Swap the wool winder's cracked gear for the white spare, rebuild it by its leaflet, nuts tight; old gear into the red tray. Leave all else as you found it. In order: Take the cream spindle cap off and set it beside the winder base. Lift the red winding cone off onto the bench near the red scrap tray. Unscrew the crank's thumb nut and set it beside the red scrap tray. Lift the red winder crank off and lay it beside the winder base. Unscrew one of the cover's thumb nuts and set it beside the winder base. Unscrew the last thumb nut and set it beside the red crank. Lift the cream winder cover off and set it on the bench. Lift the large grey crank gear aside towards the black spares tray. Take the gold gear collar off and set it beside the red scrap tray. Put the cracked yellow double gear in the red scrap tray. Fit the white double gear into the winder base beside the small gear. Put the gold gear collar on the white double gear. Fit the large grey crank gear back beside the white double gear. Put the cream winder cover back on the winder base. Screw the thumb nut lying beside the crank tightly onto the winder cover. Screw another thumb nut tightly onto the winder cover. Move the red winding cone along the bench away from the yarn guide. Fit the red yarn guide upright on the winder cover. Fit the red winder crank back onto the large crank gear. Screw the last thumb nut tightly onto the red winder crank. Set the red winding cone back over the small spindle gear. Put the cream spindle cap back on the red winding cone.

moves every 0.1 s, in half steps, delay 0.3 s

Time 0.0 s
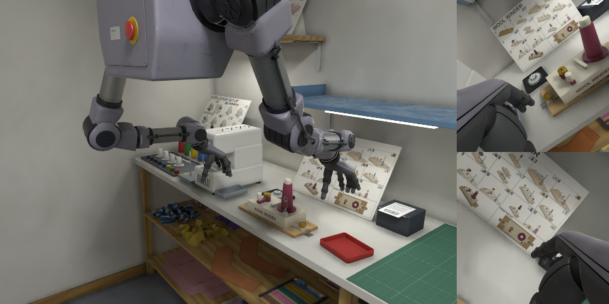C515 R592611541500600500580500560096t515488623i526605624m505606625r484606622l460602603e536539456 L490608577500600500420500440096t515512623i526395624m505394625r484394622l460398603e410551509

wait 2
Rr501490501l500498501
Rr504458494l505476507
Rr505436467l511447495
Rr504447447l512439468
Rr501475456l508459453
Rr500496477l502488464
Rr500499493l499501484
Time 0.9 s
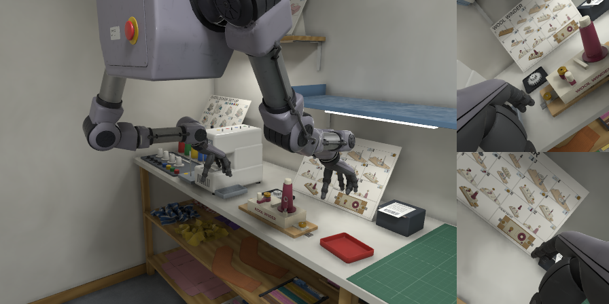C515 R592611541500600500580500560096t515488623i526605624m505606625r488552605l469563607e536539456 L490608577500600500420500440096t515512623i526395624m505394625r484394622l460398603e410551509

Rr500500495l500501494
Rt500503501i500497501m500496500l500500496 L497486497
Rt500507501i499493501m500493500 L493464491
Rt500510501i499490501m500490500 L486442485
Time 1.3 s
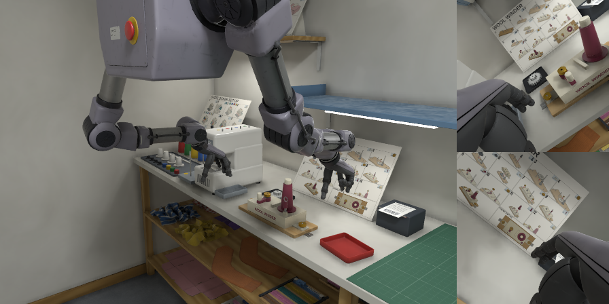C515 R592611541500600500580500560096t515488623i526605624m505606625r489539569l473538563e536539456 L490608577500600500420500440096t515512623i526395624m505394625r484394622l460398603e410551509

Rt500511501i499489500m500489500 L482424480
Rt500511500i499490500m500489500 L479412477
Rt500511500i499490500m500489500 L478408475
Rt500511500i499490500m500489500 L472418468
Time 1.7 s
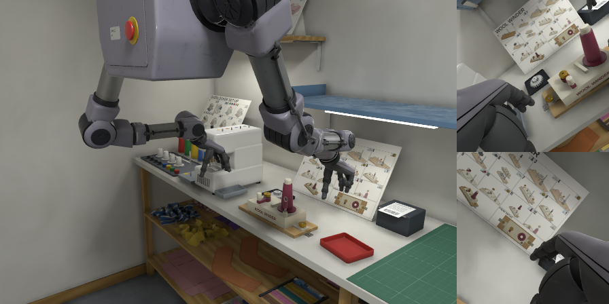C515 R592611541500600500580500560086t515496624i525596626m505598625r489540567l473538560e536539456 L488599575500600500420500440096t515512623i526395624m505394625r484394622l460398603e402547511

Rt500511500i499490500m500489500 L461434457
Rt500511500i499490500m500489500 L458456454
Rt500510500i500496500m500495500 L465478458
Rt500502500i500495500m500495500 L477494471
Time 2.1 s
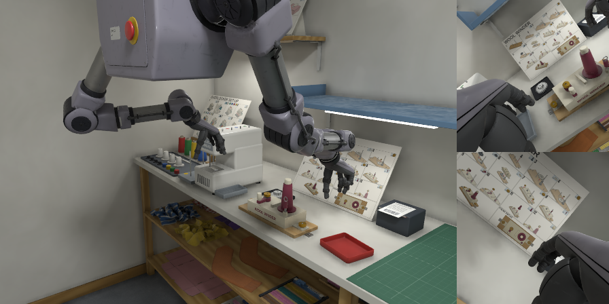C515 R592611541500600500580500560060t515509625i524584626m505584625r489540567l473538560e536539456 L482581569500600501420501440096t515512623i526395624m505394625r484394622l460398603e386533520

Rt500502500i500496500m500497500
Rt500503499i500496499r500500499
Rt501517497i499491498m500492498r500500497l500500498
Rt500502500i500499500m500499500r500500499l500500501 L500500500
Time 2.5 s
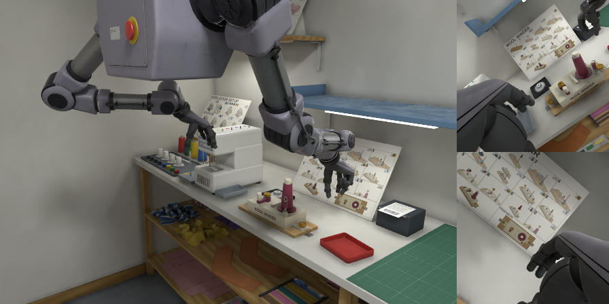C515 R592611541500600500580500560043t515518625i523576626m505576625r489540567l473538560e536539456 L476577561500600500420500440096t515512623i526395624m505394625r484394622l460398603e378522522

R501500498t500507499i500497500m500496499l500500499
R510504491501504498500t499492501i500504501m500503501l500500501
R527510478502508493500r500500501
R546514462505512488500
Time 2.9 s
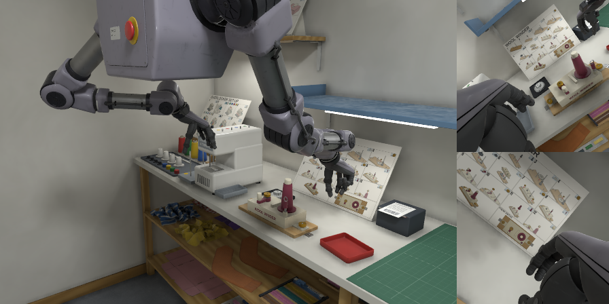C515 R592611541500600500580500560029t516526623i523570625m505571625r489540565l473538559e536539456 L476577561500600500420500440096t515512623i526395624m505394625r484394622l460398603e378522522

R560516446506516484500
R571518428509520479500
R585518412511522472500
R590514398512522468500
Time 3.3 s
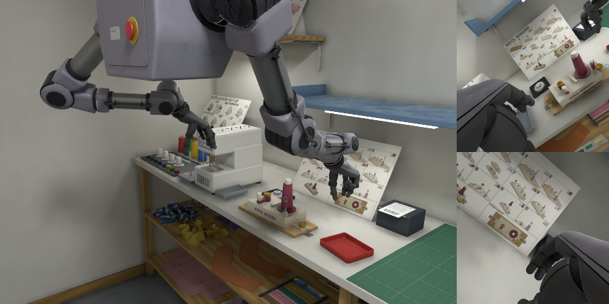C515 R599613535506600502584493554037t515521624i523573625m505573625r489540566l473538559e537542451 L476577561500600500420500440096t515512623i526395624m505394625r484394622l460398603e378522523

R593506387515518465500
R592498375518514460500
R584488369520506459500
R572476370520496459500
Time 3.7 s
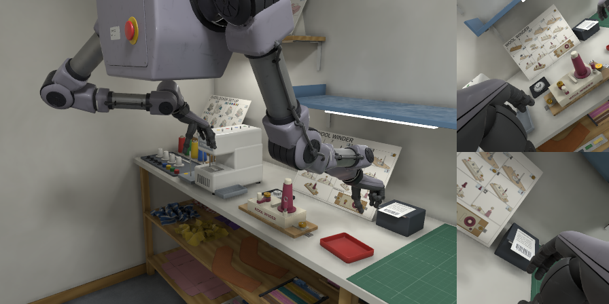C515 R618616516527596508587472539038t515520624i523573625m505573625r489540566l473538559e537548438 L476577561500600500420500440096t515512623i526395624m505394625r484394622l460398603e378522523

R557464376518486462500
R536456390518478468500
R515452406516468477500
R499448421514460484500e494498398
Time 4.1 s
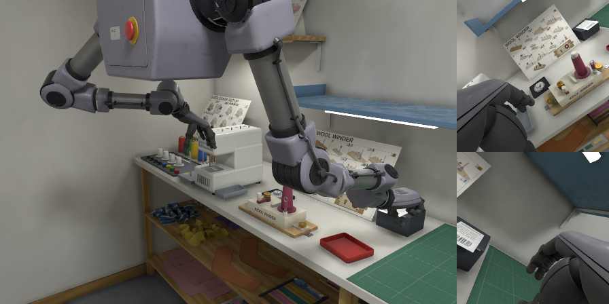C515 R636612489554582521575442532038t515520624i523573625m505573625r489540566l473538559e537554416 L476577561500600500420500440096t515512623i526395624m505394625r484394622l460398603e378522523

R484448436510456493500e493492408
R470454450504454505500
R464460460497456513500
R463466465491460521500
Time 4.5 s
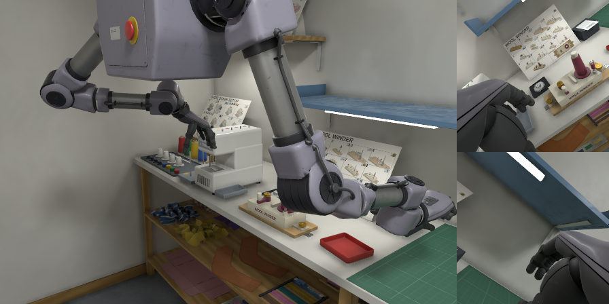C515 R639601471557569544556428541038t515520624i523573625m505573625r489540566l473538559e536554395 L476577561500600500420500440096t515512623i526395624m505394625r484394622l460398603e377522523

R463472463487466528500
R466476460482476532500
R471478456476484534500
R478478452472494533500
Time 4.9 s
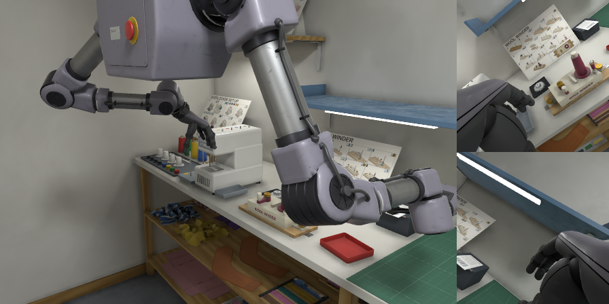C515 R630593463532577555548436560038t515520624i523573625m505573625r489540566l473538559e537549380 L476577561500600500420500440096t515512623i526395624m505394625r484394622l460398603e378522523

R484478449469504531500
R489476445469512529500
R497472443470520525500
R501468446470526519500
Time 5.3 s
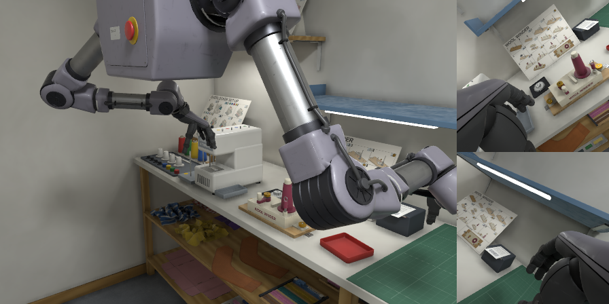C515 R624589452507591542554461574038t515520624i523573625m505573625r489540566l473538559e539545371 L476577561500600500420500440096t515512623i526395624m505394625r484394622l460398603e378522523

R504466447471530514500
R507464450475532509500
R509464452479534506500
R509464458482532503500
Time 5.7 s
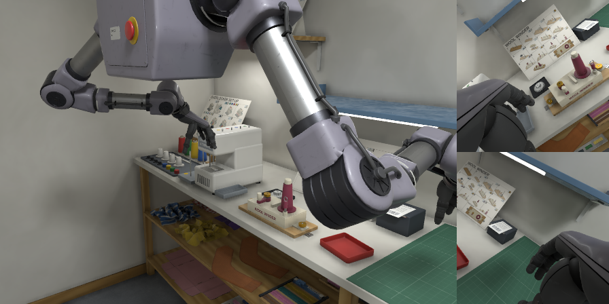C515 R622583439496598520570489570038t515520624i523573625m505573625r489540566l473538559e541540364 L476577561500600500420500440096t515512623i526395624m505394625r484394622l460398603e378522523

R509464464485530500500
R508466469489528497500
R507472473493524496500
R505478480495518495500
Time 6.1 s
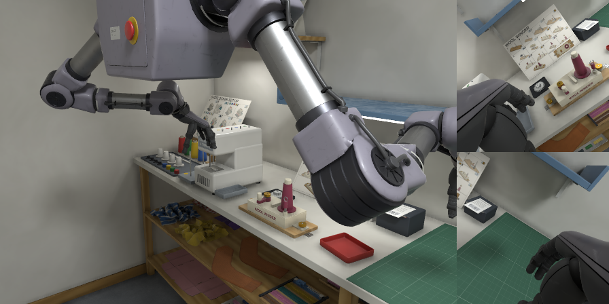C515 R624575428496600506586500551038t515520624i523573625m505573625r489540566l473538559e543536360 L476577561500600500420500440096t515512623i526395624m505394625r484394622l460398603e378522523

R503482487495512497500
R502488491498508499500
R503494495498504499500
hold
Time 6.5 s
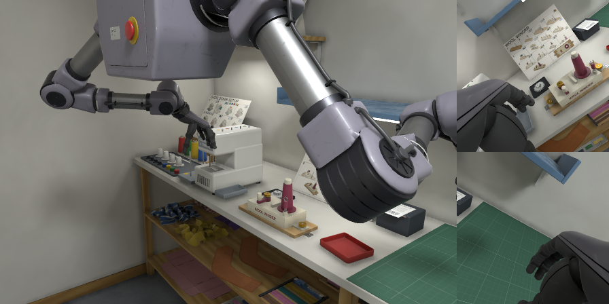C515 R626569423499600501593500537038t515520624i523573625m505573625r489540566l473538559e544534358 L476577561500600500420500440096t515512623i526395624m505394625r484394622l460398603e378522523

R501500502500500500500
hold
hold
hold
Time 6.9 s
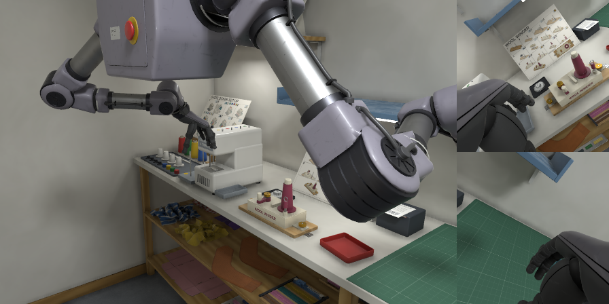C515 R626568422500600500594500534038t515520624i523573625m505573625r489540566l473538559e544534358 L476577561500600500420500440096t515512623i526395624m505394625r484394622l460398603e378522522

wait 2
B500501501
B500507506
B500517516
B500529528
B500540539
B500549546
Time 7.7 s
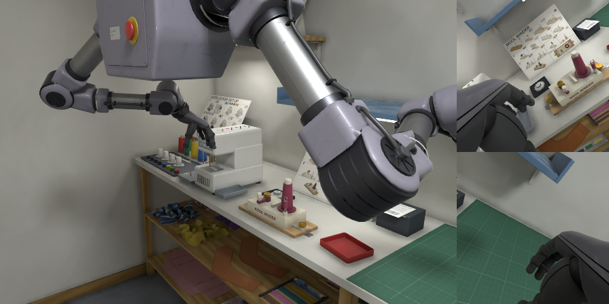C515 R626568425500600500594500535038t515520624i523573625m505573625r489540566l473538559e544534362 L474577562500600500421500439096t515512623i526395624m505394625r484394622l460398603e374522523

B500557553
B499562559
B498566564
B498567565
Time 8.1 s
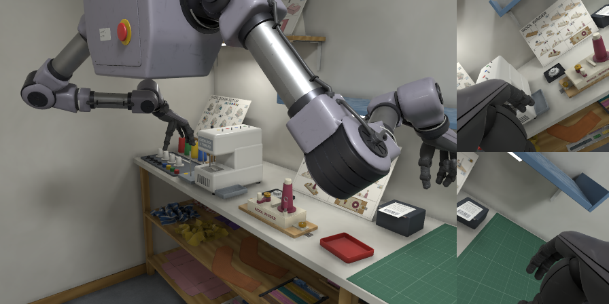C515 R616568459500600500589500546038t515520624i523573625m505573625r489540566l473538559e542535389 L448577576500600500429500430096t515512623i526395624m505394625r484394622l460398603e352522526

B498565562
B499563561
B499559556
B499550548
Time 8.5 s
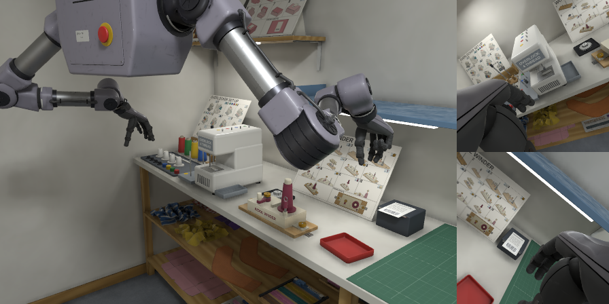C515 R592568507500600500579500562038t515520624i523573625m505573625r489540566l473538559e533535425 L406577592500600500443500418096t515512623i526395624m505394625r484394622l460398603e321522524

B499542541
B500533532
B501522521
B500510509
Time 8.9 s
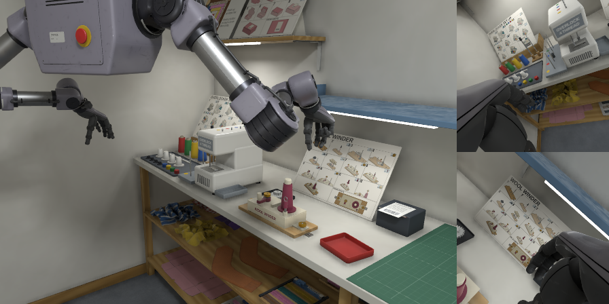C515 R566568545500600500568500574038t515520624i523573625m505573625r489540566l473538559e521535453 L368577598500600500457500410096t515512623i526395624m505394625r484394622l460398603e296522518

hold
hold
R500500500
hold
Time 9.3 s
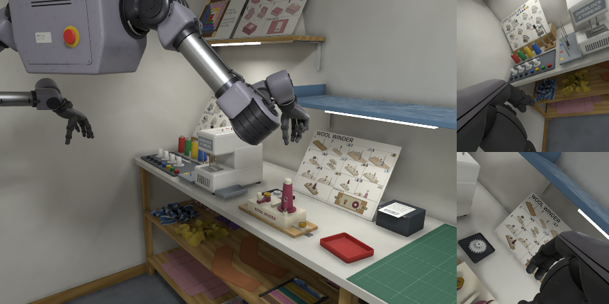C515 R555568557500600500564500577038t515520624i523573625m505573625r489540566l473538559e517535459 L355576599500600500462500408096t515512623i526395624m505394625r484394622l460398603e290522516

hold
hold
R500502500 L500502500
R500512500e500512500 L500512500e500512500
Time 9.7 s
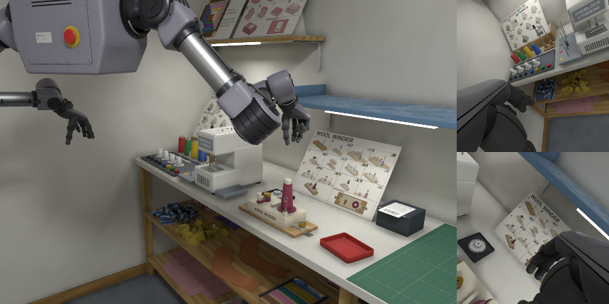C515 R556568556500600500564500577038t515520624i523573625m505573625r489540566l473538559e517534459 L356577599500600500462500408096t515512623i526395624m505394625r484394622l460398603e290522516

R500528500e500528500 L500528500e499526502
R500542500e500542500 L500542500e502542499
R500550500e494548502 L500552500e512556490
R500552500e492550502 L502552499e515560487
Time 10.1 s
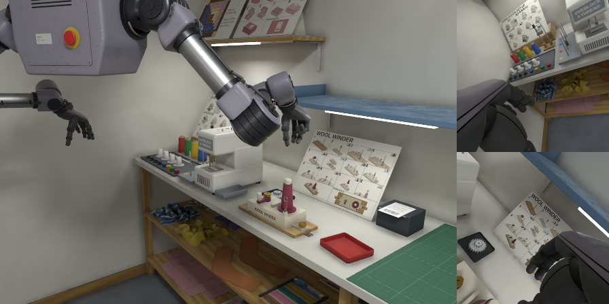C515 R555571556500600500564500577038t515520624i523573625m505573625r489540566l473538559e517537459 L355580599500600500462500408096t515512623i526395624m505394625r484394622l460398603e291525516

R500546500e498544501 L502544499e505548496
R500544500e500544500 L500542500e498542501
R500540500e502542499 L500540500e498540501
R500540500e500542500 L500542500e500540500
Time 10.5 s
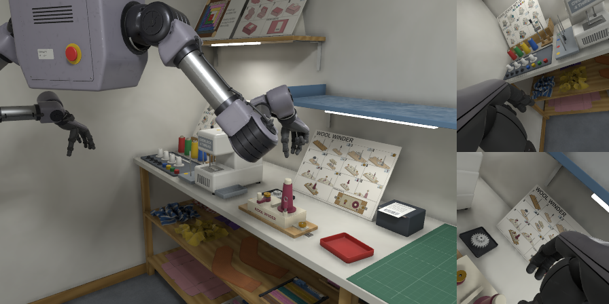C515 R555582556500600500564500577038t515520624i523573625m505573625r489540566l473538559e516548459 L355590599500600500462500408096t515512623i526395624m505394625r484394622l460398603e293537514

R500542500e500542500 L500542500e500542500
R500536500e504538499 L500534500e493532506
R500522500e510526497 L500522500e483516515
R500508500
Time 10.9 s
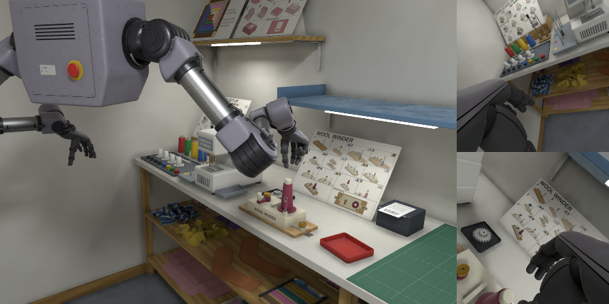C515 R555591556500600500564500577038t515520624i523573625m505573625r489540566l473538559e516557459 L355599599500600500462500408096t515512623i526395624m505394625r484394622l460398603e293546514

hold
hold
hold
hold
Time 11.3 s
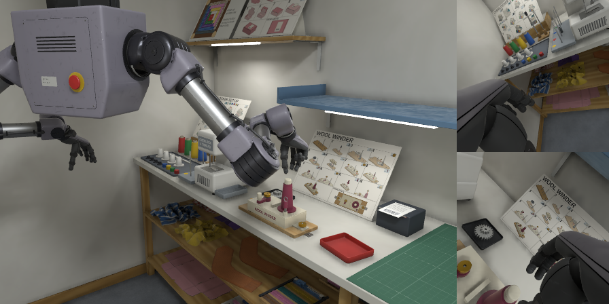C515 R555594556500600500564500577038t515520624i523573625m505573625r489540566l473538559e517560459 L355602599500600500462500408096t515512623i526395624m505394625r484394622l460398603e290548516

R495500505
R491500511500498500500
hold
R497500503
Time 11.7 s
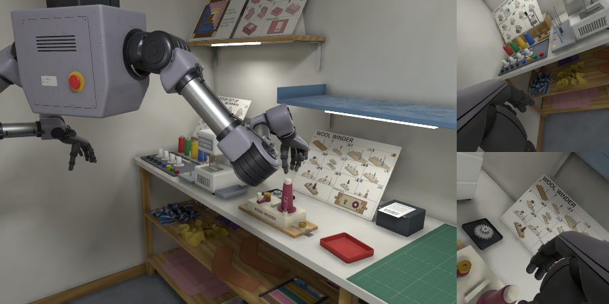C515 R555594556500600500564500577038t515520624i523573625m505573625r489540566l473538559e517561460 L355602599500600500462500408096t515512623i526395624m505394625r484394622l460398603e290548516

hold
hold
R499518498
R499536496
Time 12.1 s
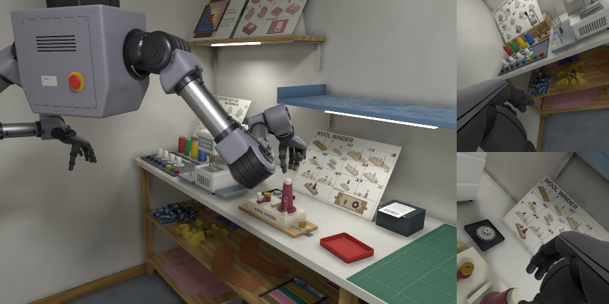C515 R554594557500600500563500578038t515520624i523573625m505573625r489540566l473538559e515562461 L355602599500600500462500408096t515512623i526395624m505394625r484394622l460398603e290548516

R497544497
R500544500
R500532500
R500520500
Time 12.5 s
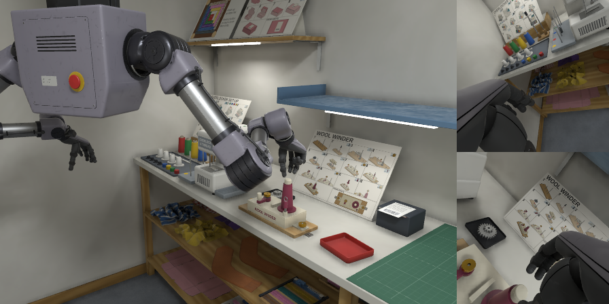C515 R554600557500600500563500578038t515520624i523573625m505573625r489540566l473538559e512565461 L355602599500600500462500408096t515512623i526395624m505394625r484394622l460398603e290548516

hold
R500504500
hold
hold
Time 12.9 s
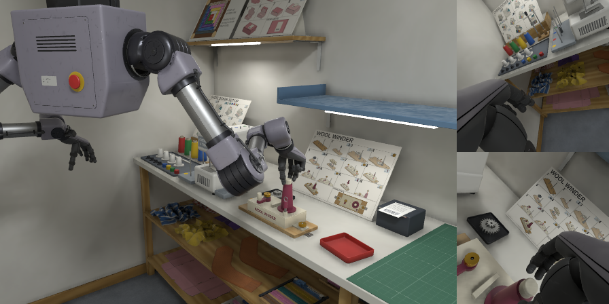C515 R554605557500600500563500578038t515520624i523573625m505573625r489540566l473538559e509568462 L355602599500600500462500408096t515512623i526395624m505394625r484394622l460398603e290548516

Rt500502500i500498500m500498500
Rt500505500i500495500m500495500
hold
Rt500504500i499495500m500495500
Rt500503500i499495500m500495500
Rt500503500i499495500m500495500
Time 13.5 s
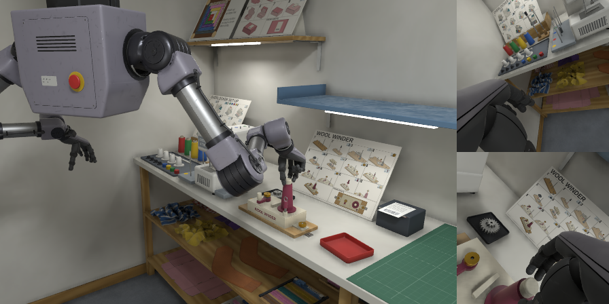C515 R554605557500600500563500578030t515524624i522569625m505569625r489540566l473538559e508568462 L355602599500600500462500408096t515512623i526395624m505394625r484394622l460398603e290548516

Rt500503500i499494500m500495500
Rt500504500i499494500m500495500
Rt500504500i499494500m500495500
Rt501500500i500498499m500499499
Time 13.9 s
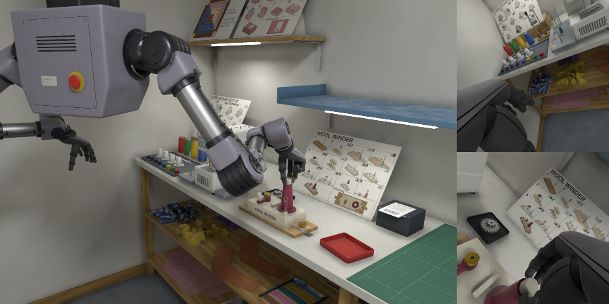C515 R554605557500600500563500578021t515527624i522563626m505563625r489540566l473538559e508568462 L355602599500600500462500408096t515512623i526395624m505394625r484394622l460398603e290548516

Rt502516495i499491496m500493496r500501499l500500499
Rt504532487i499483493m500485492r500500497l500500497
Rt505542479i498477490m500480489
Rt505539480r500500497
Rt504539480i498477490m500480490r500500497l500500498
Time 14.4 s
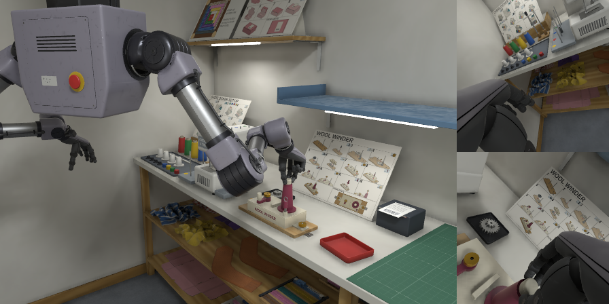C515 R554605557500600500563500578016t515530624i522561625m505561625r489540565l473538559e508568462 L355602599500600500462500408096t515512623i526395624m505394625r484394622l460398603e290548516

Rr500500497l500500498
Rr500500497l500500498
Rr500501497l500500498
hold
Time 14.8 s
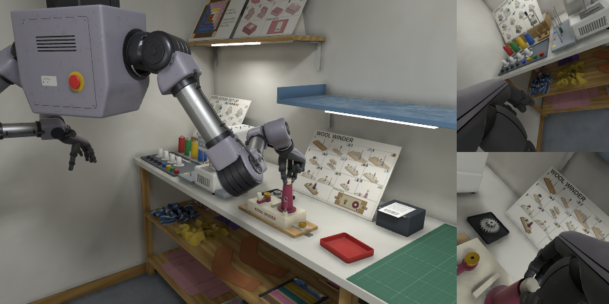C515 R554605557500600500563500578014t515531623i522561625m505561625r489540562l473538556e508568462 L355602599500600500462500408096t515512623i526395624m505394625r484394622l460398603e290548516

Rr500501498l500501498
R502498499
Ri498477490r500501498l500501498
hold
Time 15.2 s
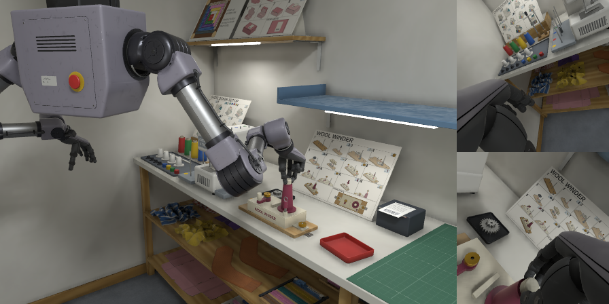C515 R554605557500600500563500578014t515531623i522561625m505561625r488541558l473538554e508568462 L355602599500600500462500408096t515512623i526395624m505394625r484394622l460398603e290548516

hold
Rt506539480r500501499l500501499
hold
R502496499
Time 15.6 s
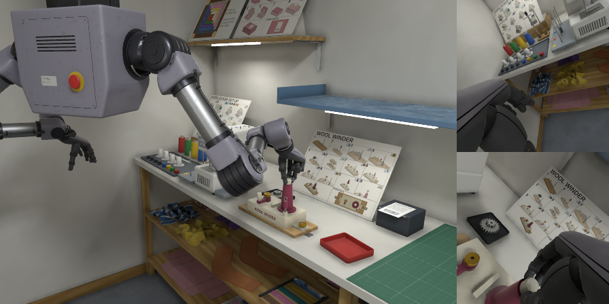C515 R554605557500600500563500578014t514531624i522560625m505561625r488542556l473539552e508568462 L355602599500600500462500408096t515512623i526395624m505394625r484394622l460398603e290548516

R502494499
R502492499
R502490499
R501494498
R501494498
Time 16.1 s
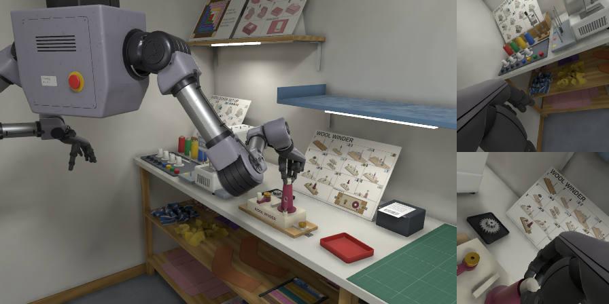C515 R554604557500600500563500578014t514531623i522560625m505561625r488543555l472540551e509567462 L355602599500600500462500408096t515512623i526395624m505394625r484394622l460398603e290548516

R502494499
R502496499
hold
hold
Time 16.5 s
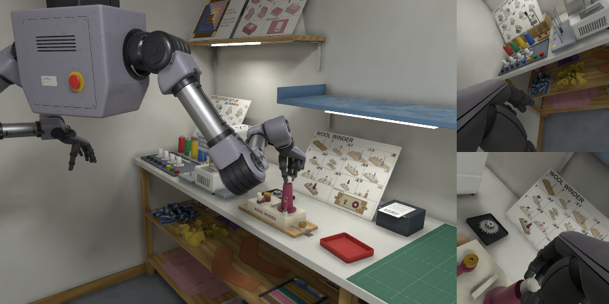C515 R554603557500600500563500578014t514531623i522560625m505561625r488543555l472540551e510567462 L355602599500600500462500408096t515512623i526395624m505394625r484394622l460398603e290548516

R500500500
hold
R500496500
R499476498500502500500
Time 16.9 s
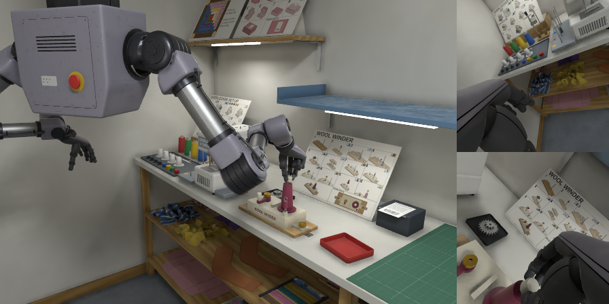C515 R554602557500600500563500578014t514531623i522560625m505561625r488543555l472540551e510566462 L355602599500600500462500408096t515512623i526395624m505394625r484394622l460398603e290548516

R500458494500508500500
R503468472499520498500
R502496448499528498500
R501536429500530500500
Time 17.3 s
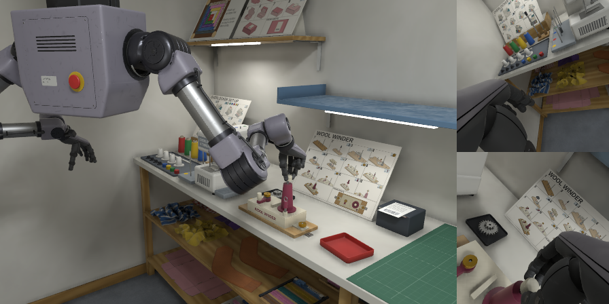C515 R554599557500600500564500577014t513531623i522560625m505561625r488543555l472540551e513564461 L355602599500600500462500408096t515512623i526395624m505394625r484394622l460398603e290548516

R504562424500528500500
R505574422499526498500
R505576422499526498500
R503578429499528498500t508539480m500479489l500501500
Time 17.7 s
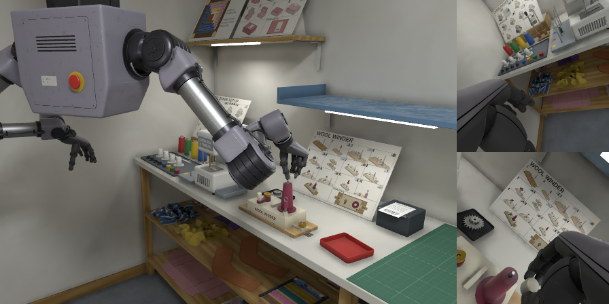C515 R555601545501600500578499563014t513531623i522560625m505561625r488543555l472540551e513558448 L355602599500600500462500408096t515512623i526395624m505394625r484394622l460398603e290548516

R503582437499532498500
R501594450499530498500
R500598465499522498500
R501592481499518498500
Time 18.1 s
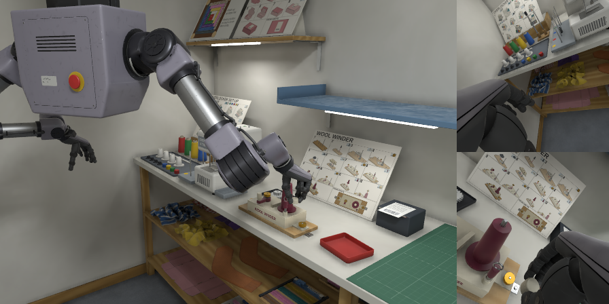C515 R556618529502600499589499545014t514531623i522560625m505561625r488543555l472540551e504560441 L356602599500600500462500408096t515512623i526395624m505394625r484394622l460398603e290548516

R500582492499514498500
R498558499499508498500
R498534501
R502514499
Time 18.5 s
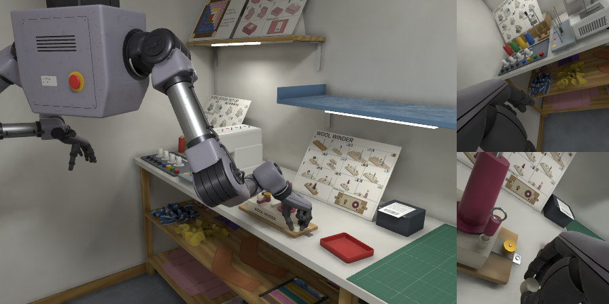C515 R556638522503600499595498530014t514531623i522560625m505561625r488543555l472541551e491570447 L355602599500600500462500408096t515512623i526395624m505394625r484394622l460398603e290548516

R502504501500500500500
R500500500
hold
Rt506531486i499482493m500484492
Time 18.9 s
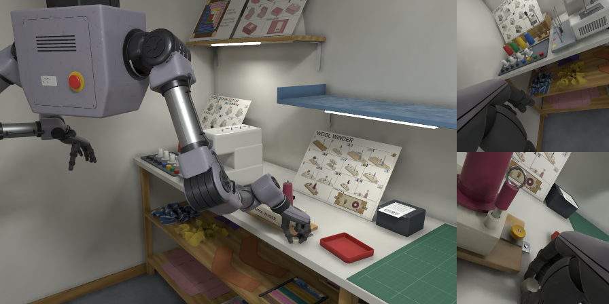C515 R556644522503600498596497528014t514531623i522560625m505561625r488543555l472541551e489573450 L355602599500600500462500408096t515512623i526395624m505394625r484394622l460398603e290548516

Rt502511497i499494498m500494498
Rt500499500i500501500m500501500
hold
Ri500501500
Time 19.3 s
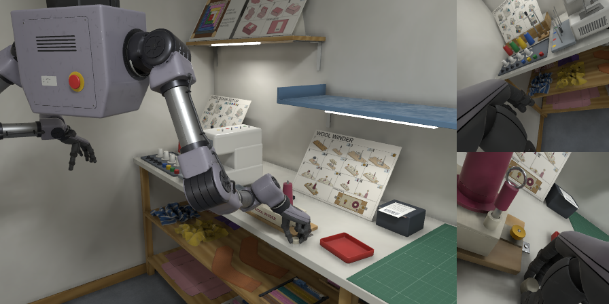C515 R556644522503600498596498528014t514531624i522560625m505561625r488543555l472541551e489572450 L355602599500600500462500408096t515512623i526395624m505394625r484394622l460398603e290548516

Rt500500499m500500499
Rt500498500i500502500m500502500
Rt500494500i501507500m500507500r500499503l500499502
Rt501491501i501512500m500511500r500499505l501498505
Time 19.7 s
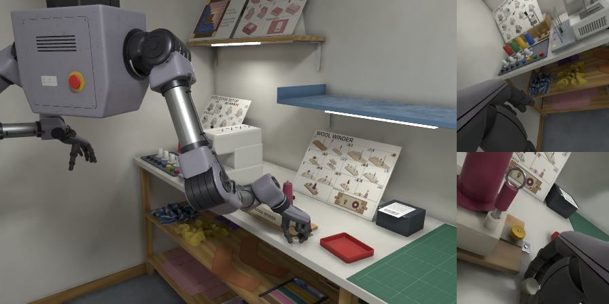C515 R556644522503600498596498528019t514529624i522563626m505563625r488543555l472541551e489572450 L355602599500600500462500408096t515512623i526395624m505394625r484394622l460398603e290548516

Rt501487501i501513500m500512500r500499506l501497505
Rt501484500i501511500m500511500r500499506l500498506
Rt501484500i501507500r500499505
Rt500487499m500504500r500499504l500500503
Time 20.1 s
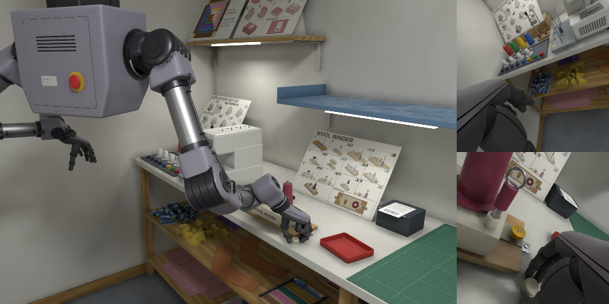C515 R556644522503600498596498528033t515523624i523571626m505571625r488542559l473539554e489572450 L355602599500600500462500408096t515512623i526395624m505394625r484394622l460398603e290548516

hold
R500496500t500497500
R500472500t500505501
R502444499500498500500t500508501
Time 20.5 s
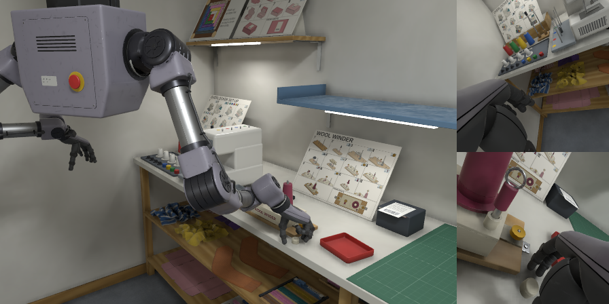C515 R556644522503600498596498528058t515506624i523580626m505580625r489540565l473538559e489572450 L355602599500600500462500408096t515512623i526395624m505394625r484394622l460398603e290548516

R504416499500494500500
R502402501501490502500t500505500
R501398510501486502500
R498396523501486502500
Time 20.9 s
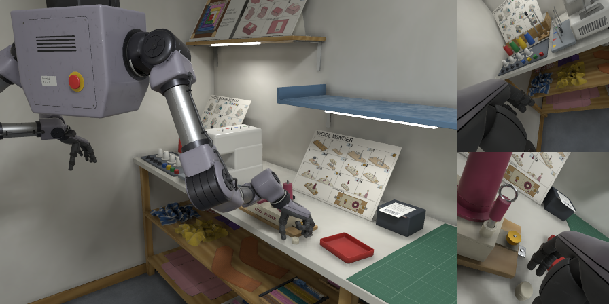C515 R556636522503600498596497529055t515510624i523580626m505580625r489540566l473538559e494567444 L355602599500600500462500408096t515512623i526395624m505394625r484394622l460398603e290548516

R498406544501486504500
R497418563499484504500
R496434582499484502500
R495450593501486502500
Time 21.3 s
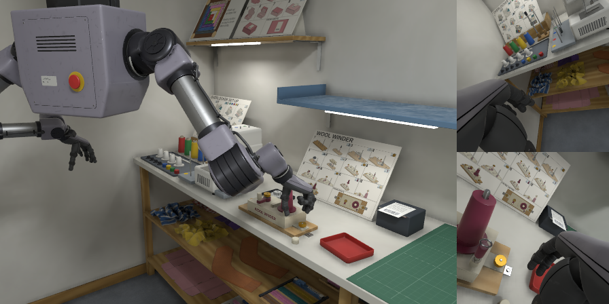C515 R556614526503600499593498538052t515513624i523580626m505580625r489540566l473538559e511553438 L355602599500600500462500408096t515512623i526395624m505394625r484394622l460398603e290548516

R492460600501488502500
R494466597501486502500
R495494572500488500500
R497518542500492500500
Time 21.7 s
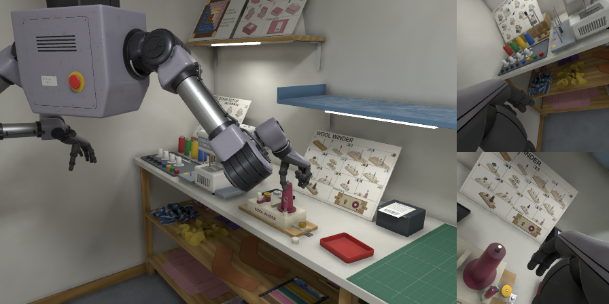C515 R555601543500600500588500548052t515513624i523580626m505580625r489540566l473538559e508566457 L355602599500600500462500408096t515512623i526395624m505394625r484394622l460398603e291548516

R496520516500496500500
R499508504502498499500
hold
hold
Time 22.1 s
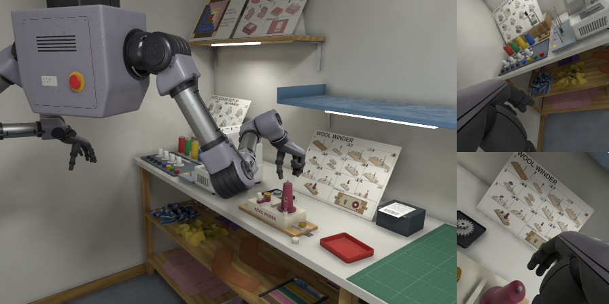C515 R554601557499600499584501554052t515513624i523580626m505580625r489540566l473538559e502574471 L355602599500600500462500408096t515512623i526395624m505394625r484394622l460398603e290548516

R500526500
R502552501
R500568500
R500568500
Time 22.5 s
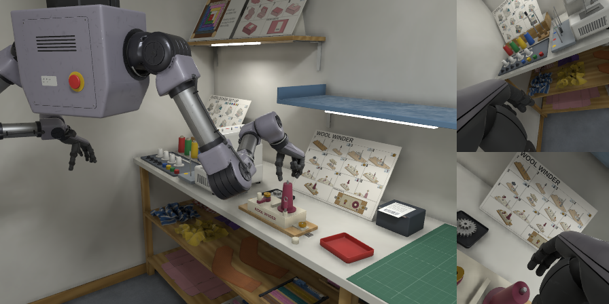C515 R554601557500600500584500555052t515513624i523580626m505580625r489540566l473538559e501574470 L355602599500600500462500408096t515512623i526395624m505394625r484394622l460398603e290548516

R499554498
R498534499
R500516500
hold
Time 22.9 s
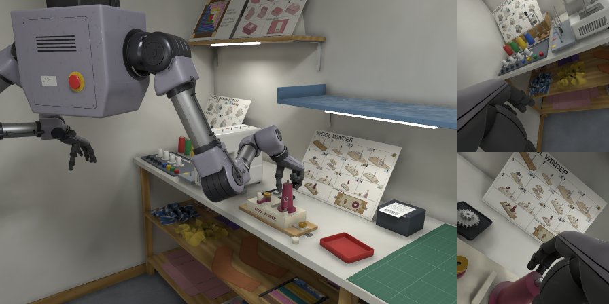C515 R554616557499600500584501555052t515513624i523580626m505580625r489540566l473538559e495577471 L355602599500600500462500408096t515512623i526395624m505394625r484394622l460398603e290548516

hold
hold
Rt500503500i500496500m500496500
Rt500505500i500495500m500495500
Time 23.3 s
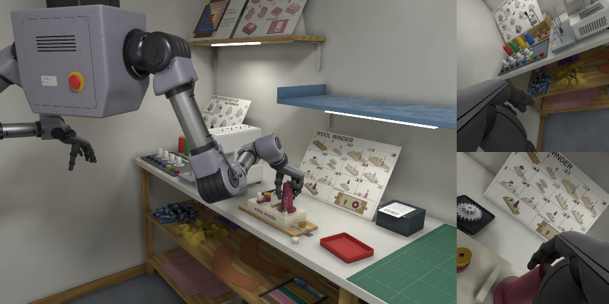C515 R554619557500600500584500555052t515513624i523580626m505580625r489540566l473538559e494577472 L355602599500600500462500408096t515512623i526395624m505394625r484394622l460398603e290548516

Ri500495500m500495500
Rt500504500i499494500m500495500
Rt500504500i499494500m500495500
Rt500504500i499494500m500495500
Rt500504500i499494500m500495500
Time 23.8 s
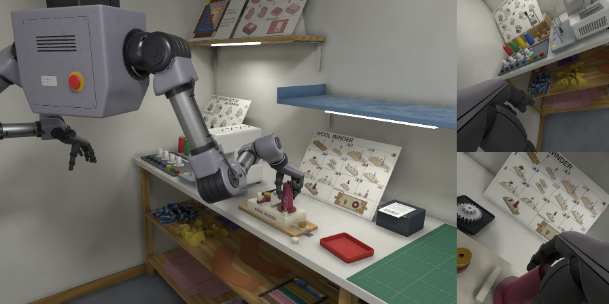C515 R554619557500600500584500555043t515517624i523575626m505575625r489540566l473538559e494577472 L355602599500600500462500408096t515512623i526395624m505394625r484394622l460398603e290548516

Rt500504500i499494500m500495500
Rt500499500i500499500m500495500
Rt500506499i500495499m500498499
Rt501517496i499491497m500494497r500500498l500500498
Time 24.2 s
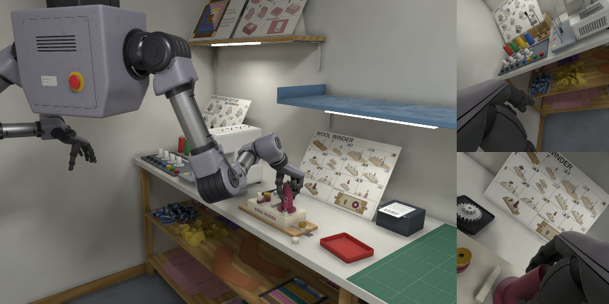C515 R554619557500600500584500555034t515521625i522569626m505569625r489540566l473538559e494577472 L355602599500600500462500408096t515512623i526395624m505394625r484394622l460398603e290548516

Rt502527493i499486496m500490496r500500497
Rt502521495i499489497m500492497l500500497
Rt502521495i499487497m500491497r500500497
Rr500500497l500500498
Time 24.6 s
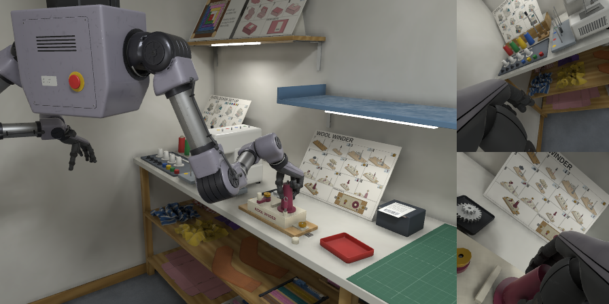C515 R554619557500600500584500555030t515522624i522568626m505568625r489540564l473538558e494577472 L355602599500600500462500408096t515512623i526395624m505394625r484394622l460398603e290548516

Rt503522494m500490496l500500498
Ri499487496r500500497l500500498
hold
R500490500m500490497r500501497l500501498
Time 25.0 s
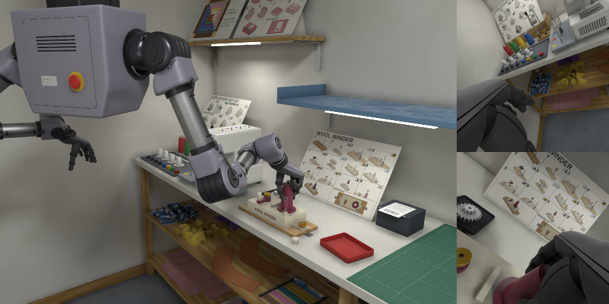C515 R554619557500600500584500555030t515522624i522568626m505567625r489540560l473538555e494577472 L355602599500600500462500408096t515512623i526395624m505394625r484394622l460398603e290548516

R500472500l500501498
R500456500t503523494i499486496r500501498
R500450500m500490496r500501499l500501498
R500452500r500501499
R500452500t503526492i499485495m500489495r500501499l500501499
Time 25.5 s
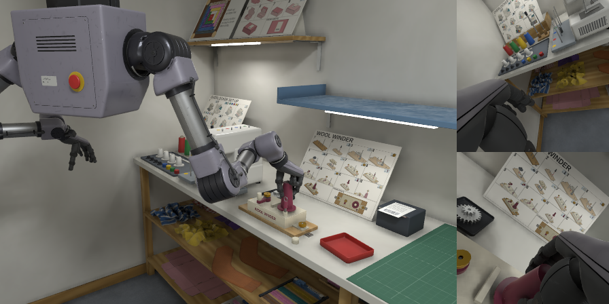C515 R554615557500600500584500555030t515522624i522568626m505567625r488541557l473538553e496576471 L355602599500600500462500408096t515512623i526395624m505394625r484394622l460398603e290548516

R500450500t503529491i499483495m500487495l500501499
R500450500
R501450502l500501500
R501452502m500488495
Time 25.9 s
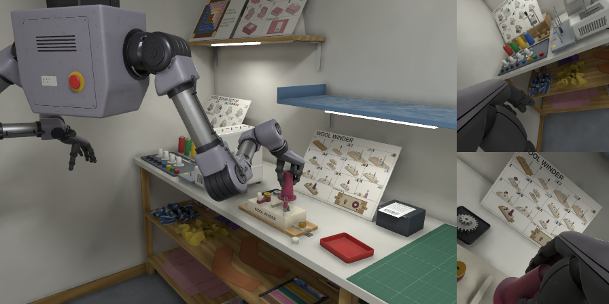C515 R554604557500600500584500555030t515522624i522568625m505567625r488543556l472539551e501574470 L355602599500600500462500408096t515512623i526395624m505394625r484394622l460398603e290548516

R500450500
R500450500
R513450494
R534452486
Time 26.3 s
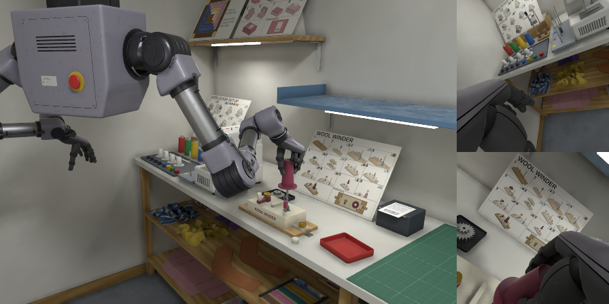C515 R554594557500600500584500554030t515523624i522568626m505567625r488543556l472540551e506571470 L355602599500600500462500408096t515512623i526395624m505394625r484394622l460398603e290548516

R557472474500498500500
R576508466
R585538462500498500500
R587548461500498500500
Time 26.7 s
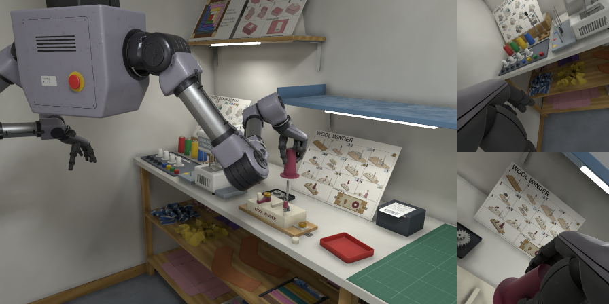C515 R559584555500600500584500555029t515523624i522568626m505566624r488543556l472540551e520560464 L355602599500600500462500408096t515512623i526395624m505394625r484394622l460398603e290548516

R587548461500498500500
R587548461
R586548459
R587548461
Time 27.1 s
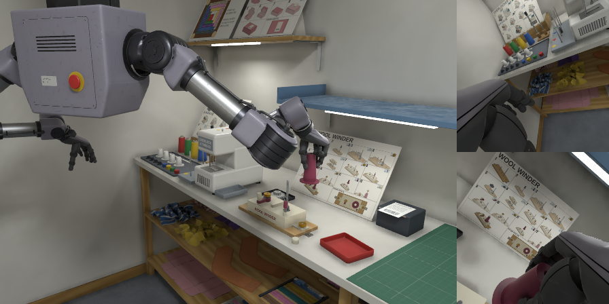C515 R576591547500600499583501556029t515523624i522568626m505566624r488543556l472540551e529545455 L355602599500600500462500408096t515512623i526395624m505394625r484394622l460398603e290548516

R591550460499498498500t505529491m500489497
R587550461
R584550460
R586552459499498498500
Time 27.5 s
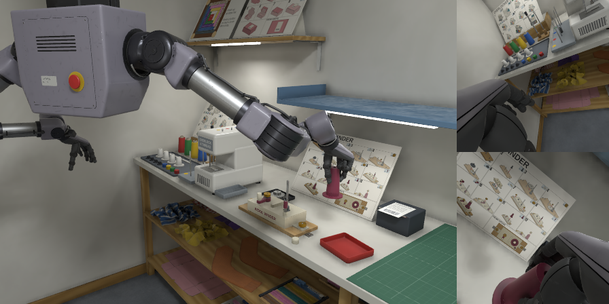C515 R595601539499600499582501557029t515523624i522568626m505566624r488543556l472540551e530545458 L355602599500600500462500408096t515512623i526395624m505394625r484394622l460398603e290548516

R580558465
R567572471
R546584479499498498500
R522584490
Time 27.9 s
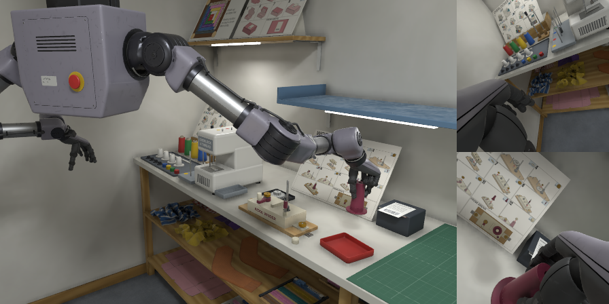C515 R614611531499600499581501558029t516523624i522568626m505566625r488543556l472540551e530550470 L355602599500600500462500408096t515512623i526395624m505394625r484394622l460398603e290548516

R506570498
R499548502
R495526504
Re506486529
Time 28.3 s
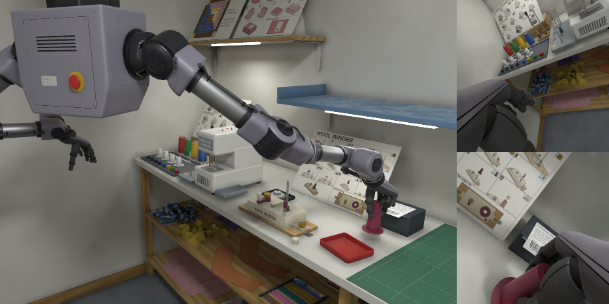C515 R623628527499600500581500559029t516523624i522568626m505566625r488543556l472540551e532549492 L355602599500600500462500408096t515512623i526395624m505394625r484394622l460398603e290548516

Rt502525492i499485495m500491496
Rt501520495i499487497m500494498
hold
hold
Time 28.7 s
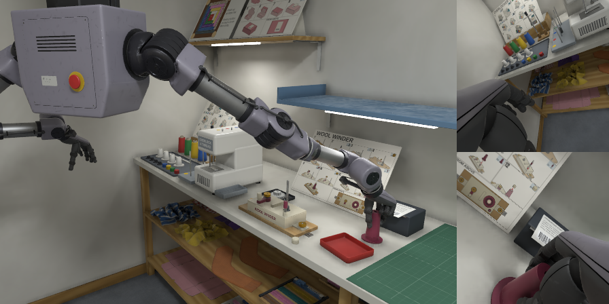C515 R622632527500600500581500559029t516523624i522568626m505566625r488543556l472540551e533546499 L355602599500600500462500408096t515512623i526395624m505394625r484394622l460398603e291548516

hold
R498502501
hold
R498502501
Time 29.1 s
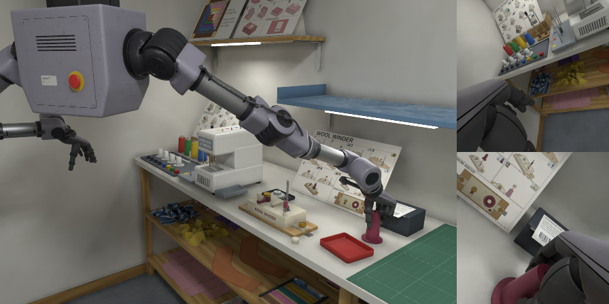C515 R622632527500600499581500559029t515522624i522568626m505566625r488543556l472540551e533546500 L355602599500600500462500408096t515512623i526395624m505394625r484394622l460398603e291548516

Rt503524493i499486496m500492497
Rt503523494i499487496m500493497
Rt502518496i499490497m500494498
R498502501t501506499i500497499m500498499
Rt500499500i500501500m500501500
hold
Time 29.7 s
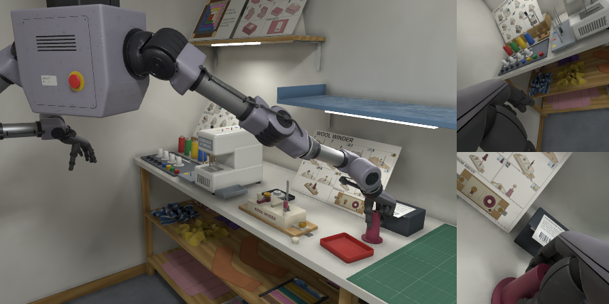C515 R622632527500600499581500559029t515522624i522568626m505566625r488543556l472540551e533546499 L355602599500600500462500408096t515512623i526395624m505394625r484394622l460398603e291548516

Ri500501500m500501500
Rt500499500i500501500m500501500
Rt500498500i500503500m500504500
Rt500494500i501508500m500509501r500499503l500499502
Rt500492500i501510500m500511501r500498506l501498505
Ri501508500m500509500r500498508l501497506
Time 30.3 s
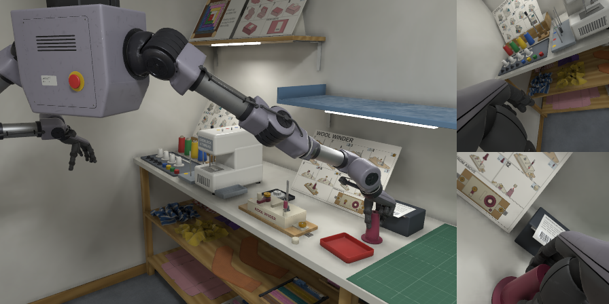C515 R622633527500600499581500559034t515520625i523570626m505568625r488543556l472540551e532546499 L355602599500600500462500408096t515512623i526395624m505394625r484394622l460398603e291548516

Rt500498500l500498506
Rr500499504
R502498499r500500503e500504492
R504482499l500500501e491526453
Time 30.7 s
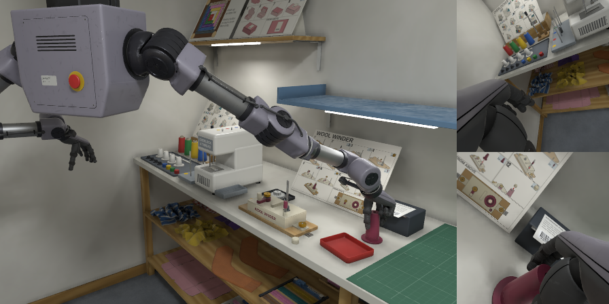C515 R622633527500600499581500559052t515512625i523580626m505579625r489540562l473538556e532546499 L355602599500600500462500408096t515512623i526395624m505394625r484394622l460398603e291548516

R502466499r500500501
R499454498
R500434500502498499500
R497418505502492501500
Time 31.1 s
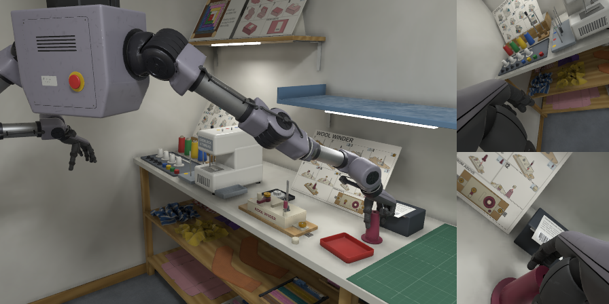C515 R622630527500600499581500559052t515513625i523580626m505580625r489540566l473537559e531550491 L355602599500600500462500408096t515512623i526395624m505394625r484394622l460398603e290548516

R482418517502484501500
R466426534502476499500
R448452552502470499500
R439476563502468501500
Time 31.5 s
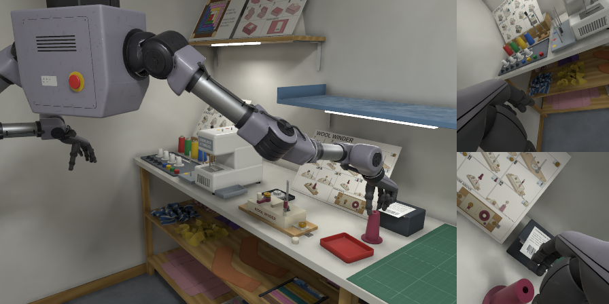C515 R622615528500600499579500562052t515513625i523580626m505580625r489540566l473537559e532548475 L355602599500600500462500408096t515512623i526395624m505394625r484394622l460398603e290548516

R433488571502470501500
R427492574501472502500
R425494573501472502500
R424492571502472501500
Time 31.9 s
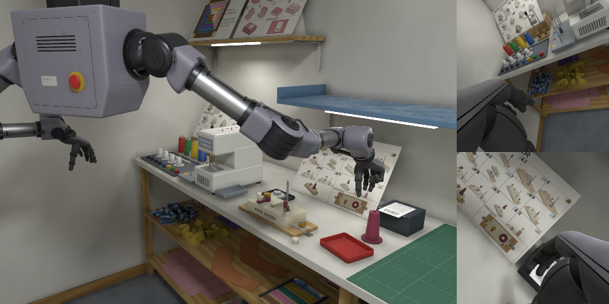C515 R610606539501600500564499577052t515513625i523580626m505580625r489540566l473537559e532548469 L355602599500600500462500408096t515512623i526395624m505394625r484394622l460398603e290548516

R419492566502472501500
R415492561502472499500
R412492556502472499500
R407492553502472501500
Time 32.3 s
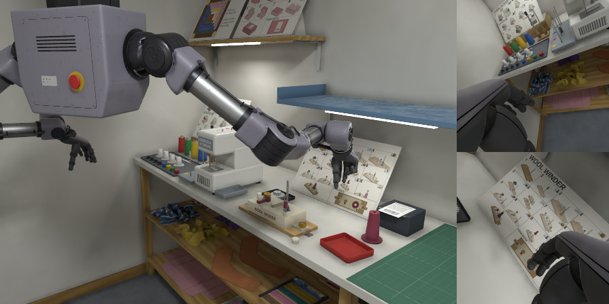C515 R593605555501600501547499588052t515513625i523580626m505580625r489540566l473537559e528553472 L355602599500600500462500408096t515512623i526395624m505394625r484394622l460398603e290548516

R407494545501472502500
R405492539501472502500
R400492536501472502500
R401494532502472499500
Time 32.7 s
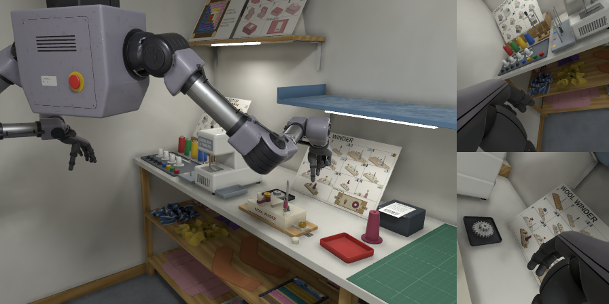C515 R574603567501600503527497596052t515513625i523580626m505580625r489540566l473537559e522560475 L355602599500600500462500408096t515512623i526395624m505394625r484394622l460398603e290548516

R411502529502470499500
R416514526501466502500
R430538524501468502500
R445562518501472502500
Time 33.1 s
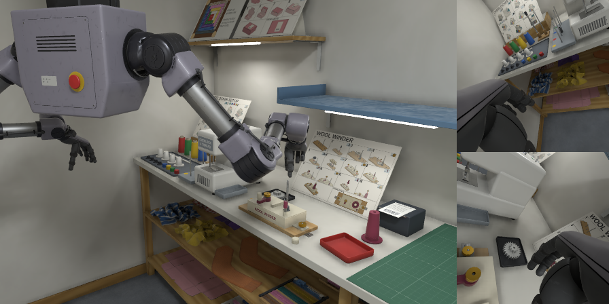C515 R553601574501600503506497600052t515513625i523580626m505580625r489540566l473537559e514567478 L355602599500600500462500408096t515512623i526395624m505394625r484394622l460398603e290548516

R465568510501478502500
R488554503502484499500
R500528500
R500508500500498500500
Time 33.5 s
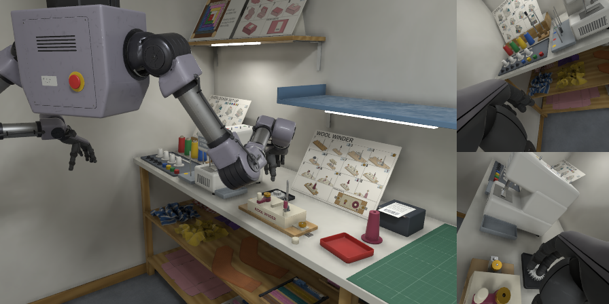C515 R539611578499600504484496599052t515513625i523580626m505580625r489540566l473537559e505573483 L355602599500600500462500408096t515512623i526395624m505394625r484394622l460398603e290548516

hold
hold
hold
hold
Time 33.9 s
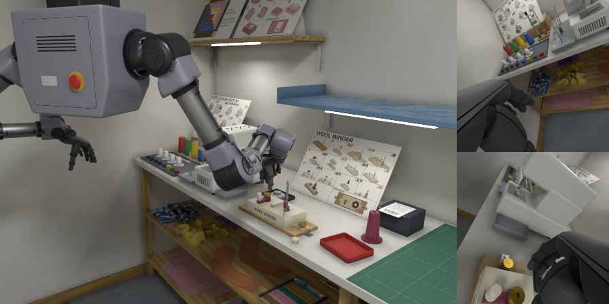C515 R538616578499600504479496598052t515513625i523580626m505580625r489540566l473537559e505573484 L355602599500600500462500408096t515512623i526395624m505394625r484394622l460398603e290548516

hold
R502500499
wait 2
R501502502i500499500
R501516502t500504500i500496500m500496500
R501530502t500505500i499495500m500495500
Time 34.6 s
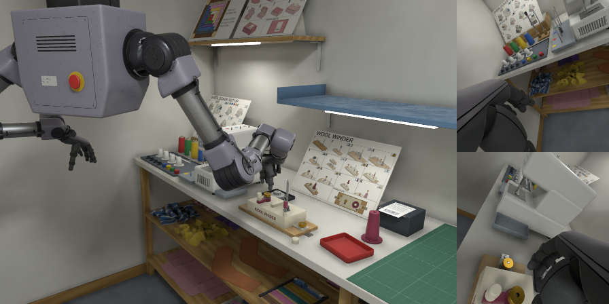C515 R538616578499600504479496598052t515513625i523580626m505580625r489540566l473537559e505573484 L355602599500600500462500408096t515512623i526395624m505394625r484394622l460398603e290548516

R500538500t500505500i500495500
R500536500t500501499i500498499m500499500
R500528500t500508499i500495499m500496499r500500499l500500499
R500520500t500501500i500499500m500499500r500500501l500500501
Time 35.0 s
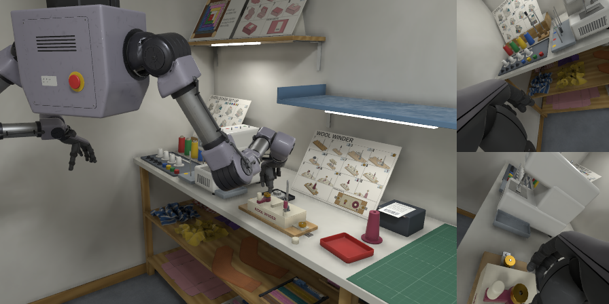C515 R539622579499600504479496598043t515517625i523576626m505576625r489540566l473537559e503574485 L355602599500600500462500408096t515512623i526395624m505394625r484394622l460398603e290548516

Rt500503500i500498500m500498500r500500501l500500501
R500502500t500498500i500501500r500500501l500500501
Rt500499500
hold
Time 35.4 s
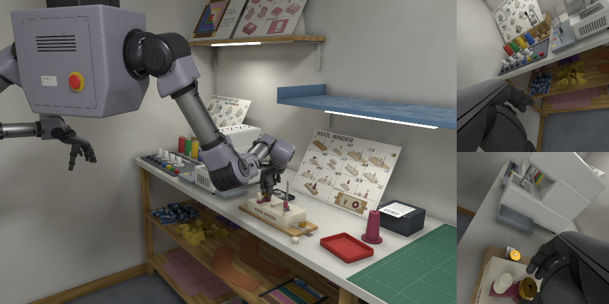C515 R539626579499600504479496598038t515521624i523573625m505574625r489540566l473537560e502575486 L355602599500600500462500408096t515512623i526395624m505394625r484394622l460398603e290548516

Rt500501500i500499500m500499500
Rt500504500i500496500m500496500
hold
Rt500504500i500496500m500496500
Rt500504500i500496500m500496500
Ri500496500m500496500
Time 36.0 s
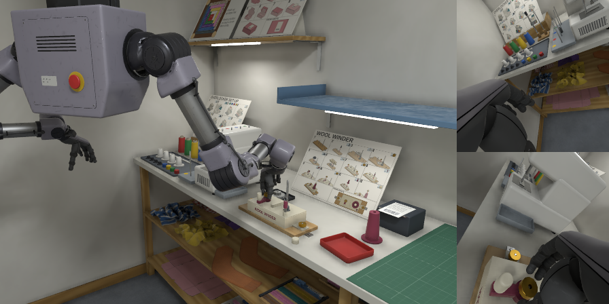C515 R539626579499600504479496598032t515523624i523570625m505570625r489540567l473537560e502575486 L355602599500600500462500408096t515512623i526395624m505394625r484394622l460398603e290548516

Rt500504500i500496500m500496500
Rt500499500i500496500m500496500
Ri500496500m500496500
Ri500501500m500496500
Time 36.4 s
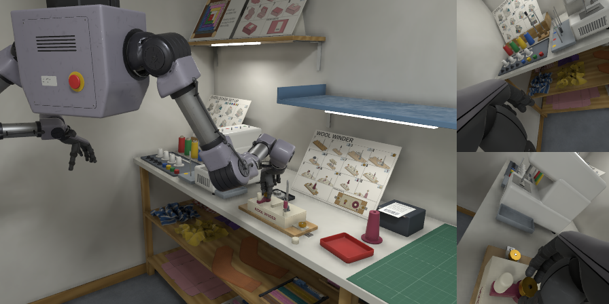C515 R539626579499600504479496598025t515526624i522566625m505566625r489540567l473537560e502575486 L355602599500600500462500408096t515512623i526395624m505394625r484394622l460398603e290548516

Rm500495500
Rt501509499i500496499m500497499r500500499
Rt502524493i499487496m500490495r500500497l500500498
Rt502526492i499486496m500489494
Rr500500497l500500497
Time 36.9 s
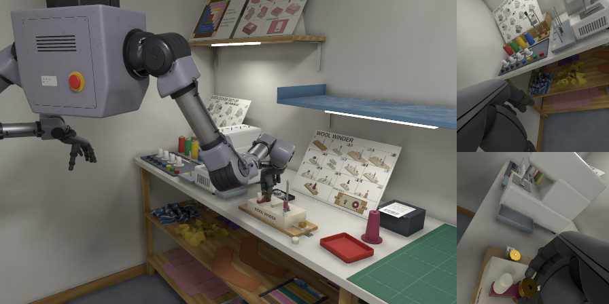C515 R539626579499600504479496598024t515524624i522566625m505562626r489540566l473537560e502575486 L355602599500600500462500408096t515512623i526395624m505394625r484394622l460398603e290548516

Rt503528490i499485495m500487494r500500497
Rt504532487i499483494m500485493r500500497l500500498
Rr500500497l500500498
Rr500500497l500500498
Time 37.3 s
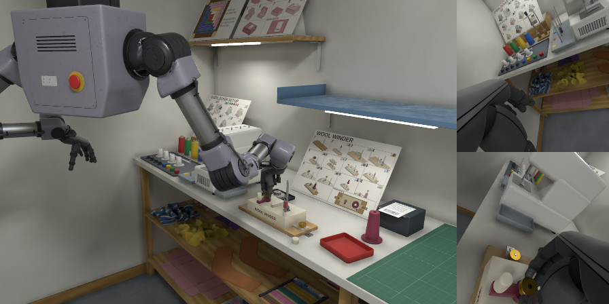C515 R539626579499600504479496598019t515527624i522563625m505561625r489540563l473537557e502575486 L355602599500600500462500408096t515512623i526395624m505394625r484394622l460398603e290548516

R498500501500498500500l500500498
R498500501500486500500r500501497l500501498
R498500501500472500500t505534485i498481493m500484492l500501498
R500500500501464502500t505533486l500501498
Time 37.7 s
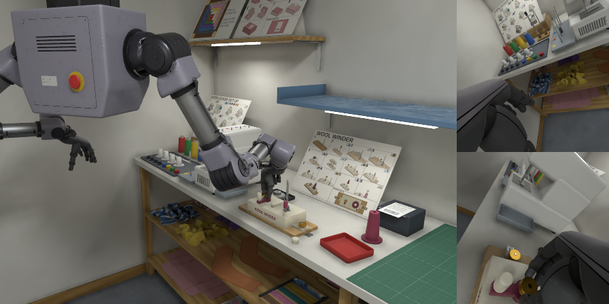C515 R539626579499600504479496598019t514528624i522563625m505561625r489540559l473537555e502575486 L355602599500600500462500408096t515512623i526395624m505394625r484394622l460398603e290548516

R500500500501464502500t504531487i499482494m500485493r500501499l500501498
R498500501500464500500t502531487
R498500499500464500500t501535484i498479492m500484492r500501499l500501499
R498500499500464500500t500539481i498477490m500482491r500501499l500501499
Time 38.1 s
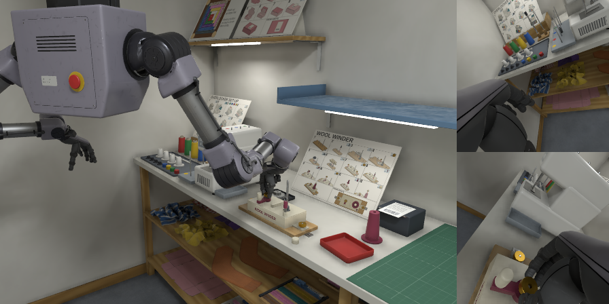C515 R539626579498600504460495591018t517529624i522564625m505561625r488541557l473539552e506572491 L355602599500600500462500408096t515512623i526395624m505394625r484394622l460398603e290548516

R498500499498462501500t500543477i498474488m500481489
R498500499498462501500
R498500499500462500500
R498500499500462500500i498475489
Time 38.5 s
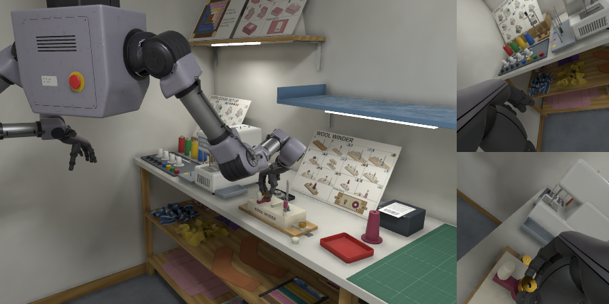C515 R539626579498600504438496578017t520529624i522564625m505560624r488542556l472540551e509570498 L356602599500600500462500408096t515512623i526395624m505394625r484394622l460398603e290548516

R498500499498466501500
R499500498498478501500
Rt502538481i498478490m500481490
R500500500t503538482i498478491
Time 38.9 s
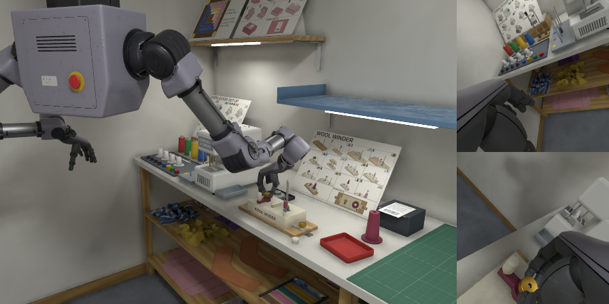C515 R539626579497600503419496558018t516529624i522563625m505561624r488543556l472540551e510566507 L355602599500600500462500408096t515512623i526395624m505394625r484394622l460398603e290548516

Rt502531487i499482493m500484493r500501500l500501500
Rt502523492i499487496m500488495
Rt501508498i500495499m500496499r500500499l500499500
Rt501500500i500501500m500500499r500499500l500499500
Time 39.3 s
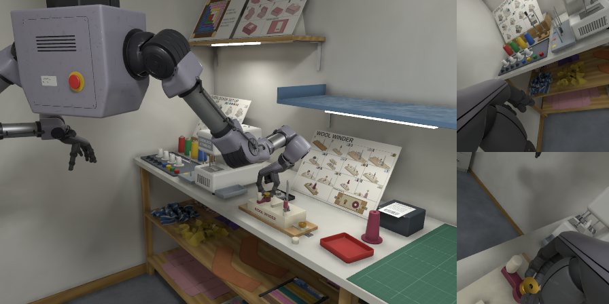C515 R538626578496600502415496553018t513529623i522563625m505562625r488543556l472540551e510566509 L355602599500600500462500408096t515512623i526395624m505394625r484394622l460398603e290548516

Rm500501500
Rt500500499
Ri500500499m500501500
Rt499498500i500502500m500502500
Rt500495500i501506500m500506500r500499503l500499502
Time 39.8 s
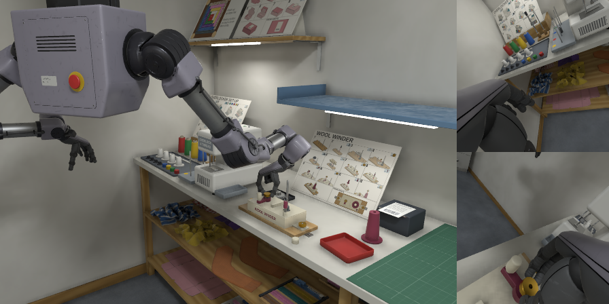C515 R539626578496600502415496553023t514526624i522565625m505564625r488542555l472540551e510566509 L355602599500600500462500408096t515512623i526395624m505394625r484394622l460398603e290548516

R500500500500502500500t501496501i501507500m500506500r500499505l500499504
R500500500499512498500t501499501i500504500m500504500r500500507l501498505
R500500500499522498500i500499500m500501500r500499506l500498505
R498500501498526499500r500499505l500499505
R500500500497528497500r500499504
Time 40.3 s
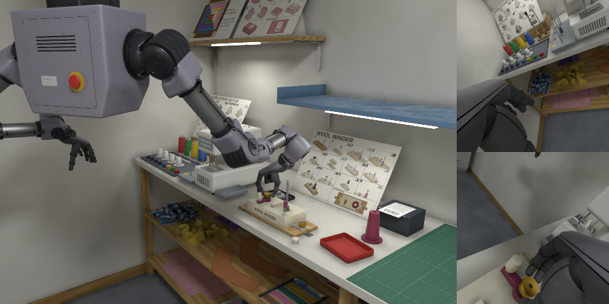C515 R539626579497600502416496554033t514522624i523571625m505570625r488541559l473539553e510566507 L355602599500600500462500408096t515512623i526395624m505394625r484394622l460398603e290548516

R501500502497528497500
R504500501499526496500
R528500505499516498500
R546500502
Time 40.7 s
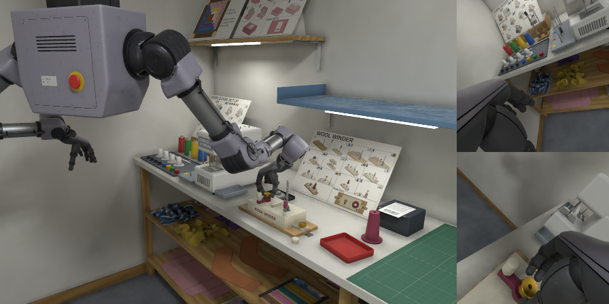C515 R539626579499600501428499570031t514524625i522569625m505570625r489540565l473537559e508569501 L355602599500600500462500408096t515512623i526395624m505394625r484394622l460398603e290548516

R514498482
R466500462
R439506482498500501500i499493499
R451504524i499490499
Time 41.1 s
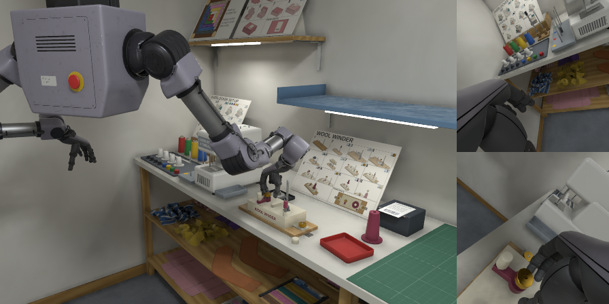C515 R544626579500600500436500577033t514524625i523573626m505570625r489540566l473537559e510568500 L355602599500600500462500408096t515512623i526395624m505394625r484394622l460398603e290548516

R499500554i500498500m500496499
R542498553i500501500m500499500
R559496517t497508499
R544496471t499508499
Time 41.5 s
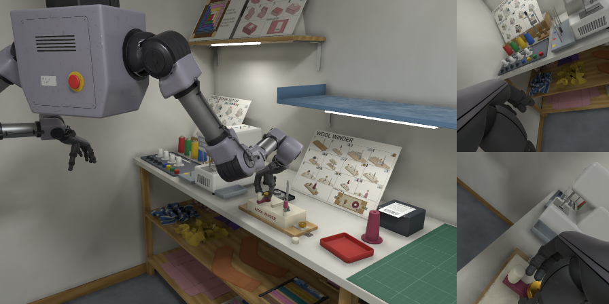C515 R535627579500600499436500577034t516520625i522567625m505570625r489540566l473537559e506571501 L355602599500600500462500408096t515512623i526395624m505394625r484394622l460398603e290548516

R502502439t500502499
R456502446
R437506484t500499500
R453504524i499491499
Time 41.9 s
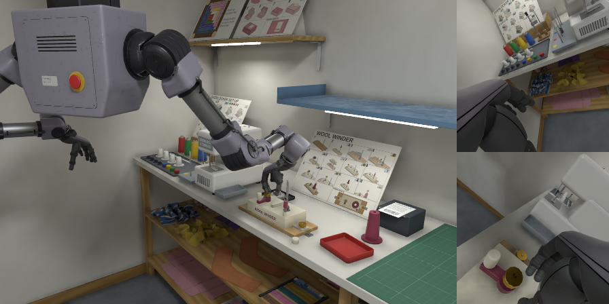C515 R545626580500600500436500577030t515525624i523571625m505569625r489540566l473537559e510568501 L356602599500600500462500408096t515512623i526395624m505394625r484394622l460398603e290548516

R499500554i500498500m500496499
R542496555m500499500
R557496517t496508499i500501500
R544498473t498508499
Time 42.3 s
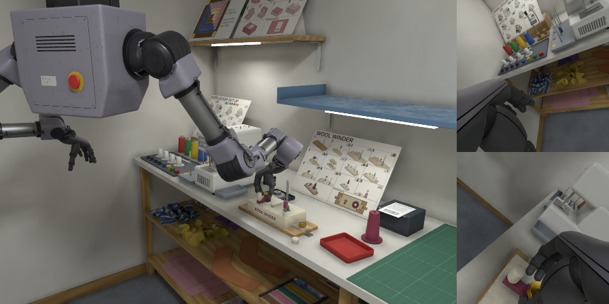C515 R535626579500600499436500577033t517520625i522568625m505570625r489540566l473537559e506571501 L355602599500600500462500408096t515512623i526395624m505394625r484394622l460398603e290548516

R502502439t500502500
R458500447
R439504484
R450504522i499491499
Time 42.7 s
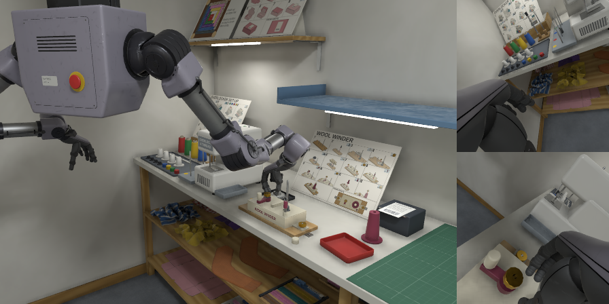C515 R545626580500600500436500577030t514525624i523571625m505569625r489540566l473537559e510568501 L356602599500600500462500408096t515512623i526395624m505394625r484394622l460398603e290548516

R496502553i500498500
R542498555
R562494520i500501500
R547496474t497509499
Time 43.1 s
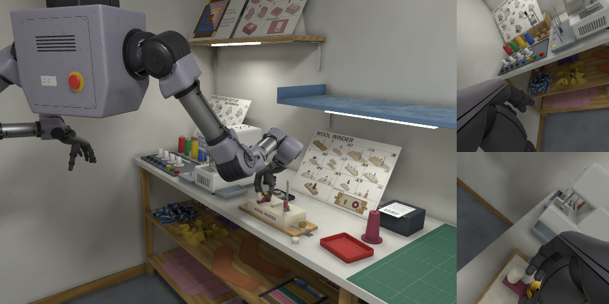C515 R535626579500600499436500577033t516521625i522568625m505570626r489540566l473537559e505571501 L355602599500600500462500408096t515512623i526395624m505394625r484394622l460398603e290548516

R500502440t499502500
R456502446
R437504484t501499500
R453504524i499491499
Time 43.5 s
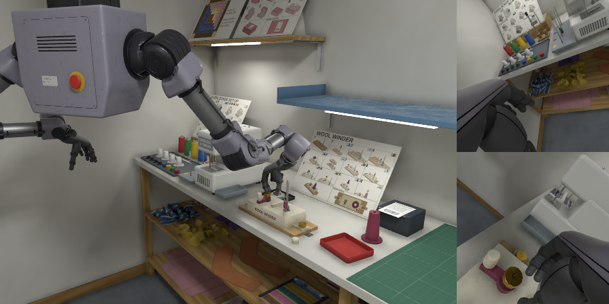C515 R545626580500600500436500577030t514525624i523570625m505569626r489540566l473537559e510568501 L356602599500600500462500408096t515512623i526395624m505394625r484394622l460398603e290548516

R500500552i500498500m500497499
R542498555
R559496519t496507499i500501500
R547496474t497509499i500501500
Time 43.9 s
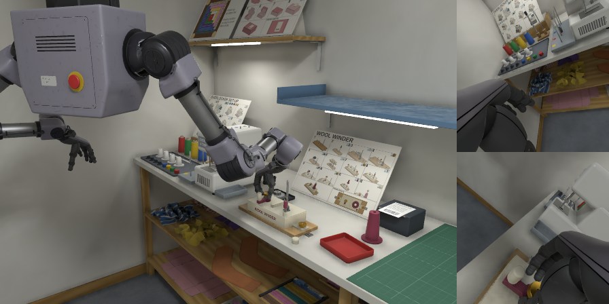C515 R535626579500600499436500577033t517521625i522568625m505570626r489540566l473537559e506571501 L355602599500600500462500408096t515512623i526395624m505394625r484394622l460398603e290548516

R500500442t499502500
R458502445
R437506482
R450504522i499491499m500499500
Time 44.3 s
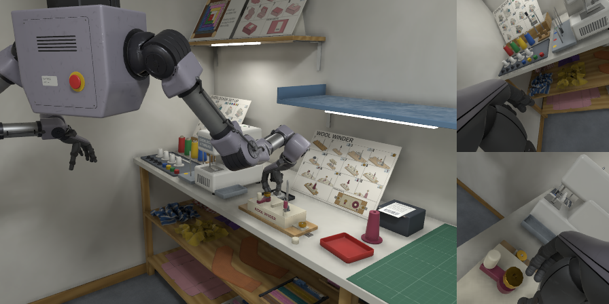C515 R545626580500600500436500577029t515525624i523571626m505569625r489540566l473537559e510568501 L356602599500600500462500408096t515512623i526395624m505394625r484394622l460398603e290548516

R499500554i500498500
R544496554
R559494519i500501500
R544498473t498508499
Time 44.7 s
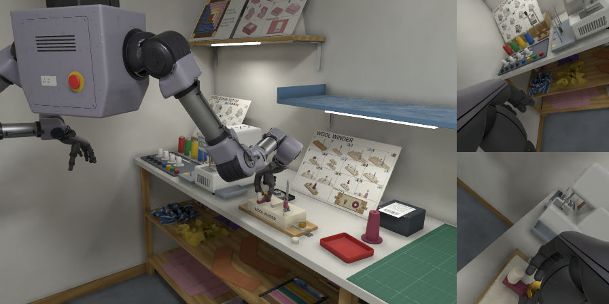C515 R535626579500600499436500577033t516521625i522569625m505570625r489540566l473537559e506571501 L355602599500600500462500408096t515512623i526395624m505394625r484394622l460398603e290548516

R500502440t500502500
R458502445
R437504484t501499500
R453504524i499491499
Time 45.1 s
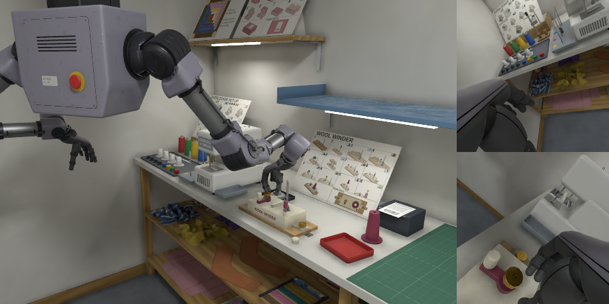C515 R545626580500600500436500577030t514525625i523571626m505569626r489540566l473537559e510568501 L355602599500600500462500408096t515512623i526395624m505394625r484394622l460398603e290548516

R499500554i500498500
R542496555
R559494519t496507499i500501500
R547496474t497509499
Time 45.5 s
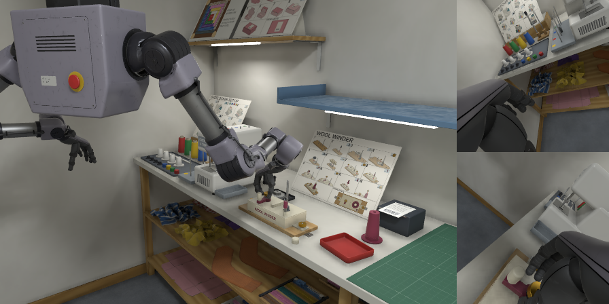C515 R535626579500600499436500577033t517521625i522569625m505570626r489540566l473537559e506571501 L355602599500600500462500408096t515512623i526395624m505394625r484394622l460398603e290548516

R502502439t499503500
R458502445t500501500
R437506484t500499500
R451506524i499491499
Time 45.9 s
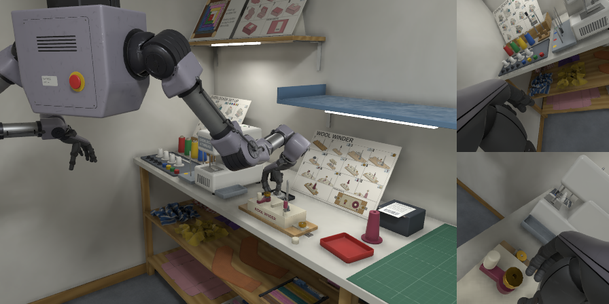C515 R545625580500600500436500577030t515525625i523570626m505570626r489540566l473537559e511568501 L356602599500600500462500408096t515512623i526395624m505394625r484394622l460398603e290548516

R498500552t500499500i500498500m500496499
R538496554m500499500
R531494516t497507499i500501500
R499496473t498509499
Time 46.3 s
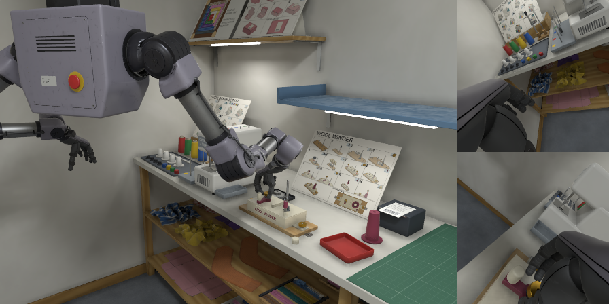C515 R535626579500600499436500577033t516521625i522569625m505570626r489540566l473537559e506571501 L355602599500600500462500408096t515512623i526395624m505394625r484394622l460398603e290548516

R486504458t500503500
Rt501501500
hold
hold
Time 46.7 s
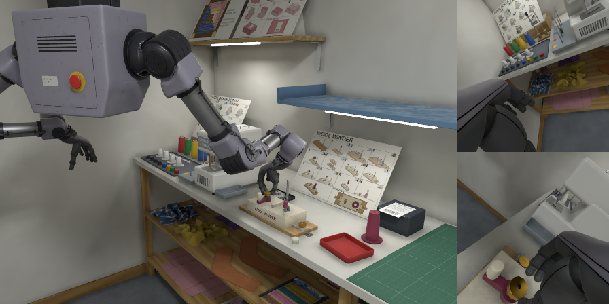C515 R539626579500600499436500577030t514524625i522569625m505569626r489540566l473537559e507570499 L355602599500600500462500408096t515512623i526395624m505394625r484394622l460398603e290548516

R529500500
R548500501
R516498483
R466500462i500495499
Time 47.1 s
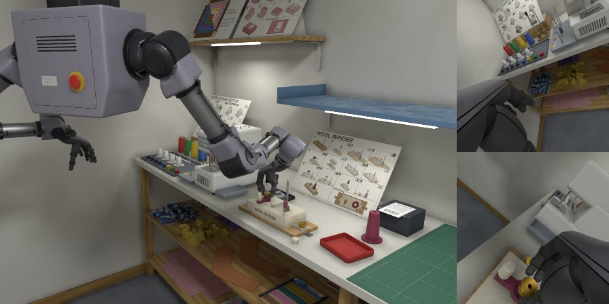C515 R539626579500600500436500577030t515524625i522569625m505569626r489540566l473537559e509569500 L355602599500600500462500408096t515512623i526395624m505394625r484394622l460398603e290548516

R439504482i499493499
R450504522i499490499
R497502555i500498500m500496499
R542498555i500501500m500499499
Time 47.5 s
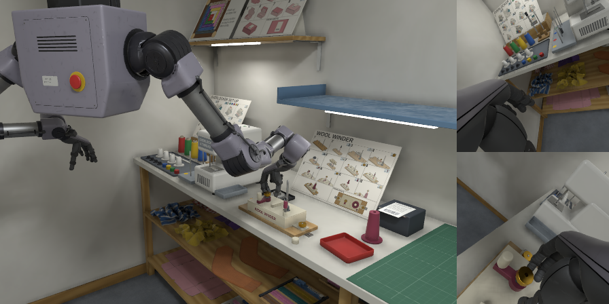C515 R539625576500600500436500577033t515525625i523573626m505574627r489540566l473537559e508571495 L355602599500600500462500408096t515512623i526395624m505394625r484394622l460398603e290548516

R559496517
R546496473t497509499
R502502439t499502499
R458502445
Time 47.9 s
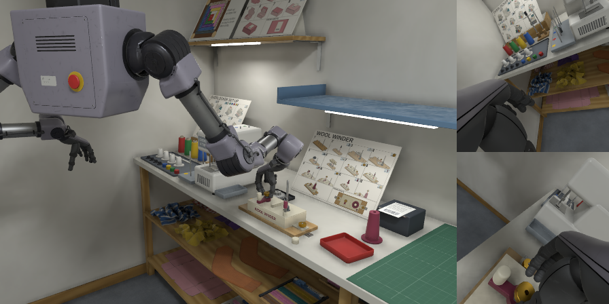C515 R541626584500600500436500577033t516521625i522568625m505569625r489540566l473537559e509567507 L356602599500600500462500408096t515512623i526395624m505394625r484394622l460398603e290548516

R435506483t501499500
R450506522i499491499m500499500
R498500552i500498500m500497500
R543496557
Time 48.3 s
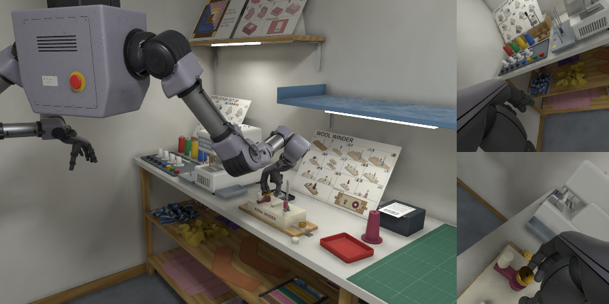C515 R539625576500600500436500577033t514525624i523573626m505573626r489540566l473537559e508571495 L355602600500600500462500408096t515512623i526395624m505394625r484394622l460398603e290548516

R559494519t496507499i500501500
R547496474t497509499
R500502440t499502500
R458502445
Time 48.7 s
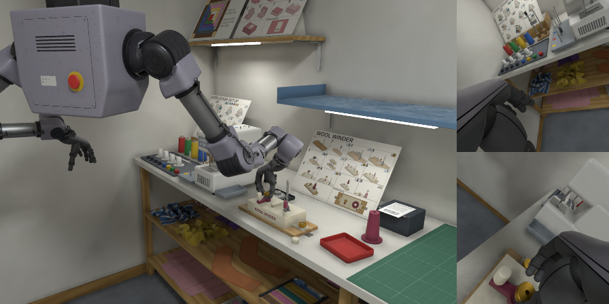C515 R541625584500600500436500577033t516521625i522569625m505569626r489540566l473537559e509567506 L356602599500600500462500408096t515512623i526395624m505394625r484394622l460398603e290548516

R437506482
R451506524i499491499
R499500554i500498500m500497499
R543496557
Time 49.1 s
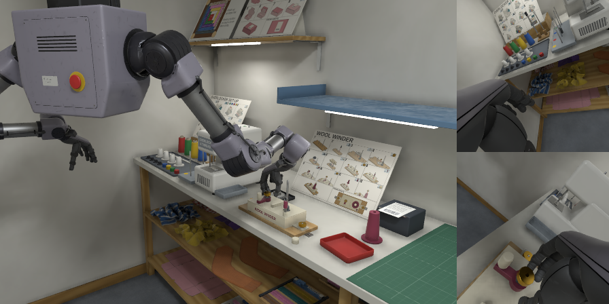C515 R539625576500600500436500577033t514525625i523573626m505573627r489540566l473537559e507571495 L355602600500600500462500408096t515512623i526395624m505394625r484394622l460398603e290548516

R559494519i500501500
R544498471t499507499
R501502437t500502500
R458500447
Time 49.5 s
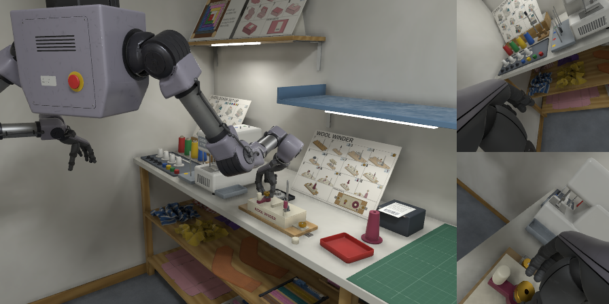C515 R541625585500600500436500577032t515522625i522568625m505569625r489540566l473537559e509567507 L356602599500600500462500408096t515512623i526395624m505394625r484394622l460398603e291548516

R440504486t501499500
R455504525i499492499m500497499
R500500554i500498500
R542498555i500501500
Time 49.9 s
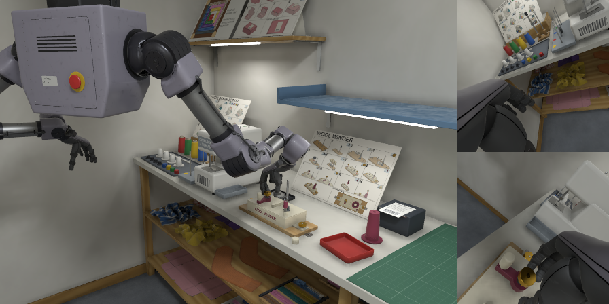C515 R539625576500600500436500577033t514525625i523572626m505574626r489540566l473537559e507571495 L355602599500600500462500408096t515512623i526395624m505394625r484394622l460398603e290548516

R557494517t497507499i500501500
R544498473t499507499
R502502439t500502500
R458500447
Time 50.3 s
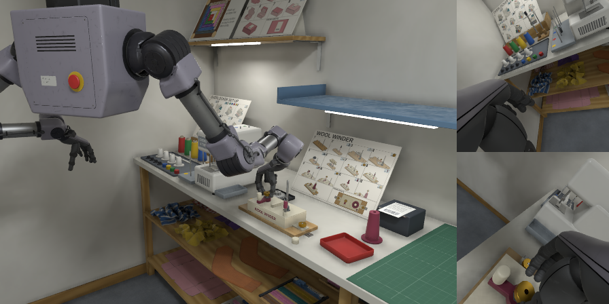C515 R541625584500600500436500577033t515521625i522569625m505569625r489540566l473537559e509567506 L356602599500600500462500408096t515512623i526395624m505394625r484394622l460398603e291548516

R440504486
R455504525i499492499
R500500554i500498500
R542498555i500499500
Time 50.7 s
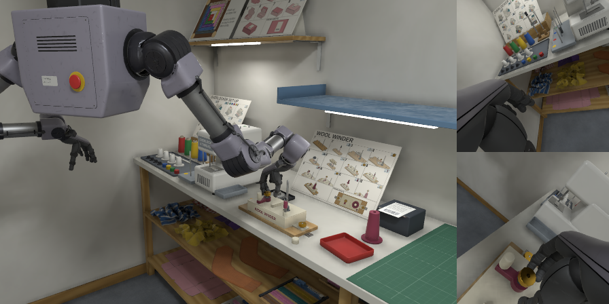C515 R539625576500600500436500577033t515525625i523572626m505574626r489540566l473537559e507571495 L355602599500600500462500408096t515512623i526395624m505394625r484394622l460398603e290548516

R557496519t496507499i500501500
R544498473t498507499
R502502439t500502499
R460500445
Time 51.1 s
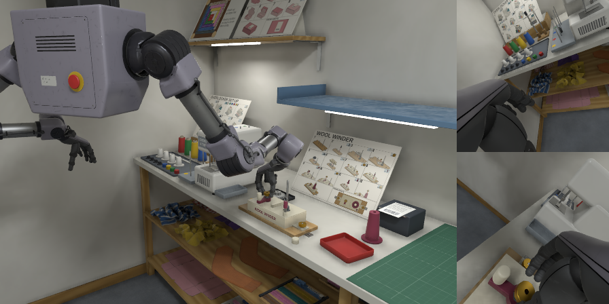C515 R541625584500600500436500577032t516522625i522568625m505569625r489540566l473537559e509567507 L356602599500600500462500408096t515512623i526395624m505394625r484394622l460398603e291548516

R440504486t501499500
R455504525i499492499
R499500554i500498500
R542496555
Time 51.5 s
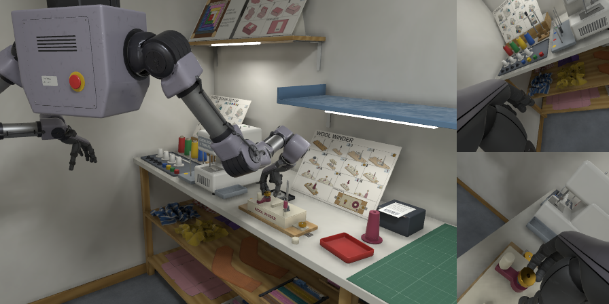C515 R539625576500600500436500577033t515525624i523572626m505574626r489540566l473537559e508571495 L355602599500600500462500408096t515512623i526395624m505394625r484394622l460398603e290548516

R559494519t496507499i500501500
R546498473t498508499
R500502440t500502500
R456502446
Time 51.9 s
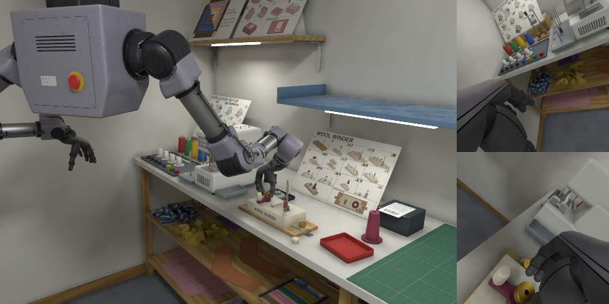C515 R541625584500600500436500577033t515521625i522569625m505569625r489540566l473537559e509567506 L356602599500600500462500408096t515512623i526395624m505394625r484394622l460398603e290548516

R439504484
R455504525i499492499
R501500556i500498500
R538498554
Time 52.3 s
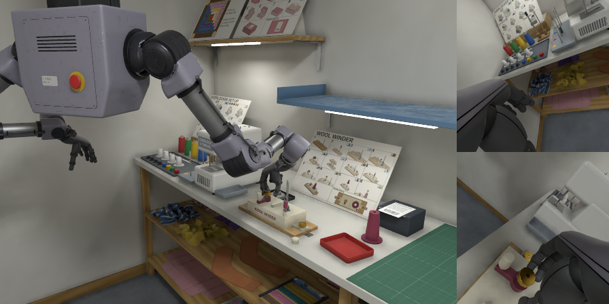C515 R538625576500600500436500577033t515525624i523572626m505574626r489540566l473537559e507571495 L355602599500600500462500408096t515512623i526395624m505394625r484394622l460398603e290548516

R529494515i500501500
R498498471502502499500t499508499
R488504458500512500500t500502499
R495502481500524500500
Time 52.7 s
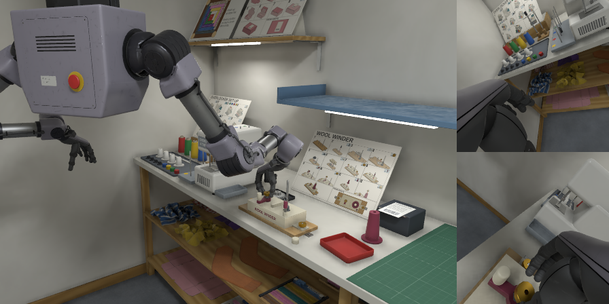C515 R540625584500600500436500577033t515521625i522569625m505569625r489540566l473537559e508569505 L356602599500600500462500408096t515512623i526395624m505394625r484394622l460398603e291548516

R502496501502530499500
R501500502500532500500t500499500
R499502498500532500500
R500500500500530500500
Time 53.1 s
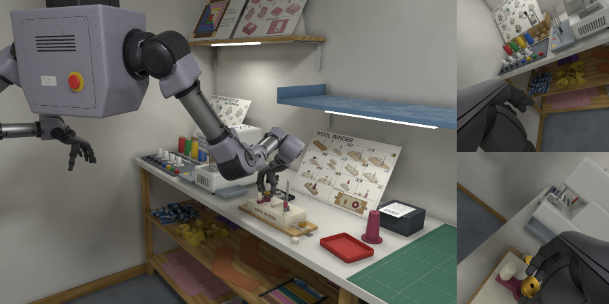C515 R539625579500600500445500584029t515525624i522569625m505569625r489540566l473537559e506572495 L355602599500600500462500408096t515512623i526395624m505394625r484394622l460398603e290548516

R500498500500518500500
hold
hold
hold
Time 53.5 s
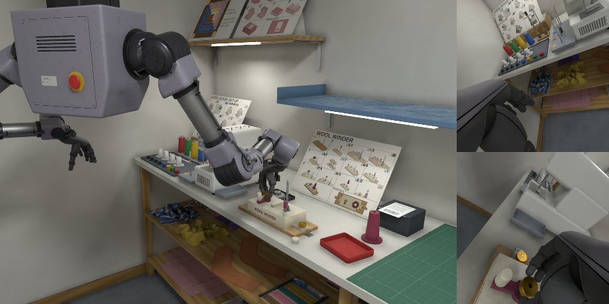C515 R539625578500600500465500594030t515524624i522569625m505569625r489540566l473537559e504573490 L355602599500600500462500408096t515512623i526395624m505394625r484394622l460398603e290548516

Rt500502500i500497500m500497500
Rt500504500i500496500m500495500
Ri500496500
Rt500503500i500496500m500495500
Rt500498500i500495500m500495500
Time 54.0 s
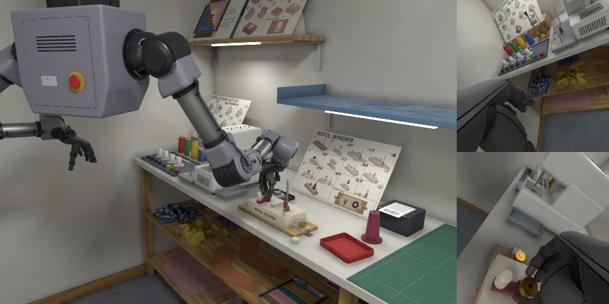C515 R539625578500600500466500594026t515526624i522567625m505567625r489540566l473537559e504573490 L355602599500600500462500408096t515512623i526395624m505394625r484394622l460398603e290548516

Rt500504499i500498499m500498499
Rt501516496i499493498m500494497r500500498l500500498
Rt503528491i499489496m500490495r500500497
Rt503530489i499486495m500487494l500500497
Rt503529489i499484495m500486494r500500497
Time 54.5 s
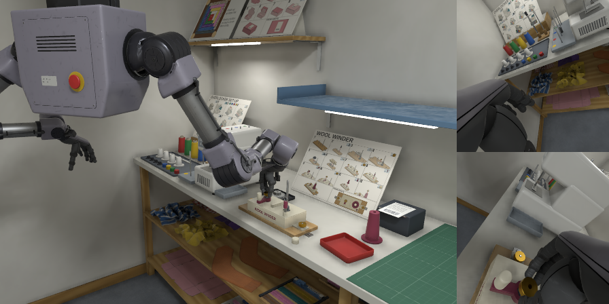C515 R538625579500600500466500594022t515526624i522564625m505563625r489540566l473537559e504573490 L355602599500600500462500408096t515512623i526395624m505394625r484394622l460398603e290548516

Rm500485494r500500497l500500498
Rl500500498
Rm500486494r500500497l500500498
R500500500500492500500
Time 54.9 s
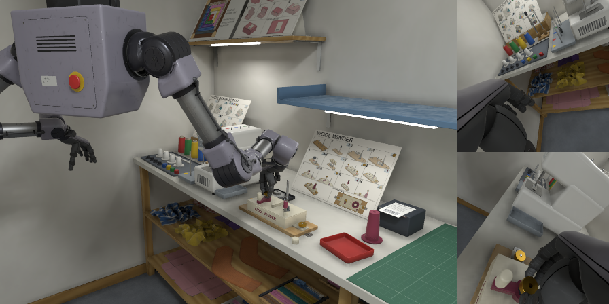C515 R539625578500600500466500594019t515529624i522564625m505563625r489541562l473537556e504573490 L355602599500600500462500408096t515512623i526395624m505394625r484394622l460398603e290548516

R500500500500480500500r500501497l500501498
R500500500500470500500
R500500500500468500500
R500498500500468500500r500501498l500501498
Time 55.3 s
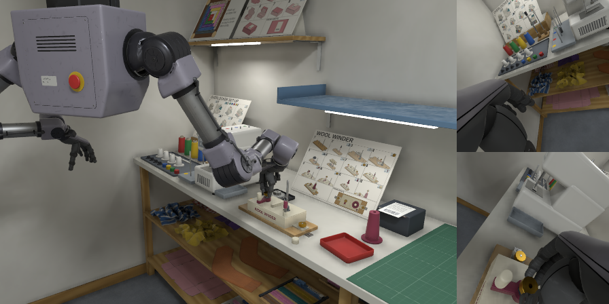C515 R539625578500600500462500592019t515529624i522564625m505563625r489541559l473537554e505573492 L355602599500600500462500408096t515512623i526395624m505394625r484394622l460398603e290548516

R499498498500470500500
R498496499500476500500t498529488i499483494m500488494l500501499
hold
R495496497
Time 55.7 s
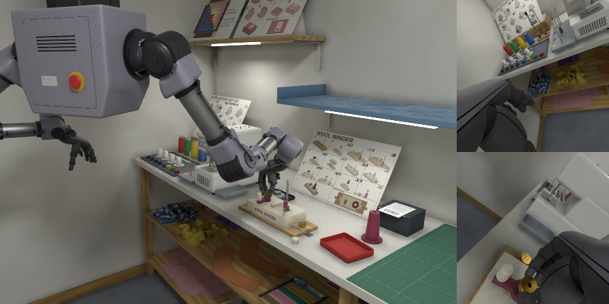C515 R539625579500600500442500582019t518529624i522565626m505561625r488542557l473539552e508571497 L355602599500600500462500408096t515512623i526395624m505394625r484394622l460398603e290548516

hold
Rt505525491i499484494m500489495r500501500l500501499
Rt506521493i499485495m500490496
Rt507520494i499486496m500491497
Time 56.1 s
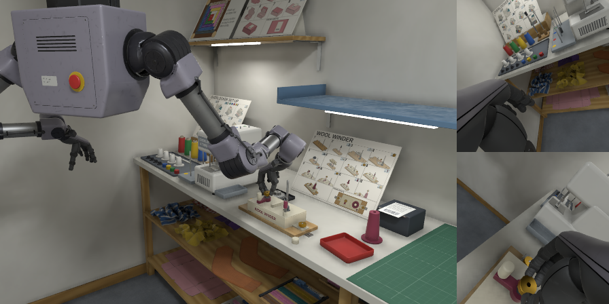C515 R539624578500600500436500577017t512531623i522565626m505562625r488542556l472539551e508570498 L355602599500600500462500408096t515512623i526395624m505394625r484394622l460398603e290548516

R500490500500502500500t506521493
R503470497500506500500t505524491i499485495m500491496
R517464493500514500500t504523492m500492497
R540474487500526500500t503520493i499486495m500494497
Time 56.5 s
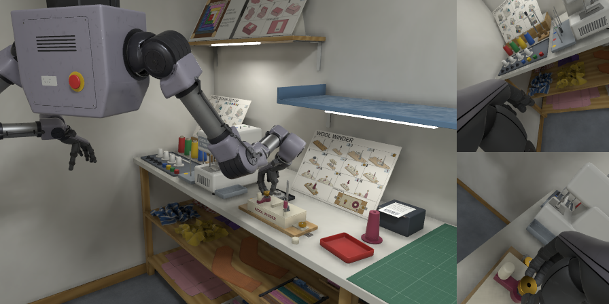C515 R539624579500600500436500577018t514530624i522565626m505561625r488543556l472540550e508570498 L355602599500600500462500408096t515512623i526395624m505394625r484394622l460398603e290548516

R557486482501534502500
R570494476500538500500
R574498475500538500500
R574496473500536500500t504521493m500493497
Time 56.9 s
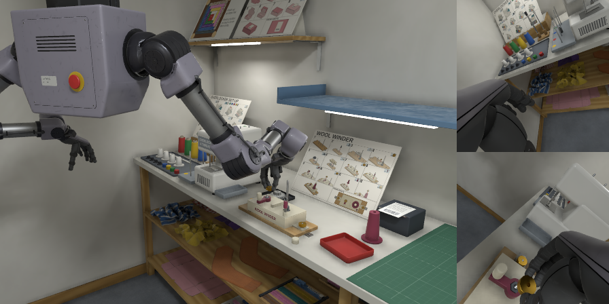C515 R544618577500600500448500585018t514530624i522565626m505561625r488543556l472540550e513568492 L355602599500600500462500408096t515512623i526395624m505394625r484394622l460398603e290548516

R571496472500536500500t504524491i499484494m500491496
R568496467500538500500t504523492i499485495m500492497
R562498462500538500500t503521493m500493497
R559498459499536498500t504524492i499484495m500492497
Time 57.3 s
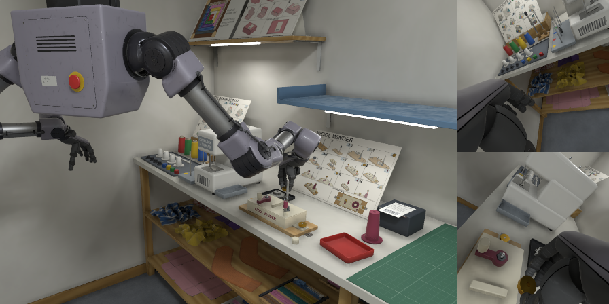C515 R560617571499600500473500596018t515530624i522565626m505561624r488543556l472540550e519563486 L355602599500600500462500408096t515512623i526395624m505394625r484394622l460398603e290548516

R557496453499536498500t503523492i499485495m500493497
R554496448499538498500t503520494i499486496m500494498
R547498443500536500500
R543498438500538500500
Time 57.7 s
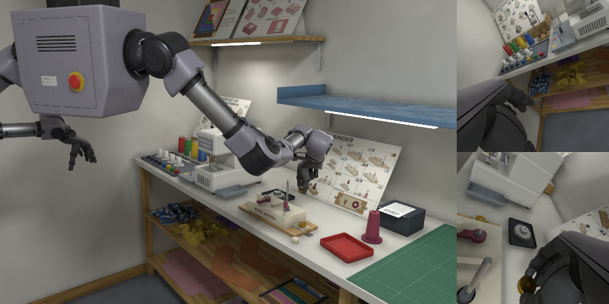C515 R573617563499600500500500600018t515530624i522565625m505561624r488543556l472540550e523559477 L355602599500600500462500408096t515512623i526395624m505394625r484394622l460398603e290548516

R539500439499538498500
R534506445499536498500
R528516453502536499500
R524524460502536499500
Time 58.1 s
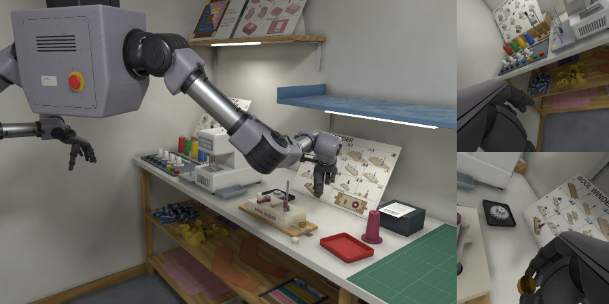C515 R583616551499600499528501596018t515530624i522566626m505561625r488543556l472540550e526554466 L355602599500600500462500408096t515512623i526395624m505394625r484394622l460398603e290548516

R519534466500538500500t504521493i499485495m500493497
R517546472500538500500
R513558480500536500500t504524491i499483494m500492496
R509568487499538498500t504527489i498482493m500490495
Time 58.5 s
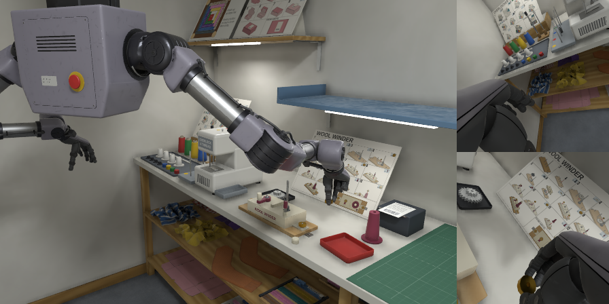C515 R590620541499600500553500585018t515530624i522565626m505561625r488543556l472540550e524554460 L355602599500600500462500408096t515512623i526395624m505394625r484394622l460398603e290548516

R503570495498534499500t504529488i498481493m500490496
R498570501498526499500
R499558502499516498500t503528489
R498542501500508500500
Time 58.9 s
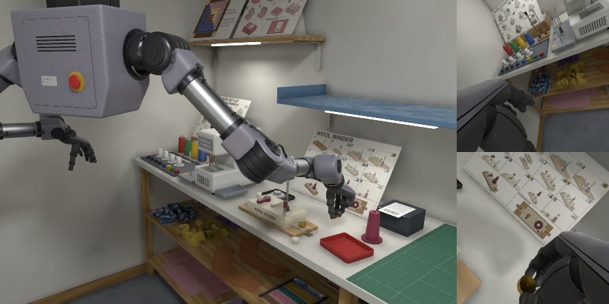C515 R592633536499600500574500567017t515530624i522565625m505560624r488543556l472540550e517563467 L355602599500600500462500408096t515512623i526395624m505394625r484394622l460398603e290548516

R500522500
R501508502t504521493i499484495m500494497
Rt504519493i499485495
hold
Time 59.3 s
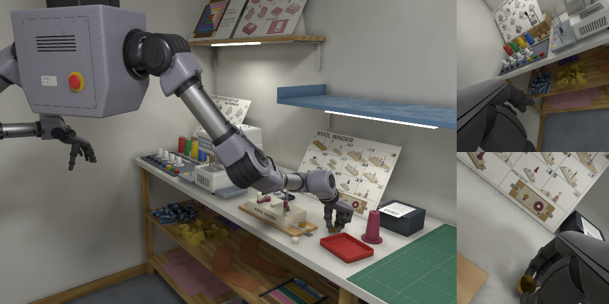C515 R592643536499600500581501559017t514531624i522566625m505561625r488543556l472540550e513567474 L355602599500600500462500408096t515512623i526395624m505394625r484394622l460398603e290548516

Rm500494498
Rt501510497i499492498m500497499
Rt500501500i500501500m500500501
Rt499500500m500501500
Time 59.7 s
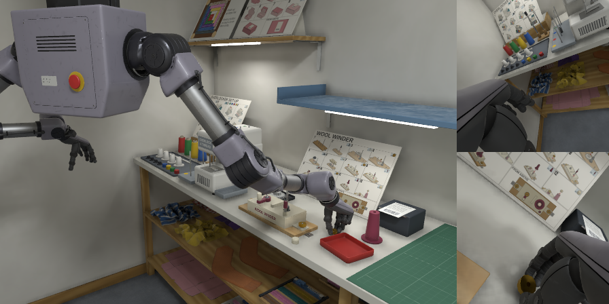C515 R592644537499600500581501559018t515530624i522565625m505561625r488543556l472540550e513567474 L355602599500600500462500408096t515512623i526395624m505394625r484394622l460398603e290548516

Rt500499500i500501500
Ri500501500m500501499
Rt500499500i500501500m500501500
Rt500496500i500505500m500506500
Rt500492500i501507500m500512500r500498504l500499504
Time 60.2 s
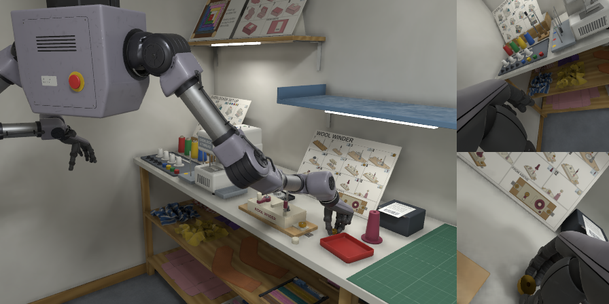C515 R592644537499600500581501559022t515527624i522568626m505562625r488543556l472540550e513567474 L355602599500600500462500408096t515512623i526395624m505394625r484394622l460398603e290548516

Rt500491500i501508499m500513500r500499505l500499505
Ri500504499m500508500r500499505l500499505
Ri500501500r500499505l500499504
Rt500499500r500499505l500499504
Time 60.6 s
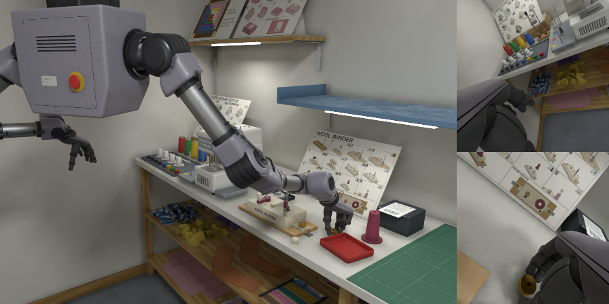C515 R592644537499600500581501559037t515521624i523574626m505573625r488542559l472539553e513567474 L355602599500600500462500408096t515512623i526395624m505394625r484394622l460398603e290548516

R500488500500498500500r500499504l500499503
R502464499500494500500l500499502
R500442506500486500500r500499501
R496430522500474500500
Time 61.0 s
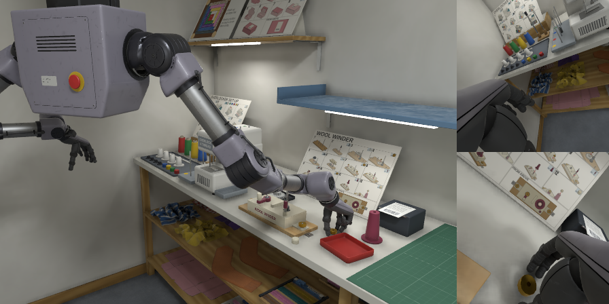C515 R592643537499600500581501559042t515518624i523575625m505576625r489541565l473538558e513567474 L355602599500600500462500408096t515512623i526395624m505394625r484394622l460398603e290548516

R489438536500468500500
R488458541500464500500
R486476547500464500500
R484482561501464502500
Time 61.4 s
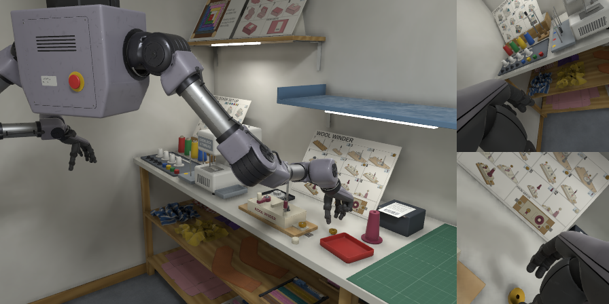C515 R591630541500600500570500572042t515518624i523575625m505576625r489540566l473538559e518562467 L355602599500600500462500408096t515512623i526395624m505394625r484394622l460398603e290548516

R479484574501464502500
R478484577500464500500
R474486572500464500500
R471486566500464500500
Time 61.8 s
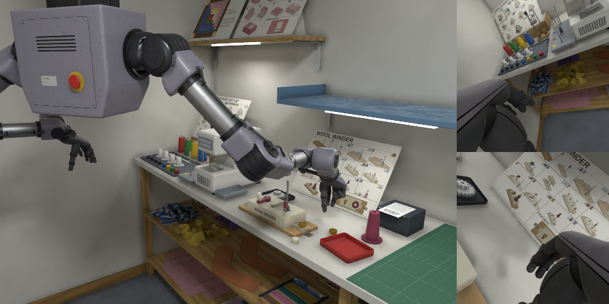C515 R587626553500600500548501588042t515518624i523575625m505576625r489540566l473538559e520562476 L355602599500600500462500408096t515512623i526395624m505394625r484394622l460398603e290548516

R467484559500464500500
R458486551500464500500
R452486543501466502500
R448486535501466502500
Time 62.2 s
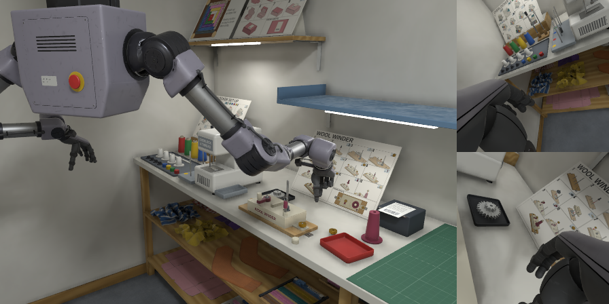C515 R580622569500600499519501598042t515518624i523575625m505576625r489540566l473538559e519563488 L355602599500600500462500408096t515512623i526395624m505394625r484394622l460398603e291548516

R442484529500464500500
R436486522500464500500
R431488513501464502500
R425486508501464502500
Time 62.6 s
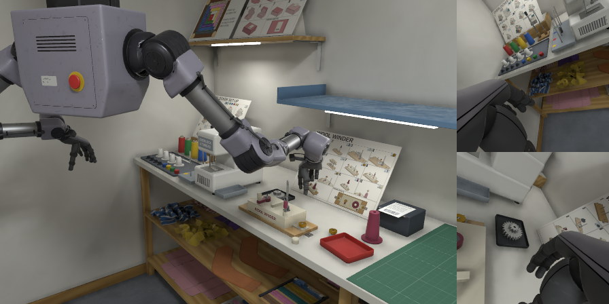C515 R570619576500600500496500600042t515518624i523575625m505576625r489540566l473538559e518564493 L355602599500600500462500408096t515512623i526395624m505394625r484394622l460398603e290548516

R422486505500466500500
R419486502498464501500
R425490500499466502500
R436496501501466502500
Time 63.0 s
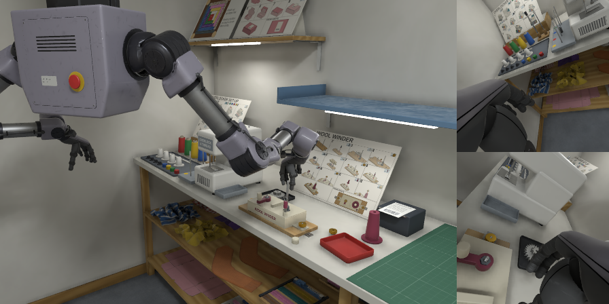C515 R554616578501600500470500595042t515518624i523575625m505576625r489540566l473538559e514567492 L355602599500600500462500408096t515512623i526395624m505394625r484394622l460398603e290548516

R452508501501468502500
R471524502499474502500
R488526501499486502500
R496516501500494500500
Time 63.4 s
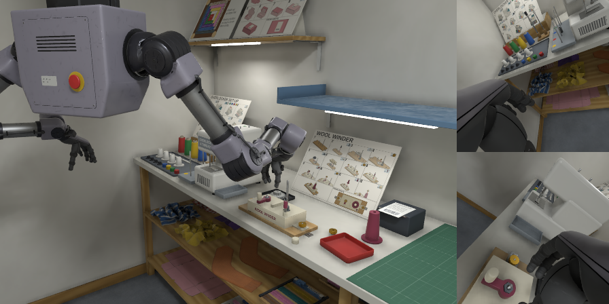C515 R540616578501600500447500585042t515518624i523575625m505576625r489540566l473538559e510570492 L355602599500600500462500408096t515512623i526395624m505394625r484394622l460398603e290548516

hold
hold
R500498500
R500508500
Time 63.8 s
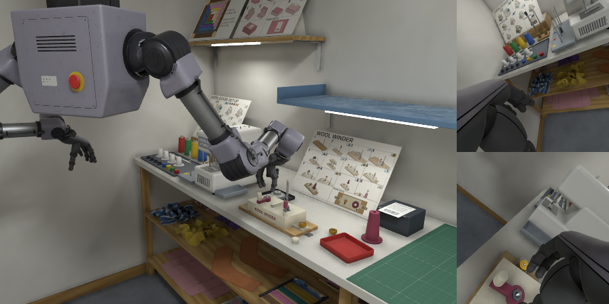C515 R538619578500600500441500581042t515518624i523575625m505576625r489540566l473538559e508570495 L355602599500600500462500408096t515512623i526395624m505394625r484394622l460398603e290548516

R502526499
R500538500
R500542500
R500538500
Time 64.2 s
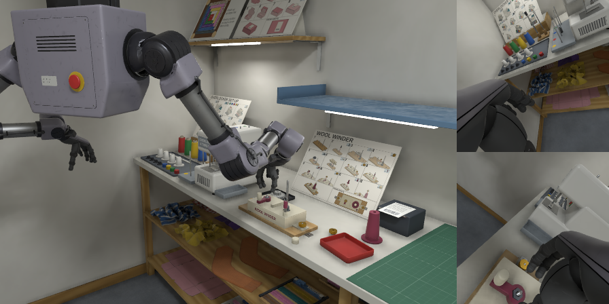C515 R538622578500600500441500581042t515518624i523575625m505576625r489540566l473538559e508570495 L355602599500600500462500408096t515512623i526395624m505394625r484394622l460398603e290548516

R501528502500500500500
R500514500
hold
hold
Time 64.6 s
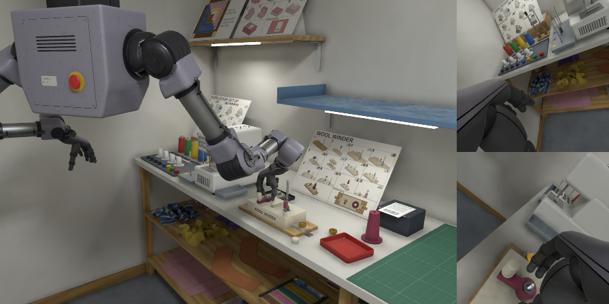C515 R538629579500600500441500581042t515518624i523575625m505576625r489540566l473538559e506571498 L355602599500600500462500408096t515512623i526395624m505394625r484394622l460398603e290548516

R500500500
hold
Rt500503501i500496500m500497501
Rt500504501i499495500m500496501
Rt500505500i499495500m500496500
Rt500506500i499494500m500494500
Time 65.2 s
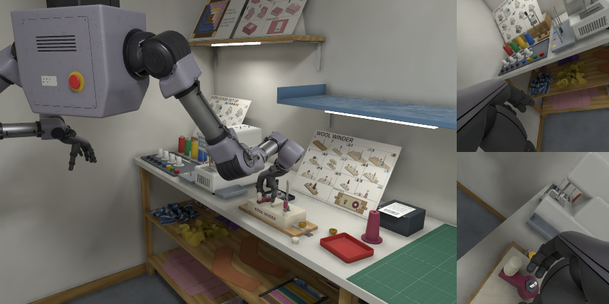C515 R538630578500600500441500581042t515518624i523575626m505576625r489540566l473538559e506571498 L355602599500600500462500408096t515512623i526395624m505394625r484394622l460398603e290548516

Rt500506500i499494500m500494500
Ri499494500
Rt500505500i499494500m500495500
Rt500501500i500499500m500494500
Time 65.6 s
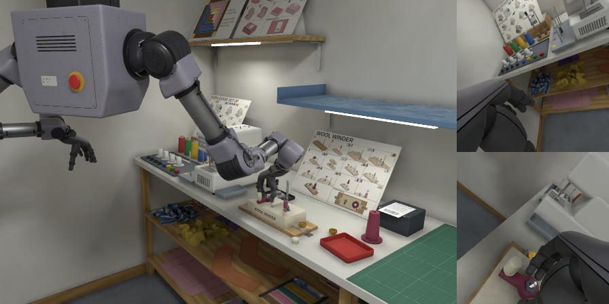C515 R538630578500600500441500581030t515524625i522568626m505570625r489540566l473538559e506571498 L355602599500600500462500408096t515512623i526395624m505394625r484394622l460398603e290548516

hold
Rt501508498i500494498m500497498
Rt502520494i499488497m500494496r500501498l500500498
Rt503528490i499485495m500489494r500500497
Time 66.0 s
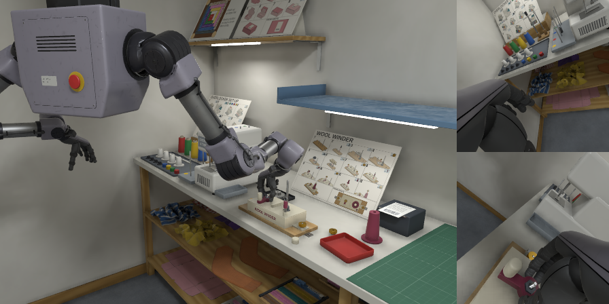C515 R538630579500600500441500581024t514526625i522565626m505565626r489540566l473538559e506571498 L355602599500600500462500408096t515512623i526395624m505394625r484394622l460398603e290548516

Rl500500497
Ri499485495r500500497
Ri499484495m500488495r500500497l500500498
Rt504526491l500500498
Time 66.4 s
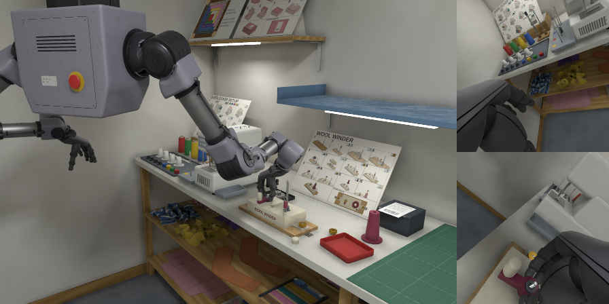C515 R538630578500600500441500581021t514528624i522564626m505565625r489540564l473538557e506571498 L355602599500600500462500408096t515512623i526395624m505394625r484394622l460398603e290548516

Rr500500497l500500498
R500490500
R500468500r500501497l500501498
R499452502500502500500
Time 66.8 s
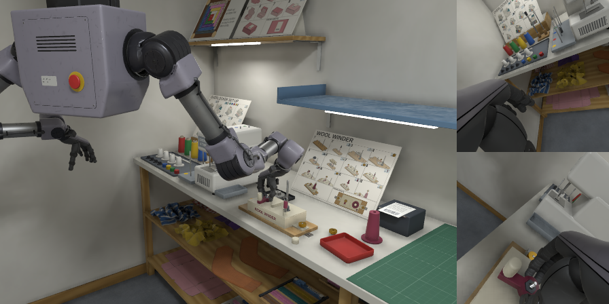C515 R538630578500600500441500581021t514528624i522564626m505564625r489540561l473538555e506571498 L355602599500600500462500408096t515512623i526395624m505394625r484394622l460398603e290548516

R493448506500508500500
R476466517500518500500r500501498l500501498
R451494532501528502500
R431516544501536502500t504528490i499483494m500487495r500501499
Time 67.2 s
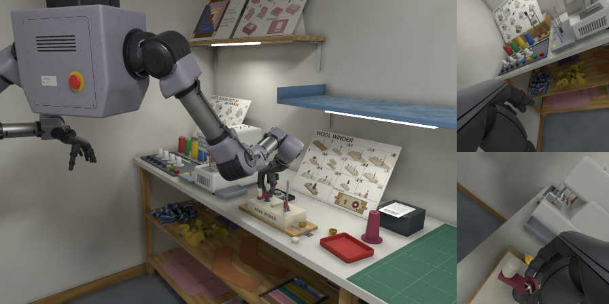C515 R538623579500600500442500582021t514528624i522564626m505564625r488541557l473539553e507571495 L355602599500600500462500408096t515512623i526395624m505394625r484394622l460398603e290548516

R421524553500538500500r500501500l500501499
R421526553499538498500r500501500
R427524550499538498500
R437532542500538500500
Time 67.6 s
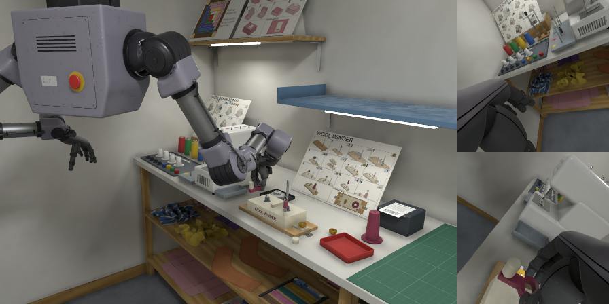C515 R527622586500600500462500592021t514528624i522564626m505564625r488542556l472539551e493577498 L355602599500600500462500408096t515512623i526395624m505394625r484394622l460398603e290548516

R446548536500538500500
R459562526499534498500
R477572515499528498500
R491566505499518498500
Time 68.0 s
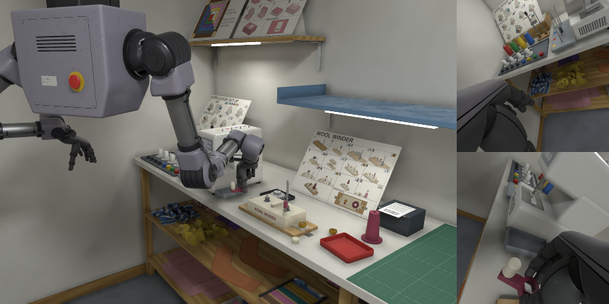C515 R512628596499600500489500599020t514528624i522564626m505564625r488543556l472540550e473581505 L355602599500600500462500408096t515512623i526395624m505394625r484394622l460398603e291548516

R498546501
R502524499502502499500
R502510499
hold
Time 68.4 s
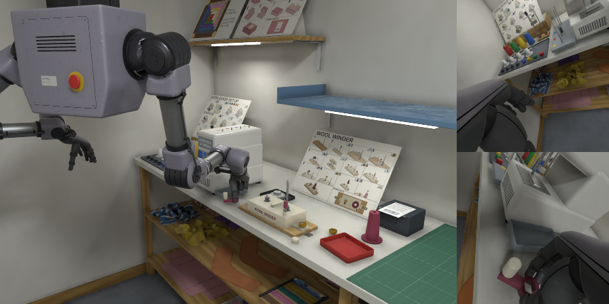C515 R508642599500600499507501600020t514528624i522564626m505564625r488543556l472540550e467581507 L355602599500600500462500408096t515512623i526395624m505394625r484394622l460398603e290548516

hold
hold
Rt502515496i499491498m500493498
Rt500501500i500499500m500499500
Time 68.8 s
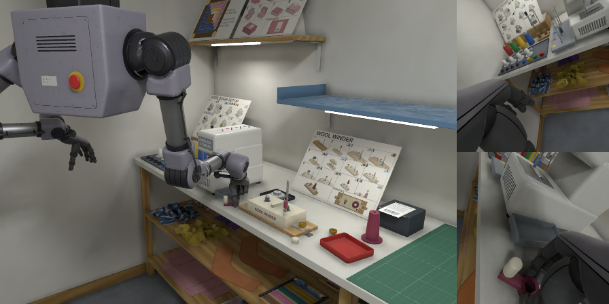C515 R508644599500600500507500600020t514528624i522564626m505564625r488543556l472540550e468581507 L355602599500600500462500408096t515512623i526395624m505394625r484394622l460398603e290548516

Rt500499500i500501500m500501500
hold
Rt500500499i500501499m500501499
Ri500501500
Rt500496500i501505500m500505500
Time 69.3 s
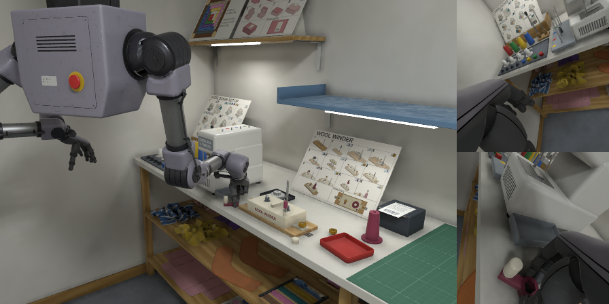C515 R508644599500600500507500600024t514526625i522565626m505566626r488543556l472540550e468581507 L355602599500600500462500408096t515512623i526395624m505394625r484394622l460398603e290548516

Rt501492500i501509500m500509500r500498505l500499504
Rt501492500i501509499m500509500r500497506l501498506
Rt501495500m500505500r500498508l501498506
Ri500502500l500499505
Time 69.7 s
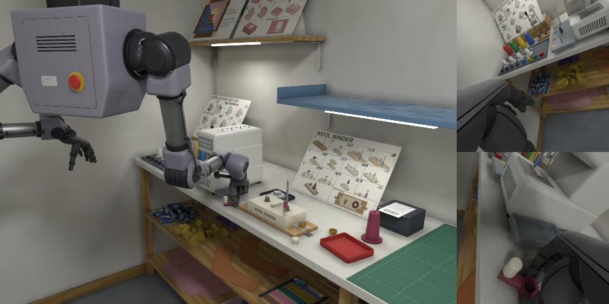C515 R508644599500600500507500600029t514524624i522568626m505569625r488543556l472540551e468581507 L355602599500600500462500408096t515512623i526395624m505394625r484394622l460398603e290548516

Rr500500504
R500486500l500500502
R500462500
R500438500500502500500t500501500
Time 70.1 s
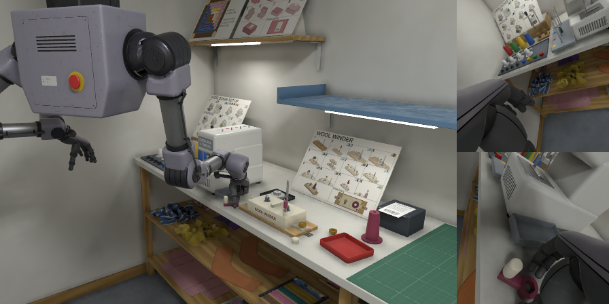C515 R508644599500600500507500600043t515518624i523576625m505575625r489540564l473538558e468581507 L355602599500600500462500408096t515512623i526395624m505394625r484394622l460398603e290548516

R502418499500508500500l500500501
R508408492500514500500
R517406481501520502500
R529418471502524501500
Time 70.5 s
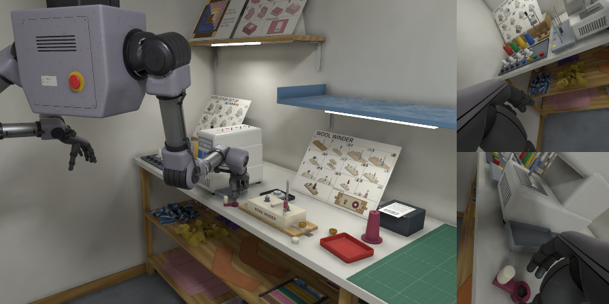C515 R508634599500600500508500600042t515518624i523576625m505575625r489540566l473538559e466581506 L355602599500600500462500408096t515512623i526395624m505394625r484394622l460398603e290548516

R539436462502528501500
R549454451503530503500
R559462442503530503500
R567466434502530501500
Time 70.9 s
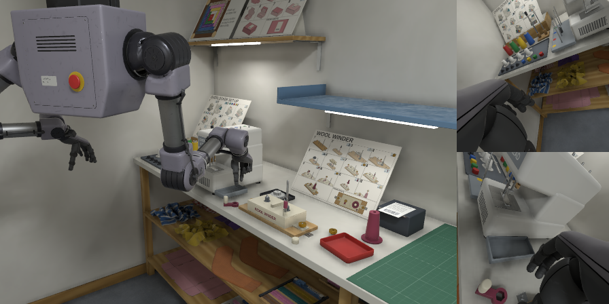C515 R513616594500600502524498597042t515518624i523576625m505575625r489540566l473538560e467582502 L355602599500600500462500408096t515512623i526395624m505394625r484394622l460398603e290548516

R570468431502528501500
R571470428501526502500
R571470428501526502500
R572468430502528501500
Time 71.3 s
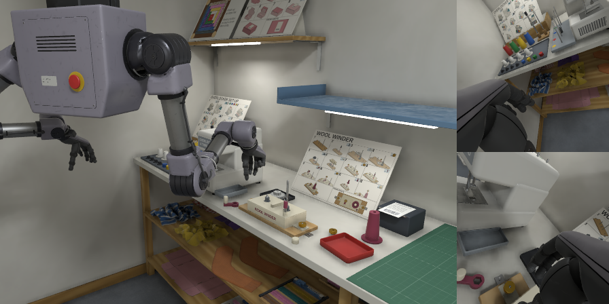C515 R525607582498600505545496589042t515518624i523576625m505575625r489540566l473538560e479582488 L355602599500600500462500408096t515512623i526395624m505394625r484394622l460398603e290548516

R570468431504528501500
R571470428502528501500
R573470426502528501500
R569474433502528501500
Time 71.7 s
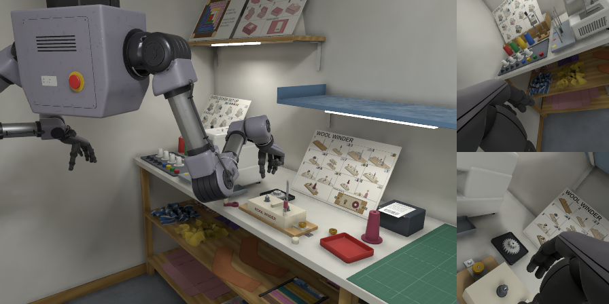C515 R541601566498600507562496578042t515518624i523576625m505575625r489540566l473538560e498575469 L355602599500600500462500408096t515512623i526395624m505394625r484394622l460398603e290548516

R563484437503532503500
R557506443505534503500
R550536449504534501500
R539564460504534501500
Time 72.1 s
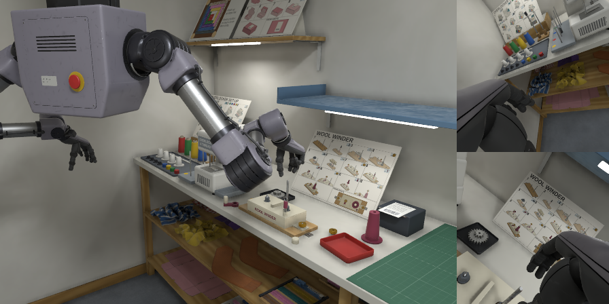C515 R556595552499600509577495563042t515518624i523576625m505575625r489540566l473538560e520553450 L355602599500600500462500408096t515512623i526395624m505394625r484394622l460398603e290548516

R521586478502532501500
R507600490502530501500
R499606498502528501500
R496596501502524501500
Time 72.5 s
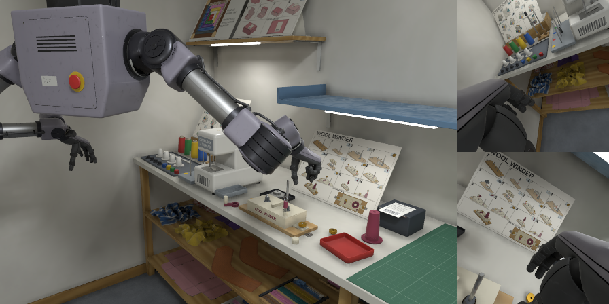C515 R566604542500599512591495542042t515518624i523576625m505575625r489540566l473538560e515556448 L355602599500600500462500408096t515512623i526395624m505394625r484394622l460398603e290548516

R497574503502518499500
R499548502500512500500
R498520501500506500500
hold
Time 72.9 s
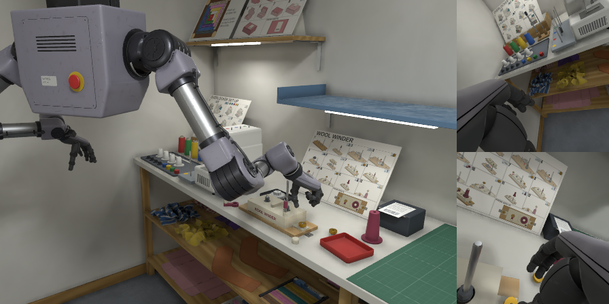C515 R566625541500599514597496524042t515518624i523576625m505575625r489540566l473538560e500571458 L355602599500600500462500408096t515512623i526395624m505394625r484394622l460398603e291548516

hold
hold
R500516500t500502500i500499500m500499500
R500532500t500508499i500496499m500496499r500500499l500500499
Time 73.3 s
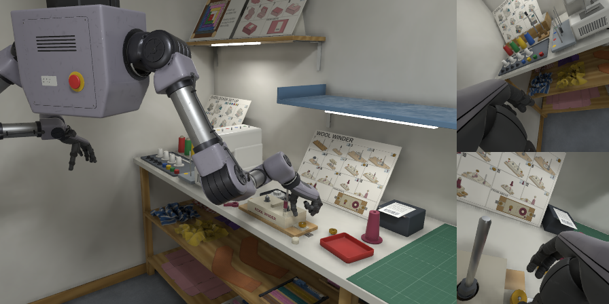C515 R566629541501599514598496520042t515518624i523576625m505575625r489540566l473538560e498572459 L355602599500600500462500408096t515512623i526395624m505394625r484394622l460398603e290548516

R498540501t500502500i500499500m500499500r500500501
R498540499t500499500i500499500l500499500
R500530500r500500501
R500518500l500500501
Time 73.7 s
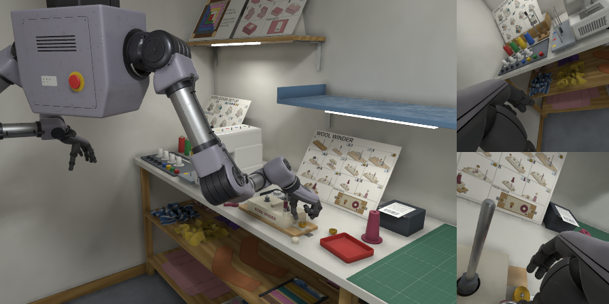C515 R566635541501599514598496520035t515523624i523573625m505573625r489540565l473538559e496574461 L355602599500600500462500408096t515512623i526395624m505394625r484394622l460398603e290548516

R500508500
hold
hold
Rt500501500i500499500m500498500
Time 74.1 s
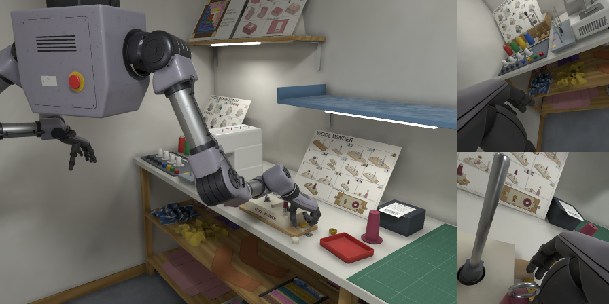C515 R566639541501599514598496520039t515520624i523574625m505574625r489540566l473537560e495575463 L355602599500600500462500408096t515512623i526395624m505394625r484394622l460398603e290548516

Rt500505500i500495500m500495500
hold
Ri500495500m500495500
Rt500504500i500495500m500495500
Ri500495500m500495500
Rt500504500i500495500m500495500
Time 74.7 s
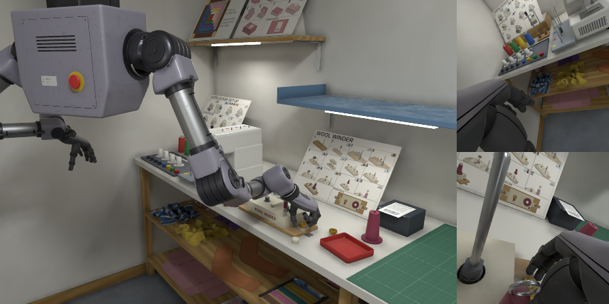C515 R566639541501599514598496520030t515524624i522569625m505570625r489540566l473538560e495575463 L355602599500600500462500408096t515512623i526395624m505394625r484394622l460398603e290548516

Rt500499500i500495500m500495500
Ri500500499m500495500
Rt501509498i500495499m500496499r500500499l500500499
R500502500t503529490i499487495m500489494r500500497l500500497
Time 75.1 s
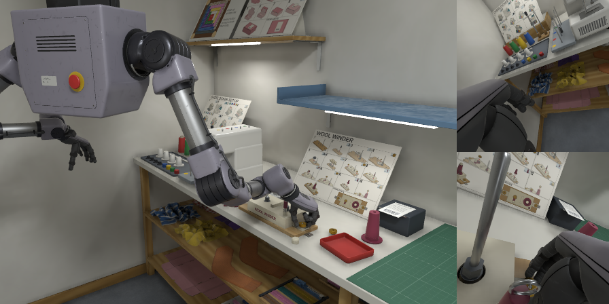C515 R566639541501599514598496520023t515526624i522565626m505564625r489540566l473538560e495575463 L355602599500600500462500408096t515512623i526395624m505394625r484394622l460398603e290548516

Rt505544480i498479492m500482490
Rt504535486i499483494m500485493r500500497
Rm500485493r500500497l500500498
Rt506536484i499482493m500484492r500500497l500500498
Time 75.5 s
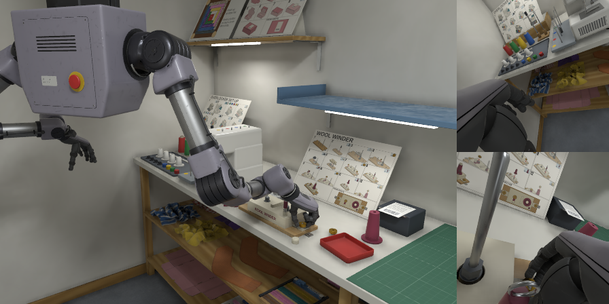C515 R566639541501599514598496520020t514527624i522563625m505562625r489540565l473538558e495575463 L355602599500600500462500408096t515512623i526395624m505394625r484394622l460398603e290548516

Rt506539482i498480492m500483491r500500497l500500498
Rt507543479i498478491m500481490r500500497l500500498
R502500499500498500500t508546475i498476489m500479488l500500498
R502500499500486500500r500501497l500501498
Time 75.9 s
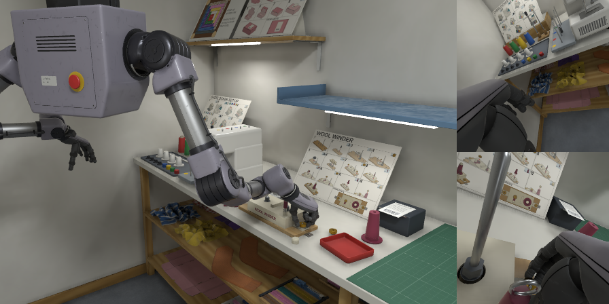C515 R566639541501599514598496520019t514528624i522563625m505562625r489540561l473538556e495575463 L355602599500600500462500408096t515512623i526395624m505394625r484394622l460398603e290548516

R502500499499472498500l500501498
R502500499501464498500t508545476l500501498
R502498501502464499500r500501499
R502498501500464500500
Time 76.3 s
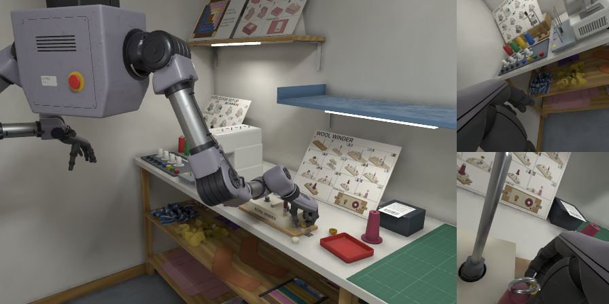C515 R566639541500599514596496527018t514528624i522562625m505561624r488541558l473538553e496574461 L355602599500600500462500408096t515512623i526395624m505394625r484394622l460398603e290548516

R502498501500464500500m500480489r500501499l500501499
R502500501500464500500
R502500501500464500500
R502500501500462500500
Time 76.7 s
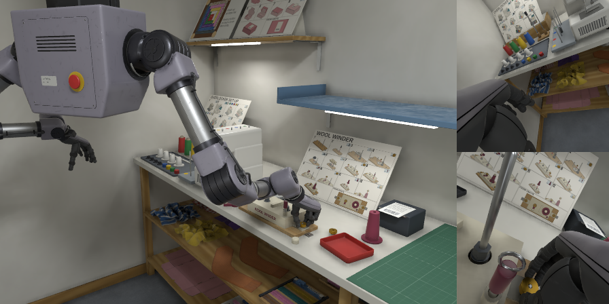C515 R566639541497599514586495552018t515528624i522563625m505561624r488542556l473539552e501571457 L355602599500600500462500408096t515512623i526395624m505394625r484394622l460398603e290548516

R501500502500462500500
R501500502500464500500
R501500502501466502500
R500500500501478502500
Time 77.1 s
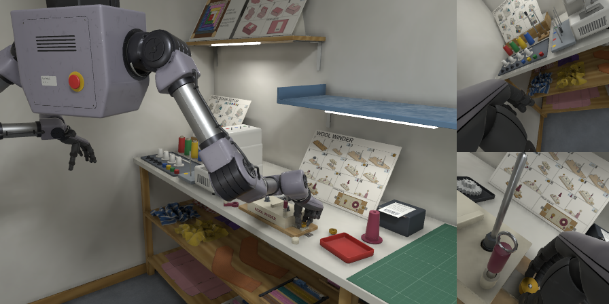C515 R566639541493599512569496572018t516528624i522563625m505561624r488542556l472540551e506567455 L355602599500600500462500408096t515512623i526395624m505394625r484394622l460398603e290548516

hold
R500500500
hold
Rt503536485i498481493m500485493
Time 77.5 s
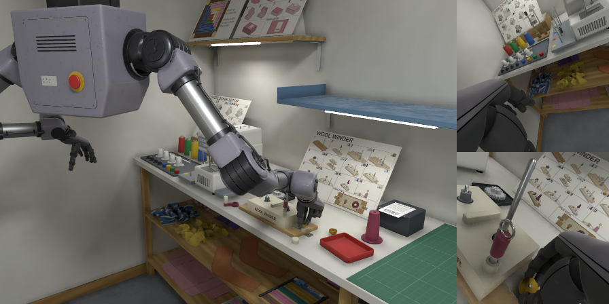C515 R566639541491599511553496584018t516529624i522563625m505561624r488542556l472540551e510564455 L355602599500600500462500408096t515512623i526395624m505394625r484394622l460398603e290548516

Rt501513497i499493498m500495498
Rt500499500i500501500m500501500
hold
Ri500501500
Rt500500499m500501500
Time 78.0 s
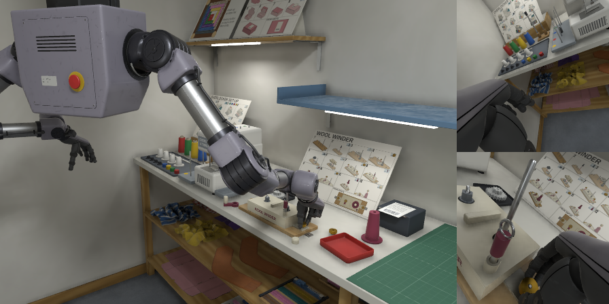C515 R566639541490599511554496584021t516527624i522564625m505562625r488542556l472540551e510564456 L355602599500600500462500408096t515512623i526395624m505394625r484394622l460398603e290548516

Rt500498500i500502500m500503500
Rt500496500i501505500m500506500r500499503l500499502
Rt499497500i501506499m500506500r500499505l500499504
Rt499499500i500503500m500504500r500499505l500499505
R500500500500502500500t499501500r500499506l500499505
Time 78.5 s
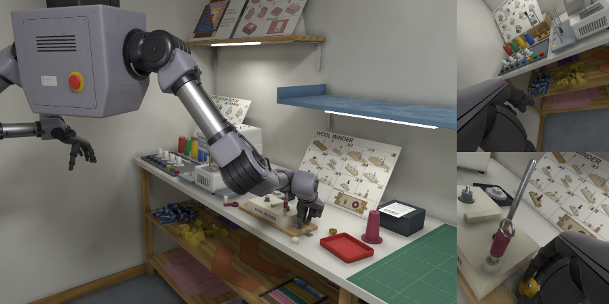C515 R566639541490599511554496584027t516524624i522567625m505566625r488542556l472540551e510564456 L355602599500600500462500408096t515512623i526395624m505394625r484394622l460398603e290548516

R500500500500514500500m500500501r500499505l500499504
R500500500498526501500i500499500r500499504l500499503
R498500501496532501500
R501500502496534501500r500500501l500500501
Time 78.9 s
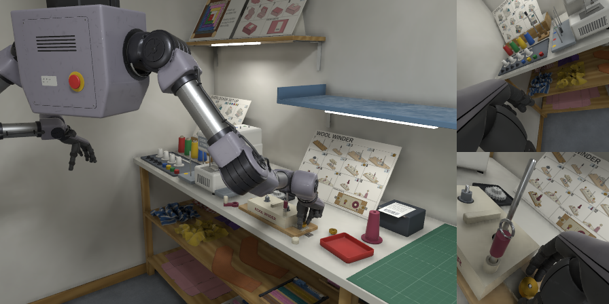C515 R566639541491599511557496582031t515523624i523570625m505570625r489540564l473538557e509565455 L355602599500600500462500408096t515512623i526395624m505394625r484394622l460398603e290548516

R501500502496534501500r500500501
R499502496496532501500
R499502473498520499500
R496502457
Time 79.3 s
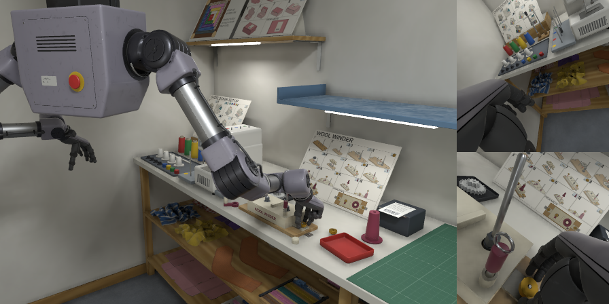C515 R566639541492599510575499566030t515524624i523570625m505569626r489540566l473538559e504568457 L355602599500600500462500408096t515512623i526395624m505394625r484394622l460398603e290548516

R480500489
R468502534
R491502558i499491499
R527504546i499491499
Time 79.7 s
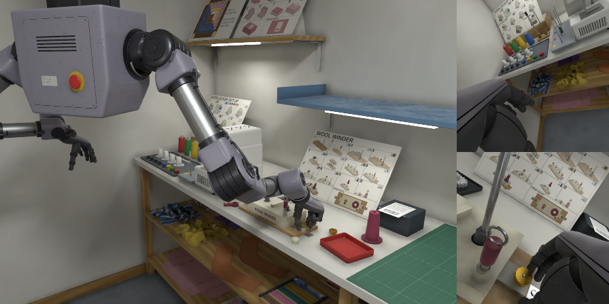C515 R565639536494599510581499559034t515524624i523576626m505570626r489540566l473538559e502568453 L356602599500600500462500408096t515512623i526395624m505394625r484394622l460398603e290548516

R550500501i500498500m500497499
R548496457i500501500m500499499
R511498441t496510499
R471498456t497513499
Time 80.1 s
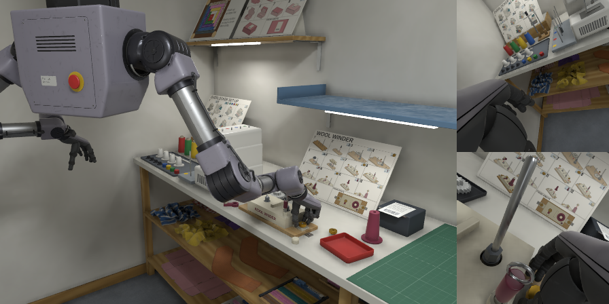C515 R568640544493599510581500559037t518516625i522567625m505569626r489540566l473538559e503571462 L355602599500600500462500408096t515512623i526395624m505394625r484394622l460398603e290548516

R444502501t500504500
R452502543501500502500t501500500
R490502561t500498500
R526504549i499492499
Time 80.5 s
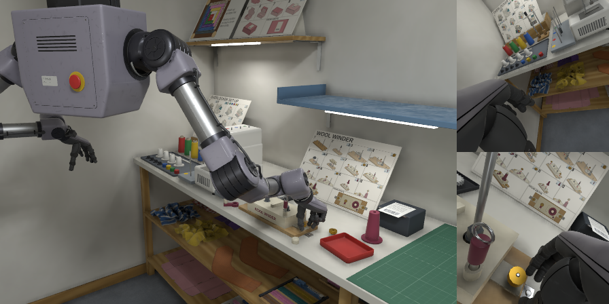C515 R566639536494599509581499559031t515526624i523576626m505569625r489540566l473538559e503568453 L356602599500600500462500408096t515512623i526395624m505394625r484394622l460398603e290548516

R550500501t500499500i500498500m500498500
R548496457
R512496440t497509499i500501500
R471496456t497512499
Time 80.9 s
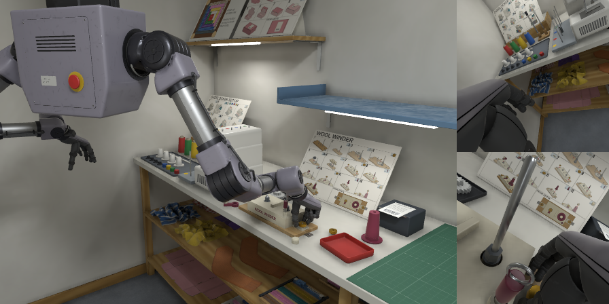C515 R568640544492599510581500558037t518516625i522568625m505569625r489540566l473538559e503571462 L355602599500600500462500408096t515512623i526395624m505394625r484394622l460398603e290548516

R444502501t499503500
R452502543
R490502561i499492499
R528504548i499491499
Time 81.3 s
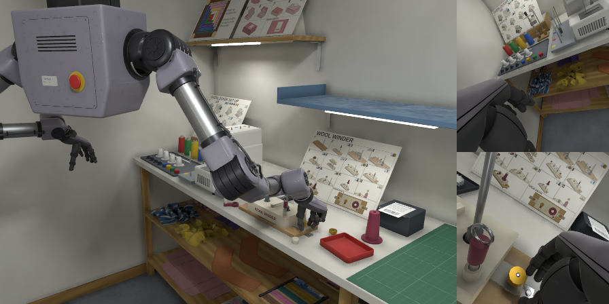C515 R565639536494599510581500559032t515526624i523576626m505569625r489540566l473538559e503568453 L356602599500600500462500408096t515512623i526395624m505394625r484394622l460398603e290548516

R550500501i500498500
R548496457t501501500
R512496439t497508499
R473496456t497512498i500501500
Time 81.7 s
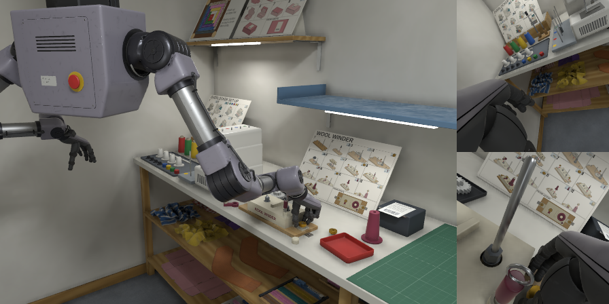C515 R568640544492599510581500559036t518517625i522568625m505569625r489540566l473538559e503571462 L355602599500600500462500408096t515512623i526395624m505394625r484394622l460398603e290548516

R447502502t499503499
R452502543
R490502561
R527504546i499492499
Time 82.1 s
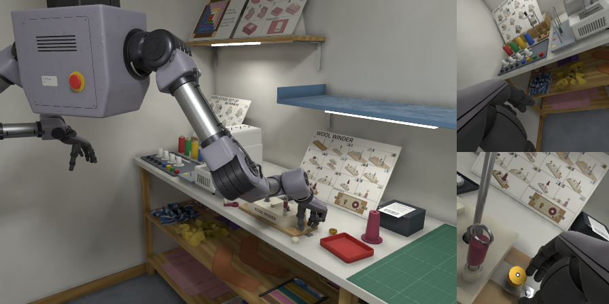C515 R565639536494599510581500559031t514526624i523576626m505569625r489540566l473538559e503568453 L356602599500600500462500408096t515512623i526395624m505394625r484394622l460398603e290548516

R550500501i500498500
R548496457
R512498440i500501500
R473496454t497512499
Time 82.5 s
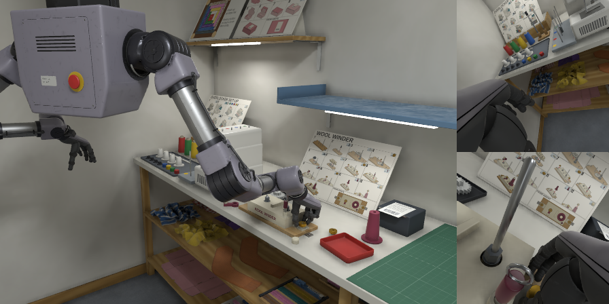C515 R568639544492599511581500559037t518517625i522568625m505569625r489540566l473538559e504570462 L355602600500600500462500408096t515512623i526395624m505394625r484394622l460398603e290548516

R444500501t500503500
R452502543
R490502561t500499500
R528504548t500499500i499491499
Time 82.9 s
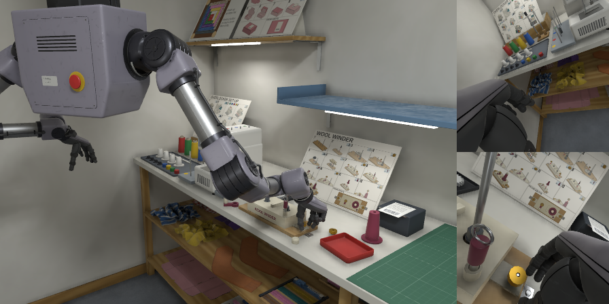C515 R565639536494599509581500559032t515526624i523576626m505569625r489540566l473538559e503568453 L356602599500600500462500408096t515512623i526395624m505394625r484394622l460398603e290548516

R552502502i500498500
R548496457
R510496439t496508499i500501500
R473496454t496512499
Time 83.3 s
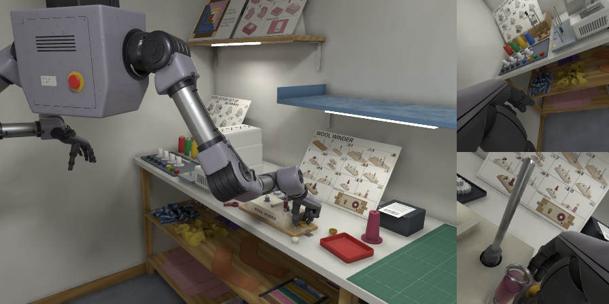C515 R568639545492599511581500559037t519517625i522568625m505569625r489540566l473538559e504570462 L355602600500600500462500408096t515512623i526395624m505394625r484394622l460398603e290548516

R444502501t499504500
R452504543t500501500
R490502561t501499500
R527504546i499492499
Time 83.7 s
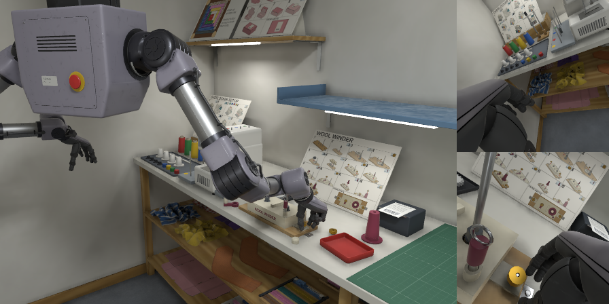C515 R565639536494599509581500559032t514525624i523576626m505569625r489540566l473538559e503567453 L356602599500600500462500408096t515512623i526395624m505394625r484394622l460398603e290548516

R550500501i500498500
R548496457
R512496439t496507499i500501500
R473496454t495512498
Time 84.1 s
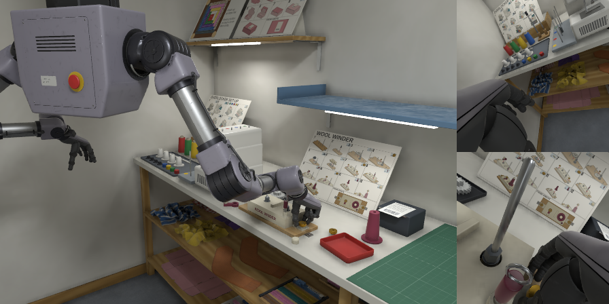C515 R568639545492599511581500559036t519518625i522568625m505569625r489540566l473538559e504571462 L355602599500600500462500408096t515512623i526395624m505394625r484394622l460398603e290548516

R444500501t499504499
R452504543t500501500
R491502563
R528504548t500499500i499491499
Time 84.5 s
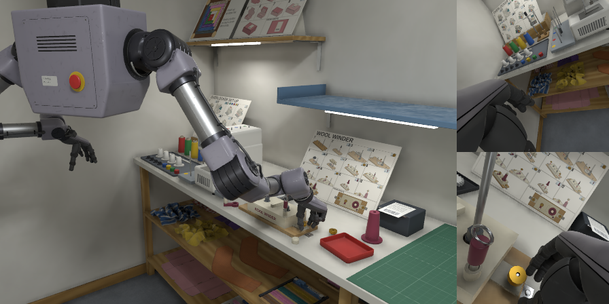C515 R565639536494599510581500559032t514526624i523576626m505569625r489540566l473538559e503567453 L356602599500600500462500408096t515512623i526395624m505394625r484394622l460398603e290548516

R550500501t500499500i500498500
R549496461
R513498465t496507499i500501500
R478496496t496512499
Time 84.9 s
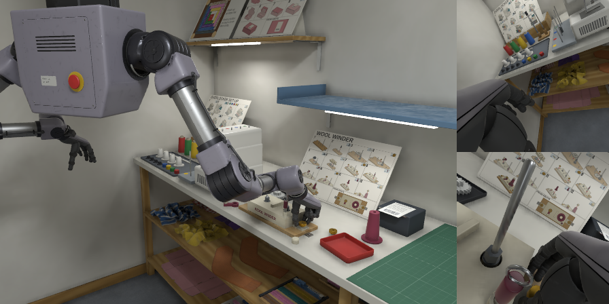C515 R568639545492599511581500559036t519518625i522568625m505569625r489540566l473538559e504570462 L355602600500600500462500408096t515512623i526395624m505394625r484394622l460398603e290548516

R466500512
hold
R500498500t501501500
Rt501499500
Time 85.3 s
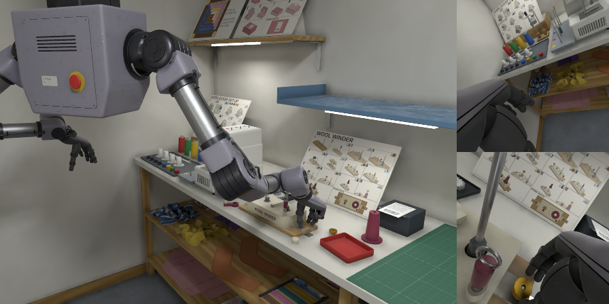C515 R566639541493599510581500559029t514525624i522569625m505569625r489540566l473538559e503569458 L355602599500600500462500408096t515512623i526395624m505394625r484394622l460398603e290548516

R499500496
R499500475
R496500457
R480500489
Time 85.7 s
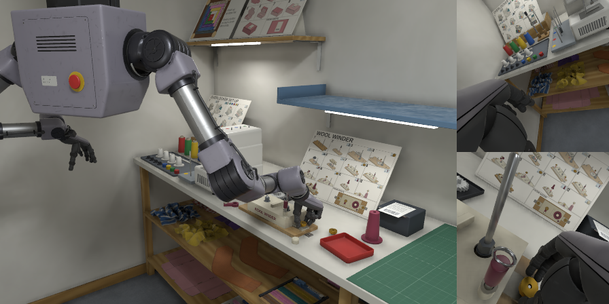C515 R566639541493599510581500559029t515525624i522569625m505569625r489540566l473538559e503569457 L355602599500600500462500408096t515512623i526395624m505394625r484394622l460398603e290548516

R468502534
R491504557i499491499
R527504546i499491499
R551500503i500498500
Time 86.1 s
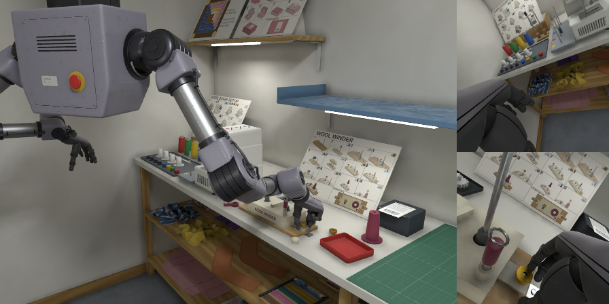C515 R564638539494599510581500559033t515525624i523575626m505571626r489540566l473538559e501569455 L356602599500600500462500408096t515512623i526395624m505394625r484394622l460398603e290548516

R546496458i500501500
R512496439t496508499
R473496454t496512499
R445502503t499503500
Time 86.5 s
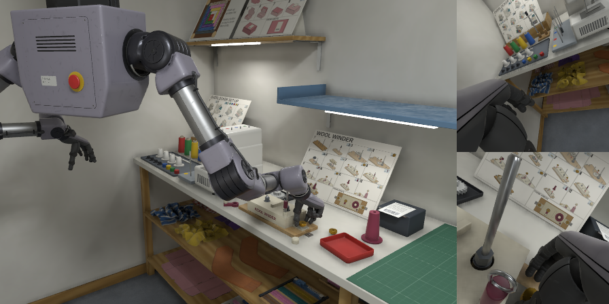C515 R570639541492599510581500558039t518515625i522568625m505569625r489540566l473538559e505569460 L355602599500600500462500408096t515512623i526395624m505394625r484394622l460398603e290548516

R450504543
R490502561
R527504546i499492499
R550500501i500498500
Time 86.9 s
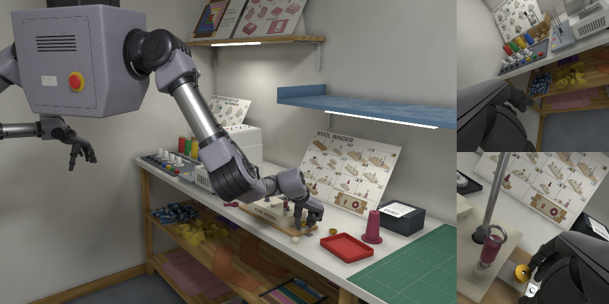C515 R564638539494599510581499558033t515525625i523575626m505572626r489540566l473538559e501569455 L356602599500600500462500408096t515512623i526395624m505394625r484394622l460398603e291548516

R548496457
R512498439i500501500
R473496456t497512498
R444500501t500503499
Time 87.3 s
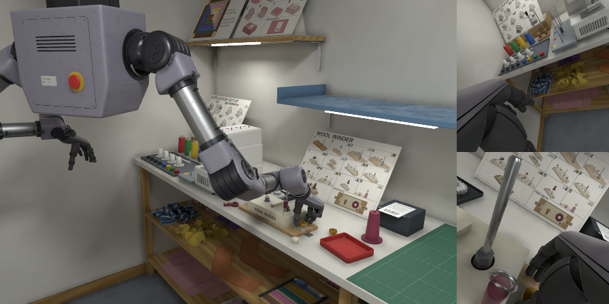C515 R570639541492599510581500558038t518515626i522568625m505569625r489540566l473538559e505569459 L355602599500600500462500408096t515512623i526395624m505394625r484394622l460398603e290548516

R452502543
R490502561t500498500
R528504548i499491499
R550502501i500498500
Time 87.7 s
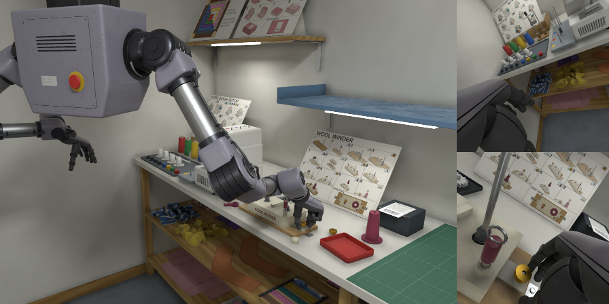C515 R564638539494599510581499558033t515526624i523576626m505571626r489540566l473538559e501569455 L356602599500600500462500408096t515512623i526395624m505394625r484394622l460398603e291548516

R548496457
R512498439t496508499i500501500
R471496454t497512499
R442502502t500504500
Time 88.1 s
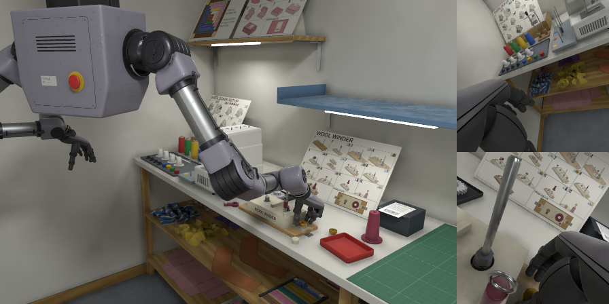C515 R570639541492599510581500559038t517515625i522568625m505569625r489540566l473538559e505569459 L355602599500600500462500408096t515512623i526395624m505394625r484394622l460398603e290548516

R452502543t500501500
R491502558t501499500
R529504544i499493499
R553500498t500499500i500499500
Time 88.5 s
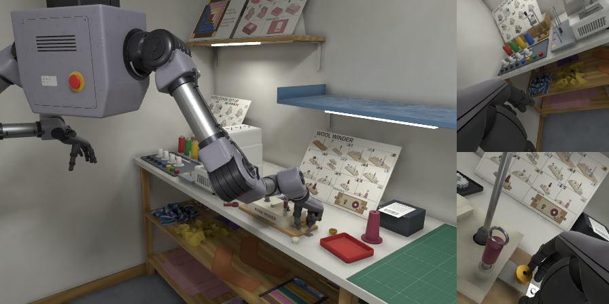C515 R564638540494599510581499559033t515526624i523575626m505573626r489540566l473538559e501569455 L356602599500600500462500408096t515512623i526395624m505394625r484394622l460398603e290548516

R548496457
R512498439t496508499
R471498456t498511499
R445502503t500503500
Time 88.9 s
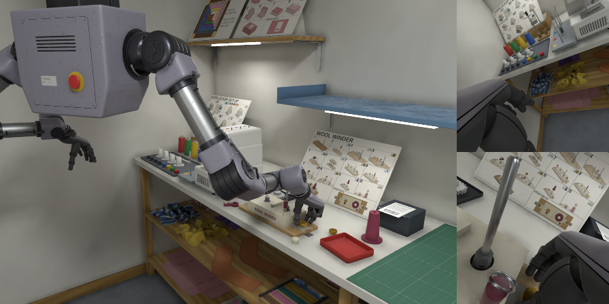C515 R570639541492599510581500559038t516516625i522569625m505569625r489540566l473538559e505569459 L355602599500600500462500408096t515512623i526395624m505394625r484394622l460398603e290548516

R452502543
R491502558t501499500
R529504544i499492499
R552500500t500499500i500498500
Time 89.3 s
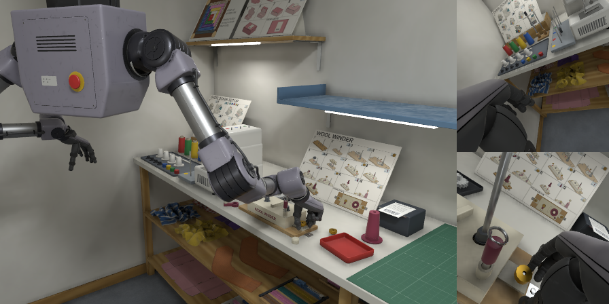C515 R564638539494599510581499559033t515525624i523575626m505573626r489540566l473538559e501569455 L356602599500600500462500408096t515512623i526395624m505394625r484394622l460398603e290548516

R550496463
R511498466t496507499i500501500
R474496497499502498500t497512499
R463500515495512497500t499504499
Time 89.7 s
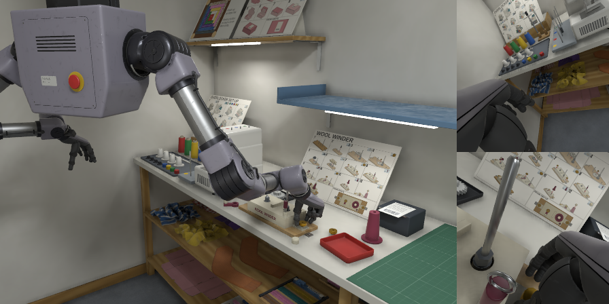C515 R570639541492599510581500559039t517515625i522568625m505569625r489540566l473538559e505569460 L355602599500600500462500408096t515512623i526395624m505394625r484394622l460398603e290548516

R481502507493524496500
R499498502490530494500t501500500
R500498500490530494500
R499500502490532494500t501499500
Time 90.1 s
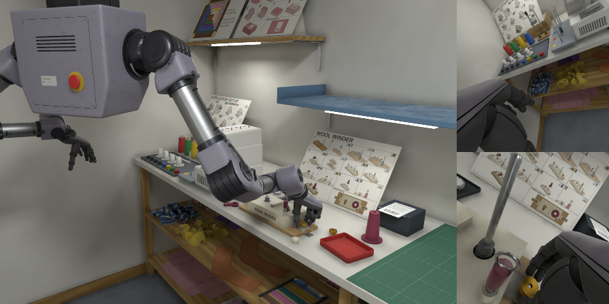C515 R566638541495600508586500551029t514525624i522569625m505569625r489540566l473538559e501571460 L355602599500600500462500408096t515512623i526395624m505394625r484394622l460398603e290548516

R499502502491530496500
R499500502493518498500
hold
hold
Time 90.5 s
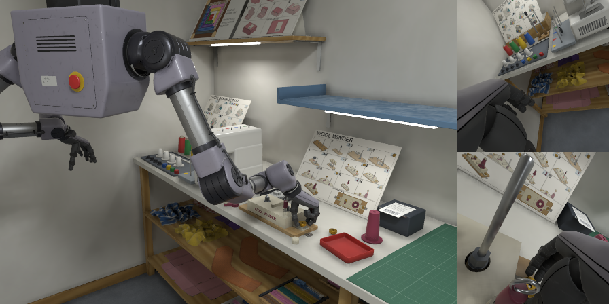C515 R566638541500600501595500530030t515524624i522569625m505569625r489540566l473538559e496576467 L355602599500600500462500408096t515512623i526395624m505394625r484394622l460398603e290548516

hold
Rt500501500i500499500m500498500
Rt500504500i500495500m500495500
Rm500495500
Rt500504500i500495500m500495500
Rt500499500i500495500m500495500
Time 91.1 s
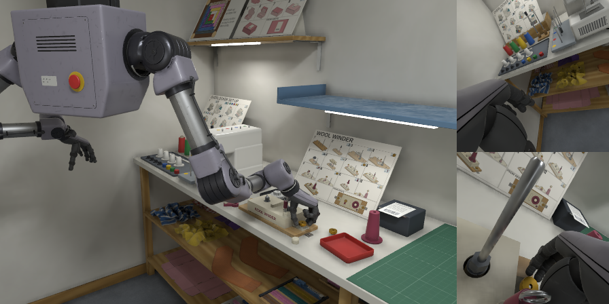C515 R566638541500600500596500528029t515524624i522569625m505568625r489540566l473538559e495576468 L355602599500600500462500408096t515512623i526395624m505394625r484394622l460398603e290548516

Rt500504499i500497499m500497499
Rt501517495i499492497m500493496r500500498l500500498
Rt503528490i499488495m500488494r500500497
Rt503530489i499486495m500487494l500500497
Ri499485495m500486494r500500497
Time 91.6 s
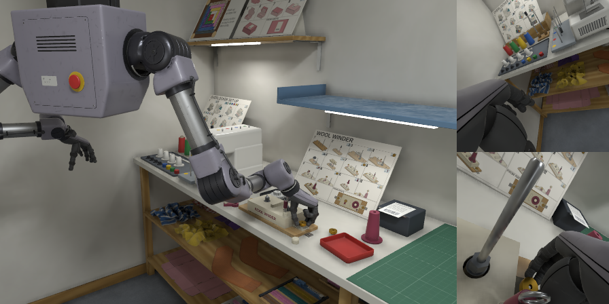C515 R566638541500600500596500528022t515526624i522564625m505563626r489540566l473538559e495576468 L355602599500600500462500408096t515512623i526395624m505394625r484394622l460398603e290548516

Rr500500497l500500498
Rl500500498
Rm500487494r500500497l500500498
R500498500500498500500
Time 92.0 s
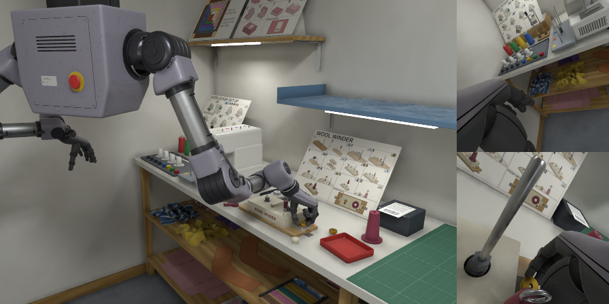C515 R566638541500600500596500528019t515529624i522564625m505563625r489540562l473538556e495576468 L355602599500600500462500408096t515512623i526395624m505394625r484394622l460398603e290548516

R500498500500486500500r500501497l500501498
R500498500500474500500
R500498500500468500500
R501498502500468500500t501528489r500501498l500501498
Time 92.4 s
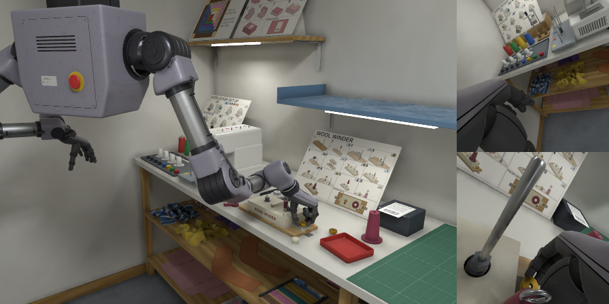C515 R566638541500600500596500529019t515529624i522564625m505563625r489540559l473538554e496576467 L355602599500600500462500408096t515512623i526395624m505394625r484394622l460398603e290548516

R501498502502468499500
R501496502502472499500
R500494500500482500500
Rt497528489r500501500l500501500
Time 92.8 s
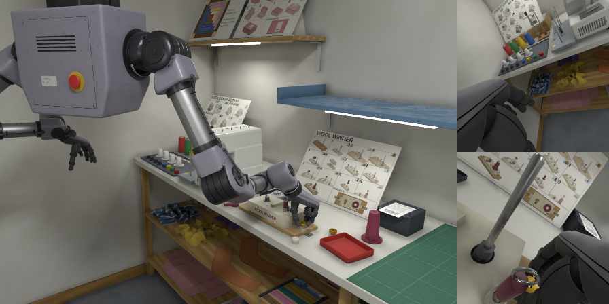C515 R566638541500600499587500550019t519529624i522564625m505562625r488541557l473539552e499573462 L355602599500600500462500408096t515512623i526395624m505394625r484394622l460398603e290548516

hold
hold
R500502500
R500506500
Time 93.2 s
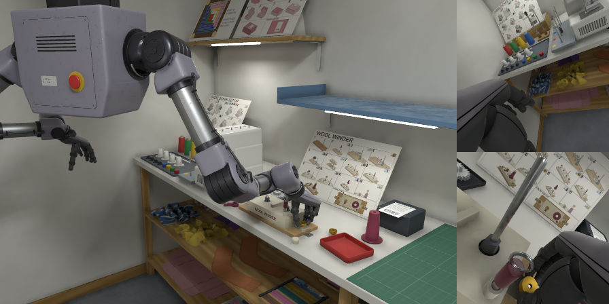C515 R566638541501600500581500559019t516529624i522564625m505562625r488542556l472540551e500572461 L355602599500600500462500408096t515512623i526395624m505394625r484394622l460398603e290548516

hold
Rt505527490
hold
Rt505524491i499486495m500487494
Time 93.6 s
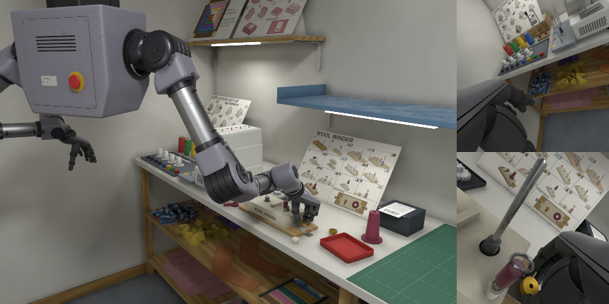C515 R565638541501600500581500559019t512529623i522564625m505564625r488543556l472540551e500572461 L355602599500600500462500408096t515512623i526395624m505394625r484394622l460398603e290548516

Rt503516495i499491497m500492497
Rt500505499i500497499m500497499
Rt499500500i500501500m500501500
Rt499500500
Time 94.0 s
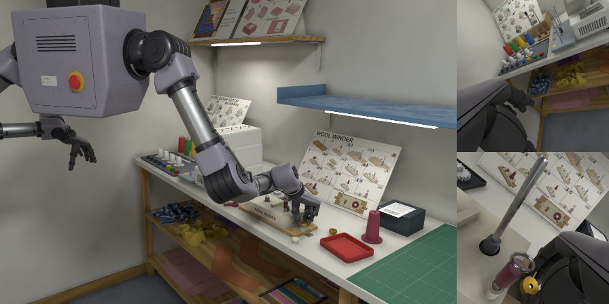C515 R566638541501600500581500559019t514529624i522564625m505563625r488543556l472540551e500572461 L355602599500600500462500408096t515512623i526395624m505394625r484394622l460398603e290548516

Rt499500500i500501500m500501500
Ri500501500m500501500
Rt500498499i500503500m500503500
Rt500497499i500503500m500504500
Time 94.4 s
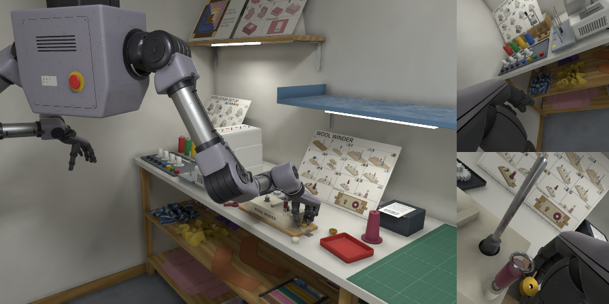C515 R566638541501600500581500559023t513527624i522566625m505565625r488543556l472540551e500572461 L355602599500600500462500408096t515512623i526395624m505394625r484394622l460398603e290548516

Rm500503500
Rt501499500r500499503l500499503
R502500499502500501500t501500501r500499505l501498505
R504502499511500509500t502500501r500499505l501498506
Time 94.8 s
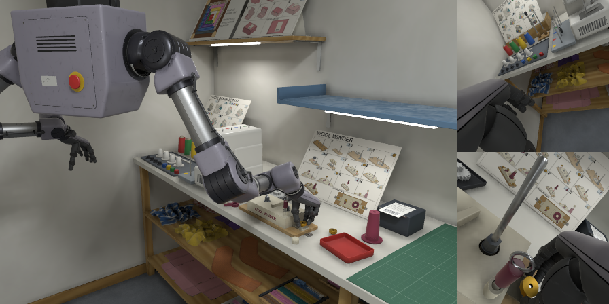C515 R566638541501600500581500559028t513525623i522569625m505568625r488543556l472540551e500572461 L355602599500600500462500408096t515512623i526395624m505394625r484394622l460398603e290548516

R504502493519500516500r500499506l500499505
R504500470515500510500r500499505l500499503
R498498455r500499504l500500502
R478500489
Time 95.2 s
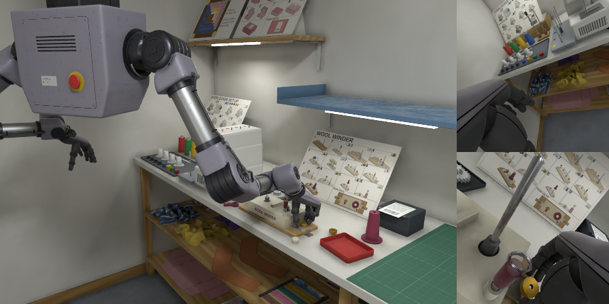C515 R566639541496600505581500559030t514524624i522569625m505569625r488541561l473538556e502570459 L355602599500600500462500408096t515512623i526395624m505394625r484394622l460398603e290548516

R467502536l500500501
R491502558i499492499
R529502546i499491498
R552500500i500498499
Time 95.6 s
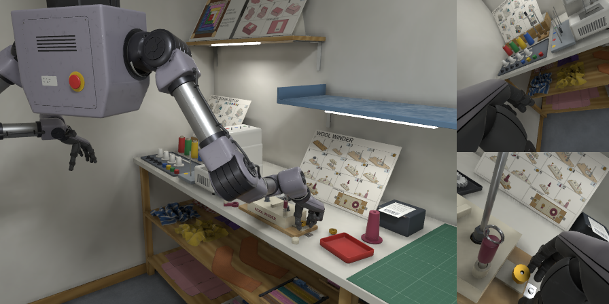C515 R565638537494599510581499559034t515524624i523577626m505569625r489540565l473538559e502569455 L356602599500600500462500408096t515512623i526395624m505394625r484394622l460398603e290548516

R547498460i500501500
R510498439t497509499
R469498457t498512499
R443502503t500503500
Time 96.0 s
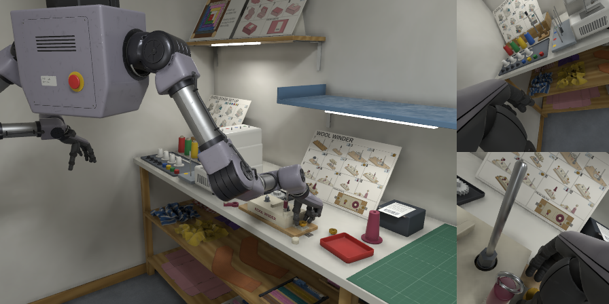C515 R569639543493599510581500559040t518514625i522567624m505569625r489540566l473538559e506569459 L355602599500600500462500408096t515512623i526395624m505394625r484394622l460398603e290548516

R452502543
R492502560
R529504544t500499500i499493499
R551500498i500498500
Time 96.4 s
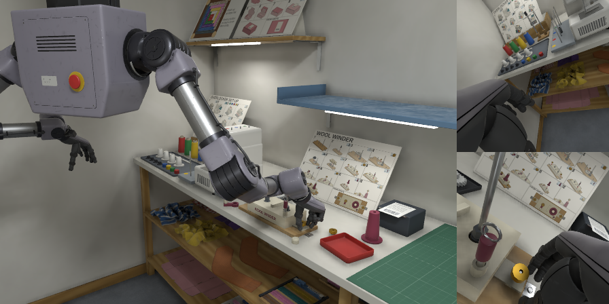C515 R564638538494599510581499559032t515526624i523578626m505569625r489540566l473538559e501569455 L356602599500600500462500408096t515512623i526395624m505394625r484394622l460398603e290548516

R549496459
R511498441i500501500
R470498459t499511499
R442502502t500503500
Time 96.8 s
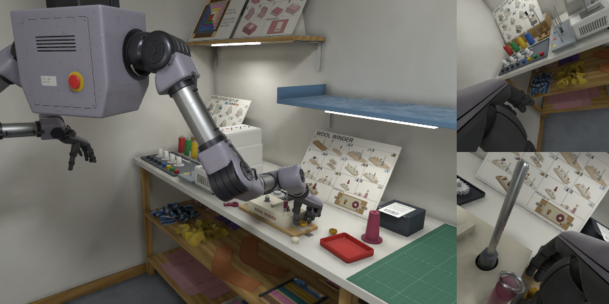C515 R569639543493599510581500559039t517514625i522569625m505569625r489540566l473538559e505568459 L355602599500600500462500408096t515512623i526395624m505394625r484394622l460398603e290548516

R451502541t500501500
R493502558t500499500i499492499
R529504544i499493499
R552500500t500499500i500498500
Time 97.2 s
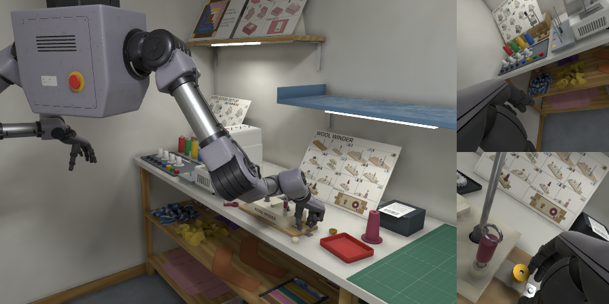C515 R564638538494599510581499559033t515526624i523578626m505570625r489540566l473538559e501569455 L356602599500600500462500408096t515512623i526395624m505394625r484394622l460398603e290548516

R550496463
R513498465t496507499i500501500
R475496499499502498500t498512498i500501500
R463500515498512499500t500504499
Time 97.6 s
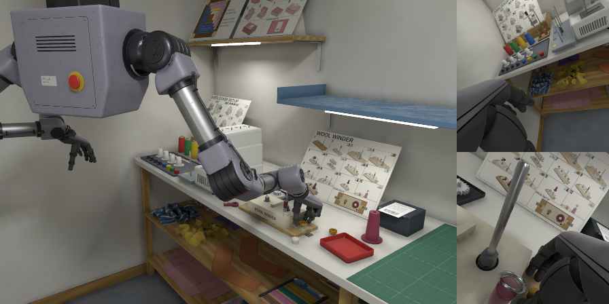C515 R569639543493599510581500559040t519514626i522569625m505569625r489540566l473538559e505569460 L355602600500600500462500408096t515512623i526395624m505394625r484394622l460398603e290548516

R479502508493524498500
R499498502490530494500t501500500
R500500500490532494500
R496500501490532494500
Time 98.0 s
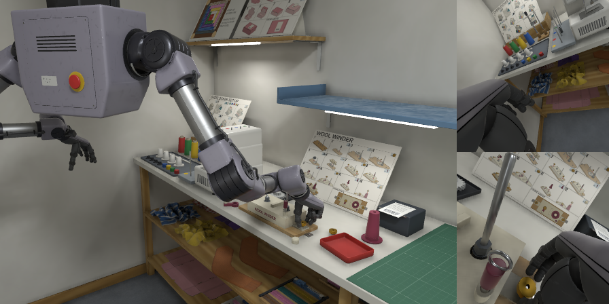C515 R566639541494599509584500554029t514525624i522569625m505569625r489540566l473538559e501571460 L355602599500600500462500408096t515512623i526395624m505394625r484394622l460398603e290548516

R499500502490530494500
R501500504493518498500
R500500500
R499500498
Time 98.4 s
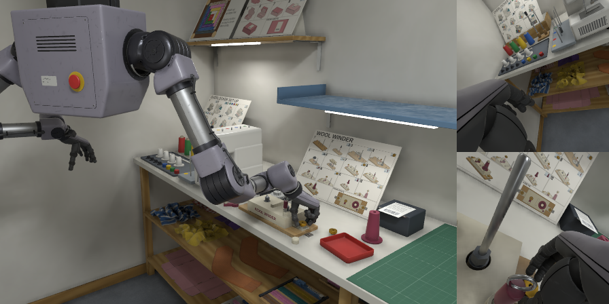C515 R566638541500600502595500532029t515525624i522569625m505569625r489540566l473538559e496576466 L355602599500600500462500408096t515512623i526395624m505394625r484394622l460398603e290548516

hold
hold
hold
Rt500502500i500498500m500497500
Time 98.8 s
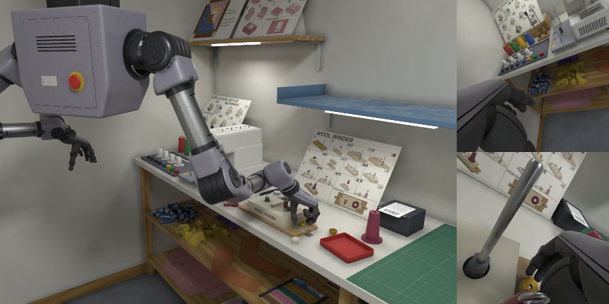C515 R566638541500600500596500527029t515525624i522569625m505569625r489540566l473538559e495576468 L355602599500600500462500408096t515512623i526395624m505394625r484394622l460398603e290548516

Rt500503500i500496500m500495500
Rt500503500
Rt500499500i500496500m500495500
Ri500496500m500498500
Ri500496500m500500499
Rt500505499i500498499m500497498
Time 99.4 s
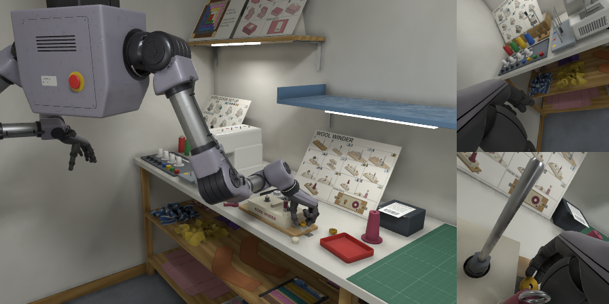C515 R566638541500600500596500527024t515526624i522565625m505565626r489540566l473538559e495576468 L355602599500600500462500408096t515512623i526395624m505394625r484394622l460398603e290548516

Rt501518496i499493498m500491497r500500498l500500498
Rt502527491i499488496m500487495r500500497
Ri499488496m500487495l500500497
Rt502525491i499487495m500486494r500500497
Rt502526491i499486495r500500497l500500498
Rt503528490i499485495m500485494l500500498
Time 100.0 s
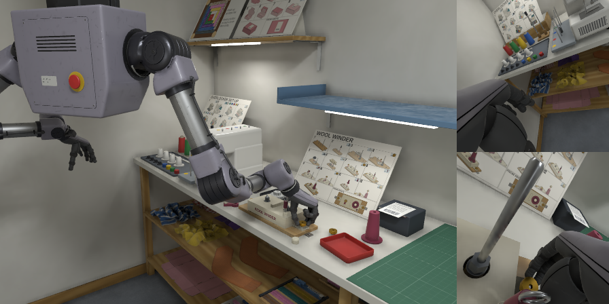C515 R566638541500600500596500527020t515528624i522564625m505563625r489540563l473538558e495576468 L355602599500600500462500408096t515512623i526395624m505394625r484394622l460398603e290548516

Rt503529489r500500497l500500498
Rl500500498
R500500500500492500500m500485493r500501497l500501498
R500500500500480500500
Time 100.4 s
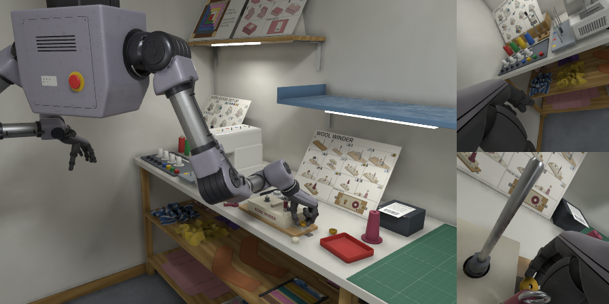C515 R566638541500600500596500527019t516528624i522563625m505562625r489540560l473538555e495576468 L355602599500600500462500408096t515512623i526395624m505394625r484394622l460398603e290548516

R500500500500470500500
R500498500500466500500t502529489r500501499l500501498
R498498501500468500500t501526491i499486496m500488495
R498498501500470500500t500521493i499488496m500490496r500501499
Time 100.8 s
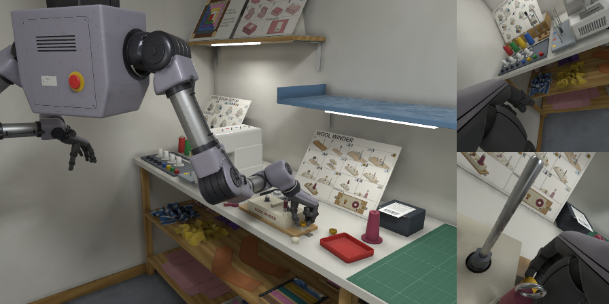C515 R566638541500600500592500539019t516528624i522564625m505562625r488541557l473539553e497575465 L355602599500600500462500408096t515512623i526395624m505394625r484394622l460398603e290548516

R500496500502478499500t501524492i499486496m500489495r500501499l500501499
R501496502502488501500t501526490i499484494m500487494
R499496502t501528489m500487494
R499496502500500500500i499483494
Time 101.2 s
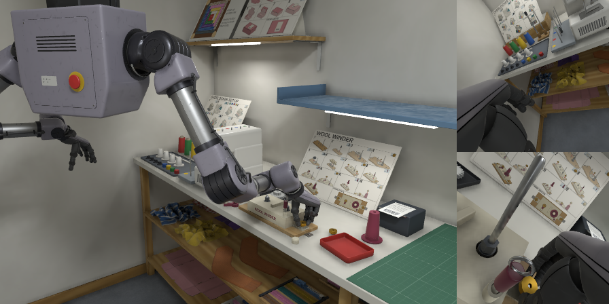C515 R566638541501600500582500557019t516529624i522564625m505561625r488542556l472539551e500572461 L355602599500600500462500408096t515512623i526395624m505394625r484394622l460398603e290548516

hold
hold
hold
R501480502
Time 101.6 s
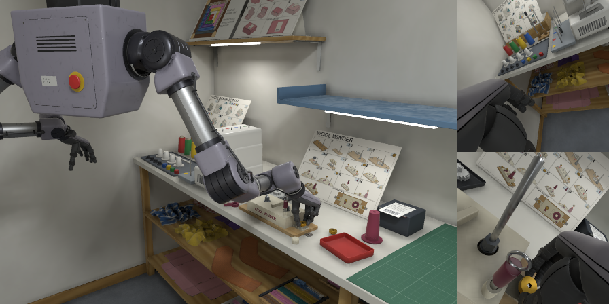C515 R566638541500600500581500559019t515529624i522564625m505562625r488543556l472540551e500572461 L355602599500600500462500408096t515512623i526395624m505394625r484394622l460398603e290548516

R507464502
R534470503
R563488503
R580506505
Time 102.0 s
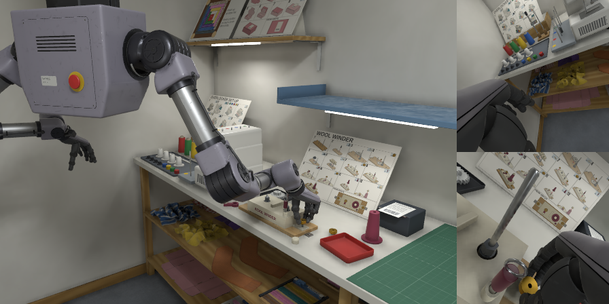C515 R566634541500600500581500559019t515529624i522564625m505562625r488543556l472540551e502571459 L355602599500600500462500408096t515512623i526395624m505394625r484394622l460398603e290548516

R581524507
R551542504
R521552502500500500500
R502544499
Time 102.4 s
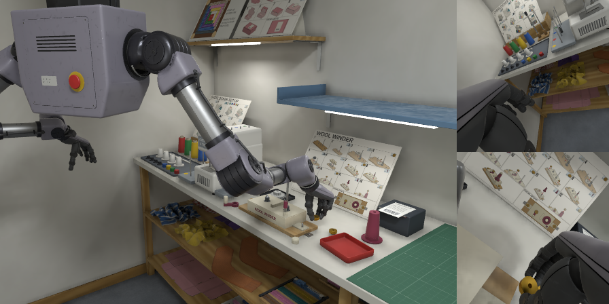C515 R581635542500600500581500559019t515529624i522564625m505562625r488543556l472540551e509568467 L355602599500600500462500408096t515512623i526395624m505394625r484394622l460398603e290548516

R498526499
R500512500
hold
R500500500
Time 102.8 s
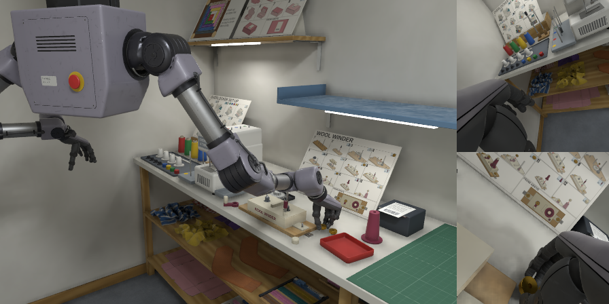C515 R584643543500600500581500559019t515529624i522564625m505562625r488543556l472540551e508570474 L355602599500600500462500408096t515512623i526395624m505394625r484394622l460398603e290548516

hold
Rt502521493i499488496m500489495
R500500500t500507498i500496499m500496499
Rt500499500i500501500m500501500
hold
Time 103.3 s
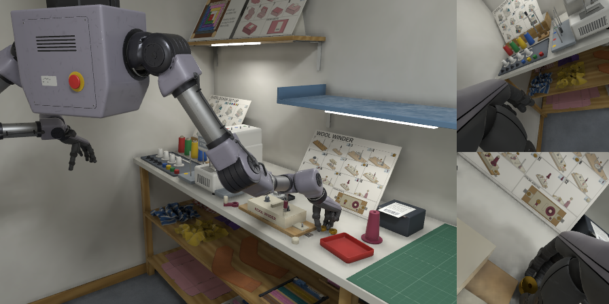C515 R584644543500600500581500559019t515529624i522564625m505562625r488543556l472540551e508571474 L355602599500600500462500408096t515512623i526395624m505394625r484394622l460398603e290548516

Ri500501500m500501500
Rt500500499i500501500m500501500
Rt500498500i500503500m500503500
Rt500494500i501507500m500509500r500499503l500499502
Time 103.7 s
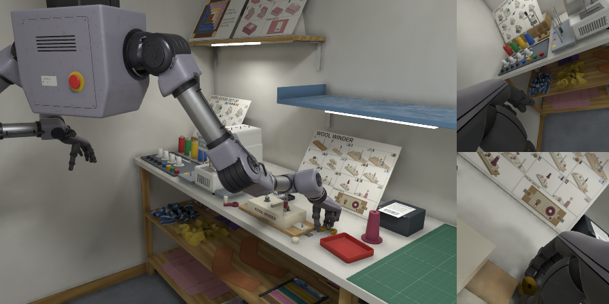C515 R584644543500600500581500559023t515526624i522566626m505564625r488543556l472540551e508571474 L355602599500600500462500408096t515512623i526395624m505394625r484394622l460398603e290548516

Rt500492501i501507500m500510500r500499505l500499504
Rt500495501m500507500r500499505l500499504
Rt500498500r500499505l500499505
Rr500499505l500499504
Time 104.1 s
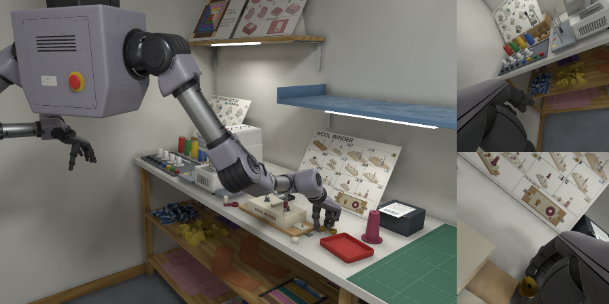C515 R584644543500600500581500559035t515522624i523572626m505571625r488542558l472539552e508571474 L355602599500600500462500408096t515512623i526395624m505394625r484394622l460398603e290548516

R500496500r500499504l500499504
R500472500r500499503
R499444502
R497420518499502498500
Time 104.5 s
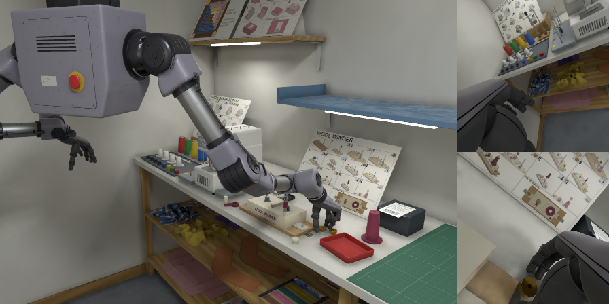C515 R584643543500600500581500559039t515520624i523574626m505574625r489541564l473538558e508571474 L355602599500600500462500408096t515512623i526395624m505394625r484394622l460398603e290548516

R492414538499504498500
R483430567499506498500
R477456589498508499500
R471480604498508499500
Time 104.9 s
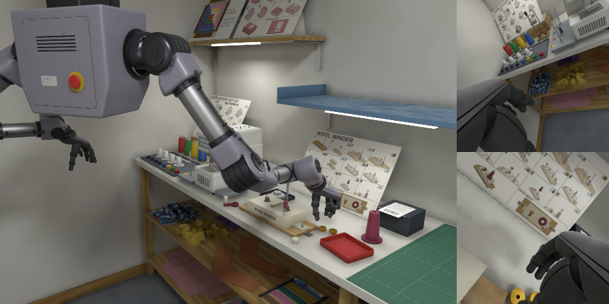C515 R583629546501600500582499557039t515520624i523574626m505574625r489540566l473538559e511568469 L355602599500600500462500408096t515512623i526395624m505394625r484394622l460398603e290548516

R467494607499506498500
R460502602499504498500
R450502597497504497500
R437502586497506497500
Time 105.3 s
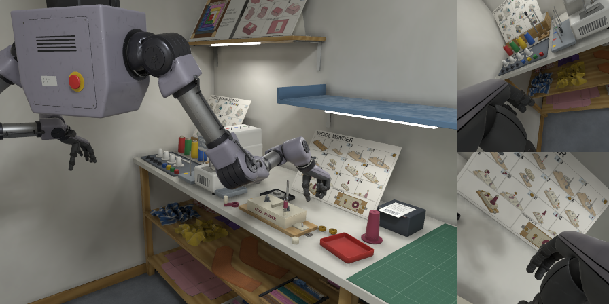C515 R577623567502600499585499553039t515520624i523574626m505574625r489540566l473538559e505573490 L355602599500600500462500408096t515512623i526395624m505394625r484394622l460398603e291548516

R423502573499506496500
R410502556499506498500
R398502545499506498500
R395502533499506498500
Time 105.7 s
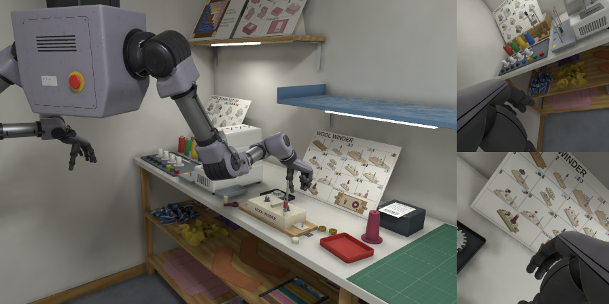C515 R564623585504600497587498550039t515520624i523574626m505574625r489540566l473538559e493575508 L355602599500600500462500408096t515512623i526395624m505394625r484394622l460398603e291548516

R395504525499506498500
R393506519498506499500
R397510518498504499500
R425526515499504498500
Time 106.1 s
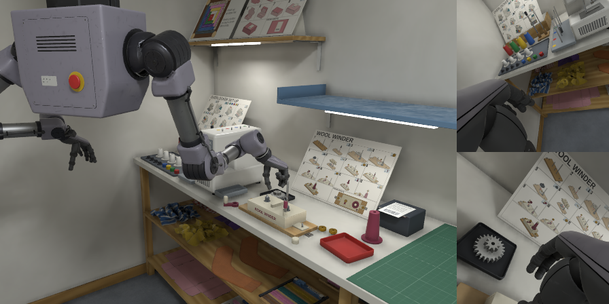C515 R542623593506600497589496545039t515520624i523574626m505574625r489540566l473538559e476578513 L355602599500600500462500408096t515512623i526395624m505394625r484394622l460398603e291548516

R461538509
R488528501
hold
R500502500
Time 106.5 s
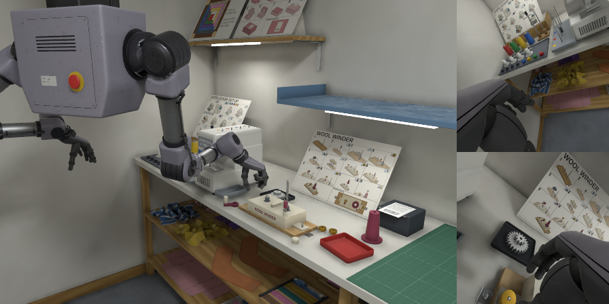C515 R526628596507600496590495543039t515520624i523574626m505574625r489540566l473538559e463578515 L355602599500600500462500408096t515512623i526395624m505394625r484394622l460398603e290548516

hold
R502502499
R502516499
R504532501
R502540501500502500500
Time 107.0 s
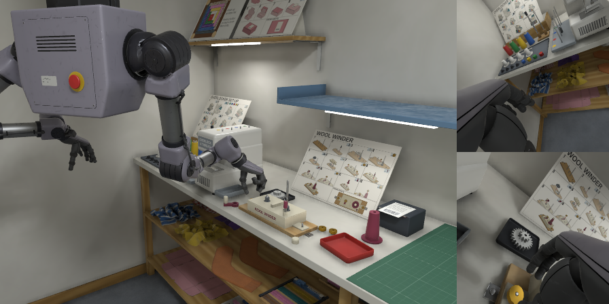C515 R526629596507600496590496543039t515520624i523574626m505574625r489540566l473538559e463578515 L355602599500600500462500408096t515512623i526395624m505394625r484394622l460398603e290548516

R500538500
R500530500500500500500
R500518500
R500508500
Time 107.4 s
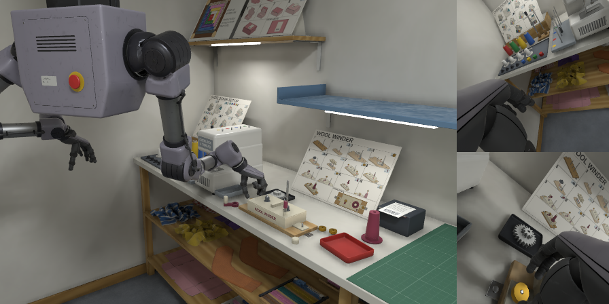C515 R526636596507600496591496542039t515520624i523574626m505574625r489540566l473538559e464578516 L355602599500600500462500408096t515512623i526395624m505394625r484394622l460398603e290548516

hold
hold
hold
Rt500501500i500498500m500498500
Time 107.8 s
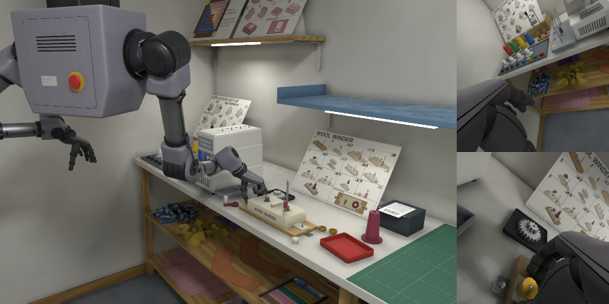C515 R526640596507600496590496542039t515520624i523574626m505574625r489540566l473538559e465578516 L355602599500600500462500408096t515512623i526395624m505394625r484394622l460398603e290548516

Rt500504500i499494500m500495500
Rm500495500
Rt500504500i499494500m500495500
Rt500504500i499494500m500495500
Ri499494500m500495500
Rt500504500i499494500m500495500
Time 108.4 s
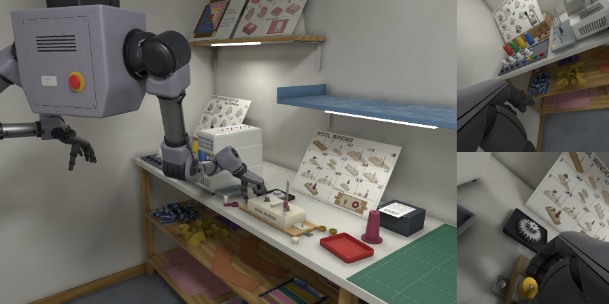C515 R526640596507600496590496542031t515523624i522569626m505569625r489540566l473538559e465578516 L355602599500600500462500408096t515512623i526395624m505394625r484394622l460398603e290548516

Rt500499500i499494500m500495500
Ri500499499m500495500
Rm500497500
Rt502520495i499489496m500492496r500500499l500500499
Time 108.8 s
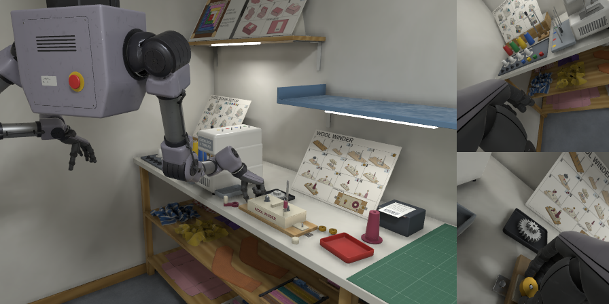C515 R526640596507600496590496542023t515525624i522563626m505563626r489540566l473538559e465578516 L355602599500600500462500408096t515512623i526395624m505394625r484394622l460398603e290548516

Rt504536487i498479493m500484492r500500497l500500497
Rt504536486i498479493m500484491
Rr500500497
Ri498479492m500484492r500500497l500500498
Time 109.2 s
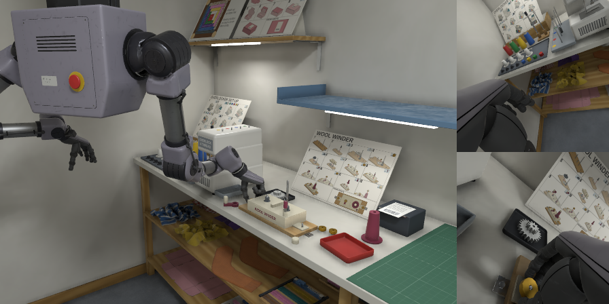C515 R527640596507600496590496542020t515526624i522562625m505561625r489540565l473538559e465578516 L355602599500600500462500408096t515512623i526395624m505394625r484394622l460398603e290548516

Rl500500498
Rr500500497l500500498
R500500500500498500500r500501497l500501498
R500500500500486500500
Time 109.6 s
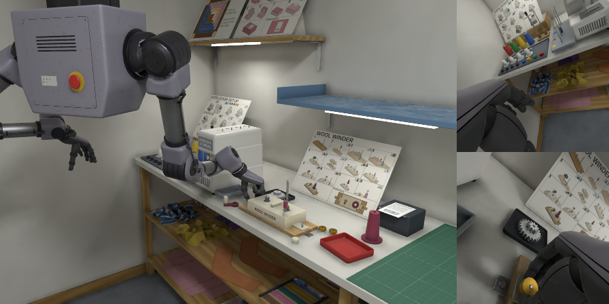C515 R526640596507600496590496542018t515527624i522561626m505560625r489540561l473538555e465578516 L355602599500600500462500408096t515512623i526395624m505394625r484394622l460398603e290548516

R500500500500472500500r500501498l500501498
R499500498500464500500
R499500498500464500500r500501498l500501498
R500500500500464500500t504536484i498478490
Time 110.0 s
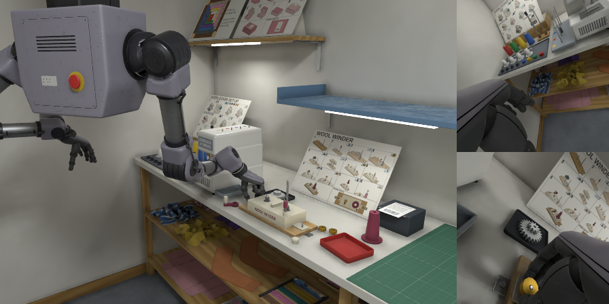C515 R526639596507600496587496549018t515527624i522561626m505560625r488541558l473539553e465579514 L355602599500600500462500408096t515512623i526395624m505394625r484394622l460398603e290548516

R500500500500464500500t505540481i498476489m500481490r500501499l500501499
R499500498500464500500m500482490r500501499
R499500498500464500500t505536485i498478491m500484492
R499500498500464500500t506540481i498476489m500481490
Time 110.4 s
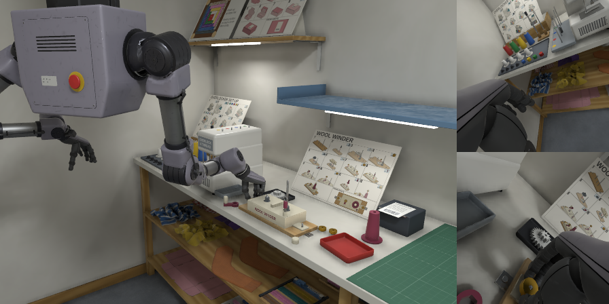C515 R526640596508600498571496570018t514527624i522561626m505560625r488542556l472540551e467580509 L355602599500600500462500408096t515512623i526395624m505394625r484394622l460398603e290548516

R499500498500464500500t507544478i498474488m500479489
R499500498500464500500t507546476i498472487m500478488
R501500498500466500500
R501500498500480500500
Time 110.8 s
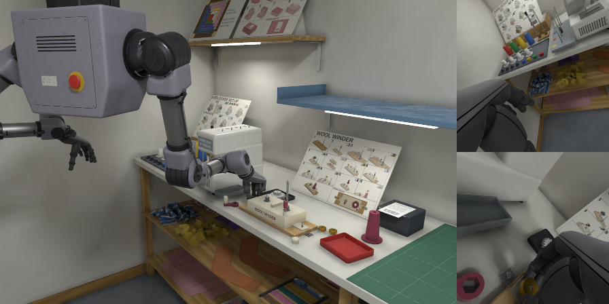C515 R526639596508600500550495586018t514527624i522561626m505560625r488543555l472540551e470581506 L355602599500600500462500408096t515512623i526395624m505394625r484394622l460398603e290548516

hold
R502500499
hold
Rt505534486i498480491m500484492
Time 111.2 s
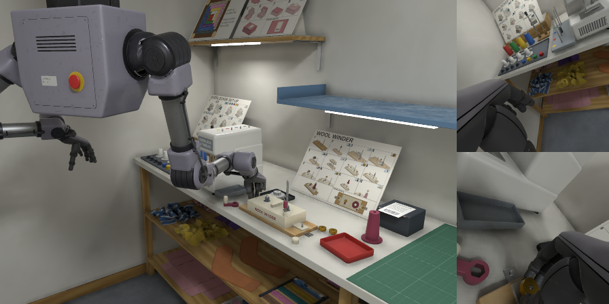C515 R526639596508600502532495594018t514528624i522561626m505561625r488543555l472540551e473581504 L355602599500600500462500408096t515512623i526395624m505394625r484394622l460398603e290548516

Rt502512497i499493498m500494498
Rt500499500i500501500m500501500
hold
Ri500501500
Rt500500499m500501500
Rt500498500i500502500m500503500
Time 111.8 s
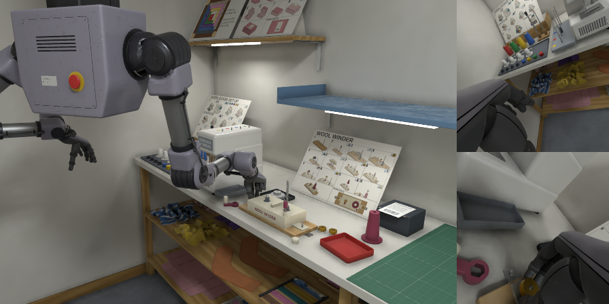C515 R526639596508600502533495594022t514525624i522563626m505562626r488543555l472540551e473581504 L355602599500600500462500408096t515512623i526395624m505394625r484394622l460398603e290548516

Rt500495499i501507499m500507499r500499503l500499502
Rt501496500i501508499r500497506l501498505
Rt501499500i501505499m500504500r500497507l501497506
Rt501502501i500501500r500498506l500499505
R500500500499512502500r500500505l500500504
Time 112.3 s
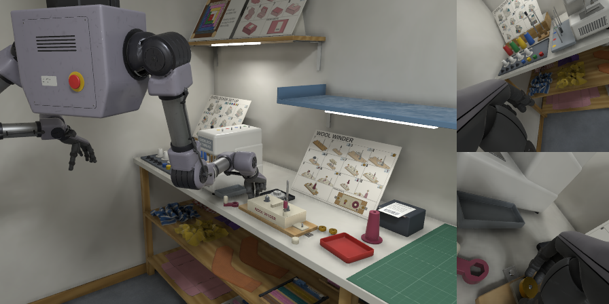C515 R526639596508600502533495594032t514521624i522569625m505568625r488542558l473539553e473581504 L355602599500600500462500408096t515512623i526395624m505394625r484394622l460398603e290548516

R500500500499526504500t500502500i500499500
R501500502500532506500i500499500
R500502500500530506500t500501500r500500501
R502500499501530504500
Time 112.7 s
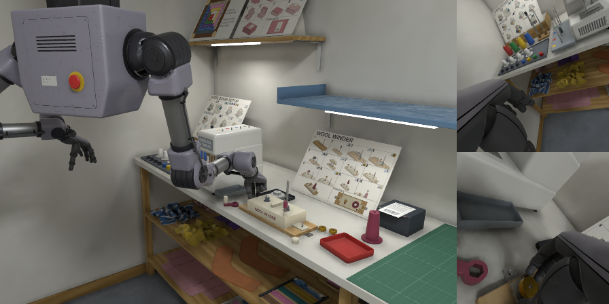C515 R526639596507600501541496591031t515523624i523570625m505569625r489540565l473538559e472581505 L355602599500600500462500408096t515512623i526395624m505394625r484394622l460398603e290548516

R502500499501532504500
R500500500500532506500
R499500498499530504500
R498500480499518502500
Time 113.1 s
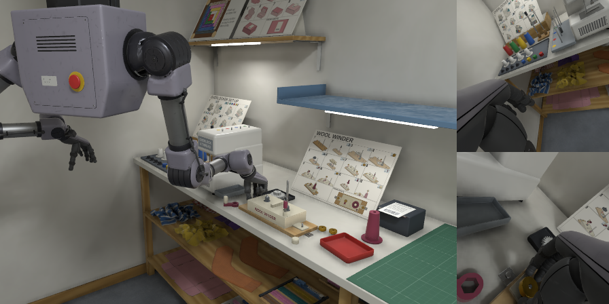C515 R527640596503600500561498579030t515524624i522569625m505569625r489540566l473538559e469581507 L355602599500600500462500408096t515512623i526395624m505394625r484394622l460398603e290548516

R493500467
R474502495
R458504535
R479504558i499491499
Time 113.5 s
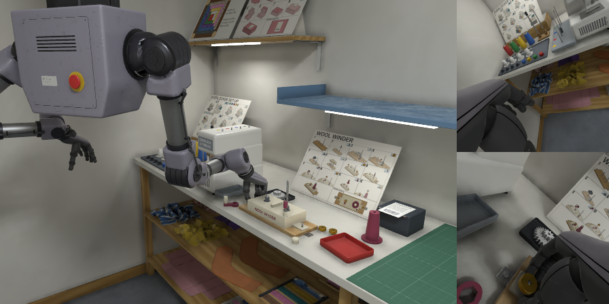C515 R526639593500600500572500569033t515524624i523574626m505569625r489540566l473538559e468581506 L355602599500600500462500408096t515512623i526395624m505394625r484394622l460398603e290548516

R516504551m500494498
R553500504i500499500m500497499
R560498461i500501500m500499500
R519498441t499507499
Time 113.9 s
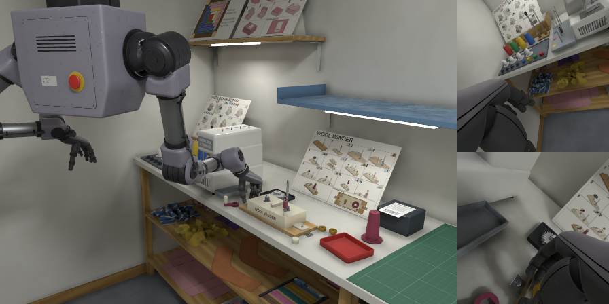C515 R523640601500600499572500569030t515524624i522568625m505570625r489540566l473538559e467579514 L355602599500600500462500408096t515512623i526395624m505394625r484394622l460398603e290548516

R481498447t495511498m500501500
R447500496t498506499m500501500
R441502541t500501500
R477504560i499492499
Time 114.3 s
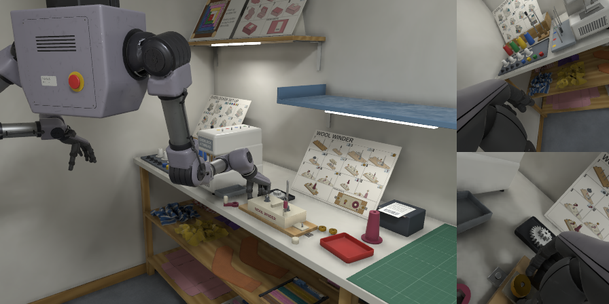C515 R528639592500600500572500569030t515524624i522570625m505569625r489540566l473538559e469581506 L356602599500600500462500408096t515512623i526395624m505394625r484394622l460398603e290548516

R518502551m500493499
R555498503t500499500i500499500
R559498459m500499500
R518502437
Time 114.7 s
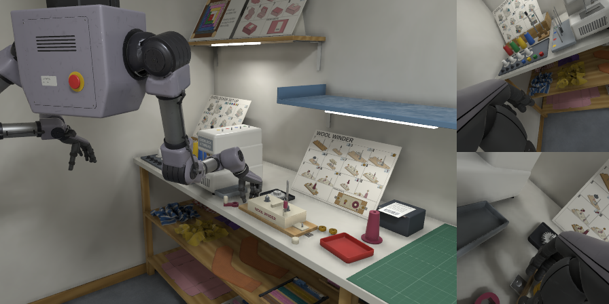C515 R523640602500600499572500570029t515525624i522569625m505570625r489540566l473538559e468579514 L355602599500600500462500408096t515512623i526395624m505394625r484394622l460398603e290548516

R483500440t493505499m500501500
R452498493t495505499
R441502543t499502500
R475504561501500502500t499500500i499492499
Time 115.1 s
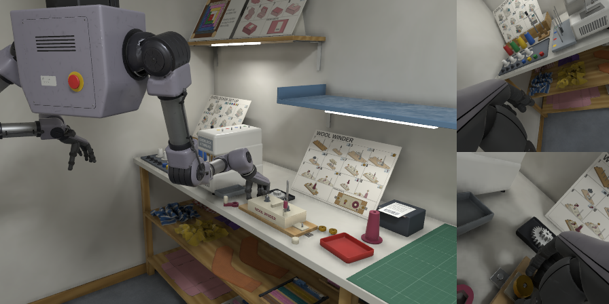C515 R528639592500600500572500569031t516523624i523570626m505569625r489540566l473538559e469581506 L356602599500600500462500408096t515512623i526395624m505394625r484394622l460398603e290548516

R520502548m500494498
R555498503i500499500m500498500
R558498461
R516500437i500501500
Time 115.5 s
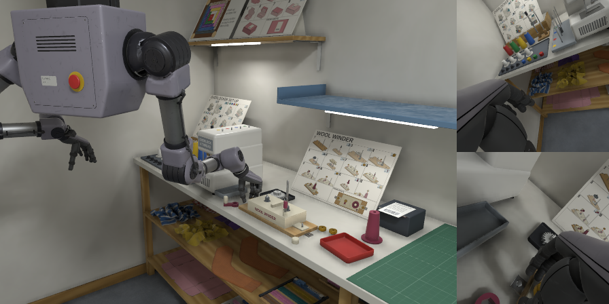C515 R524640601500600500572500569030t515524624i522569625m505570625r489540566l473538559e467579514 L355602599500600500462500408096t515512623i526395624m505394625r484394622l460398603e290548516

R483500440t493506500
R452500493t496506500
R441502543t499502500
R475502561i499492499
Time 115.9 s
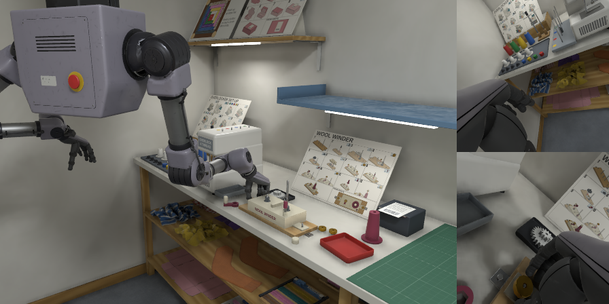C515 R528639592500600500572500569031t516523624i523570626m505569625r489540566l473538559e469581506 L356602599500600500462500408096t515512623i526395624m505394625r484394622l460398603e290548516

R518504549
R555500503t500499500i500499500
R557498459
R518500437
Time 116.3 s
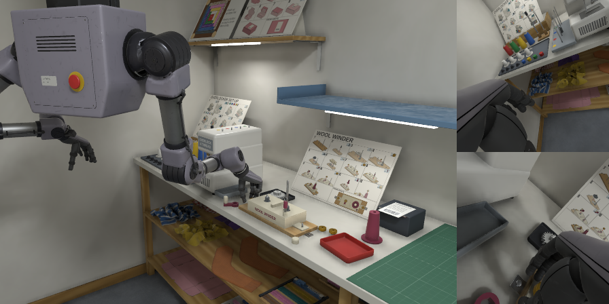C515 R524640601500600500572500569029t515525624i522569625m505569626r489540566l473538559e468579514 L355602599500600500462500408096t515512623i526395624m505394625r484394622l460398603e290548516

R483500440t490506499
R452498493
R441500543t500502500
R474502561t501500500i499492499
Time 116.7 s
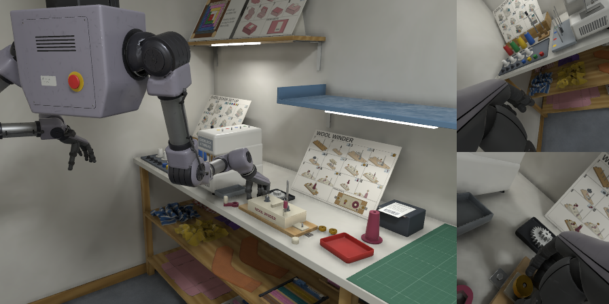C515 R528639592500600500572500569031t515523625i523570626m505569625r489540566l473538559e469581506 L356602599500600500462500408096t515512623i526395624m505394625r484394622l460398603e290548516

R518504551
R555500503i500499500
R557498459i500501500
R516500437i500501500
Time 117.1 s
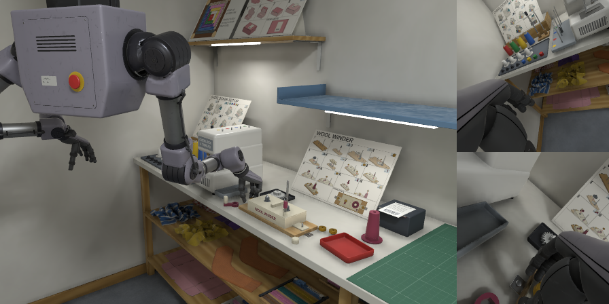C515 R523640601500600500572500569029t515524624i522569625m505569626r489540566l473538559e468579514 L355602599500600500462500408096t515512623i526395624m505394625r484394622l460398603e290548516

R481500441t493506499
R452498493t496506499
R441502543t499502500
R475504561t499500500i499492499
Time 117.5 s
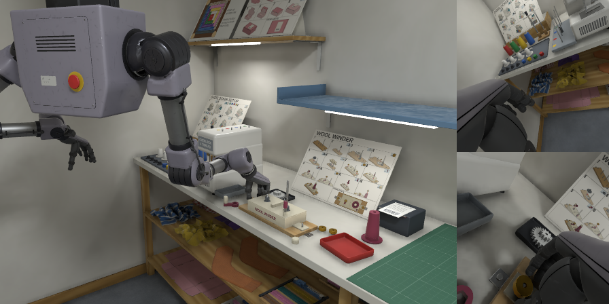C515 R528639592500600500572500569031t516523625i523570626m505569625r489540566l473538559e469581506 L356602599500600500462500408096t515512623i526395624m505394625r484394622l460398603e290548516

R518504549
R555498503
R560496461
R516500437
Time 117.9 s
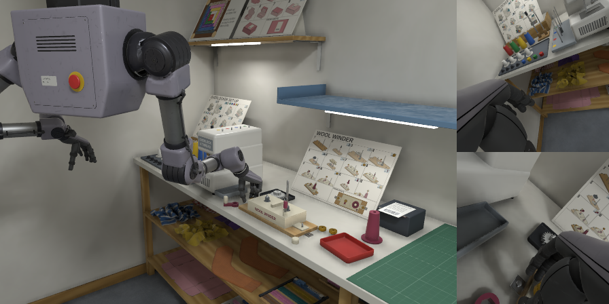C515 R523640601500600500572500569029t515525624i522569625m505569626r489540566l473538559e467579514 L355602599500600500462500408096t515512623i526395624m505394625r484394622l460398603e290548516

R483500440t490507499
R452500493
R441502543t500502500
R475502561t501500500
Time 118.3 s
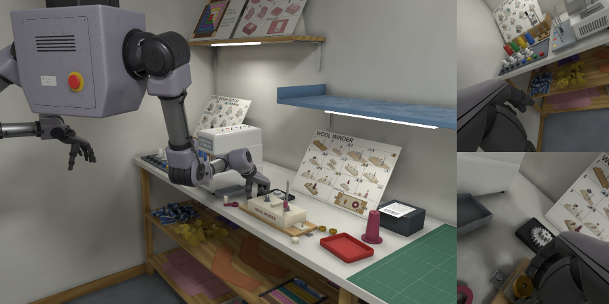C515 R528639592500600500572500569031t515523625i522570626m505569625r489540566l473538559e469581506 L356602599500600500462500408096t515512623i526395624m505394625r484394622l460398603e290548516

R518502549
R555498503
R559498465
R518500460
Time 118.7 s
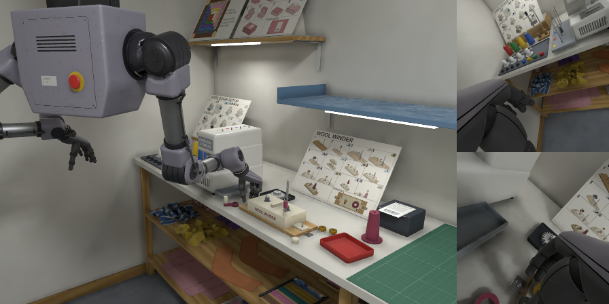C515 R523639601500600500572500569029t515525624i522569625m505569626r489540566l473538559e467579514 L355602599500600500462500408096t515512623i526395624m505394625r484394622l460398603e290548516

R490500472t493505500
R484498494t493509499
R486500502t496506499
R496500501t498502499
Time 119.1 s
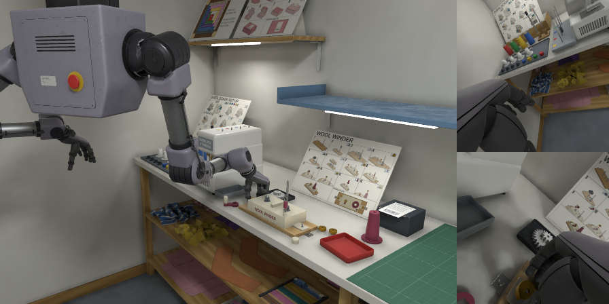C515 R528639596500600500572500569032t516521625i522569625m505569625r489540566l473538559e470580509 L356602599500600500462500408096t515512623i526395624m505394625r484394622l460398603e290548516

hold
R501498498
R498500480t501501500
R493500467t501500500
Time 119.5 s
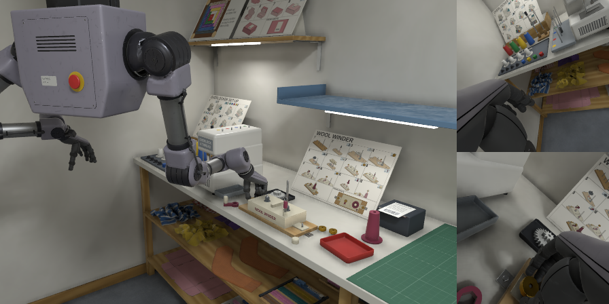C515 R527639596500600500572500569029t513525624i522569625m505569625r489540566l473538559e469580509 L355602599500600500462500408096t515512623i526395624m505394625r484394622l460398603e290548516

R472502495t501499500
R456504535
R479504558i499491499
R518504551
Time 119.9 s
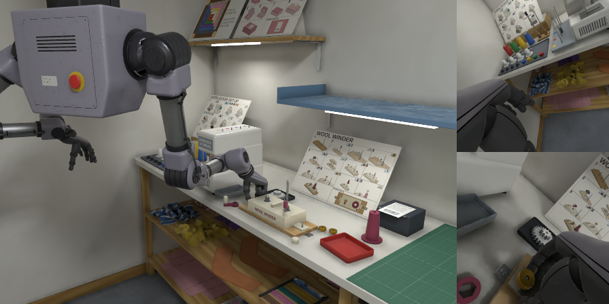C515 R525639593501600500572499569032t514525624i523576626m505569626r489540566l473538559e466581506 L356602599500600500462500408096t515512623i526395624m505394625r484394622l460398603e290548516

R555500505i500499500
R559498459i500501500
R515500436i500502500
R483500438t490506500
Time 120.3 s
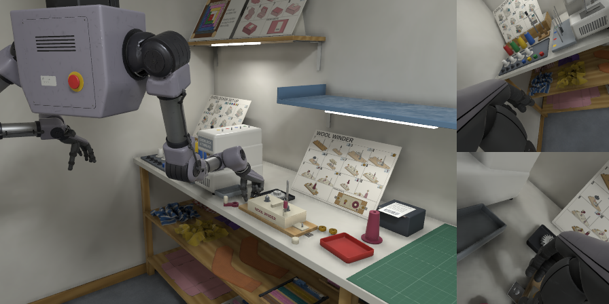C515 R527639602499600500572500569031t518522624i522568625m505569626r489540566l473538559e470578514 L355602599500600500462500408096t515512623i526395624m505394625r484394622l460398603e290548516

R452498493t496506500
R441502543t500502500
R474502563t501500500i499492499
R518504549
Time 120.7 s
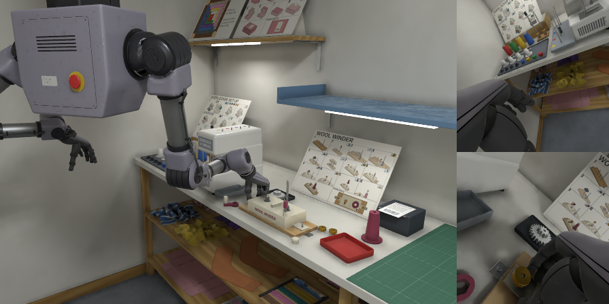C515 R526639592501600500572499569033t514524625i523576626m505569625r489540566l473538559e467581506 L356602599500600500462500408096t515512623i526395624m505394625r484394622l460398603e290548516

R555500503i500499500m500498499
R560498461
R516500437
R483500440t493506499
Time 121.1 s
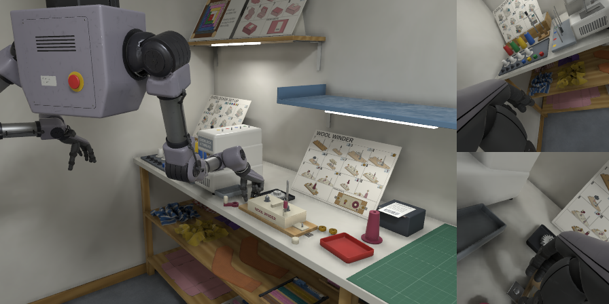C515 R527639601500600500572500569031t518522625i522569625m505569625r489540566l473538559e470579514 L355602599500600500462500408096t515512623i526395624m505394625r484394622l460398603e290548516

R452498493t495506499
R441500543t499502500
R475502561t499500500i499492499
R518504549
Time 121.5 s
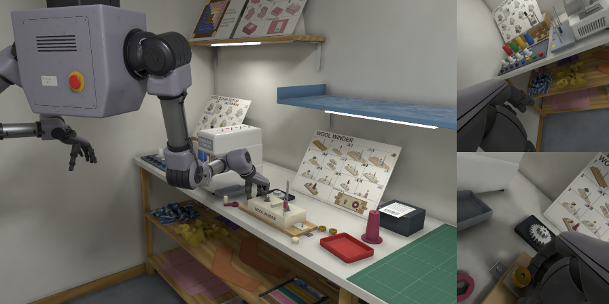C515 R526639592501600500572499569033t516524624i523576626m505569625r489540566l473538559e467581506 L356602599500600500462500408096t515512623i526395624m505394625r484394622l460398603e290548516

R555500505i500499500
R558498461i500501500
R516500437i500501500
R483500438t493506499
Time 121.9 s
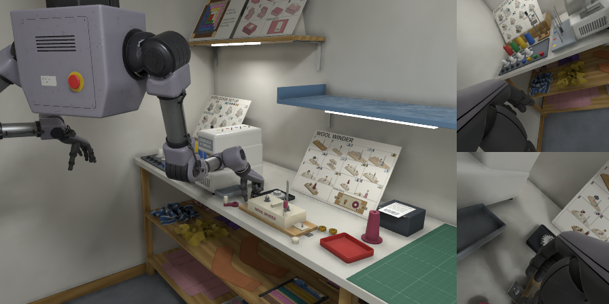C515 R527639601500600500572500569032t518522625i522569625m505569625r489540566l473538559e470578514 L355602599500600500462500408096t515512623i526395624m505394625r484394622l460398603e290548516

R452498491t495506499
R441502543t499502500
R475502561i499492499
R520504548t501499500
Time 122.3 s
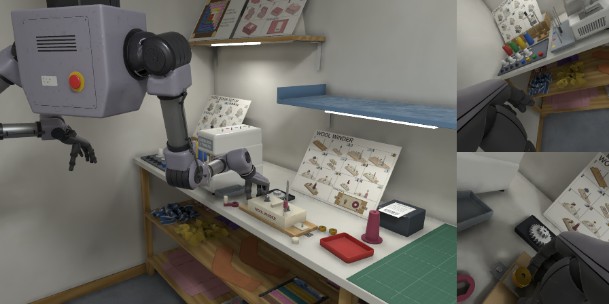C515 R526638592501600500572499569034t515524624i523577626m505569625r489540566l473538559e466581506 L356602599500600500462500408096t515512623i526395624m505394625r484394622l460398603e290548516

R557500505
R560496461
R516498437
R481500439t493506499
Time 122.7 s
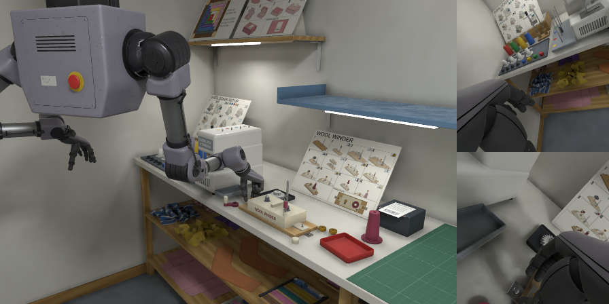C515 R527639601500600500572500569032t518522625i522569625m505569625r489540566l473538559e470578514 L355602599500600500462500408096t515512623i526395624m505394625r484394622l460398603e290548516

R452500493t495506499
R441502543t499502500i500499500
R474502561i499492499
R520504548
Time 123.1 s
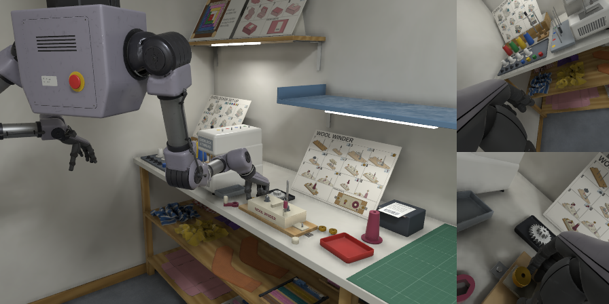C515 R526638592501600500572499569034t516524624i523576626m505569625r489540566l473538559e467581506 L356602599500600500462500408096t515512623i526395624m505394625r484394622l460398603e290548516

R557500505i500499500
R558496463
R517500458i500501500
R489500474499502496500t493506499
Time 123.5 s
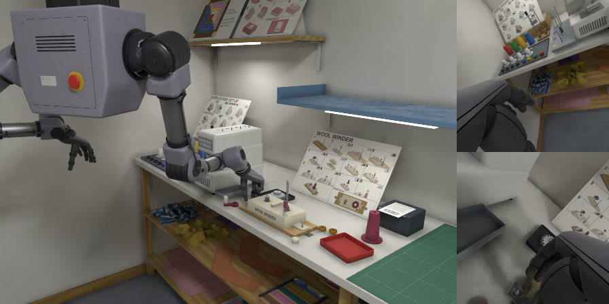C515 R527639601499600500572500569031t519522625i522569625m505569625r489540566l473538559e470578514 L355602599500600500462500408096t515512623i526395624m505394625r484394622l460398603e290548516

R479496500499512498500t495508499
R485500504500524500500t497505499
R496500501500530500500t498502499
R501500498500530500500t501500500
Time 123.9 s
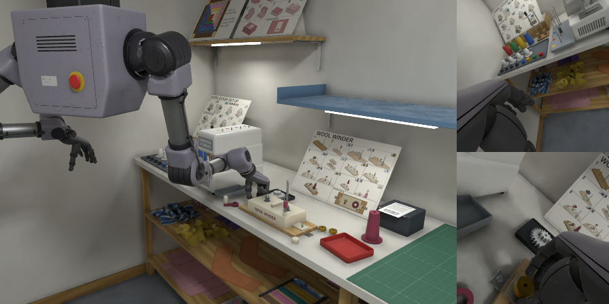C515 R527639596500600500575500566030t515524625i522569625m505569625r489540566l473538559e468580510 L356602599500600500462500408096t515512623i526395624m505394625r484394622l460398603e290548516

R500500500500530500500
R498500501500528500500t502499500
R498498501500518500500
hold
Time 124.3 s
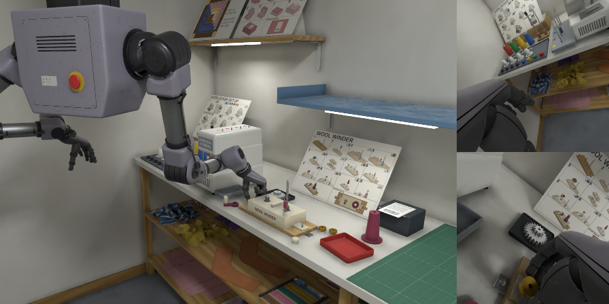C515 R526639596500600500588500548029t514525624i522569625m505569625r489540566l473538559e466579513 L355602599500600500462500408096t515512623i526395624m505394625r484394622l460398603e290548516

hold
hold
hold
Rt500502500i500496500m500497500
R500500500500502500500t500504500i499495500m500496500
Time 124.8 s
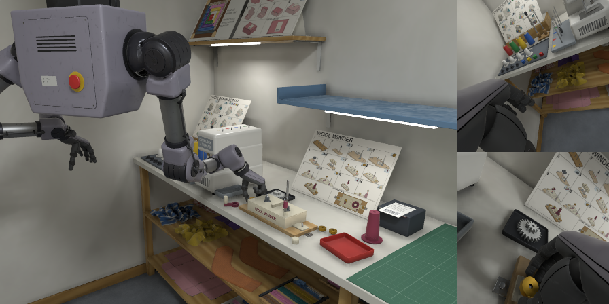C515 R526638596500600500591500541030t515524624i522569625m505569625r489540566l473538559e466579514 L355602599500600500462500408096t515512623i526395624m505394625r484394622l460398603e290548516

Ri499494500m500496500
Rt500503500i499494499m500496500
Rt500498500i500499499m500496500
Rm500495500
Rt501506499i500496499m500498499
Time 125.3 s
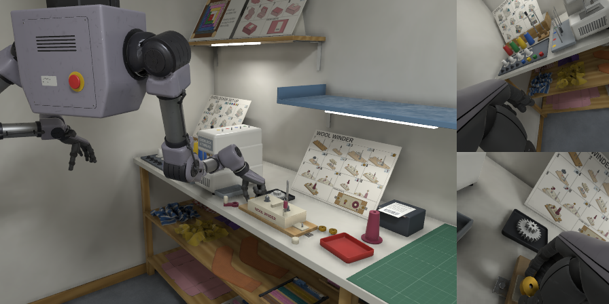C515 R526638596500600500592500540023t515526624i522565626m505565625r489540566l473538559e466579514 L355602599500600500462500408096t515512623i526395624m505394625r484394622l460398603e290548516

Rt501519496i499490498m500493497r500500498l500500498
Rt502524493i499488497m500491495r500500497
Rl500500497
Rt503522493i499487496m500489496r500500497
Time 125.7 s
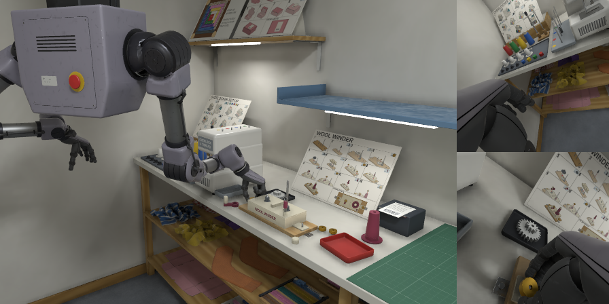C515 R526638596500600500592500540022t515526624i522564625m505563625r489540566l473538559e466579515 L355602599500600500462500408096t515512623i526395624m505394625r484394622l460398603e290548516

Rr500500497l500500498
Ri499486496l500500498
Rr500500497l500500498
hold
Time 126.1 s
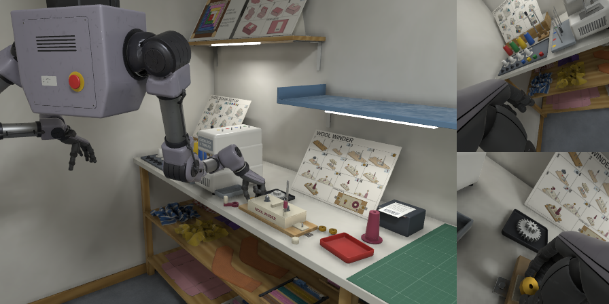C515 R526638596500600500592500540020t514528624i522563625m505562625r489540562l473538556e466579514 L355602599500600500462500408096t515512623i526395624m505394625r484394622l460398603e290548516

Rr500501497l500501498
R500502500
R498502499
R498502499m500490496r500501499l500501498
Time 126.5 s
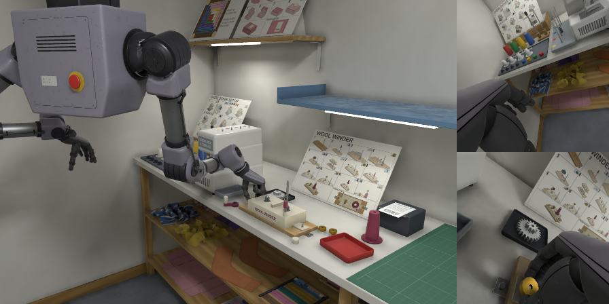C515 R526638596500600500592500540020t514527624i522563626m505562625r488541558l473539553e466579514 L355602599500600500462500408096t515512623i526395624m505394625r484394622l460398603e290548516

Rt504524492i499486495m500490495
Rt504527490i499485494m500488494r500501499
Rt504530489i499483494m500487494r500501499l500501499
R498502501500498500500r500501499
R498502501500486500500i499482494
R498502499500474500500
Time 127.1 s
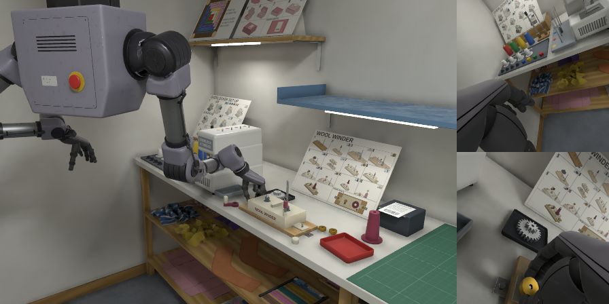C515 R526638596500600500592500540019t515528624i522563625m505562625r488542556l472540551e465579514 L355602599500600500462500408096t515512623i526395624m505394625r484394622l460398603e290548516

R499500498500468500500
R498500499500468500500
R498500501500468500500
R498498501500472500500
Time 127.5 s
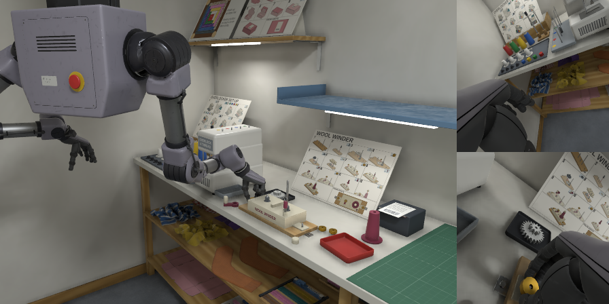C515 R526638596500600500586499552019t516528624i522563626m505562625r488543556l472540550e466580512 L355602599500600500462500408096t515512623i526395624m505394625r484394622l460398603e290548516

R498498501501484502500
R498496501501494502500
Rt498528489i498480493
hold
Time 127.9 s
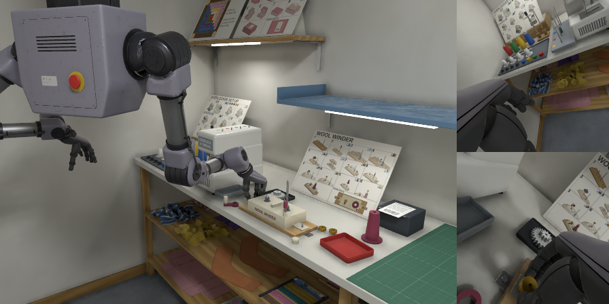C515 R526638596501600500573499568018t519529624i522564626m505561625r488543556l472540550e468580509 L356602599500600500462500408096t515512623i526395624m505394625r484394622l460398603e290548516

hold
R499500502t497528489i498480492
R500506500
hold
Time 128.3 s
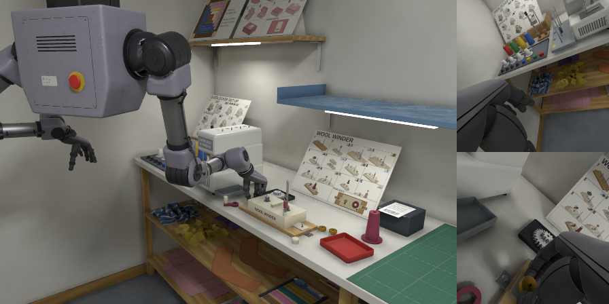C515 R526638596500600500572500569018t517529624i522564626m505562625r488543556l472540550e468580509 L355602599500600500462500408096t515512623i526395624m505394625r484394622l460398603e290548516

hold
Rt503522493i499487496m500489496
Rt501508498i500496499m500496499
Rt501500500i500501500m500501500
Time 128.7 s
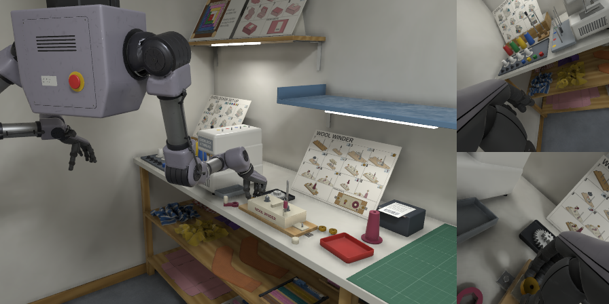C515 R526638596500600500572500569019t513529624i522562625m505563625r488543556l472540550e468580509 L355602599500600500462500408096t515512623i526395624m505394625r484394622l460398603e290548516

Rt500499500
Rm500501500
Rt500499500i500501500
Rt500498500i500502500m500503500
Rt500495500i501506500m500506500r500499503l500499502
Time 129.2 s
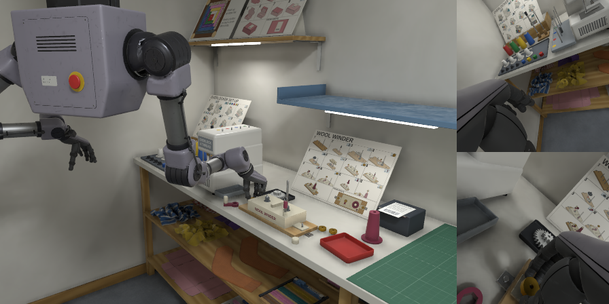C515 R526639596500600500572500569023t513526624i522565626m505565626r488543556l472540550e468580509 L355602599500600500462500408096t515512623i526395624m505394625r484394622l460398603e290548516

Rt501497500r500499505l501498505
Rt501499500m500502500r500499506l501498506
Rt501501500i500500499r500499506l501498506
R501500502i500499500r500499505l500499504
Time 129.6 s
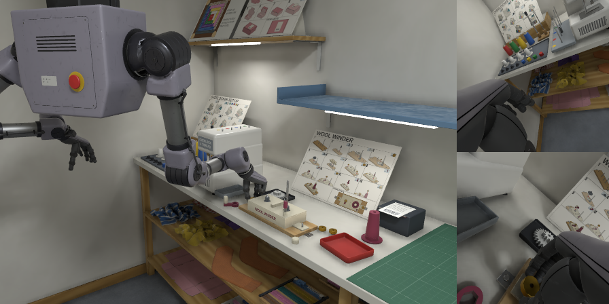C515 R526639596500600500572500569031t514523624i522569626m505570626r488542558l472539552e468580509 L355602599500600500462500408096t515512623i526395624m505394625r484394622l460398603e290548516

R502500499t501501500i500499500r500499504l500500503
R501500481
R495500466l500500501
R472502495
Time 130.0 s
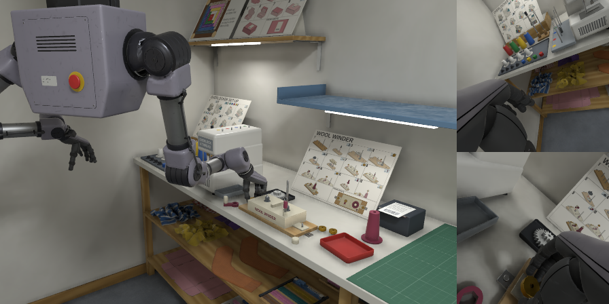C515 R526639596500600500572500569031t514524624i523570626m505569626r489541565l473537559e468580509 L355602599500600500462500408096t515512623i526395624m505394625r484394622l460398603e290548516

R454504536
R479504558i499491499
R520504548m500493498
R557498505i500499500
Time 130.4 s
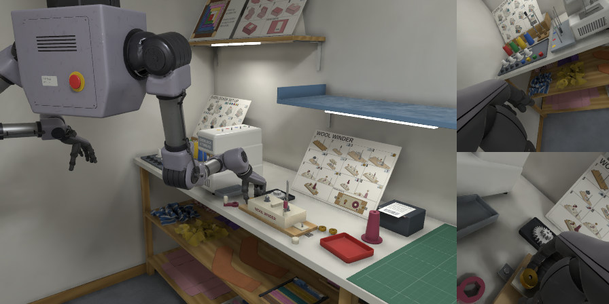C515 R523638596500600501572499569035t515524624i523572626m505576627r489540566l473538560e465581508 L356602599500600500462500408096t515512623i526395624m505394625r484394622l460398603e290548516

R558496461i500501500
R514500438
R481500445t493509499m500501500
R447500496
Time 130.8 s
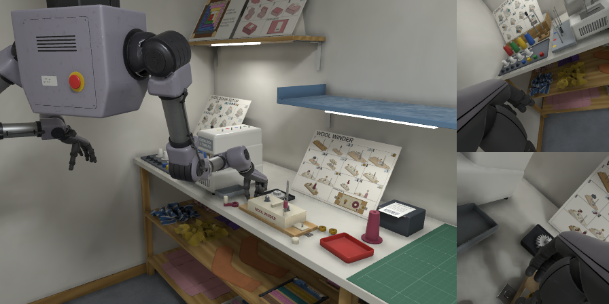C515 R528639599499600500573500569037t521516625i522569626m505569625r489540566l473538560e471579512 L355602599500600500462500408096t515512623i526395624m505394625r484394622l460398603e290548516

R439502542t500501500
R477504558i499492499
R522504548498498501500i500496499m500492499
R559500504i500499500m500497500
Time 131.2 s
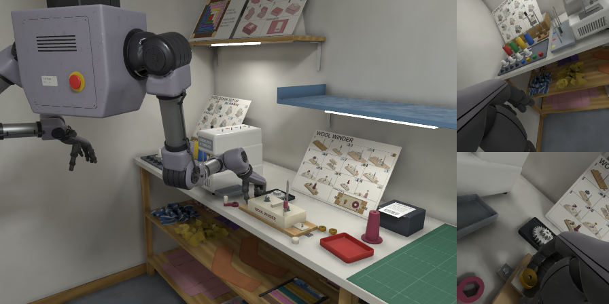C515 R522638596500600501572499569034t514525624i523572626m505576626r489540566l473538560e465581508 L356602599500600500462500408096t515512623i526395624m505394625r484394622l460398603e291548516

R558498461m500499500
R513500436
R481500441t493507499
R451500495t497505499
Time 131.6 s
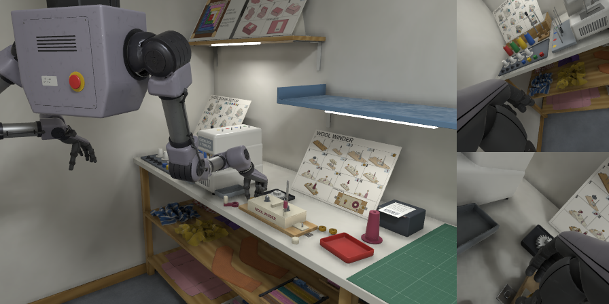C515 R528639599499600500572500569036t523518625i522569625m505569625r489540566l473538560e471579512 L355602600500600500462500408096t515512623i526395624m505394625r484394622l460398603e290548516

R441502543
R475504559t499500500i499492499
R521504546i500497499
R557500505t501500500
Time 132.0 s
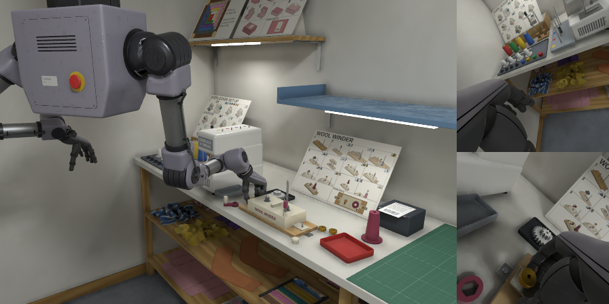C515 R523638596501600500572499569033t515525624i523572626m505575626r489540566l473538560e465581508 L356602599500600500462500408096t515512623i526395624m505394625r484394622l460398603e291548516

R557498465
R517500458i500501500
R489500474499502498500
R479498500500512500500t496508499
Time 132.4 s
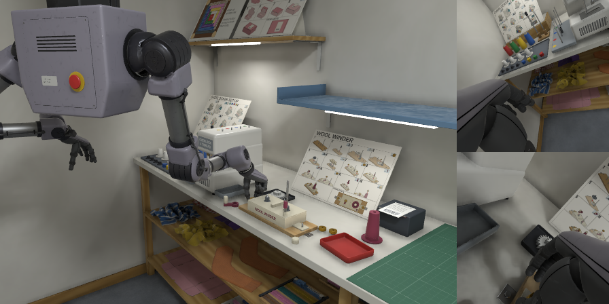C515 R528639599499600500572500569036t522518625i522569625m505569625r489540566l473538560e471579512 L355602600500600500462500408096t515512623i526395624m505394625r484394622l460398603e290548516

R483500505500524500500t497505499
R496500501500530500500t499501500
R499500498500532500500t501499500
R500498500500532500500
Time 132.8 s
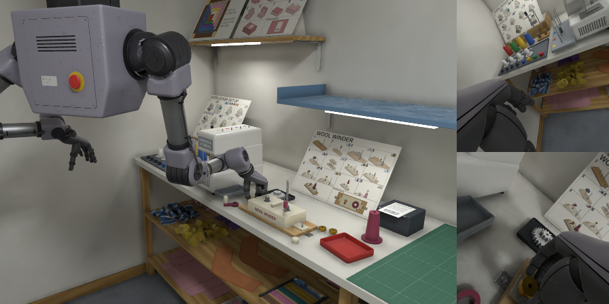C515 R526639596500600500578500563029t514525624i522569625m505569625r489540566l473538560e467580510 L355602599500600500462500408096t515512623i526395624m505394625r484394622l460398603e290548516

R498500501499528498500
R500500500499518498500
hold
hold
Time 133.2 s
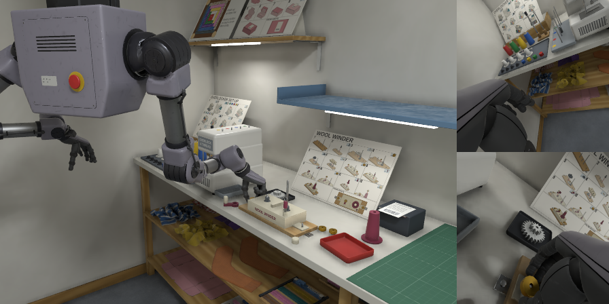C515 R526639596500600500590500543029t515525624i522569625m505569625r489540566l473538560e466579514 L355602599500600500462500408096t515512623i526395624m505394625r484394622l460398603e290548516

hold
Rt500501500i500499500m500499500
Rt500504500i500496500m500495500
hold
Rt500504500i500496500m500495500
Rt500499500i500496500m500495500
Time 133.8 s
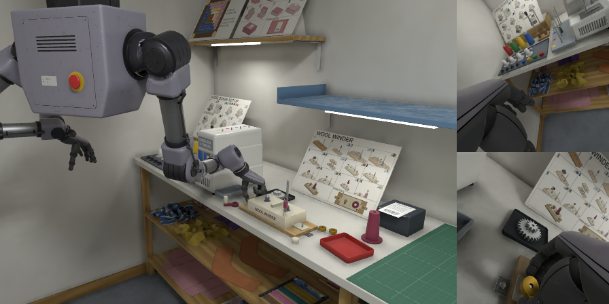C515 R526639596500600500591500540029t515525624i522569625m505569625r489540566l473538560e465579514 L355602599500600500462500408096t515512623i526395624m505394625r484394622l460398603e290548516

Rt501500500i500501500m500499500
Rt501512497i500496499m500495498r500500499l500500499
Rt502525492i499491497m500491495r500500497l500500497
Ri499490497
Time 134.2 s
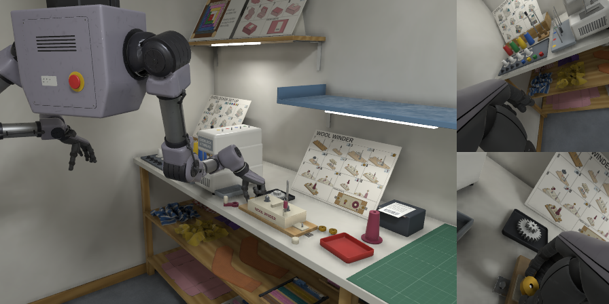C515 R526639596501600500591500541023t515526624i522565625m505564626r489540566l473538560e465579514 L355602599500600500462500408096t515512623i526395624m505394625r484394622l460398603e290548516

Ri499489497m500490496r500500497
Rm500489496r500500497l500500498
Rl500500498
Rt503522492i499489496r500500497l500500498
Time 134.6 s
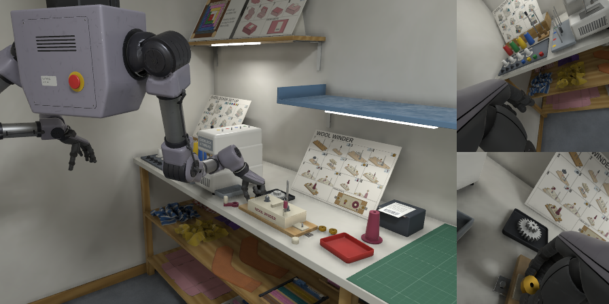C515 R526639596500600500591500541019t514530624i522565625m505564625r489540563l473538557e465579514 L355602599500600500462500408096t515512623i526395624m505394625r484394622l460398603e290548516

Rt503523492m500488495r500501497l500500498
Rt503524492i499488496l500501498
Rr500501497l500501498
Rt504525491r500501498l500501498
Rm500487495l500501498
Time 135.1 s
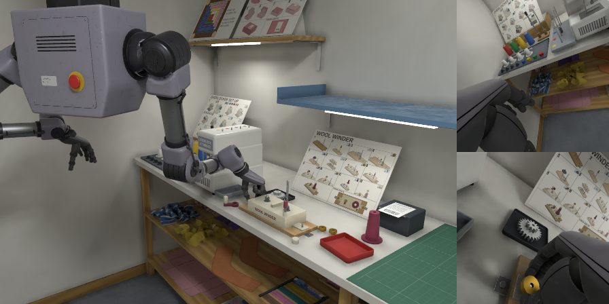C515 R526639596500600500591500541019t514529624i522564625m505563625r488541559l473538554e465579514 L355602599500600500462500408096t515512623i526395624m505394625r484394622l460398603e290548516

Rt504526490i499487496m500487494r500501499
Rt503527490l500501499
hold
R502498501500492500500t503528489i499486495m500487494
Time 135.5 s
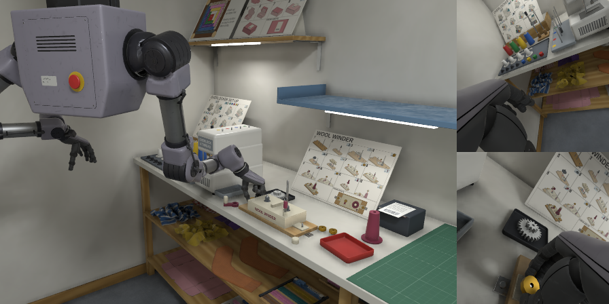C515 R526639596500600500591500541019t515529624i522564625m505563625r488542556l473539552e465579514 L355602599500600500462500408096t515512623i526395624m505394625r484394622l460398603e290548516

R502498501500480500500m500486494l500501500
R502498499500470500500t504529489
R500498500500468500500
R500496500500468500500
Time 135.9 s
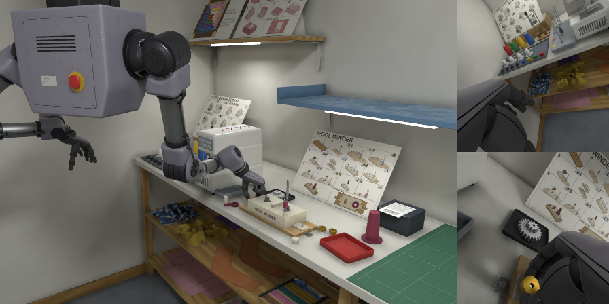C515 R526639596500600500590500544019t514529624i522564625m505563625r488543556l472540551e466579513 L355602599500600500462500408096t515512623i526395624m505394625r484394622l460398603e290548516

R500496500501470502500
R502496499501478502500
R501496502500490500500
hold
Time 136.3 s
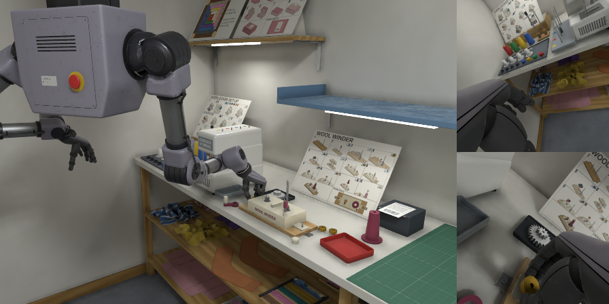C515 R526638596500600500577500564019t514529624i522564625m505563625r488543556l472541551e468580510 L355602599500600500462500408096t515512623i526395624m505394625r484394622l460398603e290548516

hold
hold
R500480500
R499460498
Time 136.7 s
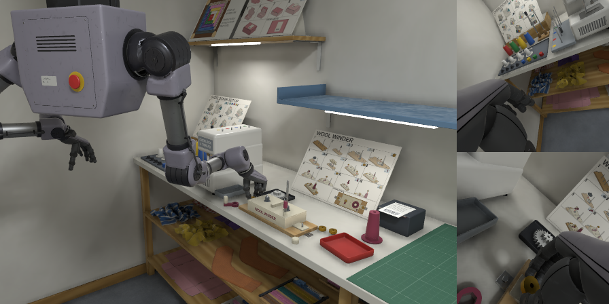C515 R526638596500600500572500569019t514529624i522564625m505563625r488543556l472541551e468580509 L355602599500600500462500408096t515512623i526395624m505394625r484394622l460398603e290548516

R490442493500502500500
R479428485500504500500
R469420479
R469420478500504500500
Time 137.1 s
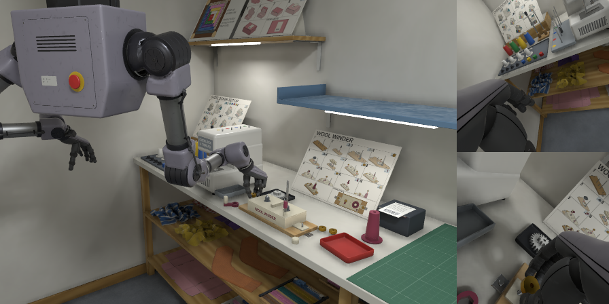C515 R525630595500600500572500569019t514529624i522564625m505563625r488543556l472541551e466581508 L355602599500600500462500408096t515512623i526395624m505394625r484394622l460398603e290548516

R474440480
R482466488498502501500
R490484494
hold
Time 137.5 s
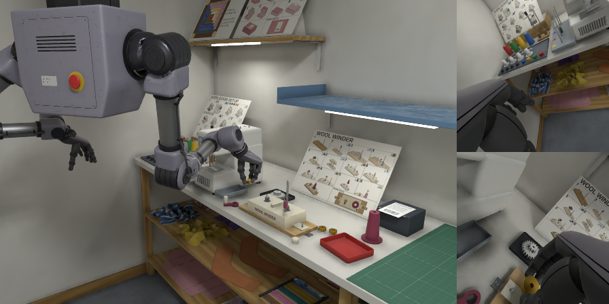C515 R519615591501600501574499567019t514529624i522564625m505563625r488543556l472541551e459581506 L355602599500600500462500408096t515512623i526395624m505394625r484394622l460398603e290548516

hold
hold
B502503500
B508513502
B515525504
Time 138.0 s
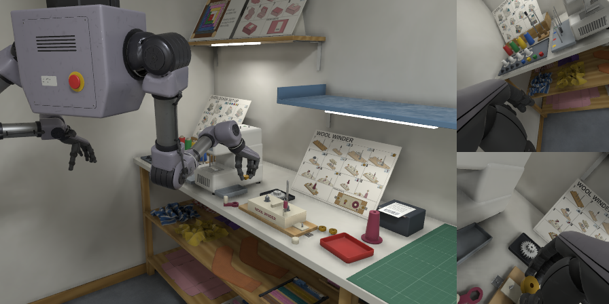C515 R518613590500600500574500567019t514529624i522564625m505563625r488543556l472541551e458581507 L355602599500600500462500408096t515512623i526395624m505394625r484394622l460398603e290548516

B518530505
B515525504
B508512502
R506500492
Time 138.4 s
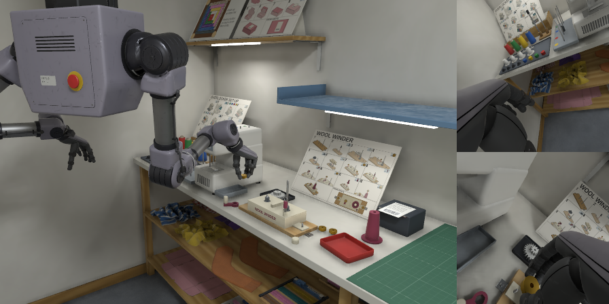C515 R513613597500600500574500567019t514529624i522564625m505563625r488543556l472541551e452581515 L350602605500600500462500407096t515512623i526395624m505394625r484394622l460398603e284548523

hold
hold
hold
hold
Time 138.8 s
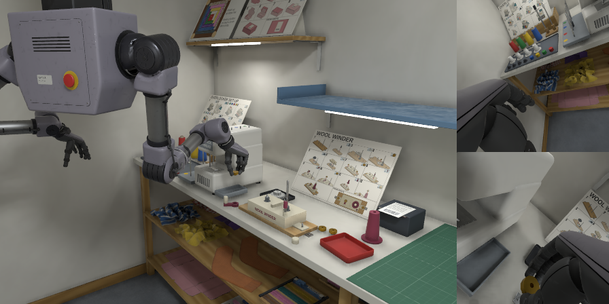C515 R509613603501600500574500568019t514529624i522564625m505563625r488543556l472541551e450581518 L346602610500600500463500407096t515512623i526395624m505394625r484394622l460398603e282548526

hold
R504516507500502500500t505529488
R511536516500506500500
R517560524500508500500
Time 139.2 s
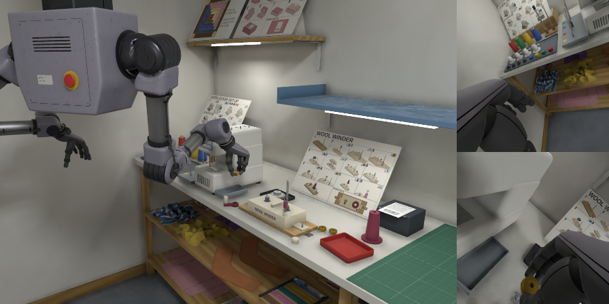C515 R509613602500600500574500568019t514529624i522564625m505563625r488543556l472541551e450581518 L346602609500600500463500407096t515512623i526395624m505394625r484394622l460398603e282548526

R521578530500510500500
R521584530502510499500
R518586528502510499500
R511576518502508499500
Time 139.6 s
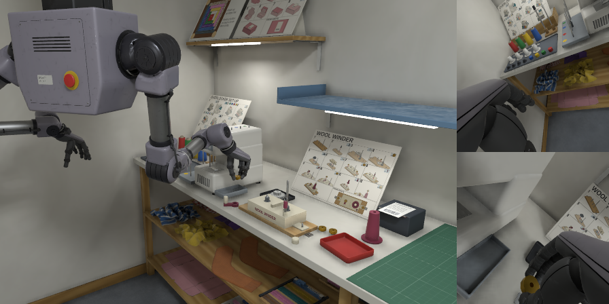C515 R511622606500600499577500564019t516530624i522565625m505563625r488543556l472541551e453580521 L346602609500600500463500407096t515512623i526395624m505394625r484394622l460398603e282548526

R505562509
R501544502501502498500
R500528500
R500512500
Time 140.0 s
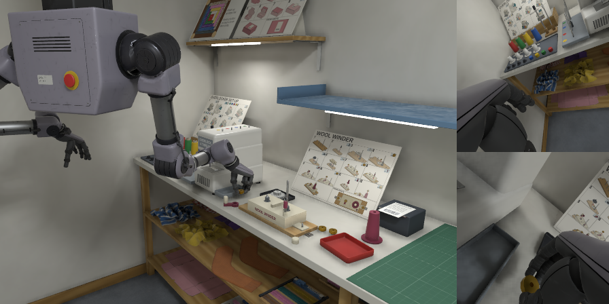C515 R515639611500600500581500559019t516530624i522565625m505563625r488543556l472541551e458579526 L346602610500600500463500407096t515512623i526395624m505394625r484394622l460398603e282548526

Rt503528489i499485495
hold
hold
hold
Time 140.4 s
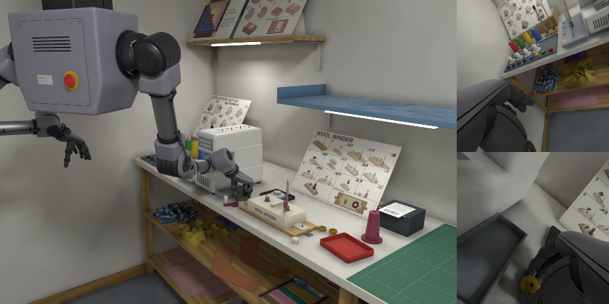C515 R515644611501600500581499559019t516530624i522565625m505563625r488543556l472541551e458579526 L346602609500600500463500407096t515512623i526395624m505394625r484394622l460398603e282548526

hold
hold
R498500501
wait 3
Rt501515496i499492498m500492497
Rt500499500i500499500m500499500
Ri500501500m500501500
hold
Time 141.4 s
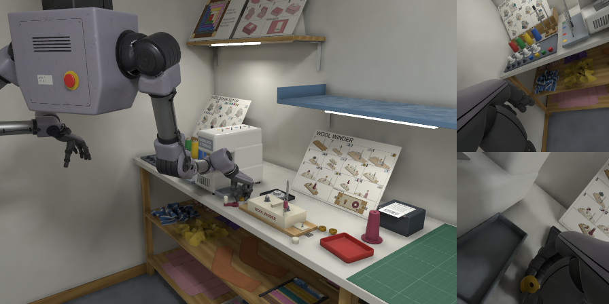C515 R514644611501600500581499559019t516530624i522565625m505563625r488543556l472541551e458579526 L346602609500600500463500407096t515512623i526395624m505394625r484394622l460398603e282548526

Rt500501500i500501500m500501500
Rt500500499i500501500m500501500
Rt500495500i500505500m500505500
Rt500491500i501510500m500510499r500498505l500498504
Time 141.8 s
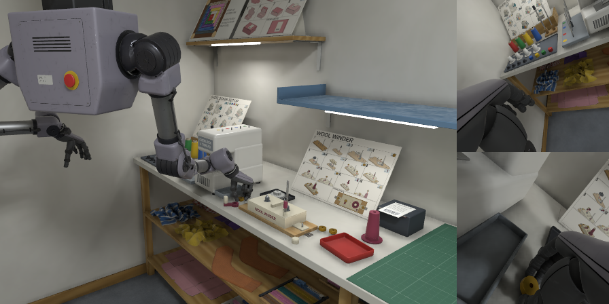C515 R514644611501600500581499559023t515528624i522566625m505565626r488543556l472541551e458579526 L346602609500600500463500407096t515512623i526395624m505394625r484394622l460398603e282548526

Rm500510499r500499505l500499504
Rt500496500i500504500m500505500r500499505l500499504
Ri500499500r500499506l500499504
Rm500499500l500499504
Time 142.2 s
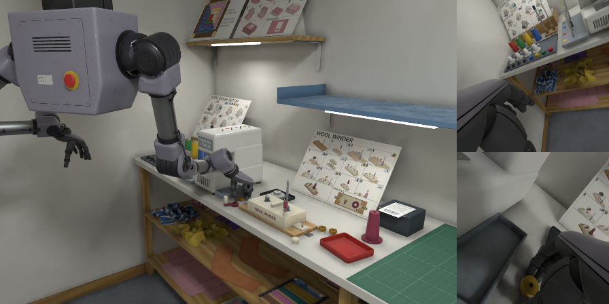C515 R514644611501600500581499559035t515522624i523573625m505572625r488541558l472539553e458579526 L346602609500600500463500407096t515512623i526395624m505394625r484394622l460398603e282548526

R500486500m500499500r500499504l500499503
R500464500l500499502
R500450500
R500448500
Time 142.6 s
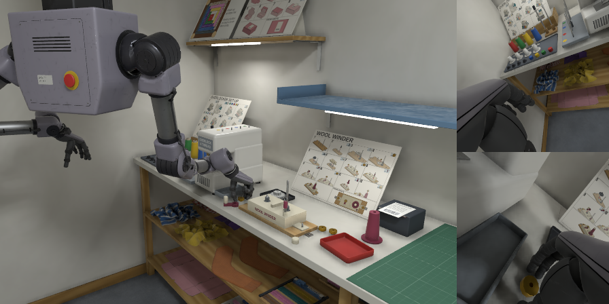C515 R514644611501600500581499559040t515520624i523574625m505575625r489540565l473538558e458579526 L346602609500600500463500407096t515512623i526395624m505394625r484394622l460398603e282548526

R501460502
hold
R500496500
hold
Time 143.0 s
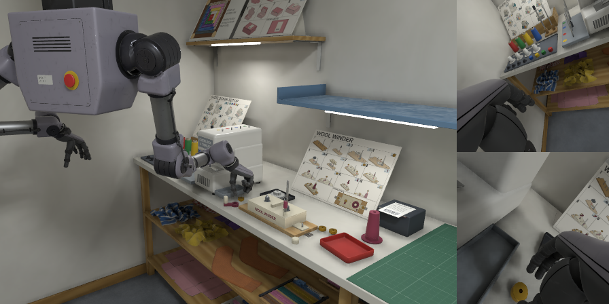C515 R514634611501600501581499559039t515520624i523574625m505574625r489540566l473537559e456579525 L346602609500600500463500407096t515512623i526395624m505394625r484394622l460398603e282548526

hold
Rt500499501i500502501m500499500
Rt500493502i501509502m500491496
Rt500482502i502520502m500478480
Rt500474499i503526499m500471460
Rt500475497i502521497m500480456
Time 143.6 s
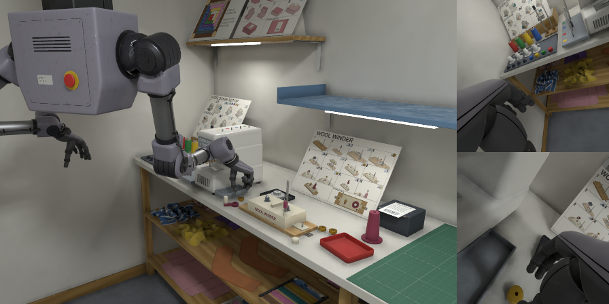C515 R514633611501600500581499559040t515519624i523575626m505574625r489540566l473537559e456579525 L346602610500600500463500407096t515512623i526395624m505394625r484394622l460398603e282548526

Rt500484497
Rm500498490
Rm500500496
Rm500500498
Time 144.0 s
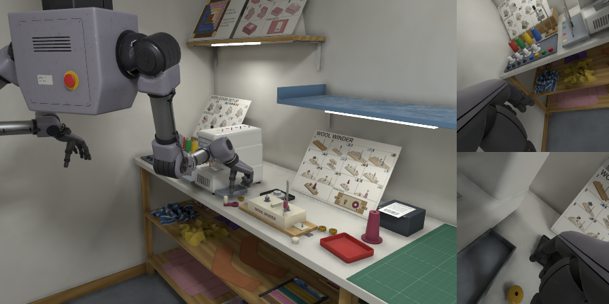C515 R514633611501600500581499559066t515492624i526602625m505544582r489540566l473537559e456579525 L346602609500600500463500407096t515512623i526395624m505394625r484394622l460398603e282548526

R502486499498502501500t500503501i499493501
R505462496495502497500t500507501i499489501
R514444484492504494500t500510501i499492501
R530444458489506491500t500511500i500494500
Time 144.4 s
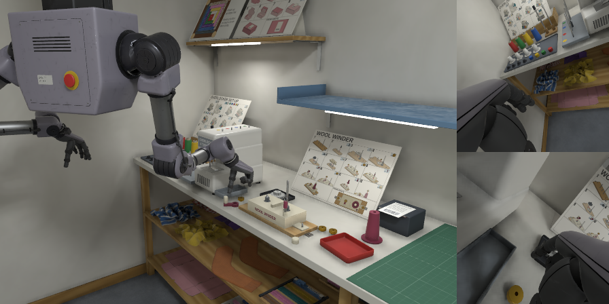C515 R515632611501600500581500558070t515488623i526603625m505544575r489540566l473537559e456579525 L346602609500600500463500407096t515512623i526395624m505394625r484394622l460398603e282548526

R544452436487506489500t500505500i500496500
R556470424487506489500t500502500i500499500
R559482421489506491500t500509501i499492501m500500499r500500499l500500499
R558486419489506491500t500503500i500499500r500500501l500501500
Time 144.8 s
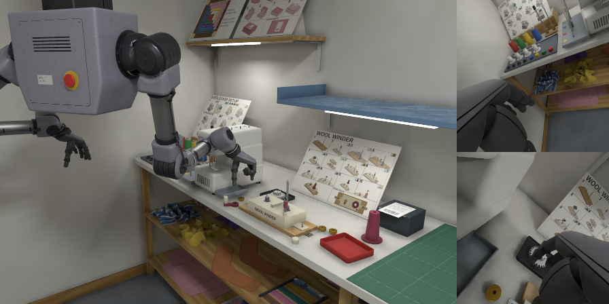C515 R521621603507599493583498556053t515500624i525592626m505544575r489540566l473537559e457580522 L346602610500600500463500407096t515512623i526395624m505394625r484394622l460398603e282548526

R558486419487506491500i500499500l500500501
R557486422487506491500r500500501l500500501
R558486419489506491500m500500501
R558488419487506489500t500499500
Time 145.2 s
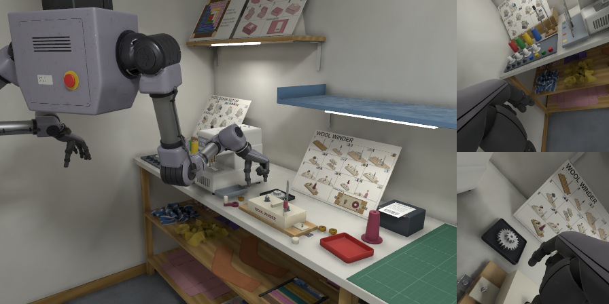C515 R534617585513598484585497552047t515504624i524589626m505544574r489540566l473538559e466582511 L346602609500600500463500407096t515512623i526395624m505394625r484394622l460398603e282548526

R548502435489506491500
R529524463492504492500
R511532480495502495500
hold
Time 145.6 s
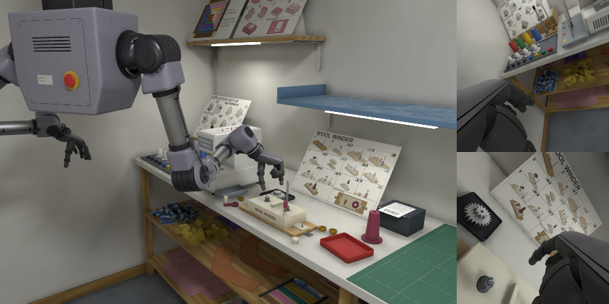C515 R546615569519595476587495549049t515502624i524590626m505544575r489540567l473538560e475582499 L346602609500600500463500407096t515512623i526395624m505394625r484394622l460398603e282548526

R500504500
hold
hold
R500518500
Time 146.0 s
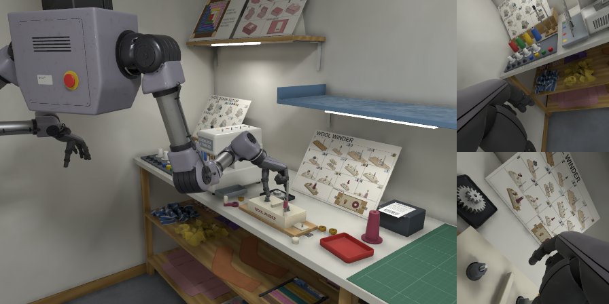C515 R547619567521594473587494548050t515502624i524590626m505544575r489540567l473538560e475582497 L346602609500600500463500407096t515512623i526395624m505394625r484394622l460398603e282548526

R501536502500502500500
R500544500
R500542500500500500500
R500532500
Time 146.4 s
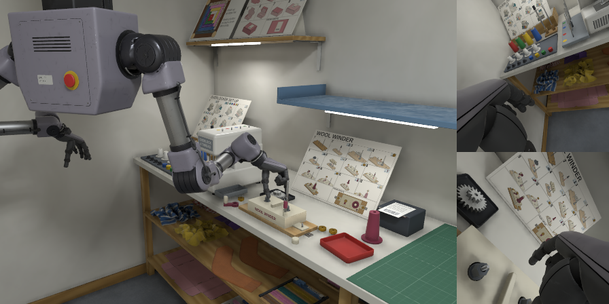C515 R547623567521594473588494548050t515502624i524590626m505544575r489540567l473538560e475582498 L346602609500600500463500407096t515512623i526395624m505394625r484394622l460398603e282548526

R500520500
R500510500
hold
hold
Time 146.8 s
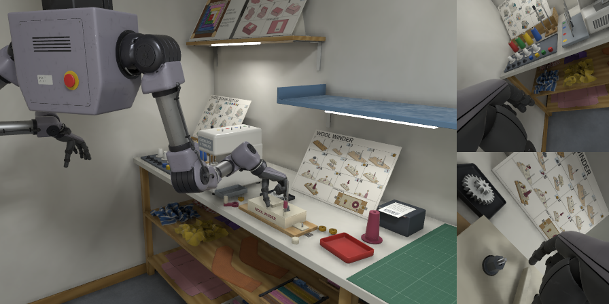C515 R547630567521594473588495548050t515502624i524590626m505544575r489540567l473538560e474582498 L346602609500600500463500407096t515512623i526395624m505394625r484394622l460398603e282548526

Rt500502500i500499500
Rt500505500i500496500
Rt500509500i499492500
Rt500512500i499490500
Rt501512500i499489500
Rt501511500i499491500
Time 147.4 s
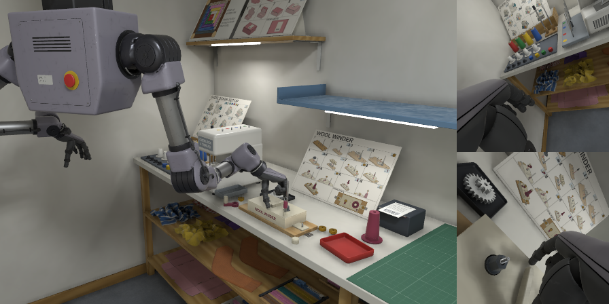C515 R547630567520594473588495548047t514504624i524588626m505544575r489540567l473538560e474582498 L346602610500600500463500407096t515512623i526395624m505394625r484394622l460398603e282548526

Rt501511500i499489499m500500498r500500498l500500499
Rt502525497i498476495m500500497r500500497l500500497
Rt503536492i497466490
Rm500500497r500500497
Rt505538490i497465489m500500497r500500497l500500498
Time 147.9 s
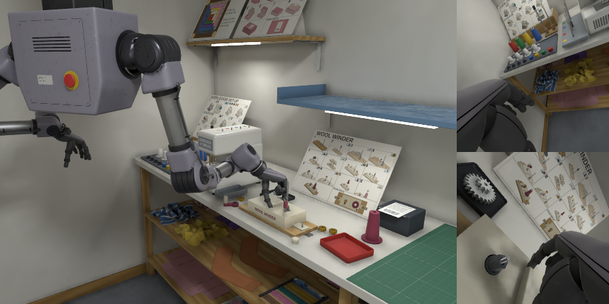C515 R547630567521594473588495548036t514511625i523580626m505544573r489540565l473538559e474582498 L346602610500600500463500407096t515512623i526395624m505394625r484394622l460398603e282548526

Rm500500497l500500498
Ri497464489m500500497r500500497l500500498
R500496500m500500497l500500498
R500478500m500500497r500501497l500501498
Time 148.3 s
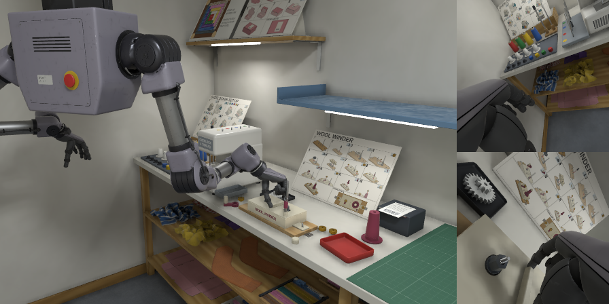C515 R547630567521594473588494547034t513512624i523580626m505544569r489540561l473538556e474582498 L346602609500600500463500407096t515512623i526395624m505394625r484394622l460398603e282548526

R502456501
R502442501m500500497r500501498l500501498
R504436499
R502434499m500501498r500501498l500501498
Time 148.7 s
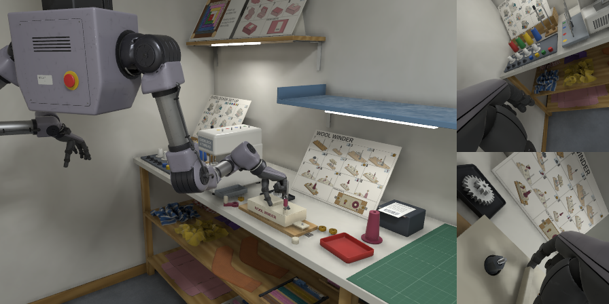C515 R547626567520594473588494547034t513512624i523580626m505544566r488541558l473538554e474582498 L346602610500600500463500407096t515512623i526395624m505394625r484394622l460398603e282548526

R501434502
R501436502
R501436502
R501438502t508536491m500500499r500501500l500501499
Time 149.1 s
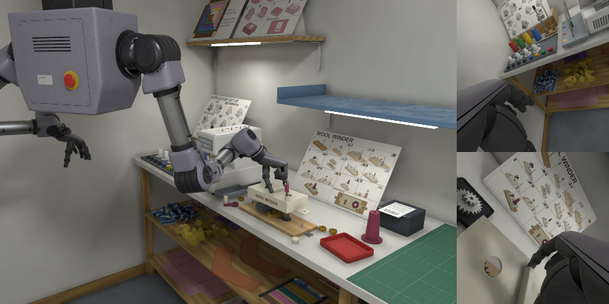C515 R547613567521594473588494548034t512513624i523580626m505545563r488542556l472539551e477581498 L346602609500600500463500407096t515512623i526395624m505394625r484394622l460398603e282548526

R500438500
R500438500
R504436501
R513440503
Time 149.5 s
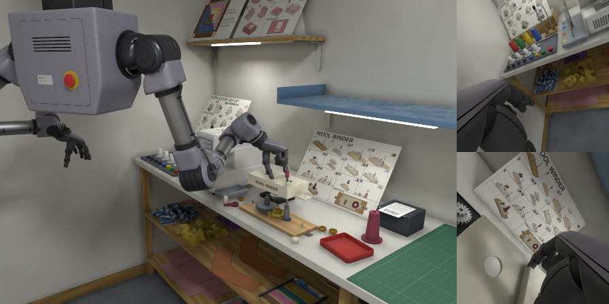C515 R547599567521594473588494548035t513512624i523580626m505545563r488543556l472540551e480580499 L346602609500600500463500407096t515512623i526395624m505394625r484394622l460398603e282548526

R530446504
R562470506
R591492508
R605504510
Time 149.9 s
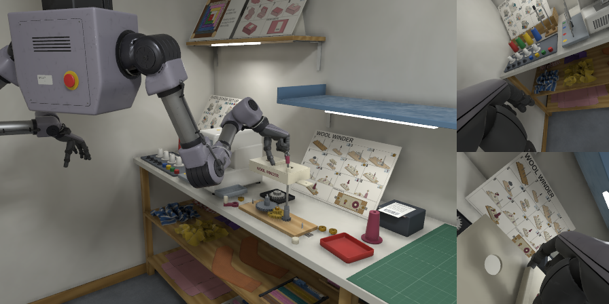C515 R550587567521594473588494548035t514512624i523580626m505545562r488543556l472540550e487578503 L346602610500600500463500407096t515512623i526395624m505394625r484394622l460398603e282548526

R605508510
R600518509
R596534509
R579558507
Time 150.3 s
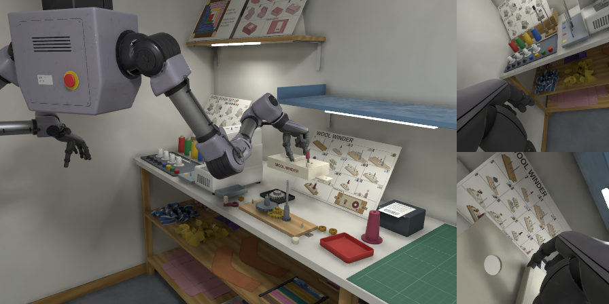C515 R571587569520594472588495547035t514512624i523580626m505545562r488543556l472540550e502570504 L346602609500600500463500407096t515512623i526395624m505394625r484394622l460398603e282548526

R558578507501498498500
R533596505
R515604502
R504608501
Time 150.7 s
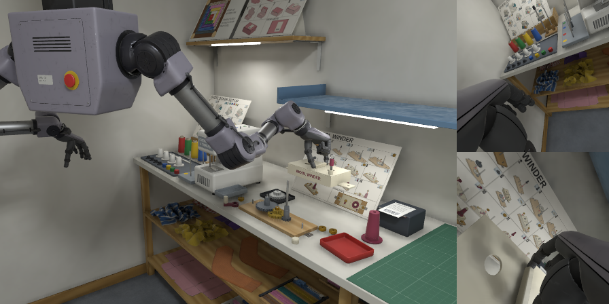C515 R588598571520594472588495548035t514512624i523580626m505545562r488543556l472540550e507566509 L346602609500600500463500407096t515512623i526395624m505394625r484394622l460398603e282548526

R498606501
R496596501500498500500
R497582503
R499558502
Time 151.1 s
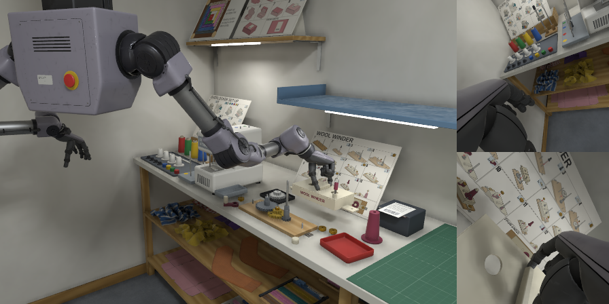C515 R591620571520594472588495548035t514512624i523580626m505545562r488543556l472540550e503567514 L346602609500600500463500407096t515512623i526395624m505394625r484394622l460398603e282548526

R499534502
R498514501
hold
R498502501
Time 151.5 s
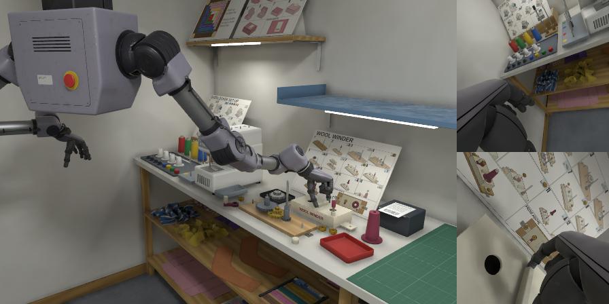C515 R591633571520594472587495548035t514512624i523580626m505545562r488543556l472540550e501567520 L346602610500600500463500407096t515512623i526395624m505394625r484394622l460398603e282548526

hold
R498504501t504528494i498472493
Rt501510499i499490499
Rt501500500i500501500
Rt501500500
Rt501500500i500501500
Rt501500500i500501500
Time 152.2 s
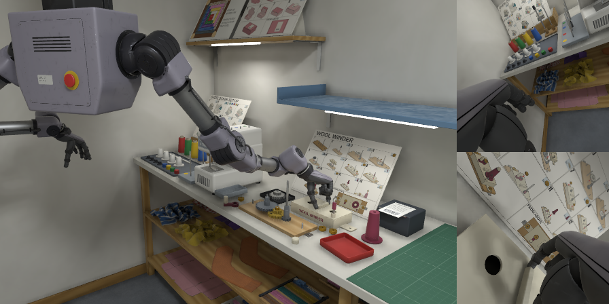C515 R591634571521594473587495548036t514511624i523580626m505545562r488543556l472540550e501567520 L346602609500600500463500407096t515512623i526395624m505394625r484394622l460398603e282548526

Rt500498500i500503500
Rt501493500i501507500m500499503r500499503l500499503
Rt502490500i501511500m500499506r500499505l501498505
Rt502489500i501513500m500500507r500499505l501497506
Rt503492500i501506500m500500506r500499505l500498505
Ri500499500m500500506r500499505l500499504
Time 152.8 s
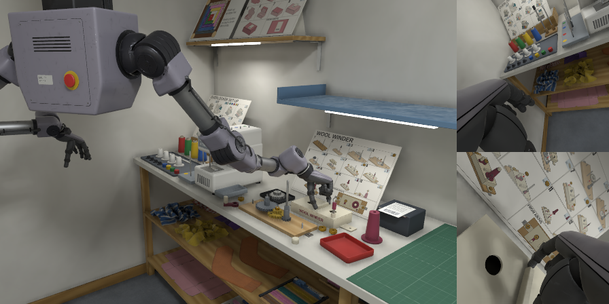C515 R591634571521594473587495548043t513507624i524586626m505544564r488542557l472540552e501567520 L346602610500600500463500407096t515512623i526395624m505394625r484394622l460398603e282548526

R498502499i499495500r500499504
Rt502500500m500500503r500499503l500500502
Rt501502500
Rt500504500i500496500
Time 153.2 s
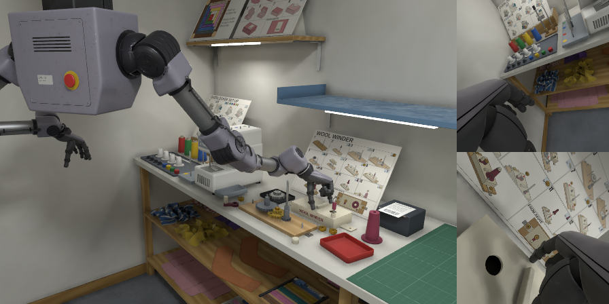C515 R591634571520594473587495549055t515498624i525593626m505544572r489541564l473537558e501567520 L346602610500600500463500407096t515512623i526395624m505394625r484394622l460398603e282548526

Rt500519501i499482500m500500498r500500498l500501498
Rt501533499i498470497m500500497r500500497l500500497
R500500500t501530499i498474497m500500497
R500492500t501520500i499484499m500500497r500500497l500500498
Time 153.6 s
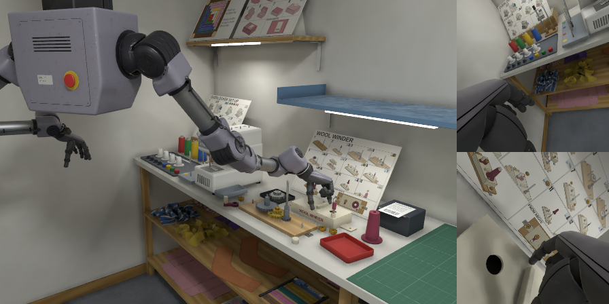C515 R590634571521594473587495548051t516500624i524588626m505544574r489540566l473537559e501567520 L346602609500600500463500407096t515512623i526395624m505394625r484394622l460398603e282548526

R502482499t500513501i499490500m500500497r500500497l500500498
R502474499t501509500i500494500m500500497l500500498
R502476501t501506500i500497500m500500497r500500497l500500498
R500484500t502505500m500500497l500501498
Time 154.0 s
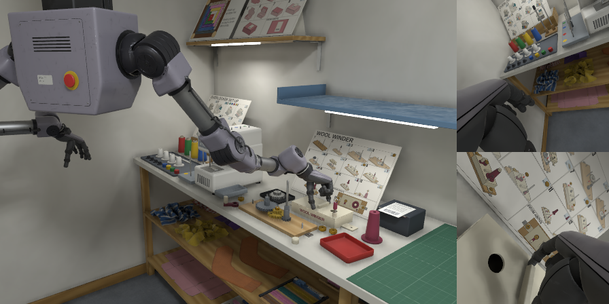C515 R590632571521594473587495548047t514503625i524586626m505544570r489540562l473538556e501567519 L346602609500600500463500407096t515512623i526395624m505394625r484394622l460398603e282548526

Rt501504500i500497500m500500497r500501497l500501498
R500500500t500496500i501506500m500500506r500499506l500499505
Rm500500506r500499506l500499505
Rm500500506
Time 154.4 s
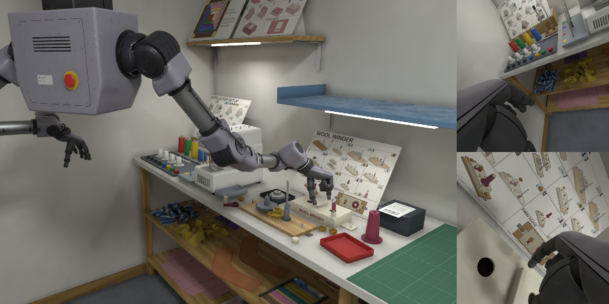C515 R590629571521594473587495549041t516507625i524583626m505544566r489540559l473538553e501567517 L346602610500600500463500407096t515512623i526395624m505394625r484394622l460398603e282548526

Rm500500504r500501503l500501502
hold
Rt500498500i500503500m500500506l500500501
Rt500494500i501508500m500502521
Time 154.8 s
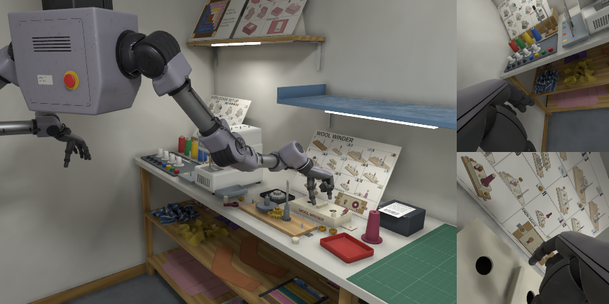C515 R590629571521594473587495549049t515503625i524590626m505544573r489539565l473537558e501567518 L346602609500600500463500407096t515512623i526395624m505394625r484394622l460398603e282548526

Rt500489499i501512499m500523542
Rt500488498i501512498m500555545
Rt500491498m500554529
Rm500537511
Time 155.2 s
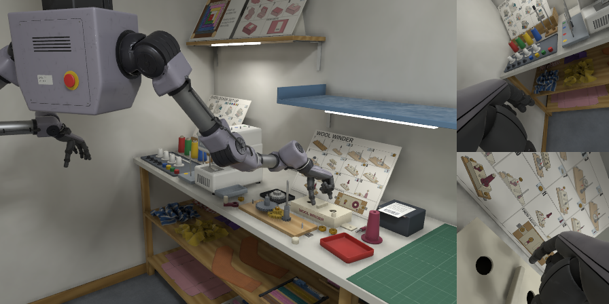C515 R590629571521594473587495548060t515497625i525598626m505546596r489540566l473537559e501567518 L346602609500600500463500407096t515512623i526395624m505394625r484394622l460398603e282548526

Rm500519500
Ri500501500
hold
hold
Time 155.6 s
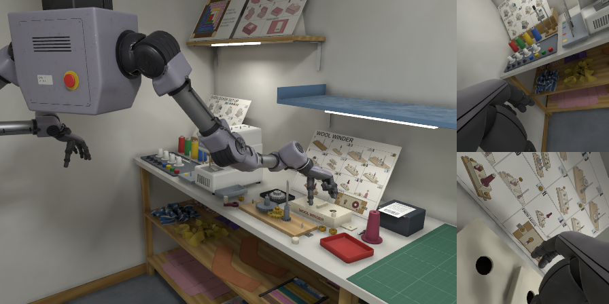C515 R590629571521594473587495548096t515488623i526605624m505601626r489540566l473537559e501567518 L346602609500600500463500407096t515512623i526395624m505394625r484394622l460398603e282548526

R500496500t500502501i500497501m500499500
R498476499502498501500t500509501i499494501m500496500
R490454501505496505500t500512501i499491501m500492500
R466446503508492508500t500513501i499490500m500490500
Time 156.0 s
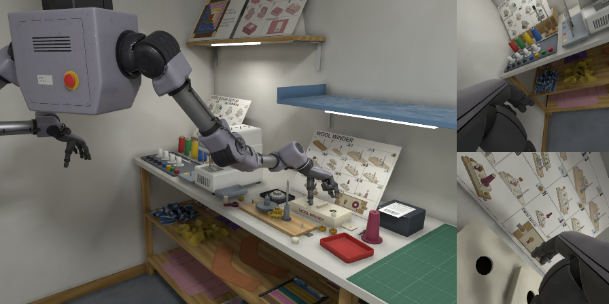C515 R590629571521594473587495548096t515488623i526606624m505606625r489540566l473537559e501567517 L346602609500600500463500407096t515512623i526395624m505394625r484394622l460398603e282548526

R436450508511490511500t500512500i499490500m500489500
R413468510512490513500t500511500i499489500m500489500
R406484512511490511500t500512500i499489500m500489500
R402492515510492512500t500512500i499489500m500489500
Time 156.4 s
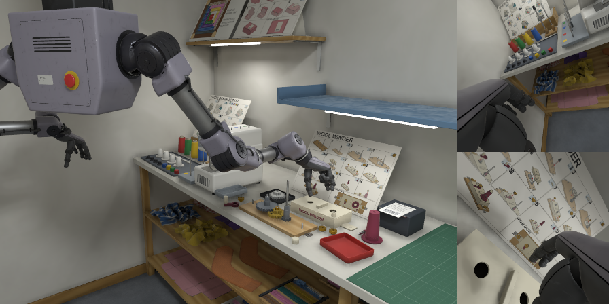C515 R583618572517596480585496553077t515502624i525593625m505596625r489540566l473537559e501570507 L346602610500600500463500407096t515512623i526395624m505394625r484394622l460398603e282548526

R402496515510492512500t500511500i499489500m500489500
R402496515511492511500t500503500i499490500m500489500
R402496513511492511500t500502500i500495500m500495500
R406504514510490512500t500502500i500497500m500495500
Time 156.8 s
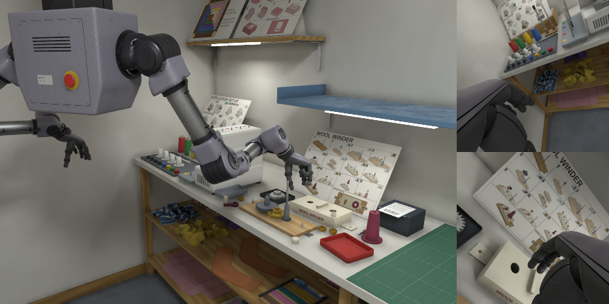C515 R562616575511599488581498558049t515517624i523580625m505582625r489540566l473537559e493575498 L346602610500600500463500407096t515512623i526395624m505394625r484394622l460398603e282548526

R416516513510490512500m500497500
R446532507509492510500t500506499i500495499m500496499r500500499
R476540503507494509500t500501500i500499500m500499500r500499500
R494528500t500505499i500497499m500497499r500500499
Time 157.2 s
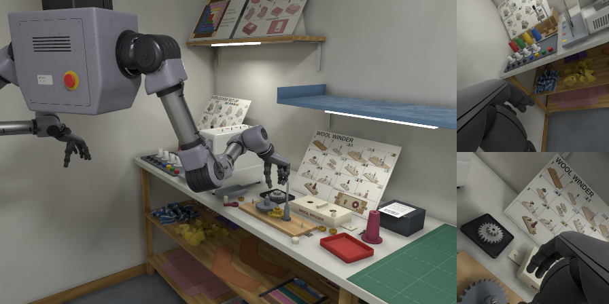C515 R542617578504600496577499564039t515519624i523574625m505574625r489540566l473537559e482580494 L346602610500600500463500407096t515512623i526395624m505394625r484394622l460398603e282548526

Rt500499500i500502500m500500501r500500501
hold
R500500500502500499500
hold
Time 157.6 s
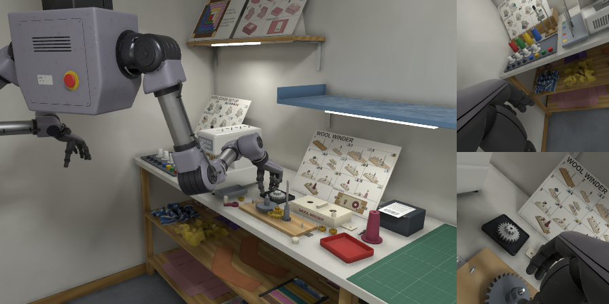C515 R538622579500600499576500566033t515523624i523571625m505572625r489540565l473537559e480580492 L346602610500600500463500407096t515512623i526395624m505394625r484394622l460398603e282548526

hold
R501518502
R501538502
R500548500
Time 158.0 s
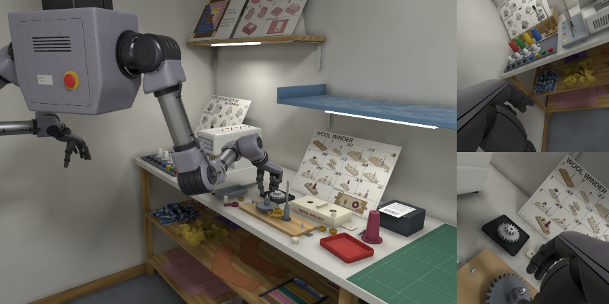C515 R538622579500600500576500566036t515521624i523573625m505573626r489540566l473537559e480580492 L346602609500600500463500407096t515512623i526395624m505394625r484394622l460398603e282548526

R500548500
R500536500
R500522500500500500500
R500512500
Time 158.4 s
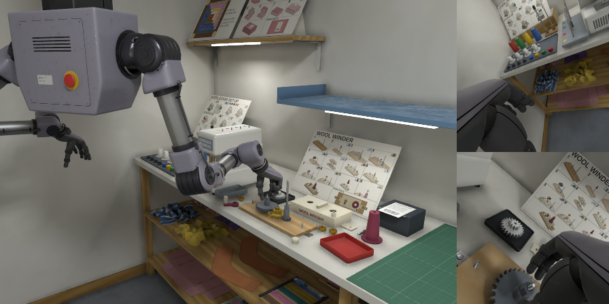C515 R539631579500600500576500566036t515521624i523573625m505573626r489540566l473537559e478581493 L346602609500600500463500407096t515512623i526395624m505394625r484394622l460398603e282548526

R500504500
hold
hold
Rt500501501m500498500
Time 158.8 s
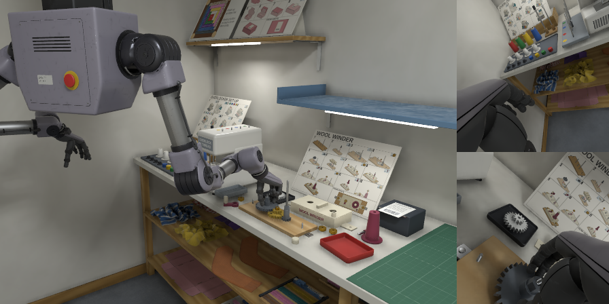C515 R539634579500600500575500566036t515521624i523573625m505573626r489540566l473537559e477581494 L346602609500600500463500407096t515512623i526395624m505394625r484394622l460398603e282548526

Rt500504501i500496501m500494500
Rt500504500i500496500
Rt500506500i500496500m500494500
Rt500506500i499494500m500494500
Rm500494500
Rt500505500i500495500m500494500
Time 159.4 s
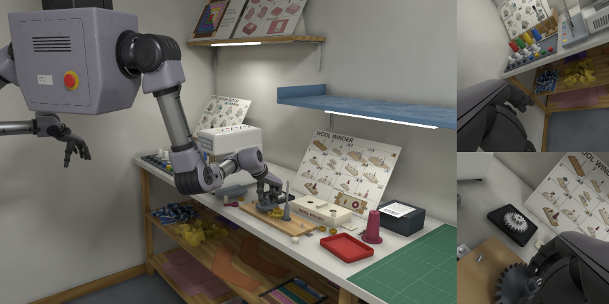C515 R539634579500600500576500566029t515525625i522569625m505567626r489540566l473537559e477581493 L346602609500600500463500407096t515512623i526395624m505394625r484394622l460398603e282548526

Rt500500499i499494500m500494500
Ri499494500m500499500
Ri499494500m500500499
Rt500502500i500499500m500497499
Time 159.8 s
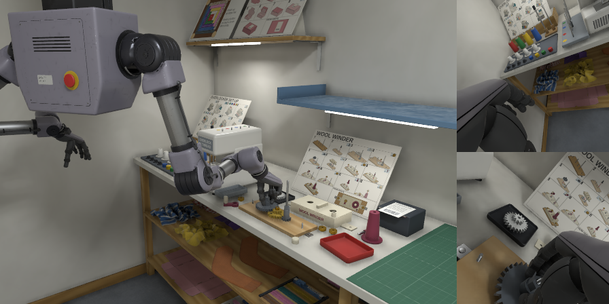C515 R539634579500600500576500566018t515529625i522564625m505561626r489540566l473537559e477581493 L346602609500600500463500407096t515512623i526395624m505394625r484394622l460398603e282548526

Rt501516496i499493497m500490496r500500498l500500499
Rt503526491i499488495m500486494r500500497l500500497
Rt503527491i499487495m500487494
Rt503526490i499487495m500487494r500500497
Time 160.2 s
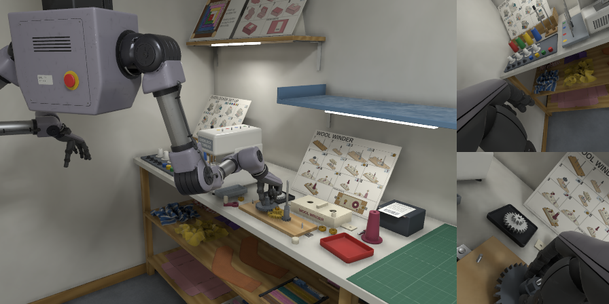C515 R539634579500600500576500566016t515529624i522560626m505559626r489540566l473537559e477581494 L346602610500600500463500407096t515512623i526395624m505394625r484394622l460398603e282548526

Rm500486494r500500497l500500498
Rt503527490i499486495m500486493l500500498
Rm500485493r500500497l500500498
Rt503528489i499485494l500500498
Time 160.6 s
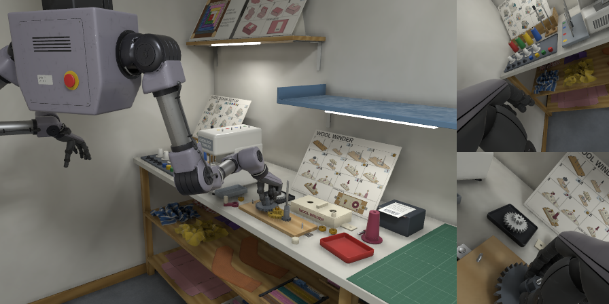C515 R539634579500600500576500566013t515531624i522560625m505559626r489540562l473537556e477581493 L346602609500600500463500407096t515512623i526395624m505394625r484394622l460398603e282548526

R500498500t503529488m500485492r500501497l500501498
R500486500t503530488m500484492r500501497l500501498
R500472500i499484494l500501498
R500462500t503531487m500483491r500501498
R500462500i499484493l500501499
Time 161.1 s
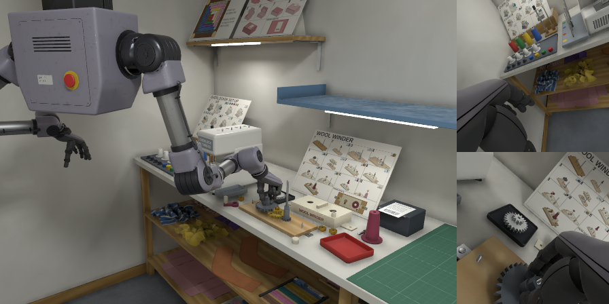C515 R539634579500600500576500566013t515531624i522560625m505559626r488541559l473538553e477581493 L346602610500600500463500407096t515512623i526395624m505394625r484394622l460398603e282548526

R500462500t504533485i499483492m500482490r500501499
R500462500t505534484i499482492r500501499l500501499
R500464500m500481490l500501499
R500464500
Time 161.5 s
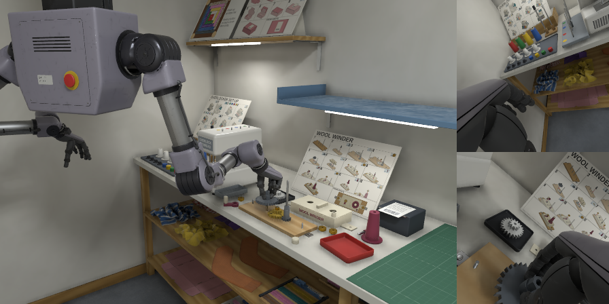C515 R539626579500600500576500566013t514531624i522559625m505559626r488542556l473539551e479581492 L346602610500600500463500407096t515512623i526395624m505394625r484394622l460398603e282548526

R501462502
R502464508
R505472540500504500500
R507490571500508500500
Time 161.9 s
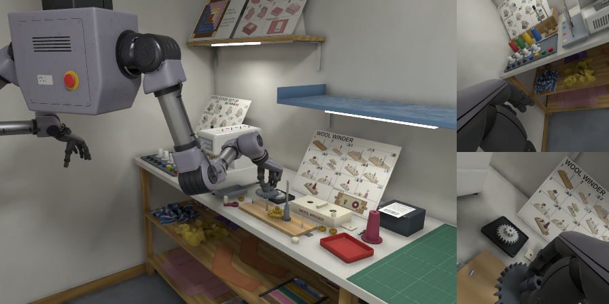C515 R538618579500600500576500566013t515531624i522559625m505559626r488543555l472540551e481580492 L346602609500600500463500407096t515512623i526395624m505394625r484394622l460398603e282548526

R506528573498508501500
R504566553498508501500
R501586525500508500500
R500584508501506498500
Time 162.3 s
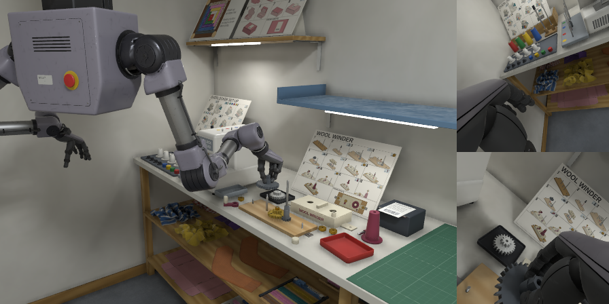C515 R540615589500600500578500563013t515531624i522559625m505559626r488543555l472540550e479580506 L346602610500600500463500407096t515512623i526395624m505394625r484394622l460398603e282548526

R499562498
R499536498
R500518500
hold
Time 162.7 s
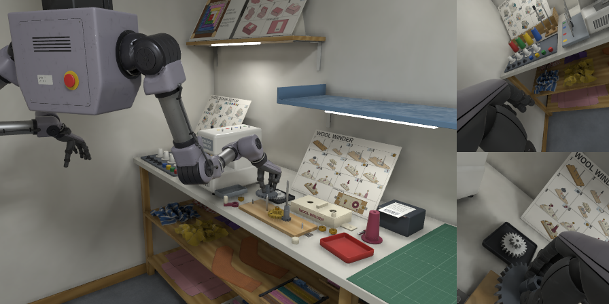C515 R540631594500600499581501559013t515531624i522559625m505559626r488543555l472540550e476580511 L346602610500600500463500407096t515512623i526395624m505394625r484394622l460398603e282548526

hold
Rt504526490i499487495m500485492
Rt501509498i500495499m500495498
Rt500499500i500501500m500501500
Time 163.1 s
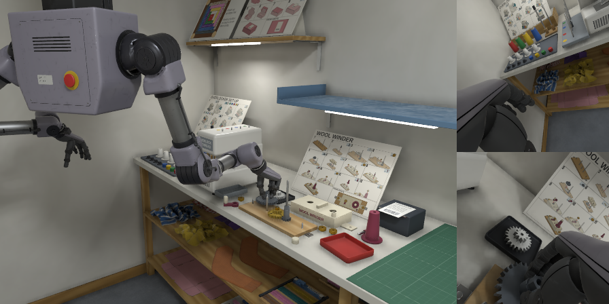C515 R540634594501600500581500559013t515531624i522559625m505559626r488543555l472540550e475580511 L346602610500600500463500407096t515512623i526395624m505394625r484394622l460398603e282548526

hold
Ri500501500m500501500
Rt500500499i500501500m500501500
Rt500498500i500503500m500503500
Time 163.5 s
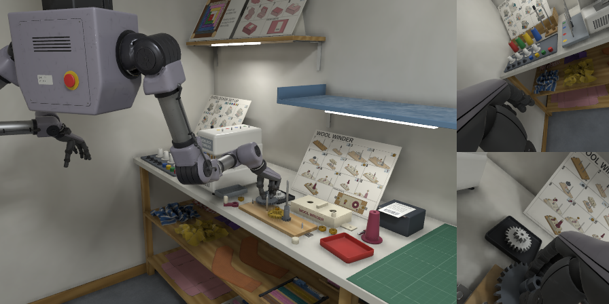C515 R540634594501600500581500559016t515529624i522561625m505560626r488543555l472540550e475580511 L346602610500600500463500407096t515512623i526395624m505394625r484394622l460398603e282548526

Rt500494500i501507500m500509500r500499503l500499503
Rt500491500i501511500m500513499r500499505l500499504
Rt500493500m500510499r500499505l500499504
Rt500497501r500499505l500499505
Ri500501500m500501500r500499505l500499504
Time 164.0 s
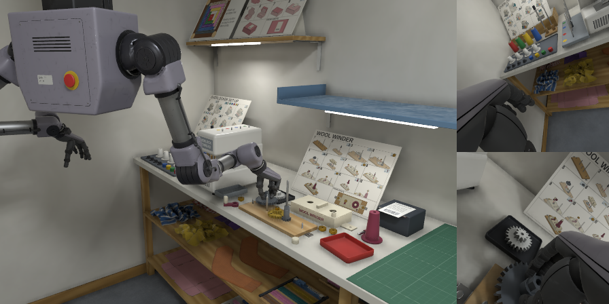C515 R540635594500600500581500559025t515525624i522566625m505566626r488542557l472539552e475580511 L346602609500600500463500407096t515512623i526395624m505394625r484394622l460398603e282548526

R500496500t500501500r500499505l500499504
R500482500
R500466500
R500460500
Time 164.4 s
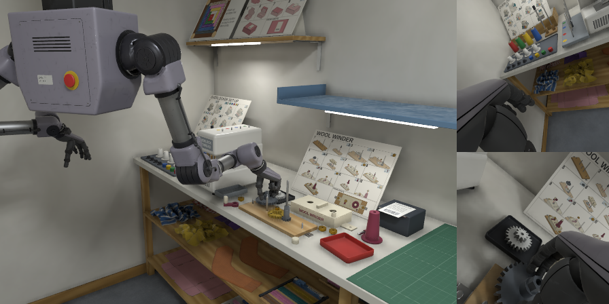C515 R540635594500600500581500559038t515520625i523573625m505573625r489541563l473538558e475580511 L346602609500600500463500407096t515512623i526395624m505394625r484394622l460398603e282548526

R500464500
R500478500
hold
hold
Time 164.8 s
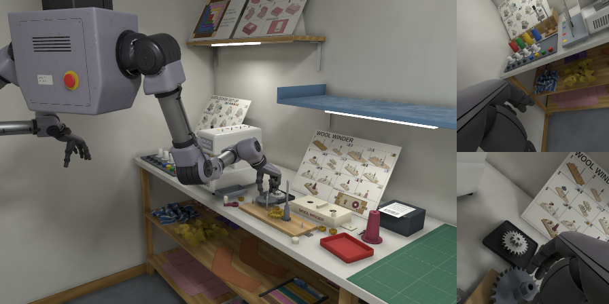C515 R540628594501600500581500559037t515521624i523573625m505573625r489540566l473538559e476580510 L346602609500600500463500407096t515512623i526395624m505394625r484394622l460398603e282548526

hold
Rt500499500i500502500m500499500
Rt500492502i501510502m500491496
Rt500481502i502521502m500478480
Rt500472500i502527500m500472460
Rt500475497i502522497m500480456
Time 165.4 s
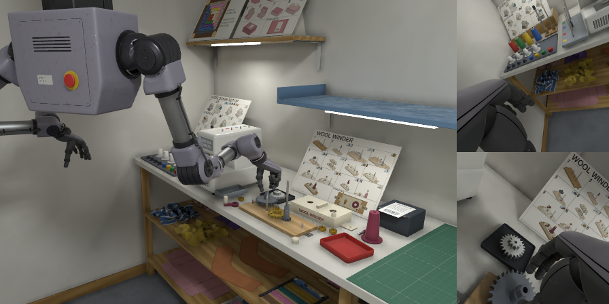C515 R540626594500600500581500559037t515520624i523574625m505573625r489540566l473538559e476580510 L346602609500600500463500407096t515512623i526395624m505394625r484394622l460398603e282548526

hold
Rm500498490
Rm500500496
hold
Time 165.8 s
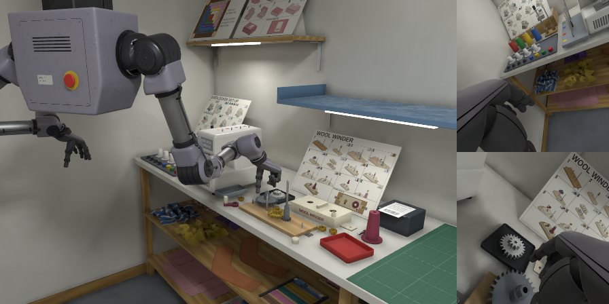C515 R540626594500600500581500559065t515492624i526602625m505543582r489540566l473538559e476580510 L346602609500600500463500407096t515512623i526395624m505394625r484394622l460398603e282548526

hold
hold
R501478496497502497500t500507501i499494501
R503458489493504491500t500511501i499491501
R508452471487504485500t500513501i499489501
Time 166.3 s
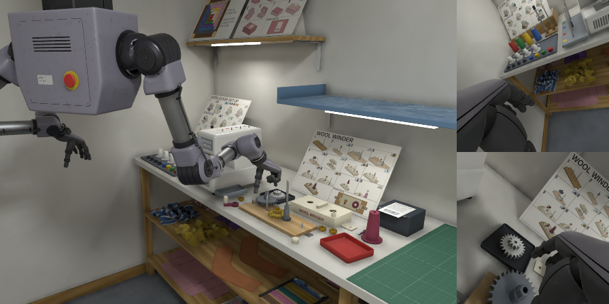C515 R540626594500600500581500559071t515488623i526605625m505543574r489540566l473538559e476580510 L346602609500600500463500407096t515512623i526395624m505394625r484394622l460398603e282548526

R513458449484506481500t500511498i499489499
R520470430484506481500t500511492i499489494
R525482418484506481500t500511488i499489490
R523490419484504481500t501511486i500490486
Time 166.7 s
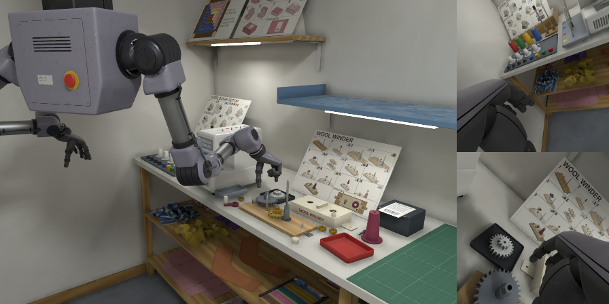C515 R542617587510599492583496556051t515502624i525592626m505543574r489540566l473538559e475581508 L346602610500600500463500407096t515512623i526395624m505394625r484394622l460398603e282548526

R521494428484504481500t500510491i499491489
R515510448487504485500t500511496i499491494
R508524471491504490500t500510499i499490498
R501520489t500506500i499495500
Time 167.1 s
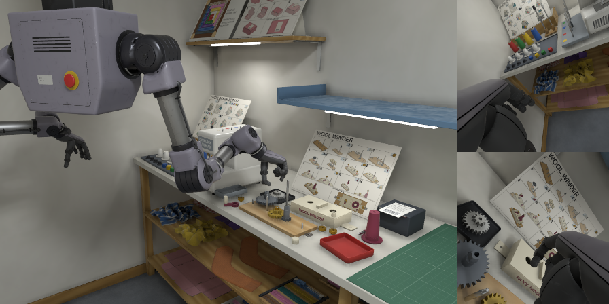C515 R547614570523595481584491554029t516516610i524577611m505543574r489540566l473538559e477581495 L346602609500600500463500407096t515512623i526395624m505394625r484394622l460398603e282548526

Ri499495500
R500500500499500498500
hold
Rt500501500
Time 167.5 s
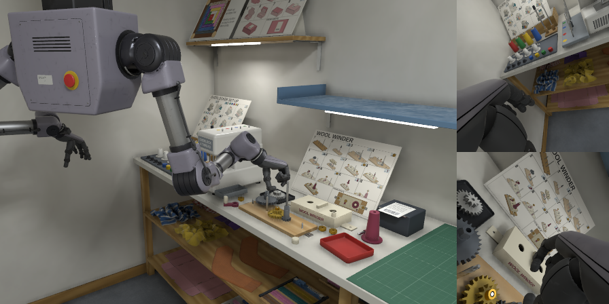C515 R549617566527593476584489553016t515525609i523569610m505543574r489540566l473538559e476582493 L346602609500600500463500407096t515512623i526395624m505394625r484394622l460398603e282548526

R500504500t500498499i500498499
R502520499t501504498i500493497m500500498r500500499l500500499
R502540499t500500499i500499500m500501500r500500501l500500501
R500558500t500503499i500498499m500500499r500499500l500499500
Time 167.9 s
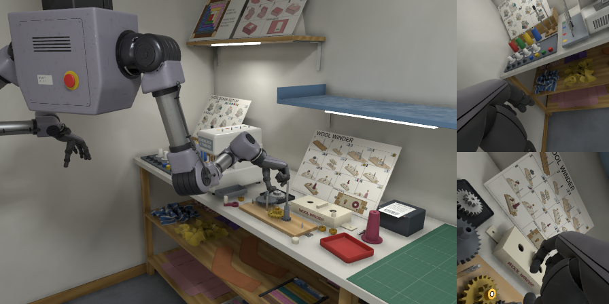C515 R549617566528593476584488553014t515525609i523567610m505543574r489540566l473538559e475582493 L346602610500600500463500407096t515512623i526395624m505394625r484394622l460398603e282548526

R498568501t499500501i500504502m500500501r500500501l500500501
R498566501t500500501
R500556500
R500540500
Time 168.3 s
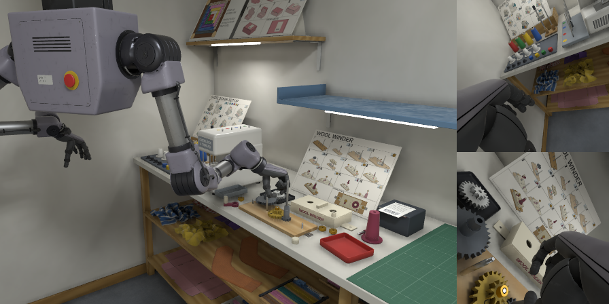C515 R549629566528593476584489553011t515527608i522564608m505544573r489540566l473537559e474582494 L346602609500600500463500407096t515512623i526395624m505394625r484394622l460398603e282548526

R500524500
R500512500
hold
R500500500
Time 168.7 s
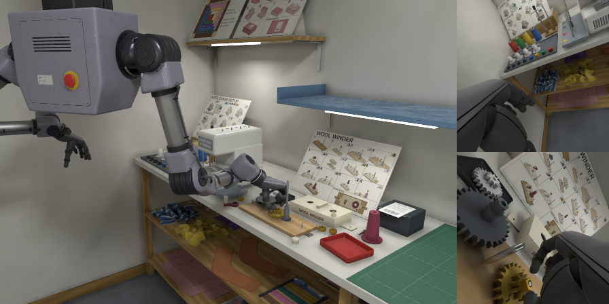C515 R549638566528593476584489553013t516527608i523566610m505543574r489540566l473538560e473582496 L346602609500600500463500407096t515512623i526395624m505394625r484394622l460398603e282548526

hold
hold
Rt500502500i500498500
Rt500506500i500495500
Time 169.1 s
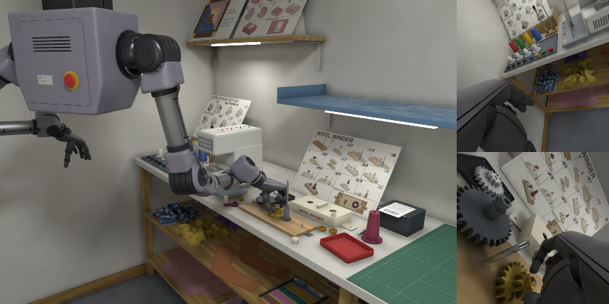C515 R549638566528593476584488553013t516527608i523566610m505543574r489540566l473538560e473582496 L346602609500600500463500407096t515512623i526395624m505394625r484394622l460398603e282548526

hold
Rt500501500i500495500
Rt500498500i499495500
Ri499495500
Ri499495500
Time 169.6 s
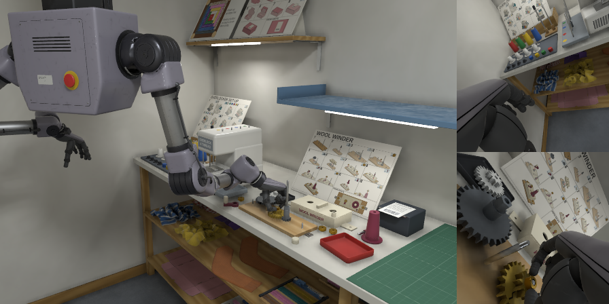C515 R549638566528593476584489553007t515530609i522561610m505543574r489540566l473538560e473582495 L346602609500600500463500407096t515512623i526395624m505394625r484394622l460398603e282548526

Rt501503499i500498499r500500499
Rt501506498i500497497m500500497r500500497l500500498
Rt501508497i500496496
Rt501507497m500500497r500500497l500500497
Rt501507498i500495498m500500497r500500497
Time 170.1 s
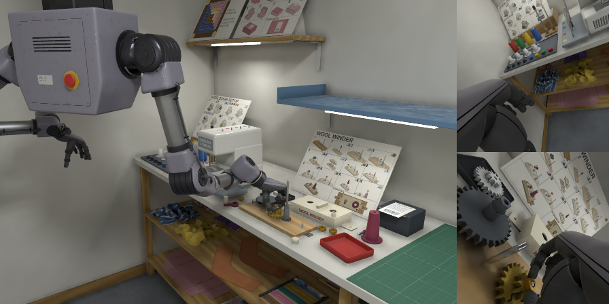C515 R549638566528593476584488553008t515528609i522558610m505543574r489540566l473538560e473582496 L346602610500600500463500407096t515512623i526395624m505394625r484394622l460398603e282548526

Rm500500497l500500498
Rm500500497r500500497l500500498
Rm500500497r500500497l500500498
R500496500
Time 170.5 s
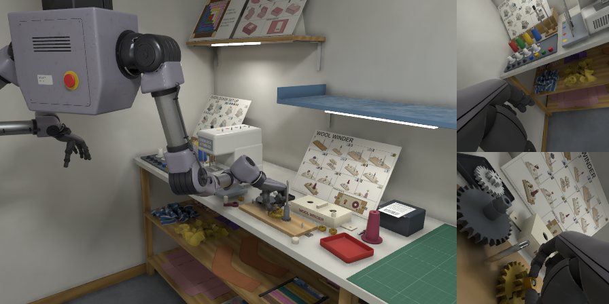C515 R549638566528593476584489553005t515530608i522557609m505544570r489540562l473538557e473582496 L346602609500600500463500407096t515512623i526395624m505394625r484394622l460398603e282548526

R500478500m500500497r500501497l500501498
R502454501
R502428499t501506498i499494497m500500497l500501498
R502408499m500501498r500501499l500501498
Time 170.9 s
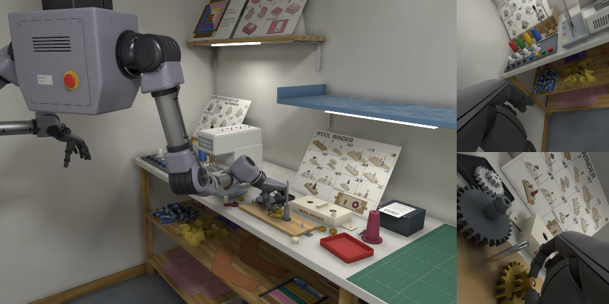C515 R549638566528593476584489553004t515531608i522557609m505544567r489540559l473538555e473582495 L346602609500600500463500407096t515512623i526395624m505394625r484394622l460398603e282548526

R503394497
R506392492m500501499r500501499
R521404469
R539424446
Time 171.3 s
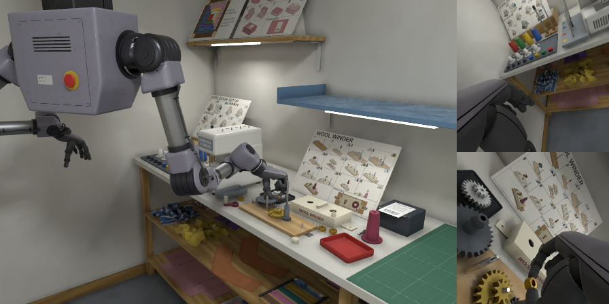C515 R549621566528593477584488553003t515532608i522556609m505544563r488542557l472539552e476582492 L346602609500600500463500407096t515512623i526395624m505394625r484394622l460398603e282548526

R554462427
R562498416
R561522412
R561532414
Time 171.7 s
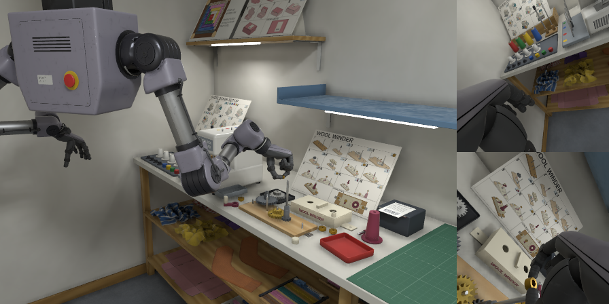C515 R555603558528593477584488553004t515532608i522556609m505545563r488542556l472539552e490575480 L346602610500600500463500407096t515512623i526395624m505394625r484394622l460398603e282548526

R557544422
R552558427
R541578439
R531590456
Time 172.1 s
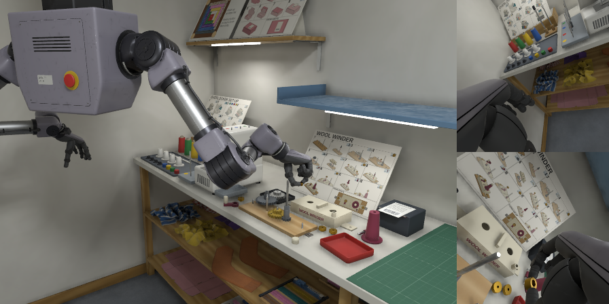C515 R568608539528593476584489553004t515532608i522556609m505545563r488542556l472539552e505558460 L346602609500600500463500407096t515512623i526395624m505394625r484394622l460398603e282548526

R518602474
R507606490
R500602500
R497590503
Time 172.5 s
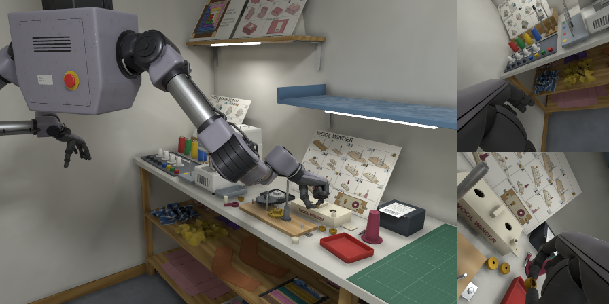C515 R577625527527593476584489553004t515532608i522556609m505545563r488542556l472539552e501561459 L346602609500600500463500407096t515512623i526395624m505394625r484394622l460398603e282548526

R497560503
R499536502500498500500
R499516502
R499504502
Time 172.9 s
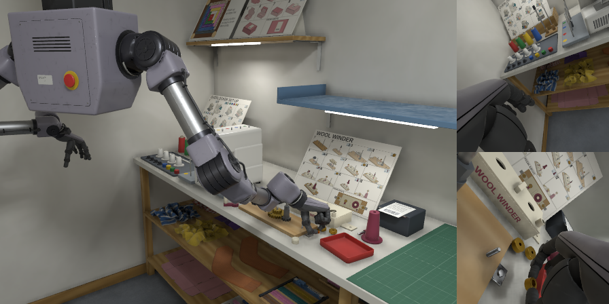C515 R577645527527593476584489553004t515532608i522556609m505545563r488542556l472539552e494570470 L346602610500600500463500407096t515512623i526395624m505394625r484394622l460398603e282548526

hold
hold
Rt502503499i500497499
Rt501500500i500499500
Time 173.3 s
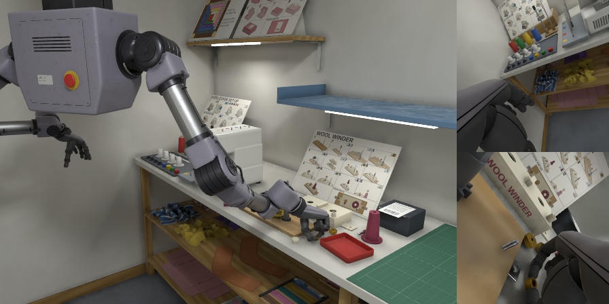C515 R577648527528593476584489554003t514532608i522557609m505545563r488542556l472539552e493571471 L346602609500600500463500407096t515512623i526395624m505394625r484394622l460398603e282548526

Rt500499500i500501500
Rt500499500
Rt500499500i500502500
Rt500498500
Rt500494501i500506500m500500501
Rt501490501i501512500m500499505r500498505l500499504
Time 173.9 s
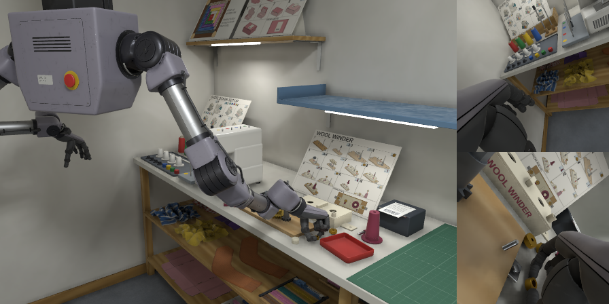C515 R577648527528593476584489554005t514531608i522558609m505545563r488542556l472539552e493571471 L346602609500600500463500407096t515512623i526395624m505394625r484394622l460398603e282548526

Rt502485500i502517500m500498507r500499505
Rt502483500m500498508r500500506l500499505
Rt503484500i501507500m500500506r500499506l500499504
Rm500501504l500499504
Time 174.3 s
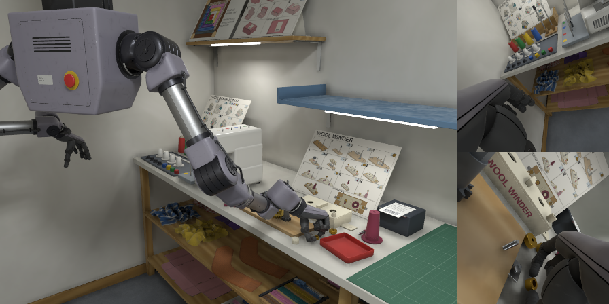C515 R577648527528593476584489554015t514525608i523566609m505544566r488541558l473539553e493571471 L346602610500600500463500407096t515512623i526395624m505394625r484394622l460398603e282548526

R497492497i500500501
R495470495t503495498m500500502
R495438504499498498500t501500498m500500501r500500501
R494410514499494498500t499505499
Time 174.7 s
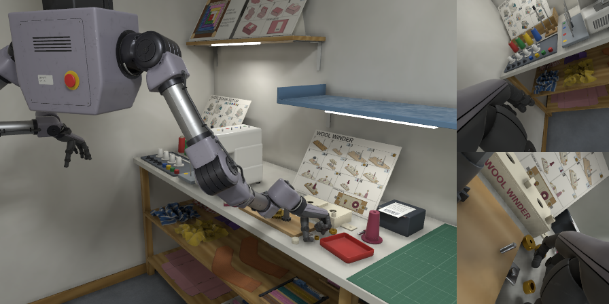C515 R578647528527593476584489554032t515512609i524576609m505543573r489540565l473538559e494571470 L346602610500600500463500407096t515512623i526395624m505394625r484394622l460398603e282548526

R483406528500494500500t498506499
R468414542499492502500t498505499
R458426557499492502500
R452436567498492501500
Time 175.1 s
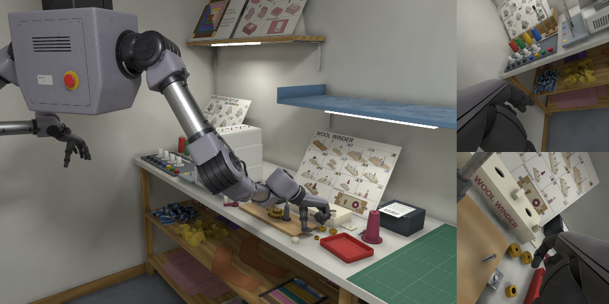C515 R576633529529593477582488556031t517513609i524576610m505544574r489540566l473538559e498564461 L346602609500600500463500407096t515512623i526395624m505394625r484394622l460398603e282548526

R450444572498494501500
R448448575498494501500
R447450577498494501500
R445456578498492501500
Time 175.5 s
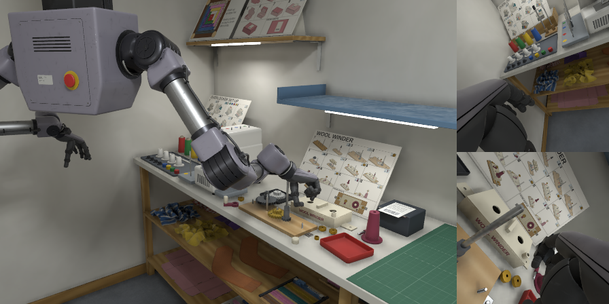C515 R567617541530593478579489560027t515517608i524576610m505544574r489540566l473538559e497566465 L346602609500600500463500407096t515512623i526395624m505394625r484394622l460398603e282548526

R448480575498490501500
R454522565498490501500
R467552546500492500500
R483558521500494500500
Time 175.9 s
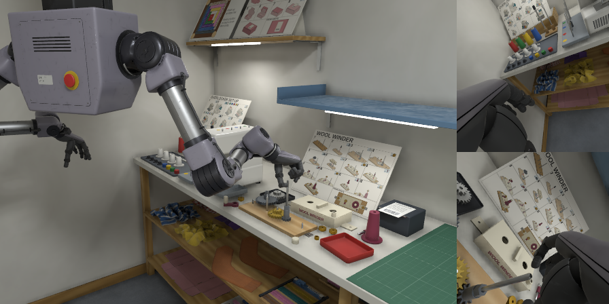C515 R555607558531593479576490565027t515517608i524576610m505544574r489540566l473538559e487577481 L346602609500600500463500407096t515512623i526395624m505394625r484394622l460398603e282548526

R495542505
R500520500
hold
hold
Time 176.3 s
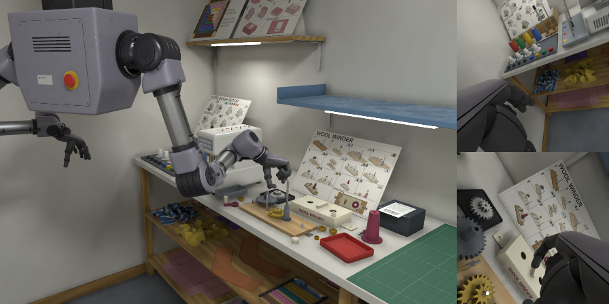C515 R549617566532593479572491569027t515517608i524576610m505544574r489540566l473538559e478581488 L346602610500600500463500407096t515512623i526395624m505394625r484394622l460398603e282548526

hold
R500522500
R500546500
R498562499
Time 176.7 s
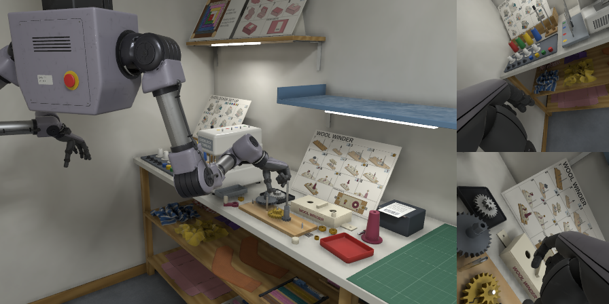C515 R549618566532593480572491569027t515517608i524576610m505544574r489540566l473538559e478581488 L346602609500600500463500407096t515512623i526395624m505394625r484394622l460398603e282548526

R500570500
R500570500
R500560500
R498544501
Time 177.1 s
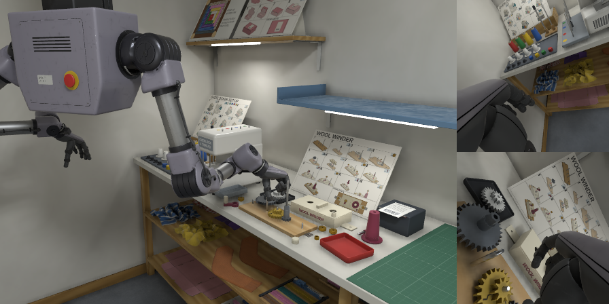C515 R549631566531593479572491569027t515517608i524576610m505544574r489540566l473538559e475581489 L346602609500600500463500407096t515512623i526395624m505394625r484394622l460398603e282548526

R500526500
R500512500
hold
hold
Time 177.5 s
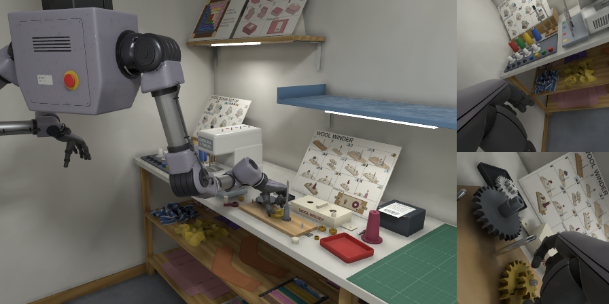C515 R549640566532593479572491569027t515517608i524576610m505544574r489540566l473538559e474582492 L346602609500600500463500407096t515512623i526395624m505394625r484394622l460398603e282548526

Rt500503500i500498499
Rt500506500i499495500
hold
Rt500504500i500495500
Rt500502500i499495500
Rt500502500i499495500
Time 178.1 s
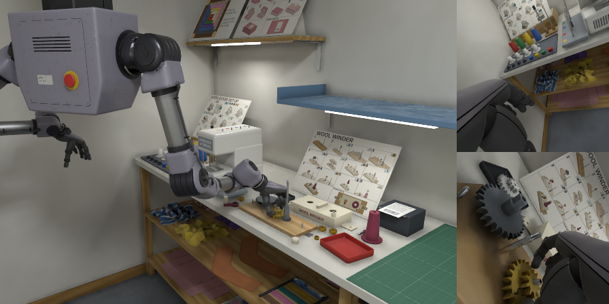C515 R549641566532593480572491569022t515520608i523573610m505544574r489540566l473538559e474582492 L346602609500600500463500407096t515512623i526395624m505394625r484394622l460398603e282548526

Rt500498500i500495500
Rt500497500i499495500
Rt500501500i500498499
Rt501505499i500497498m500500498r500500498l500500498
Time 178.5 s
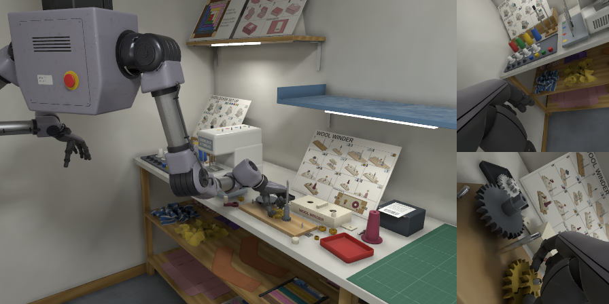C515 R549641566532593480572491569017t515523608i523567610m505544574r489540566l473538559e474582492 L346602609500600500463500407096t515512623i526395624m505394625r484394622l460398603e282548526

Rt501508498i500495497m500500497r500500497
Rt501506498m500500497l500500497
Rt500507498i499492496m500500497r500500497
Rm500500497r500500497l500500498
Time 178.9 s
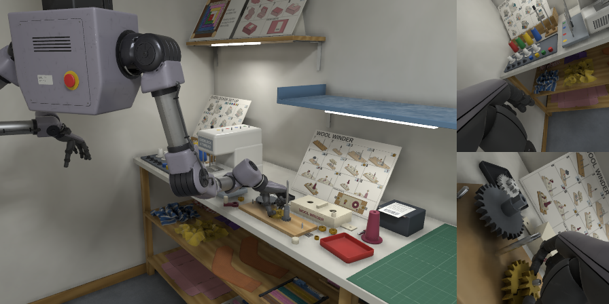C515 R549641566532593480572491569016t516523608i523566610m505544573r489540565l473538559e474582492 L346602609500600500463500407096t515512623i526395624m505394625r484394622l460398603e282548526

Ri499492497m500500497l500500498
Rt501506498m500500497r500500497l500500498
hold
R500498500t502506498m500500497r500501497l500501498
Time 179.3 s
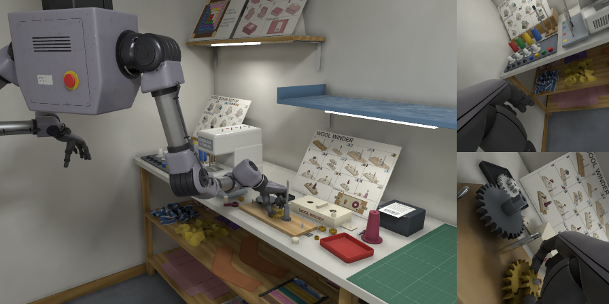C515 R549641566532593480572491569016t515524609i523566610m505544569r489540561l473538556e474582492 L346602609500600500463500407096t515512623i526395624m505394625r484394622l460398603e282548526

R500484500
R502468499m500500497r500501498l500501498
R502458499
R500456500
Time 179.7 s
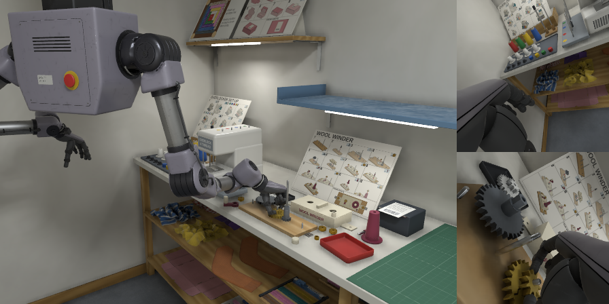C515 R549640566532593480572491569016t515524609i523566610m505544566r488541558l473538553e474582491 L346602609500600500463500407096t515512623i526395624m505394625r484394622l460398603e282548526

R500452500m500501499r500501499l500501499
R502442499
R502422499
R501402502
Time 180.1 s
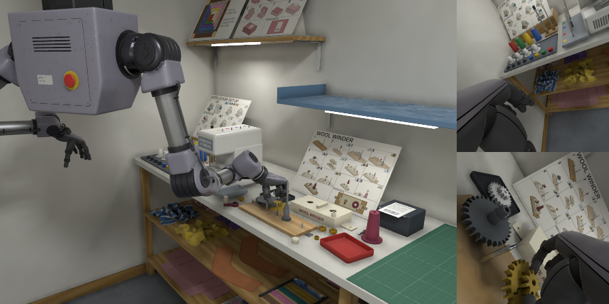C515 R549630566532593480572490569016t515524609i523566610m505544564r488541557l473539552e475581489 L346602609500600500463500407096t515512623i526395624m505394625r484394622l460398603e282548526

R501392502498498501500
R502388499
R509390493
R518398483500498500500
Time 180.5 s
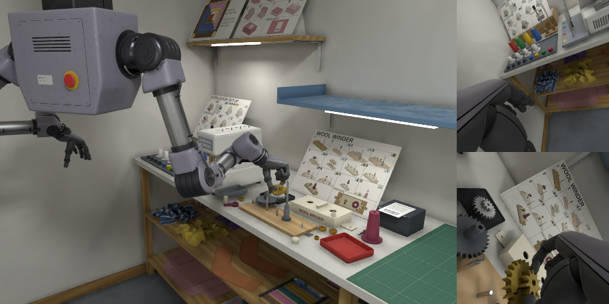C515 R549610566532593480572490569016t515524609i523566610m505545563r488542556l472540551e480580487 L346602609500600500463500407096t515512623i526395624m505394625r484394622l460398603e282548526

R538430458
R558470434
R566512425500498500500
R566540425
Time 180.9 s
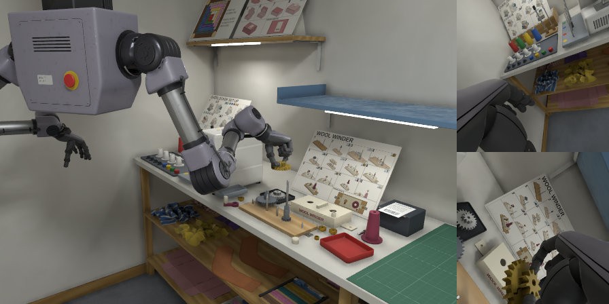C515 R553591562532593480570490570016t515524609i523566610m505545563r488542556l472540551e495573480 L346602610500600500463500407096t515512623i526395624m505394625r484394622l460398603e282548526

R563554426501498502500
R563554428
R565554428
R565556428
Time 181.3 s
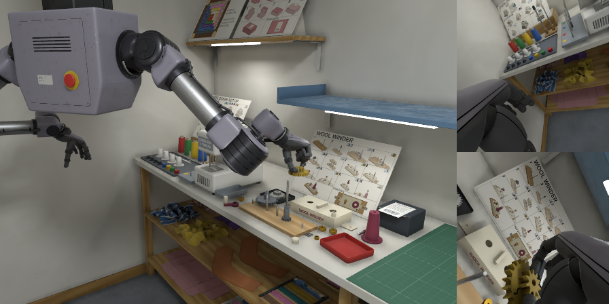C515 R567597546532592480570491571016t515524609i523566610m505545563r488542556l472540551e514548458 L346602609500600500463500407096t515512623i526395624m505394625r484394622l460398603e282548526

R563556428500498500500
R563556426
R563556426
R563560428502498499500
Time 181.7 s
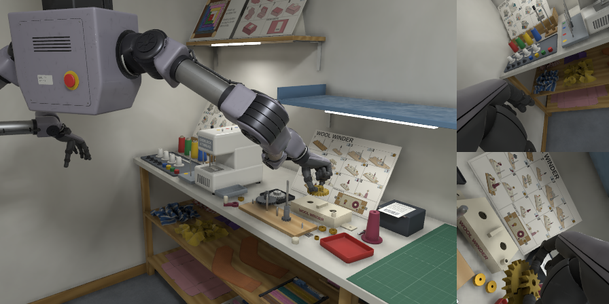C515 R581609530532593480569491572016t515524609i523566610m505545563r488542556l472540551e521532452 L346602609500600500463500407096t515512623i526395624m505394625r484394622l460398603e282548526

R555568437
R544578448
R525576470
R510562491
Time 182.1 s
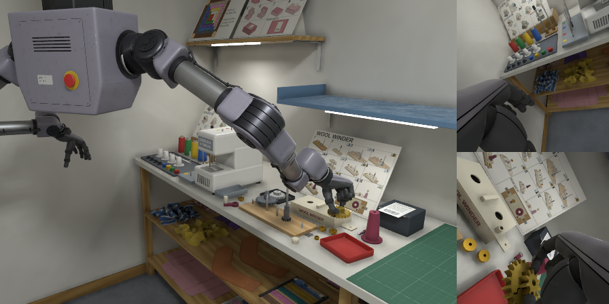C515 R594622515532593481568491572016t515524609i523566610m505545563r488542556l472540551e516540452 L346602609500600500463500407096t515512623i526395624m505394625r484394622l460398603e282548526

R502538501499498498500
hold
R500500500500500500500
hold
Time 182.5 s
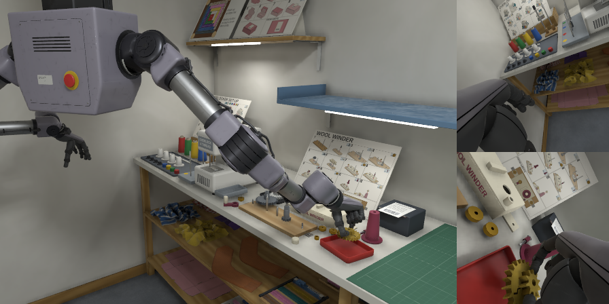C515 R598635511533593482568490573016t515524609i523566610m505545563r488542556l472540551e509553459 L346602610500600500463500407096t515512623i526395624m505394625r484394622l460398603e282548526

hold
R500522500
R498542501501500502500
R496542501
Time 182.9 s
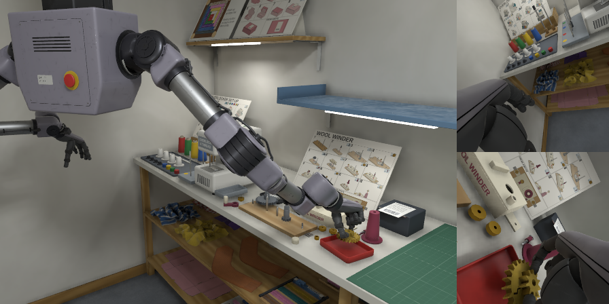C515 R598635511533593482568491573016t515524609i523566610m505545563r488542556l472540551e509553459 L346602610500600500463500407096t515512623i526395624m505394625r484394622l460398603e282548526

R498528501
R502514499
hold
hold
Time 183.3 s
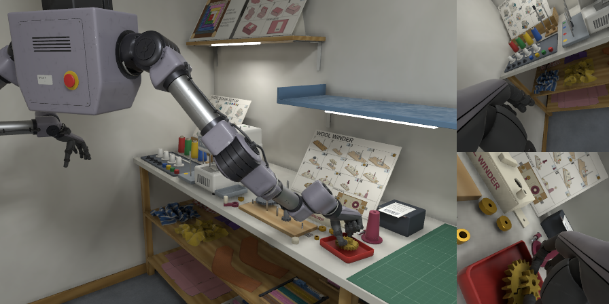C515 R597643511532593482568491573016t515524609i523566610m505545563r488542556l472540551e506560465 L346602610500600500463500407096t515512623i526395624m505394625r484394622l460398603e282548526

hold
R500500500t501503499i500496499
Rt499500500i500499500
Rt500499500i500501500
hold
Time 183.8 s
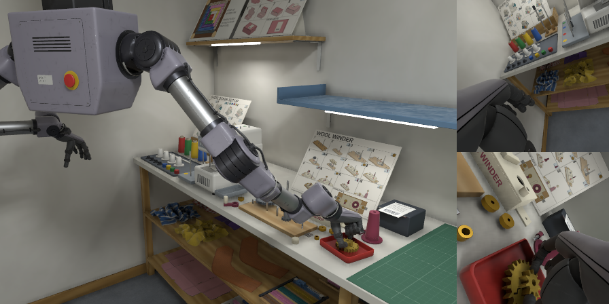C515 R597643511532593482568491573016t515524609i523566610m505545563r488542556l472540551e506560465 L346602609500600500463500407096t515512623i526395624m505394625r484394622l460398603e282548526

Rt500498500i500502500
Rt500498500i500502500
Rt500495500i500506500m500500501
Rt501494499i501508499m500499505r500499505l500499504
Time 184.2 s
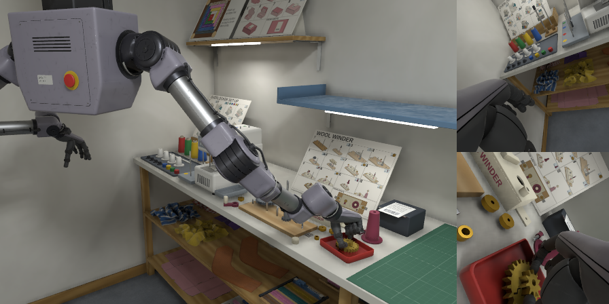C515 R597643511532593482568491573018t515522609i523567610m505545563r488542556l472540551e506560465 L346602609500600500463500407096t515512623i526395624m505394625r484394622l460398603e282548526

Rt501496499m500500506l501498505
Rt500499500m500500506r500499505l501498506
Rm500500506r500499505l500499504
Rm500499505r500499505l500500503
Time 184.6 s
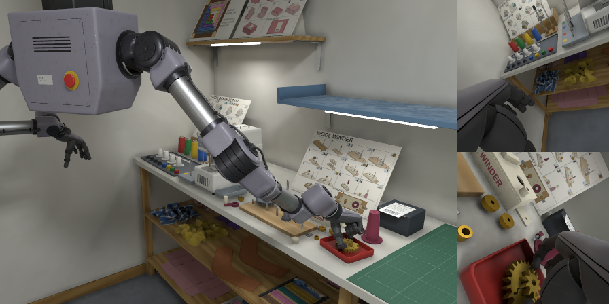C515 R597643511532593482568491573027t516517608i523575610m505544567r488541560l473538554e506560465 L346602609500600500463500407096t515512623i526395624m505394625r484394622l460398603e282548526

R500486500
R500460500
R501432502500498500500m500500501
R497416511500494500500
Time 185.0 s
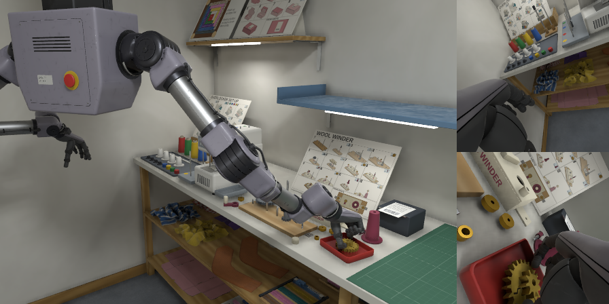C515 R597642512532593482568491573027t515517609i524576610m505543573r489540565l473538559e507559464 L346602610500600500463500407096t515512623i526395624m505394625r484394622l460398603e282548526

R485424537500488500500
R473450568500484500500
R465474589500484500500
R463490598500486500500
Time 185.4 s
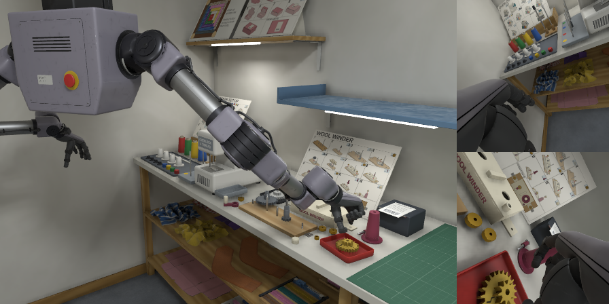C515 R596627515533593483564491576027t515517609i524576610m505543574r489540566l473538559e513546454 L346602609500600500463500407096t515512623i526395624m505394625r484394622l460398603e282548526

R462498602500486500500
R461500600500486500500
R460500602500486500500
R462500602500488500500
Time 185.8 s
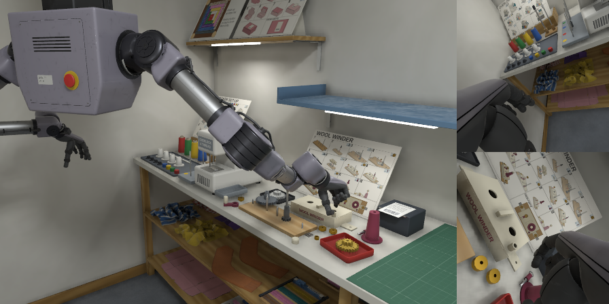C515 R588623535535593487556491582027t515517609i524576610m505543574r489540566l473538559e511553461 L346602609500600500463500407096t515512623i526395624m505394625r484394622l460398603e282548526

R463500599500488500500
R462498602500486500500
R462498602500486500500
R461500600500488500500
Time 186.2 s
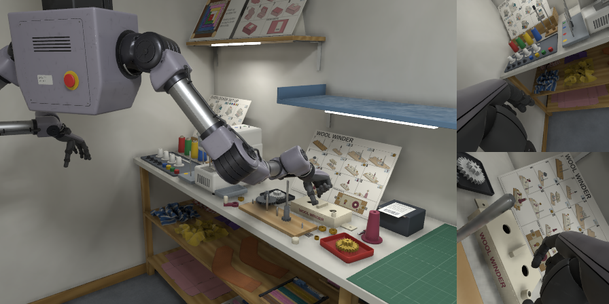C515 R580623557536593490548491587027t515517609i524576610m505543574r489540566l473538559e504566476 L346602609500600500463500407096t515512623i526395624m505394625r484394622l460398603e282548526

R461500600500488500500
R461500600500486500500
R463498599500486500500
R461498600500488500500
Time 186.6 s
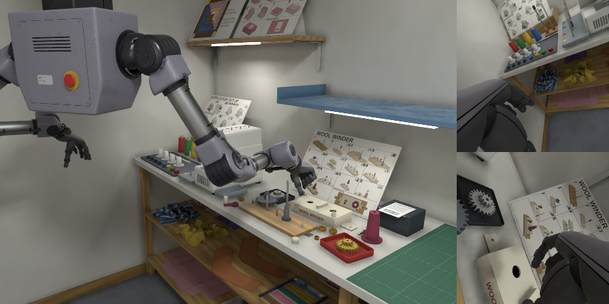C515 R572623579537593494539491592027t515517609i524576610m505543574r489540566l473538559e497573495 L346602610500600500463500407096t515512623i526395624m505394625r484394622l460398603e282548526

R461500600500488500500
R461500600500486500500
R464508595500486500500
R467526590502484499500
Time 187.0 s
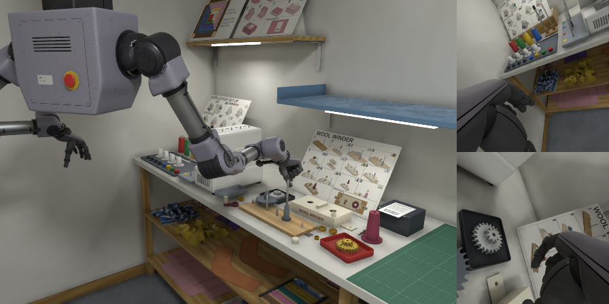C515 R564623600537593497530491595027t515517609i524576610m505543574r489540566l473538559e490574515 L346602610500600500463500407096t515512623i526395624m505394625r484394622l460398603e282548526

R475542565502486499500
R486552533500490500500
R496542509500494500500
R500522500
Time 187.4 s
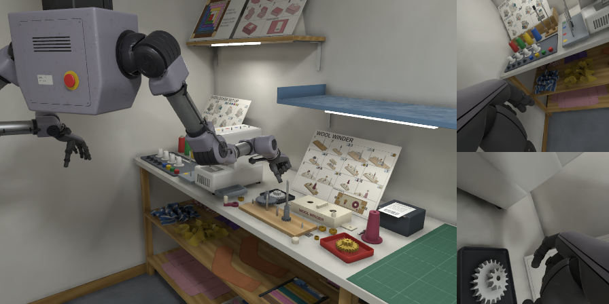C515 R557628619537593501519491598027t515517609i524576610m505543574r489540566l473538559e487569532 L346602610500600500463500407096t515512623i526395624m505394625r484394622l460398603e282548526

hold
hold
hold
hold
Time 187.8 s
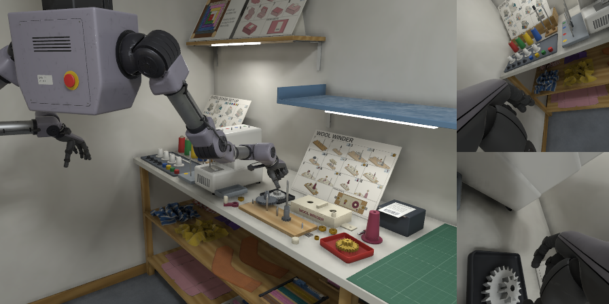C515 R556634620537593502516491598027t515517609i524576610m505543574r489540566l473538559e487568536 L346602609500600500463500407096t515512623i526395624m505394625r484394622l460398603e282548526

R502516499
R502532499
R500538500
R500534500
R500526500
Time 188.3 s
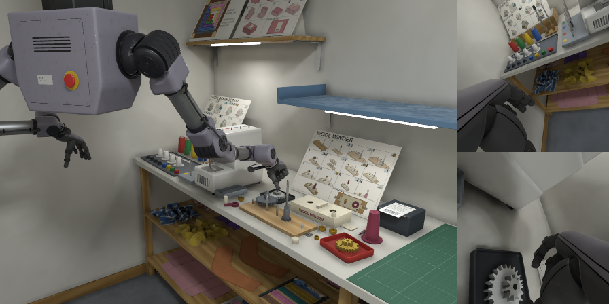C515 R556637620537593502516491598027t515517609i524576610m505543574r489540566l473538559e487566537 L346602609500600500463500407096t515512623i526395624m505394625r484394622l460398603e282548526

R500520500
hold
hold
hold
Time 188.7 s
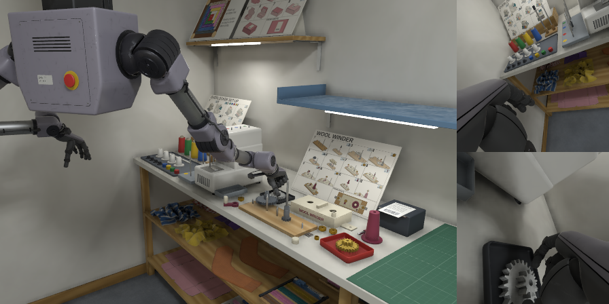C515 R556643620537593502516491598027t515517609i524576610m505543574r489540566l473538559e488563542 L346602609500600500463500407096t515512623i526395624m505394625r484394622l460398603e282548526

hold
Rt500505500i500497500
Rt500506500i499495500
hold
Rt500503500i499495500
Ri499495500
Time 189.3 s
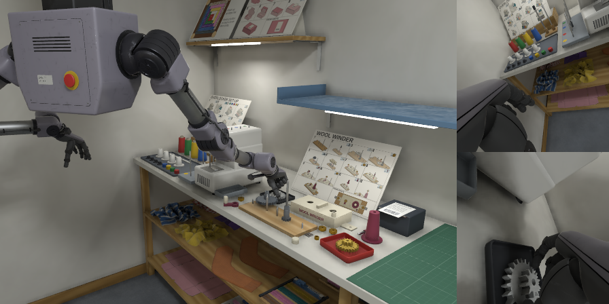C515 R556643620537593502516491598025t515519609i523574610m505543574r489540566l473538559e488563542 L346602609500600500463500407096t515512623i526395624m505394625r484394622l460398603e282548526

Rt500502500i499495500
Ri499495500
Rt500499499i500499499
Rt501501499i500498499m500500498r500500499l500500499
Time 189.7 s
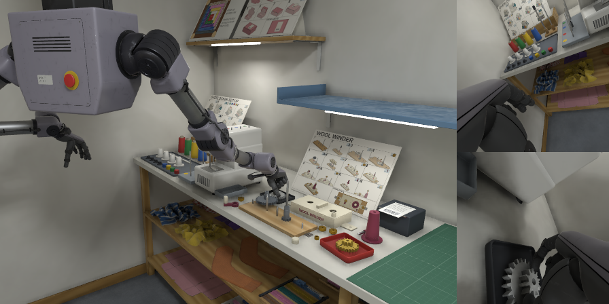C515 R556643620537593502516491598017t515523609i523568610m505543574r489540566l473538559e488563542 L346602609500600500463500407096t515512623i526395624m505394625r484394622l460398603e282548526

Rm500500497r500500497l500500497
Rt501504499i500496499m500500497
Rt500504499m500500497r500500497
Ri500495499m500500497r500500497l500500498
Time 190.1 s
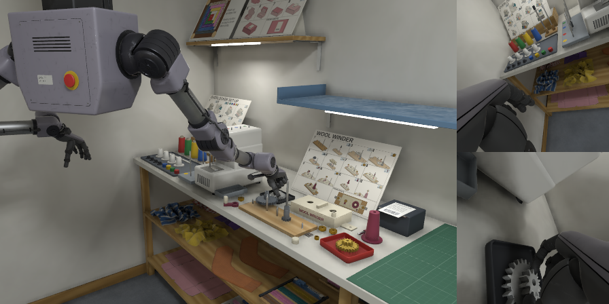C515 R556643620537593502516491598016t516523608i523566609m505543573r489540565l473538558e488563542 L346602609500600500463500407096t515512623i526395624m505394625r484394622l460398603e282548526

Rt500503499i500496499m500500497
Rm500500497r500501498l500501498
hold
Rr500501499
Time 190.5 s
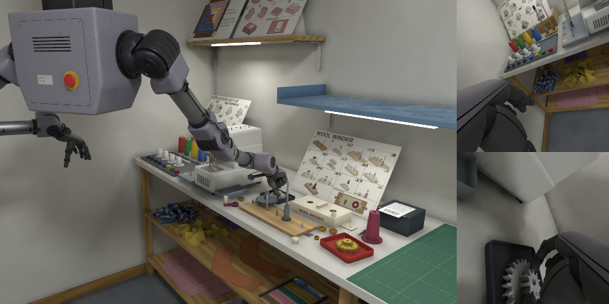C515 R556643620537593502516491598016t515524609i523566610m505543569r489540561l473538555e488563542 L346602610500600500463500407096t515512623i526395624m505394625r484394622l460398603e282548526

R500490500
R500468500
R504444491499502498500
R508426475500506500500
R516432452500510500500
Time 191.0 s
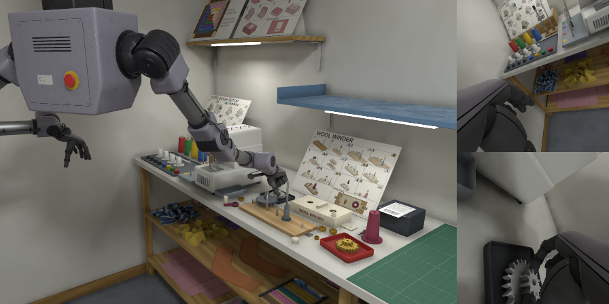C515 R556640620537593502516491598016t515524609i523566610m505543567r488541560l473539554e488565540 L346602610500600500463500407096t515512623i526395624m505394625r484394622l460398603e282548526

R523456427500512500500t500504499i499495498m500501499r500500499l500501499
R525478410500514500500m500501498r500501498
R520490401500512500500t500505498i499494497l500501498
R508492402500510500500t501506498i500493497m500500497r500501498
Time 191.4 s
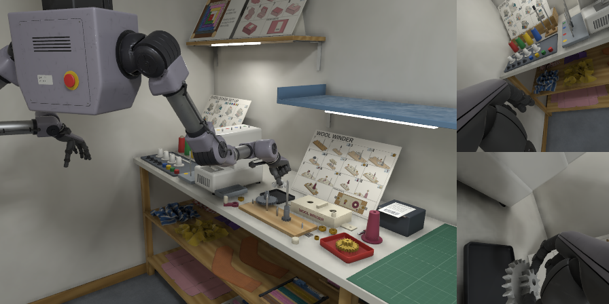C515 R559627610538592500523491597016t515524609i523566610m505544567r488541559l473539554e487573524 L346602610500600500463500407096t515512623i526395624m505394625r484394622l460398603e282548526

R492492403500510500500t501507498i499492496r500501498l500501498
R475492403500512500500m500501498
R460494407501512502500
R452500416500510500500
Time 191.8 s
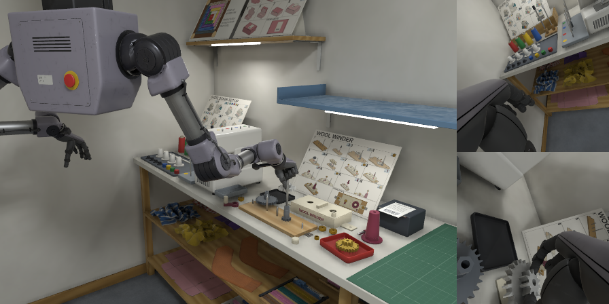C515 R561625589538592497531490595016t515524609i523566610m505544564r488543557l472540552e489577502 L346602610500600500463500407096t515512623i526395624m505394625r484394622l460398603e282548526

R452510424500510500500
R463524442498510501500
R481538470498508501500
R493534491t502506498i500493497
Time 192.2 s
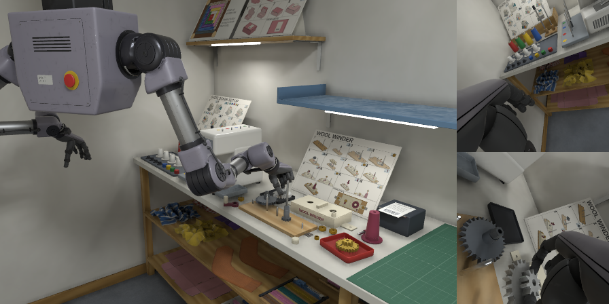C515 R552625571538592495538490592017t515524609i523566610m505545563r488543556l472540551e484578481 L346602609500600500463500407096t515512623i526395624m505394625r484394622l460398603e282548526

R498516501t502503499i500495498
R502504499i500496498m500499502r500499501l500499501
Rt501503499r500499502l500499502
Rm500499503r500499503
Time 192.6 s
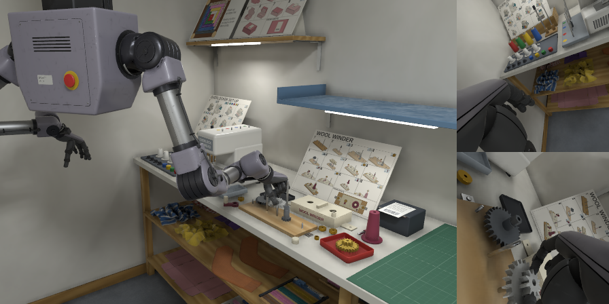C515 R549631567537592493541491591017t515524609i523566610m505545563r488543556l472540551e481578479 L346602610500600500463500407096t515512623i526395624m505394625r484394622l460398603e282548526

Rt500503499
hold
R501500502501500502500
hold
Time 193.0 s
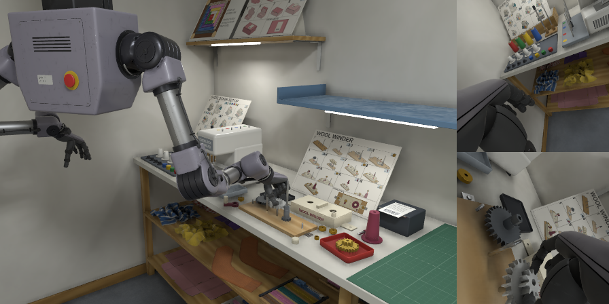C515 R549631566537592492541491591016t516524609i523566610m505544566r488542559l472539553e481578479 L346602610500600500463500407096t515512623i526395624m505394625r484394622l460398603e282548526

R500504500
R498508501
R498510501
R500510500
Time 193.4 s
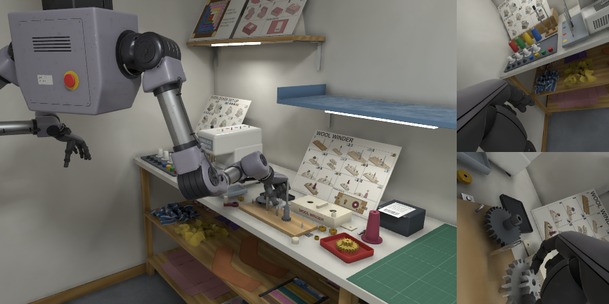C515 R549631567537593493542491591016t515524609i523566610m505544566r488542559l472539553e481578479 L346602610500600500463500407096t515512623i526395624m505394625r484394622l460398603e282548526

R500510500
R500510500
R500510500
R500510500
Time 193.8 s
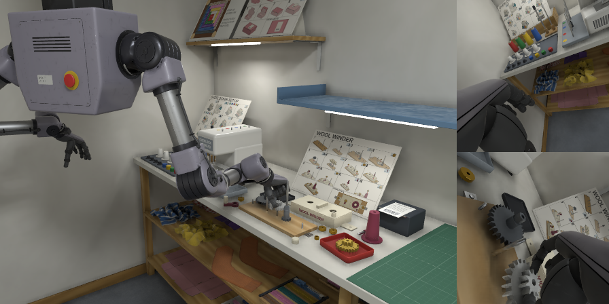C515 R549633567537593493541491591016t515524609i523566610m505544566r488542559l472539553e480579480 L346602609500600500463500407096t515512623i526395624m505394625r484394622l460398603e282548526

R500510500
R500510500
R500510500
R500510500
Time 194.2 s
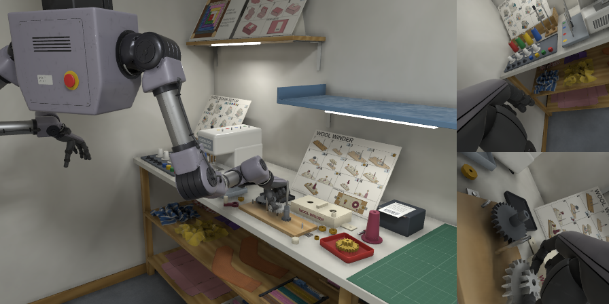C515 R549636567537593493541491591016t515524609i523566610m505544566r488542559l472539553e480579480 L346602609500600500463500407096t515512623i526395624m505394625r484394622l460398603e282548526

R500510500
R500510500
R500510500
R500510500
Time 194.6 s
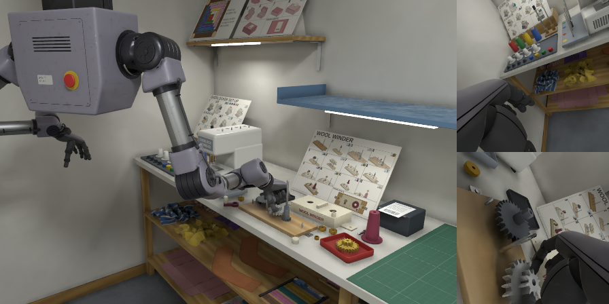C515 R549638567537593493541491591016t515524609i523566610m505544566r488542559l472539553e479579481 L346602609500600500463500407096t515512623i526395624m505394625r484394622l460398603e282548526

R500510500
R500510500
hold
hold
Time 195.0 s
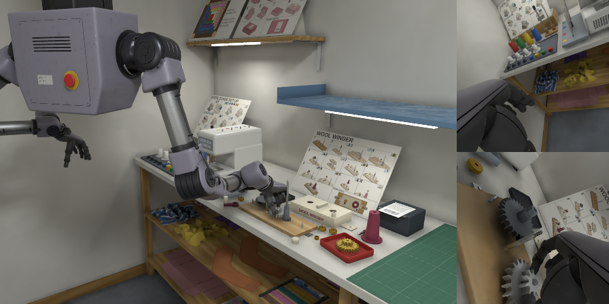C515 R549640567537593493542491591016t515524609i523566610m505544566r488542559l472539553e479580482 L346602609500600500463500407096t515512623i526395624m505394625r484394622l460398603e282548526

hold
Rt500501499i500498499
Rt500499500i500499500
Ri500501500
hold
Rt500499500i500502500
Rt500498500i500502500
Rt500495500i500505500
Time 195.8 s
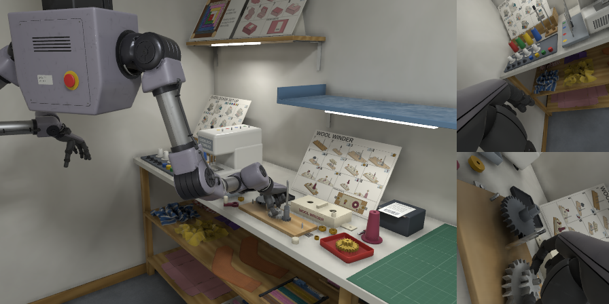C515 R549641567537593493542491591018t515523609i523567610m505544566r488542559l472539553e479580482 L346602609500600500463500407096t515512623i526395624m505394625r484394622l460398603e282548526

Rt500494500i501507500m500499504r500499503l500499503
Rt500496500m500500506r500499505l500499504
Rm500500506r500499505l500499505
Rm500500504r500499504l500499504
hold
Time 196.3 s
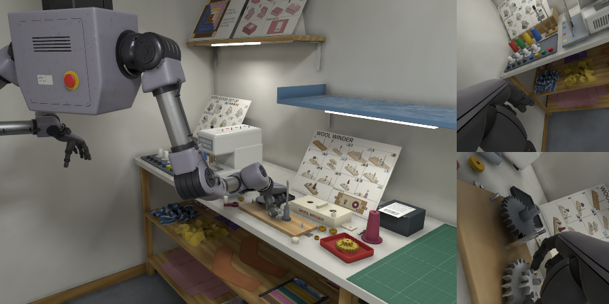C515 R549641567537593493542491591027t515517609i523574610m505543569r489541561l473539555e479580482 L346602609500600500463500407096t515512623i526395624m505394625r484394622l460398603e282548526

R500486500m500500502
R500462500500502500500r500500501
R502436499500504500500
R502416499500510500500
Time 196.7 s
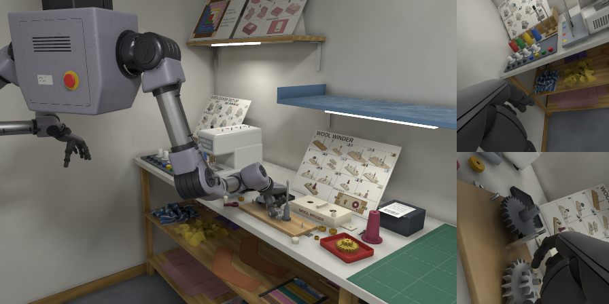C515 R549640567537593493542491591027t515517609i523575610m505543573r489540565l473538559e479580482 L346602610500600500463500407096t515512623i526395624m505394625r484394622l460398603e282548526

R501404502500514500500
R501396502500516500500
R507400494500518500500
R519408478500520500500
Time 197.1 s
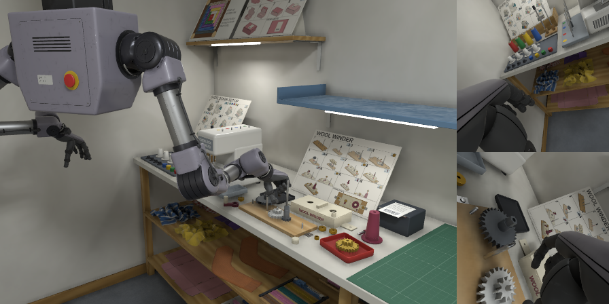C515 R549623567536593491547490588028t515517609i523575610m505544574r489540566l473538559e482578478 L346602609500600500463500407096t515512623i526395624m505394625r484394622l460398603e282548526

R532438458500524500500
R545482438500526500500
R552522425500524500500
R552546425502520499500
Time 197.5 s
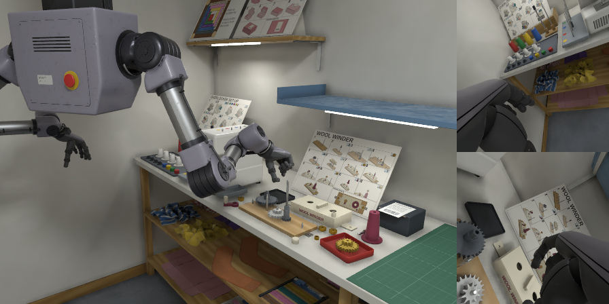C515 R553604562535593486560490580028t515517609i523575610m505544574r489540566l473538559e491573474 L346602610500600500463500407096t515512623i526395624m505394625r484394622l460398603e282548526

R550556428502516499500
R549558428500516500500
R547556431500516500500
R550558432502516499500
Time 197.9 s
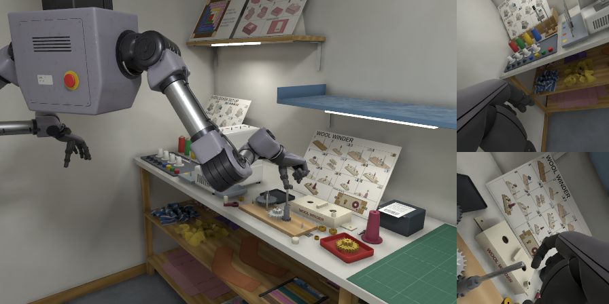C515 R564612546532593482571489569028t515517609i523575610m505544574r489540566l473538559e500564462 L346602609500600500463500407096t515512623i526395624m505394625r484394622l460398603e282548526

R545566438502516499500
R535576449500516500500
R522576467500514500500
R512566482501512498500
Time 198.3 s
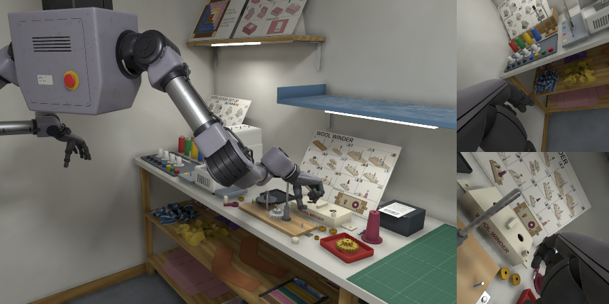C515 R574625532529593479579489560028t515517609i523575610m505544574r489540566l473538559e501560459 L346602609500600500463500407096t515512623i526395624m505394625r484394622l460398603e282548526

R503544495
R500518500500502500500
R500504500
hold
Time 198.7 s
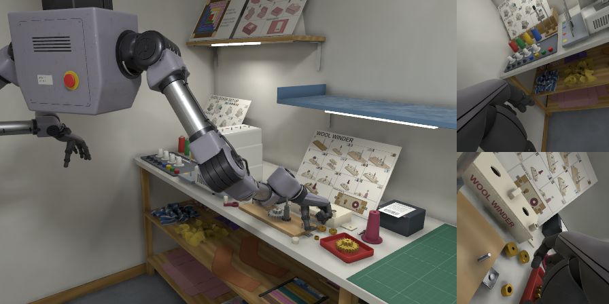C515 R577639527528593477584488553028t515517609i523575610m505544574r489540566l473538559e496567465 L346602610500600500463500407096t515512623i526395624m505394625r484394622l460398603e282548526

hold
Rt501505500i500496500
Rt500507500i499495500
Ri499495500
Ri500495500
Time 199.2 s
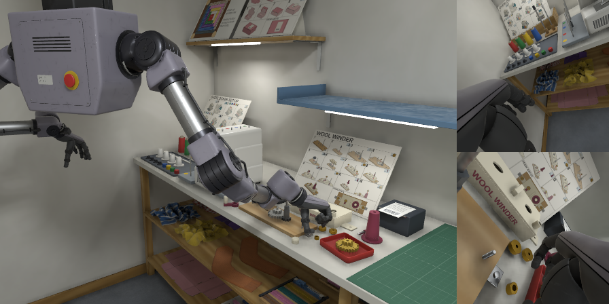C515 R577639527527593477584489553027t515517609i523575610m505544574r489540566l473538559e496567465 L346602610500600500463500407096t515512623i526395624m505394625r484394622l460398603e282548526

hold
Rt500501500i500497500
Rt500502500
hold
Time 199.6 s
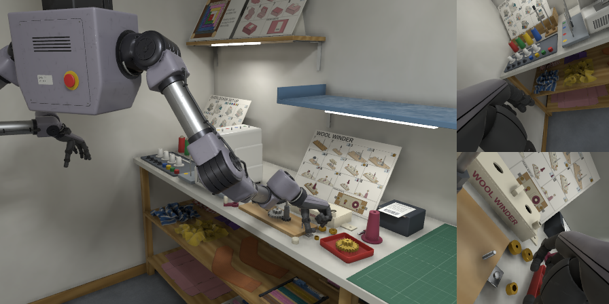C515 R577639527527593477584489553017t515524609i523569610m505544574r489540566l473538559e496567465 L346602609500600500463500407096t515512623i526395624m505394625r484394622l460398603e282548526

Rt500499499i500498499
Rt501502498i500496498m500500498r500500498l500500499
R500512500t500499500i500500499m500499500r500499500l500500501
R500534500499500498500t500501500i500502501m500499500r500500501
R500544500m500500501r500500501l500500501
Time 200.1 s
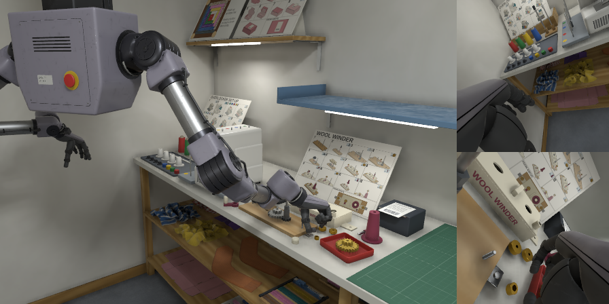C515 R577639527527593477584489553014t515525608i523565609m505544574r489540566l473538559e496567465 L346602609500600500463500407096t515512623i526395624m505394625r484394622l460398603e282548526

R498538501t500501500i500501501
R500520500
R500508500
R500502500
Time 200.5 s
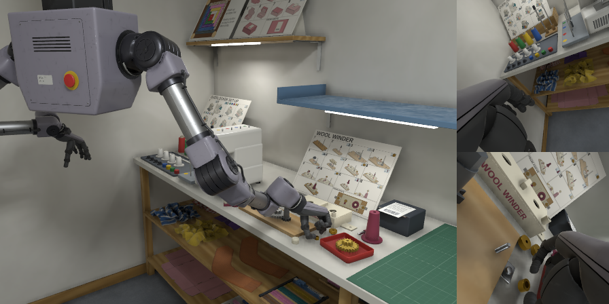C515 R577647527528593476584488553014t516526608i523567610m505543574r489540566l473538560e493571470 L346602610500600500463500407096t515512623i526395624m505394625r484394622l460398603e282548526

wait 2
Rt500503501i499496500
Rt500505501i499495500
Ri499495500
Rt501503500i500495500
Rt501502500i500495500
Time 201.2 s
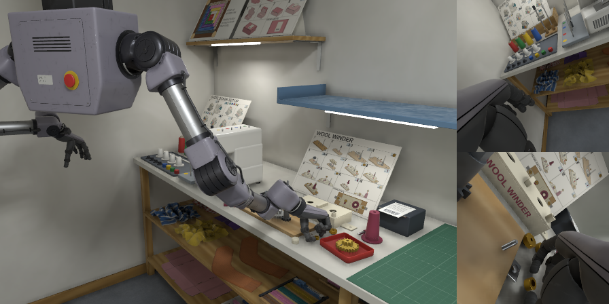C515 R577648527528593476584488553012t515527608i522565610m505544574r489540566l473538560e493571471 L346602609500600500463500407096t515512623i526395624m505394625r484394622l460398603e282548526

Ri500495500
Rt501503500
Rt501500499i500498498l500500499
Rt501503498i500496497m500500497r500500498l500500498
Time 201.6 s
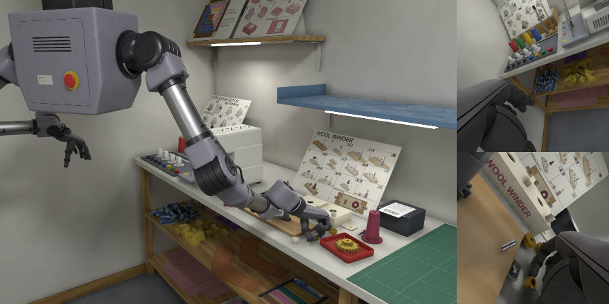C515 R577648527528593476584488553005t515531608i522559610m505544574r489540566l473538560e493571471 L346602609500600500463500407096t515512623i526395624m505394625r484394622l460398603e282548526

Rt501504497i500495496r500500497l500500497
Rt501504498i500496498m500500497
Rt501503500i500497500m500500497r500500497l500500498
Rt500502500i500498500m500500497r500500497l500500498
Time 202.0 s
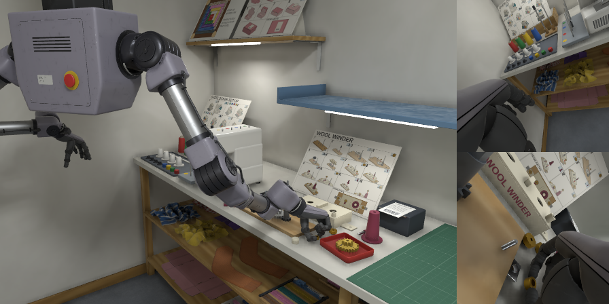C515 R577648527528593476584488553004t515531608i522557609m505544573r489540565l473538559e493571471 L346602609500600500463500407096t515512623i526395624m505394625r484394622l460398603e282548526

Rm500500497l500500498
Rm500500498r500501498l500501498
hold
hold
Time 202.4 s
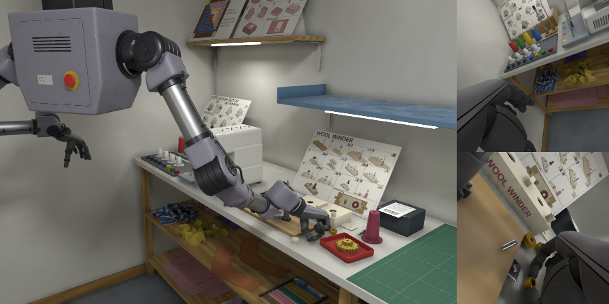C515 R577648527528593476584488553004t515531608i522557610m505544569r489540561l473538556e493571471 L346602609500600500463500407096t515512623i526395624m505394625r484394622l460398603e282548526

R500486500
R500460500
R502432499
R502410499
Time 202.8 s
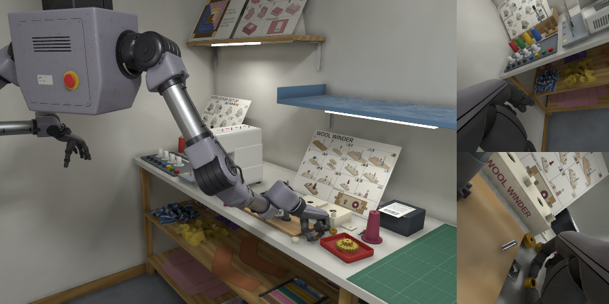C515 R577648527528593476584488553004t515531608i522557610m505544568r488541560l473539554e493571470 L346602610500600500463500407096t515512623i526395624m505394625r484394622l460398603e282548526

R500398500t501503499i500497499
R499392502t501504499i500496498m500500499
R491400513m500501498r500501498l500501499
R481402528t501505498i500495497m500500497l500501498
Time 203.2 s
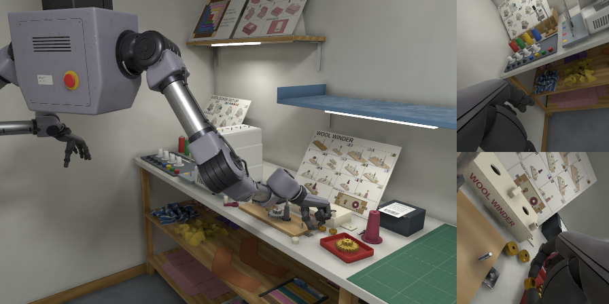C515 R577632527529593477584488553004t515531608i522557610m505544568r488541560l473539554e501561459 L346602610500600500463500407096t515512623i526395624m505394625r484394622l460398603e282548526

R469416544498500501500m500500497r500501498
R456432560t501506498m500501498r500501498l500501498
R448452573i499494498m500501498r500501498
R442468583
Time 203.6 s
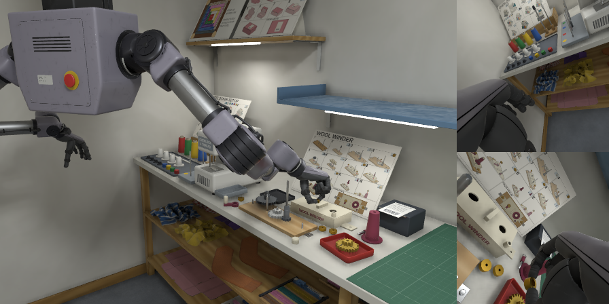C515 R574610531529593477584488554003t515532608i522557609m505544565r488542558l472540553e511548454 L346602609500600500463500407096t515512623i526395624m505394625r484394622l460398603e282548526

R441482585
R439492588
R442512583t501504499i499496498
R448540573m500500501
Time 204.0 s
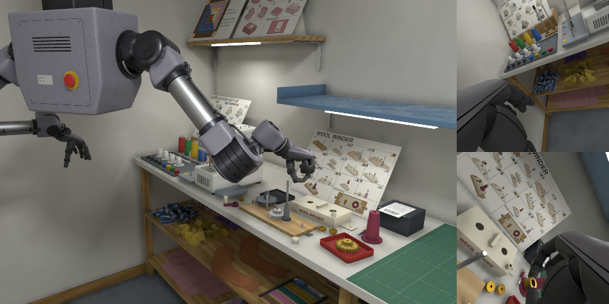C515 R563601546528593476584488554004t515532608i522556610m505545563r488543556l472540551e499568470 L346602609500600500463500407096t515512623i526395624m505394625r484394622l460398603e282548526

R459568555498500499500t501503499i500497498m500499502r500499502l500499501
R476590532m500499503r500499503l500499502
R491600513m500499503r500499503
R499604502i500496498
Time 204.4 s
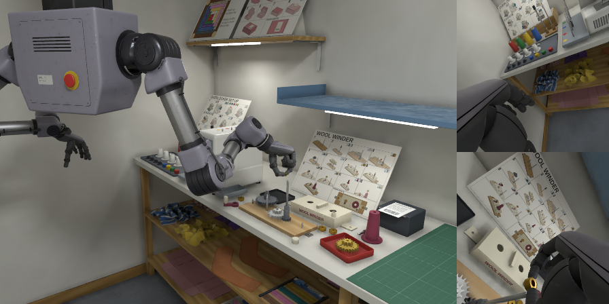C515 R551606563528593476584488553004t515532608i522556610m505545563r488543556l472540551e479581492 L346602610500600500463500407096t515512623i526395624m505394625r484394622l460398603e282548526

R499594498t502505498m500501500
R499570498i500495498m500501499r500500499l500500499
R501544498t501506498i499494497m500501498r500501498
R501518498m500500498l500501498
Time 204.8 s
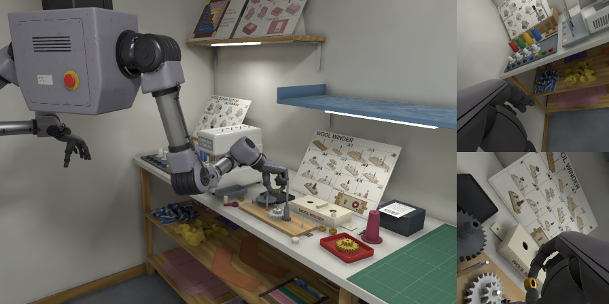C515 R549627566529592474584489554003t515532608i522557610m505544567r488542559l472539553e473582495 L346602609500600500463500407096t515512623i526395624m505394625r484394622l460398603e282548526

Rt501505498i500496497m500500498r500501498
Rt501503499i500497499m500499500r500499500l500500501
Rm500500502r500499501
Ri500497499r500499502l500499502
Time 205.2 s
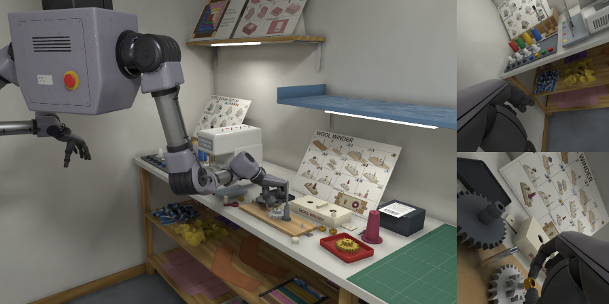C515 R549635566529592475584488554004t514532608i522556610m505545564r488543557l472540552e473582495 L346602610500600500463500407096t515512623i526395624m505394625r484394622l460398603e282548526

R502500499504500499500m500500502r500499502
R502504499
R500508500
R500510500
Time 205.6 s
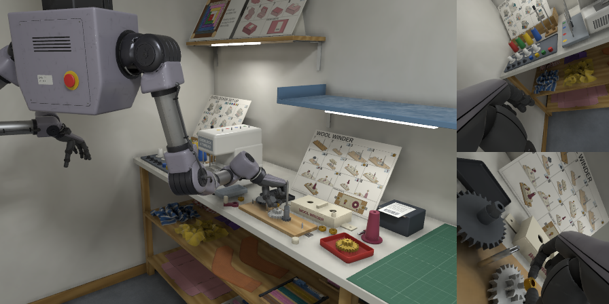C515 R549634566529593475584488554004t515532608i522557610m505545566r488542558l472539553e473582495 L346602610500600500463500407096t515512623i526395624m505394625r484394622l460398603e282548526

R500510500
R500512500
R500512500
R500508500
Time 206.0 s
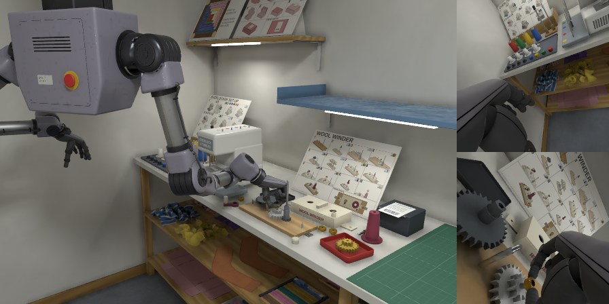C515 R549636566529593477584487553004t515532608i522557610m505544566r488541559l473539554e473582495 L346602610500600500463500407096t515512623i526395624m505394625r484394622l460398603e282548526

hold
hold
Rt501502499i500498499m500500501
Rt500501500i500500501m500501500
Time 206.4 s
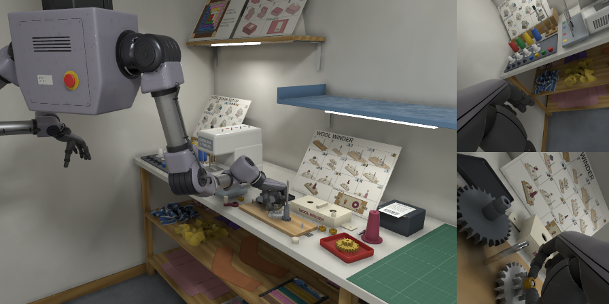C515 R549638566529593477584487553004t515532608i522557610m505544566r488541559l473539554e472582495 L346602610500600500463500407096t515512623i526395624m505394625r484394622l460398603e282548526

Rt500499500i500501500m500500499
Rm500500499
Rt500499500i500502500
Rt500498500
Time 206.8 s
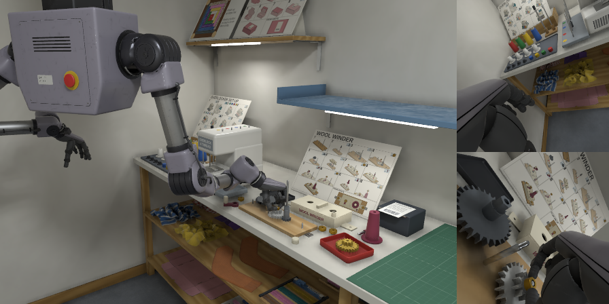C515 R549638566529593477584487553005t515531609i522557610m505545567r488541559l473539554e472582495 L346602610500600500463500407096t515512623i526395624m505394625r484394622l460398603e282548526

Rt500494500i500506500m500500501
Rt501491500i501511499m500499504r500499503l500499503
Rt501492500m500500506r500499505l500499504
Rt501497500i501504499m500500506r500499505l500499504
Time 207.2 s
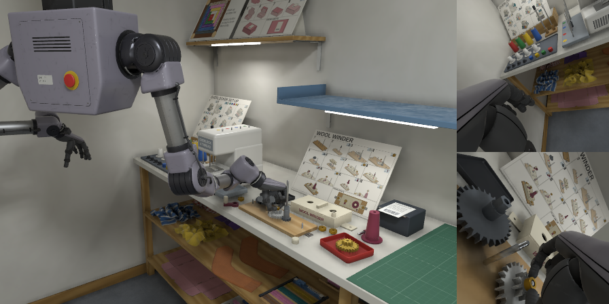C515 R549638566529593477584487553007t515530608i522559610m505544566r488541559l473539554e472582495 L346602610500600500463500407096t515512623i526395624m505394625r484394622l460398603e282548526

R500488500t500502500i500499500m500500504r500500504l500499503
R500466500t500504500
R500440500t500504500m500500501
R500422500m500500501l500500501
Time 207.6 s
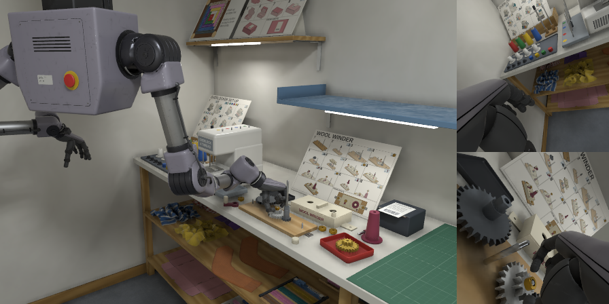C515 R549638566529593477584487553019t516522608i523568609m505544572r489540564l473538558e473582495 L346602609500600500463500407096t515512623i526395624m505394625r484394622l460398603e282548526

R500422500
R501438502
R501460502
R500482500
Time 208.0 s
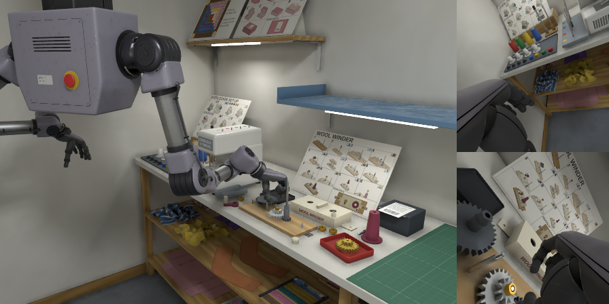C515 R549624566529593477583487553014t516526608i523567609m505544574r489540566l473537559e474582492 L346602609500600500463500407096t515512623i526395624m505394625r484394622l460398603e282548526

hold
hold
hold
Rt500499501i500501502m500500501
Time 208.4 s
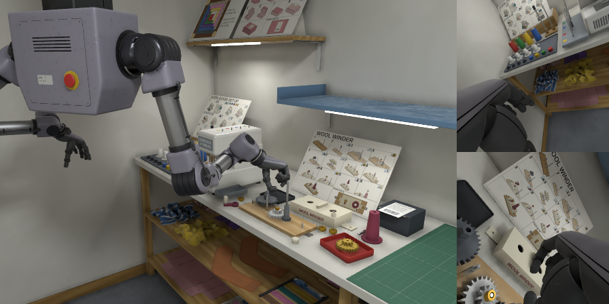C515 R549617566529593477584487553013t516527608i523567609m505544574r489540566l473538559e475582492 L346602609500600500463500407096t515512623i526395624m505394625r484394622l460398603e282548526

Rt499494508i501509511m500501512
Rt499480515i502524516m500513534
Rt500470514i503532512m500544547
Rt500468507i502528504m500558538
Ri501514500m500548518
Ri501506499m500527503
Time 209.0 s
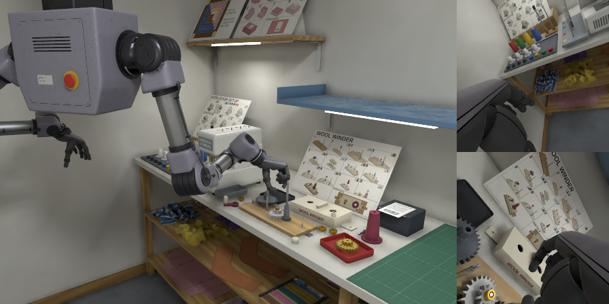C515 R549617566529593477584487553035t515515620i524583624m505548597r489540566l473538559e475582493 L346602609500600500463500407096t515512623i526395624m505394625r484394622l460398603e282548526

Rm500510499
hold
hold
R498480509504500505500t500507501i500497501m500497500
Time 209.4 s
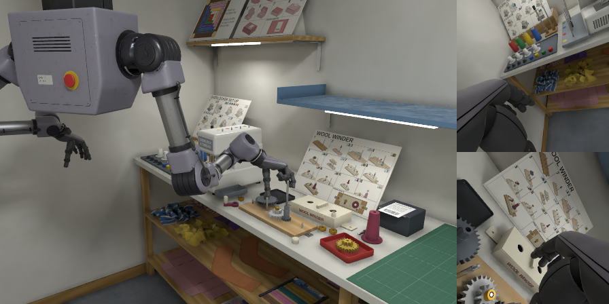C515 R549617566529593477584487553096t515489623i526605625m505604626r489540566l473538559e475582493 L346602609500600500463500407096t515512623i526395624m505394625r484394622l460398603e282548526

R495462520507498510500t500511501i499493501m500493500
R489468543513496515500t500513501i499490501m500490500
R481488566516494519500t500512500i499490500m500489500
R475500582516494520500t500511500i499490500m500489500
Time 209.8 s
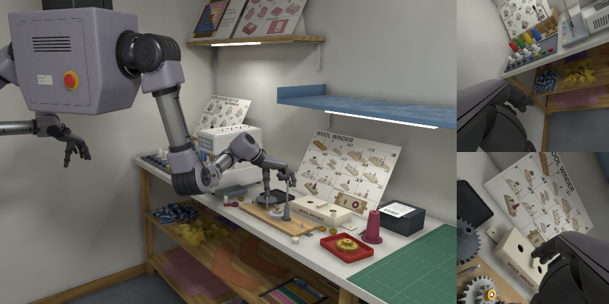C515 R548614567527594478584488553096t515492624i526604625m505605625r489540566l473538559e477581494 L346602609500600500463500407096t515512623i526395624m505394625r484394622l460398603e282548526

R474508586514496521500t500511500i499490500m500489500
R477520575514496521500t500511500i499489500m500489500
R482534561516494519500t500512500i499490500m500489500
R489542536513494515500t500505500i499490500m500489500
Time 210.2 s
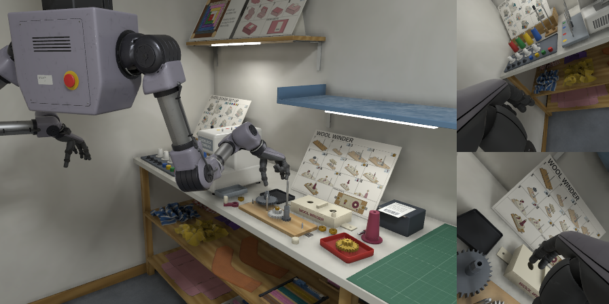C515 R544612582514598489583494556069t515507624i524590626m505591625r489540566l473538559e476581506 L346602610500600500463500407096t515512623i526395624m505394625r484394622l460398603e282548526

R496542516510496512500t500502500i499494500m500490500
R501528504t500502500i500495500m500495500
Ri500496500m500497500
Rt500499500i500498500
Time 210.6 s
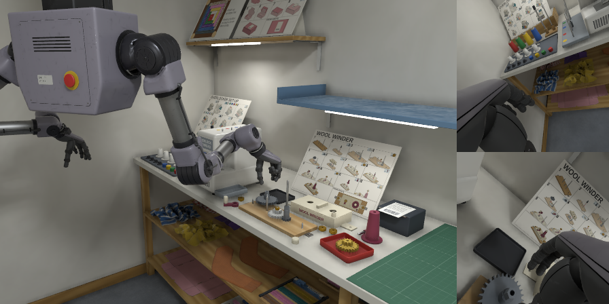C515 R540620593501600499581500558045t515518624i523578626m505578625r489540566l473538559e477580510 L346602610500600500463500407096t515512623i526395624m505394625r484394622l460398603e282548526

Rt500504499i500496499m500496499r500500499l500500499
R500504500t500501500i500499500m500499500r500500501l500500501
R500520500t500503500i500498500m500499500r500500501l500501500
R500536500t500500501i500501500m500501500r500500501l500500501
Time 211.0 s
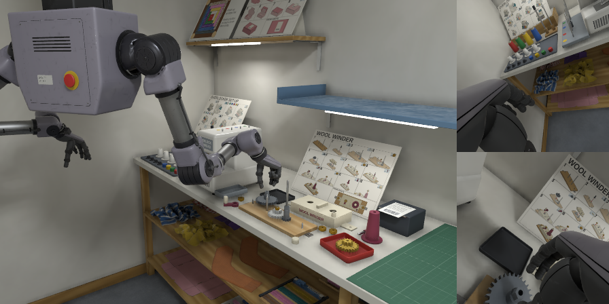C515 R540622594500600500581500559040t515518624i523574626m505573625r489540566l473538559e477580510 L346602610500600500463500407096t515512623i526395624m505394625r484394622l460398603e282548526

R499548498m500501500
R500548500
R500538500
R500524500
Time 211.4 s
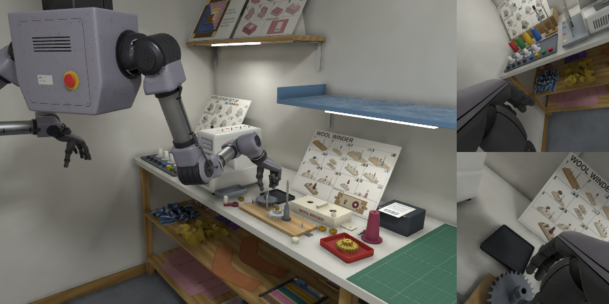C515 R540627594500600500581500559036t515521625i523572625m505572625r489540566l473538560e476580510 L346602609500600500463500407096t515512623i526395624m505394625r484394622l460398603e282548526

R498512501
hold
hold
hold
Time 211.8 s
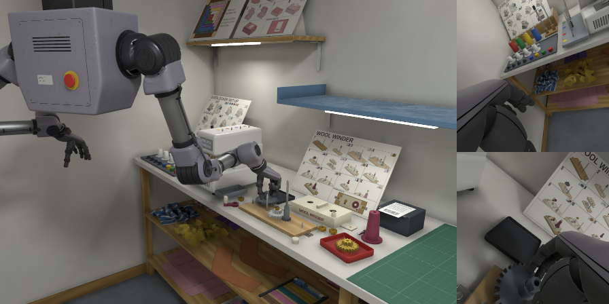C515 R540635593500600500581500559037t515521625i523573625m505573625r489540566l473538560e475580511 L346602609500600500463500407096t515512623i526395624m505394625r484394622l460398603e282548526

Rt500504499i500499500m500499500
Rt500507499i500496500m500496500
hold
Rt500504500i500496500m500496500
Rt500503500i500496500m500496500
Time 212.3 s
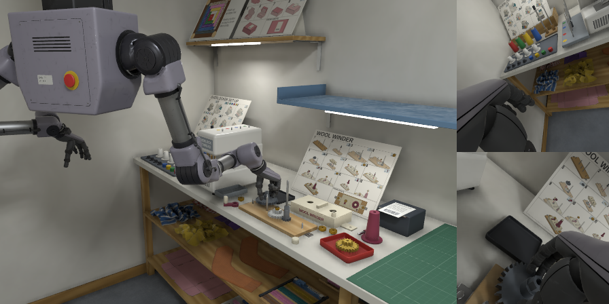C515 R540635594500600500581500559033t515524624i523572625m505572625r489540566l473538560e475580511 L346602609500600500463500407096t515512623i526395624m505394625r484394622l460398603e282548526

Rt500503500i500496500m500496500
Rt500503500i500495500m500496500
Rt500503500i500495500m500496500
Rt500503500i500495500m500496500
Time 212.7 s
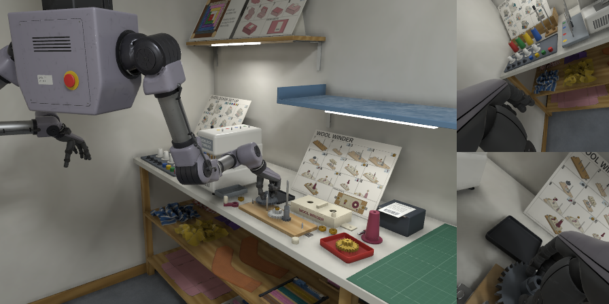C515 R540635594500600500581500559023t515528624i522566625m505566625r489540566l473538560e475580511 L346602609500600500463500407096t515512623i526395624m505394625r484394622l460398603e282548526

Rt500501500i500495500m500496500
Ri500499500m500501500
Rt501514496i500494498m500495498r500500498l500500498
Rt503528489i499488495m500489494r500500497
Rt504535484i499483493m500484492l500500497
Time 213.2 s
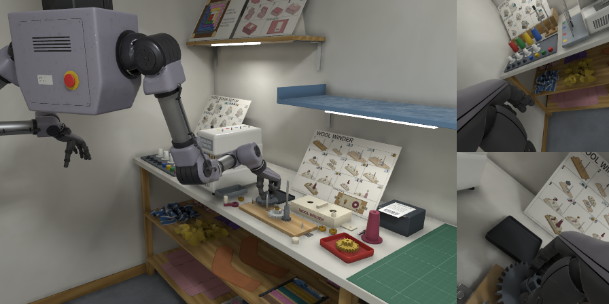C515 R540635594500600500581500559017t515529625i522562626m505562625r489540566l473538560e475580511 L346602610500600500463500407096t515512623i526395624m505394625r484394622l460398603e282548526

Ri499482493m500484492r500500497
Rt505532485m500483492r500500497l500500498
Rl500500498
Ri498481493r500500497l500500498
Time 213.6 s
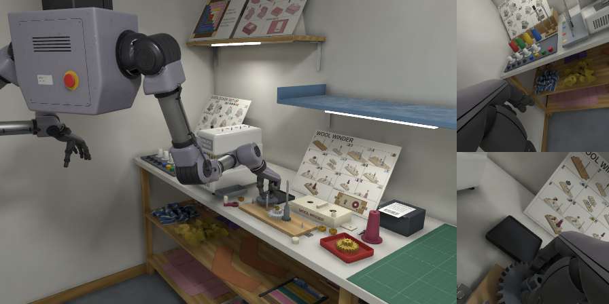C515 R540635594500600500581500559013t514533623i522561625m505562625r489540564l473538558e475580511 L346602609500600500463500407096t515512623i526395624m505394625r484394622l460398603e282548526

hold
R500496500r500501497l500500498
R502472499500498500500
R501444498502496499500
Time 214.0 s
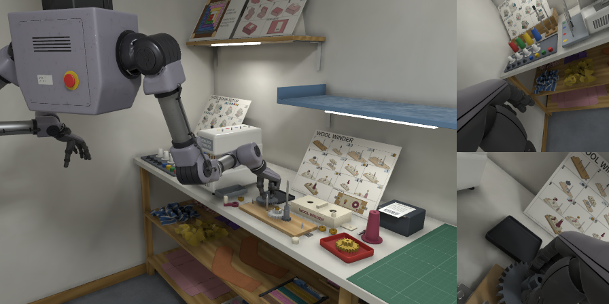C515 R540635594500600500581500559013t514534623i522561625m505562625r489540560l473538555e475580511 L346602609500600500463500407096t515512623i526395624m505394625r484394622l460398603e282548526

R500420492501492498500r500501498l500501498
R498412478501488498500
R496426447503486497500
R493452421503488497500
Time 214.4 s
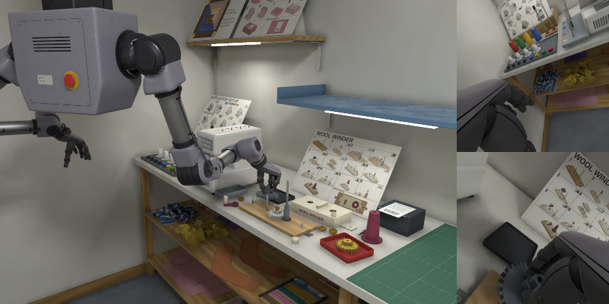C515 R540624593501600501579499561013t514534623i522561626m505562625r488541558l473538553e477580508 L346602610500600500463500407096t515512623i526395624m505394625r484394622l460398603e282548526

R491490432502490499500r500501499l500501499
R493514460500492500500
R498516486
R499506496
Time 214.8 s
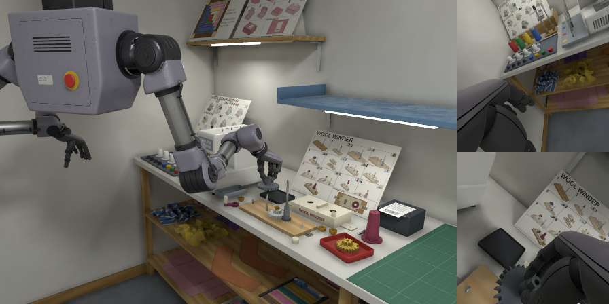C515 R538614580503600503573495568013t514534623i522561626m505562625r488542556l473539552e481580491 L346602609500600500463500407096t515512623i526395624m505394625r484394622l460398603e282548526

hold
hold
R500508500
R498520501
R498538501
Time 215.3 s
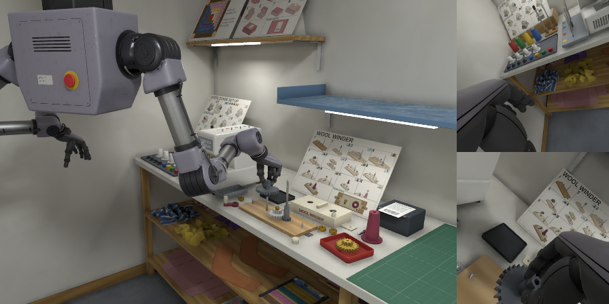C515 R538616578503600503572496569013t514534623i522561626m505562625r488543555l472539551e481580488 L346602609500600500463500407096t515512623i526395624m505394625r484394622l460398603e282548526

R498552501
R500562500
R499566498
R499552498502500499500
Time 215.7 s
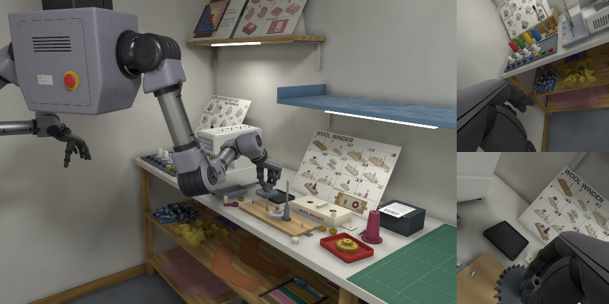C515 R538622579503600503572496569013t514534623i522561626m505562625r488543555l472539551e479581489 L346602609500600500463500407096t515512623i526395624m505394625r484394622l460398603e282548526

R499532498
R499514498
hold
hold
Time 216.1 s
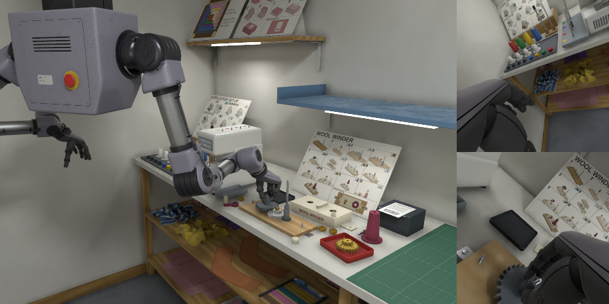C515 R538633579503600504572495569013t514533623i522561625m505562625r488543555l472539551e476581490 L346602610500600500463500407096t515512623i526395624m505394625r484394622l460398603e282548526

R498502499
R498492499
R498492499
R499494498
hold
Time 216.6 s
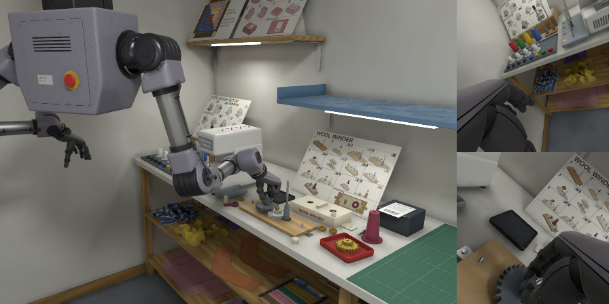C515 R538633579503600504572495569013t514533623i522561625m505562625r488543555l472539551e476581490 L346602610500600500463500407096t515512623i526395624m505394625r484394622l460398603e282548526

R500498500
Rt506532486i498481492l500501500
R500504500
R500510500
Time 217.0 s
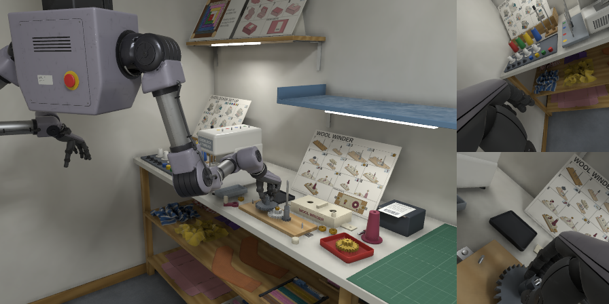C515 R538632579503600504572495569013t514533623i522561626m505562625r488543555l472539551e477581490 L346602610500600500463500407096t515512623i526395624m505394625r484394622l460398603e282548526

R498512501
R498512501
hold
R498512499
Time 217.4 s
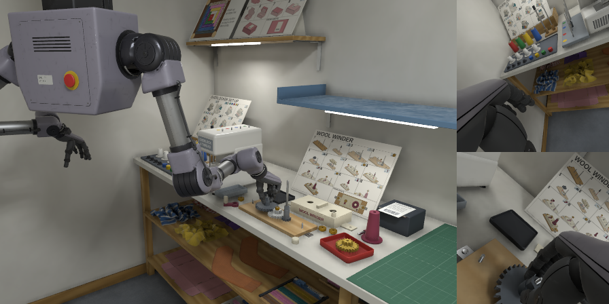C515 R538633579503600504572495569013t515533624i522561625m505561624r488543555l472540551e476581490 L346602609500600500463500407096t515512623i526395624m505394625r484394622l460398603e282548526

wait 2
R498506499499498502500t505533484m500485493
R498500499499496502500
R498496499501494502500
R498492501500492500500
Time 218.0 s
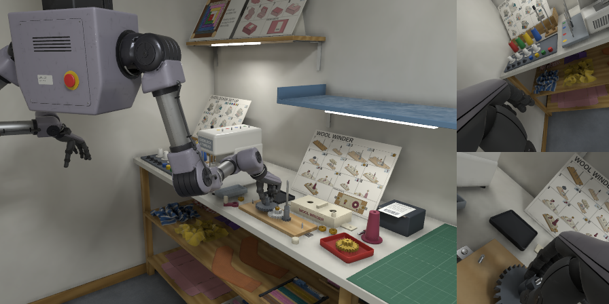C515 R538633579503600504572495569013t515533624i522560625m505561624r488543555l472540551e476581490 L346602609500600500463500407096t515512623i526395624m505394625r484394622l460398603e282548526

R498492501
hold
hold
Rt505532485m500484492
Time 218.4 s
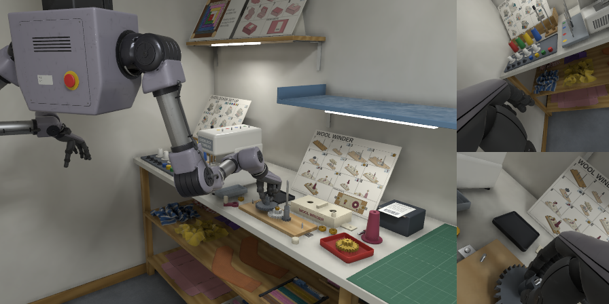C515 R538632579503600504569495573013t515533624i522561625m505562625r488543555l472540551e478581489 L346602609500600500463500407096t515512623i526395624m505394625r484394622l460398603e282548526

R500498500
R500492500501498502500
R500488500
R500492500502498499500
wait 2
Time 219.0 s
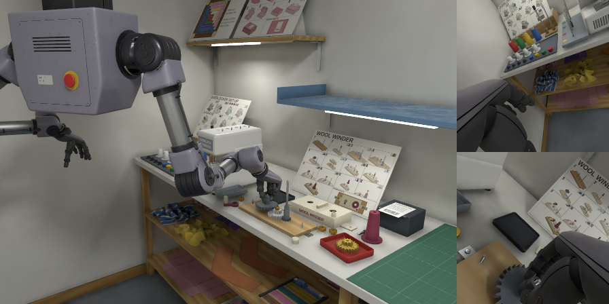C515 R538631579502600504568496573013t515533624i522561625m505561625r488543555l472540551e478581489 L346602609500600500463500407096t515512623i526395624m505394625r484394622l460398603e282548526

hold
R500504500
R502510499
R500512500
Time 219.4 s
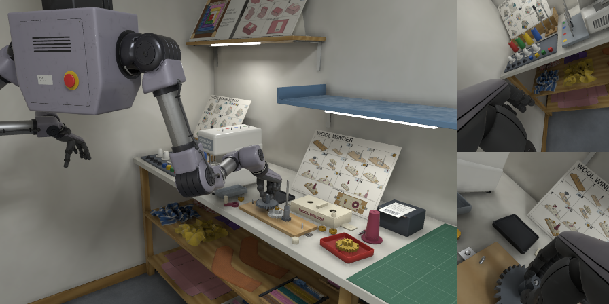C515 R538630579503600505568495573013t515533624i522561625m505561625r488543555l472540551e478580488 L346602609500600500463500407096t515512623i526395624m505394625r484394622l460398603e282548526

R500510500
R500506500
hold
R500500500
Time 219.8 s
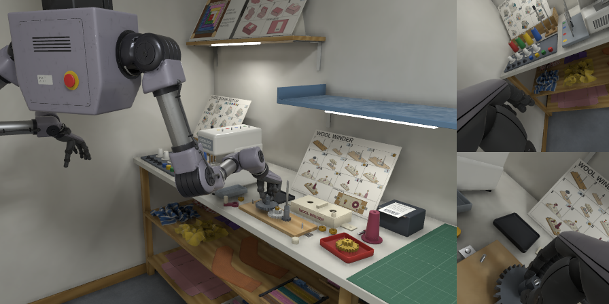C515 R538632578502600505568495573013t515533624i522561625m505561625r488543555l472540551e478581488 L346602609500600500463500407096t515512623i526395624m505394625r484394622l460398603e282548526

hold
Rt503524490i499485494m500488494
Rt501509497i500495498m500496498
Rt500499500i500501500m500501500
hold
Ri500501500m500501500
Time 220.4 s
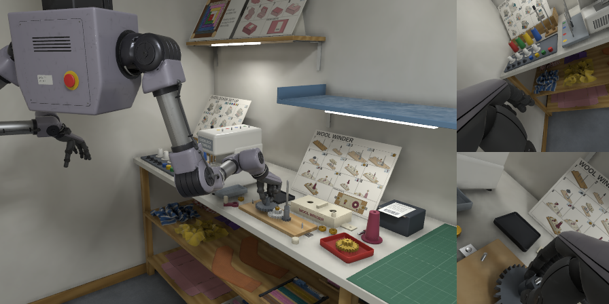C515 R538633578502600505568495573013t515533624i522561625m505561625r488543555l472540551e478581489 L346602609500600500463500407096t515512623i526395624m505394625r484394622l460398603e282548526

Rt500500499m500501500
Rt500498500i500503500m500503500
Rt500493500i501507500m500507500r500499503l500499502
Rt500489501i501511500m500511500r500499505l500499504
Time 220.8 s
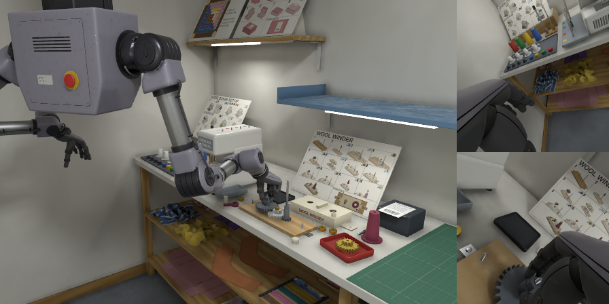C515 R538633578503600505568495573018t515530624i522563626m505564625r488543555l472540551e478581489 L346602609500600500463500407096t515512623i526395624m505394625r484394622l460398603e282548526

Rt500492500i501508499m500508500r500499506l500499504
Rt500496500i500504500m500503500r500499505l500499505
Rt500499500r500499505l500499504
R500496500i500499500r500499504l500499504
R500476500i500499500r500499503l500499502
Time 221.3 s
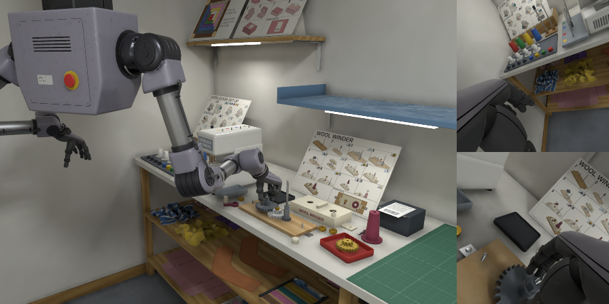C515 R538633578503600505568495573037t515521624i523573625m505574625r488542561l473539555e478581489 L346602609500600500463500407096t515512623i526395624m505394625r484394622l460398603e282548526

R500456500
R502448499
R500452500
R500470500
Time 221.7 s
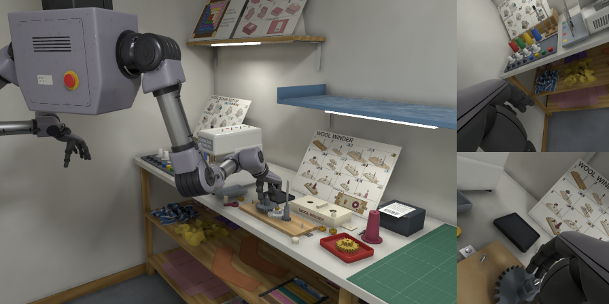C515 R538629578503600505568495573037t515520624i523573625m505573625r489540565l473538559e479580488 L346602609500600500463500407096t515512623i526395624m505394625r484394622l460398603e282548526

hold
hold
hold
Rt500499500i500502500m500499500
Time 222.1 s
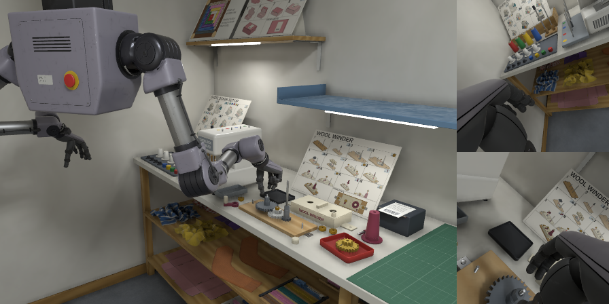C515 R538621578503600505568495573037t515520624i523573625m505573625r489540566l473538559e481579486 L346602610500600500463500407096t515512623i526395624m505394625r484394622l460398603e282548526

Rt500493502i501509502m500491496
Rt500481502i502521502m500479480
Rt500473500i502526500m500472461
Rt500475497i502522497m500481456
hold
Rm500498489
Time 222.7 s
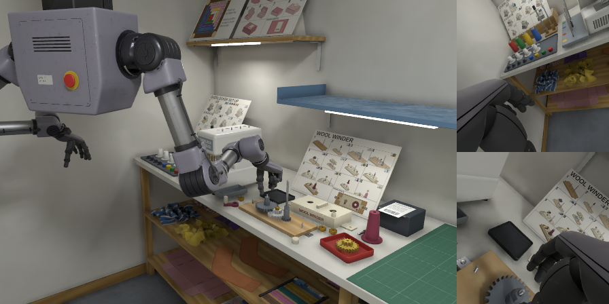C515 R538621578503600505568495573053t515503626i525593628m505551605r489540566l473538559e481579486 L346602609500600500463500407096t515512623i526395624m505394625r484394622l460398603e282548526

Rm500500496
Rm500500498
hold
hold
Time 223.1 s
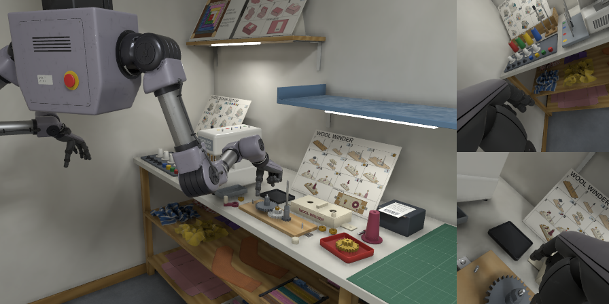C515 R538621578503600505568495573068t515488623i525600626m505543576r489540566l473538559e481579486 L346602609500600500463500407096t515512623i526395624m505394625r484394622l460398603e282548526

R504474501498502499500t500506501i500501499
R515450500495506495500t501509502i500498500
R543448496492510492500t500509501i499495499
R571460493487514489500t500507500i499494499
R591478491487514489500t500504500
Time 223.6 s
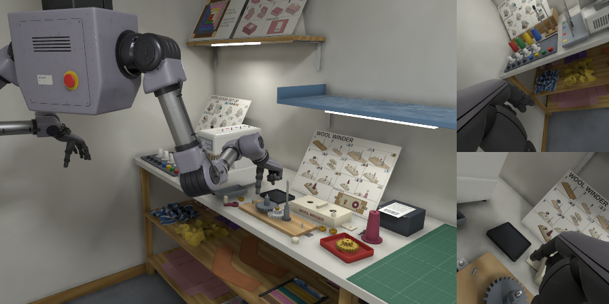C515 R539616578504600503569495572062t515493624i525598627m505544574r489540566l473538559e483579487 L346602609500600500463500407096t515512623i526395624m505394625r484394622l460398603e282548526

R599494491487512489500t500504500i500500499
R601502489489512491500i500498500
R603502488489512491500t500507501i500494501m500500499
R603502488489512489500t500501500i500499500m500499500
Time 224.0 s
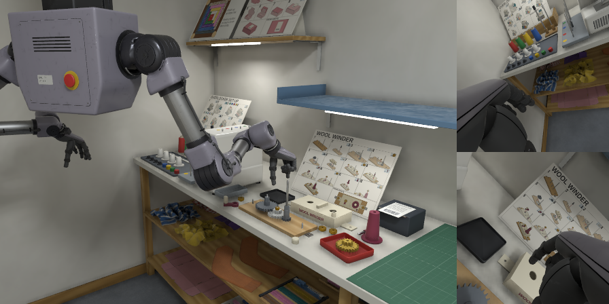C515 R557611576511599493575496566053t515500624i525592626m505544574r489540566l473538559e493575493 L346602610500600500463500407096t515512623i526395624m505394625r484394622l460398603e282548526

R599506489489512489500t500505500i500496500m500500499
R589524492489514489500t500511500i499490500m500500497r500500498l500500498
R577542493486514487500t500498500i500501500m500501500r500500501l500500501
R543552498489510489500m500500501r500500501l500500501
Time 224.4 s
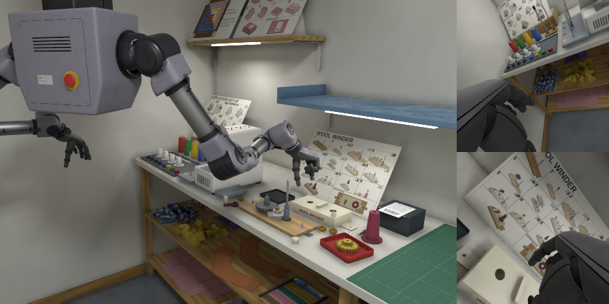C515 R580611573517597484581496559047t515504625i524589626m505543574r489540566l473538559e502570502 L346602609500600500463500407096t515512623i526395624m505394625r484394622l460398603e282548526

R516554500492508492500l500500501
R502536499
hold
hold
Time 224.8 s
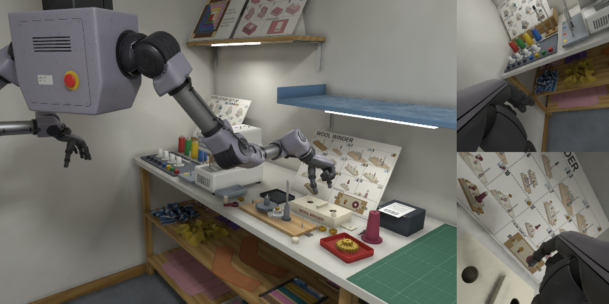C515 R591621572521594474585495552048t515503625i524589626m505544574r489540566l473538560e503567514 L346602610500600500463500407096t515512623i526395624m505394625r484394622l460398603e282548526

hold
hold
hold
R499518502
R499536502
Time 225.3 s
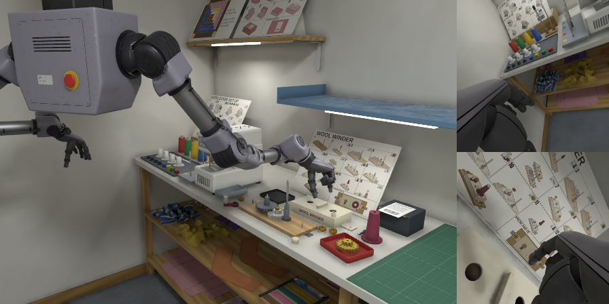C515 R591622572522594474585495552049t515502625i524590626m505543574r489540566l473538559e502567515 L346602610500600500463500407096t515512623i526395624m505394625r484394622l460398603e282548526

R497546503
R498544501
R500532500
R500522500
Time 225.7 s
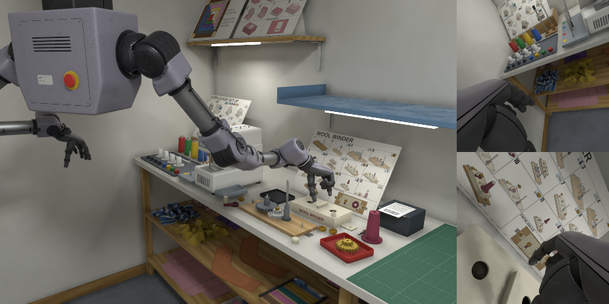C515 R590629572522594474585495552049t515502625i524590626m505543574r489540566l473538559e501567518 L346602610500600500463500407096t515512623i526395624m505394625r484394622l460398603e282548526

R500510500
hold
hold
hold
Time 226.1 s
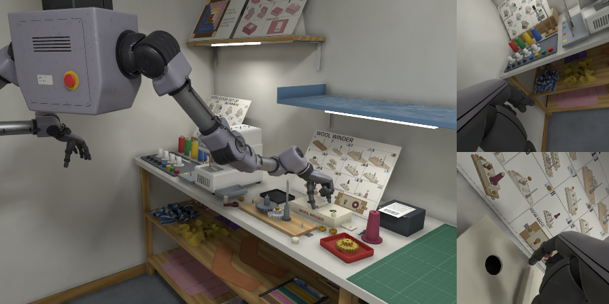C515 R591634572522594474585495552050t514502625i524590626m505543574r489540566l473538559e501566520 L346602610500600500463500407096t515512623i526395624m505394625r484394622l460398603e282548526

Rt501504500i500497500
Rt500507500i499493500
Rt500511500i499490500
Rt501511500i499490500
Rt501510500i499490500
Rt501499500i500500499
Rt502511499i499488498m500500499r500500498l500500499
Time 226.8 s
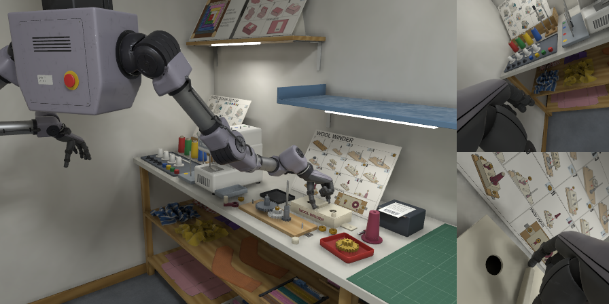C515 R591634572522594474585495552040t514508625i524582626m505543574r489540566l473538559e501567520 L346602610500600500463500407096t515512623i526395624m505394625r484394622l460398603e282548526

Rt502525496i498475494m500500497r500500497l500500497
Rt503536492i497465490
Rt503534493m500500497r500500497
Rt504536492i497463489m500500497r500500497l500500498
Rm500500497l500500498
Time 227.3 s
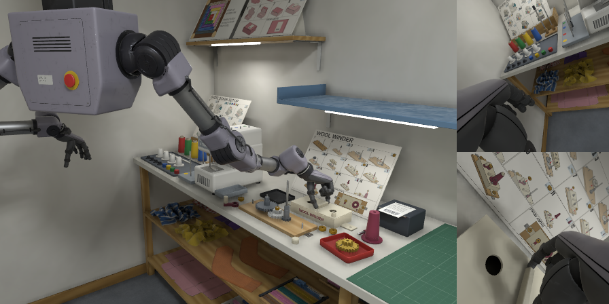C515 R591634572522594474585495552035t513512624i523580625m505544572r489540564l473538557e501567520 L346602610500600500463500407096t515512623i526395624m505394625r484394622l460398603e282548526

Rm500500497r500500497l500500498
Rt506537491m500500497l500500498
R500498500m500500497r500501497l500501498
R500476500
R502450499m500500497r500501498l500501498
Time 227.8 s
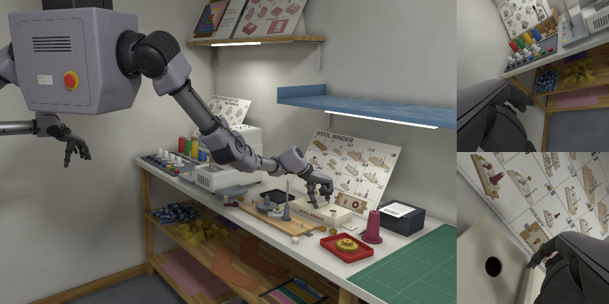C515 R591634572522594474586494551035t512511624i523579625m505544568r489540560l473538555e501567520 L346602610500600500463500407096t515512623i526395624m505394625r484394622l460398603e282548526

R504422501499500498500
R502404501500502500500m500501498r500501498l500501498
R500396500
R496396501500502500500
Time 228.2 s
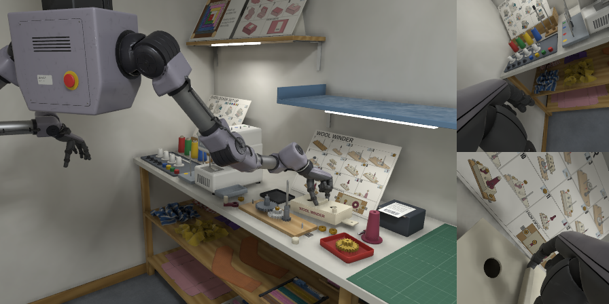C515 R590627572522594474585494552034t512512624i523579626m505544564r488541557l473539552e502568516 L346602609500600500463500407096t515512623i526395624m505394625r484394622l460398603e282548526

R485400498
R470402498500502500500
R451414495499504502500t508536491r500501500l500501500
R433430492
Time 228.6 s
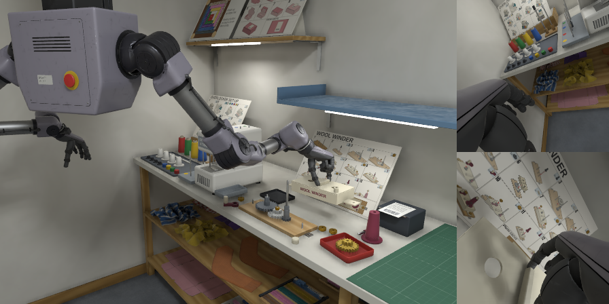C515 R590606572522594474586494551035t512512624i523579626m505545563r488542556l472540551e505567510 L346602609500600500463500407096t515512623i526395624m505394625r484394622l460398603e282548526

R416448490
R407466488500502500500
R404474489500504500500
R404478489
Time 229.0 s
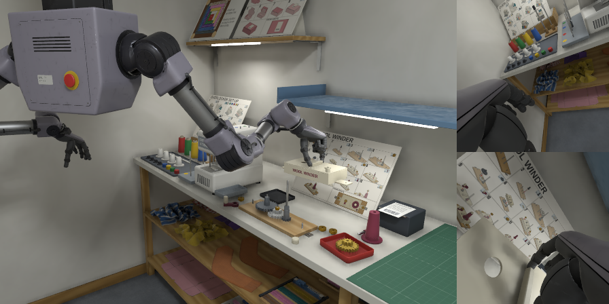C515 R578589571522594474587494549035t513512624i523579626m505545563r488543556l472540551e504569504 L346602610500600500463500407096t515512623i526395624m505394625r484394622l460398603e282548526

R406486491499502502500
R414500491499502502500
R445520495
R477532498
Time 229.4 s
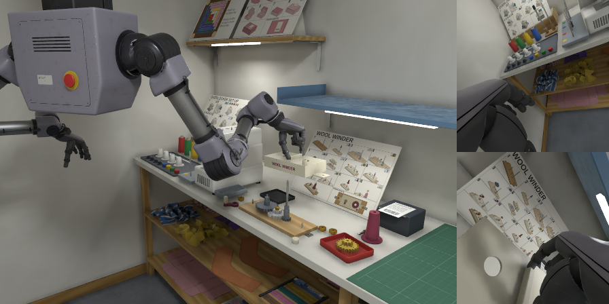C515 R557584568522594474587493548035t514512624i523579626m505545563r488543556l472540551e492576503 L346602610500600500463500407096t515512623i526395624m505394625r484394622l460398603e282548526

R496524499
R500508500500502500500
hold
hold
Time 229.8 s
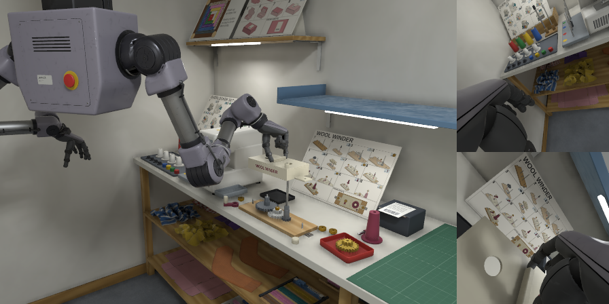C515 R547588567521594473588494548035t514512624i523579626m505545563r488543556l472540551e483579503 L346602609500600500463500407096t515512623i526395624m505394625r484394622l460398603e282548526

R502498499503500503500
R502498499505498505500
R502498499505498505500
R502504499504500505500
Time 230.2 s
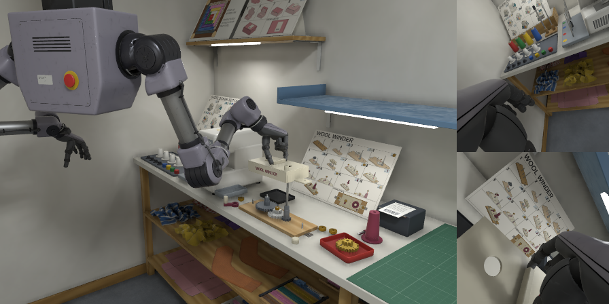C515 R547589567520594473588494547035t514512624i523579626m505545563r488543556l472540551e484579502 L346602609500600500463500407096t515512623i526395624m505394625r484394622l460398603e282548526

R502526499503500503500
R500550500
R498572499
R498582501
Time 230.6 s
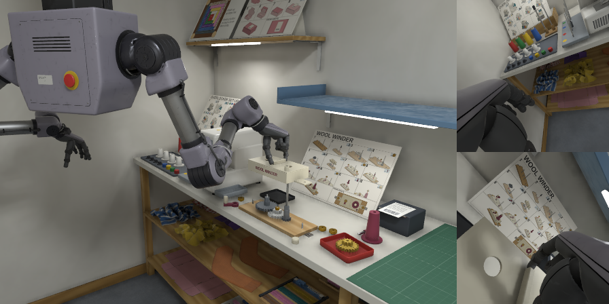C515 R547590567517596476588496547035t514512624i523579626m505545563r488543556l472540551e485578500 L346602609500600500463500407096t515512623i526395624m505394625r484394622l460398603e282548526

R500588500
R500586500
R500578500
R500566500
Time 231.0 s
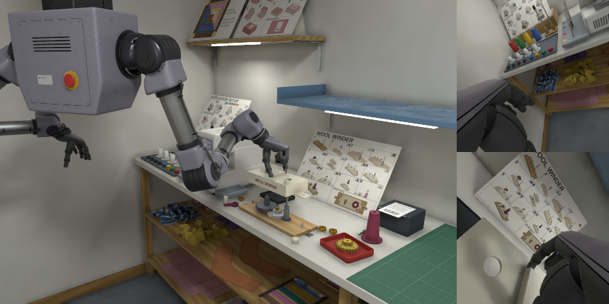C515 R547606567517596477588496547035t514512624i523579626m505545563r488543556l472540551e480580497 L346602609500600500463500407096t515512623i526395624m505394625r484394622l460398603e282548526

R500546500
R500526500
hold
hold
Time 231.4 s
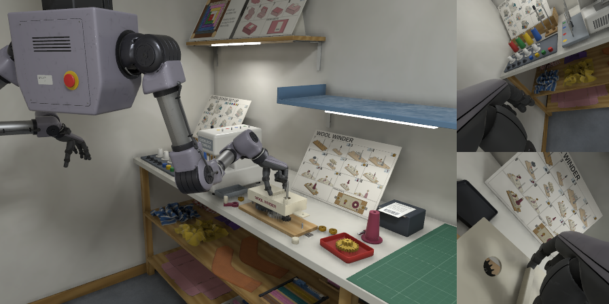C515 R547622567517596477588496547035t514512624i523579626m505545563r488543556l472540551e476581496 L346602609500600500463500407096t515512623i526395624m505394625r484394622l460398603e282548526

R500498500
hold
hold
hold
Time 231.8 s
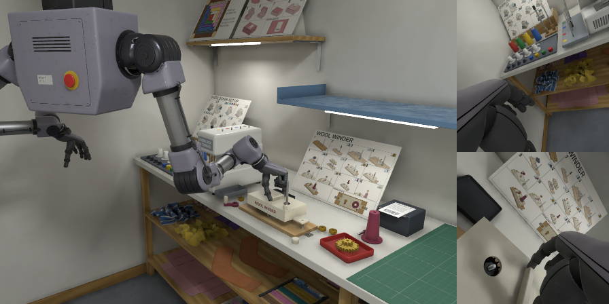C515 R547624567517596477588496548035t514512624i523579626m505545563r488543556l472540551e476582496 L346602609500600500463500407096t515512623i526395624m505394625r484394622l460398603e282548526

R502500499
R502504499500498500500
R500508500
R500508500
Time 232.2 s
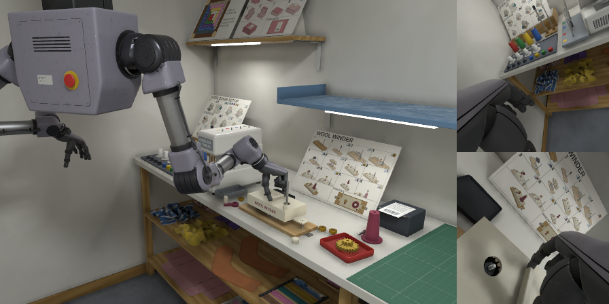C515 R547624567517596477588496548035t514512624i523579626m505545563r488543556l472540551e476581496 L346602609500600500463500407096t515512623i526395624m505394625r484394622l460398603e282548526

R500508500
R500508500
R500508500
R501508502
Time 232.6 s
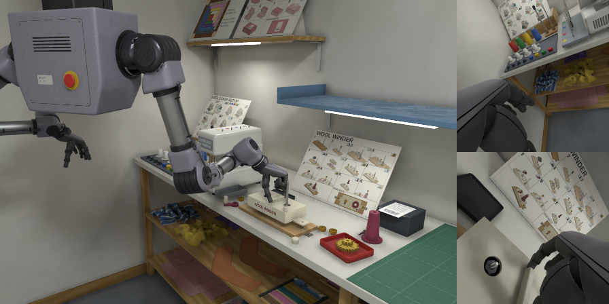C515 R547626567517596477587496548035t514512624i523579626m505545563r488543556l472540551e476582496 L346602609500600500463500407096t515512623i526395624m505394625r484394622l460398603e282548526

R501508502
R500508500
R500508500
R500508500
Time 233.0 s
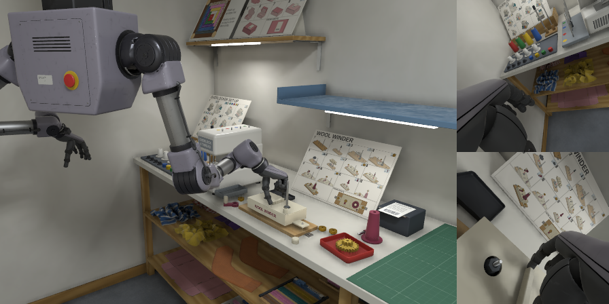C515 R547628567517596477587496548035t514512624i523579626m505545563r488543556l472540551e475582496 L346602609500600500463500407096t515512623i526395624m505394625r484394622l460398603e282548526

R501508502
hold
hold
hold
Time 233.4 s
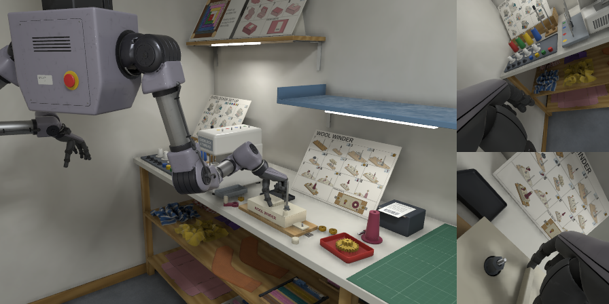C515 R547630567517596477587496548035t514512624i523579626m505545563r488543556l472540551e475582496 L346602609500600500463500407096t515512623i526395624m505394625r484394622l460398603e282548526

R500500500t502519498i498481497
Rt500499500i500499500
Ri500501500
hold
Rt501500500i500501500
hold
Rt500496500i500504500m500500501
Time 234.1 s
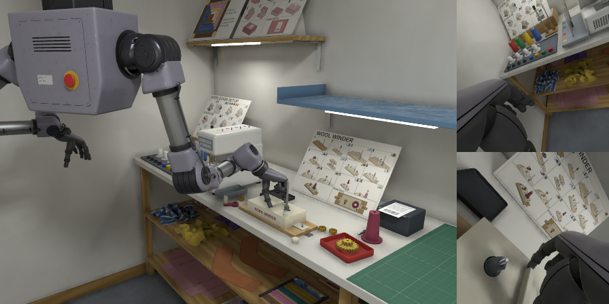C515 R547630567517596477587496548039t513509624i524581626m505545563r488543556l472540551e475582496 L346602609500600500463500407096t515512623i526395624m505394625r484394622l460398603e282548526

Rt501493500i501508500m500499505r500498505l500499504
Rt501491500i501510500m500500506r500497506
Rt501495500i500506500m500500506r500498508l500499504
Rt500499500i500502500m500500506l500499504
Rt500501500m500499505r500500504l500499504
R500486500i500499500l500499504
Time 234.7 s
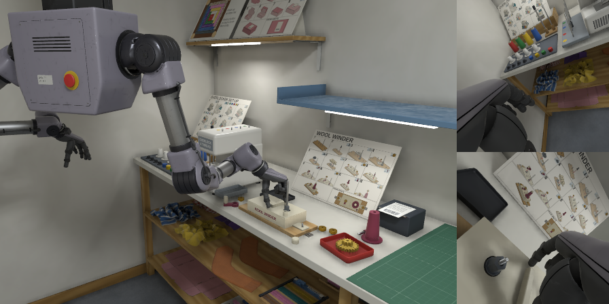C515 R547630567517596477587496548050t515502624i524590626m505544568r489540561l472539554e475582496 L346602609500600500463500407096t515512623i526395624m505394625r484394622l460398603e282548526

R500462500m500500502l500499502
R500446500r500500501
R500442500
R500456500
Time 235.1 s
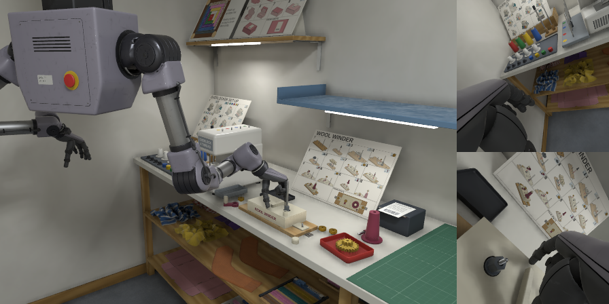C515 R547628567517596477587496548050t515502624i524591626m505543573r489540565l473538559e476582496 L346602609500600500463500407096t515512623i526395624m505394625r484394622l460398603e282548526

hold
R500496500
hold
hold
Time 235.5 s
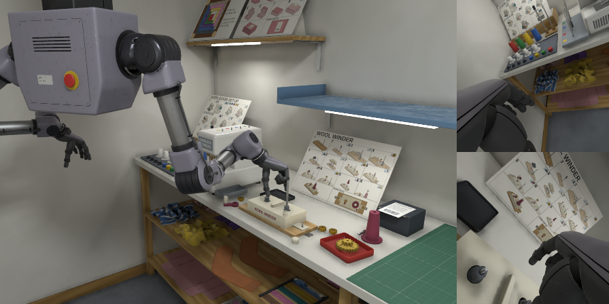C515 R547618567518596477587495548050t515502624i524590626m505544574r489540566l473538559e477581495 L346602610500600500463500407096t515512623i526395624m505394625r484394622l460398603e282548526

Ri500501500m500500501
Rt500497500i500505500m500501511
Rt500492500i501510500m500513534
Rt500488499i501513499m500544548
Rt501489499i501510499m500558539
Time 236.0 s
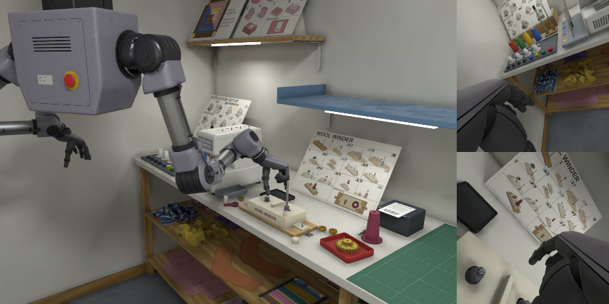C515 R547618567517596477587496548051t515501624i525592626m505543577r489540566l473538559e477581495 L346602609500600500463500407096t515512623i526395624m505394625r484394622l460398603e282548526

Rm500549518
Rm500527502
Rt500499500
hold
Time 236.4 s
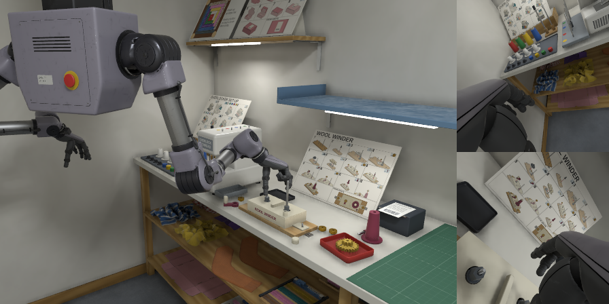C515 R547618567517596477587496548096t515489623i526604625m505597626r489540566l473538559e477581495 L346602609500600500463500407096t515512623i526395624m505394625r484394622l460398603e282548526

hold
R491490513503498503500t500506502i500498501m500499500
R479482529505498505500t500510502i500495501m500495500
R463490554508496506500t500511501i499492500m500492500
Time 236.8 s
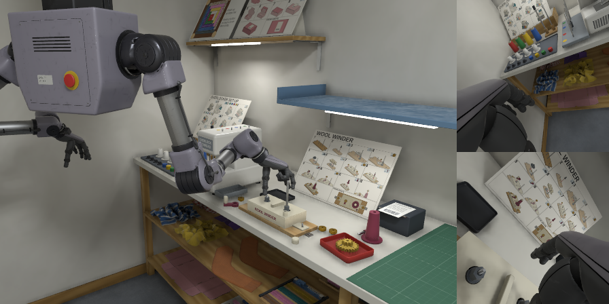C515 R547618567517596477587496548096t515488623i526604625m505606625r489540566l473538559e477581495 L346602609500600500463500407096t515512623i526395624m505394625r484394622l460398603e282548526

R449506570508494508500t500511500i499490500m500489500
R442514581508494508500t500509499i499490499m500489500
R443514580510496507500t500509500i499490500m500489500
R442514581510496507500t499510500i499490500m500489500
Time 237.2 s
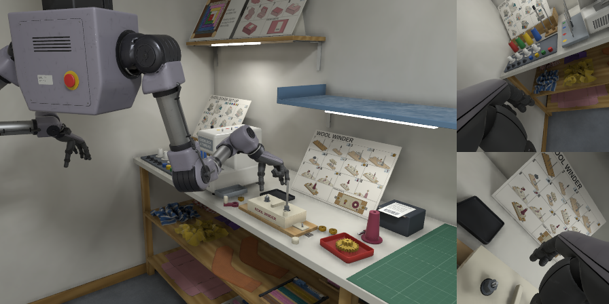C515 R540616577513598483586497551082t515500625i525595626m505598625r489540566l473538559e472582504 L346602609500600500463500407096t515512623i526395624m505394625r484394622l460398603e282548526

R443514578510494507500t499511500i499490500m500489500
R442516581510494507500t500512500i499489500m500489500
R445520578511494509500i500495500m500489500
R450534568511494509500t500502500i500495500m500495500
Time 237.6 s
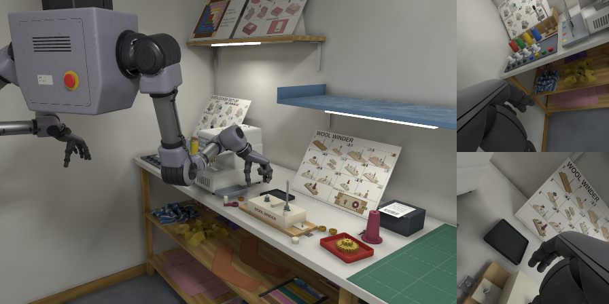C515 R527620595508599490584498554057t515511625i524582626m505585625r489540566l473538559e462581517 L346602609500600500463500407096t515512623i526395624m505394625r484394622l460398603e282548526

R459552555511494509500t500498500i500499500m500499500
R474558532508494508500t500506499i499494499m500497499r500500499
R489552513507496504500t500501500i500498500m500498500r500499500
R501532502t500503500i500498500r500499500
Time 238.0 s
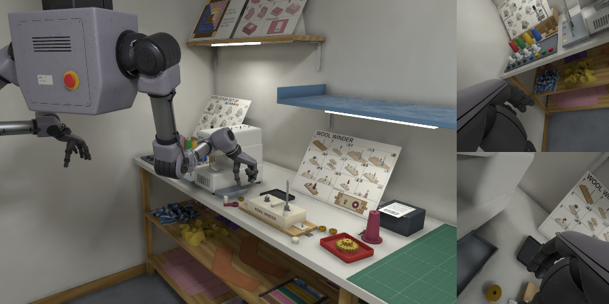C515 R516627610502600497582500557043t515518625i523575626m505576625r489540566l473538559e456579525 L346602610500600500463500407096t515512623i526395624m505394625r484394622l460398603e282548526

Rt500499500i500501500r500500501
R502500499501500502500i500501500
Rr500501500
hold
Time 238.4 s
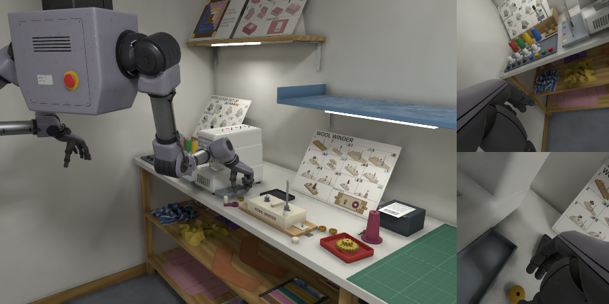C515 R515634612500600500581500559038t515520624i523573625m505574625r489539566l473538559e457579526 L346602609500600500463500407096t515512623i526395624m505394625r484394622l460398603e282548526

R500502500
R498516501
R498530501499500498500
R499538498
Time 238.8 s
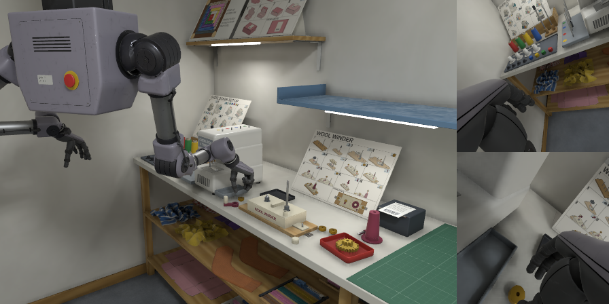C515 R515634612499600500581500559038t515520624i523574625m505574625r489540566l473538559e457579526 L346602609500600500463500407096t515512623i526395624m505394625r484394622l460398603e282548526

R499538498
R500528500
R500520500
hold
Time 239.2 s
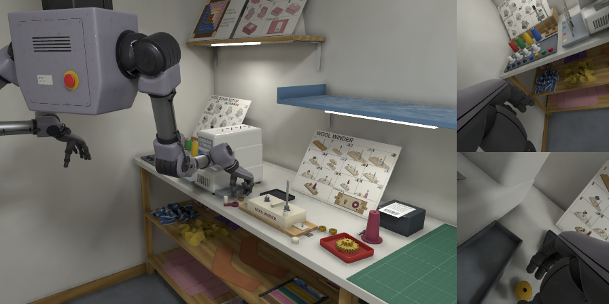C515 R514641612500600500581500559038t515520624i523574625m505574625r489540566l473538559e458579526 L346602609500600500463500407096t515512623i526395624m505394625r484394622l460398603e282548526

hold
R498500501
hold
hold
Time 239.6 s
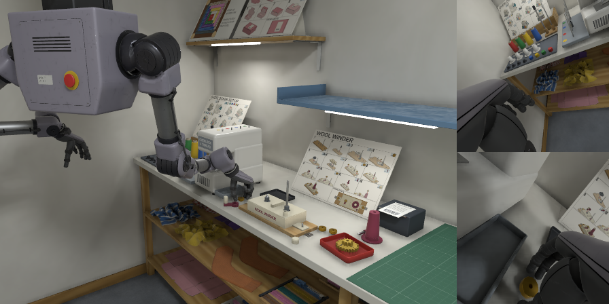C515 R515644612500600500581500559038t515520624i523574625m505574625r489540566l473538559e458578526 L346602609500600500463500407096t515512623i526395624m505394625r484394622l460398603e282548526

hold
Rt500503500i500497500m500496500
Rt500504500i500495500m500495500
Rt500504500m500495500
Rt500504500i500495500m500495500
Rt500503500i500495500m500495500
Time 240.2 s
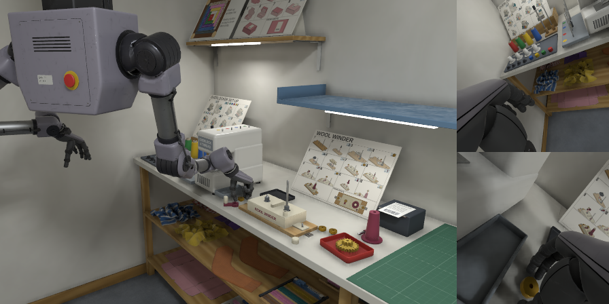C515 R514644612500600500581500559034t515522624i523571625m505571625r489540566l473538559e458578526 L346602609500600500463500407096t515512623i526395624m505394625r484394622l460398603e282548526

Rt500503500i500495500m500495500
Rt500504500i500495500m500494500
Ri500495500m500494500
Rt500501500i500499500m500499499
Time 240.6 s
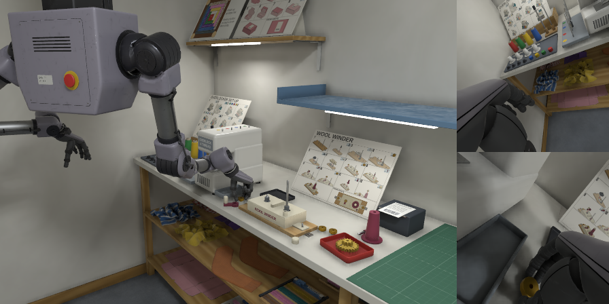C515 R514644612500600500581500559024t515526624i522565625m505565626r489540566l473538559e458578526 L346602609500600500463500407096t515512623i526395624m505394625r484394622l460398603e282548526

Rt501511497i500495498m500495497r500500499l500500499
Rt502522493i499491497m500491495r500500497l500500497
Rt503529489i499487495m500487494
Rt502527490m500487494r500500497
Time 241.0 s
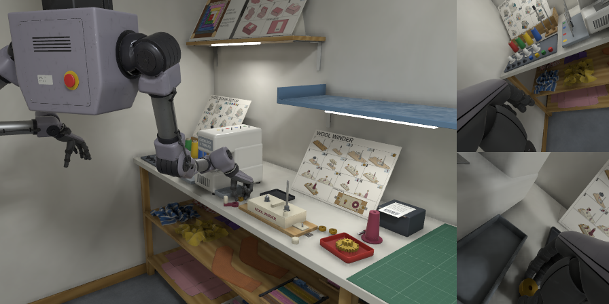C515 R514644612500600500581500559022t515526625i522563625m505563625r489540566l473538559e458578527 L346602610500600500463500407096t515512623i526395624m505394625r484394622l460398603e282548526

Ri499485495m500485494r500500497l500500498
Rl500500498
Rr500500497l500500498
Rt504527490i499486495r500500497l500501498
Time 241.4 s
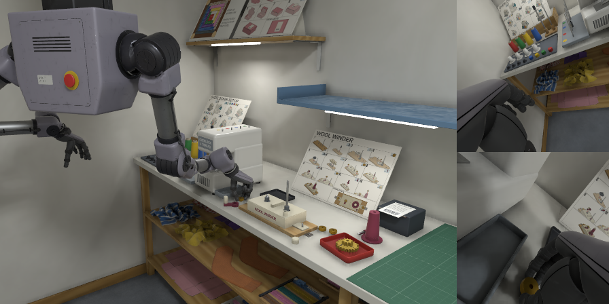C515 R514644612500600500581500559019t515529624i522563625m505563625r489540562l473538556e458578526 L346602609500600500463500407096t515512623i526395624m505394625r484394622l460398603e282548526

R502488499500498500500
R503466497500496500500r500501497l500501498
R514452482499494498500
R530450458498490499500
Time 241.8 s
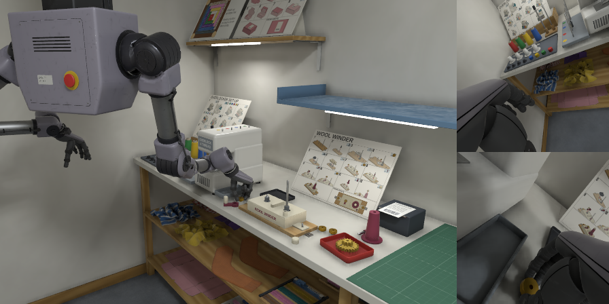C515 R514643612500600500581500559019t515529624i522563625m505563625r489540559l473538553e458579526 L346602609500600500463500407096t515512623i526395624m505394625r484394622l460398603e282548526

R545458438498486499500m500486494r500501499l500501499
R552468432498486499500
R541488445498488499500
R521514471498492499500
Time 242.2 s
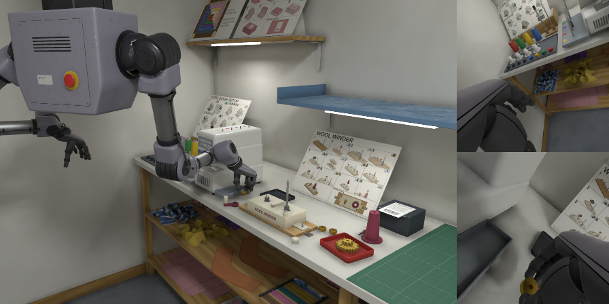C515 R520633604501600499576499565019t515529624i522563625m505563625r488542557l473539552e460581518 L346602610500600500463500407096t515512623i526395624m505394625r484394622l460398603e282548526

R507524490
hold
hold
hold
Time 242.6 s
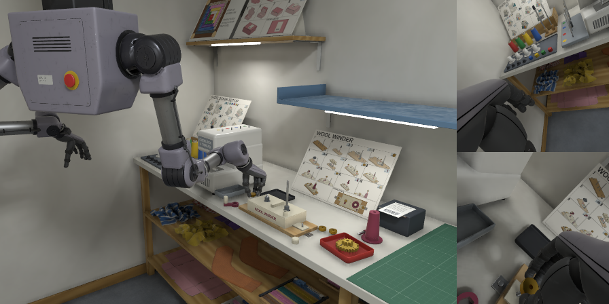C515 R526634596502600498572500569019t515529624i522563625m505563625r488542556l472540551e465582510 L346602609500600500463500407096t515512623i526395624m505394625r484394622l460398603e282548526

hold
R501500502502500499500
R501500502504500499500
R500504500504500499500
R500508500
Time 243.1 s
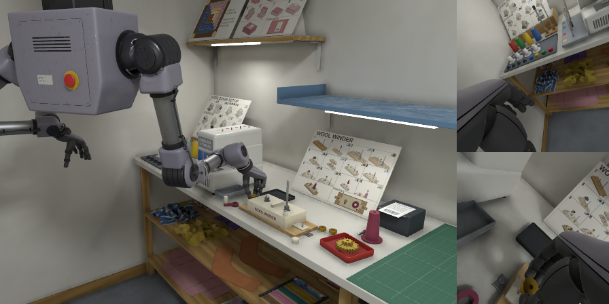C515 R526634596502600498572500569019t515529624i522563625m505563625r488542556l472540551e465582510 L346602609500600500463500407096t515512623i526395624m505394625r484394622l460398603e282548526

R500510500
R500510500
R500510500
R500512500
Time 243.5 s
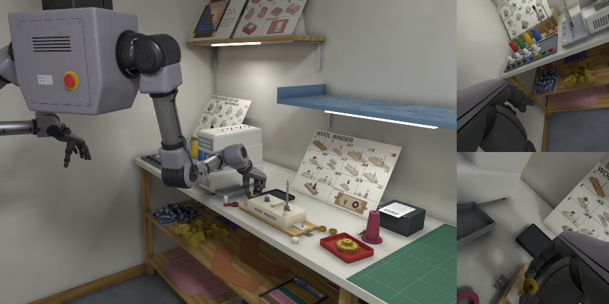C515 R526636596503600500572498569019t515529624i522563625m505563625r488542556l472540551e465582510 L346602609500600500463500407096t515512623i526395624m505394625r484394622l460398603e282548526

R500508500
R500504500
hold
hold
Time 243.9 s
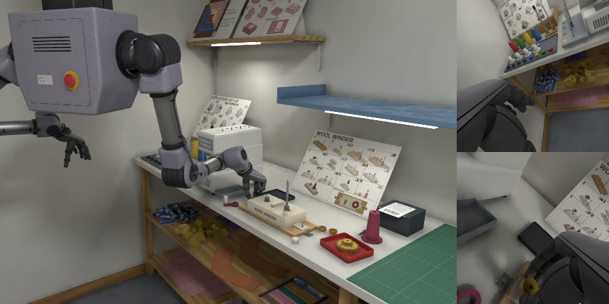C515 R526638596503600500572498569019t515528624i522563625m505563625r488542556l472540551e465582510 L346602609500600500463500407096t515512623i526395624m505394625r484394622l460398603e282548526

Rt502514496i499493498m500493497
Rt500501500i500500501m500499500
Rt500499500i500501500m500501500
hold
Rt500500499i500501499m500501499
Ri500501500m500501500
Rt500496500i500505500m500504500
Rm500505500
Ri500503500m500503500
Rt501500500i500501500m500502500r500499504l500499503
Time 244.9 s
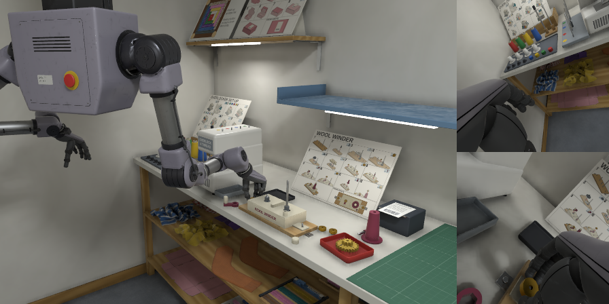C515 R526638596503600500572498569024t515526624i522565625m505565626r488542556l472540551e465582510 L346602609500600500463500407096t515512623i526395624m505394625r484394622l460398603e282548526

Rt500501500r500499505l500499504
R502502501501498504500t500502500r500500506l500499505
R515502500500500506500r500499506l500499505
R535500500
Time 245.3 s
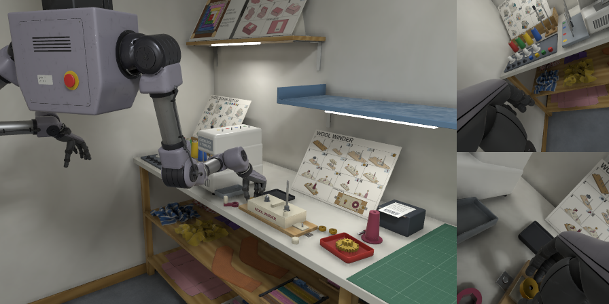C515 R526638596503600500572498569031t515523624i522569625m505569626r488542558l473539553e465582510 L346602609500600500463500407096t515512623i526395624m505394625r484394622l460398603e282548526

R521498517501500502500r500499503
R485498544t500505500
R451498541t501509499
R441498504t505514499
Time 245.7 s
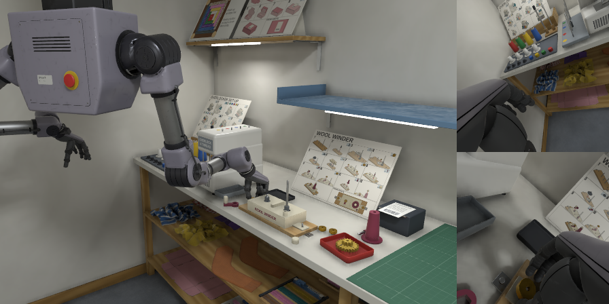C515 R530639596500600499572500569035t515518625i522569625m505569626r489540565l473538558e469581512 L346602609500600500463500407096t515512623i526395624m505394625r484394622l460398603e282548526

R469500457t502508499
R517504433t500501500l500500501
R553502458t500498500i500501500
R562504497m500491497
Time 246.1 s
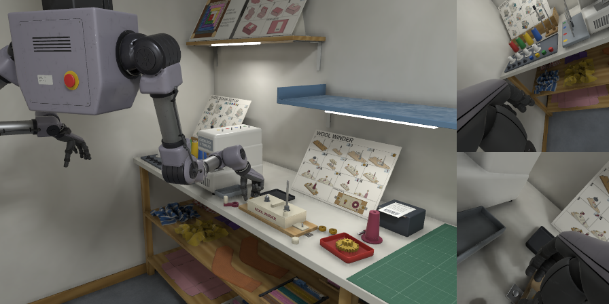C515 R521638600500600500572500569028t515526624i522569625m505569626r489540565l473538559e462583511 L346602610500600500463500407096t515512623i526395624m505394625r484394622l460398603e282548526

R531502537i500496499
R481498566i500499500m500499500
R446498546
R435496506t508512500
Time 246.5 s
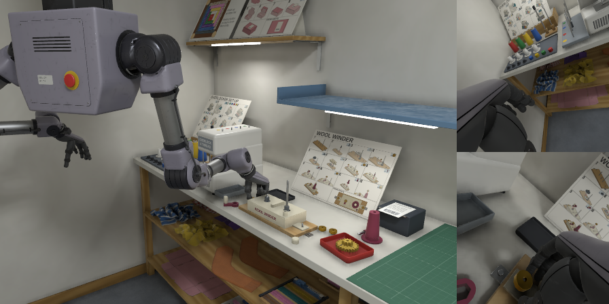C515 R531639595500600500572500570030t515525624i523570625m505569625r489540565l473538560e470581511 L346602609500600500463500407096t515512623i526395624m505394625r484394622l460398603e282548526

R468498459t504508500
R519504433t501502500
R553502458
R560504498t499499500m500491498
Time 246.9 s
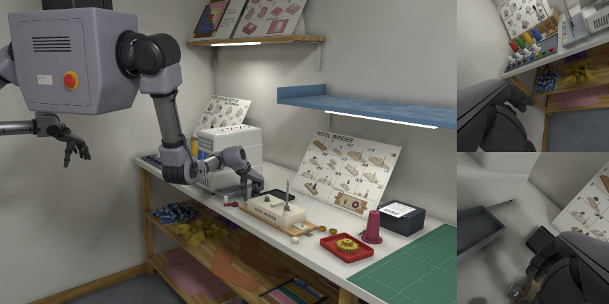C515 R521638600500600500572500570030t515524624i522570625m505569625r489540565l473538560e462583511 L346602610500600500463500407096t515512623i526395624m505394625r484394622l460398603e282548526

R531504537i500496499m500497499
R483498565r500500501
R446498544m500501500
R437498505t508512499m500501500
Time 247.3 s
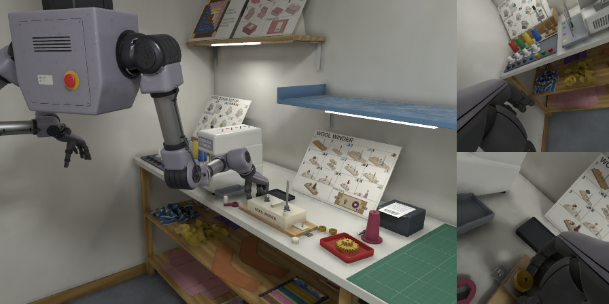C515 R530639595500600500572500570030t515524624i523570625m505569625r489540565l473538560e470581511 L346602609500600500463500407096t515512623i526395624m505394625r484394622l460398603e282548526

R470500461
R519502433t501502500
R552500456
R560504498t499499500m500491498
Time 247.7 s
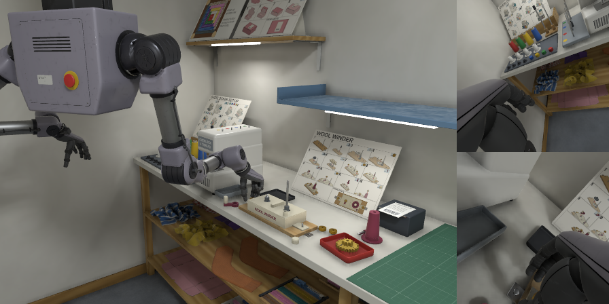C515 R521639600500600500572500570030t515524624i522569625m505569625r489540566l473538560e462583511 L346602610500600500463500407096t515512623i526395624m505394625r484394622l460398603e282548526

R532504539
R483498565i500499500m500499500
R446496544t503504500
R435496506t509512500
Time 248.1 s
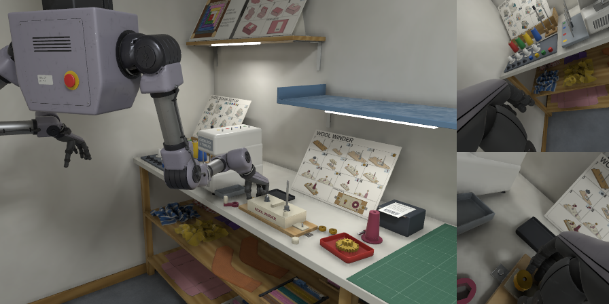C515 R530639595500600500572500570030t515524624i523570625m505569625r489540566l473538560e470581511 L346602609500600500463500407096t515512623i526395624m505394625r484394622l460398603e282548526

R470500461
R519504433t501502500
R553502458t499499500
R562504497t499499500m500491498
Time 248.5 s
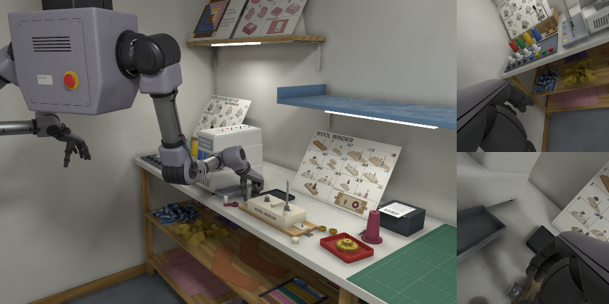C515 R520638600500600500572500570030t515524624i522569625m505569625r489540566l473538560e462583511 L346602610500600500463500407096t515512623i526395624m505394625r484394622l460398603e282548526

R531502537
R482498563m500499500
R446498544m500501500
R435498506t508511499
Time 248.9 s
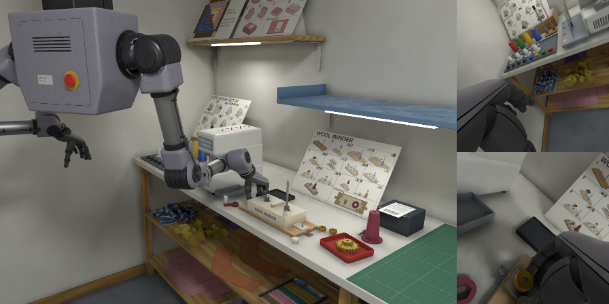C515 R530639595500600500572500570030t515524624i523570625m505569625r489540566l473538560e470581511 L346602609500600500463500407096t515512623i526395624m505394625r484394622l460398603e282548526

R470500461t504508499
R519502434t501502500
R553500458
R560504500t499499500m500491498
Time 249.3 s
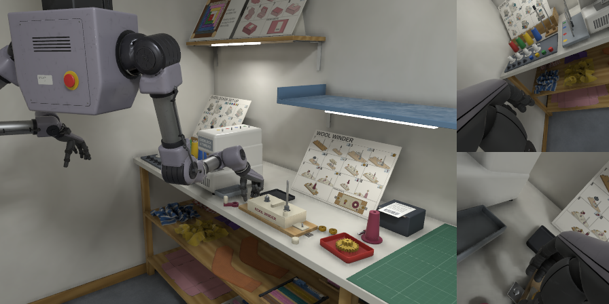C515 R521639599500600500572500570030t515524624i522569625m505569625r489540566l473538560e462583511 L346602610500600500463500407096t515512623i526395624m505394625r484394622l460398603e282548526

R529504538t499499500
R483498565m500499500
R446496544
R435496506t508512500
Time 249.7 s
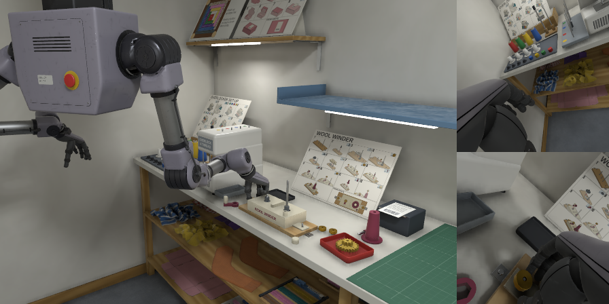C515 R530639595500600500572500570030t515524624i523570625m505569625r489540566l473538560e470581511 L346602609500600500463500407096t515512623i526395624m505394625r484394622l460398603e282548526

R468500461
R521504434t501502500
R555502458
R561504495m500491498
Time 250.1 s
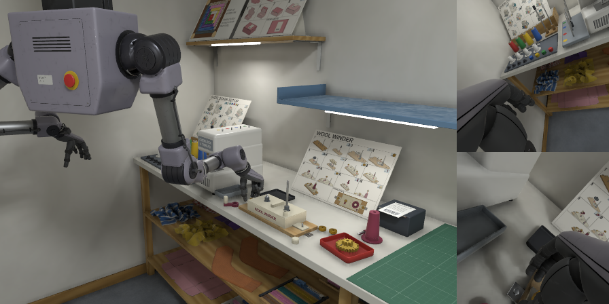C515 R520639600500600500572500570030t515524624i522569625m505569625r489540566l473538560e462583511 L346602610500600500463500407096t515512623i526395624m505394625r484394622l460398603e282548526

R529502538m500497499
R481498566
R446498546m500501500
R435496506t508511499
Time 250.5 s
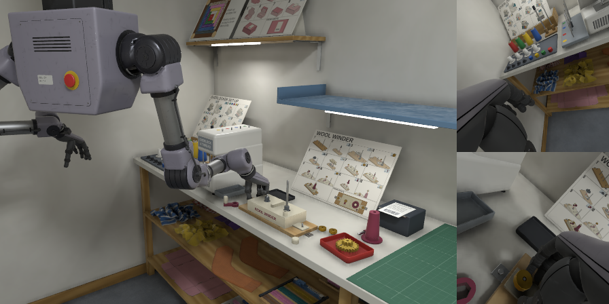C515 R530639595500600500572500570030t515525624i523570625m505569625r489540566l473538560e470582511 L346602609500600500463500407096t515512623i526395624m505394625r484394622l460398603e282548526

R470500459t503507499
R519504434t500502500
R542502457t499500500
R529504498m500491498
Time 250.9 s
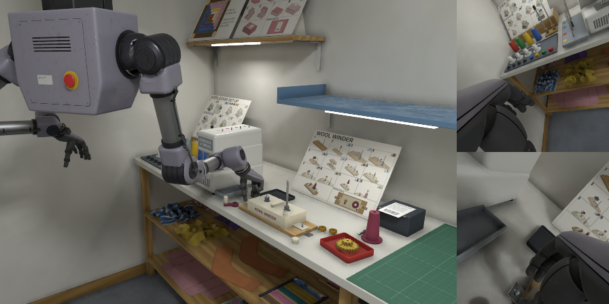C515 R520639600500600500572500570030t515524624i522569625m505569625r489540566l473538560e462583511 L346602610500600500463500407096t515512623i526395624m505394625r484394622l460398603e282548526

R508504521t500499500
R500500521i500496500m500499500
Ri500499500
hold
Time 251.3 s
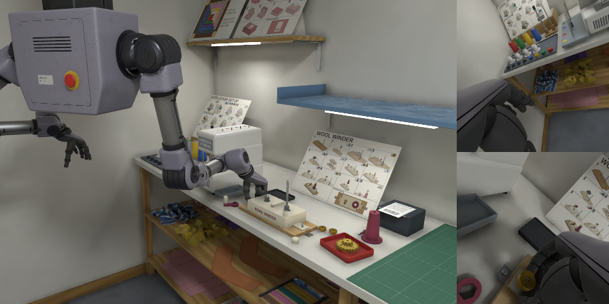C515 R526639595500600500572500570030t515525624i523571625m505569625r489540566l473538560e466582510 L346602609500600500463500407096t515512623i526395624m505394625r484394622l460398603e282548526

hold
R521500502
R535500507
R508498529
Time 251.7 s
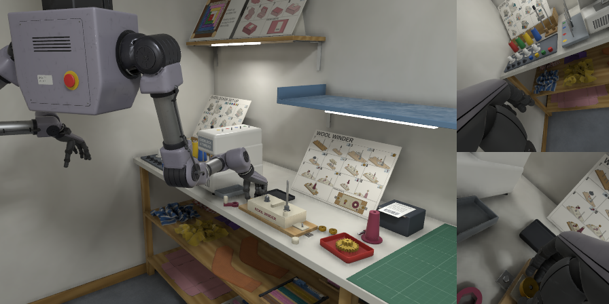C515 R526639596500600500572500569030t515524624i522569625m505569625r489540566l473538560e466582510 L346602609500600500463500407096t515512623i526395624m505394625r484394622l460398603e282548526

R467496546t500508499
R442496524t503512499
R447498482t504514499
R494504440t501503500
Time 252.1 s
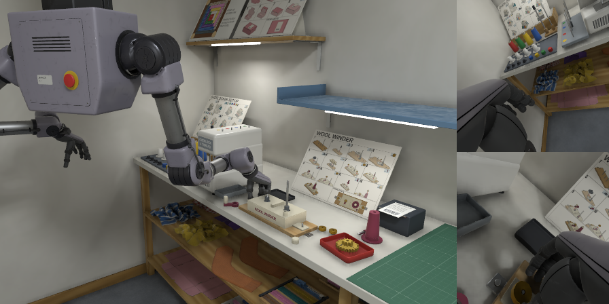C515 R528640599500600499572501570040t511514625i522569625m505569625r489540566l473538560e467581515 L346602609500600500463500407096t515512623i526395624m505394625r484394622l460398603e282548526

R539502439t500499500
R562504476
R551504519m500493498
R505500555m500499500
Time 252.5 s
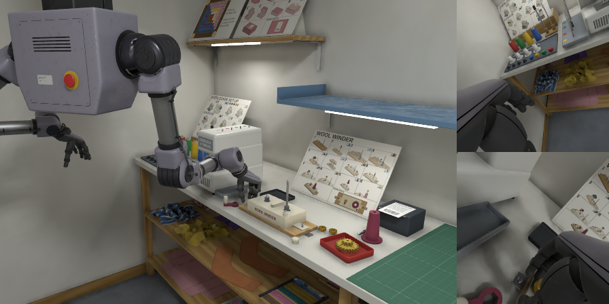C515 R523639595500600501572499570031t516527624i522569625m505577627r489540566l473538560e465583507 L346602610500600500463500407096t515512623i526395624m505394625r484394622l460398603e282548526

R463498562
R439498525
R448496483t506512499
R495502443t502504500
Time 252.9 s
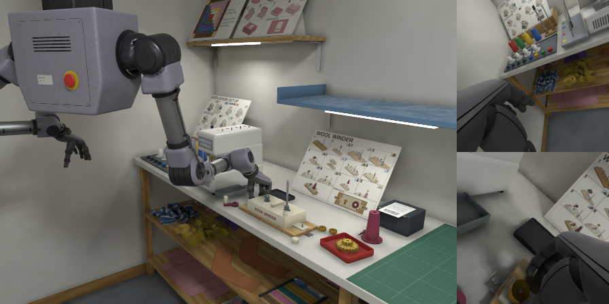C515 R529640598500600499572501570039t509514625i522569625m505569625r489540566l473538560e467581515 L346602609500600500463500407096t515512623i526395624m505394625r484394622l460398603e282548526

R539502439t500501500
R561504475t499499500
R553504518t499499500m500493498
R507500556m500498499
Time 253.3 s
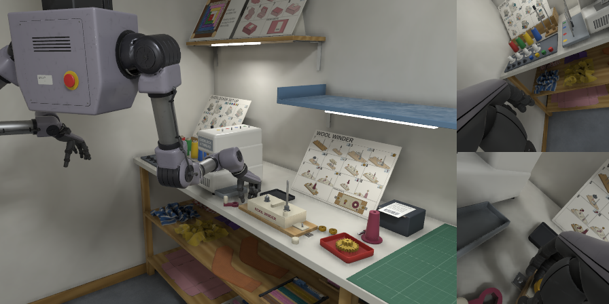C515 R522639595500600501572499570032t516525624i522569625m505577627r489540566l473538560e465583507 L346602610500600500463500407096t515512623i526395624m505394625r484394622l460398603e282548526

R461496561m500500499
R437498526t506508500m500501500
R448498483t507513499
R495502443t502504500
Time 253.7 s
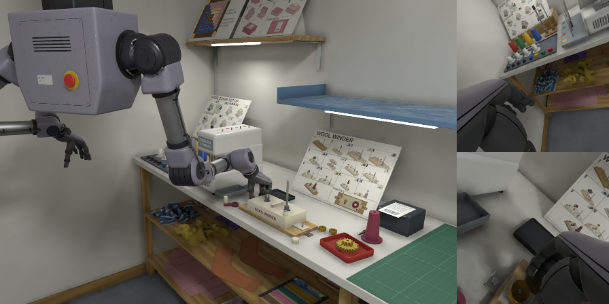C515 R529640599500600499572501570040t508514625i522569625m505568625r489540566l473538560e467581515 L347602609500600500463500407096t515512623i526395624m505394625r484394622l460398603e282548526

R539502439t500501500
R561504475t499499500m500493499
R553504518t499499500m500493499
R507498554m500498500
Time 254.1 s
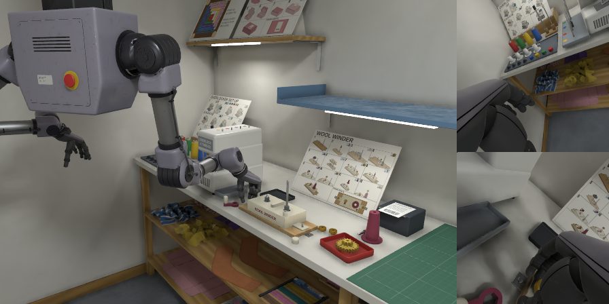C515 R522639595500600501572499570032t516526624i522569625m505577627r489540566l473538560e465583507 L346602610500600500463500407096t515512623i526395624m505394625r484394622l460398603e282548526

R461498561
R437498526t506508500m500501500
R444496486t508513499
R492502442t502504499
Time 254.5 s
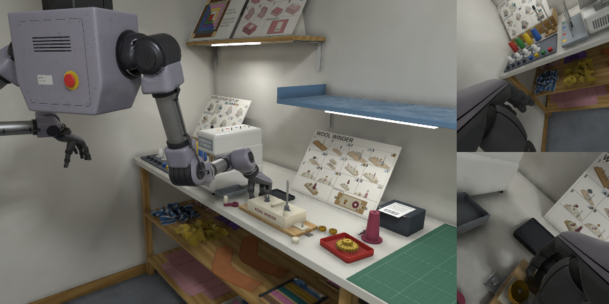C515 R529640598500600499572501570039t508515625i522569625m505568625r489540566l473538560e467581515 L347602609500600500463500407096t515512623i526395624m505394625r484394622l460398603e282548526

R537502440
R541504474t499499500
R518504512498498499500m500491498
R501502525499486498500i500495499m500498499
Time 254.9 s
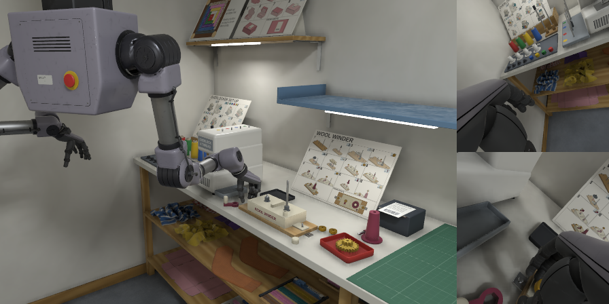C515 R522639595500600501572499570032t516526624i522569625m505578627r489540566l473538560e465583507 L346602610500600500463500407096t515512623i526395624m505394625r484394622l460398603e282548526

R498498515501474496500
R502498499500468494500m500501500
R501500498500466494500i500501500
R500500500501466496500
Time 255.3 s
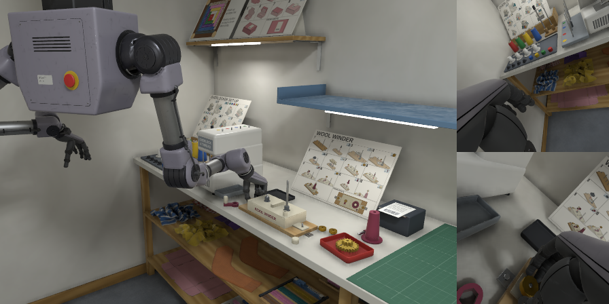C515 R526639597501600500567499575029t515525624i522569625m505568625r489540566l473538560e467582509 L346602610500600500463500407096t515512623i526395624m505394625r484394622l460398603e282548526

R498500501501466496500
R500500500500466494500
R500500500501468496500
R500498500499480498500
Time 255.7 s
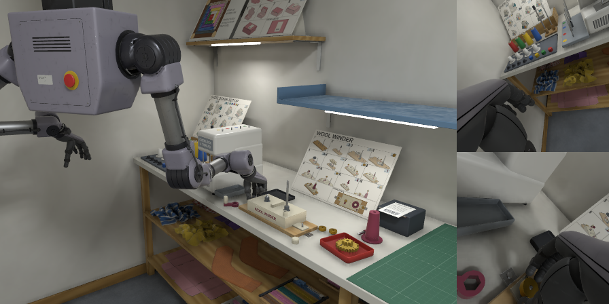C515 R526639596505600501546496589030t515524624i523569625m505569625r489540566l473538560e470582506 L346602610500600500463500407096t515512623i526395624m505394625r484394622l460398603e282548526

hold
hold
hold
Rt500501500m500499500
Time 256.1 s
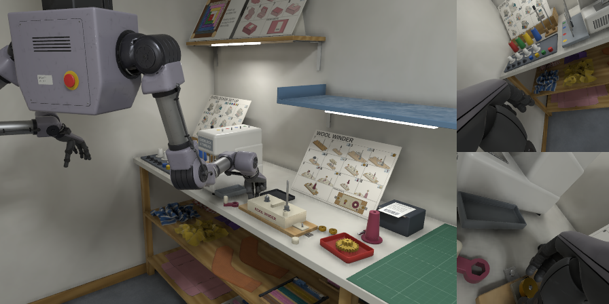C515 R526639596508600502529496596030t515524624i523570625m505569625r489540566l473538560e473582505 L346602609500600500463500407096t515512623i526395624m505394625r484394622l460398603e282548526

Rt500504500i500496500m500496500
hold
Rt500499500m500496500
Rt500499500i500496500m500496500
Rm500496500
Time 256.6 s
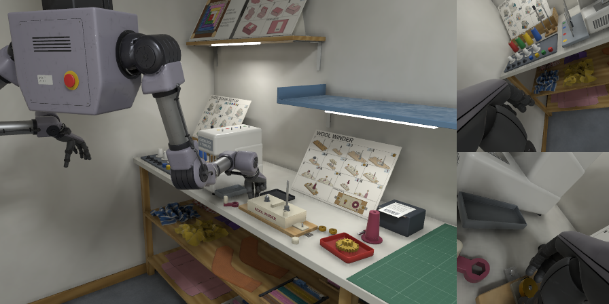C515 R526639596508600502529496596026t515525624i522567625m505566625r489540566l473538560e473582505 L346602609500600500463500407096t515512623i526395624m505394625r484394622l460398603e282548526

Ri500496500m500496500
Ri500496500m500496500
Ri500496500m500501500
Rt501511498i500497499m500496498r500500499
Rt503530490i499489495m500488494r500500497l500500498
Rt504537485i499484493m500483492
Rt504534486r500500497l500500497
Ri499483494m500483492r500500497
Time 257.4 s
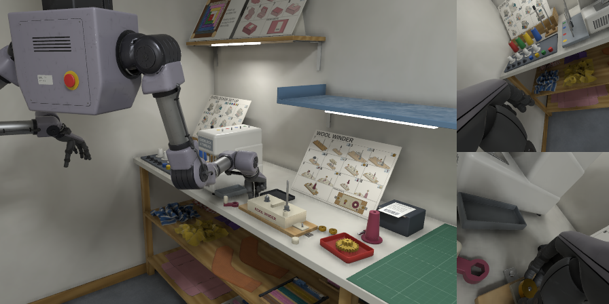C515 R526639596508600502529496596021t515525624i522562625m505561625r489540566l473538560e473582505 L346602610500600500463500407096t515512623i526395624m505394625r484394622l460398603e282548526

Rl500500498
Rr500500497l500500498
hold
Rr500501497l500500498
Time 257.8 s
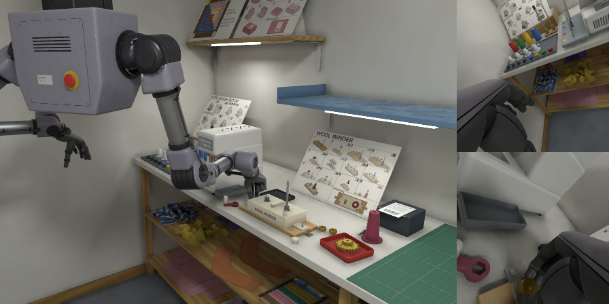C515 R526639596508600502529496596018t515528624i522562625m505561625r489540562l473538557e473582505 L346602609500600500463500407096t515512623i526395624m505394625r484394622l460398603e282548526

R501500502500508500500
R501500502500514500500r500501497l500501498
R501500502502516499500
R501500502502518499500t505538483i498481492m500481490r500501498l500501498
R502500501500518500500t507542480i498479491m500479489l500501498
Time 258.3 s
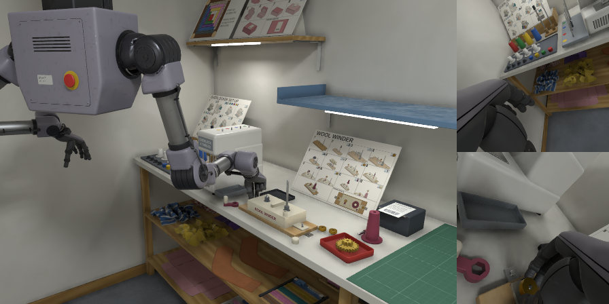C515 R526639596508600502533496594018t514527624i522562625m505561625r488541558l473538554e472582505 L346602609500600500463500407096t515512623i526395624m505394625r484394622l460398603e282548526

R502500501500518500500t508546476i498477489m500477487r500501499
R502500499499518498500t510546476i498478490l500501499
R502500499499518498500
R502500499500520500500
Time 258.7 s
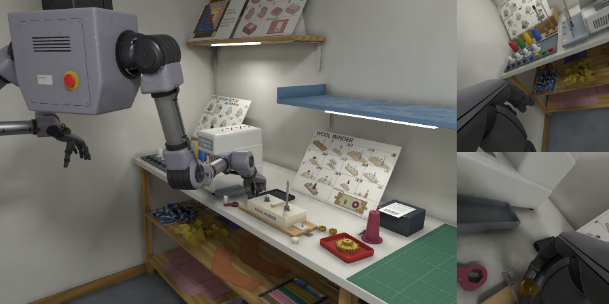C515 R526639596508600502544495590018t512527624i522561625m505561625r488542556l472539552e469582506 L346602609500600500463500407096t515512623i526395624m505394625r484394622l460398603e282548526

R504500499500520500500
R504500499500518500500
R502500499500518500500
R502500499498518499500t513546475
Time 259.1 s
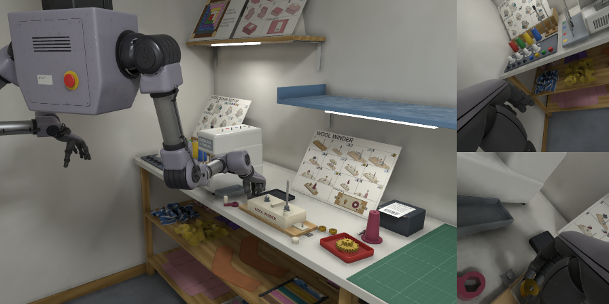C515 R526639596508600501556495583018t510527624i522560624m505561625r488543556l472540551e466583508 L346602610500600500463500407096t515512623i526395624m505394625r484394622l460398603e282548526

R502500499498518499500
R504500499500514500500
R504500499500510500500
R502498499500508500500t514546475
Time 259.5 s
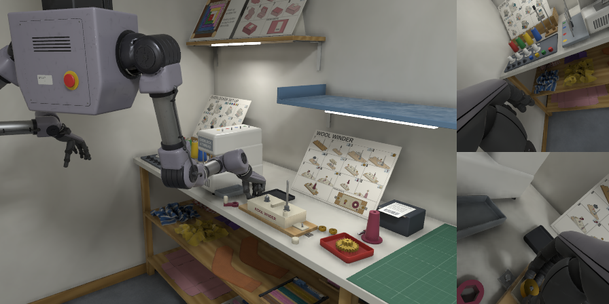C515 R526639597508600499566495575018t510527624i522560624m505561625r488543555l472540551e464582510 L346602610500600500463500407096t515512623i526395624m505394625r484394622l460398603e282548526

R502498499500506500500
R502500499500506500500
R502500499500508500500
R502500499500508500500
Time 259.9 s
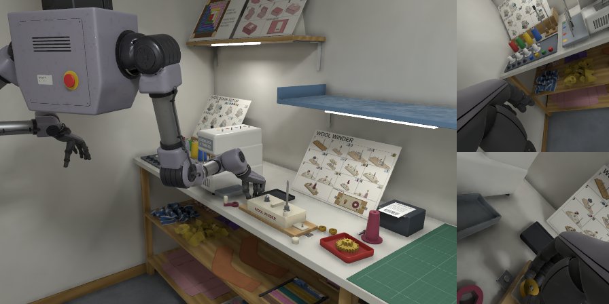C515 R526639596508600498571495570018t511527624i522560624m505561625r488543555l472540551e464582511 L346602610500600500463500407096t515512623i526395624m505394625r484394622l460398603e282548526

R502500499500508500500
R502500499500508500500
R502500499500508500500
R502500499500508500500
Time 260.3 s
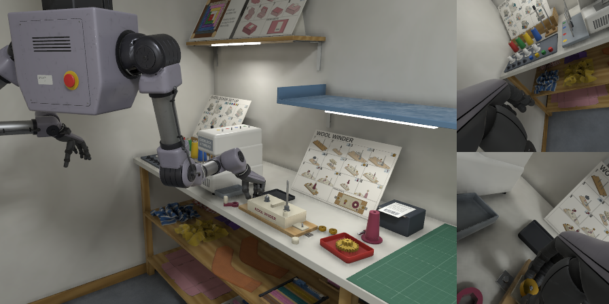C515 R526639596508600498574496567018t512527624i522560624m505561625r488543555l472540551e463582511 L346602610500600500463500407096t515512623i526395624m505394625r484394622l460398603e282548526

R502500499499506498500t514546475i498478490
R502500499499508498500
R502500499500508500500
R500500500500508500500
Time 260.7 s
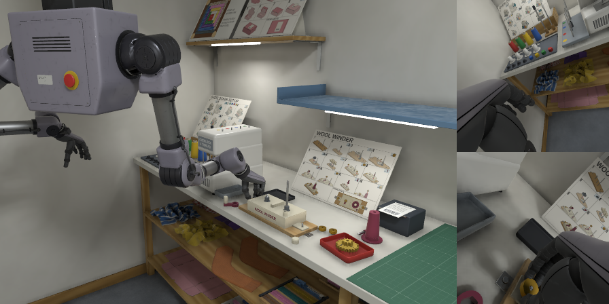C515 R526639596508600498577496564018t512527624i522560624m505561625r488543555l472540551e463582512 L346602610500600500463500407096t515512623i526395624m505394625r484394622l460398603e282548526

R500500500500508500500
R500500500500498500500
hold
hold
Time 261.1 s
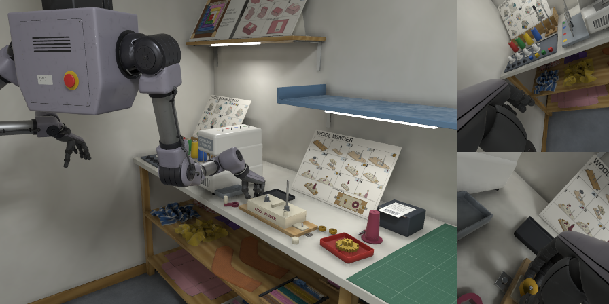C515 R526639596508600497579495561018t514527624i522561625m505560625r488543556l472540551e462582513 L346602609500600500463500407096t515512623i526395624m505394625r484394622l460398603e282548526

hold
hold
Rt509536485i499482493m500482491
Rt503513497i499494498m500494498
Rt500499500i500501500m500501500
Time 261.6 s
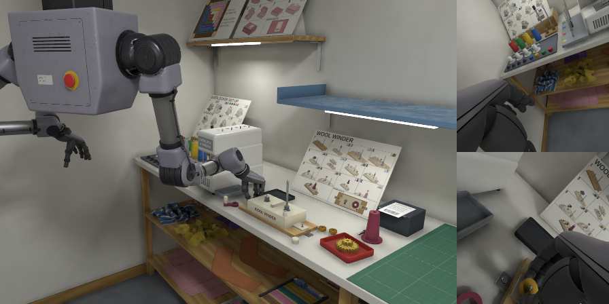C515 R526639596508600497578496563018t514527624i522561625m505560625r488543555l472540551e463582512 L346602609500600500463500407096t515512623i526395624m505394625r484394622l460398603e282548526

hold
Ri500501500
R500500500500502500500t501500500i500501500m500500499
Rt501498500i500503500m500502500
Rt502495500i501507500m500507500r500499503l500499502
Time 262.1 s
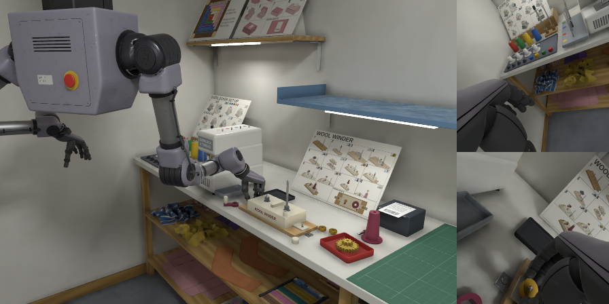C515 R526639596508600497578495562023t513525624i522563625m505562625r488543555l472540551e463582513 L346602610500600500463500407096t515512623i526395624m505394625r484394622l460398603e282548526

Rt502493499i501511500m500511500r500499505l500499504
Rt501496500i501508500r500499506l500499504
Rt500499500m500505500r500499506l500499505
Rr500499505l500499504
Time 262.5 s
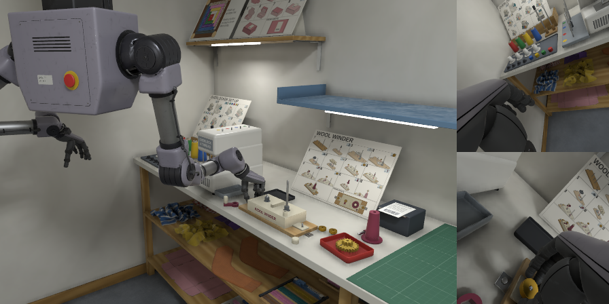C515 R526639596508600497578496562033t515520624i522569625m505569625r488542558l472539553e463582513 L346602609500600500463500407096t515512623i526395624m505394625r484394622l460398603e282548526

R500496500r500499504l500499504
R500476500
R501450498
R512428492
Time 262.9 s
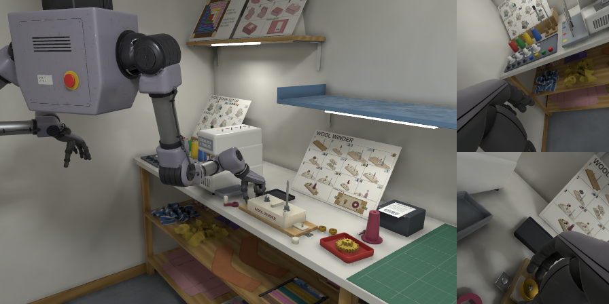C515 R526639596508600497578496562039t515519624i523574625m505574625r489541565l473538558e463582513 L346602609500600500463500407096t515512623i526395624m505394625r484394622l460398603e282548526

R529422486501502502500
R555436474
R577456464501502502500
R590474456
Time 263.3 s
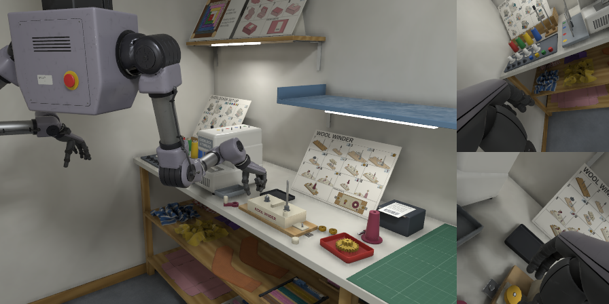C515 R529626595507600498579495561039t515519624i523574625m505574625r489540566l473538559e465582511 L346602610500600500463500407096t515512623i526395624m505394625r484394622l460398603e282548526

R591482454501500504500
R585486449
R586486443501502502500
R580486436
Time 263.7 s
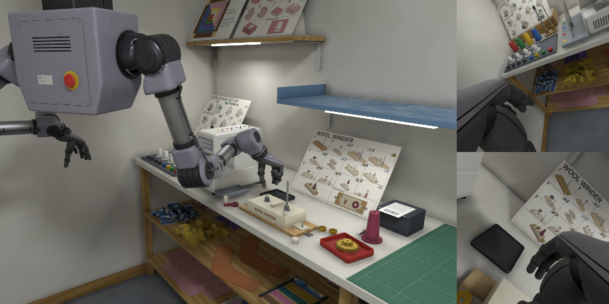C515 R547619586506600498579497561039t515519624i523574625m505574625r489540566l473538559e482580503 L346602610500600500463500407096t515512623i526395624m505394625r484394622l460398603e282548526

R576484429501502502500
R566484423
R560486419501502502500
R555488414
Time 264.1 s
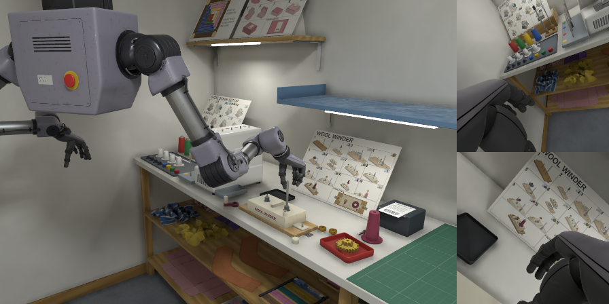C515 R564616573504600498580498560039t515519624i523574625m505574625r489540566l473538559e499572490 L346602610500600500463500407096t515512623i526395624m505394625r484394622l460398603e282548526

R551496413502502501500
R547516416503502503500
R539540425501502504500
R528568444
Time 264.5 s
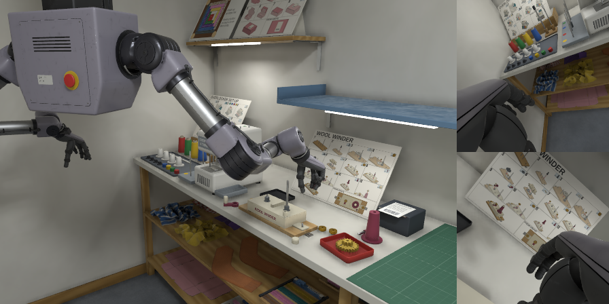C515 R576613555503600499581498559039t515519624i523574625m505574625r489540566l473538559e512558471 L346602610500600500463500407096t515512623i526395624m505394625r484394622l460398603e282548526

R518584466501502502500
R506578486
R503560495
R500532500500500500500
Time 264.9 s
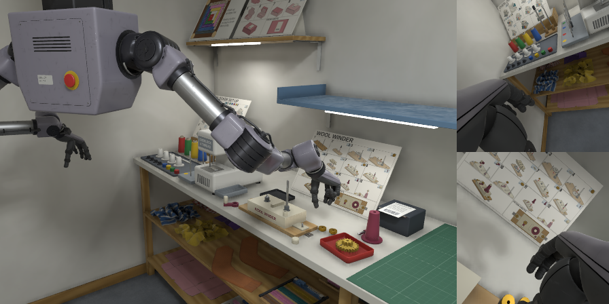C515 R583626543500600500581500558039t515519624i523574625m505574625r489540566l473538559e512556468 L346602609500600500463500407096t515512623i526395624m505394625r484394622l460398603e282548526

hold
hold
hold
R501516504
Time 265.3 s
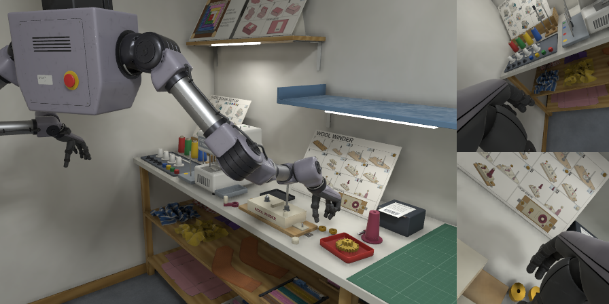C515 R583634542500600500582500558039t515519624i523574625m505574625r489540566l473538559e509561472 L346602610500600500463500407096t515512623i526395624m505394625r484394622l460398603e282548526

R504532505
R504538505
R501536502
R500528500
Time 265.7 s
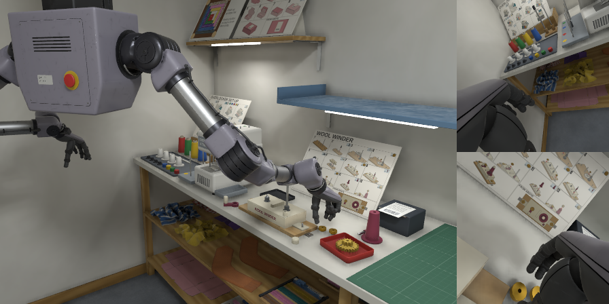C515 R583638543500600500582500558039t515519624i523574625m505574625r489540566l473538559e507563475 L346602609500600500463500407096t515512623i526395624m505394625r484394622l460398603e282548526

R500518500
R502508499
hold
hold
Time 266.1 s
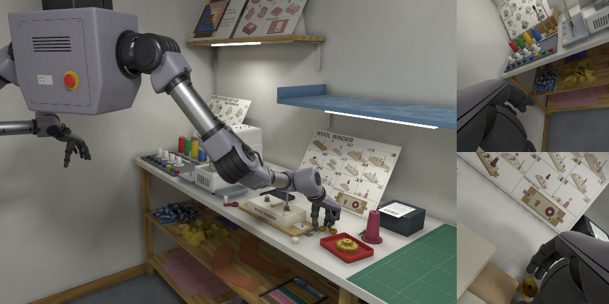C515 R584644543500600500582500558039t515519624i523574625m505574625r489540566l473538559e505566480 L346602609500600500463500407096t515512623i526395624m505394625r484394622l460398603e282548526

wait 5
Ri500501500
Rt500504500i500497500m500497500
Rt500505500i500496500m500496500
Rm500496500
Rt500504500i500496500m500496500
Rt500503500i500496500m500496500
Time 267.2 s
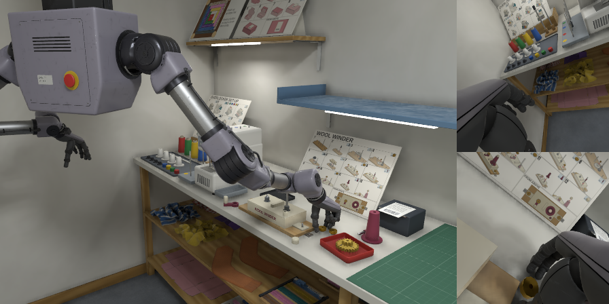C515 R584644543500600500582500558034t515522624i523572625m505571625r489540566l473538559e505566480 L346602609500600500463500407096t515512623i526395624m505394625r484394622l460398603e282548526

Rt500503500m500496500
Rt500504500i500496500m500496500
Rt500504500i500496500m500496500
Rt500499500m500496500
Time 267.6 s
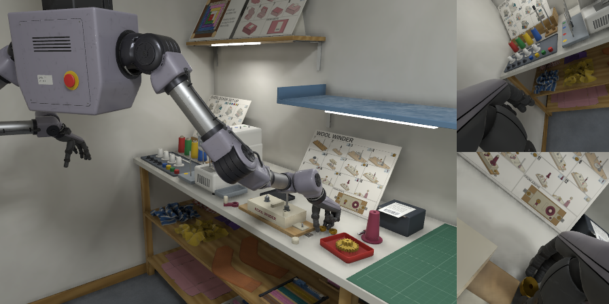C515 R584644543500600500582500558026t515526624i522567625m505567625r489540566l473538559e505566480 L346602609500600500463500407096t515512623i526395624m505394625r484394622l460398603e282548526

Rt500505499i500498500m500498500
Rt501517495i500494498m500494497r500500498l500500498
Rt503528490i499490496m500490495r500500497
Rt503528490i499488496m500489495l500500497
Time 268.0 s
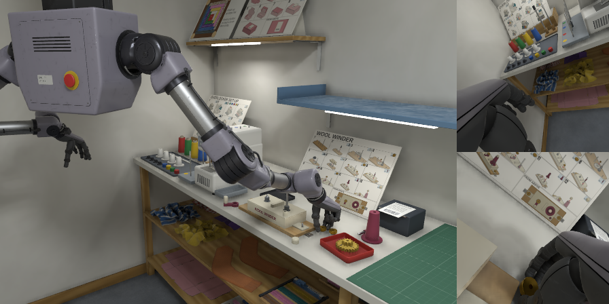C515 R584644543500600500582500558023t515526625i522565625m505564625r489540566l473538559e505566480 L346602610500600500463500407096t515512623i526395624m505394625r484394622l460398603e282548526

Ri499486495m500487494r500500497
Rr500500497l500500498
Rl500500498
Ri499486496r500500497l500500498
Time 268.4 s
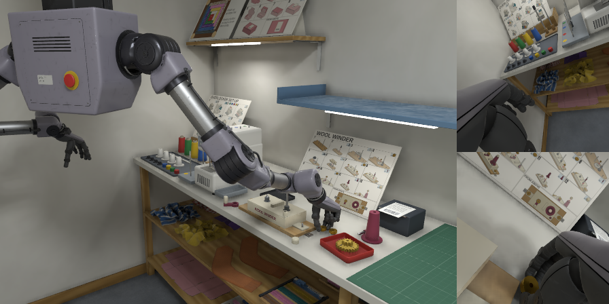C515 R584644543500600500582500558019t515530624i522565625m505564625r489540562l473538556e505566480 L346602609500600500463500407096t515512623i526395624m505394625r484394622l460398603e282548526

hold
Rm500487495r500501497l500501498
hold
hold
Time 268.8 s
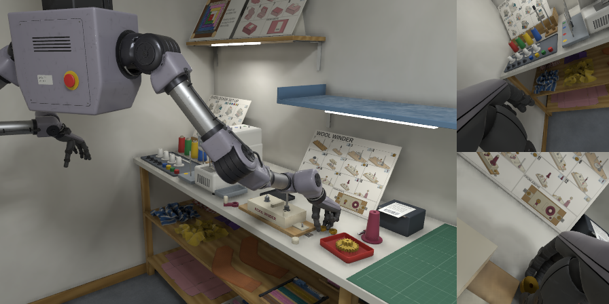C515 R584644543500600500582500558019t515530624i522564625m505564625r489540559l473538554e505566480 L346602609500600500463500407096t515512623i526395624m505394625r484394622l460398603e282548526

Rr500501499l500501498
hold
hold
R498486501
R496466499
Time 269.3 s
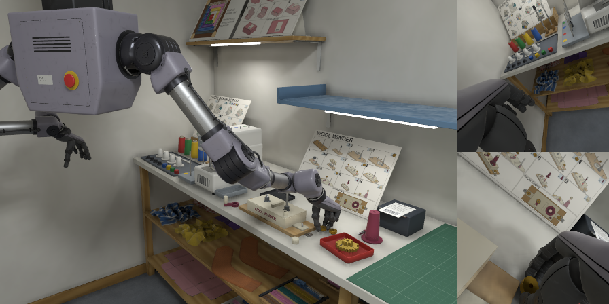C515 R584644543500600500582500558019t515530624i522564625m505563625r488542557l472539552e505566480 L346602609500600500463500407096t515512623i526395624m505394625r484394622l460398603e282548526

R479452498499498498500
R451450495
R428460493502500499500
R419470493502500499500
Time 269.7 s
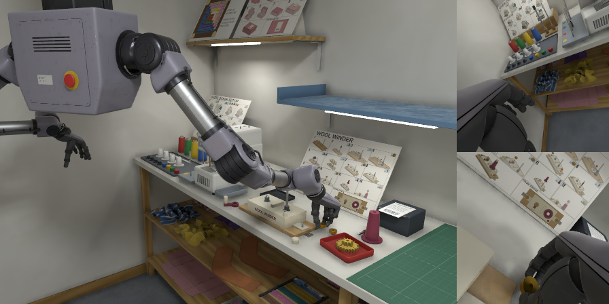C515 R582638543501600500581499558019t515530624i522564625m505563625r488542556l472540551e506564474 L346602610500600500463500407096t515512623i526395624m505394625r484394622l460398603e282548526

R436490495
R468516496500500500500
R487522499
R496512501
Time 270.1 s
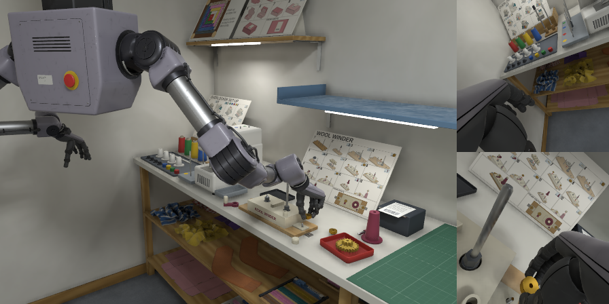C515 R567632541502600500581498558019t515530624i522564625m505563625r488542556l472540551e503560461 L346602609500600500463500407096t515512623i526395624m505394625r484394622l460398603e282548526

R500502500500498500500
hold
hold
hold
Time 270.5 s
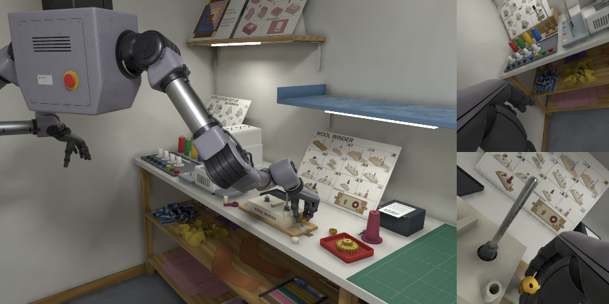C515 R565635541502600500581498558019t515530624i522564625m505563625r488542556l472540551e501562461 L346602609500600500463500407096t515512623i526395624m505394625r484394622l460398603e282548526

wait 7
R502502499501500498500
R502504499
R500508500502500499500
R501510502
R500512500
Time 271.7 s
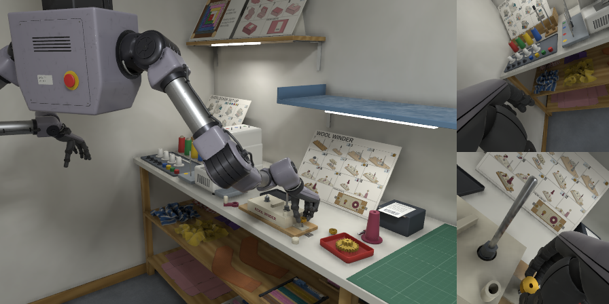C515 R565635541503600501581497559019t515530624i522564625m505563625r488542556l472540551e500562461 L346602610500600500463500407096t515512623i526395624m505394625r484394622l460398603e282548526

R500500500
hold
hold
hold
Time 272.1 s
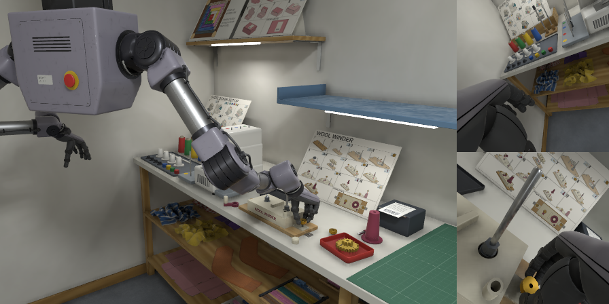C515 R565637541503600502581497559019t515530624i522564625m505563625r488542556l472540551e500563462 L346602609500600500463500407096t515512623i526395624m505394625r484394622l460398603e282548526

hold
hold
hold
hold
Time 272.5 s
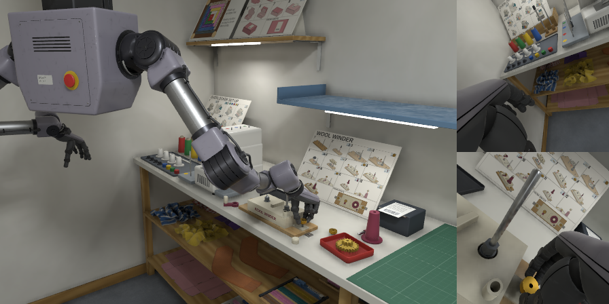C515 R565636541503600502581497559019t515529624i522564625m505563625r488542556l472540551e500563462 L346602609500600500463500407096t515512623i526395624m505394625r484394622l460398603e282548526

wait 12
R500502500
R500506500
R500510500
R500510500
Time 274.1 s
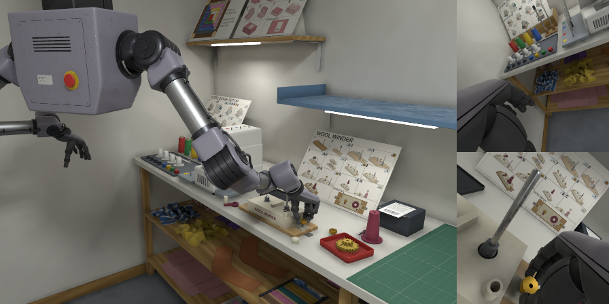C515 R565636541503600502581497559019t515529624i522564625m505563625r488542556l472540551e500563462 L346602609500600500463500407096t515512623i526395624m505394625r484394622l460398603e282548526

R500508500
hold
hold
hold
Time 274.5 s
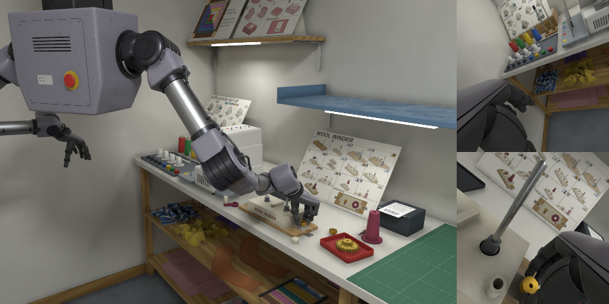C515 R565638541503600501581497559019t515530624i522564625m505563625r488542556l472540551e499564463 L346602609500600500463500407096t515512623i526395624m505394625r484394622l460398603e282548526

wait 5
Rt501516496i499492498m500492497
Rt500503500i500499500m500499500
Rt500499500i500501500m500501500
R500500500
Rt500500499i500501499m500501499
Rt500500499i500501500m500501500
R500500500498500501500t500497500i500503500m500503500
Rt500497500m500504500
R502500499504500505500m500503500
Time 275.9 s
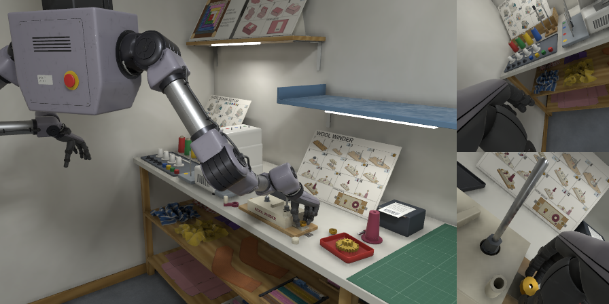C515 R565638541503600502581497559024t515527624i522566625m505566625r488542556l472540551e499564463 L346602609500600500463500407096t515512623i526395624m505394625r484394622l460398603e282548526

R504502499513500515500t500499500r500499504l500499504
R517500493517500518500r500498506
R538498487r500498507l500499505
R538498496503500503500r500499505l500499504
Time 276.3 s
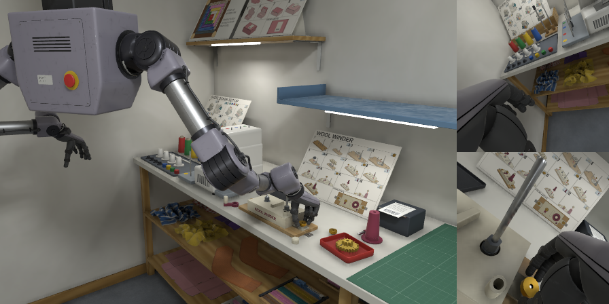C515 R565639541498600505581499559030t515524624i522569625m505569625r488542557l472539552e501563462 L346602610500600500463500407096t515512623i526395624m505394625r484394622l460398603e282548526

R504498530r500500503
R466500541t501504500l500499502
R440500517
R450500479t507511500
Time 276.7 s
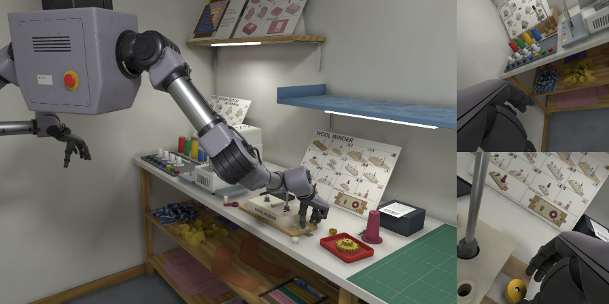C515 R571638541493599509581500559035t511519624i522569625m505569625r489540564l473538558e504561464 L346602609500600500463500407096t515512623i526395624m505394625r484394622l460398603e282548526

R497502445t502504500
R535502447t500501500r500500501l500500501
R553504483t499498500m500492498
R542502526i499494499m500498500
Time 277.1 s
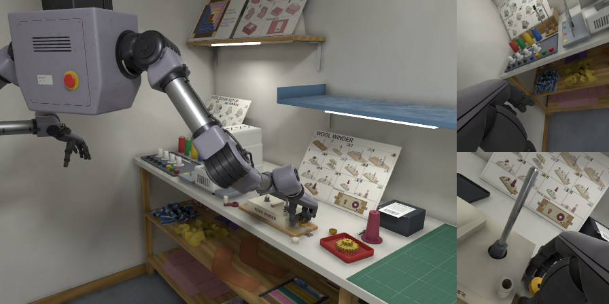C515 R563638540493599510581499559033t516526624i523573626m505576627r489540565l473537558e502560458 L346602610500600500463500407096t515512623i526395624m505394625r484394622l460398603e282548526

R504498559
R464500549i500500501m500501500
R441500512t506504500i500501500
R451500480t509509500
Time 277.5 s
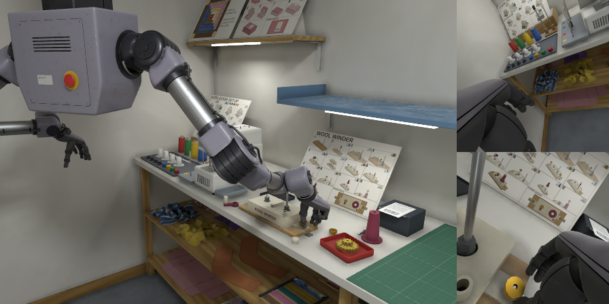C515 R571638541493599509581500559033t509520624i522569625m505569625r489540566l473537559e504561464 L346602610500600500463500407096t515512623i526395624m505394625r484394622l460398603e282548526

R495502445t503504500
R535502447
R553504481t499499500i500497500m500492499
R542502526i499493500m500498500
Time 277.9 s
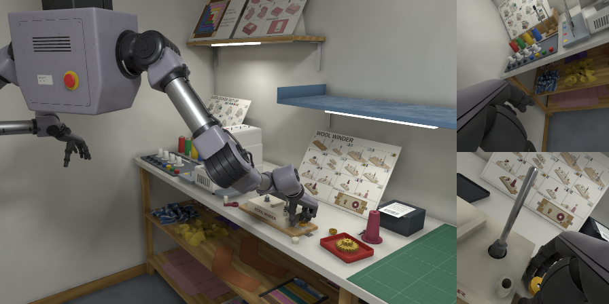C515 R563638540493599510581499559034t516525624i523572626m505576626r489540566l473537559e502560458 L346602610500600500463500407096t515512623i526395624m505394625r484394622l460398603e282548526

R504500559i500498500
R466500549
R442500514t506505500
R450500479t508509500
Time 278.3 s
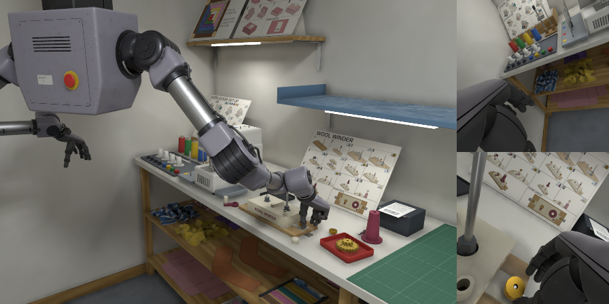C515 R571639541493599509581500559034t510520625i522569626m505569625r489540566l473537559e504561464 L346602609500600500463500407096t515512623i526395624m505394625r484394622l460398603e282548526

R497500445
R537502446t500501500
R555504481m500492498
R542502526i499494499m500498499
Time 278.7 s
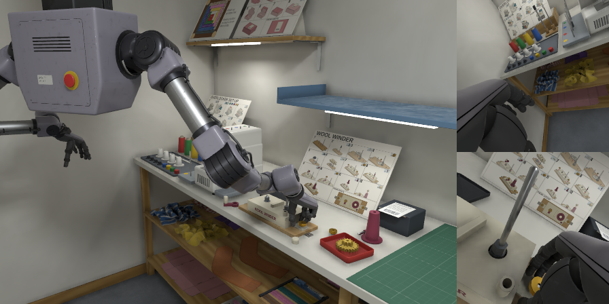C515 R563638540493599510581499559034t516525625i523572626m505576627r489540566l473537559e502560458 L346602610500600500463500407096t515512623i526395624m505394625r484394622l460398603e282548526

R504500559i500499500
R464500549m500501500
R441500512
R453500480t509509499
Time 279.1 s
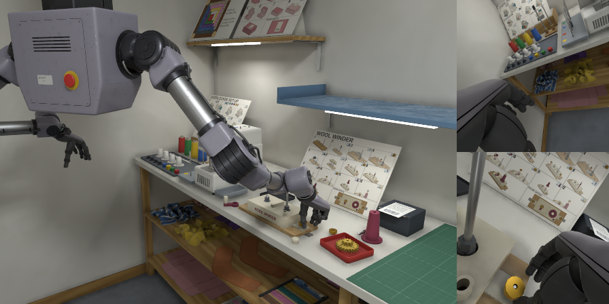C515 R571639541493599509581501559033t509520625i522569625m505568625r489540566l473537559e504561465 L346602609500600500463500407096t515512623i526395624m505394625r484394622l460398603e282548526

R497500445t503504499
R535502447t500501500
R553504483t499499500m500492498
R542502526i499493499m500498500
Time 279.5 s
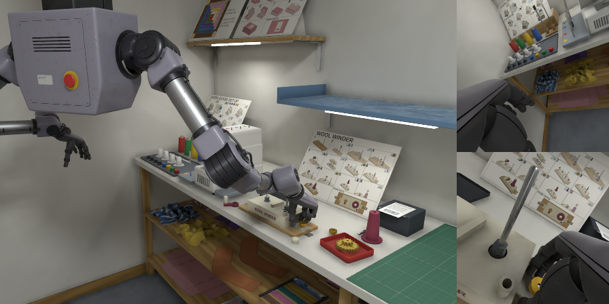C515 R563638540493599510581499559033t516525624i523573626m505576627r489540566l473537559e502560458 L346602610500600500463500407096t515512623i526395624m505394625r484394622l460398603e282548526

R504498559i500498500
R463500548i500500499
R442500514i500501500
R453500480t508509500
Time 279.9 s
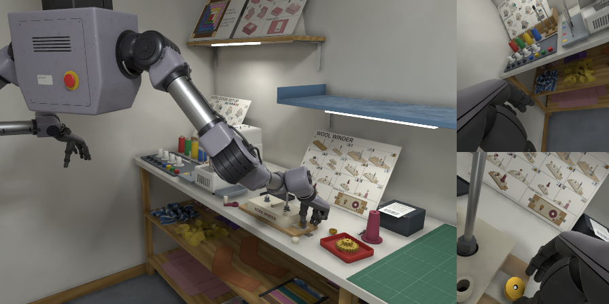C515 R571639541493599509581501559033t510520624i522568625m505569625r489540566l473537559e504561464 L346602609500600500463500407096t515512623i526395624m505394625r484394622l460398603e282548526

R497502445t502504500
R534502445t500501500
R553504481m500493498
R544502525t499499500i499493499
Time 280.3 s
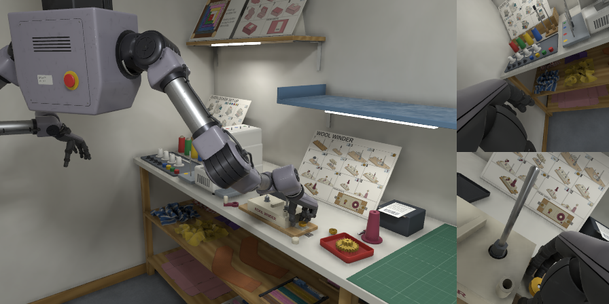C515 R563638540493599510581499559034t516525624i523572626m505576627r489540566l473537559e502560459 L346602610500600500463500407096t515512623i526395624m505394625r484394622l460398603e282548526

R504498559i500498500
R463500548m500501500
R441500512t507505500i500501500
R453500480t509509500
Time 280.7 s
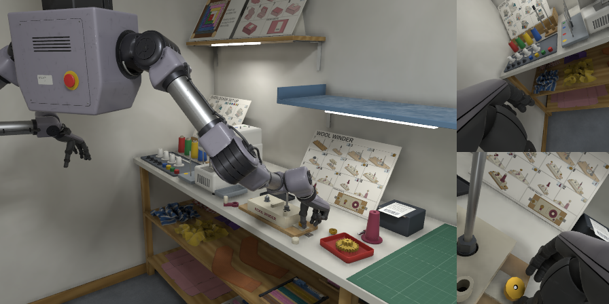C515 R571639541493599509581501559034t509520624i522569625m505569625r489540566l473537559e504561465 L346602609500600500463500407096t515512623i526395624m505394625r484394622l460398603e282548526

R499502444t503504500
R537502446t500501500m500496499
R553504481t499499500m500492499
R540502526t499499500i499493499m500498500
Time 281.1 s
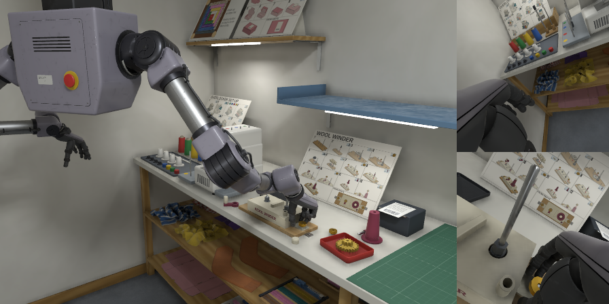C515 R563638540493599510581499559034t516525624i523573626m505576626r489540566l473537559e502560459 L346602610500600500463500407096t515512623i526395624m505394625r484394622l460398603e282548526

R502498560i500498500
R466500549
R444500514t506505500
R452500478t508510499
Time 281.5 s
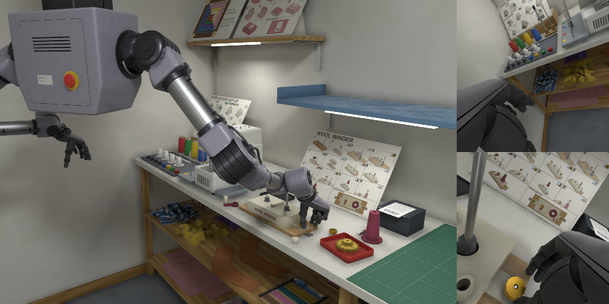C515 R570639541493599509581501559034t509520625i522569625m505569625r489540566l473537559e504562465 L346602609500600500463500407096t515512623i526395624m505394625r484394622l460398603e282548526

R495500443t502504500
R525502449t500501500
R523504492t499499500m500492498
R506504528i499493499
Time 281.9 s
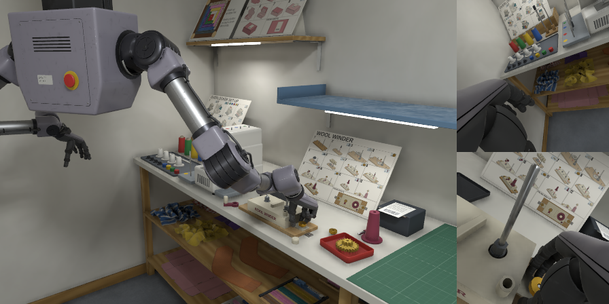C515 R563638540493599510581499559033t516525624i523572626m505576627r489540566l473537559e501560459 L346602610500600500463500407096t515512623i526395624m505394625r484394622l460398603e282548526

R497502528i500495499m500499500
Ri500499499m500501500
hold
Ri500501500
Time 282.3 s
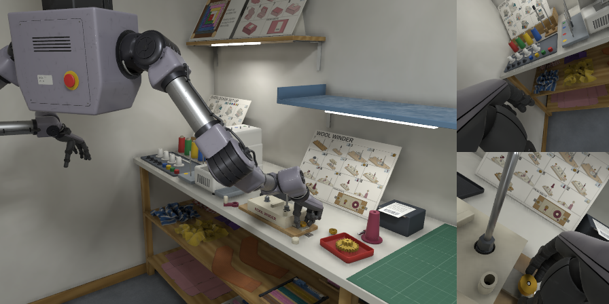C515 R566639541493599510581500559029t515524624i522569625m505568625r489540566l473537559e502562462 L346602610500600500463500407096t515512623i526395624m505394625r484394622l460398603e282548526

R501500502
hold
hold
hold
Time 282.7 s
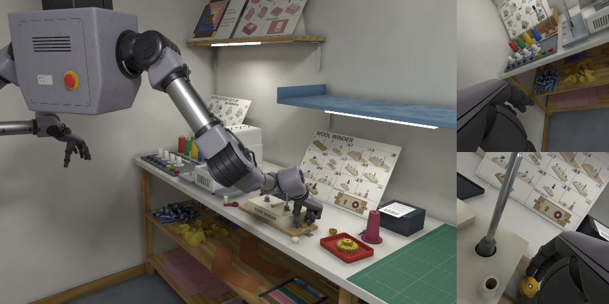C515 R566639541493599510581500559030t515524624i522569625m505570625r489540566l473537559e502562462 L346602610500600500463500407096t515512623i526395624m505394625r484394622l460398603e282548526

hold
R525500493
R543500490
R519496517
R478498541t500504500
R445500526
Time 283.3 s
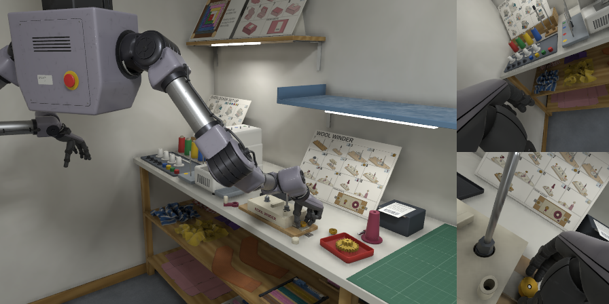C515 R569639540493599510581500559032t515522625i522569625m505570625r489540566l473537559e504561463 L346602609500600500463500407096t515512623i526395624m505394625r484394622l460398603e282548526

R442500491t508509500
R483500453t505507499
R525500441t501501500
R550504471m500492498
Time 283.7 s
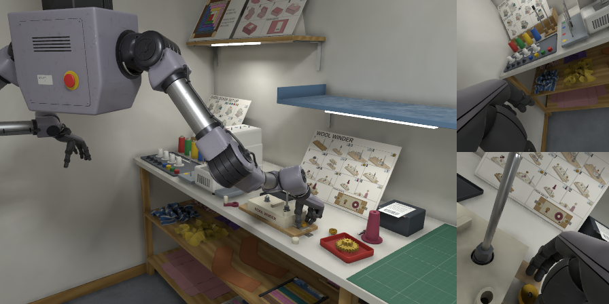C515 R564639544493599510581500559032t513522625i522569625m505570625r489540566l473537559e500563461 L346602610500600500463500407096t515512623i526395624m505394625r484394622l460398603e282548526

R549504513i499493499
R517500553m500499500
R474498557i500499500
R446500523i500501500
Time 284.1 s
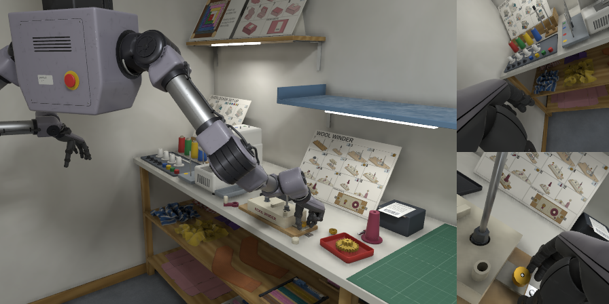C515 R569639537493599510581500559030t516525625i523570625m505569625r489540566l473537559e505560462 L346602609500600500463500407096t515512623i526395624m505394625r484394622l460398603e282548526

R442500491t509508499
R483500453
R525500439t501501499
R550504470t499499500i500499500m500492498
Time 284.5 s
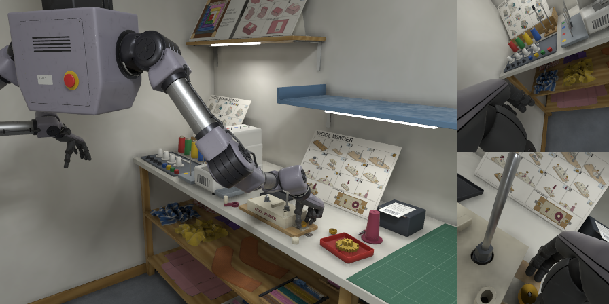C515 R564639544493599510581500559032t514522625i522569625m505569625r489540566l473537559e500563462 L346602610500600500463500407096t515512623i526395624m505394625r484394622l460398603e282548526

R551504513i499493499m500497499
R517500553
R475498559m500501500
R445500526
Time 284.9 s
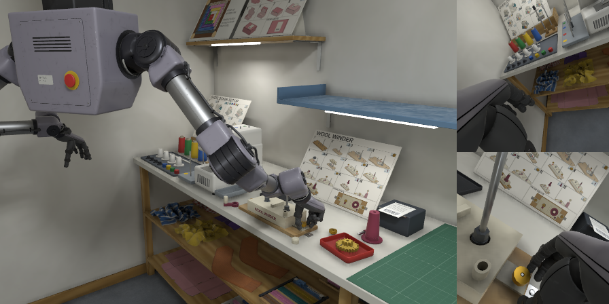C515 R569639536493599510581500559030t516525624i523570625m505569625r489540566l473537559e505560462 L346602609500600500463500407096t515512623i526395624m505394625r484394622l460398603e282548526

R442500491t508508500
R483500453t504506500
R527500441t501502500
R552504469m500492498
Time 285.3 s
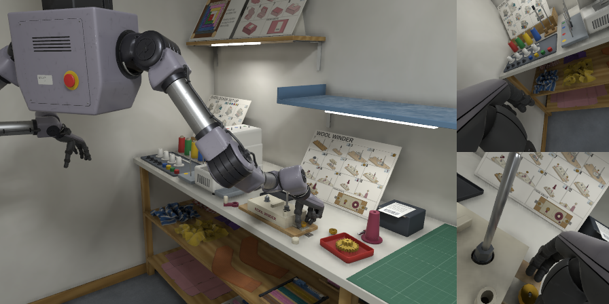C515 R564639544493599510581500559032t514522624i522569625m505569625r489540566l473537559e500563461 L346602610500600500463500407096t515512623i526395624m505394625r484394622l460398603e282548526

R551504513t499499500
R515500552i500498500m500499500
R475498559
R446498523t504503500
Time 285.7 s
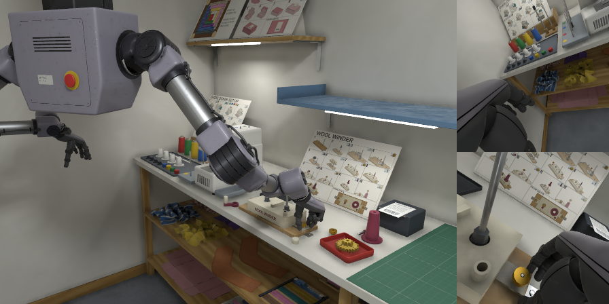C515 R569639537493599510581500559029t516525624i523570625m505569625r489540566l473537559e505560462 L346602609500600500463500407096t515512623i526395624m505394625r484394622l460398603e282548526

R441500489t509508500
R483500453
R527502441t501502500
R550504471t499500500m500492498
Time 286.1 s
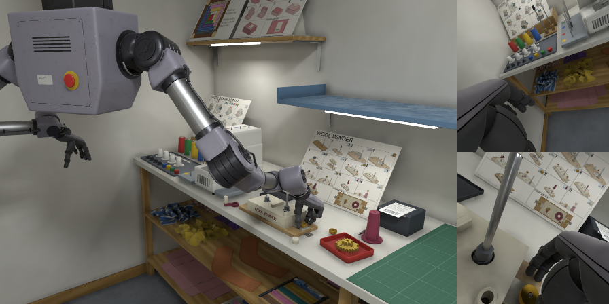C515 R564639544493599510581500559032t513522625i522569625m505569625r489540566l473537559e500563461 L346602610500600500463500407096t515512623i526395624m505394625r484394622l460398603e282548526

R551504511
R516498551m500499500
R474498557m500501500
R446500523t504503500
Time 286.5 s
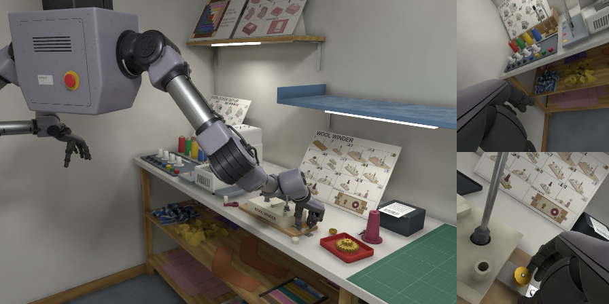C515 R569639537493599510581500559029t515525624i523570625m505569625r489540566l473537559e505560462 L346602609500600500463500407096t515512623i526395624m505394625r484394622l460398603e282548526

R443500489t509508500
R483500453
R527500441t501501500m500498500
R552504471m500491499
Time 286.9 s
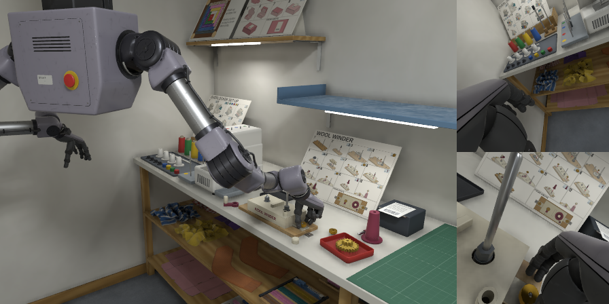C515 R564639544493599510581500559032t513522625i522569625m505569625r489540566l473537559e500563462 L346602610500600500463500407096t515512623i526395624m505394625r484394622l460398603e282548526

R551504511
R516500551m500499500
R477498558m500501500
R446498523
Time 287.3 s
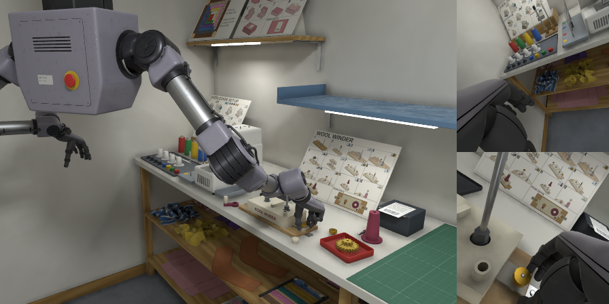C515 R569639537493599510581500559030t516525625i523570625m505569625r489540566l473537559e504560462 L346602609500600500463500407096t515512623i526395624m505394625r484394622l460398603e282548526

R442500491t509508500
R483502455
R521502442t501502499
R525504477t499500500m500492498
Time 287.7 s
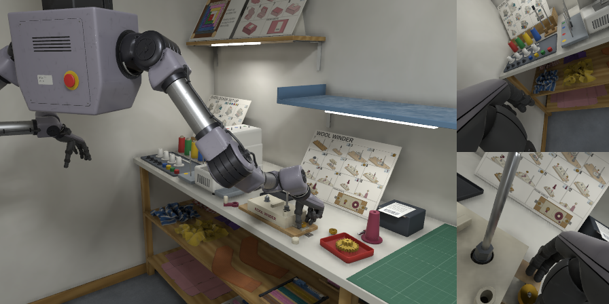C515 R564639544493599510581500559032t514522625i522569625m505569626r489540566l473537559e500563462 L346602610500600500463500407096t515512623i526395624m505394625r484394622l460398603e282548526

R511502518498500501500
R500500531500488500500i499494499m500499499
R500500516502476499500m500501500
R504500499504470499500i500499500
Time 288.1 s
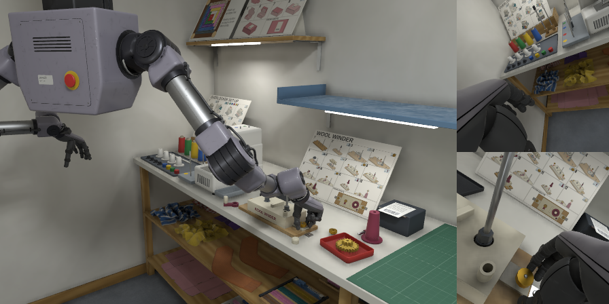C515 R566639538493599510581500559031t516525624i523573626m505569625r489540566l473537559e502561460 L346602609500600500463500407096t515512623i526395624m505394625r484394622l460398603e282548526

R501498498504470499500i500501501
R500498500504470499500i500501500
R500500500502470499500
R502500499502470499500
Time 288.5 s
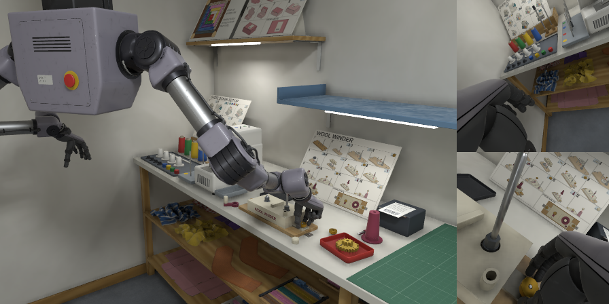C515 R566639541492599510570498572029t515524625i522568625m505569625r489540566l473537559e505559461 L346602609500600500463500407096t515512623i526395624m505394625r484394622l460398603e282548526

R502498499502472499500
R500498500502482499500
hold
hold
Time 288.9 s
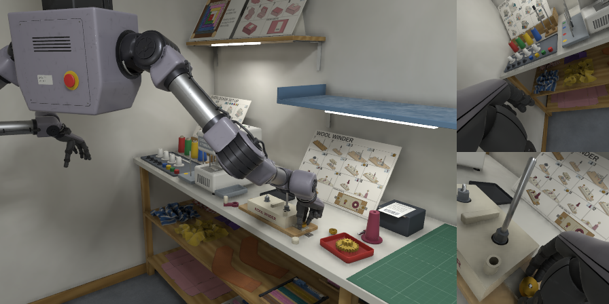C515 R566639541491599510552496585030t515524625i522569625m505569625r489540566l473537559e510555462 L346602609500600500463500407096t515512623i526395624m505394625r484394622l460398603e282548526

hold
Rt500503499i500499500m500499500
Rt500506499i500496500m500495500
Rt500506500
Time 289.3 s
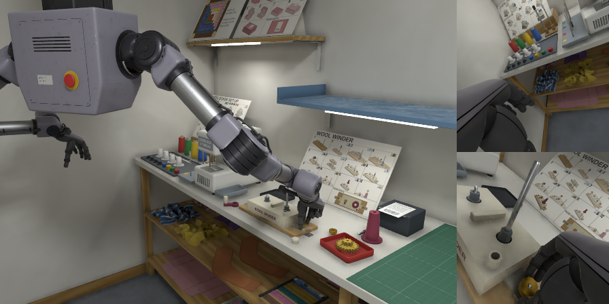C515 R566639541490599510547496588029t515525625i522569625m505569625r489540566l473537559e511554462 L346602609500600500463500407096t515512623i526395624m505394625r484394622l460398603e282548526

R501500502t500499500i500496500m500495500
Rt500499500i500496500m500495500
Ri500501500m500495500
Rm500495500
Rt502520495i499492498m500493497r500500499l500500499
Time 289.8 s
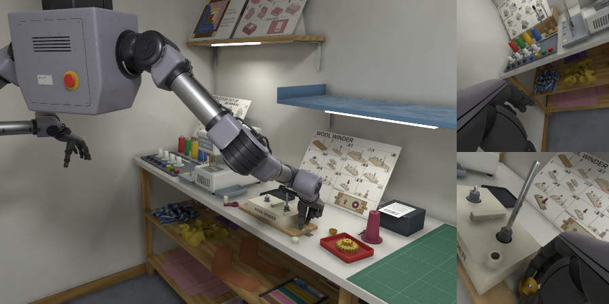C515 R566639541490599510547496588024t515525625i522565625m505564625r489540566l473537559e511554462 L346602609500600500463500407096t515512623i526395624m505394625r484394622l460398603e282548526

Rt504536486i499482494m500486492r500500497l500500498
Rt504534487i499484495l500500497
Rm500486493r500500497
Rt505533486i499483494m500485493r500500497l500500498
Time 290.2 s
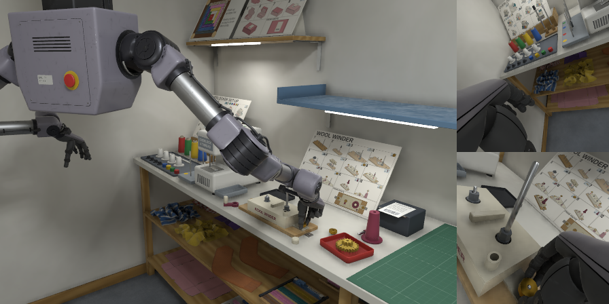C515 R566639541490599510547496588020t514528624i522563625m505561625r489540565l473537558e511554462 L346602609500600500463500407096t515512623i526395624m505394625r484394622l460398603e282548526

Rt506538483i498481493m500483492l500500498
Rt507542479i498478491m500481490r500500497l500500498
Rt508545476i498476490m500479488r500501497l500500498
R499500502500502500500l500501498
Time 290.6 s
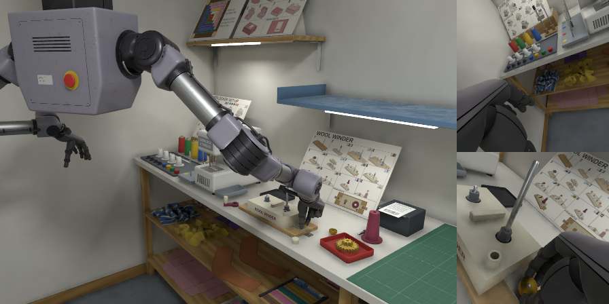C515 R566639541490599510547496588018t514529624i522564625m505561625r489540561l473537556e511554462 L346602609500600500463500407096t515512623i526395624m505394625r484394622l460398603e282548526

R499500502500508500500t508544476r500501498l500501498
R499500502500514500500m500480489r500501498l500501498
R499500502500516500500
R499500502500518500500
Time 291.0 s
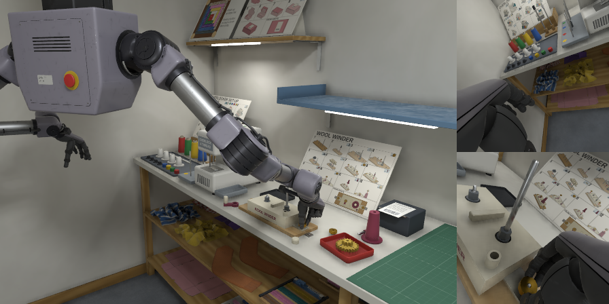C515 R566639541490599510550496587017t513529624i522564625m505560624r488541558l473538553e510555462 L346602609500600500463500407096t515512623i526395624m505394625r484394622l460398603e282548526

R499500502502518499500r500501499l500501499
R499500502502518499500
R501500502500518500500
R501500502500520500500
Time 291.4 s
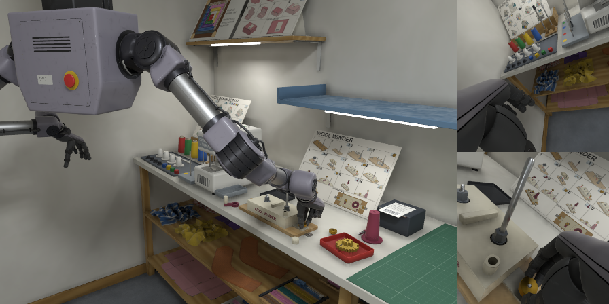C515 R566639541491599511560496580017t511529624i522563625m505561624r488542556l473539552e507557461 L346602609500600500463500407096t515512623i526395624m505394625r484394622l460398603e282548526

R501500502500520500500t512544476l500501500
R501500502500520500500
R501500502500518500500
R499500502502518499500
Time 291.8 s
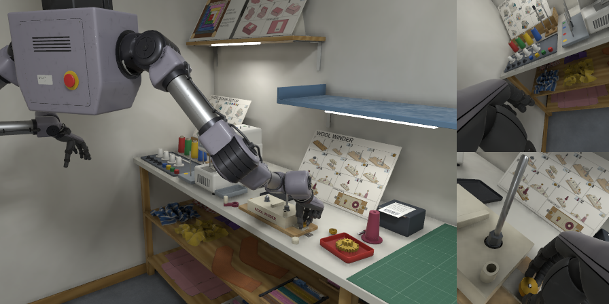C515 R566639541493599512570496571017t511529623i522563625m505561624r488543556l472540551e505559460 L346602609500600500463500407096t515512623i526395624m505394625r484394622l460398603e282548526

R499498502501518498500
R501498502501518498500
R501500504500520500500
R501498504500520500500
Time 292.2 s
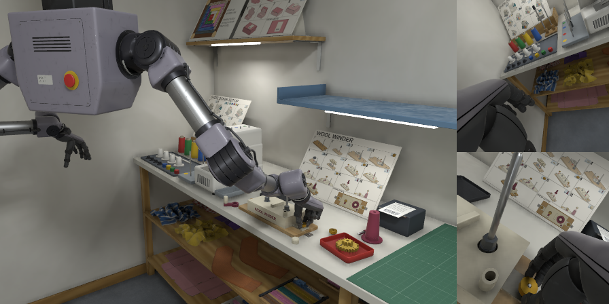C515 R566639541495599513579496561017t512529624i522563625m505561624r488543556l472540551e502561460 L346602609500600500463500407096t515512623i526395624m505394625r484394622l460398603e282548526

R501498502500518500500t513544476i498476489
R501498502502518499500
R501498504502514499500
R501498504500510500500
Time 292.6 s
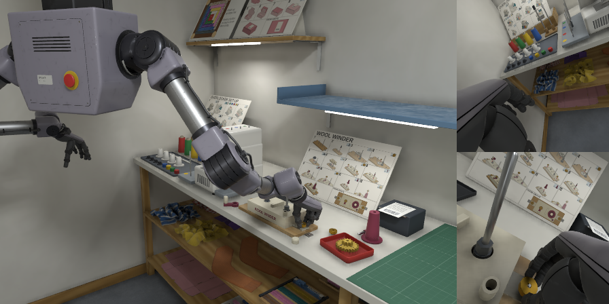C515 R566639541497599514586496551017t512529624i522563625m505560624r488543556l472540551e500563461 L346602609500600500463500407096t515512623i526395624m505394625r484394622l460398603e282548526

R501498504500508500500
R501498504500508500500
R501498504500508500500
R501498504500508500500
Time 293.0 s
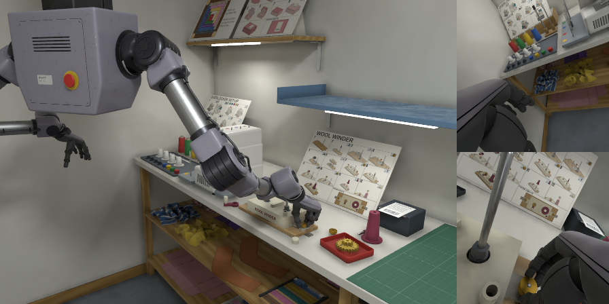C515 R566639540497599514590496544017t513529624i522563625m505560624r488543556l472540551e498564462 L346602609500600500463500407096t515512623i526395624m505394625r484394622l460398603e282548526

R501498504501506498500
R501498504501506498500
R501498504500508500500
R501498504500508500500
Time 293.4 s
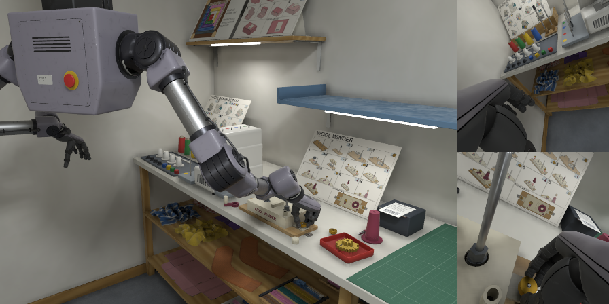C515 R566639540498599514592496540017t513529624i522563625m505560624r488543556l472540551e498565462 L346602609500600500463500407096t515512623i526395624m505394625r484394622l460398603e282548526

R501498504500508500500t512544475i498475489m500481490
R501498504500508500500
R501498504502508499500
R501498504502506499500
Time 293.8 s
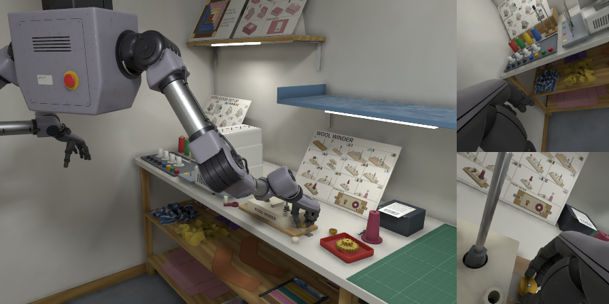C515 R566639540499599514593496536017t513529624i522564625m505560624r488543556l472540551e497565463 L346602609500600500463500407096t515512623i526395624m505394625r484394622l460398603e282548526

R501498504500506500500
R501498504500508500500
R501498504500508500500
R501498504502508499500
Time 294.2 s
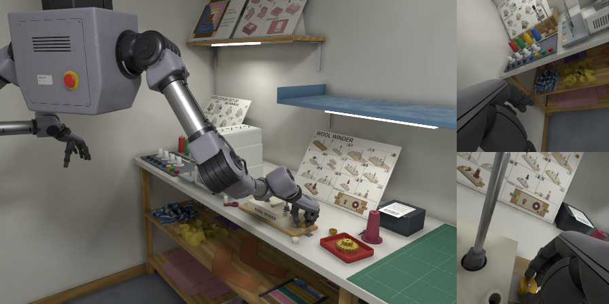C515 R566639540500599514595496532017t513529624i522564625m505560624r488543556l472540551e496566463 L346602609500600500463500407096t515512623i526395624m505394625r484394622l460398603e282548526

R501498504502508499500
R501498504500508500500
R501498504500508500500
R501498504500508500500t513544475i498474488
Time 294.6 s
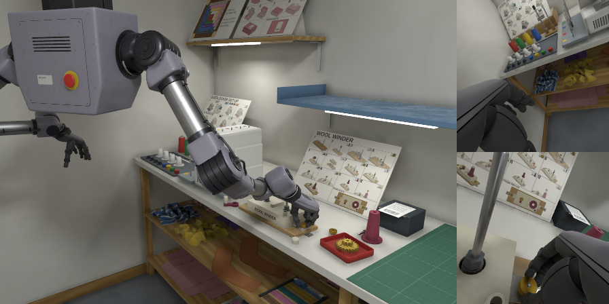C515 R566639540500599515596496528017t513529624i522564625m505560624r488543556l472540551e496567464 L346602609500600500463500407096t515512623i526395624m505394625r484394622l460398603e282548526

R501498504500508500500
R501500502500498500500
hold
hold
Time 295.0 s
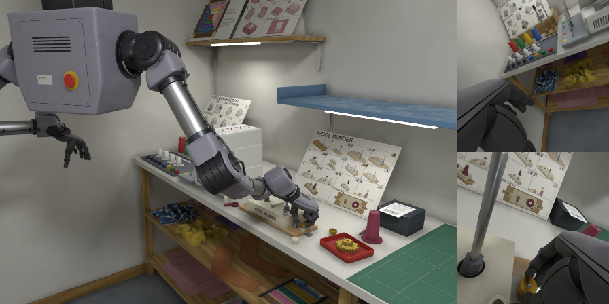C515 R566639540501599514597496523017t513529624i522564625m505560624r488543556l472540551e495567465 L346602609500600500463500407096t515512623i526395624m505394625r484394622l460398603e282548526

hold
Rt507544476
Rt504531487i498483493m500487494
Rt501508498i500496499m500497499
Rt500499500i500501500m500501500
hold
Rt501500500i500501500
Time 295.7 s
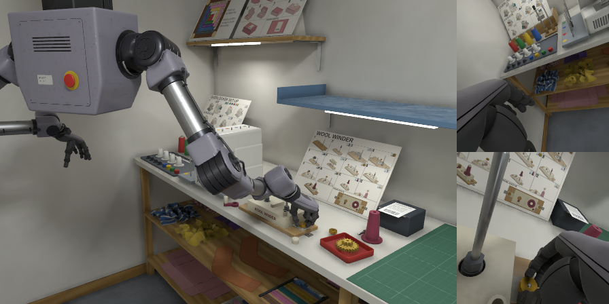C515 R566639540500599514596496526018t518529624i522564625m505561624r488543556l472540551e495567464 L346602609500600500463500407096t515512623i526395624m505394625r484394622l460398603e282548526

Ri500501500m500501500
Rt501498499i500503500m500503500
Rt499494499i501508500m500509500r500498504l500499503
Rt497491500i501509500m500513500r500499505l500499504
Rt497494500m500509500r500499506l500499504
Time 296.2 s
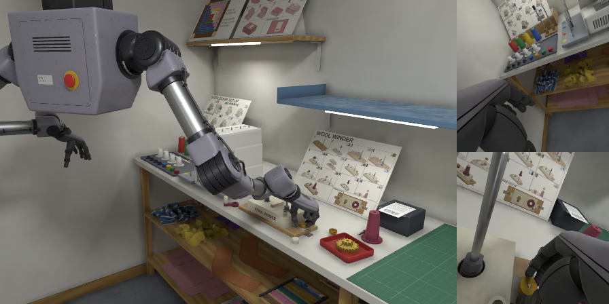C515 R566639541500599514597496525024t519526624i522566625m505563625r488543556l472540551e495567464 L346602609500600500463500407096t515512623i526395624m505394625r484394622l460398603e282548526

Rt497498501i500502500r500499506l500499504
Rr500499505l500499504
R500492500i500499500r500499504l500499504
R500466500t500501500m500500501
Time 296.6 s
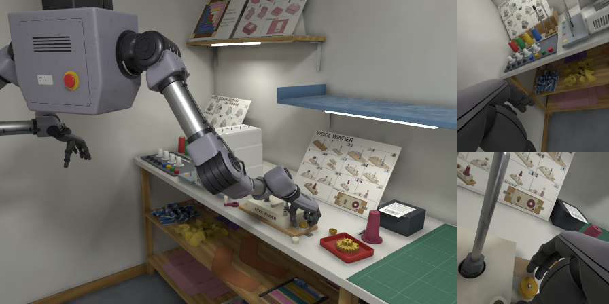C515 R566639541500599514597496525041t516518624i523575625m505574625r489541562l473539556e495567464 L346602609500600500463500407096t515512623i526395624m505394625r484394622l460398603e282548526

R501446498500506500500
R506444498498520501500
R508454498495532504500
R510454499495536504500
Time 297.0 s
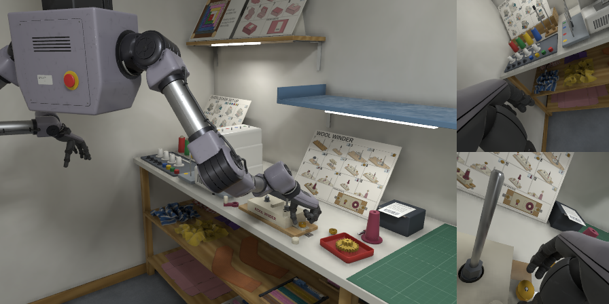C515 R566633540501599514597496524040t515519624i523574625m505575625r489540566l473538559e498564461 L346602609500600500463500407096t515512623i526395624m505394625r484394622l460398603e282548526

R513454496493538504500
R517456493493538504500
R518456497493538504500
R516456498492538502500
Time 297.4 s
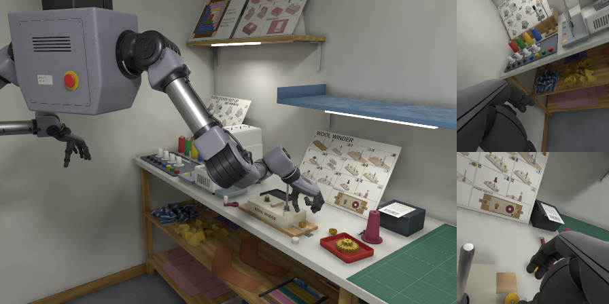C515 R568623539502599510600498499039t515520624i523574625m505574626r489540566l473538559e502562463 L346602609500600500463500407096t515512623i526395624m505394625r484394622l460398603e282548526

R513462496494536502500
R510476497495528504500
R506490498497520503500
R502498499498512501500
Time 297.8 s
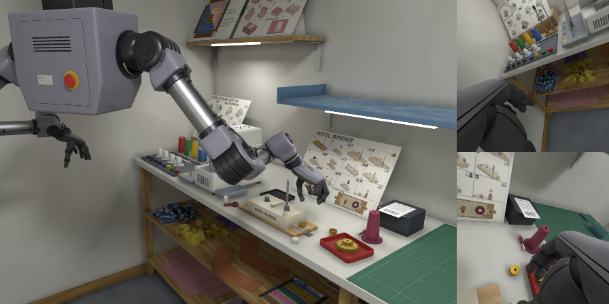C515 R571614538502600506596500472039t515520624i523574625m505574626r489540566l473538559e506563470 L346602610500600500463500407096t515512623i526395624m505394625r484394622l460398603e282548526

hold
R500500500
hold
hold
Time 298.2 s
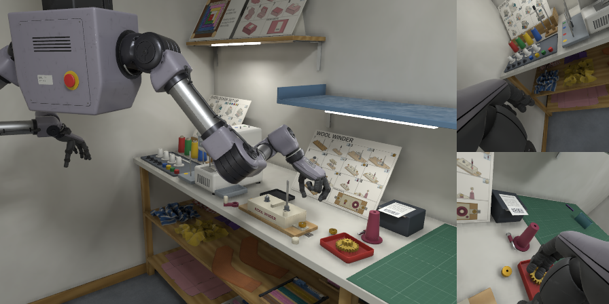C515 R572613538501600504593500462039t515520624i523574625m505574626r489540566l473538559e506564474 L346602610500600500463500407096t515512623i526395624m505394625r484394622l460398603e282548526

hold
B499496501
B496487505
B491474510
B487463514
B484453518
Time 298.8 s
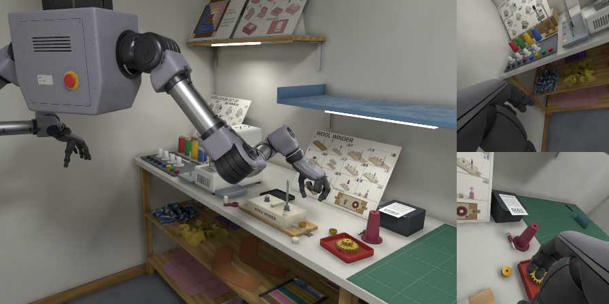C515 R572613538501600504593500463039t515520624i523574625m505574626r489540566l473538559e508564473 L346602609500600500463500407096t515512623i526395624m505394625r484394622l460398603e284548524

B482445521
B481441522
B481438523
B481440523
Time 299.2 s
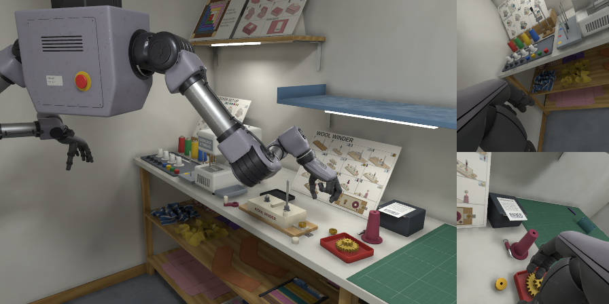C515 R585613534501600504594500467039t515520624i523574625m505574626r489540566l473538559e525564466 L356602595500600500467500405096t515512623i526395624m505394625r484394622l460398603e298548505

B482443522
B483448520
B486456517
B489466513
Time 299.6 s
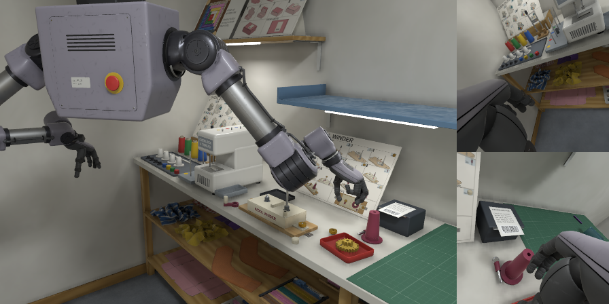C515 R604612530501600504596500473039t515520624i523574625m505574626r489540566l473538559e549564458 L371602574500600500474500403096t515512623i526395624m505394625r484394622l460398603e320548481

B492477509
B496489505
hold
hold
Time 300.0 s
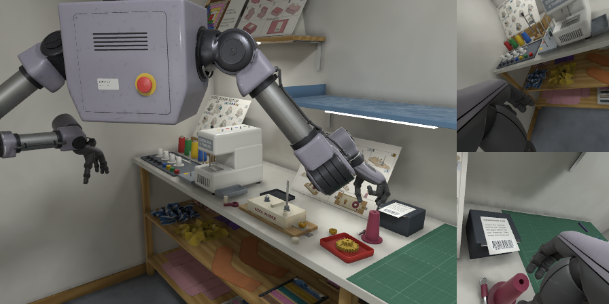C515 R618612527501600504598500478039t515520624i523574625m505574626r489540566l473538559e563564453 L383602561500600500479500402096t515512623i526395624m505394625r484394622l460398603e334548467

hold
hold
hold
hold
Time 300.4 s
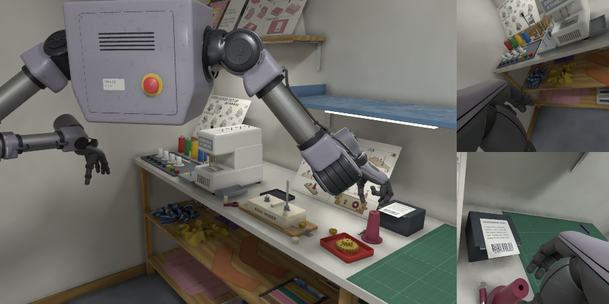C515 R618613528501600504598500479039t515520624i523574625m505574626r489540566l473538559e564564453 L383602560500600500479500402096t515512623i526395624m505394625r484394622l460398603e335548467

R500500500500490500500t500497500i500502500m500502500
R502500499500480500500t500494500i501506500m500506500
R504502499498472501500t500494500
R504504499498466501500
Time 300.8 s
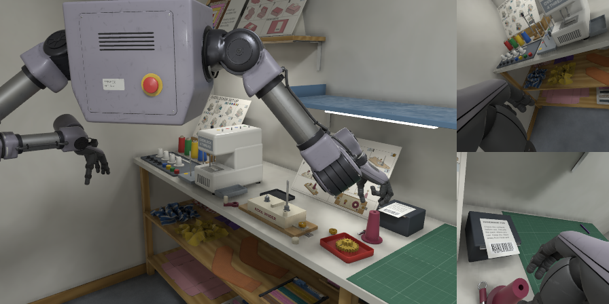C515 R618612528501600504598500479039t515520624i523574625m505574626r489540566l473538559e564563452 L383602560500600500479500402096t515512623i526395624m505394625r484394622l460398603e335548467

R506504498498462499500
R506504498498462501500
R506504500500464500500
R506504500500464500500
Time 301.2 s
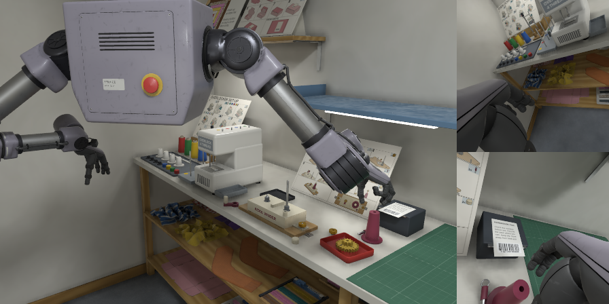C515 R619613527500600503600500502051t515514624i523580625m505580626r489540566l473538559e568558446 L383602560500600500479500402096t515512623i526395624m505394625r484394622l460398603e335548467

R506506498500462500500
R506504498498464501500
R504504499498464501500
R504506501500464500500
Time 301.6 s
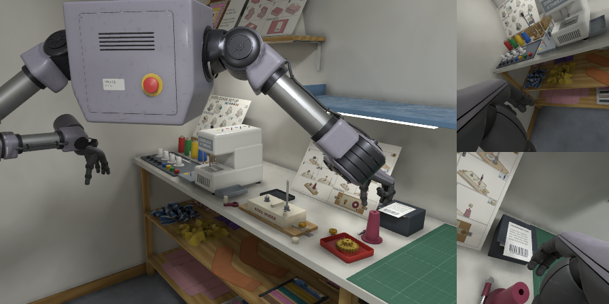C515 R620614527500600502596500529051t515514624i523580625m505580626r489540566l473538559e573550440 L383602560500600500479500402096t515512623i526395624m505394625r484394622l460398603e335548467

R502506499500470500500
R502506499500478500500
hold
R500502500500498500500
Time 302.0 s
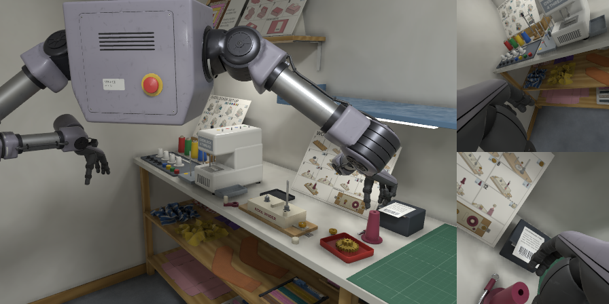C515 R621615527500600500585500553051t515514624i523580625m505580626r489540566l473538559e578543437 L384602560500600500479500402096t515512623i526395624m505394625r484394622l460398603e335548467

hold
hold
R499524498
R498550499
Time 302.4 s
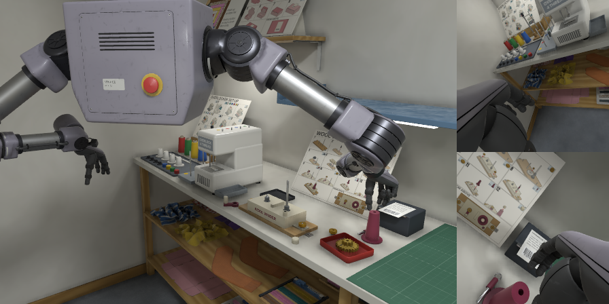C515 R621616527500600500581500559051t515514624i523580625m505580626r489540566l473538559e578542437 L383602560500600500479500402096t515512623i526395624m505394625r484394622l460398603e335548466

R494566502
R499568502
R500552500
R499532498
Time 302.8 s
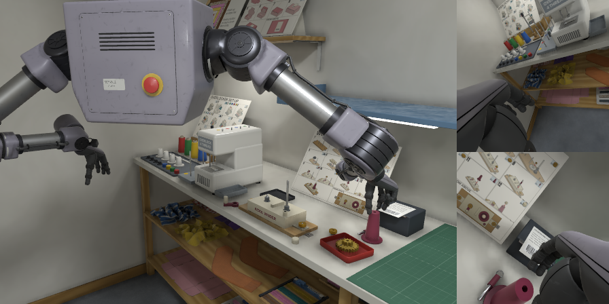C515 R621623527499600500581500559051t515514624i523580625m505580626r489540566l473538559e571553439 L383602560500600500479500402096t515512623i526395624m505394625r484394622l460398603e335548466

R500514500
hold
hold
hold
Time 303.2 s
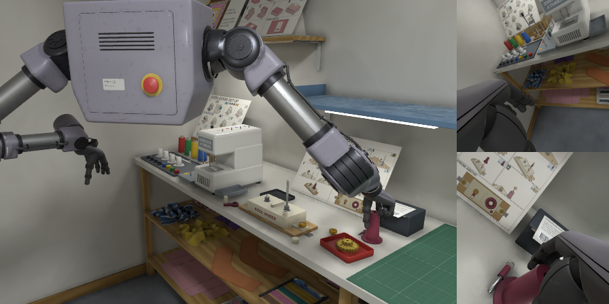C515 R621632527500600500581500559051t515514624i523580625m505580626r489540566l473538559e565560443 L383602560500600500479500402096t515512623i526395624m505394625r484394622l460398603e335548466

Rt500503500i500498500m500498500
Rt500506500i500495500m500494500
hold
Rt500505500i500495500m500494500
Rt500504500i500495500m500494500
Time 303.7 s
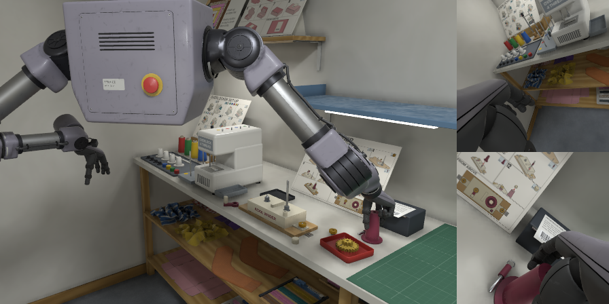C515 R621633527500600500581500559047t515516624i523578625m505578626r489540566l473538559e565560443 L383602560500600500479500402096t515512623i526395624m505394625r484394622l460398603e335548466

Rt500504500m500494500
Rt500504500i500496500m500494500
Rt500504500i500496500m500497500
Rt500499500i500496500m500500499
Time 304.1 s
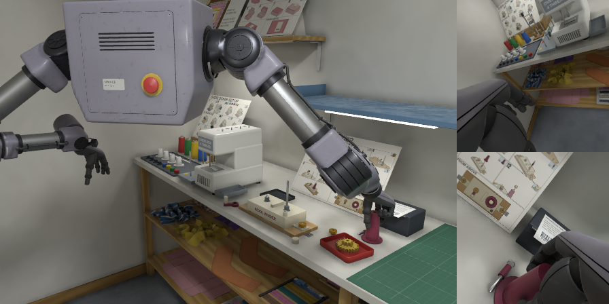C515 R621633527500600500581500559035t515521624i523572625m505571626r489540566l473538559e565560443 L383602560500600500479500402096t515512623i526395624m505394625r484394622l460398603e335548466

Rt500505499i500498500m500496499
Rt501516496i500494498m500491496r500500498l500500498
Rt502527492i499490497m500487495r500500497
Rt502521495i499492498m500490497l500500497
R500500500i499491498m500490497r500500497
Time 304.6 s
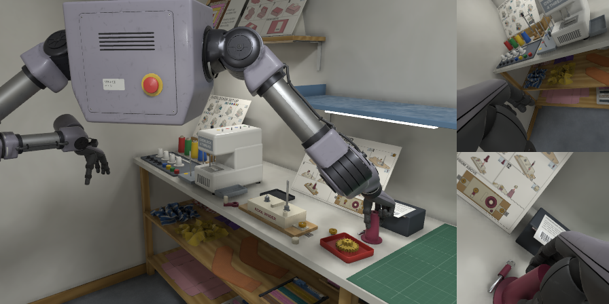C515 R621633527500600500581500559032t515522624i522569625m505568625r489540566l473538559e565560443 L383602560500600500479500402096t515512623i526395624m505394625r484394622l460398603e335548466

Rt502520495r500500497l500500498
Rl500500498
Rr500500497l500500498
R500496500
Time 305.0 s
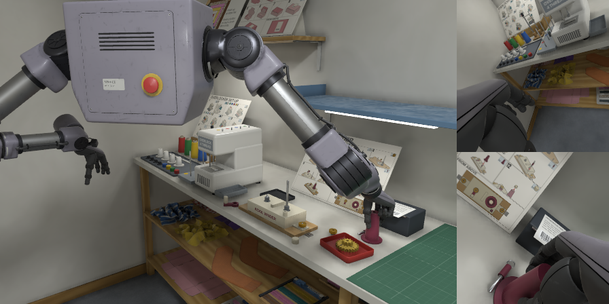C515 R621633527500600500581500559030t515524624i522569625m505568625r489540562l473538556e565560443 L383602560500600500479500402096t515512623i526395624m505394625r484394622l460398603e335548466

R499474502r500501497l500501498
R496450507
R485438527
R469442552t502523494i499489498m500488496r500501498l500501498
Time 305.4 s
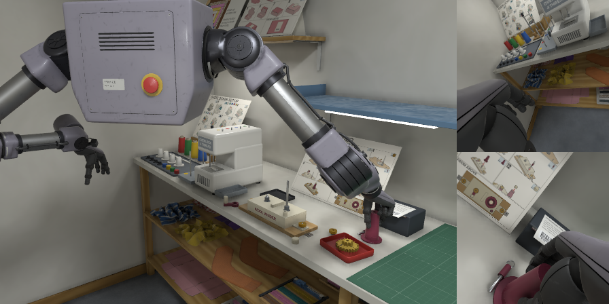C515 R621631527500600500581500559030t515524624i522569625m505568625r489540559l473538554e566558442 L383602560500600500479500402096t515512623i526395624m505394625r484394622l460398603e335548467

R453462576t503525492i499488497m500487495
R447484585t503528491i499487497m500485495r500501499
R442494589i499487496r500501499l500501499
R444496588i499486496
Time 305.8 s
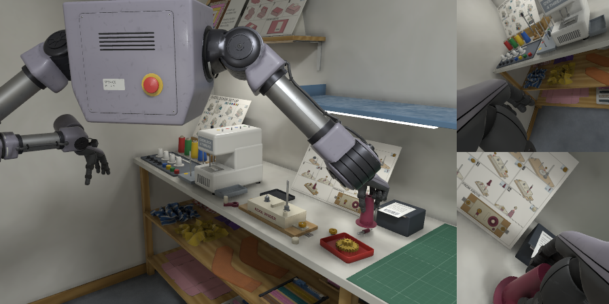C515 R615619537500600500581500559030t515524624i522569625m505568625r488542556l472540552e567559445 L384602560500600500479500402096t515512623i526395624m505394625r484394622l460398603e335548466

R446498590r500501500
R448500587
R448514581
R452532574499498498500
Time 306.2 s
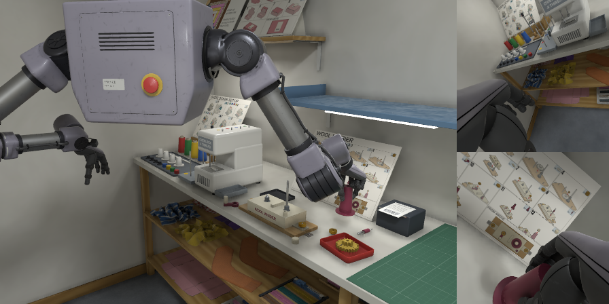C515 R603619556500600500581500559029t515524624i522569625m505568626r488543555l472541551e552573465 L383602560500600500479500402096t515512623i526395624m505394625r484394622l460398603e335548466

R471552543
R486564518
R498554501
R500530500
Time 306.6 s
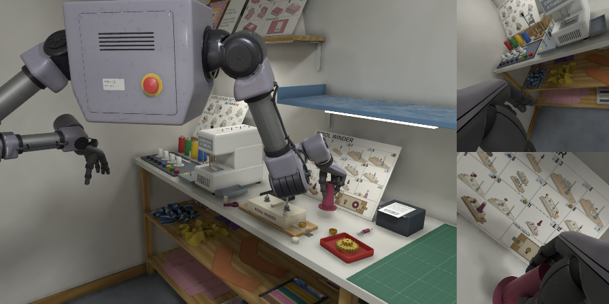C515 R593625571500600500580500560029t515524624i522569625m505568626r488543556l472541551e539578482 L383602560500600500479500402096t515512623i526395624m505394625r484394622l460398603e335548466

R502512499
R502504499
hold
hold
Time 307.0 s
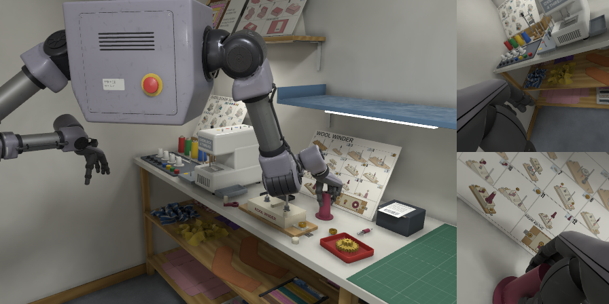C515 R593633571500600500580500560029t515524624i522569625m505568626r488543556l472541551e537578483 L383602560500600500479500402096t515512623i526395624m505394625r484394622l460398603e335548466

Rt502521494i499490497m500489496
Rt501507499i500497500m500496499
Rt500499500i500501500m500501500
hold
Ri500501500m500501500
Rt500499500i500501500m500501500
Rt500497500i500503500m500503500
Rt500494500i501507500m500508500r500499503l500499502
Rt500492500i501509500m500510499r500498506l501498505
Rr500497507l501497505
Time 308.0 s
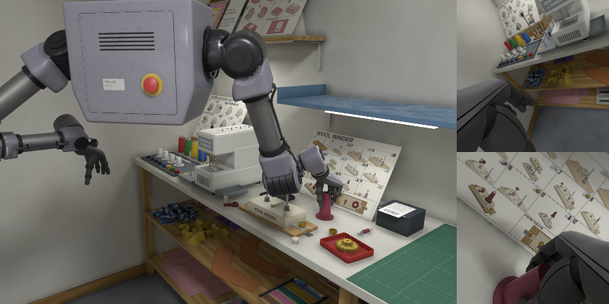C515 R593633571500600500580500559034t515521624i523571625m505570626r488543556l472541551e537578483 L384602560500600500479500402096t515512623i526395624m505394625r484394622l460398603e335548466

Ri500503500r500498506l500498506
Rt500499500r500499504
R500496500r500500503l500500503
R500484500
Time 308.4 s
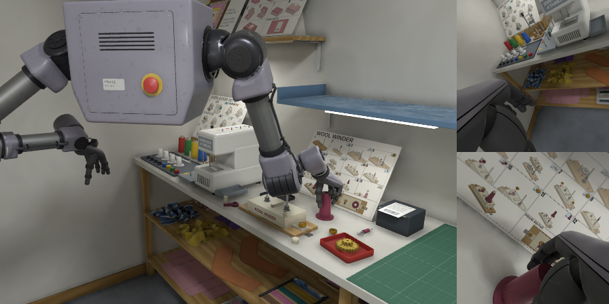C515 R593633571500600500580500559051t515514624i523580625m505580625r489541562l473538556e537578483 L384602560500600500479500402096t515512623i526395624m505394625r484394622l460398603e335548466

R500468500
R501454502
R501446502
R500452500
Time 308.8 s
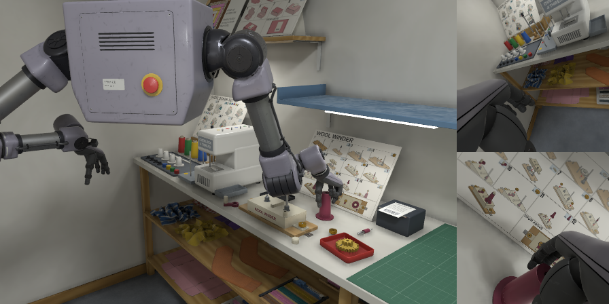C515 R593630571500600500580500559052t515513624i523580625m505580625r489540566l473538559e538578482 L383602560500600500479500402096t515512623i526395624m505394625r484394622l460398603e335548466

R500464500
R500482500
hold
R500500500
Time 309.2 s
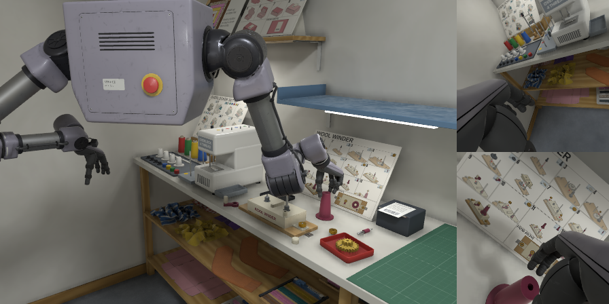C515 R593620571501600500580499559052t515513624i523580625m505580625r489540566l473538559e540577481 L384602560500600500479500402096t515512623i526395624m505394625r484394622l460398603e335548467

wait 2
Rt500497501i500504501m500495499
Rt500490501i501512501m500482489
Rt500481500i502519500m500469472
Rt500479498i502520498m500469458
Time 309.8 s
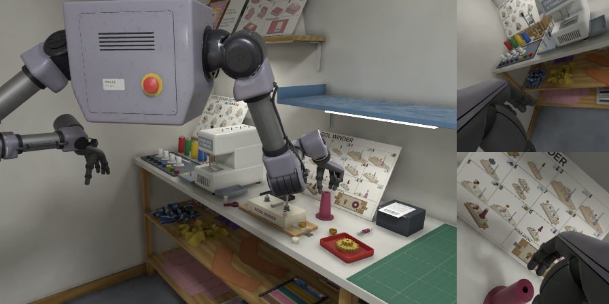C515 R593619571500600500580500559052t515513624i523580625m505580625r489540566l473538559e540577482 L383602560500600500479500402096t515512623i526395624m505394625r484394622l460398603e335548466

Rt500484497m500483464
Rm500493477
hold
Rm500499496
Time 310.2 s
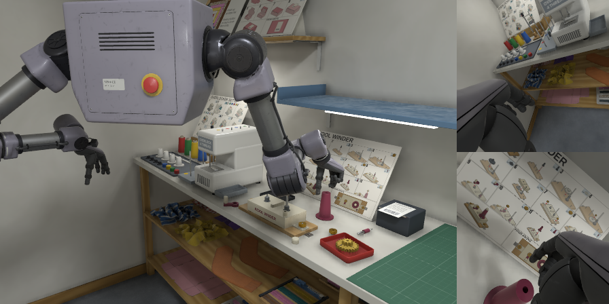C515 R593619571500600500580500559065t515493624i526601625m505546590r489540566l473538559e540577482 L383602560500600500479500402096t515512623i526395624m505394625r484394622l460398603e335548466

Rm500500498
Rt500508502i499495501
Rt500511502i499491501
Rt500514501i499489501
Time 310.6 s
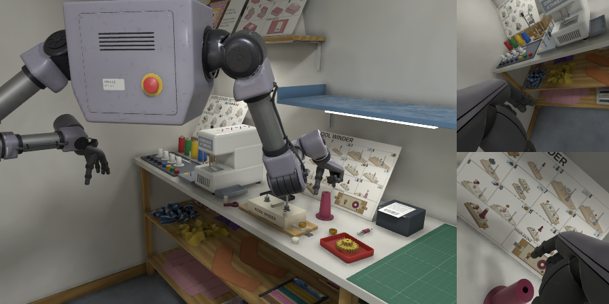C515 R593619571500600500580500559071t515488623i526604624m505543575r489540566l473538559e540577482 L383602560500600500479500402096t515512623i526395624m505394625r484394622l460398603e335548466

Rt500512497i499489499
Rt500511492i499489494
Rt500510488i499489490
Rt501510487i500490487
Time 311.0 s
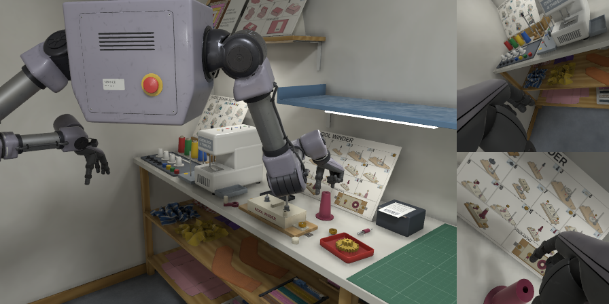C515 R593619571500600500580500559050t515502624i525592626m505544574r489540566l473538559e540577482 L383602560500600500479500402096t515512623i526395624m505394625r484394622l460398603e335548466

Rt501510491i500491489
Rt500511495i499491494
Rt500510499i499490498
Rt500506500i500495500
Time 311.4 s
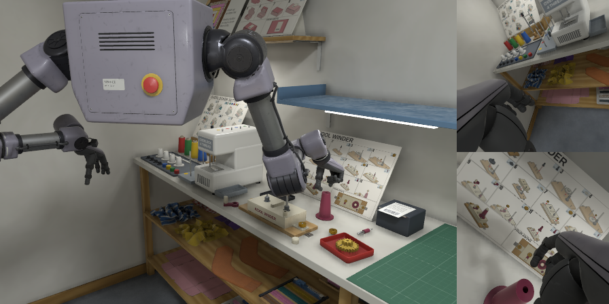C515 R593619571500600500580500559030t516516610i524578612m505544574r489540566l473538559e540577482 L383602560500600500479500402096t515512623i526395624m505394625r484394622l460398603e335548466

Rt500503500i499495500
Ri500497500
hold
Rt500501500
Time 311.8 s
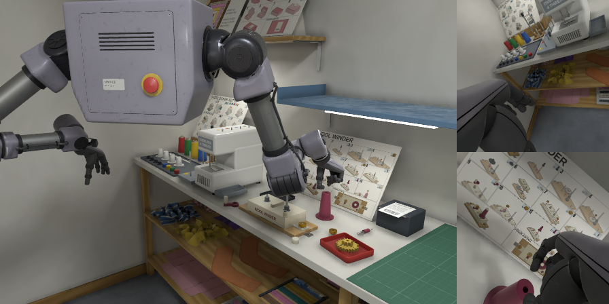C515 R593619571500600500580500559017t516525609i523569610m505544574r489540566l473538559e540577482 L383602560500600500479500402096t515512623i526395624m505394625r484394622l460398603e335548466

Rt500500499i500496499
Rt500499500i500500499
Rt500501500
Rt500501500i500502500
hold
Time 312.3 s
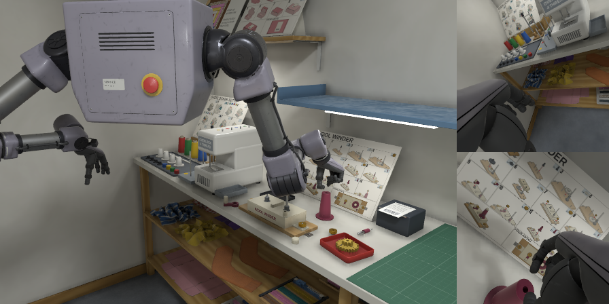C515 R593619571500600500580500559013t516526608i523565609m505544574r489540566l473538559e540577482 L383602560500600500479500402096t515512623i526395624m505394625r484394622l460398603e335548466

hold
R505490495500492500500
R511482487502482499500
R520490476502472499500
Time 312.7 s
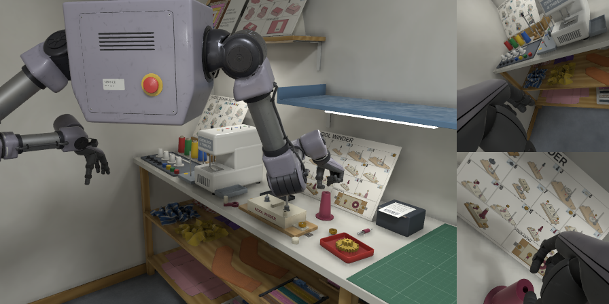C515 R593619571500600500580500559013t516526608i523567609m505544574r489540566l473538559e540577482 L383602560500600500479500402096t515512623i526395624m505394625r484394622l460398603e335548466

R526504468500466500500
R531514462499464498500
R534516459501464498500
R536518457502464499500
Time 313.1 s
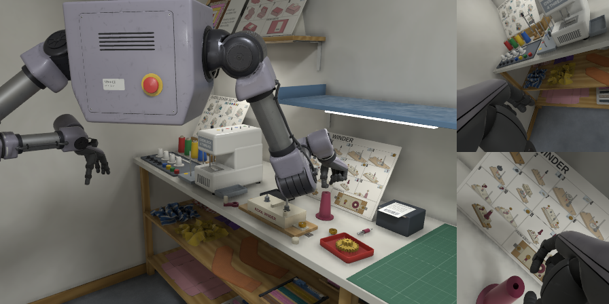C515 R597617567501600500568499574013t516526608i523567609m505544574r489540566l473538559e548575473 L383602560500600500479500402096t515512623i526395624m505394625r484394622l460398603e335548467

R539518454502464499500
R539518454502464499500
R537518454502464499500
R537518454502464499500
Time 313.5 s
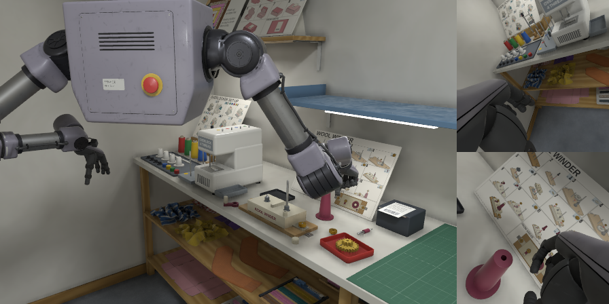C515 R604621558502600501546498589013t516526608i523567609m505544574r489540566l473538559e560568460 L384602560500600500479500402096t515512623i526395624m505394625r484394622l460398603e334548467

R538518456501464498500
R534516459501462498500
R528516465500464500500
R523520471500464500500
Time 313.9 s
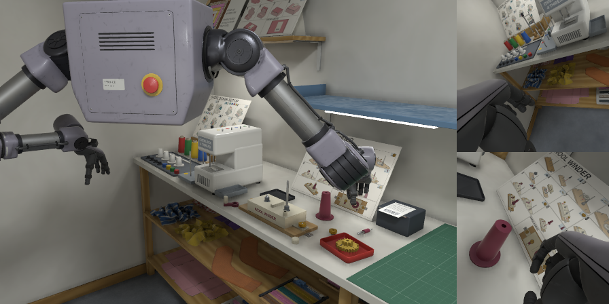C515 R613625548503600503520496598013t516526608i523567609m505544574r489540566l473538559e570558453 L384602560500600500479500402096t515512623i526395624m505394625r484394622l460398603e335548467

R520526476500464500500
R519540478501464498500
R516550481501466498500
R507548490500472500500
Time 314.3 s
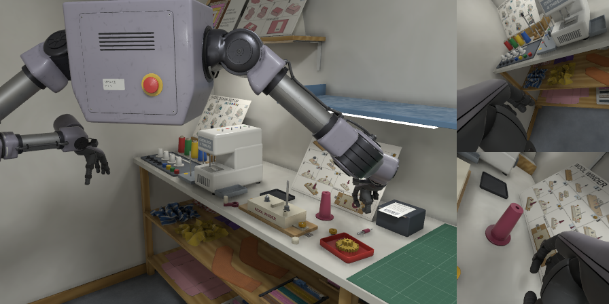C515 R618630541503600504492496600013t516526608i523567609m505544574r489540566l473538559e575553455 L384602560500600500479500402096t515512623i526395624m505394625r484394622l460398603e335548467

R501534498500478500500
R500518500499488498500
hold
R499502498500498500500
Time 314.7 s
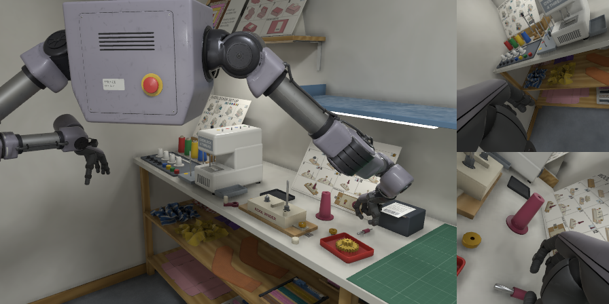C515 R620639539503600506472495596013t516526608i523567609m505544574r489540566l473538559e574556466 L383602560500600500479500402096t515512623i526395624m505394625r484394622l460398603e335548466

hold
hold
R502522501
R503544503
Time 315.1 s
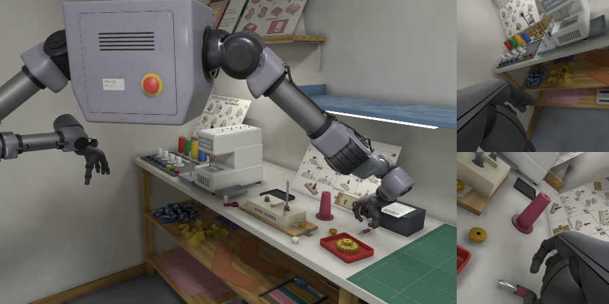C515 R620640539503600506469495595013t516526608i523567609m505544574r489540566l473538559e574556468 L384602560500600500479500402096t515512623i526395624m505394625r484394622l460398603e335548466

R501544504
R501530502
R500514500
hold
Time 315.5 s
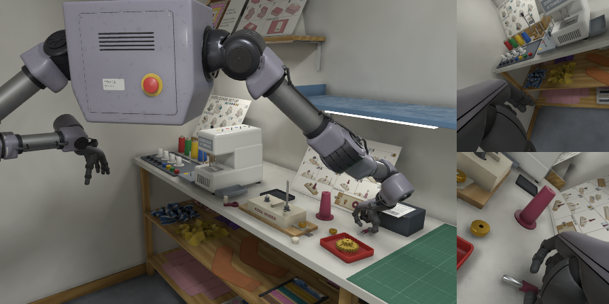C515 R620647539503600506470495595013t516526608i523567609m505544574r489540566l473538559e572557477 L383602560500600500479500402096t515512623i526395624m505394625r484394622l460398603e335548466

hold
Rt500501500i500499500
Rt500505500i500496500
hold
Ri500496500
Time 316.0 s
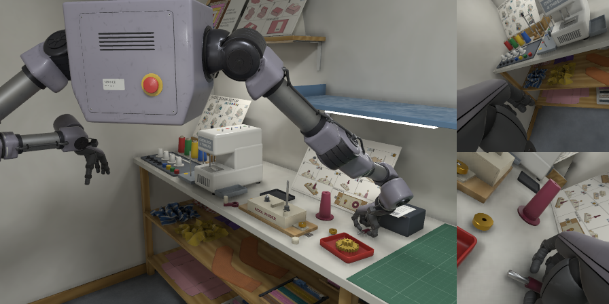C515 R620648539503600506469495595013t516527608i523567609m505544574r489540566l473538559e572557480 L384602560500600500479500402096t515512623i526395624m505394625r484394622l460398603e335548466

Ri500496500
Ri500496500
Rt500502500i500496500
Rt500503500i500496500
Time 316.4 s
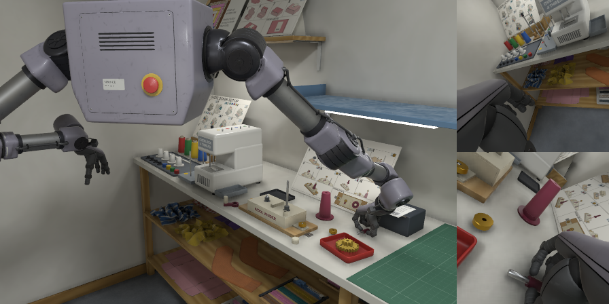C515 R620648539503600506470495595006t516531608i522562609m505544574r489540566l473538559e572557480 L383602560500600500479500402096t515512623i526395624m505394625r484394622l460398603e335548466

Rt500503500i500496500
Rt500500499i500499500
Rt500502498i500497498m500500498r500500499l500500499
Rt501505497i500495496m500500497r500500497l500500497
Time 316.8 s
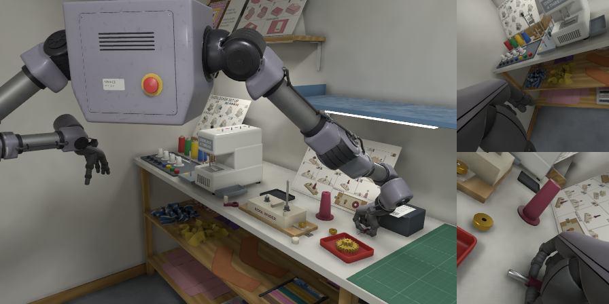C515 R620648539503600506470495595003t516533608i522558610m505544574r489540566l473538559e572557480 L384602560500600500479500402096t515512623i526395624m505394625r484394622l460398603e335548466

Rm500500497
Rt501507498i500494497m500500497r500500497
Ri500495498m500500497r500500497l500500498
Rm500500497l500500498
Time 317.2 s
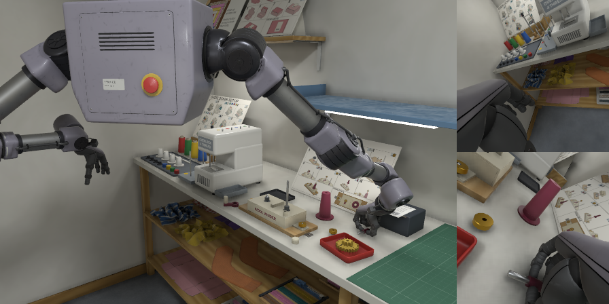C515 R620648539503600506470495595002t516533607i522557608m505544572r489540563l473538557e572557480 L383602560500600500479500402096t515512623i526395624m505394625r484394622l460398603e335548466

Rm500500497r500500497l500500498
R500496500499502498500m500500497r500501497l500501498
R499478498501504496500
R495460497502504493500m500500497r500501497l500501498
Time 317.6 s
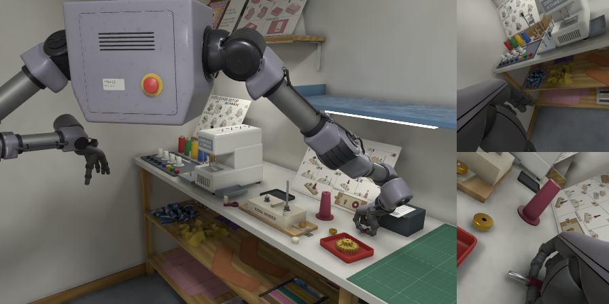C515 R620648539503600506470495595001t515534607i522557609m505544568r489540560l473538555e572557480 L383602560500600500479500402096t515512623i526395624m505394625r484394622l460398603e335548466

R489450497504506486500
R477448500511512478500
R463452502513514473500m500501498r500501499l500501499
R455456502515514471500
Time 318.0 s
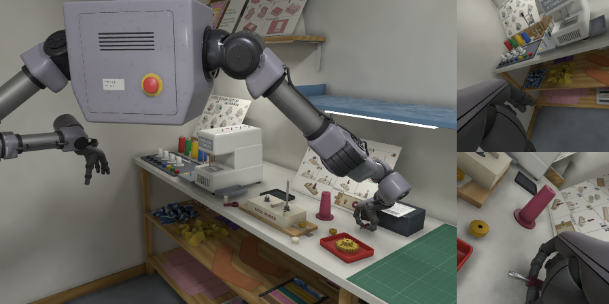C515 R620641539509599507473496596001t515534608i522557609m505544565r488542557l473539552e572557464 L384602560500600500479500402096t515512623i526395624m505394625r484394622l460398603e335548467

R452460505515512471500
R446464507515512471500
R446470507513510472500
R442472508512510470500
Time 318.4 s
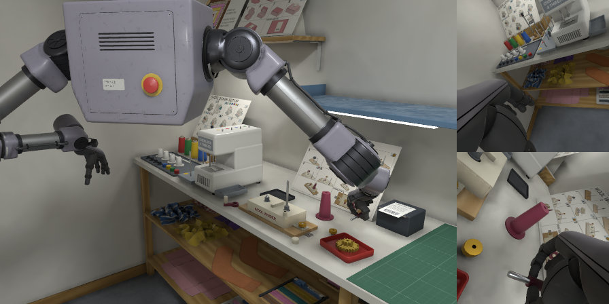C515 R612631540530594514481492598002t515534608i522557609m505545563r488542556l472540552e569556443 L384602560500600500479500402096t515512623i526395624m505394625r484394622l460398603e335548467

R442472508514510467500
R438472507513510465500
R433472506511508466500
R433472506511506464500
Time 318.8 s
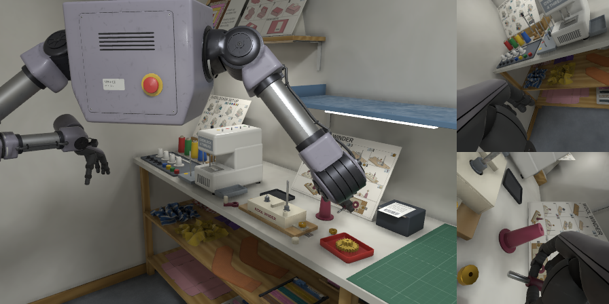C515 R601624541551584519486486598002t515534608i522557609m505545563r488542556l472540552e556564435 L384602560500600500479500402096t515512623i526395624m505394625r484394622l460398603e335548466

R436470508511506464500
R438472507511504464500
R438472507511500464500
R437474505511496464500
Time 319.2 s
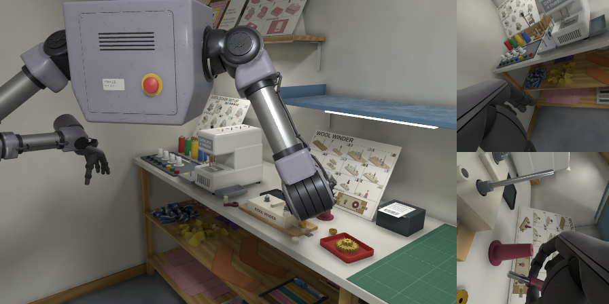C515 R587616542571566522487481597002t515534608i522557609m505545563r488542556l472540552e539571432 L383602560500600500479500402096t515512623i526395624m505394625r484394622l460398603e335548466

R437474505511496466500
R436474508513494465500
R438476507511492466500
R440484506511492466500
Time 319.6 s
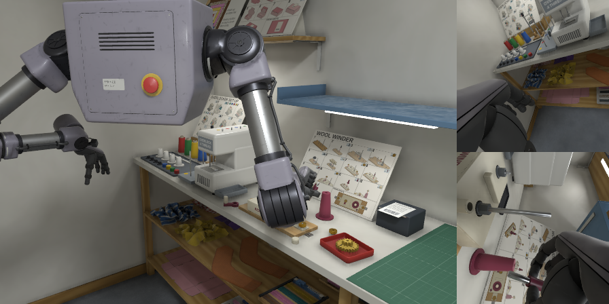C515 R573609544586543527481477595002t515534608i522557609m505545563r488542556l472540552e527574430 L384602560500600500479500402096t515512623i526395624m505394625r484394622l460398603e335548466

R440496506514490467500
R447520504514488467500
R459542503514488467500
R474560503513490472500
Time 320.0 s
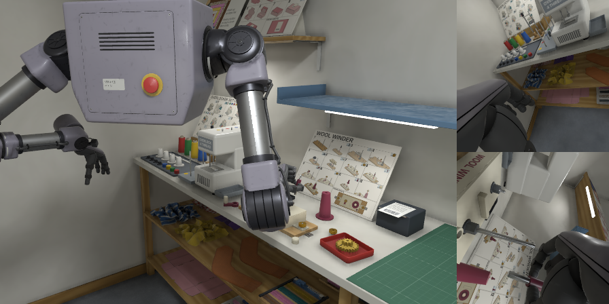C515 R560604545592518535470474592002t515534608i522557609m505545563r488542556l472540552e519575429 L383602560500600500479500402096t515512623i526395624m505394625r484394622l460398603e335548466

R484566502512490476500
R494554502
R500536500501496496500
R500518500
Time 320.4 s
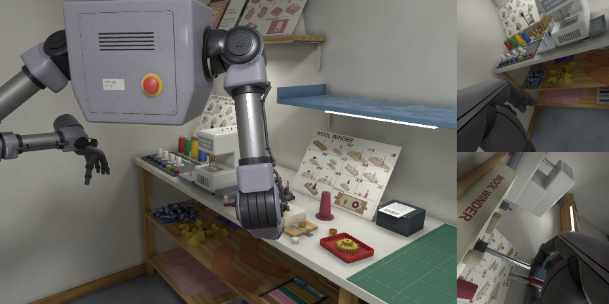C515 R553614546590495543458473586002t515534608i522557609m505545563r488542556l472540552e518578436 L383602560500600500479500402096t515512623i526395624m505394625r484394622l460398603e335548466

hold
hold
hold
R502500501499500502500
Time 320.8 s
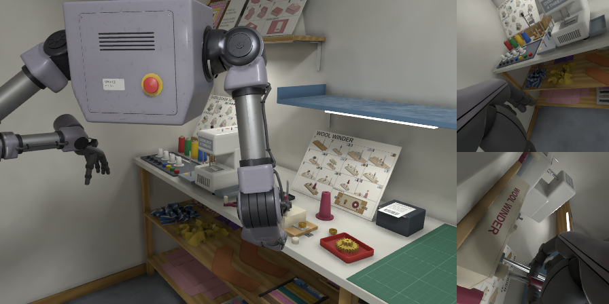C515 R553619546589492544455473585002t515534608i522557609m505545563r488542556l472540552e519579438 L383602560500600500479500402096t515512623i526395624m505394625r484394622l460398603e335548466

R502500501500500506500
R502504501500500506500
R502506499
R500508500
R500508500
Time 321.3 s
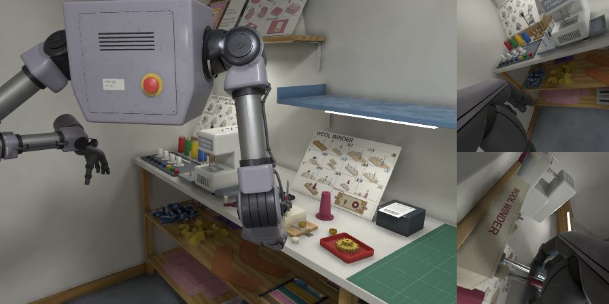C515 R553619546590495544456472586002t515534608i522557609m505545563r488542556l472540552e519579438 L384602560500600500479500402096t515512623i526395624m505394625r484394622l460398603e335548466

R500510500
R500510500
R500510500
R500510500
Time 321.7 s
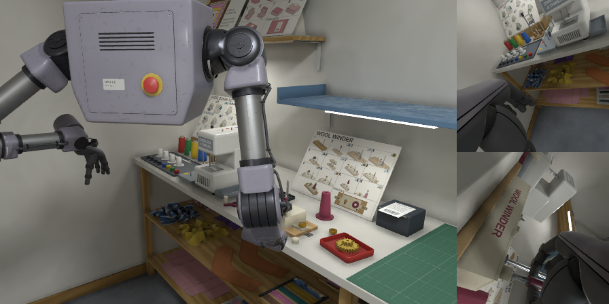C515 R553621546590496544456472586002t515534608i522557609m505545563r488542556l472540552e519579439 L383602560500600500479500402096t515512623i526395624m505394625r484394622l460398603e335548466

R500508500
R500508500
R500506500
hold
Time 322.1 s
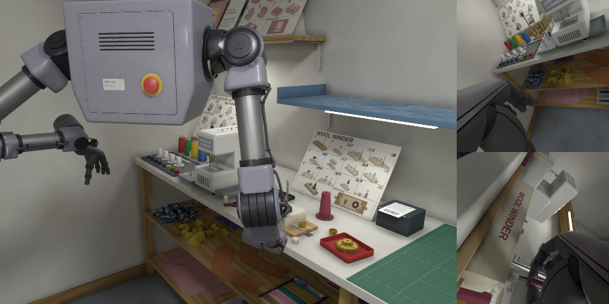C515 R553623546590496544456472586002t515534608i522557609m505545563r488542556l472540552e519580440 L383602560500600500479500402096t515512623i526395624m505394625r484394622l460398603e335548466

Rt503505498i500494497l500501499
hold
hold
R500502500t501503499i500497498
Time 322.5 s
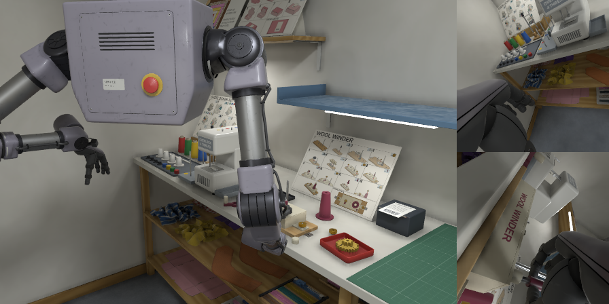C515 R553624546590496544456472586002t515534607i522557609m505545563r488542556l472540551e519580441 L384602560500600500479500402096t515512623i526395624m505394625r484394622l460398603e335548466

Rt499500500i500500501l500499501
Ri500501500
Rt500499500
Ri500501499
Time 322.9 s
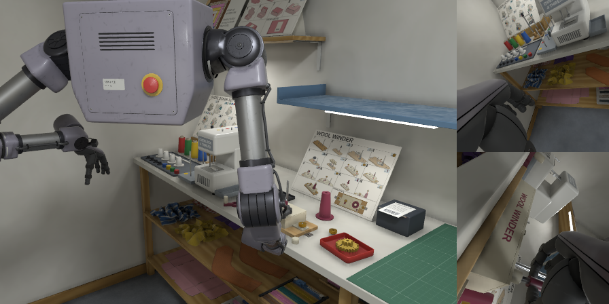C515 R553624546590496544456472586002t515533608i522558609m505545563r488542556l472540551e519580441 L384602560500600500479500402096t515512623i526395624m505394625r484394622l460398603e335548466

Rt501498500i500501500
Rt501495500i501505500
hold
Rt500497500m500499503r500499502l500499502
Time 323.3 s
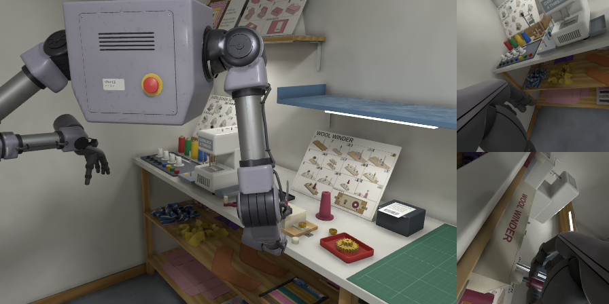C515 R553624546590496544456472586005t515532608i522559609m505545563r488542556l472540552e519580441 L384602560500600500479500402096t515512623i526395624m505394625r484394622l460398603e335548466

Ri500502500m500500506r500499505l500499504
R498500501500508500500m500500506r500499505l500499505
R498500501500518500500m500500506r500499506l500499505
R499498502502528499500m500500505r500499505l500499504
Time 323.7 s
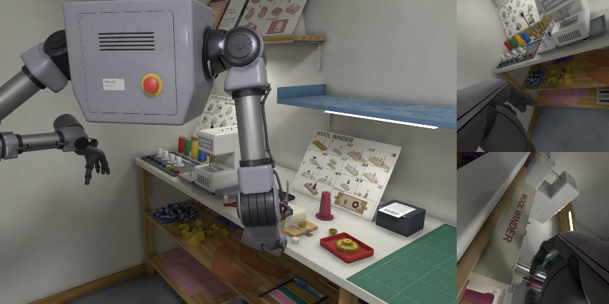C515 R553624546590496544456472586011t515528608i522564609m505544565r488542558l473539553e519580441 L383602560500600500479500402096t515512623i526395624m505394625r484394622l460398603e335548466

R499498502502534499500m500499505r500499504
R499500502500536500500t500500501r500499503
R499500502500538500500
R501500502500538500500r500500501
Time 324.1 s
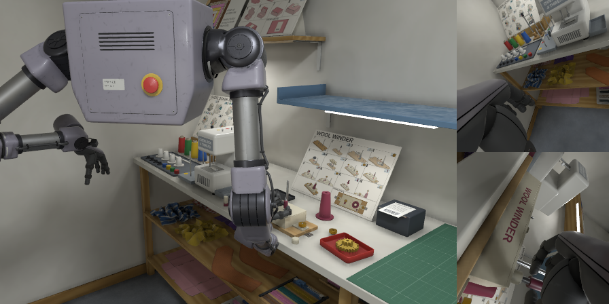C515 R553624546596495527473472592011t515528608i522564609m505544573r489540564l473538559e512582446 L384602560500600500479500402096t515512623i526395624m505394625r484394622l460398603e335548466

R499500502500538500500
R499500502500536500500
R499500502498530501500
R500500500498520501500
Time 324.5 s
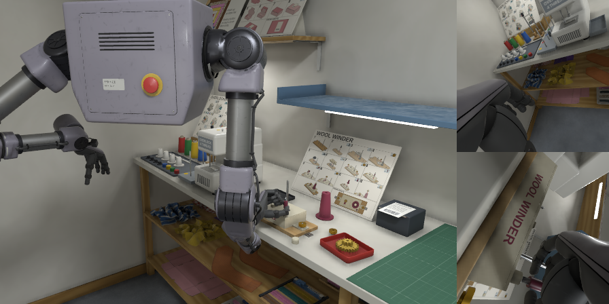C515 R554624545600495500499472596011t515528609i522564609m505543574r489540566l473538559e504583457 L384602560500600500479500402096t515512623i526395624m505394625r484394622l460398603e335548466

R498500501500508500500
hold
R500500500
hold
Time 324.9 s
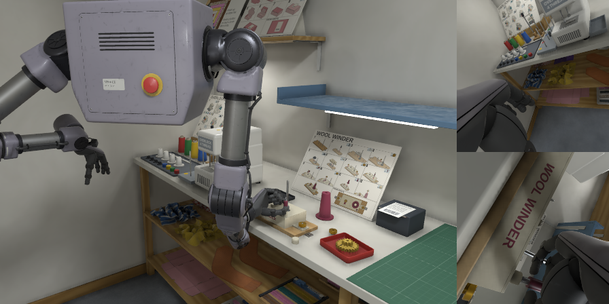C515 R553624545599495485513472595011t515528609i522564609m505543574r489540566l473538559e502584463 L383602560500600500479500402096t515512623i526395624m505394625r484394622l460398603e335548466

Rt501504500i500497501
Rt500505500i499496501
Ri499495500
Rt500503500i500495500
Ri499495500
Rt500502500i499495500
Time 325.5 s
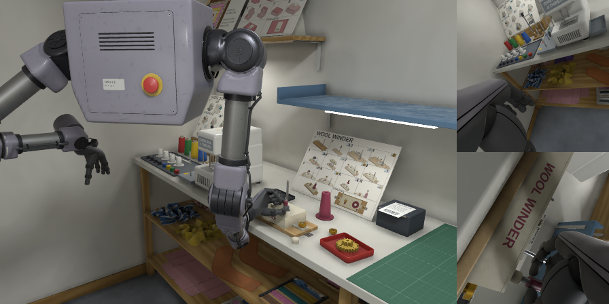C515 R553624545599495485513472595005t515532609i522561610m505543574r489540566l473538559e502584463 L383602560500600500479500402096t515512623i526395624m505394625r484394622l460398603e335548466

Rt500500498i500498498
Rt501503497i500497497m500500497r500500497l500500498
Rt501504497i500497497
Rt501506498i500495498m500500497r500500497l500500497
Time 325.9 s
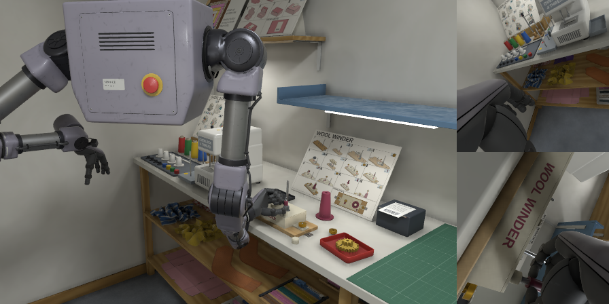C515 R553624545599495485513472595003t515532609i522557610m505543574r489540566l473538559e502584463 L383602560500600500479500402096t515512623i526395624m505394625r484394622l460398603e335548466

Rt501505499m500500497r500500497
Rm500500497r500500497l500500498
Rm500500497l500500498
R500500500500494500500m500500497r500500497l500500498
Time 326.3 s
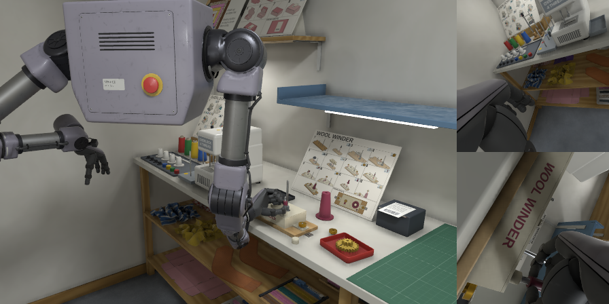C515 R553624545599495485513472595002t515533608i522557609m505543571r489540563l473538556e502584463 L383602560500600500479500402096t515512623i526395624m505394625r484394622l460398603e335548466

R500500500500484500500
R501500496500474500500m500500497r500501497l500501498
R501500496500466500500
R501500498500462500500m500500497r500501498l500501498
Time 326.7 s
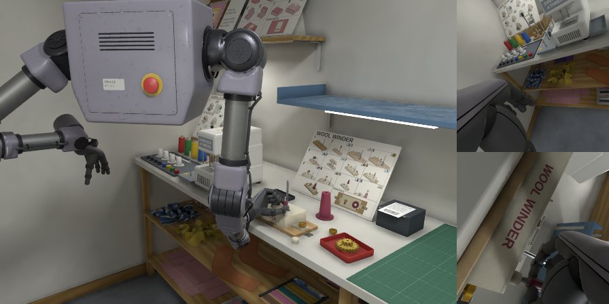C515 R553624545599496490508472596002t515533608i522557609m505543567r489540559l473538554e502584461 L383602560500600500479500402096t515512623i526395624m505394625r484394622l460398603e335548467

R501500498500462500500
R503500497500462500500
R501500498500462500500m500501499r500502499l500501499
R501500498500464500500
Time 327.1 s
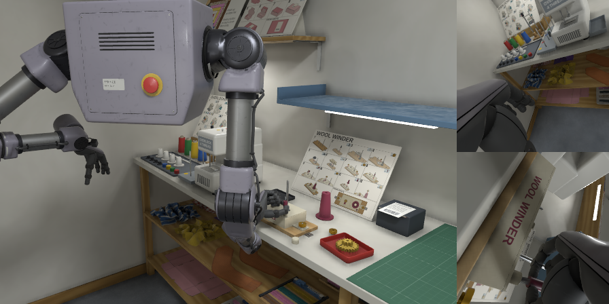C515 R553624546599496516484472595002t515533608i522557609m505543564r488541557l473539552e508582450 L384602560500600500479500402096t515512623i526395624m505394625r484394622l460398603e335548467

R501500498500466500500
R501500498500472500500
R502500499500478500500
R502500499500484500500
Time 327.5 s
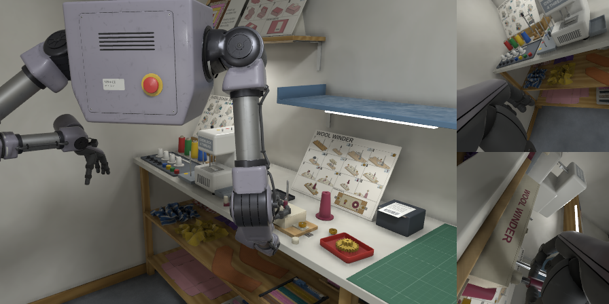C515 R553624546591496541460472587002t515533608i522557609m505544563r488543556l472540551e517580442 L384602560500600500479500402096t515512623i526395624m505394625r484394622l460398603e335548467

R500500500
hold
hold
hold
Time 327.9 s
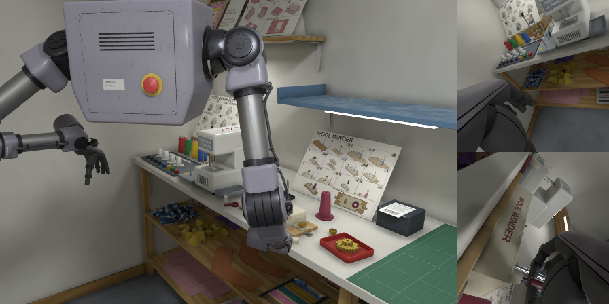C515 R553624546585496552449472582002t515533608i522557609m505544563r488543556l472540551e522579439 L384602560500600500479500402096t515512623i526395624m505394625r484394622l460398603e335548467

Rt500502499i500498499
Rt501500500i500499500
Rt500499500i500501500
hold
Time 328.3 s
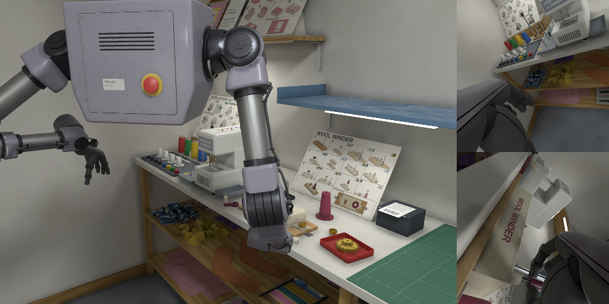C515 R553624546586496552449472582002t515533608i522557610m505544563r488543556l472540551e522579439 L384602560500600500479500402096t515512623i526395624m505394625r484394622l460398603e335548466

Rt500499500i500501500
Rt500499500i500501500
Rt500494500i500506499m500500501
Rt500491500i501510500m500499505r500498505l500499504
Rt500493500i501509500m500498507r500499505
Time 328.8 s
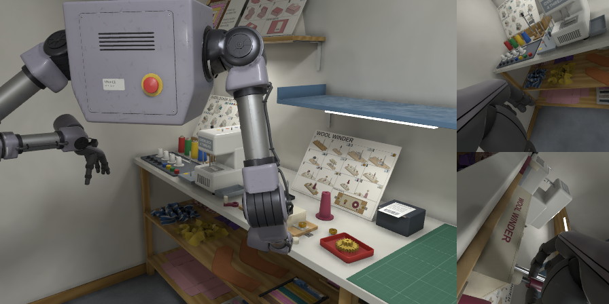C515 R553624546586496552449472582005t515531608i522559610m505544563r488543556l472540551e522579439 L383602560500600500479500402096t515512623i526395624m505394625r484394622l460398603e335548466

Rt500497500m500499507r500499505l500499505
Rm500500506r500499505l500499505
Rm500501504r500499505
R492492494m500501503r500499504l500499503
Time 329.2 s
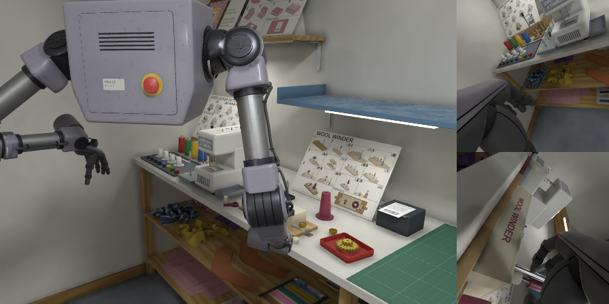C515 R553624546586496552449472582017t515524608i523568610m505543569r488542560l473539555e522579439 L383602560500600500479500402096t515512623i526395624m505394625r484394622l460398603e335548466

R477478486
R467468478499502504500m500500501
R469464478496504509500
R484466481494506516500
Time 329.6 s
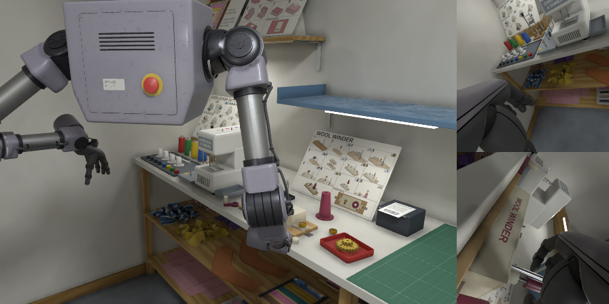C515 R551622545586496552449472582017t515524608i523569610m505544574r489540565l473537559e520578436 L384602560500600500479500402096t515512623i526395624m505394625r484394622l460398603e335548467

R500470485492510525500
R510474491490514530500r500500501
R512474492488514532500
R513474494488512532500
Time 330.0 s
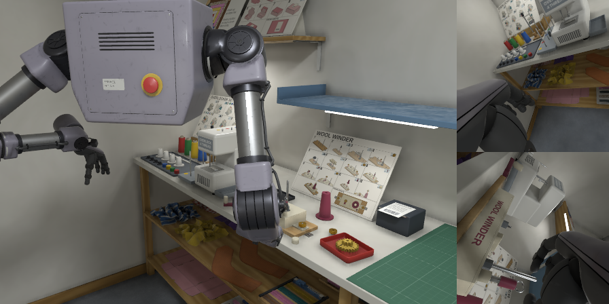C515 R547615541588508547457470585017t515524608i523569610m505543574r489540565l473537559e516575428 L384602560500600500479500402096t515512623i526395624m505394625r484394622l460398603e335548467

R517474493488512532500
R518472497491512534500
R518472497491512534500
R516472500490512532500
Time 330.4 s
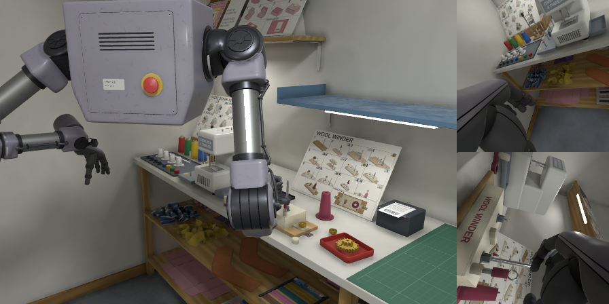C515 R550611539587534537473470591017t515524608i523569610m505543574r489540566l473537559e512573423 L384602560500600500479500402096t515512623i526395624m505394625r484394622l460398603e335548467

R515474502492510529500
R516476504492510529500
R517476508492508531500
R513478511490506532500
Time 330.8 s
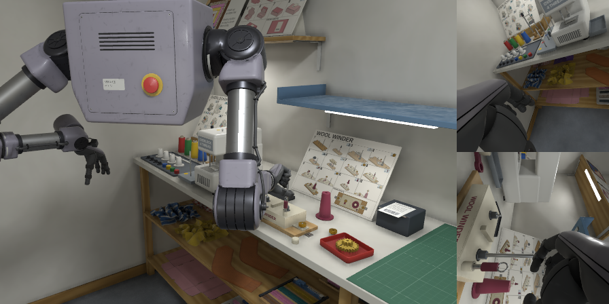C515 R554606538578556528487471595017t515524608i523569610m505543574r489540566l473537559e503573425 L383602560500600500479500402096t515512623i526395624m505394625r484394622l460398603e335548466

R513478515489504534500
R512478520489504536500
R510478522489502536500
R509478526489502536500
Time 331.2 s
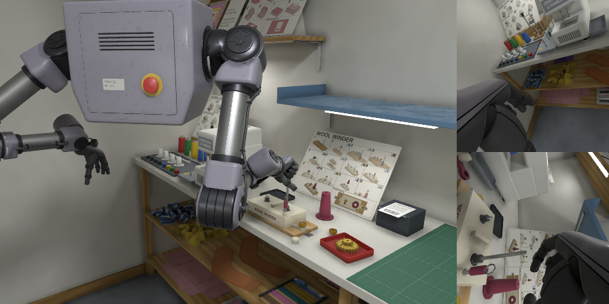C515 R556602540562575521497476597017t515524608i523569610m505543574r489540566l473537559e498576433 L383602560500600500479500402096t515512623i526395624m505394625r484394622l460398603e335548466

R511480530489500534500
R508482537487500537500
R507484540487498535500
R504486545487496537500
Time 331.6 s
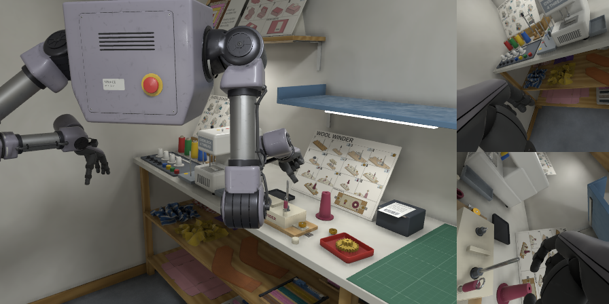C515 R557598546541590514503483599017t515524608i523569610m505543574r489540566l473537559e515580442 L383602560500600500479500402096t515512623i526395624m505394625r484394622l460398603e335548466

R501488549487496535500
R500488554489496534500
R498492546491498527500
R499494534491498521500
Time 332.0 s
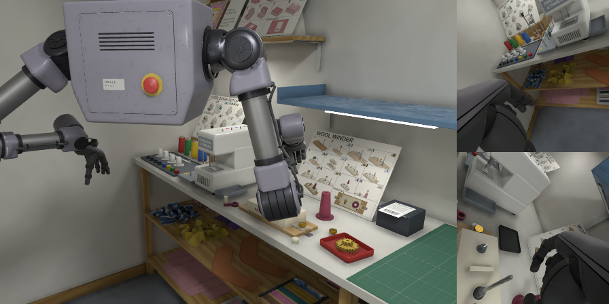C515 R557595555516599505504494600017t515524608i523569610m505543574r489540566l473537559e535580455 L384602560500600500479500402096t515512623i526395624m505394625r484394622l460398603e335548466

R499498517495498512500
R500498508
hold
hold
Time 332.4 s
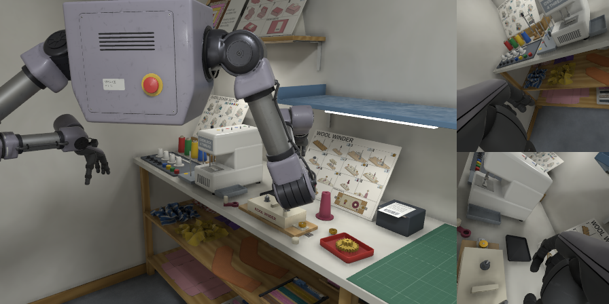C515 R556594562500600500502500600017t515524608i523569610m505543574r489540566l473537559e543578465 L384602560500600500479500402096t515512623i526395624m505394625r484394622l460398603e335548466

hold
hold
B499505501
B495516503
R496502499 B490530506
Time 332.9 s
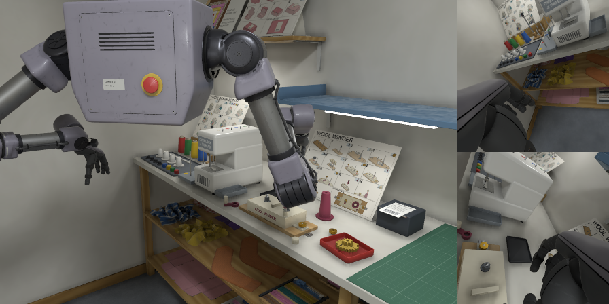C515 R557594562500600500502500600017t515524608i523569610m505543574r489540566l473537559e543578465 L384602560500600500479500402096t515512623i526395624m505394625r484394622l460398603e335548466

B486541508
B485545509
B487540508
B491527505
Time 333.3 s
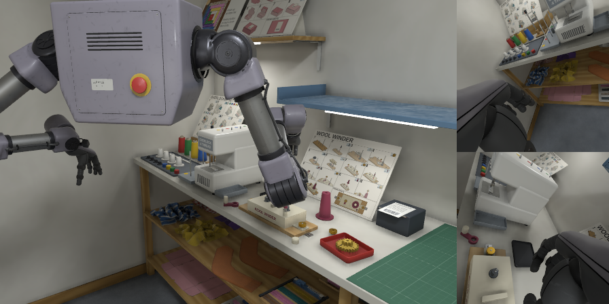C515 R544594562500600500501500600017t515524608i523569610m505543574r489540566l473537559e531578465 L371602557500600500481500402096t515512623i526395624m505394625r484394622l460398603e323548463

hold
hold
hold
hold
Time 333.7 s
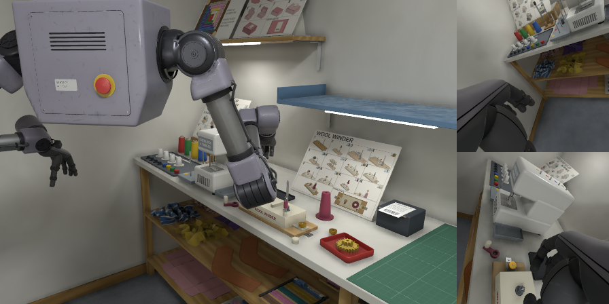C515 R528594562500600500499500600017t515524608i523569610m505543574r489540566l473537559e518578465 L355602555500600500482500402096t515512623i526395624m505394625r484394622l460398603e310548460

hold
hold
hold
Rt500500501i500502502m500500501
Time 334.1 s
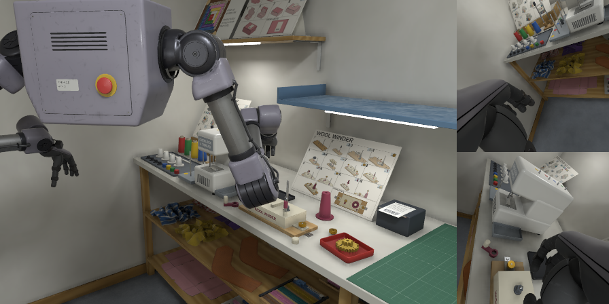C515 R529594562500600500499500600017t515524608i523569610m505543574r489540566l473537559e519578465 L357602555500600500482500402096t515512623i526395624m505394625r484394622l460398603e311548460

Rt500494509i501510511m500501514
Rt500480516i502524516m500517537
Rt500470514i503531512m500541548
Rt500472506i502526503m500553536
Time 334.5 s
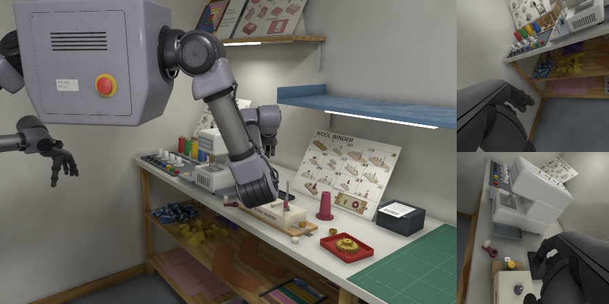C515 R529594562500600500499500600019t515523610i523572613m505543577r489540566l473537559e519578465 L357602555500600500482500402096t515512623i526395624m505394625r484394622l460398603e311548460

Rm500544515
Rt500491498m500528502
Rt500496499
hold
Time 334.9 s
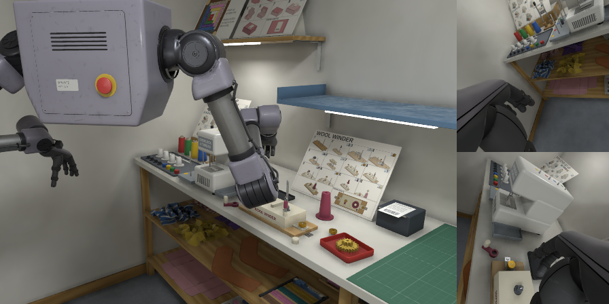C515 R529594562500600500499500600091t515492624i526603625m505593626r489540566l473537559e519578465 L357602555500600500482500402096t515512623i526395624m505394625r484394622l460398603e311548460

Rm500502500
hold
R499500502t500507502i500499500m500498500
R492498515t500511502i500496500m500494500
R481502530t500513501i499493500m500491500
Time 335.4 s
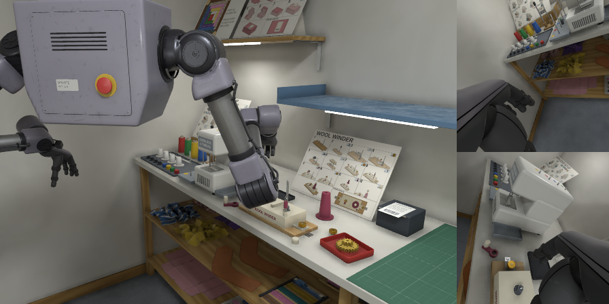C515 R529594562500600500499500600096t515488623i526603625m505606625r489540566l473537559e519578465 L357602555500600500482500402096t515512623i526395624m505394625r484394622l460398603e311548460

R472522547t500512500i499494499m500490500
R463546560t500509500m500489500
R458556566t500509500i500495499m500489500
R457558568t500510500i499493500m500489500
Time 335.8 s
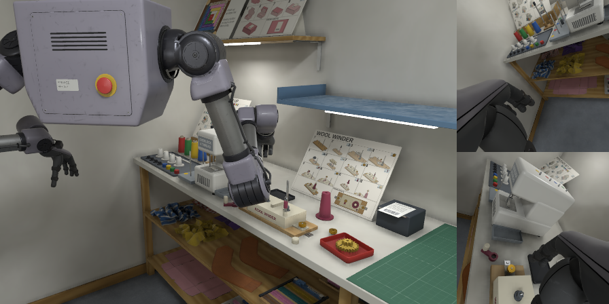C515 R526596568500600500499500600079t515501625i525594627m505597625r489540566l473537559e510580473 L357602555500600500482500402096t515512623i526395624m505394625r484394622l460398603e311548460

R459558568t500511500i499490500m500489500
R460558565t500509500i499489500m500489500
R462558565t500502500i499490500m500495500
R463562560t500502500i500496500m500495500
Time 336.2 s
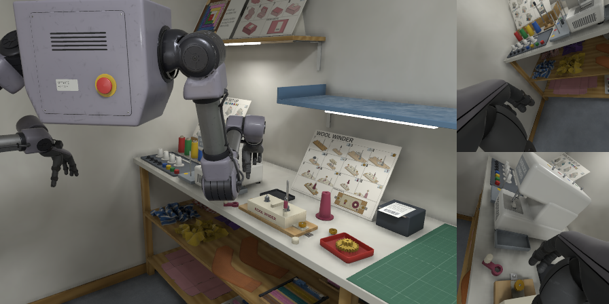C515 R517608583499600499499501600057t515513625i524586626m505584625r489540566l473537559e493581486 L357602555500600500482500402096t515512623i526395624m505394625r484394622l460398603e311548460

R469572552501502498500t500501500i500496500
R477578537t500503499i500498499m500497499r500500499
R489570520t500501500i500498500m500499500
R498550507
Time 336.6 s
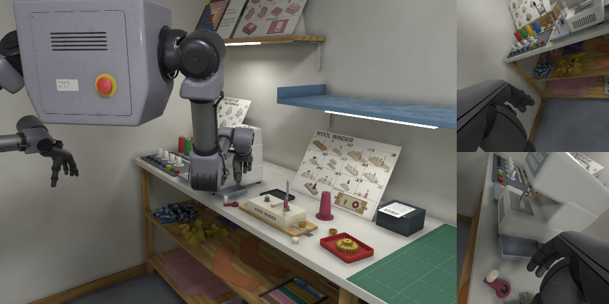C515 R509622596500600499499501600045t515517625i523577626m505576626r489540566l473537559e485578496 L357602555500600500482500402096t515512623i526395624m505394625r484394622l460398603e311548460

R500528500
Rr500500501
hold
hold
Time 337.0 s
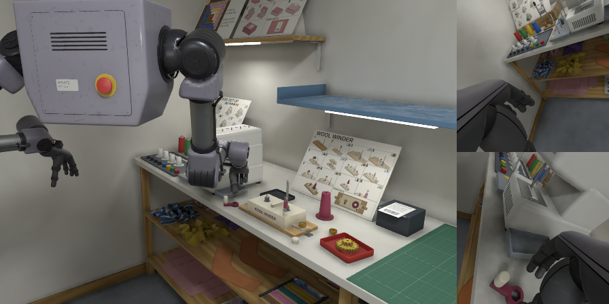C515 R508633598500600499500501600042t515518625i523576626m505575625r489540565l473537559e484578498 L357602555500600500482500402096t515512623i526395624m505394625r484394622l460398603e311548460

R502518501
R502536501501500502500
R502544501
R502542501
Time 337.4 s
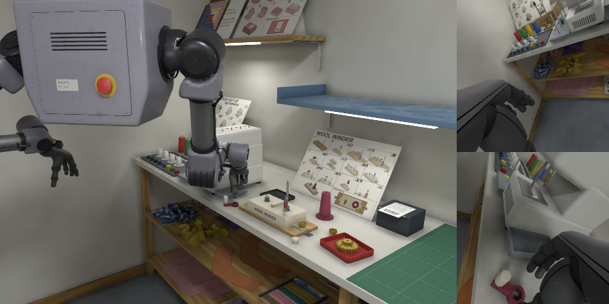C515 R508635598500600500500500600042t515518625i523575626m505575625r489540566l473537559e484578498 L357602555500600500482500402096t515512623i526395624m505394625r484394622l460398603e311548460

R500532500
R500520500
R499512498
hold
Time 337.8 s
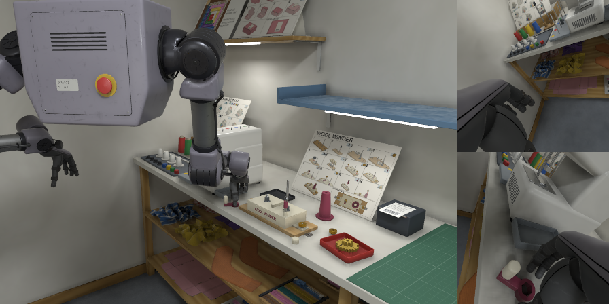C515 R508643599499600500500500600042t515518625i523575626m505575625r489540566l473537559e486577500 L357602555500600500482500402096t515512623i526395624m505394625r484394622l460398603e311548460

hold
Rt500502500i500497500m500498500
Rt500506500i499494500m500495500
Rm500495500
Rt500506500i499493500m500495500
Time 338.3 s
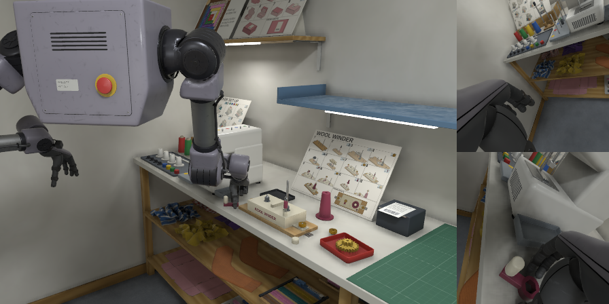C515 R508644599500600500500500600042t515518625i523575626m505575625r489540566l473537559e486577500 L357602555500600500482500402096t515512623i526395624m505394625r484394622l460398603e311548460

Rt500505500i499493500m500495500
Rt500505500i499493500m500495500
Rt500505500i499493500m500495500
Rt500501500i500497500m500495500
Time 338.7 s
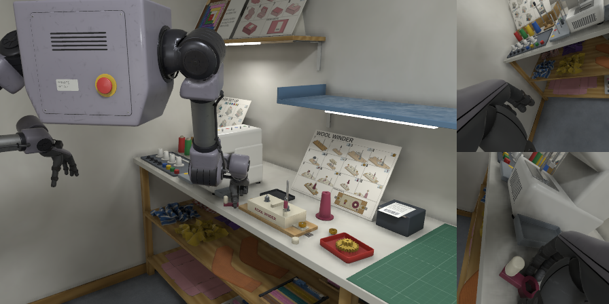C515 R508644599499600500500500600029t515524625i522568626m505569625r489540566l473537559e486577500 L357602555500600500482500402096t515512623i526395624m505394625r484394622l460398603e311548460

Ri500497499m500497500
Rt501513497i499491497m500495498r500500499l500500499
Rt502524493i499487496m500492496r500500497l500500498
Rt503532488i499484494m500488494l500500497
Rr500500497
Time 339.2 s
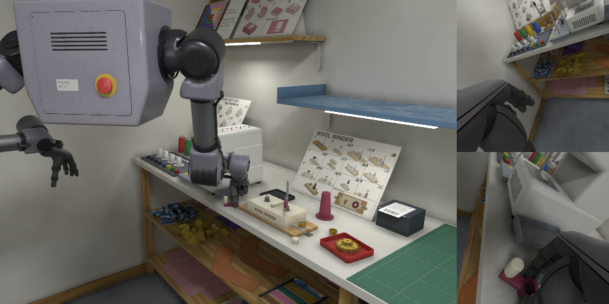C515 R508644599499600500500500600023t515525625i522564626m505564626r489540566l473537559e486577500 L357602555500600500482500402096t515512623i526395624m505394625r484394622l460398603e311548460

Ri499483494m500487494r500500497l500500498
Rt505530489l500500498
Rr500500497l500500498
hold
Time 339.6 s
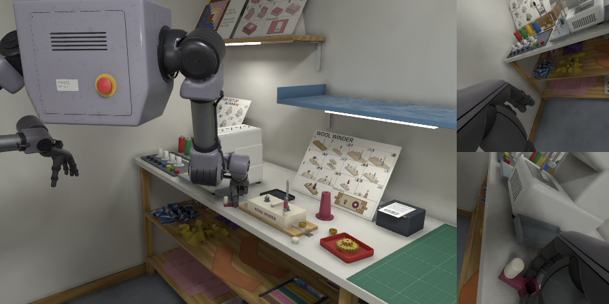C515 R508644598499600500500500600021t513528624i522563626m505564625r489541563l473537556e486577500 L357602555500600500482500402096t515512623i526395624m505394625r484394622l460398603e311548460

R500496500r500501497l500501498
R502474499500494500500
R506450498502486499500
R520434490500476500500r500501498l500501498
R533430478500468500500
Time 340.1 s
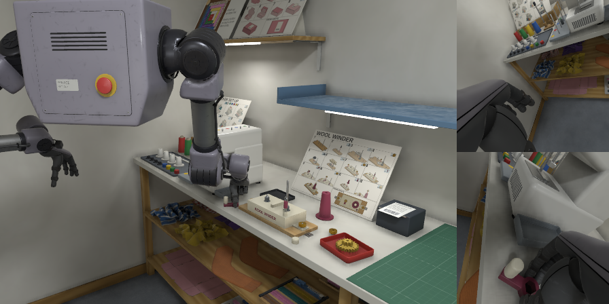C515 R508644598499600500499500600021t514528624i522563626m505564625r488541559l473538554e486577499 L357602555500600500482500402096t515512623i526395624m505394625r484394622l460398603e311548460

R548442470500464500500
R556454462500462500500
R565460457499462502500t505530489r500501499l500501499
R572460453499462502500
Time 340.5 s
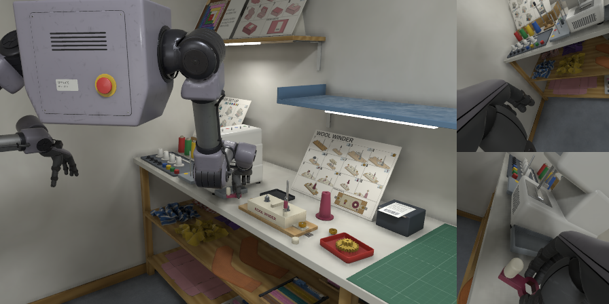C515 R513630595500600501480499598021t514528624i522563626m505564625r488542557l473539552e494578495 L357602555500600500482500402096t515512623i526395624m505394625r484394622l460398603e311548460

R578458451501462502500
R574464452501462502500
R558490461499464502500
R542518474499466502500
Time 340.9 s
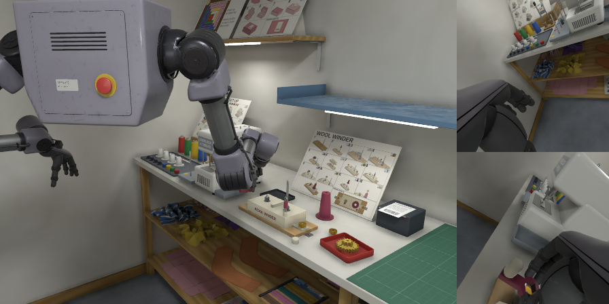C515 R527621586500600501454499589021t514528625i522563626m505564625r488543556l472540551e514576489 L357602555500600500482500402096t515512623i526395624m505394625r484394622l460398603e311548460

R522536488498480501500
R507538496500494500500
R499526498
R500510500500500500500
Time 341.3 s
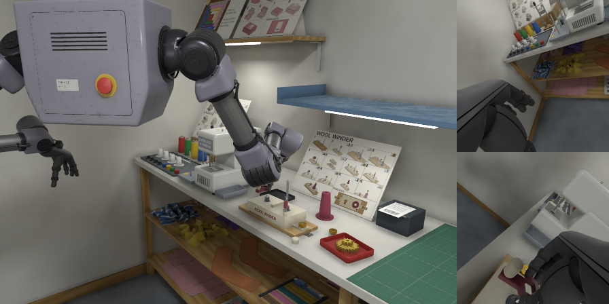C515 R538621579499600501433499575021t514528625i522563626m505564625r488543556l472540551e524571489 L357602555500600500482500402096t515512623i526395624m505394625r484394622l460398603e311548460

hold
hold
hold
R500500500498498501500
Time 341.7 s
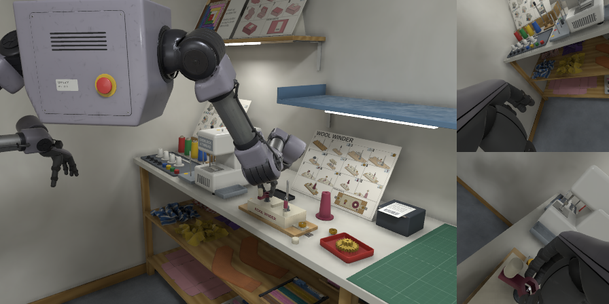C515 R538626579499600500433499574021t514528625i522563626m505564625r488543556l472540551e524572490 L357602555500600500482500402096t515512623i526395624m505394625r484394622l460398603e311548460

R502500501
R502500501498498501500
R502502501497496503500
R501504502
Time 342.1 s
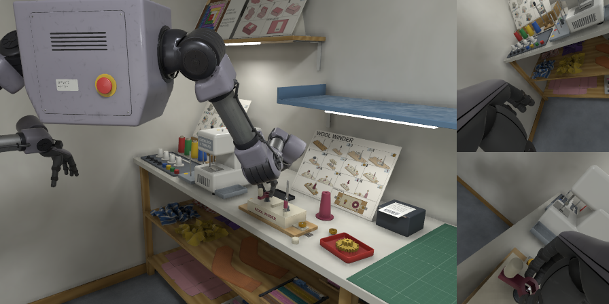C515 R538625579499600500432499573021t514528625i522563626m505564625r488543556l472540551e524571490 L357602555500600500482500402096t515512623i526395624m505394625r484394622l460398603e311548460

R501508502
R499510498
R499510498
R499514498
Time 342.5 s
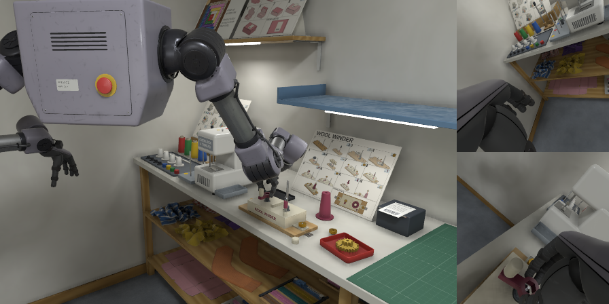C515 R538627579497600498431500572021t514528625i522563626m505564625r488543556l472540551e524570492 L357602555500600500482500402096t515512623i526395624m505394625r484394622l460398603e311548460

R499500498
hold
hold
hold
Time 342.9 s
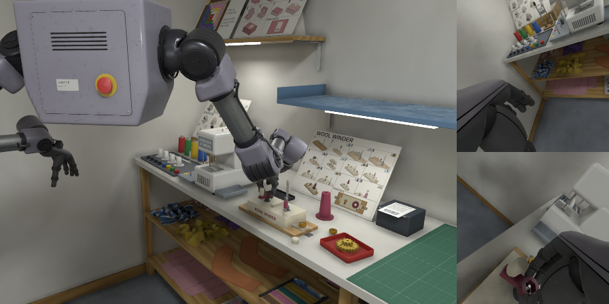C515 R539627579498600498431500572021t515528625i522563626m505564625r488543556l472540551e524570492 L357602555500600500482500402096t515512623i526395624m505394625r484394622l460398603e311548460

hold
hold
hold
R498502499
hold
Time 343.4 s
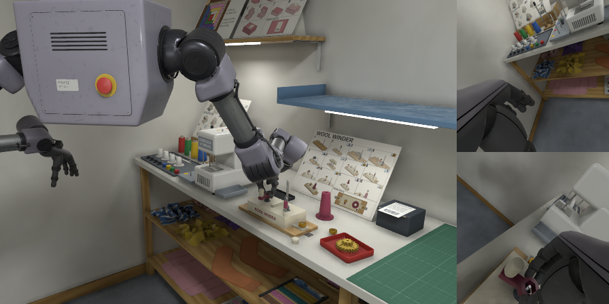C515 R538627579498600498431500572021t514528625i522563626m505564625r488543556l472540551e524570492 L357602555500600500482500402096t515512623i526395624m505394625r484394622l460398603e311548460

R498502499
hold
R499502498
hold
R500502500
R499502502
hold
R496502501
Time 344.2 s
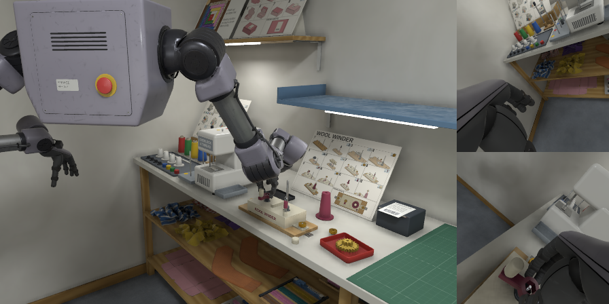C515 R538627579498600498431500572021t514528625i522563626m505564625r488543556l472540551e524571492 L357602555500600500482500402096t515512623i526395624m505394625r484394622l460398603e311548460

R496502499
R497502497
R501500498
R503500497
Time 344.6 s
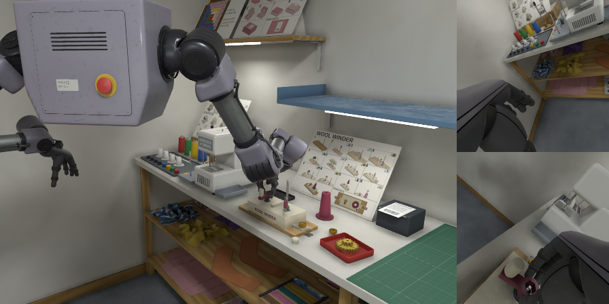C515 R538627579498600498431500572021t515528625i522563626m505564625r488543556l472540551e523571492 L357602555500600500482500402096t515512623i526395624m505394625r484394622l460398603e311548460

R504500499
R502500501
R501502502
R499506502
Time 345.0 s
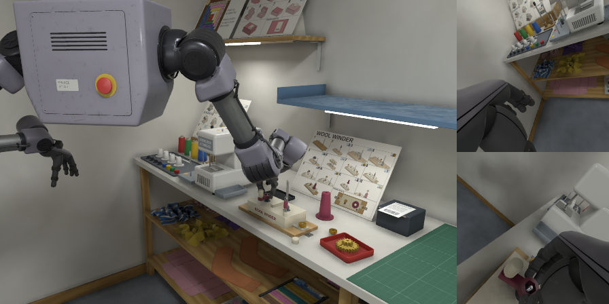C515 R538627578497600498431500572021t514528625i522563626m505564625r488543556l472540551e524571492 L357602555500600500482500402096t515512623i526395624m505394625r484394622l460398603e311548460

R498510501
R498512501
R500512500
R500508500
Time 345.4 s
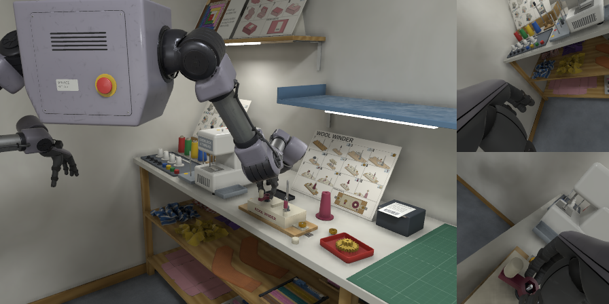C515 R538628579498600498431500572021t515528625i522563626m505564625r488543556l472540551e523571492 L357602555500600500482500402096t515512623i526395624m505394625r484394622l460398603e311548460

R500504500
hold
hold
Rt503520494i499489497m500492497
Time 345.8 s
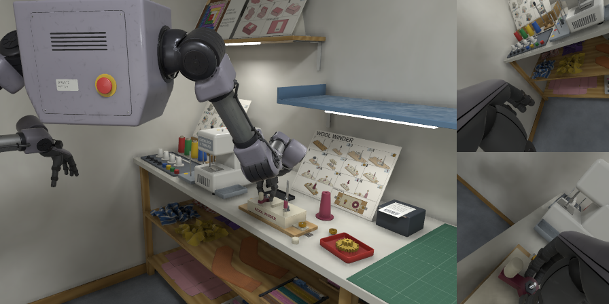C515 R538630579497600498431500572021t515528625i522563626m505564625r488543556l472540551e523571493 L357602555500600500482500402096t515512623i526395624m505394625r484394622l460398603e311548460

Rt501505499i500497499m500498499
Rt500499500i500501500m500501500
hold
Rt500499500i500501500m500501500
Rm500501500
Rt500497500i500503500m500504500
Rt500494499i501509499m500508500r500498504l500499503
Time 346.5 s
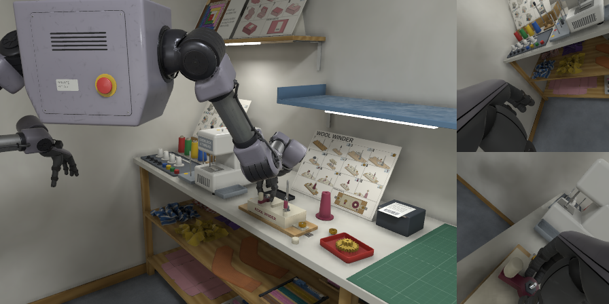C515 R538630579498600498431500572025t514525625i522566626m505566625r488543556l472540551e523571493 L357602555500600500482500402096t515512623i526395624m505394625r484394622l460398603e311548460

Rt500492499i501510499m500510500r500497506l501498505
Rt500495500m500506500r500498507l501497506
Ri500503500r500499506l500499505
Rr500500504l500500504
R500492500r500500503
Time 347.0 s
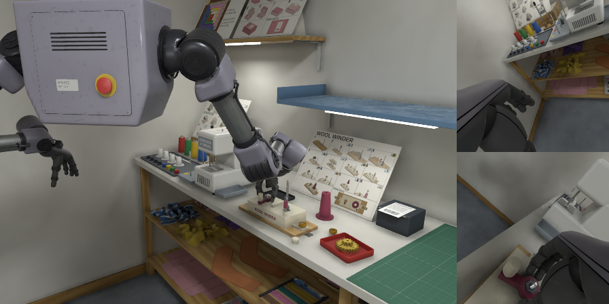C515 R538630579498600498431500572040t514519624i523574625m505574625r489541560l473538554e523571493 L357602555500600500482500402096t515512623i526395624m505394625r484394622l460398603e311548460

R500468500t501501500
R502444499500504500500
R510432497500512500500
R521438492500520500500
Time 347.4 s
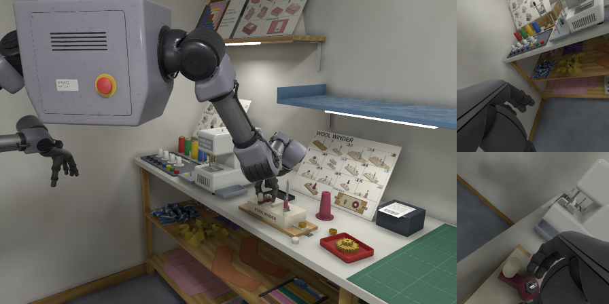C515 R538629579498600498431500572043t514518625i523576625m505575625r489540565l473538559e524571492 L357602555500600500482500402096t515512623i526395624m505394625r484394622l460398603e311548460

R536464488500528500500
R551488484500534500500
R563500480499538498500
R567502479499538498500
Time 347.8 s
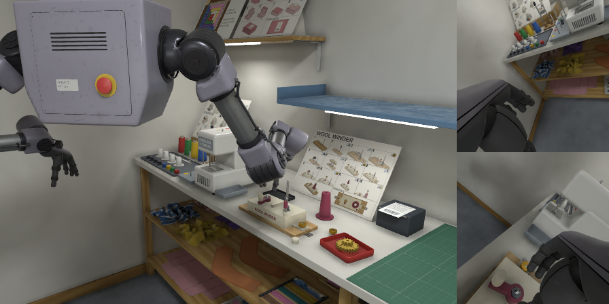C515 R541616578498600499439500579042t515518625i523576625m505575625r489540566l473538559e529570486 L357602555500600500482500402096t515512623i526395624m505394625r484394622l460398603e311548460

R568502477500538500500
R568502475500538500500
R563502472501538498500
R560502469501538498500
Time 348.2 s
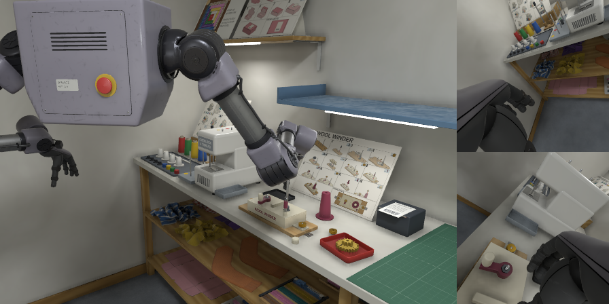C515 R554616574498600499463501593042t515518625i523576625m505575625r489540566l473538559e536567477 L357602555500600500482500402096t515512623i526395624m505394625r484394622l460398603e311548460

R556502462499538498500
R555500458499538498500
R550502455499538498500
R547502452502538499500
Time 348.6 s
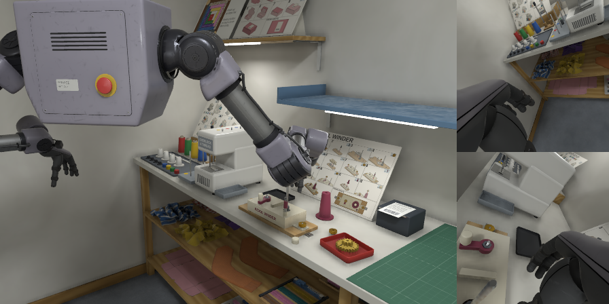C515 R568616567498600499490500600042t515518625i523576625m505575625r489540566l473538559e541564468 L357602555500600500482500402096t515512623i526395624m505394625r484394622l460398603e311548460

R541502447502536499500
R539502446499536498500
R537504446499538498500
R532508452500538500500
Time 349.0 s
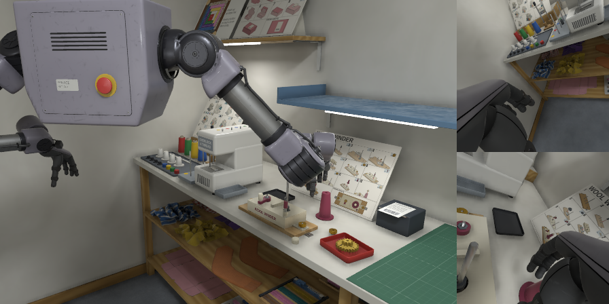C515 R579616557498600500519500598042t515518625i523576625m505575625r489540566l473538559e547559456 L357602555500600500482500402096t515512623i526395624m505394625r484394622l460398603e311548460

R526512458500538500500
R521518463499538498500
R519530466499538498500
R520544467500538500500
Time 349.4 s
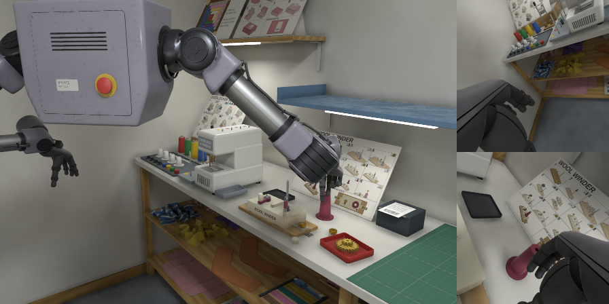C515 R586617546499600500545500589042t515518625i523576625m505575625r489540566l473538559e549554448 L357602555500600500482500402096t515512623i526395624m505394625r484394622l460398603e311548460

R516552475500538500500
R512556482499536498500
R504550493499530498500
R499538498499520498500
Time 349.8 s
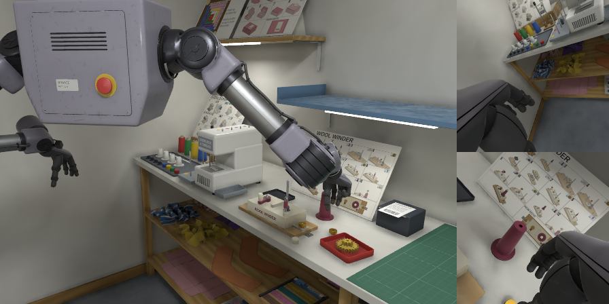C515 R591624539499600500568500573042t515518625i523576625m505575625r489540566l473538559e543560447 L357602555500600500482500402096t515512623i526395624m505394625r484394622l460398603e311548460

R500520500499510498500
hold
hold
hold
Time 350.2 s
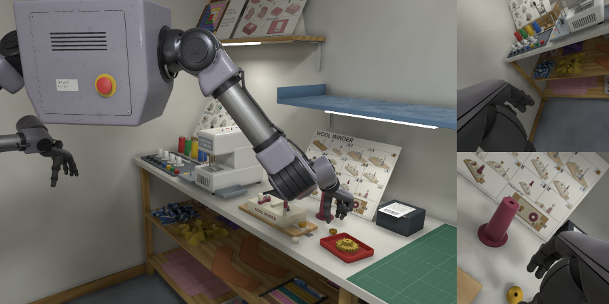C515 R591634538500600500581500559042t515518625i523576625m505575625r489540566l473538559e536566451 L357602555500600500482500402096t515512623i526395624m505394625r484394622l460398603e311548460

R498516501t500501500i500498500m500499500
R498532501t500505499m500498500
R498540501t500501500i500499500m500499500
R500538500
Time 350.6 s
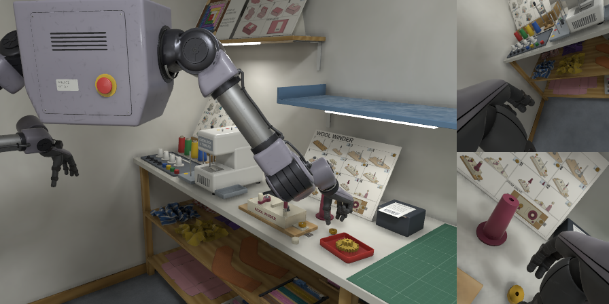C515 R592634537501600500581499559042t515518625i523576625m505575625r489540566l473538559e536567452 L357602555500600500482500402096t515512623i526395624m505394625r484394622l460398603e311548460

R500530500
R500518500
R500508500500500500500
hold
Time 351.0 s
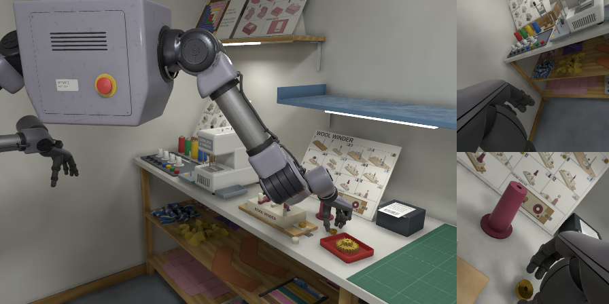C515 R591642537500600500581500559039t515520624i523574625m505574625r489540566l473538559e532570455 L357602555500600500482500402096t515512623i526395624m505394625r484394622l460398603e311548460

hold
Rt500502500i500499500m500499500
Rt500505500i500495500m500495500
hold
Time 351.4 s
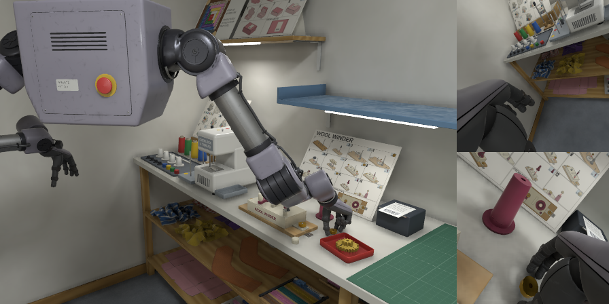C515 R591644537500600500581500559039t515520625i523574625m505574625r489540566l473538559e531571456 L357602555500600500482500402096t515512623i526395624m505394625r484394622l460398603e311548460

Rt500505500i500496500m500495500
Rt500505500i500496500m500495500
Rt500505500i500496500m500495500
Rt500505500i500496500m500495500
Rt500500499i500495500m500495500
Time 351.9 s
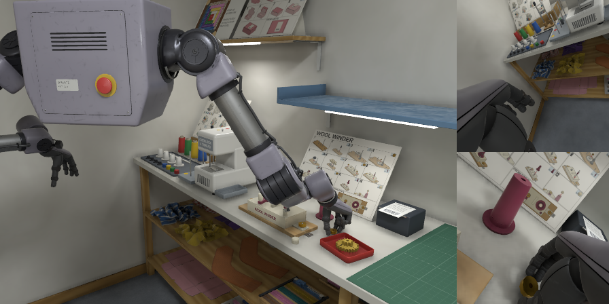C515 R591644537500600500581500559027t515526625i522569625m505568625r489540566l473538559e531571456 L357602555500600500482500402096t515512623i526395624m505394625r484394622l460398603e311548460

Rt500506498i500498499m500498499
Rt501517495i499493498m500494497r500500498l500500498
Rt503528490i499490496m500490495r500500497
Rt503528490i499487496m500488495l500500497
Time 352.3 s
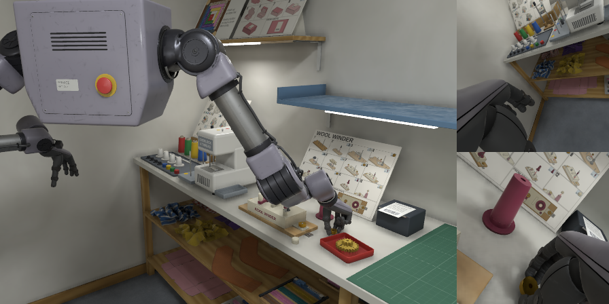C515 R591644537500600500581500559023t515526624i522565625m505564626r489540566l473538559e531571456 L357602555500600500482500402096t515512623i526395624m505394625r484394622l460398603e311548460

Rm500487494r500500497
Ri499485496r500500497l500500498
Rl500500498
Rr500500497l500500498
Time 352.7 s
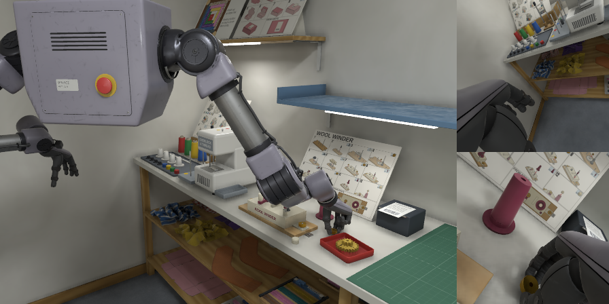C515 R591644537500600500581500559019t515531624i522566625m505564625r489541563l473538556e531571456 L357602555500600500482500402096t515512623i526395624m505394625r484394622l460398603e311548460

hold
R500498500i499486495m500488495r500501497l500501498
R501480502500494500500
R501460502500486500500
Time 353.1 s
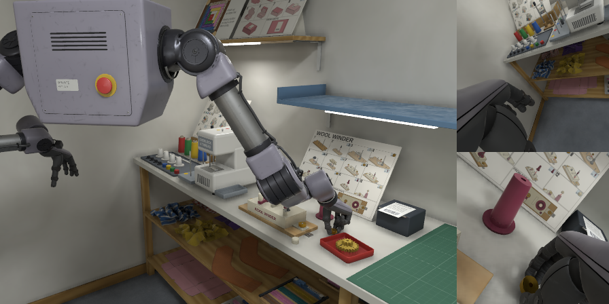C515 R591644537500600500581500559019t515530624i522566625m505564625r489541559l473538554e531571456 L357602555500600500482500402096t515512623i526395624m505394625r484394622l460398603e311548460

R496446509500474500500r500501498l500501498
R489442520501466502500
R485454527501462502500
R481468530501462502500
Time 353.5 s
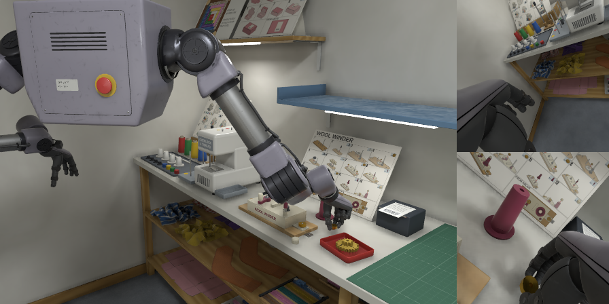C515 R591637538501600500574500567019t515530624i522565625m505564625r488542557l473539552e536567452 L357602555500600500482500402096t515512623i526395624m505394625r484394622l460398603e311548460

R477478537502462501500
R475482544502462501500
R472484549501462502500
R469484552501464502500
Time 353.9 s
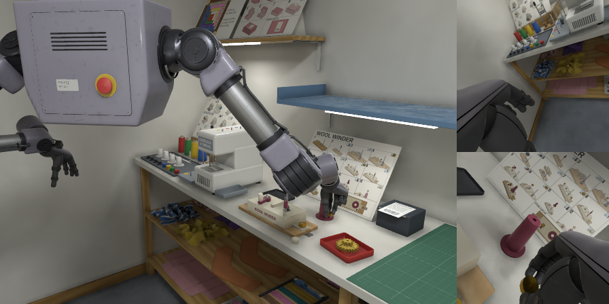C515 R587629545500600501553500585019t515530624i522565625m505564625r488542556l472539551e541563451 L357602555500600500482500402096t515512623i526395624m505394625r484394622l460398603e311548460

R465484553501462502500
R462486550502462499500
R461486546502462499500
R458486543501462502500
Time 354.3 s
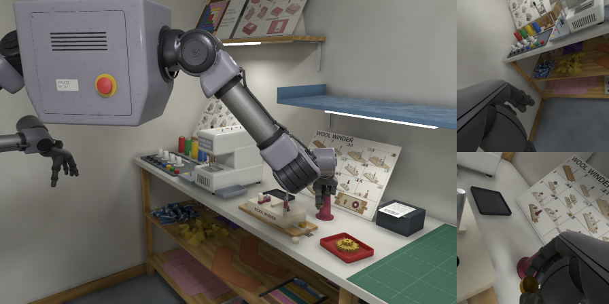C515 R580626556499600501527500596019t515530624i522565625m505564625r488542556l472539551e541564459 L357602555500600500482500402096t515512623i526395624m505394625r484394622l460398603e311548460

R457484539501462502500
R453484538501462502500
R451484532500462500500
R448484529500464500500
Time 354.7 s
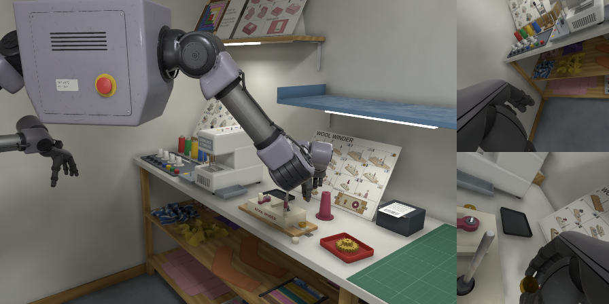C515 R571623565498600501499499600019t515530624i522565625m505564625r488542556l472539551e539566467 L357602555500600500482500402096t515512623i526395624m505394625r484394622l460398603e311548460

R447486525501464502500
R442486524501462502500
R441486521501462502500
R441484519501462502500
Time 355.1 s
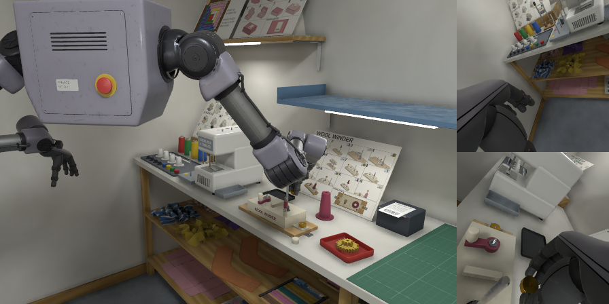C515 R560620572498600501471498596019t515530624i522565625m505564625r488542556l472539551e536567475 L357602555500600500482500402096t515512623i526395624m505394625r484394622l460398603e311548460

R443486518501462502500
R447488519500462500500
R454502515500464500500
R464516512501466502500
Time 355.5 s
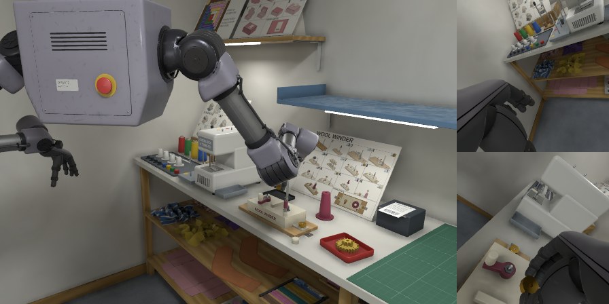C515 R547617576497600501445497584019t515530624i522565625m505564625r488542556l472539551e532569482 L357602555500600500482500402096t515512623i526395624m505394625r484394622l460398603e311548460

R479528506501474502500
R492530502500482500500
R498520501
hold
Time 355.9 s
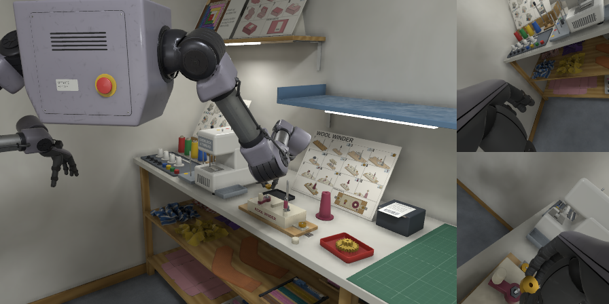C515 R539619578496600501427497568019t515530624i522565625m505564625r488542556l472539551e527569491 L357602555500600500482500402096t515512623i526395624m505394625r484394622l460398603e311548460

hold
hold
R501502498
hold
R500504500502500499500
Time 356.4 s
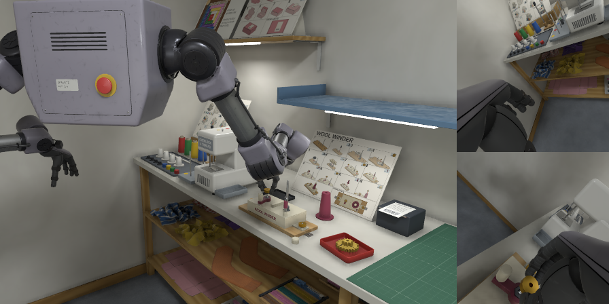C515 R539622578497600501424497565019t515530624i522565625m505564625r488542556l472539551e526569492 L357602555500600500482500402096t515512623i526395624m505394625r484394622l460398603e311548460

R501506502
R500508500
R500508500
R500510500
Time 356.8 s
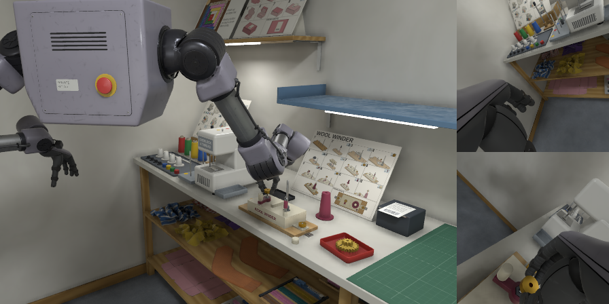C515 R539623578497600501424497565019t515530624i522565625m505564625r488542556l472539551e526569492 L357602555500600500482500402096t515512623i526395624m505394625r484394622l460398603e311548460

R500510500
R500506500
hold
hold
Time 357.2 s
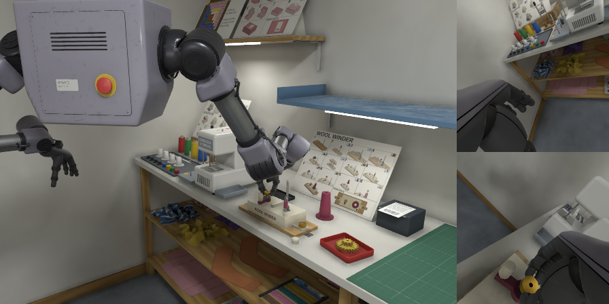C515 R539625578497600502424497565019t515530624i522565625m505564625r488542556l472539551e526569492 L357602555500600500482500402096t515512623i526395624m505394625r484394622l460398603e311548460

Rt502513496i499492498m500494498
Rt500499500i500499500m500499500
Ri500501500m500501500
hold
Rt499500500i500501500m500501500
Rt500499500i500501500m500501500
Rt500497500i500502500m500503500
Ri500503500
Rt500499500i500502500
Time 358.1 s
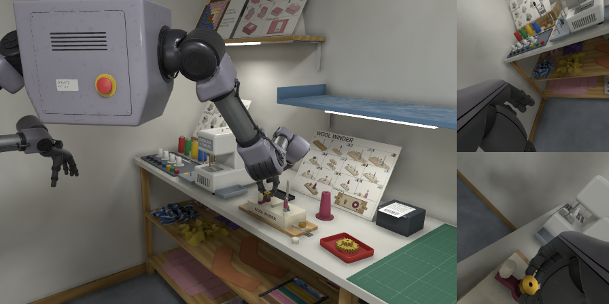C515 R539625578497600502424497565024t515528624i522568625m505566625r488542556l472539551e526569492 L357602555500600500482500402096t515512623i526395624m505394625r484394622l460398603e311548460

Rt500499500i500500499r500499504l500499503
R498500501499500498500t500499500i500499500r500498506l500499504
R495500504496500495500i500499500r500498508l500499505
R497500518496500495500l500499505
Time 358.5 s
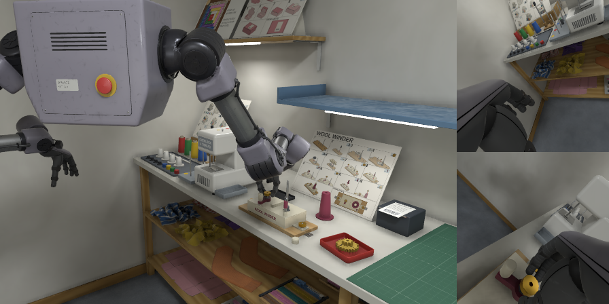C515 R539625578497600502424497565029t515526624i523570625m505569625r488542556l472539551e526569492 L357602555500600500482500402096t515512623i526395624m505394625r484394622l460398603e311548460

R502500545r500500504l500499504
R493498535
R466496489
R472502445r500500501l500500501
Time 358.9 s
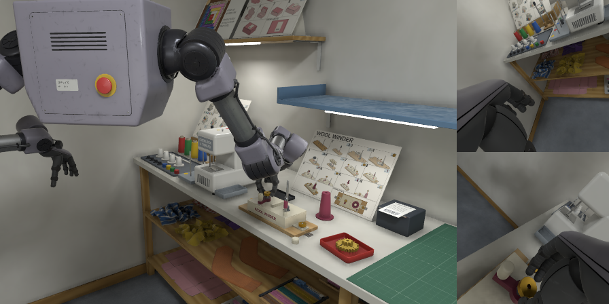C515 R539626582500600500424500565031t515523624i522569625m505569625r489540564l473538558e523568498 L357602554500600500482500402096t515512623i526395624m505394625r484394622l460398603e311548460

R507506436t506505500
R540504472t507509500
R559498525t502502500
R542498553
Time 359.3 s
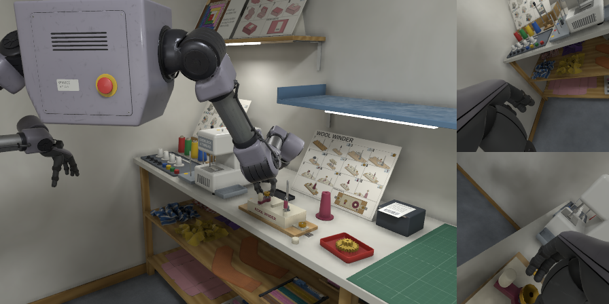C515 R536626575500600500424500565031t514523624i522569625m505569625r489540566l473537559e524571489 L356602554500600500482500402096t515512623i526395624m505394625r484394622l460398603e311548460

R499498556t499499500m500495499
R455500525i500495499m500499500
R436502478i500499500
R466502445
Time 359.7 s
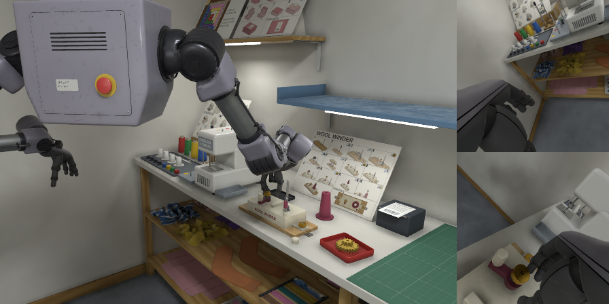C515 R543625583499600500424500565030t516525624i523570625m505569625r489540566l473537559e525566500 L357602555500600500482500402096t515512623i526395624m505394625r484394622l460398603e311548460

R507504436t507505500
R539502470t507509499
R559498525t502502500
R542498555t500501500
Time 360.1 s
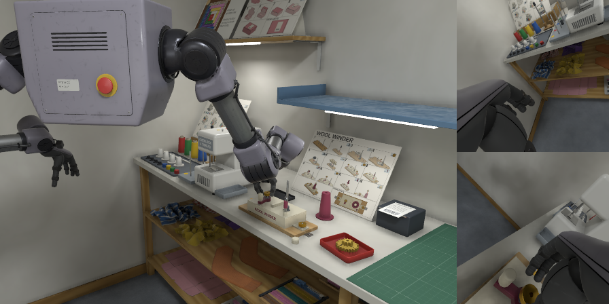C515 R536626575500600500424500565031t514523625i522569625m505569625r489540566l473538559e524571489 L356602554500600500482500402096t515512623i526395624m505394625r484394622l460398603e311548460

R500498558t499499500m500494498
R455500525i500495499m500499500
R438502478i500499500
R468502445
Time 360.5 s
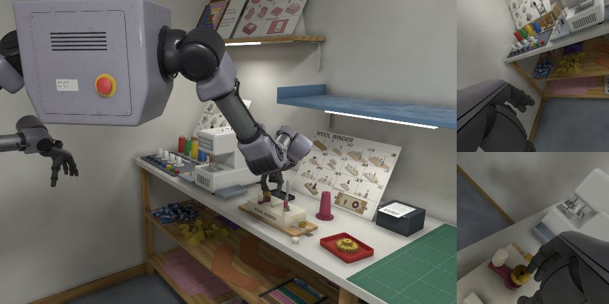C515 R543625584499600500424500565029t516525624i523570625m505569625r489540566l473538559e525566500 L357602555500600500482500402096t515512623i526395624m505394625r484394622l460398603e311548460

R507504436t507505500
R539504470t507509500
R561498525t501502500
R542498555
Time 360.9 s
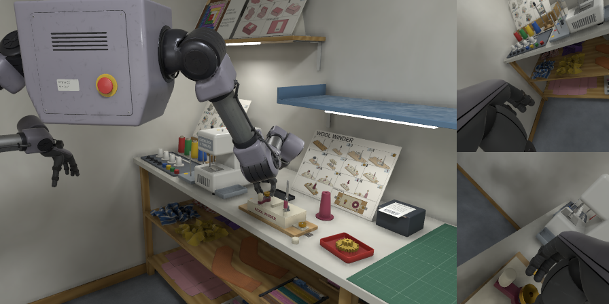C515 R536626575500600500424500565031t514522624i522569625m505569625r489540566l473538559e524572489 L356602554500600500482500402096t515512623i526395624m505394625r484394622l460398603e311548460

R500498558m500494498
R455500525i500495499m500499499
R436500478i500499500
R466502445
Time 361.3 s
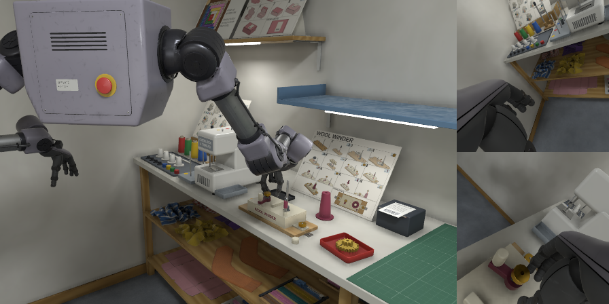C515 R543625583499600500424500565030t515525624i523570626m505569625r489540566l473538559e525566500 L357602555500600500482500402096t515512623i526395624m505394625r484394622l460398603e311548460

R508504438i500501500
R540504472t507509500
R561498525t502502500
R542498555t500501500m500494499
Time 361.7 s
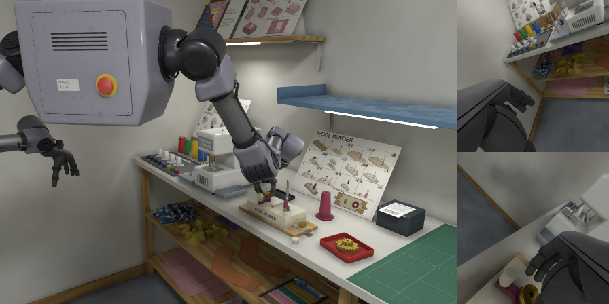C515 R536626575500600500424500565031t514522625i522569626m505569625r489540566l473538559e524572489 L356602554500600500482500402096t515512623i526395624m505394625r484394622l460398603e311548460

R497498557i499493499
R455500525t499499500m500499500
R438500478i500499500
R468502445
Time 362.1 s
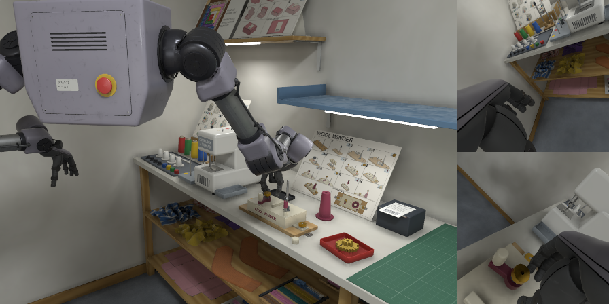C515 R543625584499600500424500565029t515525625i523570625m505569625r489540566l473538559e525566500 L357602555500600500482500402096t515512623i526395624m505394625r484394622l460398603e311548460

R507504436
R539502470t507509499
R561498525t502503499
R543498557t500501500
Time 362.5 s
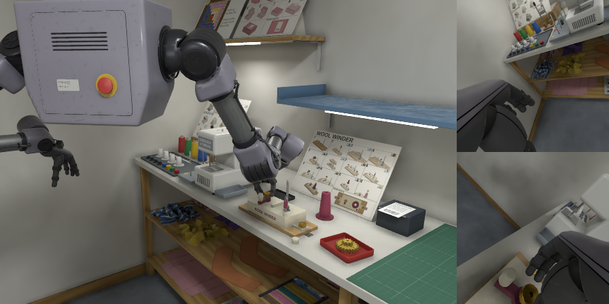C515 R536626575500600500424500565032t514522625i522569625m505569625r489540566l473538559e524572489 L356602554500600500482500402096t515512623i526395624m505394625r484394622l460398603e311548460

R498498559m500494499
R456500527i500495499m500499500
R437502476i500499500
R468502445m500501500
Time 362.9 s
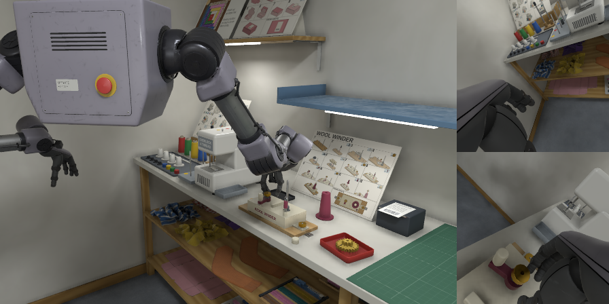C515 R543625584499600500424500565030t515525624i523570625m505569625r489540566l473538559e525566500 L357602555500600500482500402096t515512623i526395624m505394625r484394622l460398603e311548460

R508504438t507505500
R538502471t507508499
R559498525t502502500
R542498555t500501500m500494499
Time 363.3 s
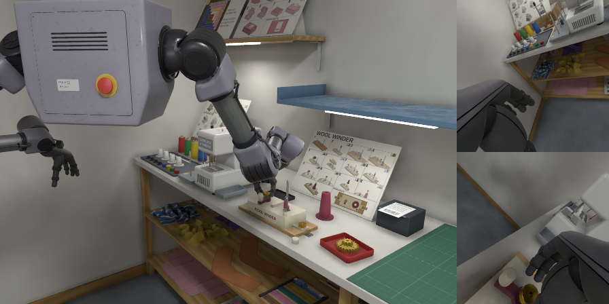C515 R536626576500600500424500565031t514523625i522569625m505569625r489540566l473538559e524571490 L356602554500600500482500402096t515512623i526395624m505394625r484394622l460398603e311548460

R499498556t499499500m500495499
R455500525i500496499m500499500
R438502478
R466502445
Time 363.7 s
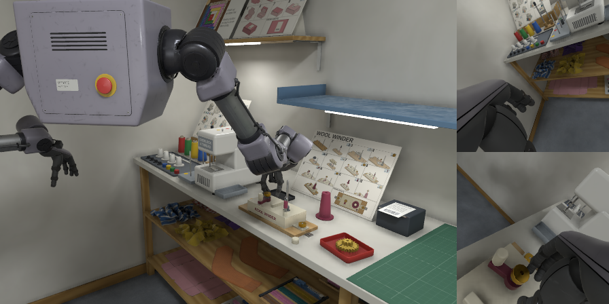C515 R543625584499600500424500565029t515525625i523570626m505569625r489540566l473538559e525566500 L357602555500600500482500402096t515512623i526395624m505394625r484394622l460398603e311548460

R508504438t507506500i500501500
R539502470t506509499
R561498525t501503500
R540498539t499500500
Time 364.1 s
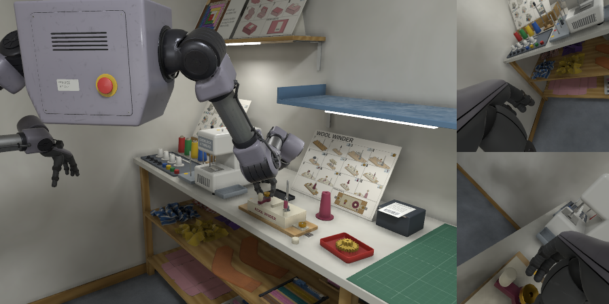C515 R536626576500600500424500565031t514522625i522569625m505569625r489540566l473538559e524572490 L356602554500600500482500402096t515512623i526395624m505394625r484394622l460398603e311548460

R494498516t499499500i499494499m500494498
R464502489i499493499m500499499
R470504488i499494499
Ri500498500m500501501
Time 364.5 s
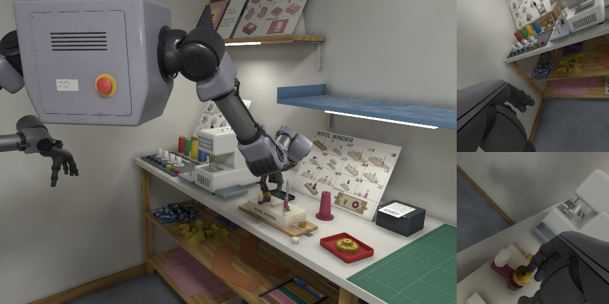C515 R542625580500600500424500565031t515525624i523573626m505569625r489540566l473538559e526568495 L357602555500600500482500402096t515512623i526395624m505394625r484394622l460398603e311548460

Ri500501500
hold
R500500515
R506500544
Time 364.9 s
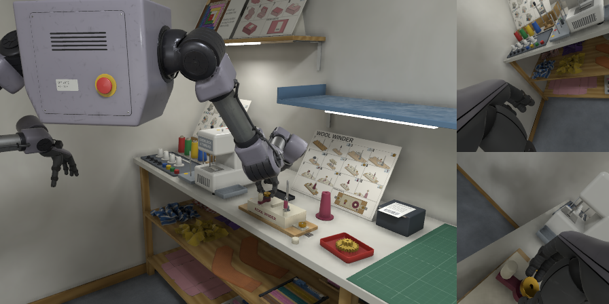C515 R539626579500600500424500565029t515525624i522568625m505570625r489540566l473538559e524570493 L357602555500600500482500402096t515512623i526395624m505394625r484394622l460398603e311548460

R494498537
R466498489
R472502444
R507506436t506505500
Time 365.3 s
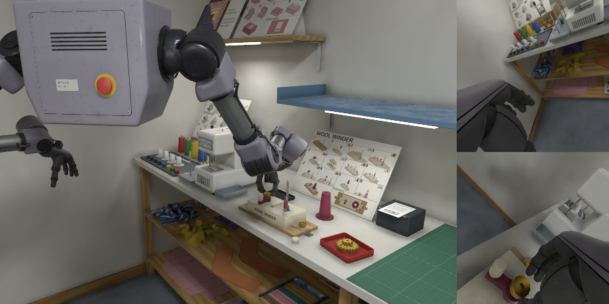C515 R539625585500600500424500565031t514523624i522569625m505570626r489540566l473538559e523568500 L357602555500600500482500402096t515512623i526395624m505394625r484394622l460398603e311548460

R538504471t507509500
R560498523t502503500
R540498553t500501500m500494498
R497498557t499499500
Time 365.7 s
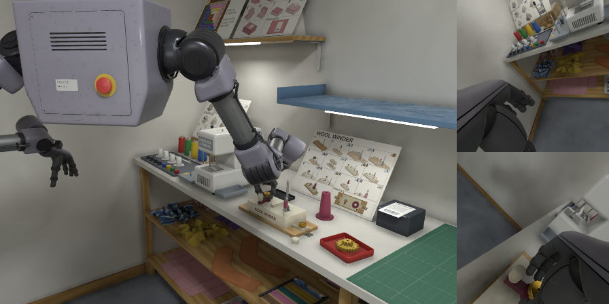C515 R539626575499600500424500565032t515524624i522569625m505575627r489540566l473538559e525571490 L356602554500600500482500402096t515512623i526395624m505394625r484394622l460398603e311548460

R456500527i500495500
R438502478i500499500
R465502443
R507504436t508504500
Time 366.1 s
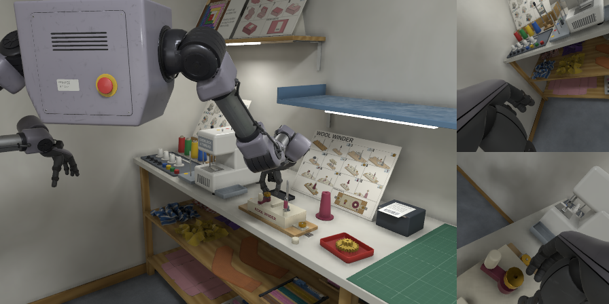C515 R539626585499600500424500565029t515525624i522569625m505569625r489540566l473538559e523567500 L357602555500600500482500402096t515512623i526395624m505394625r484394622l460398603e311548460

R539504470t508508499
R561500525t502502500
R542498555m500495499
R497496557t499499500m500495499
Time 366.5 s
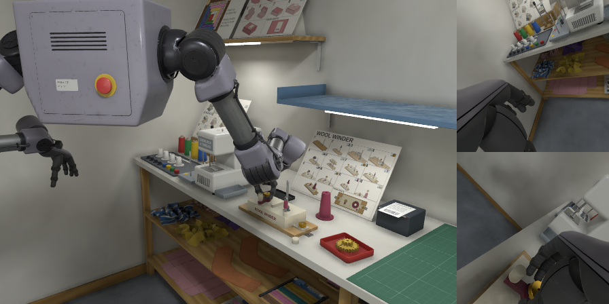C515 R538626575499600500424500565032t516524624i522569625m505574626r489540566l473538559e525571489 L356602554500600500482500402096t515512623i526395624m505394625r484394622l460398603e311548460

R455500525i500496500m500499500
R438502478t499500500
R468502445
R507504436t506505500
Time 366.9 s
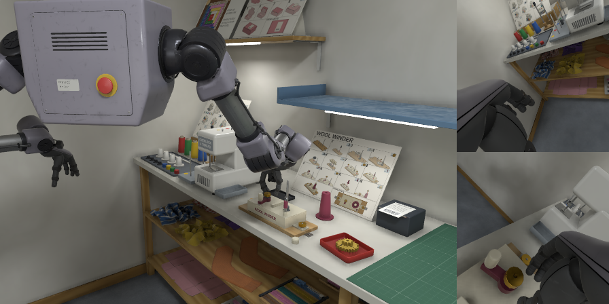C515 R539626585499600500424500565030t516524624i522569625m505569625r489540566l473538559e523567500 L357602555500600500482500402096t515512623i526395624m505394625r484394622l460398603e311548460

R538502471t507508500
R560498523t502502500
R542498555t500501500
R500498558t499499500m500494499
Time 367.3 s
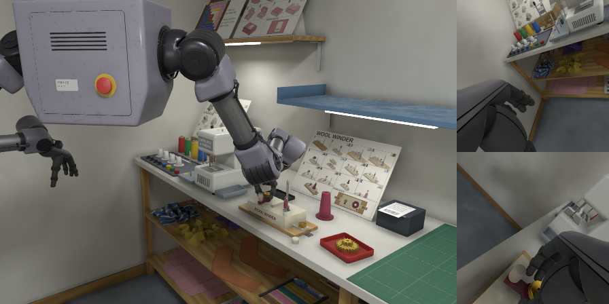C515 R538626575499600500424500565032t515524624i522569625m505574626r489540566l473538559e525571489 L356602554500600500482500402096t515512623i526395624m505394625r484394622l460398603e311548460

R455500525m500499500
R438502478
R466502445m500501500
R508504438t507506500
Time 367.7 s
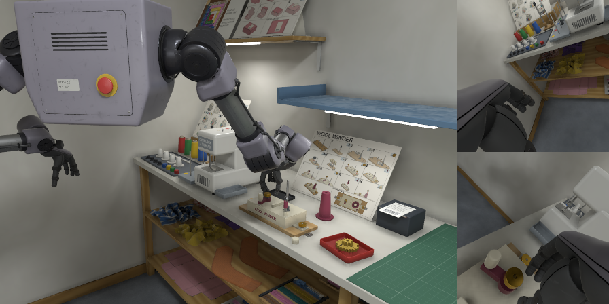C515 R539626585499600500424500565029t515524625i522569626m505568625r489540566l473538559e523567500 L357602555500600500482500402096t515512623i526395624m505394625r484394622l460398603e311548460

R539502470t506509499
R560498523t501503500
R542498555m500494499
R500498558t499499500m500494499
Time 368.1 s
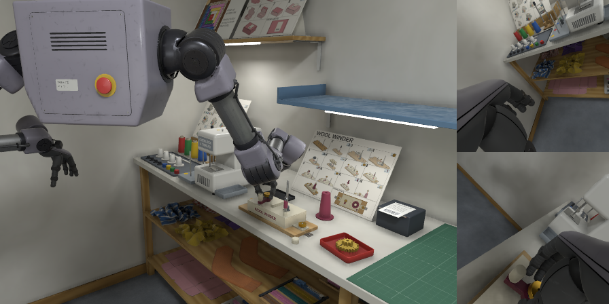C515 R538626575499600500424500565033t515524625i522569626m505575626r489540566l473538559e525571489 L356602554500600500482500402096t515512623i526395624m505394625r484394622l460398603e311548460

R456500527m500499500
R438502478
R466502445
R508504438t507505500
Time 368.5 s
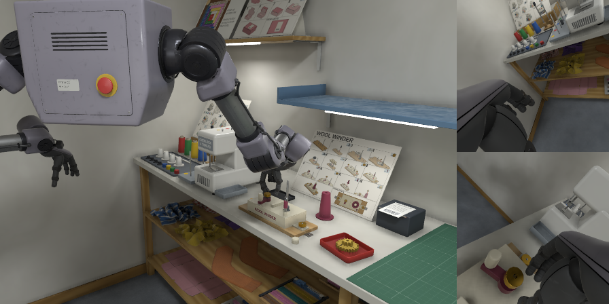C515 R539626585499600500424500565029t515525624i522569626m505568625r489540566l473538559e523567500 L357602555500600500482500402096t515512623i526395624m505394625r484394622l460398603e311548460

R539502470t507509500
R561498525t502503500
R540498555t500501500
R500496560t499499500m500494499
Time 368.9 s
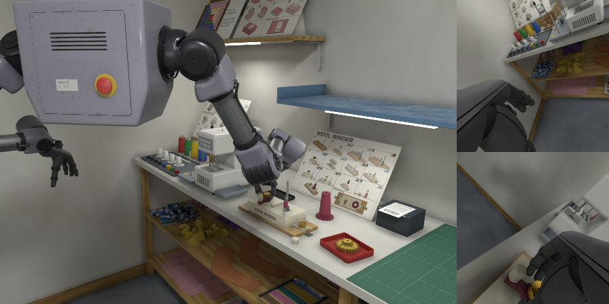C515 R539626575499600500424500565033t515524625i522569626m505575626r489540566l473538559e525571490 L356602554500600500482500402096t515512623i526395624m505394625r484394622l460398603e311548460

R458498526m500499500
R437502476
R466502445
R507504436t508504500
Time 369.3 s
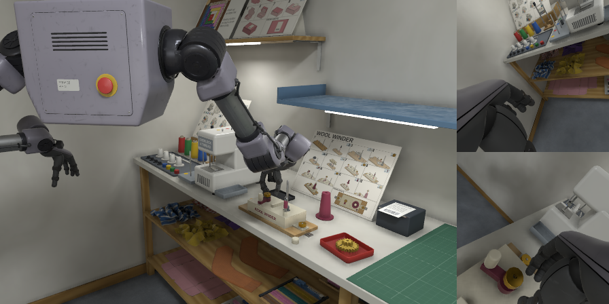C515 R539626585499600500424500565029t515525625i522569626m505569625r489540566l473538559e523567500 L357602555500600500482500402096t515512623i526395624m505394625r484394622l460398603e311548460

R538504471t508508499
R559500525t502503500
R540498539t500501500
R494496516m500494498
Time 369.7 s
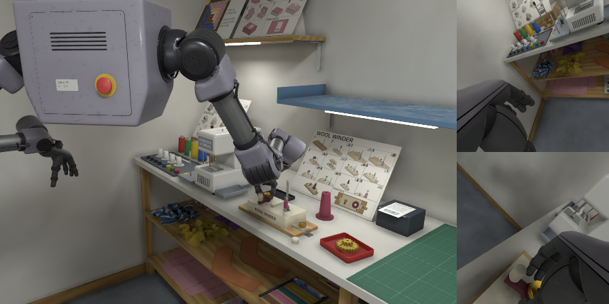C515 R538627575499600500424500565033t516524625i522569626m505575627r489540566l473538559e525571489 L356602554500600500482500402096t515512623i526395624m505394625r484394622l460398603e311548460

R464500491500494500500t499499500i499493499m500499500
R472502489501480502500
R496498501503472503500
R504496505503470503500i500501500
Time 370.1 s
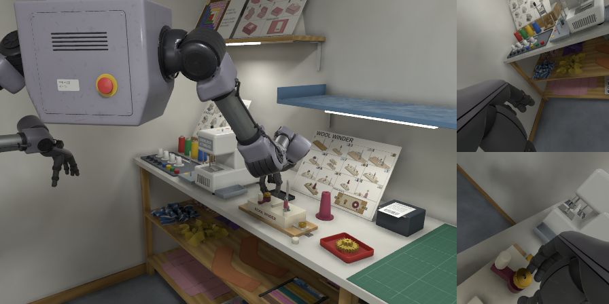C515 R539626579499600500423500564029t516525625i522570626m505569625r489540566l473538559e525569494 L357602555500600500482500402096t515512623i526395624m505394625r484394622l460398603e311548460

R502500499501468504500
R498500499501468504500
R501498502502476501500
hold
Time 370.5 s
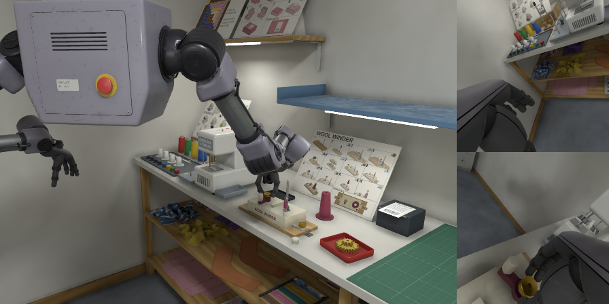C515 R538626578497600501411497545030t515524625i522569625m505569626r489540566l473538559e525566501 L357602555500600500482500402096t515512623i526395624m505394625r484394622l460398603e311548460

hold
R499500498498500501500
hold
hold
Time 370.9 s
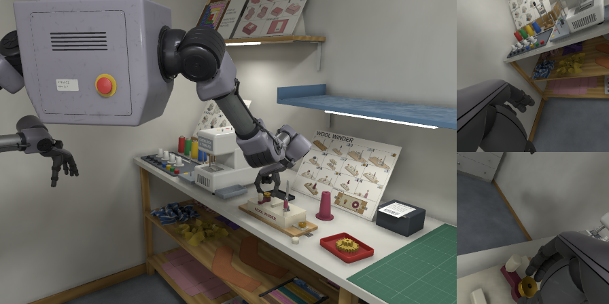C515 R538626579496600502407496535030t515524625i522569625m505569626r489540566l473538559e525564504 L357602555500600500482500402096t515512623i526395624m505394625r484394622l460398603e311548460

Rt500504500i500496500m500496500
Rt500505500i499495500m500494500
Rt500505500i499495500m500494500
Rt500500499i499494500m500494500
Ri500499500m500494500
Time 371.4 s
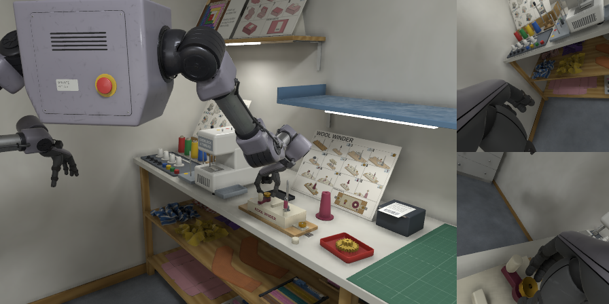C515 R538626579496600501407496535027t515526625i522567626m505568626r489540566l473538559e525564505 L357602555500600500482500402096t515512623i526395624m505394625r484394622l460398603e311548460

Rt501511497i500495498m500495497
Rt503531490i499487495m500488494r500500498l500500498
Rt505544479i498479491m500482489r500500497
Rt504536485i499483494m500485492l500500497
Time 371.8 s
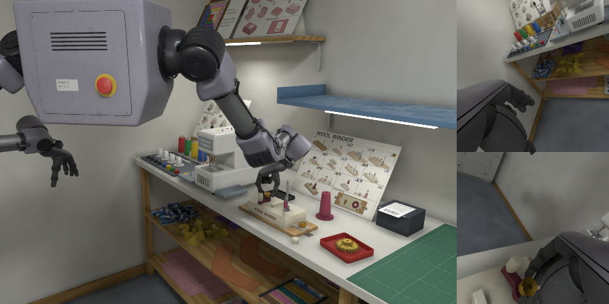C515 R538626579496600501407495535023t515525624i522564626m505562626r489540566l473538559e525564505 L356602555500600500482500402096t515512623i526395624m505394625r484394622l460398603e311548460

Ri499482494m500484492r500500497
Rt505534486r500500497l500500498
Rl500500498
Rr500500497l500500498
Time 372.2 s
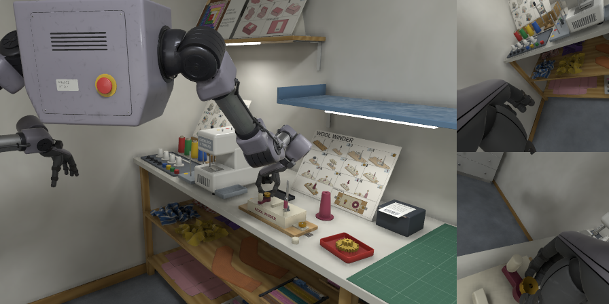C515 R539626578496600501407496535018t514529624i522564625m505562625r489540563l473538556e525564504 L357602555500600500482500402096t515512623i526395624m505394625r484394622l460398603e311548460

hold
Rt505534485r500501497l500501498
R498500501500508500500
R498502501500516500500
R500502500500518500500t505537484i498481493m500483492r500501499l500501498
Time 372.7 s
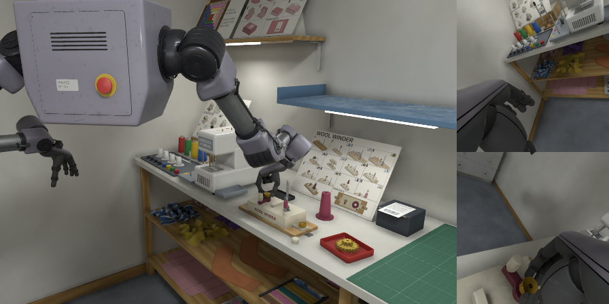C515 R539626578496600501407496535018t515529624i522563625m505562625r489540559l473538554e525564504 L357602555500600500482500402096t515512623i526395624m505394625r484394622l460398603e311548460

R501500502500518500500t507541480i498479491m500481490r500501499
R501502502502520499500t509544476i498477490m500478488
R501500502502520499500t510546474i498476489m500477487r500501499l500501499
R501500502500520500500
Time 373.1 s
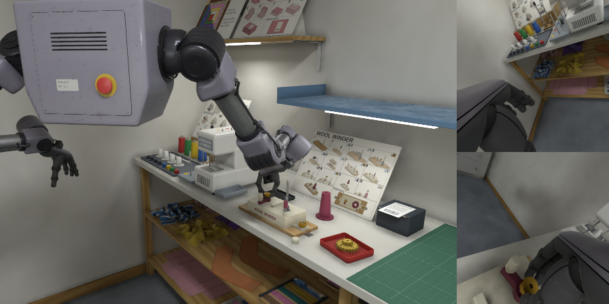C515 R538626578496600501411496545018t513529624i522563625m505562625r488542557l473539552e525566500 L357602555500600500482500402096t515512623i526395624m505394625r484394622l460398603e311548460

R501500504500518500500
R501500504502514499500
R501500504502510499500
R501500504500508500500
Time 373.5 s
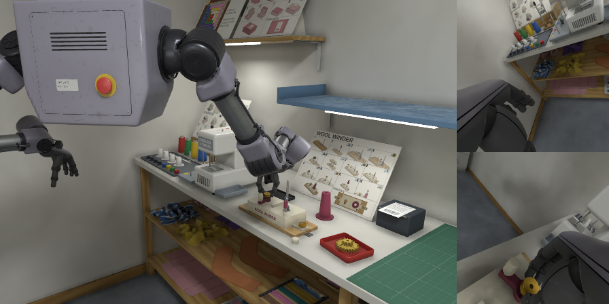C515 R538626578496600502418496557018t511529624i522562625m505562625r488543556l472540551e526568495 L357602555500600500482500402096t515512623i526395624m505394625r484394622l460398603e311548460

R501500504500508500500t513546474i498477490
R501500504502508499500
R501500504502508499500
R501500504500508500500
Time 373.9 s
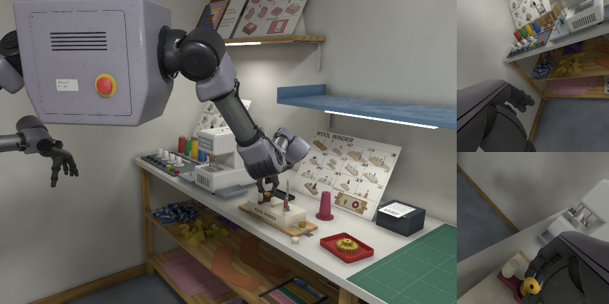C515 R538626578496600502422496562018t511529624i522562625m505562625r488543556l472540551e525569493 L357602555500600500482500402096t515512623i526395624m505394625r484394622l460398603e311548460

R501500504500508500500
R501500504500508500500
R501500504502508499500t513546474
R501500504502508499500
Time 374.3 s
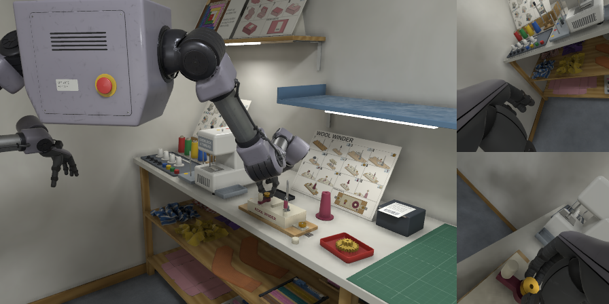C515 R538626578497600502425496566018t512529624i522562625m505562625r488543556l472540551e525570492 L357602555500600500482500402096t515512623i526395624m505394625r484394622l460398603e311548460

R501500502501508502500
R501500502501508502500
R501500502500508500500
R500500500500500500500
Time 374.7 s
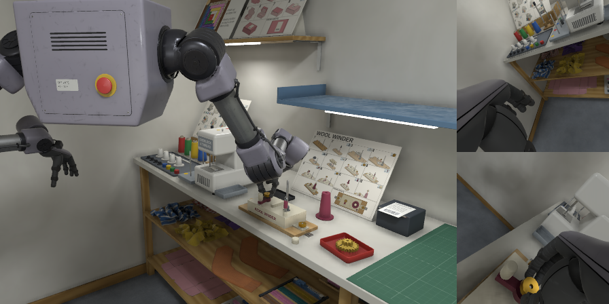C515 R538626578497600503428496569018t514529624i522563625m505562625r488543556l472540551e525571490 L357602555500600500482500402096t515512623i526395624m505394625r484394622l460398603e311548460

hold
hold
hold
hold
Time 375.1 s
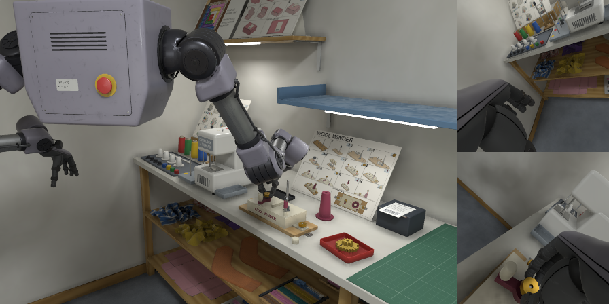C515 R538626578496600503429495570018t513529624i522563625m505562625r488543556l472540551e525571490 L357602555500600500482500402096t515512623i526395624m505394625r484394622l460398603e311548460

Rt512544478i498478491m500479489
Rt506521493i499490497m500490496
Rt499500500i500501500m500499500
Rt500499500m500501500
hold
Rt501500500i500501500m500501500
Rt501499500i500501500m500501500
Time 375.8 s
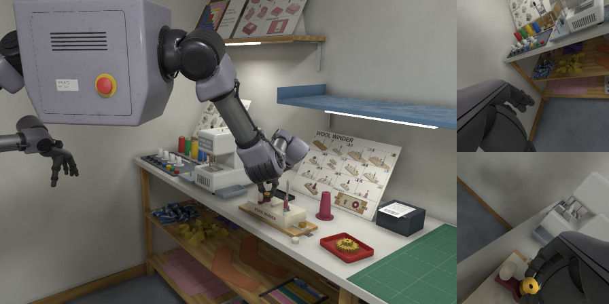C515 R538626578496600503429495570022t513527624i522565625m505564626r488543556l472540551e525571490 L357602555500600500482500402096t515512623i526395624m505394625r484394622l460398603e311548460

Rt501495499i501505499m500505499r500499502l500499501
Rt502492499i501510499m500509499r500499505l500499504
Rt501491500i501512500m500511500r500497506l501497505
Rt501491500i501511500m500511500r500498507l501498506
Ri501507501r500499505l500499505
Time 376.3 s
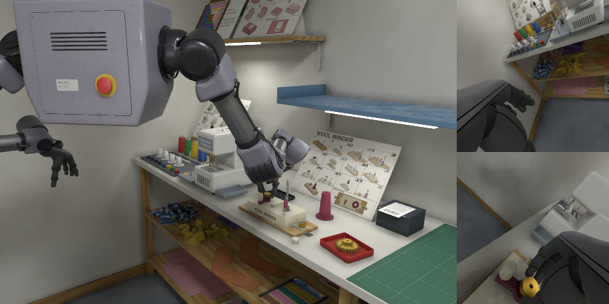C515 R538626578496600503429495570031t514522624i523570625m505569625r488542558l472539552e525571490 L357602555500600500482500402096t515512623i526395624m505394625r484394622l460398603e311548460

Rt500496500i500503500m500505500r500500504
Rm500502500
Rl500500501
R500480500
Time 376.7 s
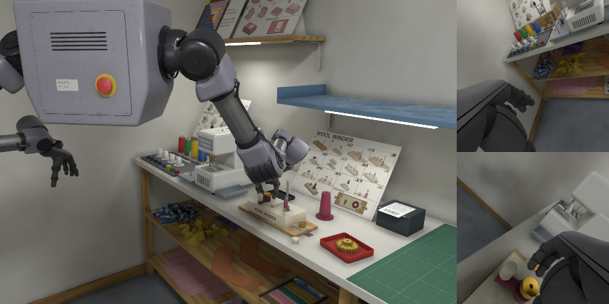C515 R538626578496600503429495570051t515514624i524581625m505580625r489540565l473537559e525571490 L357602555500600500482500402096t515512623i526395624m505394625r484394622l460398603e311548460

R500454500
R504442501500510500500
R506442500500526500500
R515450496498534501500
R530456496498536501500
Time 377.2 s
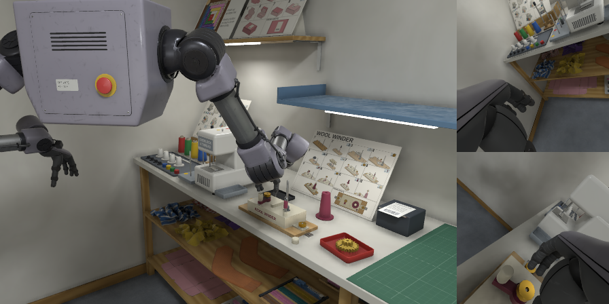C515 R538620578496600503430495571052t515513624i524580625m505580625r489540566l473537559e527570488 L357602555500600500482500402096t515512623i526395624m505394625r484394622l460398603e311548460

R534466497498536501500
R530480496500536500500
R529494494500536500500
R538498494500536500500
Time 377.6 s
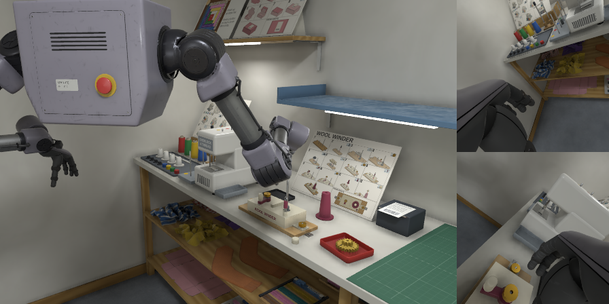C515 R543609578497600503450496586052t515513624i524580625m505580625r489540566l473537559e532569481 L357602555500600500482500402096t515512623i526395624m505394625r484394622l460398603e311548460

R548498495500538500500
R554496493498538499500
R556498491498538499500
R554500491500536500500
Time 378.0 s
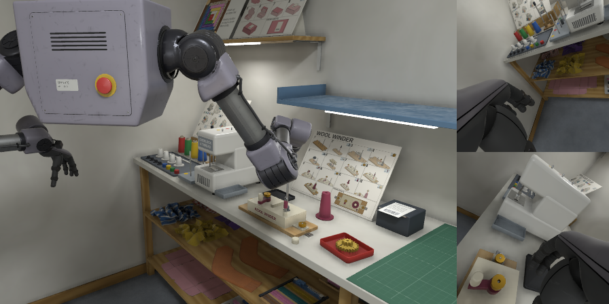C515 R551608577497600503474496597052t515513624i524580625m505580625r489540566l473537559e534569476 L357602555500600500482500402096t515512623i526395624m505394625r484394622l460398603e311548460

R556500491500536500500
R556498493498536499500
R554498493498536499500
R554498493499536498500
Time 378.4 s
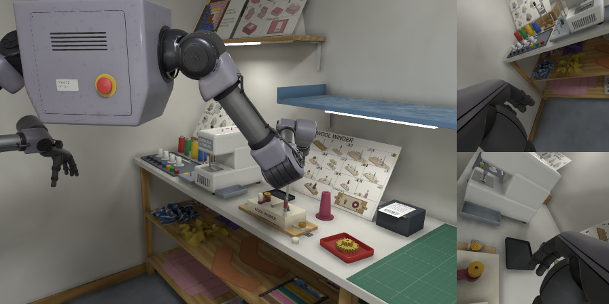C515 R563607575498600503503497600052t515513624i524580625m505580625r489540566l473537559e537567474 L357602555500600500482500402096t515512623i526395624m505394625r484394622l460398603e311548460

R556498491499538498500
R556498493499538498500
R552498494499536498500
R548500493498536499500
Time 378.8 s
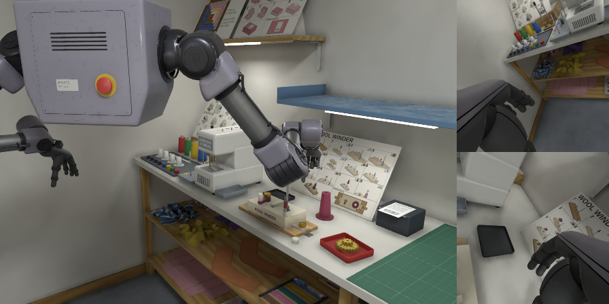C515 R575607573499600502529499596052t515513624i524580625m505580625r489540566l473537559e538566474 L357602555500600500482500402096t515512623i526395624m505394625r484394622l460398603e311548460

R538504494498536501500
R530506496500538500500
R530520496498538499500
R530536496498536499500
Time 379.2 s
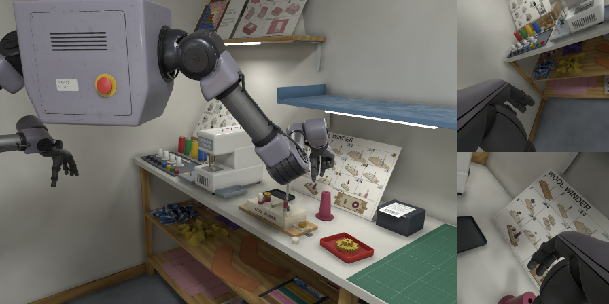C515 R586607572499600501554499584052t515513624i524580625m505580625r489540566l473537559e538565477 L357602555500600500482500402096t515512623i526395624m505394625r484394622l460398603e311548460

R522542498498530499500
R510536499499524498500
R502522499499516498500
R500510500
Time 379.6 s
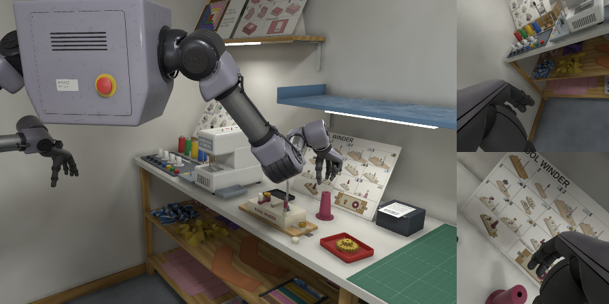C515 R592612571499600500575500566052t515513624i524580625m505580625r489540566l473537559e534567483 L357602555500600500482500402096t515512623i526395624m505394625r484394622l460398603e311548460

hold
hold
R500524500
R501550502
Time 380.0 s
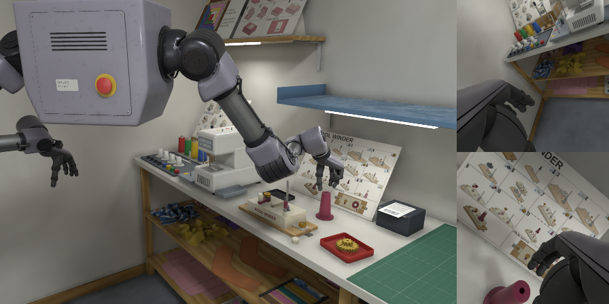C515 R593616571500600500581500559052t515513624i524580625m505580625r489540566l473537559e532568485 L357602555500600500482500402096t515512623i526395624m505394625r484394622l460398603e311548460

R500566500
R500568500
R500552500
R498532501
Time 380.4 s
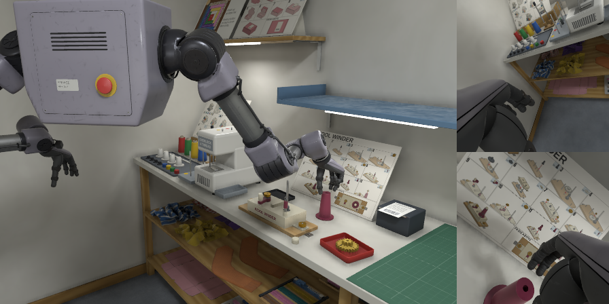C515 R593623571500600500581500559052t515513624i524580625m505580625r489540566l473537559e530569487 L357602555500600500482500402096t515512623i526395624m505394625r484394622l460398603e311548460

R500514500
hold
R500500500
hold
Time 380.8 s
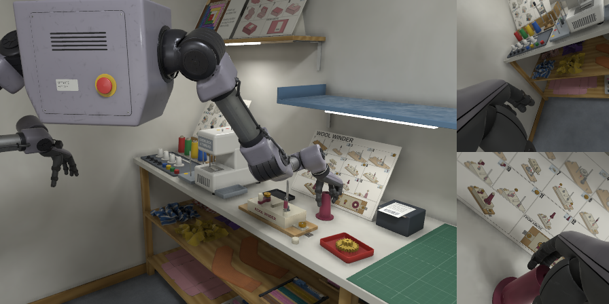C515 R593633571500600500581500559052t515513624i524580625m505580625r489540566l473537559e528569490 L357602555500600500482500402096t515512623i526395624m505394625r484394622l460398603e311548460

Rt500502500i500498500m500498500
Rt500505500i500495500m500495500
hold
Rt500505500i500495500m500495500
Rt500504500i500496500m500495500
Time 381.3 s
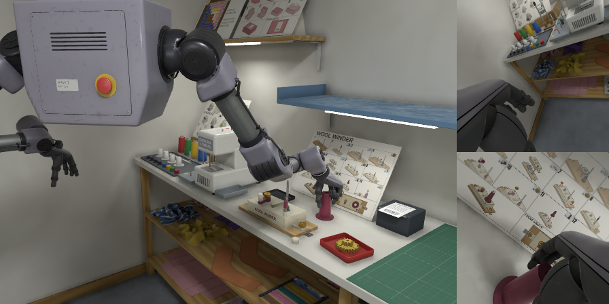C515 R593633571500600500581500559049t515514624i523579625m505579625r489540566l473537559e528569490 L357602555500600500482500402096t515512623i526395624m505394625r484394622l460398603e311548460

Ri500496500m500495500
Rt500503500i500496500m500495500
Rt500503500i500496500m500495500
Rt500504500i500496500m500495500
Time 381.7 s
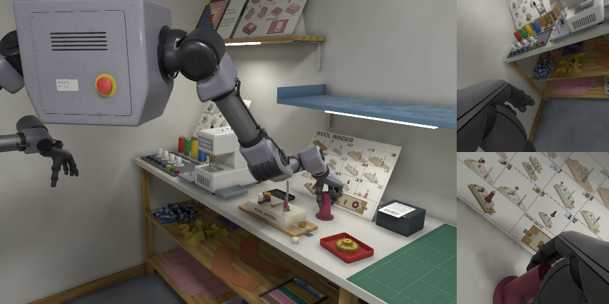C515 R593633571500600500581500559038t515520624i523573625m505572625r489540566l473537559e528569490 L357602555500600500482500402096t515512623i526395624m505394625r484394622l460398603e311548460

Rt500500501i500496500m500495500
Rt501504500i500499500m500498500
Rt501516497i500494499m500494498r500500498l500500498
Rt502527492i499490497m500490495r500500497
Rt502529491i499488497m500488495l500500497
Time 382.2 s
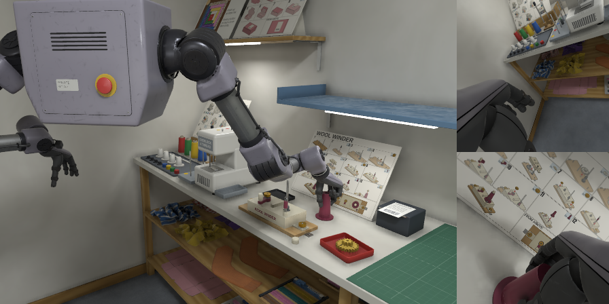C515 R593633571500600500581500559033t515520625i522569625m505567626r489540566l473537559e528569490 L357602555500600500482500402096t515512623i526395624m505394625r484394622l460398603e311548460

Rt503529491i499485496m500485494r500500497
Rr500500497l500500498
Rl500500498
Rr500500497l500500498
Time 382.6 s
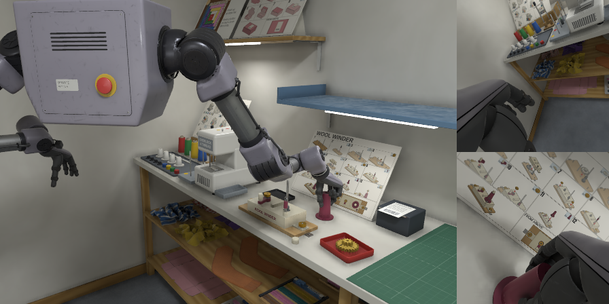C515 R593633571500600500581500559029t514524624i522569625m505567625r489540563l473537557e528569490 L357602555500600500482500402096t515512623i526395624m505394625r484394622l460398603e311548460

hold
R500496500r500501497l500501498
R500474500500502500500
R498448501
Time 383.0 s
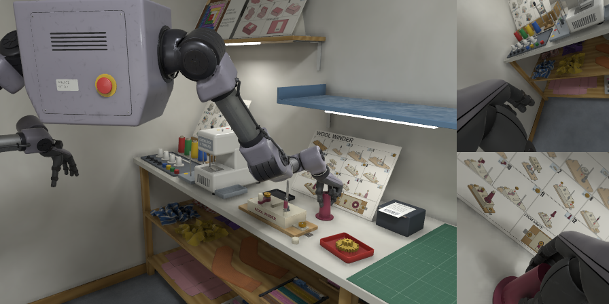C515 R593633571500600500581500559029t514523624i522568625m505567625r489540559l473537554e528569490 L357602555500600500482500402096t515512623i526395624m505394625r484394622l460398603e311548460

R491424496500502500500r500501498l500501498
R481406493500504500500
R465404487
R454410484498504501500
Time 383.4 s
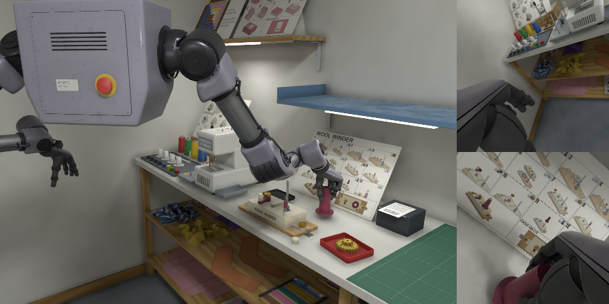C515 R592623571500600500582500558029t514523624i522568625m505567625r488541557l473539552e530569486 L357602555500600500482500402096t515512623i526395624m505394625r484394622l460398603e311548460

R440418479499506502500r500501500l500501499
R433424477
R431428476500504500500
R428430474498504501500
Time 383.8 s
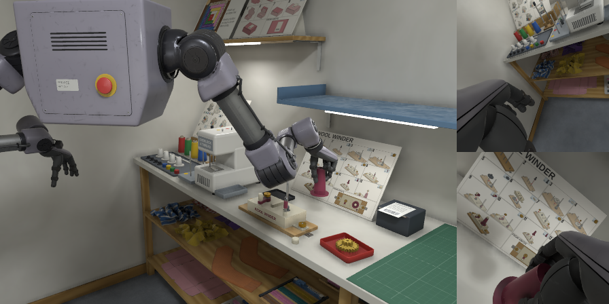C515 R582603567500600500584499555029t514523624i522568625m505567625r488542556l472539551e532570478 L357602555500600500482500402096t515512623i526395624m505394625r484394622l460398603e311548460

R427430475499504502500
R427434475499504502500
R428460474498506501500
R433494477498506501500
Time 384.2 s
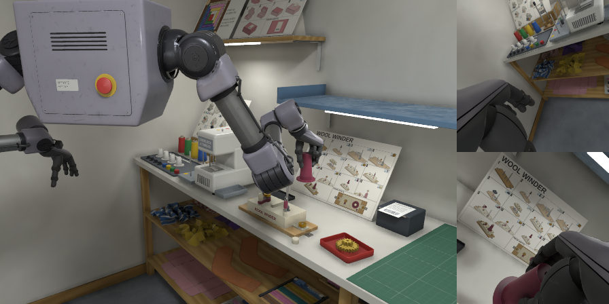C515 R567588562501600501585499552029t514523624i522568625m505567625r488543556l472540550e529572475 L357602555500600500482500402096t515512623i526395624m505394625r484394622l460398603e311548460

R456524485499504502500
R484538496
R500528500t505529491
hold
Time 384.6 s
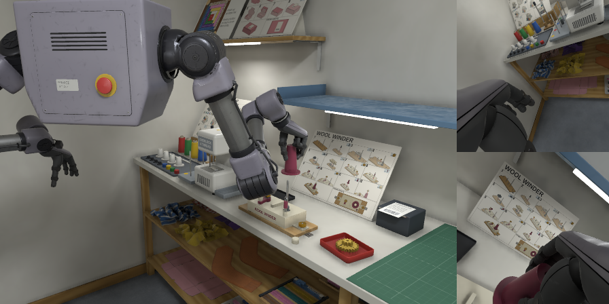C515 R554585557500600500587499549029t514523624i522568625m505567625r488543556l472540550e517578475 L356602555500600500482500402096t515512623i526395624m505394625r484394622l460398603e311548460

hold
hold
R500504500
R500512500502498501500
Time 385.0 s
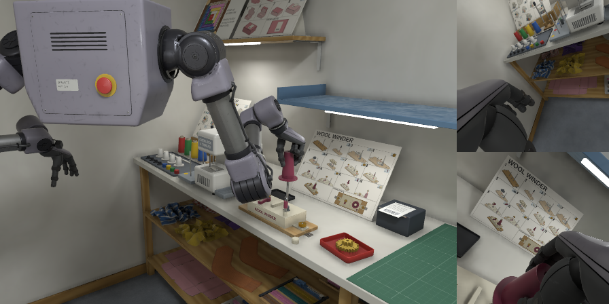C515 R554589557500600500587500549029t515523624i522568625m505567625r488543556l472540550e516578474 L357602555500600500482500402096t515512623i526395624m505394625r484394622l460398603e311548460

R500522500
R501532498
R500554500
R500574500
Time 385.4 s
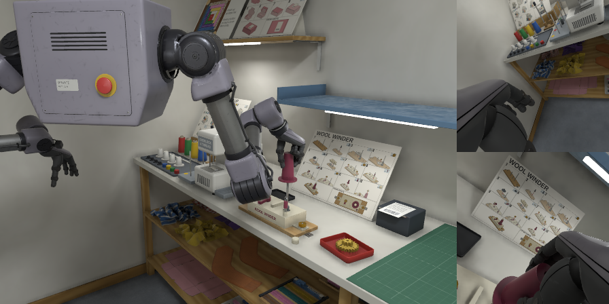C515 R554591557499600501587500550029t516523624i522568625m505567625r488543556l472540550e516578472 L357602555500600500482500402096t515512623i526395624m505394625r484394622l460398603e311548460

R499584498
R498578499
R500556500t502529490m500486495
R501532502
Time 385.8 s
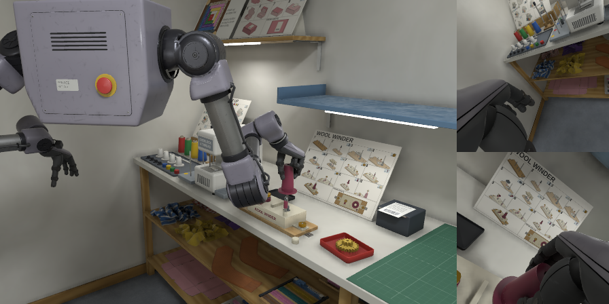C515 R554605557499600501587500550029t516523624i522568625m505567625r488543556l472540550e512580468 L357602555500600500482500402096t515512623i526395624m505394625r484394622l460398603e311548460

R500514500
hold
hold
hold
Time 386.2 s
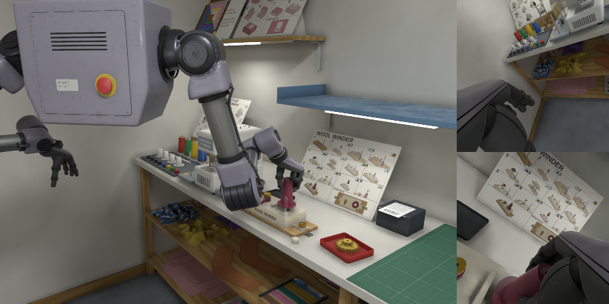C515 R554614557499600501587500550029t514524624i522569625m505567626r488543556l472540550e509581467 L357602555500600500482500402096t515512623i526395624m505394625r484394622l460398603e311548460

R500500500499500498500
R500498500499500496500
R500498500499500496500
hold
hold
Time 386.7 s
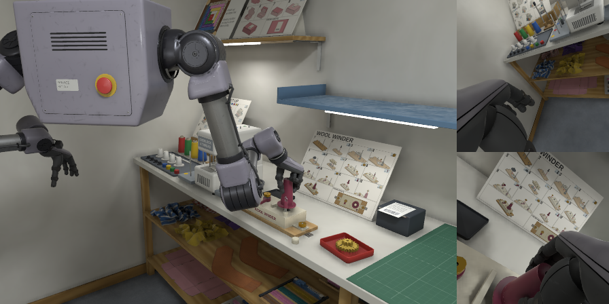C515 R554614557500600501587499550029t514524624i522569625m505567626r488543556l472540550e508581467 L357602555500600500482500402096t515512623i526395624m505394625r484394622l460398603e311548460

hold
R500502500
hold
R500506500
R500508500
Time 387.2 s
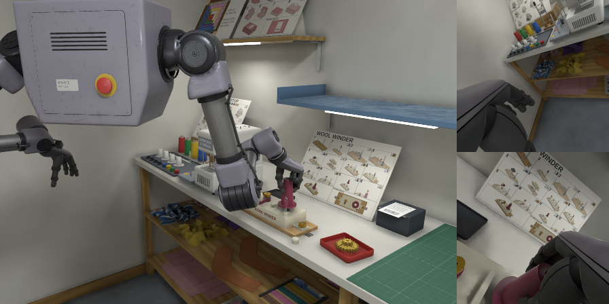C515 R554614557502600500587498550029t514524624i522569625m505567626r488543556l472540550e508581467 L357602555500600500482500402096t515512623i526395624m505394625r484394622l460398603e311548460

R500510500
R500510500
R500500500
hold
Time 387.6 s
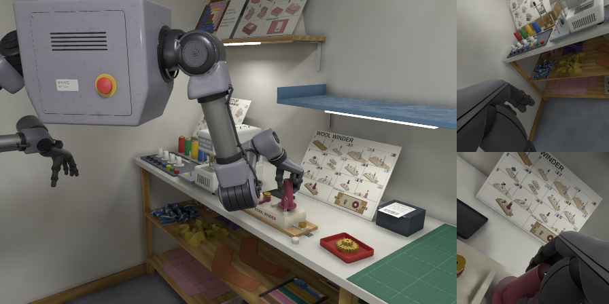C515 R554615557502600501587498550029t514524624i522569625m505567626r488543556l472540550e508581467 L357602555500600500482500402096t515512623i526395624m505394625r484394622l460398603e311548460

hold
hold
hold
hold
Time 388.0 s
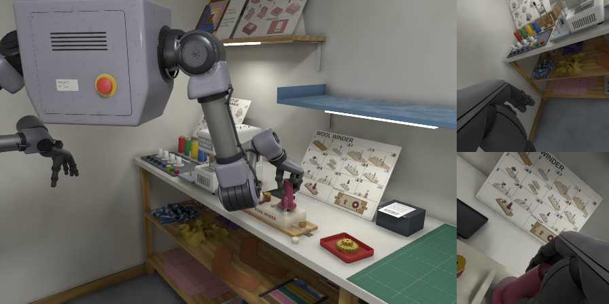C515 R554615557501600500587499550029t514524624i522569625m505567626r488543556l472540550e508581467 L357602555500600500482500402096t515512623i526395624m505394625r484394622l460398603e311548460

Rt505528491
hold
R499500498
hold
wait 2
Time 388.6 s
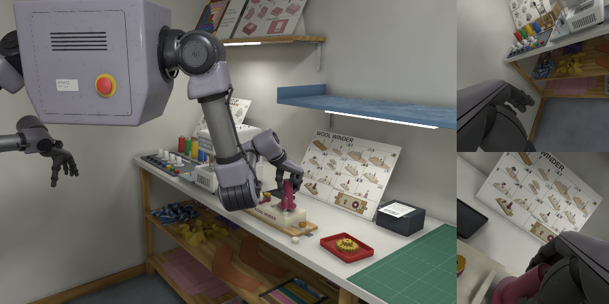C515 R554615557501600500587499550029t515523624i522569625m505567626r488543556l472540550e508581467 L357602555500600500482500402096t515512623i526395624m505394625r484394622l460398603e311548460

R502500501
R501500502
R499500502
hold
R498500499
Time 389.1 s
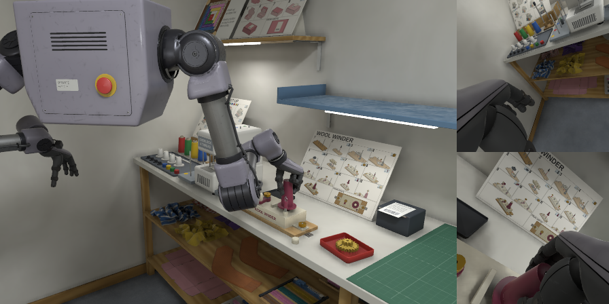C515 R555615557501600500587498550029t516523624i522569625m505566626r488543556l472540550e508581467 L357602555500600500482500402096t515512623i526395624m505394625r484394622l460398603e311548460

Rt502529491
R499500496
R501500498
hold
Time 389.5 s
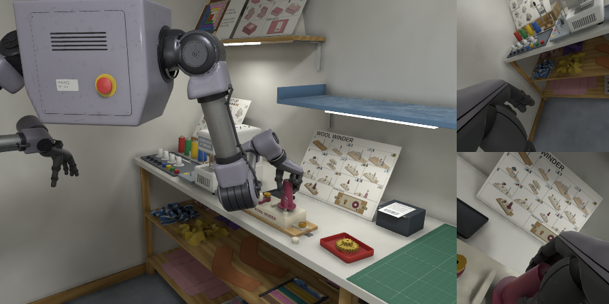C515 R554615557502600500587498550029t516524624i522569625m505567626r488543556l472540550e508581467 L357602555500600500482500402096t515512623i526395624m505394625r484394622l460398603e311548460

R504500499
R502500501
R501502502
R498504501
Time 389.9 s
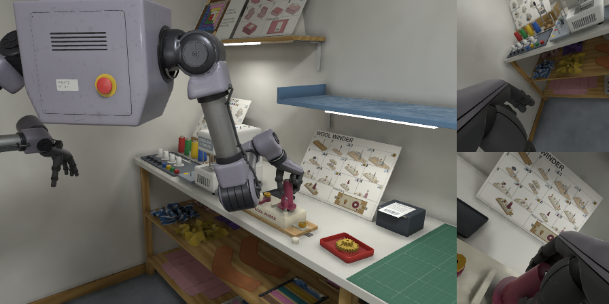C515 R554615557501600500587499550029t515524624i522569625m505567626r488543556l472540550e508581467 L357602555500600500482500402096t515512623i526395624m505394625r484394622l460398603e311548460

R498508501
R498510501
R500510500
R500510500
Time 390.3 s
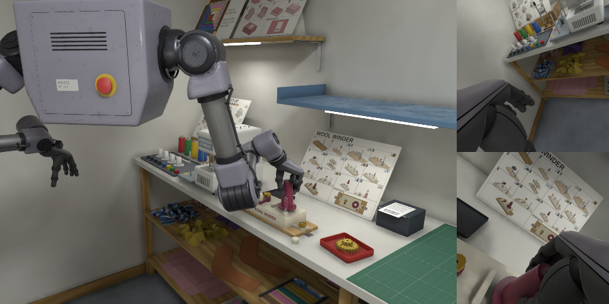C515 R554616557501600500587499550029t515524624i522569625m505567626r488543556l472540550e508581467 L357602555500600500482500402096t515512623i526395624m505394625r484394622l460398603e311548460

R500508500
hold
hold
Rt502520494i499489497m500490496
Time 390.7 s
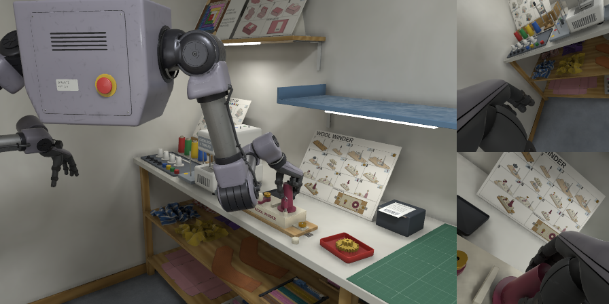C515 R554618557501600500587499550029t515524624i522569625m505567626r488543556l472540550e507582467 L357602555500600500482500402096t515512623i526395624m505394625r484394622l460398603e311548460

Rt501506499i500497499m500497499
Rt500499500i500501500m500501500
hold
Ri500501500m500501500
Rt500499500i500501500m500501500
Rt500497500i500503500m500503500
Rt500494500i501507500m500509500r500499503l500499503
Rt500492500i501509500m500511499r500498506l501498505
Rr500498507l501497506
Rt500497500r500498506l500499505
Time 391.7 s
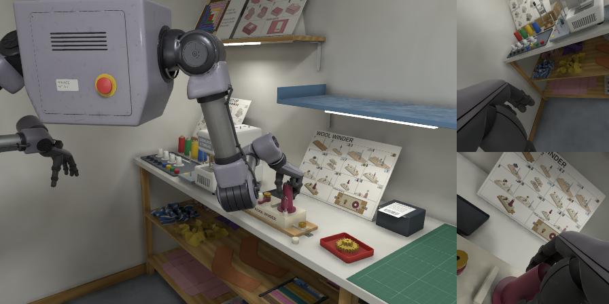C515 R554618557501600500587499550036t515520624i523572625m505570626r488543556l472540550e507582467 L357602555500600500482500402096t515512623i526395624m505394625r484394622l460398603e311548460

Rr500499504l500500504
R500494500r500500503
R500472500r500500502l500500502
R500448500
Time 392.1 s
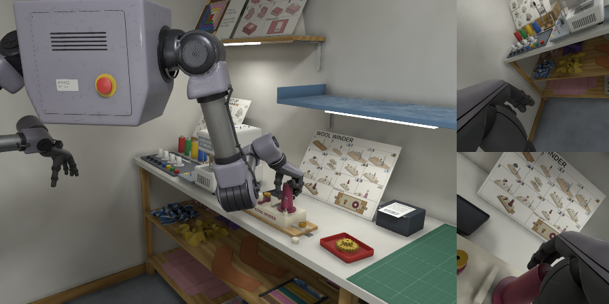C515 R554618557501600500587499550052t514513624i523580625m505580625r489540564l473537557e507582467 L357602555500600500482500402096t515512623i526395624m505394625r484394622l460398603e311548460

R501428502
R501420496
R503428481498506501500
R503454460498512501500
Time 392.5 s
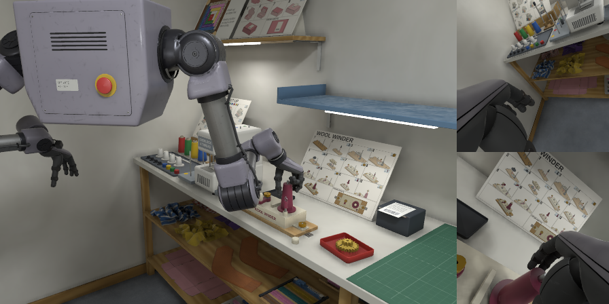C515 R554611557502600501587498550052t514513624i524580625m505581625r489540566l473538559e509581468 L357602555500600500482500402096t515512623i526395624m505394625r484394622l460398603e311548460

R502504441498514501500
R503550429498512501500
R504570424501512502500
R504572424501512502500
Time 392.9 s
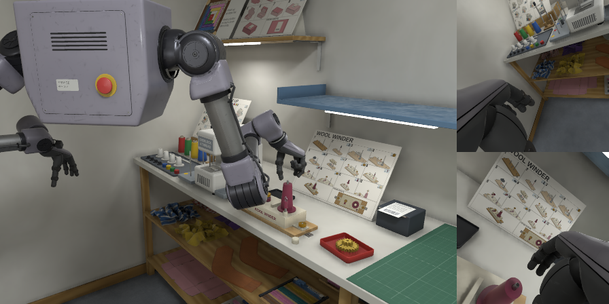C515 R555598551502600500589498545052t514513624i524580625m505581625r489540566l473538559e514579463 L357602555500600500482500402096t515512623i526395624m505394625r484394622l460398603e311548460

R504572426500510500500
R505574428500510500500
R503580437500512500500
R503584451500512500500
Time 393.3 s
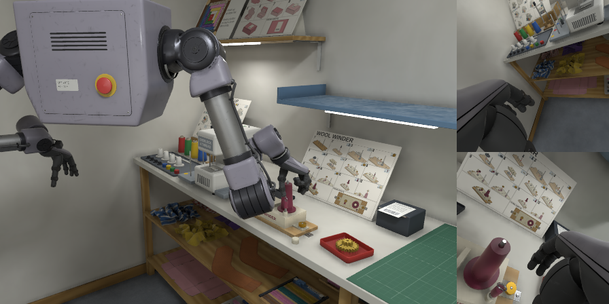C515 R556613535501600500593499537052t514513624i524580625m505581625r489540566l473538559e515576444 L357602555500600500482500402096t515512623i526395624m505394625r484394622l460398603e311548460

R501574473500508500500
R499554490500504500500
R499528498
R500510500500502500500
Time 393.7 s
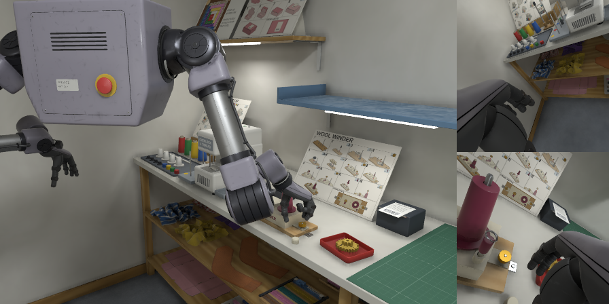C515 R556630523501600499596500529052t514513624i524580625m505581625r489540566l473538559e511575436 L357602555500600500482500402096t515512623i526395624m505394625r484394622l460398603e311548460

hold
hold
R500522500t501502500i500498500m500498500
R500542500501500502500t501505500i500495500m500495500
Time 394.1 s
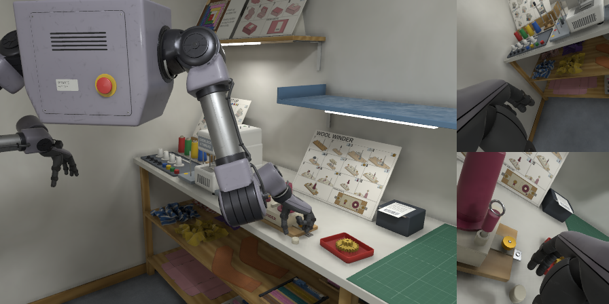C515 R556636522501600499596500528052t514513624i524580625m505581625r489540566l473538559e509576437 L357602555500600500482500402096t515512623i526395624m505394625r484394622l460398603e311548460

R498542501
R498530501t500505500i500495500m500495500
R500516500t500502500i500499500m500499500
Rt500511498i500494499m500495499r500500498l500500499
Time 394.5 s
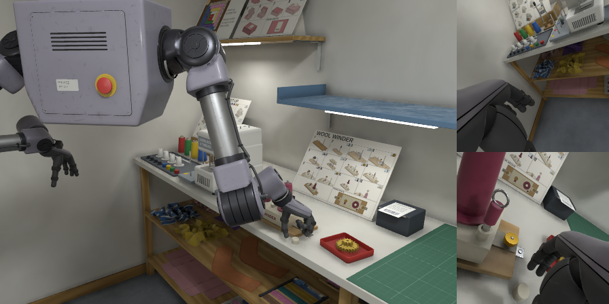C515 R556641522500600500596500528046t515516624i523577625m505578625r489540566l473538559e507577439 L357602555500600500482500402096t515512623i526395624m505394625r484394622l460398603e311548460

R500500500t500501500i500499500m500499500r500500501l500500501
Rt500506499i500496499m500497499r500500499l500500499
Rt500498501i500500501m500500501r500500501l500500501
Rt500502501i500496501m500496501
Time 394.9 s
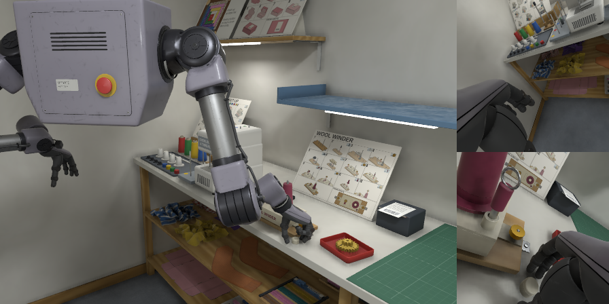C515 R556644522500600500596500527035t515523624i523572625m505573625r489540565l473538559e507578439 L357602555500600500482500402096t515512623i526395624m505394625r484394622l460398603e311548460

Rt500502501i500496501
Rt500504500i499494500m500495500
Rt500505500i499492500m500495500
Rt500505500i499493500m500495500
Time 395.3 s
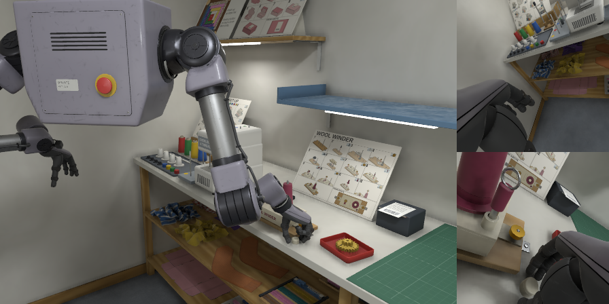C515 R556644522500600500596500527030t515524625i522569626m505570626r489540566l473538560e506578439 L357602555500600500482500402096t515512623i526395624m505394625r484394622l460398603e311548460

Rt500505500i499493499m500495500
Rt500505500i499494499m500495500
Rt500500499i500498499m500495500
Rt500502499i500497499m500499499
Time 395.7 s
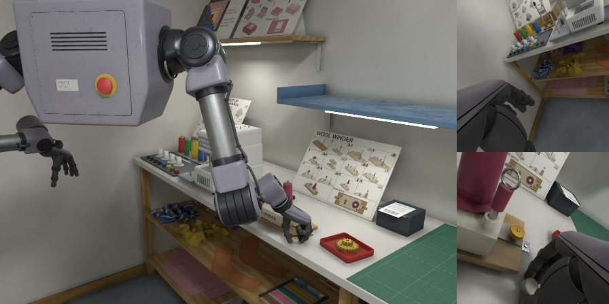C515 R556644522500600500596500527019t515529625i522562626m505564625r489540566l473538560e506578439 L357602555500600500482500402096t515512623i526395624m505394625r484394622l460398603e311548460

Rt502519494i499490496m500493496r500500499l500500498
Rt504535486i499483494m500487493r500500497
Rl500500497
Ri499483494m500486494r500500497
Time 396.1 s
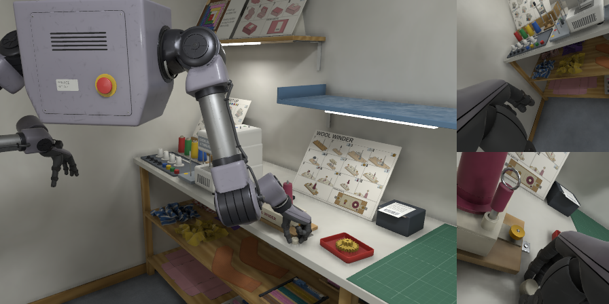C515 R556644522500600500596500527017t515529624i522560625m505561625r489540566l473538560e506578439 L357602555500600500482500402096t515512623i526395624m505394625r484394622l460398603e311548460

Rt504530488i499482493r500500497l500500498
Rl500500498
Rr500500497l500500498
R500496500
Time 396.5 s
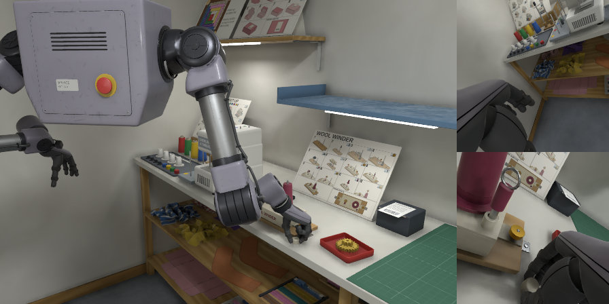C515 R556644522500600500596500527014t514532624i522561626m505562625r489540562l473538557e506578439 L357602555500600500482500402096t515512623i526395624m505394625r484394622l460398603e311548460

R500476500500496500500t505530487r500501497l500500498
R502452499500492500500
R502428499502486499500
R501412502502480499500t506530487r500501498l500501498
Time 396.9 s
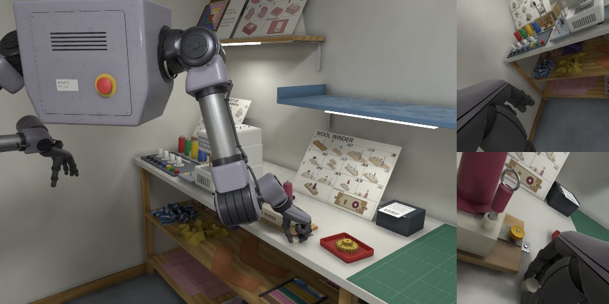C515 R556642522500600500596500529014t514532624i522560626m505562625r489540559l473538555e507577438 L357602555500600500482500402096t515512623i526395624m505394625r484394622l460398603e311548460

R499406511500476500500t506532486i498481492m500484492
R500406521500476500500t507536483i498479491m500482491r500501499
R498410538502474501500t507539480i498476489m500481490r500501499l500501499
R496420553502474501500t507541479m500480490
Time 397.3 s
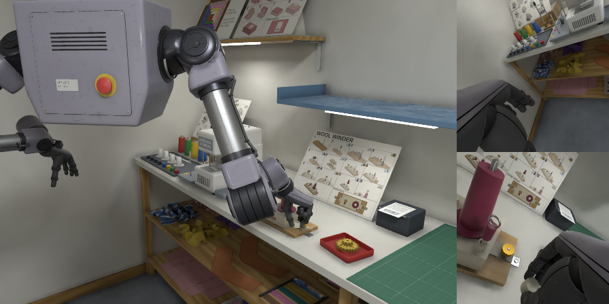C515 R556625523500600501591499541014t515532624i522561626m505561625r488542556l473538552e517571432 L357602555500600500482500402096t515512623i526395624m505394625r484394622l460398603e311548460

R495432566502474499500t506538481i498477490m500482491l500501499
R495438578502474499500t505531487i498481492m500485493r500501499l500501499
R494448583501476502500t505530488i499482493m500486494r500501500
R495456585501476502500
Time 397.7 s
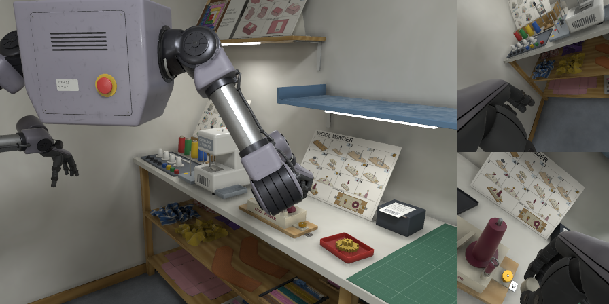C515 R555607533500600502582498558014t515532624i522560626m505561625r488543556l472539551e528567436 L357602555500600500482500402096t515512623i526395624m505394625r484394622l460398603e311548460

R494466583502476499500t505530487
R497482569502478499500
R497508542502484499500
R499528517502490499500
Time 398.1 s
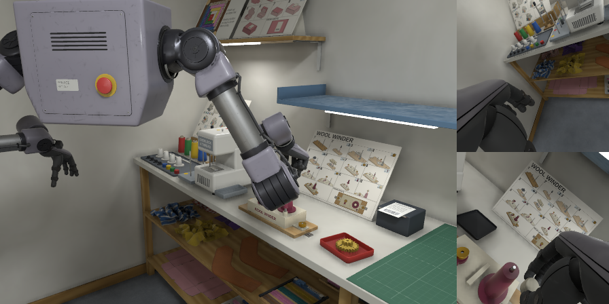C515 R554597551499600503570498572014t515531624i522561626m505561625r488543555l472540551e527573454 L357602555500600500482500402096t515512623i526395624m505394625r484394622l460398603e311548460

R498524501t505534485i498479491m500484492
R499510498t504530487i498481492m500486493
hold
hold
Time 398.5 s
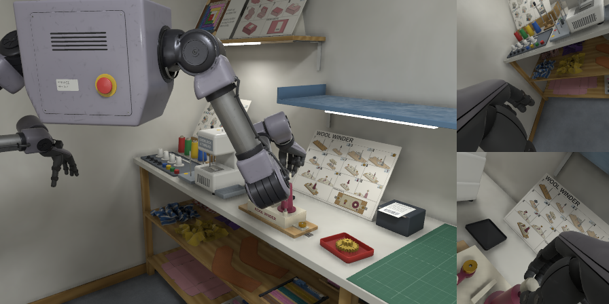C515 R554601557499600503563498578014t515532624i522561626m505561625r488543555l472540551e524575458 L357602555500600500482500402096t515512623i526395624m505394625r484394622l460398603e311548460

hold
R500500500502500499500
R502502501501500498500
R502506501
R500508500
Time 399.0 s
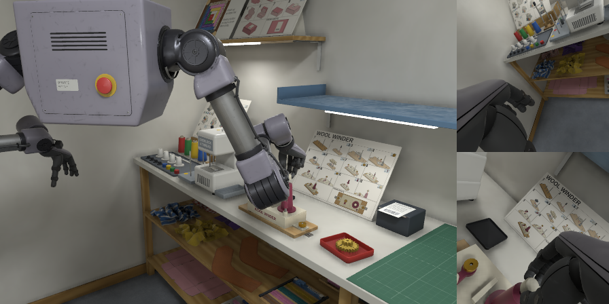C515 R554601557499600504563497577014t515532624i522560626m505561625r488543555l472540551e524575458 L357602555500600500482500402096t515512623i526395624m505394625r484394622l460398603e311548460

R500510500
R500512500
R500510500
R500508500
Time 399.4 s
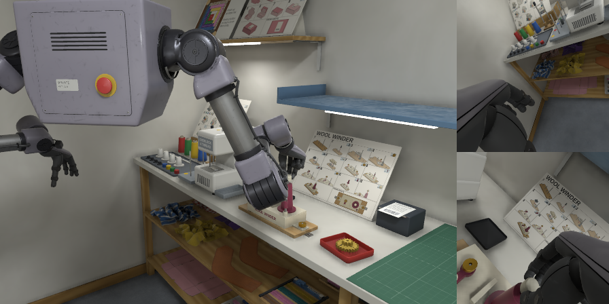C515 R554602557500600504563497577014t515532624i522560626m505561625r488543555l472540551e523575458 L357602555500600500482500402096t515512623i526395624m505394625r484394622l460398603e311548460

R500510500
R500510500
R500510500
R500512500t505532486m500486493
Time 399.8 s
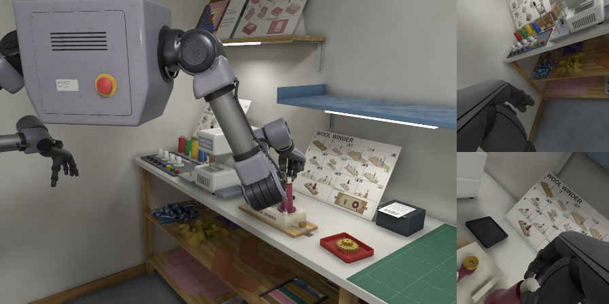C515 R554605557500600504563497577014t515531624i522560626m505561625r488543555l472540551e522576458 L357602555500600500482500402096t515512623i526395624m505394625r484394622l460398603e311548460

Rt506537483i498479491m500484492
Rt507541480i498478490m500483491
Rt507542478i498477489m500482491
hold
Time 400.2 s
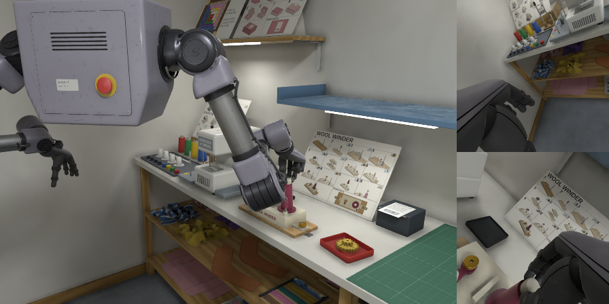C515 R554605557500600505563496577014t515531624i522560625m505560624r488543555l472540551e521576458 L357602555500600500482500402096t515512623i526395624m505394625r484394622l460398603e311548460

hold
R500502500
R500496500
hold
Rt506539481i498478490m500483491
Rt506535484i498480491m500485492
Rt505530488i499482493m500487494
Rt504525491i499486495m500489495
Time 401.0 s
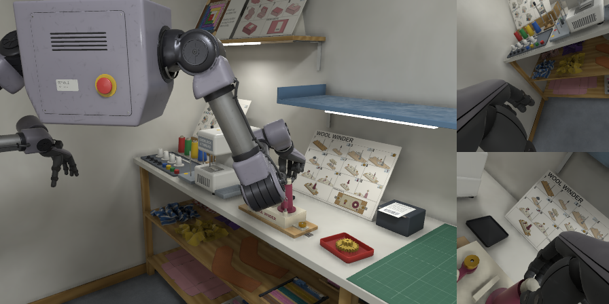C515 R554605557500600504563497577015t515530624i522560626m505561625r488543555l472540551e522576458 L357602555500600500482500402096t515512623i526395624m505394625r484394622l460398603e311548460

Rt501509498i500495499m500496499
Rt499500500i500500499m500501500
R500498500t500500499i500501500
R500498500t500500499
Ri500501500m500500499
Rt500498500i500502500m500502500
Rt501495500i501507499m500507499r500499503l500499502
Rt501491500i501510500m500512500r500499505l500499504
Rt501490500i501511500m500512500r500499505l500499505
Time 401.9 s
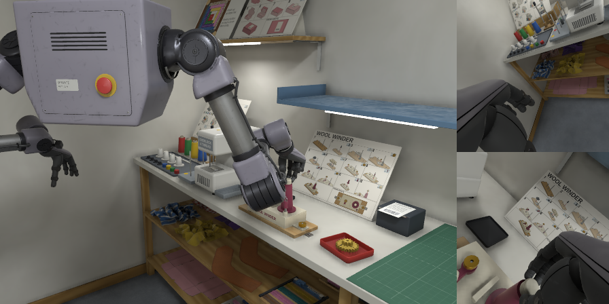C515 R554605557500600504563497577020t514528624i522563626m505563625r488543555l472540551e522576458 L357602555500600500482500402096t515512623i526395624m505394625r484394622l460398603e311548460

Rt500490500i501511500m500511500r500499505l500499505
Rt500490500i501511500m500510500r500499505l500499504
Rt500491500i501509500m500509500r500499504l500499504
Rm500505500r500498503
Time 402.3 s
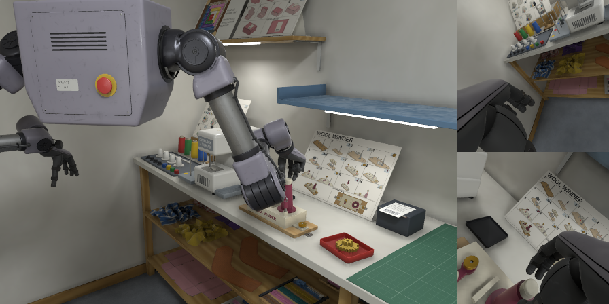C515 R554605557500600504563497577043t515518624i523575625m505576625r488542561l473539556e522576458 L357602555500600500482500402096t515512623i526395624m505394625r484394622l460398603e311548460

Rr500499502
Ri500501500
R500496500
R500476500m500500501
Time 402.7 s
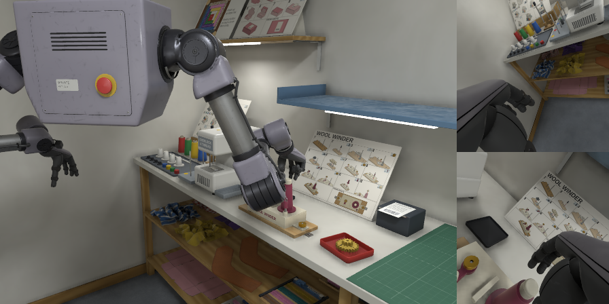C515 R554605557500600504563497577060t515509624i524584625m505584625r489540566l473538559e522576458 L357602555500600500482500402096t515512623i526395624m505394625r484394622l460398603e311548460

R504454501
R521436502
R542430503
R568448504
R587474505
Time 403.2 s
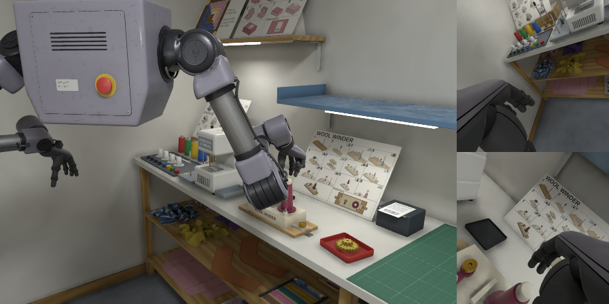C515 R554598557500600505563496577060t515509624i524584625m505585626r489540566l473538559e528573458 L357602555500600500482500402096t515512623i526395624m505394625r484394622l460398603e311548460

R595486507
R595488505
R574490504
R555492503502500499500
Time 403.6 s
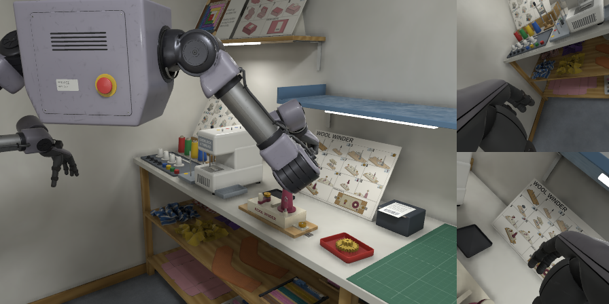C515 R570589558500600504563497577060t515509624i524584625m505585626r489540566l473538559e548558457 L357602555500600500482500402096t515512623i526395624m505394625r484394622l460398603e311548460

R528496503
hold
hold
hold
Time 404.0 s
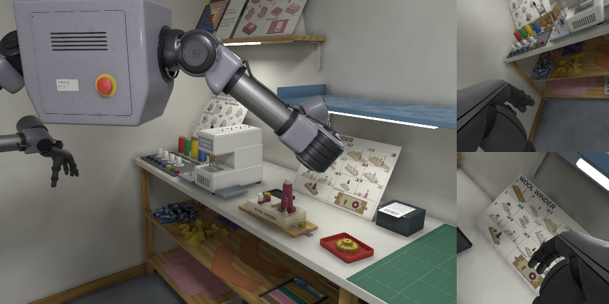C515 R584587559500600504563497577060t515509624i524584625m505585626r489540566l473538559e555550457 L357602555500600500482500402096t515512623i526395624m505394625r484394622l460398603e311548460

hold
hold
hold
hold
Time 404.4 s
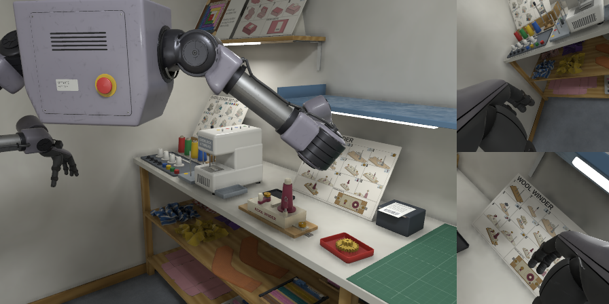C515 R585587559500600505563496577060t515509624i524584625m505585626r489540566l473538559e555550457 L357602555500600500482500402096t515512623i526395624m505394625r484394622l460398603e311548460

hold
hold
hold
hold
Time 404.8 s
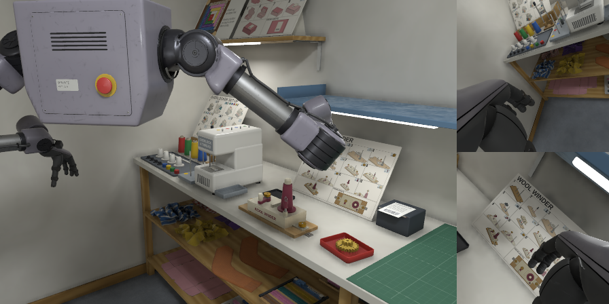C515 R585587559500600505563496577060t515509624i524584625m505585626r489540566l473538559e554550457 L357602555500600500482500402096t515512623i526395624m505394625r484394622l460398603e311548460

hold
hold
hold
hold
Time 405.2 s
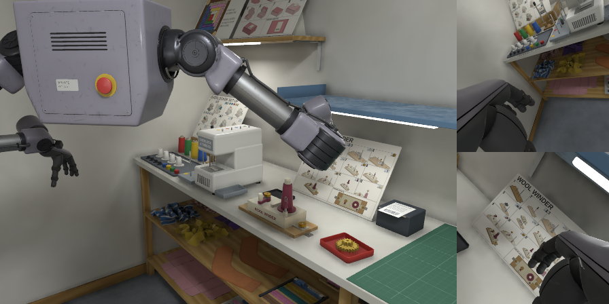C515 R585587559500600505563496577060t515509624i524584625m505585626r489540566l473538559e554550457 L357602555500600500482500402096t515512623i526395624m505394625r484394622l460398603e311548460

done
